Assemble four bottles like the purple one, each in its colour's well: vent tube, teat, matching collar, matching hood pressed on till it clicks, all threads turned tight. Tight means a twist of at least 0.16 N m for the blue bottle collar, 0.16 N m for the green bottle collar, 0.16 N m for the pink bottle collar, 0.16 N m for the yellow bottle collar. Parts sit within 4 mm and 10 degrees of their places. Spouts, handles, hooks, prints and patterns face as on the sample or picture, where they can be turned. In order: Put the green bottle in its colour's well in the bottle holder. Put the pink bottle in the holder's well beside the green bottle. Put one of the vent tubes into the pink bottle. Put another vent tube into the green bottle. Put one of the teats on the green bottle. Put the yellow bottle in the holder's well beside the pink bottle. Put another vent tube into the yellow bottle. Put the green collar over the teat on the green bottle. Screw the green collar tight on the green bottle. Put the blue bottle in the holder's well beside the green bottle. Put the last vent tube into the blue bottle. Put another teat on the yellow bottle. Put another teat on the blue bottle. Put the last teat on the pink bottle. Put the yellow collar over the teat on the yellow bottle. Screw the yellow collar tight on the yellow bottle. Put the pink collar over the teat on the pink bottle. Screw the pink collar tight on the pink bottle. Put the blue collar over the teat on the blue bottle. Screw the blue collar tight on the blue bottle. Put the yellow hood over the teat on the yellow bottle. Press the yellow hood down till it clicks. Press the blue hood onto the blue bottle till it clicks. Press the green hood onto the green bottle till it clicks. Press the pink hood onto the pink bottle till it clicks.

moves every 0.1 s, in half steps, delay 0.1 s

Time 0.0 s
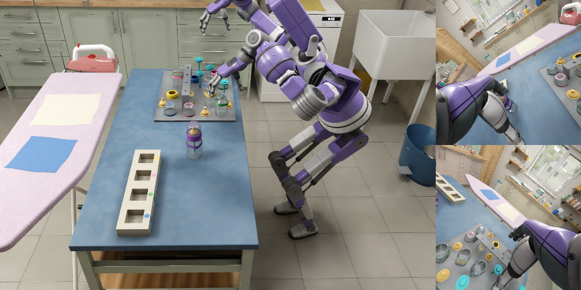C539 R502654647500600500403500477096t515488623i521606624m504606625r487607622e541652710 L513678555500600500597500523096t515512623i521394624m504394625r487393622e580662507

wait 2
Ri501500500r500489501
Ri502500500m501500500r500458494
Rm502500500r502436467
Rm502500500r503448447
Ri501500500r502476456
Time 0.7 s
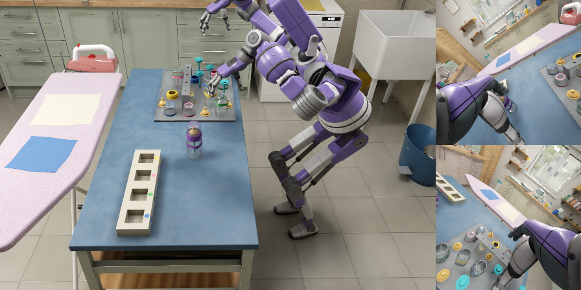C539 R502654647500600500403500477096t515488623i523605624m505606625r488551604e541652710 L513678555500600500597500523096t515512623i521394624m504394625r487393622e580662507

Rr501496478
Rr500499493
Rr500500495
R500500498500498500500r500501496 L504500496
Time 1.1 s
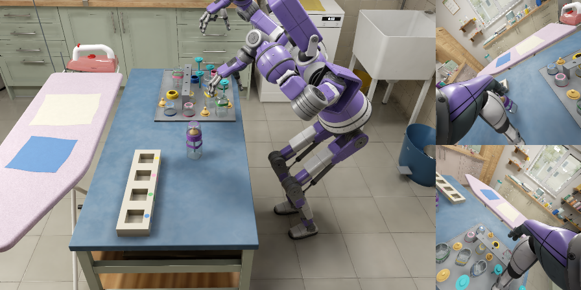C539 R502654647500600500403500477096t515488623i524605624m506606625r490539570e541652710 L513678555500600500597500523096t515512623i521394624m504394625r487393622e580662507

R502500494500494500500 L512498488
R502500486500486500500 L528494476
R504500476500478500500i500498501 L544492460
R506500468500470500500t500506501i500491501m500494500 L561488445
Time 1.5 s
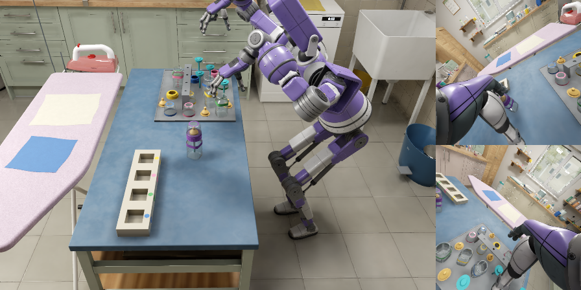C539 R502654645500600500405500470096t515488623i524605624m506606625r490540566e540653709 L517678551500600500597500523096t515512623i521394624m504394625r487393622e586664504

R508500462500466500500t500511501i500486501m500488500 L573488435
R506500458500462500500t500511501i500488500m500488500 L581486429
R506502458500462500500t500513500i500490499m500488500 L581486429
R506504460500462500500t500512500i500496500m500488500 L581484429
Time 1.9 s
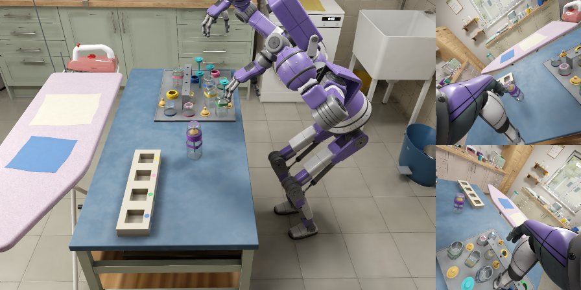C539 R504654637500600500415500447079t515499624i524591625m506595625r490540566e537654706 L532675537500600500597500523096t515512623i521394624m504394625r487393622e603668497

R506506460498462500500t500506500i500495500m500495500 L581484429
R506508460498462500500t500505500m500495500e486506484 L581484429
R508512458500460500500t500504500i500496500m500499500e486506482 L583486427
R508514458500460500500t500512500i500494500m500495500r500500498 L577486433
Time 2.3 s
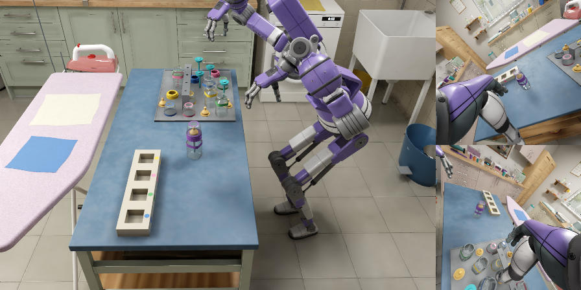C539 R505655630500600500430500428063t515507624i524586625m506587625r490540566e535655703 L547672525500600500597500523096t515512623i521394624m504394625r487393622e616672494

R506516458500462500500t500503500i500498500m500498500r500500499 L565488443
R506520460500462500500t500498500i500501500m500499500r500500501 L546490456
R506524460500462498500m500501500r500500501 L528496472
R506530458500462498500t500496500r500500501 L516498484
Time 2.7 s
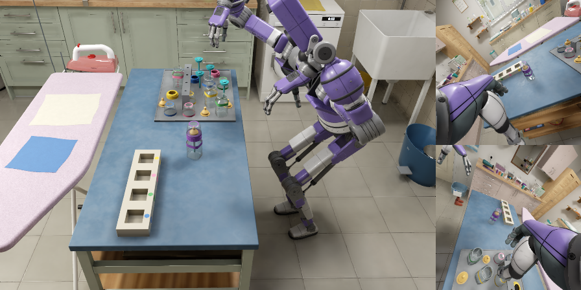C539 R507659620500600500457500410056t515512624i524583625m506583625r490540566e530659696 L562670512500600500597500523096t515512623i521394624m504394625r487393622e630678494

R506536458498462500500
R506546458498462500500
R506556460500462500500
R506570460500462500500e482538480
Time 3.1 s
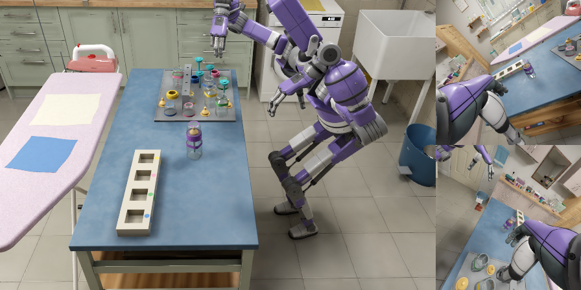C539 R508668611500600500483500401059t515510624i524584625m506584625r490540566e525665691 L563669510500600500597500523096t515512623i521394624m504394625r487393622e630678494

R508586462500464500500e484544486 L500500500
R506602466500468500500
R504606474500476500500
R502600484500484500500
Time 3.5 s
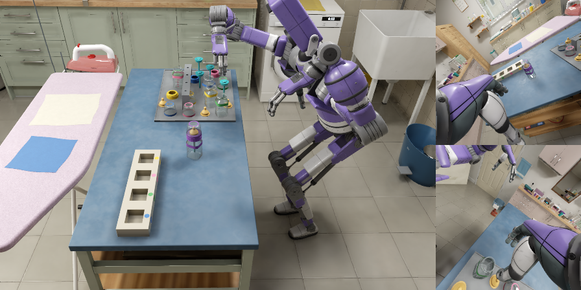C539 R510684604500600500506500400059t515510624i524584625m506584625r490540566e523673689 L563669510500600500597500523096t515512623i521394624m504394625r487393622e630678494

R502588492500492500500
R502566498
R500546500e504520514
R500526500498498500500
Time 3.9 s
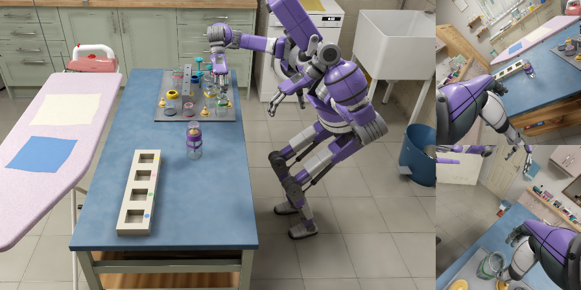C539 R510703602500600500514500401059t515510624i524584625m506584625r490540566e523684690 L563669510500600500597500523096t515512623i521394624m504394625r487393622e630678494

R500512500
R500502500500500500500
hold
hold
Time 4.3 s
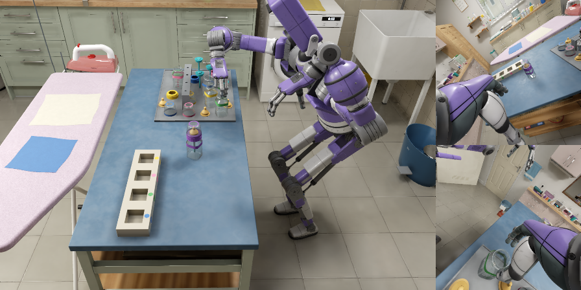C539 R510706602500600500514500401059t515510624i524584625m506584625r490540566e523685691 L563669510500600500597500523096t515512623i521394624m504394625r487393622e630678494

R500504500
R500510498
R500520500
R500528500t500501500i500499500m500499500
R500528500t500505500i500495500m500495500
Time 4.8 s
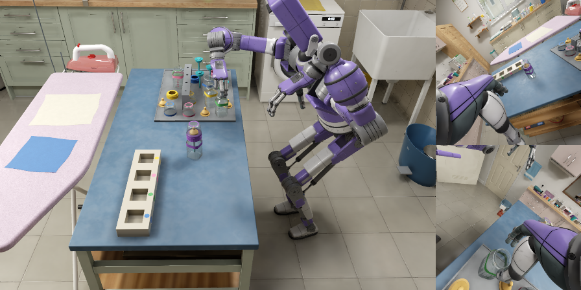C539 R510708602500600500514500401059t515510624i524584625m506584625r490540566e523686691 L563669510500600500597500523096t515512623i521394624m504394625r487393622e630678494

R500524498
R500514500t500505500i500495500m500495500
R502506500t500504500i500495500m500495500
Rt500504500i500495500m500495500
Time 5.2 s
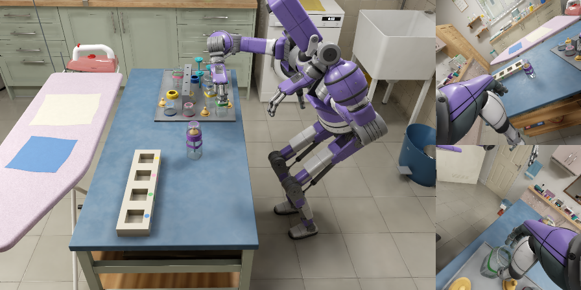C539 R510712602500600500514500401050t515514624i524579625m506579625r490540566e523689692 L563669510500600500597500523096t515512623i521394624m504394625r487393622e630678494

Rt500504500i500495500m500495500
Rt500504500i500495500m500495500
Rt500504500i500495500m500495500
Rt500501500i500499500m500499500
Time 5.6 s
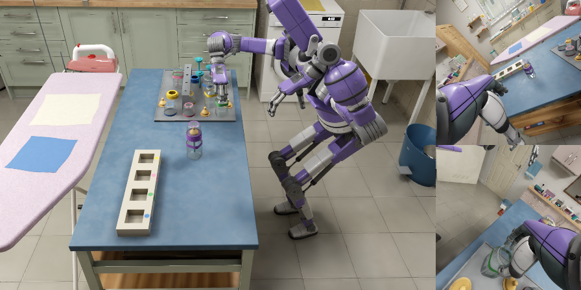C539 R510712602500600500514500401041t515518625i524574625m506574626r490540566e523689692 L563669510500600500597500523096t515512623i521394624m504394625r487393622e630678494

Rt501510498i500497499m500497498r500500499
R500494500t501518496i499493498m500493497r500500497
R500482500t501523495i499490498m500490497
R500460500t501520495m500490497r500500497
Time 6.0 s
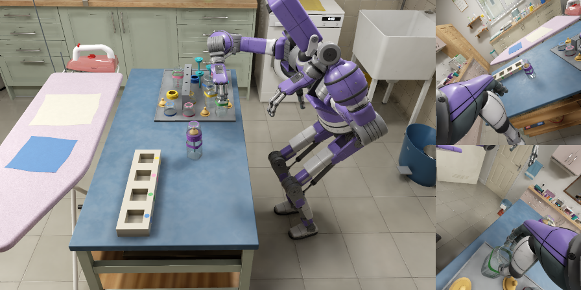C539 R510711602500600500514500401037t515520624i524573625m506573625r490540564e523688692 L563669510500600500597500523096t515512623i521394624m504394625r487393622e630678494

R500438500t501521496i499488498m500489497r500500497
R498414500e496452486
R500398500r500500497e496444480
R500392500e498436476
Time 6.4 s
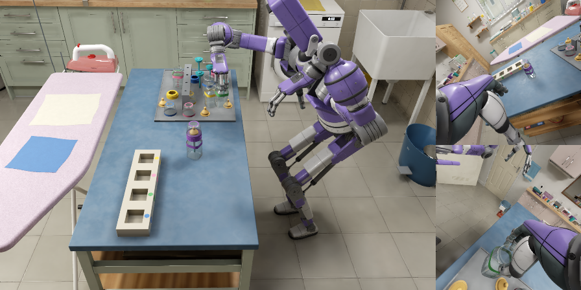C539 R510695602500600500514500401037t515520624i525572625m506572625r490540561e522679688 L563669510500600500597500523096t515512623i521394624m504394625r487393622e630678494

R500386500t502522495r500501497
R500398500
R500412500
R500432500r500501498
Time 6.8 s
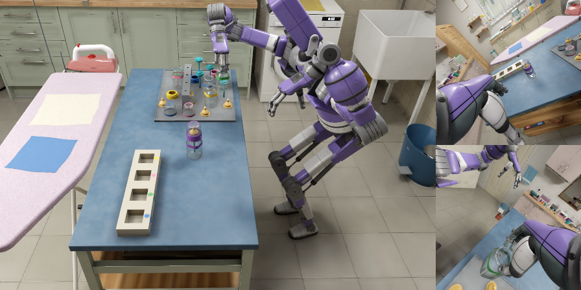C539 R510675602500600500514500401037t515520625i525572625m506572625r490541558e522669684 L563669510500600500597500523096t515512623i521394624m504394625r487393622e630678495

R500454500
R500476500
hold
hold
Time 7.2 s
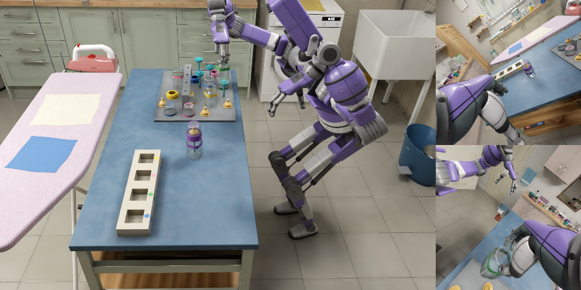C539 R510667602500600500514500401037t515520625i525572625m506572625r490542556e523663680 L563669510500600500597500523096t515512623i521394624m504394625r487393622e630678494

hold
R500500500
hold
R500496500
R500492500
R500490500
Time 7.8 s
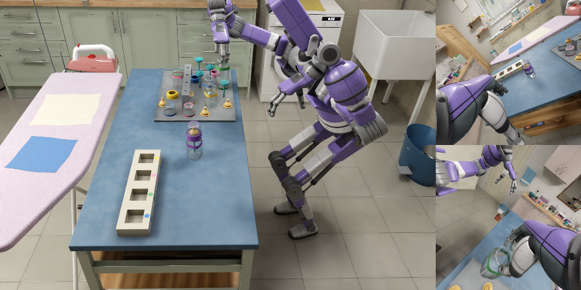C539 R510666602500600500514500401037t515520625i525572625m506572625r490542556e523663680 L563669510500600500597500523096t515512623i521394624m504394625r487393622e630678494

R500492500
Rt503522494i497489497r500501500
R500498500
hold
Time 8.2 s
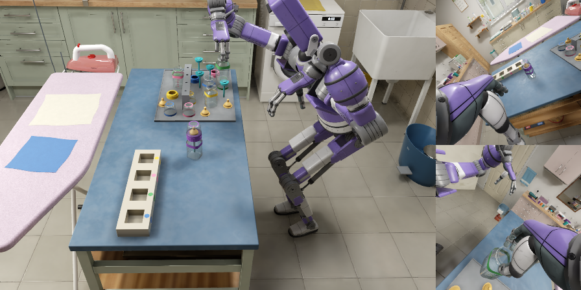C539 R510665602500600500514500401037t516520624i524572625m506572625r490543556e523662679 L563669510500600500597500523096t515512623i521394624m504394625r487393622e630678494

hold
hold
B501502501
B503505502
B505509502
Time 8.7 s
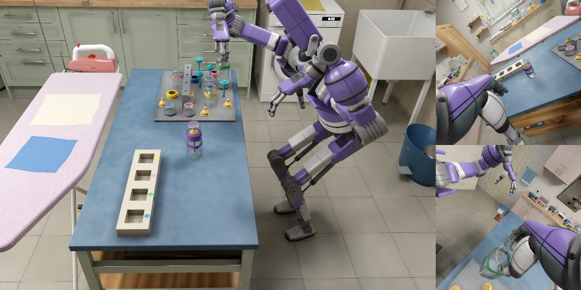C539 R510665602500600500514500401037t516520624i523572625m506572625r490543556e523662679 L563669510500600500597500523096t515512623i521394624m504394625r487393622e630678494

Rt501521495 B508513503
B510516505
B511519506
B513523507
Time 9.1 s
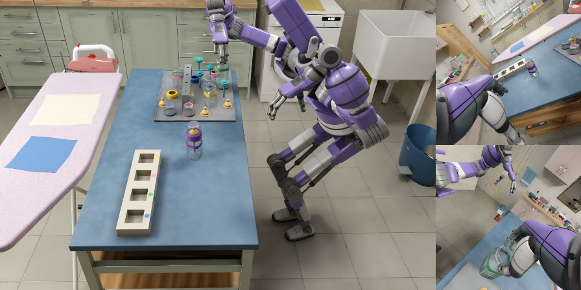C539 R508665594500600500515500401037t516520624i523572625m506572625r490543556e520662670 L562669503500600500597500524096t515512623i521394624m504394625r487393622e630678487

B515526507
B516528508
B517530509
B519533510
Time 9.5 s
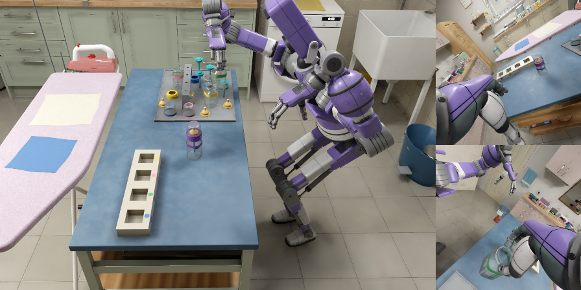C539 R505665579500600500517500402037t516520624i523572625m506572625r490543556e515662654 L562669489500600500597500526096t515512623i521394624m504394625r487393622e629678474

Rt500521495 B520535510
B521537511
B522538511
B523539512
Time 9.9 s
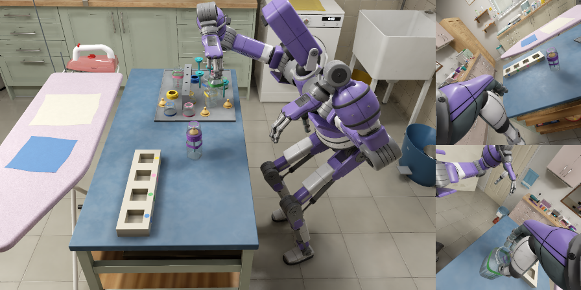C539 R502665561500600500520500402037t516520624i523572625m506572625r490543556e511662639 L561669473500600500596500529096t515512623i521394624m504394625r487393622e629678461

B523540512
B523540512
B523541512
B523541512
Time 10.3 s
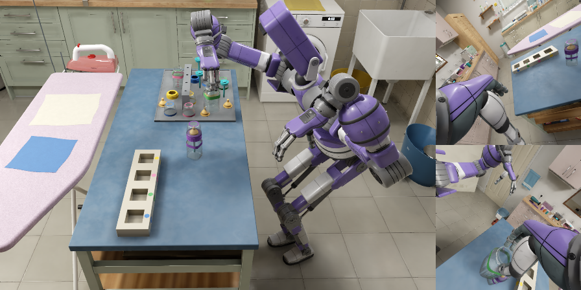C539 R499665538500600500523500403037t515520624i523572625m506572625r490543556e505662616 L561669452500600500595500532096t515512623i521394624m504394625r487393622e629678443

B523541512
B523540512
B522539511
B522537511
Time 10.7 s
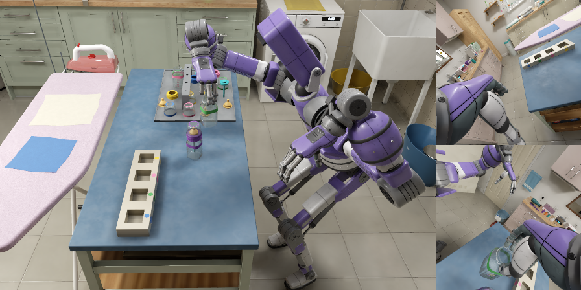C539 R497665515500600500527500404037t515520624i523572625m506572625r490543556e500662593 L562669431500600500594500535096t515512623i521394624m504394625r487393622e630678424

B520534510
B519532510
B517531509
B516528508
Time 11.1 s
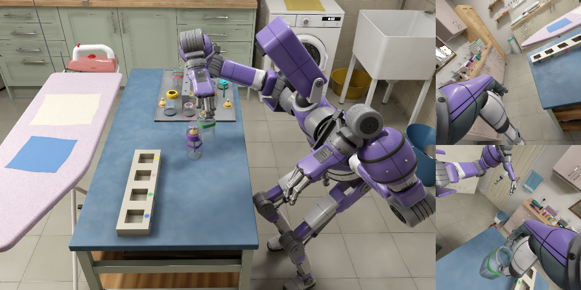C539 R495665492500600500530500405037t515520624i523572625m506572625r490543556e495662568 L563669411500600500592500539096t515512623i521394624m504394625r487393622e632678404

B514525507
B513522507
B511518506
B509515505
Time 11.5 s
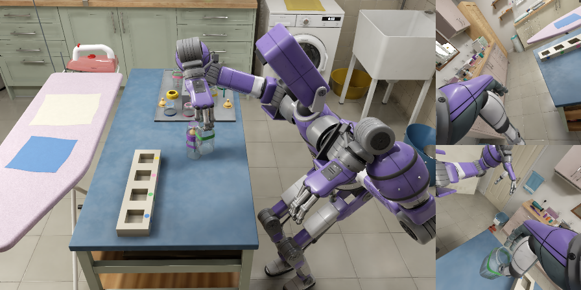C539 R495665479500600500532500405037t515520624i523572625m506572625r490543556e494662558 L564670399500600500592500540096t515512623i521394624m504394625r487393622e633678396

B507512503
B505509502
B503505501
hold
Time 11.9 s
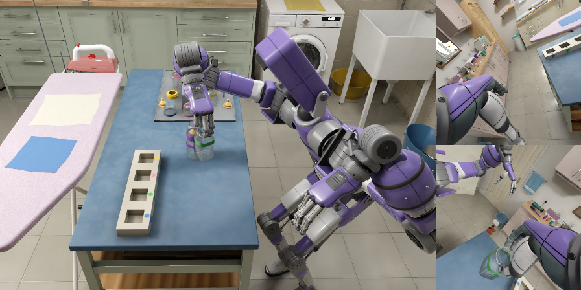C539 R495665472500600500533500406037t515520624i523572625m506572625r490543556e492662551 L564670392500600500591500541096t515512623i521394624m504394625r487393622e633678390

hold
R496500501500504500500
R492500498500510500500
R484500497500518500500t500521495i499488497
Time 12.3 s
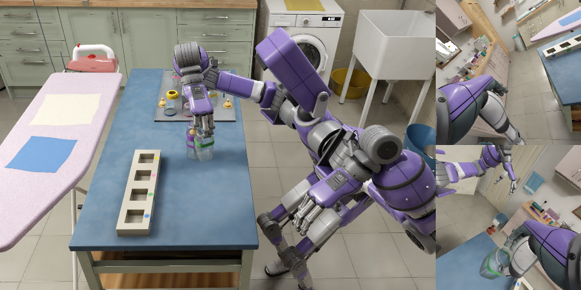C539 R494665472500600500532500405037t515520624i523572625m506572625r490543556e492662550 L564669392500600500591500541096t515512623i521394624m504394625r487393622e633678390

R478500497500524500500
R470500498500532500500
R466498497500536500500
R462500496500540500500
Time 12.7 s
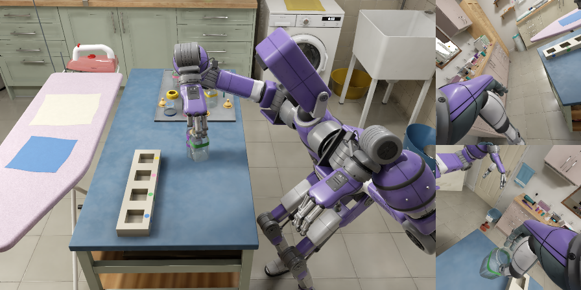C539 R489665471500600500512500401037t514520624i524572625m506572625r490543556e493661552 L564669392500600500591500541096t515512623i521394624m504394625r487393622e633678390

R462500496498540500500
R462500496498540500500
R464500497500540500500
R464502497500540502500e505484505
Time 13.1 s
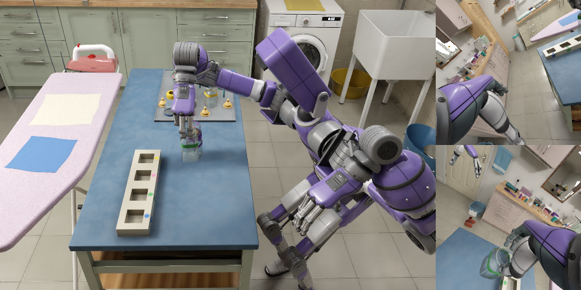C539 R481665470501600500483500401037t514520624i524572625m506572625r490543556e493660553 L564669392500600500591500541096t515512623i521394624m504394625r487393622e633678390

R464502495500540502500e507482506
R464504497500540500500
R464504495500540500500
R462506496500540500500
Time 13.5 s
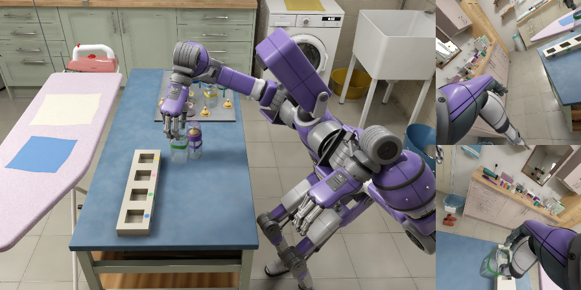C539 R473666469501600499456500410037t514520624i524572625m506572625r490543556e494657553 L564669392500600500591500541096t515512623i521394624m504394625r487393622e633678390

R464506497500538502500t503521495
R464508497500540502500
R464508495500540500500
R464510495500540500500
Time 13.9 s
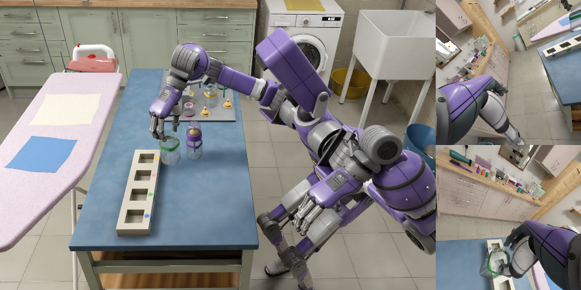C539 R467667469500600499435499424037t515520624i524572625m506572625r490543556e495655552 L564669392500600500591500541096t515512623i521394624m504394625r487393622e633678390

R464512497500538502500
R464512497500538502500
R464514497500538500500
R464518495500540500500e505492475
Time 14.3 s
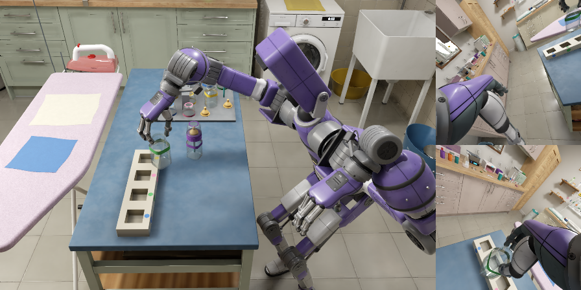C539 R458670468500600499414499449037t515520624i524572625m506572625r490543556e495654546 L564669392500600500591500541096t515512623i521394624m504394625r487393622e633678390

R464522495500540502500e505494475
R464524497500540502500e504498470
R464528497500540500500
R464534495500538500500
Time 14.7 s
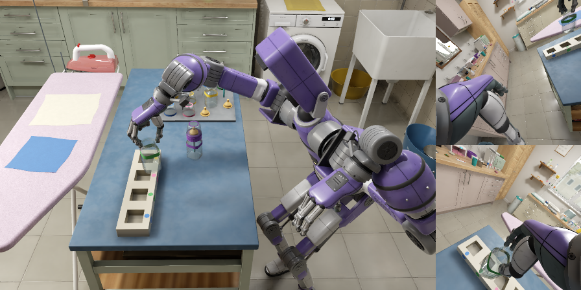C539 R450674467499600499403499476037t515520624i524572625m506572625r490543556e496654540 L564669392500600500591500541096t515512623i521394624m504394625r487393622e633678390

R464542495500538502500
R464556497500540502500
R466568497500538502500
R474578497500530500500
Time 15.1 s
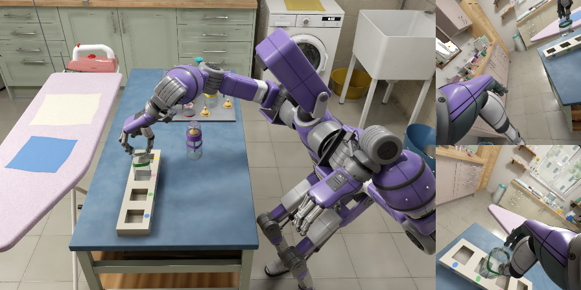C539 R444682466499600498400499501037t515520624i524572625m506572625r490543556e496657534 L564669392500600500591500541096t515512623i521394624m504394625r487393622e633678390

R482576498500520500500e492534488
R490560500e492524498
R496540499e495512503
R500516500e497504504
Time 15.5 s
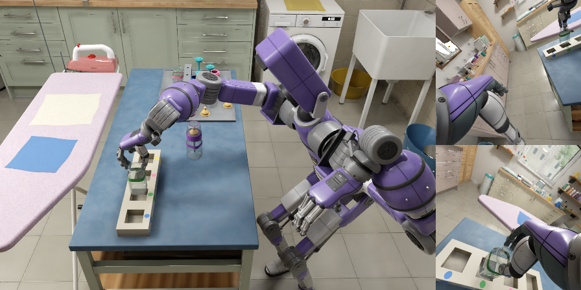C539 R439698465499600499401499517037t515520624i524572625m506572625r490543556e495664530 L564669392500600500591500541096t515512623i521394624m504394625r487393622e633678390

hold
hold
hold
R496508499502502498500
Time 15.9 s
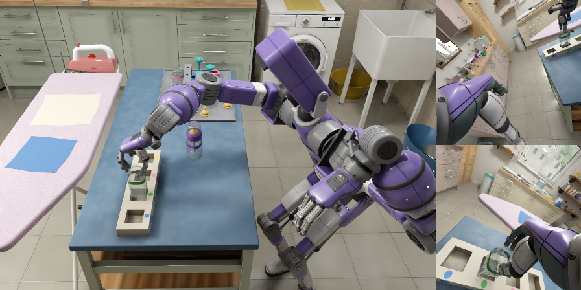C539 R439700465498600499401499516037t515520624i524572625m506572625r490543556e494664531 L564669392500600500591500541096t515512623i521394624m504394625r487393622e634678390

R494514499503502495500
R496520499
R498520500m501491498
R500524502
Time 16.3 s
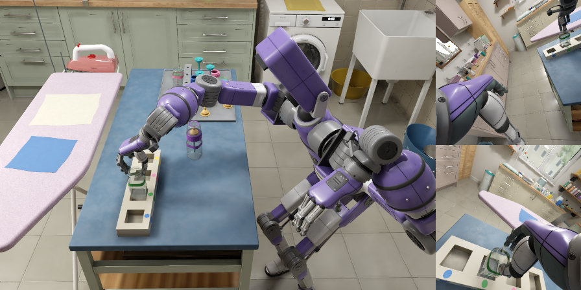C539 R439702465501600500402501517037t515520624i524572625m506572625r490543556e495665529 L564670392500600500591500541096t515512623i521394624m504394625r487393622e634678390

R500526500
R500524500
R500520500
R500516500
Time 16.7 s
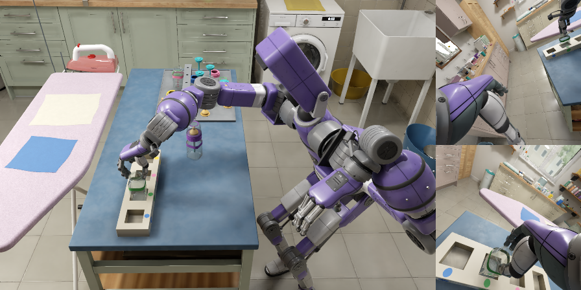C539 R439708465501600500402501517037t515520624i524572625m506572625r490543556e493669530 L564669392500600500591500541096t515512623i521394624m504394625r487393622e634678390

R500512500
hold
hold
R500504500
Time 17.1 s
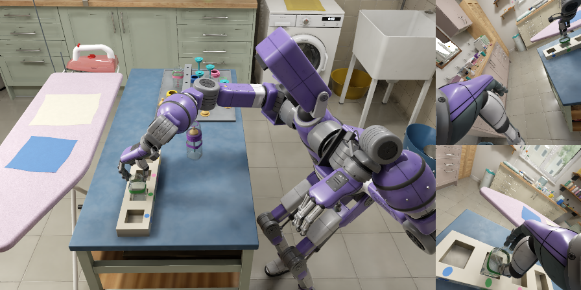C539 R439710465501600500401501517037t515520624i524572625m506572625r490543556e493669530 L564669392500600500591500541096t515512623i521394624m504394625r487393622e634678390

hold
Rt502516497i498491498m500493498
Rt501506499i499497499m500497499
Rt500499500i500501500m500501500
Ri500502500m500502500
Rt500499500i500502500m500503500
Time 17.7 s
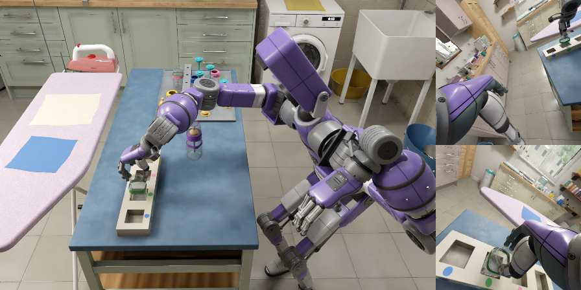C539 R439710465501600500401501517039t515518624i524572625m506572625r490543556e493669530 L564669392500600500591500541096t515512623i521394624m504394625r487393622e634678390

Rt500499500i500502500m500503500
Rt500495500i500505500m500506500r500499501
Rt500491500i500510500m500510500r500499505
Rm500508500r500499505
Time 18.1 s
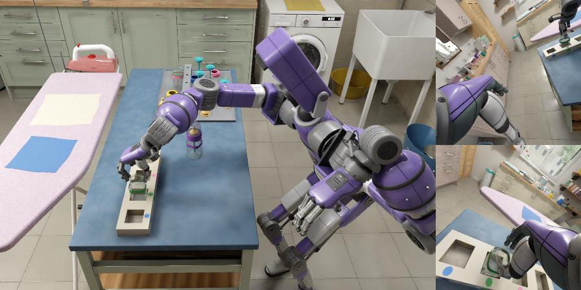C539 R439710465501600500402501517047t515515624i524577625m506578625r490543557e493670530 L564669392500600500591500541096t515512623i521394624m504394625r487393622e634678390

Rt500496500r500499505
Rr500499505
Rr500499504
Rr500499503
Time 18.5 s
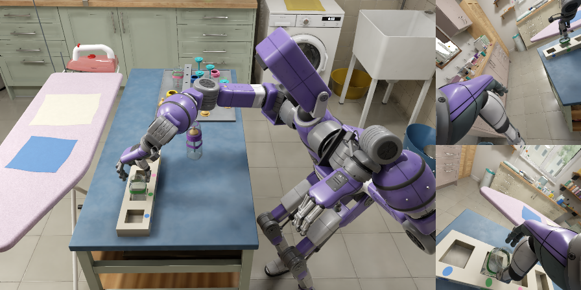C539 R439710465501600500402501517060t515509624i524584625m506584625r490541564e493670530 L564669392500600500591500541096t515512623i521394624m504394625r487393622e634678390

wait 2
Rr500500501
R500498500
R501490504
R501478513500502500500
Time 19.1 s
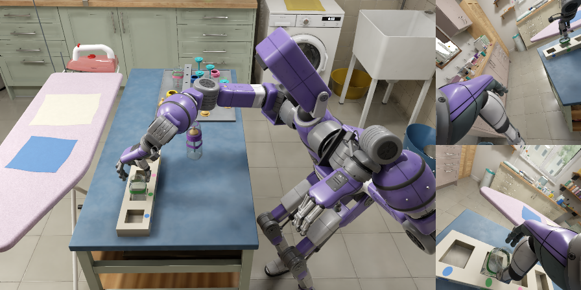C539 R439709466501600500402501517060t515509624i524584625m506584625r490540566e493669531 L564669392500600500591500541096t515512623i521394624m504394625r487393622e634678390

R502468537500506500500
R505466562500508500500
R506470589500512500500e491480580
R507474604500514500500e495478591
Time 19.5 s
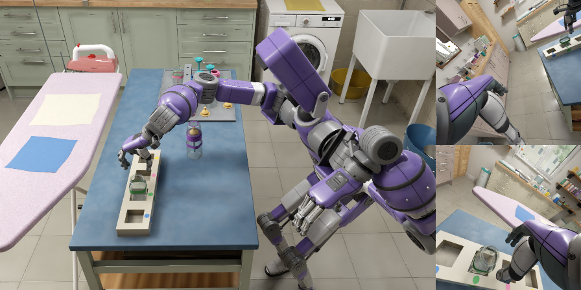C539 R440703477500600500403500523060t515509624i524584625m506584625r490540566e492666542 L564670392500600500591500541096t515512623i521394624m504394625r487393622e634678390

R509480614502516498500
R511484613500516498500
R510488617500518498500
R508490616500518498500
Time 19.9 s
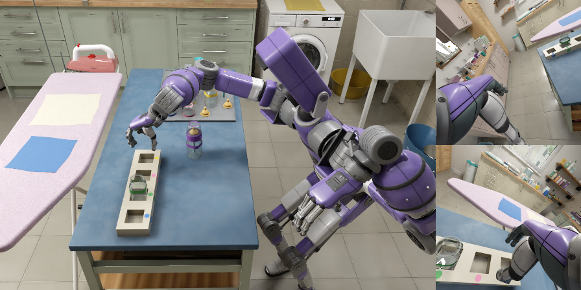C539 R441700498500600500405500533060t515509624i524584625m506584625r490540566e492664557 L564670392500600500591500541096t515512623i521394624m504394625r487393622e634678390

R509492614500516498500
R509494614502516500500e525506587
R509494614502516500500e531506586
R509496614500516498500e534508581
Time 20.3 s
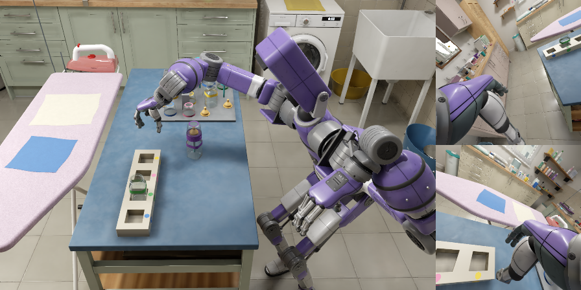C539 R443698525500600500411500545060t515509624i524584625m506584625r490540566e497666581 L564669392500600500591500541096t515512623i521394624m504394625r487393622e634678390

R508498616500518498500e537512577
R509498614500516500500
R509498614502516500500
R509498612500516498500
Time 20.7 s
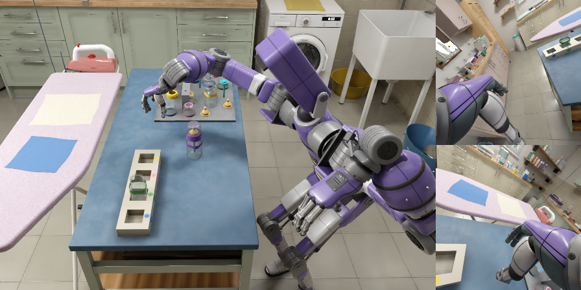C539 R445697550500600500417500556060t515509624i524584625m506584625r490540566e506670597 L564669392500600500591500541096t515512623i521394624m504394625r487393622e633678390

R509500612500516498500
R511500615502516500500
R511500615502518500500
R508500616500518500500
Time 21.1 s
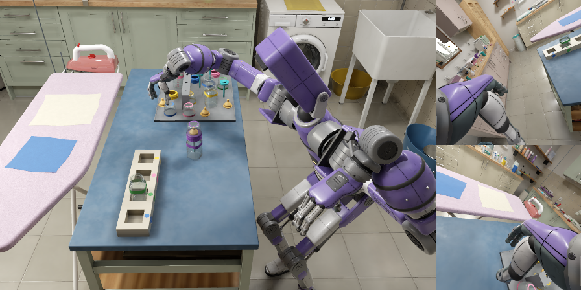C539 R448697574500600500424501565060t515509624i524584625m506584625r490540566e516675609 L564669392500600500591500541096t515512623i521394624m504394625r487393622e633678390

R509502614500516500500
R509502614500516500500
R508502616502518500500
R509504612502516500500
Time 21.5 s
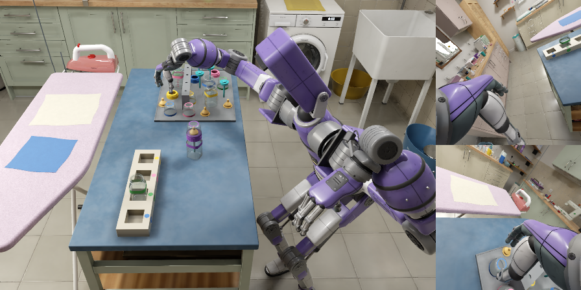C539 R449697598500600499433501574060t515509624i524584625m506584625r490540566e525680616 L564669392500600500591500541096t515512623i521394624m504394625r487393622e633678390

R511504615502516500500
R510504617500516500500
R509504614500518500500
R509506612502518500500
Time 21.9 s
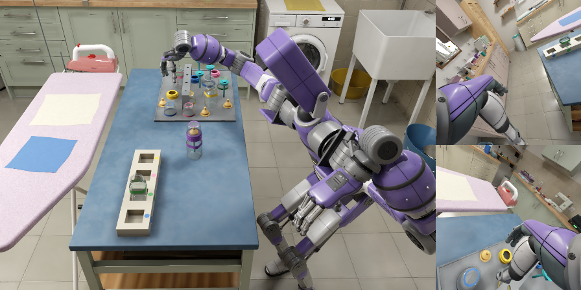C539 R451698619501600499441501580060t515509624i524584625m506584625r490540566e530682620 L564669392500600500591500541096t515512623i521394624m504394625r487393622e633678390

R509506612502516500500
R510508617502516500500
R509512614502516502500
R508514608502516502500
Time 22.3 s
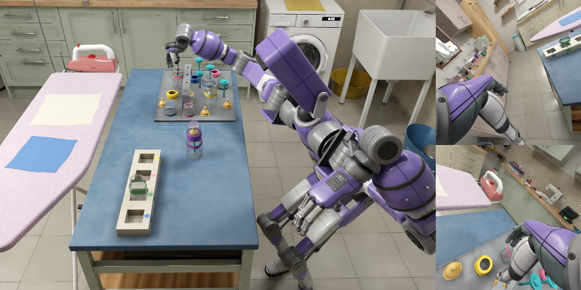C539 R453700647500600499452501588060t515509624i524584625m506584625r490540566e534683622 L564669392500600500591500541096t515512623i521394624m504394625r487393622e633678390

R508518598502514500500
R505520583502512500500
R503520554502508500500
R500518529
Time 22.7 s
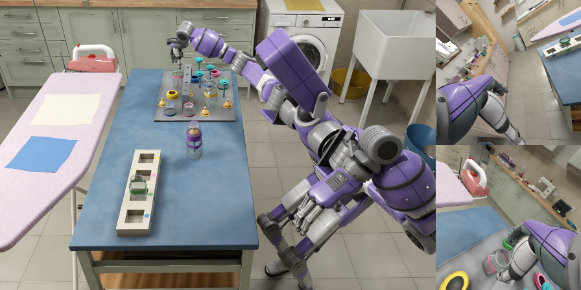C539 R455704663500600499460501591060t515509624i524584625m506584625r490540566e533683621 L564669392500600500591500541096t515512623i521394624m504394625r487393622e633678390

R500512510
hold
hold
hold
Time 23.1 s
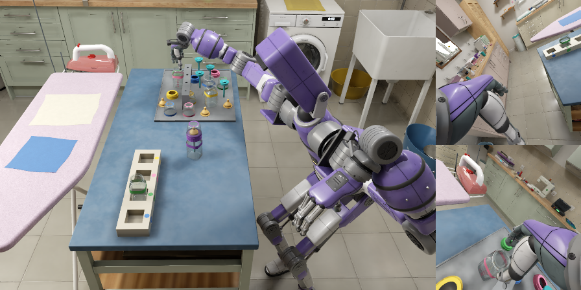C539 R455706665500600500460500592060t515509624i524584625m506584625r490540566e533683621 L564669392500600500591500541096t515512623i521394624m504394625r487393622e633678390

R498500500500502500500
hold
R498506500
R500514500
R500522500
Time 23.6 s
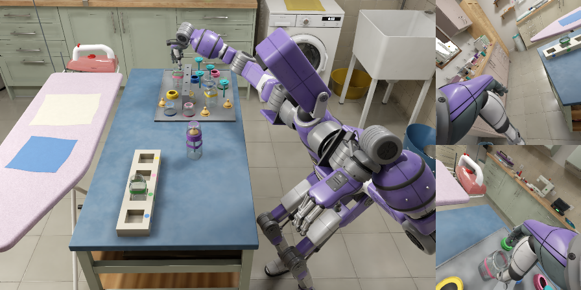C539 R455707665500600500461500592060t515509624i524584625m506584625r490540566e533683621 L564669392500600500591500541096t515512623i521394624m504394625r487393622e633678390

R500528500t500503500i499496500m500497500
R500526500t500505500i499494500m500495500
R502518500t500505500m500495500
R502510500t500505500i500495500m500495500
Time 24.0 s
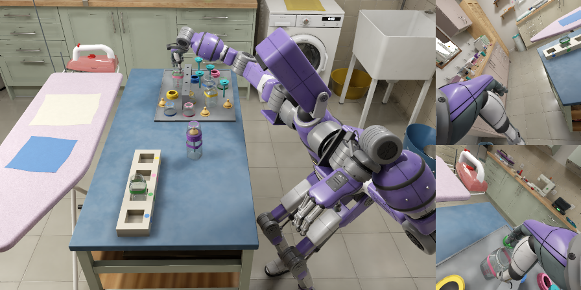C539 R455712665500600500461500592053t515512624i523580625m506581625r490540566e535684622 L564669392500600500591500541096t515512623i521394624m504394625r487393622e633678390

Rt500504500i500496500m500495500
Rt500504500i500496500m500495500
Rt500504500i500496500m500495500
Rt500504500i500496500m500495500
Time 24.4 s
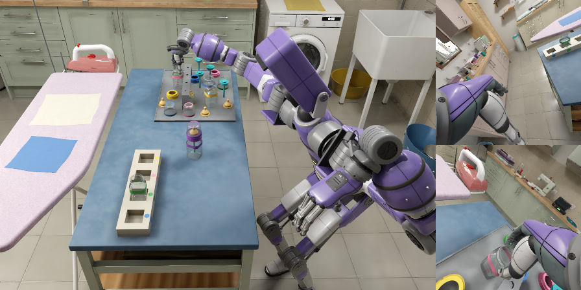C539 R455713665500600500461500592043t515517624i523575625m506575625r490540566e535684622 L564669392500600500591500541096t515512623i521394624m504394625r487393622e633678390

Rt499500500i500496500m500495500
Rt500503499i500499500m500499499
R500498500t500512498i500497499m500496498r500500498
R500492500t502521496i499494499m500493498r500500497
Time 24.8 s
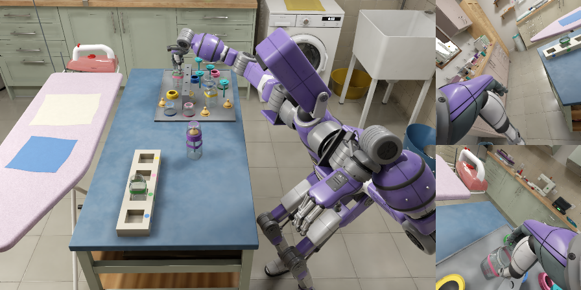C539 R455713665500600500461500592041t515516624i524572625m506572625r490540566e535684622 L564669392500600500591500541096t515512623i521394624m504394625r487393622e633678390

R500480500t502522495i499491498m500490497
R500462500t502521495i499489498m499489497r500500497
R500446500m499488497r500500497
R500426500t501520496
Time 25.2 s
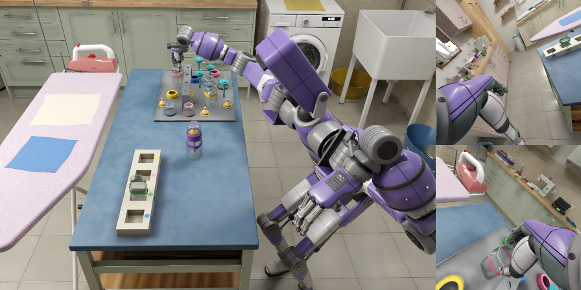C539 R455707665500600500461500592037t516520624i524573625m506573625r490540563e532683621 L564669392500600500591500541096t515512623i521394624m504394625r487393622e633678390

R498416500r500500497
R498420498
R500434498
R502454500r500501497
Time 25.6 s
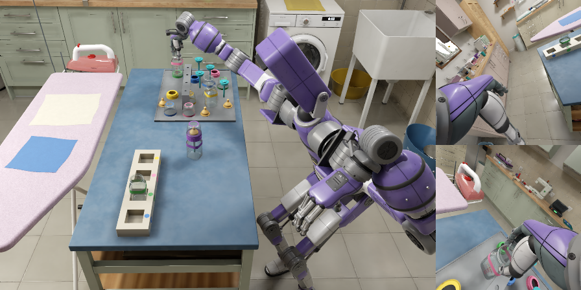C539 R455693665500600499461500592037t516520624i524572625m506572625r490540559e526679617 L564669392500600500591500541096t515512623i521394624m504394625r487393622e633678390

R500472500
R500488500
Rr500501499
hold
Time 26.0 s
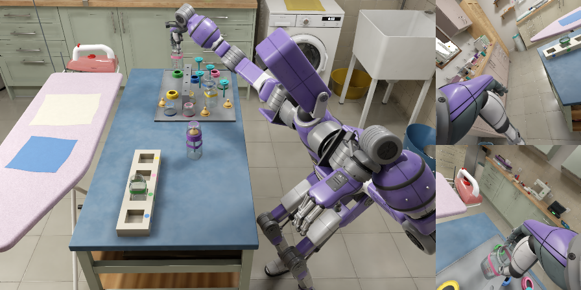C539 R455686665500600500461500592037t516520624i524572625m506572625r490541557e523676615 L564669392500600500591500541096t515512623i521394624m504394625r487393622e633678390

hold
R498500489500496500500
R496500473500492500500
R495500448500486500500
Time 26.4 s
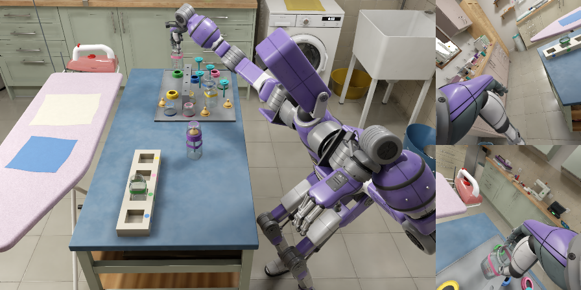C539 R455686665500600500460500592037t516520624i524572625m506572625r490542556e523676615 L564669392500600500591500541096t515512623i521394624m504394625r487393622e633678390

R493500427500480500500
R491500406500474500500
R490500390500468500500
R492500382498466500500
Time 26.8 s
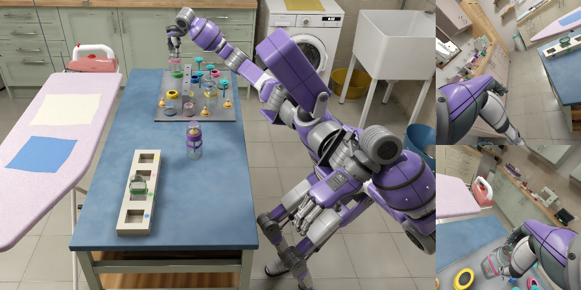C539 R453686650500600501448499586037t516520624i524572625m506572625r490542556e528679618 L564669392500600500591500541096t515512623i521394624m504394625r487393622e633678390

R492500384498468500500
R490500383498466500500
R488498383498466500500
R488498381498466500500t500521495m501489496r500501499
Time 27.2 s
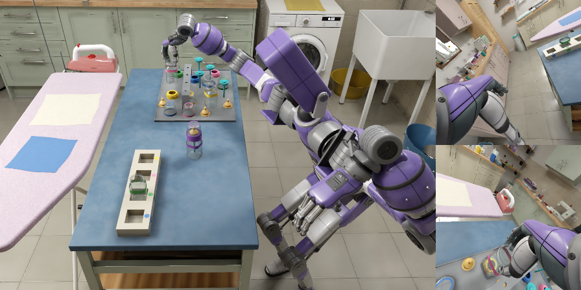C539 R452686626500600501429499571037t516520624i524572625m506572625r490542556e530681620 L564669392500600500591500541096t515512623i521394624m504394625r487393622e633678390

R488498383498466500500
R489500385498466500500
R489500385498468500500e475488483
R490500383498468500500e472484480 Le504496501
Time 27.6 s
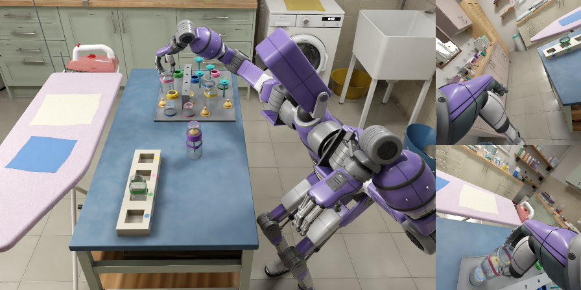C539 R449686599500600501413499549037t515520624i524572625m507572625r490543555e525679616 L564669392500600500591500541096t515512623i521394624m504394625r487393622e634677390

R488498381498466500500e470486475
R489500385498466500500e465488472
R487500385500468500500e462486467
R488502383500468500500
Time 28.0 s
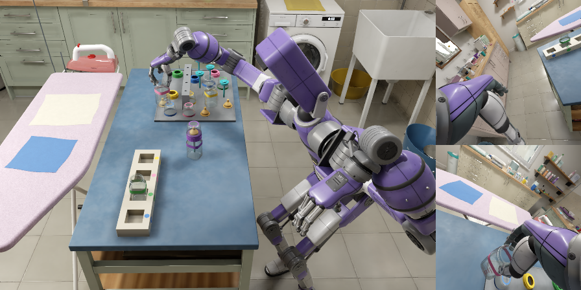C539 R447686574500600500404500527037t515520624i524572625m507572625r490543555e517676610 L564669392500600500591500541096t515512623i521394624m504394625r487393622e633678390

R489502385498468500500
R489504385498466500500
R489504385498466502500
R490506383500466502500
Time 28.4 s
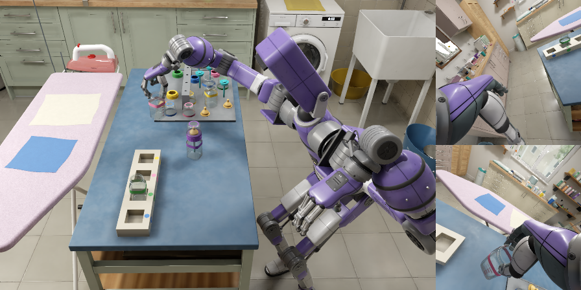C539 R445686553500600500400500507037t515520624i524572625m507572625r490543555e510674604 L564669392500600500591500541096t515512623i521394624m504394625r487393622e633678390

R489506385500468500500t502521495i498490498e464484448
R489510385500468500500e463484441
R489510385498468500500
R489514385498468500500
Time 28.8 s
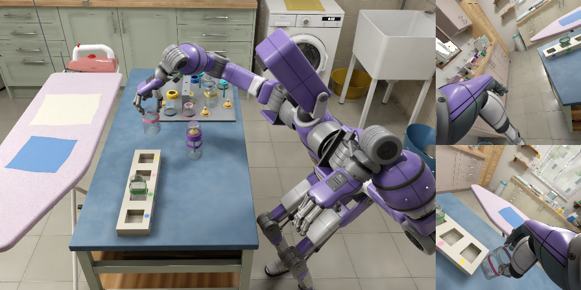C539 R442688526500600501402500480037t515520624i524572625m507572625r490543555e500671588 L564669392500600500591500541096t515512623i521394624m504394625r487393622e633678389

R489518387498468502500
R490524390500468502500
R490530392500468502500
R491538406500474500500e480506439
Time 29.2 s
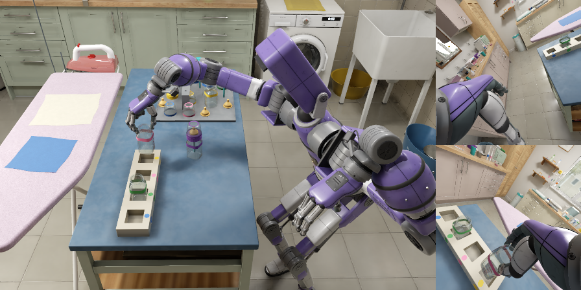C539 R440692502500600500410500457037t516520624i523572625m507572625r490543555e493673573 L564669392500600500591500541096t515512623i521394624m504394625r487393622e633678390

R493542427498480500500
R496538458498488502500
R498530481500494502500
R499516494
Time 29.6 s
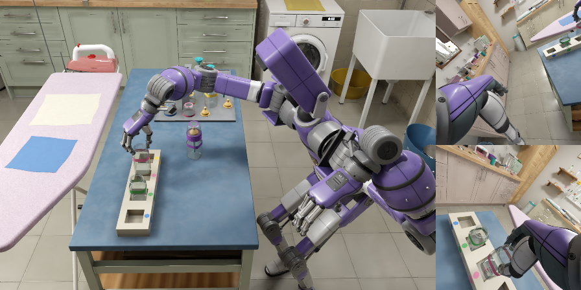C539 R439700489500600500415500447037t516520624i523572625m507572625r490543555e491674567 L564670392500600500591500541096t515512623i521394624m504394625r487393622e633678390

hold
hold
hold
R498506502498500498500
R497514504499502496500
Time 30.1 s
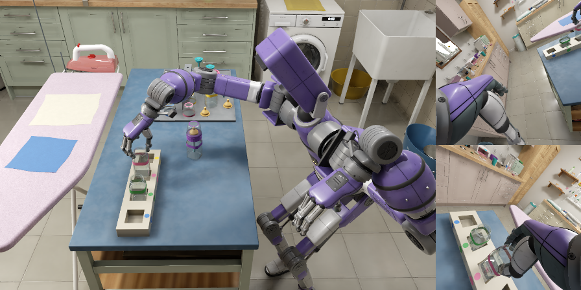C539 R439702489499600500416499446037t516520624i523572625m507572625r490543555e491675567 L564669392500600500591500541096t515512623i521394624m504394625r487393622e633678390

R497518504
R498520502
R500522500
R500524500
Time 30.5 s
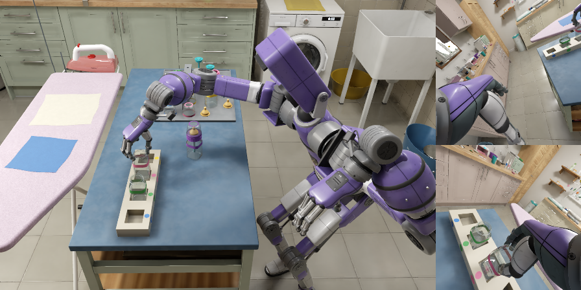C539 R438705489501600500416501446037t516520624i523572625m507572625r490543555e491677567 L564669392500600500591500541096t515512623i521394624m504394625r487393622e633678390

R500524500
R500522500
R500516500
R500512500
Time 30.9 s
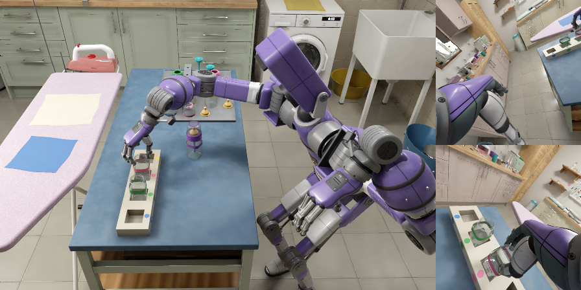C539 R438711489501600500416501446037t516520624i523572625m507572625r490543555e491680568 L564669392500600500591500541096t515512623i521394624m504394625r487393622e633678390

R500506500
hold
hold
Rt501511498i499495499m499495498
Rt500499500i500499500m500499500
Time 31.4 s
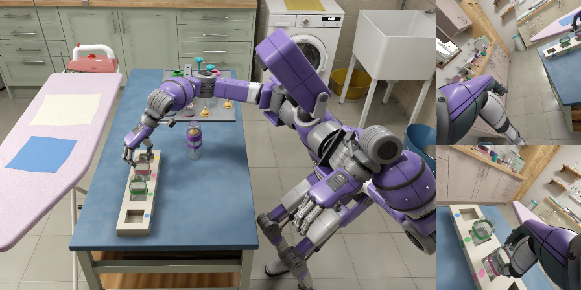C539 R438712489501600499416501446037t516520624i523572625m507572625r490543555e491680568 L564669392500600500591500541096t515512623i521394624m504394625r487393622e633678390

Ri500501500m500501500
Rt500499500i500502500m501502500
Rt500499500i500503500m500503500
Rt500498500i500503500m500503500
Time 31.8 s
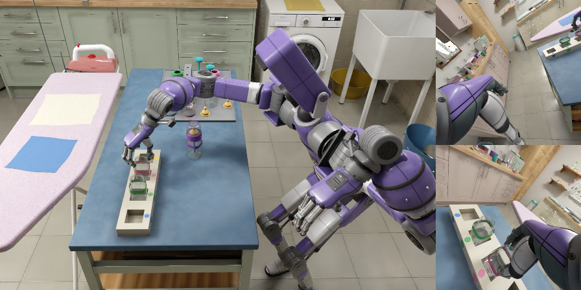C539 R438712489501600499416501446041t516517624i524574625m507573625r490543555e491680568 L564669392500600500591500541096t515512623i521394624m504394625r487393622e633678390

Rt500492500i500508500m500509500r500498504
Ri500508500m500509500r500497506
Rt499494500i500507500r500497507
Rr500499506
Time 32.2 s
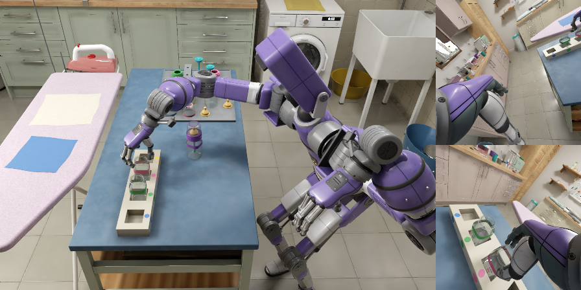C539 R438712489501600500416501446057t516510624i524582625m507583625r490541560e491680568 L564669392500600500591500541096t515512623i521394624m504394625r487393622e633678390

Rr500500505
hold
hold
Rt500501500
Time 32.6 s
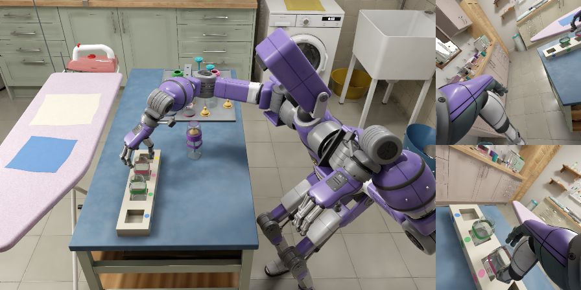C539 R438712489501600500416501446060t515509624i524584625m507584625r490540566e491680568 L564669392500600500591500541096t515512623i521394624m504394625r487393622e633678390

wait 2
R500496500
R500484502
R502466509
R508450522500502500500
R514446548500506500500t500501500i500499500m499499500
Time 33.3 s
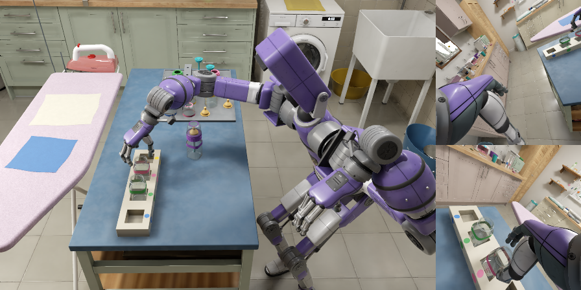C539 R438707490501600499416501447060t515509624i524584625m507584625r490540566e491678569 L564669392500600500591500541096t515512623i521394624m504394625r487393622e633678390

R523452574500510500500e519478563
R527468596500512500500
R531484607500514498500
R531496607500514498500
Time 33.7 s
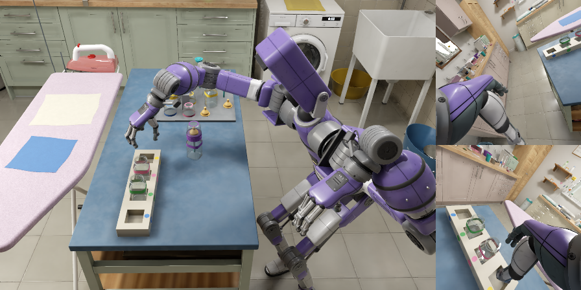C539 R443699506501600499412500453058t515510624i524583625m506583625r490540566e497676584 L564669392500600500591500541096t515512623i521394624m504394625r487393622e633678390

R531500607500514500500
R533500607500514500500
R533500607500514498500
R532500609500514498500
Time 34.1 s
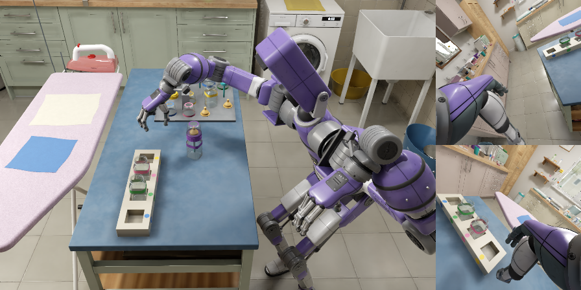C539 R449698526500600499408500461058t515510624i524583625m506583625r490540566e505678598 L564669392500600500591500541096t515512623i521394624m504394625r487393622e633678390

R531502607502512498500
R531500607502512498500
R531500607500514500500
R531500607500514500500
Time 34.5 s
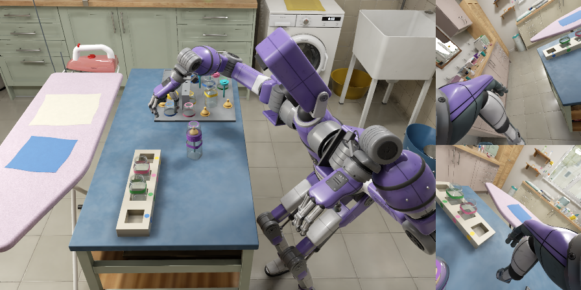C539 R457698551501600499404500471058t515510624i524583625m506583625r490540566e523681615 L564669392500600500591500541096t515512623i521394624m504394625r487393622e633678390

R532500609500514500500
R532500609500514498500e575514540
R531500607502514498500e571516531
R531500607502514500500e568522527
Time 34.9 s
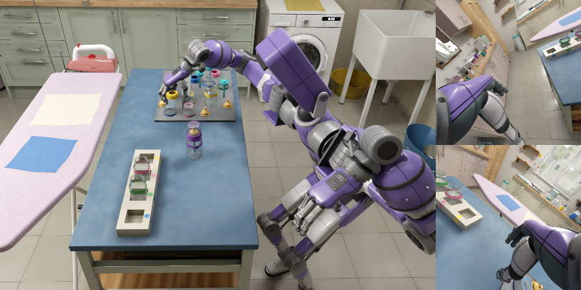C539 R464699574500600499402500481058t515510624i524583625m506583625r490540566e540684624 L564670392500600500591500541096t515512623i521394624m504394625r487393622e633678390

R531500607500514500500e569518521
R531500607500514500500
R531500607502514498500
R533500607502514498500
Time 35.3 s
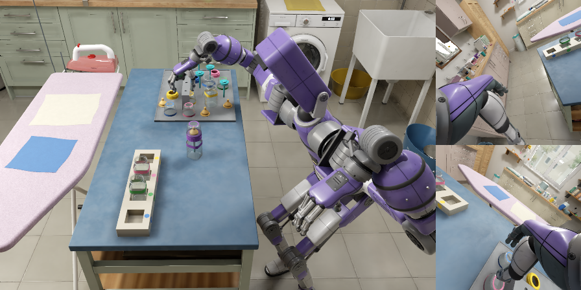C539 R469699594500600499400500490058t515510624i524583625m506583625r490540566e551687627 L564669392500600500591500541096t515512623i521394624m504394625r487393622e633678390

R531502605500514500500
R531502607500514500500e544518505
R532502609500514500500
R531504605502514500500
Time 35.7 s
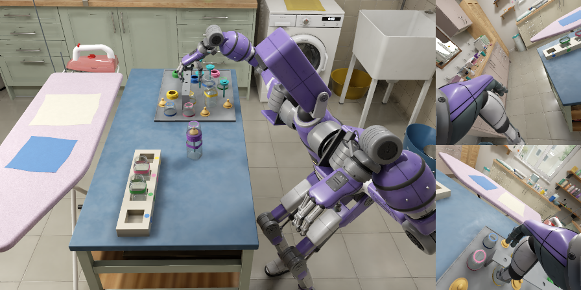C539 R477699619500600499400500501058t515510624i524583625m506583625r490540566e564690629 L565669392500600500591500541096t515512623i521394624m504394625r487393622e633678390

R531504605502514500500
R531504607502514500500
R530506609500514500500e515504499
R531508607500514500500e506504499
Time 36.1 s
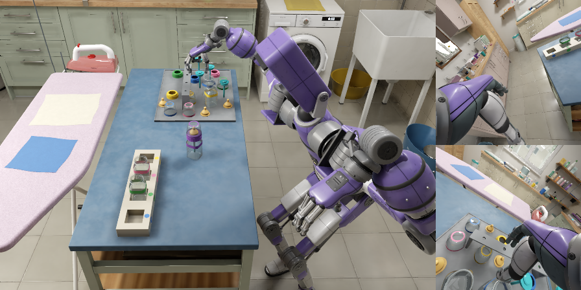C539 R483700639500600499401500510058t515510624i524583625m506583625r490540566e569690629 L564670392500600500591500541096t515512623i521394624m504394625r487393622e633678390

R531508607502514500500e502500498
R531510605502514498500e496496499
R531514605502514498500e494492499
R529520598502512500500
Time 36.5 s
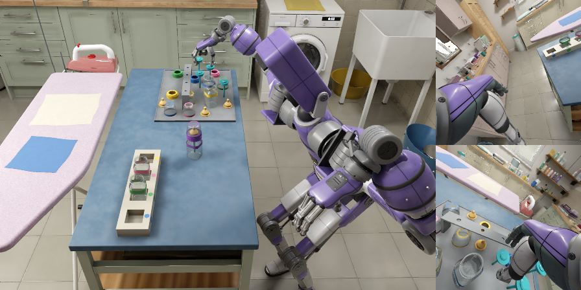C539 R489701661500600499402500520058t515510624i524583625m506583625r490540566e569690629 L564669392500600500591500541096t515512623i521394624m504394625r487393622e633678390

R524524583502510500500
R518524561502508500500
R509522535502506500500
R503516517
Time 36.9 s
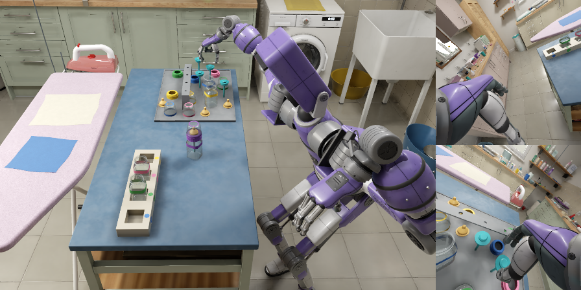C539 R495707680500600499404500528058t515510624i524583625m506583625r490540566e567689629 L564669392500600500591500541096t515512623i521394624m504394625r487393622e633678390

R501508506
hold
hold
hold
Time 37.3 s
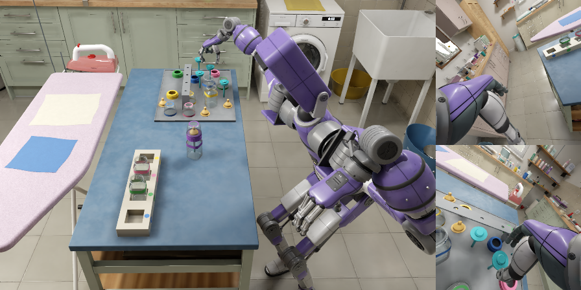C539 R495708681500600500404500529058t515510624i524583625m506583625r490540566e567689629 L564669392500600500591500541096t515512623i521394624m504394625r487393622e633678390

R500506500
R500514500
R500524498
R500530498t500503500i500497500m500497500
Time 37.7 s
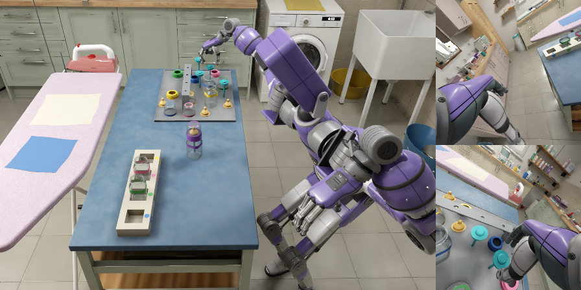C539 R495711681500600500404500529058t515510624i524583625m506583625r490540566e568690629 L564669392500600500591500541096t515512623i521394624m504394625r487393622e633678390

R500526500t500505500i500495500m500495500
R500518500i500495500
R500510500t500504500i500495500m500495500
Rt500504500i500495500m500495500
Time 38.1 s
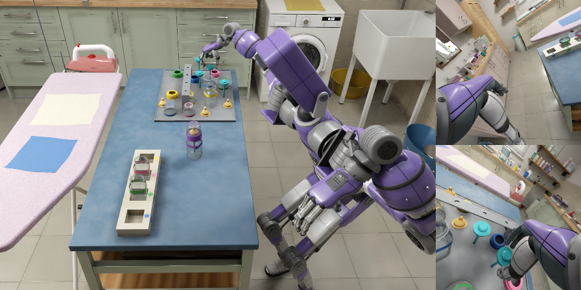C539 R495715681500600500404500529049t515514625i524579625m506579625r490540566e569692629 L564669392500600500591500541096t515512623i521394624m504394625r487393622e633678390

Rt500504500i500495500m500495500
Rt500504500i500495500m500495500
Rt500504500i500495500m500495500
Rt500499500i500495500m501495500
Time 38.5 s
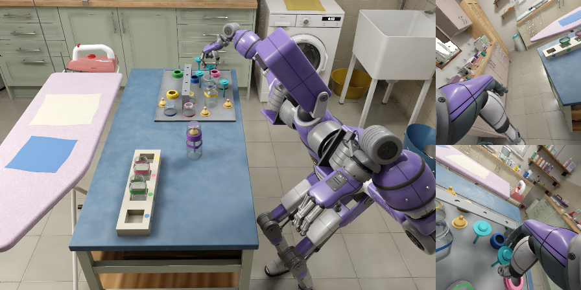C539 R495715681500600500404500529040t515518625i524572625m506573626r490540566e569692629 L564669392500600500591500541096t515512623i521394624m504394625r487393622e633678390

Rt500503500i500499500m500499500
Rt500508499i500499500m500498499r500500499
Rt501514497i499498499m500497498r500500497
R500498500t501513498i499496499m500495498
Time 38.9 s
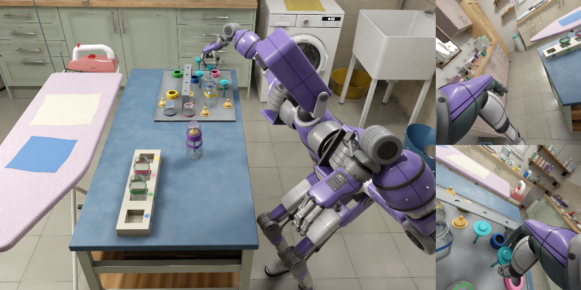C539 R495715681500600500404500529038t515519624i524572626m506572625r490540565e569692629 L564669392500600500591500541096t515512623i521394624m504394625r487393622e633678390

R500494500t501513498i499493499m500493498r500500497
R500486500t500511498m500492498r500500497
R500474500
R500466500t501512498r500500497
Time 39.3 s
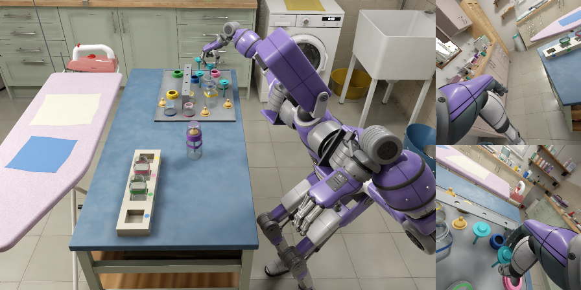C539 R495712681500600500404500529037t515519624i524572626m506572625r490540561e568691629 L564669392500600500591500541096t515512623i521394624m504394625r487393622e633678390

R500472500
R500480500m500494499r500501497
R500490500
hold
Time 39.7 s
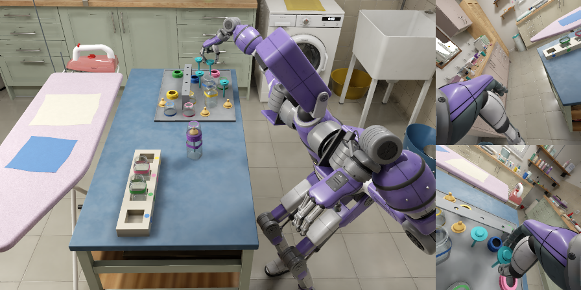C539 R495708681500600500404500529037t515519624i524571626m506572625r490541558e567689629 L564669392500600500591500541096t515512623i521394624m504394625r487393622e633678390

Rr500501499
hold
R500498500
R500488500r500501499
R499474496
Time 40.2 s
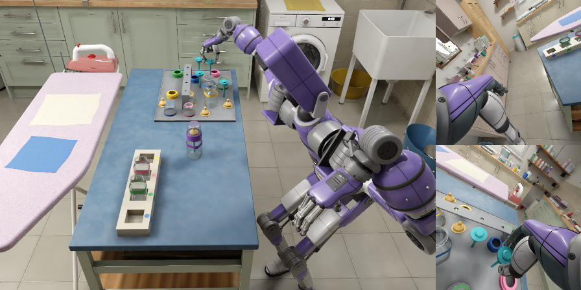C539 R495707681500600500404500529037t515519624i524571626m506572626r490542557e567689629 L564669392500600500591500541096t515512623i521394624m504394625r487393622e633678390

R497452487
R491432474
R486422452500498498500e482480498
R478424430500496498500e484482499
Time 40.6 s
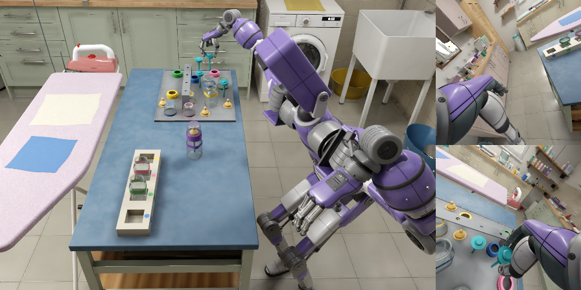C539 R494694675500600500404500528037t515519624i524571626m506572626r490543556e564684629 L564669392500600500591500541096t515512623i521394624m504394625r487393622e633678390

R472434410500494500500e494488499
R472448400e496496499
R471462394498496500500
R467472393498494500500
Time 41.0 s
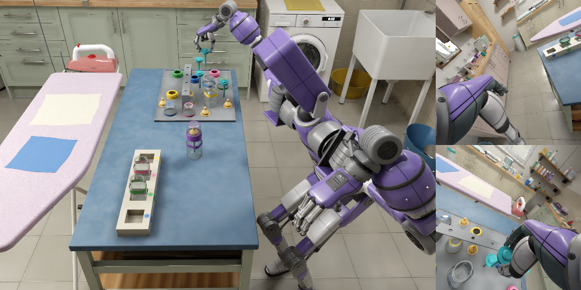C539 R488683656500600500403500525037t515519624i524571626m506572626r490543556e563682629 L564670392500600500591500541096t515512623i521394624m504394625r487393622e633678390

R466480389498494500500
R468484391498494500500
R468488389498494500500
R467492387498494502500
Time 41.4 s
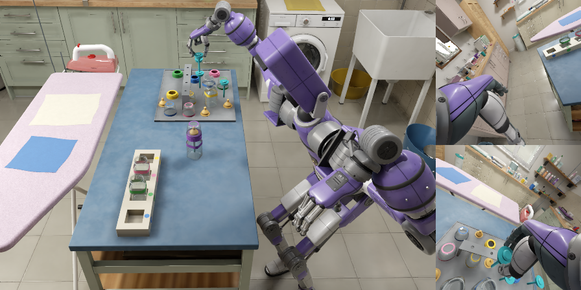C539 R482679635500600500402500522037t515519624i524571626m506572626r490543556e560682629 L564669392500600500591500541096t515512623i521394624m504394625r487393622e633678390

R468498391498494502500
R468500391500494500500
R466500389500494500500e439498487
R467500387498494500500
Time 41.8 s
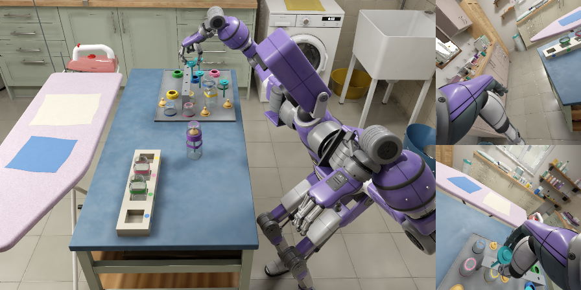C539 R474679609500600500401500517037t515519624i524571626m506572626r490543556e549680627 L564669392500600500591500541096t515512623i521394624m504394625r487393622e633678390

R466498391498494500500
R468500391498494500500
R467500387498494500500
R467500387500494502500
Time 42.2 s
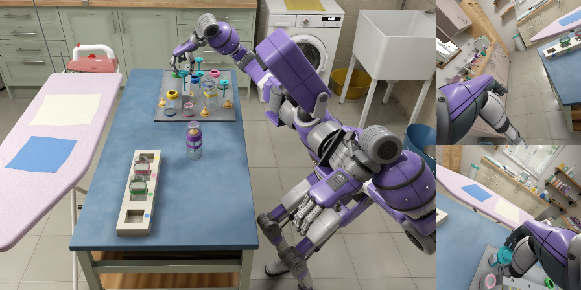C539 R468679589500600499401500514037t515519624i524571626m506572626r490543556e537680623 L564669392500600500591500541096t515512623i521394624m504394625r487393622e633678390

R467500387500494502500
R468502387500494500500e417498440
R468502389e422494435
R466502389498496500500e429488430
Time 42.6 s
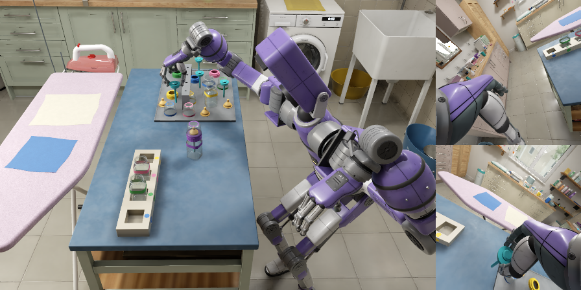C539 R460679562500600499400500510037t515519624i524571626m506572626r490543556e515680609 L564669392500600500591500541096t515512623i521394624m504394625r487393622e633678390

R466502389498494502500e440478434 Le498500500
R468502389500494502500e450468434
R468502389500494502500e455468433
R468504389500494500500e456474427
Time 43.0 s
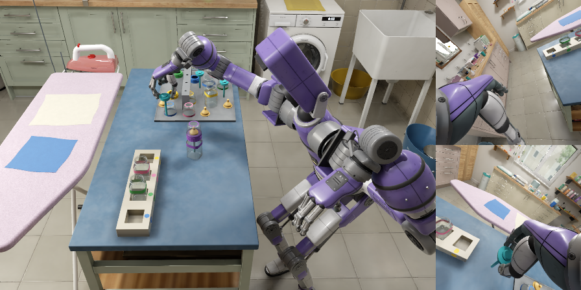C539 R453679539499600499400499506037t515519624i524571626m506572626r490543556e503674594 L564669392500600500591500541096t515512623i521394624m504394625r487393622e633678390

R468504389498494500500e456480417
R468506389500494502500e459486412
R467506387500494502500e466488411
R468506391498496502500
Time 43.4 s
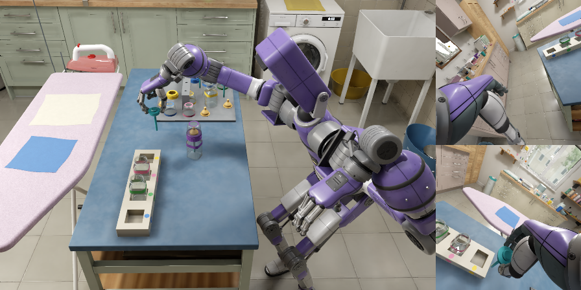C539 R447680518499600499400499502037t515519624i524571626m506572626r490543556e496671581 L564670392500600500591500541096t515512623i521394624m504394625r487393622e633678390

R467510393498496502500
R470516398500494502500
R474518409
R480524430500496502500
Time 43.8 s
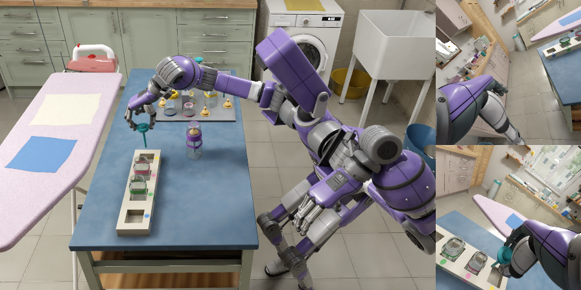C539 R440683494499600499400499498037t515519624i524571626m506572626r490543556e491669558 L564670392500600500591500541096t515512623i521394624m504394625r487393622e633678390

R488536461
R495550485
R498564498498500500500e496530518
R500570502
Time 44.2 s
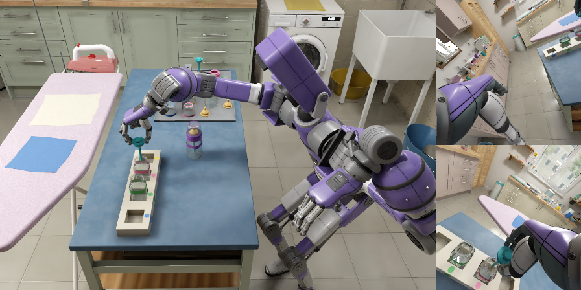C539 R439693488499600498400499497037t515519624i524571626m506572626r490543556e490674555 L564669392500600500591500541096t515512623i521394624m504394625r487393622e633678390

R500558502
R500540500
R500518500
hold
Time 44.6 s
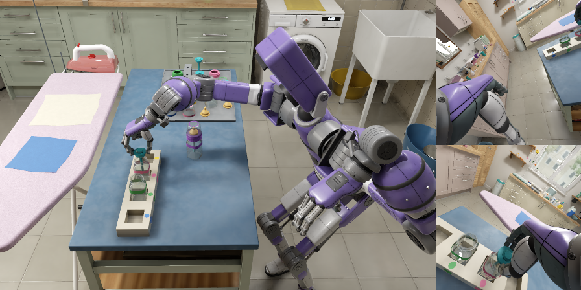C539 R439702489499600498400499497037t515519624i524571626m506572626r490543556e489679557 L564670392500600500591500541096t515512623i521394624m504394625r487393622e634678390

hold
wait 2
R500506500502500500500m500493497
R500516500
R498524500502500502500
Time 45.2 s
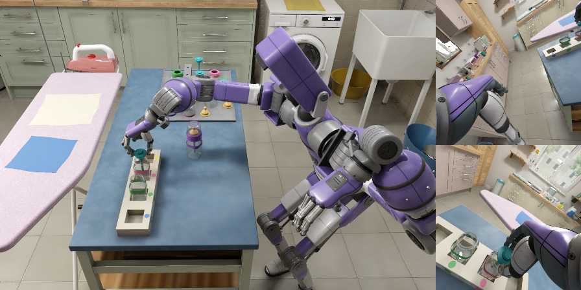C539 R439703489499600499400499497037t515519624i524571626m506571625r490543556e489679557 L564669392500600500591500541096t515512623i521394624m504394625r487393622e634677390

R498526502502500502500t501509499i500495499m500495499
R500524502t500503500i500498500m500498500
R500518500502500500500t500499500i500501500m500501500
R498508500t500499500i500502500m500501500
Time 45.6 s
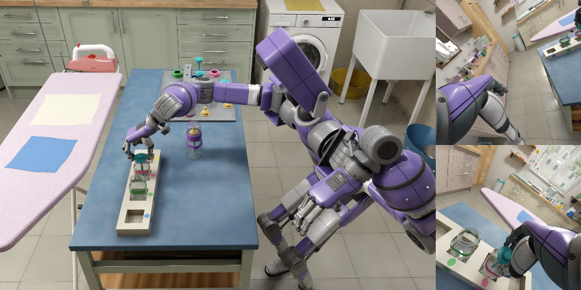C539 R438708489498600499400498497039t516518625i524571626m506572625r490543556e489681558 L564669392500600500591500541096t515512623i521394624m504394625r487393622e634678390

Rt500499500i500502500m500502500
Rt500498500i500503500m500503500
Rt500495500i500507500m500507500r500499502
Rt500492500i500510500m500510500r500499505
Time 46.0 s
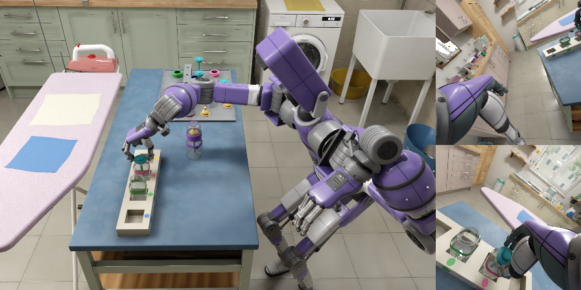C539 R438708489498600500400498497045t516515625i524576626m506576625r490543556e489682558 L564669392500600500591500541096t515512623i521394624m504394625r487393622e634677390

Rt500495500r500499505
Rm500504500r500499506
Rr500499505
R502496502r500499504
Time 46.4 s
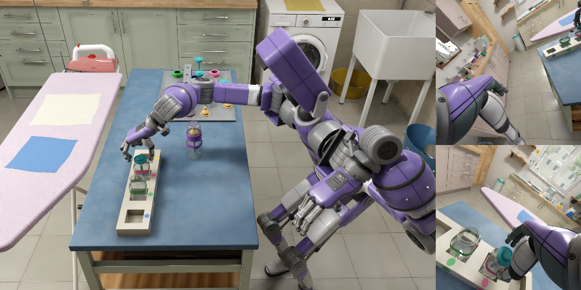C539 R438708489498600500400498497058t515510625i524583626m506583625r490541563e489682558 L564669392500600500591500541096t515512623i521394624m504394625r487393622e634678390

R503486507500502500500
R505478524500506500500r500500501
R511474547500512500500r500500501
R518474571500516500500e509486555
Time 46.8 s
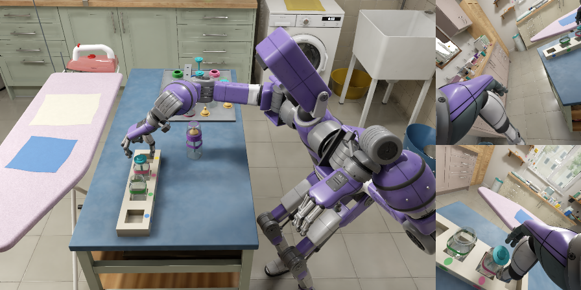C539 R439705492498600500400498500058t515510625i524584626m506583625r490541565e490681559 L564670392500600500591500541096t515512623i521394624m504394625r487393622e634678390

R524478591500520500500
R527482604500522500500
R526486608500524498500
R527492606500524498500
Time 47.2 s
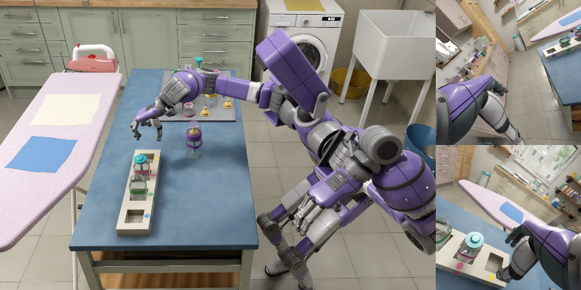C539 R444701511497600500401497515058t515510625i524584626m506583625r490540566e492679573 L564669392500600500591500541096t515512623i521394624m504394625r487393622e633678390

R527494606500524498500
R527496606500524498500e536498571
R527498606500524498500e541496570
R526498608500524498500e546498571
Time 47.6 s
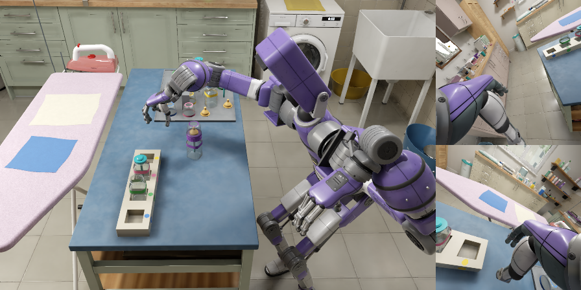C539 R450699536498600500406498534058t515510625i524584626m506583625r490540566e501680593 L564669392500600500591500541096t515512623i521394624m504394625r487393622e633678390

R526498608500524498500
R526498608500526498500
R527500606502524498500
R526500608502524498500
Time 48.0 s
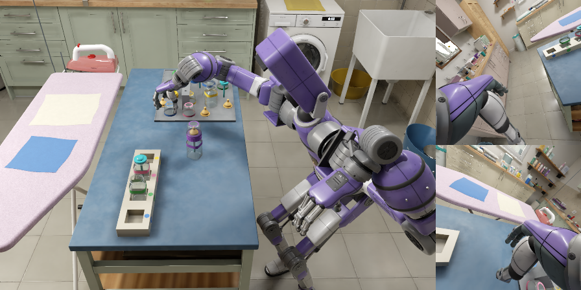C539 R455699556498600500412499548058t515510625i524584626m506583625r490540566e510681604 L564669392500600500591500541096t515512623i521394624m504394625r487393622e633678390

R528500608500524498500
R528500608500524500500
R527500606500524500500
R526502608500526500500
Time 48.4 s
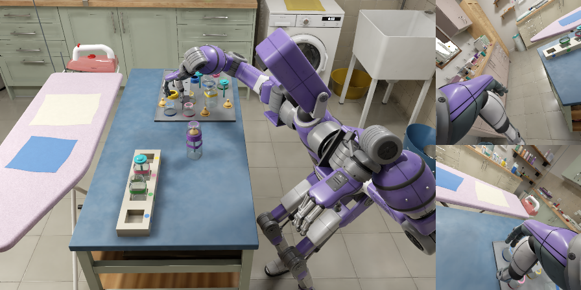C539 R462699581499600500423499564058t515510625i524584626m506583625r490540566e527682618 L564669392500600500591500541096t515512623i521394624m504394625r487393622e633678390

R526502608500524498500
R526500608500524500500
R526502608500524500500
R527504606500524500500e557508522
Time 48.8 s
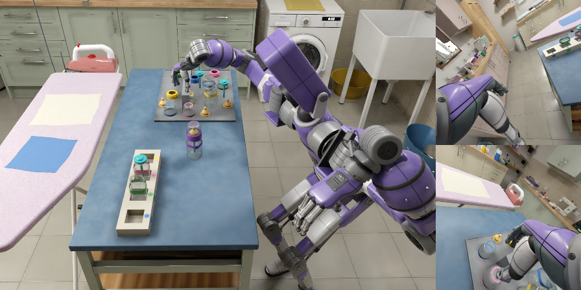C539 R468700604499600500436499577058t515510625i524584626m506583625r490540566e541682624 L564669392500600500591500541096t515512623i521394624m504394625r487393622e633678390

R527504606500524500500
R526504608500526500500
R527506606502524498500
R527506606502524500500
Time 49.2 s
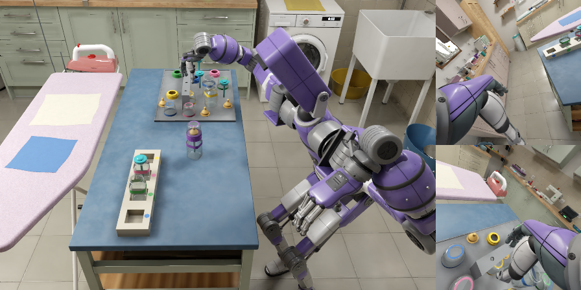C539 R472701624500600500449500586058t515510625i524584626m506583625r490540566e549683627 L564669392500600500591500541096t515512623i521394624m504394625r487393622e633678390

R527508606500524500500
R527510606500524500500
R527512606500524500500e524504503
R525516597502522500500e518504502
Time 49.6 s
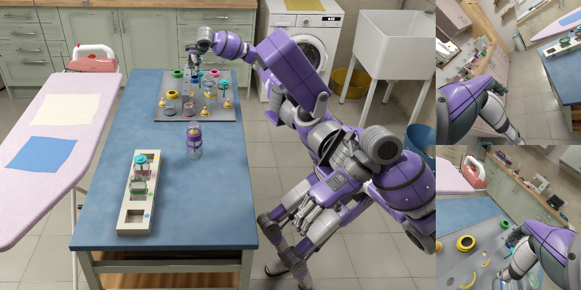C539 R478702646500600500464500593058t515510625i524584626m506583625r490540566e556683628 L564669392500600500591500541096t515512623i521394624m504394625r487393622e633678390

R521520584502520500500e514504501
R516522561502514500500e508502502
R509520537500508500500
R505514517
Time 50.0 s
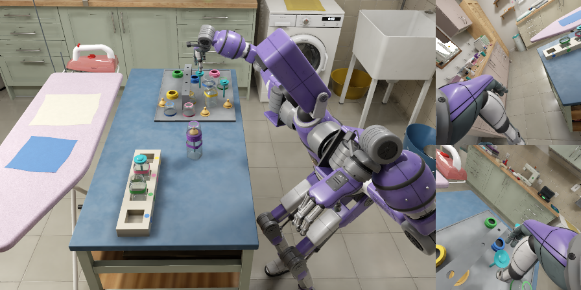C539 R482707662500600499476500597058t515510625i524584626m506583625r490540566e559684629 L564669392500600500591500541096t515512623i521394624m504394625r487393622e633678390

R501508504
R500502500
hold
hold
R500506500
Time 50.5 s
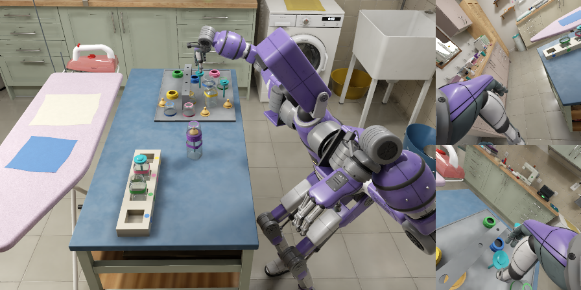C539 R483708663500600500477500597058t515510625i524584626m506583625r490540566e560684629 L564669392500600500591500541096t515512623i521394624m504394625r487393622e633678390

R500514500
R502524500
R502530500t500503500i500498500m500497500
R500528502t500505500i500495500m500495500
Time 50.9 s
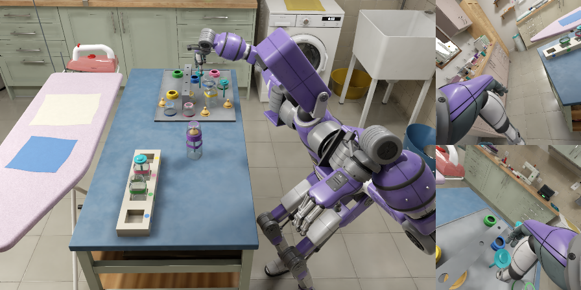C539 R483713663500600500477500597057t515510625i524583626m506583625r490540566e561684629 L564669392500600500591500541096t515512623i521394624m504394625r487393622e633678390

R500520500m500495500
R500510500t499504500i500495500m500495500
Rt499504500i500494500m500495500
Rt500504500i500494500m500495500
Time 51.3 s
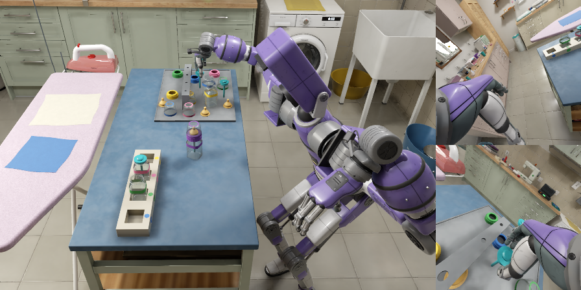C539 R483715663500600500477500597046t515516625i524577626m506576625r490540566e562685629 L564669392500600500591500541096t515512623i521394624m504394625r487393622e633678390

Rt500504500i500494500m500495500
Rt500504500i500494500m500495500
Rt500499500i500496500m500495500
Rt500504499m500499499
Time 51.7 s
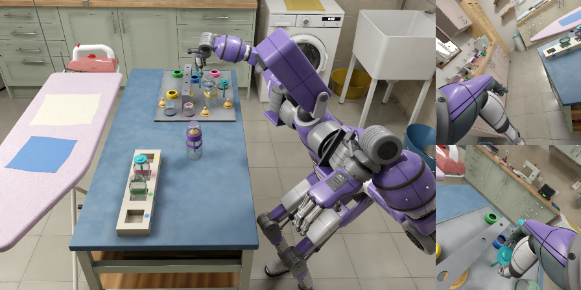C539 R483715663500600500477500597039t515517625i524572626m506572626r490540566e562685629 L564669392500600500591500541096t515512623i521394624m504394625r487393622e633678390

Rt501510499i499497499m500498499r500500498
Rt501515497i499495498m500497498r500500497
Rt501513498
R500494500t501513498i499492499m500494499r500500497
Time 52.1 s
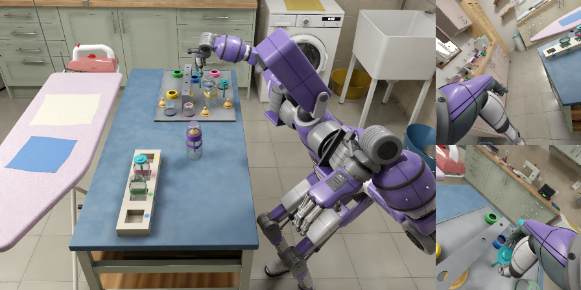C539 R483715663500600500477500597037t515519624i524572625m506572625r490540564e562685629 L564669392500600500591500541096t515512623i521394624m504394625r487393622e633678390

R500486500i499492499r500500497
R500474500
R500466500m500494498r500500497
R500470500
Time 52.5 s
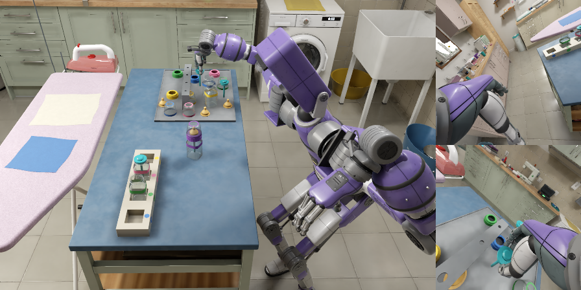C539 R483711663500600500477500597037t515519624i524571626m506572626r490541561e561684629 L564669392500600500591500541096t515512623i521394624m504394625r487393622e633678390

R500480500
Rr500501497
hold
hold
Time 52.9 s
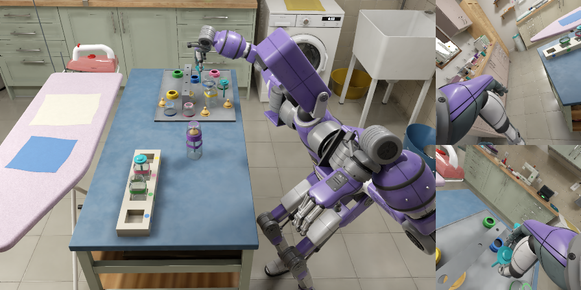C539 R483708663500600500476500597037t515519624i524571626m506571625r490541557e560683629 L564669392500600500591500541096t515512623i521394624m504394625r487393622e633678390

R500488500r500501499
R498474498
R489452492
R479434485500496500500
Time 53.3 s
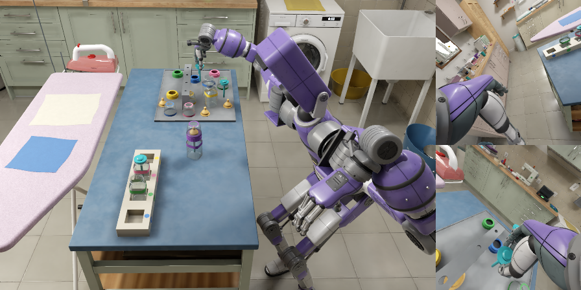C539 R483704663500600500477500597037t515519624i524571626m506571625r490542556e559683629 L564669392500600500591500541096t515512623i521394624m504394625r487393622e633678390

R457422471500490500500e429492487
R438424454502486500500
R421436438502484500500
R411448428502482498500
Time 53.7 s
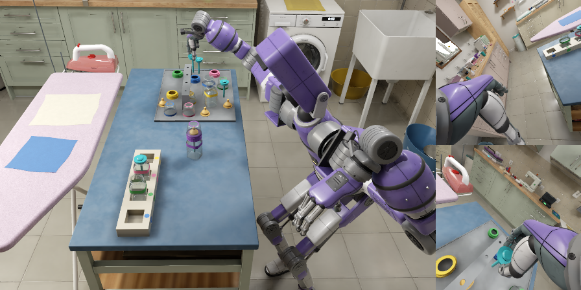C539 R470687654499600500468500595037t515519624i524571626m506571625r490542556e541681624 L564669392500600500591500541096t515512623i521394624m504394625r487393622e633678390

R410464424500482498500
R411476420500480500500
R410482414502480500500
R413488410502480500500e430490444
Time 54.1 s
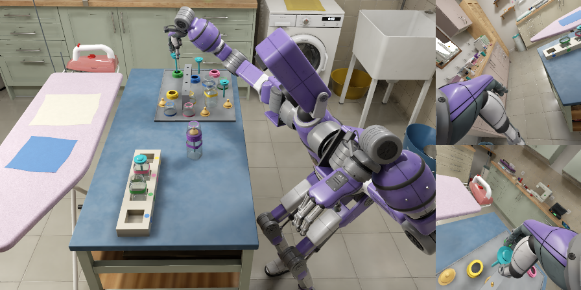C539 R451681637500600500455500589037t515519624i524571626m506571625r490542556e521680613 L564669392500600500591500541096t515512623i521394624m504394625r487393622e633678390

R415494407502480500500e442486447
R420496406502482502500
R423498400502482502500
R430500397500482502500
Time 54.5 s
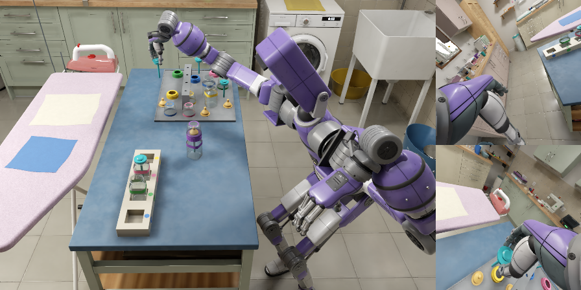C539 R434680617500600501443499582037t515519624i524571626m506571625r490542556e508677602 L564669392500600500591500541096t515512623i521394624m504394625r487393622e633678390

R435502392500480500500
R439500391500482500500
R446500388502482502500
R451500383502482502500
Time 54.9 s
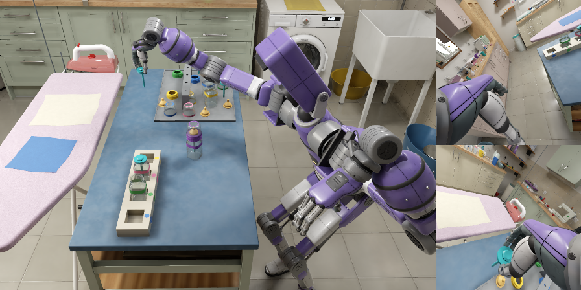C539 R421680594499600501433499574037t515519624i524571626m506571625r490542556e499675588 L564669392500600500591500541096t515512623i521394624m504394625r487393622e633678390

R460500381500482502500
R466500378500482500500
R472500378500482500500e481486435
R481500377500482502500
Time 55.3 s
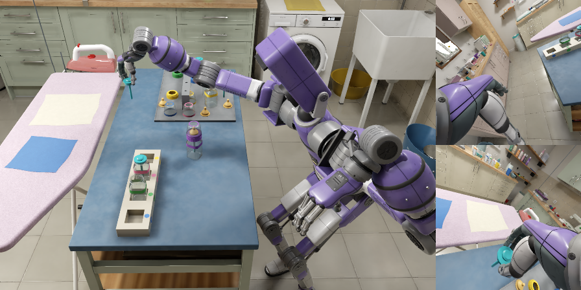C539 R415680572499600502425498566037t515519624i524571626m506571625r490542556e494674576 L564669392500600500591500541096t515512623i521394624m504394625r487393622e633678390

R489498375500482502500
R495500376500482500500
R502500376500484500500
R508500373500482502500
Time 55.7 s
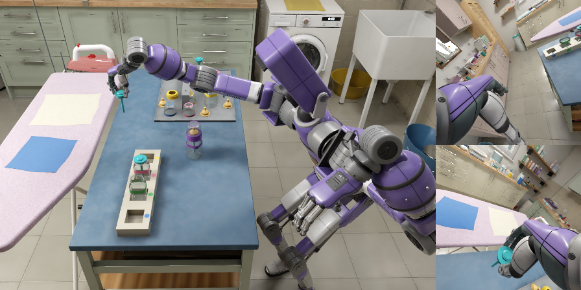C539 R412680547498600502417498556037t515519624i524571626m506571625r490542556e491672563 L564669392500600500591500541096t515512623i521394624m504394625r487393622e633678390

R516500377500482502500
R521500382500482500500
R527500379500482500500e502490443
R531500380500482500500
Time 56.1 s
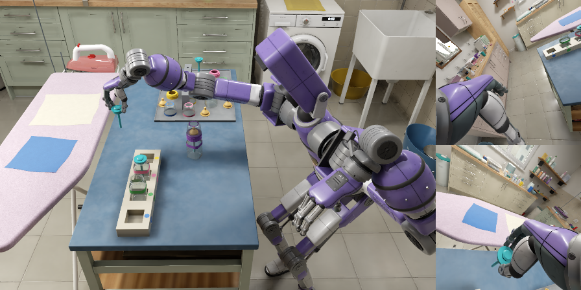C539 R417680517497600502410497543037t515519624i524571626m506571625r490542556e490672547 L564669392500600500591500541096t515512623i521394624m504394625r487393622e633678390

R537500381500482502500
R543502384500482500500
R547500385500482500500
R550500386500482500500
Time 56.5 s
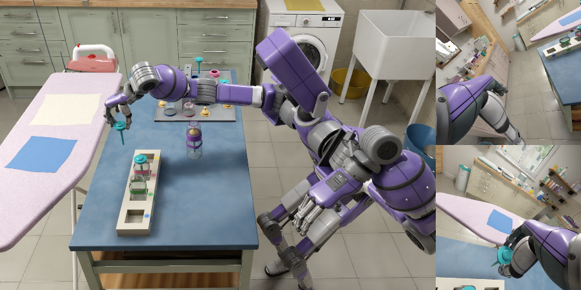C539 R425680492496600502405496531037t515519624i524571626m506571625r490542556e492671534 L564670392500600500591500541096t515512623i521394624m504394625r487393622e633678390

R552504390498482500500
R553510393498482500500
R548518408500484500500
R539526431500486500500e508510471
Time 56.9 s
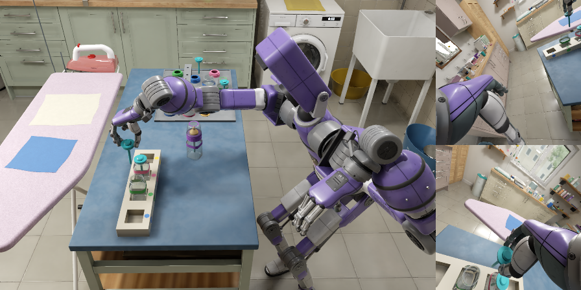C539 R435682472496600501402496520037t515519624i524571626m506571625r490542556e495672524 L564669392500600500591500541096t515512623i521394624m504394625r487393622e633678390

R525540458
R510554484
R501566496500500500500
R500568500e488538526
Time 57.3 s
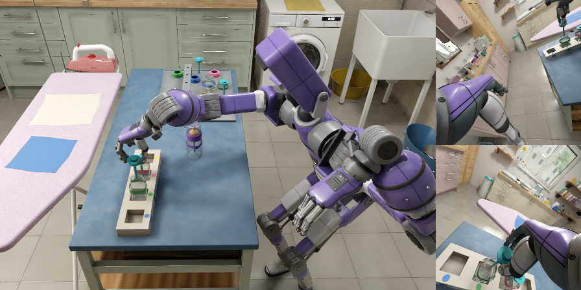C539 R439691465496600501401496515037t515519624i524571626m506571625r490542556e495677521 L564669392500600500591500541096t515512623i521394624m504394625r487393622e633678390

R502558500e489524522
R500536502e495520513
R500518500e499512506
hold
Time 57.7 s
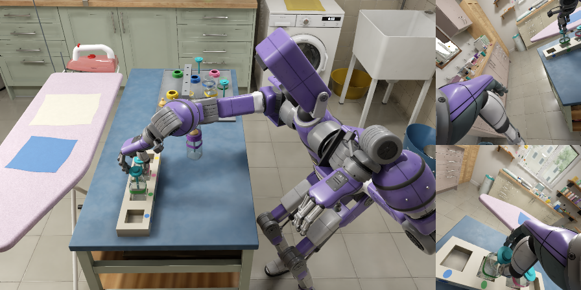C539 R440701465496600501401496515037t515519624i524571626m506571625r490542556e493683525 L564669392500600500591500541096t515512623i521394624m504394625r487393622e633678390

hold
hold
R500508502
R498516502498500498500
R497526504496500497500
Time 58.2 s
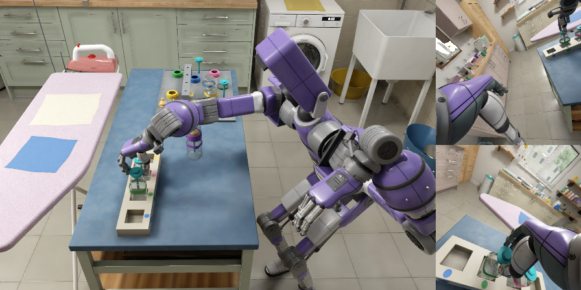C539 R440703465496600501401496515037t515519624i524571626m506571625r490542556e493684525 L564669392500600500591500541096t515512623i521394624m504394625r487393622e633678390

R498526502496500497500t501510499i499494499m500496499r500501500
R498524502t500503500i500498500m500499500r500501500
R493530503499500496500t500499500i500501500m500501500r500499500
R494504501500500500500t500499500i500502500r500499500
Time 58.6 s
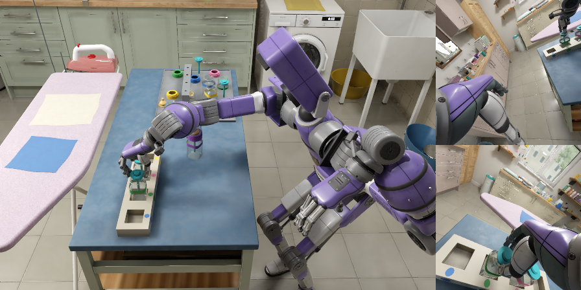C539 R440704465496600499401497515039t515517625i525572626m506572625r490543556e493686526 L565669392500600500591500541096t515512623i521394624m504394625r487393622e634678390

Rt500499500i500502500m500502500
Rt500498500i500503500m500503500
Rt500495500i500507500m500506500r500500502
Rt500492500i499510500m500509500r500499505
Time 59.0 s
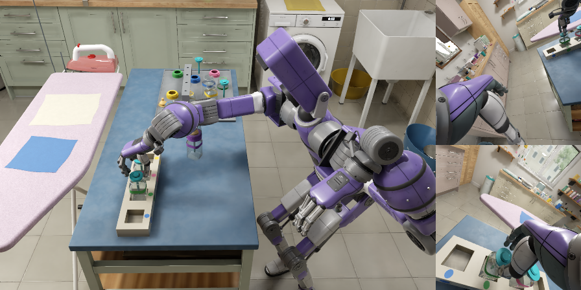C539 R439704465496600498401496515045t515515625i525576626m506576625r490542556e493686526 L565670392500600500591500541096t515512623i521394624m504394625r487393622e633678390

R496502499500500500500t500495500m500508500r500499505
Rr500499506e499488506
Rr500499505e498482510
R500498502r500499504
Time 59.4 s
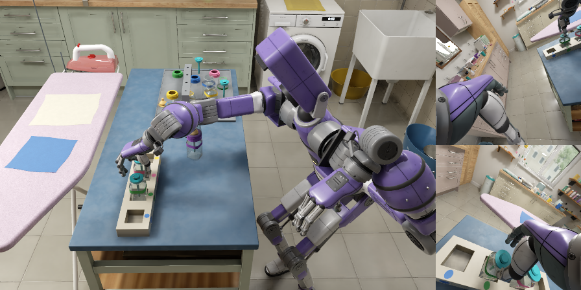C539 R439704465496600499401496515058t515510625i524583626m506583625r490541563e493684527 L564669392500600500591500541096t515512623i521394624m504394625r487393622e633678390

hold
Rr500500501
hold
hold
R500498500 L500498500
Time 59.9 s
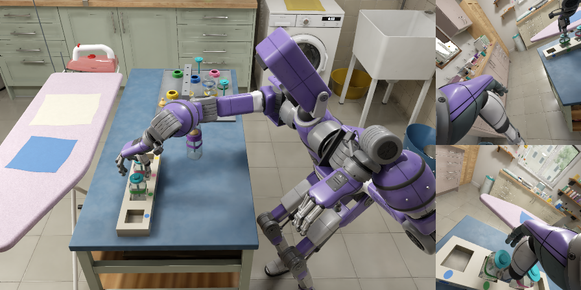C539 R439704465496600498401496515058t515510625i524583626m506583625r490540566e493683528 L564669392500600500591500541096t515512623i521394624m504394625r487393622e633678390

R500490500e503502495 L502490500e498492500
R500476500e506498489 L502478500e498482500
R502462500e510490484 L502464500e495470497
R502452500500500502500e512480484 L500456500e487466495
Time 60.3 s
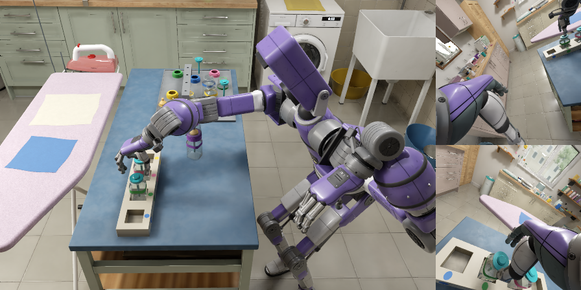C539 R439700465496600498401496515058t515510625i524583626m506583625r490540566e493683526 L565666392500600500591500541096t515512623i521394624m504394625r487393622e633676390

R500454500e511474486 L500454500500500502500e483468494
R500460500e510472490 L500462500e490470498
R500464498e510470490 L500464500e494468499
R500462500e510468492 L500462500e496464499
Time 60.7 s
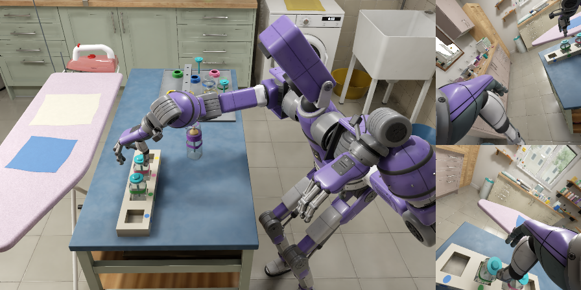C539 R439690465495600498401495515058t515510625i524583626m506583625r490540566e496676523 L565656392499600500591501541096t515512623i521394624m504394625r487393622e630667389

R500460500e510466492 L500460500e496462499
R500462500e510466492 L500462500e496464499
R500460500e510464492 L500460500e492464498
R500462500e512466492 L500462500e494464499
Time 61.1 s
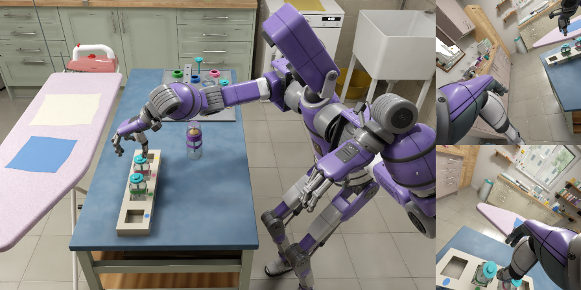C539 R439682465495600498401495515058t515510625i524583626m506583625r490540566e497671522 L565649392499600500591501541096t515512623i521394624m504394625r487393622e629662389

R500456500e512460490 L500456500e496460501
R500458500e512460492 L500458500e496460501
R500462500e512464492 L502460500e494464501
R500466500e514466493 L500466502e498468502
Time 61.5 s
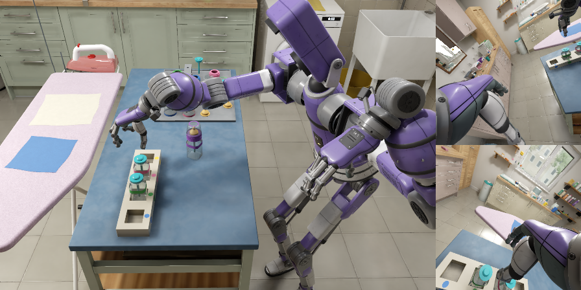C539 R439672465495600498401495515058t515510625i524583626m506583625r490540566e500661520 L565639392499600500591501541096t515512623i521394624m504394625r487393622e628652389

R500464498e516462491 L500464500e498464502
R500466500e519462490 L498464500e500464502
R500480500e520468490 L498474500e513464505
R498494500500500498500e516484491 L496490499500500498500e511478504
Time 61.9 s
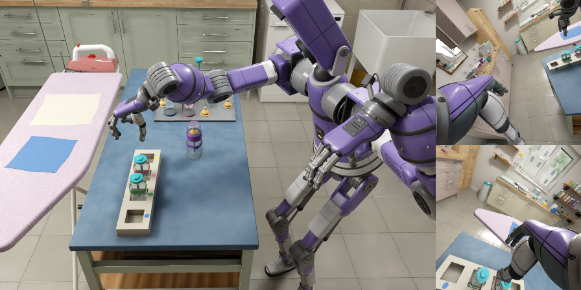C539 R439666465495600498401495515058t515510625i524583626m506583625r490540566e503655518 L565632392499600500591501541096t515512623i521394624m504394625r487393622e627646389

R498506500e508500491 Le502494500
L498504498
hold
hold
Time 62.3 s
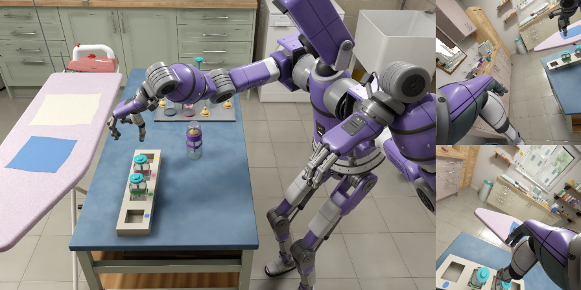C539 R439667465496600498401496515058t515510625i524583626m506583625r490540566e505653517 L564632392500600500591500541096t515512623i521394624m504394625r487393622e628644389

R502498502
R500498510
R499500524t500502500i500499500m500497500
R500498547t500507500i500493500m500491500
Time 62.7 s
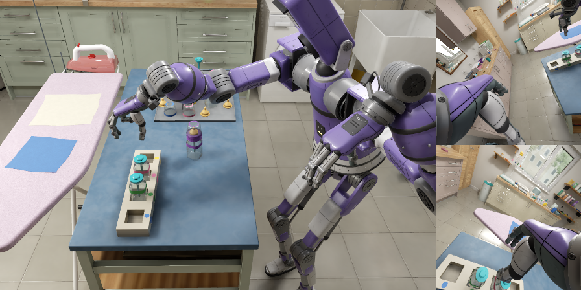C539 R439667467496600498401496515058t515510625i524583626m506583625r490540566e504655519 L564632392500600500591500541096t515512623i521394624m504394625r487393622e628644389

R502498568t500511500i500490500m500488500
R502498588t500511500i500489500m500488500e476532577
R501500602t500510500m500495500e474526593
R501500613500498498500t500504500i500494500m500496500e480526598
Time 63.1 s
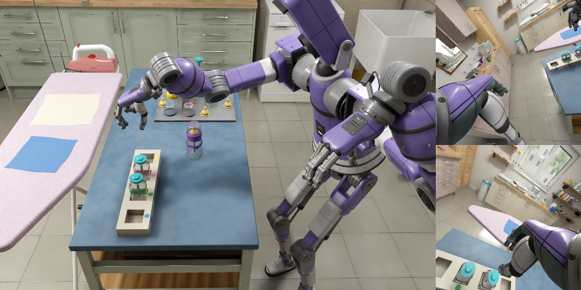C539 R439666484495600498401495515034t515522625i524572626m506570626r490540566e500662534 L564632392500600500591500541096t515512623i521394624m504394625r487393622e629643389

R501500611t500500499i500497499e487526589 L500500502
R501498611t501504499i500495499m500496499
R501500611t500502500i500499500m500499500
R501500613502500498500m500501500
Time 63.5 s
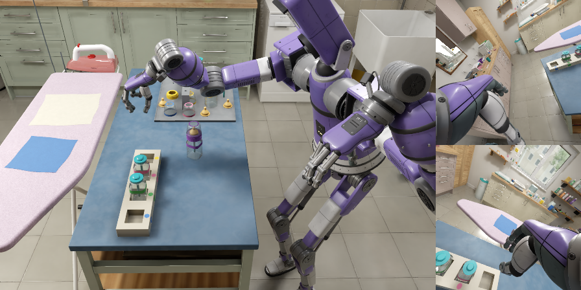C539 R440667507496600498401496514026t515526624i524567625m506567625r490540566e498668553 L564632392500600500591500541096t515512623i521394624m504394625r487393622e628644389

R501500611503500496500i500501500
R499500610m500501500
R499502610
R501504611
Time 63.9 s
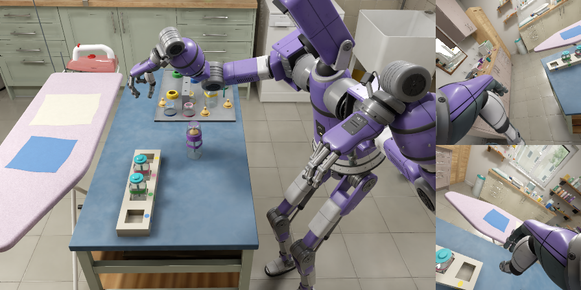C539 R440667528497600499401497514028t515525625i524568625m506569625r490540566e500670565 L564632392500600500591500541096t515512623i521394624m504394625r487393622e629644389

R501504611
R501508611500498498500e530502582
R501512611
R502514609
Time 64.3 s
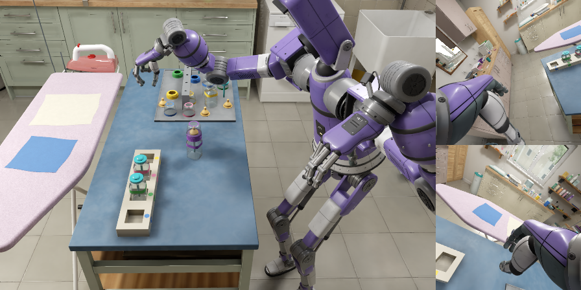C539 R440668551498600499401498513028t515525625i524568625m506568625r490540566e505672582 L564632392500600500591500541096t515512623i521394624m504394625r487393622e629644389

R500516606
R500520606
R502526609500500498500
R502532607
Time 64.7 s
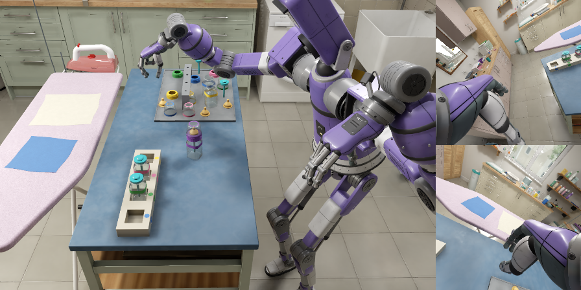C539 R440672574498600499401498513028t515525625i524568625m506568625r490540566e514673597 L564632392500600500591500541096t515512623i521394624m504394625r487393622e629644389

R501536602
R501544600
R500550596
R500558590502500498500
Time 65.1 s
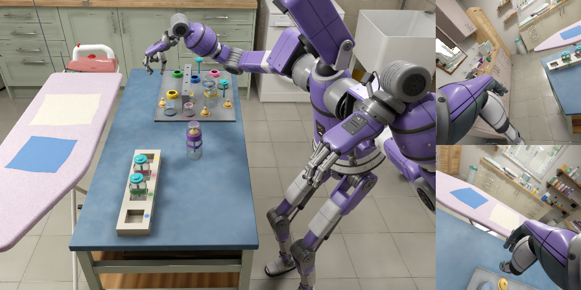C539 R441682598499600499401499512028t515525625i524568625m506569625r490540566e526675609 L564632392500600500591500541096t515512623i521394624m504394625r487393622e629644389

R500568586
R500578576
R502588568
R501594551
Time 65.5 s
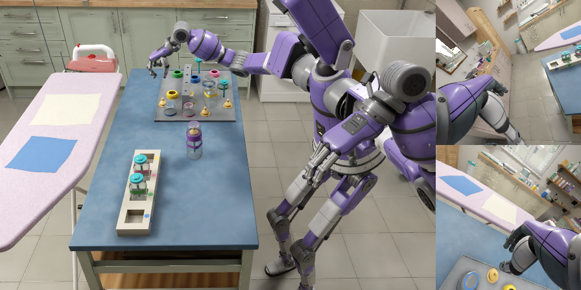C539 R441698614500600499401500512027t515525625i524568625m506568625r490540566e532681611 L564632392500600500591500541096t515512623i521394624m504394625r487393622e629644389

R500598539
R501590525
R501576515
R501556506
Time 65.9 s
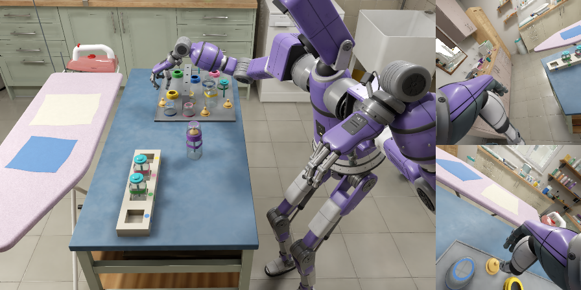C539 R441716620500600500401500512027t515525625i524568625m506568625r490540566e536688609 L564632392500600500591500541096t515512623i521394624m504394625r487393622e628644389

R500538502
R498518500
hold
R500500500
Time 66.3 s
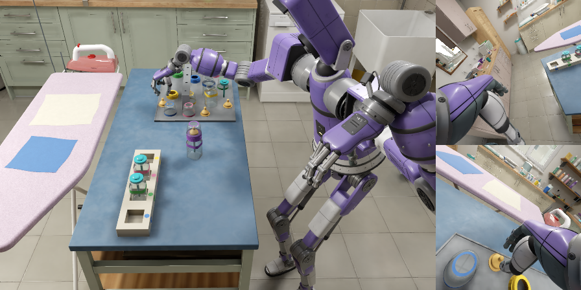C539 R441721621500600500401500512027t515525625i524568625m506568625r490540566e537689608 L564632392500600500591500541096t515512623i521394624m504394625r487393622e628644389

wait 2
R500506500
R498514500500498500500
R498524500
R498530502t500504500i500498500m500497500
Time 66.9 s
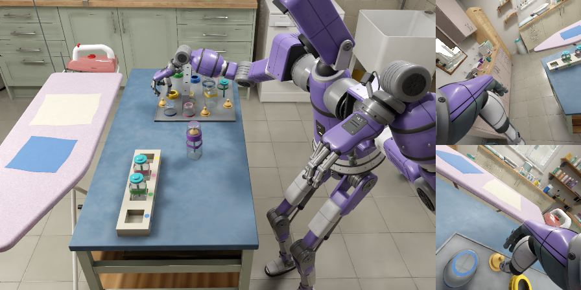C539 R441723621500600500401500512027t515525625i524568625m506568625r490540566e537690608 L564632392500600500591500541096t515512623i521394624m504394625r487393622e628644389

R498528502t500506500i500495500m500495500
R500518500t500506500m500495500
R500510500t500505500i500495500m500495500
Rt500505500i500495500m500495500
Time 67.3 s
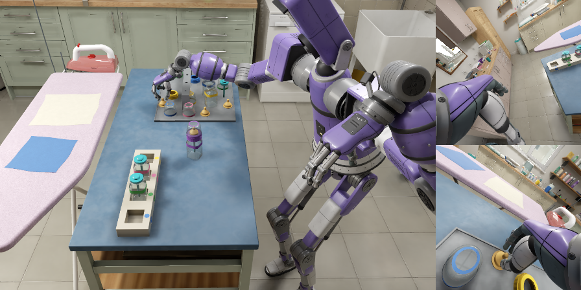C539 R440728621500600500401500512017t515531625i524564625m506564625r490540566e537691607 L564632392500600500591500541096t515512623i521394624m504394625r487393622e628644389

Rt500505500i500495500m500495500
Rt500505500i500495500m500495500
Rt500505500i500495500m500495500
Rt500505500i500495500m500495500
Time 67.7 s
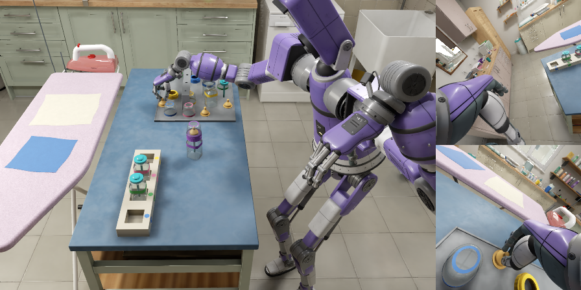C539 R440728621500600500401500512006t515536625i524558626m506558626r490540566e537691607 L564632392500600500591500541096t515512623i521394624m504394625r487393622e628644389

Rt500501500i500498500m500494500
Rt500505498i499498499m500498499
Rt501510496i499496498m500497497r500500498
R500500500t501513495m500497497r500500497
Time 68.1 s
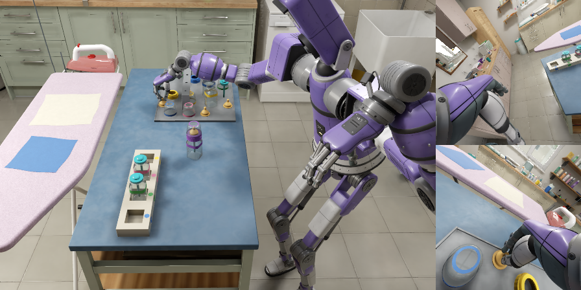C539 R440728621500600500401500512004t515536625i524556626m506555626r490540566e537691607 L564632392500600500591500541096t515512623i521394624m504394625r487393622e628644389

R500490500t501510497m500497498
R500476500r500500497
R500458500i499495498m499496498r500500497
R500448500
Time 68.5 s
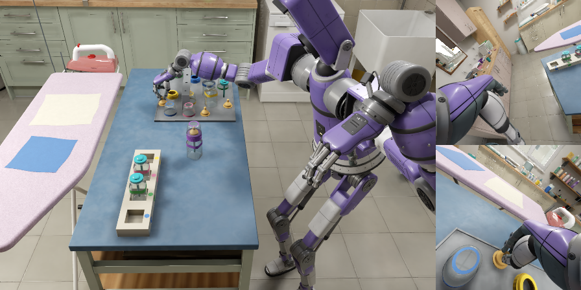C539 R440725621500600500401500511002t515539624i524556625m507556625r490540562e537690608 L564632392500600500591500541096t515512623i521394624m504394625r487393622e628644389

R500452500r500500497
R500466500
R500484500m500496498r500501497
hold
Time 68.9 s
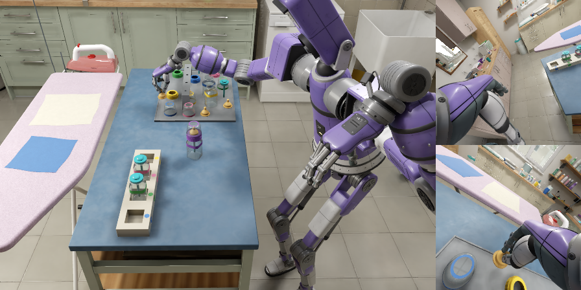C539 R440717621499600500401499512001t515539624i524556625m506556625r490540559e536687609 L564632392500600500591500541096t515512623i521394624m504394625r487393622e628644389

R500500500
Rr500501499
R500498500
R500490500t500509497r500501499
R499476496r500501499
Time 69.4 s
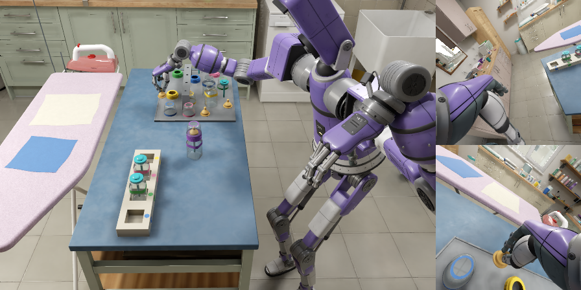C539 R440716621500600500401500512001t515539624i524556625m506556625r490542557e536687609 L564632392500600500591500541096t515512623i521394624m504394625r487393622e628644389

R500456480m500495498
R500442461t501510497i499495498
R499438434
R500444412t501511496
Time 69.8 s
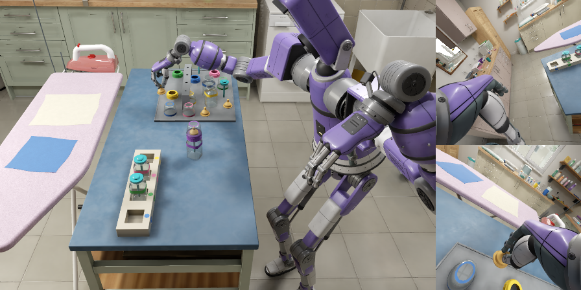C539 R440708617499600500401499512001t515539624i524556625m506555625r490543556e535685610 L564632392500600500591500541096t515512623i521394624m504394625r487393622e628644389

R499456400
R498462391
R500472392498502498500i498494498
R501476388e463508460
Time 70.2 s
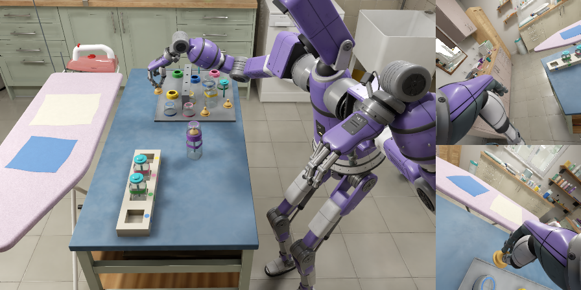C539 R440698597499600500401499512001t515540624i524556625m506556625r490543556e530684608 L564632392500600500591500541096t515512623i521394624m504394625r487393622e628644389

R499482389
R498484385
R499488387500500500500
R501490390
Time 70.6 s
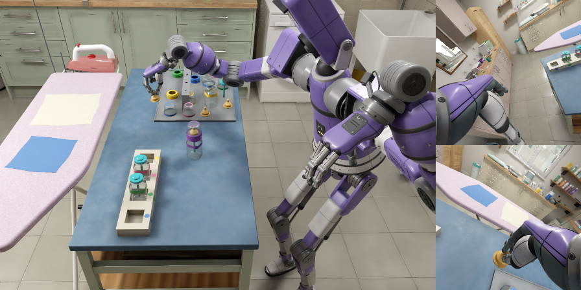C539 R440694573500600500401500513001t515540624i524556625m506556625r490543556e522685598 L564632392500600500591500541096t515512623i521394624m504394625r487393622e629643389

R499494387
R499494385
R499496385
R499496387
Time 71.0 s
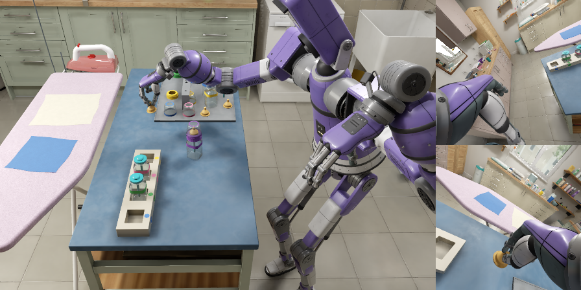C539 R440692550500600500401500513001t515540624i524556625m506556625r490543556e514686585 L564632392500600500591500541096t515512623i521394624m504394625r487393622e629643389

R499498387
R501498390
R501500386
R499500389500502502500
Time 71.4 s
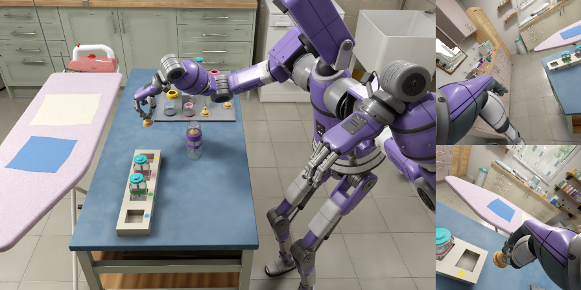C539 R440692523500600500401500513001t515540624i524556625m506556625r490543556e506686563 L564632392500600500591500541096t515512623i521394624m504394625r487393622e629643389

R499500385
R499498387
R499500385498500500500
R500500384
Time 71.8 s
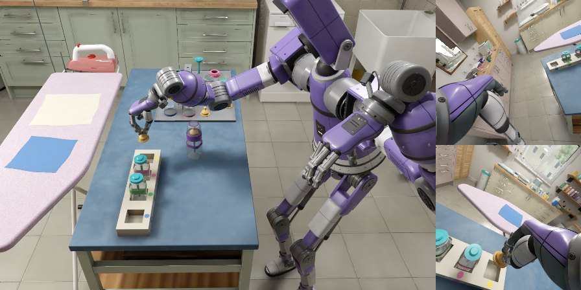C539 R440692502500600500401500514001t515540624i524556625m506556625r490543556e505683549 L564632392500600500591500541096t515512623i521394624m504394625r487393622e629643389

R501500386
R500500392
R500502402
R501506418500502502500
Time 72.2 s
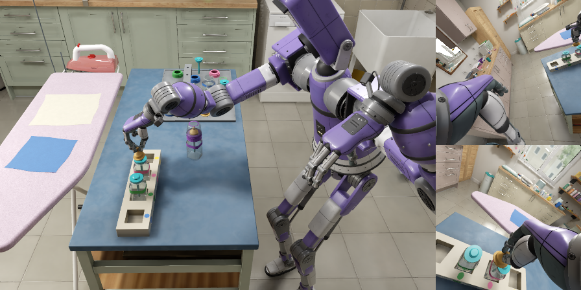C539 R440692476500600500401500514001t515540624i524556625m506556625r490543556e506674526 L564632392500600500591500541096t515512623i521394624m504394625r487393622e629643389

R500510443
R500512469
R499508487
hold
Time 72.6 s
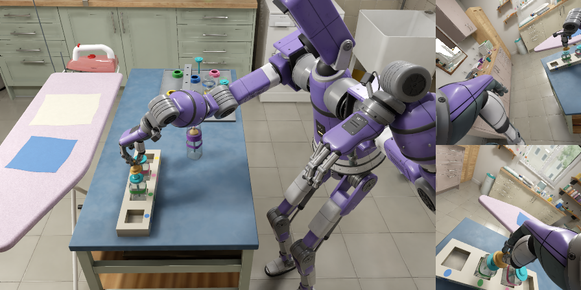C539 R440693465500600500401500515001t515540624i524556625m506556625r490543556e508670519 L564632392500600500591500541096t515512623i521394624m504394625r487393622e629643389

R500500500t501509497m500494497
hold
R500502500
R500508500502500502500
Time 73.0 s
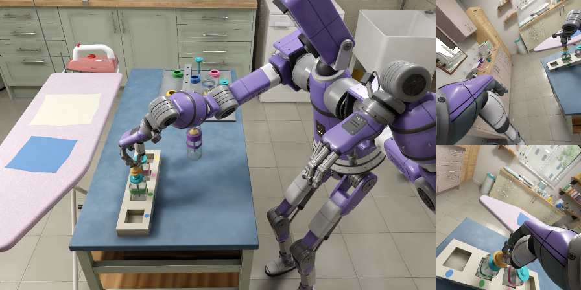C539 R440694465500600500401500515001t515539624i524555625m506555625r490543556e508670519 L564632392500600500591500541096t515512623i521394624m504394625r487393622e629643389

R502516498501500504500e498508508
R502522498503500507500e500516510
R502522498503500507500t500507498i499496499m500496499
R502522498503500507500t500502499i500499499m500499499
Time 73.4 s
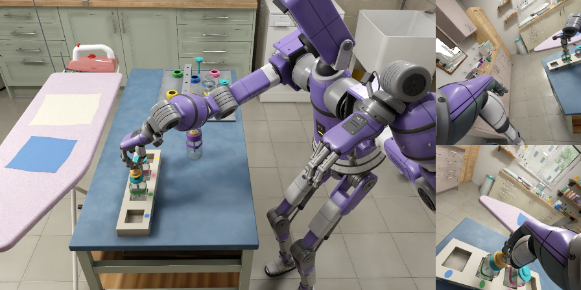C539 R440697465496600501401496515001t515539624i524555625m506555625r490543556e508673520 L564632392500600500591500541096t515512623i521394624m504394625r487393622e628644389

R502514500t500499500i500501500m500501500
Rt500499500m500501500
R500502500500500502500t500498500i500502500m500502500
Rt500498500i500503500m500503500
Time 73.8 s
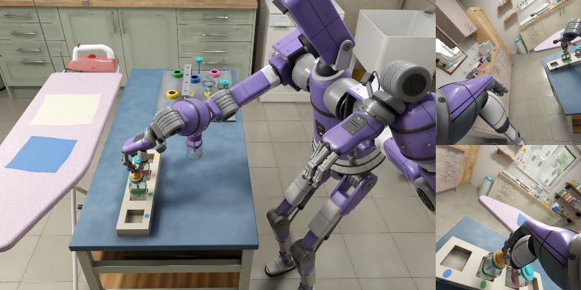C539 R440700465493600502401493515004t515538624i524557625m507557625r490543556e509675521 L564632392500600500591500541096t515512623i521394624m504394625r487393622e628644389

Rt500494500i500506500m500506500r500499502
Rt500489500i500512500m500512500r500499505
Ri500509500m500509500r500499506
Rr500499505
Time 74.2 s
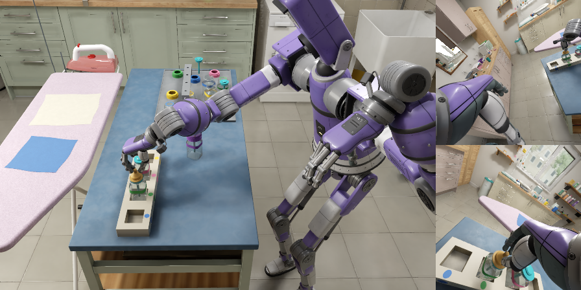C539 R440700464493600502401492515016t515532624i524563625m507563625r490542558e509676521 L564632392500600500591500541096t515512623i521394624m504394625r487393622e628644389

Rr500499505
R500492502r500499504
R501484504
R501482504r500500502
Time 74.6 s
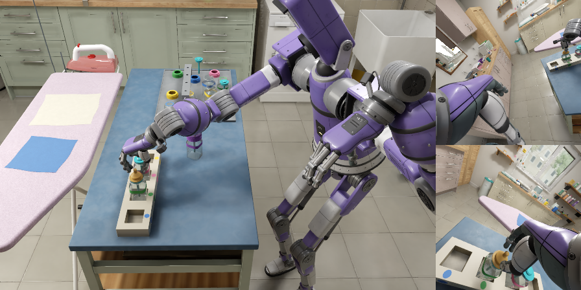C539 R440699465493600502401492515027t515526624i524569625m507568625r490541564e509675521 L564632392500600500591500541096t515512623i521394624m504394625r487393622e628644389

R502492502e508504489
Rt500499500m500501500e514510482
R507492516500504498500t500493500i500506500m500506500
R514472540500510498500t500488500i500512500m500512500
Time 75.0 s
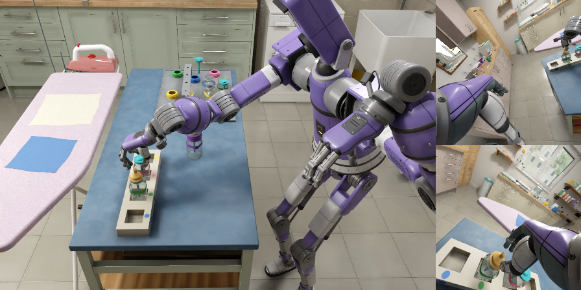C539 R441697465493600502401493515028t515525624i524569625m507569625r490541566e510677520 L565632392500600500591500541096t515512623i521394624m504394625r487393622e629643389

R523462568500518500500t500485500i500515500m500514500
R533468589500522500500
R533480589500520498500
R527486575500518498500e506534528
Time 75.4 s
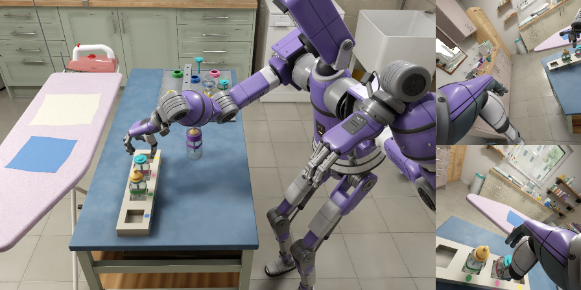C539 R446690480493600502404493527058t515510624i524584625m507583625r490541566e509682529 L564632392500600500591500541096t515512623i521394624m504394625r487393622e629643389

R522490560500514498500e538550473
R524496562500516498500e561556445
R530500580502520498500e567552445
R536498600502524498500e562542456
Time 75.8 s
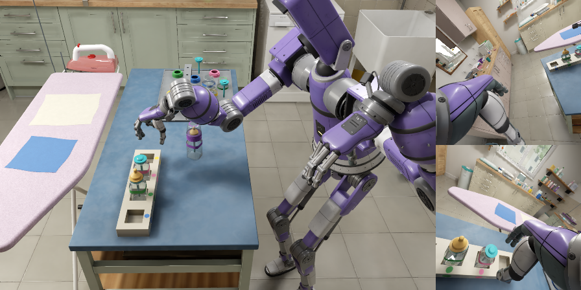C539 R451688494494600501408494538059t515509624i524584625m507584625r490541566e519693522 L564632392500600500591500541096t515512623i521394624m504394625r487393622e629643389

R540502611503526496500e554534466
R541500609503526496500e539524480
R541502609502526498500e531522490
R539502608500528498500e521518496
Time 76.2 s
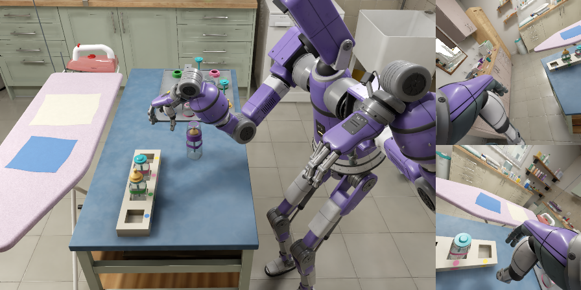C539 R459688517496600502416496554059t515509624i524584625m507584625r490541566e528699517 L564632392500600500591500541096t515512623i521394624m504394625r487393622e629644389

R537500606500526498500e514512503
R539500606502526498500e507510508
R539500608502526498500e501510513
R537500606500526498500e494508517
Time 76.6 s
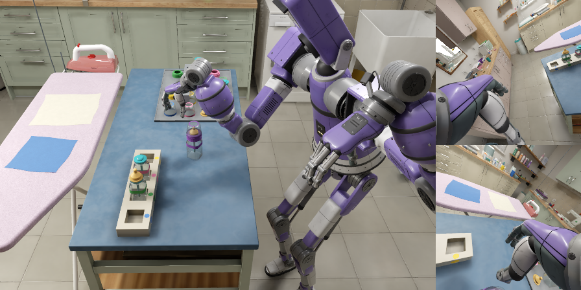C539 R467688539497600502428496569059t515509624i524584625m507584625r490541566e530702519 L564632392500600500591500541096t515512623i521394624m504394625r487393622e629644389

R539500608500526498500e491506525
R541502609500526498500e488506530
R539502606500526498500e484506536
R539504608500526500500e481506541
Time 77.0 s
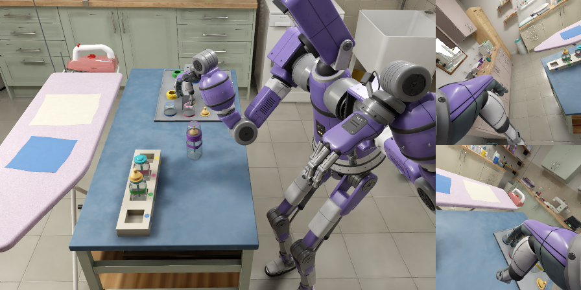C539 R475689558498600502440498580059t515509624i524584625m507584625r490541566e528703523 L564632392500600500591500541096t515512623i521394624m504394625r487393622e629643389

R535506605500524500500
R537508604500524498500
R538508604500526498500e482496537
R537510606500526500500e478486518
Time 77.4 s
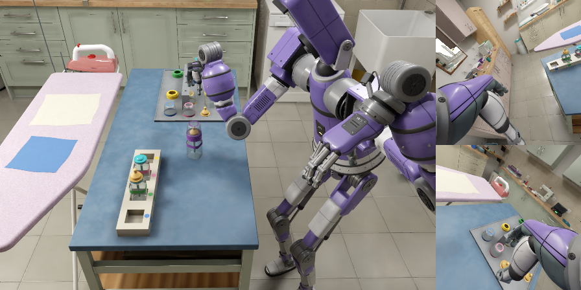C539 R483690581499600501455499589059t515509624i524584625m507584625r490541566e524704532 L564632392500600500591500541096t515512623i521394624m504394625r487393622e628644389

R538514604500524500500e481490525
R538520602500524500500
R537528604500526498500
R533536595500524498500
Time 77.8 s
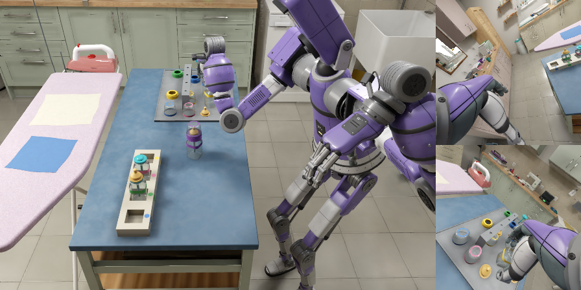C539 R492694606500600500475500597059t515509624i524584625m507584625r490541566e520703542 L564632392500600500591500541096t515512623i521394624m504394625r487393622e629643389

R527542577500518500500
R522546560500514500500
R513540533502508500500
R505528513
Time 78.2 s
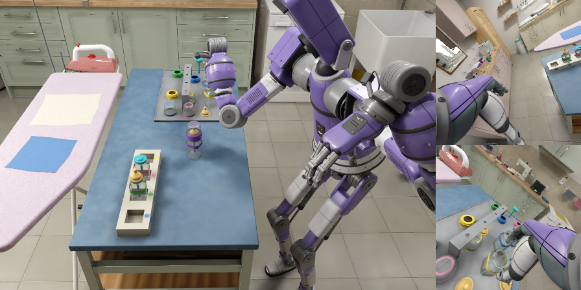C539 R497701620500600499486501599059t515509624i524584625m507584625r490541566e521705548 L564632392500600500591500541096t515512623i521394624m504394625r487393622e629643389

R500516502
hold
hold
R500500500
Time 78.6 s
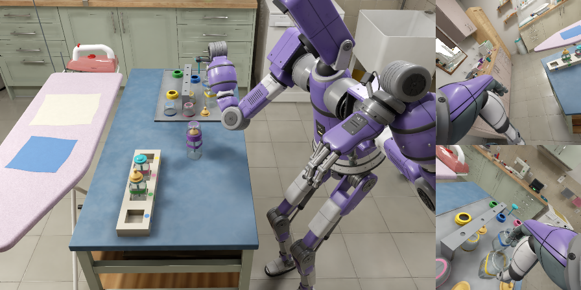C539 R497705622500600500487500599059t515509624i524584625m507584625r490541566e523707547 L564632392500600500591500541096t515512623i521394624m504394625r487393622e629643389

R500506500
R500514500
R500524500
R502530500t500504500i500497500m500497500
R502528500t500507500i500495500m500495500
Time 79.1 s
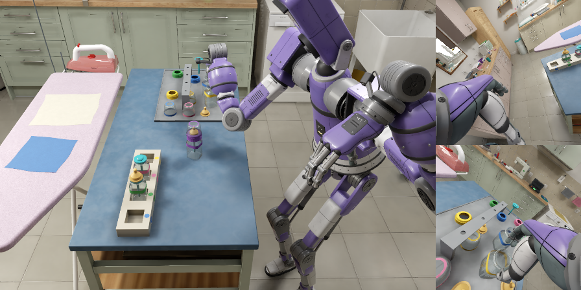C539 R498709622500600500487500599059t515509624i524584625m507584625r490541566e526709546 L564632392500600500591500541096t515512623i521394624m504394625r487393622e629643389

R502520500i500495500
R500510500t500505500i500495500m500495500
Rt500504500i500495500m500495500
Ri500495500m500495500
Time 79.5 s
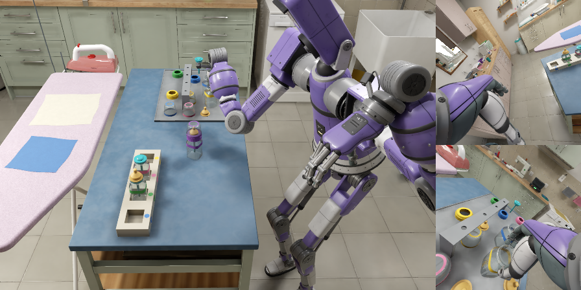C539 R498712622500600500487500599047t515516624i524578625m507578625r490541566e527710545 L564632392500600500591500541096t515512623i521394624m504394625r487393622e629643389

Rt500504500i500495500m500495500
Rt500504500i500495500m500495500
Rt500499500i500499500m499500500
Rt501508499i499498500m500497499r500500499
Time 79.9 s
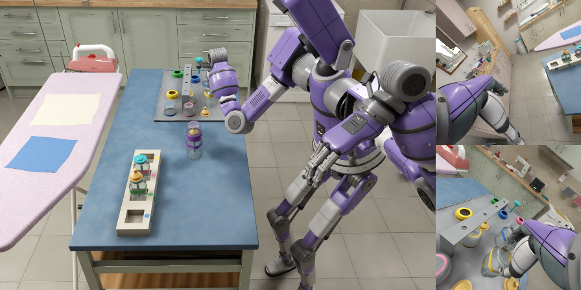C539 R498712622500600500487500599040t515518625i524574625m507573625r490541566e527710545 L564632392500600500591500541096t515512623i521394624m504394625r487393622e629643389

Rt501516497i499494499m500494498r500500497
R500492500t502523495i499490498m500490497
R500482500r500500497
R500464500t502521495i499488498m499488497r500500497
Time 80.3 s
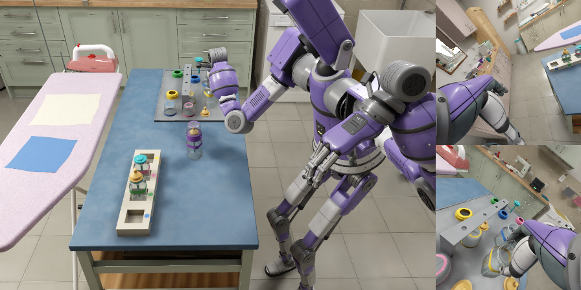C539 R498711622500600500487500599038t515521624i524574625m506573625r490541563e526709545 L564632392500600500591500541096t515512623i521394624m504394625r487393622e629643389

R500446502
R500430502t501521495r500500497
R500418500r500500497
R500424500e452454523
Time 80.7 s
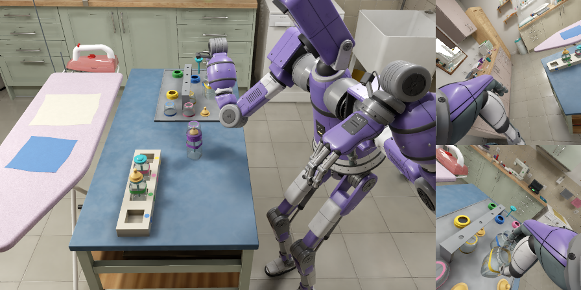C539 R498697622500600500487500599037t515520624i524573625m506572625r490541560e519703550 L564632392500600500591500541096t515512623i521394624m504394625r487393622e629643389

R500438500r500501497e454450507
R500456500e464458495
R500472500e477468493
R500488500r500501499
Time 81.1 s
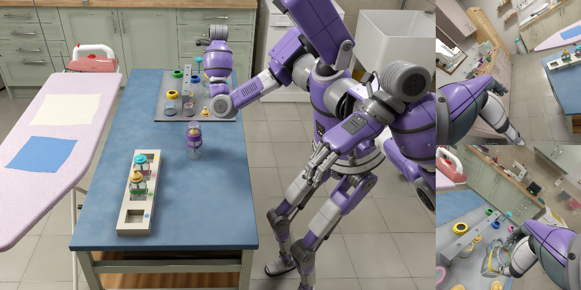C539 R498687622500600500488500599037t515520624i524573626m506572625r490542557e511694551 L564632392500600500591500541096t515512623i521394624m504394625r487393622e629644389

hold
hold
R497500493500496500500
R493500486500492500500
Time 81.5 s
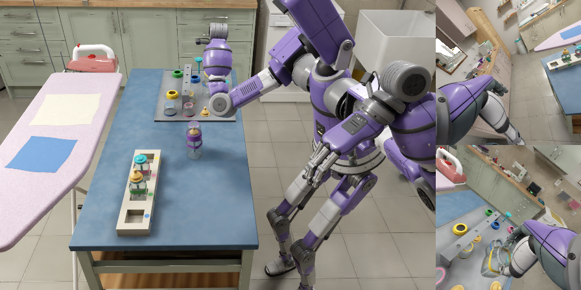C539 R498687622500600500487500599037t515520624i524573626m506572625r490542556e511694550 L564632392500600500591500541096t515512623i521394624m504394625r487393622e629644389

R487500475500484500500
R481500465500476500500
R475500456500466500500
R472500449500462500500
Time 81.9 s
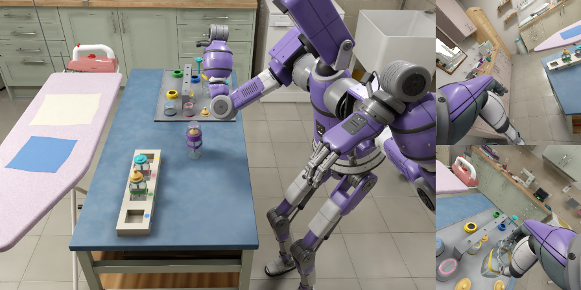C539 R495687616500600500474500596037t515520624i524573626m506572625r490542556e512694547 L564632392500600500591500541096t515512623i521394624m504394625r487393622e629644389

R471500445500460500500
R469500444498462500500
R471500445498462500500
R471498445500460502500
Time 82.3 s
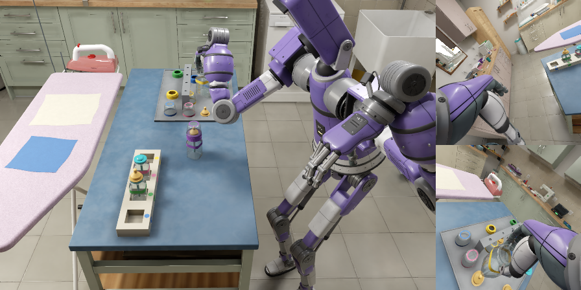C539 R488687605500600500448500585037t515520624i524573626m506572625r490542556e513695541 L564632392500600500591500541096t515512623i521394624m504394625r487393622e629644389

R471500445500460502500
R469500444500460500500
R470500447500462500500
R471500445498460500500
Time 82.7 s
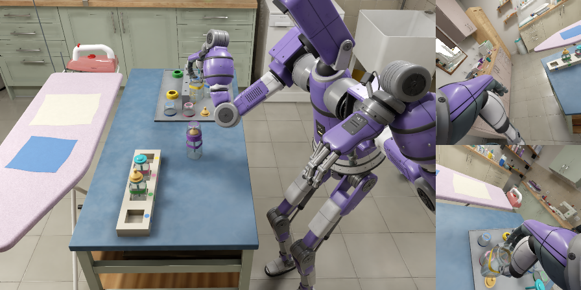C539 R482687593500600501425500566037t515520624i524573626m506572625r490542556e515695535 L564632392500600500591500541096t515512623i521394624m504394625r487393622e629644389

R471500445498460500500
R471500445500460500500
R469502444500460502500
R469502444498460502500t500522495m501490497r500501500e504490472
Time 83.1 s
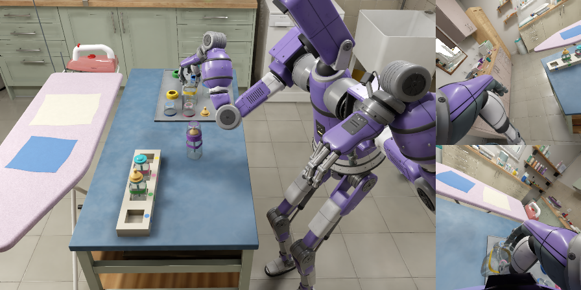C539 R475687580500600501408500539037t515520624i524573626m506572625r490542556e516694529 L564632392500600500591500541096t515512623i521394624m504394625r487393622e629644389

R469502444498460500500e501482467
R471500445500462500500e501480467
R471502445500460500500e500482469
R471502445500460502500e500480471
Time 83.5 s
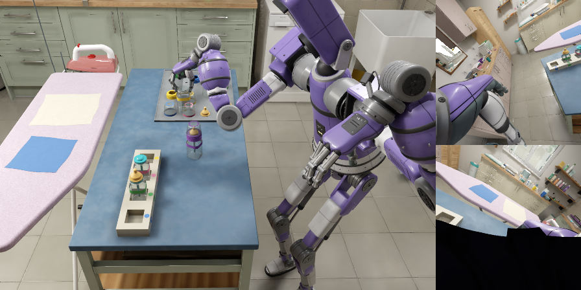C539 R469687570500600500401500514037t513520624i524573625m507573625r490543556e516691524 L564632392500600500591500541096t515512623i521394624m504394625r487393622e629643389

R470502447500462502500e499480473
R471502445500462500500e499480475
R469504444498460500500e501478478
R471504445498460500500t503522495e500478482
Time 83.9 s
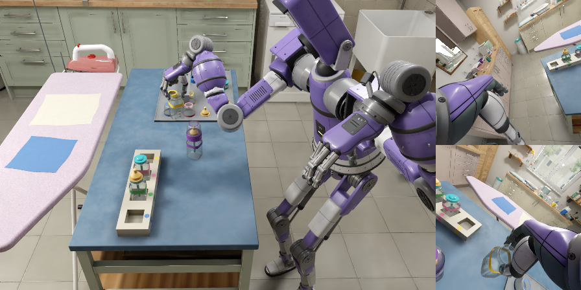C539 R462688557500600500402500482037t513520624i524573625m507573625r490543556e516686518 L564632392500600500591500541096t515512623i521394624m504394625r487393622e628644389

R471504445500460502500e498478481
R471506445500462502500e497482483
R468506446500462500500e496480489
R469504444500460500500e495480493
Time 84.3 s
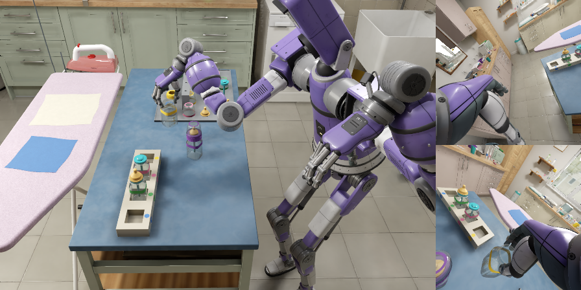C539 R456689546499600500409499458037t514520624i524573626m507573625r490543556e516683515 L564632392500600500591500541096t515512623i521394624m504394625r487393622e628644389

R471506445500460500500e495484495
R471508443498460502500e492486498
R471510445498460502500
R470510447500462502500
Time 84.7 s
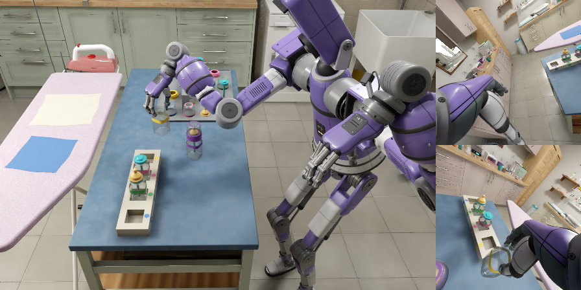C539 R449691533500600499428499431037t514520624i524573626m507573625r490543556e514679514 L564632392500600500591500541096t515512623i521394624m504394625r487393622e629643389

R470510447500462500500e488502520
R470514447500462500500e485510534
R470520447500460500500e484512539
R470522447498462502500t504522495i498488497e484506539
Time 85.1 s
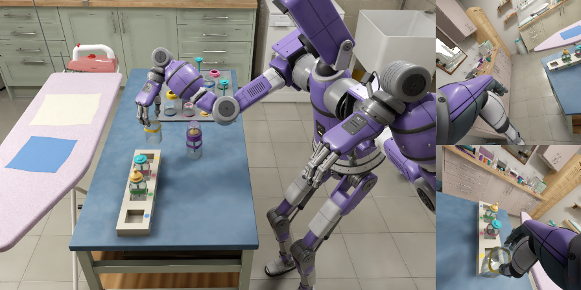C539 R443693522500600500450500413037t514520624i524573626m507573625r490543556e511679520 L564632392500600500591500541096t515512623i521394624m504394625r487393622e629643389

R475528452498466500500e484504536
R478532461498472500500e487502532
R485532472498480502500e493506525
R492526488500490502500e499510516
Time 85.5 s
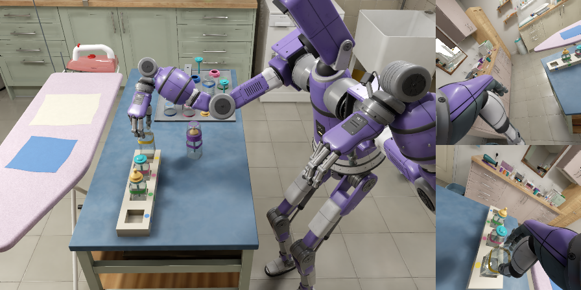C539 R438700513500600499470499405037t516520624i524573625m507572625r490543556e508679527 L564632392500600500591500541096t515512623i521394624m504394625r487393622e629643389

R499516496
hold
hold
hold
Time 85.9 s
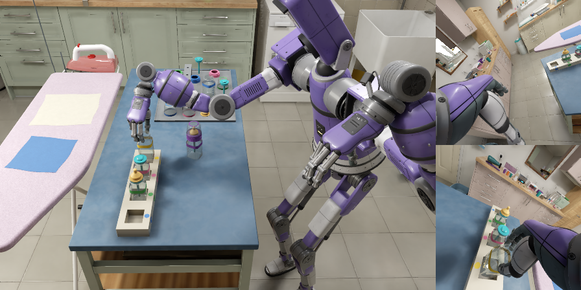C539 R438702512500600499471499404037t516520624i524573625m507572625r490543556e508681527 L564632392500600500591500541096t515512623i521394624m504394625r487393622e629644389

R496506501498500502500t501522495m499490497
R493512503499498504500e499510512
R495518503e501514515
R500520502e503516513
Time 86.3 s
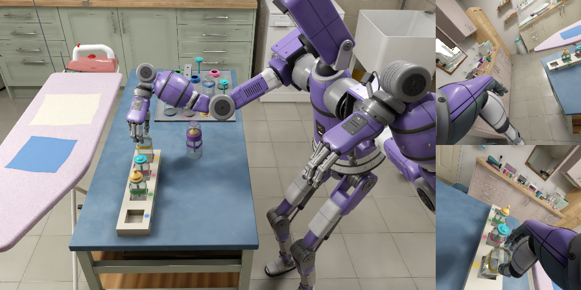C539 R437704513498600499472499404037t515520624i524573625m506572625r490543556e508682529 L564632392500600500591500541096t515512623i521394624m504394625r487393622e628644389

R500522500e506516511
R500524500e505516513
R500524500e505516513
R500522500e504514511
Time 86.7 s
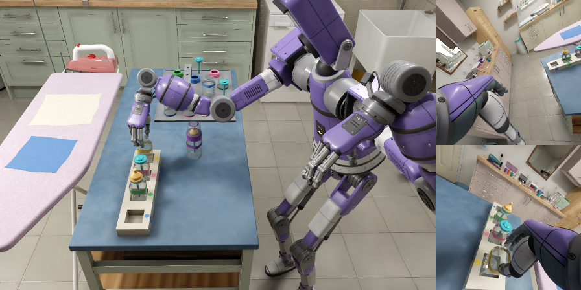C539 R437708513498600499472499404037t515520624i524573625m506572625r490543556e509685531 L564632392500600500591500541096t515512623i521394624m504394625r487393622e629644389

R500518500e504512511
R500512500e502508511
hold
hold
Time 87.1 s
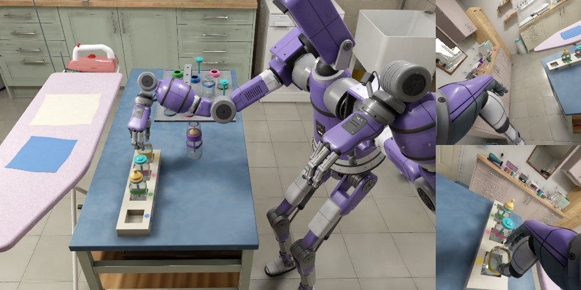C539 R437712513498600499472499404037t515520624i524573625m506572625r490543556e510687534 L564632392500600500591500541096t515512623i521394624m504394625r487393622e629643389

hold
Rt500517497i499492499m500492498
Rt500506499i500497499m500497499
Rt500499500i500501500m500501500
Ri500501500m500501500
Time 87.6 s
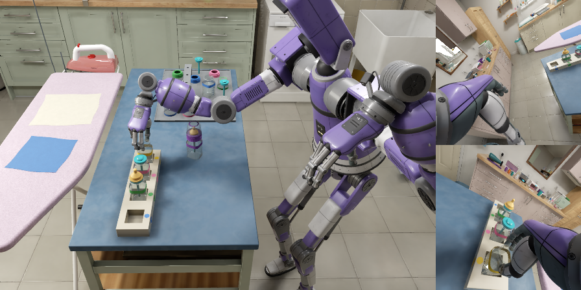C539 R437712513498600499472499404039t515519625i524573625m506573625r490543556e510687534 L564632392500600500591500541096t515512623i521394624m504394625r487393622e629643389

Rt500499500i500502500m500502500
Rt500498500i500502500m500502500
Rt500495500i500506500m500506500r500499501
Rt500491500i500509500m500510500r500498505
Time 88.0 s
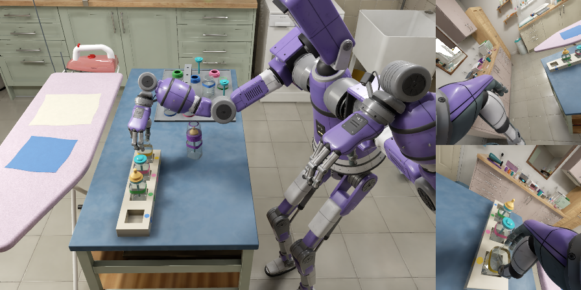C539 R437712513498600499472499404043t515517625i524576625m506575626r490543556e510687534 L564632392500600500591500541096t515512623i521394624m504394625r487393622e629643389

Rt500493500r500497507
Rr500498507
Rr500499505
hold
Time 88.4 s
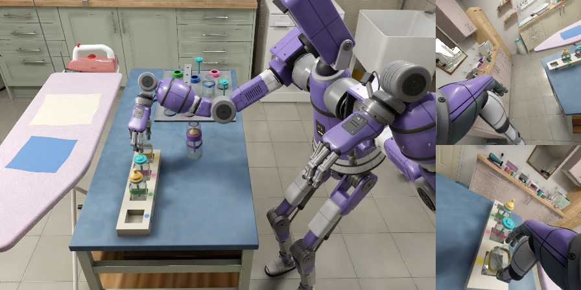C539 R437712513498600499472499404060t515509625i524584625m506584626r490540564e510687534 L564632392500600500591500541096t515512623i521394624m504394625r487393622e629643389

hold
Rr500500501
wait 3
R500492500
R500478500e494496509
R500456500e488490518
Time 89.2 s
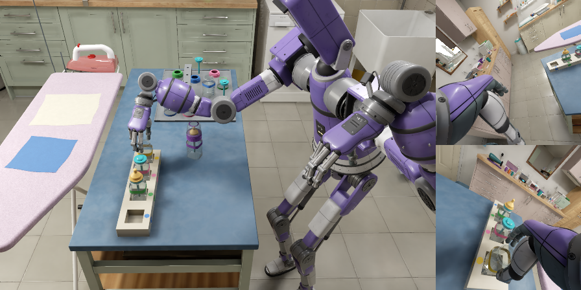C539 R437710513498600499472498404060t515509625i524584625m506584626r490540566e509687534 L564632392500600500591500541096t515512623i521394624m504394625r487393622e629643389

R500440502e483482525
R498428502e478474528
R500430500e478472528
R500448500e483478521
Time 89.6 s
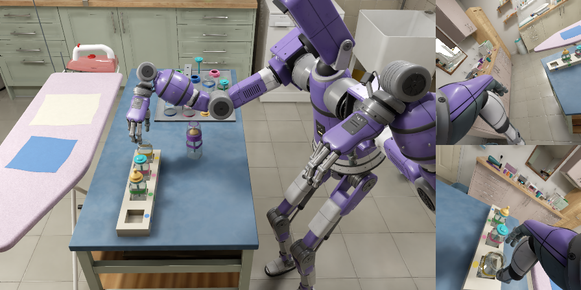C539 R437698513498600499472499404060t515509625i524584625m506585626r490540566e505682540 L564632392500600500591500541096t515512623i521394624m504394625r487393622e629644389

R500468500e491484512
R500486500e494492507
hold
hold
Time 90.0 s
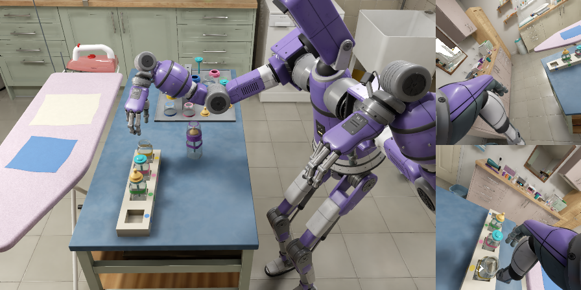C539 R437691513498600499472499404060t515509625i524584625m506585626r490540566e504680541 L564632392500600500591500541096t515512623i521394624m504394625r487393622e629643389

hold
hold
B498496500
B496490500
B493483500
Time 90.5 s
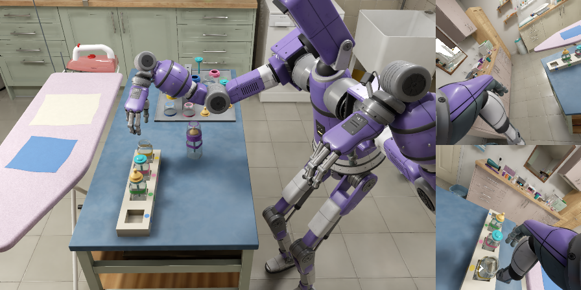C539 R437692513498600499472499404060t515509625i524584625m506585626r490540566e504680543 L564632392500600500591500541096t515512623i521394624m504394625r487393622e629644391

B490476500
B488471500
B486468500
B485466500
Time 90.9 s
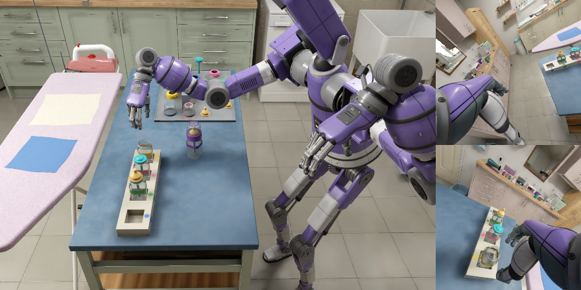C539 R437692523498600499472499404060t515509625i524584625m506585626r490540566e504680552 L564632402500600500591500541096t515512623i521394624m504394625r487393622e628644400

B485465500
B486466500
B488469500
B489474500
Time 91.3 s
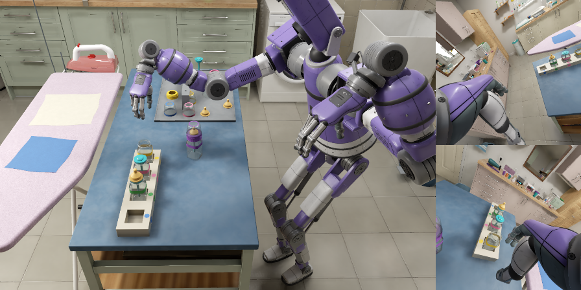C539 R436692541498600499472498404060t515509625i524584625m506585626r490540566e503680571 L564632420500600500591500541096t515512623i521394624m504394625r487393622e628644419

B491479500
B494486500
B497493500
hold
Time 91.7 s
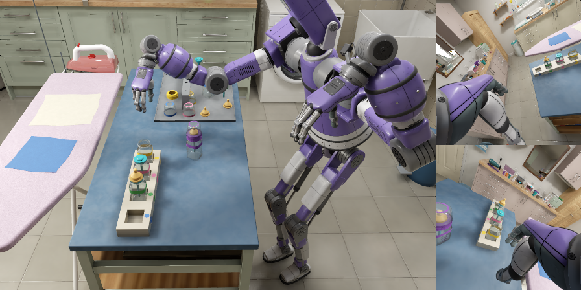C539 R436692549498600499472498404060t515509625i524584625m506585626r490540566e503680577 L564632429500600500591500541096t515512623i521394624m504394625r487393622e628644425

hold
hold
hold
hold
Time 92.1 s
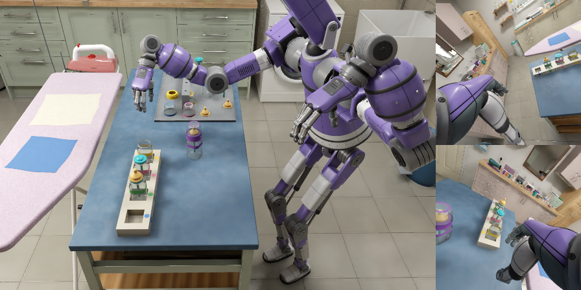C539 R436692549498600499472499404060t515509625i524584625m506585626r490540566e503680578 L563632428500600500591500541096t515512623i521394624m504394625r487393622e628644426

hold
hold
E496501
E476507
E448515
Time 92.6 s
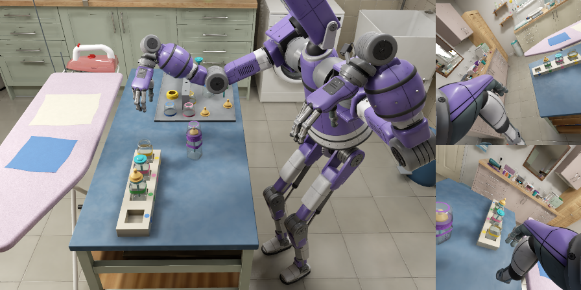C539 R436692549498600499472499404060t515509625i524584625m506585626r490540566e503680578 L563632429500600500591500541096t515512623i521394624m504394625r487393622e628644426

E421522
E413524
E427520
hold
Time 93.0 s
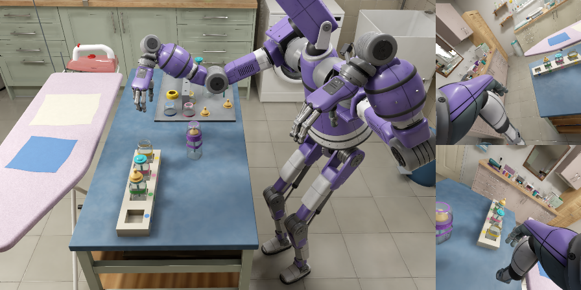C539 R436692549498600499472499404060t515509625i524584625m506585626r490540566e503680578 L563632429500600500591500541096t515512623i521394624m504394625r487393622e628644426

hold
hold
hold
hold
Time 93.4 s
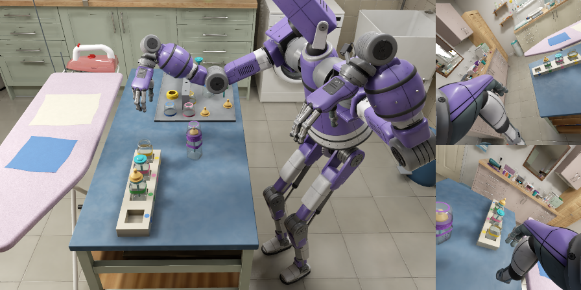C539 R436692549498600499472499404060t515509625i524584625m506585626r490540566e503680578 L563632429500600500591500541096t515512623i521394624m504394625r487393622e628644426

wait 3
R497496505500500502500
R490490512501502504500
R484480520504502507500e491490524
R478472529506504511500e490486537
R474466540507504515500e487482546
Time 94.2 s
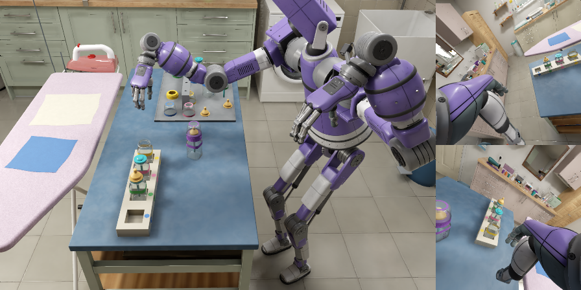C539 R434689552494600501471499404060t515509625i524584625m506585626r490540566e501678582 L563632429500600500591500541096t515512623i521394624m504394625r487393622e627644426

R471460547508506517500e489476553
R469458556508506517500e489472564
R467454566510508518500e491468572
R471458574510508516500e494466579
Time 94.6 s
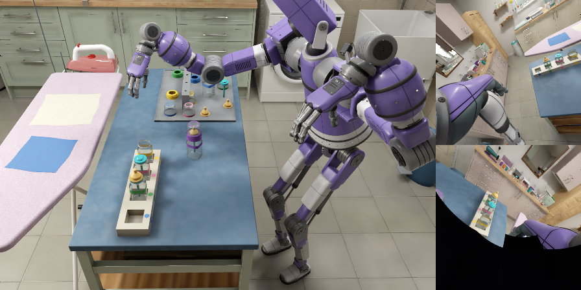C539 R427680563483598507467501406060t515509625i524584625m506585626r490540566e499672595 L563632429500600500591500541096t515512623i521394624m504394625r487393622e628644426

R473456584512510516500e500460586
R477462595511512514500e507456592
R484470606510514510500e517456597
R489476619510518508500e526452603
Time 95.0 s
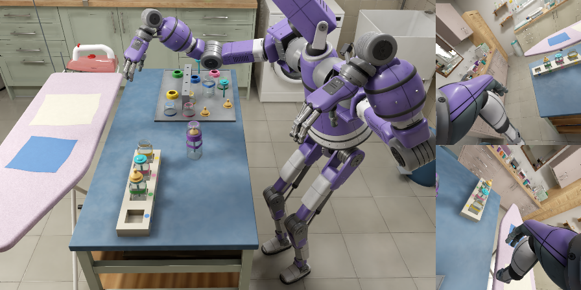C539 R422673579474595516460505408060t515509625i524584625m506585626r490540566e499666609 L563632429500600500591500541096t515512623i521394624m504394625r487393622e627644426

R497486628507520505500e534454601
R506490642504524501500e546454603
R518502650502526498500e556456599
R530508659497530497500e568458598
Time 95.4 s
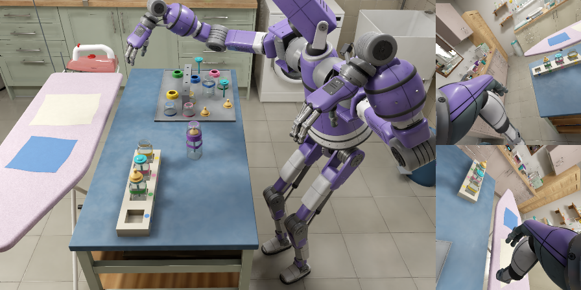C539 R421669610475593527445509417060t515509625i524584625m506585626r490540566e509654635 L563632429500600500591500541096t515512623i521394624m504394625r487393622e627644426

R541518665495534495500e575464590
R555526670491538494500e584468586
R566530664489538494500e588474577
R577534659486540493500
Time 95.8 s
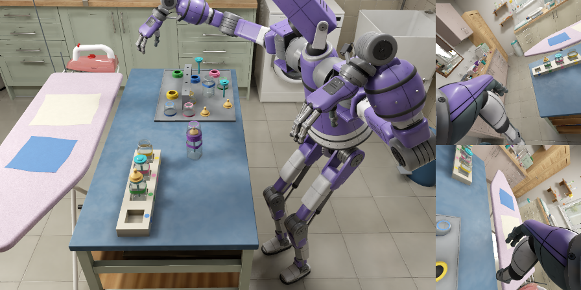C539 R429672640484595528429508430060t515509625i524584625m506585626r490540566e521648649 L563632429500600500591500541096t515512623i521394624m504394625r487393622e627644426

R587538651482542494500
R594540642483542496500e592488550
R598540634481542498500e593496542 Le500500502
R596542614481540498500
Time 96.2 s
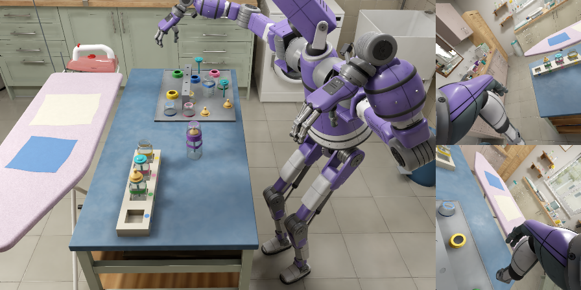C539 R450682676496598518410504457060t515509625i524584625m506585626r490540566e546644664 L563632429500600500591500541096t515512623i521394624m504394625r487393622e627644426

R593540599483538497500
R587542582485532497500
R578534567485528499500
R565528554488524501500
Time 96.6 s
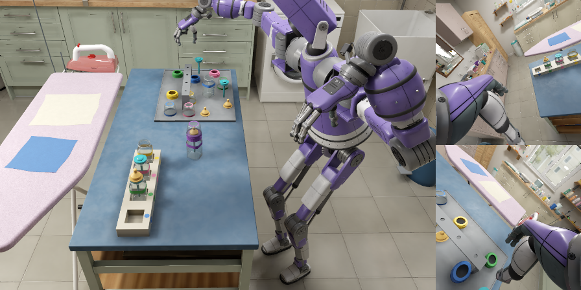C539 R469690695499600506402501482060t515509625i524584625m506585626r490540566e560644667 L563632429500600500591500541096t515512623i521394624m504394625r487393622e628644426

R552522540492520500500
R534516523496512499500
R517508511498506498500
hold
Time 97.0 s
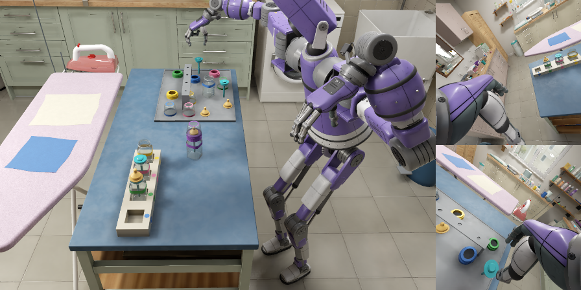C539 R479694702500600500400500494060t515509625i524584625m506585626r490540566e566644668 L564632429500600500591500541096t515512623i521394624m504394625r487393622e628644426

R500500502
R500500500
hold
R500502500
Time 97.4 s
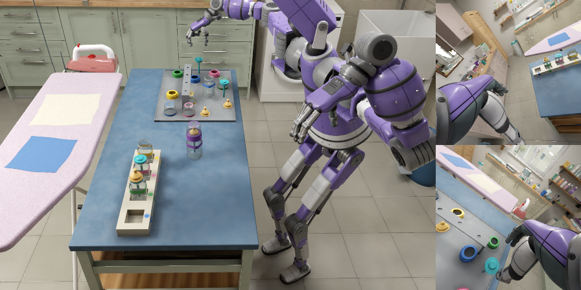C539 R479694702500600500400500494060t515509625i524584625m506585626r490540566e566644668 L563632429500600500591500541096t515512623i521394624m504394625r487393622e627644426

R500508500
R500518498
R500534498
R500544500t500501500i500499500m500499500
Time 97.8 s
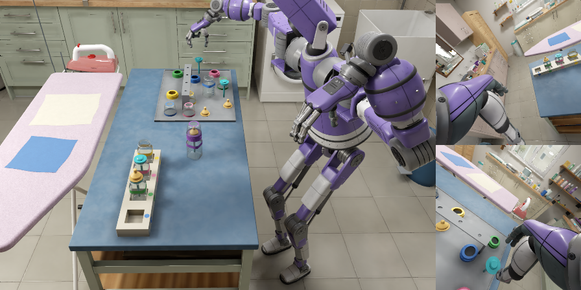C539 R479697702500600500400500494060t515509625i524584625m506585626r490540566e566645668 L563632429500600500591500541096t515512623i521394624m504394625r487393622e627644426

R500550500t500507500i500496500m500496499r500500499
R500542500500500502500t500502500i500499500m500499500r499500500
R500532500r500500501
R500518500t500497500r500500501
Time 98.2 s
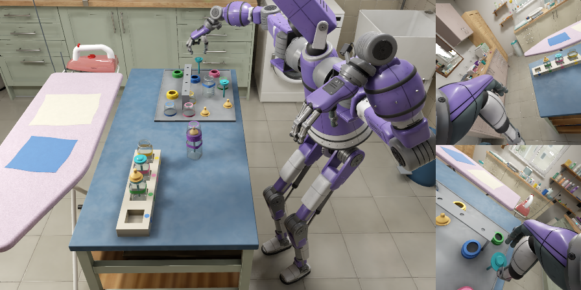C539 R479707702500600500400500494055t515512625i524583625m506583625r490540566e565648668 L563632429500600500591500541096t515512623i521394624m504394625r487393622e627644426

R500508500t500498500
hold
hold
R500506500
R500514502
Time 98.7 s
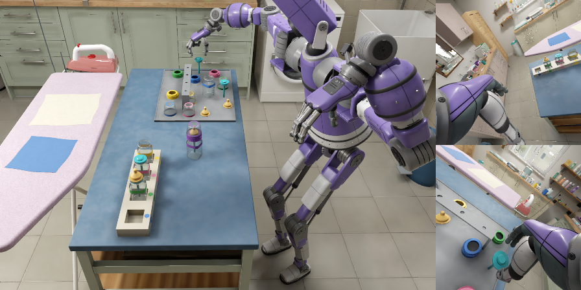C539 R479708702500600500400500494057t515510625i524583625m506583625r490540566e565648668 L563632429500600500591500541096t515512623i521394624m504394625r487393622e627644426

R500524502
R500530502t500503500i500497500m500497500
R500526500t500505500i500495500m500495500
R500518500i500495500m500495500
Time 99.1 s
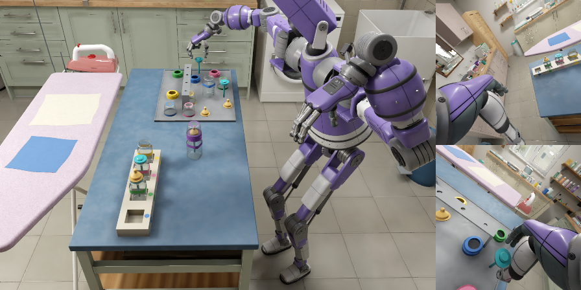C539 R480713702500600500400500494057t515511625i524583625m506583625r490540566e564650668 L563632429500600500591500541096t515512623i521394624m504394625r487393622e627644426

R500510500t500504500i500495500m500495500
Rt500504500i500495500m500495500
Rt500504500i500495500m500495500
Rt500504500i500495500m500495500
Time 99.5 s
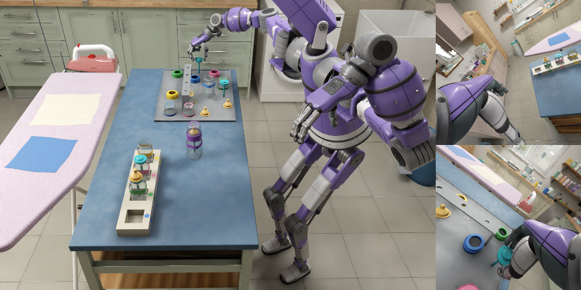C539 R479715702500600500400500494043t515517625i524575625m506575626r490540566e564651668 L563632429500600500591500541096t515512623i521394624m504394625r487393622e627644426

Rt500504500i500495500m500494500
Rt500499500i500498500m500499500
Rt500505499m500498499r500500499
Rt501510498i499497499m500497498r500500497
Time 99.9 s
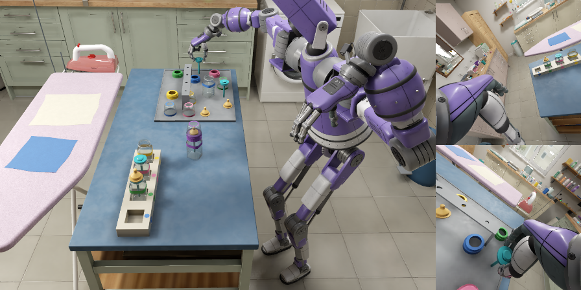C539 R479715702500600500400500494040t515517625i524572626m506572626r490540566e564651668 L563632429500600500591500541096t515512623i521394624m504394625r487393622e627644426

Rt501514498i499496499m500495498
R500498500t501512498i499495499r500500497
R500492500t501512498i499494499m500494499r500500497
R500486500
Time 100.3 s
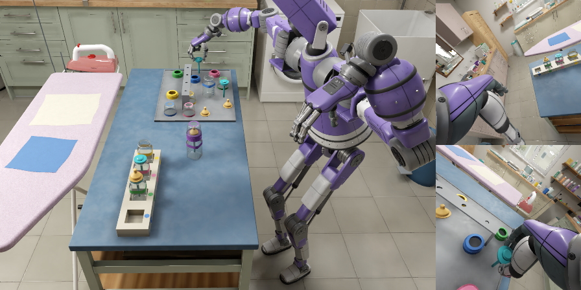C539 R479715702500600500400500494038t515519624i524572625m506572625r490540563e564651668 L563632429500600500591500541096t515512623i521394624m504394625r487393622e627644426

R500476500r500500497
R500468500
R500470500t500512498r500501497
R500480500
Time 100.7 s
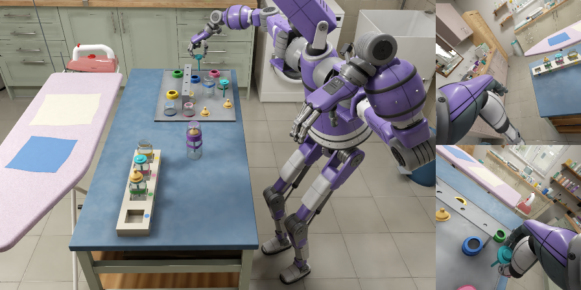C539 R479709702499600500400499494038t515519624i524572625m506572626r490540560e565649668 L563632429500600500591500541096t515512623i521394624m504394625r487393622e627644426

R500490500
Rr500501498
hold
hold
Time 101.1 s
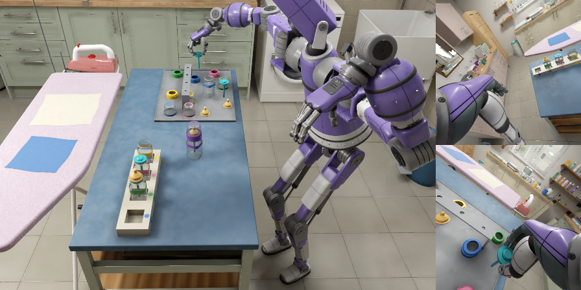C539 R479708702500600500400500494038t515519624i524572625m506572626r490542557e565648668 L563632429500600500591500541096t515512623i521394624m504394625r487393622e627644426

R500490500r500501499
R499474496
R496454480
R492440463e520480500
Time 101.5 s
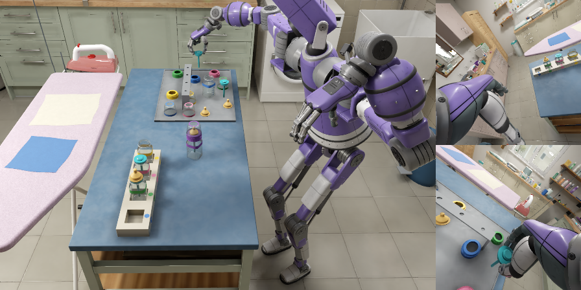C539 R479705702499600500400499494038t515519624i524572625m506572626r490543556e566647668 L563632429500600500591500541096t515512623i521394624m504394625r487393622e627644426

R487436437e519480502
R482438416
R479450402
R477462392498502498500
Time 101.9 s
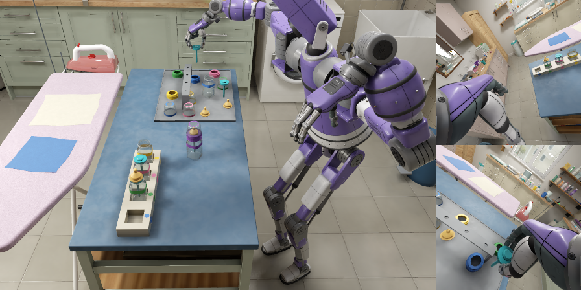C539 R477692690499600501400499494038t515519624i524572625m506572626r490543556e570643668 L563632429500600500591500541096t515512623i521394624m504394625r487393622e627644426

R477470390
R475474391498500500500
R474480389
R474484389
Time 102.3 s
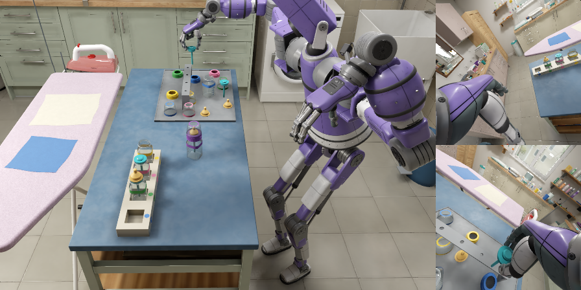C539 R472685668500600500400500495038t515519624i524572625m506572626r490543556e570637668 L563632429500600500591500541096t515512623i521394624m504394625r487393622e627644426

R476488389e465500497
R476488387e458506497
R476490387e445510493
R476494387e439514491
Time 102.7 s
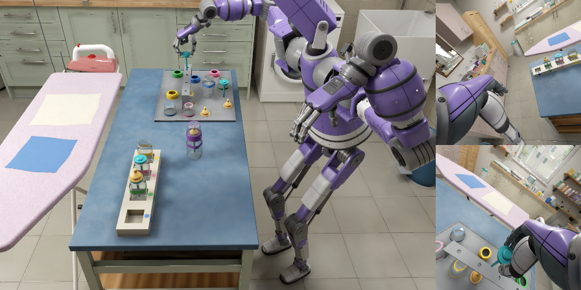C539 R466682641500600500400500495038t515519624i524572625m506572626r490543556e560637667 L563632429500600500591500541096t515512623i521394624m504394625r487393622e627644426

R474496387e430520486
R474496389500502500500e420528480
R477496390
R476498389
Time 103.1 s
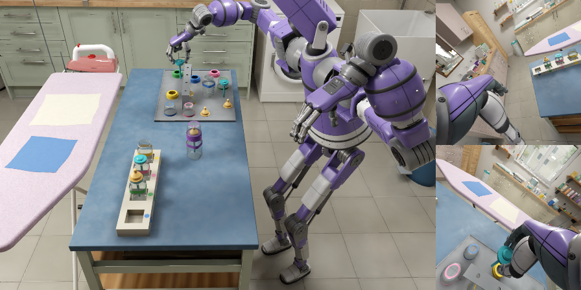C539 R462681620500600500400500495038t515519624i524572625m506572626r490543556e548641664 L563632429500600500591500541096t515512623i521394624m504394625r487393622e628643426

R476502389
R476500387
R476498387498500502500
R476500387
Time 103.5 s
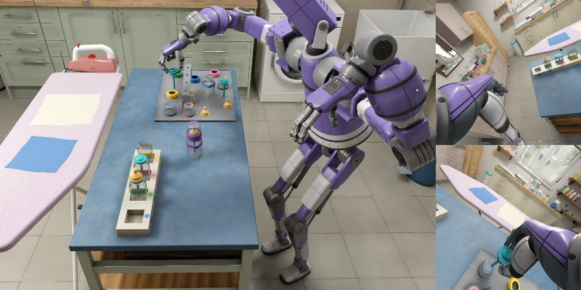C539 R457681597500600500400500496038t515519624i524572625m506572626r490543556e529648655 L563632429500600500591500541096t515512623i521394624m504394625r487393622e628643426

R476500387
R474500387t502511498m499493498
R474500389
R476500387500502500500
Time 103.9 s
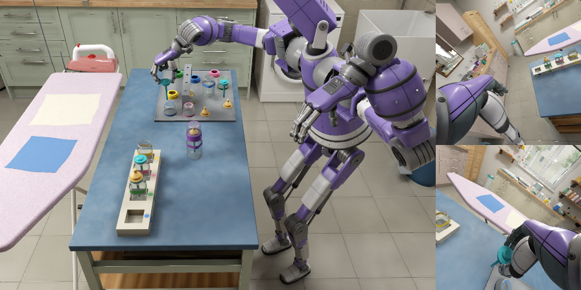C539 R451681570499600499400499496038t515519624i524572625m506572626r490543556e508655634 L563632429500600500591500541096t515512623i521394624m504394625r487393622e628643426

R476500387e443502396
R475500385500500502500
R476500387
R478500386
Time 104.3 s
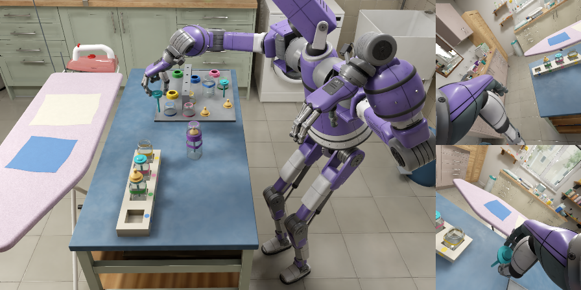C539 R445681547499600500400499497037t516519624i523572625m505572625r490543556e498656611 L563632429500600500591500541096t515512623i521394624m504394625r487393622e627644426

R476500389t500512498m501494498
R476502389
R478508396500502502500
R481522412e502492412
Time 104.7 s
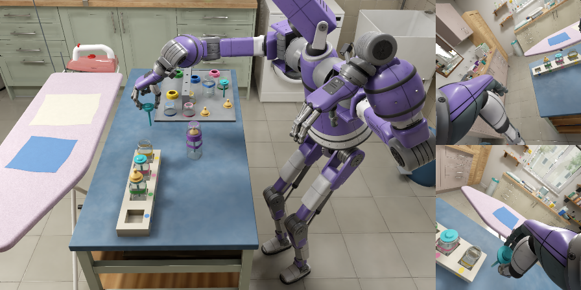C539 R441681526499600500400499497037t516519624i524572625m506572625r490543556e495655594 L563632429500600500591500541096t515512623i521394624m504394625r487393622e627644426

R487542439
R492558471
R496572493
R498574500
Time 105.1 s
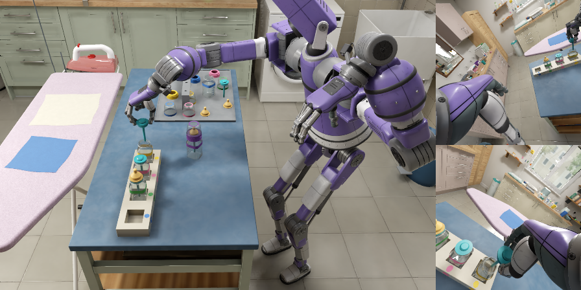C539 R438688513499600501400499497037t516519624i524572625m506572625r490543556e496656580 L563632428500600500591500541096t515512623i521394624m504394625r487393622e627644426

R500560500
R500540500t499512498i500494499
R500516500
hold
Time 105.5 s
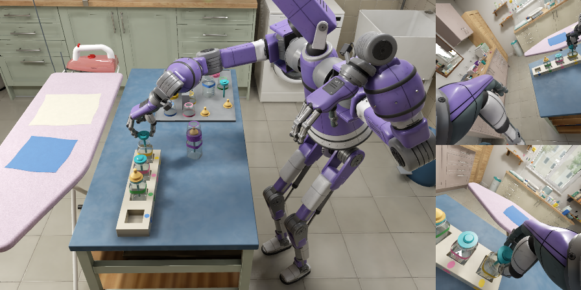C539 R438701512498600500400498497037t515519624i524572625m506572625r490543556e497663581 L563632429500600500591500541096t515512623i521394624m504394625r487393622e627644426

hold
hold
R498510500
R498518500498500500500
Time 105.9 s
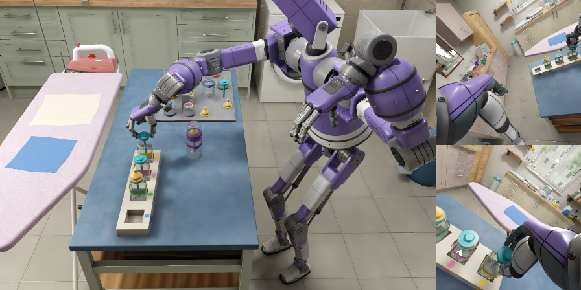C539 R438702512498600500400498497037t514519624i524572625m507572625r490543556e497663581 L563632429500600500591500541096t515512623i521394624m504394625r487393622e627644426

R498526502
R498526502t501509499i499496499m500495499
R498524500498500500500t500503500i500498500m500498500
R498518500t500499500i500501500m500501500
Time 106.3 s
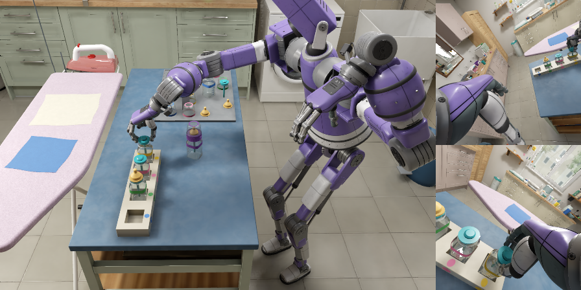C539 R438707513498600499400498497038t514519624i524572625m507572626r490543556e497666582 L563632429500600500591500541096t515512623i521394624m504394625r487393622e627644426

R498508500t500499500i500502500m500501500
Rt500499500i500502500m500502500
Rt500498500i500503500m500503500
Rt500495500i500506500m500506500r500499502
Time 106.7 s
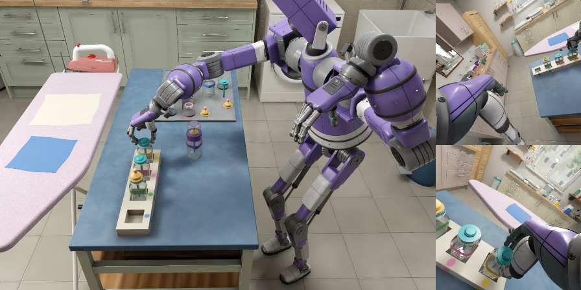C539 R437708513498600498400498497042t514517624i524574625m507575626r490543556e498667582 L563632429500600500591500541096t515512623i521394624m504394625r487393622e627644426

Rt501492500i500509500m500509500r500499505
Rt501494500r500499505
Rt501497500i499504500r500499506
Rr500499505
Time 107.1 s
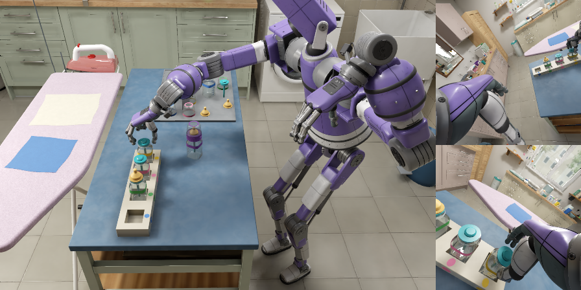C539 R438709513498600498400498497058t515510625i524583625m507583626r490541561e498667582 L563632429500600500591500541096t515512623i521394624m504394625r487393622e627644426

R500498502r500499504
R502492510500502500500e496490511
R501486524500504500500t500497500i500504500m500504500r500500501
R503482551500510500500t500493500i500507500m500507500r500500501
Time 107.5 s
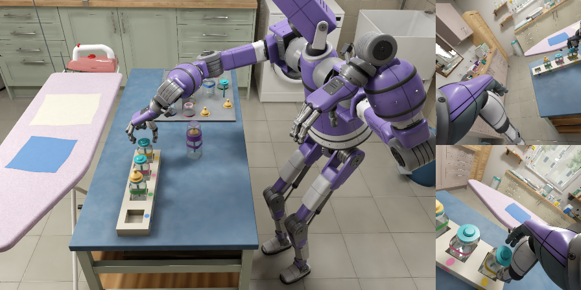C539 R438707515498600498400498499059t515510625i523584625m507584626r490540565e497665584 L563632429500600500591500541096t515512623i521394624m504394625r487393622e627644426

R506484574500514500500t500494500
R506488597500518500500
R507490609500520500500
R508494615502522498500e513498589
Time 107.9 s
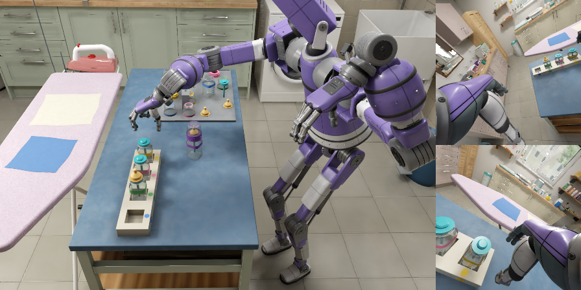C539 R439704531497600498400497509071t515504625i524590625m507590626r490540566e497666595 L563632429500600500591500541096t515512623i521394624m504394625r487393622e627644426

R508496615502522498500e516492586
R508498615502522498500e520490586
R508500615502520498500
R508500615500522500500
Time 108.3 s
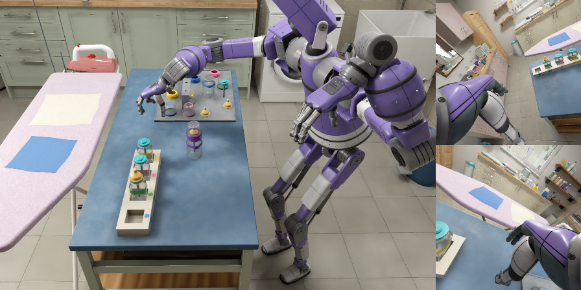C539 R441704558498600499404498527071t515504625i523590625m507590626r490540566e502665618 L563632429500600500591500541096t515512623i521394624m504394625r487393622e627644426

R508500613500522500500
R508500613502522498500
R508500613502520498500
R508500613500520498500e543476568
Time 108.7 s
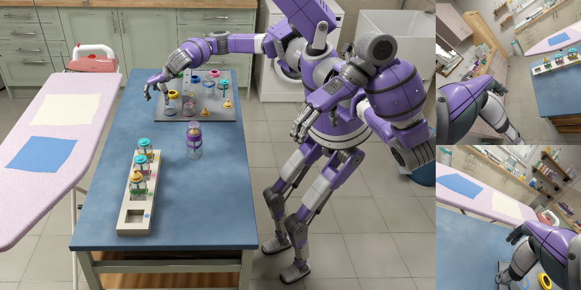C539 R442703579498600500408498540071t515504625i523590625m507590626r490540566e508663630 L563632429500600500591500541096t515512623i521394624m504394625r487393622e627644426

R508502613500522500500e544472562
R508500613500522500500
R508502615502522500500
R509502617502522498500
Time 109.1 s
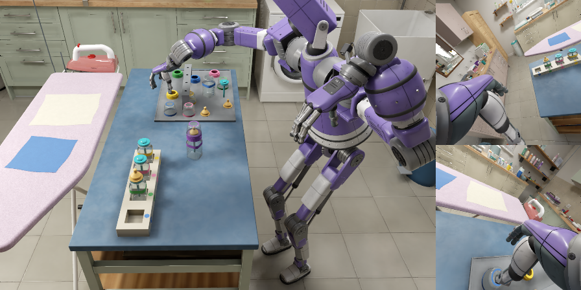C539 R444704603498600500415499553071t515504625i523590625m507590626r490540566e517658644 L563632429500600500591500541096t515512623i521394624m504394625r487393622e628643426

R508502615500522498500
R509502617500522500500
R509506617500522500500
R508506615500522500500
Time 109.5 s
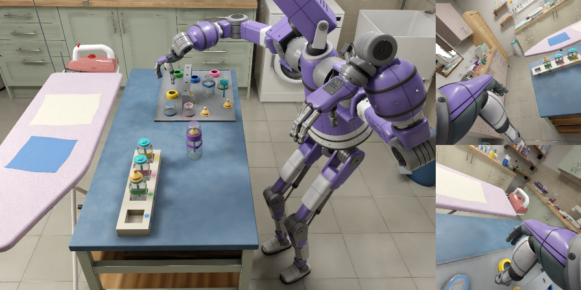C539 R446705630499600500426499567071t515504625i523590625m507590626r490540566e529652655 L563632429500600500591500541096t515512623i521394624m504394625r487393622e628643426

R509508617502522500500
R508510615502520500500
R508512615500522500500
R510516614500522498500
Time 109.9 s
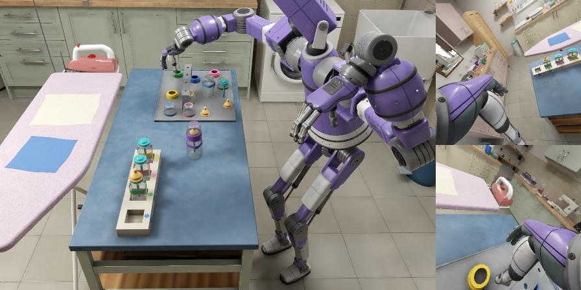C539 R448706651499600500436499577071t515504625i523590625m507590626r490540566e534648658 L563632429500600500591500541096t515512623i521394624m504394625r487393622e628643426

R510520612500522500500
R507524609500520500500
R507530611502520500500
R508538605502520500500
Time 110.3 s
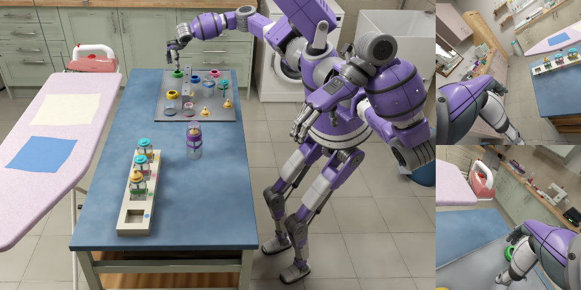C539 R449711675500600499448501586071t515504625i523590625m507590626r490540566e537647660 L563632429500600500591500541096t515512623i521394624m504394625r487393622e628643426

R509548598500518500500
R507558578500514500500
R503558553502510500500
R501546524502506502500
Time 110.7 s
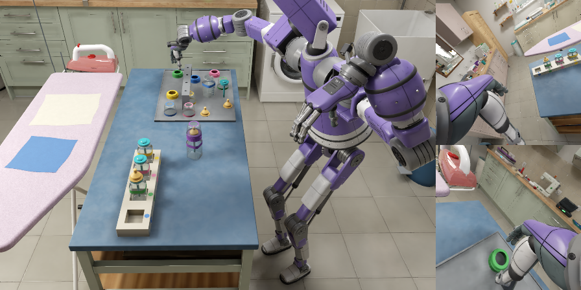C539 R451723694501600499460501591071t515504625i523590625m507590626r490540566e532652657 L563632429500600500591500541096t515512623i521394624m504394625r487393622e628643426

R500530510
R500516502
hold
hold
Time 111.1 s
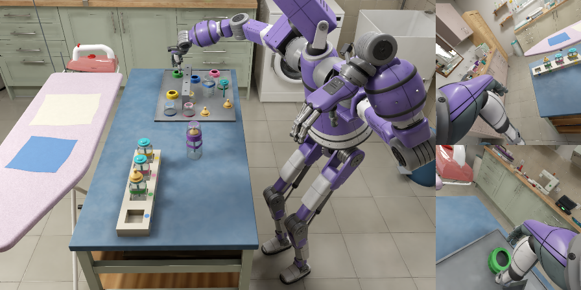C539 R451727695500600500461500592071t515504625i523590625m507590626r490540566e531654656 L563632429500600500591500541096t515512623i521394624m504394625r487393622e628643426

R500506500
R500516500
R500526500
R500532500t500502500i500497500m500497500
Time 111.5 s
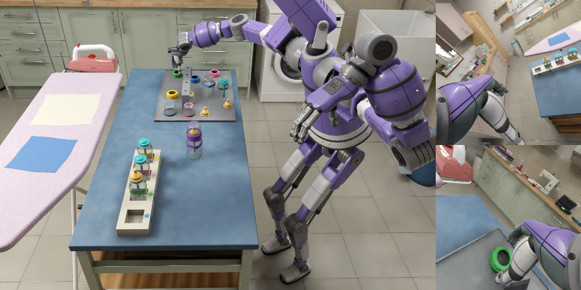C539 R451729696500600500461500592071t515504625i523590625m507590626r490540566e531655656 L563632429500600500591500541096t515512623i521394624m504394625r487393622e628643426

R500528500t500504500i500495500m500495500
R500520500t500505500
R500510500t500504500i500495500m500495500
R500504500t500504500i500495500m500495500
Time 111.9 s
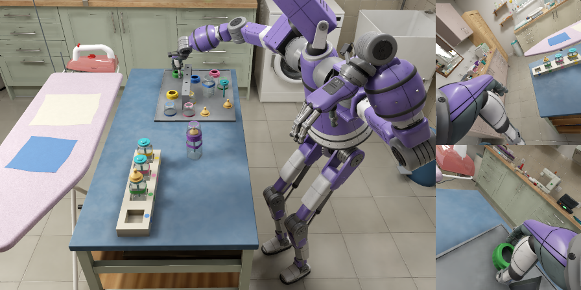C539 R451734696500600500460500592062t515508625i523585625m507585626r490540566e529658654 L563632429500600500591500541096t515512623i521394624m504394625r487393622e628643426

Rt500504500i500495500m500495500
Rt500504500i500495500m500495500
Rt500504500i500495500m500494500
Rt500499500i501500500m500499500
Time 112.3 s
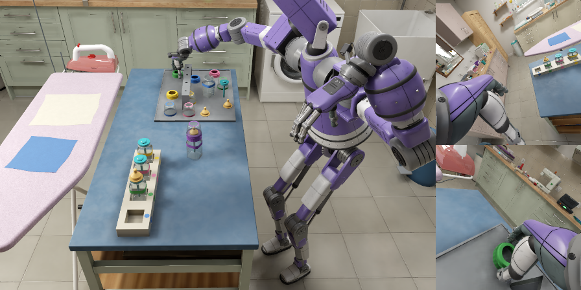C539 R451734696500600500461500592054t515510625i524579626m507579626r490540566e529658654 L563632429500600500591500541096t515512623i521394624m504394625r487393622e628643426

Rt501508500i500497500m500497499r500500499
R500498500t501518498i499494499m500494498r500500497
R500492500t501524496i499490498m499490497
R500482500t501522497r500500497
R500464500t501522496i499487498m500487497r500500497
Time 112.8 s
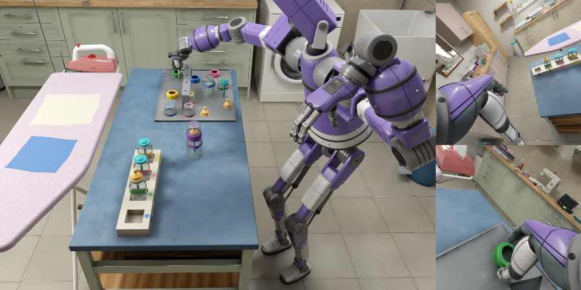C539 R451734696500600500460500592052t515512624i524580625m506579625r490540564e529658654 L563632429500600500591500541096t515512623i521394624m504394625r487393622e628643426

R500446500
R500428502r500500497
R498420500
R500424500m499489498r500501497
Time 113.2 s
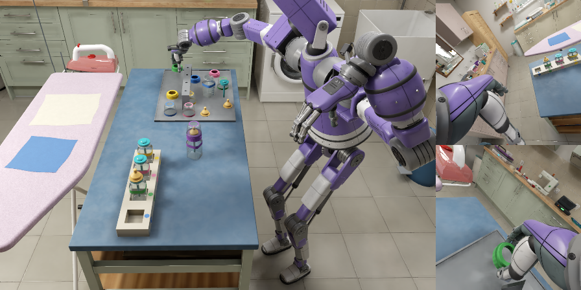C539 R451723696500600500461500592051t515512624i524579625m507579625r490540560e532653657 L563632429500600500591500541096t515512623i521394624m504394625r487393622e628643426

R500436498
R500456500
R500472500t501523497r500501498
R500488500
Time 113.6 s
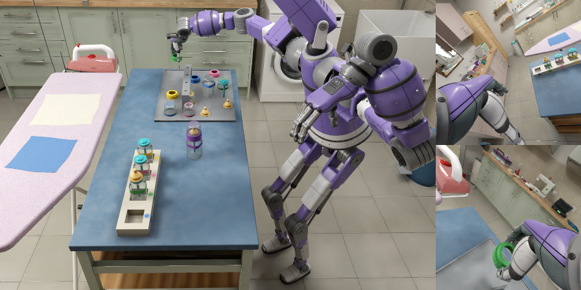C539 R451709696500600500461500592051t515512624i524579625m506579625r490541558e535648659 L563632429500600500591500541096t515512623i521394624m504394625r487393622e628643426

hold
hold
hold
B501503500
B503507500
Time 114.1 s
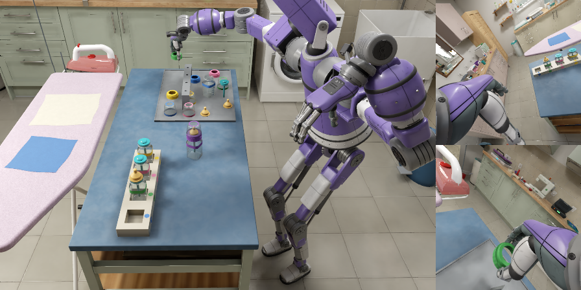C539 R451708696500600500461500592051t515512624i524579625m506579625r490542556e535648659 L563632429500600500591500541096t515512623i521394624m504394625r487393622e628643426

B506513500
B508518500
B509522500
B511526500
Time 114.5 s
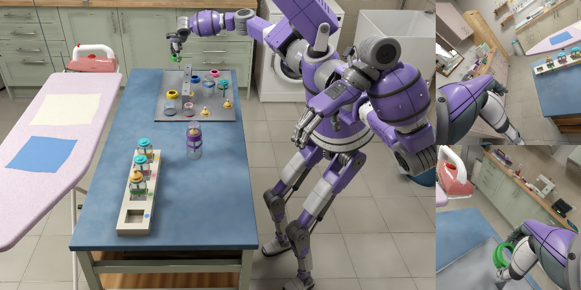C539 R451708689500600500461500592051t515512624i524579625m506579625r490542556e535648653 L563632422500600500591500541096t515512623i521394624m504394625r487393622e628643421

B513530500
B514533500
B515536500
B516538500
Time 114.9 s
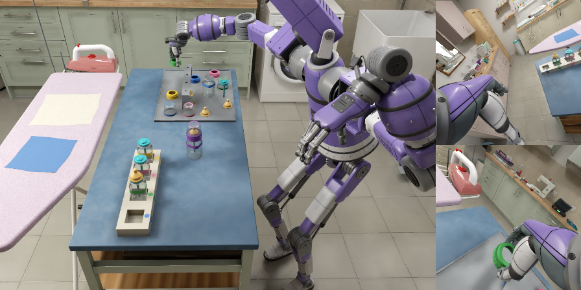C539 R451708675500600500461500592051t515512624i524579625m506579625r490542556e535648640 L564632408500600500591500541096t515512623i521394624m504394625r487393622e628643407

B517539499
B517539499
B516538500
B516536500
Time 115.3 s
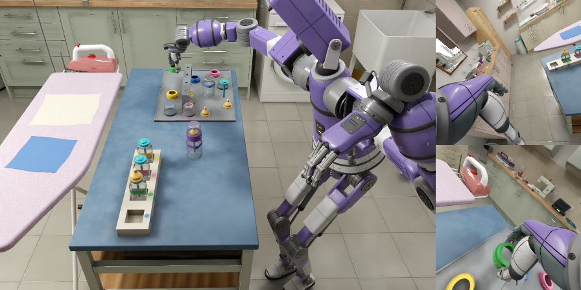C539 R452708658500600500461500592051t515512624i524579625m506579625r490542556e536648623 L564632391500600500591500541096t515512623i521394624m504394625r487393622e628643390

B515534500
B514532500
B512529500
B510524500
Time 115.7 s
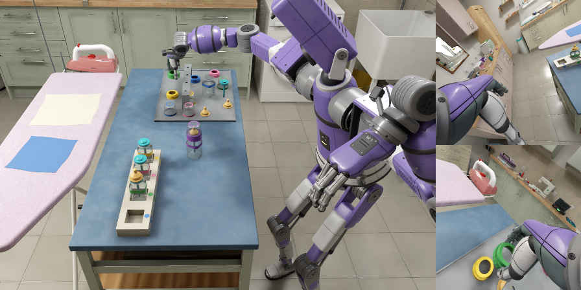C539 R452708642500600500461500592051t515512624i524579625m506579625r490542556e536648607 L564632375500600500591500541096t515512623i521394624m504394625r487393622e629643374

B508519500
B506514500
B504510500
hold
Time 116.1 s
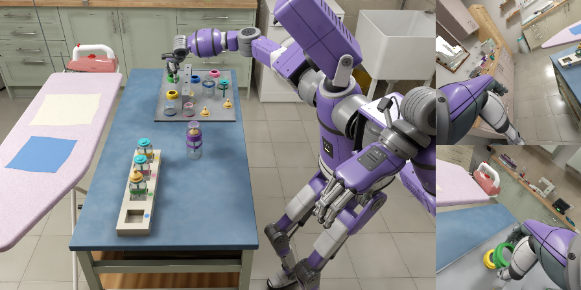C539 R452708634500600500461500592051t515512624i524579625m506579625r490542556e536648597 L565632366500600500591500541096t515512623i521394624m504394625r487393622e629643364

hold
hold
hold
hold
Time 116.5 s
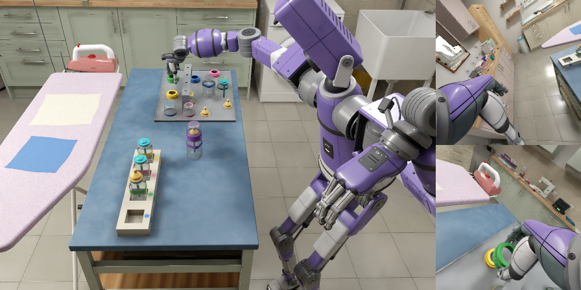C539 R453708634500600500461500592051t515512624i524579625m506579625r490542556e536648596 L565632367500600500591500541096t515512623i521394624m504394625r487393622e629643364

hold
R500488498
R501478494500498500500
R499460476500490500500
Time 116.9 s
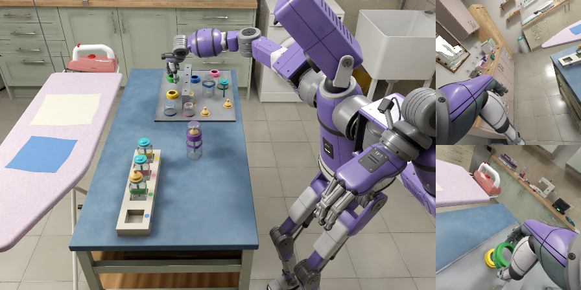C539 R452707633500600500461500592051t515512624i524579625m506579625r490542556e536648596 L565632366500600500591500541096t515512623i521394624m504394625r487393622e629643364

R497450456500480500500
R494450432500472500500
R494458415500466500500
R492468408500462500500
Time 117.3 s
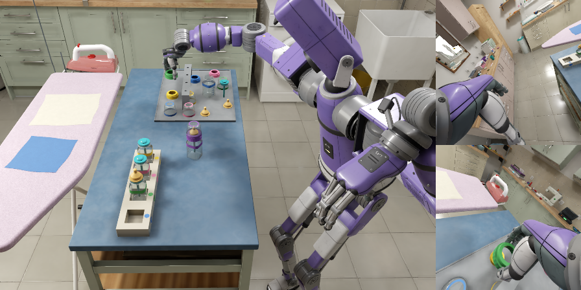C539 R452696620500600501444499583051t515512624i524579625m506579625r490542556e542642599 L565632366500600500591500541096t515512623i521394624m504394625r487393622e629643363

R492474406498460498500
R492480408498462498500
R492482406498462500500
R492486406500462500500
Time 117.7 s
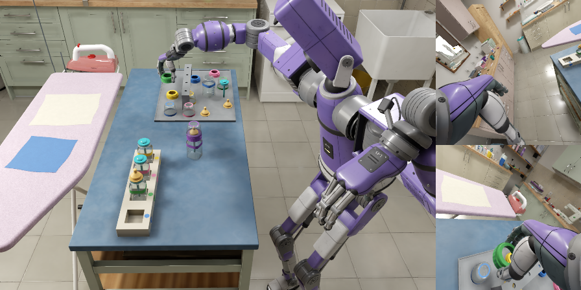C539 R450692601500600500423500564051t515512624i524579625m506579625r490542556e544640600 L565632366500600500591500541096t515512623i521394624m504394625r487393622e629643363

R492488406500460498500
R492492408498462498500
R492492406498462500500
R492494408498462500500
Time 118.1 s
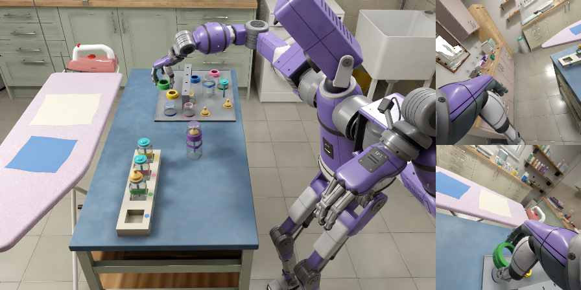C539 R448689581500600500408500540051t515512624i524579625m506579625r490542556e542642599 L565632366500600500591500541096t515512623i521394624m504394625r487393622e629643363

R492494408500462500500t501523496i498488499m501489497r500501500
R492496406500460498500
R492496406500462498500
R492496408498462500500
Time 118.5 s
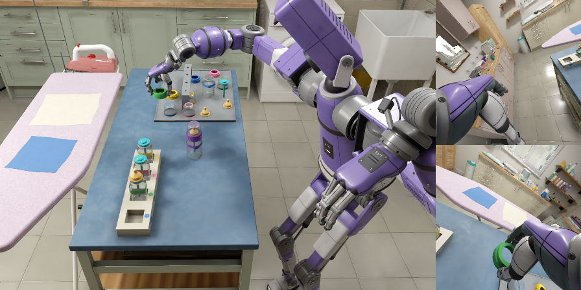C539 R447688561501600501401501513051t515512624i523579625m507579625r490543556e536646596 L565632366500600500591500541096t515512623i521394624m504394625r487393622e629643363

R492498408498462500500
R494498405500462500500
R492500408500462500500e459524470
R492500406498462500500
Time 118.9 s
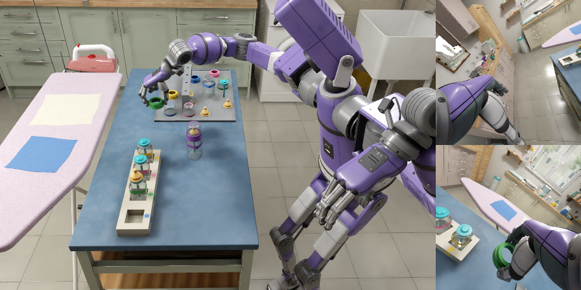C539 R446688544500600501401501489051t515512624i523579625m507579625r490543556e530651592 L565632366500600500591500541096t515512623i521394624m504394625r487393622e629643363

R492498406498460500500
R494500405500460500500
R492500408500462500500
R492502406500462500500
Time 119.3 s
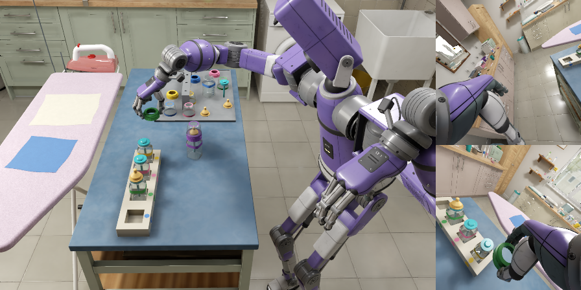C539 R444688522500600501409501458051t515512624i523579625m507579625r490543556e519658582 L565632366500600500591500541096t515512623i521394624m504394625r487393622e629643363

R492500408500462500500
R492500408500462500500
R494500405498462500500
R494500407500462500500
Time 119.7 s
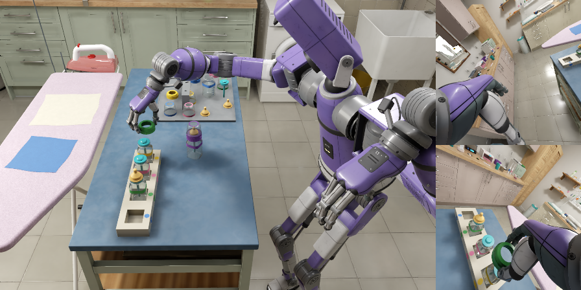C539 R442688502500600501424501435051t514512624i523579626m507578625r490543556e509662569 L565632366500600500591500541096t515512623i521394624m504394625r487393622e629643363

R492500408500462500500
R493504409500464500500e466500428
R493508409500464502500e469498425
R492514408498462502500e472500418
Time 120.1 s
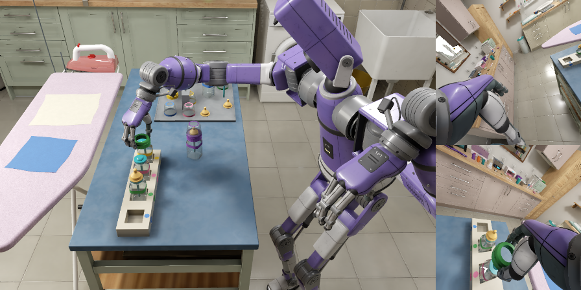C539 R441688485500600501442501419051t514512624i523579626m507578625r490543556e504663557 L565632366500600500591500541096t515512623i521394624m504394625r487393622e629643363

R493524409498462500500
R495536421500468500500
R496544442500476502500
R497540466500486502500
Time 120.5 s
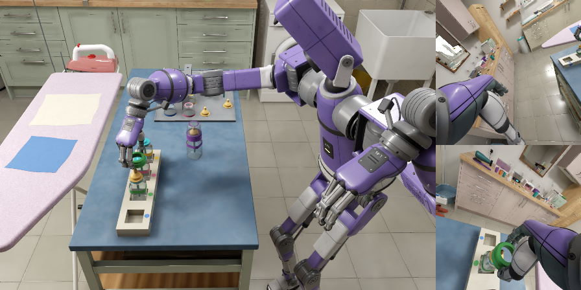C539 R439695466500600501466501406051t514512624i523579626m507578625r490543556e499664537 L565632366500600500591500541096t515512623i521394624m504394625r487393622e629643364

R499530486
R500516498
hold
Rt503523496
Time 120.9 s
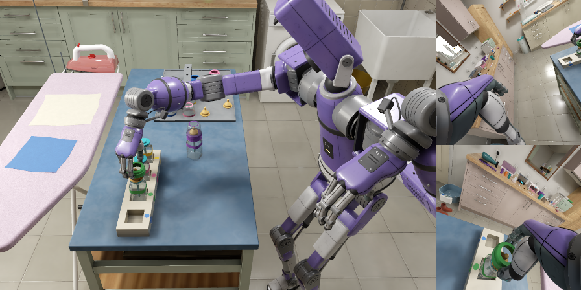C539 R439700464499600501468501405051t514512624i523579626m507578625r490543556e499666535 L565632366500600500591500541096t515512623i521394624m504394625r487393622e629643364

hold
hold
R500506500500500498500
R498514500
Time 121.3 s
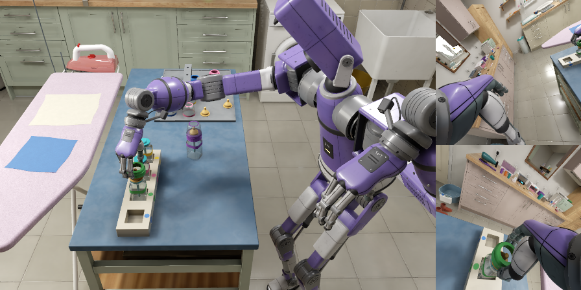C539 R439700465500600501468501405051t515512624i523579626m507578625r490543556e499666535 L565632366500600500591500541096t515512623i521394624m504394625r487393622e629643364

R496524501497500497500
R496528501497500495500
R498526500497500497500
R498520500498500498500
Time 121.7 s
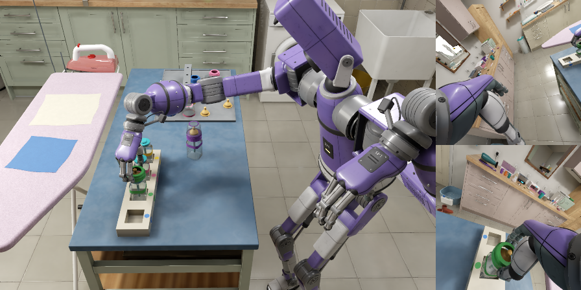C539 R439705465503600499468500405051t515512624i523579626m507578625r490543556e499668534 L565632366500600500591500541096t515512623i521394624m504394625r487393622e629643364

R498516502
R498512500500500498500
hold
R500502500
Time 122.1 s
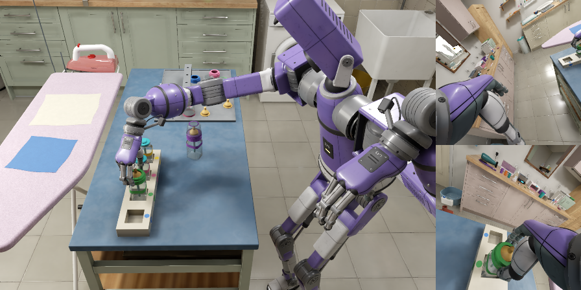C539 R438708465504600499468500405051t515512624i523579626m507578625r490543556e500669533 L565632366500600500591500541096t515512623i521394624m504394625r487393622e629643364

hold
hold
R500502500500524500500
R500504500500550500500
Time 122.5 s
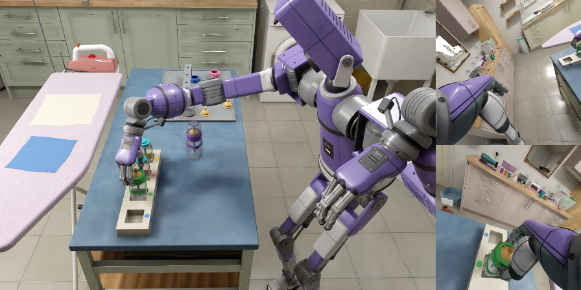C539 R438708465503600499462500407051t515512624i523579626m507578625r490543556e500669535 L565632366500600500591500541096t515512623i521394624m504394625r487393622e629643364

R502504502500574500500
R503502503500588500500
R502502502500596500500e503504512
R504502499500600500500
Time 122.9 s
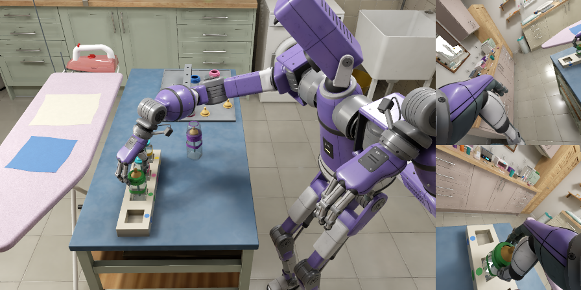C539 R439708465502600497417500444051t515512624i523579626m507578625r490543556e501672541 L565632366500600500591500541096t515512623i521394624m504394625r487393622e629643364

R504502499500602500500
R504502499500604500500i499488498m499490498
R504502499502602500500
R503502497502604500500
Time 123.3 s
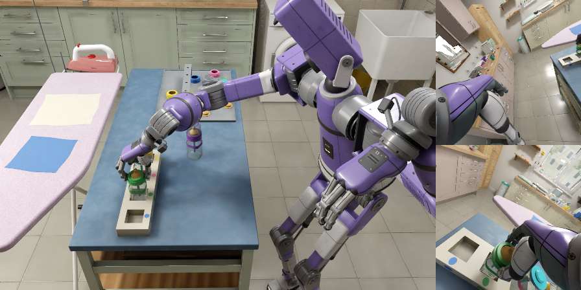C539 R439708466499600496400499505051t514512624i523579626m507578625r490543556e501673534 L565632366500600500591500541096t515512623i521394624m504394625r487393622e629643363

R503502497502602498500e502486395
R503502497502602498500
R503502497502586500500
R505502495502570500500t502518498i500490499m500492499
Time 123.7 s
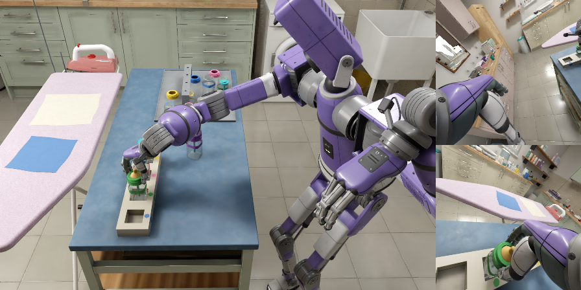C539 R439709465496600497433500574051t514512624i523579625m506578625r490543556e502670509 L565632366500600500591500541096t515512623i521394624m504394625r487393622e629643363

R503500497502540498500t501507500i500496500m500497500
R503500497502516498500t500499500i500501500m500501500
Rt500499500
Rt501498500i499502500m500501500
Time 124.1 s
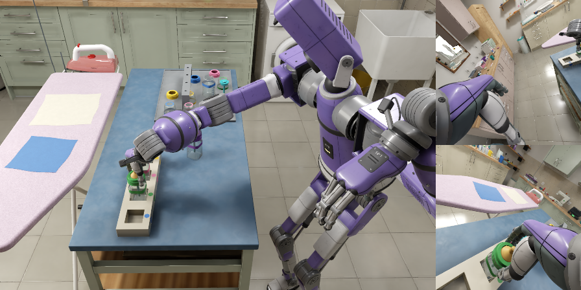C539 R439709465497600499448499585054t514511624i523581626m506580625r490543556e504667501 L565632366500600500591500541096t515512623i521394624m504394625r487393622e629643363

Rt501498500i500502500m500502500
Rt501495500i500505500m500505500r500500501
R500500500t500494500i500507500m500509500r500498505
Rt500496500i500505500r500499505
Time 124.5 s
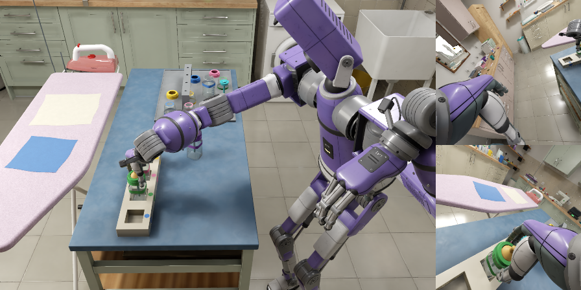C539 R440709465497600499448499585061t514508624i523585626m506584625r490543557e504667501 L565632366500600500591500541096t515512623i521394624m504394625r487393622e629643363

Rm500503500r500499505
Rt501500500r500499505
R500500500500490498500
R498500498501466496500r500499503
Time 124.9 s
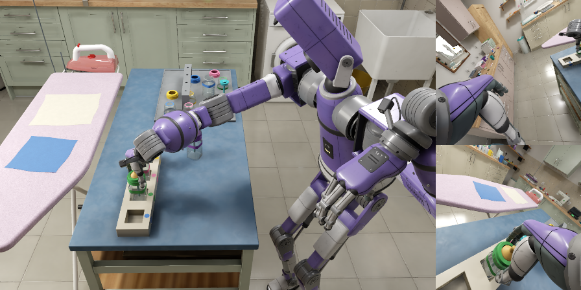C539 R440708465497600499446500584068t515505624i523588626m506589625r490541564e504667502 L565632366500600500591500541096t515512623i521394624m504394625r487393622e629643363

R495500497503440495500
R496498499503418495500r500500501e484518587
R498500500502406498500r500500501
R500500502500400500500
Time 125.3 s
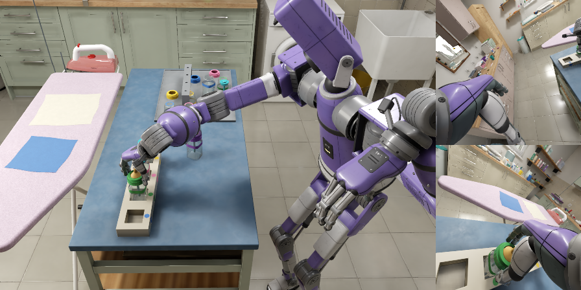C539 R439708465500600501410500544068t515505624i523588626m506588625r490540566e501671517 L565632366500600500591500541096t515512623i521394624m504394625r487393622e629643363

R502500500498398500500i501500500
R500498500498398498500e501500590
R500500500498400498500
R498500500498400498500
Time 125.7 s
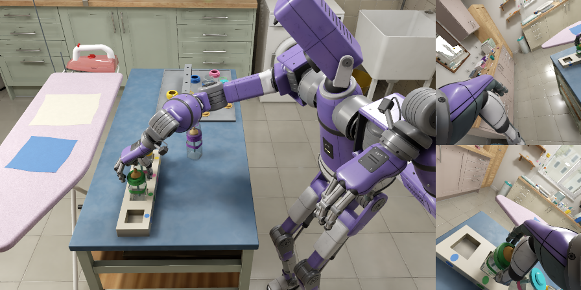C539 R439708465500600501402500482068t515505624i524588626m506588625r490540566e501672532 L565632366500600500591500541096t515512623i521394624m504394625r487393622e629643363

R500500500498400498500
R498498500498398498500
R498498500498402500500
R498498500498402500500
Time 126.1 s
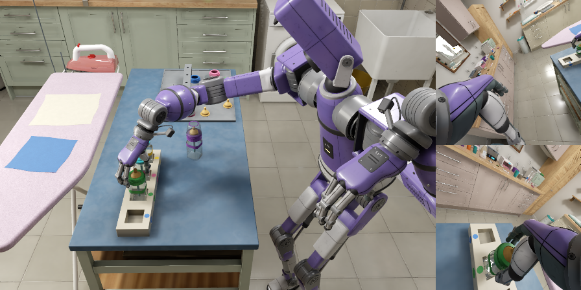C539 R439708465500600501445501417068t515505624i524588626m506588625r490540566e501670539 L565632366500600500591500541096t515512623i521394624m504394625r487393622e629643364

R498500498498406500500t500505500i500496500m500495500
R498500498498420498500
R500500498498444500500t500505500i500496500m500495500
R502498500500472502500t500505500i500495500m500495500
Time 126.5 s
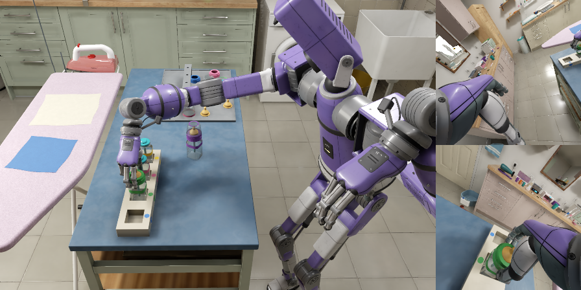C539 R439708464501600500498500400060t515509624i524585626m506584626r490540566e498666527 L565632366500600500591500541096t515512623i521394624m504394625r487393622e629643364

Rm500495500
R500500500t500499500i500495500m500495500
R498502500i500495500m500499500
Ri500495500
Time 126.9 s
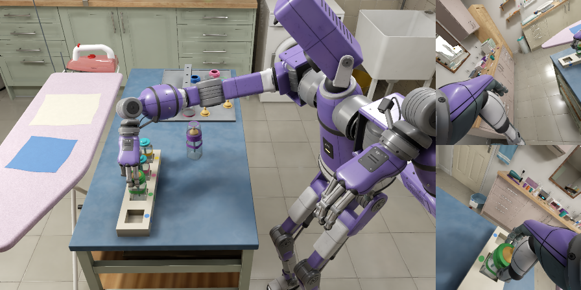C539 R439708465500600500502500400055t515510624i524580626m506580626r490540566e498665525 L565632366500600500591500541096t515512623i521394624m504394625r487393622e629643364

R498502500500512500500i500495500
R500502500500534500500t500508500i499497500m500496499r500500499
R500502502500558500500t501518499i499494499m500492498r500500497e508522566
R500502502500582500500t502525497i498491498m500489497
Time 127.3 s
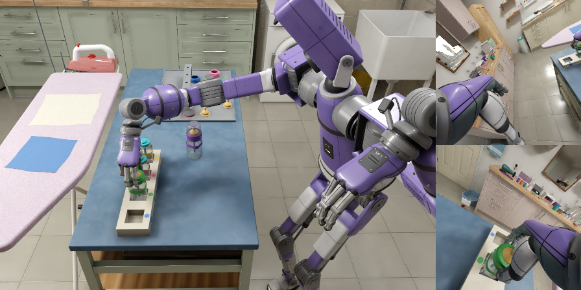C539 R439708465500600500479500402053t515510625i524578626m506579625r490540565e499668533 L565632366500600500591500541096t515512623i521394624m504394625r487393622e629643364

R500502502500594500500t502523497i499490498r500500497
R502502500500598498500t501523496i499488498m499487497r500500497
R500502500500600498500
R500502500500602500500r500500497
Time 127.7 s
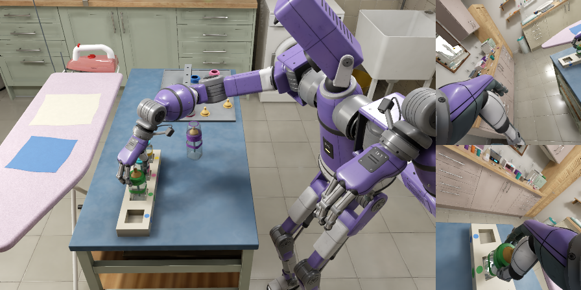C539 R439709465501600500422501438051t515512624i524578625m506579625r490541561e501670540 L565632366500600500591500541096t515512623i521394624m504394625r487393622e629643364

R500502500500602500500
R500502500500602500500t502522497m500487497r500501497
R500502500500602500500e494498426
R502500500502600500500
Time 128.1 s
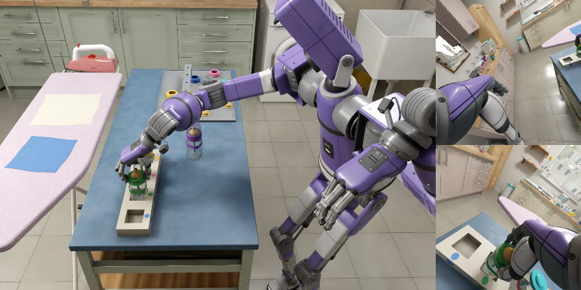C539 R439709465500600499400500496051t515512624i524578625m506579625r490541558e501672534 L565632366500600500591500541096t515512623i521394624m504394625r487393622e629643364

R502500500502602500500i498488498r500501498
R502500498502600498500
R502502498502592498500
R504500499502578498500
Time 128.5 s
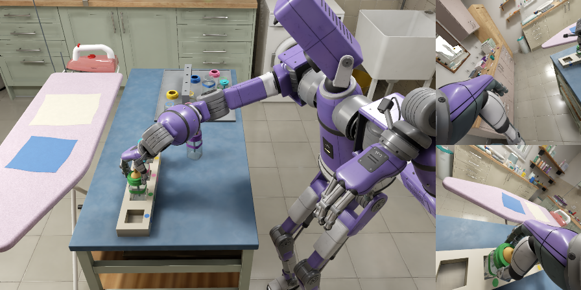C539 R439709465500600499427500569051t515512624i524577625m506579625r490542556e502669508 L565632366500600500591500541096t515512623i521394624m504394625r487393622e629643364

R506500499502554500500t501513499i499493499m500493499
R504500499502528500500t500501500i500499500m500499500
R504498499t500499500i500501500m500501500
Rt500499500i500502500m500502500
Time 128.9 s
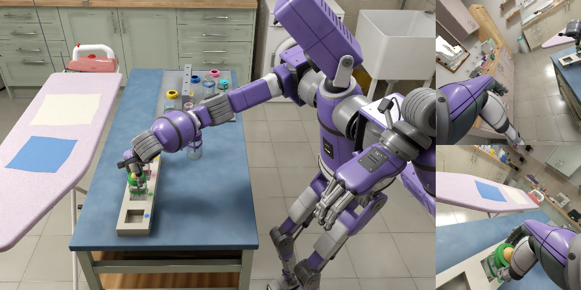C539 R439709465499600500447499585054t515510625i524579625m506580625r490542556e504665498 L565632366500600500591500541096t515512623i521394624m504394625r487393622e629643364

Rt500498500i500502500m500502500
Rt500497500i500502500m500502500
Rt500493500i500509500m500507500r500499503
Rt500496500i499509500r500499505
Ri499506500r500499505
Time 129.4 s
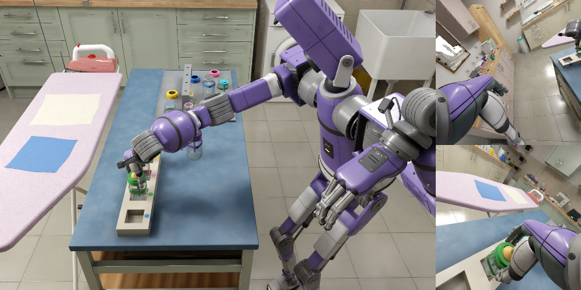C539 R439709465500600500447500585067t515505625i524587626m506587626r490541559e504665498 L565632366500600500591500541096t515512623i521394624m504394625r487393622e629643364

Ri500501500r500499506
R500500500500488500500i500499500r500499505
R500500500498466500500
R498502500498442498500r500500502e480526580
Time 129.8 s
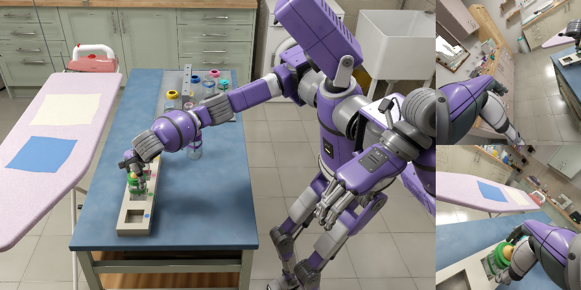C539 R439709465500600500442500581068t515505625i524589626m506589625r490540565e504665500 L565632366500600500591500541096t515512623i521394624m504394625r487393622e629643364

R498502502500420498500
R500500502500406500500
R502500500500402500500
R500500500498400500500e496504597
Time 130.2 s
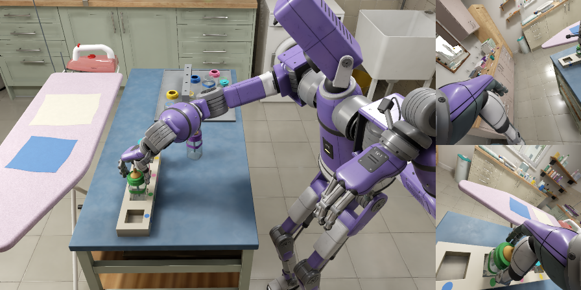C539 R439709465500600501404500526068t515505625i524588626m506589625r490540566e500672523 L565632366500600500591500541096t515512623i521394624m504394625r487393622e629644363

R500500500498400498500
R500500500498402498500
R498500500498400498500
R498498500498400500500
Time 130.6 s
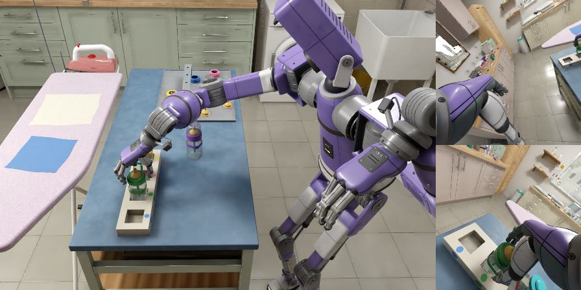C539 R440709465500600501406501465068t515505625i524588626m506589625r490540566e500671536 L565632366500600500591500541096t515512623i521394624m504394625r487393622e629643363

R496498501498400500500
R498500500498402498500
R496498499498402498500
R498498498498408500500t500504500i500496500m500495500
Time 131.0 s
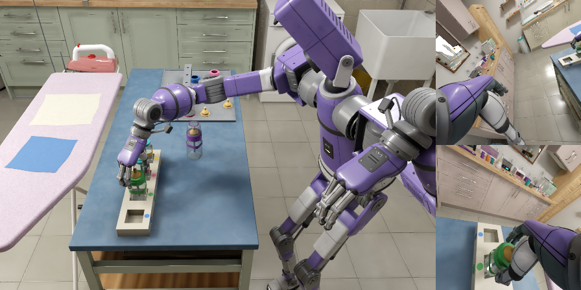C539 R439709465501600501460501408068t515505625i524588626m506589625r490540566e500669537 L565632366500600500591500541096t515512623i521394624m504394625r487393622e629643363

R500498498498420500500
R502498498498444500500t500504500i500495500m500495500
Rt500504500i500495500m500495500
R500500502502492502500t500504500i500495500m500495500
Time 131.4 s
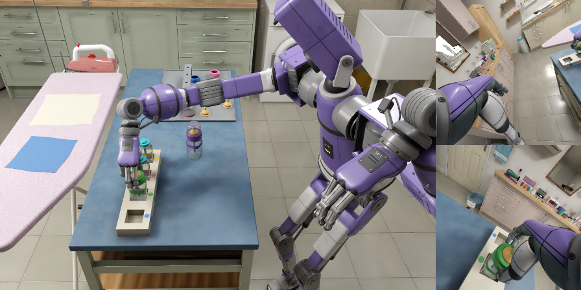C539 R439709464501600499501499400059t515509625i524583626m506583626r490540566e498665525 L565632366500600500591500541096t515512623i521394624m504394625r487393622e629643363

Rt500499500i500495500m500495500
Ri500495500m500495500
R500502500t500501500i500500499m500499500
R498502500500512500500t500511499i500498499m500498499r500500499
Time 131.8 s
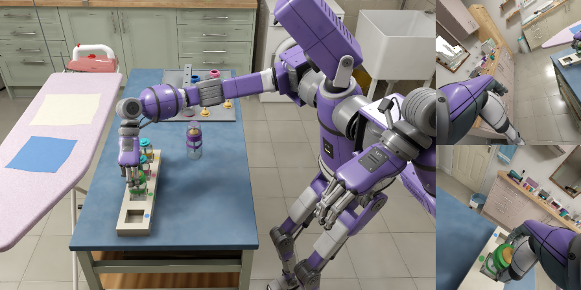C539 R439709464500600500502500400055t515508625i524578625m506578626r490540566e498665525 L565632366500600500591500541096t515512623i521394624m504394625r487393622e629643363

R498504502500534500500t501520498i499495499m500495498r500500497
R498502502500560500500t501524497i499490499m500490497e508520568
R500502500500582500500t502521497r500500497
R502502500500594500500t502522497i499487499m500487498r500500497
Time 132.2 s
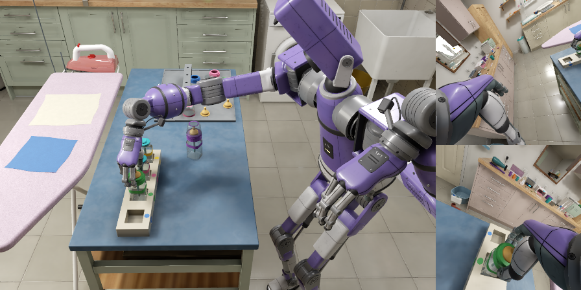C539 R439709465500600501464501407052t515512624i524579625m506579625r490540563e500668537 L565632366500600500591500541096t515512623i521394624m504394625r487393622e629643364

R502502500500598500500
R500502500500600500500r500500497
R500502500500600500500
R502502500500602500500r500501497
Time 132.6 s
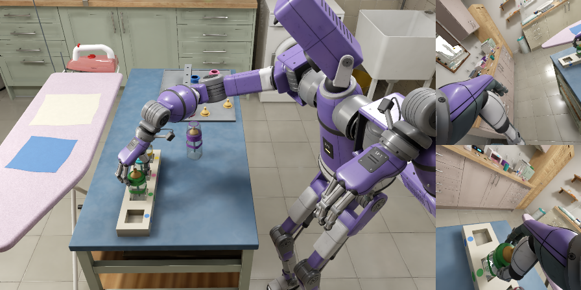C539 R439709465500600500412500453052t515512624i524579625m506579626r490540559e501670540 L565632366500600500591500541096t515512623i521394624m504394625r487393622e629643364

R502502500500600500500
R502502500500602498500e494500424
R502502498502602498500r500501498
R502502498502600498500
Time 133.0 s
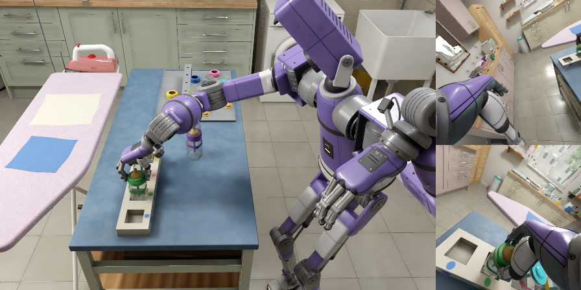C539 R439709465500600499403500523052t515512624i524579625m506579626r490542557e500671526 L565632366500600500591500541096t515512623i521394624m504394625r487393622e629643363

R502502498502602498500
R504502499502594498500
R503502497502578500500
R505502497502556498500t502513499i499494499m500493498r500501500
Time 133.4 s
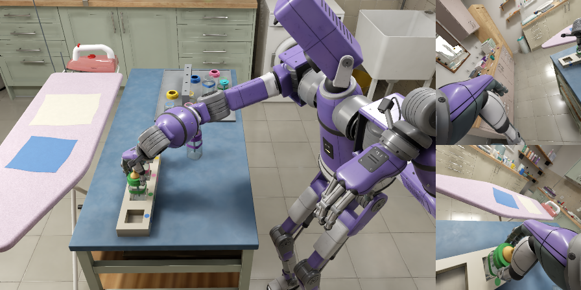C539 R439709465499600499437500578052t514512624i524578625m506579626r490542556e503667504 L565632366500600500591500541096t515512623i521394624m504394625r487393622e629643363

R505500497502528498500t500501500i500499500m500499500r500501500
Rt500499500i500501500m500501500r500499500
Rt500498500i500501500m500501500r500499500
R502500500t500498500i500502500m500501500
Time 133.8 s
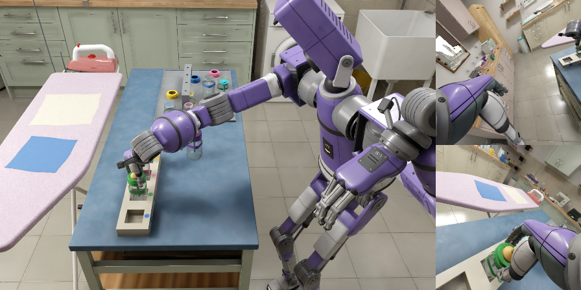C539 R439709465499600500447500585056t514510624i524581625m506581626r490542556e504665499 L565632366500600500591500541096t515512623i521394624m504394625r487393622e629643363

R502500500t500497500i500502500m500502500
Rt500493500i500508500m500508500r500499503
Rt501496500i499507500m500509499r500499505
Ri499504500m500505499r500499508
Rr500499506
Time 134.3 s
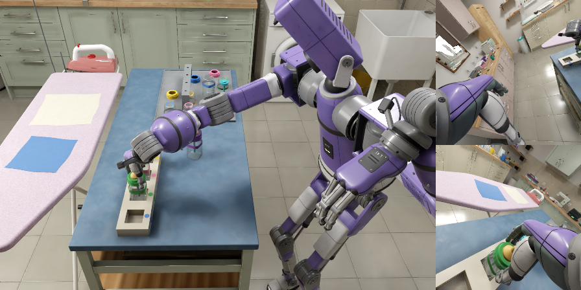C539 R439709465500600500447500585069t515505625i524589625m507590625r490541561e504664499 L565632366500600500591500541096t515512623i521394624m504394625r487393622e629643363

R500500500500496500500m500499500r500500505
R500500500500478500500m500499500
R500500500500454500500e483520565
R498502502500430500500
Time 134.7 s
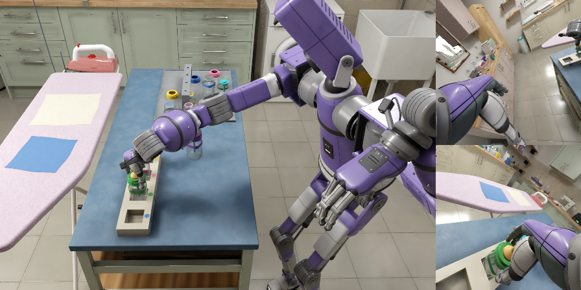C539 R439709464500600500438500579068t515505624i523588626m507589625r490541566e503666501 L565632366500600500591500541096t515512623i521394624m504394625r487393622e629643363

R500502502500410498500
R500502500500402498500
R500498500498402498500e493506602
R500498500498402498500
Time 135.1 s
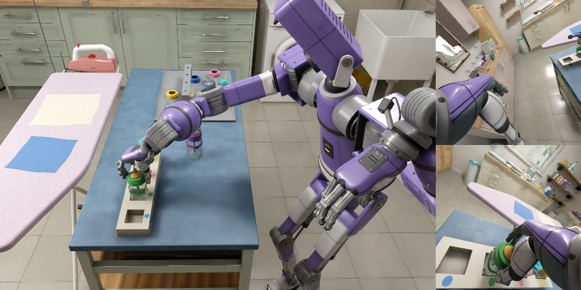C539 R439709465500600501402500517068t515505624i523588626m507589625r490541566e500671526 L565632366500600500591500541096t515512623i521394624m504394625r487393622e629643364

R500500500498400498500
R500500500498402500500
R498498500498402500500
R498498500498402498500
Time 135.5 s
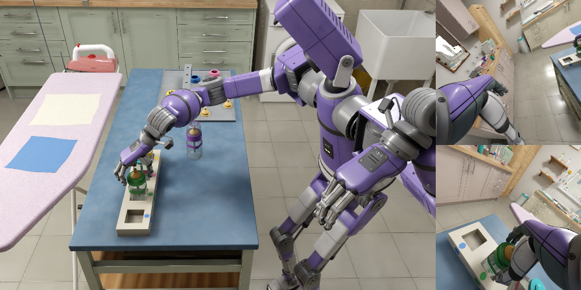C539 R440709465500600501414501449068t515505624i523588626m507589625r490541566e501670540 L565632366500600500591500541096t515512623i521394624m504394625r487393622e629643363

R496498499498400498500
R496498499498400498500
R498498498498402500500t500502500i500498500m500498500
R500498498496414501500t500505500i500496500m500495500
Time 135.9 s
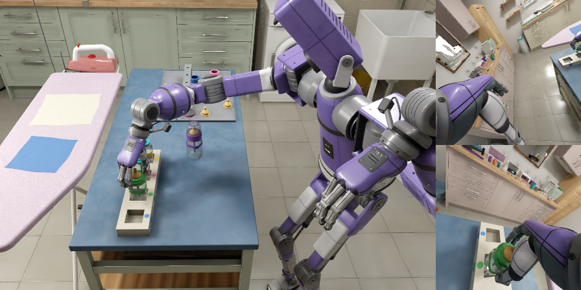C539 R439709465501600501469501405068t515505624i523588626m507588625r490541566e499668536 L565632366500600500591500541096t515512623i521394624m504394625r487393622e629643363

R500498498498430500500i500496500
R500500500500458500500t500504500i500496500m500495500
Rt500504500i500495500m500495500
Rt500504500m500495500
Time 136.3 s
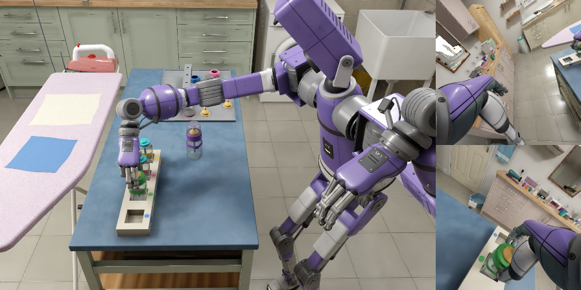C539 R439709465500600500501500400057t515510624i523583626m506582625r490541566e498665526 L565632366500600500591500541096t515512623i521394624m504394625r487393622e629643363

Rt500499500i500495500m500495500
R500502500500500500500i500495500m500500501
R500502500500502500500i500495500m500501500
R498502500500522500500t500505500i500499500m500498500
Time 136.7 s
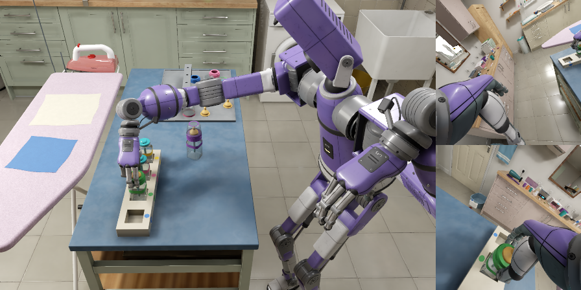C539 R439709465500600500501500400055t515509624i523578626m506580626r490541566e498665526 L565632366500600500591500541096t515512623i521394624m504394625r487393622e629643363

R498502502500546500500t500515499i500496499m500494498r500500498e504516558
R500502502500570500500t501523498i499493499m500490498r500500497
R500502502500584500500t502523497i499490499m499489498
R500502500500592500500t502523496i499488498m499487497r500500497
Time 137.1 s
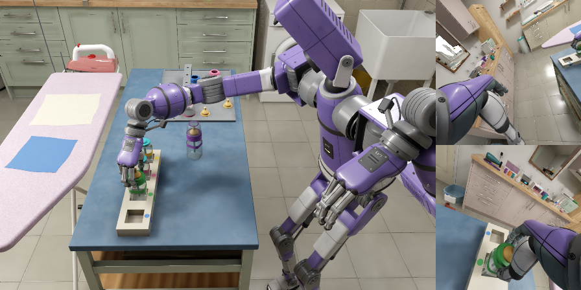C539 R439709465500600500464500407052t515512625i524579625m507580625r490541564e499667535 L565632366500600500591500541096t515512623i521394624m504394625r487393622e629643363

R500502500500594500500i499487498r500500497
R500502500500598500500t502521497m500487497
R500502500500600500500i498487498r500500497
R502502498500602500500
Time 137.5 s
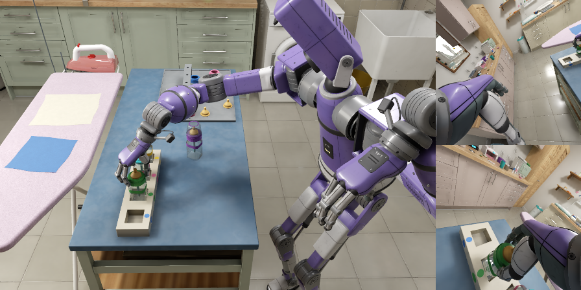C539 R439710465500600500414500449051t515513624i525578625m506580625r490541560e500669541 L565632366500600500591500541096t515512623i521394624m504394625r487393622e629643363

R502500498500602500500
R500500500500600500500r500501498e495498421
R500502500502602500500
R502500500502600498500
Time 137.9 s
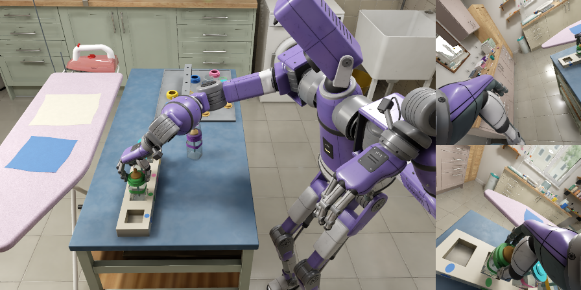C539 R439710465500600499402500519051t515512624i524578625m506579625r490541558e500670529 L565632366500600500591500541096t515512623i521394624m504394625r487393622e629643363

R502500498502602498500t503522496r500501499
R503500497502590500500
R506500499502574500500
R506500499502548498500t508522497r500501499
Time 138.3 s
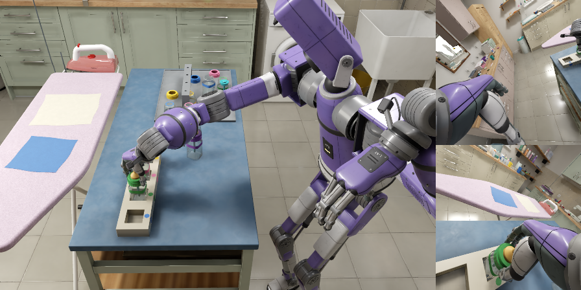C539 R438710465499600500439500579051t511512624i525578625m506580625r490543556e503666503 L565632366500600500591500541096t515512623i521394624m504394625r487393622e629643363

R506500499500522498500
Rt513522497
R506500501500504498500
Rt513520497i497489498m499488497
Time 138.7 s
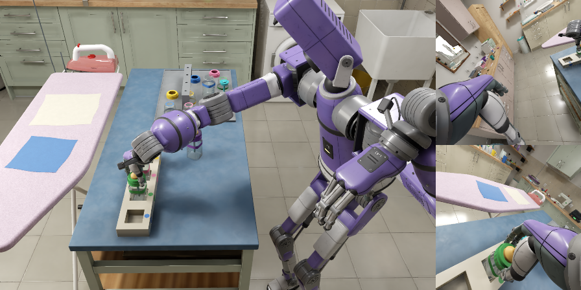C539 R439710465499600500445499584050t509513624i526577625m507580625r490543556e504665500 L565632366500600500591500541096t515512623i521394624m504394625r487393622e629643363

Rt506509500i498495500m500494499
R504498499t499500500i499500500m500501500
Rt499499500i500501500
Rt500499500i500502500m500502500
Rt500498500i500502500m500502500
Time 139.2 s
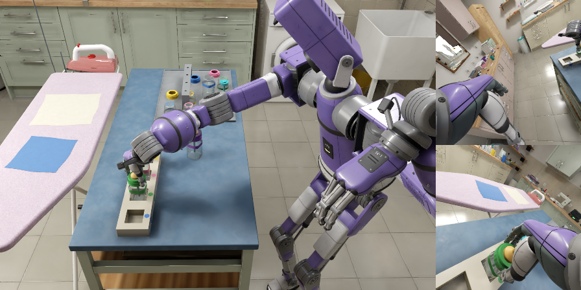C539 R439710465499600500446500584054t508511624i526580626m507582626r490543556e504664499 L565632366500600500591500541096t515512623i521394624m504394625r487393622e629643363

Rt500496500i500503500m500503500
R502492502t503492500i498510500m500508500r500498504
R503480503t505493500i497512499r500497506
R505462513t505495501i498507500m499505500r500498507
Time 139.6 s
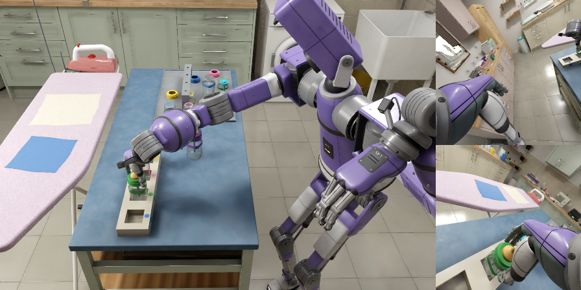C539 R439708465500600500447500585069t511505624i525589626m507589626r490541559e503664500 L565632366500600500591500541096t515512623i521394624m504394625r487393622e629643363

R508446527t504503501i499500500m499499500r500499507e481484545
R513436552500498500500t503506500i500494500m499495499e469464584
R521442577t502504500i500495500m500495500e466442618
R529458596t501503500i500495500m500496500e473434633
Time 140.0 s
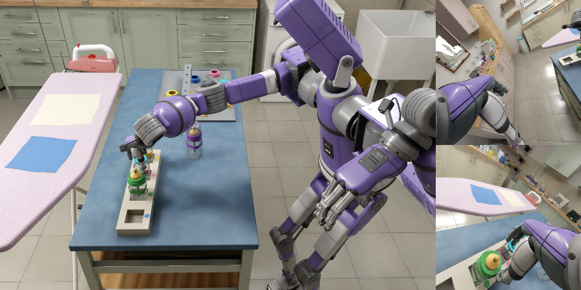C539 R441697472499600500446500584065t515508625i524588625m506587625r490540565e500660509 L565632366500600500591500541096t515512623i521394624m504394625r487393622e629643363

R533474605t500503500i500498500e490446633
R536482609500498498500t500499500i500499500e503464630
R534486609t500504500i500498500m500497500e514466624
R534494609502498498500t500499500i500499500m501500500e523462616
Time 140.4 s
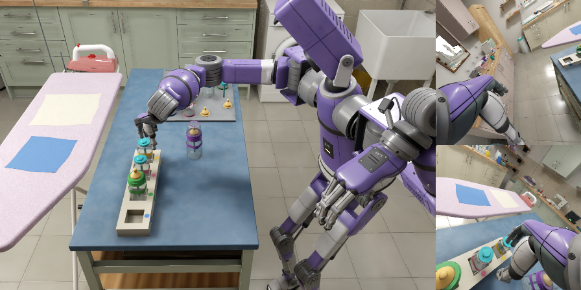C539 R448691494499600500445499583060t515509625i524585625m506584625r490540566e497649536 L565632366500600500591500541096t515512623i521394624m504394625r487393622e629643364

R534496609501498496500m500501500e532462612
R534498609499498496500t500499500m500501500e542476610
R533500607500498498500
R532500610500498500500
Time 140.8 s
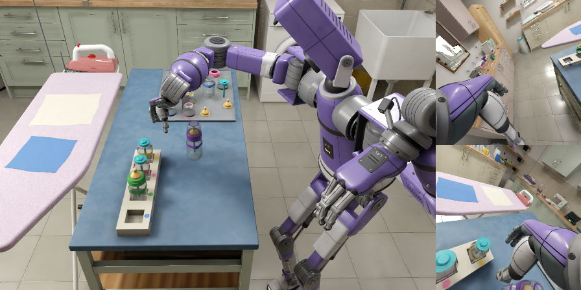C539 R455691517500600500444500583059t515509625i524584625m506584625r490540566e503643560 L565632366500600500591500541096t515512623i521394624m504394625r487393622e629644363

R533502607
R533500607500498500500
R533500605
R531500608502498498500
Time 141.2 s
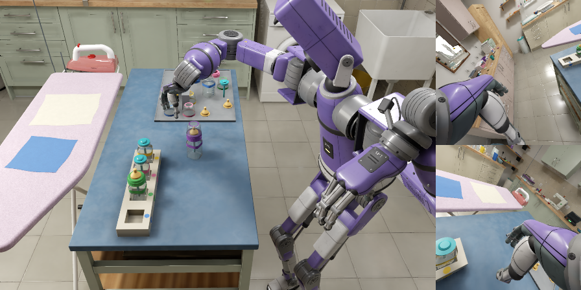C539 R463691542500600500442500582059t515509625i524584625m506584625r490540566e520645584 L565632366500600500591500541096t515512623i521394624m504394625r487393622e629643364

R531500606
R534500609500498500500
R533500607500498500500
R533502607500498500500e594514549
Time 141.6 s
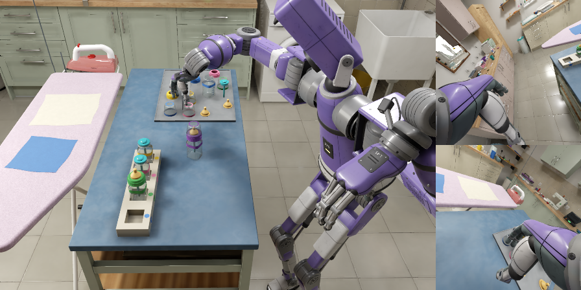C539 R470691565500600500441500581059t515509625i524584625m506584625r490540566e539647598 L565632366500600500591500541096t515512623i521394624m504394625r487393622e629643364

R533502605500498500500e590518540
R533504607500498500500
R533502607500498500500
R533506607
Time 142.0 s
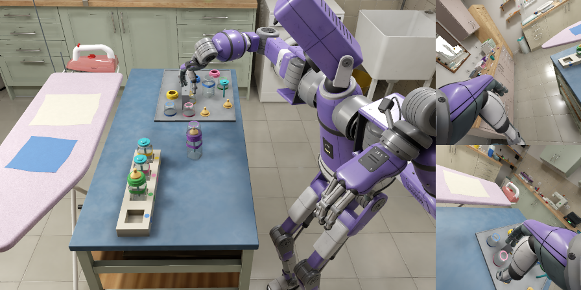C539 R476692585500600499440501580059t515509625i524584625m506584625r490540566e554649604 L565632366500600500591500541096t515512623i521394624m504394625r487393622e629644363

R531506606500498500500
R534508609e573514507
R534510609502498502500e564514503
R534512609502498502500e557512500
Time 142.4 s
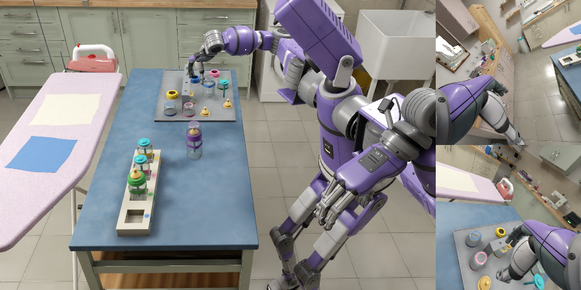C539 R484693610500600500438500579059t515509625i524584625m506584625r490540566e573652606 L565632366500600500591500541096t515512623i521394624m504394625r487393622e629644363

R533514605500498500500e545508499
R532518603500498500500
R532524602
R530532592
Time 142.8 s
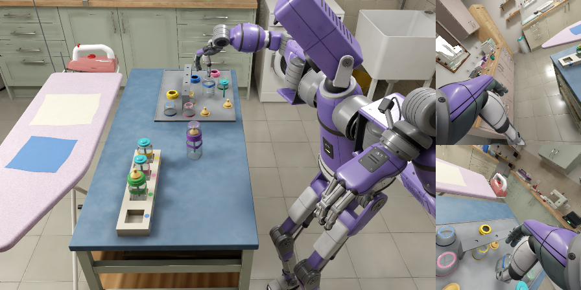C539 R491697632500600500437501578059t515509625i524584625m506584625r490540566e582653606 L565632366500600500591500541096t515512623i521394624m504394625r487393622e629644363

R522536575500498500500
R515536550
R508530527e503516497
R502518508e502512500 Le500498498
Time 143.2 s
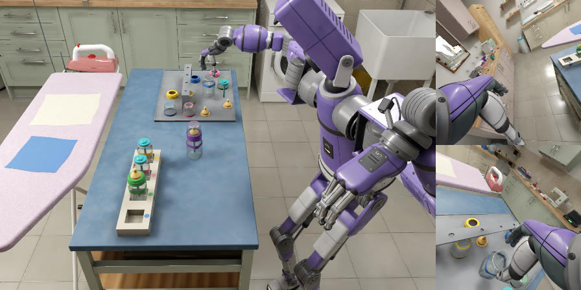C539 R494704644501600499436501577059t515509625i524584625m506584625r490540566e583655606 L565632366500600500591500541096t515512623i521394624m504394625r487393622e628644363

hold
hold
hold
R500506500
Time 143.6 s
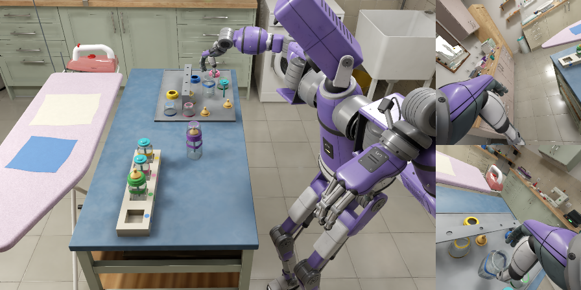C539 R494705644500600500436501577059t515509625i524584625m506584625r490540566e583655606 L565632366500600500591500541096t515512623i521394624m504394625r487393622e629643363

R500516500
R500526502
R500532502t500502500i500497500m500497500
R500528500500500502500t500504500i500495500m500495500
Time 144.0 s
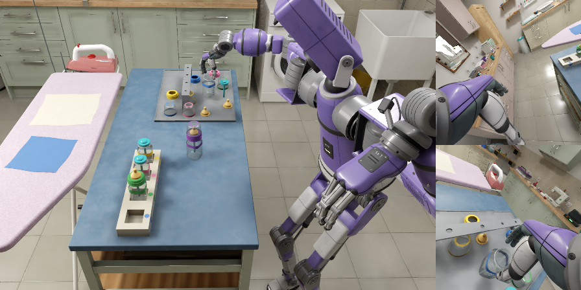C539 R494710644501600500436501577059t515510625i524584625m506584625r490540566e583656605 L565632366500600500591500541096t515512623i521394624m504394625r487393622e629643363

R500522500t500504500i500495500m500495500
Rt500504500i500495500m500495500
Rt500504500i500495500m500495500
R500500500t500504500i500495500m500495500
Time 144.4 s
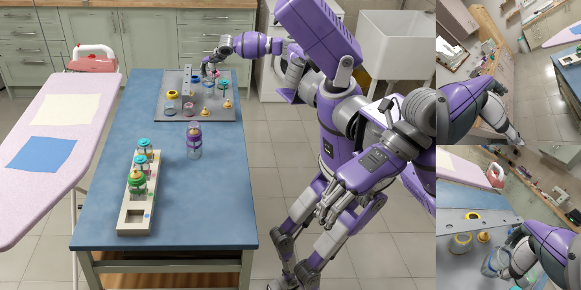C539 R494713644500600500436500577049t515514625i524578625m506578625r490540566e583657605 L565632366500600500591500541096t515512623i521394624m504394625r487393622e629643363

Rt500504500i500495500m500495500
Rt500504500i500495500m500495500
Rt500505500i500495500m500495500
Rt500501500i500499500m500499500
Rt500510498i499497499m500497498r500500499
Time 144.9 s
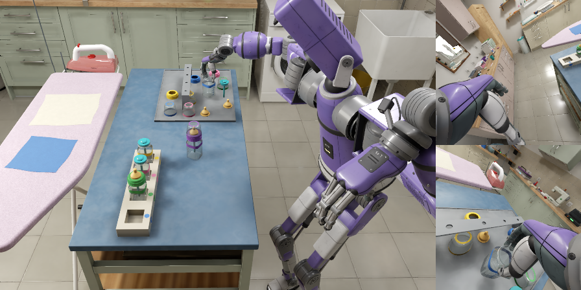C539 R494713644500600500436500577040t515517625i524572626m506572626r490540566e583657605 L565632366500600500591500541096t515512623i521394624m504394625r487393622e629643363

R500492500t501518496i499493498m500493497r500500497
R500482500t502523495i499490498m500490497
R500462500i499489498r500500497
R500444500i499488497m500488496r500500497e500490502
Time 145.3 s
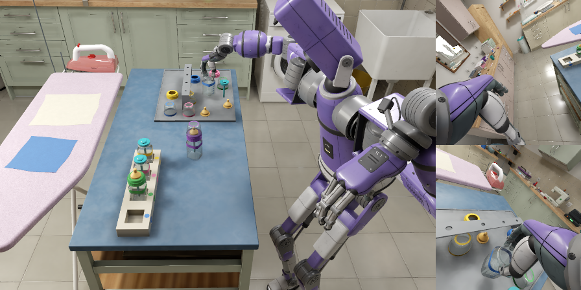C539 R494709644500600500436500577037t515520624i524572625m506572625r490540563e583656605 L565632366500600500591500541096t515512623i521394624m504394625r487393622e629643363

R500426500e500488502 Le502500498
R500416500r500500497e497482503
R500422498e494484501 Le493506497
R498432498t502522495i498489498m499489497r500501497e492484502
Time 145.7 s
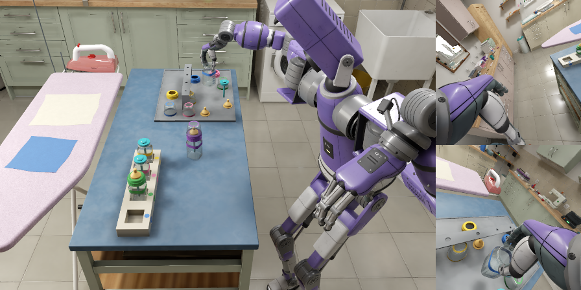C539 R494692644499600500436500577037t515519624i524571625m507571625r490540559e583652606 L565632366500600500591500541096t515512623i521394624m504394625r487393622e630643364

R500458500e490490502
R500470502e496494501 Le500498500
R500488502r500501498
hold
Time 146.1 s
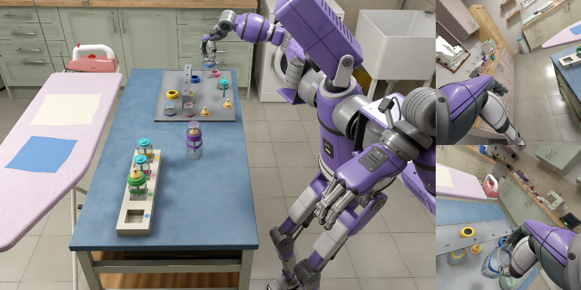C539 R494686644500600500436500577037t515519624i524571625m506571625r490542557e582651606 L565632366500600500591500541096t515512623i521394624m504394625r487393622e629643364

hold
hold
R499488496
R498476490
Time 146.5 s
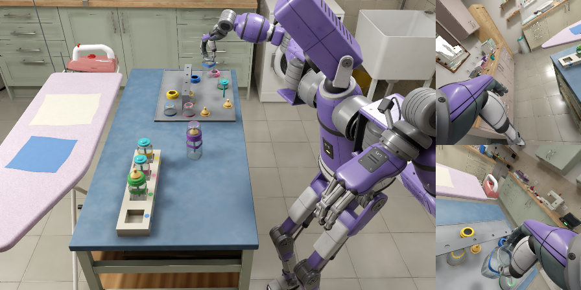C539 R494685644500600500436500577037t515519624i524571625m506571625r490542556e582651606 L565632366500600500591500541096t515512623i521394624m504394625r487393622e629643364

R492460473500496500500
R486450452500494500500
R480450427500492500500
R476456407500490500500
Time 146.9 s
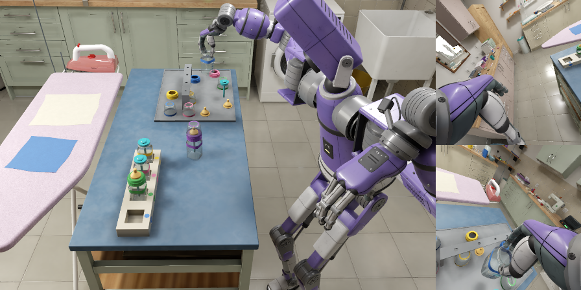C539 R492677637499600500434500575037t515519624i524571625m506571625r490542556e581649606 L565632366500600500591500541096t515512623i521394624m504394625r487393622e629643364

R471464396500490498500e474496502
R471472394500490498500e464498502
R468478388500488500500
R471484392498488500500
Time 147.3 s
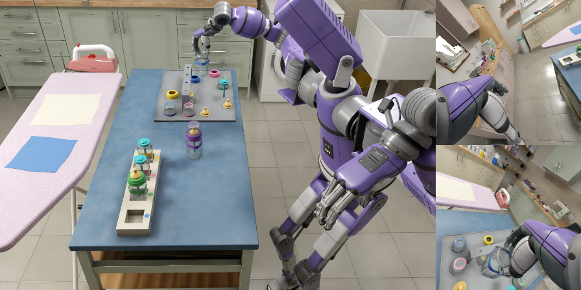C539 R486670615500600500429500570037t516519624i524571625m506571625r490542556e576648606 L565632366500600500591500541096t515512623i521394624m504394625r487393622e629643364

R473488391498488500500
R470488388498488500500
R470490388500488500500
R470492390500488498500
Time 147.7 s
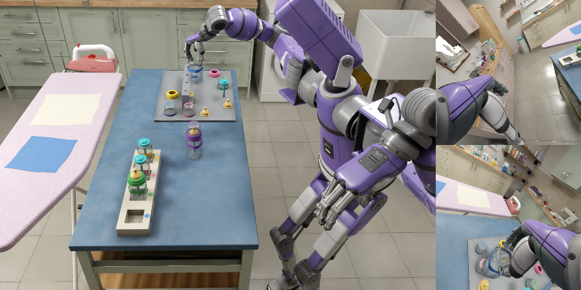C539 R480667589499600500422499563037t516519624i524571625m506571625r490542556e563645605 L565632366500600500591500541096t515512623i521394624m504394625r487393622e630643364

R470494388498488498500
R468494388498488500500
R470496388498488500500
R470498390500488500500
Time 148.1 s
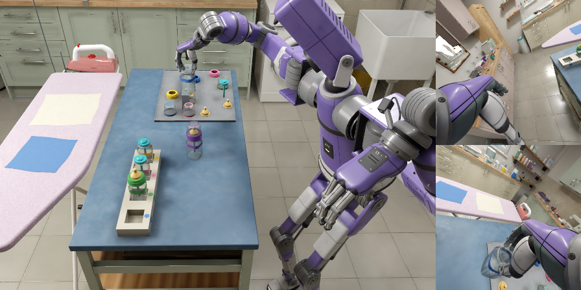C539 R474666568499600500418500557037t516519624i524571625m506571625r490542556e550644602 L565632366500600500591500541096t515512623i521394624m504394625r487393622e630643364

R470498388500488500500
R470498390498488500500
R470498390498488500500e414494443
R470500390500490500500
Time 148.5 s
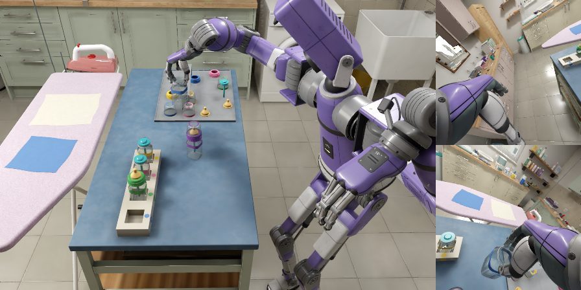C539 R468666545500600499413500550037t516519624i524571625m506571625r490542556e531644593 L565632366500600500591500541096t515512623i521394624m504394625r487393622e630643364

R470498388500490502500
R470502390498488500500t500522495m500490497r500501500
R470500388498488500500
R470500390500488500500
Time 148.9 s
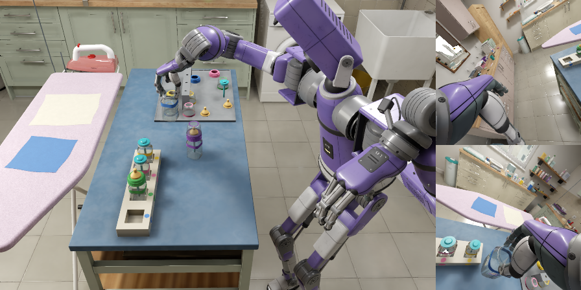C539 R460665518500600499409500542037t515519624i524571625m506572625r490543556e511643574 L565632366500600500591500541096t515512623i521394624m504394625r487393622e629643364

R472500389500488500500e452480418
R471500392498488502500e460474419 Le498502498
R470498390498488502500e463482412
R471502392498488500500e469488411
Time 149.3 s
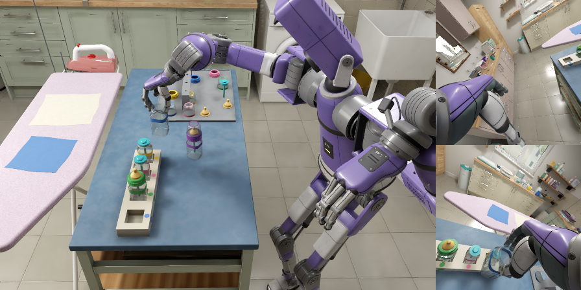C539 R455666498499600499406500535037t514519624i524571625m506572625r490543556e504640560 L565632366500600500591500541096t515512623i521394624m504394625r487393622e630643364

R470498388498488500500t503522495m500489497
R470500390498488502500
R472504389500488502500
R471506392498488502500
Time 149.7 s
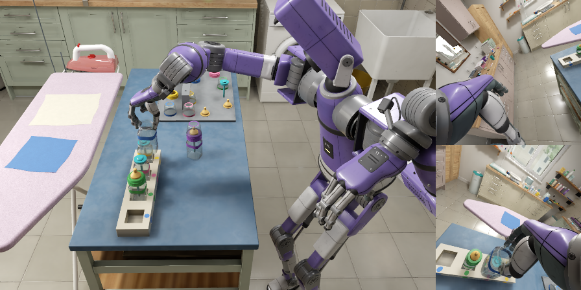C539 R448666471500600499403500525037t515519624i524571625m506571625r490543556e497637535 L565632366500600500591500541096t515512623i521394624m504394625r487393622e630643364

R471516392498490502500
R472534398498490500500
R474556409498490500500
R477576423498492502500
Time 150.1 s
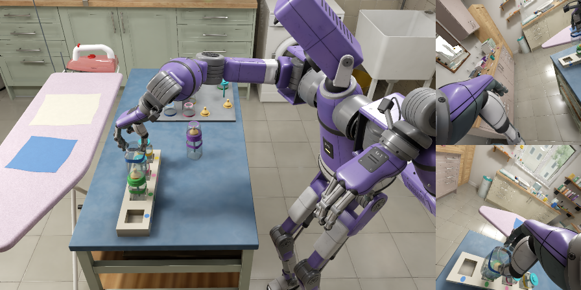C539 R442672450500600498402501518037t515519624i524571625m506571625r490543556e498640514 L565632366500600500591500541096t515512623i521394624m504394625r487393622e630643364

R484594446500494502500
R489606466
R493600485498498500500
R497586495
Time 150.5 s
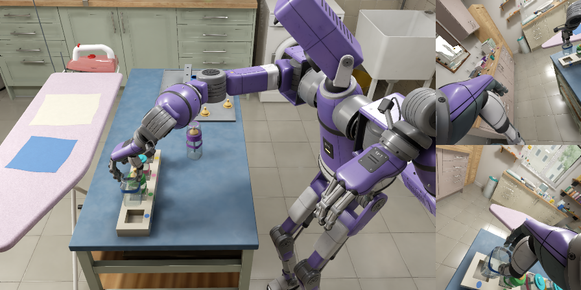C539 R440690441500600499401500515037t515519624i524571625m506571625r490543556e499647506 L565632366500600500591500541096t515512623i521394624m504394625r487393622e630643364

R500564500
R500540500
R500516500500500502500
R500506502
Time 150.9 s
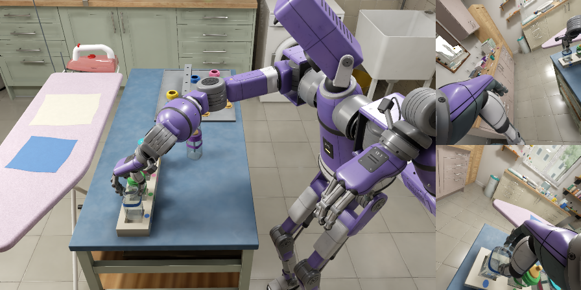C539 R440702441500600498401500515037t515519624i524571625m506571625r490543556e500655506 L565632366500600500591500541096t515512623i521394624m504394625r487393622e630643364

hold
hold
R496506501
R494512501502500500500
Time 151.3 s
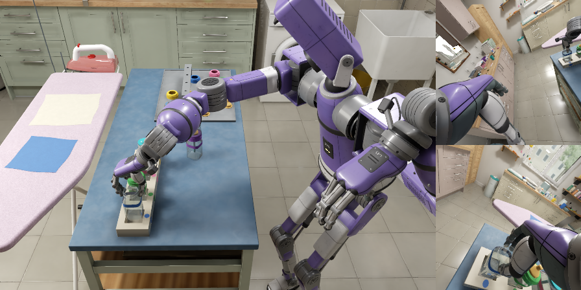C539 R440702441499600498401500515037t515519624i524571625m506571625r490543556e500655506 L565632366500600500591500541096t515512623i521394624m504394625r487393622e630643364

R496516501
R498518500e499502496
R500522500
R500524500
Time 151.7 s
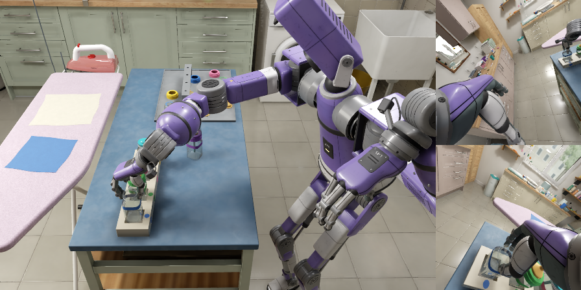C539 R439707441499600499401500515037t515519624i524571625m506571625r490543556e500657505 L565632366500600500591500541096t515512623i521394624m504394625r487393622e629643364

R500524500
R502522500
R502516500
R500512500
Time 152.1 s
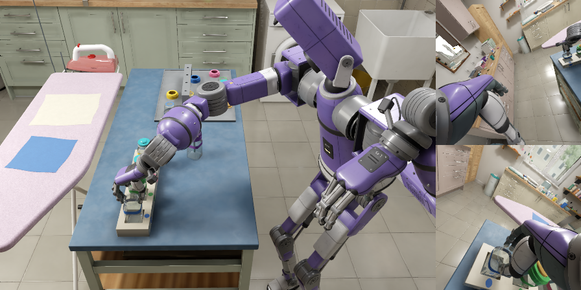C539 R439711441500600499401500515037t515519624i524571625m506571625r490543556e500658505 L565632366500600500591500541096t515512623i521394624m504394625r487393622e629643364

hold
R500502500
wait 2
Rt501511498i499494498m500495498
Rt500501500i500499500m500499500
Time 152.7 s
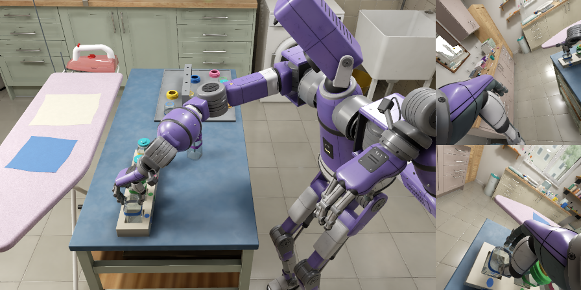C539 R439712441499600499401500515037t515519624i524571625m506571625r490543556e501659505 L565632366500600500591500541096t515512623i521394624m504394625r487393622e629643364

Rt500499500i500501500m500501500
Rt500499500i500502500m500502500
Rt500499500i500502500m500502500
Rt500498500i500503500m500503500
Rt500492500i500509500m500509500r500498504
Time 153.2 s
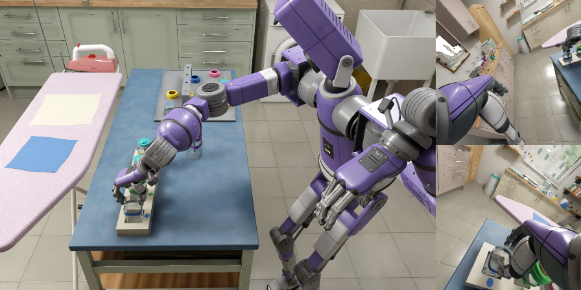C539 R439712441499600499401500515042t515517624i524574625m506574626r490543556e501659505 L565632366500600500591500541096t515512623i521394624m504394625r487393622e629643364

Rt500492500i500510500m500510500r500499505
Rt500495500r500499505
Rr500499506
hold
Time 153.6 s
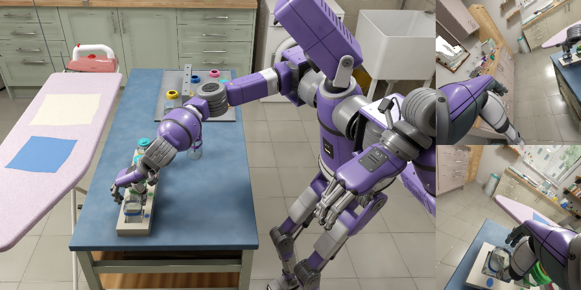C539 R439712441499600499401500515059t515509625i524584625m506584626r490542561e501659505 L565632366500600500591500541096t515512623i521394624m504394625r487393622e629643364

Rr500499504
hold
hold
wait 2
R500494500
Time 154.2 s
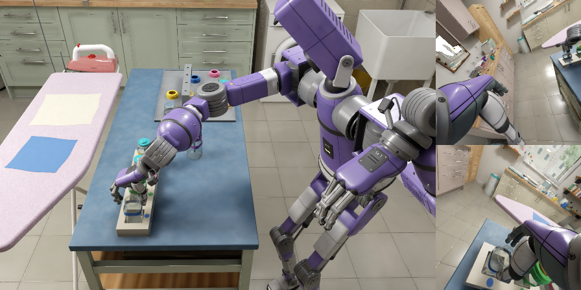C539 R439712441499600499401500515059t515509625i524584625m506584626r490540566e501659505 L565632366500600500591500541096t515512623i521394624m504394625r487393622e629643364

R500482500
R501462506t500501500i500499500m500499500
R505440513
R511426532e485462546
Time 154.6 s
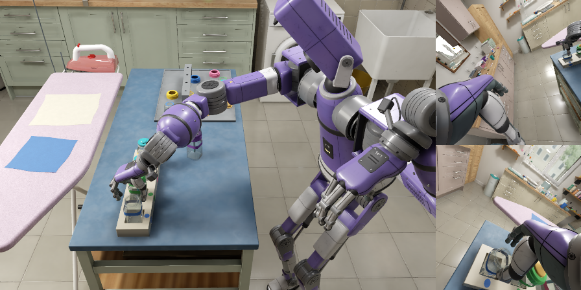C539 R440705443499600499401499515058t515510625i524583625m506584626r490540566e500656507 L565632366500600500591500541096t515512623i521394624m504394625r487393622e629643364

R520420557500498498500
R530432582502496498500
R535454597502494498500
R539472604500494500500
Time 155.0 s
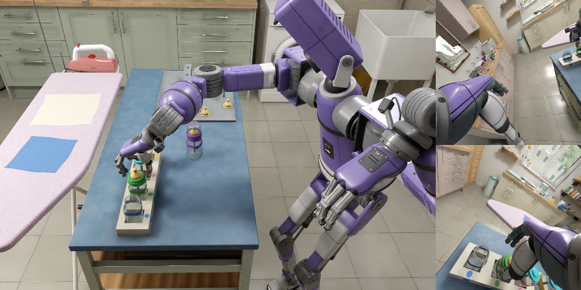C539 R444691455499600499401499513058t515510625i524583625m506583626r490540566e497651520 L565632366500600500591500541096t515512623i521394624m504394625r487393622e629643364

R540488610500494498500e508494625
R540496610502494498500
R540500612502494498500
R542500610502494498500
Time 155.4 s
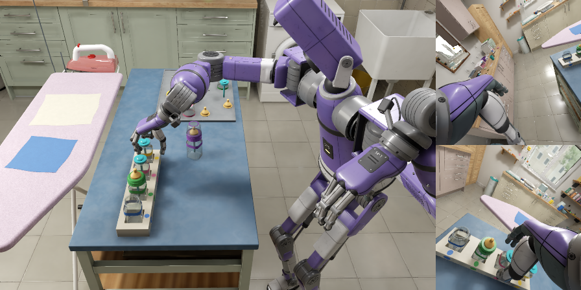C539 R453688480499600499400499508058t515510625i524583625m506583626r490540566e500650551 L565632366500600500591500541096t515512623i521394624m504394625r487393622e629644363

R542502612502494498500
R540502608500494498500
R540502612500494498500
R542502610502494498500
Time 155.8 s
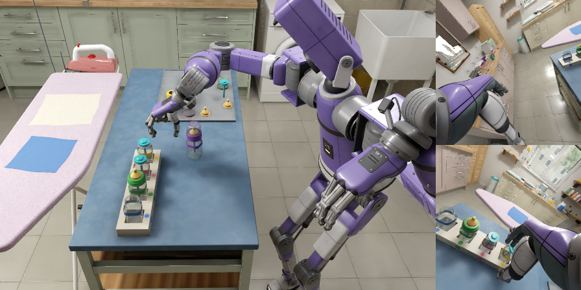C539 R462689503499600498400500504058t515510625i524583625m506583626r490540566e511650575 L565632366500600500591500541096t515512623i521394624m504394625r487393622e629644363

R542500612502494500500
R540500610500494500500
R540500608500494498500
R540502608502494498500
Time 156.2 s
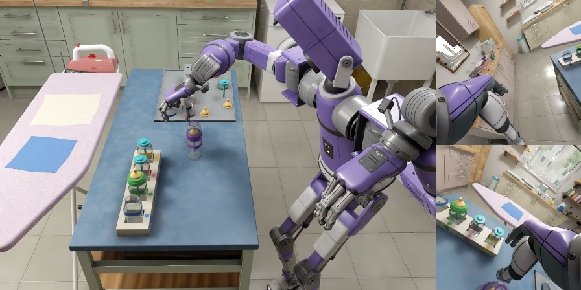C539 R471689526499600499400499499058t515510625i524583625m506583626r490540566e532647594 L565632366500600500591500541096t515512623i521394624m504394625r487393622e629644363

R540500610502494500500
R540500610500494500500e623482547
R540500608500494498500e620488536
R540502610500494498500e620490525
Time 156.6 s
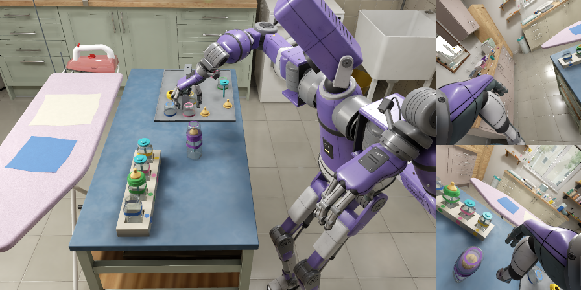C539 R479689549500600499400500494058t515510625i524583625m506583626r490540566e557644604 L565632366500600500591500541096t515512623i521394624m504394625r487393622e629643364

R542502610500494500500e613490512
R540502610500494500500e608492506
R540504608500494500500e596498498
R540506608502494500500e582500493
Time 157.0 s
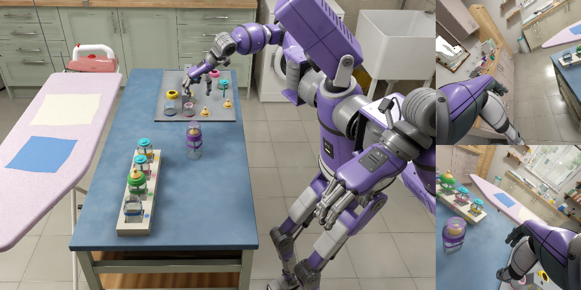C539 R488689572500600499400500490058t515510625i524583625m506583626r490540566e580642606 L565632366500600500591500541096t515512623i521394624m504394625r487393622e630643364

R540506608502494500500e572504491
R540506610502494500500e559510489
R540508608500494500500e549516489
R542512610500494500500e537520490
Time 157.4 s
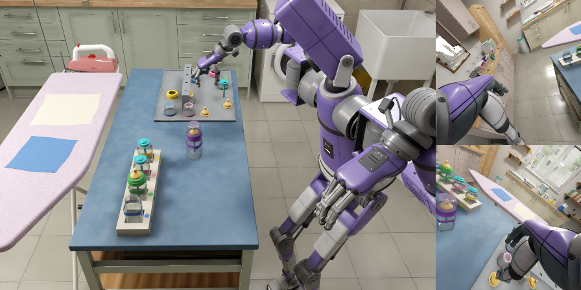C539 R496691595500600499401500486058t515510625i524583625m506583626r490540566e594644604 L565632366500600500591500541096t515512623i521394624m504394625r487393622e629643364

R540512608502494500500e527522494
R540516608502494500500e516524497 Le500500498
R540520608502494500500e504524499
R542528608502492498500e498528498
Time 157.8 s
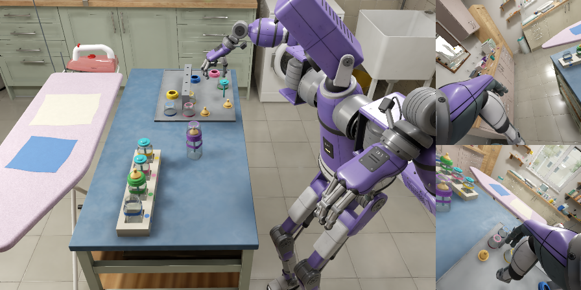C539 R505694618500600499402500482058t515510625i524583625m506583626r490540566e598649603 L565632366500600500591500541096t515512623i521394624m504394625r487393622e629643363

R538532602502494500500
R534540591502494500500
R526548574
R517548552502498500500
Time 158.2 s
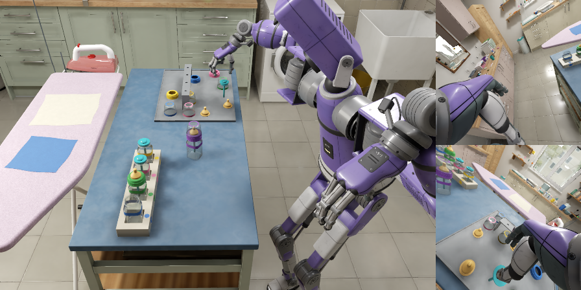C539 R512703637500600499403500478058t515510625i524583625m506583626r490540566e594655603 L565632366500600500591500541096t515512623i521394624m504394625r487393622e628644363

R510538527
R504524509
hold
hold
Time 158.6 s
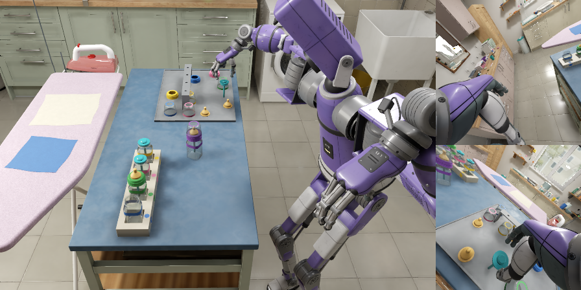C539 R513708640500600500403500477058t515510625i524583625m506583626r490540566e593658603 L565632366500600500591500541096t515512623i521394624m504394625r487393622e628644363

hold
hold
R500506500
R500514500
R500524502
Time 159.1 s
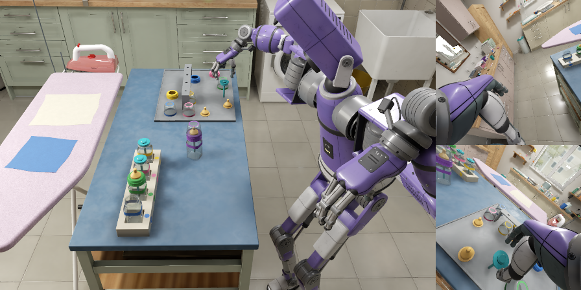C539 R513709640500600500403500477058t515510625i524583625m506583626r490540566e593658603 L565632366500600500591500541096t515512623i521394624m504394625r487393622e628644363

R500530502t500502500i500497500m500497500
R500526500t500505500i500495500m500495500
R500520500m500495500
R500510500t500504500i500495500m500495500
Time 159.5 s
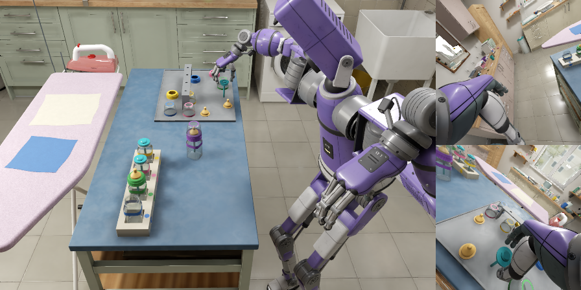C539 R513714641500600500403500477052t515513625i524580625m506580626r490540566e593660603 L565632366500600500591500541096t515512623i521394624m504394625r487393622e628644363

Rt500504500i500495500m500494500
Rt500504500i500495500m500494500
Rt500504500i500495500m500494500
Rt500504500i500494500m500494500
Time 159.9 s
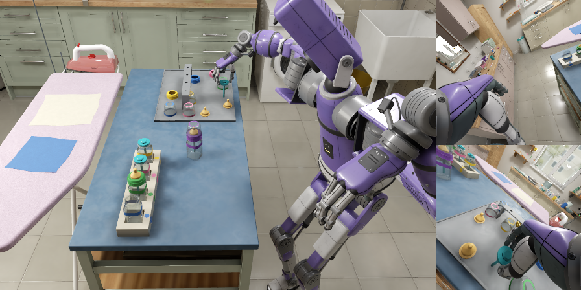C539 R513715641500600500403500477040t515517625i524573625m506573626r490540566e592661603 L565632366500600500591500541096t515512623i521394624m504394625r487393622e628644363

Rt500499500i500495500m500499500
Rt500502499i499499499m500498499
Rt500508498i499498499m500497498r500500499
Rt501513498i499497499m500495498r500500497
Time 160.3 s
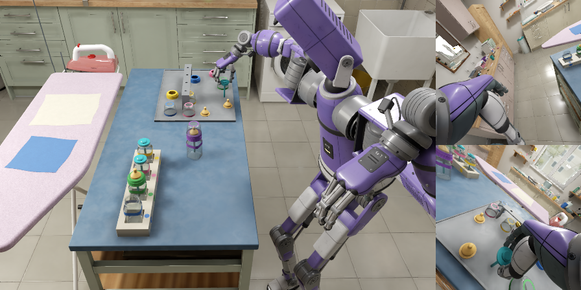C539 R513715641500600500403500477039t515517624i524571625m506571625r490540566e592661603 L565632366500600500591500541096t515512623i521394624m504394625r487393622e628644363

Rt501510499i500497500m500496499
R500494500r500500497
R500486500t500508499i499496499m500495499r500500497
R500474500i499495499
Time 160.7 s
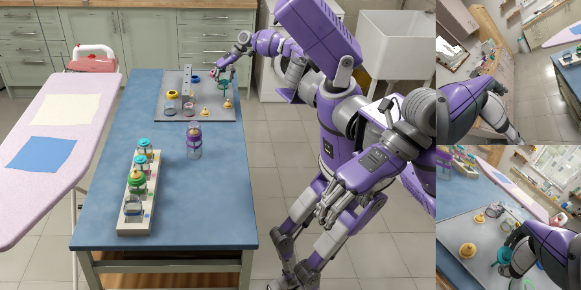C539 R513714641500600500403500478038t515518624i524572625m506571625r490540562e593660603 L565632366500600500591500541096t515512623i521394624m504394625r487393622e628644363

R500466500t500509499r500500497
R500470500r500501497
R498480500
R498490500r500501498
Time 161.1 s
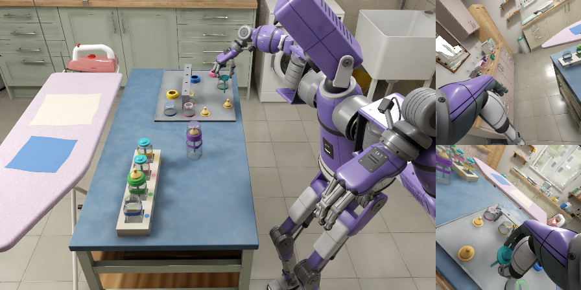C539 R513708641500600500403500477038t515518624i524571625m506571625r490541558e593658603 L565632366500600500591500541096t515512623i521394624m504394625r487393622e628644363

R500496500t500510498r500501498
hold
Rt500511498m500494498r500501499
R500498500
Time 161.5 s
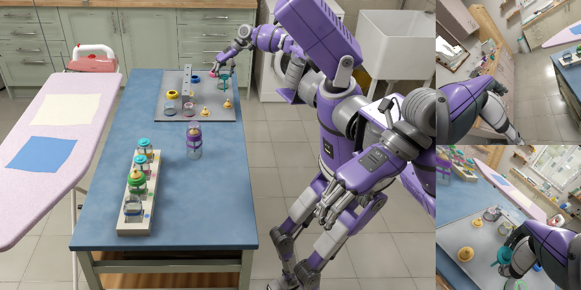C539 R513708641500600500403500477038t515518624i524571625m506571626r490542556e593657603 L565632366500600500591500541096t515512623i521394624m504394625r487393622e628644363

R500488500t501511499i500495499
R499474496
R496450491
R492430481t501512498i499495499
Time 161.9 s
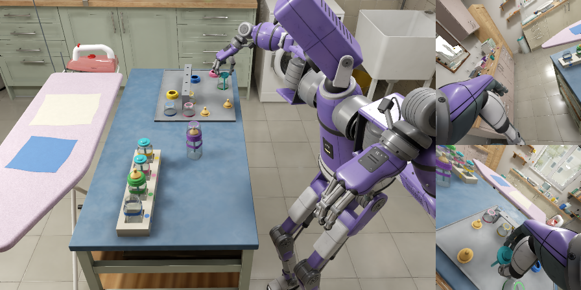C539 R513704640500600500403500477037t515518624i524571625m506571625r490543556e593656604 L565632366500600500591500541096t515512623i521394624m504394625r487393622e628644363

R485418460
R479416441
R473422424
R467432415
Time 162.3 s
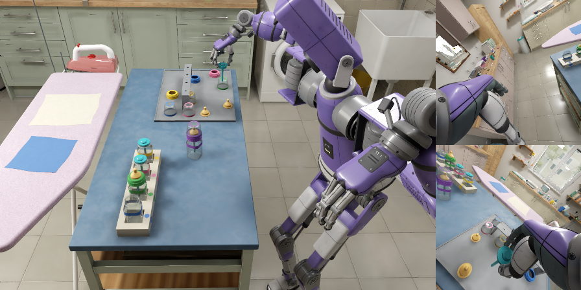C539 R509687631500600500403500478037t515518624i524571625m506571625r490543556e595649604 L565632366500600500591500541096t515512623i521394624m504394625r487393622e628644363

R466444407
R462454402
R462462398
R461468394
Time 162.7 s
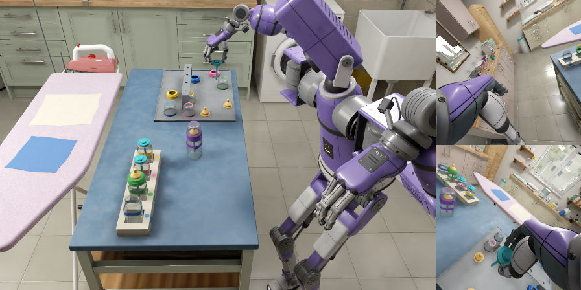C539 R502676611500600501403500478037t515519624i524571625m506571625r490543556e596642603 L565632366500600500591500541096t515512623i521394624m504394625r487393622e628644363

R461474394
R461478394e462484506
R461482394
R460486392
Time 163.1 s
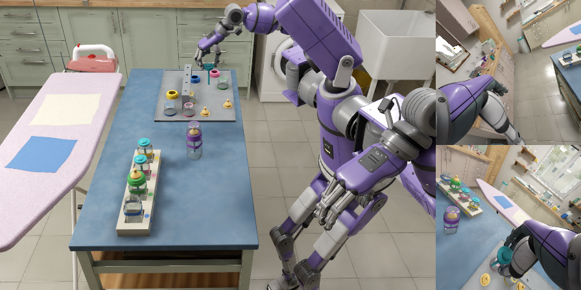C539 R494670589500600501403500478037t515519624i524571625m506571625r490543556e590637604 L565632366500600500591500541096t515512623i521394624m504394625r487393622e628644363

R460488392
R460490392498502500500
R460494392e415500502
R460496390
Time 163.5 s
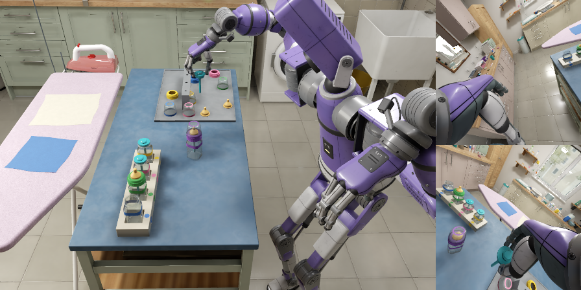C539 R485668563500600500402500478037t515519624i524571625m506571625r490543556e572633605 L565632366500600500591500541096t515512623i521394624m504394625r487393622e628644363

R460496392
R460498392
R460498390
R459500394
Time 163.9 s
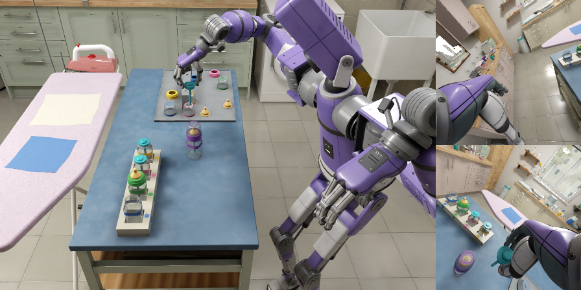C539 R477667543500600500402500478037t515519624i524571625m506571625r490543556e554636603 L565632366500600500591500541096t515512623i521394624m504394625r487393622e628644363

R458502392
R460502392500500500500
R462502388e384548408
R462504391
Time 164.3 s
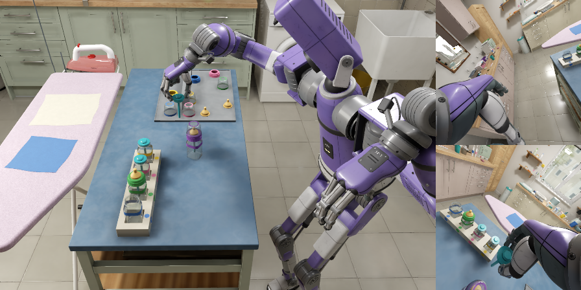C539 R468668518501600500402500479037t515519624i524571625m506571625r490543556e521651585 L565632366500600500591500541096t515512623i521394624m504394625r487393622e628644363

R462504391
R460506392500500500500
R460508390
R460510390
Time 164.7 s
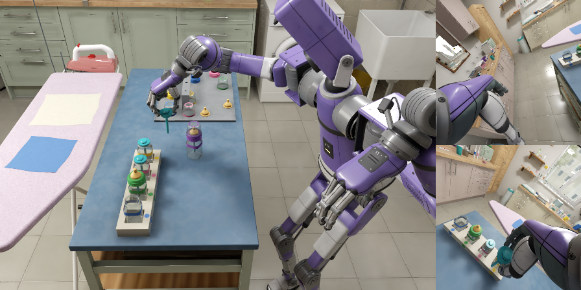C539 R461668498501600500402501479037t515519624i524571625m506571625r490543556e508655569 L565632366500600500591500541096t515512623i521394624m504394625r487393622e629644363

R463510393
R462512391500502502500e466494401
R460516392
R461520394
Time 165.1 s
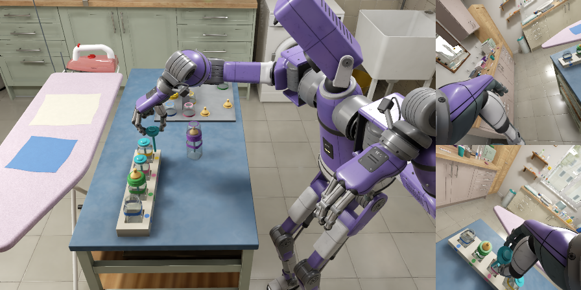C539 R453671475501600501402501480037t515519624i524571625m506571625r490543556e499655547 L565632366500600500591500541096t515512623i521394624m504394625r487393622e628644363

R461524394
R462530398
R462540402
R466552409
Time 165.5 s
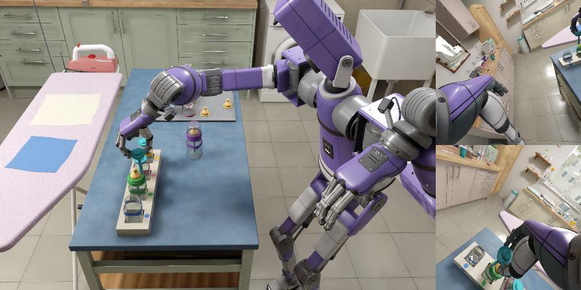C539 R445676454501600501402501480037t515519624i524571625m506571625r490543556e497655526 L565632366500600500591500541096t515512623i521394624m504394625r487393622e628644363

R473568432
R484578463
R493586485
R496578499e506536509
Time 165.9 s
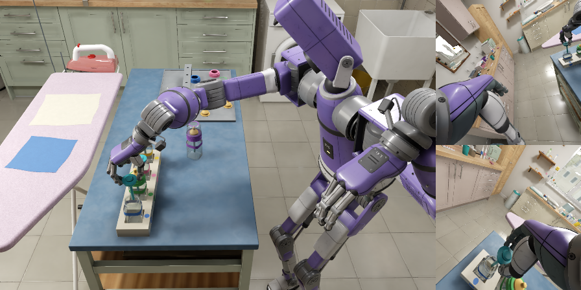C539 R440690441501600501402501480037t515519624i524571625m506571625r490543556e499658511 L565632366500600500591500541096t515512623i521394624m504394625r487393622e628644363

R498560500e504526509
R500540502e504516507
R500520502e501510504
hold
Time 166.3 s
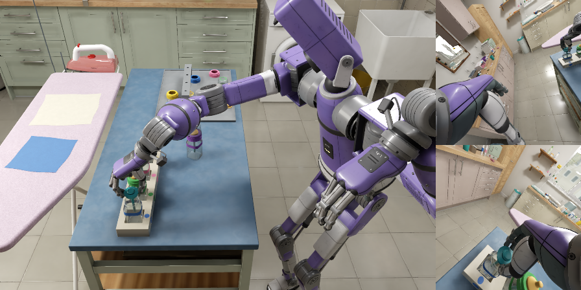C539 R440701441500600500402500480037t515519624i524571625m506571625r490543556e500664512 L565632366500600500591500541096t515512623i521394624m504394625r487393622e629644363

R500502500
hold
R500502500
R498508500
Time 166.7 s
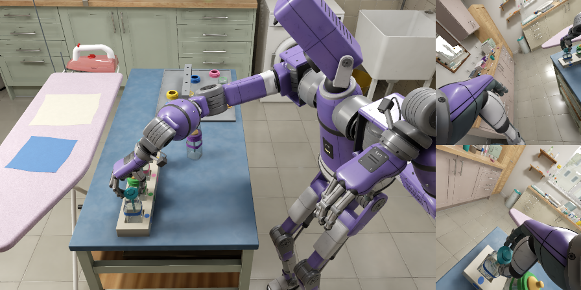C539 R440702441500600500402500480037t515519624i524571625m506571625r490543556e500664512 L565632366500600500591500541096t515512623i521394624m504394625r487393622e628644363

R498516500
R498524500498500500500
R498526500498500502500t501509499i499496499m500496499
R497522503t500503500i500499500m500499500
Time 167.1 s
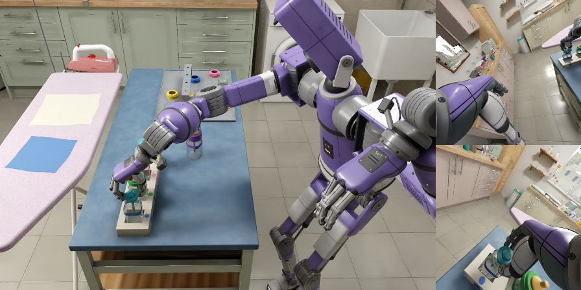C539 R440706441500600500402500480037t515519624i524571625m506571625r490543556e500666512 L565632366500600500591500541096t515512623i521394624m504394625r487393622e628644363

R498516500t500499500i500501500m500501500
R498510500t500499500i500501500m500501500
Rt500498500i500502500m500502500
Rt500498500i500503500m500502500
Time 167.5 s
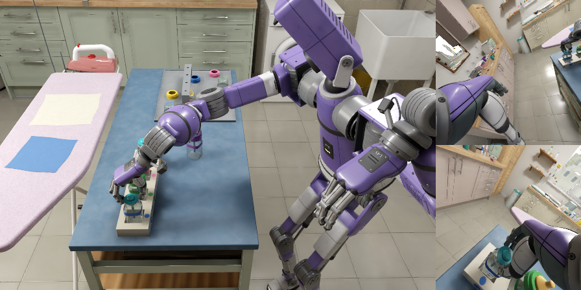C539 R439708441499600500402499480041t515516625i524573625m506573626r490543556e501668512 L565632366500600500591500541096t515512623i521394624m504394625r487393622e628644363

Rt500495500i500506500m500507500r500499501
Rt500493500i500509500m500510500r500499505
Rt500495500r500498506
Rr500498506
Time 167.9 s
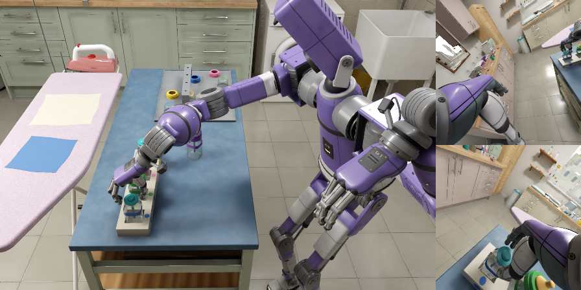C539 R439708441499600500402499480056t515510625i524581625m506582626r490541560e501668512 L565632366500600500591500541096t515512623i521394624m504394625r487393622e628644363

Rr500499505
R500496500
R500490500r500500502
R500478500r500500501
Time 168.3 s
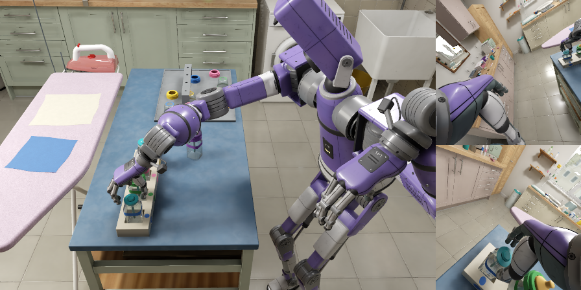C539 R439707441499600500402499480058t515510625i524583625m506583626r490540565e500667512 L565632366500600500591500541096t515512623i521394624m504394625r487393622e628644363

R500470500
R500470500t500501500
R500478500
R500488500
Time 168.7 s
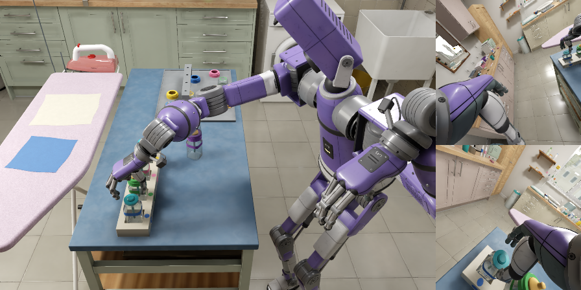C539 R439702441499600499402499480058t515510625i524583625m506583626r490540566e500665512 L565632366500600500591500541096t515512623i521394624m504394625r487393622e628644363

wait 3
Ri499501500
Rt500496500i498505501m500493498
Rt500489501i496513501m499474485
Rt500482499i494518499m499464466
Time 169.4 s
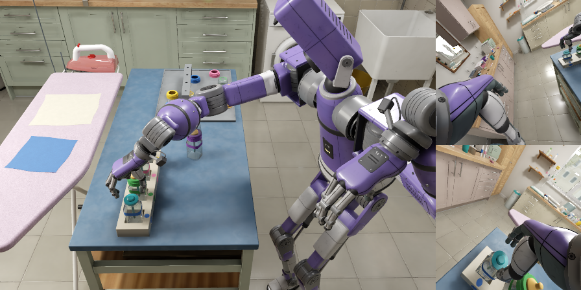C539 R439701441499600500402499480059t515509625i523586626m506579624r490540566e500665512 L565632366500600500591500541096t515512623i521394624m504394625r487393622e628644363

Rt500482498i493517497m500471458
Rt500488498m501485465
hold
Rm501499492
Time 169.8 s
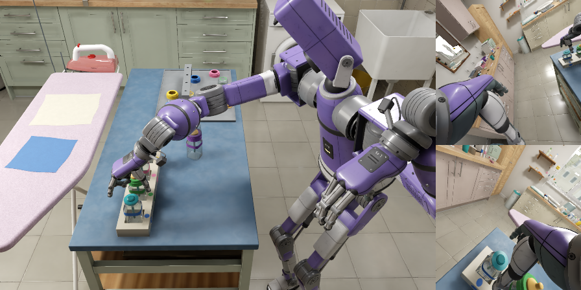C539 R439701441499600500402499480071t515489623i515605624m506544579r490540566e500665512 L565632366500600500591500541096t515512623i521394624m504394625r487393622e628644363

hold
hold
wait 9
R500488502
R501476506500502500500
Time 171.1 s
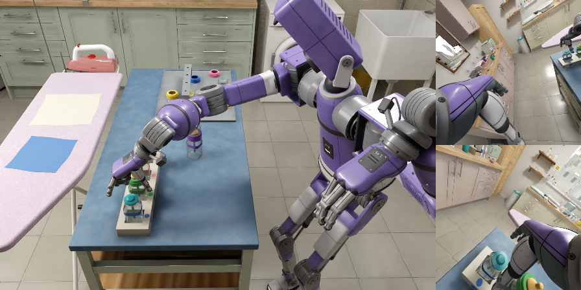C539 R439701441499600500402499480071t515488623i515606623m507544574r490540566e500664512 L565632366500600500591500541096t515512623i521394624m504394625r487393622e628644363

R505458523498506500500
R510448545496512499500t500502501i500491502
R514454577491520498500t500508501i500485502e490492576
R519470600489526498500t500511501i500483501e495502599
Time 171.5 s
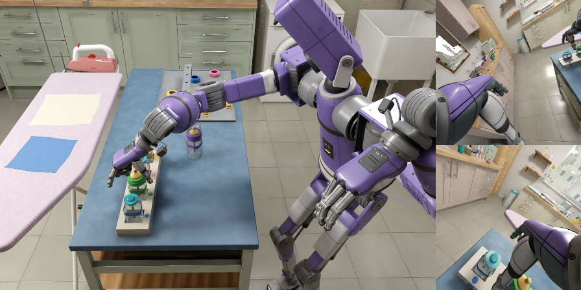C539 R440694446499600498401499484070t515488623i515604624m507544574r490540566e499663517 L565632366500600500591500541096t515512623i521394624m504394625r487393622e628644363

R522488612487528499500t500513501i500487500
R525496617487530499500i500488500
R525502617487530499500t500505499i500487500
R525502617487532499500t500503498i500488500
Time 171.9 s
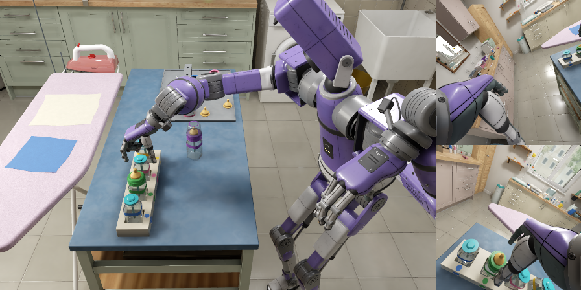C539 R444689468498599489400498504046t515503626i515585625m507544574r490540566e499665539 L565632366500600500591500541096t515512623i521394624m504394625r487393622e628644363

R525502617488532501500t500508499i500488500
R525502617490530500500t500511500i500495500e540496602
R525502615490530502500t500512500i500495500e546488601
R525500617488532503500t500511500i500497500e555482603
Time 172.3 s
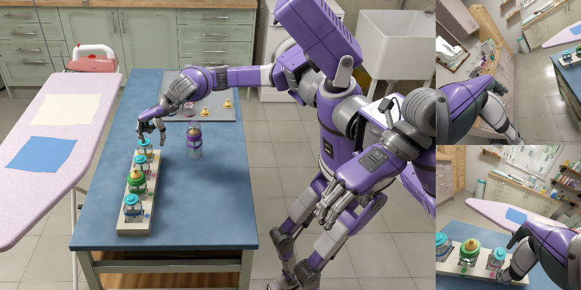C539 R450689495493598481404499529030t515512624i515570625m507544574r490540566e509666566 L565632366500600500591500541096t515512623i521394624m504394625r487393622e629644363

R525502617488530503500t500511500
R525500615489530504500t500499500
R525502617489530504500t500503499i500494499m500500499r500500499
R525500615489530506500t500502500i500499500m499500500r500500501
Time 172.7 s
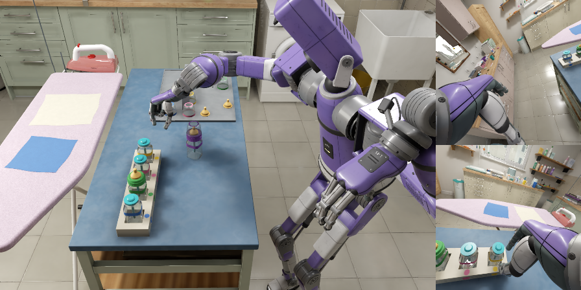C539 R455690519484595474413499549020t515520625i515568625m507544574r490540566e523659586 L565632366500600500591500541096t515512623i521394624m504394625r487393622e629644363

R525500615491530506500t500505500
R527500615491530506500t500504500m500500501r500500501
R526500613491530506500i500498500
R527502615491530508500t500506499i500494499m500500498r500500498e588410530
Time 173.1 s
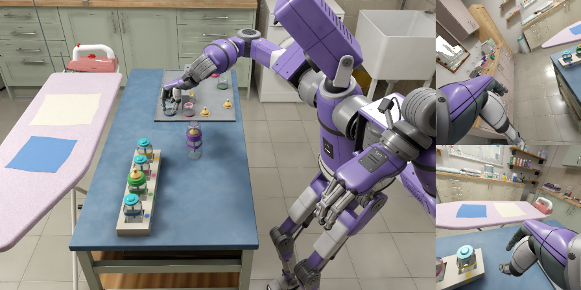C539 R460690542474592472425500567015t515525624i516566625m506544574r490540566e542640599 L565632366500600500591500541096t515512623i521394624m504394625r487393622e629644363

R527504617492532510500t500501500i499500500m500500499r500500499e584422519
R527504615492532510500i500503500m500500501r499500500e578438512
R527504615494530510500m500500501r500500501e571450507 Le506496501
R526508611494530510500i500502500
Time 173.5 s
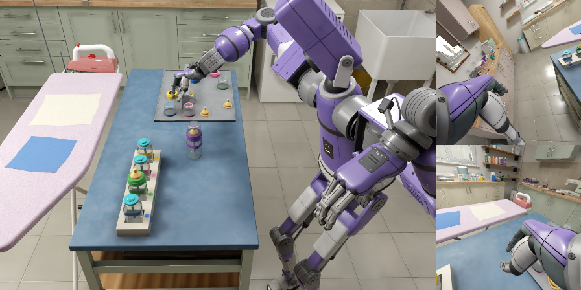C539 R465690567462588473442500582013t515527624i515566625m506544574r490540565e558626602 L565632366500600500591500541096t515512623i521394624m504394625r487393622e629644363

R524510611494530510500
R526514611496530509500
R526514611496530511500
R525518609496530511500
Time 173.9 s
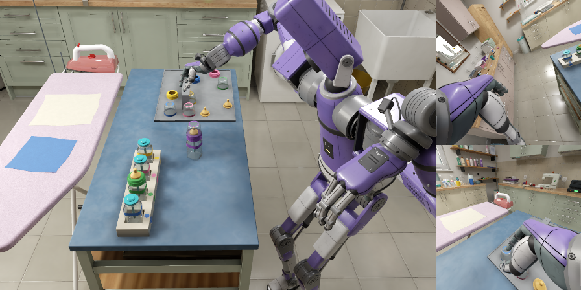C539 R470693590450584479461500592014t515526624i515567625m506544574r490540566e569622602 L565632366500600500591500541096t515512623i521394624m504394625r487393622e629643364

R525522609497530513500
R525526609499530513500
R523530608498530511500
R522536604498528511500e517538511
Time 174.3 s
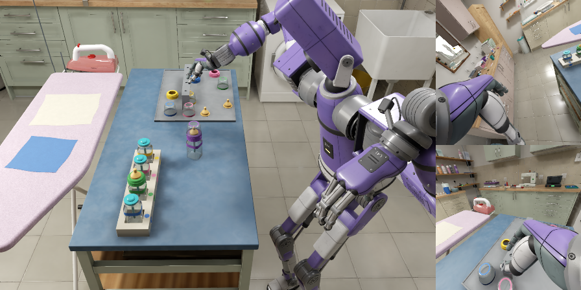C539 R475697614439579489482500598014t515526624i515567625m506544574r490540566e574624603 L565632366500600500591500541096t515512623i521394624m504394625r487393622e629643364

R523546599500528510500e517560515
R523556595500528510500e520582516
R520568586500524510500e515592513
R516580576502522508500e504592507
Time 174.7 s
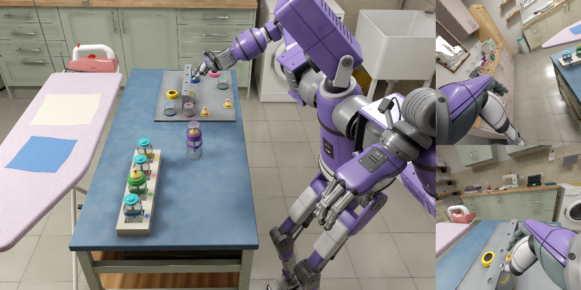C539 R480707635432574501502500600014t515526624i515567625m506544574r490540566e577640606 L565632366500600500591500541096t515512623i521394624m504394625r487393622e629643364

R511584553501516506500e498586502
R507578531501510504500e495576497 Le500500502
R503558514e497554497
R503538505e495534497
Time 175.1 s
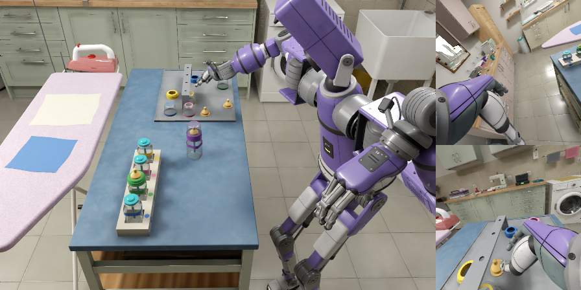C539 R481722645430571507511501599014t515526624i515567625m506544574r490540566e577653606 L565632366500600500591500541096t515512623i521394624m504394625r487393622e630643364

R500516502
R500506500
hold
hold
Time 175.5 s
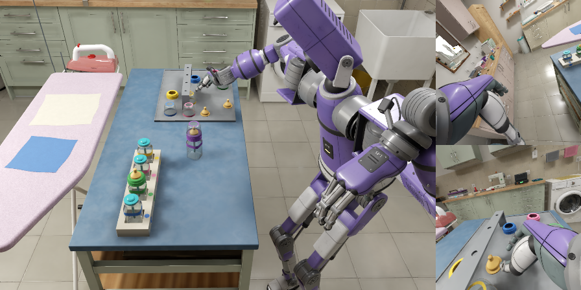C539 R482727646430571508511500599014t515526624i515567625m506544574r490540566e576657606 L565632366500600500591500541096t515512623i521394624m504394625r487393622e629644363

R489502498
R477504499e483516497
R463506500e472526496
R459508501t500502500i500498500
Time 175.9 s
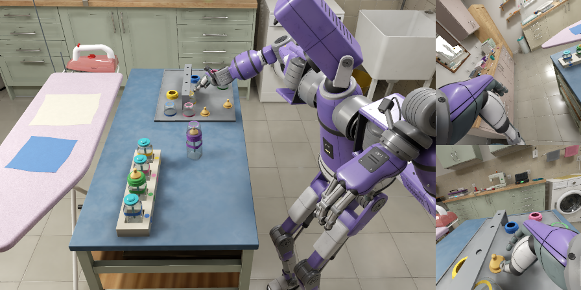C539 R477728646430571508511500599014t515526624i515567625m506544574r490540566e573660605 L565632366500600500591500541096t515512623i521394624m504394625r487393622e629643364

R463508498t500505500i500496500
R471506500
R484502501t500504500i500496500
R494500499t500503500i500496500
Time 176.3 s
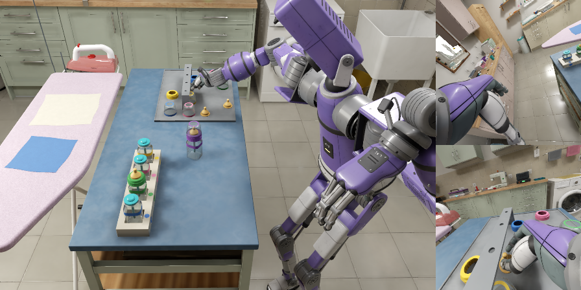C539 R471729645430571508511500599008t515530624i516563625m506544574r490540566e567661605 L565632366500600500591500541096t515512623i521394624m504394625r487393622e630643364

Rt500503500i500496500
Rt499503500i500496500
Rt500504500i501496500
Rt500504500i501495500
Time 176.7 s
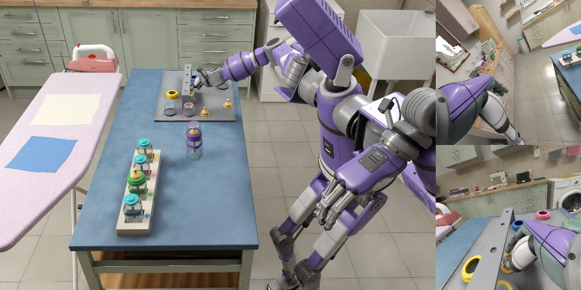C539 R471729645430571508511500599002t515534624i516559626m506544574r490540566e566660605 L565632366500600500591500541096t515512623i521394624m504394625r487393622e630643364

Rt501500500i500499500
Rt500504498i500495498m500500499r500500499
Rt500509497i501492497m500500497r500500497
Rt501511496i502490496
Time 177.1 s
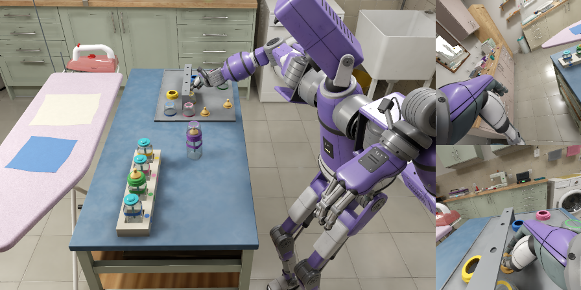C539 R471729645430571508511500599001t515534624i516557625m506544574r490540566e566660605 L565632366500600500591500541096t515512623i521394624m504394625r487393622e630643364

R500494500m500500497r500500497
R502490500t501510497i502490497m500500497r500500497
R510492500m500500497
R521498502m500500497r500500497
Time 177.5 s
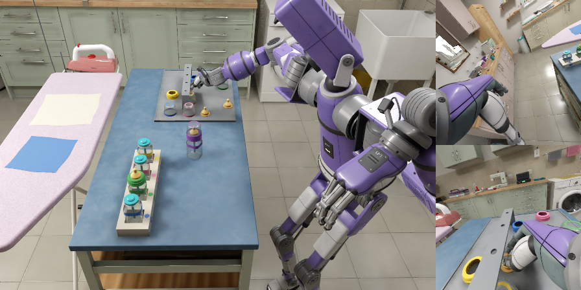C539 R471728645430571508511500599000t515536624i517556625m506544570r490540561e567660605 L565632366500600500591500541096t515512623i521394624m504394625r487393622e630643364

R537498502m500500497r500500497
R546496502
R543498501t501510497m500500497r500501498
R529496500e535510499
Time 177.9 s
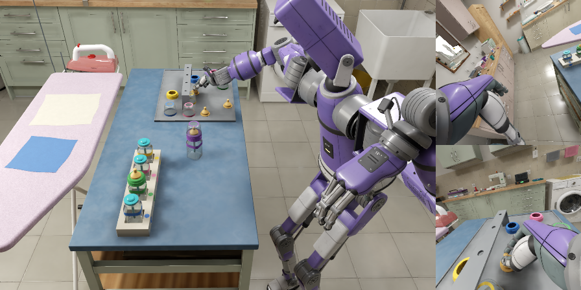C539 R480727646430571508512500599000t515536624i517556625m506544566r490540558e576660605 L565632366500600500591500541096t515512623i521394624m504394625r487393622e630643364

R514492499m500500497r500501498e526514496 Le494504499
R502484500e516506499
R498466498e510492500 Le506494501
R500452500m500501499r500502499
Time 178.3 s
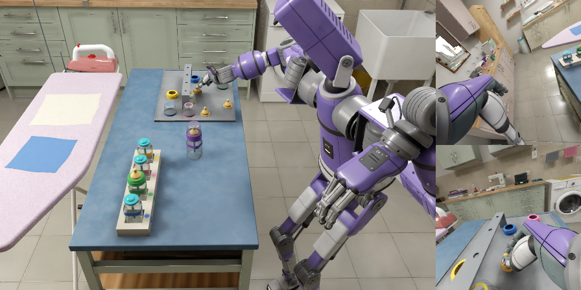C539 R482725646430571508511500599000t515536624i517556625m506544563r490541556e580661605 L565632366500600500591500541096t515512623i521394624m504394625r487393622e628644363

R500430500
R502426502
R500428500
R498442498
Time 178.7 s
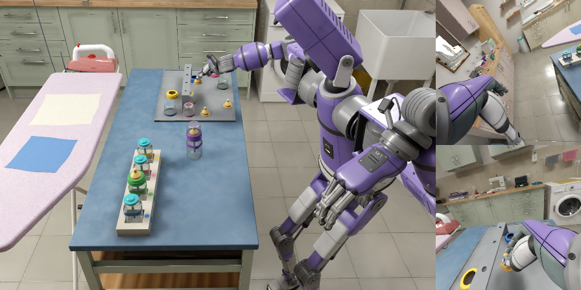C539 R482709646430571508511500599000t515536624i517556625m506545563r490543555e584655605 L565632366500600500591500541096t515512623i521394624m504394625r487393622e629643364

R498458500
R500474502
hold
R500498500
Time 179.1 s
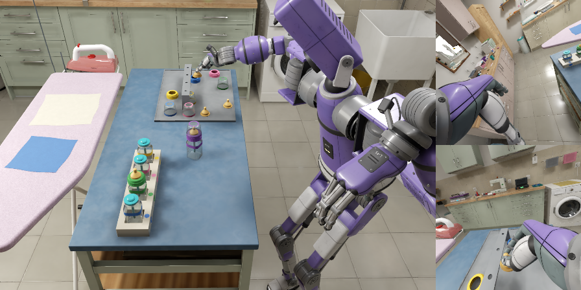C539 R482703646430571508511500599000t515536624i517556625m506545563r490543555e585652606 L565632366500600500591500541096t515512623i521394624m504394625r487393622e629643363

hold
hold
R499490494
R495480487500498500500
R488474464500492500500
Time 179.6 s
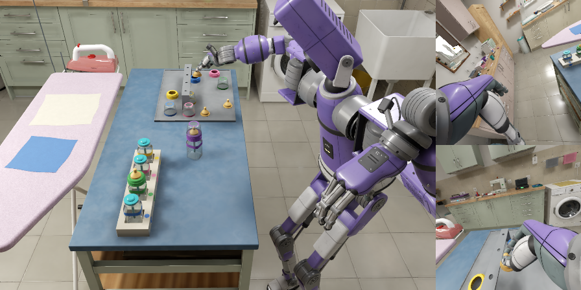C539 R482701645430571508511500599000t515536624i517556625m506545563r490543555e585652606 L565632366500600500591500541096t515512623i521394624m504394625r487393622e629643363

R479470441500486500500
R473474420500482500500
R467478403500478500500
R466484397500476500500t502509497
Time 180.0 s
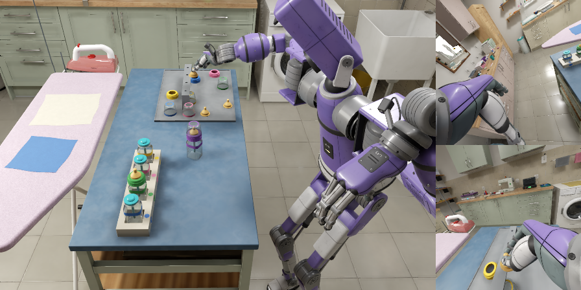C539 R476695629429571499499500600000t515536624i517556625m506545563r490543555e584650606 L565632366500600500591500541096t515512623i521394624m504394625r487393622e629643363

R465486393500476500500
R465490395500476500500e472506502
R463492393500474500500
R463494395498476500500
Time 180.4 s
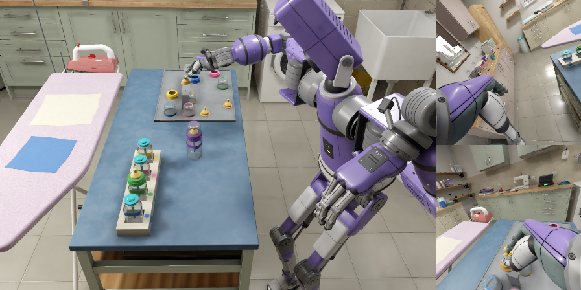C539 R469693606431571487481500598000t516536624i517556625m506545563r490543555e579650606 L565632366500600500591500541096t515512623i521394624m504394625r487393622e629643363

R465494395498476500500
R465496393500476500500
R463496393500476500500
R463498395500476500500
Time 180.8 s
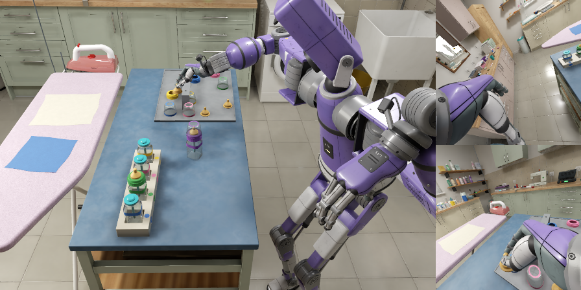C539 R463692586433571477467500594000t516536624i517556625m506545563r490543555e571650606 L565632366500600500591500541096t515512623i521394624m504394625r487393622e629643364

R463498393498474500500
R463498395500476500500
R463498395500476500500
R465500393500476500500
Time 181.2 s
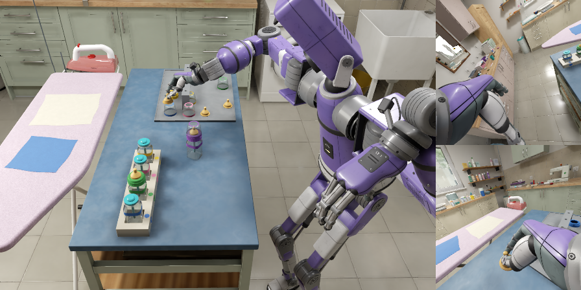C539 R454692560439571464449500586000t516536624i517556625m506545563r490543555e553649603 L565632366500600500591500541096t515512623i521394624m504394625r487393622e629643364

R465500393498476500500
R463500393500476500500
R463500393500476500500
R463502393500476500500
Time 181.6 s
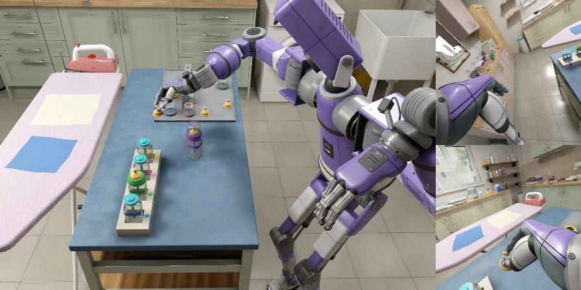C539 R448692540446571455436500577000t516536623i517556625m506545563r490543555e541648599 L565632366500600500591500541096t515512623i521394624m504394625r487393622e629643364

R463504395498476500500
R468506407500478500500e437494456
R473508422500482500500
R482508447500488502500
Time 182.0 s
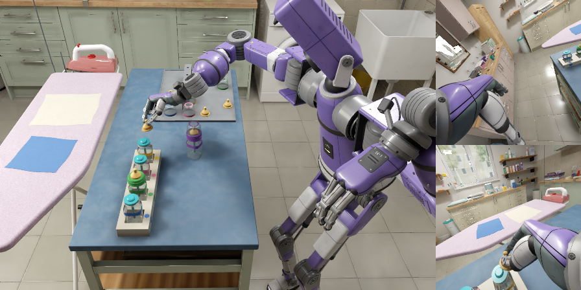C539 R441693519454571447425500566000t516536623i517556625m506545563r490543555e526648590 L565632366500600500591500541096t515512623i521394624m504394625r487393622e629643364

R491514469500492500500
R496506489
hold
hold
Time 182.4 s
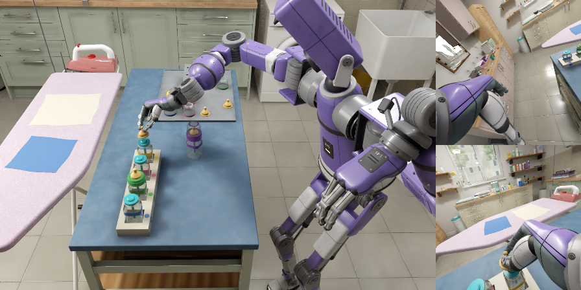C539 R439694513456571444421500562000t516536623i517556625m506545563r490543555e521648585 L565632366500600500591500541096t515512623i521394624m504394625r487393622e629643364

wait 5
R500510502502500502500
R500518500504500501500
R500526500504500501500
R500528500504500501500
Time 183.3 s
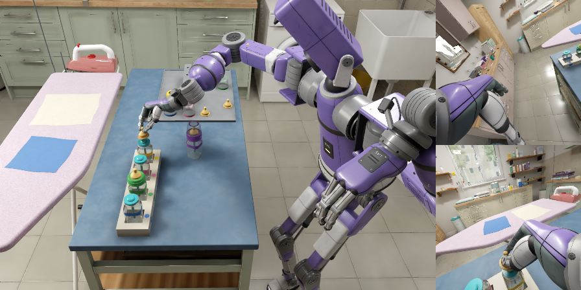C539 R439696513456571446422499562000t516536623i517556625m506545563r490543555e521649585 L565632366500600500591500541096t515512623i521394624m504394625r487393622e629643364

R500524500504500501500
R500518498504500501500t501506498i501493497
Rt500502499i500498499
R500504500t500499500i500501500
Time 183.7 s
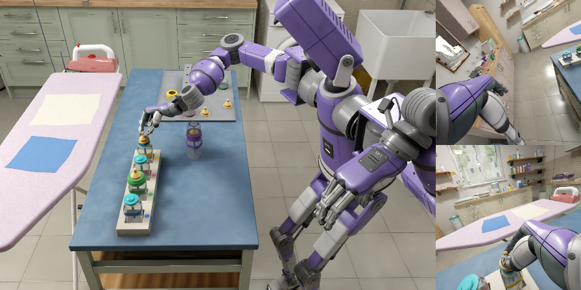C539 R439701513455573448422496562000t516536624i517556625m506545563r490543555e520650584 L565632366500600500591500541096t515512623i521394624m504394625r487393622e629643364

Rt500499500i500501500
Rt500498500i500502500
Rt500498500i500502500
Rt500494500i499507500m500500502r500499502
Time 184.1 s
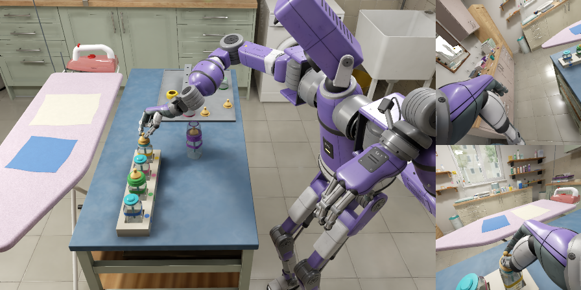C539 R439702513455573448422496562002t516534624i517558625m506545563r490543555e519650584 L565632366500600500591500541096t515512623i521394624m504394625r487393622e629643364

Rt500492500i499509500r500499505
Rt499494500m500499507r500499505
Ri499504500m500497506r500499505
Rt499499501m500499507r500499505
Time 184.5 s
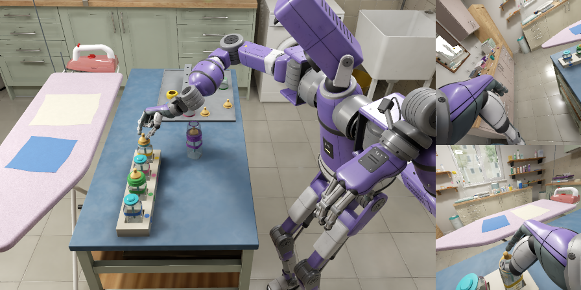C539 R439702513455573448422496562013t516527624i516567625m506544567r490542560e519650584 L565632366500600500591500541096t515512623i521394624m504394625r487393622e629643364

Rm500500505r500499504
Rr500499504
hold
Rm500500501
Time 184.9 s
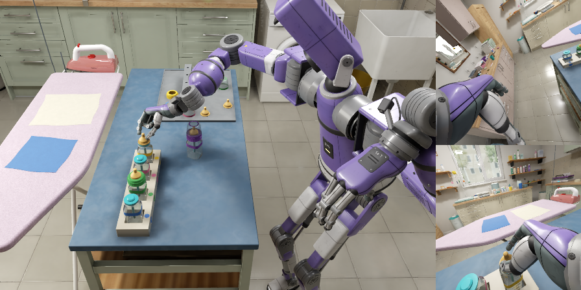C539 R439702513455573448422496562014t515526625i515567625m507543573r490541565e519650584 L565632366500600500591500541096t515512623i521394624m504394625r487393622e629643364

hold
R500492500
R500482500
R500468500
R500458500
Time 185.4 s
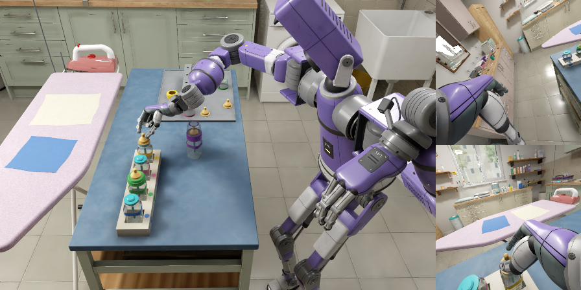C539 R439699514455573448422496562014t515526625i515567625m507543574r490540566e520650584 L565632366500600500591500541096t515512623i521394624m504394625r487393622e629643364

R500462500
R500474500
R500486500
R500496500
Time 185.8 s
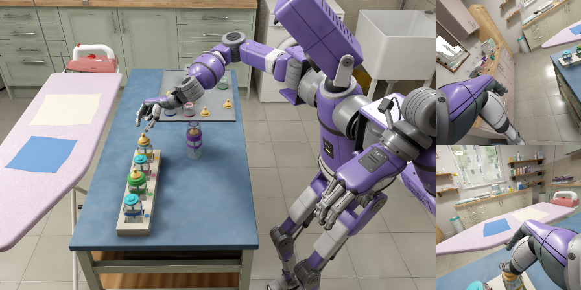C539 R439692513455573448421496562014t515526625i515567625m507543574r490540566e521648585 L565632366500600500591500541096t515512623i521394624m504394625r487393622e629643364

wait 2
Rt500499500i500502501m500500501
Rt500491501i501511502m499501512
Rt500478502i503524502m498512533
Rt500468499i506531499m498539547
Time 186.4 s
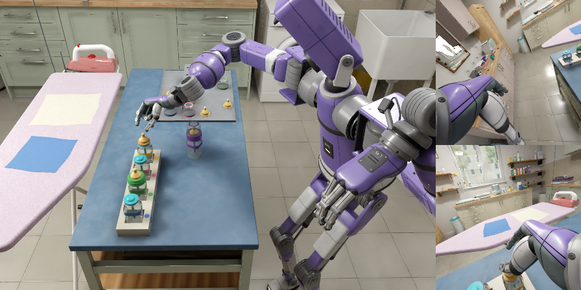C539 R439692513455573448422496562022t515522625i516574627m506543581r490540566e521648585 L565632366500600500591500541096t515512623i521394624m504394625r487393622e629643364

Rt500470497i506526497m500559538
Ri506516497m502548518
Rm502530503
hold
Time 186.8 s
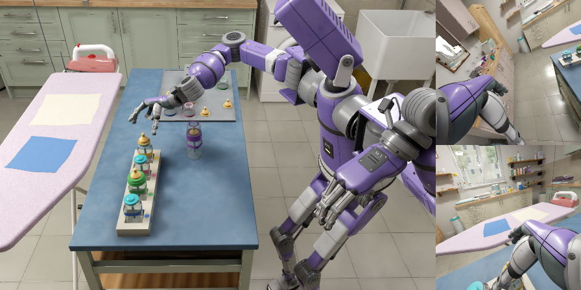C539 R439692513455573448422496562096t515488623i524605625m506602626r490540566e521648585 L565632366500600500591500541096t515512623i521394624m504394625r487393622e629643364

Ri500501500
R503500505
R507500513503502497500
R517500529507502494500t500505502i500493501m500494500
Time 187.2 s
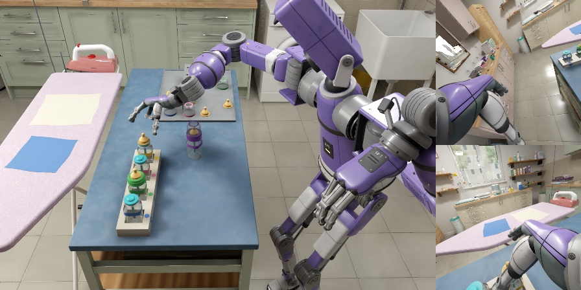C539 R439692515456574449422496562096t515488623i524606624m506606626r490540566e521648586 L565632366500600500591500541096t515512623i521394624m504394625r487393622e629643364

R529498547509502492500t500511502i500488501m500489500
R541498569512504489500t500511501i500486501m500489500
R551496583515504486500t500512500i500489500m500489500
R555498593517504484500i500489500m500488500
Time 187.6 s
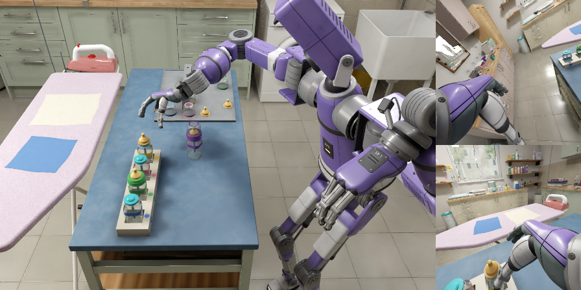C539 R446692526459580455423496564082t515497625i524592626m506596626r490540566e527648591 L565632366500600500591500541096t515512623i521394624m504394625r487393622e629643364

R555500593517504482500i500489500m500488500
R555502593517506482500t500503498i500489500m500488500e571508536
R554504591517506484500t500508500i500488500m500488500e570512530 Le496502501
R555506593517504484500t500512500i500488500m500488500e571514528
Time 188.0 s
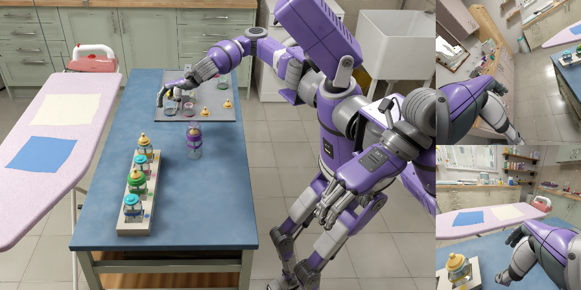C539 R459693548469590468425497566056t515507624i524577626m506579626r490540566e546649601 L565632366500600500591500541096t515512623i521394624m504394625r487393622e628644363

R555506593517504484500t500512500i500494500m500489500e573510523
R555512593517506482500t500511500i500496500m500494500e569508518
R555516593517506482500t500511500i500498500m500497500e564506513
R553520593517506482500t500502499i500496499m500498499r500500499e561504509
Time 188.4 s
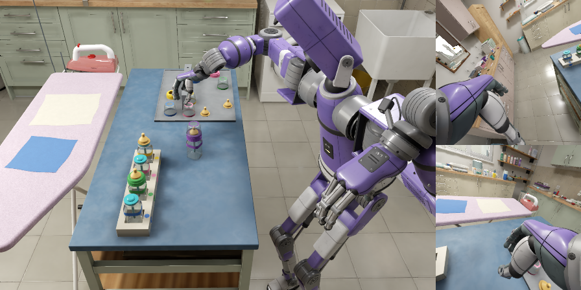C539 R471695568479596480427498569033t515521625i524569626m506569626r490540566e561651605 L565632366500600500591500541096t515512623i521394624m504394625r487393622e629643364

R552522591515504483500t500501500i500499500m500499500r499500500
R552532591515504483500
R550536588515504484500t500505500i500499500m500498500r500500499
R548548582515506484500t500502500i500501500m500501500r501500500e541496499
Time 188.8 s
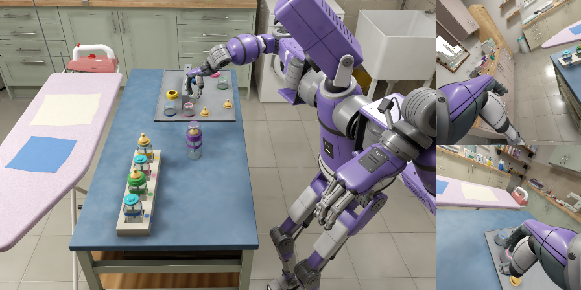C539 R483702587490599491429499571030t515522624i524568626m506568625r490540566e574650606 L565632366500600500591500541096t515512623i521394624m504394625r487393622e630643364

R545560576513506485500t500503500i500499500m500499500e535502499
R536568562510504488500i500501500m500501500r500500501
R524572544509502492500
R513562524505500495500
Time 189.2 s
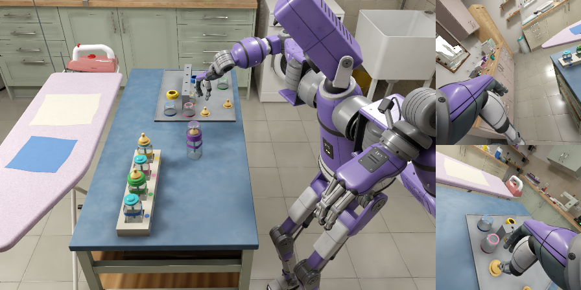C539 R491715601499600499431500573028t515525624i524568625m506568625r490540566e579650606 L565632366500600500591500541096t515512623i521394624m504394625r487393622e629643363

R506544509
R503524503
R500510500
hold
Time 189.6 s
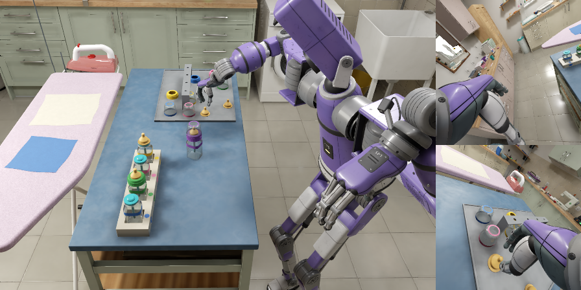C539 R491722602500600500431500573028t515525624i524568625m506568625r490540566e578650606 L565632366500600500591500541096t515512623i521394624m504394625r487393622e629643363

hold
hold
R500506500
R500514500
R500524500
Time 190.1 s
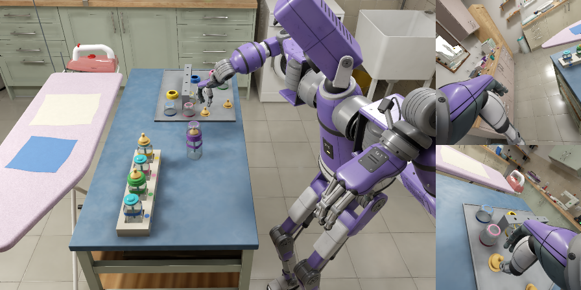C539 R491723602500600500431500573028t515525624i524568625m506568625r490540566e577650606 L565632366500600500591500541096t515512623i521394624m504394625r487393622e629643363

R498528500t500503500i500497500m500497500
R500526500t500505500i500495500m500495500
R500518500t500505500i500495500m500495500e494510499
R500508500t500505500i500495500m500495500
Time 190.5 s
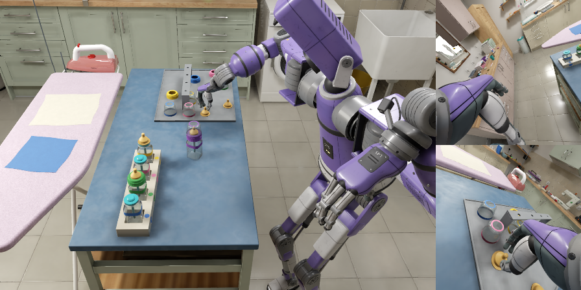C539 R491728602500600500431500573021t515528624i524565625m506565625r490540566e575650606 L565632366500600500591500541096t515512623i521394624m504394625r487393622e629643363

Rt500504500i500495500m500495500
Rt500504500i500495500m500495500
R500500500t500504500i500495500m500495500
Rt500504500i500495500m500495500
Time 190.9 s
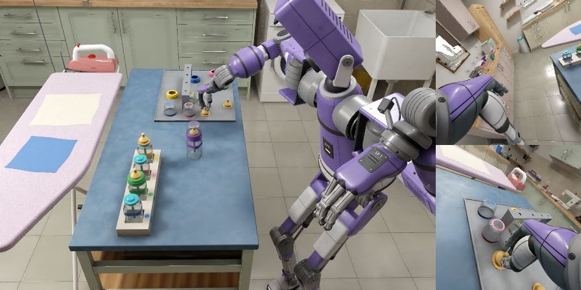C539 R491728602500600500431500573009t515534624i524558626m506558626r490540566e575651606 L565632366500600500591500541096t515512623i521394624m504394625r487393622e630643364

Rt500505500i500494500m500495500
Rt499505500i500494500m500494500
Rt500503499i500499499m500498499
Rt500507497i499498498m500497497r500500498
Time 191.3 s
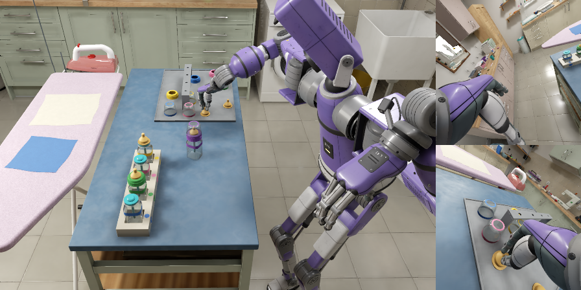C539 R491728602500600500431500573004t515535625i524554626m506554627r490540566e575651606 L565632366500600500591500541096t515512623i521394624m504394625r487393622e630643364

R500500500t501512496i499497498m500496497r500500497
R500492500t501512496i499495498m500495497
R500482500r500500497
R500464500i498494498m499494498r500500497
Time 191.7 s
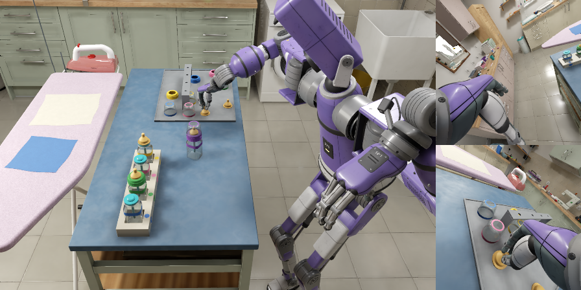C539 R491727602500600500431500573002t516538624i524555625m507555625r490541563e576651606 L565632366500600500591500541096t515512623i521394624m504394625r487393622e630643364

R500450498m499494497
R500442500r500500497
R500444500e514496499
R500458500e512500499
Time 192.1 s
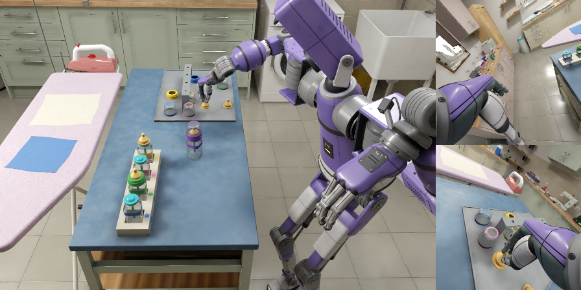C539 R491717602500600500431500573001t516538624i523554625m506554625r490541560e578649606 L565632366500600500591500541096t515512623i521394624m504394625r487393622e630643364

R500474500m500495498r500501497
R500488500
hold
Rt500508497i499495498m500496498r500501499
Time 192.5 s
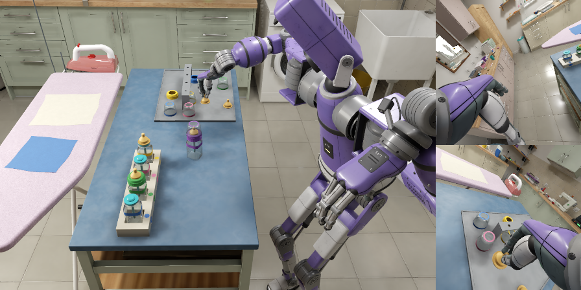C539 R491712602500600500431500573001t516538624i523554625m506554625r490542557e580649606 L565632366500600500591500541096t515512623i521394624m504394625r487393622e630643364

R500500500t500507498i499496499
R500498500r500501499
R500490500
R499476496
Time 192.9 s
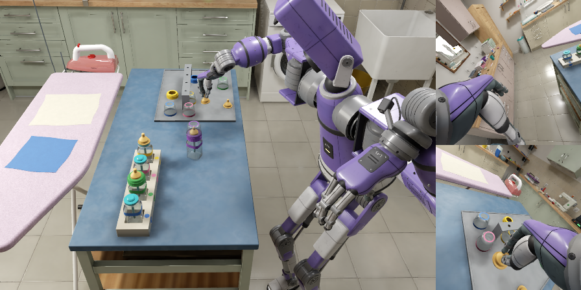C539 R491711602500600500431500573002t516537624i523554626m507554625r490543556e580649606 L565632366500600500591500541096t515512623i521394624m504394625r487393622e630643364

R495456487
R491438475500498500500
R486430452500494500500e478498501
R479430431500490500500e457502499
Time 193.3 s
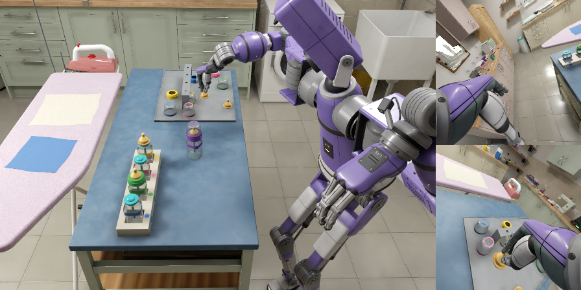C539 R490701599500600500431500572002t516537624i523554626m507554625r490543556e579648606 L565632366500600500591500541096t515512623i521394624m504394625r487393622e630643364

R471438414500490500500
R470450406500490500500t500509497i499495498m499496498
R468460398500488500500t500510497
R468468398500488498500
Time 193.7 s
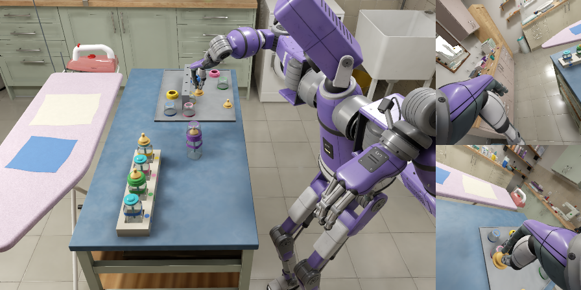C539 R484689580500600500425500567002t516537624i523554626m506554625r490543556e569647606 L565632366500600500591500541096t515512623i521394624m504394625r487393622e629643364

R466474397500488498500t501511496m500495498
R466478397500486500500i499495498
R465482395500486500500t500508497m500496498
R467486393500488500500t500507498i499496498
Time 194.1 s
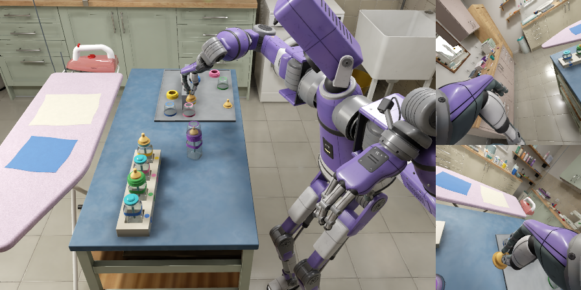C539 R477683556500600500419500558001t516538624i523554625m506554625r490543556e544646600 L565632366500600500591500541096t515512623i521394624m504394625r487393622e629643364

R467488393498488500500t500506498
R467490393498488500500t500507498
R468492397500488500500t500509497e415492438
R467494395500486500500e419490429
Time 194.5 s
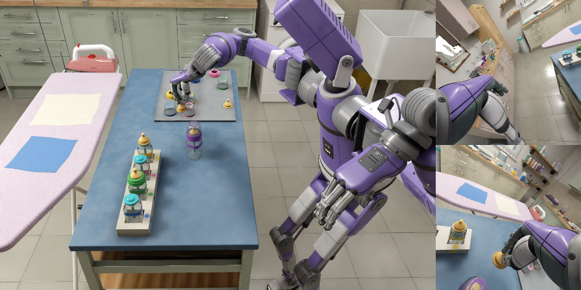C539 R470681536500600500415500552002t515537624i523554625m506554625r490543556e529646592 L565632366500600500591500541096t515512623i521394624m504394625r487393622e629643364

R465496393500486500500e424490424
R465498393500486500500t500510497i499495498e432492423
R465498393498488502500m500495498
R467500393498488502500
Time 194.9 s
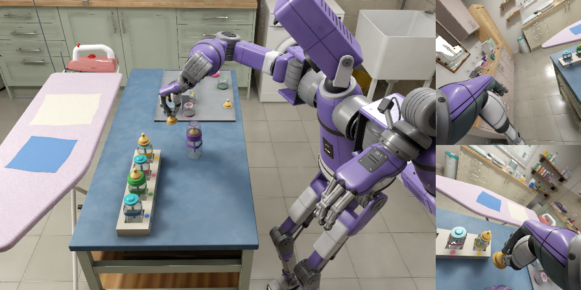C539 R463680514500600500410500543001t515538624i523554625m506554625r490543556e513644576 L565632366500600500591500541096t515512623i521394624m504394625r487393622e629643364

R467502395500488500500
R467500393500486500500
R467502395498486500500
R467504395498486502500e470494406
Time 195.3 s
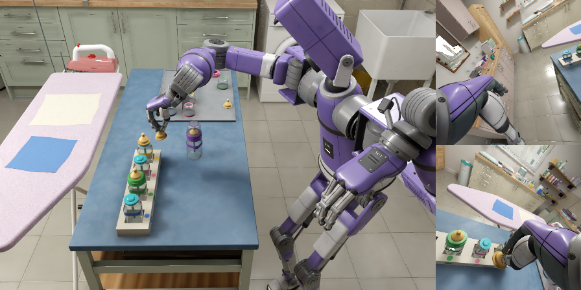C539 R455681489501600500406501534001t515538624i523554625m507554625r490543556e500643552 L565632366500600500591500541096t515512623i521394624m504394625r487393622e630643364

R467506395498488502500e478490409
R467508393500488502500
R466508397498488502500
R468518397500486500500
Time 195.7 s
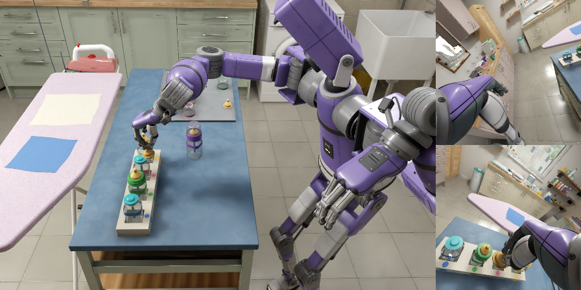C539 R448683466500600500403500525001t515538624i523554625m507554625r490543556e497642532 L565632366500600500591500541096t515512623i521394624m504394625r487393622e630643364

R466520399498488500500
R469526402498488502500
R474536418498490502500
R478540437500492502500
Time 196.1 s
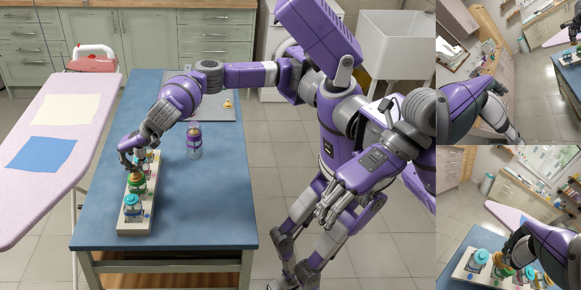C539 R442688446501600500401500517001t515538624i523554625m507554625r490543556e498645511 L565632366500600500591500541096t515512623i521394624m504394625r487393622e630643364

R486538462
R493528485498498502500
R496516499
R498506500
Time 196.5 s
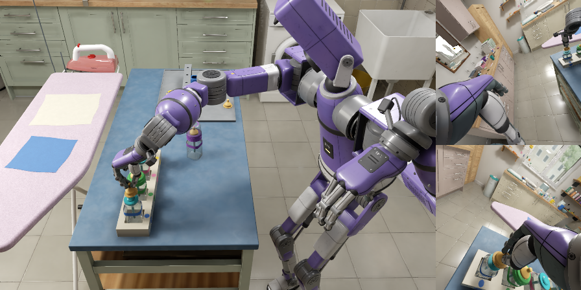C539 R440694441500600500401500515001t515538624i523554625m507554625r490543556e500648505 L565632366500600500591500541096t515512623i521394624m504394625r487393622e630643364

hold
hold
hold
R500506502502500500500
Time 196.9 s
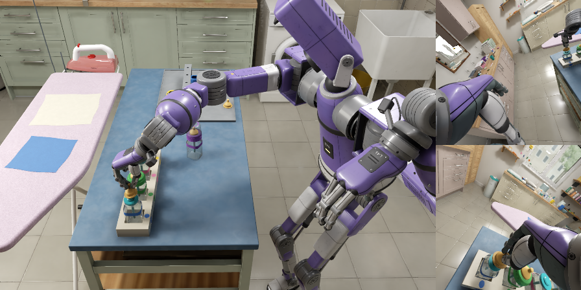C539 R440694441500600500401500515001t515538624i523554625m507554625r490543556e500648505 L565632366500600500591500541096t515512623i521394624m504394625r487393622e630643364

R500514500504500501500
R500522498504500501500
R500522498504500501500t500508498i500497499m499496498
R498518500504500501500t500503499i500499499m500499499
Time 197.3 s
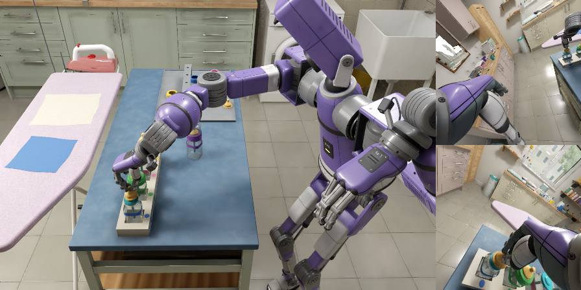C539 R440698441499600503401499515001t515538624i524554625m507554625r490543556e500650504 L565632366500600500591500541096t515512623i521394624m504394625r487393622e630643364

R498514500504500501500t500499500i500501500m500501500
R500508500t500498500i499501500
Rt500498500i499502500m500502500
Rt500498500i500503500m500503500
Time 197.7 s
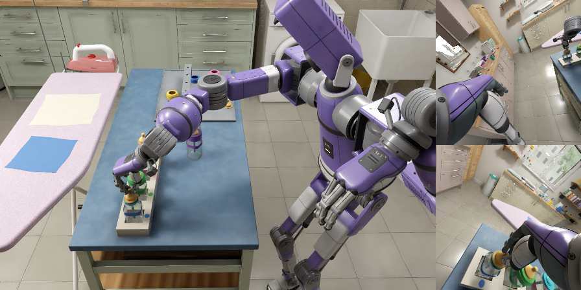C539 R440700441499600505401498515005t516535624i523556625m507556625r490543556e501651503 L565632366500600500591500541096t515512623i521394624m504394625r487393622e630643364

Rt500494500i500506500m500508500r500499502
Rt500490500i500511500m500512500r500499505
Rr500499505
Rr500499506
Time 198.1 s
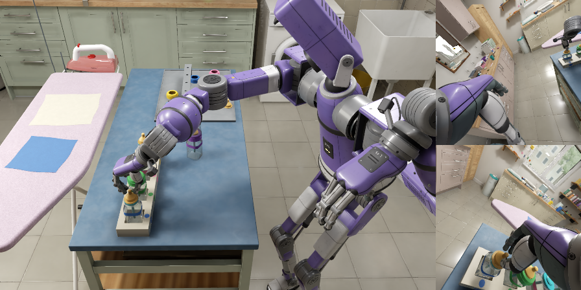C539 R440700441499600505401498515024t515527624i523566625m507567625r490542560e501651503 L565632366500600500591500541096t515512623i521394624m504394625r487393622e630643364

Rm500501500r500499505
Rr500499504
Rr500499503e502524498
Re503542497
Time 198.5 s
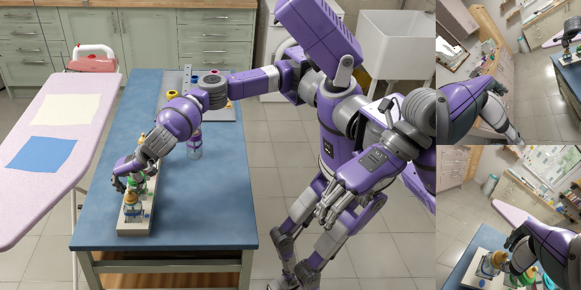C539 R440699441499600504401498515028t515525624i523568625m507568625r490540565e501652503 L565632366500600500591500541096t515512623i521394624m504394625r487393622e630643364

Rr500500501e507548492
Re510542490
Re512540487
R500502500e513540485
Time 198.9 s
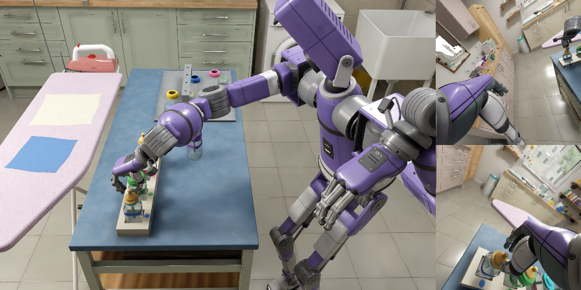C539 R440699441499600504401498515028t515525624i523568625m507568625r490540566e503662501 L565632366500600500591500541096t515512623i521394624m504394625r487393622e630643364

Re515538483
Re519536482
Re520534479
Re522532477
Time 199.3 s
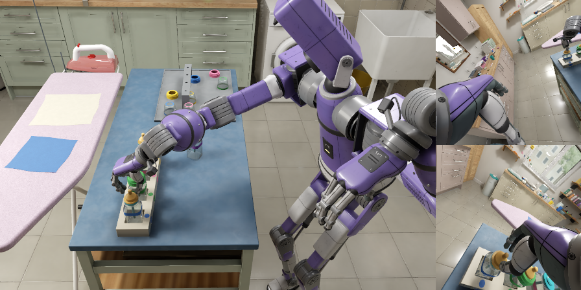C539 R440699441499600504401498515028t515525624i523568625m507568625r490540566e505667498 L565632366500600500591500541096t515512623i521394624m504394625r487393622e629643364

Re523528475
R500494502
R503484505
R511472522500506500500
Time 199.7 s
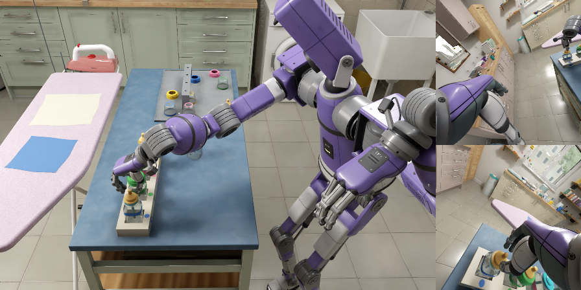C539 R440699441499600504401498515028t515525624i523568625m507568625r490540566e509672494 L565632366500600500591500541096t515512623i521394624m504394625r487393622e629643364

R520462545500514500500
R529462569500520500500
R537466588500524500500e498540546
R537476586500522500500e526562507
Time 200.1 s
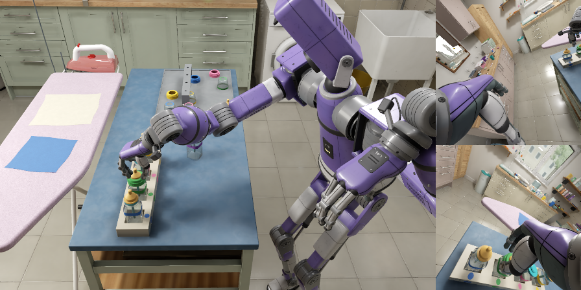C539 R445691452499600504403498525028t515525624i523568625m507568625r490540566e507675499 L565632366500600500591500541096t515512623i521394624m504394625r487393622e629643364

R532484573500520500500e561570452
R531492567502520498500e571560432
R534496574502522498500e567544441
R540496590502526500500e560534454
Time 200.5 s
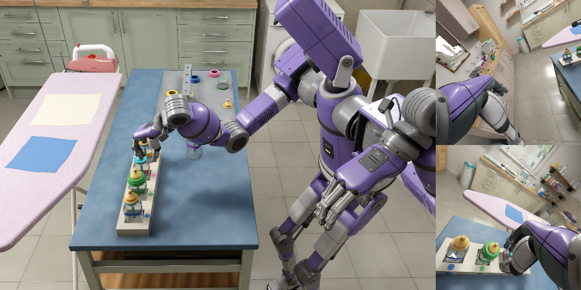C539 R452688468499600503408498539028t515525624i523568625m507568625r490540566e517688495 L565632366500600500591500541096t515512623i521394624m504394625r487393622e629643364

R545496605502530500500e554528464
R545498607503530497500e542522475
R545498607503530497500e531520483
R545496603502528500500e523516493
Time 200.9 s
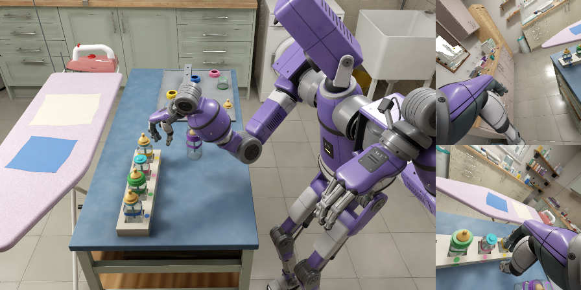C539 R462687492501600502420499560028t515525624i523568625m507568625r490540566e529695487 L565632366500600500591500541096t515512623i521394624m504394625r487393622e629643364

R545498603502528500500e516516501
R545498605502528500500e508512507
R545502605502530500500e503512512
R545500605502530500500e496510517
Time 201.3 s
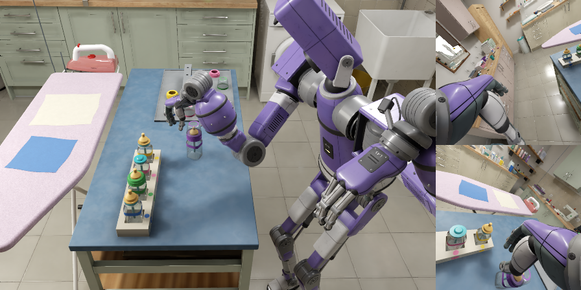C539 R470687511501600502431499573028t515525624i523568625m507568625r490540566e531698487 L565632366500600500591500541096t515512623i521394624m504394625r487393622e629643364

R545498607502530500500e491508522
R545500607500528500500e486508530
R544500607500528500500e483508534
R543502605502528500500e480508539
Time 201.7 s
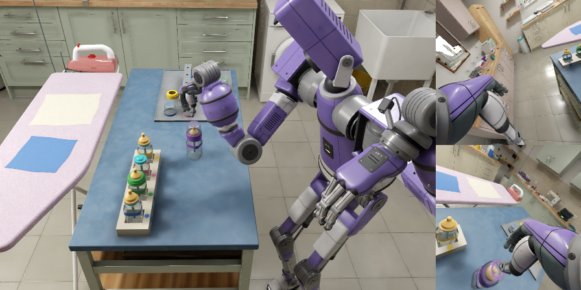C539 R480687533501600501448500586028t515525624i523568625m507568625r490540566e529700491 L565632366500600500591500541096t515512623i521394624m504394625r487393622e629643364

R545502605502530500500
R544504601500530500500
R544506601500528500500
R543508603502528500500
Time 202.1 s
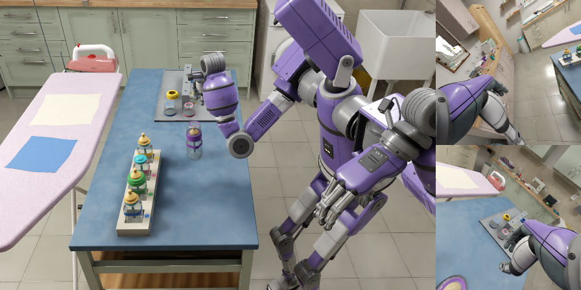C539 R491688558501600500470500595028t515525624i523568625m507568625r490540566e524701504 L565632366500600500591500541096t515512623i521394624m504394625r487393622e629643364

R543510605502528500500e477492536
R545512603500528500500e472476512
R546518601500528500500e474482524
R544522601502528500500
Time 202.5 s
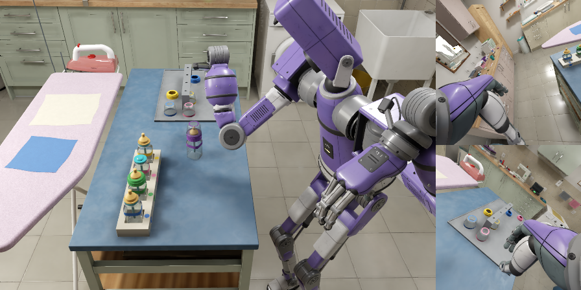C539 R499690577501600500487501599028t515525624i523568625m507568625r490540566e519699508 L565632366500600500591500541096t515512623i521394624m504394625r487393622e630643364

R542526601502528500500
R542528601502528502500
R541536597500528502500
R541546594500526502500
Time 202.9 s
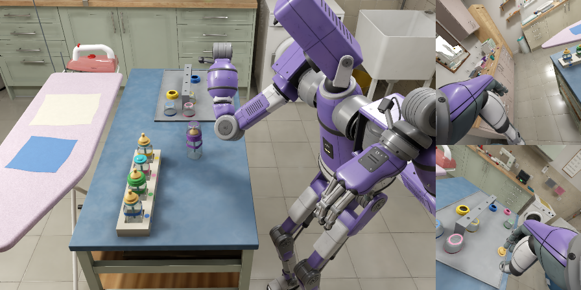C539 R508696598501600500508500600028t515525624i523568625m507568625r490540566e517699520 L565632366500600500591500541096t515512623i521394624m504394625r487393622e629643364

R539558588502524500500
R536570580502522500500
R526578564502518500500
R517578543502512502500
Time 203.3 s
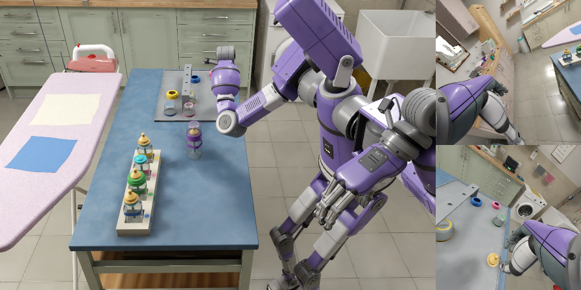C539 R517711617500600499526500597028t515525624i523568625m507568625r490540566e520703532 L565632366500600500591500541096t515512623i521394624m504394625r487393622e629643364

R509568521e530526498
R504550507500502500500e530526498
R500528502e520518500
Re508508500
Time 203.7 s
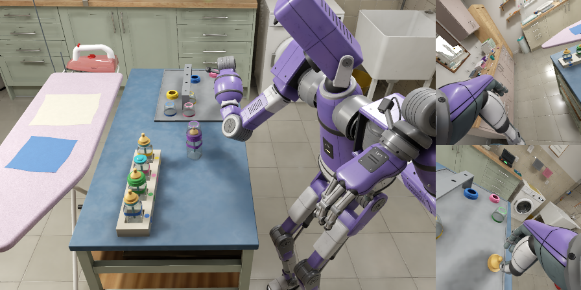C539 R518721620500600500529500596028t515525624i523568625m507568625r490540566e525708532 L565632366500600500591500541096t515512623i521394624m504394625r487393622e629643364

hold
hold
hold
R500506500
R500514500
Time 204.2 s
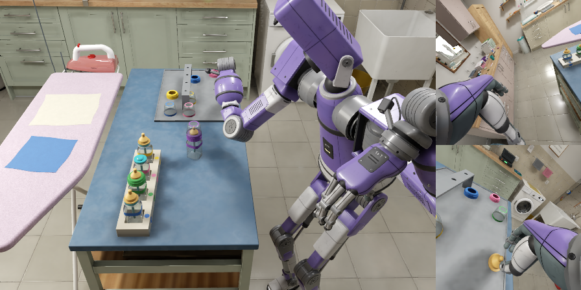C539 R518722620500600500529500596028t515525624i523568625m507568625r490540566e525708532 L565632366500600500591500541096t515512623i521394624m504394625r487393622e629643364

R500524502
R500530502t500503500i501499500m500497500
R500526500t500505500i501497500m500495500
R502518500m500495500
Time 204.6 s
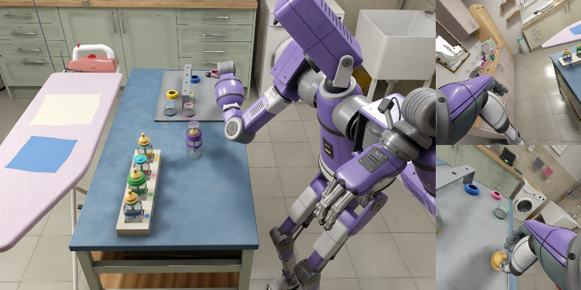C539 R518727620500600500529500596024t515527624i524567625m507566625r490540566e527710531 L565632366500600500591500541096t515512623i521394624m504394625r487393622e629643364

R502510500t500504500i500496500m500495500
R500504500t500504500i500496500m500495500
Rm500495500
Rt499504500i500496500m500495500
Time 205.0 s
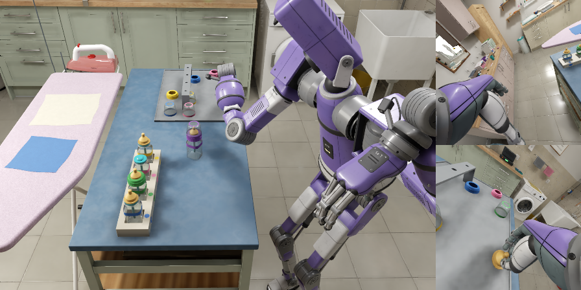C539 R518729620500600500529500596015t516532624i524563625m507560625r490540566e528710530 L565632366500600500591500541096t515512623i521394624m504394625r487393622e629643364

Rt499504500i500496500m500495500
Rt500504500i500496500m500495500
Rt500504500i500496500m500494500
Rt500499500i500496501m500499500
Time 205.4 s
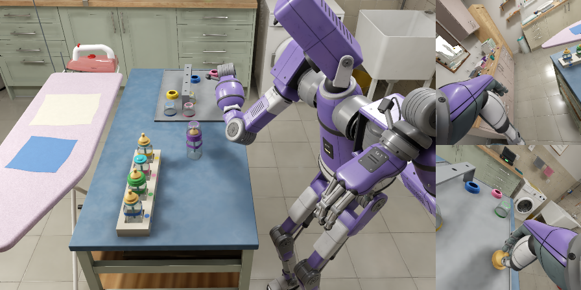C539 R518728620500600500529500596006t515535625i524558625m507555626r490540566e528710530 L565632366500600500591500541096t515512623i521394624m504394625r487393622e629643364

Rt500499500i500496500
Ri500495500
R500494500t500505499i499498499m499496499
R500486500t501510498i499498499m499494498r500500498
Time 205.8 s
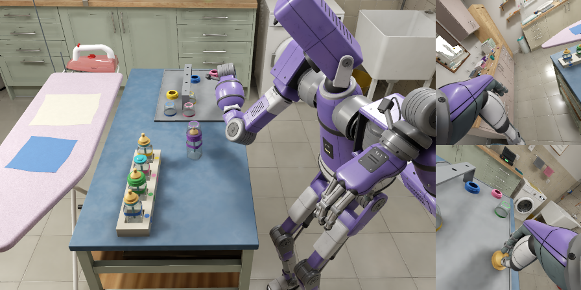C539 R518728620500600500529500596005t515534625i524554626m506554626r490540566e528710530 L565632366500600500591500541096t515512623i521394624m504394625r487393622e629643364

R500474500r500500497
R500468500i499497499
R500470500t500508497i499495498r500500497
R500480500r500500497
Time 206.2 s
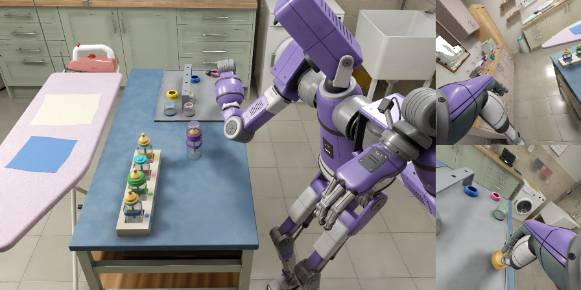C539 R518722620500600500529500596001t515537625i524555626m506552626r490540563e526708532 L565632366500600500591500541096t515512623i521394624m504394625r487393622e629643364

R500490500i499494498m500496498
R500496500r500500497
hold
Rt501508498r500501497
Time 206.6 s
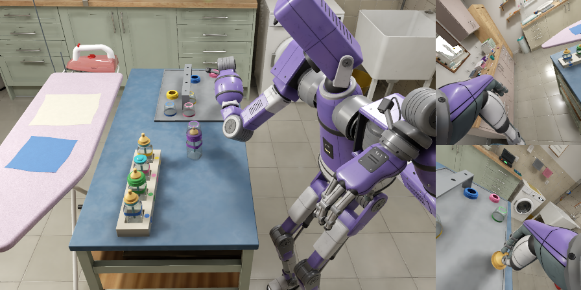C539 R518721620500600500529500596001t515537624i524554625m506552625r490540560e525708532 L565632366500600500591500541096t515512623i521394624m504394625r487393622e629643364

R500500500t501509497
R500490500i498495498r500501498
R500476498m500495498r500501498
R494454493t501509497
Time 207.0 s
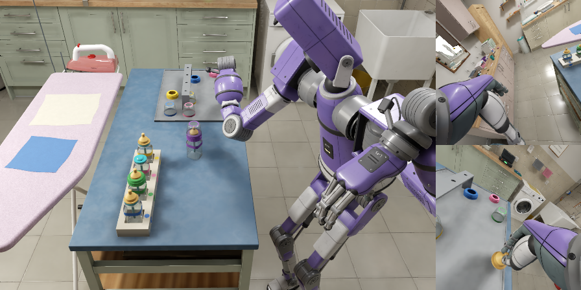C539 R518719620500600500528500596001t515537624i524554625m506552625r490542557e524707533 L565632366500600500591500541096t515512623i521394624m504394625r487393622e629643364

R488434484500496500500r500501499
R478422466500492500500r500501500
R468418447500488500500t501507498i499496498m500497498e463464479
R461426433500486500500e460458457
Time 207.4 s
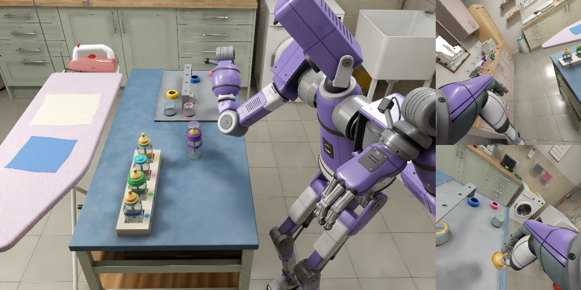C539 R515706615500600500525500597001t515537624i524554625m506552626r490543556e520703534 L565632366500600500591500541096t515512623i521394624m504394625r487393622e629643364

R455436424500484500500t501509497i499495498m499496497e468464447
R451450416500482500500t501510497
R447458413498480500500i499494498m499495498
R446466409498480500500t501510497
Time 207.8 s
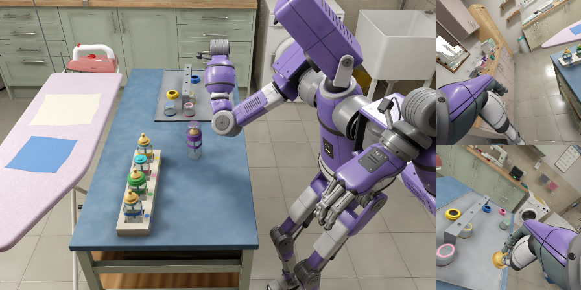C539 R504692596500600500511500599000t515538624i524554625m506551625r490543556e514696520 L565632366500600500591500541096t515512623i521394624m504394625r487393622e630643364

R444472410500480498500
R443478408500478500500
R443482408498478500500
R445484407498480500500e514500458
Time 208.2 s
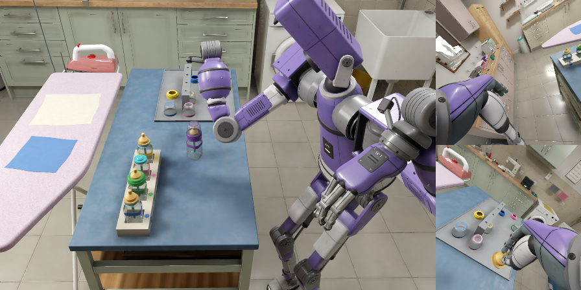C539 R492687577500600500496500600000t515538624i524554625m506551625r490543556e515693507 L565632366500600500591500541096t515512623i521394624m504394625r487393622e630643364

R443486406498480500500e516516488
R443490406500478500500e516520501
R443492406500478500500e512510489
R445494405498478500500e510496471
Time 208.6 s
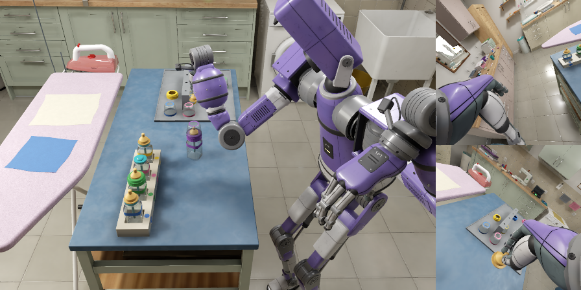C539 R481684560500600501482499598000t515538624i524554625m506551625r490543556e517696505 L565632366500600500591500541096t515512623i521394624m504394625r487393622e629643364

R442496402498478500500e508488461
R442498402498478500500e508486459
R443500404498480500500e507486466
R443500404498480500500e504484471
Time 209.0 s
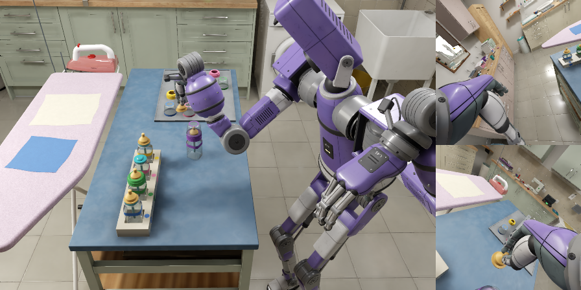C539 R468684537500600500466500594000t515538624i524554625m506551625r490543556e520693496 L565632366500600500591500541096t515512623i521394624m504394625r487393622e629643364

R443500406500478500500e501484475
R443502406500478500500e498484482
R443502406498478502500e494482489
R443506404498478502500e490482494
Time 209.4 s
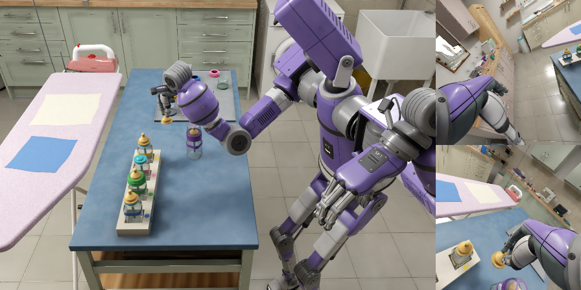C539 R456684517500600501452500588000t515538624i524554625m506551625r490543556e519689492 L565632366500600500591500541096t515512623i521394624m504394625r487393622e629643364

R443510406498478500500e486482501
R443514406498480500500e481480508
R446522411498480500500e480482512
R453530426498482502500e483488516
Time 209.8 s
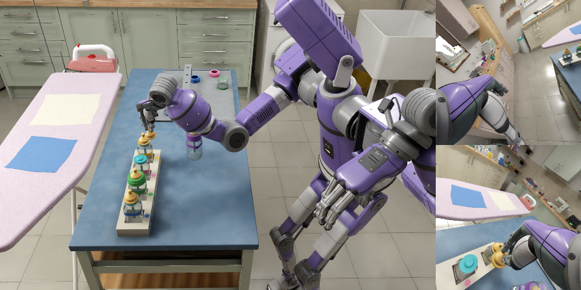C539 R444687497501600501439500579000t515538624i524554625m506551625r490543556e516685493 L565632366500600500591500541096t515512623i521394624m504394625r487393622e629643364

R463536442498486502500e487494517
R478534466e493502516
R489528486498496500500e497508513
R495516497e500508508
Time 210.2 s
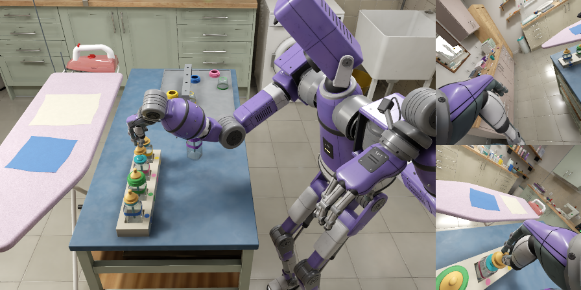C539 R439693488500600501434500575000t515538624i524554625m506551625r490543556e514685496 L565632366500600500591500541096t515512623i521394624m504394625r487393622e629643364

hold
hold
Rt500509497
R500502502
R500508500502500502500
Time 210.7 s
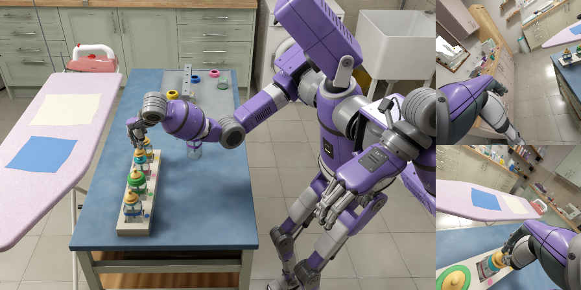C539 R439694488500600500434500575000t515538624i524554625m506551625r490543556e514685497 L565632366500600500591500541096t515512623i521394624m504394625r487393622e629643364

R502514500505500503500e502510510
R502520500507500505500
R502522500507500505500t500507498i498495498m500497498
R502520498507500503500t500502499i499498499m500499499
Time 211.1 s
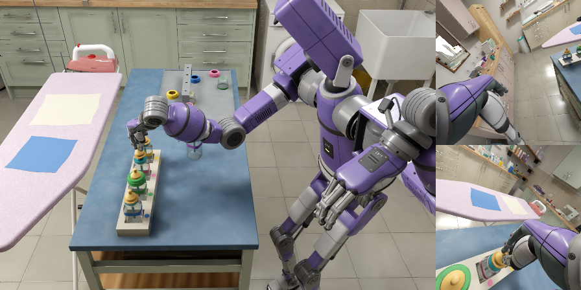C539 R439696489498600503434496575000t515538624i524554625m506551625r490543556e515687498 L565632366500600500591500541096t515512623i521394624m504394625r487393622e630643364

R502514498505500503500t500499500i500501500m500501500
R500508500t500499500i501501500m500501500
Rt500499500i500502500m500502500
Rt500498500i500503500m500503500
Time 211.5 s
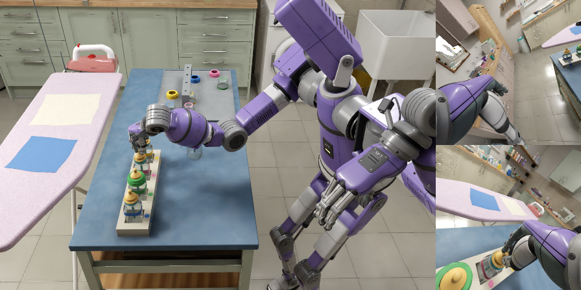C539 R439700488496600507434492575003t515536624i524556625m506552625r490543556e516690498 L565632366500600500591500541096t515512623i521394624m504394625r487393622e630643364

Rt500494500i500506500m500508500r500499501
Rt500489500i500513500m500517500r500499505
Rt500491500i500510500m500514500r500497506
Rm500508500r500498506
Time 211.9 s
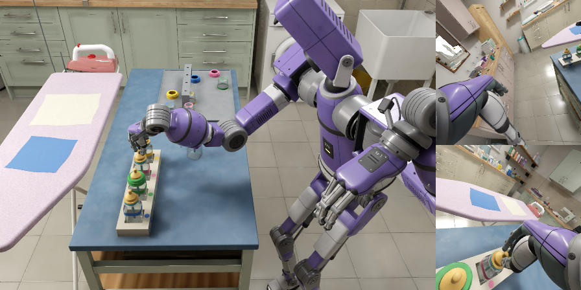C539 R439700489496600507434492575021t515528624i524565625m506564625r490542559e516690498 L565632366500600500591500541096t515512623i521394624m504394625r487393622e630643364

Rr500499505
R500496500r500500504
R500488500
R500474500
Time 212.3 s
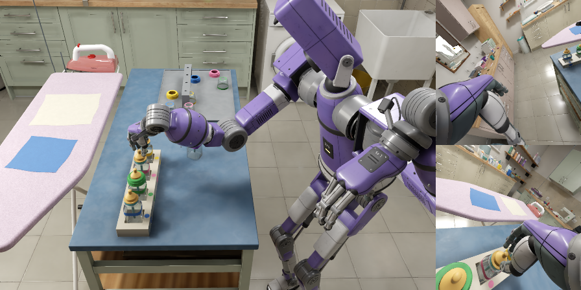C539 R439700489496600507434492575028t515525624i524568625m506569625r490540565e516690498 L565632366500600500591500541096t515512623i521394624m504394625r487393622e630643364

R500458500
R500446500
R500442500
R500448500
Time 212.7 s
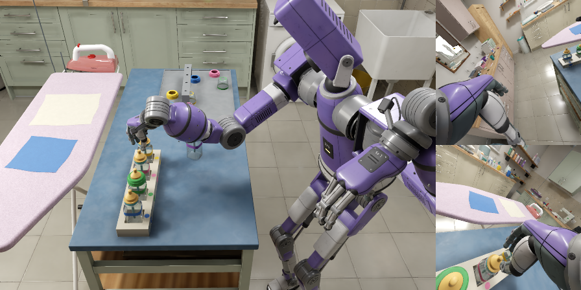C539 R439690489496600506434492575028t515525624i524568625m506569625r490540566e513684497 L565632366500600500591500541096t515512623i521394624m504394625r487393622e630643364

R500464500
R500480500
R500492500
hold
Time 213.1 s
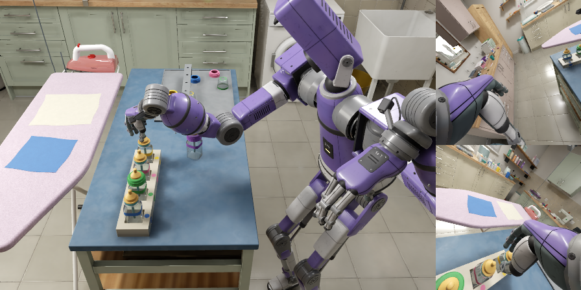C539 R439684488496600507434492575028t515525624i524568625m506569625r490540566e511681496 L565632366500600500591500541096t515512623i521394624m504394625r487393622e630643364

hold
hold
B498496500
B495489500
B492481500
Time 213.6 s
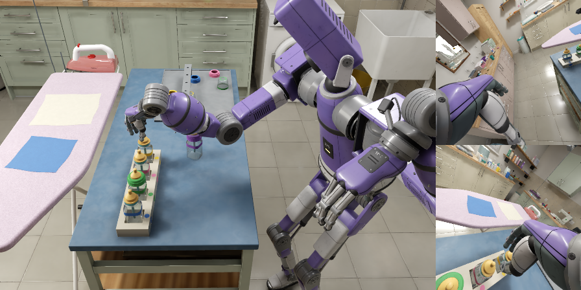C539 R439683489496600507434492575028t515525624i524568625m506569625r490540566e511681497 L565632367500600500591500541096t515512623i521394624m504394625r487393622e630643364

R499500506500500500500 B489474500
B487469500
B487467500
B488470500
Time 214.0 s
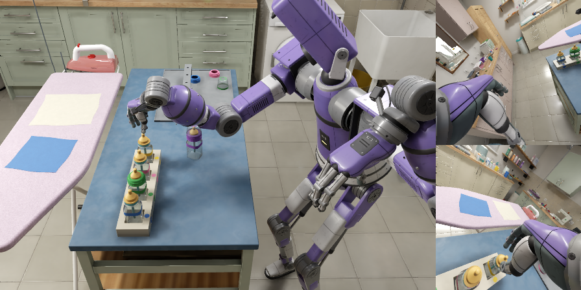C539 R439683504496600507434492575028t515525624i524568625m506569625r490540566e511681511 L564632382500600500591500541096t515512623i521394624m504394625r487393622e629643378

B489473500
B491479500
B494486500
hold
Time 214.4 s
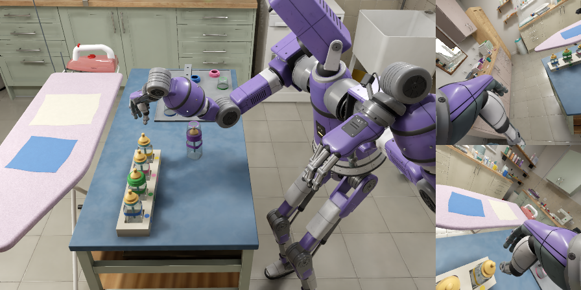C539 R438683513496600507434492575028t515525624i524568625m506569625r490540566e511681520 L564632391500600500591500541096t515512623i521394624m504394625r487393622e629643387

hold
hold
hold
hold
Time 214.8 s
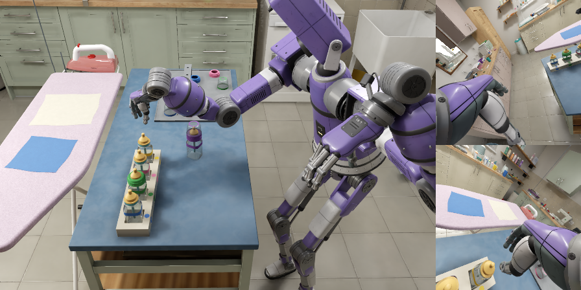C539 R438683513496600507434492575028t515525624i524568625m506569625r490540566e511681521 L564632391500600500591500541096t515512623i521394624m504394625r487393622e629643389

hold
hold
hold
R498500500
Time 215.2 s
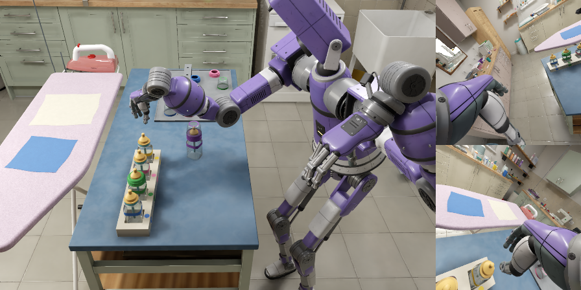C539 R438683513496600507434492575028t515525624i524568625m506569625r490540566e511681521 L564632391500600500591500541096t515512623i521394624m504394625r487393622e629643389

R493496506500500502500
R486490513501498506500e490498519
R478482523500498510500e483496534
R470476533501498512500e477492546
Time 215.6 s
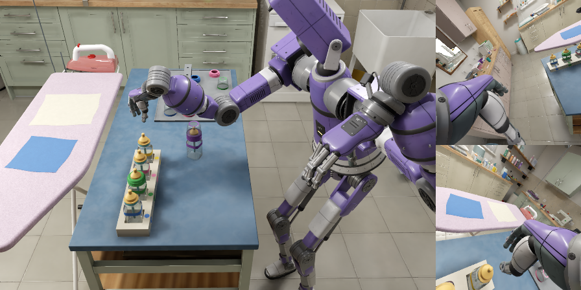C539 R436682515493599508433490574028t515525624i524568625m506569625r490540566e510680523 L564632391500600500591500541096t515512623i521394624m504394625r487393622e629643389

R462470541501496514500e473488555
R459470548503494514500e472486567
R457466558503494516500e471480582
R459466566503494516500e475476591
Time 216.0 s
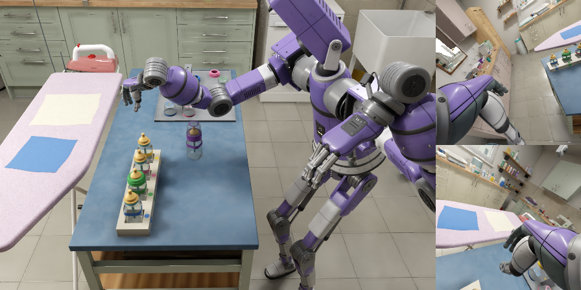C539 R427675526482598509433481571028t515525624i524568625m506569625r490540566e503677539 L564632391500600500591500541096t515512623i521394624m504394625r487393622e629643389

R463472575504494511500e478474599
R467478583504494509500e484470608
R473486592503494505500e492466614
R482494598502496500500e502462614
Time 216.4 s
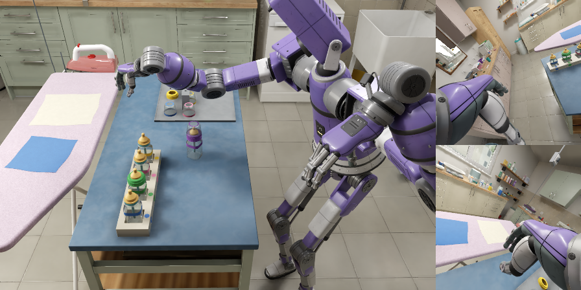C539 R419670543474596512431474568028t515525624i524568625m506569625r490540566e499670561 L564632391500600500591500541096t515512623i521394624m504394625r487393622e629643389

R493506608501500496500e512460614
R504514614500504492500e522458612
R515522617497506488500e529458608
R526528619493510487500e536462601
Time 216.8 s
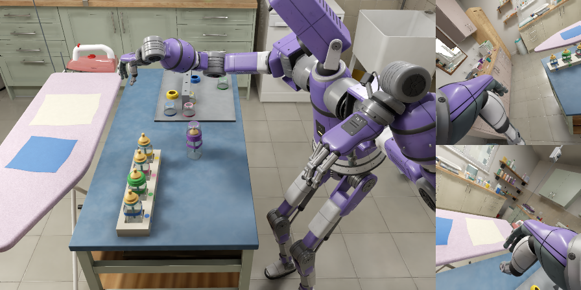C539 R420673567480597513431477569028t515525624i524568625m506569625r490540566e503662584 L564632391500600500591500541096t515512623i521394624m504394625r487393622e629643389

R533530616491512486500e542464591
R540532610490514484500e546464582
R547534602490516484500e546470570
R546530592489516486500e546472562
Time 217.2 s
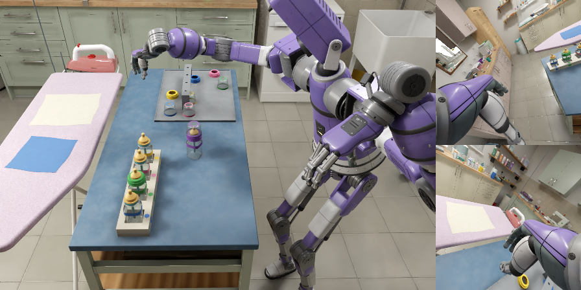C539 R428680590492599508437489577028t515525624i524568625m506569625r490540566e513655602 L564632391500600500591500541096t515512623i521394624m504394625r487393622e629643389

R545526576489514488500e542476550
R539522559490512490500e535486538
R530516543492510493500e526492525
R520510528495508495500e518492517
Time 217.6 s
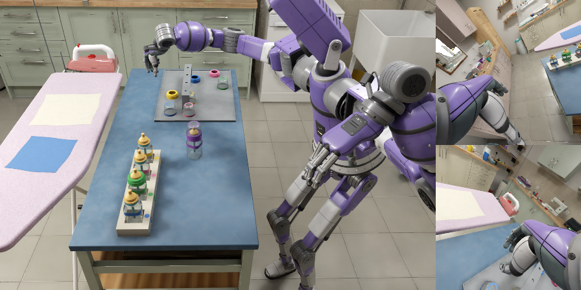C539 R437685603499600501444499583028t515525624i524568625m506569625r490540566e521651610 L564632391500600500591500541096t515512623i521394624m504394625r487393622e629643389

R509504512
hold
hold
R500500500
hold
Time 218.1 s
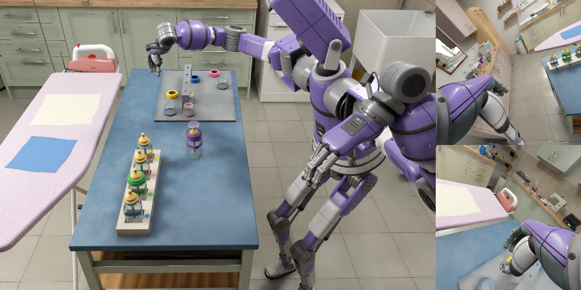C539 R438685604500600500445500584028t515525624i524568625m506569625r490540566e522651611 L564632391500600500591500541096t515512623i521394624m504394625r487393622e629643389

R501500506
R505500515t500499500i500501500m501501500
R511500534t500493500i500507500m501507500
R516502554t500488500i499512500m500512500
R522508575t500484500i499516500m500516500
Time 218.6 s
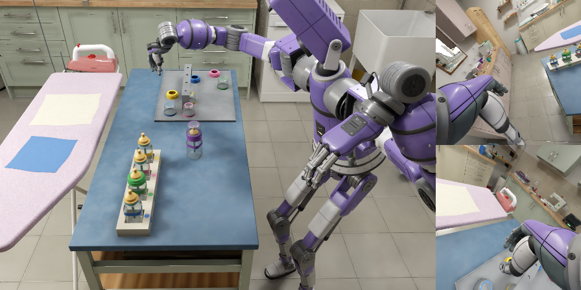C539 R439685608500600500445500584032t515523624i524570625m506570625r490540566e523650613 L564632391500600500591500541096t515512623i521394624m504394625r487393622e629643389

R527518588t500484500i500516500m500516500
R528536592
R526554584i500505500
R523570571
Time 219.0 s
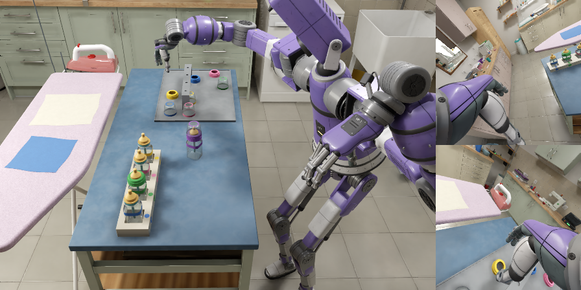C539 R445690625500600500445500584068t514505624i524589625m507589625r490540566e532647620 L564632391500600500591500541096t515512623i521394624m504394625r487393622e629643389

R519584559
R513594542
R509602531
R506594517
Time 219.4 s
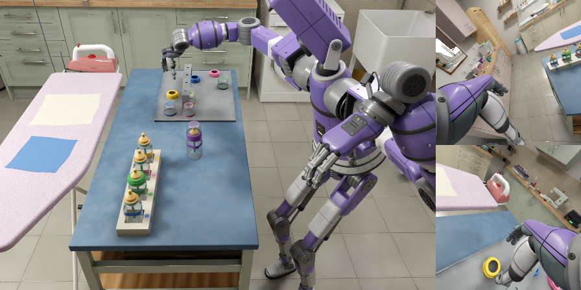C539 R449709639500600500445500584072t514503624i524590625m507590625r490540566e537647622 L564632391500600500591500541096t515512623i521394624m504394625r487393622e629643389

R504580509
R503562505
R500542502
R500524498
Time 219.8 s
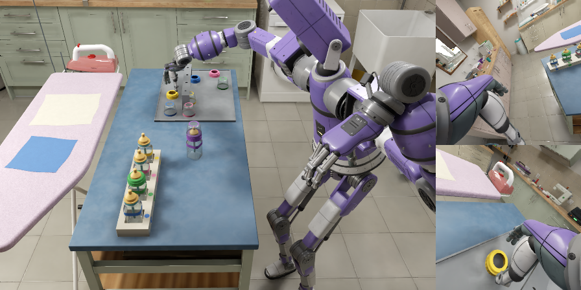C539 R449725641500600500445500584072t514503624i524590625m507590625r490540566e534651621 L564632391500600500591500541096t515512623i521394624m504394625r487393622e629643389

hold
hold
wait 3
R498500498
hold
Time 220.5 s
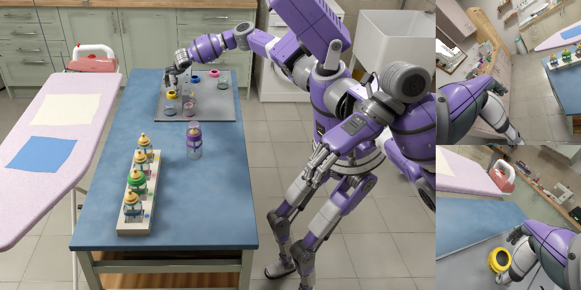C539 R449727640500600500445500584072t514503624i524590625m507590625r490540566e534651620 L564632391500600500591500541096t515512623i521394624m504394625r487393622e629643389

hold
hold
R500506500
R500516502
R500526502
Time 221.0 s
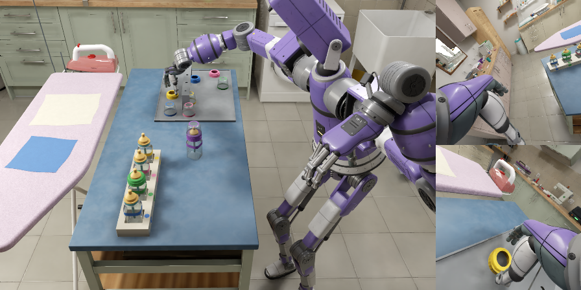C539 R449727640500600500445500584072t514503624i524590625m507590625r490540566e534652620 L564632391500600500591500541096t515512623i521394624m504394625r487393622e629643389

R502532502t501504500i500497500m500497500
R502530502t501507500i500495500m500495500
R500522502i500495500m500495500
Rt500506500i500495500m500495500
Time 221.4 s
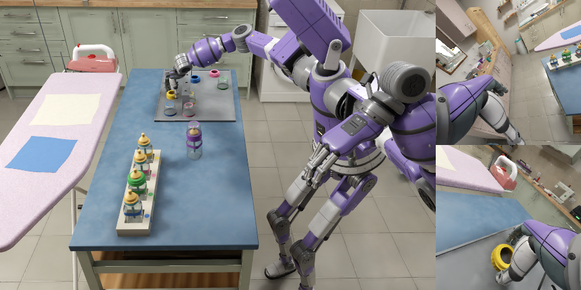C539 R449733641500600500445500584066t515506624i523588625m507588625r490540566e532654619 L564632391500600500591500541096t515512623i521394624m504394625r487393622e629643389

Rt500505500i500495500m500495500
Ri500495500m500495500
Rt500504500i500495500m500495500
Rt499500500i501500500m499500500
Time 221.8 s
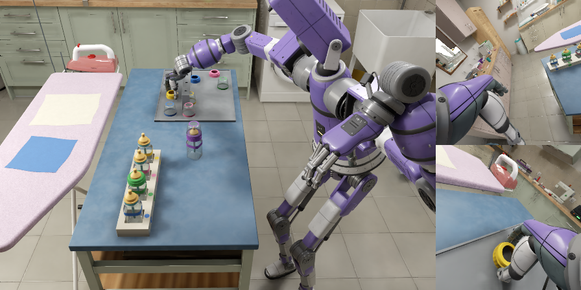C539 R449734641500600500445500584055t515512624i524582625m507582625r490540566e532654619 L564632391500600500591500541096t515512623i521394624m504394625r487393622e629643389

Rt500509500i500497500m500497500r500500499
Rt501517498i499493499m500494499r500500497
Rt502523497i499489499m500490498
R500490500r500500497
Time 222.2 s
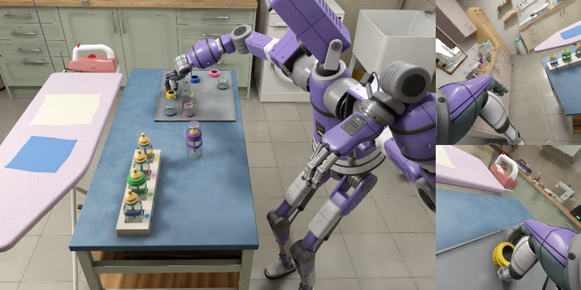C539 R449734641500600500445500584052t515514624i524581625m506581625r490540563e532654619 L564632391500600500591500541096t515512623i521394624m504394625r487393622e629643389

R500474500t502522496i499487498m500488497r500500497
R500446500i499487499
R500426500r500500497
R500416500
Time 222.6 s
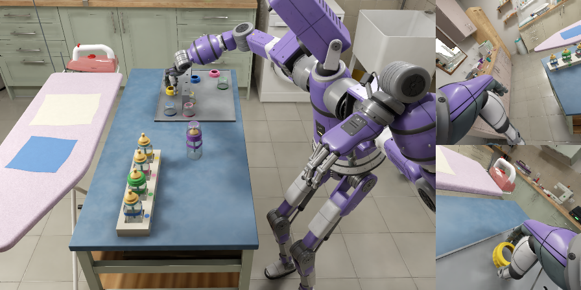C539 R449724641500600500445500584051t515514624i524581625m506581625r490540560e535650621 L564632391500600500591500541096t515512623i521394624m504394625r487393622e629643389

R500418500r500501497
R500438500500500500500
R500460500
R500482498r500501498
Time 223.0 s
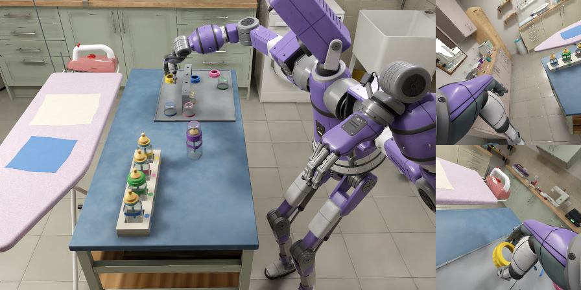C539 R449711641500600500445500584051t515514624i524581626m507581625r490541557e538647623 L564632391500600500591500541096t515512623i521394624m504394625r487393622e629643389

R500494500
hold
Rm500489498r500502499
hold
hold
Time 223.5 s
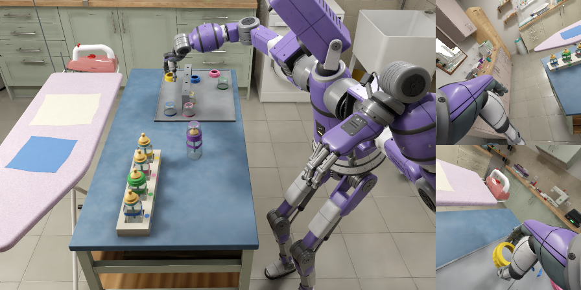C539 R449710641500600500445500584051t515514624i524581626m507581625r490543555e538647623 L564632391500600500591500541096t515512623i521394624m504394625r487393622e629643389

hold
R500502500
hold
hold
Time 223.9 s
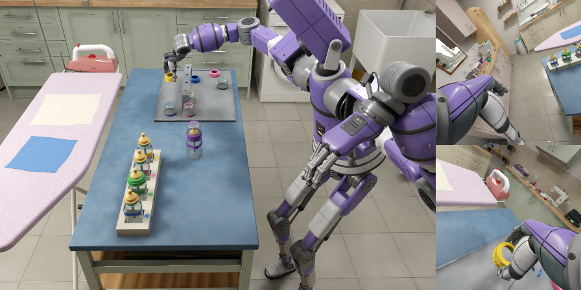C539 R449710641500600500445500584051t515514624i524581626m507581625r490544555e538647623 L564632391500600500591500541096t515512623i521394624m504394625r487393622e629643389

hold
R502488498
R501476494500498500500
R499458476500492500500
R496448454500484500500
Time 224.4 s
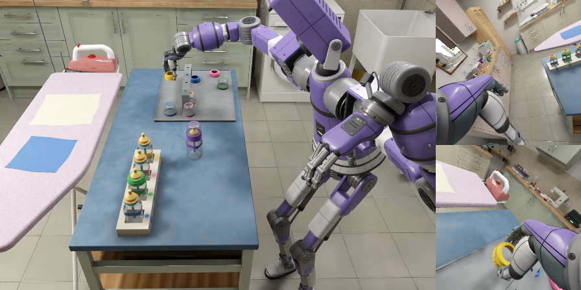C539 R449706639500600500443500582051t515514624i524581626m507581625r490544555e539645623 L564632391500600500591500541096t515512623i521394624m504394625r487393622e629643389

R493446428500476500500
R491452410500468500500
R490462398500464500500
R491470391498462500500
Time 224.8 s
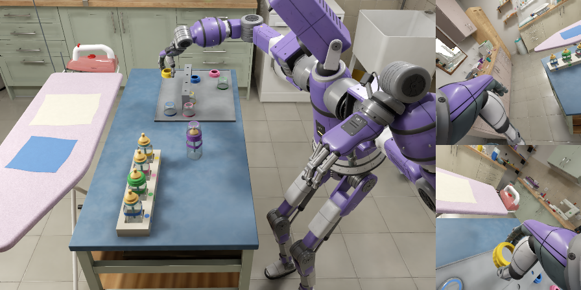C539 R448695621499600501427499568051t515514624i524581626m507581625r490544555e540644624 L564632391500600500591500541096t515512623i521394624m504394625r487393622e629643389

R491478390498462498500
R490480388498462498500
R490486388500462500500
R488488388500462500500
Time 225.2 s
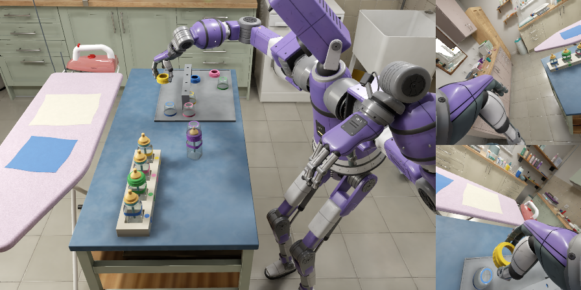C539 R446691598500600500411500546051t515514624i524581626m507581625r490544555e535646621 L564632391500600500591500541096t515512623i521394624m504394625r487393622e629643389

R490492388498460500500
R490494388498460498500e462514477
R490494388498460500500
R488492386498460500500t503522496i498488498
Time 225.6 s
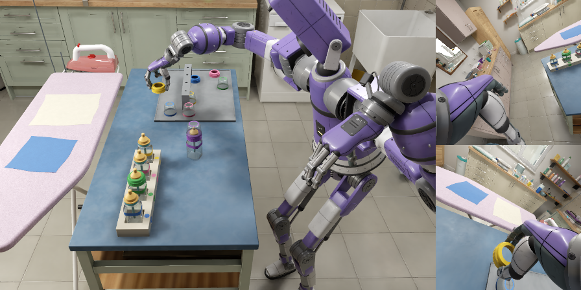C539 R444690577500600500402500522051t515514624i524581626m507581625r490544555e530649618 L564632392500600500591500541096t515512623i521394624m504394625r487393622e629643389

R491498390500462498500
R490498388500462500500
R490498388498462500500
R490498388498462500500e452512447
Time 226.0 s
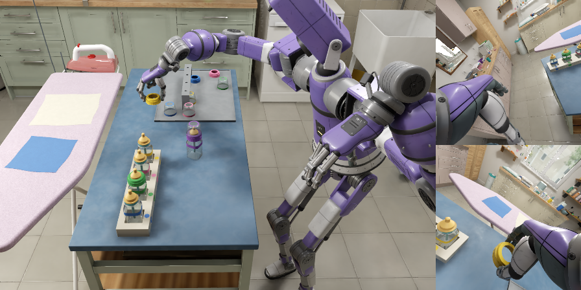C539 R442689553500600500400500494051t517514624i524581625m507580625r490544555e520653610 L564632391500600500591500541096t515512623i521394624m504394625r487393622e629643389

R490500388498460500500e453510443
R490502388500460500500e454512438
R490510388500462500500e457514434
R490522396500464500500
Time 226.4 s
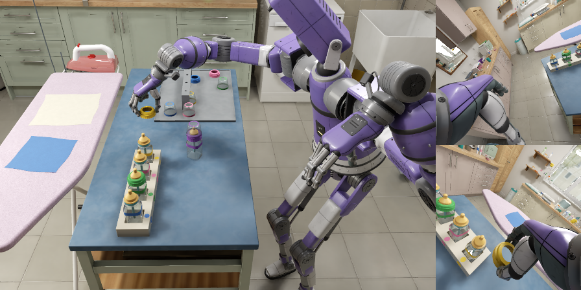C539 R440690527501600500407501463051t517514624i524581625m507580625r490544555e508657594 L564632391500600500591500541096t515512623i521394624m504394625r487393622e629643389

R492534416498470500500t500523496
R497550439498480498500
R497544468498490500500
R499532486
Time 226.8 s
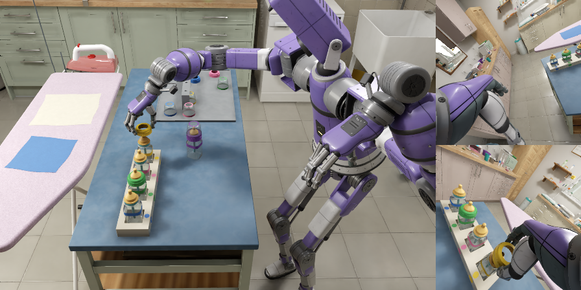C539 R438698513502600499414501448051t516514624i524581625m507580625r490544555e504661585 L564632391500600500591500541096t515512623i521394624m504394625r487393622e629643389

R500516500
R500506500500500500500
hold
hold
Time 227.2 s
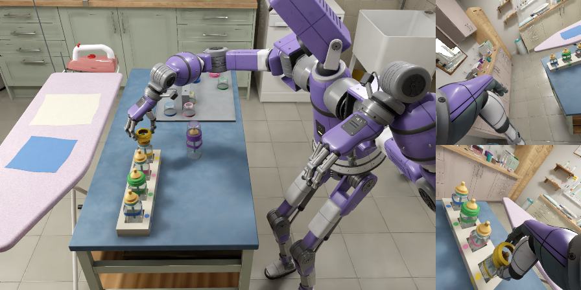C539 R438700512501600499415501448051t516514624i524581625m507580625r490544555e504662585 L564632391500600500591500541096t515512623i521394624m504394625r487393622e629643389

R500510502
R500522502502500502500
R498530500
R498528498
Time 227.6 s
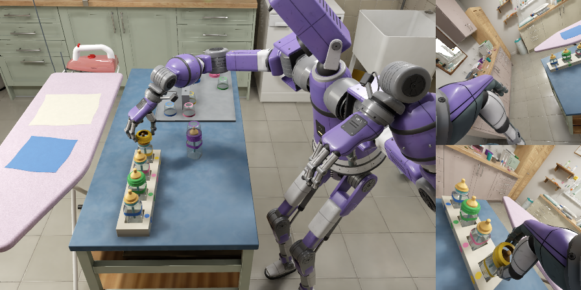C539 R438704513501600500415501448051t516514624i524581625m507580625r490544555e504663585 L564632391500600500591500541096t515512623i521394624m504394625r487393622e629643389

R500524500
R500518500502500502500
R500510500
hold
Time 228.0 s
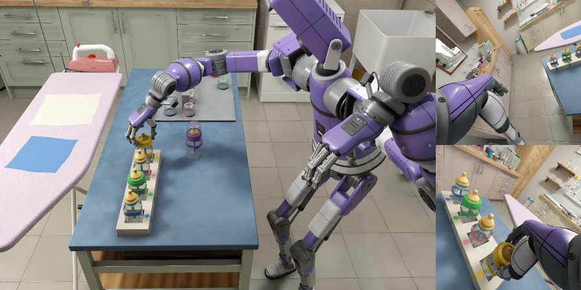C539 R438708513500600501415501448051t516514624i524581625m507580625r490544555e504665584 L564632391500600500591500541096t515512623i521394624m504394625r487393622e629643389

hold
hold
Re498488502
Re495472505
Re495464507
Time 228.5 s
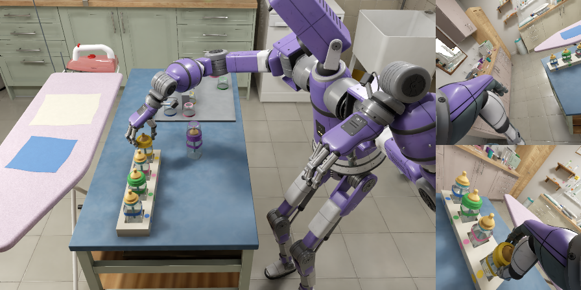C539 R438708513500600501415501448051t516514624i524581625m507580625r490544555e504662585 L564632391500600500591500541096t515512623i521394624m504394625r487393622e629643389

Re495464505
Re497464505
Re496464501
Re498470502
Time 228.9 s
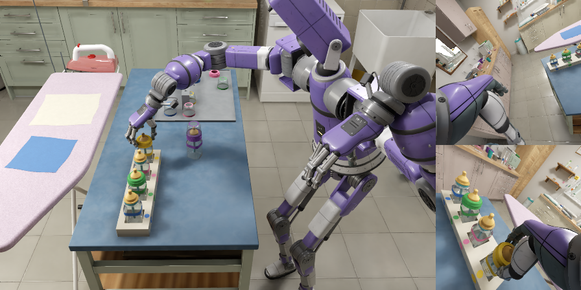C539 R438708513500600501415501448051t516514624i524581625m507580625r490544555e503657586 L564632391500600500591500541096t515512623i521394624m504394625r487393622e629643389

hold
hold
hold
R500500500500526500500
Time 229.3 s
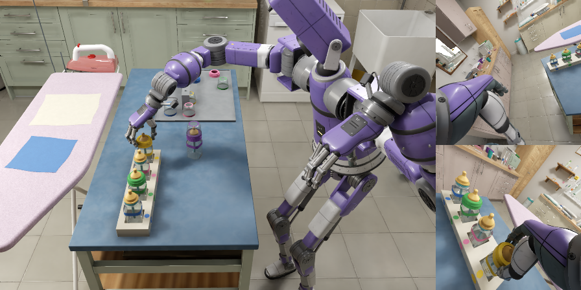C539 R438708513500600501415501448051t516514624i524581625m507580625r490544555e503653586 L564632391500600500591500541096t515512623i521394624m504394625r487393622e629643389

R500502500500556500500
R502504498500584500500
R500502498500602500500e477500440
R500502498500610500500
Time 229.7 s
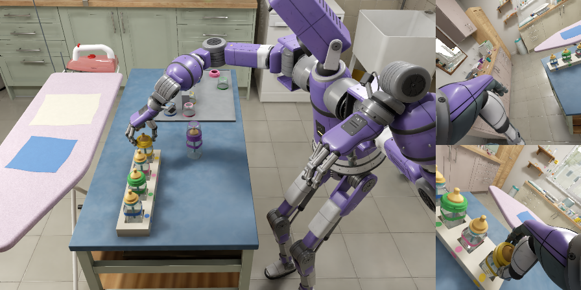C539 R438708513501600501402501480051t515514624i524581625m507580625r490544555e501654582 L564632391500600500591500541096t515512623i521394624m504394625r487393622e629643389

R500502500502612500500
R500502500502612500500e482506396
R500502498502612500500
R500500498502612500500
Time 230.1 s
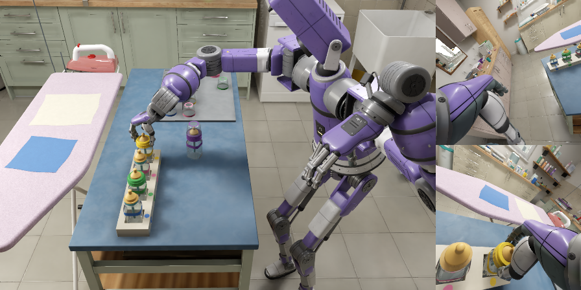C539 R438708512501600499423501564051t515514624i524580625m507580625r490544555e496655558 L564632391500600500591500541096t515512623i521394624m504394625r487393622e629643389

R500502498502610500500
R500502498502596500500
R502500500500572500500t502517497i499491499m500492498
R502500500500542500500t501506500i500497500m500497500
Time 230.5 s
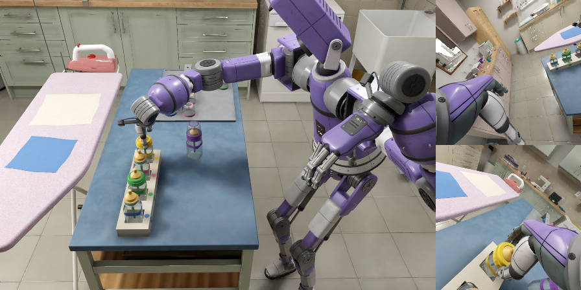C539 R438708512501600499485501599051t514514624i524581625m507580625r490544555e498656534 L564632391500600500591500541096t515512623i521394624m504394625r487393622e629643389

Rt500499500i500501500m500501500
R500498500t500499500i500501500m500501500
Rt500499500i500502500m500502500
Rt500498500i500502500m500502500
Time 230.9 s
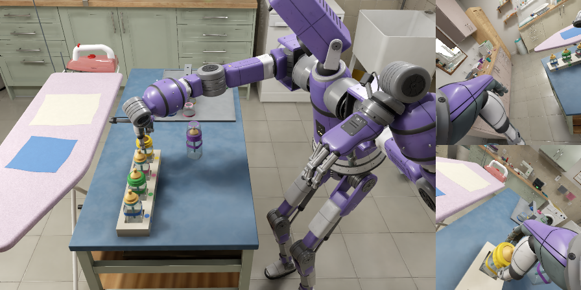C539 R438708512501600499497501600055t514512624i524582625m507582625r490544555e499655530 L564632391500600500591500541096t515512623i521394624m504394625r487393622e629643389

Rt500494500i500506500m500505500r500499502
Rt501493500i500506500m500506500r500498506
Rt501495500i500504500m500504500r500497506
R500500500500496500500r500498507
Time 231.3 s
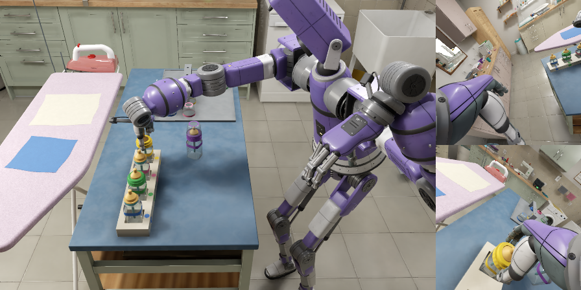C539 R438708512501600499497501600067t515506625i524588625m507588625r490542559e499655531 L564632391500600500591500541096t515512623i521394624m504394625r487393622e629643389

R498502500500476500500r500499505
R498504500500452502500e482502578
R498502502500426502500r500500502
R500500502500410500500
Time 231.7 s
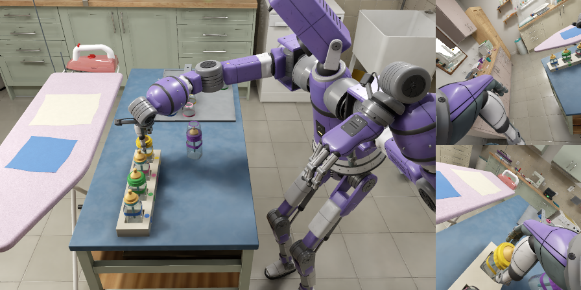C539 R438709512500600500474500597068t515505624i524588625m507588625r490540565e497656539 L564632391500600500591500541096t515512623i521394624m504394625r487393622e629643389

R500500500500400500500
R502500500500398500500e503488608
R502500500500398498500
R502500500498402498500
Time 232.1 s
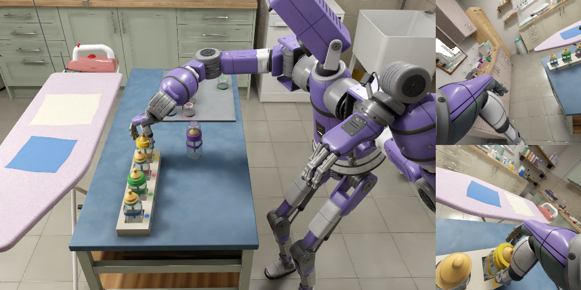C539 R438709513500600501417499555068t515505624i524588625m507588625r490540566e496655561 L564632391500600500591500541096t515512623i521394624m504394625r487393622e629643389

R500500498498402498500
R500500498498398498500e523492577
R500498498498400500500
R500498500498402500500
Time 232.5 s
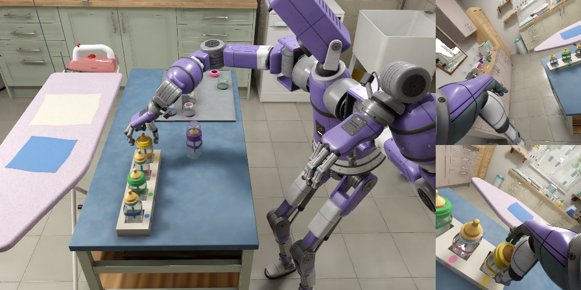C539 R438709512500600501402500478068t515505624i524588625m507588625r490540566e501653582 L564632391500600500591500541096t515512623i521394624m504394625r487393622e628643389

R498500500498406500500
R496498501498412498500
R498498498498418498500
R498498498498416500500
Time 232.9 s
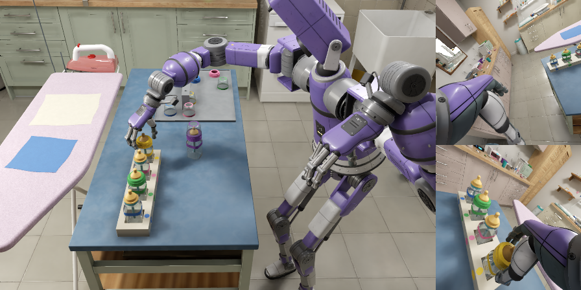C539 R438708513500600501430501428068t515505624i524588625m507588625r490540566e503654586 L564632391500600500591500541096t515512623i521394624m504394625r487393622e628643389

R500502498500418500500t500504500i500496500m500496500
R500500498500426500500t500505500i500495500m500495500
R502500498498442500500i500495500m500495500e484504454
R500500500498468500500t500504500i500495500m500495500
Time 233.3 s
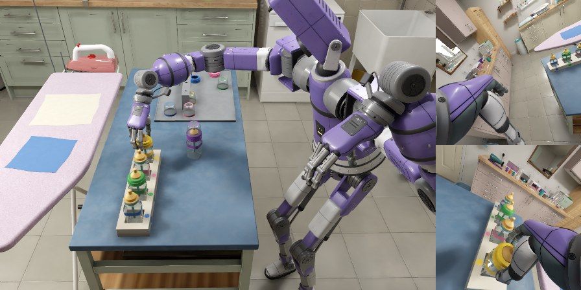C539 R438708512500600500482500402060t515509625i524584625m507584625r490540566e500657577 L564632391500600500591500541096t515512623i521394624m504394625r487393622e629643389

Rt500504500i500495500m500495500
Rt500504500i500495500m500495500
Rt500499500i500495500m500498500
Rt500505500i499498500m500498499
R500502500502508500500t500514499i499495500m499494499r500500498
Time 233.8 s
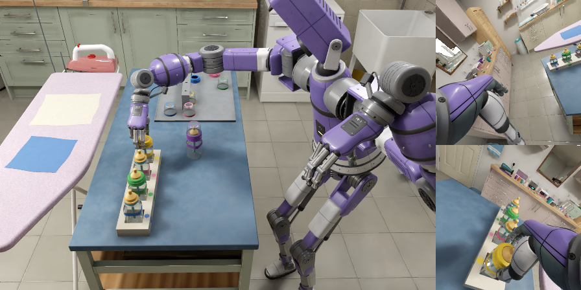C539 R438708512500600499487499401055t515509625i524579625m507580626r490540566e500657576 L564632391500600500591500541096t515512623i521394624m504394625r487393622e629643389

R500502502502530500500t501523497i499492499m499491498r500500497
R498502502500552502500t502523497i499490499m500490498
R498502502500570502500t502523496i499488498m500488497r500500497
R500502500500578500500r500500497
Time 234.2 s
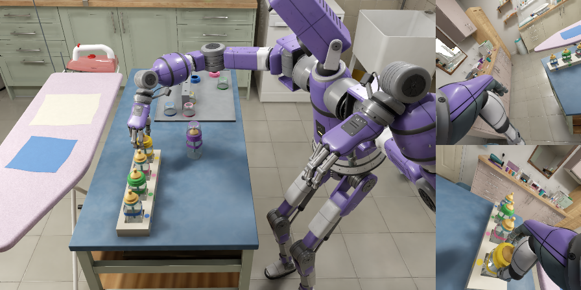C539 R438709512500600500462500407052t515513624i524579625m506580625r490540563e502656583 L564632391500600500591500541096t515512623i521394624m504394625r487393622e629643389

R500502500500582500500
R500502500500582500500r500500497
R500502500500584500500
R500502500500592500500
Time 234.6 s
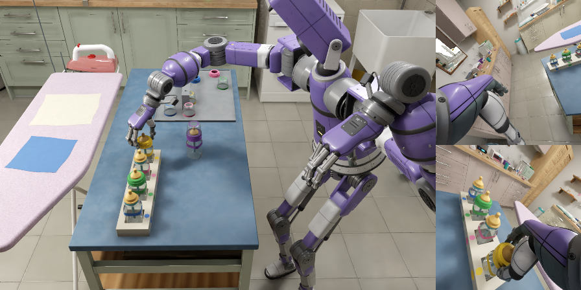C539 R438709512500600501422500437051t515513624i524579625m506579625r490540560e503653586 L564632391500600500591500541096t515512623i521394624m504394625r487393622e629643389

R500502500500600500500r500501498
R500502500500604500500
R500502500500604500500e476502425
R500502500500604500500r500501499
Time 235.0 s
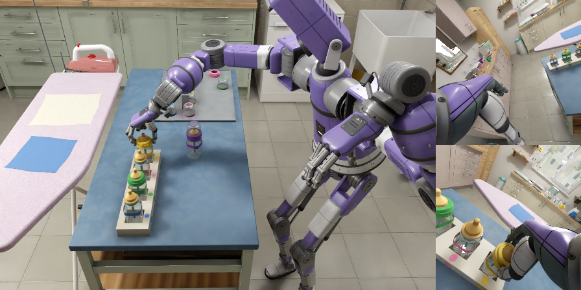C539 R438709513500600500400500501051t515513624i524579625m506579625r490541557e500654578 L564632391500600500591500541096t515512623i521394624m504394625r487393622e629643389

R500500498500602500500
R500502498500604500500e488506396
R500502498502598498500
R502500500502584498500
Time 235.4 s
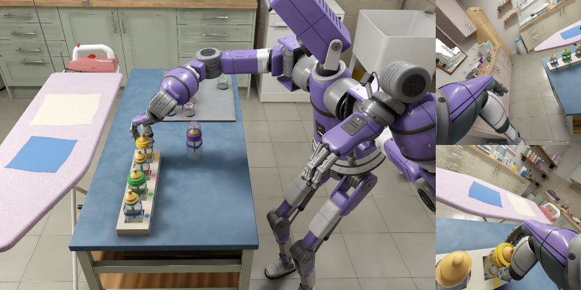C539 R438709513499600499427500568051t514512624i524578625m506579625r490542556e496655560 L564632391500600500591500541096t515512623i521394624m504394625r487393622e629643389

R502500500502564498500t502515499i499493500m500492499r500501500
R502500500500534500500t500504500i500498500m500498500r500501500
Rt500499500i500501500m500501500r500499500
Rt500499500i500501500m500501500r500499500
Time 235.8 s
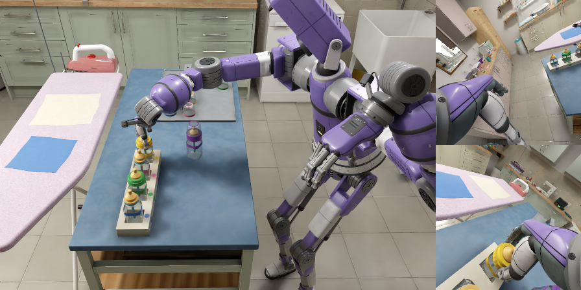C539 R438709513500600500465500594053t514511624i524579626m506580625r490543556e497656545 L564632391500600500591500541096t515512623i521394624m504394625r487393622e629643389

R500500498t500498500i500502500m500502500
Rt500498500i500502500m500502500
Rt501494500i500508500m500507500r500499502
Rt501495500r500499505
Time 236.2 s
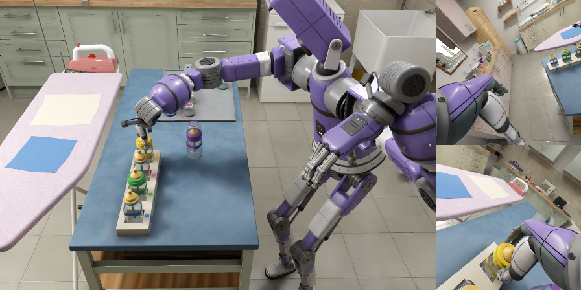C539 R438709512500600500465500594058t514509624i524582625m506583625r490542556e497656545 L564632391500600500591500541096t515512623i521394624m504394625r487393622e629643389

Rt501497500r500499507
R500500500500494500500r500499506
R500500500500472500500r500499505
R500500500500444500500
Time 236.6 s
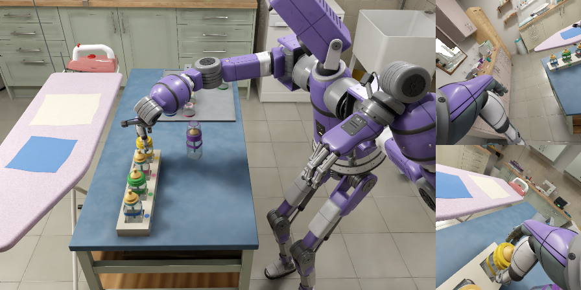C539 R438709512500600500463500593068t515505624i524588626m506588625r490541563e497656545 L564632391500600500591500541096t515512623i521394624m504394625r487393622e629643389

R500500502500420500500e499490588
R500500502500406498500
R500500502500400498500
R500500500500398500500e517492597
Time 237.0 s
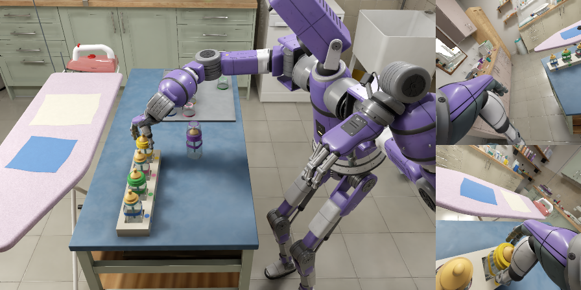C539 R438709512500600500416500554068t515505624i524588626m506588625r490540566e497654567 L564632391500600500591500541096t515512623i521394624m504394625r487393622e629643389

R500500500498400500500
R500500500498400498500
R500500502498398498500e524494566
R500500500498398500500
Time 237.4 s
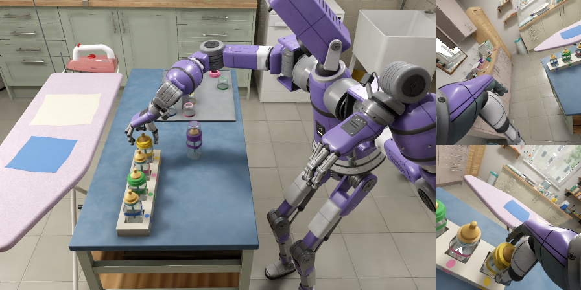C539 R438709512501600501401501484068t515505624i524588626m506588625r490540566e501653582 L564632391500600500591500541096t515512623i521394624m504394625r487393622e629643389

R498498500498408500500
R496500501498412500500
R496498501498416500500
R498500500500416500500
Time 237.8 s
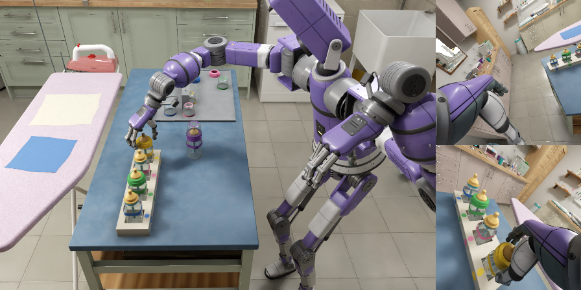C539 R438709512500600501427500432068t515505624i524588626m506588625r490540566e503654586 L564632391500600500591500541096t515512623i521394624m504394625r487393622e629643389

R500502498500420500500t500505500i499495500m500495500
R500500498498426500500
R500500500498446500500t500505500m500495500
R500500500500472500500t500505500i500495500m500495500
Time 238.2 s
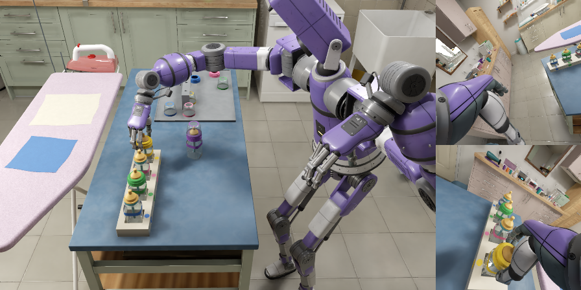C539 R438709512500600499480499402060t515509624i523584626m506584625r490540566e500658577 L564632391500600500591500541096t515512623i521394624m504394625r487393622e629643389

Rt500504500i500495500m500495500
R500500500t500504500i500495500m500495500
Rt500499500i501500500m500499500
Rt500508499i500497499m500497499
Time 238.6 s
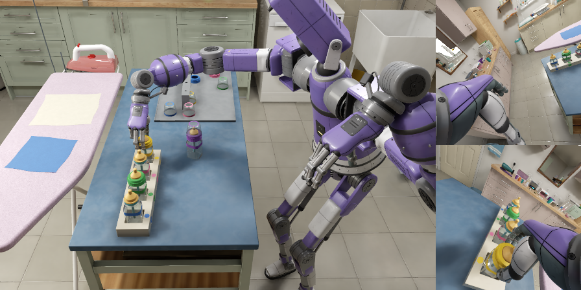C539 R438709512500600500487500401054t515511624i523580626m506580626r490540566e500658575 L564632391500600500591500541096t515512623i521394624m504394625r487393622e629643389

R500500502500512500500t501517498i499493499m500493498r500500497
R500502502500536500500t501523497i499489499m500490498e510490535
R500502500500556500500t502522497r500500497
R500500500500572500500t502523497i499488499m500488498r500500497
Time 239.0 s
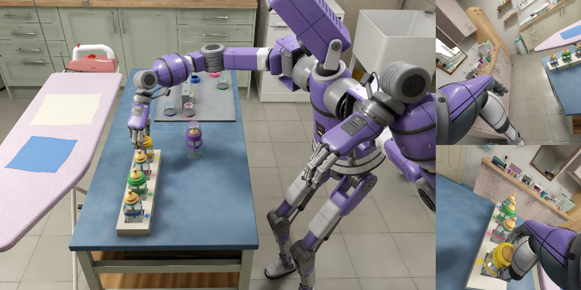C539 R438709512500600500466500406052t515513624i524580625m506580625r490540563e501656581 L564632391500600500591500541096t515512623i521394624m504394625r487393622e629643389

R500502500500580500500r500500497
R500502500500582500500
R500502500500580500500r500501497
R500502500500586498500
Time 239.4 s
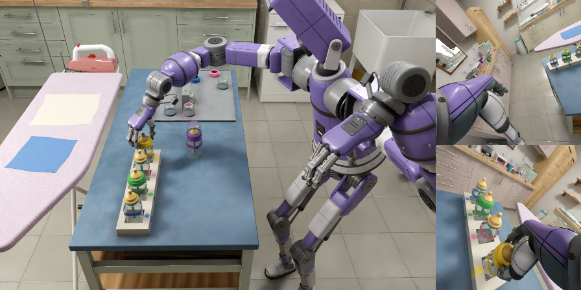C539 R438709512500600500421500439051t514513624i524580625m507579625r490540560e503653586 L564632391500600500591500541096t515512623i521394624m504394625r487393622e629643389

R500502500500596498500
R500502500500600500500t503523496r500501498
R500502498500602500500
R500502498502604500500e474502418
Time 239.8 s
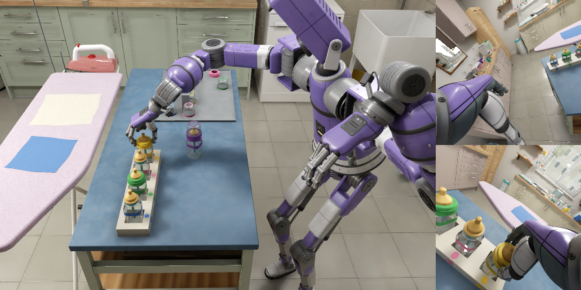C539 R438709513500600499400500496051t515513624i524580625m507579625r490541557e501654581 L564632391500600500591500541096t515512623i521394624m504394625r487393622e629643389

R500502498502604500500r500501499
R500502498502602500500
R500502500500602498500e488508396
R500502500500594498500
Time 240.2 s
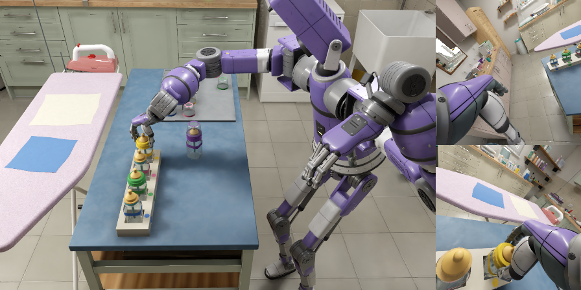C539 R438709513499600500423500564051t514513624i524579625m507579625r490542556e497655564 L564632391500600500591500541096t515512623i521394624m504394625r487393622e628643389

R502502498502582500500
R502502498502558500500t502513499i499494500m500494499
R502500498500528498500t500501500i500499500m500499500
Rt500499500i500501500m500501500
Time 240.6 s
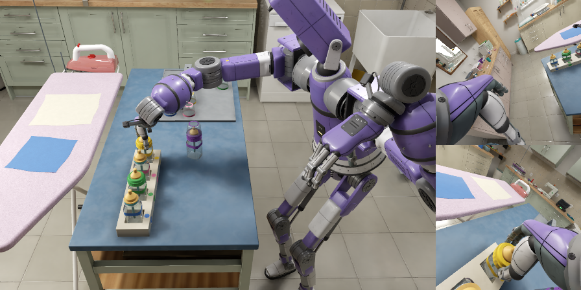C539 R438709512499600500464500593053t514512624i524580626m507580626r490542556e496656545 L564632391500600500591500541096t515512623i521394624m504394625r487393622e629643389

R502500500500502498500t500498500i500501500m500501500
Rt501498500i500502500m500502500
Rt501498500i500503500m500502500
Rt501494500i500507500m500508500r500499503
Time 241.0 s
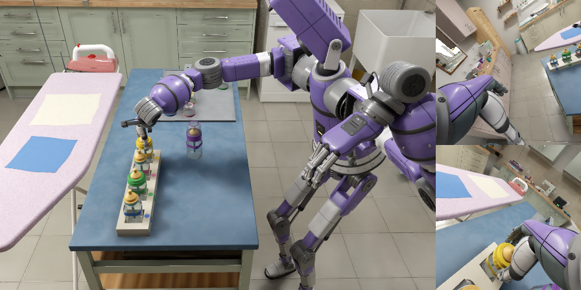C539 R438709512500600500465500594058t514509624i524582626m507582626r490542556e497656545 L564632391500600500591500541096t515512623i521394624m504394625r487393622e629643389

Rt501495500r500499505
Rt501497500m500505500r500499505
Ri499501500r500499506
R500500500500488500500r500499505
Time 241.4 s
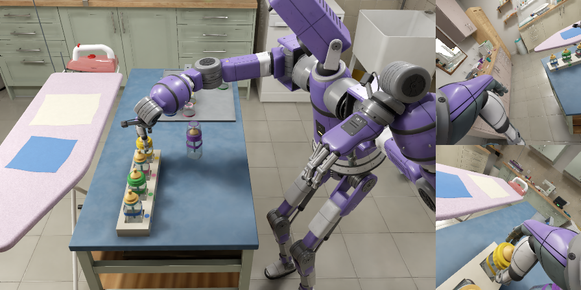C539 R438709512500600500465500594068t515505624i524588626m507589626r490541561e497656545 L564632391500600500591500541096t515512623i521394624m504394625r487393622e629643389

R500500500500466500500r500499504
R498500502500440500500e496492566
R498500502500418500500
R500500502500404500500
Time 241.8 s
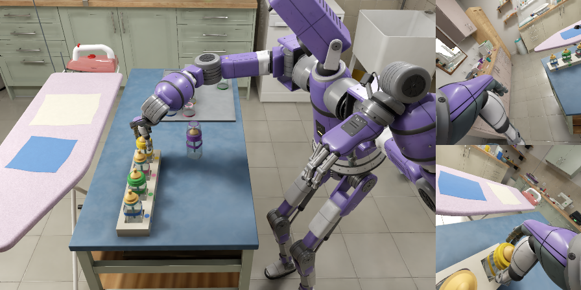C539 R437709512500600500432500573068t515505624i523588626m507589626r490540566e496655557 L564632391500600500591500541096t515512623i521394624m504394625r487393622e629643389

R502502500500398498500e511490600
R500502500500398498500
R500500500498400498500
R500498500498398500500e525494577
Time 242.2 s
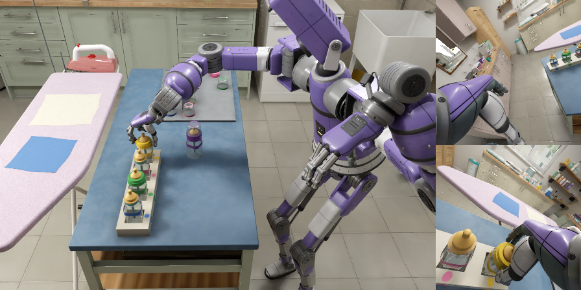C539 R438710512500600501402500517068t515505624i523588626m507589626r490540566e498654572 L564632391500600500591500541096t515512623i521394624m504394625r487393622e628643389

R500500502498398500500
R498500500498400500500
R498500500498410498500
R496498501498418498500
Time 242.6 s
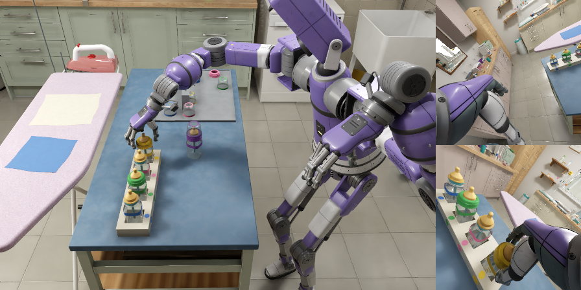C539 R438709512500600501419501442068t515505624i523588626m507589626r490540566e503654586 L564632392500600500591500541096t515512623i521394624m504394625r487393622e629643389

R496498501498420500500
R498500500498420500500
R500500500500422500500t500505500i500497500m500495500
R500502500500428500500
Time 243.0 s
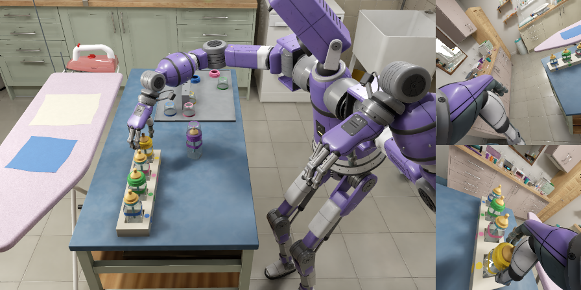C539 R438709513500600500457500410068t515505624i523588626m507588626r490540566e502656584 L564632391500600500591500541096t515512623i521394624m504394625r487393622e629643389

R502500498500446500500t500505500i500497500m500495500
R502502498500472500500t500504500i500497500m500495500e490498473
R500500500t500504500i500497500m500495500
Rt500499500i500496500m500494500
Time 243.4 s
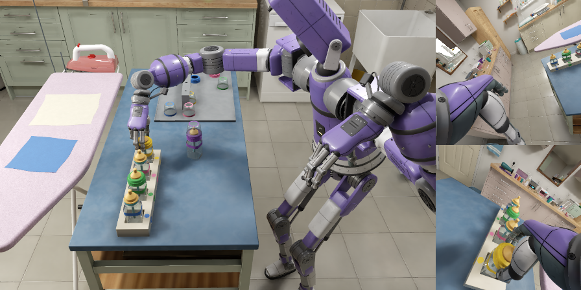C539 R438709512500600500487500401056t515511624i523583626m507581626r490540566e500657576 L564632391500600500591500541096t515512623i521394624m504394625r487393622e629643389

Ri500496500m500499500
Ri500496500
R498502500500510500500i500495500
R500502502500534500500i500498500
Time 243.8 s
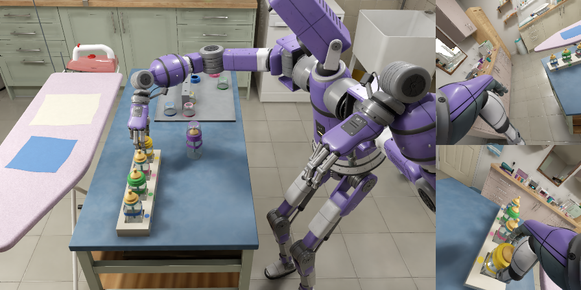C539 R438709512500600500486500401056t515509624i523580626m507580626r490540566e500657576 L564632391500600500591500541096t515512623i521394624m504394625r487393622e629643389

R500502502500558500500t500508500i500497500m500495499
R500500502500572502500t500517499i499493499m500491498r500500497
R498500500500578502500t501523497i499489498m499488497
R500500500500582500500t501521497m499488497r500500497
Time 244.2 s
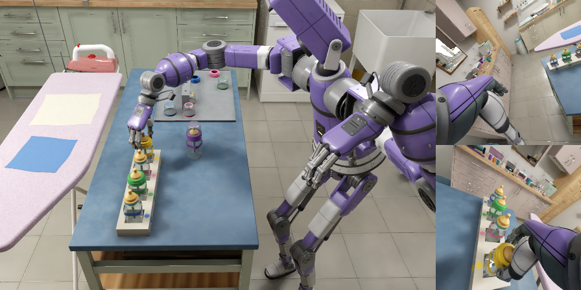C539 R438710512500600501447500415052t515512625i524579626m507580626r490540564e502656583 L564632391500600500591500541096t515512623i521394624m504394625r487393622e629643389

R500500500498584498500t501522497i499487498m499486497r500500497
R500500500500586500500r500500497
R500500500500594500500i499488498
R500500500500600500500m500487497r500501497
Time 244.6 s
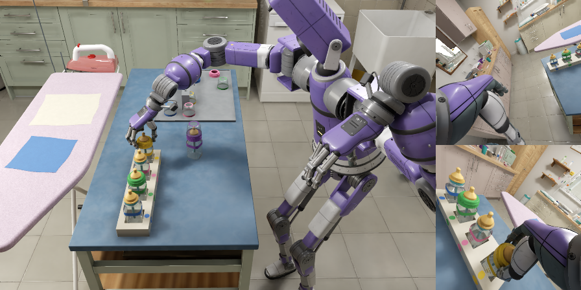C539 R438710512501600500405501469051t515512625i524577625m506579626r490540560e502653583 L564632391500600500591500541096t515512623i521394624m504394625r487393622e629643389

R500500500500604500500e478502437
R500500498500602500500
R500500498500602500500r500501498
R500502500502602500500e484506405
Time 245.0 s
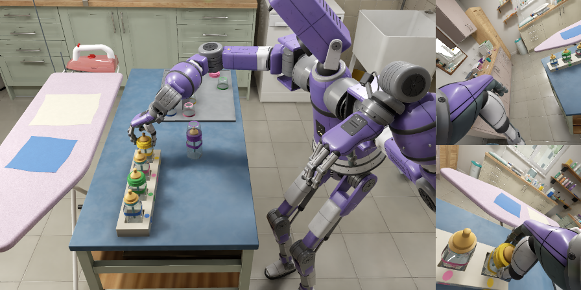C539 R438710512500600499405500532051t515512625i524577625m506579626r490541558e499654573 L564632391500600500591500541096t515512623i521394624m504394625r487393622e629643389

R500500500502604500500
R502500498502594500500t503523496r499501499
R502500500502580500500
R504500499502556500500t508523496
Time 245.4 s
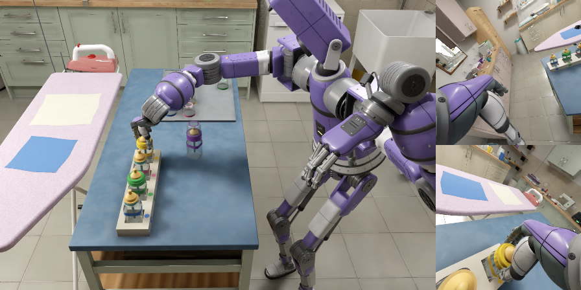C539 R437710513500600500454500589051t510512624i525577625m507579626r490543556e496656549 L564632391500600500591500541096t515512623i521394624m504394625r487393622e629643389

R504500499500528500500
Rt511522497i497489498
Rt513522497m499485496
hold
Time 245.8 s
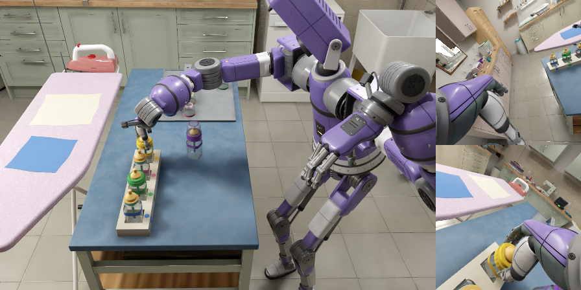C539 R437710512499600500464500593050t509513624i526577625m507580626r489543556e497657545 L564632392500600500591500541096t515512623i521394624m504394625r487393622e629643389

R502500500500508498500t515522497i496489498
R502500500500518498500
R504500499500526498500t516523496
R504500499500532500500
R504500499500526500500t517523497i496488498m498486497
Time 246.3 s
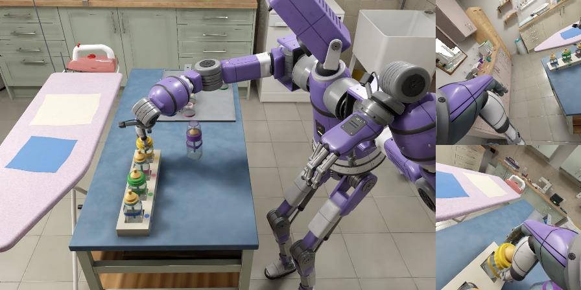C539 R438710513500600500475500597051t510512624i525578625m507579626r489543556e497657540 L564632391500600500591500541096t515512623i521394624m504394625r487393622e629643389

R502500498500516498500
R500500498498508498500
hold
hold
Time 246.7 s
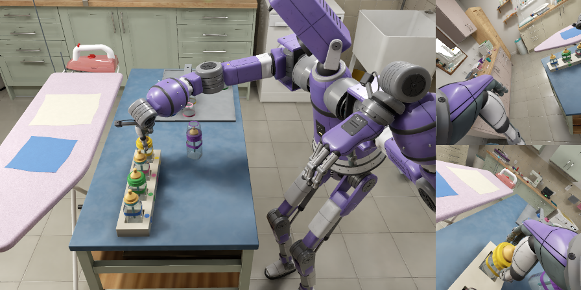C539 R438710513500600500483500598051t510512624i525578625m505578626r489543556e498657538 L564632392500600500591500541096t515512623i521394624m504394625r487393622e629643389

Rt510513499i498493499m500493498
R497498497t501501500i500499500m500499500
Rt500499500i500501500m500501500
Rt501498500i500501500m500501500
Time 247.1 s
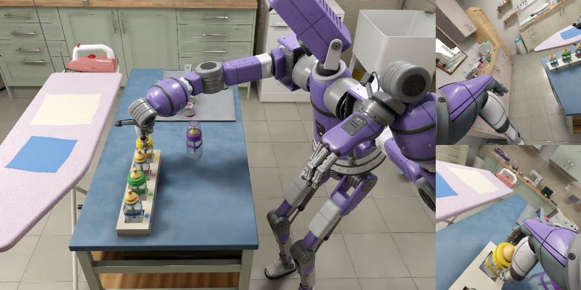C539 R438710513500600500483500599054t509510624i525579625m505580626r489543556e498657537 L564632391500600500591500541096t515512623i521394624m504394625r487393622e629643389

Rt501498500i500502500m500502500
R502498498t501498500i500502500m500502500
R502488500t502494500i499508500m500508500r500499503
R500476502t503493500i499512499m501511499r500499505
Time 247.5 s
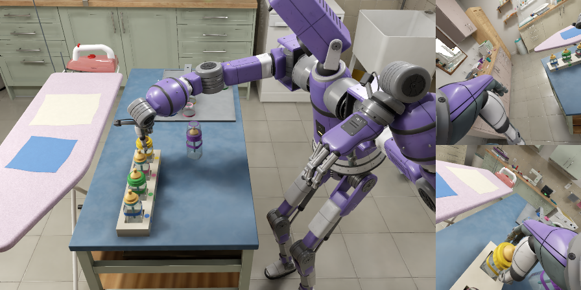C539 R438709512500600500484500599060t510508624i525583626m505584626r489542556e498656537 L564632391500600500591500541096t515512623i521394624m504394625r487393622e629643389

R502452510t504495500i499509499m501508499r500499506e494470518
R506432517i500503500m501503499r501499506e491458533
R513422540t502500500m500499500r501499505e489440564
R520432563e492434586
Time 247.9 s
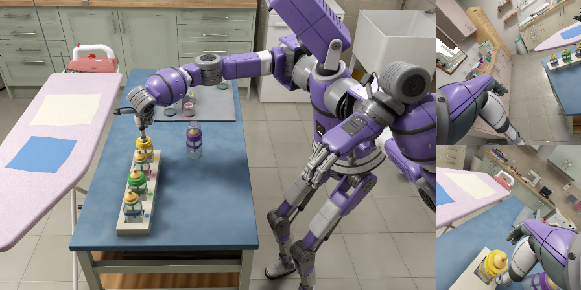C539 R439696516500600500484500599073t514503624i524591625m506591625r490541564e496648545 L564632391500600500591500541096t515512623i521394624m504394625r487393622e629643389

R527448588500500500500e499440609
R534472603r500500501e510458621
R538490610500498498500e518474623
R538498609e527486617
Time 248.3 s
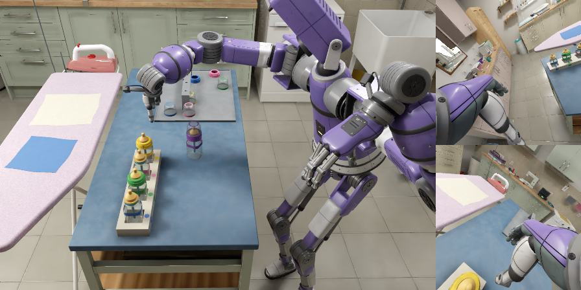C539 R446689536499600500483500599072t514503624i524591625m506590625r490541566e498638569 L564632391500600500591500541096t515512623i521394624m504394625r487393622e629643389

R537502607
R538500609
R538500610502498498500
R536500609
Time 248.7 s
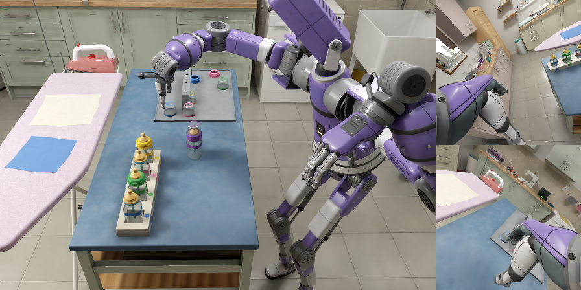C539 R453689556500600499483500599072t514503624i524591625m506590625r490541566e503638586 L564632391500600500591500541096t515512623i521394624m504394625r487393622e628643389

R536500609
R535500605500500500500
R537500607
R538500609
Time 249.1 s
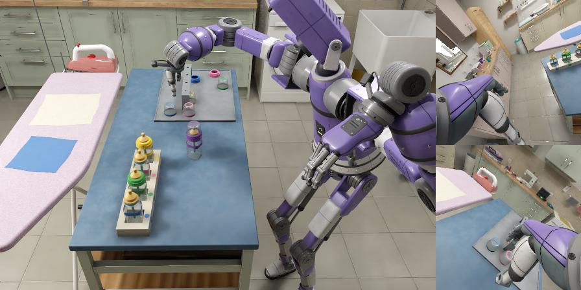C539 R461689582500600500482500598072t514503624i524591625m506590625r490541566e519642609 L564632391500600500591500541096t515512623i521394624m504394625r487393622e628643389

R536500609500498500500
R535500607
R537500607
R537500607
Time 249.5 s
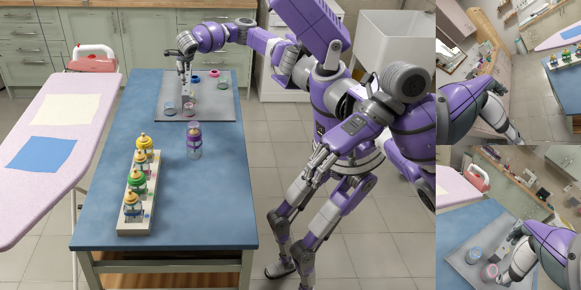C539 R468689601500600499481501598072t514503624i524591625m506590625r490541566e532646619 L564632391500600500591500541096t515512623i521394624m504394625r487393622e628643389

R538502609502498500500
R535504605e573528527 Le500500502
R535506607e572530521
R535508607
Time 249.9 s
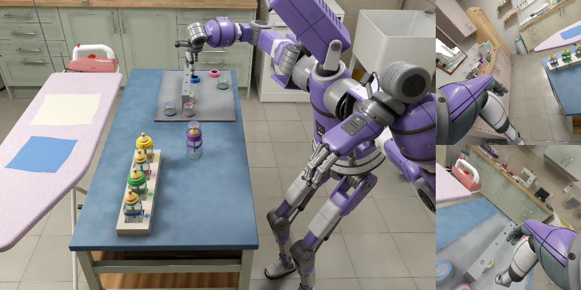C539 R476690624500600500480500598072t514503624i524591625m506590625r490541566e548650627 L564632391500600500591500541096t515512623i521394624m504394625r487393622e628643389

R537510607500500500500
R537512605500498500500
R535514605
R535516605e544516503
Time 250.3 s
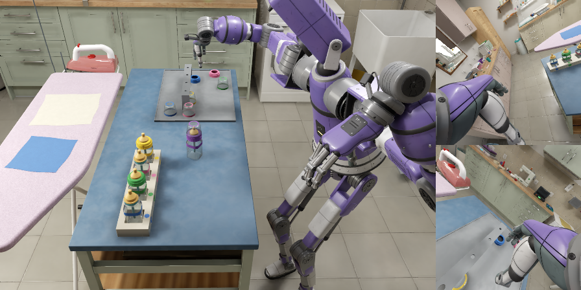C539 R484692649500600499479501598072t514503624i524591625m506590625r490541566e564655630 L564632391500600500591500541096t515512623i521394624m504394625r487393622e629643389

R537522607
R537526605
R534530601502498502500
R534536601
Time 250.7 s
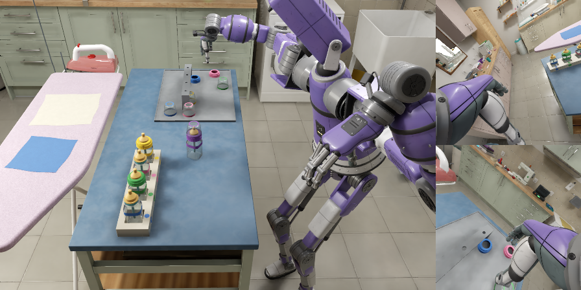C539 R492697671500600499478501598072t514503624i524591625m506590625r490541566e571657631 L564632391500600500591500541096t515512623i521394624m504394625r487393622e629643389

R533546597e504510499
R532558593e496514499
R526572584e487518497
R521580571500498500500
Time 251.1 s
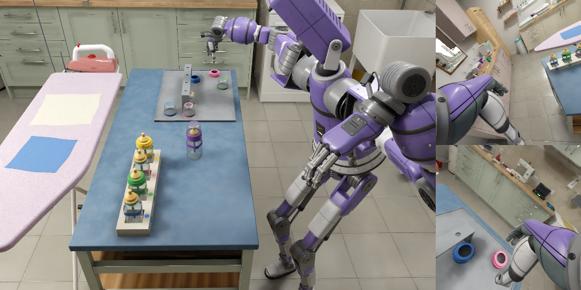C539 R499709691500600500478500598072t514503624i524591625m506590625r490541566e571659630 L564632391500600500591500541096t515512623i521394624m504394625r487393622e629643389

R514582548
R508576527
R503556514502500502500
R499536504
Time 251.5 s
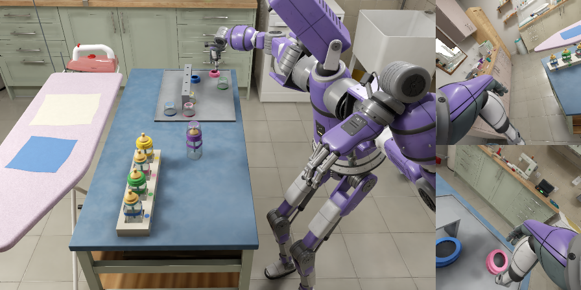C539 R501724698501600499477501597072t514503624i524591625m506590625r490541566e567662630 L564632391500600500591500541096t515512623i521394624m504394625r487393622e629643389

R498516500
R500506500
hold
hold
R500508500
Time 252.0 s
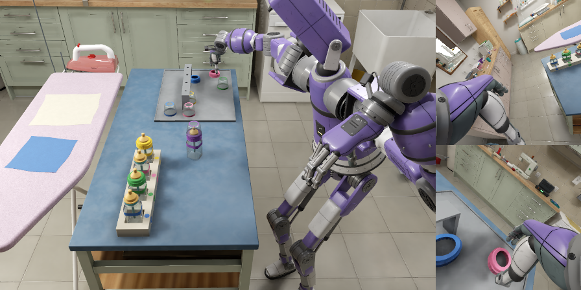C539 R501727698500600500477500597072t514503624i524591625m506590625r490541566e566663629 L564632391500600500591500541096t515512623i521394624m504394625r487393622e629643389

R500516500
R500526500
R500532500t501504500i500497500m500497500
R500530500t501507500i500495500m500495500
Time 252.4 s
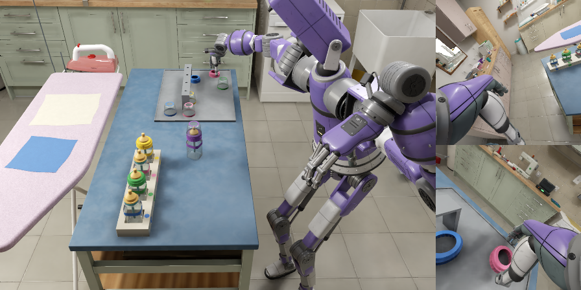C539 R501732698500600500477500597071t514504624i524590625m506590625r490541566e564665629 L564632391500600500591500541096t515512623i521394624m504394625r487393622e629643389

R500520500
R500510500t500506500i500495500m500495500
Rt500505500i500495500m500495500
Rt500505500i500495500m500495500
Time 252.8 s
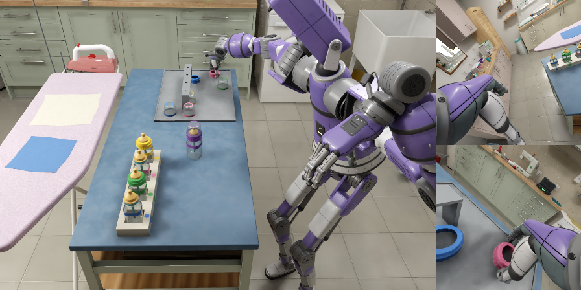C539 R501735698500600500477500597058t515511624i524585625m506584625r490541566e563666628 L564632391500600500591500541096t515512623i521394624m504394625r487393622e629643389

Rt500504500i500495500m500495500
Rt500501500i499499500m500499500
Rt500509500i499496500m500497500r500500499
Rt501518498i499493499m500493498r500500497
R500498500t501523497i499490499m500490498
R500494500r500500497
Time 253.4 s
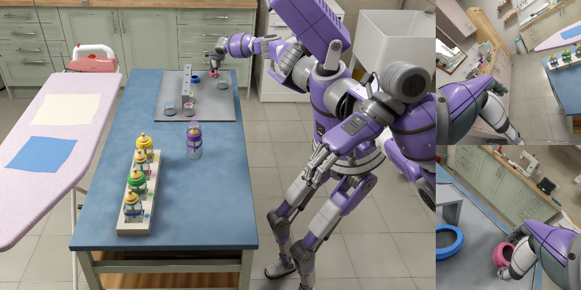C539 R501734698500600500477500597053t515513624i524582625m506581625r490541565e563666628 L564632391500600500591500541096t515512623i521394624m504394625r487393622e629643389

R500486500t501522496i499488499m500489498r500500497
R500474500
R500468500r500500497
R500472500r500500497
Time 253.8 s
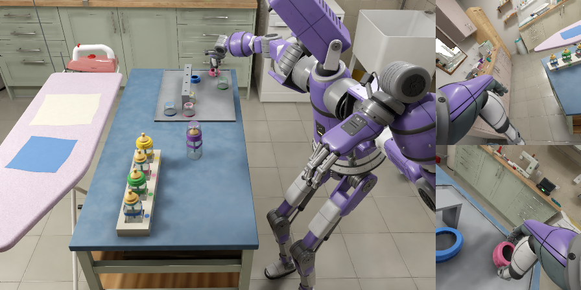C539 R501730698500600500477500597051t515514624i524581625m506581625r490541561e565664629 L564632391500600500591500541096t515512623i521394624m504394625r487393622e629643389

R500480500
R500490500r500501497
hold
hold
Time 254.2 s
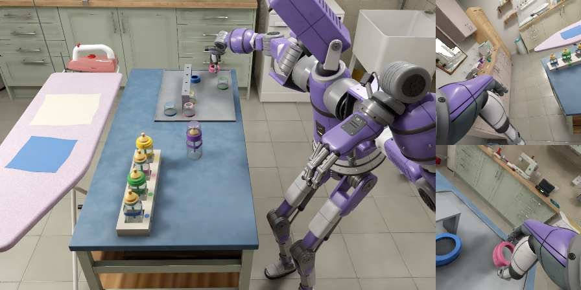C539 R501727698500600500477500597051t515514624i524581625m506581625r490541557e566663629 L564632391500600500591500541096t515512623i521394624m504394625r487393622e629643389

Rr499501499
R500498500
R500488500
R499474496
R497452488500496500500
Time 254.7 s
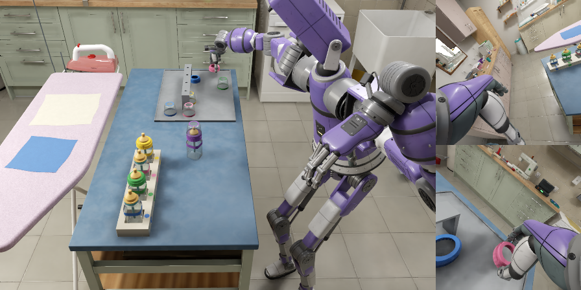C539 R501725698500600500477500597051t515514624i524581625m506581625r489542556e566663629 L564632391500600500591500541096t515512623i521394624m504394625r487393622e629643389

R493434477500492500500e526490505
R486420456500484500500
R480420437500478500500
R476428419500472500500
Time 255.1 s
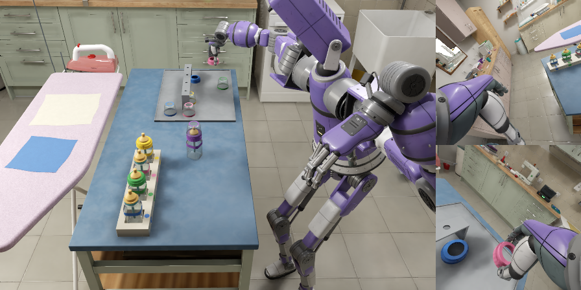C539 R498709690500600500467499594051t515514624i524581625m506581625r489542556e574659630 L564632391500600500591500541096t515512623i521394624m504394625r487393622e629643389

R472440410498468500500
R471452402498464498500e522498499
R468460398498462498500e516504497
R467466393498462500500
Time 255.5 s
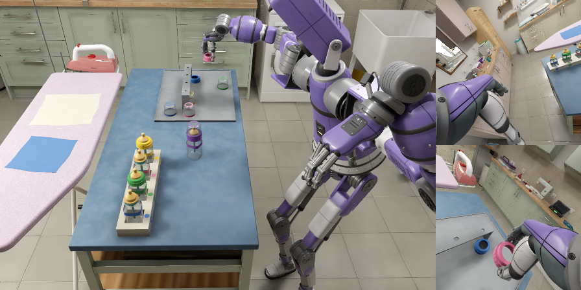C539 R493699673500600500448500585051t515514624i524581625m506581625r489542556e578658631 L564632391500600500591500541096t515512623i521394624m504394625r487393622e629643389

R466472391498462500500
R468478390498462498500
R466482389498460498500
R466486391498460500500e484502501
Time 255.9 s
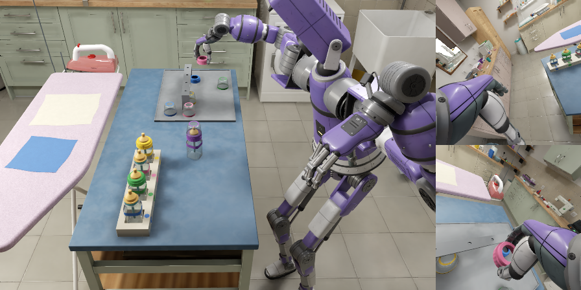C539 R487693650500600500427500568051t515514624i524581625m506581625r489542556e580657631 L564632391500600500591500541096t515512623i521394624m504394625r487393622e629643389

R466488391498460500500e477506499
R466490389498460500500
R468492390498462500500
R466492391500462500500
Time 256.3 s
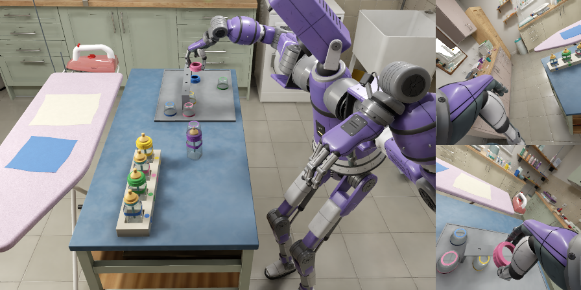C539 R479690624500600500409500541051t515514624i524581625m506581625r489542556e574657631 L564632391500600500591500541096t515512623i521394624m504394625r487393622e629643389

R466494391500460500500
R467498393498460498500e451492498
R468498390498462498500e444492496
R468498390498462500500e443490490
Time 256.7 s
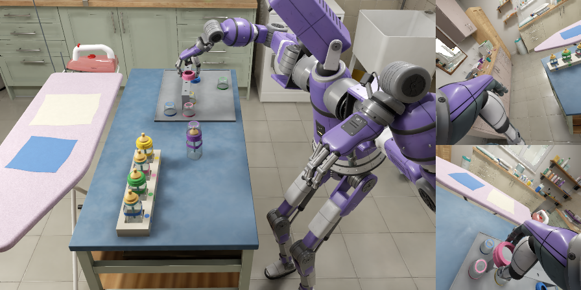C539 R473690604501600500401501517051t515514624i524581625m506581625r489542556e566655631 L564632391500600500591500541096t515512623i521394624m504394625r487393622e629643389

R466498391498462500500
R467500395500462500500
R466500391500460500500
R468500388498460500500
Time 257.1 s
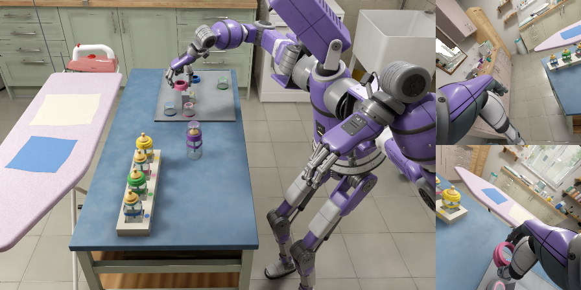C539 R465689578501600500401501486051t515514624i524581625m506581625r489542556e549650627 L564632391500600500591500541096t515512623i521394624m504394625r487393622e629643389

R468500388498460500500
R469500392498462500500
R467500393498462500500
R466500391500462500500
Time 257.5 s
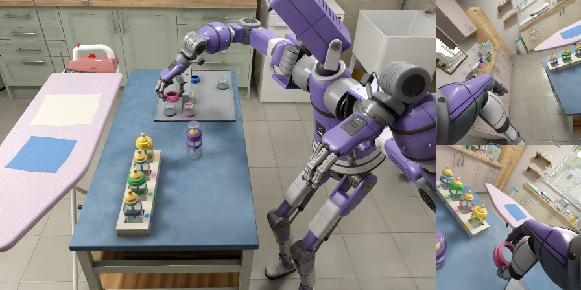C539 R459689558501600500408501461051t515514624i524581625m506581625r489542556e536647622 L564632391500600500591500541096t515512623i521394624m504394625r487393622e629643389

R466500391500462502500e422476443
R469500392498462500500
R469498392498462500500
R468500390498460500500
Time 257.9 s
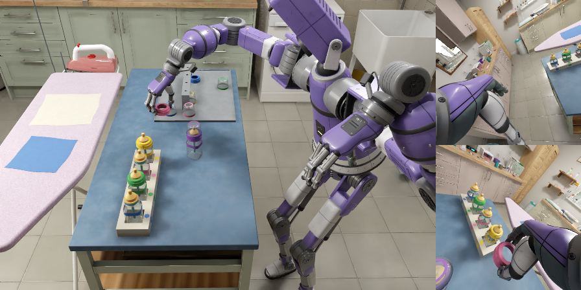C539 R452689535501600500422501437051t515514624i524581625m506581625r489542556e520642610 L564632391500600500591500541096t515512623i521394624m504394625r487393622e629643389

R467500393500462502500
R466500391500462502500
R468502388498460500500e444498400
R468508390498460500500
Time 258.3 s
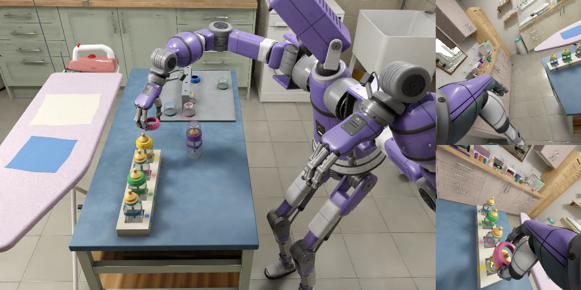C539 R445690509501600500446501416051t515514624i524581625m506581625r489542556e503641587 L564632391500600500591500541096t515512623i521394624m504394625r487393622e629643389

R468516398500464502500
R476532415500470502500
R482544436498478500500
R489544466498488500500
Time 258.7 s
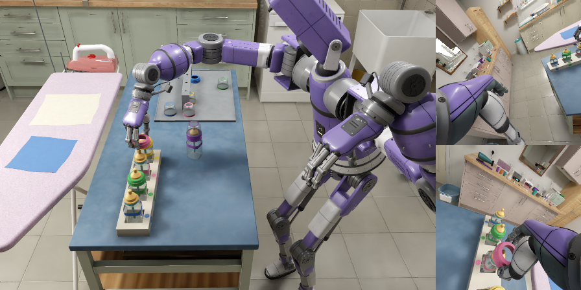C539 R440694492501600500465501406051t515514624i524581625m506581625r489542556e497644570 L564632391500600500591500541096t515512623i521394624m504394625r487393622e629643389

R496532489
R498516500
R500504502500500502500
hold
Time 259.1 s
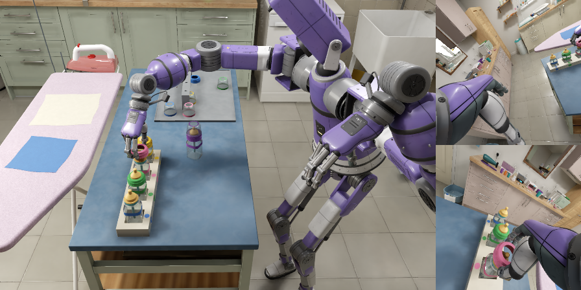C539 R439700489501600500468500405051t515514624i524581625m506581625r489542556e496648564 L564632392500600500591500541096t515512623i521394624m504394625r487393622e629643389

R500500500
hold
R500506500
R500514500
R498524498
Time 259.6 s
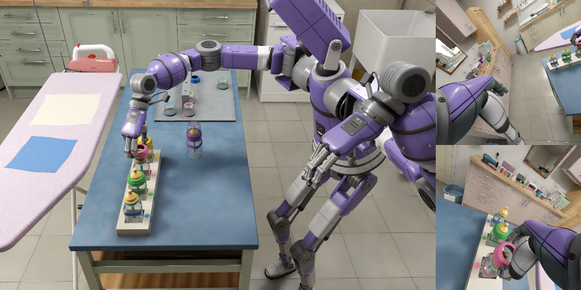C539 R439701489501600500468500405051t515514624i524581625m506581625r489542556e496649564 L564632391500600500591500541096t515512623i521394624m504394625r487393622e629643389

R498528500
R500526500
R498518500e499502496
R500516500
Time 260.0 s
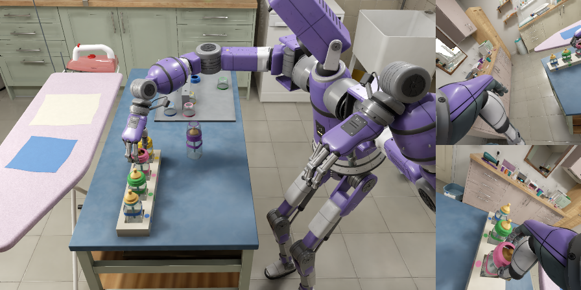C539 R438706489501600500468500405051t515514624i524581625m506581625r489542556e496651563 L564632391500600500591500541096t515512623i521394624m504394625r487393622e629643389

R500512500
hold
R498502500
hold
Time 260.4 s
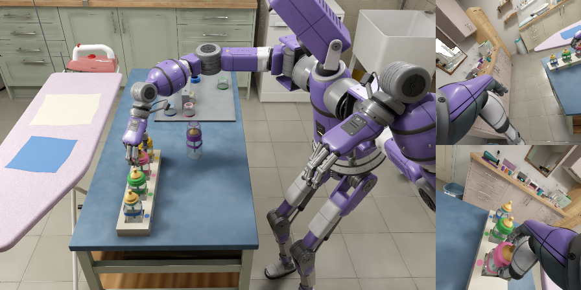C539 R438708489501600500468500405051t515514624i524581625m506581625r489542556e496651563 L564632391500600500591500541096t515512623i521394624m504394625r487393622e629643389

hold
hold
R500500500500524500500
R502502500500550500500
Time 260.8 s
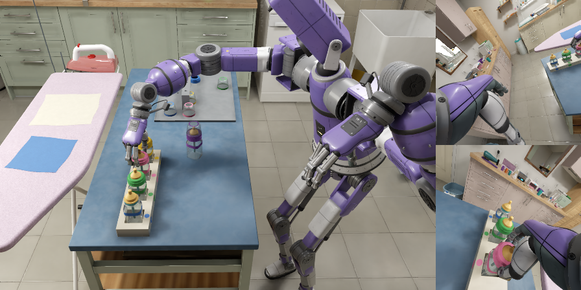C539 R438708489501600500467500406051t515514624i524581625m506581625r489542556e496651564 L564632391500600500591500541096t515512623i521394624m504394625r487393622e629643389

R502502502500566500500
R502502500500572500500
R502502498500576500500e499476494
R502502498500584500500e497502484
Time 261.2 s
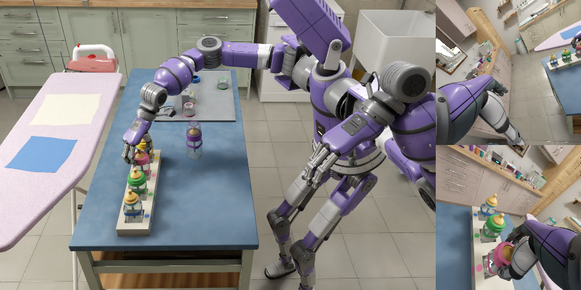C539 R439708489501600500428500431051t515514624i524581625m506581625r489542556e497644566 L564632391500600500591500541096t515512623i521394624m504394625r487393622e629643389

R502502500500592500500
R500502500500598500500
R500502498500602500500
R502502498500602500500e497502411
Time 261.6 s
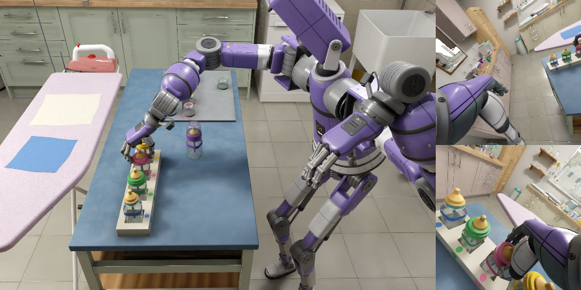C539 R439708489500600499400500490051t514514624i524581625m506581625r489542556e496646557 L564632391500600500591500541096t515512623i521394624m504394625r487393622e629643389

R502502498502604498500
R500502498502602498500
R502502498502598500500t503522496i499489499r500501500
R502502498500586500500
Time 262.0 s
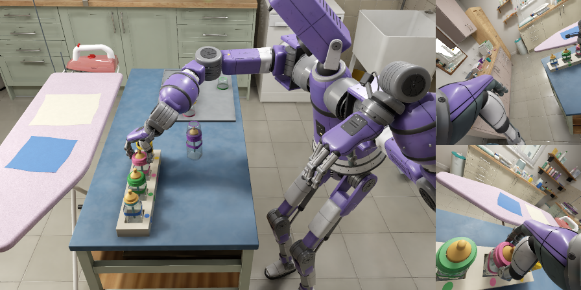C539 R439709489500600499419500559051t514514624i524581625m506581625r489542556e497648536 L564632391500600500591500541096t515512623i521394624m504394625r487393622e629643389

R502502498500566498500t503516498i500492499m500492499
R502500498500536498500t501505500i500498500m500498500r500499500
Rt500499500i500501500m500501500
R502500500t500498500i499501500m500501500
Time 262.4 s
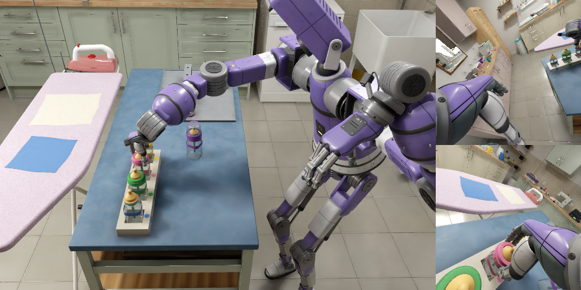C539 R439708488500600499447500585052t514514624i525581625m506581626r489543556e501651524 L564632391500600500591500541096t515512623i521394624m504394625r487393622e629643389

Rt500498500i499502500m500501500
Rt500498500i500502500m500502500
Rt500494500i500506500m500506500r500499502
Rt501494500m500507500r500499505
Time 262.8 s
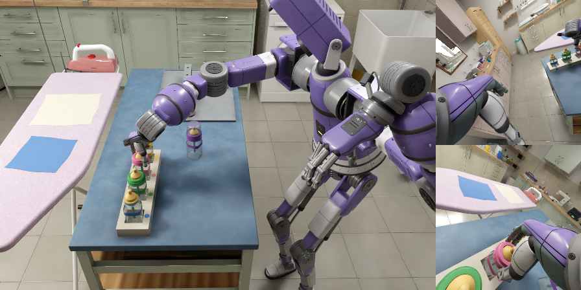C539 R439708488500600499447501585060t514510624i524585626m506585626r489542556e501651524 L564632391500600500591500541096t515512623i521394624m504394625r487393622e629643389

Rm500504500r501498507
R500500500500496500500i500501500r501498506
R498500500502474500500m500499500r500499505e487486534
R497500503502448500500r500500503
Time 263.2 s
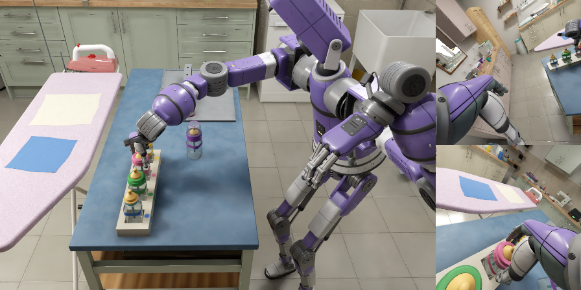C539 R439708488500600500441500581068t515505624i524589626m506589626r490540564e500650527 L564632391500600500591500541096t515512623i521394624m504394625r487393622e629643389

R497500505500426500500
R498498502500410500500
R500500502500402500500r500500501e486482605
R500502500500402498500
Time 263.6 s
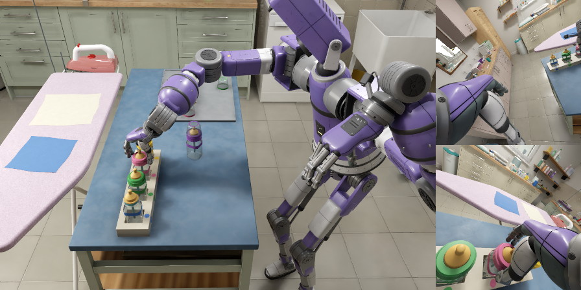C539 R438708489500600501409500541068t515505624i524589626m506589626r490540565e496647542 L564632392500600500591500541096t515512623i521394624m504394625r487393622e629643389

R500500500500400498500
R500500500498398498500e503500579
R500500500498400498500
R500500500498406500500
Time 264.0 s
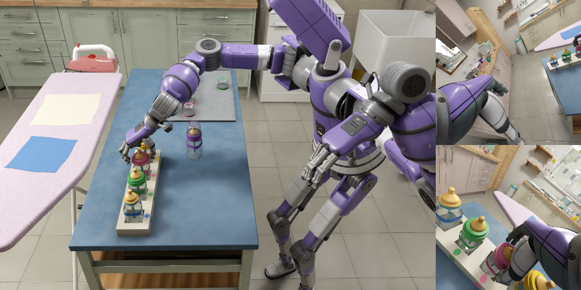C539 R438709489500600501405501470068t515505624i524589626m506589626r490540566e496646560 L564632391500600500591500541096t515512623i521394624m504394625r487393622e629643389

R498500500498414500500
R496500501498418498500
R498498498498422498500
R498500498498420500500
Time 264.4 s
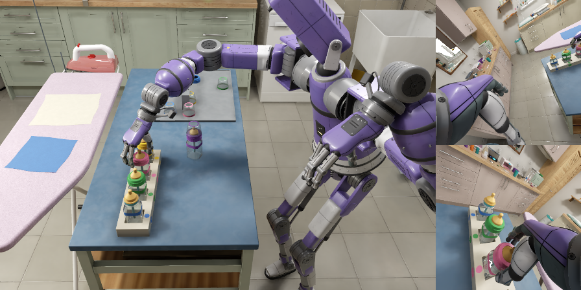C539 R438708489500600500440501420068t515505624i524589626m506589626r490540566e497649567 L564632391500600500591500541096t515512623i521394624m504394625r487393622e629643389

R500500498500420500500t500502500i500498500m500498500
R500502500500426500500t500505500i500496500m500495500
R500500500500436500500i500496500
R500502500500460502500t500505500i500496500m500495500
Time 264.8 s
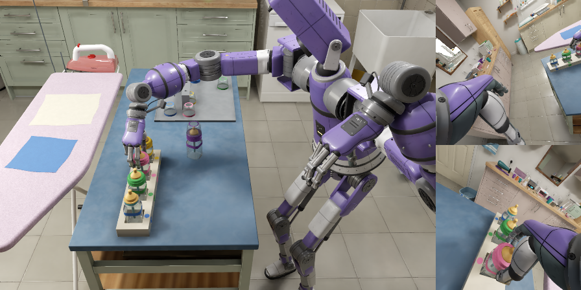C539 R438708489501600500489500401063t515508624i524586626m506586626r490540566e496655559 L564632391500600500591500541096t515512623i521394624m504394625r487393622e629643389

R502500500t500504500i500495500m500495500
Rt500499500m500495500
R500500500500500500500t500499500i500495500m500494500
Ri500495500m500500499
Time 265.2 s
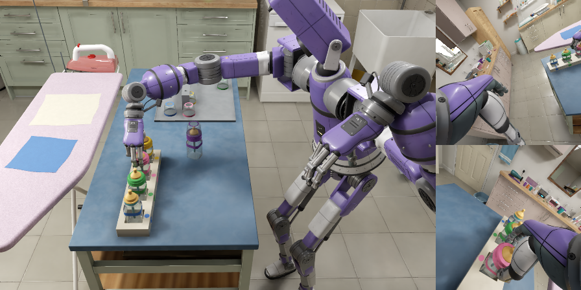C539 R438708489500600500501500400056t515509624i524581626m506580626r490540566e496656552 L564632392500600500591500541096t515512623i521394624m504394625r487393622e629643389

R498502500500502500500i500495500
R498502502500522500500t501503500i500499500m500498499
R500502502500546500500t501512499i499496499m500493499r500501498
R500502502500566500500t502520498i499492499m500489498r500500497
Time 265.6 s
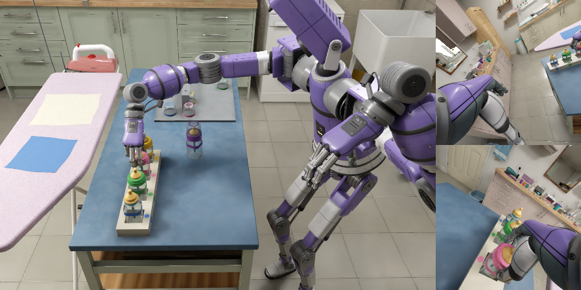C539 R438709488500600500485500401053t515510624i524579626m506579625r490540566e496656558 L564632391500600500591500541096t515512623i521394624m504394625r487393622e629643389

R500502502500576500500t502523497i498489498m500488498
R500500500500580500500t502523497i499487498m500487497r500500497
R500502500500580500500t501522497r500500497
R500502500500582500500e501498504
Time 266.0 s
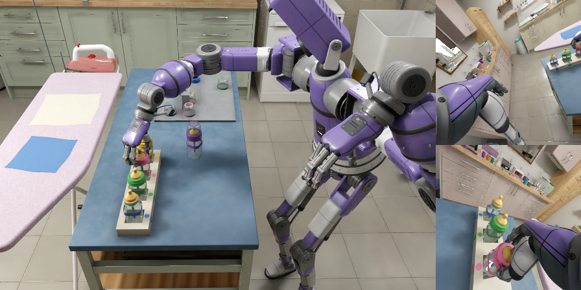C539 R438709489500600500441500419051t515512624i524578625m506578625r490540562e497653566 L564632391500600500591500541096t515512623i521394624m504394625r487393622e629643389

R500502500500590500500r500500497
R500502500500596500500
R500502500500600500500
R500502500500602500500t503523497r500501498
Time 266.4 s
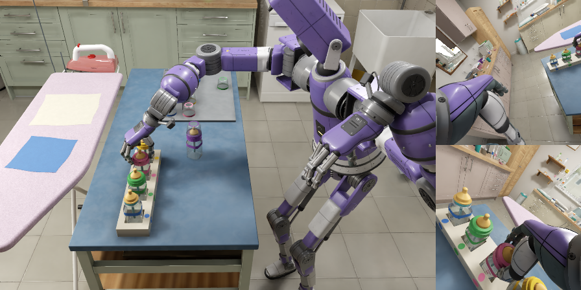C539 R438709489500600500402500480051t514512624i525578625m506578625r490540559e496652561 L564632391500600500591500541096t515512623i521394624m504394625r487393622e629643389

R500502500500602500500
R502500500500602500500
R502502498502602498500i498489498r500501498e509502390
R502502498502598498500
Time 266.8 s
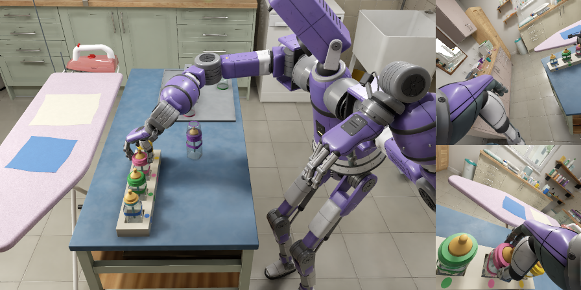C539 R438709489500600499409500541051t514511624i525578625m506578625r490541557e496654549 L564632391500600500591500541096t515512623i521394624m504394625r487393622e629643389

R503500497502586500500
R503500497502568500500t502517498i498492499m500491498r500501500
R504500499500538500500t501506500i500497500m500497500r500500501
R504498499500516500500t500499500i500501500m500501500
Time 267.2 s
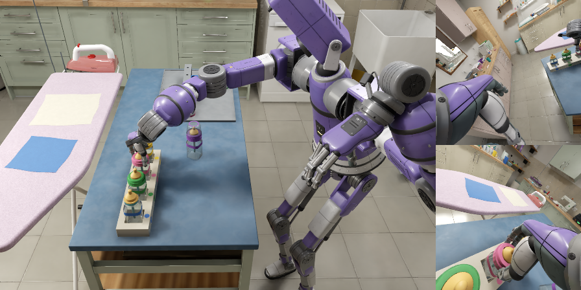C539 R438709489499600500446500584052t514511624i524578625m506578625r490543556e501654525 L564632391500600500591500541096t515512623i521394624m504394625r487393622e629643389

Rt500498500m500501500
Rt500498500i500502500m500502500
Rt500498500i500502500m500502500
Rt501495500i500507500m500506500r500499501
Ri499509500m500508500r500499505
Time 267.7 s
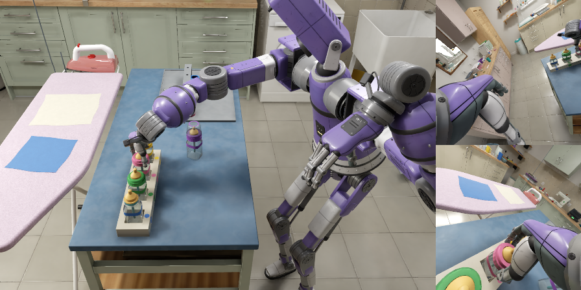C539 R438709489499600500447500585057t514509624i525581625m506581625r490542557e501654524 L564632391500600500591500541096t515512623i521394624m504394625r487393622e629643389

Rt501497500i499506500r500498506
R500500500500496498500m501503500r500499506
R500502500500476500500r500500504e487492534
R498502500500452500500r500500503
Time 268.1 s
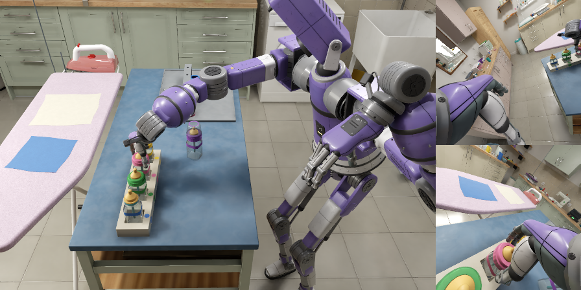C539 R438709488500600500445500583069t515505624i524588625m506589625r490540563e500654527 L564632391500600500591500541096t515512623i521394624m504394625r487393622e629643389

R498500502500426500500t500501500
R500502502500408498500
R500500500500402498500e484490608
R500500500498402498500
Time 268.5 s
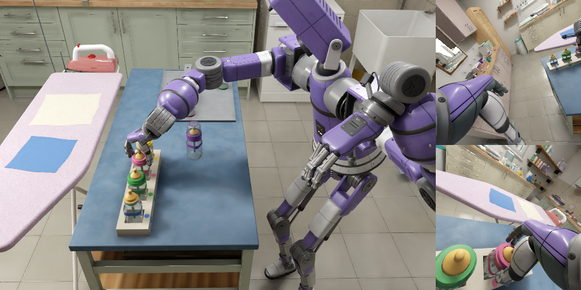C539 R438709489500600501413500549068t515505624i524588625m507589625r490540565e497653543 L564632391500600500591500541096t515512623i521394624m504394625r487393622e629643389

R500498500498400500500
R500498500498400500500e505498581
R500500500500400498500
R500498500498402498500
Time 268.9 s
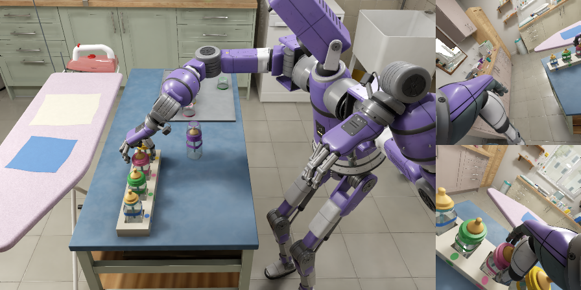C539 R439709489500600501404500471068t515505624i524588625m507589625r490540566e496652564 L564632392500600500591500541096t515512623i521394624m504394625r487393622e629643389

R498500500498406500500
R496498501498414500500
R496500501498416500500
R498500498498418500500
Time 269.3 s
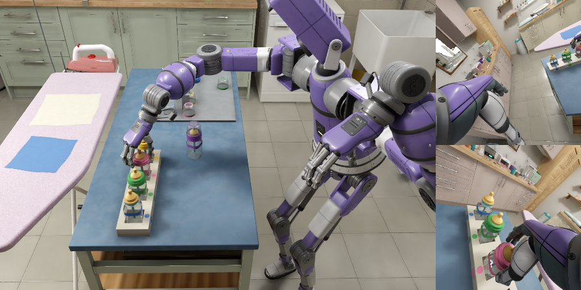C539 R438709489500600501442501418068t515505624i524588625m507589625r490540566e497655566 L564632391500600500591500541096t515512623i521394624m504394625r487393622e629643389

R500500498500420500500t500504500i500496500m500496500
R500500498500428500500t500505500i500495500m500495500
R500500500500444500500t500505500i500495500m500495500
R502500500500468500500t500504500i500495500m500495500
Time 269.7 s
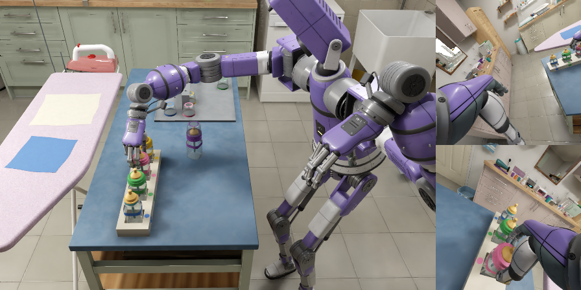C539 R438709489500600500487500401062t515508624i524585625m507586625r490540566e496658557 L564632391500600500591500541096t515512623i521394624m504394625r487393622e629643389

R500500500t500504500i500495500m500495500
Rt500504500i500495500m500495500
Rt500499500i500499500m500495500
Rt500506500i500498500m500497499
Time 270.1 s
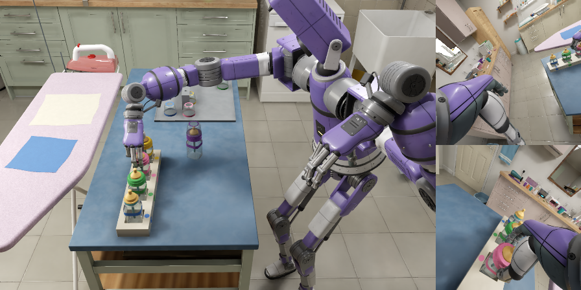C539 R438709489500600500502500400055t515510624i524580625m507581626r490540566e496658551 L564632392500600500591500541096t515512623i521394624m504394625r487393622e629643389

R500502500500508500500t501515498i499494499m499494498r500501498
R500502502500528500500t501524497i499490499m499491498r500500497e499496545
R500502502500552500500
R500502502500570500500t501524497i499488499m500489498r500500497
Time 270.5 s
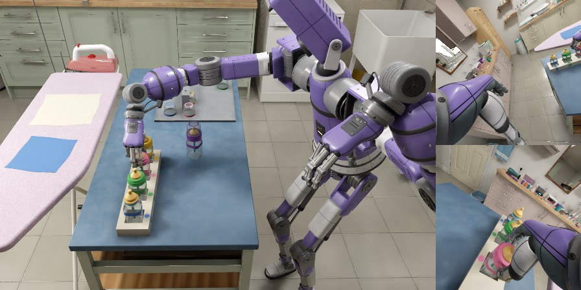C539 R438709489500600500488500401052t515512624i524579625m506580625r490541563e496657559 L564632391500600500591500541096t515512623i521394624m504394625r487393622e629643389

R500502500500578500500r500500497
R500502500500582500500t502522496m500488497
R500502500500582500500i499488498r500501497
R500502500500584500500
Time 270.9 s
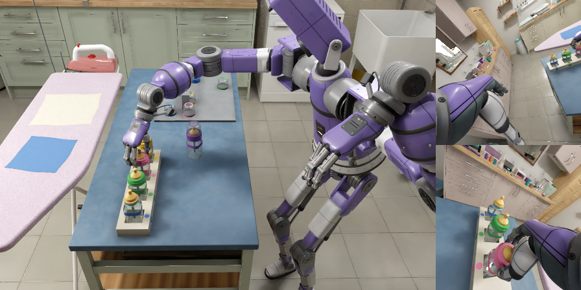C539 R439709489500600501437500422052t514513624i524579626m506580625r490540560e497653567 L564632391500600500591500541096t515512623i521394624m504394625r487393622e629643389

R500502500500592500500
R498502500500598500500r500501498
R498502498500598500500
R500502498500600500500
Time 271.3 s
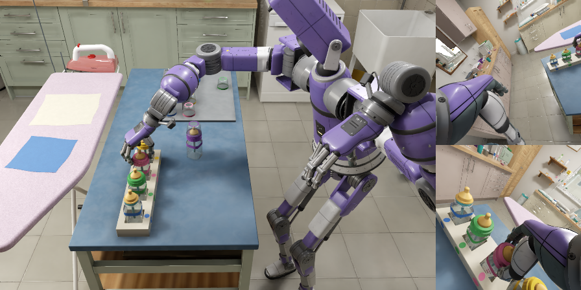C539 R438709489500600500403500477052t515512624i524579625m506579625r490542557e496652560 L564632391500600500591500541096t515512623i521394624m504394625r487393622e629643389

R500500500500602500500t502523497r500501499e499500410
R500500500500602500500
R500500500502602500500
R502502500502596500500
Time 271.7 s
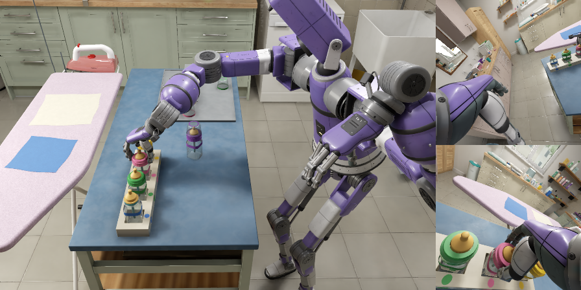C539 R438709489500600499411500547052t514512624i524578625m506579625r490543556e497653541 L564632391500600500591500541096t515512623i521394624m504394625r487393622e629643389

R502502498500580500500t503524496m500489498
R502500500500558500500t502515499i499494500m500493499
R502500500500528498500t501502500i500499500m500499500
R502498500t500499500i500501500m500501500
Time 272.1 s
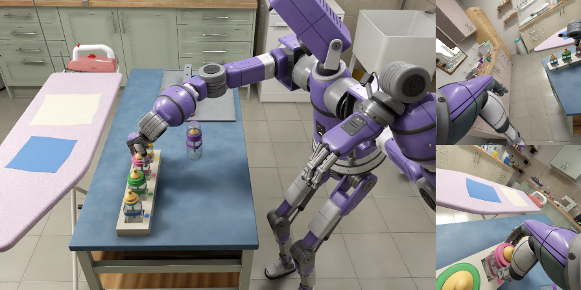C539 R438709489500600500445500584052t514512624i524579625m507580625r490543556e501654524 L564632391500600500591500541096t515512623i521394624m504394625r487393622e629643389

R502498500500502500500t500498500i500501500m500501500
Rt500498500i500501500m500501500
R500500498t500498500i500502500m500502500
Rt501494500i500508500m500507500r500499503
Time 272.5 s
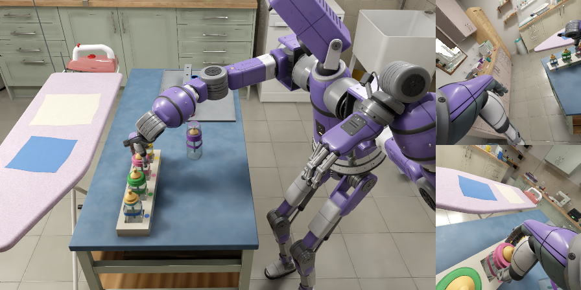C539 R438709489500600500447500585057t514509624i524581625m507582625r490543556e502654524 L564632391500600500591500541096t515512623i521394624m504394625r487393622e629643389

Rt501495500r500498506
Rt501497500r500497507
R500500500500490500500i499501500r500498506
R500500500500468500500r500499504e480492549
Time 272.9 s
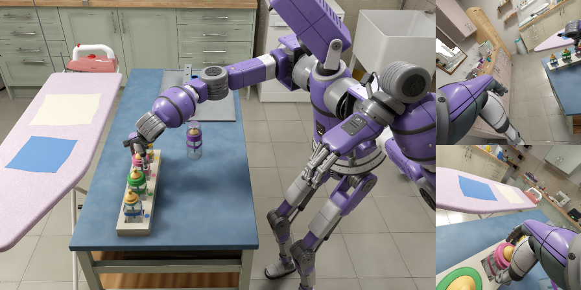C539 R438709488500600500446500584068t515505624i524588626m507588625r490540563e501654525 L564632391500600500591500541096t515512623i521394624m504394625r487393622e629643389

R500500502500444500500
R500500502500420500500
R500500502500408498500r500500501
R500500500500400498500e488490607
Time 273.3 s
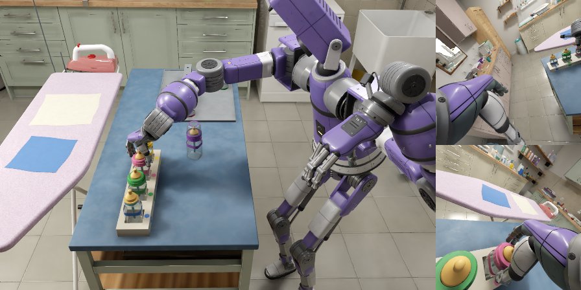C539 R438709488500600500420500560068t515505624i523588626m507588625r490540565e497653538 L564632391500600500591500541096t515512623i521394624m504394625r487393622e629643389

R500500500500400498500
R500500500498400500500
R500500500498400500500e503498573
R498500500498400498500
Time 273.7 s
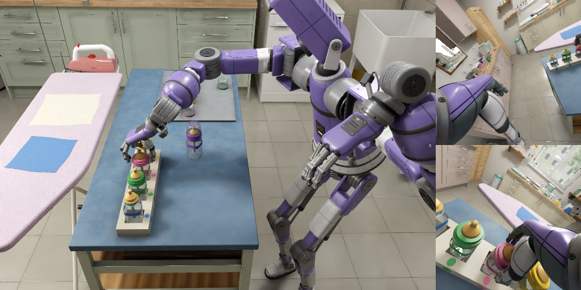C539 R439709489500600501400500493068t515505624i523588626m507588625r490540566e496652558 L564632391500600500591500541096t515512623i521394624m504394625r487393622e629643389

R498498500498404498500e506498540
R498498500498412500500
R496498499498418500500
R498502498498418500500
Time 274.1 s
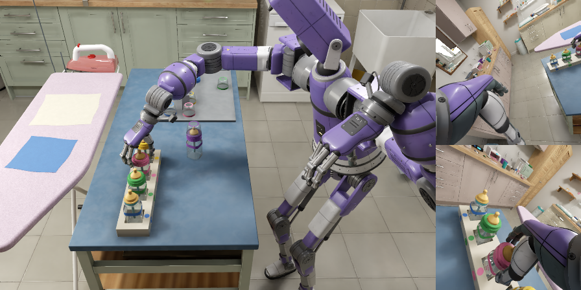C539 R439709489500600501428501431068t515505624i523588626m507588625r490540566e497652567 L564632392500600500591500541096t515512623i521394624m504394625r487393622e629643389

R498500500498416500500
R500500500500420500500t500505500i500496500m500495500
R500500498500430500500
R500500498500446500500i500496500m500495500
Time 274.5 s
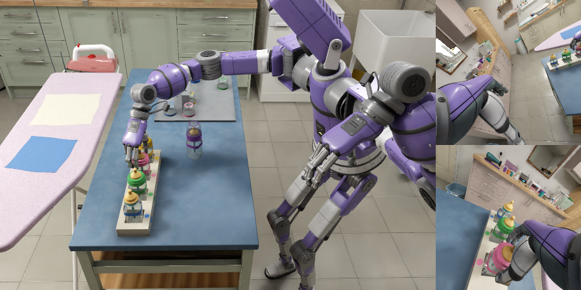C539 R438709489500600500477500403067t515505624i523587626m507588625r490540566e497657561 L564632392500600500591500541096t515512623i521394624m504394625r487393622e629643389

R500502500500472500500t500504500i500496500m500495500
Rt500504500i500496500m500495500
Rt500504500i500495500m500495500
Rt500499500i500495500m500499500
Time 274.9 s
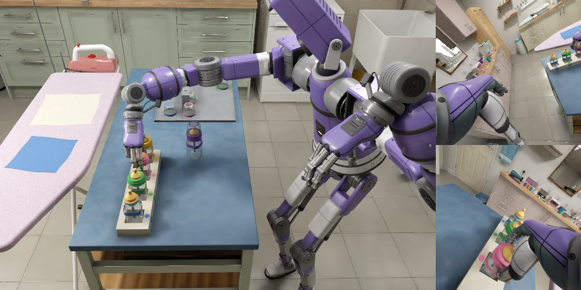C539 R438709489500600500502500400056t515510624i523582626m507581626r490540566e496658551 L564632391500600500591500541096t515512623i521394624m504394625r487393622e629643389

Rt500502500i500499500m500498500
R500502500500512500500t501512499i500496499m500494498r500501498
R500502502500534500500t501521498i499493499m499491498r500500497e499494551
R500502502500556500500t502523497i499491499m499490498
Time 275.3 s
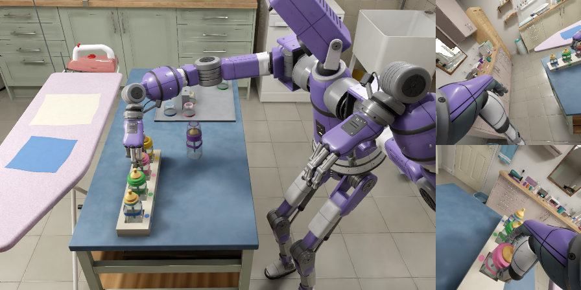C539 R438709488500600500499500400054t515511624i524580625m507580625r490540566e496658552 L564632391500600500591500541096t515512623i521394624m504394625r487393622e629643389

R500500502500572500500t502524497i499489499m499489498r500500497
R500500500500580500500t502523496m500488497r500500497
R500502500500582500500
R500502500500582500500r500500497
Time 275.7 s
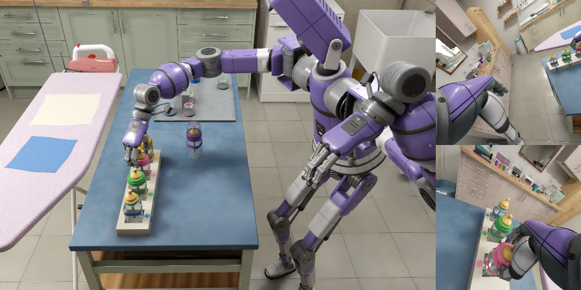C539 R438710489500600501447500415051t515513625i524580625m506579625r490540561e497653567 L564632391500600500591500541096t515512623i521394624m504394625r487393622e629643389

R500502498500584500500
R500502498500592500500
R500502498500596500500r500501498
R500502500500598500500
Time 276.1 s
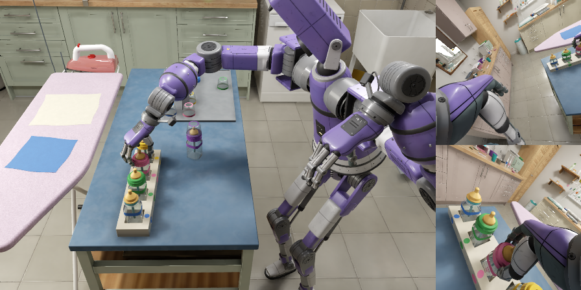C539 R438710489500600500411500454051t515513624i524580625m506579625r490540559e497650565 L564632392500600500591500541096t515512623i521394624m504394625r487393622e629643389

R500502498500602500500
R500502498500602500500r500501498e499502410
R500500498502600500500
R500500498502600500500
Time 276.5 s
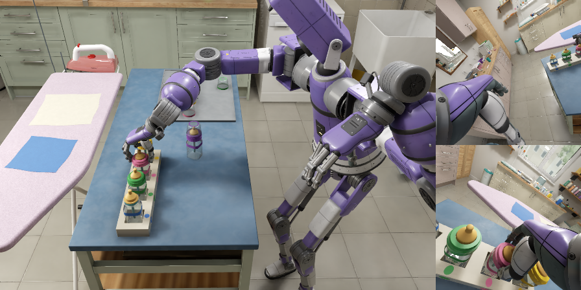C539 R438710489500600499403500524051t514513624i524579625m506579625r490542557e496651551 L564632392500600500591500541096t515512623i521394624m504394625r487393622e629643389

R502500500500594500500
R502500500500580500500t508523497r500501500
R502500500502558498500
R504500501502530498500t513523497
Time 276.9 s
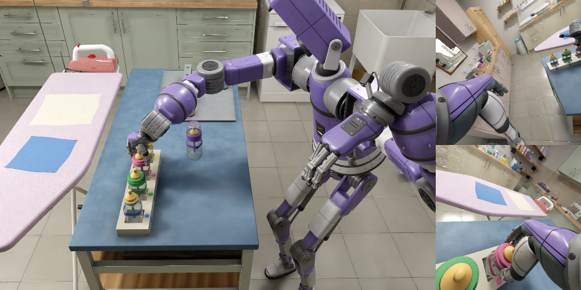C539 R438710489499600500440500580050t507513624i525578625m507579625r490543556e501654526 L564632391500600500591500541096t515512623i521394624m504394625r487393622e629643389

Rt517523497
R502500500
Rt519523496i497490498
hold
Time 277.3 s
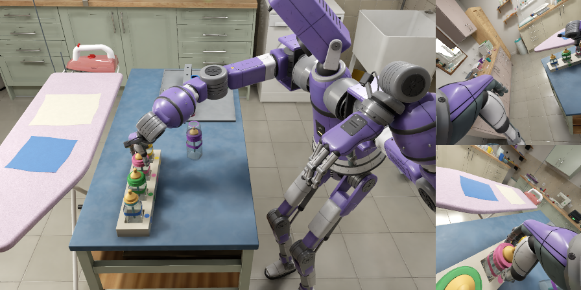C539 R438710489500600501445499584050t507513624i525578625m507580625r490543556e501654524 L564632392500600500591500541096t515512623i521394624m504394625r487393622e629643389

Rt511513500i498494500m499493499
Rt500501500i500499500m500499500
R502498500t499499500i500501500m500501500
Rt499499500i500501500m500501500
Rt500498500i500502500m500502500
Rt501497500i500502500m500502500
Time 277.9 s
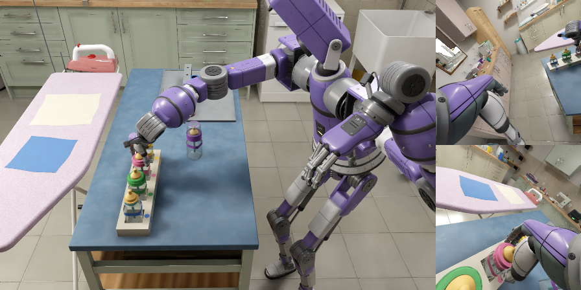C539 R438710489500600500446500584055t506511624i525580626m507582625r490543556e501654524 L564632391500600500591500541096t515512623i521394624m504394625r487393622e629643389

R500494500t503493500i500509500m500508500r500499503
R500484500t506492501i499510500m499509500r500498506
R500466502t506494501i499507500m499506500r500497507
R500444508t505498501r500498506
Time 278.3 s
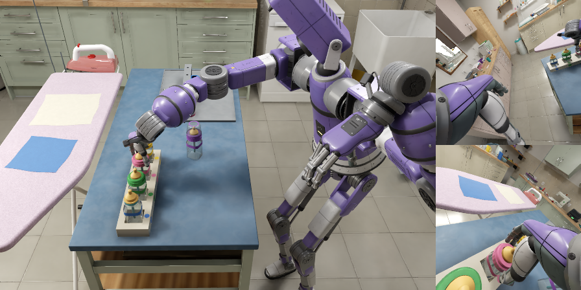C539 R438708489500600500447500585068t509505624i525588626m507589626r490542559e501653524 L564632391500600500591500541096t515512623i521394624m504394625r487393622e629643389

R495430526498502500500t503500500i499500500r500499504e485456534
R492430551498504502500t502501500r500500503
R489440580498508502500
R488462605498510502500
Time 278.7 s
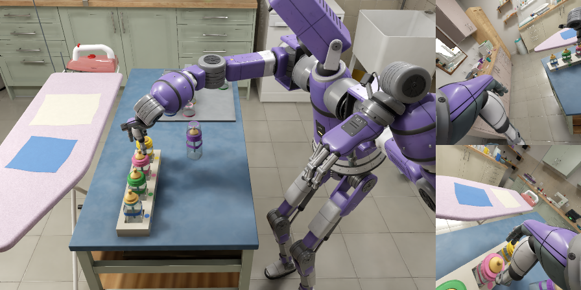C539 R437694496499600500448500586072t514503625i524590626m507591626r490540565e497644536 L564632391500600500591500541096t515512623i521394624m504394625r487393622e629643389

R487480621498512502500t501500500
R490494625498512502500e493494610
R492498624498512502500e503494608
R496500626499512504500e511498606
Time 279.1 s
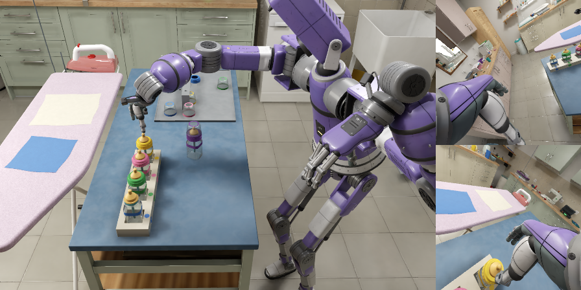C539 R435690517497600498455500589072t515503625i524590626m507591626r490540566e496643554 L564632392500600500591500541096t515512623i521394624m504394625r487393622e629643389

R500500623499512504500e518502601
R503500628499514504500e523502599
R504502624498514502500e530504592
R508500623499514504500e535504589
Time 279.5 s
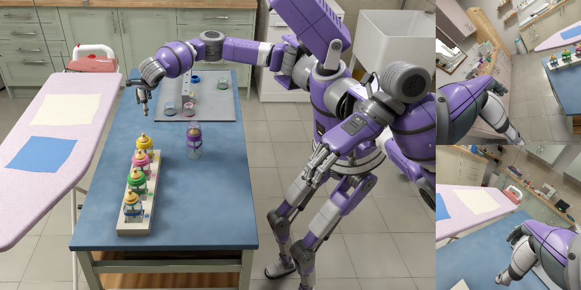C539 R435690547493600498464500593072t515503625i524590626m507591626r490540566e501643581 L564632391500600500591500541096t515512623i521394624m504394625r487393622e629643389

R510500625499514504500e541502585
R515502626499514504500
R519500625499512504500
R522500620499512504500
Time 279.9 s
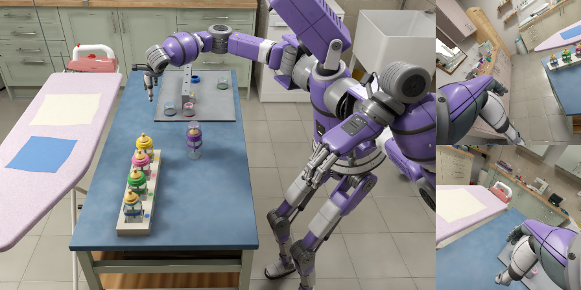C539 R437690574489599497474500597072t515503625i524590626m507591626r490540566e510644599 L564632391500600500591500541096t515512623i521394624m504394625r487393622e629643389

R526500623499514504500
R528500623499514504500
R533502624499514504500
R536504619501512504500
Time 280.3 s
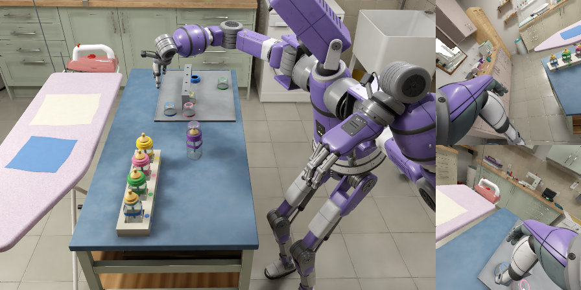C539 R443690599486599497483500599072t515503625i524590626m507591626r490540566e522646612 L564632391500600500591500541096t515512623i521394624m504394625r487393622e629643389

R537506617501512504500
R539508614499512504500
R544512617499512506500
R548514619501512506500
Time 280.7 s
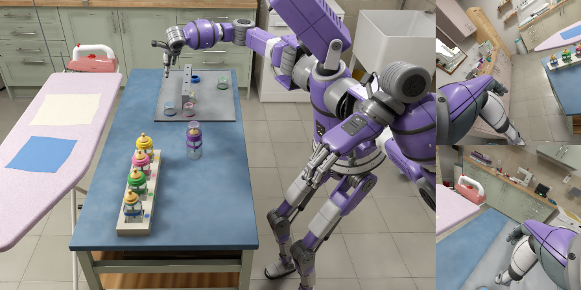C539 R451691624483598498492501600072t515503625i524590626m507591626r490540566e536647622 L564632391500600500591500541096t515512623i521394624m504394625r487393622e629643389

R551518616501512504500e562508532
R553522611501512504500e559510528 Le498502500
R554528609501512504500e558510522
R556532609501512506500e555506519
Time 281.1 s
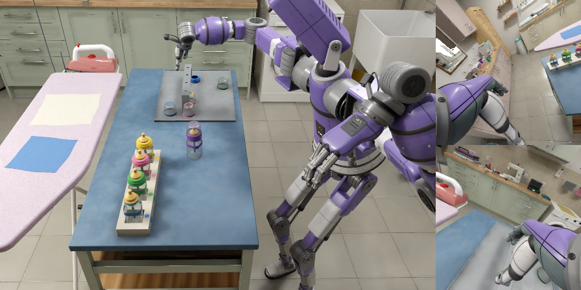C539 R460695645480598500499500600072t515503625i524590626m506591626r490540566e545648626 L564632391500600500591500541096t515512623i521394624m504394625r487393622e628643389

R559542604501510504500e552508515
R560550600501510504500
R557562592501510504500
R550576579501508504500
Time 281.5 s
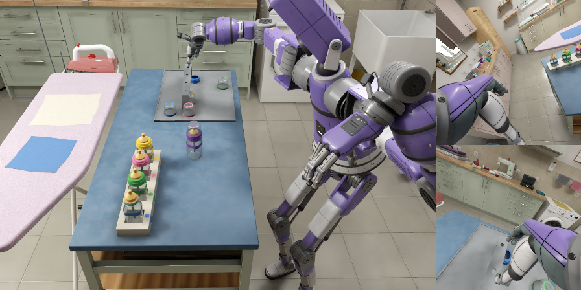C539 R473705670476597502508500600072t515503625i524590626m506591626r490540566e557649630 L564632391500600500591500541096t515512623i521394624m504394625r487393622e629643389

R540582563501506504500
R527580541
R515566521
R506546507
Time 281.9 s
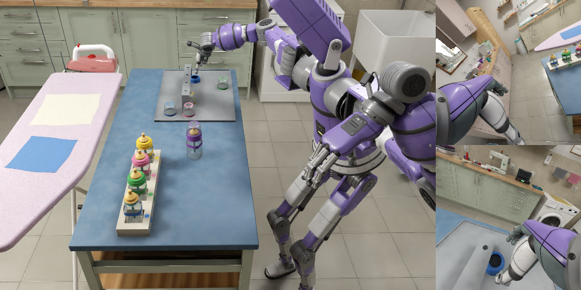C539 R481722681475597503511500599072t515503625i524590626m506591626r490540566e557650629 L564632391500600500591500541096t515512623i521394624m504394625r487393622e629643389

R502526502500502500500
R500512500
hold
hold
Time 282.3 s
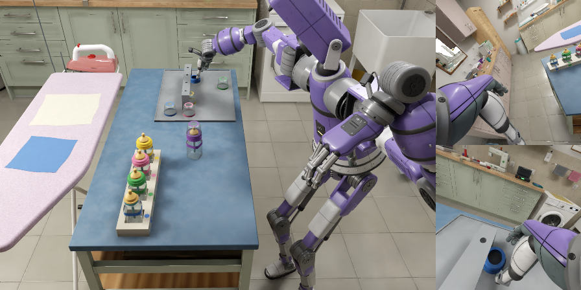C539 R481727682474597503512500599072t515503625i524590626m506591626r490540566e555651629 L564632391500600500591500541096t515512623i521394624m504394625r487393622e629643389

hold
R496506499
R488516501
R482524500
R477528499t500501500i500498500m500497500
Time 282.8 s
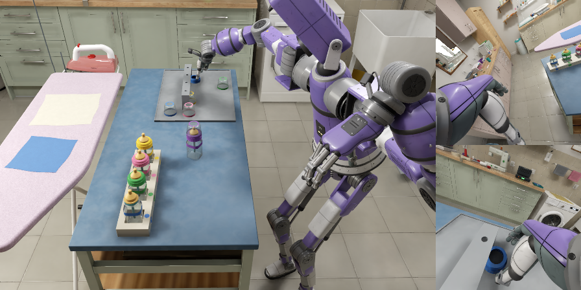C539 R480728682475597503512500599072t515503625i524590626m506591626r490540566e553651628 L564632391500600500591500541096t515512623i521394624m504394625r487393622e629643389

R480526500t500504500i500496500m500495500
R484520501m500495500
R492510500i500496500m500495500
Rt500503500i500496500m500495500
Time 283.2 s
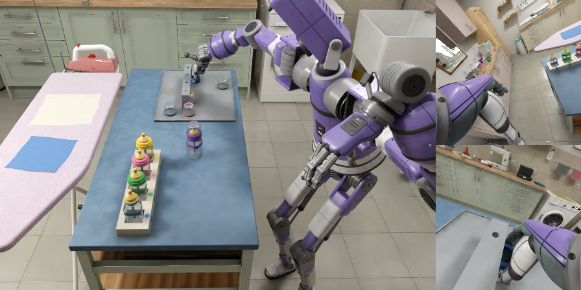C539 R476734682475597503512500599064t515507625i524587626m506586626r490540566e544651625 L564632391500600500591500541096t515512623i521394624m504394625r487393622e629643389

Rt500503500i500496500m500495500
Rt500504500i500496500m500495500
Ri500495500m500495500
Rt500504500i500495500m500494500
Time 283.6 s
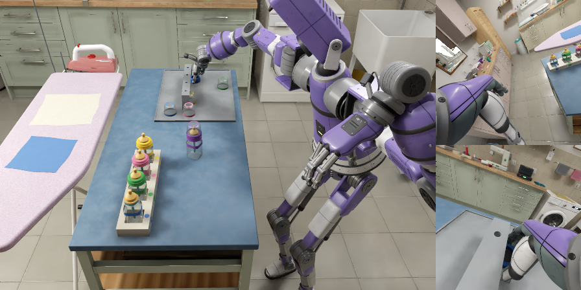C539 R476734682475597503512500599056t515510625i523582626m506580626r490540566e544651625 L564632391500600500591500541096t515512623i521394624m504394625r487393622e629643389

Rt500499500i500495500m500500499
Rt500503500i500499500m500498499
Rt500512499i500496499m500495498r500500498
Rt501521498i499493499m500490498r500500497
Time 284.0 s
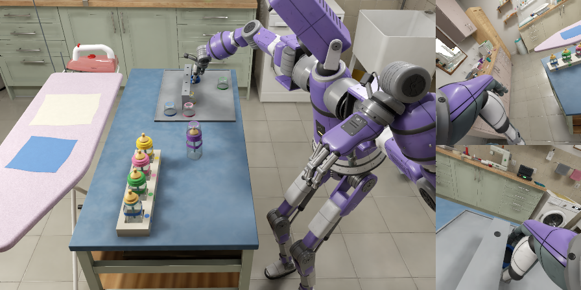C539 R476734682475597503512500599055t515509625i524579626m506579625r490540566e544651625 L564632391500600500591500541096t515512623i521394624m504394625r487393622e629643389

R500496500t501523497i499490499m500489498
R500490500t502523497i499488499m499487498r500500497
R504488501i499488498m499487497r500500497
R511486502
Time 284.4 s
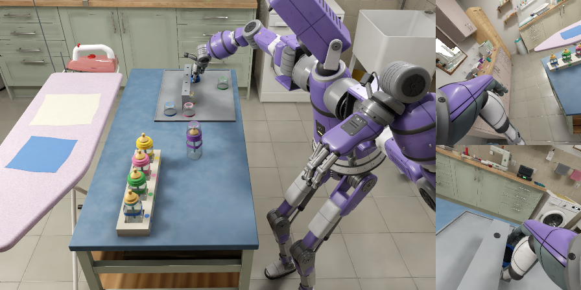C539 R476733682475597503512500599052t515511625i524578626m506578625r490540562e545651626 L564632391500600500591500541096t515512623i521394624m504394625r487393622e629643389

R520480500r500500497
R527474500
R523476501t501524496r500501497
R516480501
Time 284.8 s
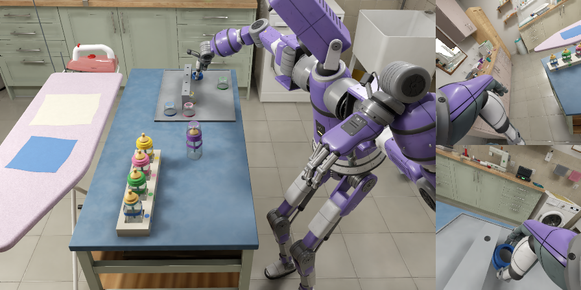C539 R481728682475597503512500599052t516511625i524578625m506577625r490540558e553650629 L564632391500600500591500541096t515512623i521394624m504394625r487393622e629643389

R508482500
R502478500r500501499
R500460500
R500442500
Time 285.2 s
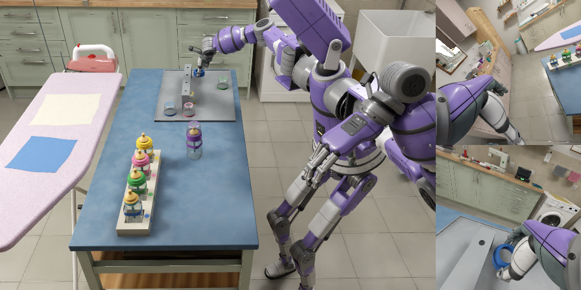C539 R482724682475597503512500599052t516511624i524578625m506577625r490541557e556650629 L564632391500600500591500541096t515512623i521394624m504394625r487393622e629643389

R500432500r500501499
R500436500
R500452500
R500470500
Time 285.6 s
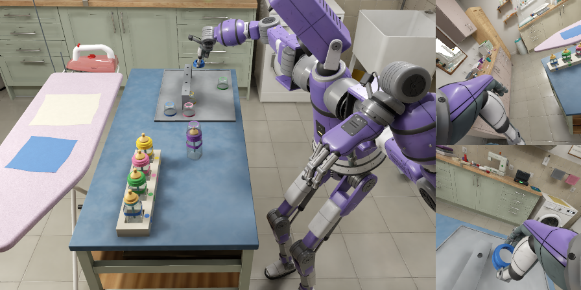C539 R482709682475597503512500599052t516511624i524578625m506577625r490543556e561648630 L564632391500600500591500541096t515512623i521394624m504394625r487393622e629643389

hold
R500496500t500523496
hold
hold
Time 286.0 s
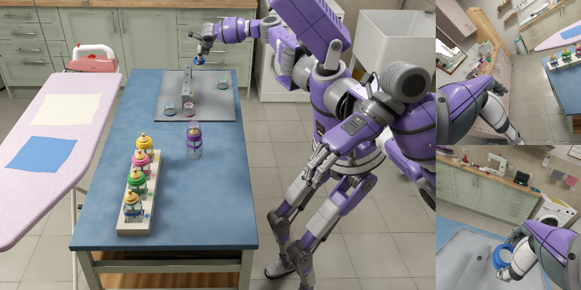C539 R482707682475597503512500599052t515511624i524577625m506577625r490543556e561648630 L564632391500600500591500541096t515512623i521394624m504394625r487393622e629643389

hold
B501503500
B504508500
B506515500
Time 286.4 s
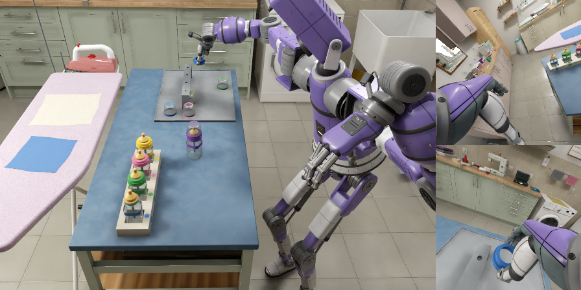C539 R482708682475597503512500599052t515511624i524577625m506577625r490543556e561648630 L564632391500600500591500541096t515512623i521394624m504394625r487393622e629643388

B509520500
B511525500
B513530500
B514533501
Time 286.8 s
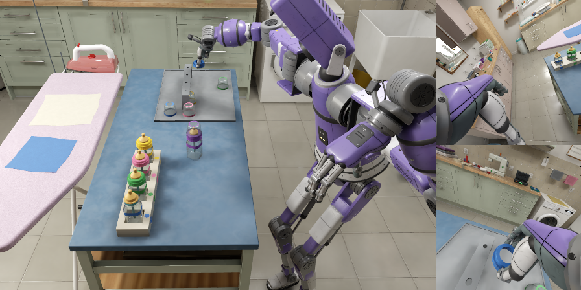C539 R482708670475597503512500599052t515511624i524577625m506577625r490543556e562648618 L564632380500600500591500541096t515512623i521394624m504394625r487393622e629643376

B515536501
B516537500
B516537500
B515536500
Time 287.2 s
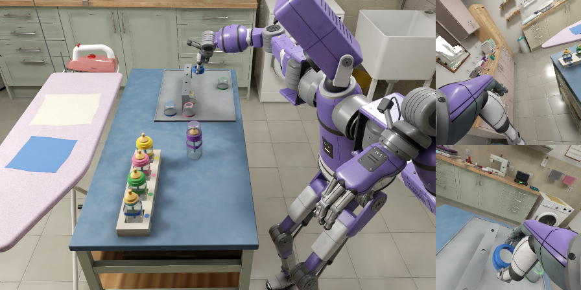C539 R482707655475597503512500599052t515511624i524577625m506577625r490543556e562648606 L565632365500600500591500541096t515512623i521394624m504394625r487393622e630643364

B514534501
B513532500
B512528500
B510523500
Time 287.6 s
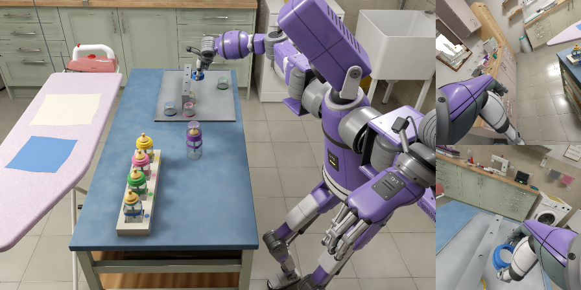C539 R482707640475597503512500599052t515511624i524577625m506577625r490543556e562648590 L565632349500600500591500541096t515512623i521394624m504394625r487393622e631643348

Rt502524497i499490499m500488497 B508518501
B506512500
B503506500
hold
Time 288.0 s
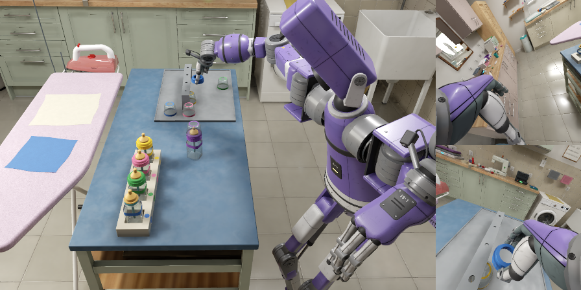C539 R482707632475597503512500599052t515511624i524578625m506578625r490543556e562648581 L565632341500600500591500541096t515512623i521394624m504394625r487393622e631643340

hold
hold
hold
hold
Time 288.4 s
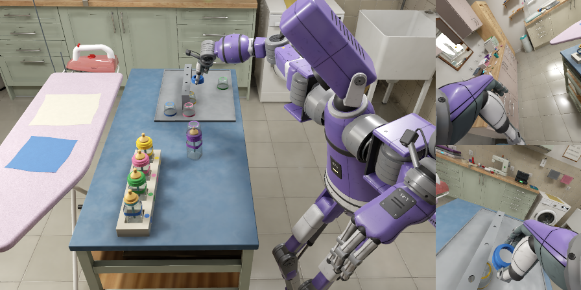C539 R482707632475597503512500599052t515511624i524578626m506578625r490543556e562648581 L565632342500600500591500541096t515512623i521394624m504394625r487393622e631643339

hold
hold
R500488498
R498476492
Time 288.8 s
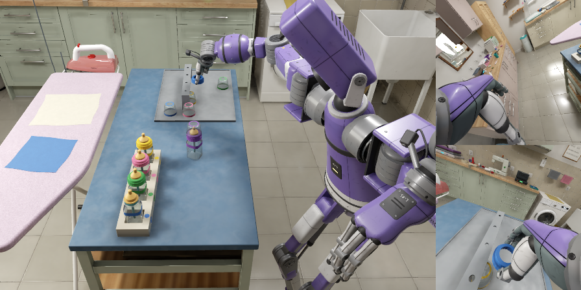C539 R482706632475597503512500599052t515511624i524578626m506578625r490543556e562647581 L565632342500600500591500541096t515512623i521394624m504394625r487393622e631643339

R494462473500496500500
R489452447500492500500
R483452422500490500500
R478460405500488500500
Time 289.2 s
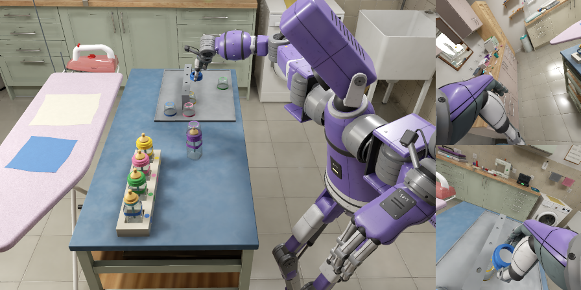C539 R480697622474597502507500600052t515511624i524578626m506578625r490543556e565646581 L565632342500600500591500541096t515512623i521394624m504394625r487393622e631643339

R475470393500486498500
R475478391500486498500e487502499
R474482387498486500500e483506497
R474486389498486500500
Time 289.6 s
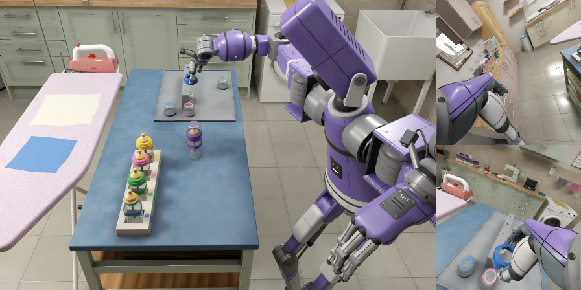C539 R476692602475597500499499600052t515511624i524578626m506578625r490543556e564645581 L565632341500600500591500541096t515512623i521394624m504394625r487393622e631643339

R474488385498484498500
R474490387500486498500
R474494387500486498500
R474494385498484500500
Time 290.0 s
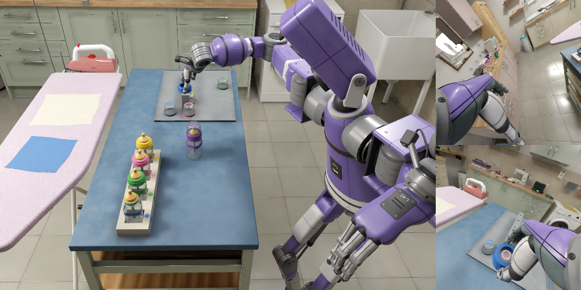C539 R470690578475597498488499599052t515511624i524578626m506578625r490543556e558645580 L565632342500600500591500541096t515512623i521394624m504394625r487393622e630643339

R474494387498484500500
R474496389500486498500
R474498387500486498500
R474498387500486500500
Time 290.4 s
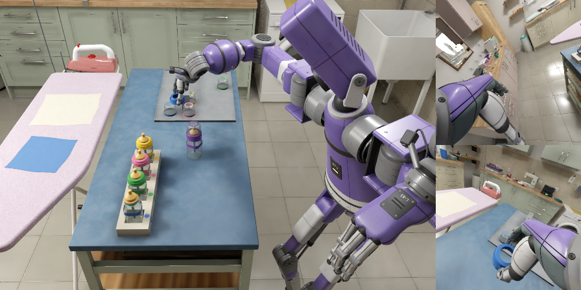C539 R464689552476597494477500597052t515511624i524578626m506578625r490543556e543646575 L565632342500600500591500541096t515512623i521394624m504394625r487393622e630643339

R474500387500484500500
R474500389498484500500
R474500387498486500500e426496450
R474500389500486498500e426498440
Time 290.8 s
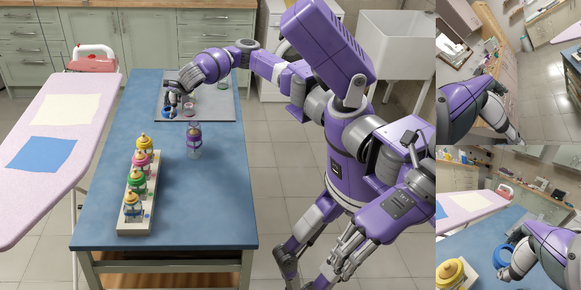C539 R459689528477597491466500594052t515511624i524578626m506578625r490543556e527647565 L565632342500600500591500541096t515512623i521394624m504394625r487393622e630643339

R472498387500486500500e429498437
R477504390500486500500
R474500387498484500500
R475500391500486500500
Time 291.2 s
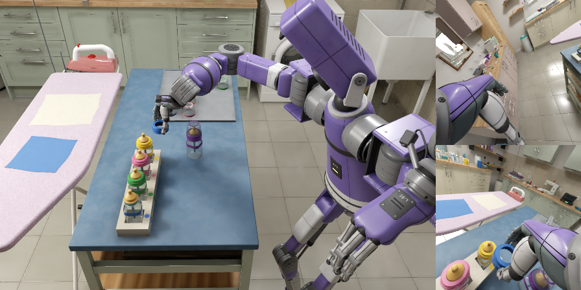C539 R454689507478597490458500591052t515511624i524578626m506578625r490543556e516647555 L565632342500600500591500541096t515512623i521394624m504394625r487393622e631643339

R474500389500486500500
R474498387500486500500e451496414
R476500388498486500500e459494415
R476500388498484500500e465496411
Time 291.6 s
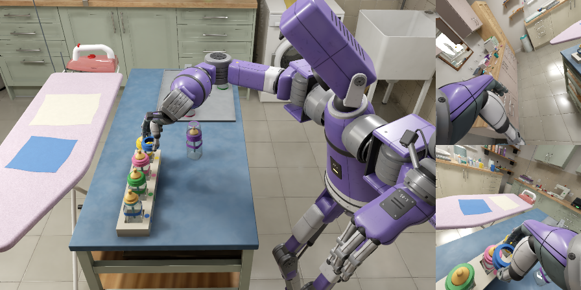C539 R449689483479597488449500586052t515511624i524578626m506578625r490543556e504648538 L565632342500600500591500541096t515512623i521394624m504394625r487393622e631643339

R474500389500484500500e470498408
R474502389500486500500e475500403
R474506389498486502500e482500404
R477516392498486502500
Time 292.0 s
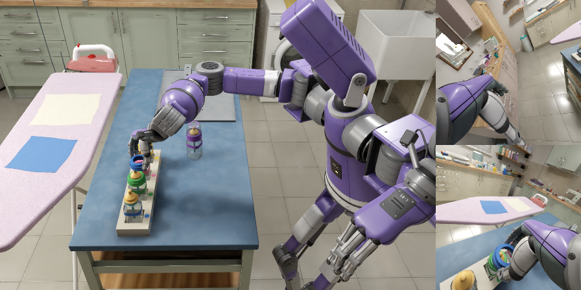C539 R444689460481597485440501580052t515511624i524578626m506578625r490543556e498647518 L565632341500600500591500541096t515512623i521394624m504394625r487393622e631643339

R481532412500488500500
R484544434500490500500
R491544465
R497534486
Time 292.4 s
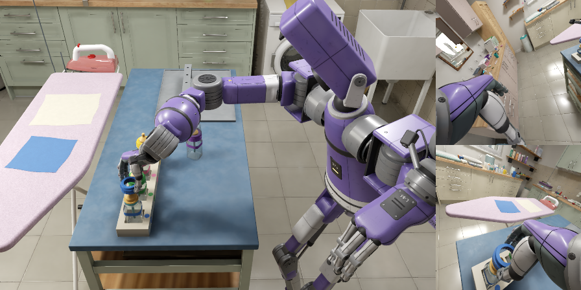C539 R440697442483597484434500575052t515511624i524578626m506578625r490543556e497651499 L565632341500600500591500541096t515512623i521394624m504394625r487393622e630643339

R500516498
hold
hold
R500508502
R498516502
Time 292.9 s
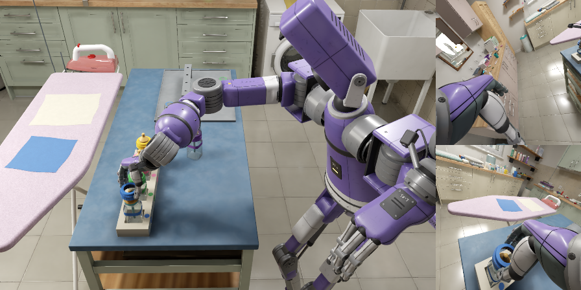C539 R440699442482597484434500575052t515511624i524578626m506578625r490543556e497652499 L565632341500600500591500541096t515512623i521394624m504394625r487393622e630643339

R498524500500500502500
R498528500
R500526500
R500520502
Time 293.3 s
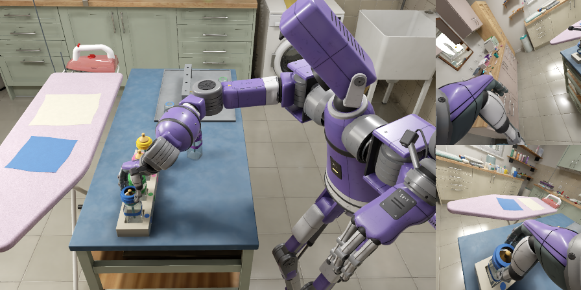C539 R440704442481597484434500575052t515511624i524578626m506578625r490543556e497655499 L565632341500600500591500541096t515512623i521394624m504394625r487393622e630643339

R500514500
R500514500
hold
hold
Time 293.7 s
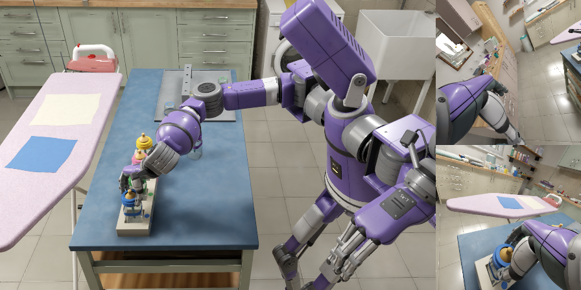C539 R440708442481597484434500575052t515511624i524578626m506578625r490543556e497656499 L565632341500600500591500541096t515512623i521394624m504394625r487393622e630643339

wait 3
R498498502
hold
R500498500
Re499492496
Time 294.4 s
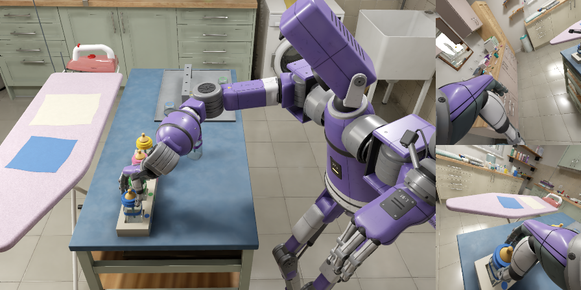C539 R439707442481597484434500575052t515511624i524578626m506578625r490543556e497656499 L565632342500600500591500541096t515512623i521394624m504394625r487393622e630643339

hold
hold
hold
hold
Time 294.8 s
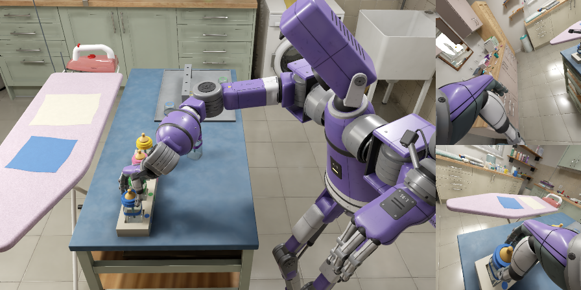C539 R439707442481597484434500575052t515511624i524578626m506578625r490543556e497655499 L565632341500600500591500541096t515512623i521394624m504394625r487393622e631643339

hold
Rt501513499i499494499m501493498
Rt500501500i500499500m500499500
Rt500499500i500501500m500501500
Rt500499500i500502500m499502500
Rt500499500i500503500m500502500
Rt500498500i500503500m500503500
Rt500494500i500509500m500509500r500499503
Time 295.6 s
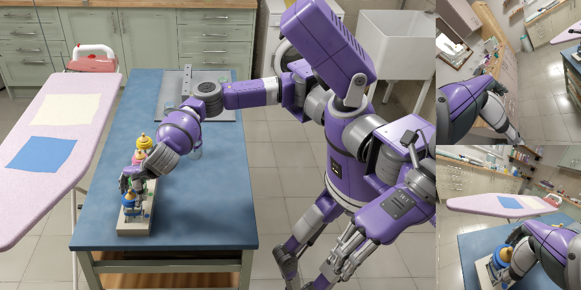C539 R439707442481597484434500575058t515507624i524581626m506580625r490543556e497655499 L565632341500600500591500541096t515512623i521394624m504394625r487393622e631643339

Rt500493500i500509500m500510500r500498506
Rt500496500r500497507
Rt500499500r500499506
R500494500t500501500r500500504
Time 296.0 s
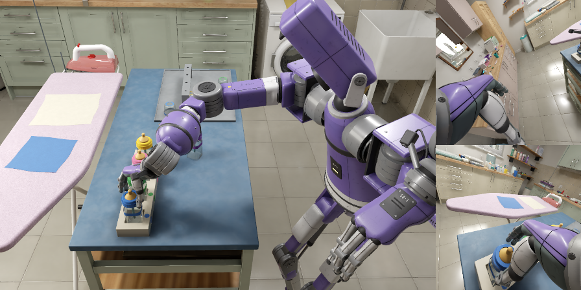C539 R439707442481597484434500575073t515502624i524590626m506590625r490540563e497655499 L565632341500600500591500541096t515512623i521394624m504394625r487393622e631643339

R500484500502498500500
R500474500502492500500t500501500r500500502
R500466500502482498500
R498462500502472498500
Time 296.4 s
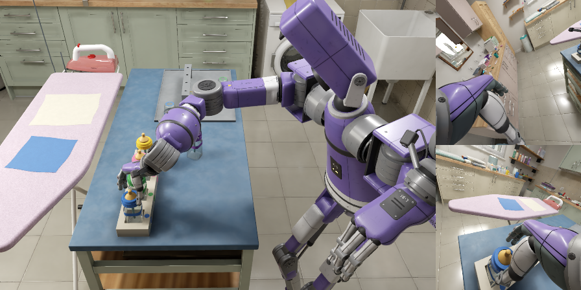C539 R440703442483597484429499571072t515503624i524590626m506590625r490540566e497653501 L565632341500600500591500541096t515512623i521394624m504394625r487393622e631643339

R498468500503466497500
R498476500503462497500
R498482500503460497500
R498488500503460497500e501486535
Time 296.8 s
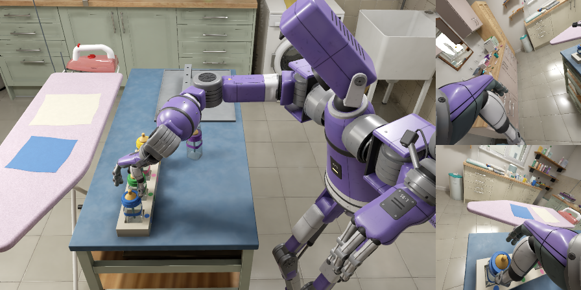C539 R439697442489598483413499550072t515503624i524590626m506590625r490540566e497650507 L565632341500600500591500541096t515512623i521394624m504394625r487393622e631643339

R500490500503460497500
R498490500504460499500
R498492498504460499500
R498496498504462499500
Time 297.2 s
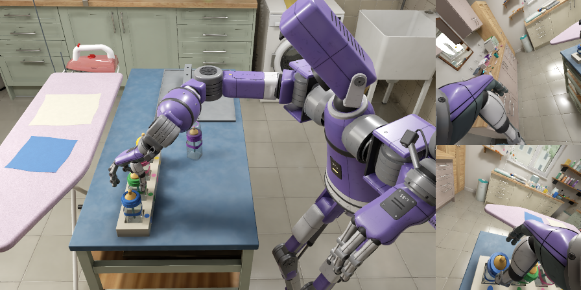C539 R439695442495599484403499522072t515503624i524590626m506590625r490540566e497648514 L565632342500600500591500541096t515512623i521394624m504394625r487393622e630643339

R500498500504462499500
R500498500504462499500
R500498500504462499500
R498498498504460499500e504494518
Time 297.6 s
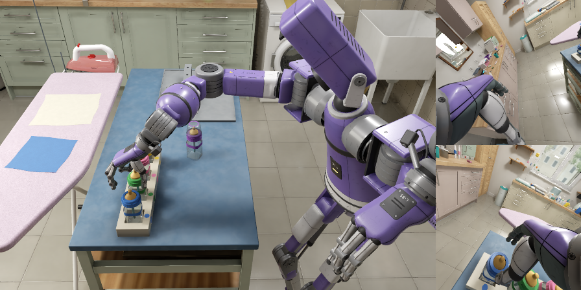C539 R439695442500599486400499494072t515503624i524590626m506590625r490540566e498649518 L565632342500600500591500541096t515512623i521394624m504394625r487393622e630643339

R498500498504460501500
R500500498504462501500
R500502500504462501500
R500500500504462501500
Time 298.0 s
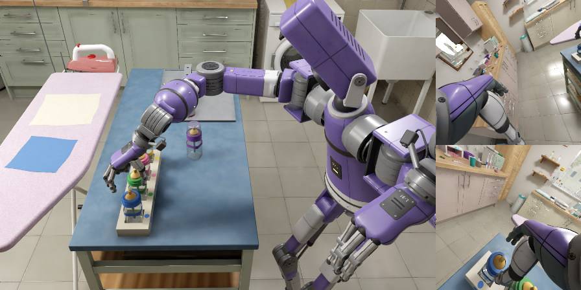C539 R439695442503599490406499467072t515503624i524590626m506590625r490540566e498648521 L565632341500600500591500541096t515512623i521394624m504394625r487393622e630643339

R500502498504460501500
R500504498502460502500
R500504498502462502500
R500504500505460503500
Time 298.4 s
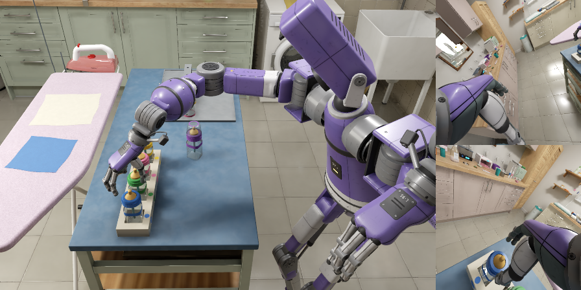C539 R439695441504600494419500441072t515503624i524590626m506590625r490540566e499650521 L565632341500600500591500541096t515512623i521394624m504394625r487393622e630643339

R502506498505460503500
R500510498503460503500e498504492
R500512498503462503500
R500514500503462503500
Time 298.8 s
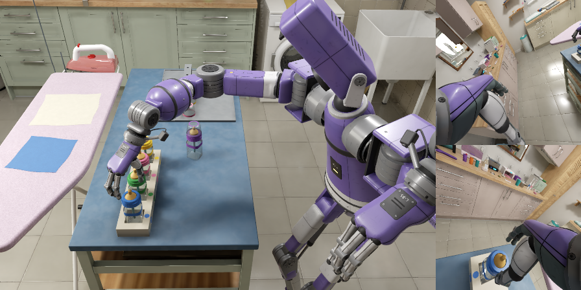C539 R439697441503600498439500421072t515503624i524590626m506590625r490540566e498651520 L565632341500600500591500541096t515512623i521394624m504394625r487393622e631643339

R502522500503460503500
R500528500503462503500
R500534500501468504500
R500538500501476504500
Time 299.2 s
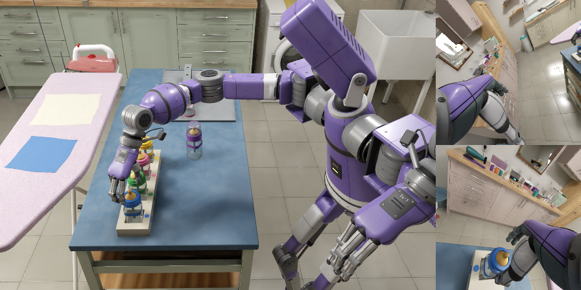C539 R439702441501600500459500409072t515503624i524590626m506590625r490540566e498654517 L565632342500600500591500541096t515512623i521394624m504394625r487393622e631643339

R502534500500484502500
R500524500
hold
R500504500
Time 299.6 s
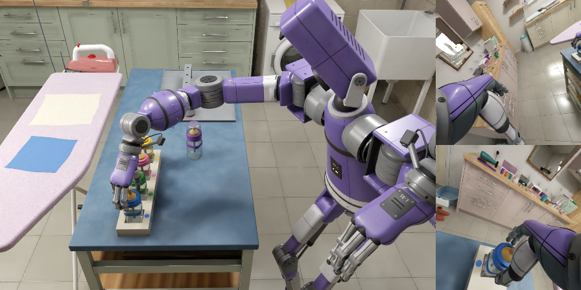C539 R439708441500600500468500405072t515503624i524590626m506590625r490540566e498658515 L565632341500600500591500541096t515512623i521394624m504394625r487393622e631643339

R500500500t500502500i500499500m500498500
Rt500505500i500496500m500495500
Rt500505500
Rt500505500i500496500m500495500
Rt500505500i500496500m500495500
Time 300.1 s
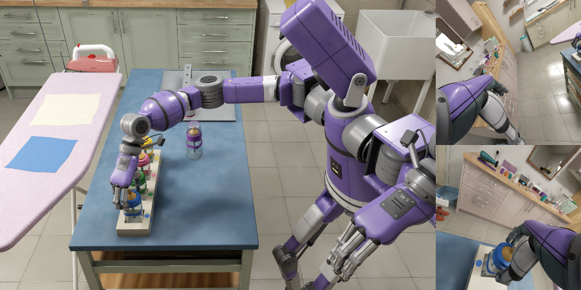C539 R439708441500600500468500405065t515507624i524587626m506586625r490540566e498658515 L565632341500600500591500541096t515512623i521394624m504394625r487393622e631643339

Ri500496500m500495500
Rt500504500i500496500m500495500
Rt500504500i500495500m500495500
Rt500499500i500495500m501500500
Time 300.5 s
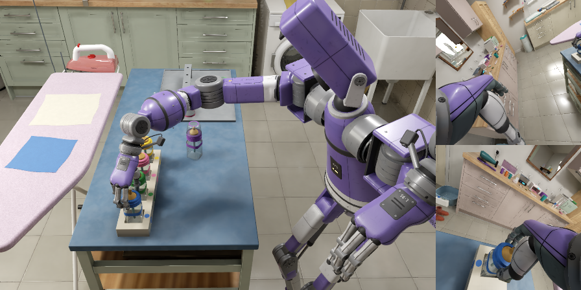C539 R439708441500600500468500405055t515511624i524581626m506580626r490540566e498658515 L565632341500600500591500541096t515512623i521394624m504394625r487393622e631643339

Rt500502500i500499500m500499500
Rt501511499i500496499m500495499r500500498
Rt501521498i499493499m500491498r500500497
Rt502523497i499490499m500489498
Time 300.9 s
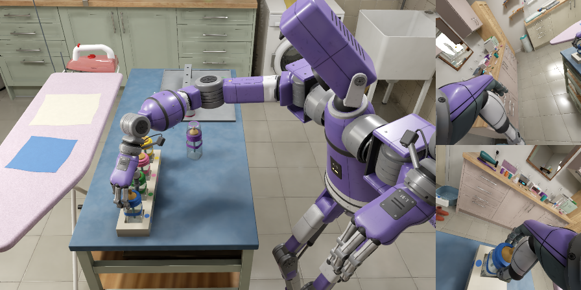C539 R439708441500600500468500405052t515512624i524580625m506580625r490540564e498658515 L565632341500600500591500541096t515512623i521394624m504394625r487393622e631643339

Rt501523496i499488499m500488497r500500497
Rm500487497r500500497
hold
Rr500500497
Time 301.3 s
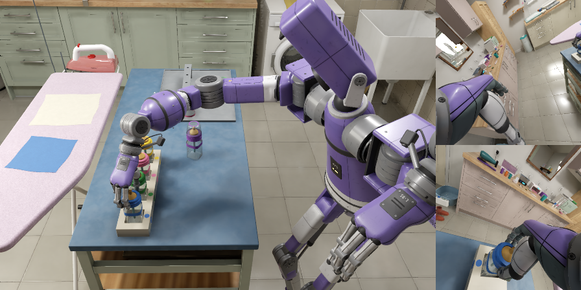C539 R439708441500600500468500405051t515513624i524580625m507579625r490540561e498658515 L565632341500600500591500541096t515512623i521394624m504394625r487393622e631643339

R500500500500502500500
R500502500500522500500r500501497
R500502500500546500500
R500502502500566500500e501478526
R500504500500578500500t502523496m499488497r500501498
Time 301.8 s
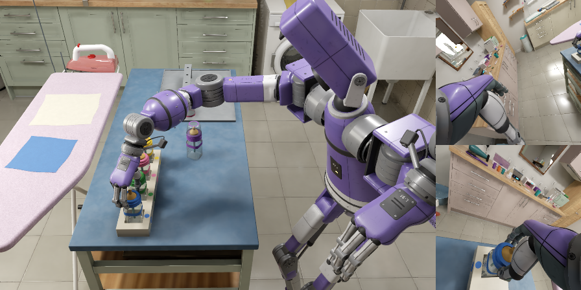C539 R439708441500600500454500411051t514513624i524580626m507579625r490541558e499657518 L565632341500600500591500541096t515512623i521394624m504394625r487393622e631643339

R500504500500586500500
R500502500500594500500
R500504500500598500500
R500504498500600500500
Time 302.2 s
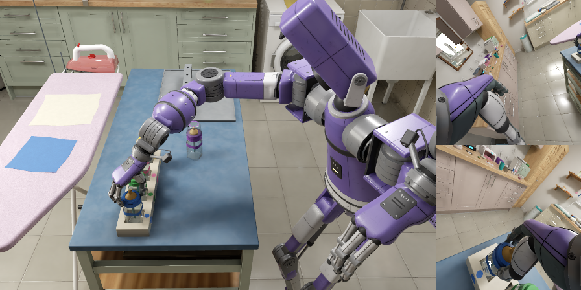C539 R439708441500600500408500461051t514513624i524580626m506579625r490542556e498654516 L565632342500600500591500541096t515512623i521394624m504394625r487393622e631643339

R500502500500602500500
R498502500500602500500
R498502500502602500500
R500504500502602500500t504523496r500501500e509502388
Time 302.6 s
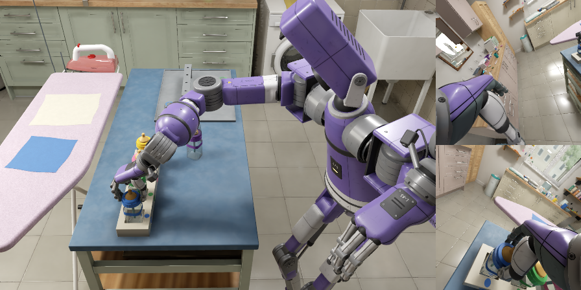C539 R439708441499600499405500531051t514512624i524579626m506579625r490542556e497656500 L566632341500600500591500541096t515512623i521394624m504394625r487393622e631643339

R500502500502598500500
R500502500502580500500
R502502500500558498500t502513499i499495499m500494499
R502502500500530498500t500501500i500499500m500499500r500499500
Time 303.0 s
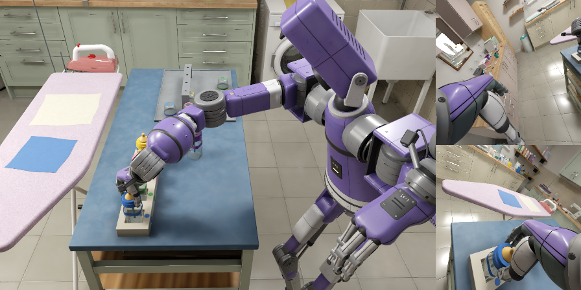C539 R439708441499600500442500581051t514512624i524579626m506578625r490543556e501656479 L565632341500600500591500541096t515512623i521394624m504394625r487393622e631643339

Rt500499500i500501500m500501500
Rt500499500i500502500m500502500
R502500500t500499500i500502500m500502500
Rt500498500i500503500m500503500
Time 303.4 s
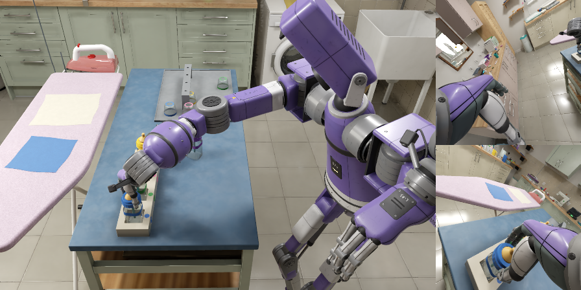C539 R439708442500600500448500585055t514510624i524580626m506580625r490542556e501655477 L565632342500600500591500541096t515512623i521394624m504394625r487393622e631643339

Rt501494500i500507500m500508500r500499503
Rt501495500r500499505
Rt501497500r500500507
Rr500499506
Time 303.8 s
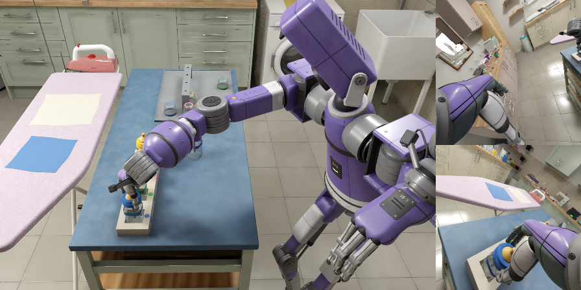C539 R439708441500600500448500585066t514505624i524587626m506587625r490541558e501655478 L565632341500600500591500541096t515512623i521394624m504394625r487393622e631643339

R500500500500488500500r500499505
R500500498500466500500
R498500500500442500500
R500500502500420500500r500500501e478494601
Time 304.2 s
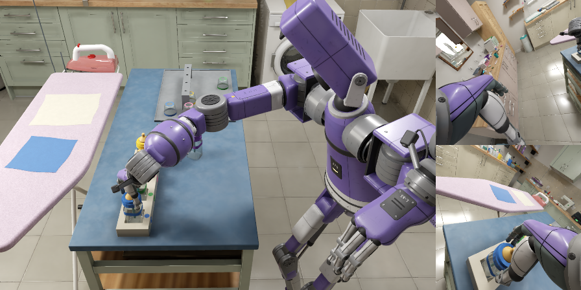C539 R439708441500600500435500576068t515505624i524588625m506588625r490540565e499656486 L565632341500600500591500541096t515512623i521394624m504394625r487393622e631643339

R500500502500406500500t500501500
R500500502500398500500
R500500500498398498500e500494598
R500500500498400498500
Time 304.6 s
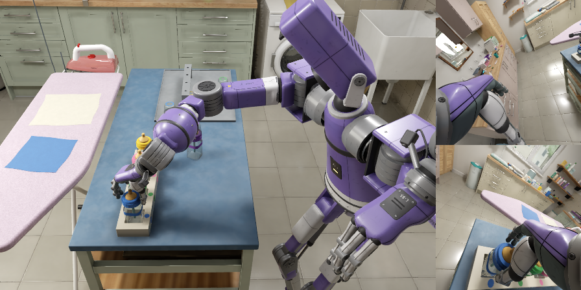C539 R439708441500600501404499528068t515505624i524588625m506588625r490540566e497655502 L565632342500600500591500541096t515512623i521394624m504394625r487393622e631643339

R500500500500400498500
R500502500500400500500
R498500500498404500500
R498498500498410498500e504502520
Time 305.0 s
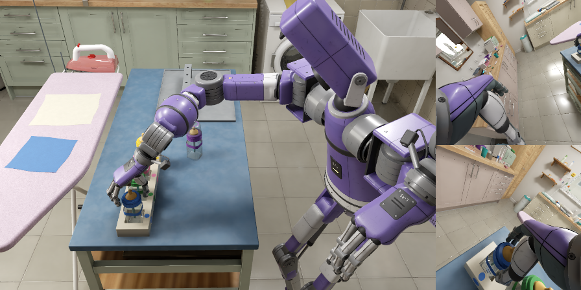C539 R440708441500600501415501448068t515505624i524588625m506588625r490540566e499655519 L565632342500600500591500541096t515512623i521394624m504394625r487393622e631643339

R498500500498416498500
R496498501498416500500
R498500498498414500500t500502500i500499500m500499500
R500500498498420500500t500506500i500495500m500495500
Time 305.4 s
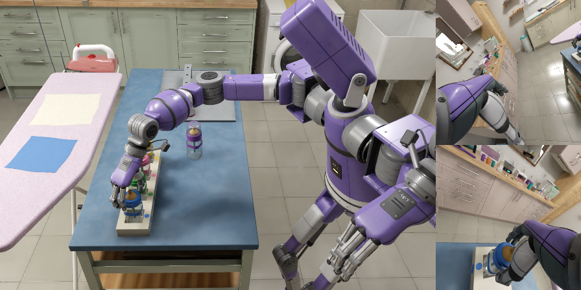C539 R439708442500600500460500409068t515505624i524588625m506588625r490540566e498658516 L565632342500600500591500541096t515512623i521394624m504394625r487393622e631643339

R500500498500428500500
R500500500500454500500t500505500i500495500m501495500
R502500500500480500500t500505500i500495500m501495500
Ri500495500m500495500
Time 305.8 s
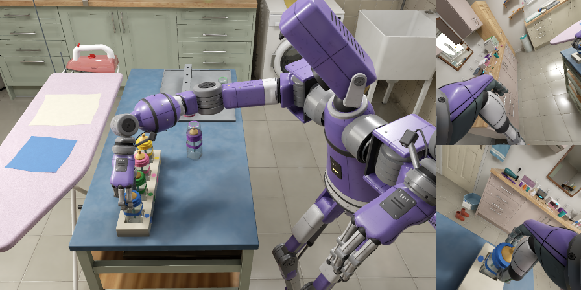C539 R439708441500600500499500400058t515511624i524583625m506584625r490540566e497659505 L565632341500600500591500541096t515512623i521394624m504394625r487393622e631643339

Rt500499500i500495500m500495500
Rt500506500i500498500m500498499
Rt501515499i499495500m500495499r500500497
R498502500500516500500t502524497i499492499m500492498
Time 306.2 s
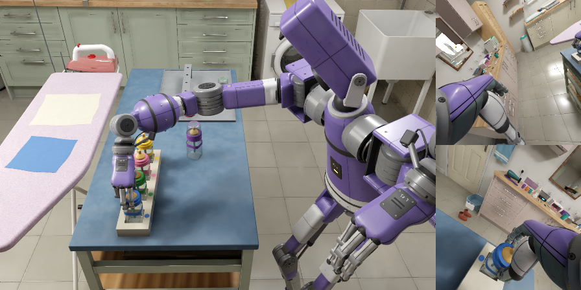C539 R440708441500600500501500400054t515511624i524580626m507580625r490540566e497659505 L565632341500600500591500541096t515512623i521394624m504394625r487393622e631643339

R498502500500540500500i499490499m499490498r500500497
R500502500500564502500t502523496i499488498m499488497r500500497e504490569
R500502500500578500500r500500497
R500502500500584500500r500500497
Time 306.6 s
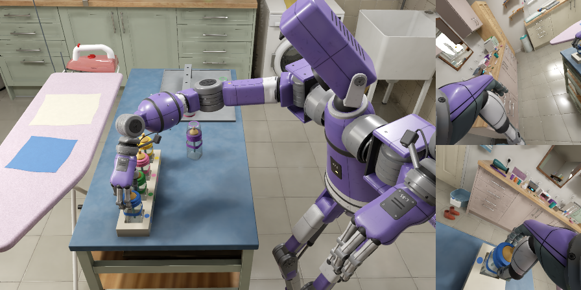C539 R439708441500600501475500403052t515513624i524580626m506581625r490540562e498658513 L565632342500600500591500541096t515512623i521394624m504394625r487393622e631643339

R500502500500584500500t501523496m500489498r500500497
R500502500498584500500
R500502500498590500500r500501497
R498502500500596500500
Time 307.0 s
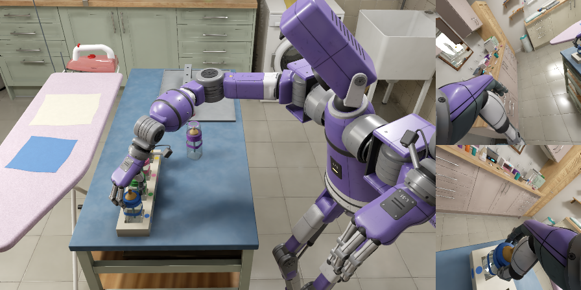C539 R440709441500600500420500440051t515513624i524580625m506580625r490540558e498654519 L566632341500600500591500541096t515512623i521394624m504394625r487393622e631643339

R498502500500600500500
R498502500500602500500r500501499
R498502500500602500500
R498502500500600500500
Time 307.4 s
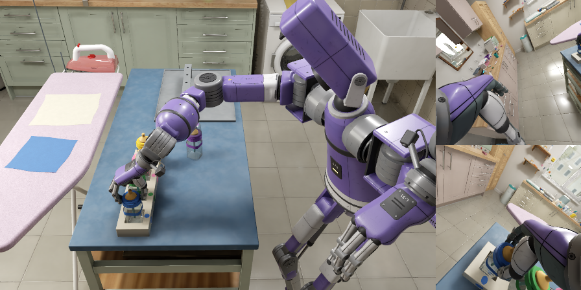C539 R440709441500600500400500498051t515513624i524580625m506580625r490541557e497654510 L566632341500600500591500541096t515512623i521394624m504394625r487393622e631643339

R500502500500600500500t502523496r500502499e505502399
R500502500500598502500
R500502500502586502500
R500502500502564500500t502518497i499492499m500492498
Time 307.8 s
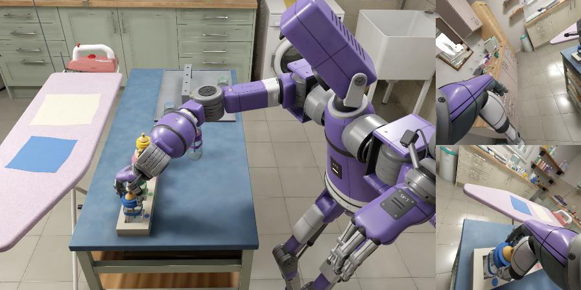C539 R439709441500600499424500565051t514513624i524579625m506580625r490543555e498656490 L565632341500600500591500541096t515512623i521394624m504394625r487393622e631643339

R500500500500536500500t501506500i500497500m500497500r500499500
Rt500499500i500501500m500501500
Rt500499500i500501500m500501500
R500498500500500500500t500499500i500502500m500502500
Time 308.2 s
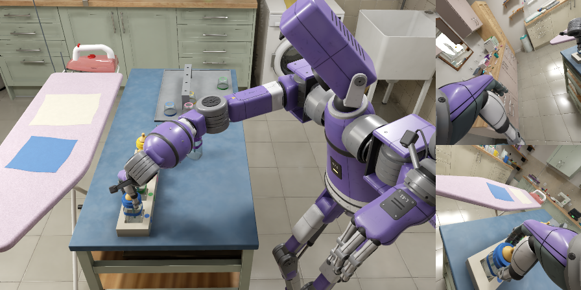C539 R440709441500600500447500585054t514511624i524581625m506581625r490543555e501656478 L565632342500600500591500541096t515512623i521394624m504394625r487393622e631643339

Rt500498500i500502500m500502500
Rt500495500i500506500m500505500r500500502
Rt500494500i500506500m500506500r500499505
Rt501496500r500499505
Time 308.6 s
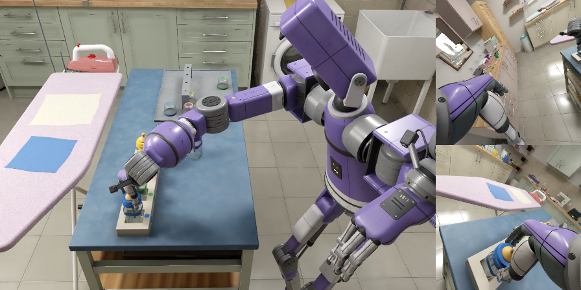C539 R440709441500600500447500585062t514508624i524585625m506585625r490543556e501656478 L565632341500600500591500541096t515512623i521394624m504394625r487393622e631643339

R500500500500496500500r500499505
R500502500500476500500r500499505
R498502500500452500500r500499505
R498500502500426500500e479494592
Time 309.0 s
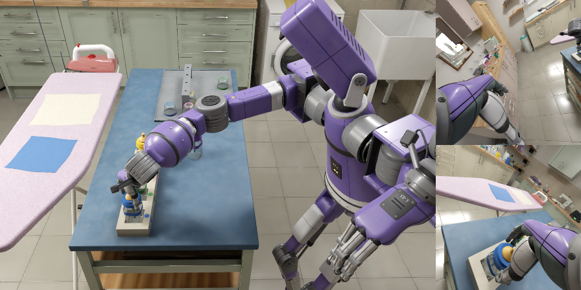C539 R439709441500600500437500578068t515505624i524588625m506588625r490541563e499656485 L565632341500600500591500541096t515512623i521394624m504394625r487393622e631643339

R500500500500410500500
R502500502500402500500
R502502500500402498500e498494598
R500500500500400498500
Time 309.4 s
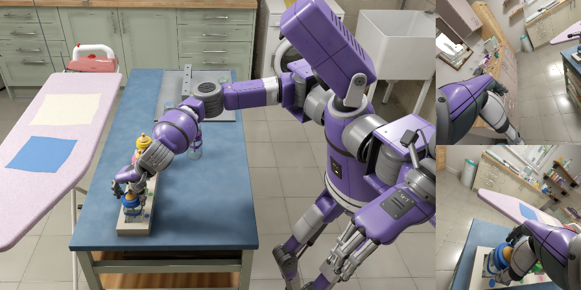C539 R439709441500600501406500533068t515505624i524588625m506588625r490541565e497655501 L565632342500600500591500541096t515512623i521394624m504394625r487393622e631643339

R498500500498400498500
R498500500498400500500
R498500500498404500500e508498545
R498498500498408500500
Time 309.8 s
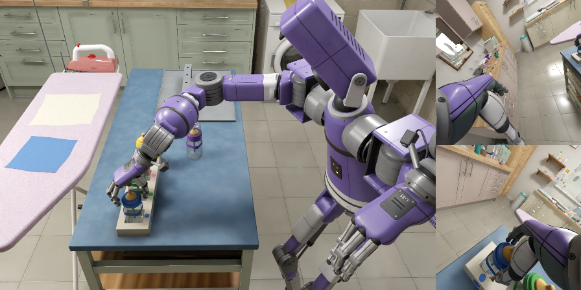C539 R440709441500600501411500455068t515505624i524588625m506588625r490541566e498655519 L565632342500600500591500541096t515512623i521394624m504394625r487393622e631643339

R498496500498412498500
R498498500498416498500
R498500500498416500500
R498502500500416500500t500504500i500495500m500496500
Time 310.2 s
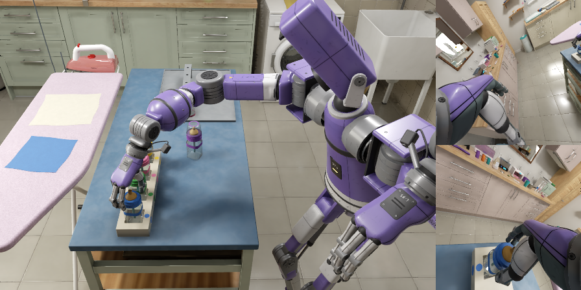C539 R440709441500600500454500411068t515505624i524588625m506588625r490541566e498658517 L565632342500600500591500541096t515512623i521394624m504394625r487393622e630643339

R500500498500424500500t500505500m500495500
R502500498500442500500i500495500m500495500
R502500500500470502500t500504500i500495500m500495500
Rt500504500i500495500m500495500
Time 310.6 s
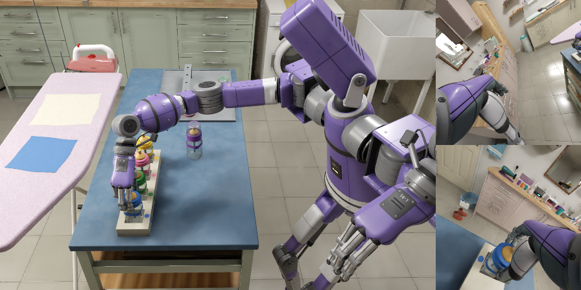C539 R440709441500600500500500400058t515509624i524583625m506583625r490541566e497659505 L565632341500600500591500541096t515512623i521394624m504394625r487393622e630643339

Rt500504500i500495500m500495500
Rt500499500i499500500m500498500
R498502500t500507500i499497500m500497500
R498502500500510500500t500515498i499493499m500493498r500500497
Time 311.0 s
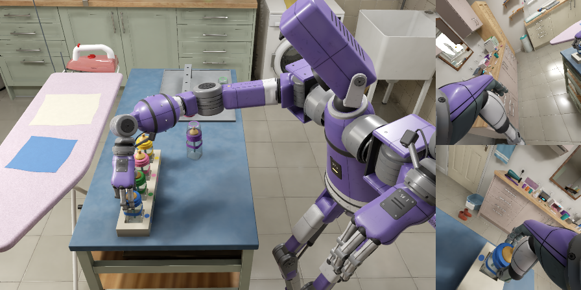C539 R440709441500600500501500400055t515510624i524581625m506580626r490541566e497659505 L565632341500600500591500541096t515512623i521394624m504394625r487393622e630643339

R498502500500532500500t501523497i499488499m500490498
R498502502500554500500r500500497e505494562
R500502502500570500500t501523496i499487498m499488497r500500497
R500502502500578500500
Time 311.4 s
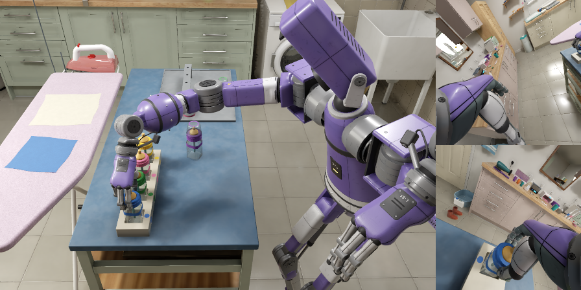C539 R439709441500600500475500403052t515513624i524580626m507580625r490541562e498658515 L565632342500600500591500541096t515512623i521394624m504394625r487393622e631643339

R500502500500582500500t502522496r500500497
R500502500498584500500r500501497
R500502500498586500500
R500502500500594498500m500489498r500501497
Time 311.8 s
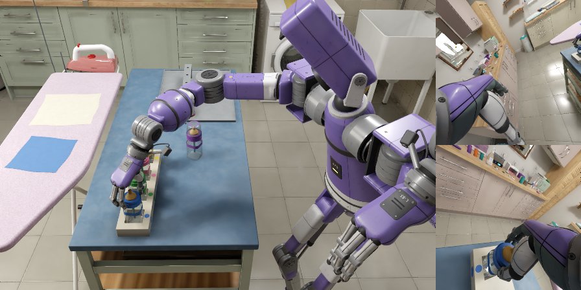C539 R440709441500600500425500434051t515513624i524579625m506579625r490541559e499654520 L565632341500600500591500541096t515512623i521394624m504394625r487393622e631643339

R500502500500598500500
R500502498500602500500
R500502500500600500500r500501499
R500502500500602500500e495502409
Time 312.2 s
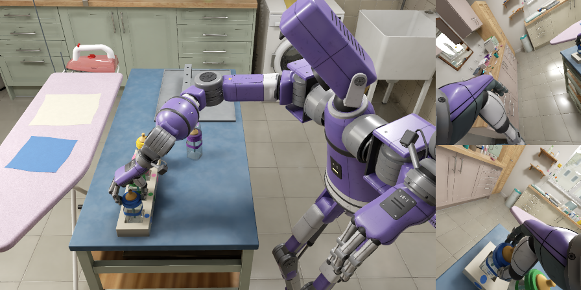C539 R439709441500600500401500489051t515513624i524579625m506579625r490542556e497655513 L565632341500600500591500541096t515512623i521394624m504394625r487393622e631643339

R500502500502604500500
R500500498502600500500
R500500498500592500500
R502502500500576500500
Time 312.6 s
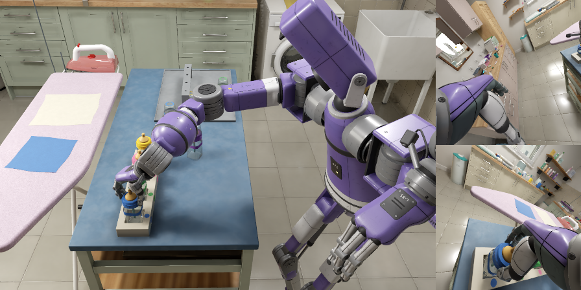C539 R439709441500600500424500564051t514512624i524579625m506579625r490543556e499656487 L565632341500600500591500541096t515512623i521394624m504394625r487393622e630643339

R502500500500552500500t502512499i499494500m500495499
Rt501500500i500500501m500499500
R500498500500506500500t500499500i500501500m500501500
Rt500498500i500501500m500501500
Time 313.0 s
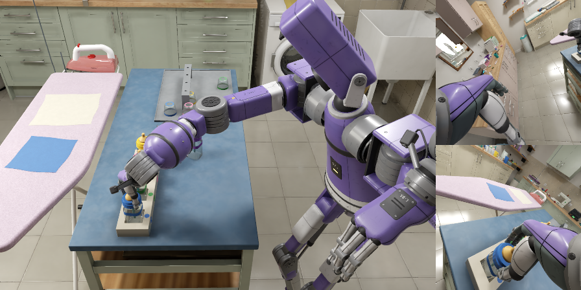C539 R439709441500600500447500585054t514511624i524580626m506580625r490543556e501656478 L565632341500600500591500541096t515512623i521394624m504394625r487393622e630643339

Rt500498500i500502499m500502500
Rt500498500i500503500m500503500
Rt501494500i500507500m500507500r500499504
Rt501496500r500498506
Rm500505500r500497507
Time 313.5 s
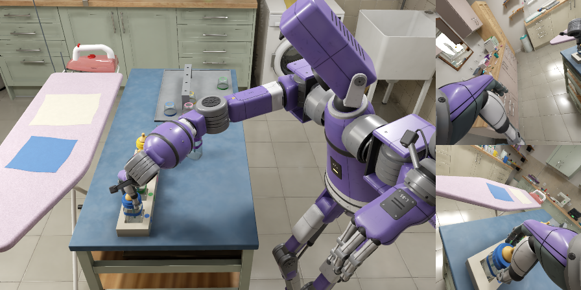C539 R439709441500600500447500585064t515506624i524586626m506585625r490542558e501656478 L565632341500600500591500541096t515512623i521394624m504394625r487393622e631643339

Rr500499505
R500500500500496500500i499501500r500500504
R500500500500476500500r500500503
R500502500500452500500e483494563
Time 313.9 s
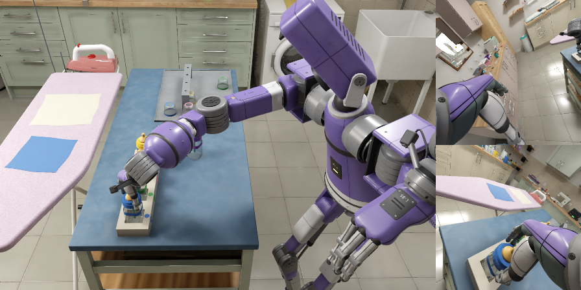C539 R439709441500600500444500583068t515505624i524588625m506588625r490540564e500656481 L565632341500600500591500541096t515512623i521394624m504394625r487393622e631643339

R500502500500426500500
R500500500500410498500
R500502502500402498500
R500500502500400500500e497492603
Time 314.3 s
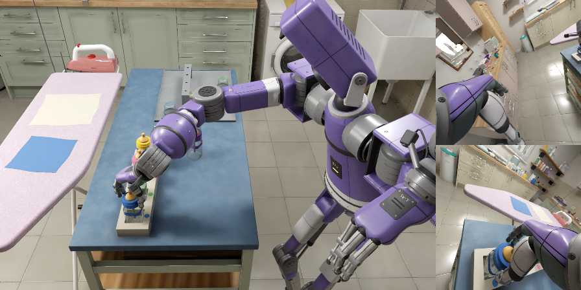C539 R439709441500600500413500550068t515505624i523588625m506588625r490540566e497655495 L565632342500600500591500541096t515512623i521394624m504394625r487393622e631643339

R500498500500400500500
R500498500500398500500
R500500500498400498500
R498500500498402498500
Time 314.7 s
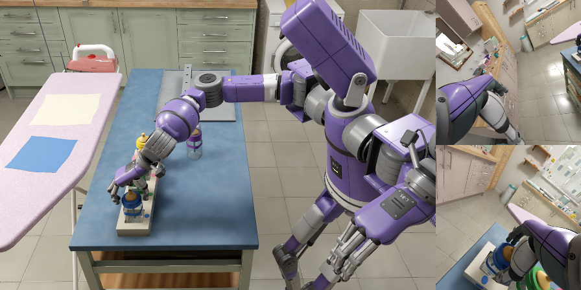C539 R440709441500600501404500471068t515505624i523589625m506588625r490540566e498655517 L565632342500600500591500541096t515512623i521394624m504394625r487393622e631643339

R496498501498406500500e503500524
R496498501498412500500
R498500500498414500500
R498500498498416498500
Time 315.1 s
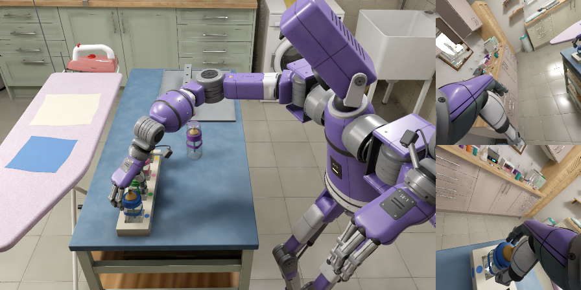C539 R440709441500600501436501423068t515505624i523589625m506588625r490540566e499655520 L565632342500600500591500541096t515512623i521394624m504394625r487393622e631643339

R498500498500418500500t500505500i500496500m500496500
R500500500500428500500t500506500m500495500
R502500500500446500500t500506500i500495500m500495500
R502500500500470500500t500505500i500495500m500495500
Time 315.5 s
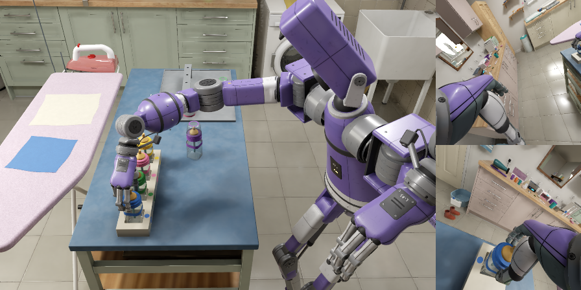C539 R439709441500600500488500401062t515508624i523586625m506585625r490540566e498659510 L565632341500600500591500541096t515512623i521394624m504394625r487393622e631643339

Rt500504500i500495500m500495500
Rt500499500i500495500m500495500
Ri500499500m500500499
R498502500t500508500i500498500m500497499
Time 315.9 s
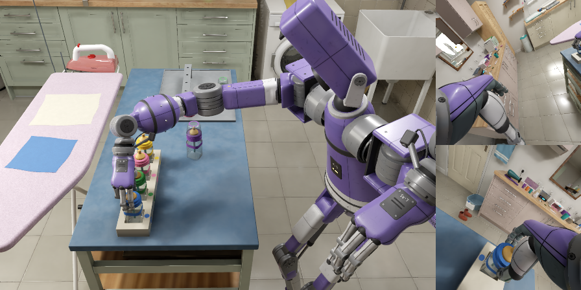C539 R440709441500600500501500400055t515511624i523581626m506581626r490540566e497659505 L565632342500600500591500541096t515512623i521394624m504394625r487393622e631643339

R498502500500508500500t501518498i500494499m500494498r500500497
R500502500500530500500t501524497i499489499m500489498
R500502502500554502500t501521497r500500497e504494567
R500502502500572500500t501522497i499488499m499487498r500500497
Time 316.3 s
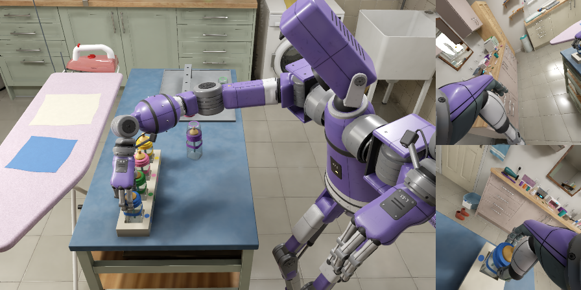C539 R439709441500600500487500401052t515513624i524580625m507580625r490540563e498659512 L565632341500600500591500541096t515512623i521394624m504394625r487393622e631643339

R500502500500580500500r500500497
R500502500500582500500
R500502500498584500500r500500497
R500502500498588500500
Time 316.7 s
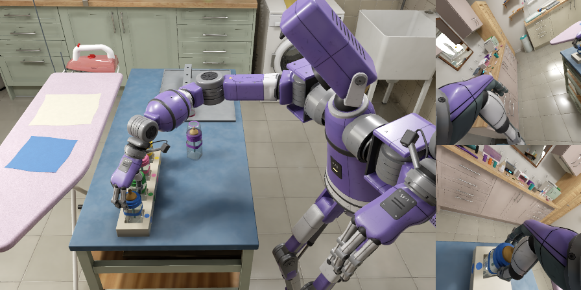C539 R440709441500600501442501419051t515513624i524579626m506580625r490540560e499656519 L565632341500600500591500541096t515512623i521394624m504394625r487393622e631643339

R498502500500594500500
R498502500500600500500t502523496r500501498
R498502500500602500500
R500502500500602500500
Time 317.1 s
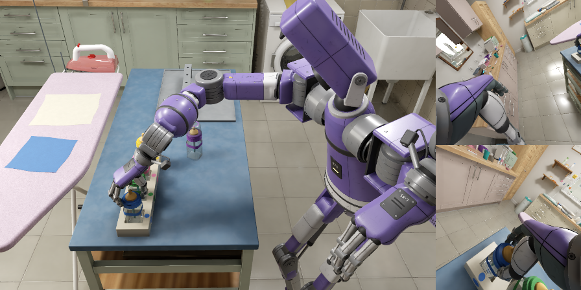C539 R440709441500600500404500471051t515513624i524579626m506580625r490540558e498654516 L565632341500600500591500541096t515512623i521394624m504394625r487393622e631643339

R500502500500602500500r500501499
R500502500500600500500e502502402
R500502500500600500500
R500502500502592500500t505523496m500488497r499502499
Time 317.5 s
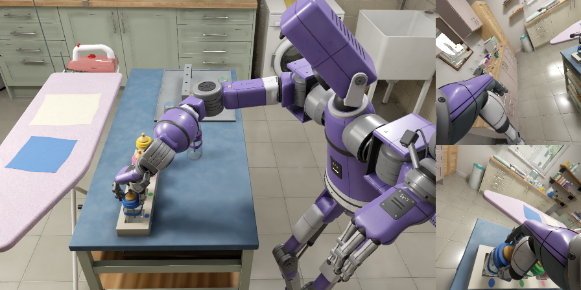C539 R439709441500600500413500550051t512513624i524579626m506580625r490542556e498656493 L565632341500600500591500541096t515512623i521394624m504394625r487393622e631643339

R500500502502576500500
R502500502500550500500t510523496i497490498
R502500502500526500500t515523497i496489498
hold
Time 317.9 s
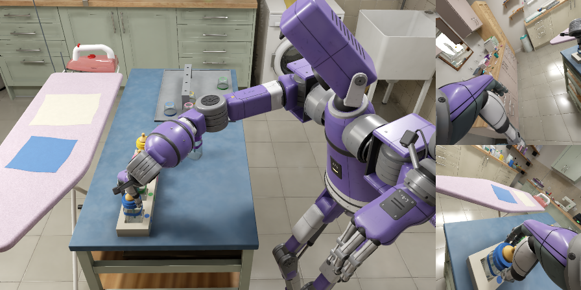C539 R440710442500600500445500584050t507514624i525579625m507579625r489544555e501656479 L565632341500600500591500541096t515512623i521394624m504394625r487393622e631643339

Rt517522496
Rt518523496
Rt509511500i498494500m499494499
R498498498t499500500i500499500m500499500
Rt499499500i500501500m500501500
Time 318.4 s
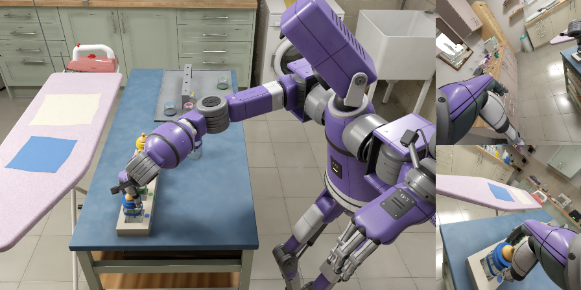C539 R440710442500600500445500584051t508513624i525579626m507579625r489544555e501656479 L565632342500600500591500541096t515512623i521394624m504394625r487393622e631643339

Rt500499500i500502500m500502500
Rt501499500i500502500m500502500
Rt501498500i500503500m500503500
R500494500t504492500i500508500m500508500r500498504
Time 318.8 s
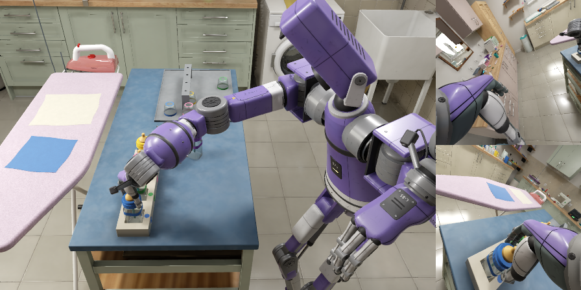C539 R439709441500600500446500584056t507511624i525582626m507582625r489544555e501656478 L565632341500600500591500541096t515512623i521394624m504394625r487393622e631643339

R500484500t506492501i499509500m500508500r500499505
R498464502t506494501r500499505
R497444507t504498501m499502500r501499506
R493430524498504502500t503500500m499501500e488460529
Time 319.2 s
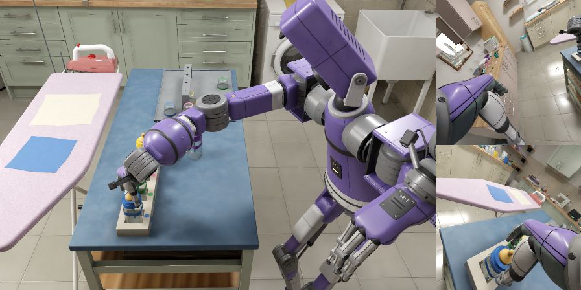C539 R439704442500600500446500584071t512503625i524590626m507590625r489542560e501654478 L565632341500600500591500541096t515512623i521394624m504394625r487393622e631643339

R484424548497506505500r501499504
R473432577495508507500r500499503
R469450596495508507500
R468470611494508509500
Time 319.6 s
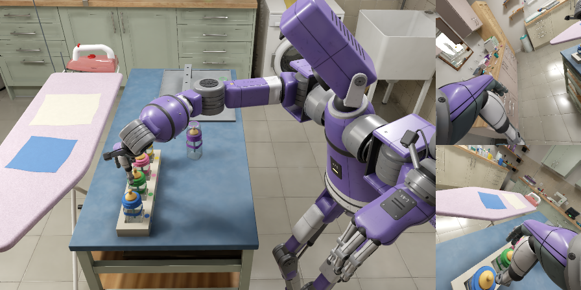C539 R434689456495600497451500587072t515503624i524590626m506590625r490540566e497646493 L565632342500600500591500541096t515512623i521394624m504394625r487393622e631643339

R470480619494510511500
R475492622494510511500e502498608
R478498619494510511500e512498604
R481500623494510511500e517502601
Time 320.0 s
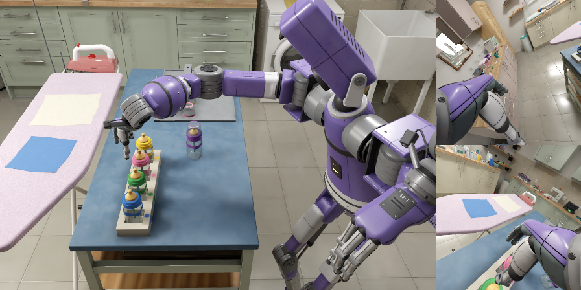C539 R428686481486599494457500590072t515503624i524590626m506590625r490540566e498646516 L565632341500600500591500541096t515512623i521394624m504394625r487393622e630643339

R486500619494508511500e525506597
R491502622494508511500e531506596
R497500621495508513500e536504593
R502502624497510513500
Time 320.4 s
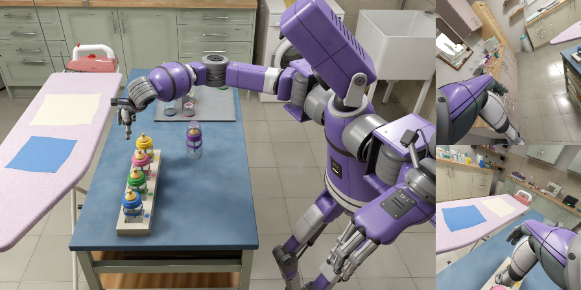C539 R426686507477597490462500593072t515503624i524590626m506590625r490540566e504647536 L565632341500600500591500541096t515512623i521394624m504394625r487393622e631643339

R505502622497508513500
R510500625495508513500
R518500623495508513500
R523502620495508513500
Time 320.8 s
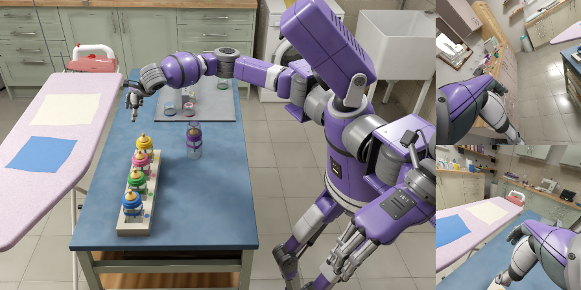C539 R428686532468594489468500595072t515503624i524590626m506590625r490540566e515648554 L565632342500600500591500541096t515512623i521394624m504394625r487393622e631643339

R528502621497508515500
R533504618497508513500
R539506614497508513500
R542506614495508513500
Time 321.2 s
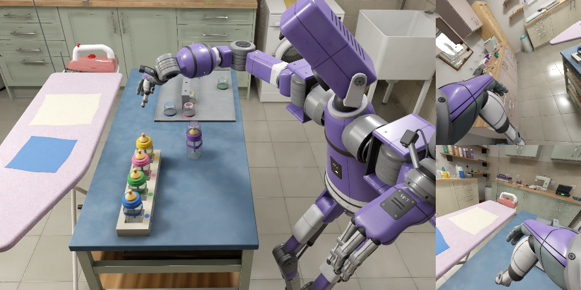C539 R433687554459590488473500596072t515503624i524590626m506590625r490540566e527648565 L565632342500600500591500541096t515512623i521394624m504394625r487393622e631643339

R549510614497508515500
R554514609497508513500
R558516610497508513500e587492537
R561520604497508513500
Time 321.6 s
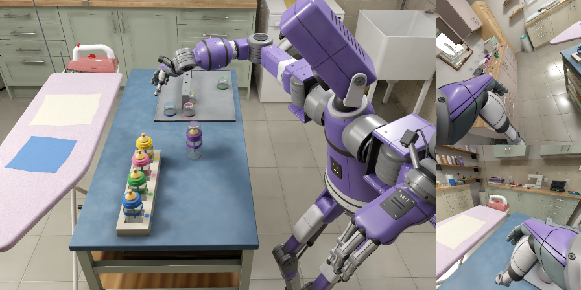C539 R445689581448585489479500598072t515503624i524590626m506590625r490540566e549645577 L565632341500600500591500541096t515512623i521394624m504394625r487393622e631643339

R564524601497508513500
R570530600499508513500
R571532593499508513500
R572540591499508513500e569502508
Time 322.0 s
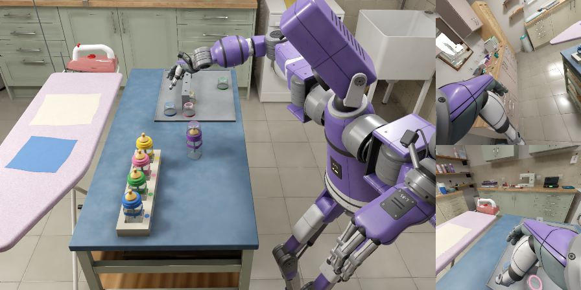C539 R459695601440579491485500599072t515503624i524590626m506590625r490540566e565643581 L565632341500600500591500541096t515512623i521394624m504394625r487393622e631643339

R572546587499508513500e562512505
R573558583498510511500
R571566573500508510500
R565578566500508508500
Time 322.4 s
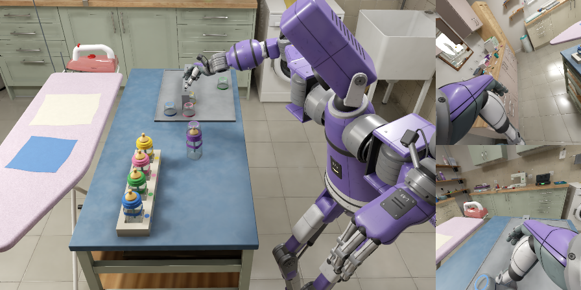C539 R471704617434574493490500599072t515503624i524590626m506590625r490540566e575645582 L565632342500600500591500541096t515512623i521394624m504394625r487393622e631643339

R557588557500506508500
R541590540499504506500
R525584523
R515566511500502500500
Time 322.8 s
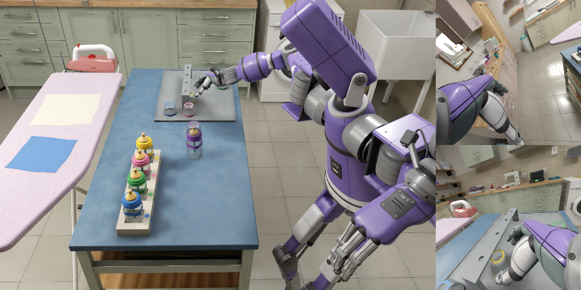C539 R482724628429570495493500600072t515503624i524590626m506590625r490540566e580658581 L565632342500600500591500541096t515512623i521394624m504394625r487393622e631643339

R507544505
R502526502
R500510500
hold
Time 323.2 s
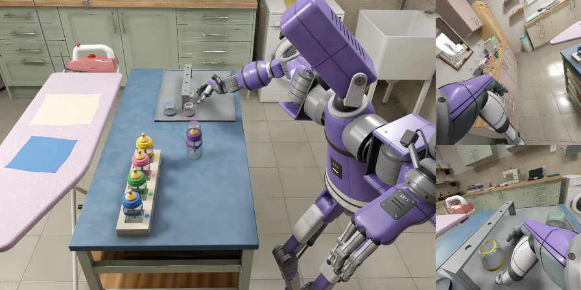C539 R483731628429571495494500600072t515503624i524590626m506590625r490540566e580663580 L565632341500600500591500541096t515512623i521394624m504394625r487393622e631643339

hold
R490502500
R477502499
R465504499
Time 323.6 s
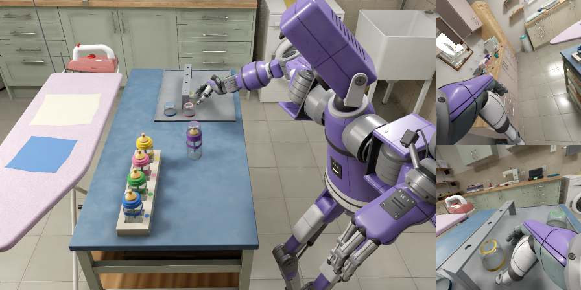C539 R482731628429571495494500600072t515503624i524590626m506590625r490540566e579663580 L566632341500600500591500541096t515512623i521394624m504394625r487393622e631643339

R461506500500502500500t500503500i500498500m500497500
R463504500t500505500i500496500m500495500
R471502500m500495500
R485502499t500505500i500496500m500495500
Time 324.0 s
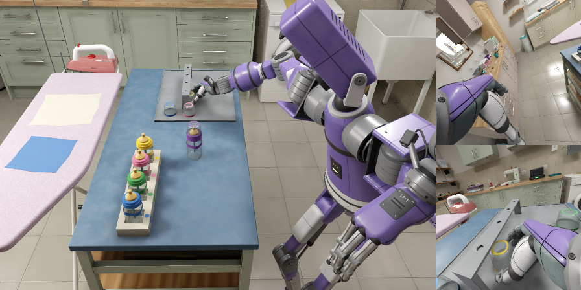C539 R474732628429571496494500600065t515507624i524588626m506587625r490540566e571664579 L565632341500600500591500541096t515512623i521394624m504394625r487393622e631643339

Rt500504500i500496500m500495500
R500500500t500504500i500496500m500495500
Rt500504500i500496500m500495500
Rt500504500i500495500m500495500
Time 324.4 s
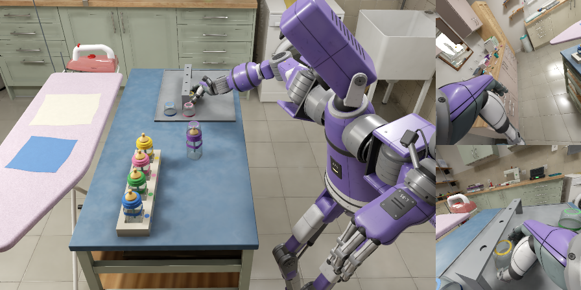C539 R473732628429571496495500600055t515511624i524583626m506581625r490540566e569665579 L565632341500600500591500541096t515512623i521394624m504394625r487393622e631643339

Rt500499500i500495500m500499500
Ri500495500
Ri500495500m500501500
Ri500494500
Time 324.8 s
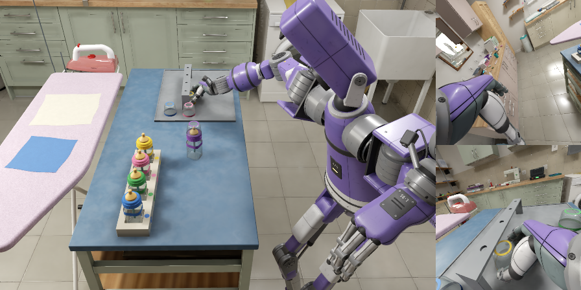C539 R473732628429571496495500600053t515510624i524578626m506580626r490540566e569665579 L565632341500600500591500541096t515512623i521394624m504394625r487393622e631643339

Rt500505500i500498500m500498500
R500496500t501515499i499496499m500493499r500500498
R502492500t502523497i499492498m500489497r500500497
R508492500t502523497i499489498
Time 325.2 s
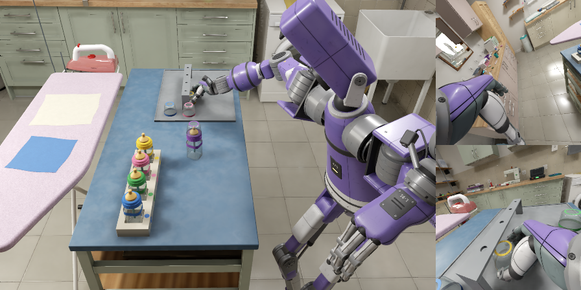C539 R473732628429571496494500600049t515513624i524577625m506578625r490540565e570664579 L565632342500600500591500541096t515512623i521394624m504394625r487393622e631643339

R519498502t501523496i499487498m500488497r500500497
R535500501i499487498r500500497
R545502501
R541500501t502522496r500500497
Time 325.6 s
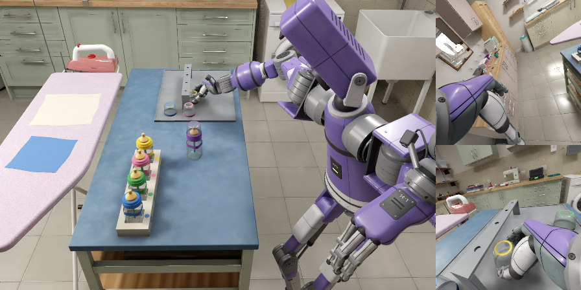C539 R480731628430571496495500600047t515514624i524575625m506577625r490540561e576664580 L565632342500600500591500541096t515512623i521394624m504394625r487393622e631643339

R527498500
R512492499r500501497
R504484499
R500466500
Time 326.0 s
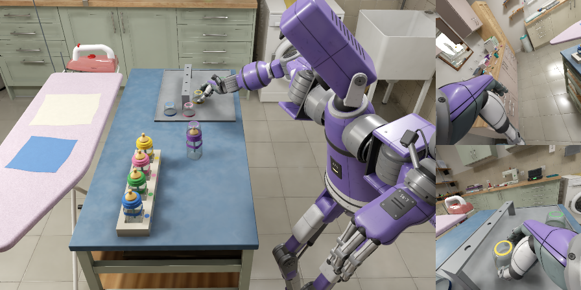C539 R483730628429571496495500600047t515514624i524575625m506577625r490541558e580663580 L565632342500600500591500541096t515512623i521394624m504394625r487393622e631643339

R500448502r500501498
R500430500
R500420500
R500426500
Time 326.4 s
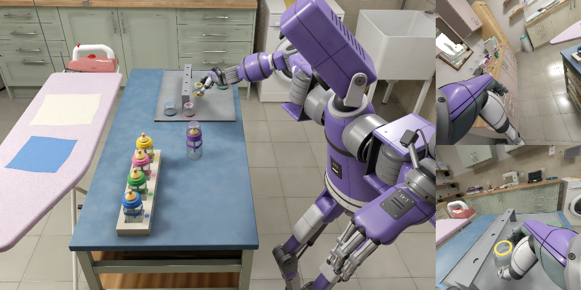C539 R483718628429571496495500600047t515514624i524575625m506577625r490542556e582656581 L565632342500600500591500541096t515512623i521394624m504394625r487393622e631643339

R500436500
R498456500
R498474500
hold
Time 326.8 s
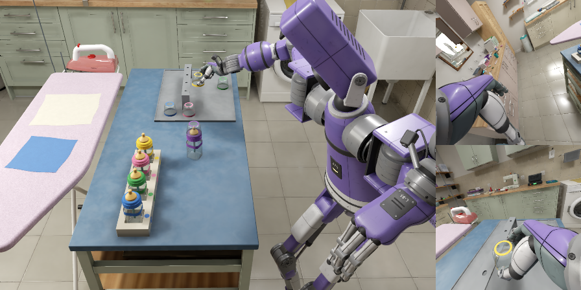C539 R483707628430571496495500600047t515514624i524575625m506577625r490542556e584646581 L565632341500600500591500541096t515512623i521394624m504394625r487393622e631643339

hold
R500500500
hold
B500499499
B498495489
R500500500 B496489471
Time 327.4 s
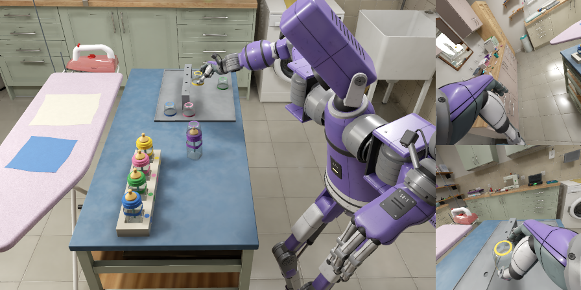C539 R483706628429571496495500600047t515514624i524575625m506577625r490542556e584645581 L565632342500600500591500541096t515512623i521394624m504394625r487393622e631643339

B493482453
B492478445
B492477445
B494482456
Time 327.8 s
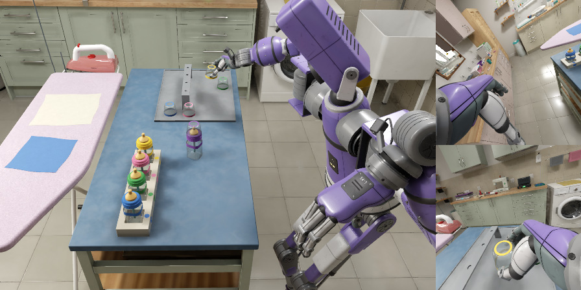C539 R506706652430571506508500600047t515514624i524575625m506577625r490542556e602645593 L548632357500600500596500529096t515512623i521394624m504394625r487393622e610643346

B496489473
hold
hold
hold
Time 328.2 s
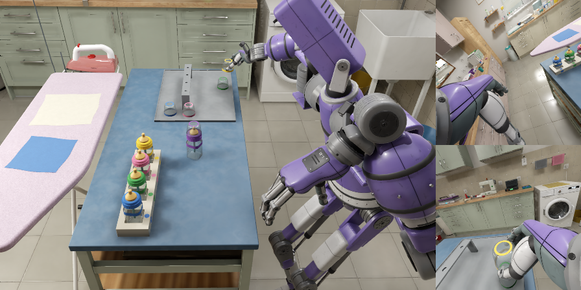C539 R519706663430571510515500599047t515514624i524575625m506577625r490542556e608645596 L541632366500600500598500522096t515512623i521394624m504394625r487393622e604643350

hold
hold
hold
hold
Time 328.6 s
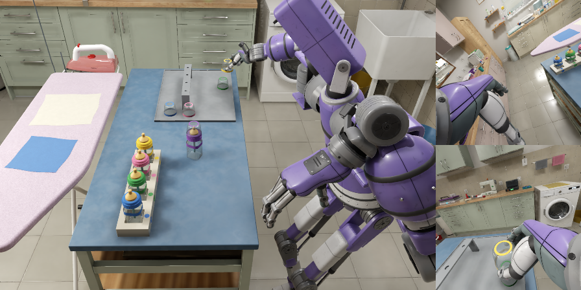C539 R518706662430571510515500599047t515514624i524575625m506577625r490542556e607645596 L541632365500600500597500522096t515512623i521394624m504394625r487393622e605643349

hold
R499490498
R497476493500498500500
R488460477500496500500
R477452458500494500500
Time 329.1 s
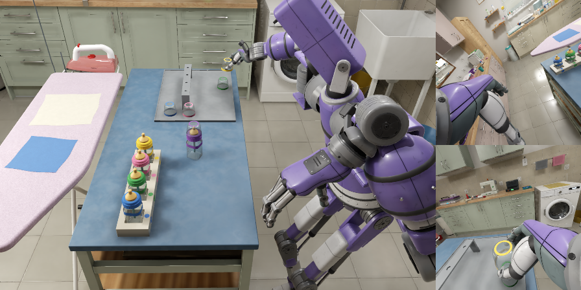C539 R518702661430571510514500599047t515514624i524575625m506577625r490542556e608642595 L541632365500600500597500522096t515512623i521394624m504394625r487393622e605643349

R464452433500490500500
R454458415500486500500
R449466409500482500500
R448474405499482498500
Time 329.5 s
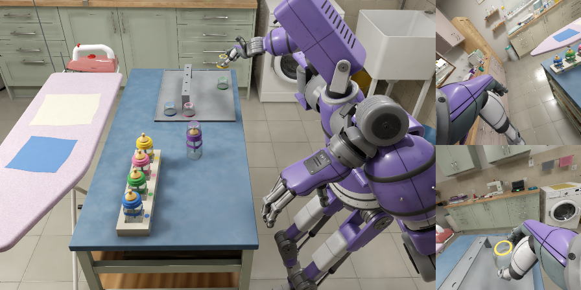C539 R510693646429571504506500600047t515514624i524575625m506577625r490542556e610638595 L541632365500600500597500522096t515512623i521394624m504394625r487393622e605643349

R446480401499482498500
R447486403500484500500
R445488400500482500500
R447490403500482500500
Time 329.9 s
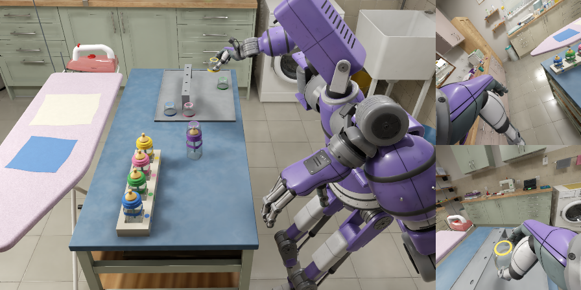C539 R499689625430571496494500600047t515514624i524575625m506577625r490542556e606638596 L541632365500600500597500522096t515512623i521394624m504394625r487393622e605643349

R447492403500482500500t503522496m500490498r500501500
R444494402500482500500
R444494402500484500500
R446496401500484500500
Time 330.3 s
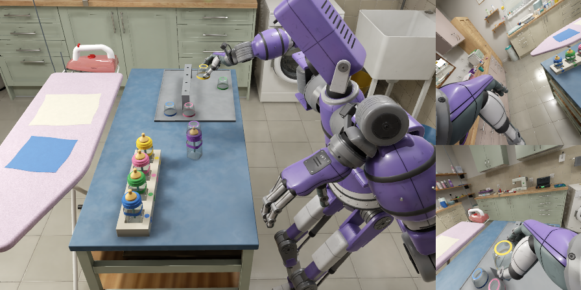C539 R489687607431572488483499598047t516514624i524575625m506577625r490543556e599639598 L541632365500600500597500522096t515512623i521394624m504394625r487393622e605643349

R446496401500482500500
R446498401500482500500
R446498401500482500500
R445500400499482498500
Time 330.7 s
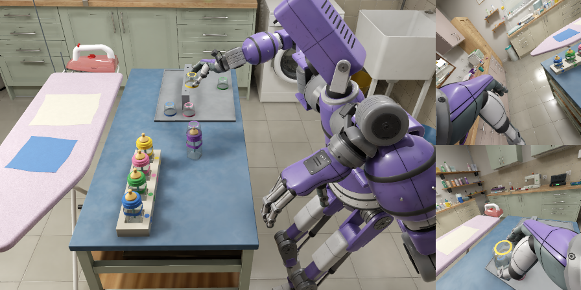C539 R478686586433572480471499596047t516514624i524575625m507577625r490543556e586642600 L541632365500600500597500522096t515512623i521394624m504394625r487393622e605643349

R445500400499482498500
R446500401500484500500
R444500402500484500500
R443500400500484500500
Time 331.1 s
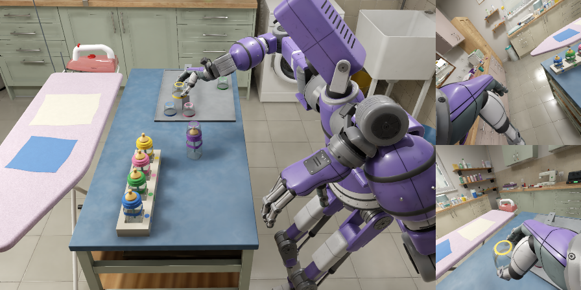C539 R465686562437572471458499591047t516514624i524575625m507577625r490543556e563646597 L541632365500600500597500522096t515512623i521394624m504394625r487393622e605643349

R446500401500482500500
R446500401500482500500
R446502401500484500500e414512457
R446502401500484500500
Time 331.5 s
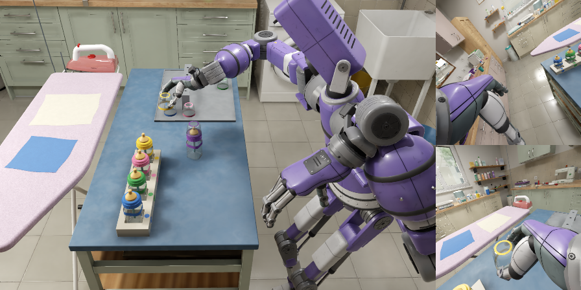C539 R455687544441572464448500585047t516514624i524575625m507577625r490543556e549650592 L541632365500600500597500522096t515512623i521394624m504394625r487393622e605643349

R445508400501482502500t500522496
R448518405500484500500
R456528419500486500500
R465534435500488500500
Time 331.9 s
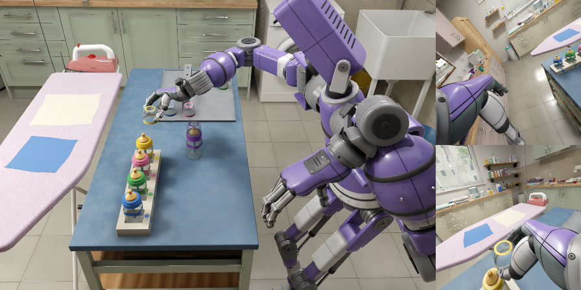C539 R444688523446573458438499579047t515514624i524575625m507577625r490543556e533653581 L541632365500600500597500522096t515512623i521394624m504394625r487393622e605643349

R479536461
R491528484
R498516496
hold
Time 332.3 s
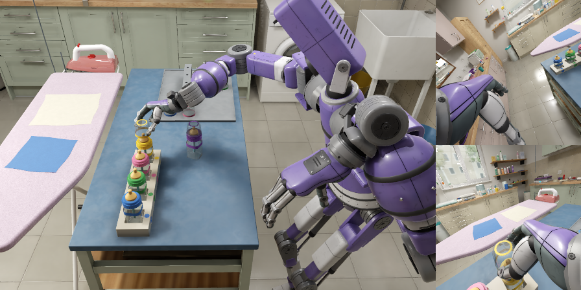C539 R439695513448573455434499575047t515514624i524575625m507577625r490543556e526656575 L541632365500600500597500522096t515512623i521394624m504394625r487393622e605643349

hold
hold
R501510502
R499520503499500498500
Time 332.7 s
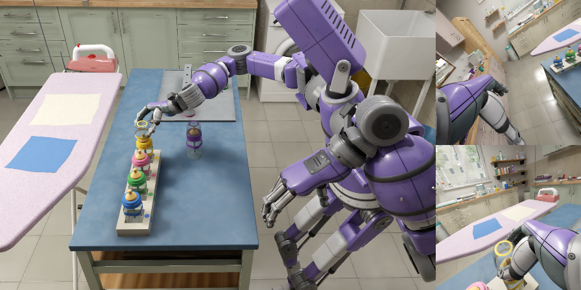C539 R439696513448573455434499575048t515513624i524576626m507577625r490543556e526657575 L541632365500600500597500522096t515512623i521394624m504394625r487393622e605643349

R499530503t503524496e499502498
R498530501497500497500
R498524501
R499520503t501518497i498491498m500492498
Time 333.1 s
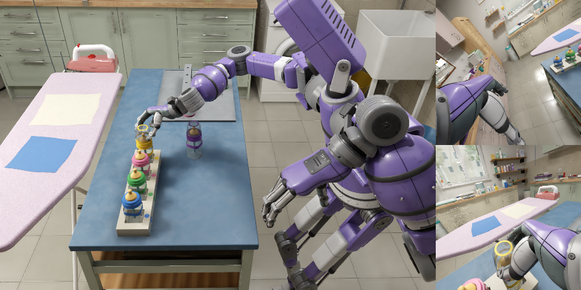C539 R439701513449573454434501575048t515513624i524576626m507577625r490543556e526657574 L541632365500600500597500522096t515512623i521394624m504394625r487393622e605643349

Rt500506500i499497500m500497500
Rt499500500i500501500m500501500
Rt500499500
Rt500499500i500502500m500502500
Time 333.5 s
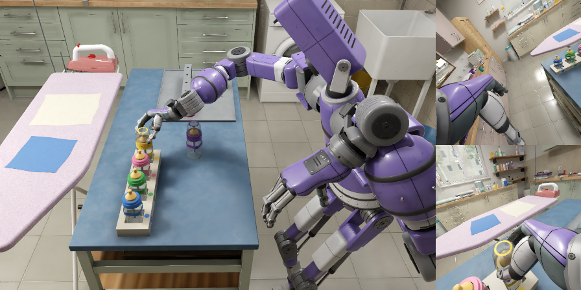C539 R438704514449573454434502576052t515511624i524577626m507579626r490543556e526658574 L541632365500600500597500522096t515512623i521394624m504394625r487393622e605643349

Rt500498500i500502500m500502500
Rt500495500i500507500m500506500r500499501
Rt500491500i500512500m500511500r500499505
Rt500494500r500499505
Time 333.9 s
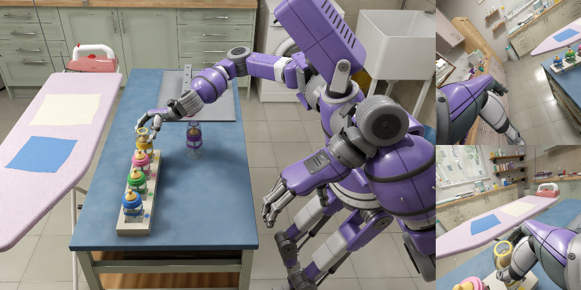C539 R438704514449573454434502576057t515509624i524580626m507581626r490543556e526658574 L541632365500600500597500522096t515512623i521394624m504394625r487393622e605643349

Rr500499505
Rr500499505
R500492500r500499505
R500478500501500497500
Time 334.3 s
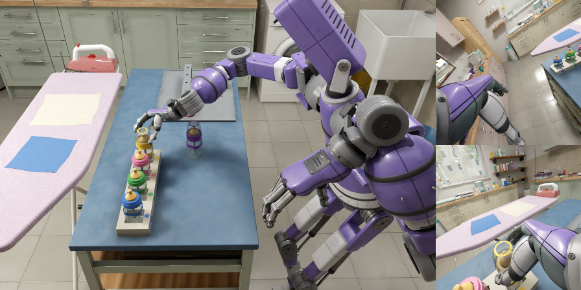C539 R438703514449573454434502576072t515503624i524590626m507591626r490541562e526658574 L541632365500600500597500522096t515512623i521394624m504394625r487393622e605643349

R499460498504500494500t500501500
R499448498507500491500t500503500i500499500m500497500
R497446497513500485500i499500500m500499500
R497456497520500480500t500510500i499496500m500495499r500500498
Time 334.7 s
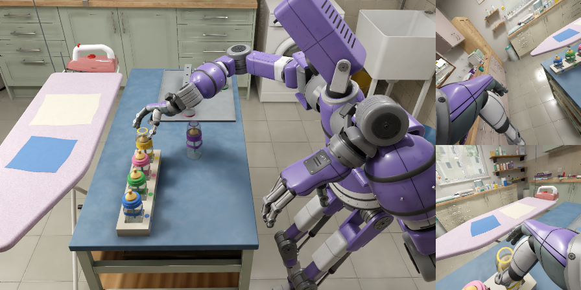C539 R438696514452576456435502576071t515503624i524590626m507590626r490541566e525655574 L541632365500600500597500522096t515512623i521394624m504394625r487393622e605643349

R495468493522498475500t500502500i500497500m500498500r500499500
R495480493524500474500t500507500i500497500m500496499r500500499e468470462
R496490495526500474500t500497500i500500499m500501500r500500501
R496494495526500474500m500501500
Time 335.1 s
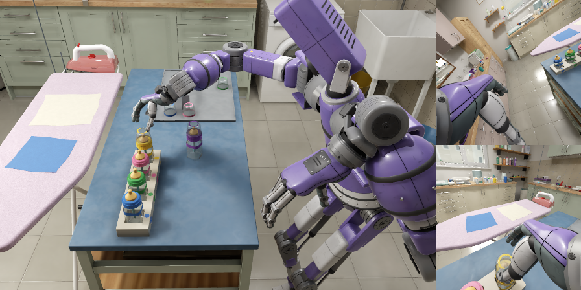C539 R438690513467590470435501576061t515510625i524587626m507586625r490540565e518648565 L541632365500600500597500522096t515512623i521394624m504394625r487393622e605643349

R496500495525500472500i500501500
R498506495526500474500
R498516495524500474500
R496526495522500475500
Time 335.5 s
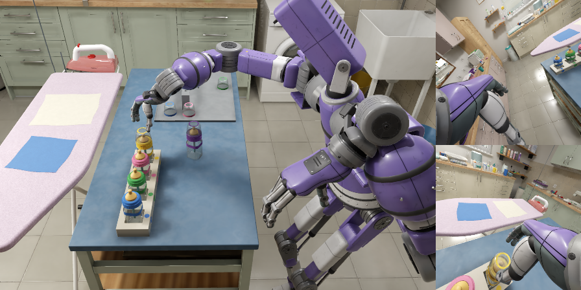C539 R438690513486598488435500576065t515507625i524588625m507587625r490540566e512646554 L541632365500600500597500522096t515512623i521394624m504394625r487393622e605643349

R496538495518500481500
R497544497514500487500
R499540498508500492500
R500528500503500497500
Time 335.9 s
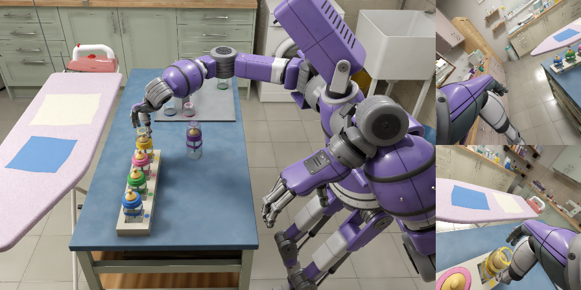C539 R438698513499600499435500576065t515507625i524588626m507587625r490540566e509648547 L541632365500600500597500522096t515512623i521394624m504394625r487393622e605643349

R500516500e498500496
hold
hold
Rt500502500i500498500m500497500
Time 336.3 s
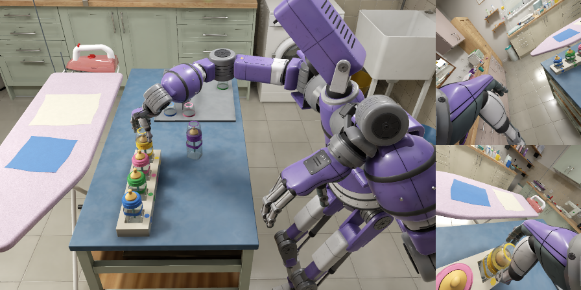C539 R438701513500600500435500576065t515507625i524588626m507587625r490540566e509648546 L541632365500600500597500522096t515512623i521394624m504394625r487393622e605643349

Rt500505500i500496500m500495500
Ri500496500m500495500
Rt500504500i500496500m500495500
Rt500504500i500495500m500495500
Rt500504500i500495500m500495500
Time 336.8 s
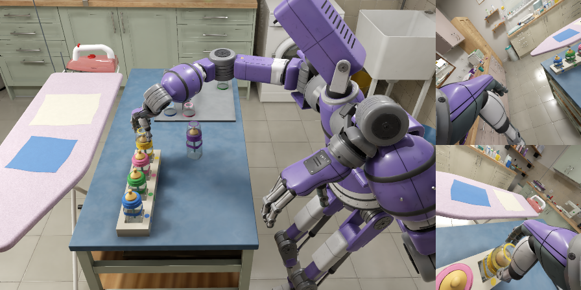C539 R438701513500600500435500576056t515511625i523584626m507582625r490540566e509648547 L541632365500600500597500522096t515512623i521394624m504394625r487393622e605643349

Rt500504500i500495500m500495500
Rt500499500i500495500m500495500
Ri500499500m500501500
Rt500508499i500497499m500497499r500500499
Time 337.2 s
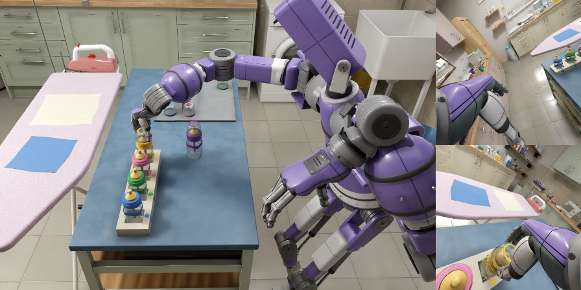C539 R438701513500600500435500576049t515513625i524578626m506577626r490540566e509648547 L541632365500600500597500522096t515512623i521394624m504394625r487393622e605643349

Rt501518497i500494499m500494498r500500497
Rt502524496i499490499m499489497
Rt502521496i499490499r500500497
Rt501522496i499488498m500487497r500500497
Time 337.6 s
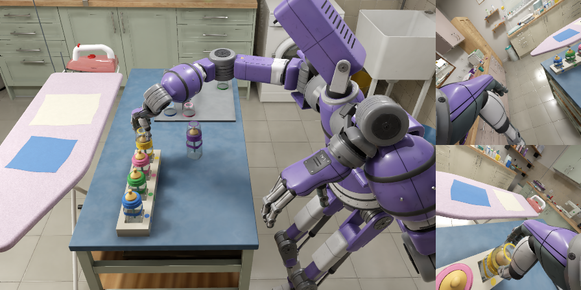C539 R438701513500600500435500576046t515516624i524578625m506577625r490540563e509648547 L541632365500600500597500522096t515512623i521394624m504394625r487393622e605643349

hold
Rr500500497
Rr500501497
hold
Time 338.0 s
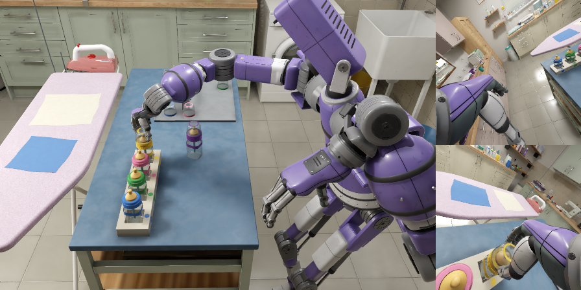C539 R438701513500600500435500576046t515515624i524577625m507576625r490541559e509648547 L541632365500600500597500522096t515512623i521394624m504394625r487393622e605643349

R500506500
R500514500t502522496r500501498
R500522500
R500528500
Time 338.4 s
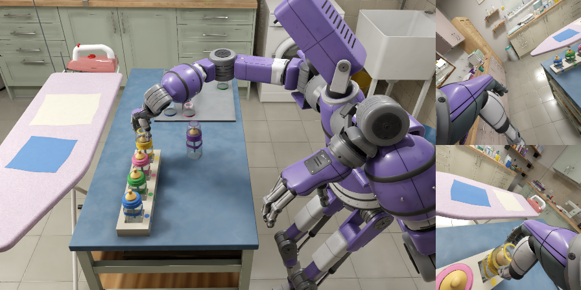C539 R438702513499600500435500576046t515515624i524577625m506576625r490542557e509649546 L542632365500600500597500522096t515512623i521394624m504394625r487393622e605643349

R501534502
R501540502
R500540500501500497500
hold
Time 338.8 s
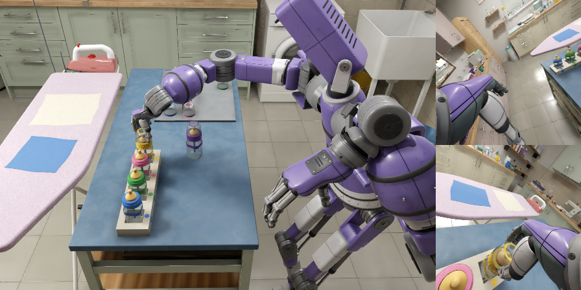C539 R438703513498600500435499576046t514514624i524576625m506576624r490542556e509650546 L542632365500600500597500522096t515512623i521394624m504394625r487393622e605643349

R502530499
R502522499
R502510499
R502496499
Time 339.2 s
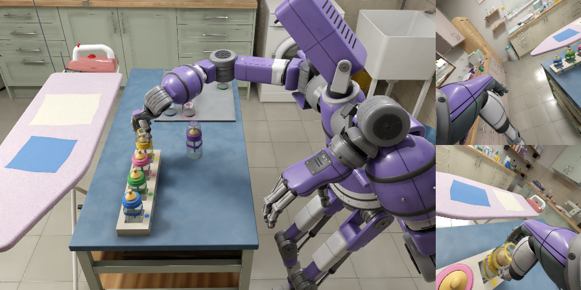C539 R438702513499600500435499576046t514514624i524576625m506576624r490542556e509650546 L542632365500600500597500522096t515512623i521394624m504394625r487393622e605643349

R500490500
R500486500
hold
hold
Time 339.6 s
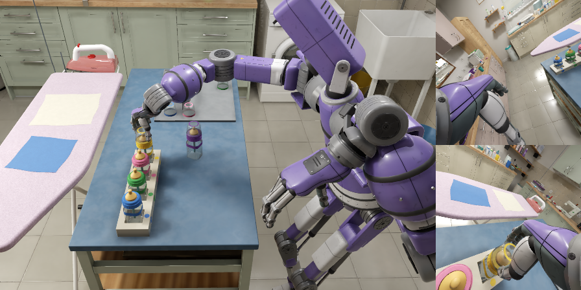C539 R438701513500600500435500576046t515515624i525576625m506576625r490542556e509649547 L541632365500600500597500522096t515512623i521394624m504394625r487393622e604643349

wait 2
R500502500
R500506500t500517497i499492499m500492498r500501499
R500508500t500506500i500497500m500497500r500501500
R499510498t500499500i500501500m500501500r500499500
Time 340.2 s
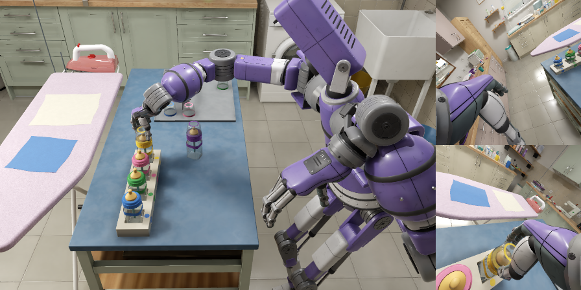C539 R438701513500600500435500576047t515515624i525577625m506576625r490543556e509649547 L541632365500600500597500522096t515512623i521394624m504394625r487393622e605643349

Rt500499500i500501500m500501500r500499501
Rt500499500i500502500m500502500
Rt500498500i500502500m500502500
R500498500t500495500i500506500m500506500r500500501
R501490502t500493500i499508500m500509500r500499505
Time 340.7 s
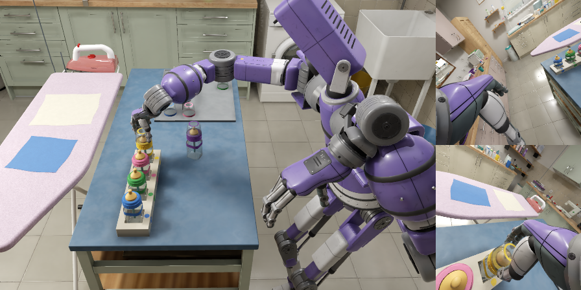C539 R438702513500600500435500576052t515512624i525579625m506579625r490542557e509649546 L541632365500600500597500522096t515512623i521394624m504394625r487393622e605643349

R501476502t500495500r500499505
R501456508r500499506e504474509
R504442520r500499505
R507444547
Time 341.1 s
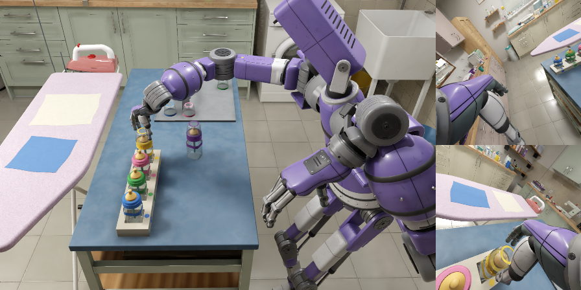C539 R438697513500600500435500576066t515506624i524587625m506587625r490541562e509647547 L541632365500600500597500522096t515512623i521394624m504394625r487393622e605643349

R510462574
R512480597500498500500r500500501
R516494607e543496577
R516502613t500501500e549498577
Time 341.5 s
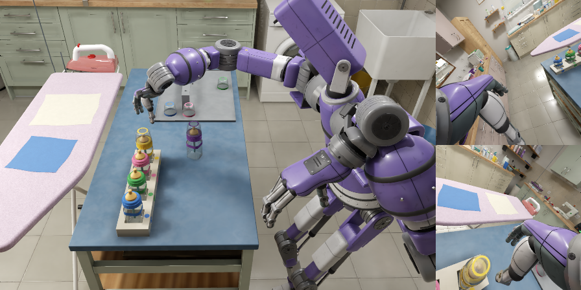C539 R440688530499600500434500575066t515506624i524587625m506587625r490540566e516643562 L541632365500600500597500522096t515512623i521394624m504394625r487393622e605643349

R516506613500498500500e551502572
R515508609e552506565
R515512614e552508558
R516514611500498500500e548508551
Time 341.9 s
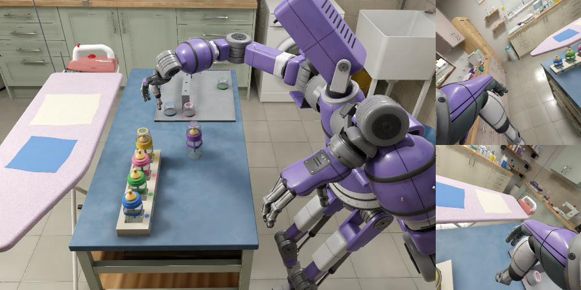C539 R444689553499600500433500575066t515506624i524587625m506587625r490540566e527644576 L541632365500600500597500522096t515512623i521394624m504394625r487393622e605643349

R515518609e545508544
R517524608e545510539
R515528609500498500500e544508535
R514538603
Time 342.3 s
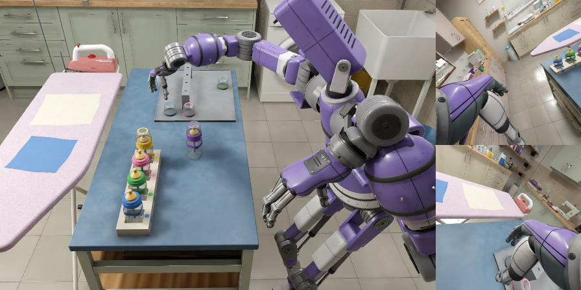C539 R447693576500600500433500574065t515506624i524587625m506587625r490540566e537646585 L541632365500600500597500522096t515512623i521394624m504394625r487393622e605643349

R514548601
R513560590
R513576579
R509578555500498500500
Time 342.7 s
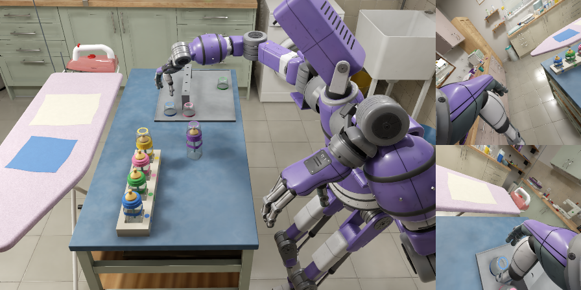C539 R450705597500600500432500573065t515506624i524587625m506587625r490540566e542649588 L541632365500600500597500522096t515512623i521394624m504394625r487393622e604643349

R504574535
R503556516
R500536504
R500516500
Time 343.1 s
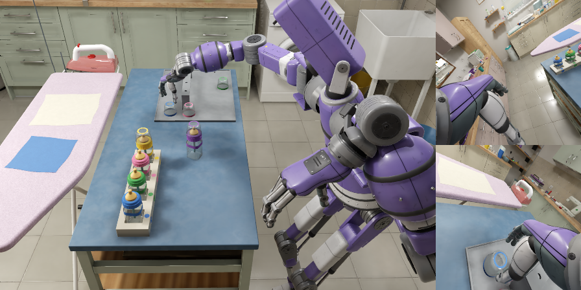C539 R451718603500600499431501573065t515506624i524587625m506587625r490540566e541652588 L541632365500600500597500522096t515512623i521394624m504394625r487393622e604643349

hold
hold
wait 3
R499502498
hold
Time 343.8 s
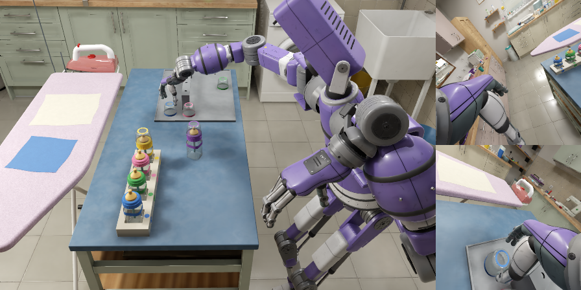C539 R451719603500600500431500573065t515506624i524587625m506587625r490540566e541652588 L541632365500600500597500522096t515512623i521394624m504394625r487393622e604643349

hold
hold
R500510500
R498520501
R499534503
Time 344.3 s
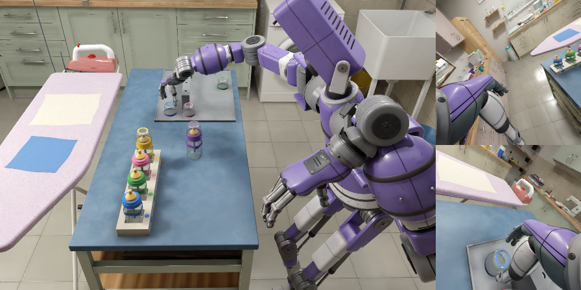C539 R451721603500600500431500573065t515506624i524587625m506587625r490540566e541653587 L541632365500600500597500522096t515512623i521394624m504394625r487393622e604643349

R501540502t500503500i500497500m500497500
R501536502t500505500i500494500m500495500
R500526500501500502500m500495500
R500514500t500504500i500495500m500495500
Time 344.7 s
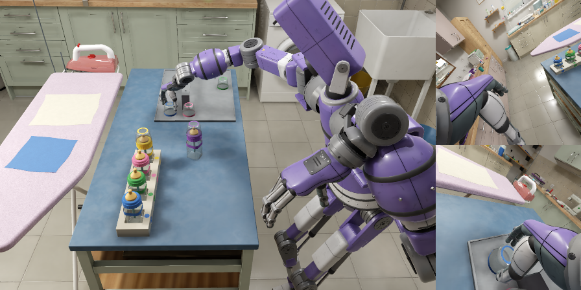C539 R451728603500600500431500573061t515509624i524584625m506585625r490540566e539655586 L541632365500600500597500522096t515512623i521394624m504394625r487393622e604643349

Rt500504500i500495500m500495500
Rt500504500i500495500m500495500
Rt500504500i500495500m500495500
Rt500499500i499500500m500495500
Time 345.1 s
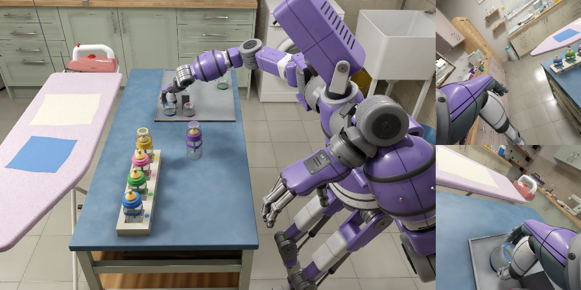C539 R451730603500600500431500573050t515513624i524578625m506578625r490540566e539656586 L541632365500600500597500522096t515512623i521394624m504394625r487393622e604643349

Rm500495500
Rt501508499i499497499m500498499r500500499
Rt501518498i500492499m500495498r500500497
R500490500t502525496i500489499m500492498
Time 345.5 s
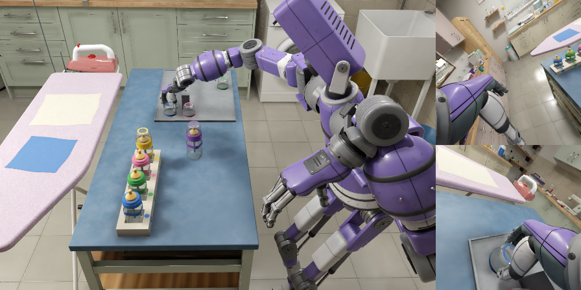C539 R451729603499600500431500573048t515513624i523577625m506576625r490540565e539656586 L541632365500600500597500522096t515512623i521394624m504394625r487393622e604643349

R500476500m500491498r500500497
R500452500t501522496i499487498m499489497r500500497e505478507
R500430500m499488497
R500420500r500500497
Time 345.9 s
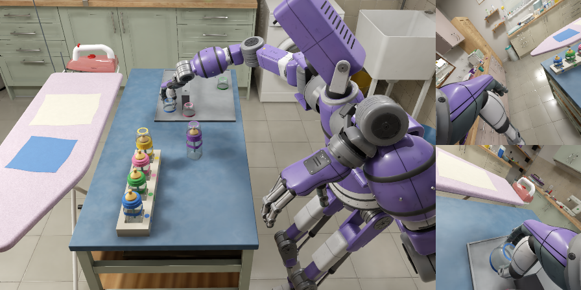C539 R450720604499600500431499573044t515516624i524576625m506575625r490540561e541652587 L541632365500600500597500522096t515512623i521394624m504394625r487393622e605643349

R502424499r500501497
R500440500
R500462500
R499484498t502522496m500490497r500501498
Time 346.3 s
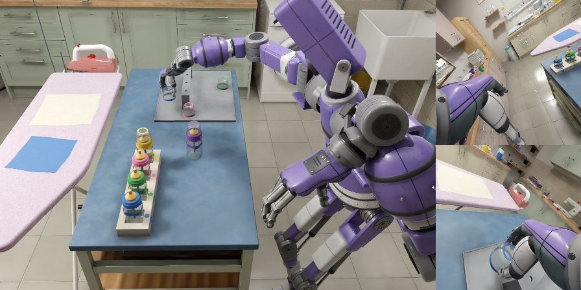C539 R451708603499600500431500573044t515516624i524575625m506575625r490541558e543649589 L541632365500600500597500522096t515512623i521394624m504394625r487393622e605643349

hold
R500500500
Rr500501499
R500498500
R500488500
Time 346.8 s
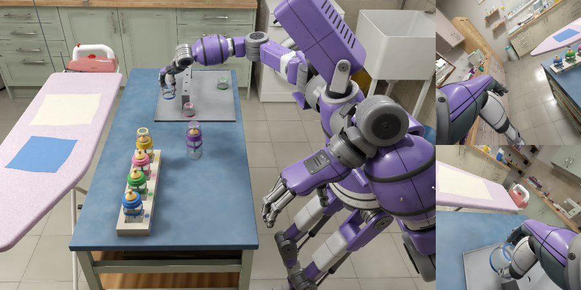C539 R451707603499600500431500573044t515516624i524575625m506575625r490543556e543649589 L541632365500600500597500522096t515512623i521394624m504394625r487393622e605643349

R498476496
R497456484500498500500
R498440466500496500500
R496432441500494500500
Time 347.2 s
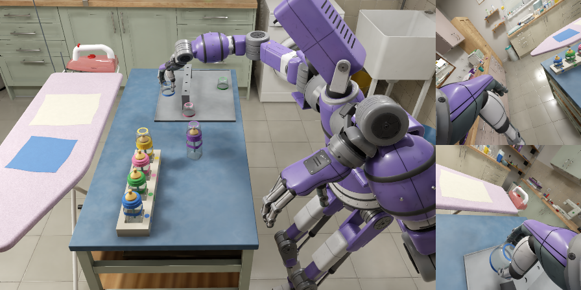C539 R450698600499600500430500572044t515516624i524575625m506575625r490543556e544647589 L541632365500600500597500522096t515512623i521394624m504394625r487393622e605643349

R495436419500490500500
R492448401500488500500
R494462396499488498500e476488484
R492470392499488498500e472484482
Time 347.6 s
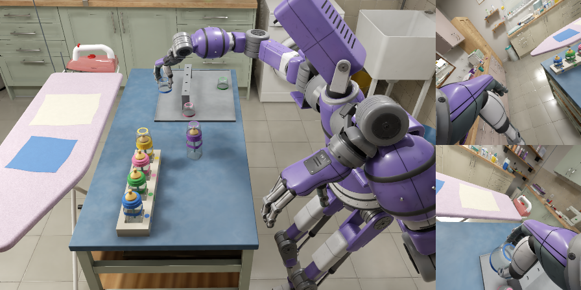C539 R449687581499600500425499566044t515516624i524575625m506575625r490543556e540645587 L541632365500600500597500522096t515512623i521394624m504394625r487393622e605643349

R493474389500486500500
R492482388500486500500
R492484388498486501500
R492490388497486499500
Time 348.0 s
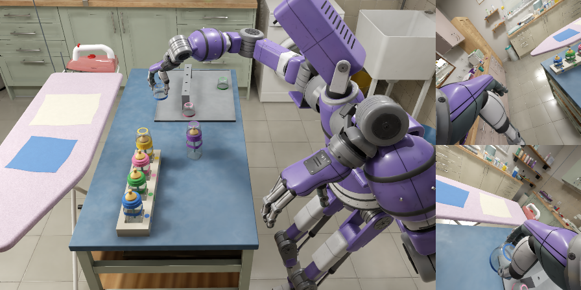C539 R448683561499600500420499560044t515516624i524575625m506575625r490543556e535643584 L541632365500600500597500522096t515512623i521394624m504394625r487393622e604643349

R492492388499486498500
R493496389500488500500e457490457
R493496389498488501500e454488450
R492496386498486501500e454490446
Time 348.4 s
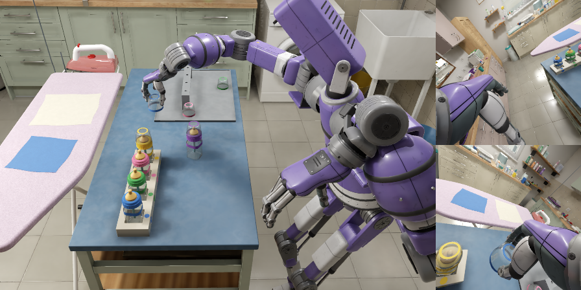C539 R446682534499600499414499551044t515516624i524575625m506575625r490543556e524641573 L541632365500600500597500522096t515512623i521394624m504394625r487393622e604643349

R492498388500486500500e454494439
R492500388500486500500e458494438
R492500388498486501500e461496436
R493502385498486501500e459498426
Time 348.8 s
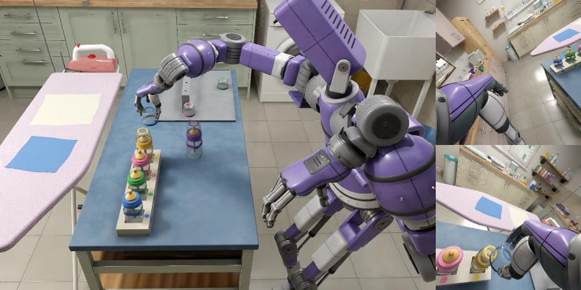C539 R445681513499600499410500543044t515516624i524575625m506575625r490543556e517640563 L541632365500600500597500522096t515512623i521394624m504394625r487393622e605643349

R493500389498488501500e466494427
R492500388498486501500
R492498386498486501500
R493504389500486500500
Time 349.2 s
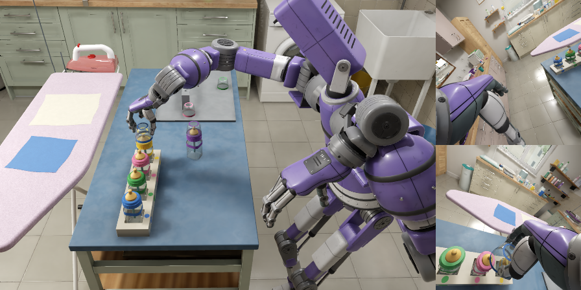C539 R443681489499600498406500534044t515516624i524575625m506575625r490543556e509639547 L541632365500600500597500522096t515512623i521394624m504394625r487393622e605643349

R492504388500486500500
R493506389498488501500e486498408
R494510387498488501500e493498403
R493516389499486503500
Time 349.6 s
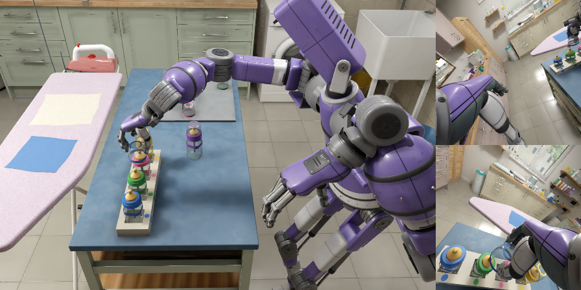C539 R442683463500600498403500524044t515516624i524575625m506575625r490543556e505640523 L541632365500600500597500522096t515512623i521394624m504394625r487393622e604643349

R492522392499486503500
R495534408498490501500
R495540428498492501500
R496538460
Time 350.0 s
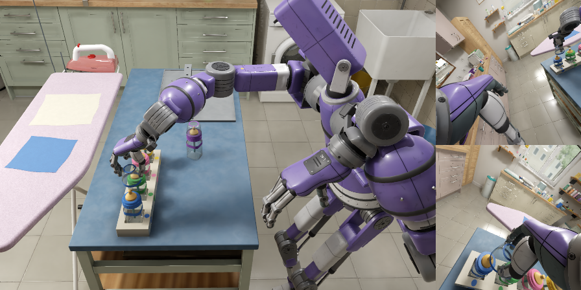C539 R440689443500600497401500516044t515516624i524575625m506575625r490543556e506644505 L541632365500600500597500522096t515512623i521394624m504394625r487393622e605643349

R499530483501498502500
R498516496
hold
Rt503523496i498488498m500490498
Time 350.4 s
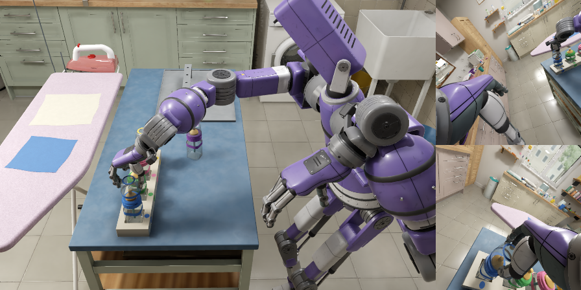C539 R440693441499600498401499515045t515515624i524576625m506575625r490543556e507646502 L541632365500600500597500522096t515512623i521394624m504394625r487393622e605643349

hold
hold
R501508502
R501516502
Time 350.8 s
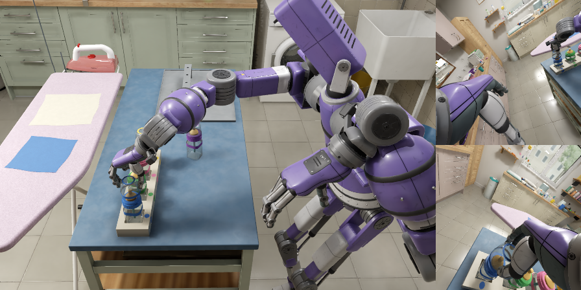C539 R440694441499600498401499515046t516515625i523576626m506575626r490543556e507646502 L541632365500600500597500522096t515512623i521394624m504394625r487393622e605643349

R498524501
R498526501497500499500
R498528501
R499526503
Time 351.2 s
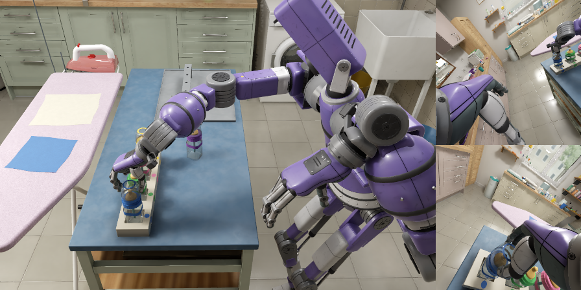C539 R440699441500600496401500515046t516515625i523576626m506575626r490543556e507649503 L541632365500600500597500522096t515512623i521394624m504394625r487393622e605643349

R498522501
R499526503e500506500
R499532503
R499538503t500525495m500492498
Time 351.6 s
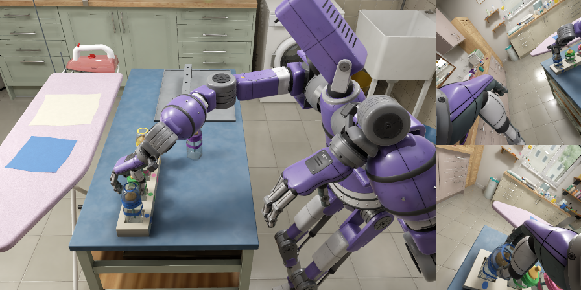C539 R440701441498600496401499515046t516513625i523575625m506575625r490543556e507650503 L542632365500600500597500522096t515512623i521394624m504394625r487393622e605643349

R496536502
R500536500i499489498m500490497
R502536499
hold
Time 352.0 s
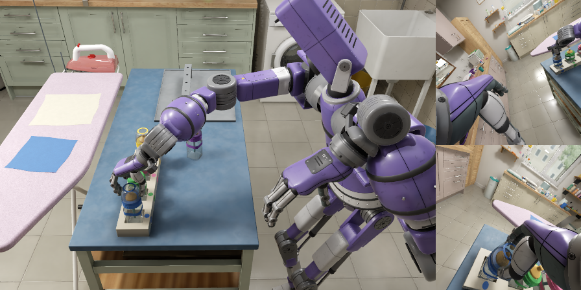C539 R439703442498600496401499515046t515514624i523576625m506575624r490543556e507651503 L542632365500600500597500522096t515512623i521394624m504394625r487393622e605643349

R500528500
R502520499
R502506499
R502494499
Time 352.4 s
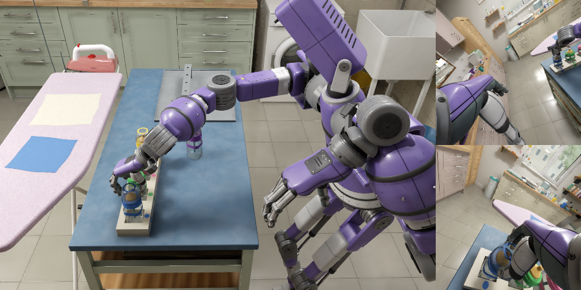C539 R439702442499600496401499515047t515514624i523576625m506575624r490543556e507651503 L542632365500600500597500522096t515512623i521394624m504394625r487393622e605643349

R502488499
R502484499
R501486502
hold
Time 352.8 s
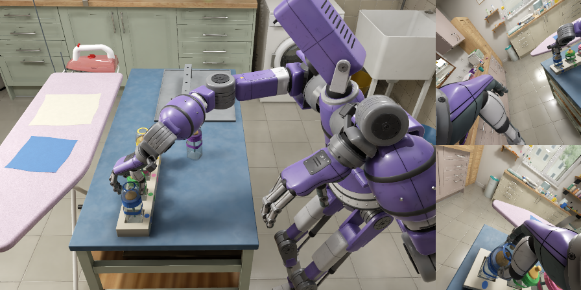C539 R439700442499600496401500515047t514514624i523576625m507575625r490543556e507650503 L541632365500600500597500522096t515512623i521394624m504394625r487393622e605643349

hold
hold
R500504500
R500508500t502518498i499491499m499492498
R500512500t501506500i500497500m500497500
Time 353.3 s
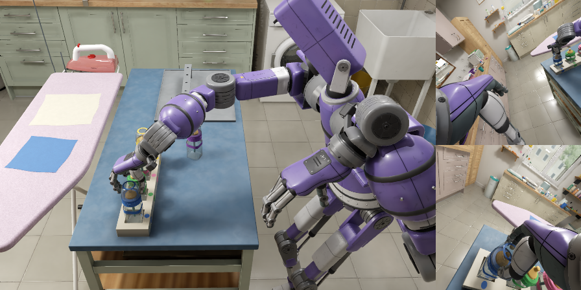C539 R439700442499600496401500515047t515514624i523576625m507575625r490543556e507650503 L541632365500600500597500522096t515512623i521394624m504394625r487393622e605643349

R500510500t500499500i500501500m500501500
R500508500t500499500i500501500
Rt500499500i500502500m500502500
Rt500498500i500502500m500502500
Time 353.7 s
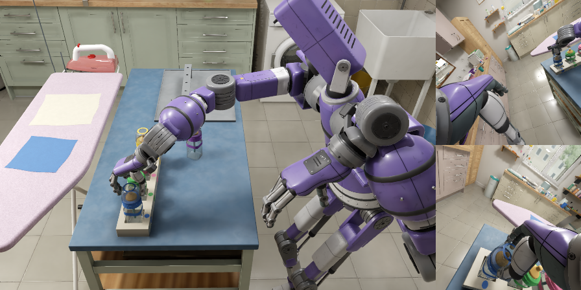C539 R439702442499600496401500515051t515511625i524578625m506577625r490543556e507651503 L541632365500600500597500522096t515512623i521394624m504394625r487393622e605643349

R500500500t500495500i500506500m500507500r500499502
R501490502t500493500i500508500m500509500r500499505
R502476505t500496500i500507500m500508500r500499505
R507460521498502501500r500499506
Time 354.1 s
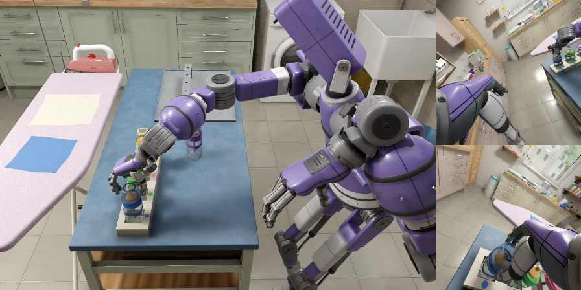C539 R440700442499600497401500515065t515506625i524586625m506586625r490542560e507650504 L541632365500600500597500522096t515512623i521394624m504394625r487393622e605643349

R514450542500504500500r500499505e489468555
R525450577500508500500r500499504e487466591
R535462605501512497500e493474614
R538476623501514497500e502486626
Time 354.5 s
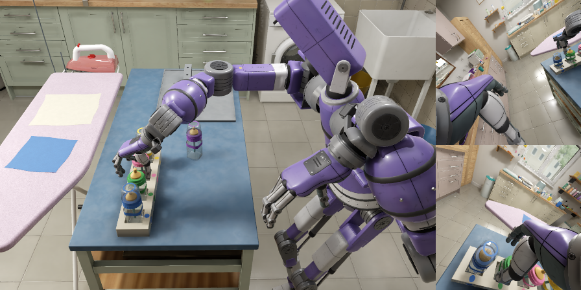C539 R443691453498600496402499519066t515506625i524587625m506587625r490541565e505645515 L541632365500600500597500522096t515512623i521394624m504394625r487393622e604643349

R542488630501514497500r500500501e514494627
R542498632501514497500e524498625
R543500634502514499500e534500623
R542504632501514497500e541504615
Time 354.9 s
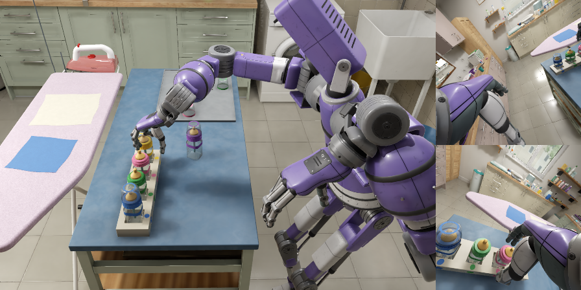C539 R453689484498600497405499530066t515506625i524587625m506587625r490540566e509643547 L541632365500600500597500522096t515512623i521394624m504394625r487393622e605643349

R542500632501514497500e551502611
R543502634501516497500e560502607
R542502632502516499500e567504599
R543500634502514499500e580502598
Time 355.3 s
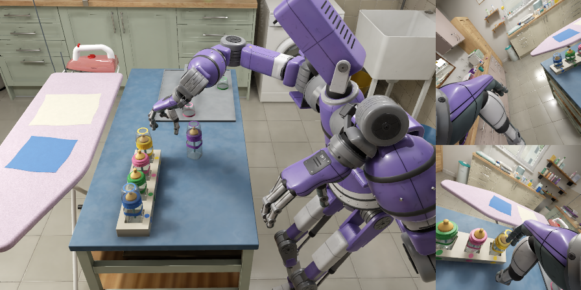C539 R462689512498600497408499540066t515506625i524587625m506587625r490540566e521643570 L541632365500600500597500522096t515512623i521394624m504394625r487393622e604643349

R542500632501514497500
R542502632501514497500
R543502634501514497500
R542500632502514499500
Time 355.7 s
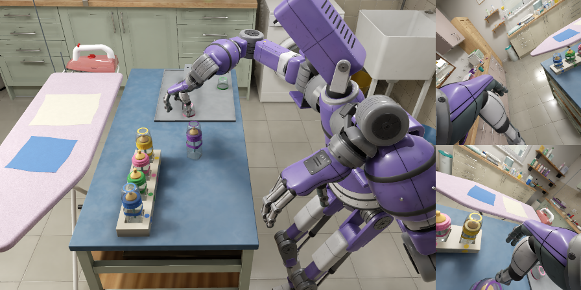C539 R471689539499600498413500549066t515506625i524587625m506587625r490540566e541645587 L541632365500600500597500522096t515512623i521394624m504394625r487393622e605643349

R543500634502516499500
R543502629502514499500
R541502628500514500500
R543502634500514500500
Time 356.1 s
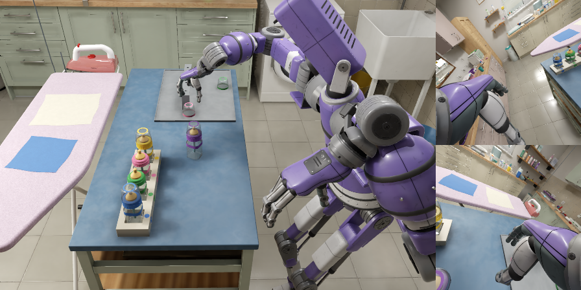C539 R479689563499600498418500557066t515506625i524587625m506587625r490540566e557646595 L541632365500600500597500522096t515512623i521394624m504394625r487393622e605643349

R542504630502514499500e589510518
R542506630502514499500e576512508
R542508632502516499500e574510505
R543510629502516499500e566506502
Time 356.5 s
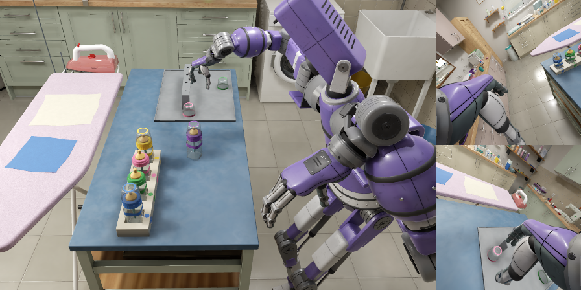C539 R488690591499600499424500565066t515506625i524587625m506587625r490540566e577648600 L541632365500600500597500522096t515512623i521394624m504394625r487393622e605643349

R542512630502514499500e552506499
R542514632500514500500e545504498
R541518628500514500500e536502497
R542524630502514499500e521506498
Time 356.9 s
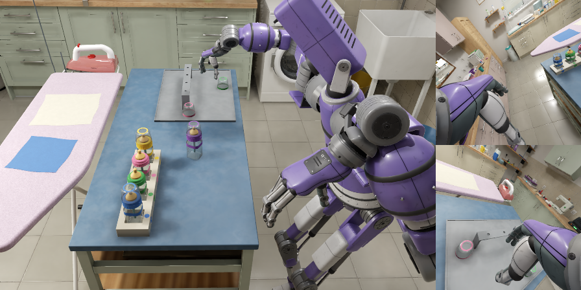C539 R497693619499600499431501573066t515506625i524587625m506587625r490540566e589649600 L541632365500600500597500522096t515512623i521394624m504394625r487393622e605643349

R540528627502514499500
R542536626502514499500
R540542622503514501500
R535556611503512501500
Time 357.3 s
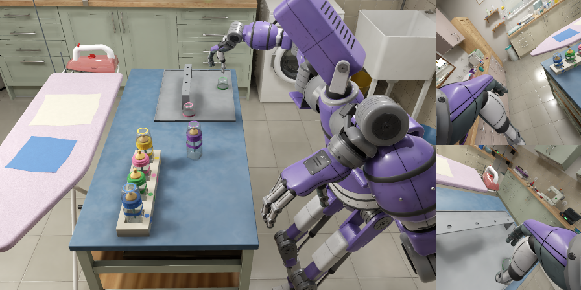C539 R506700648500600499440501580066t515506625i524587625m506587625r490540566e591649599 L541632365500600500597500522096t515512623i521394624m504394625r487393622e604643349

R531568602502512499500
R521574574502508499500
R513570545e468516501 Le501500502
R504552520503502501500e478512501
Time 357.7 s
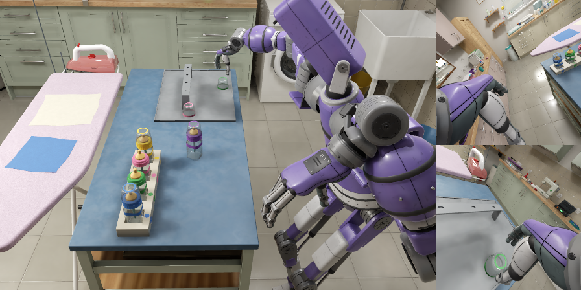C539 R512713664500600499444501583066t515506625i524587625m506587625r490540566e585651600 L541632365500600500597500522096t515512623i521394624m504394625r487393622e604643349

R501532506e487506501
R500516500e494504501 Le504496500
hold
hold
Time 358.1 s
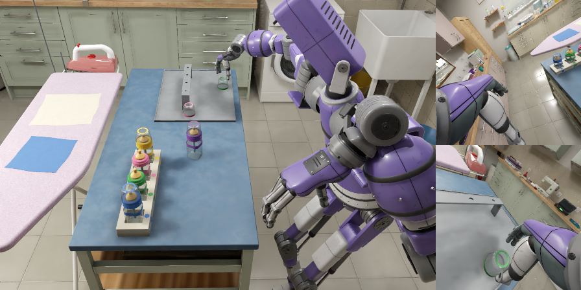C539 R512719666500600500445500583066t515506625i524587625m506587625r490540566e582653600 L541632365500600500597500522096t515512623i521394624m504394625r487393622e604643349

hold
R500510500
R500522500
R500536500
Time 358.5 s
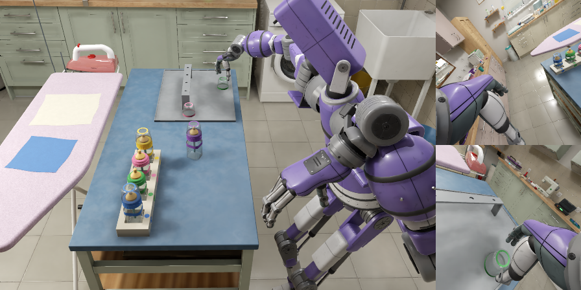C539 R512722666500600500445500583066t515506625i524587625m506587625r490540566e581653600 L541632365500600500597500522096t515512623i521394624m504394625r487393622e605643349

R499540503t500502500i500497500m500497500
R501536502t500504500i500495500m500495500
R500526500m500495500
R500516500t500504500i500495500m500495500
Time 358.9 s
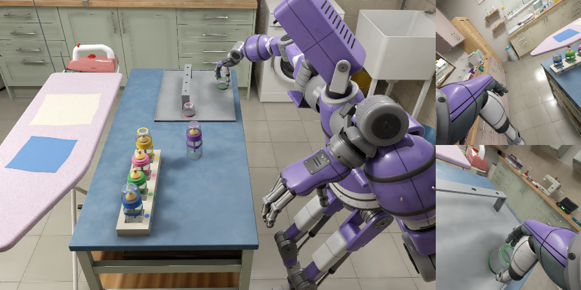C539 R512729666500600500445500583059t515509625i524583625m506583625r490540566e578654599 L541632365500600500597500522096t515512623i521394624m504394625r487393622e605643349

Rt500504500i500495500m500495500
Rt500504500i500495500m500495500
Rt500504500i500495500m500495500
R502500499t500504500i500495500m500495500
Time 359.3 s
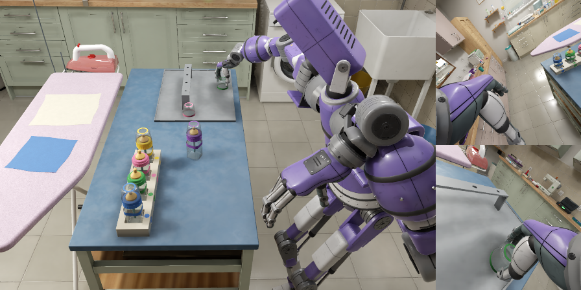C539 R512730666500600500445500583050t515512625i524577625m506578625r490540566e577654599 L541632365500600500597500522096t515512623i521394624m504394625r487393622e605643349

Rt500499500i500498500m500501500
Rt501508499i500497499m500497499r500500499
Rt501517498i499494499m500494498r500500497
R500494500t502524496i499491498m500490497
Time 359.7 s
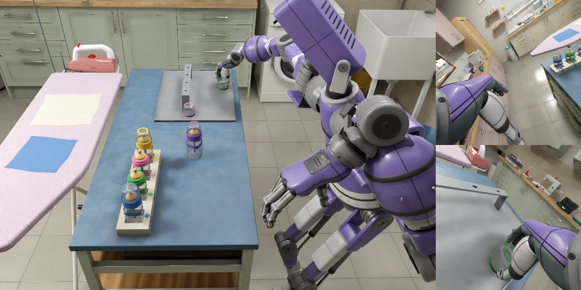C539 R512730666500600500445500583047t515514624i524576625m506577625r490541565e578654599 L541632365500600500597500522096t515512623i521394624m504394625r487393622e605643349

R500486500t501521496i499490498r500500497
R500474500t501522496i499487498m500488497r500500497
R500466500
R500470500r500500497
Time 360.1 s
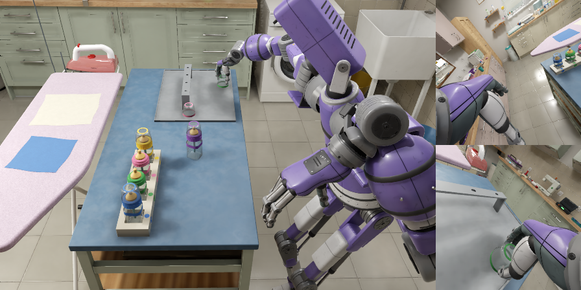C539 R512726666500600501445499583045t515516624i524575625m507576625r490541562e579653599 L541632365500600500597500522096t515512623i521394624m504394625r487393622e605643349

R500480500r500500497
R500490500
Rr500501497
hold
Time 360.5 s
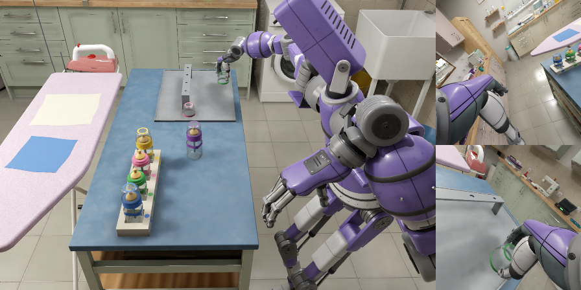C539 R512722666500600501445500583044t515515624i524575625m507575625r490541558e581652600 L541632365500600500597500522096t515512623i521394624m504394625r487393622e605643349

hold
R499490498t502522496r500501499
R498476496
R496452491
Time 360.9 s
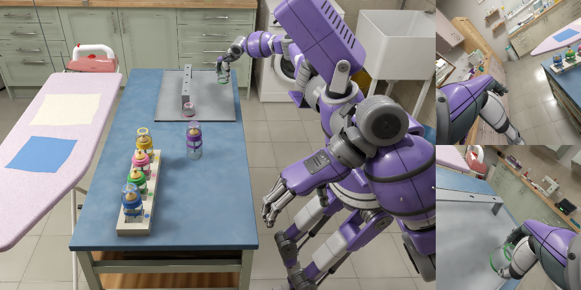C539 R512721666500600500445499583044t515515624i524575625m507575625r490542556e581652600 L541632365500600500597500522096t515512623i521394624m504394625r487393622e605643349

R492434482e524496500
R485422461497498499500
R479420442
R474424424500496500500
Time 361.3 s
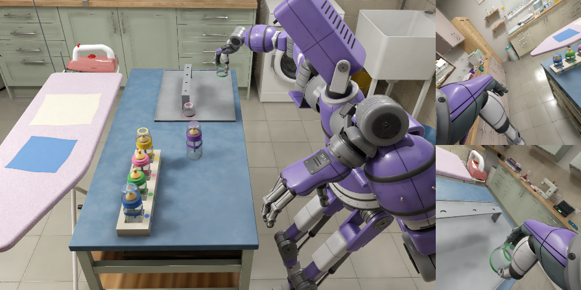C539 R509705658500600500444500583044t515515624i524574625m507575625r490542556e587650600 L541632365500600500597500522096t515512623i521394624m504394625r487393622e605643349

R470436415
R466448408500496500500
R463458400499494498500e500498500
R462466397497494499500e494500501
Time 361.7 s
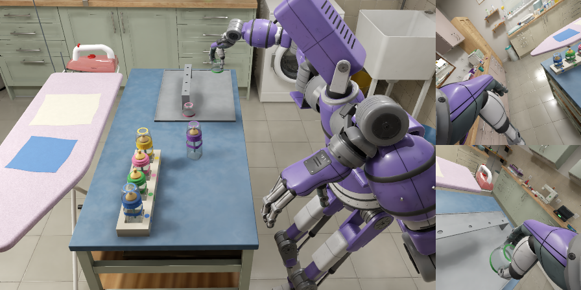C539 R503693640500600501442499581044t515515624i524574625m507575625r490542556e590648599 L541632365500600500597500522096t515512623i521394624m504394625r487393622e605643349

R461470395498494501500e483500501 Le498502501
R461476395e477498501
R463480394499496498500e466498502
R462482397499494498500e461496502
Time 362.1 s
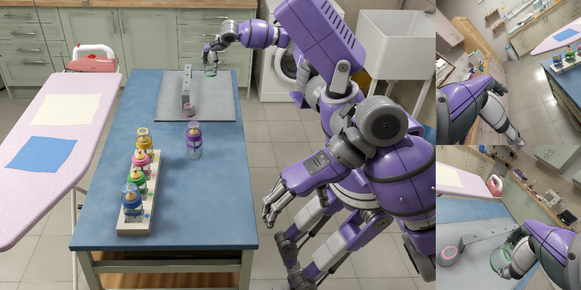C539 R495687618500600501439499579044t515515624i524574625m507575625r490542556e585648600 L541632365500600500597500522096t515512623i521394624m504394625r487393622e605643349

R462488397t503522496i498489498m499490498r500501500e454498500
R460490393498494501500
R460490393
R463492394500494500500
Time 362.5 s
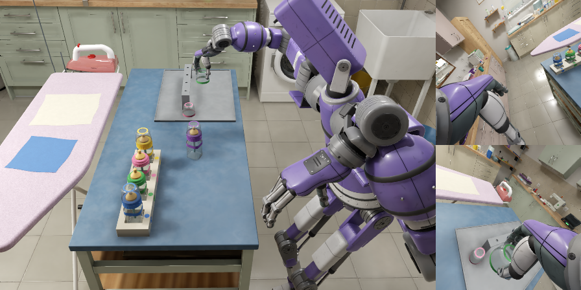C539 R487685596499600500436499577044t516515624i524574625m506574625r490543556e575647599 L541632365500600500597500522096t515512623i521394624m504394625r487393622e605642349

R462494392
R461496395499496498500
R461498395497494499500
R463498394498494501500
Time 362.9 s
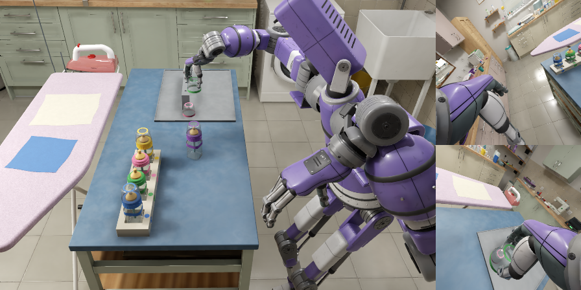C539 R478684573500600500434500575044t516515624i524574625m505574625r490543556e558645596 L541632365500600500597500522096t515512623i521394624m504394625r487393622e605642349

R463498396500494500500
R461500395
R462500397500496500500
R462500392500494500500t500522496m501491498e413492442
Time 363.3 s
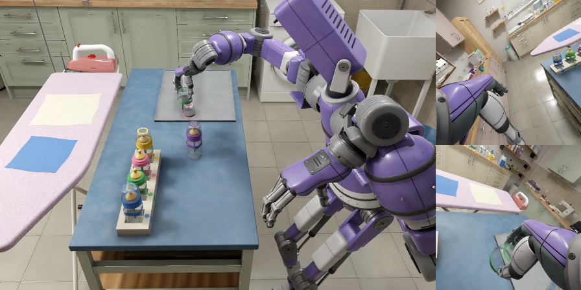C539 R472684554500600500432500573044t516515624i524574625m505574625r490543556e545645590 L541632365500600500597500522096t515512623i521394624m504394625r487393622e605642349

R463500394500494500500e421490439
R460500393498494501500e421492430
R460500393498496501500e429494428
R463500396500496500500e433498420
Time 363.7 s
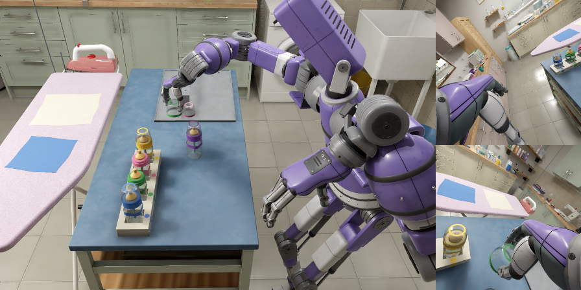C539 R462684529500600500429500570044t515516624i524574625m506575625r490543556e524643573 L541632365500600500597500522096t515512623i521394624m504394625r487393622e604643349

R463498394500494500500e440494417
R463502394500494500500
R462498392499494503500
R463502394
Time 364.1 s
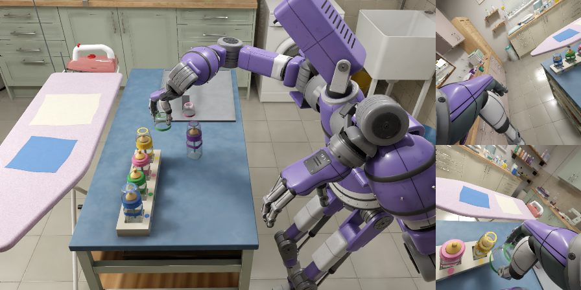C539 R454684506500600500426500567044t515516624i524574625m506575625r490543556e512643554 L541632365500600500597500522096t515512623i521394624m504394625r487393622e605643349

R462500397501496502500
R463500396500494500500e471492399
R463500396498494501500e479490396
R463504394499494503500e486496388
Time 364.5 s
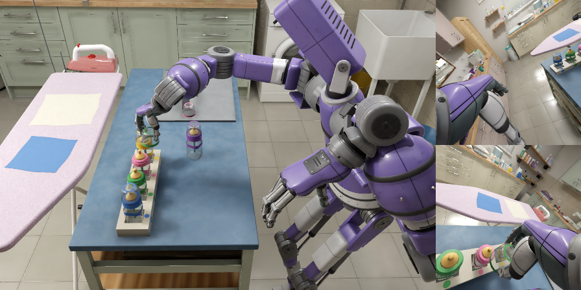C539 R446684484500600500424500565044t515516624i524574625m506575625r490543556e505642532 L541632365500600500597500522096t515512623i521394624m504394625r487393622e604643349

R463512400e495504389
R470530417500496500500e501512403
R476542436
R485538465499498503500
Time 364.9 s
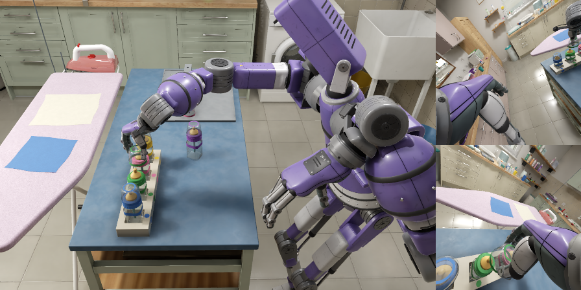C539 R441688468501600500422500563044t515516624i524574625m506575625r490543556e505643515 L541632365500600500597500522096t515512623i521394624m504394625r487393622e605643349

R494530485
R497516499
R500506500
hold
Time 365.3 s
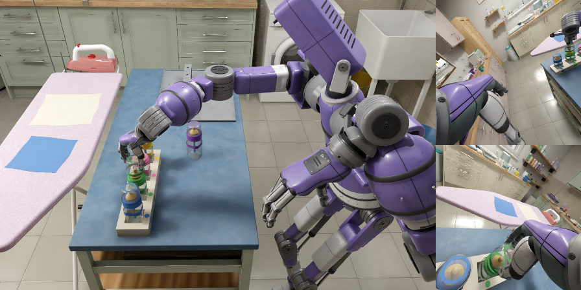C539 R439693465499600500422500562045t515515624i524575625m506575626r490543556e506646509 L541632365500600500597500522096t515512623i521394624m504394625r487393622e605643349

hold
R500508500
R499518503
R499524503502500499500t503523496m500489497
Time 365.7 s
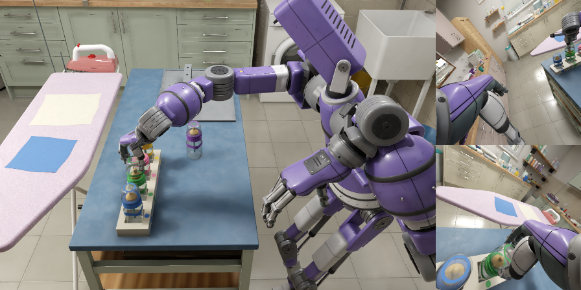C539 R439694464499600500422500562045t515515624i524575625m506575626r490543556e506646509 L541632365500600500597500522096t515512623i521394624m504394625r487393622e605643349

R498526501
R499526498503500501500
R500526500
R498524501
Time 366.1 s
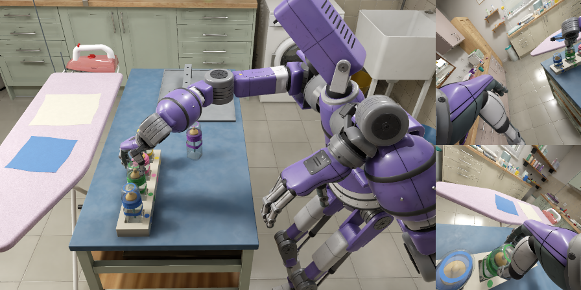C539 R439699465499600502422498562045t516514625i524575625m506575625r490543556e506650508 L541632365500600500597500522096t515512623i521394624m504394625r487393622e605643349

R499528503502500499500
R499532503
R499538503
R500538504500500496500
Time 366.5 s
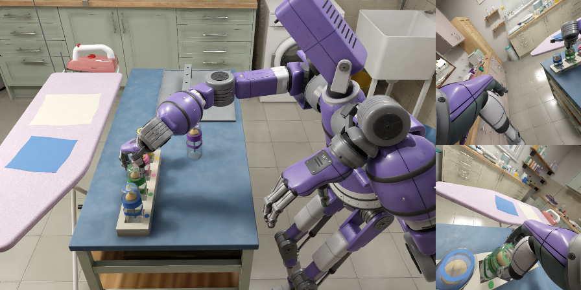C539 R439701465497600503422496562046t516512625i524573625m506574624r490543556e506651508 L542632365500600500597500522096t515512623i521394624m504394625r487393622e605643349

R500542504
R500542504
hold
R500530504
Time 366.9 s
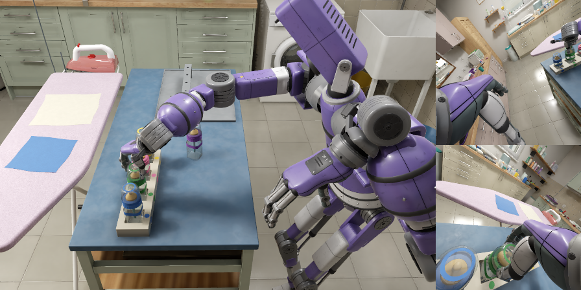C539 R439702465497600503422496562047t516511624i524574625m506574624r490543556e506651507 L542632365500600500597500522096t515512623i521394624m504394625r487393622e605643349

R500522504
R500508504
R500496504
R500490504
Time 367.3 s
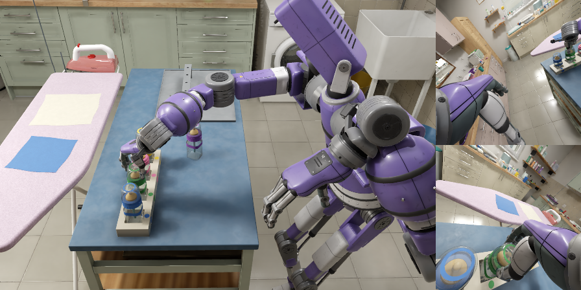C539 R439702465499600503422497562047t516512625i524574625m506574625r490543556e506651508 L541632365500600500597500522096t515512623i521394624m504394625r487393622e605643349

R499488503
R500490500t501524496
R500494500
hold
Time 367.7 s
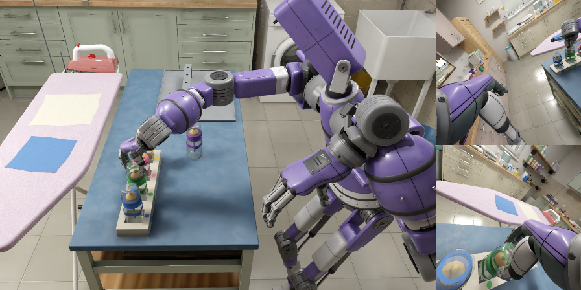C539 R439700465499600503422498562047t516513625i524575625m506575625r490543556e506650508 L541632365500600500597500522096t515512623i521394624m504394625r487393622e605643349

hold
R500508500
R500516500e499500498
R500522500
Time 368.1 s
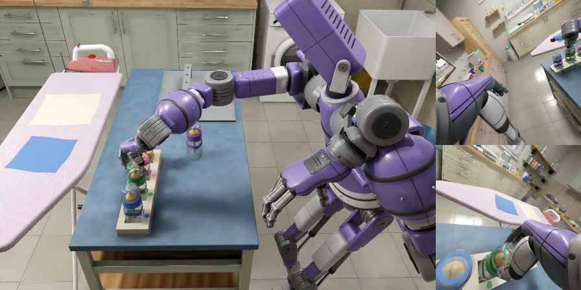C539 R439700465499600503422498562047t516513625i524575625m506575625r490543556e506650508 L541632365500600500597500522096t515512623i521394624m504394625r487393622e605643349

R500520500
R500520500
R500526500
R500532500
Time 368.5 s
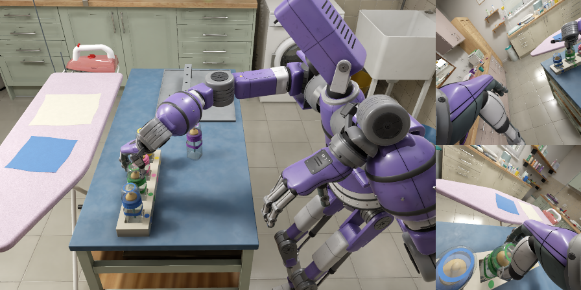C539 R439703465499600502422498562047t515513624i524575625m506576625r490543556e506651508 L542632365500600500597500522096t515512623i521394624m504394625r487393622e605643349

R500538500m500488496
R500540500t502525496m500489497
R502544499
R502544499
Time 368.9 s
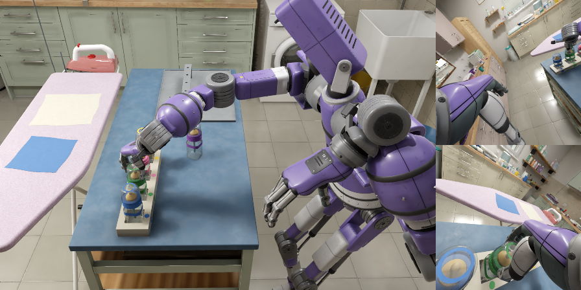C539 R438704465498600502422497562048t515512624i524574625m506575624r490543556e506652507 L542632365500600500597500522096t515512623i521394624m504394625r487393622e605643349

hold
R502530499
R502520499
R502506499
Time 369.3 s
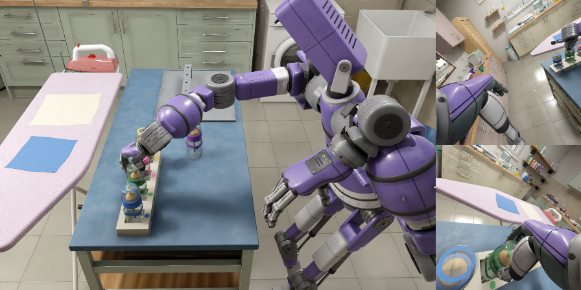C539 R438705465498600502422497562048t515512624i524575625m506576624r490543556e506652507 L542632365500600500597500522096t515512623i521394624m504394625r487393622e605643349

R502492499
R502484499
R502480499
R502486499
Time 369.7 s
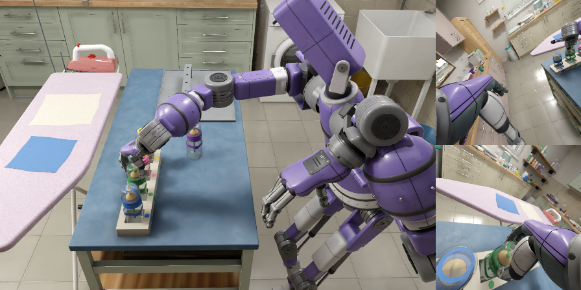C539 R438703465499600503422498562048t515512624i524575625m506576625r490543556e506651508 L541632365500600500597500522096t515512623i521394624m504394625r487393622e604643349

hold
R500500500
hold
hold
hold
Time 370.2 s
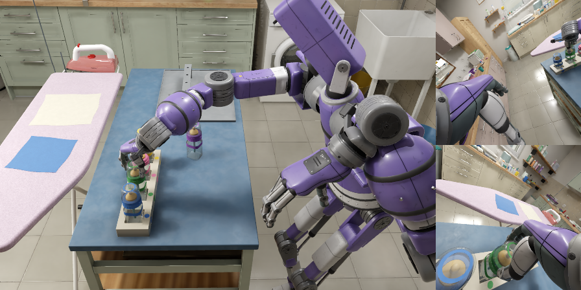C539 R439701465499600503422498562048t515512624i524575625m506576625r490543556e506651508 L541632365500600500597500522096t515512623i521394624m504394625r487393622e604643349

R502500499
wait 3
Re499488498
Re501474497
Re500466496
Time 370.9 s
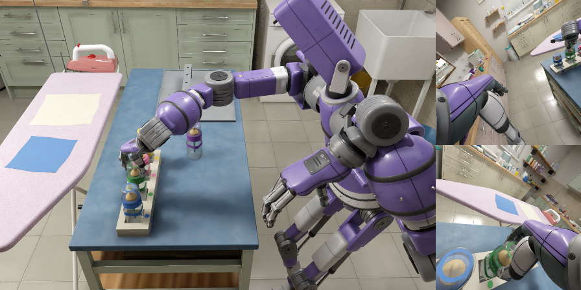C539 R439702465499600503422497562048t515512625i524575625m506576625r490543556e506648508 L541632365500600500597500522096t515512623i521394624m504394625r487393622e605643349

Re501466493
Re501470493
Re504464489
Re504468489
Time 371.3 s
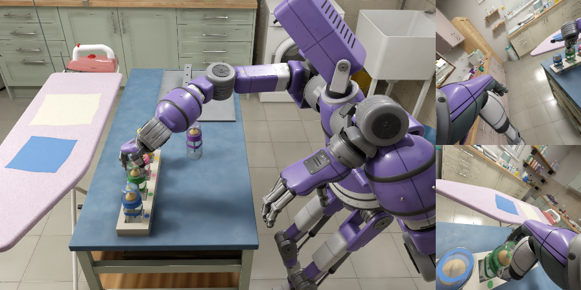C539 R439701465499600503422497562048t515512625i524575625m506576625r490543556e506643507 L541632365500600500597500522096t515512623i521394624m504394625r487393622e605643349

hold
hold
hold
hold
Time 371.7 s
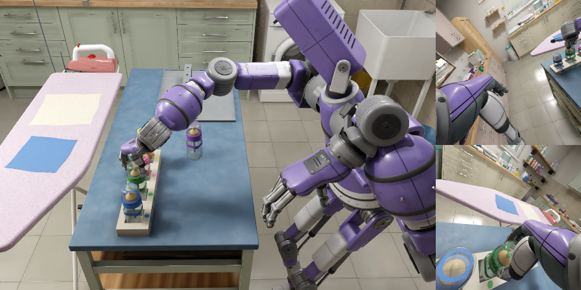C539 R439702465499600503422498562048t515512625i524575625m506576625r490543556e507639505 L541632365500600500597500522096t515512623i521394624m504394625r487393622e605643349

R502506499
R500512500t501519498i499491499m500491498
R500516500t500506500i500497500m500497500
R502514499t500499500i500501500m500501500
Rt500499500m500501500
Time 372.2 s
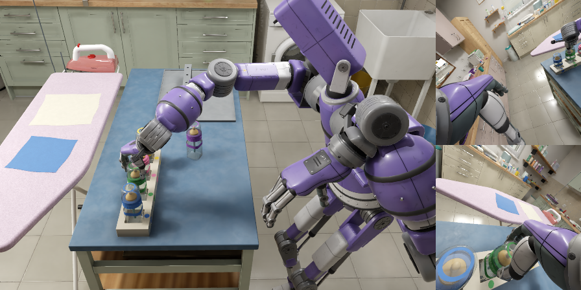C539 R439704465499600503422498562050t515511625i525576626m506577625r490543556e507640505 L541632365500600500597500522096t515512623i521394624m504394625r487393622e605643349

Rt500498500i499502500m500502500
Rt500498500i499502500m500502500
R500500500t500495500i500507500m500506500r500499501
R500490500t500495500i500511500m500510500r500499505
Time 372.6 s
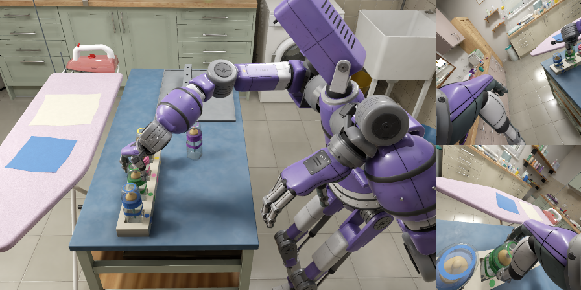C539 R439704465500600503422498562056t515509625i524580626m506581625r490543556e507640505 L541632365500600500597500522096t515512623i521394624m504394625r487393622e605643349

R499474503t500497500i500509500m500507500r500497507
R500452504500502500500i499504500r500498507
R503438512500504500500i499500500r500499505
R510436537500514500500i500499500r500500503e502452530
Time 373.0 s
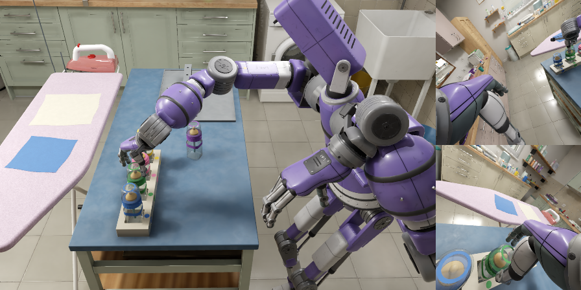C539 R439698466499600503422498563067t515506625i524589626m506587625r490540563e507638506 L541632365500600500597500522096t515512623i521394624m504394625r487393622e605643349

R515446565500524500500t500501500
R522466591500532500500
R525482607499538498500r500500501
R526494609499538498500
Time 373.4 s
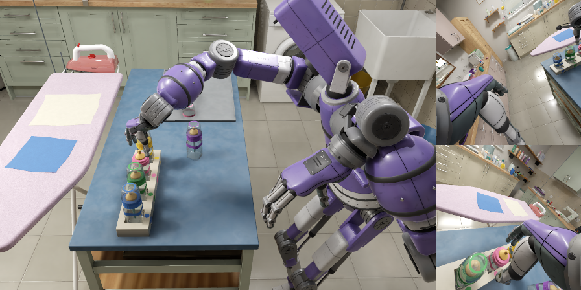C539 R443688483500600502438498578066t515506625i524588626m506587625r490540566e507629521 L541632365500600500597500522096t515512623i521394624m504394625r487393622e605643349

R526498611500540500500e506486574
R526500611500540500500
R528502614499542498500
R528502614499540498500
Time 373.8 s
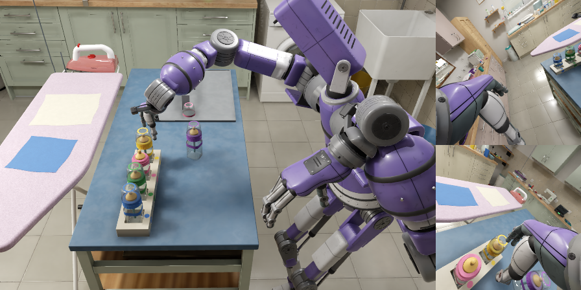C539 R448687503500600501459499591066t515506625i524588626m506587625r490540566e508627533 L541632365500600500597500522096t515512623i521394624m504394625r487393622e605643349

R527502612501540497500
R528504610502540499500e522498567
R528506610500540500500
R526506611500540500500
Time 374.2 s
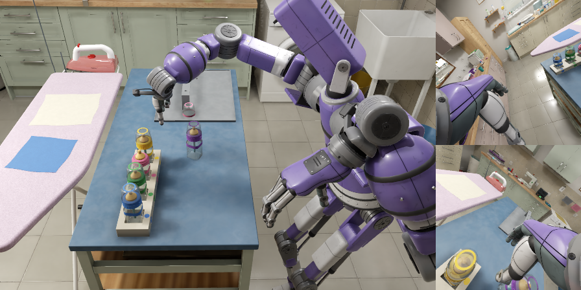C539 R455688530500600501491499600066t515506625i524588626m506587625r490540566e513627552 L541632365500600500597500522096t515512623i521394624m504394625r487393622e605643349

R526508611500540500500
R526512611500540500500
R527514612500540500500e528512553
R527516612502540499500e529512546
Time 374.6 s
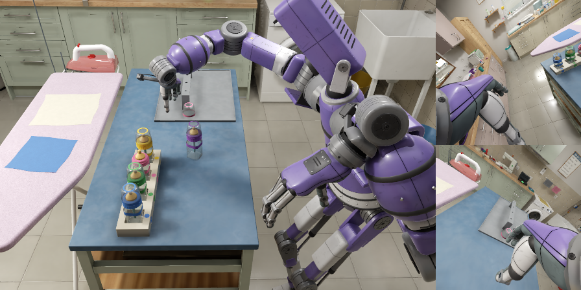C539 R461690553501600500520500598066t515506625i524588626m506587625r490540566e519630564 L541632365500600500597500522096t515512623i521394624m504394625r487393622e605643349

R527518612500540500500e527514543
R528524610500540500500
R528530610500540500500
R527538606502538499500
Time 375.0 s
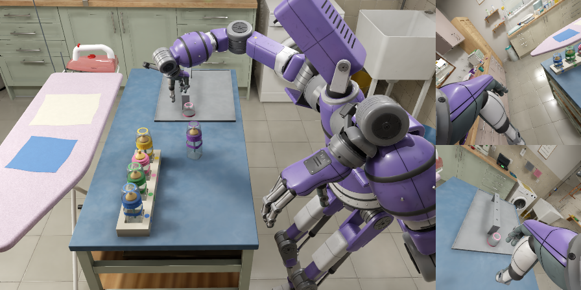C539 R466694573501600500544500590066t515506625i524588626m506587625r490540566e524633571 L541632365500600500597500522096t515512623i521394624m504394625r487393622e605643349

R525546603501538502500
R523558597501534502500
R521570587501530502500
R516574561502522499500e490534491
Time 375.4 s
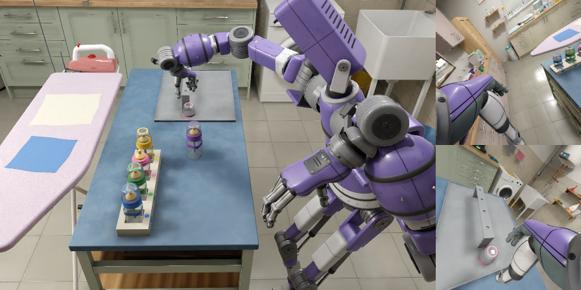C539 R471705595500600499566500575066t515506625i524588626m506587625r490540566e527640576 L541632365500600500597500522096t515512623i521394624m504394625r487393622e605643349

R510572537502514499500e485530485
R504556518501506502500
R501536508501502502500
R501518502
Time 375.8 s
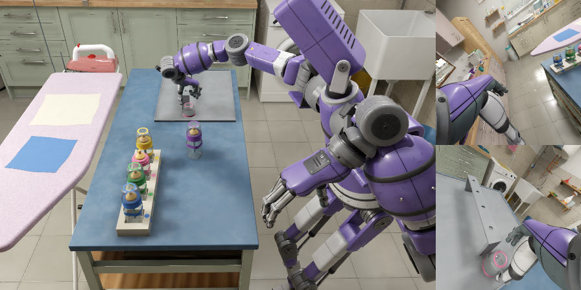C539 R473719602500600500573500569066t515506625i524588626m506587625r490540566e524647574 L541632365500600500597500522096t515512623i521394624m504394625r487393622e605643349

R500506500500500500500
hold
hold
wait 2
R500508500
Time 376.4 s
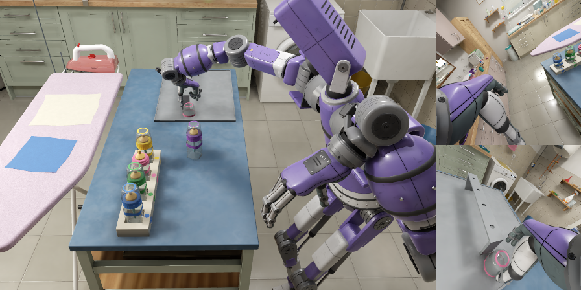C539 R473720602500600500573500569066t515506625i524588626m506587625r490540566e524647573 L541632365500600500597500522096t515512623i521394624m504394625r487393622e605643349

R500520500
R499532498
R499538498t500501500i500499500m500497500
R500536500t500503500i500496500m500495500
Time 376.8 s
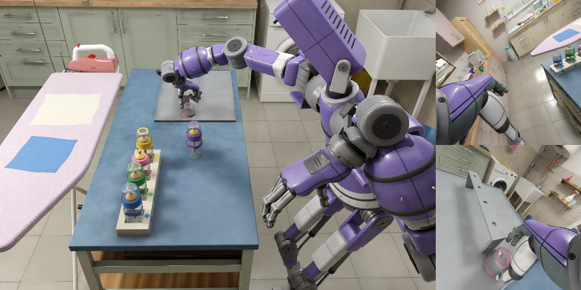C539 R473725602500600500573500569066t515506625i524588626m506587625r490540566e523651572 L541632365500600500597500522096t515512623i521394624m504394625r487393622e605643349

R500528500
R500514500t500503500i500496500m500495500
Rt500503500i500496500m500495500
Rt500503500i500496500m500495500
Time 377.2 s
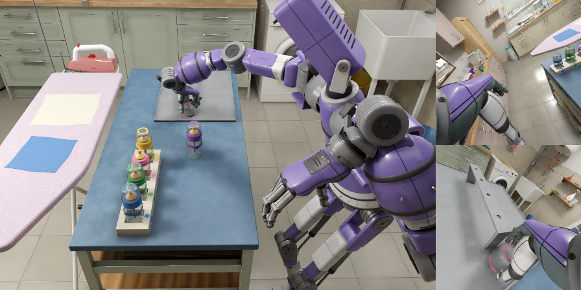C539 R473730602500600500573500569059t515509625i524584626m506582625r490540566e522653571 L541632365500600500597500522096t515512623i521394624m504394625r487393622e605643349

Rt500503500i500495500m500495500
Rt500504500i500495500m500495500
Rt500504500i500495500m500495500
Rt500499500i500494500m501500500
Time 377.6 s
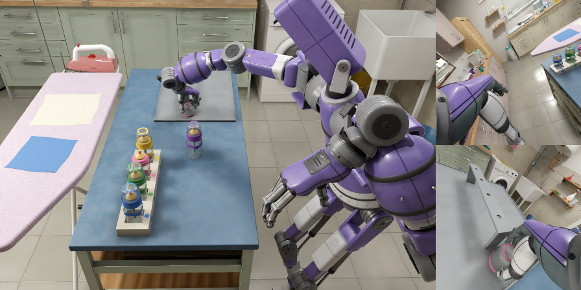C539 R473729602500600500573500569049t515512625i524577626m506576626r490540566e522653571 L541632365500600500597500522096t515512623i521394624m504394625r487393622e605643349

Rt500501500i500499500m500499500
R500492500t501510499i499496499m500496499r500500499
R500482500t501520497i499493498m500492497r500500497
R500462500t502524496i499490498m500489497
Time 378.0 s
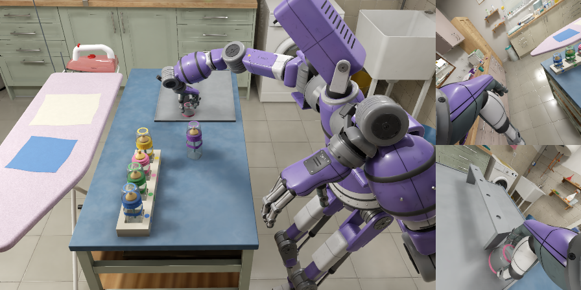C539 R473728602500600500573500569048t515513625i524576626m506575625r490540566e522653571 L541632365500600500597500522096t515512623i521394624m504394625r487393622e605643349

R500446500t501522496i499489498r500500497
R500426500t501523496i499488498m500488497r500500497
R501416502t501522496r500500497e513454514
R500422500r500500497e511460510
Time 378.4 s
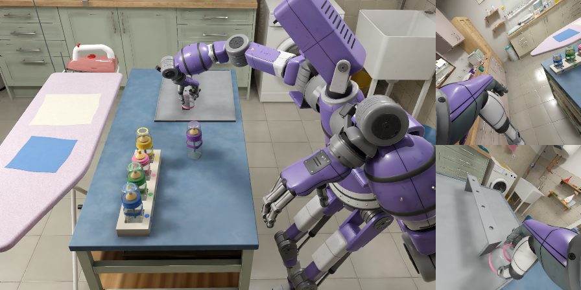C539 R473716602500600500573500569044t515515624i524575625m506574625r490541562e525647574 L541632365500600500597500522096t515512623i521394624m504394625r487393622e605643349

R500436500
R500456500r500501497
R500472500
R500488500
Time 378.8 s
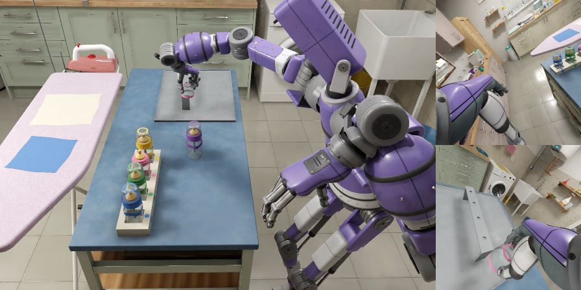C539 R473703602500600500573500569044t515515624i524575625m507574625r490541558e527640576 L541632365500600500597500522096t515512623i521394624m504394625r487393622e605643349

Rr500501498
hold
hold
hold
R499490498
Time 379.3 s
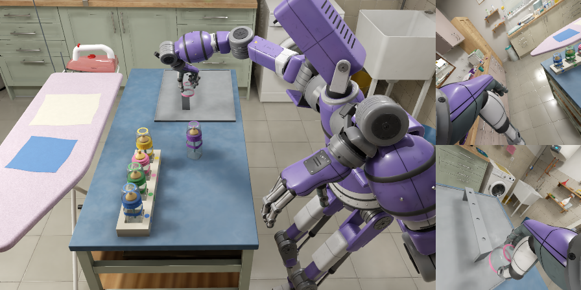C539 R473703602500600500573500569044t515515624i524575625m507574625r490542556e527640576 L541632365500600500597500522096t515512623i521394624m504394625r487393622e605643349

R498478495500498500500
R488460483500494500500
R479448468500488500500
R463442444500480500500
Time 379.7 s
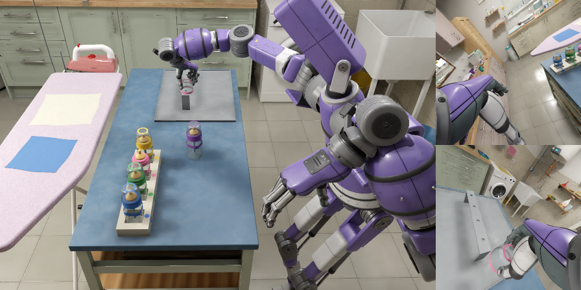C539 R471697600500600500571500571044t515515624i524575625m507574625r490542556e527638576 L541632365500600500597500522096t515512623i521394624m504394625r487393622e605643349

R453448427499472498500
R447456414499468498500e470470456
R447466409500466500500
R451474408500466500500
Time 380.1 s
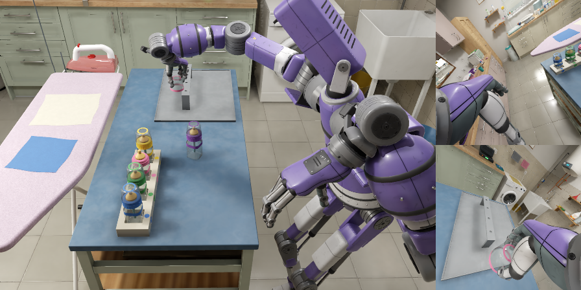C539 R460686582500600500552500585044t515515624i524575625m507574625r490542556e521632567 L541632365500600500597500522096t515512623i521394624m504394625r487393622e605643349

R454480404500466500500
R454482400500464500500
R458486398500464500500
R462490399499464498500e477486447
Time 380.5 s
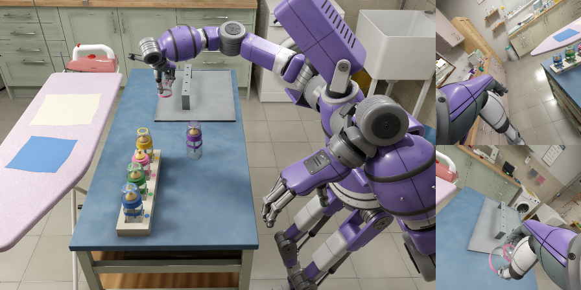C539 R451682561501600500529499596044t515515624i524575625m507574625r490542556e515629557 L541632365500600500597500522096t515512623i521394624m504394625r487393622e605643349

R465490395497464499500e478484444
R467490394498464501500
R471492395500464500500t503522496m499489497r499501500
R475496393500464500500
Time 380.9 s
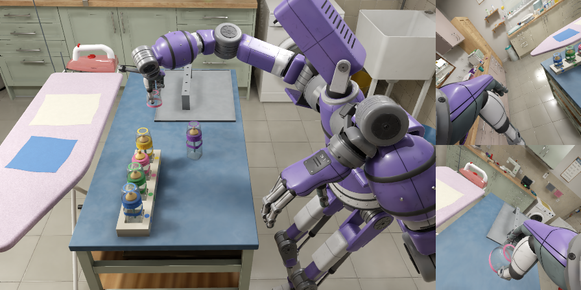C539 R445680542501600500506500600044t515515624i524575625m507574625r490542556e512627548 L541632365500600500597500522096t515512623i521394624m504394625r487393622e605643349

R479496396500464500500
R481498391498462501500e486494443
R484498393500464500500e491490439
R490500391500466500500
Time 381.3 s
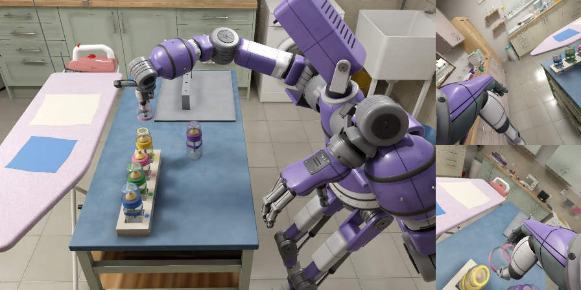C539 R440680520501600501480500598044t516515624i524575625m506573625r489543556e509627536 L541632365500600500597500522096t515512623i521394624m504394625r487393622e605643349

R491502390500466500500t500523496
R495518398499466498500
R497530403498468501500
R500548430500478500500
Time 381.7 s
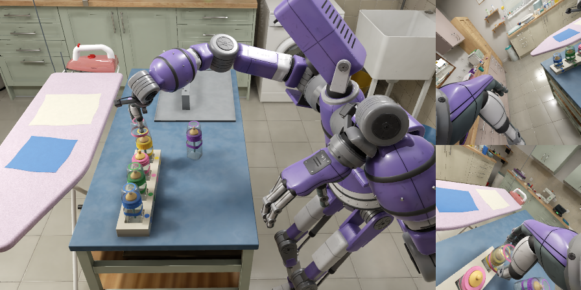C539 R439682497502600501456500590044t515515624i524574625m506573625r489543556e507627523 L541632365500600500597500522096t515512623i521394624m504394625r487393622e605643349

R502556454500486500500
R501550478500492500500
R500532491e498510496
R500514500e499500498
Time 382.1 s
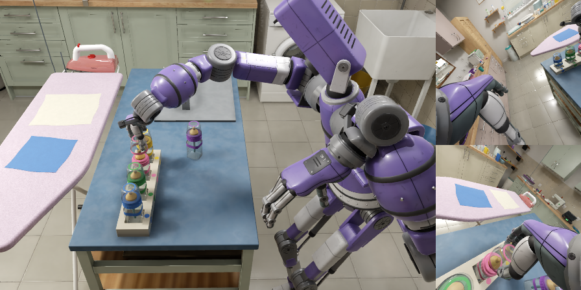C539 R439692489502600502448500585044t515515624i524574625m506573625r489543556e506633518 L541632365500600500597500522096t515512623i521394624m504394625r487393622e605643349

R500504500
hold
hold
R500510500
R499520503
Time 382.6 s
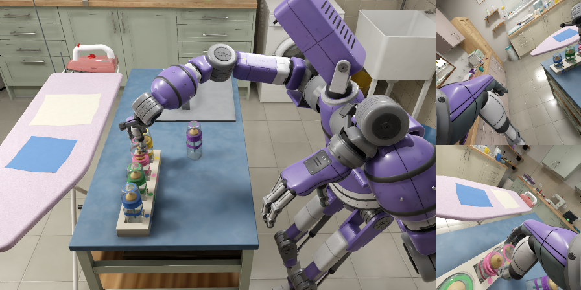C539 R439693489502600502448500585045t515514625i524575625m506574625r489543556e506633517 L541632365500600500597500522096t515512623i521394624m504394625r487393622e604643349

R499528503498500501500
R499530503
R499530503
R499528503
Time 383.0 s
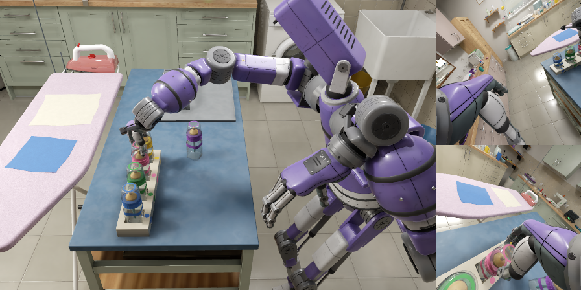C539 R439699489502600501448500585045t515514625i524575625m506574625r489543556e505636518 L541632365500600500597500522096t515512623i521394624m504394625r487393622e604643349

R498524501
R499530503
R499538503i498491499m501491499
R499540503
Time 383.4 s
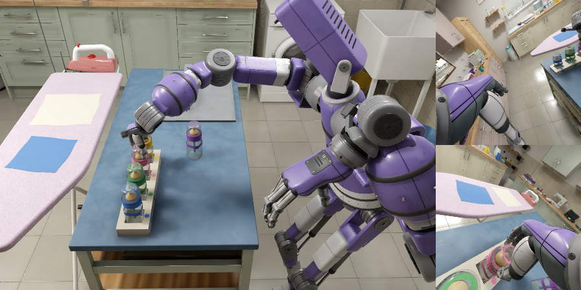C539 R439701489500600501448499585046t515512625i524574625m505573624r489543556e505638518 L542632365500600500597500522096t515512623i521394624m504394625r487393622e605643349

R500536500i498489498m500489497
R500540500
R502542499
R502540499
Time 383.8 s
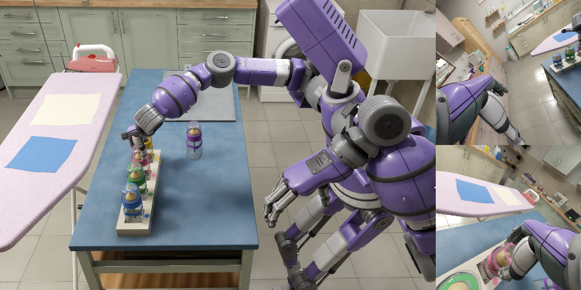C539 R438703490500600501448500585046t514512624i524575625m505574624r489543556e505639518 L542632365500600500597500522096t515512623i521394624m504394625r487393622e605643349

R502532499
R502518499
R502504499
R502492499e503486501
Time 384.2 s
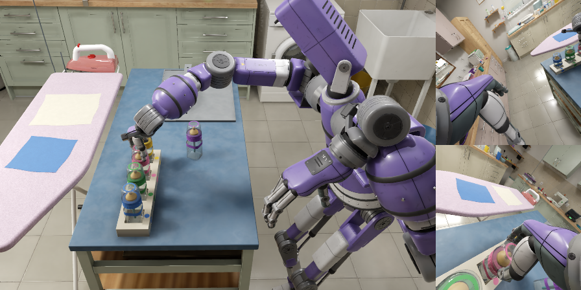C539 R438703490501600501448500585047t514512624i524575625m505574624r489543556e505639518 L542632365500600500597500522096t515512623i521394624m504394625r487393622e604643349

R502484499499500498500
R502478499
hold
R500494500
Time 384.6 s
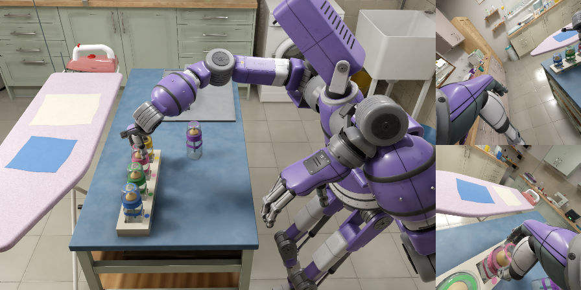C539 R438700489501600501448500585047t514513624i524575625m505574625r489543556e505637518 L541632365500600500597500522096t515512623i521394624m504394625r487393622e604643349

hold
hold
hold
R500506500
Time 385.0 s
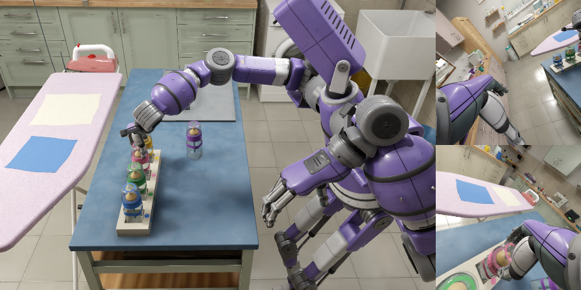C539 R438700490502600501448500585047t514513624i524575625m505574625r489543556e505637518 L541632365500600500597500522096t515512623i521394624m504394625r487393622e604643349

R500512500t501518498i499491499m501491498
R500516500t500506500i500497500m500497500
R502514499t500499500i500501500m500501500
R502510499t500499500
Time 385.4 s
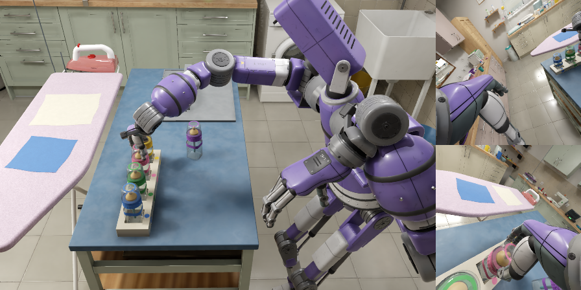C539 R438703489502600501448500585049t514511625i525576626m505575625r489543556e505638518 L541632365500600500597500522096t515512623i521394624m504394625r487393622e604643349

Rt500499500i499502500m500502500
Rt500498500i500502500m500502500
R500500500t500495500i500507500m500507500r500499501
R500492500t501493500i500511500m500511500r500499505
R500478500t501497500i499508500m501509500r501497507
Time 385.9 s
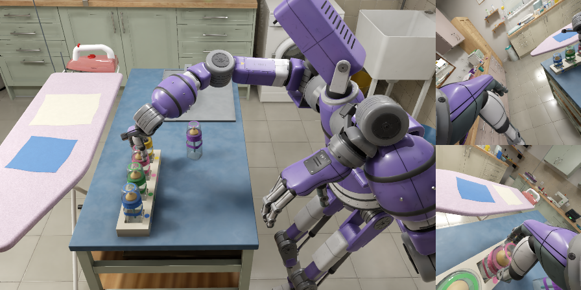C539 R438703489502600500448501585058t514508625i525581626m505580625r489543556e505638518 L541632365500600500597500522096t515512623i521394624m504394625r487393622e604643349

R503460501r501498507
R508442503t500498500i500503500m501504500r500499505
R519426505t500492500i500509500m500509500r500500503e510450522
R534418507m500509500r500500502
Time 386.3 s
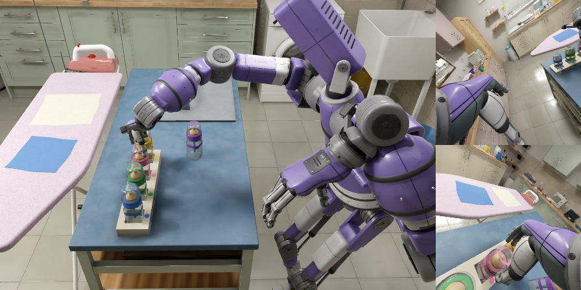C539 R439695490501600500448501585068t515505625i524588626m506588625r490540564e506634520 L541632365500600500597500522096t515512623i521394624m504394625r487393622e604643349

R553426512
R570442515
R571468517
R564484516e516474546
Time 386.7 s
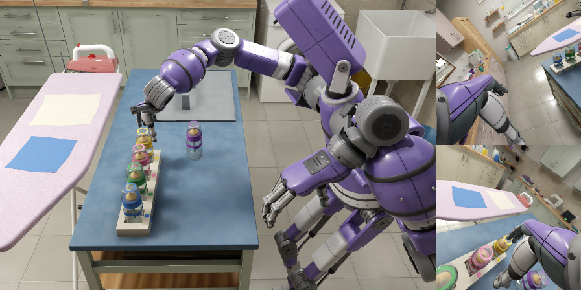C539 R451679492501600500448500585084t515497625i524596626m506596625r490540566e509622532 L541632365500600500597500522096t515512623i521394624m504394625r487393622e604643349

R546496510
R531500506
R514504503
hold
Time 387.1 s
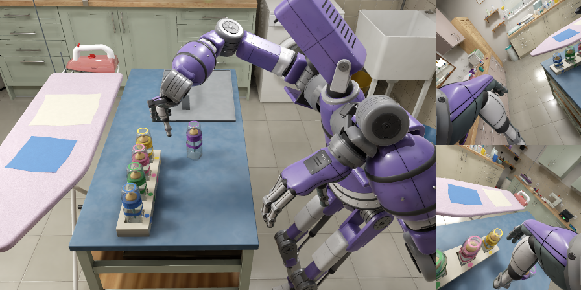C539 R460678494501600500448500585084t515497625i524596626m506597625r490540566e511619537 L541632365500600500597500522096t515512623i521394624m504394625r487393622e605642349

hold
hold
hold
hold
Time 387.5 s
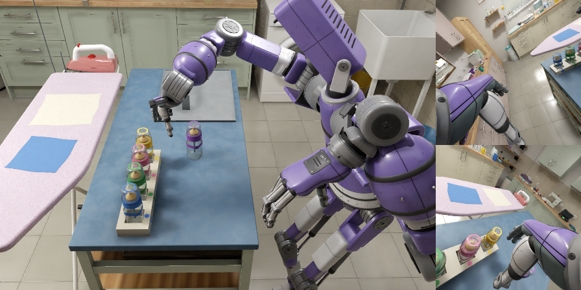C539 R460678494502600500448501585084t515497625i524596626m506597625r490540566e511619537 L541632365500600500597500522096t515512623i521394624m504394625r487393622e605642349

hold
hold
hold
hold
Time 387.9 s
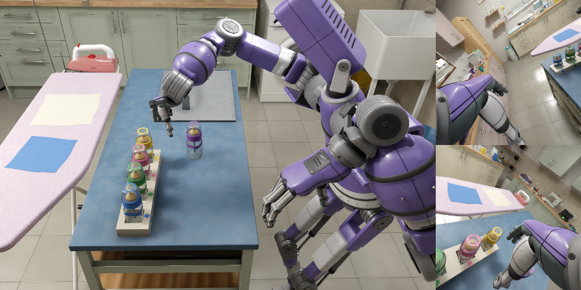C539 R460678494502600500448501585084t515497625i524596626m506597625r490540566e511619537 L541632365500600500597500522096t515512623i521394624m504394625r487393622e605642349

done
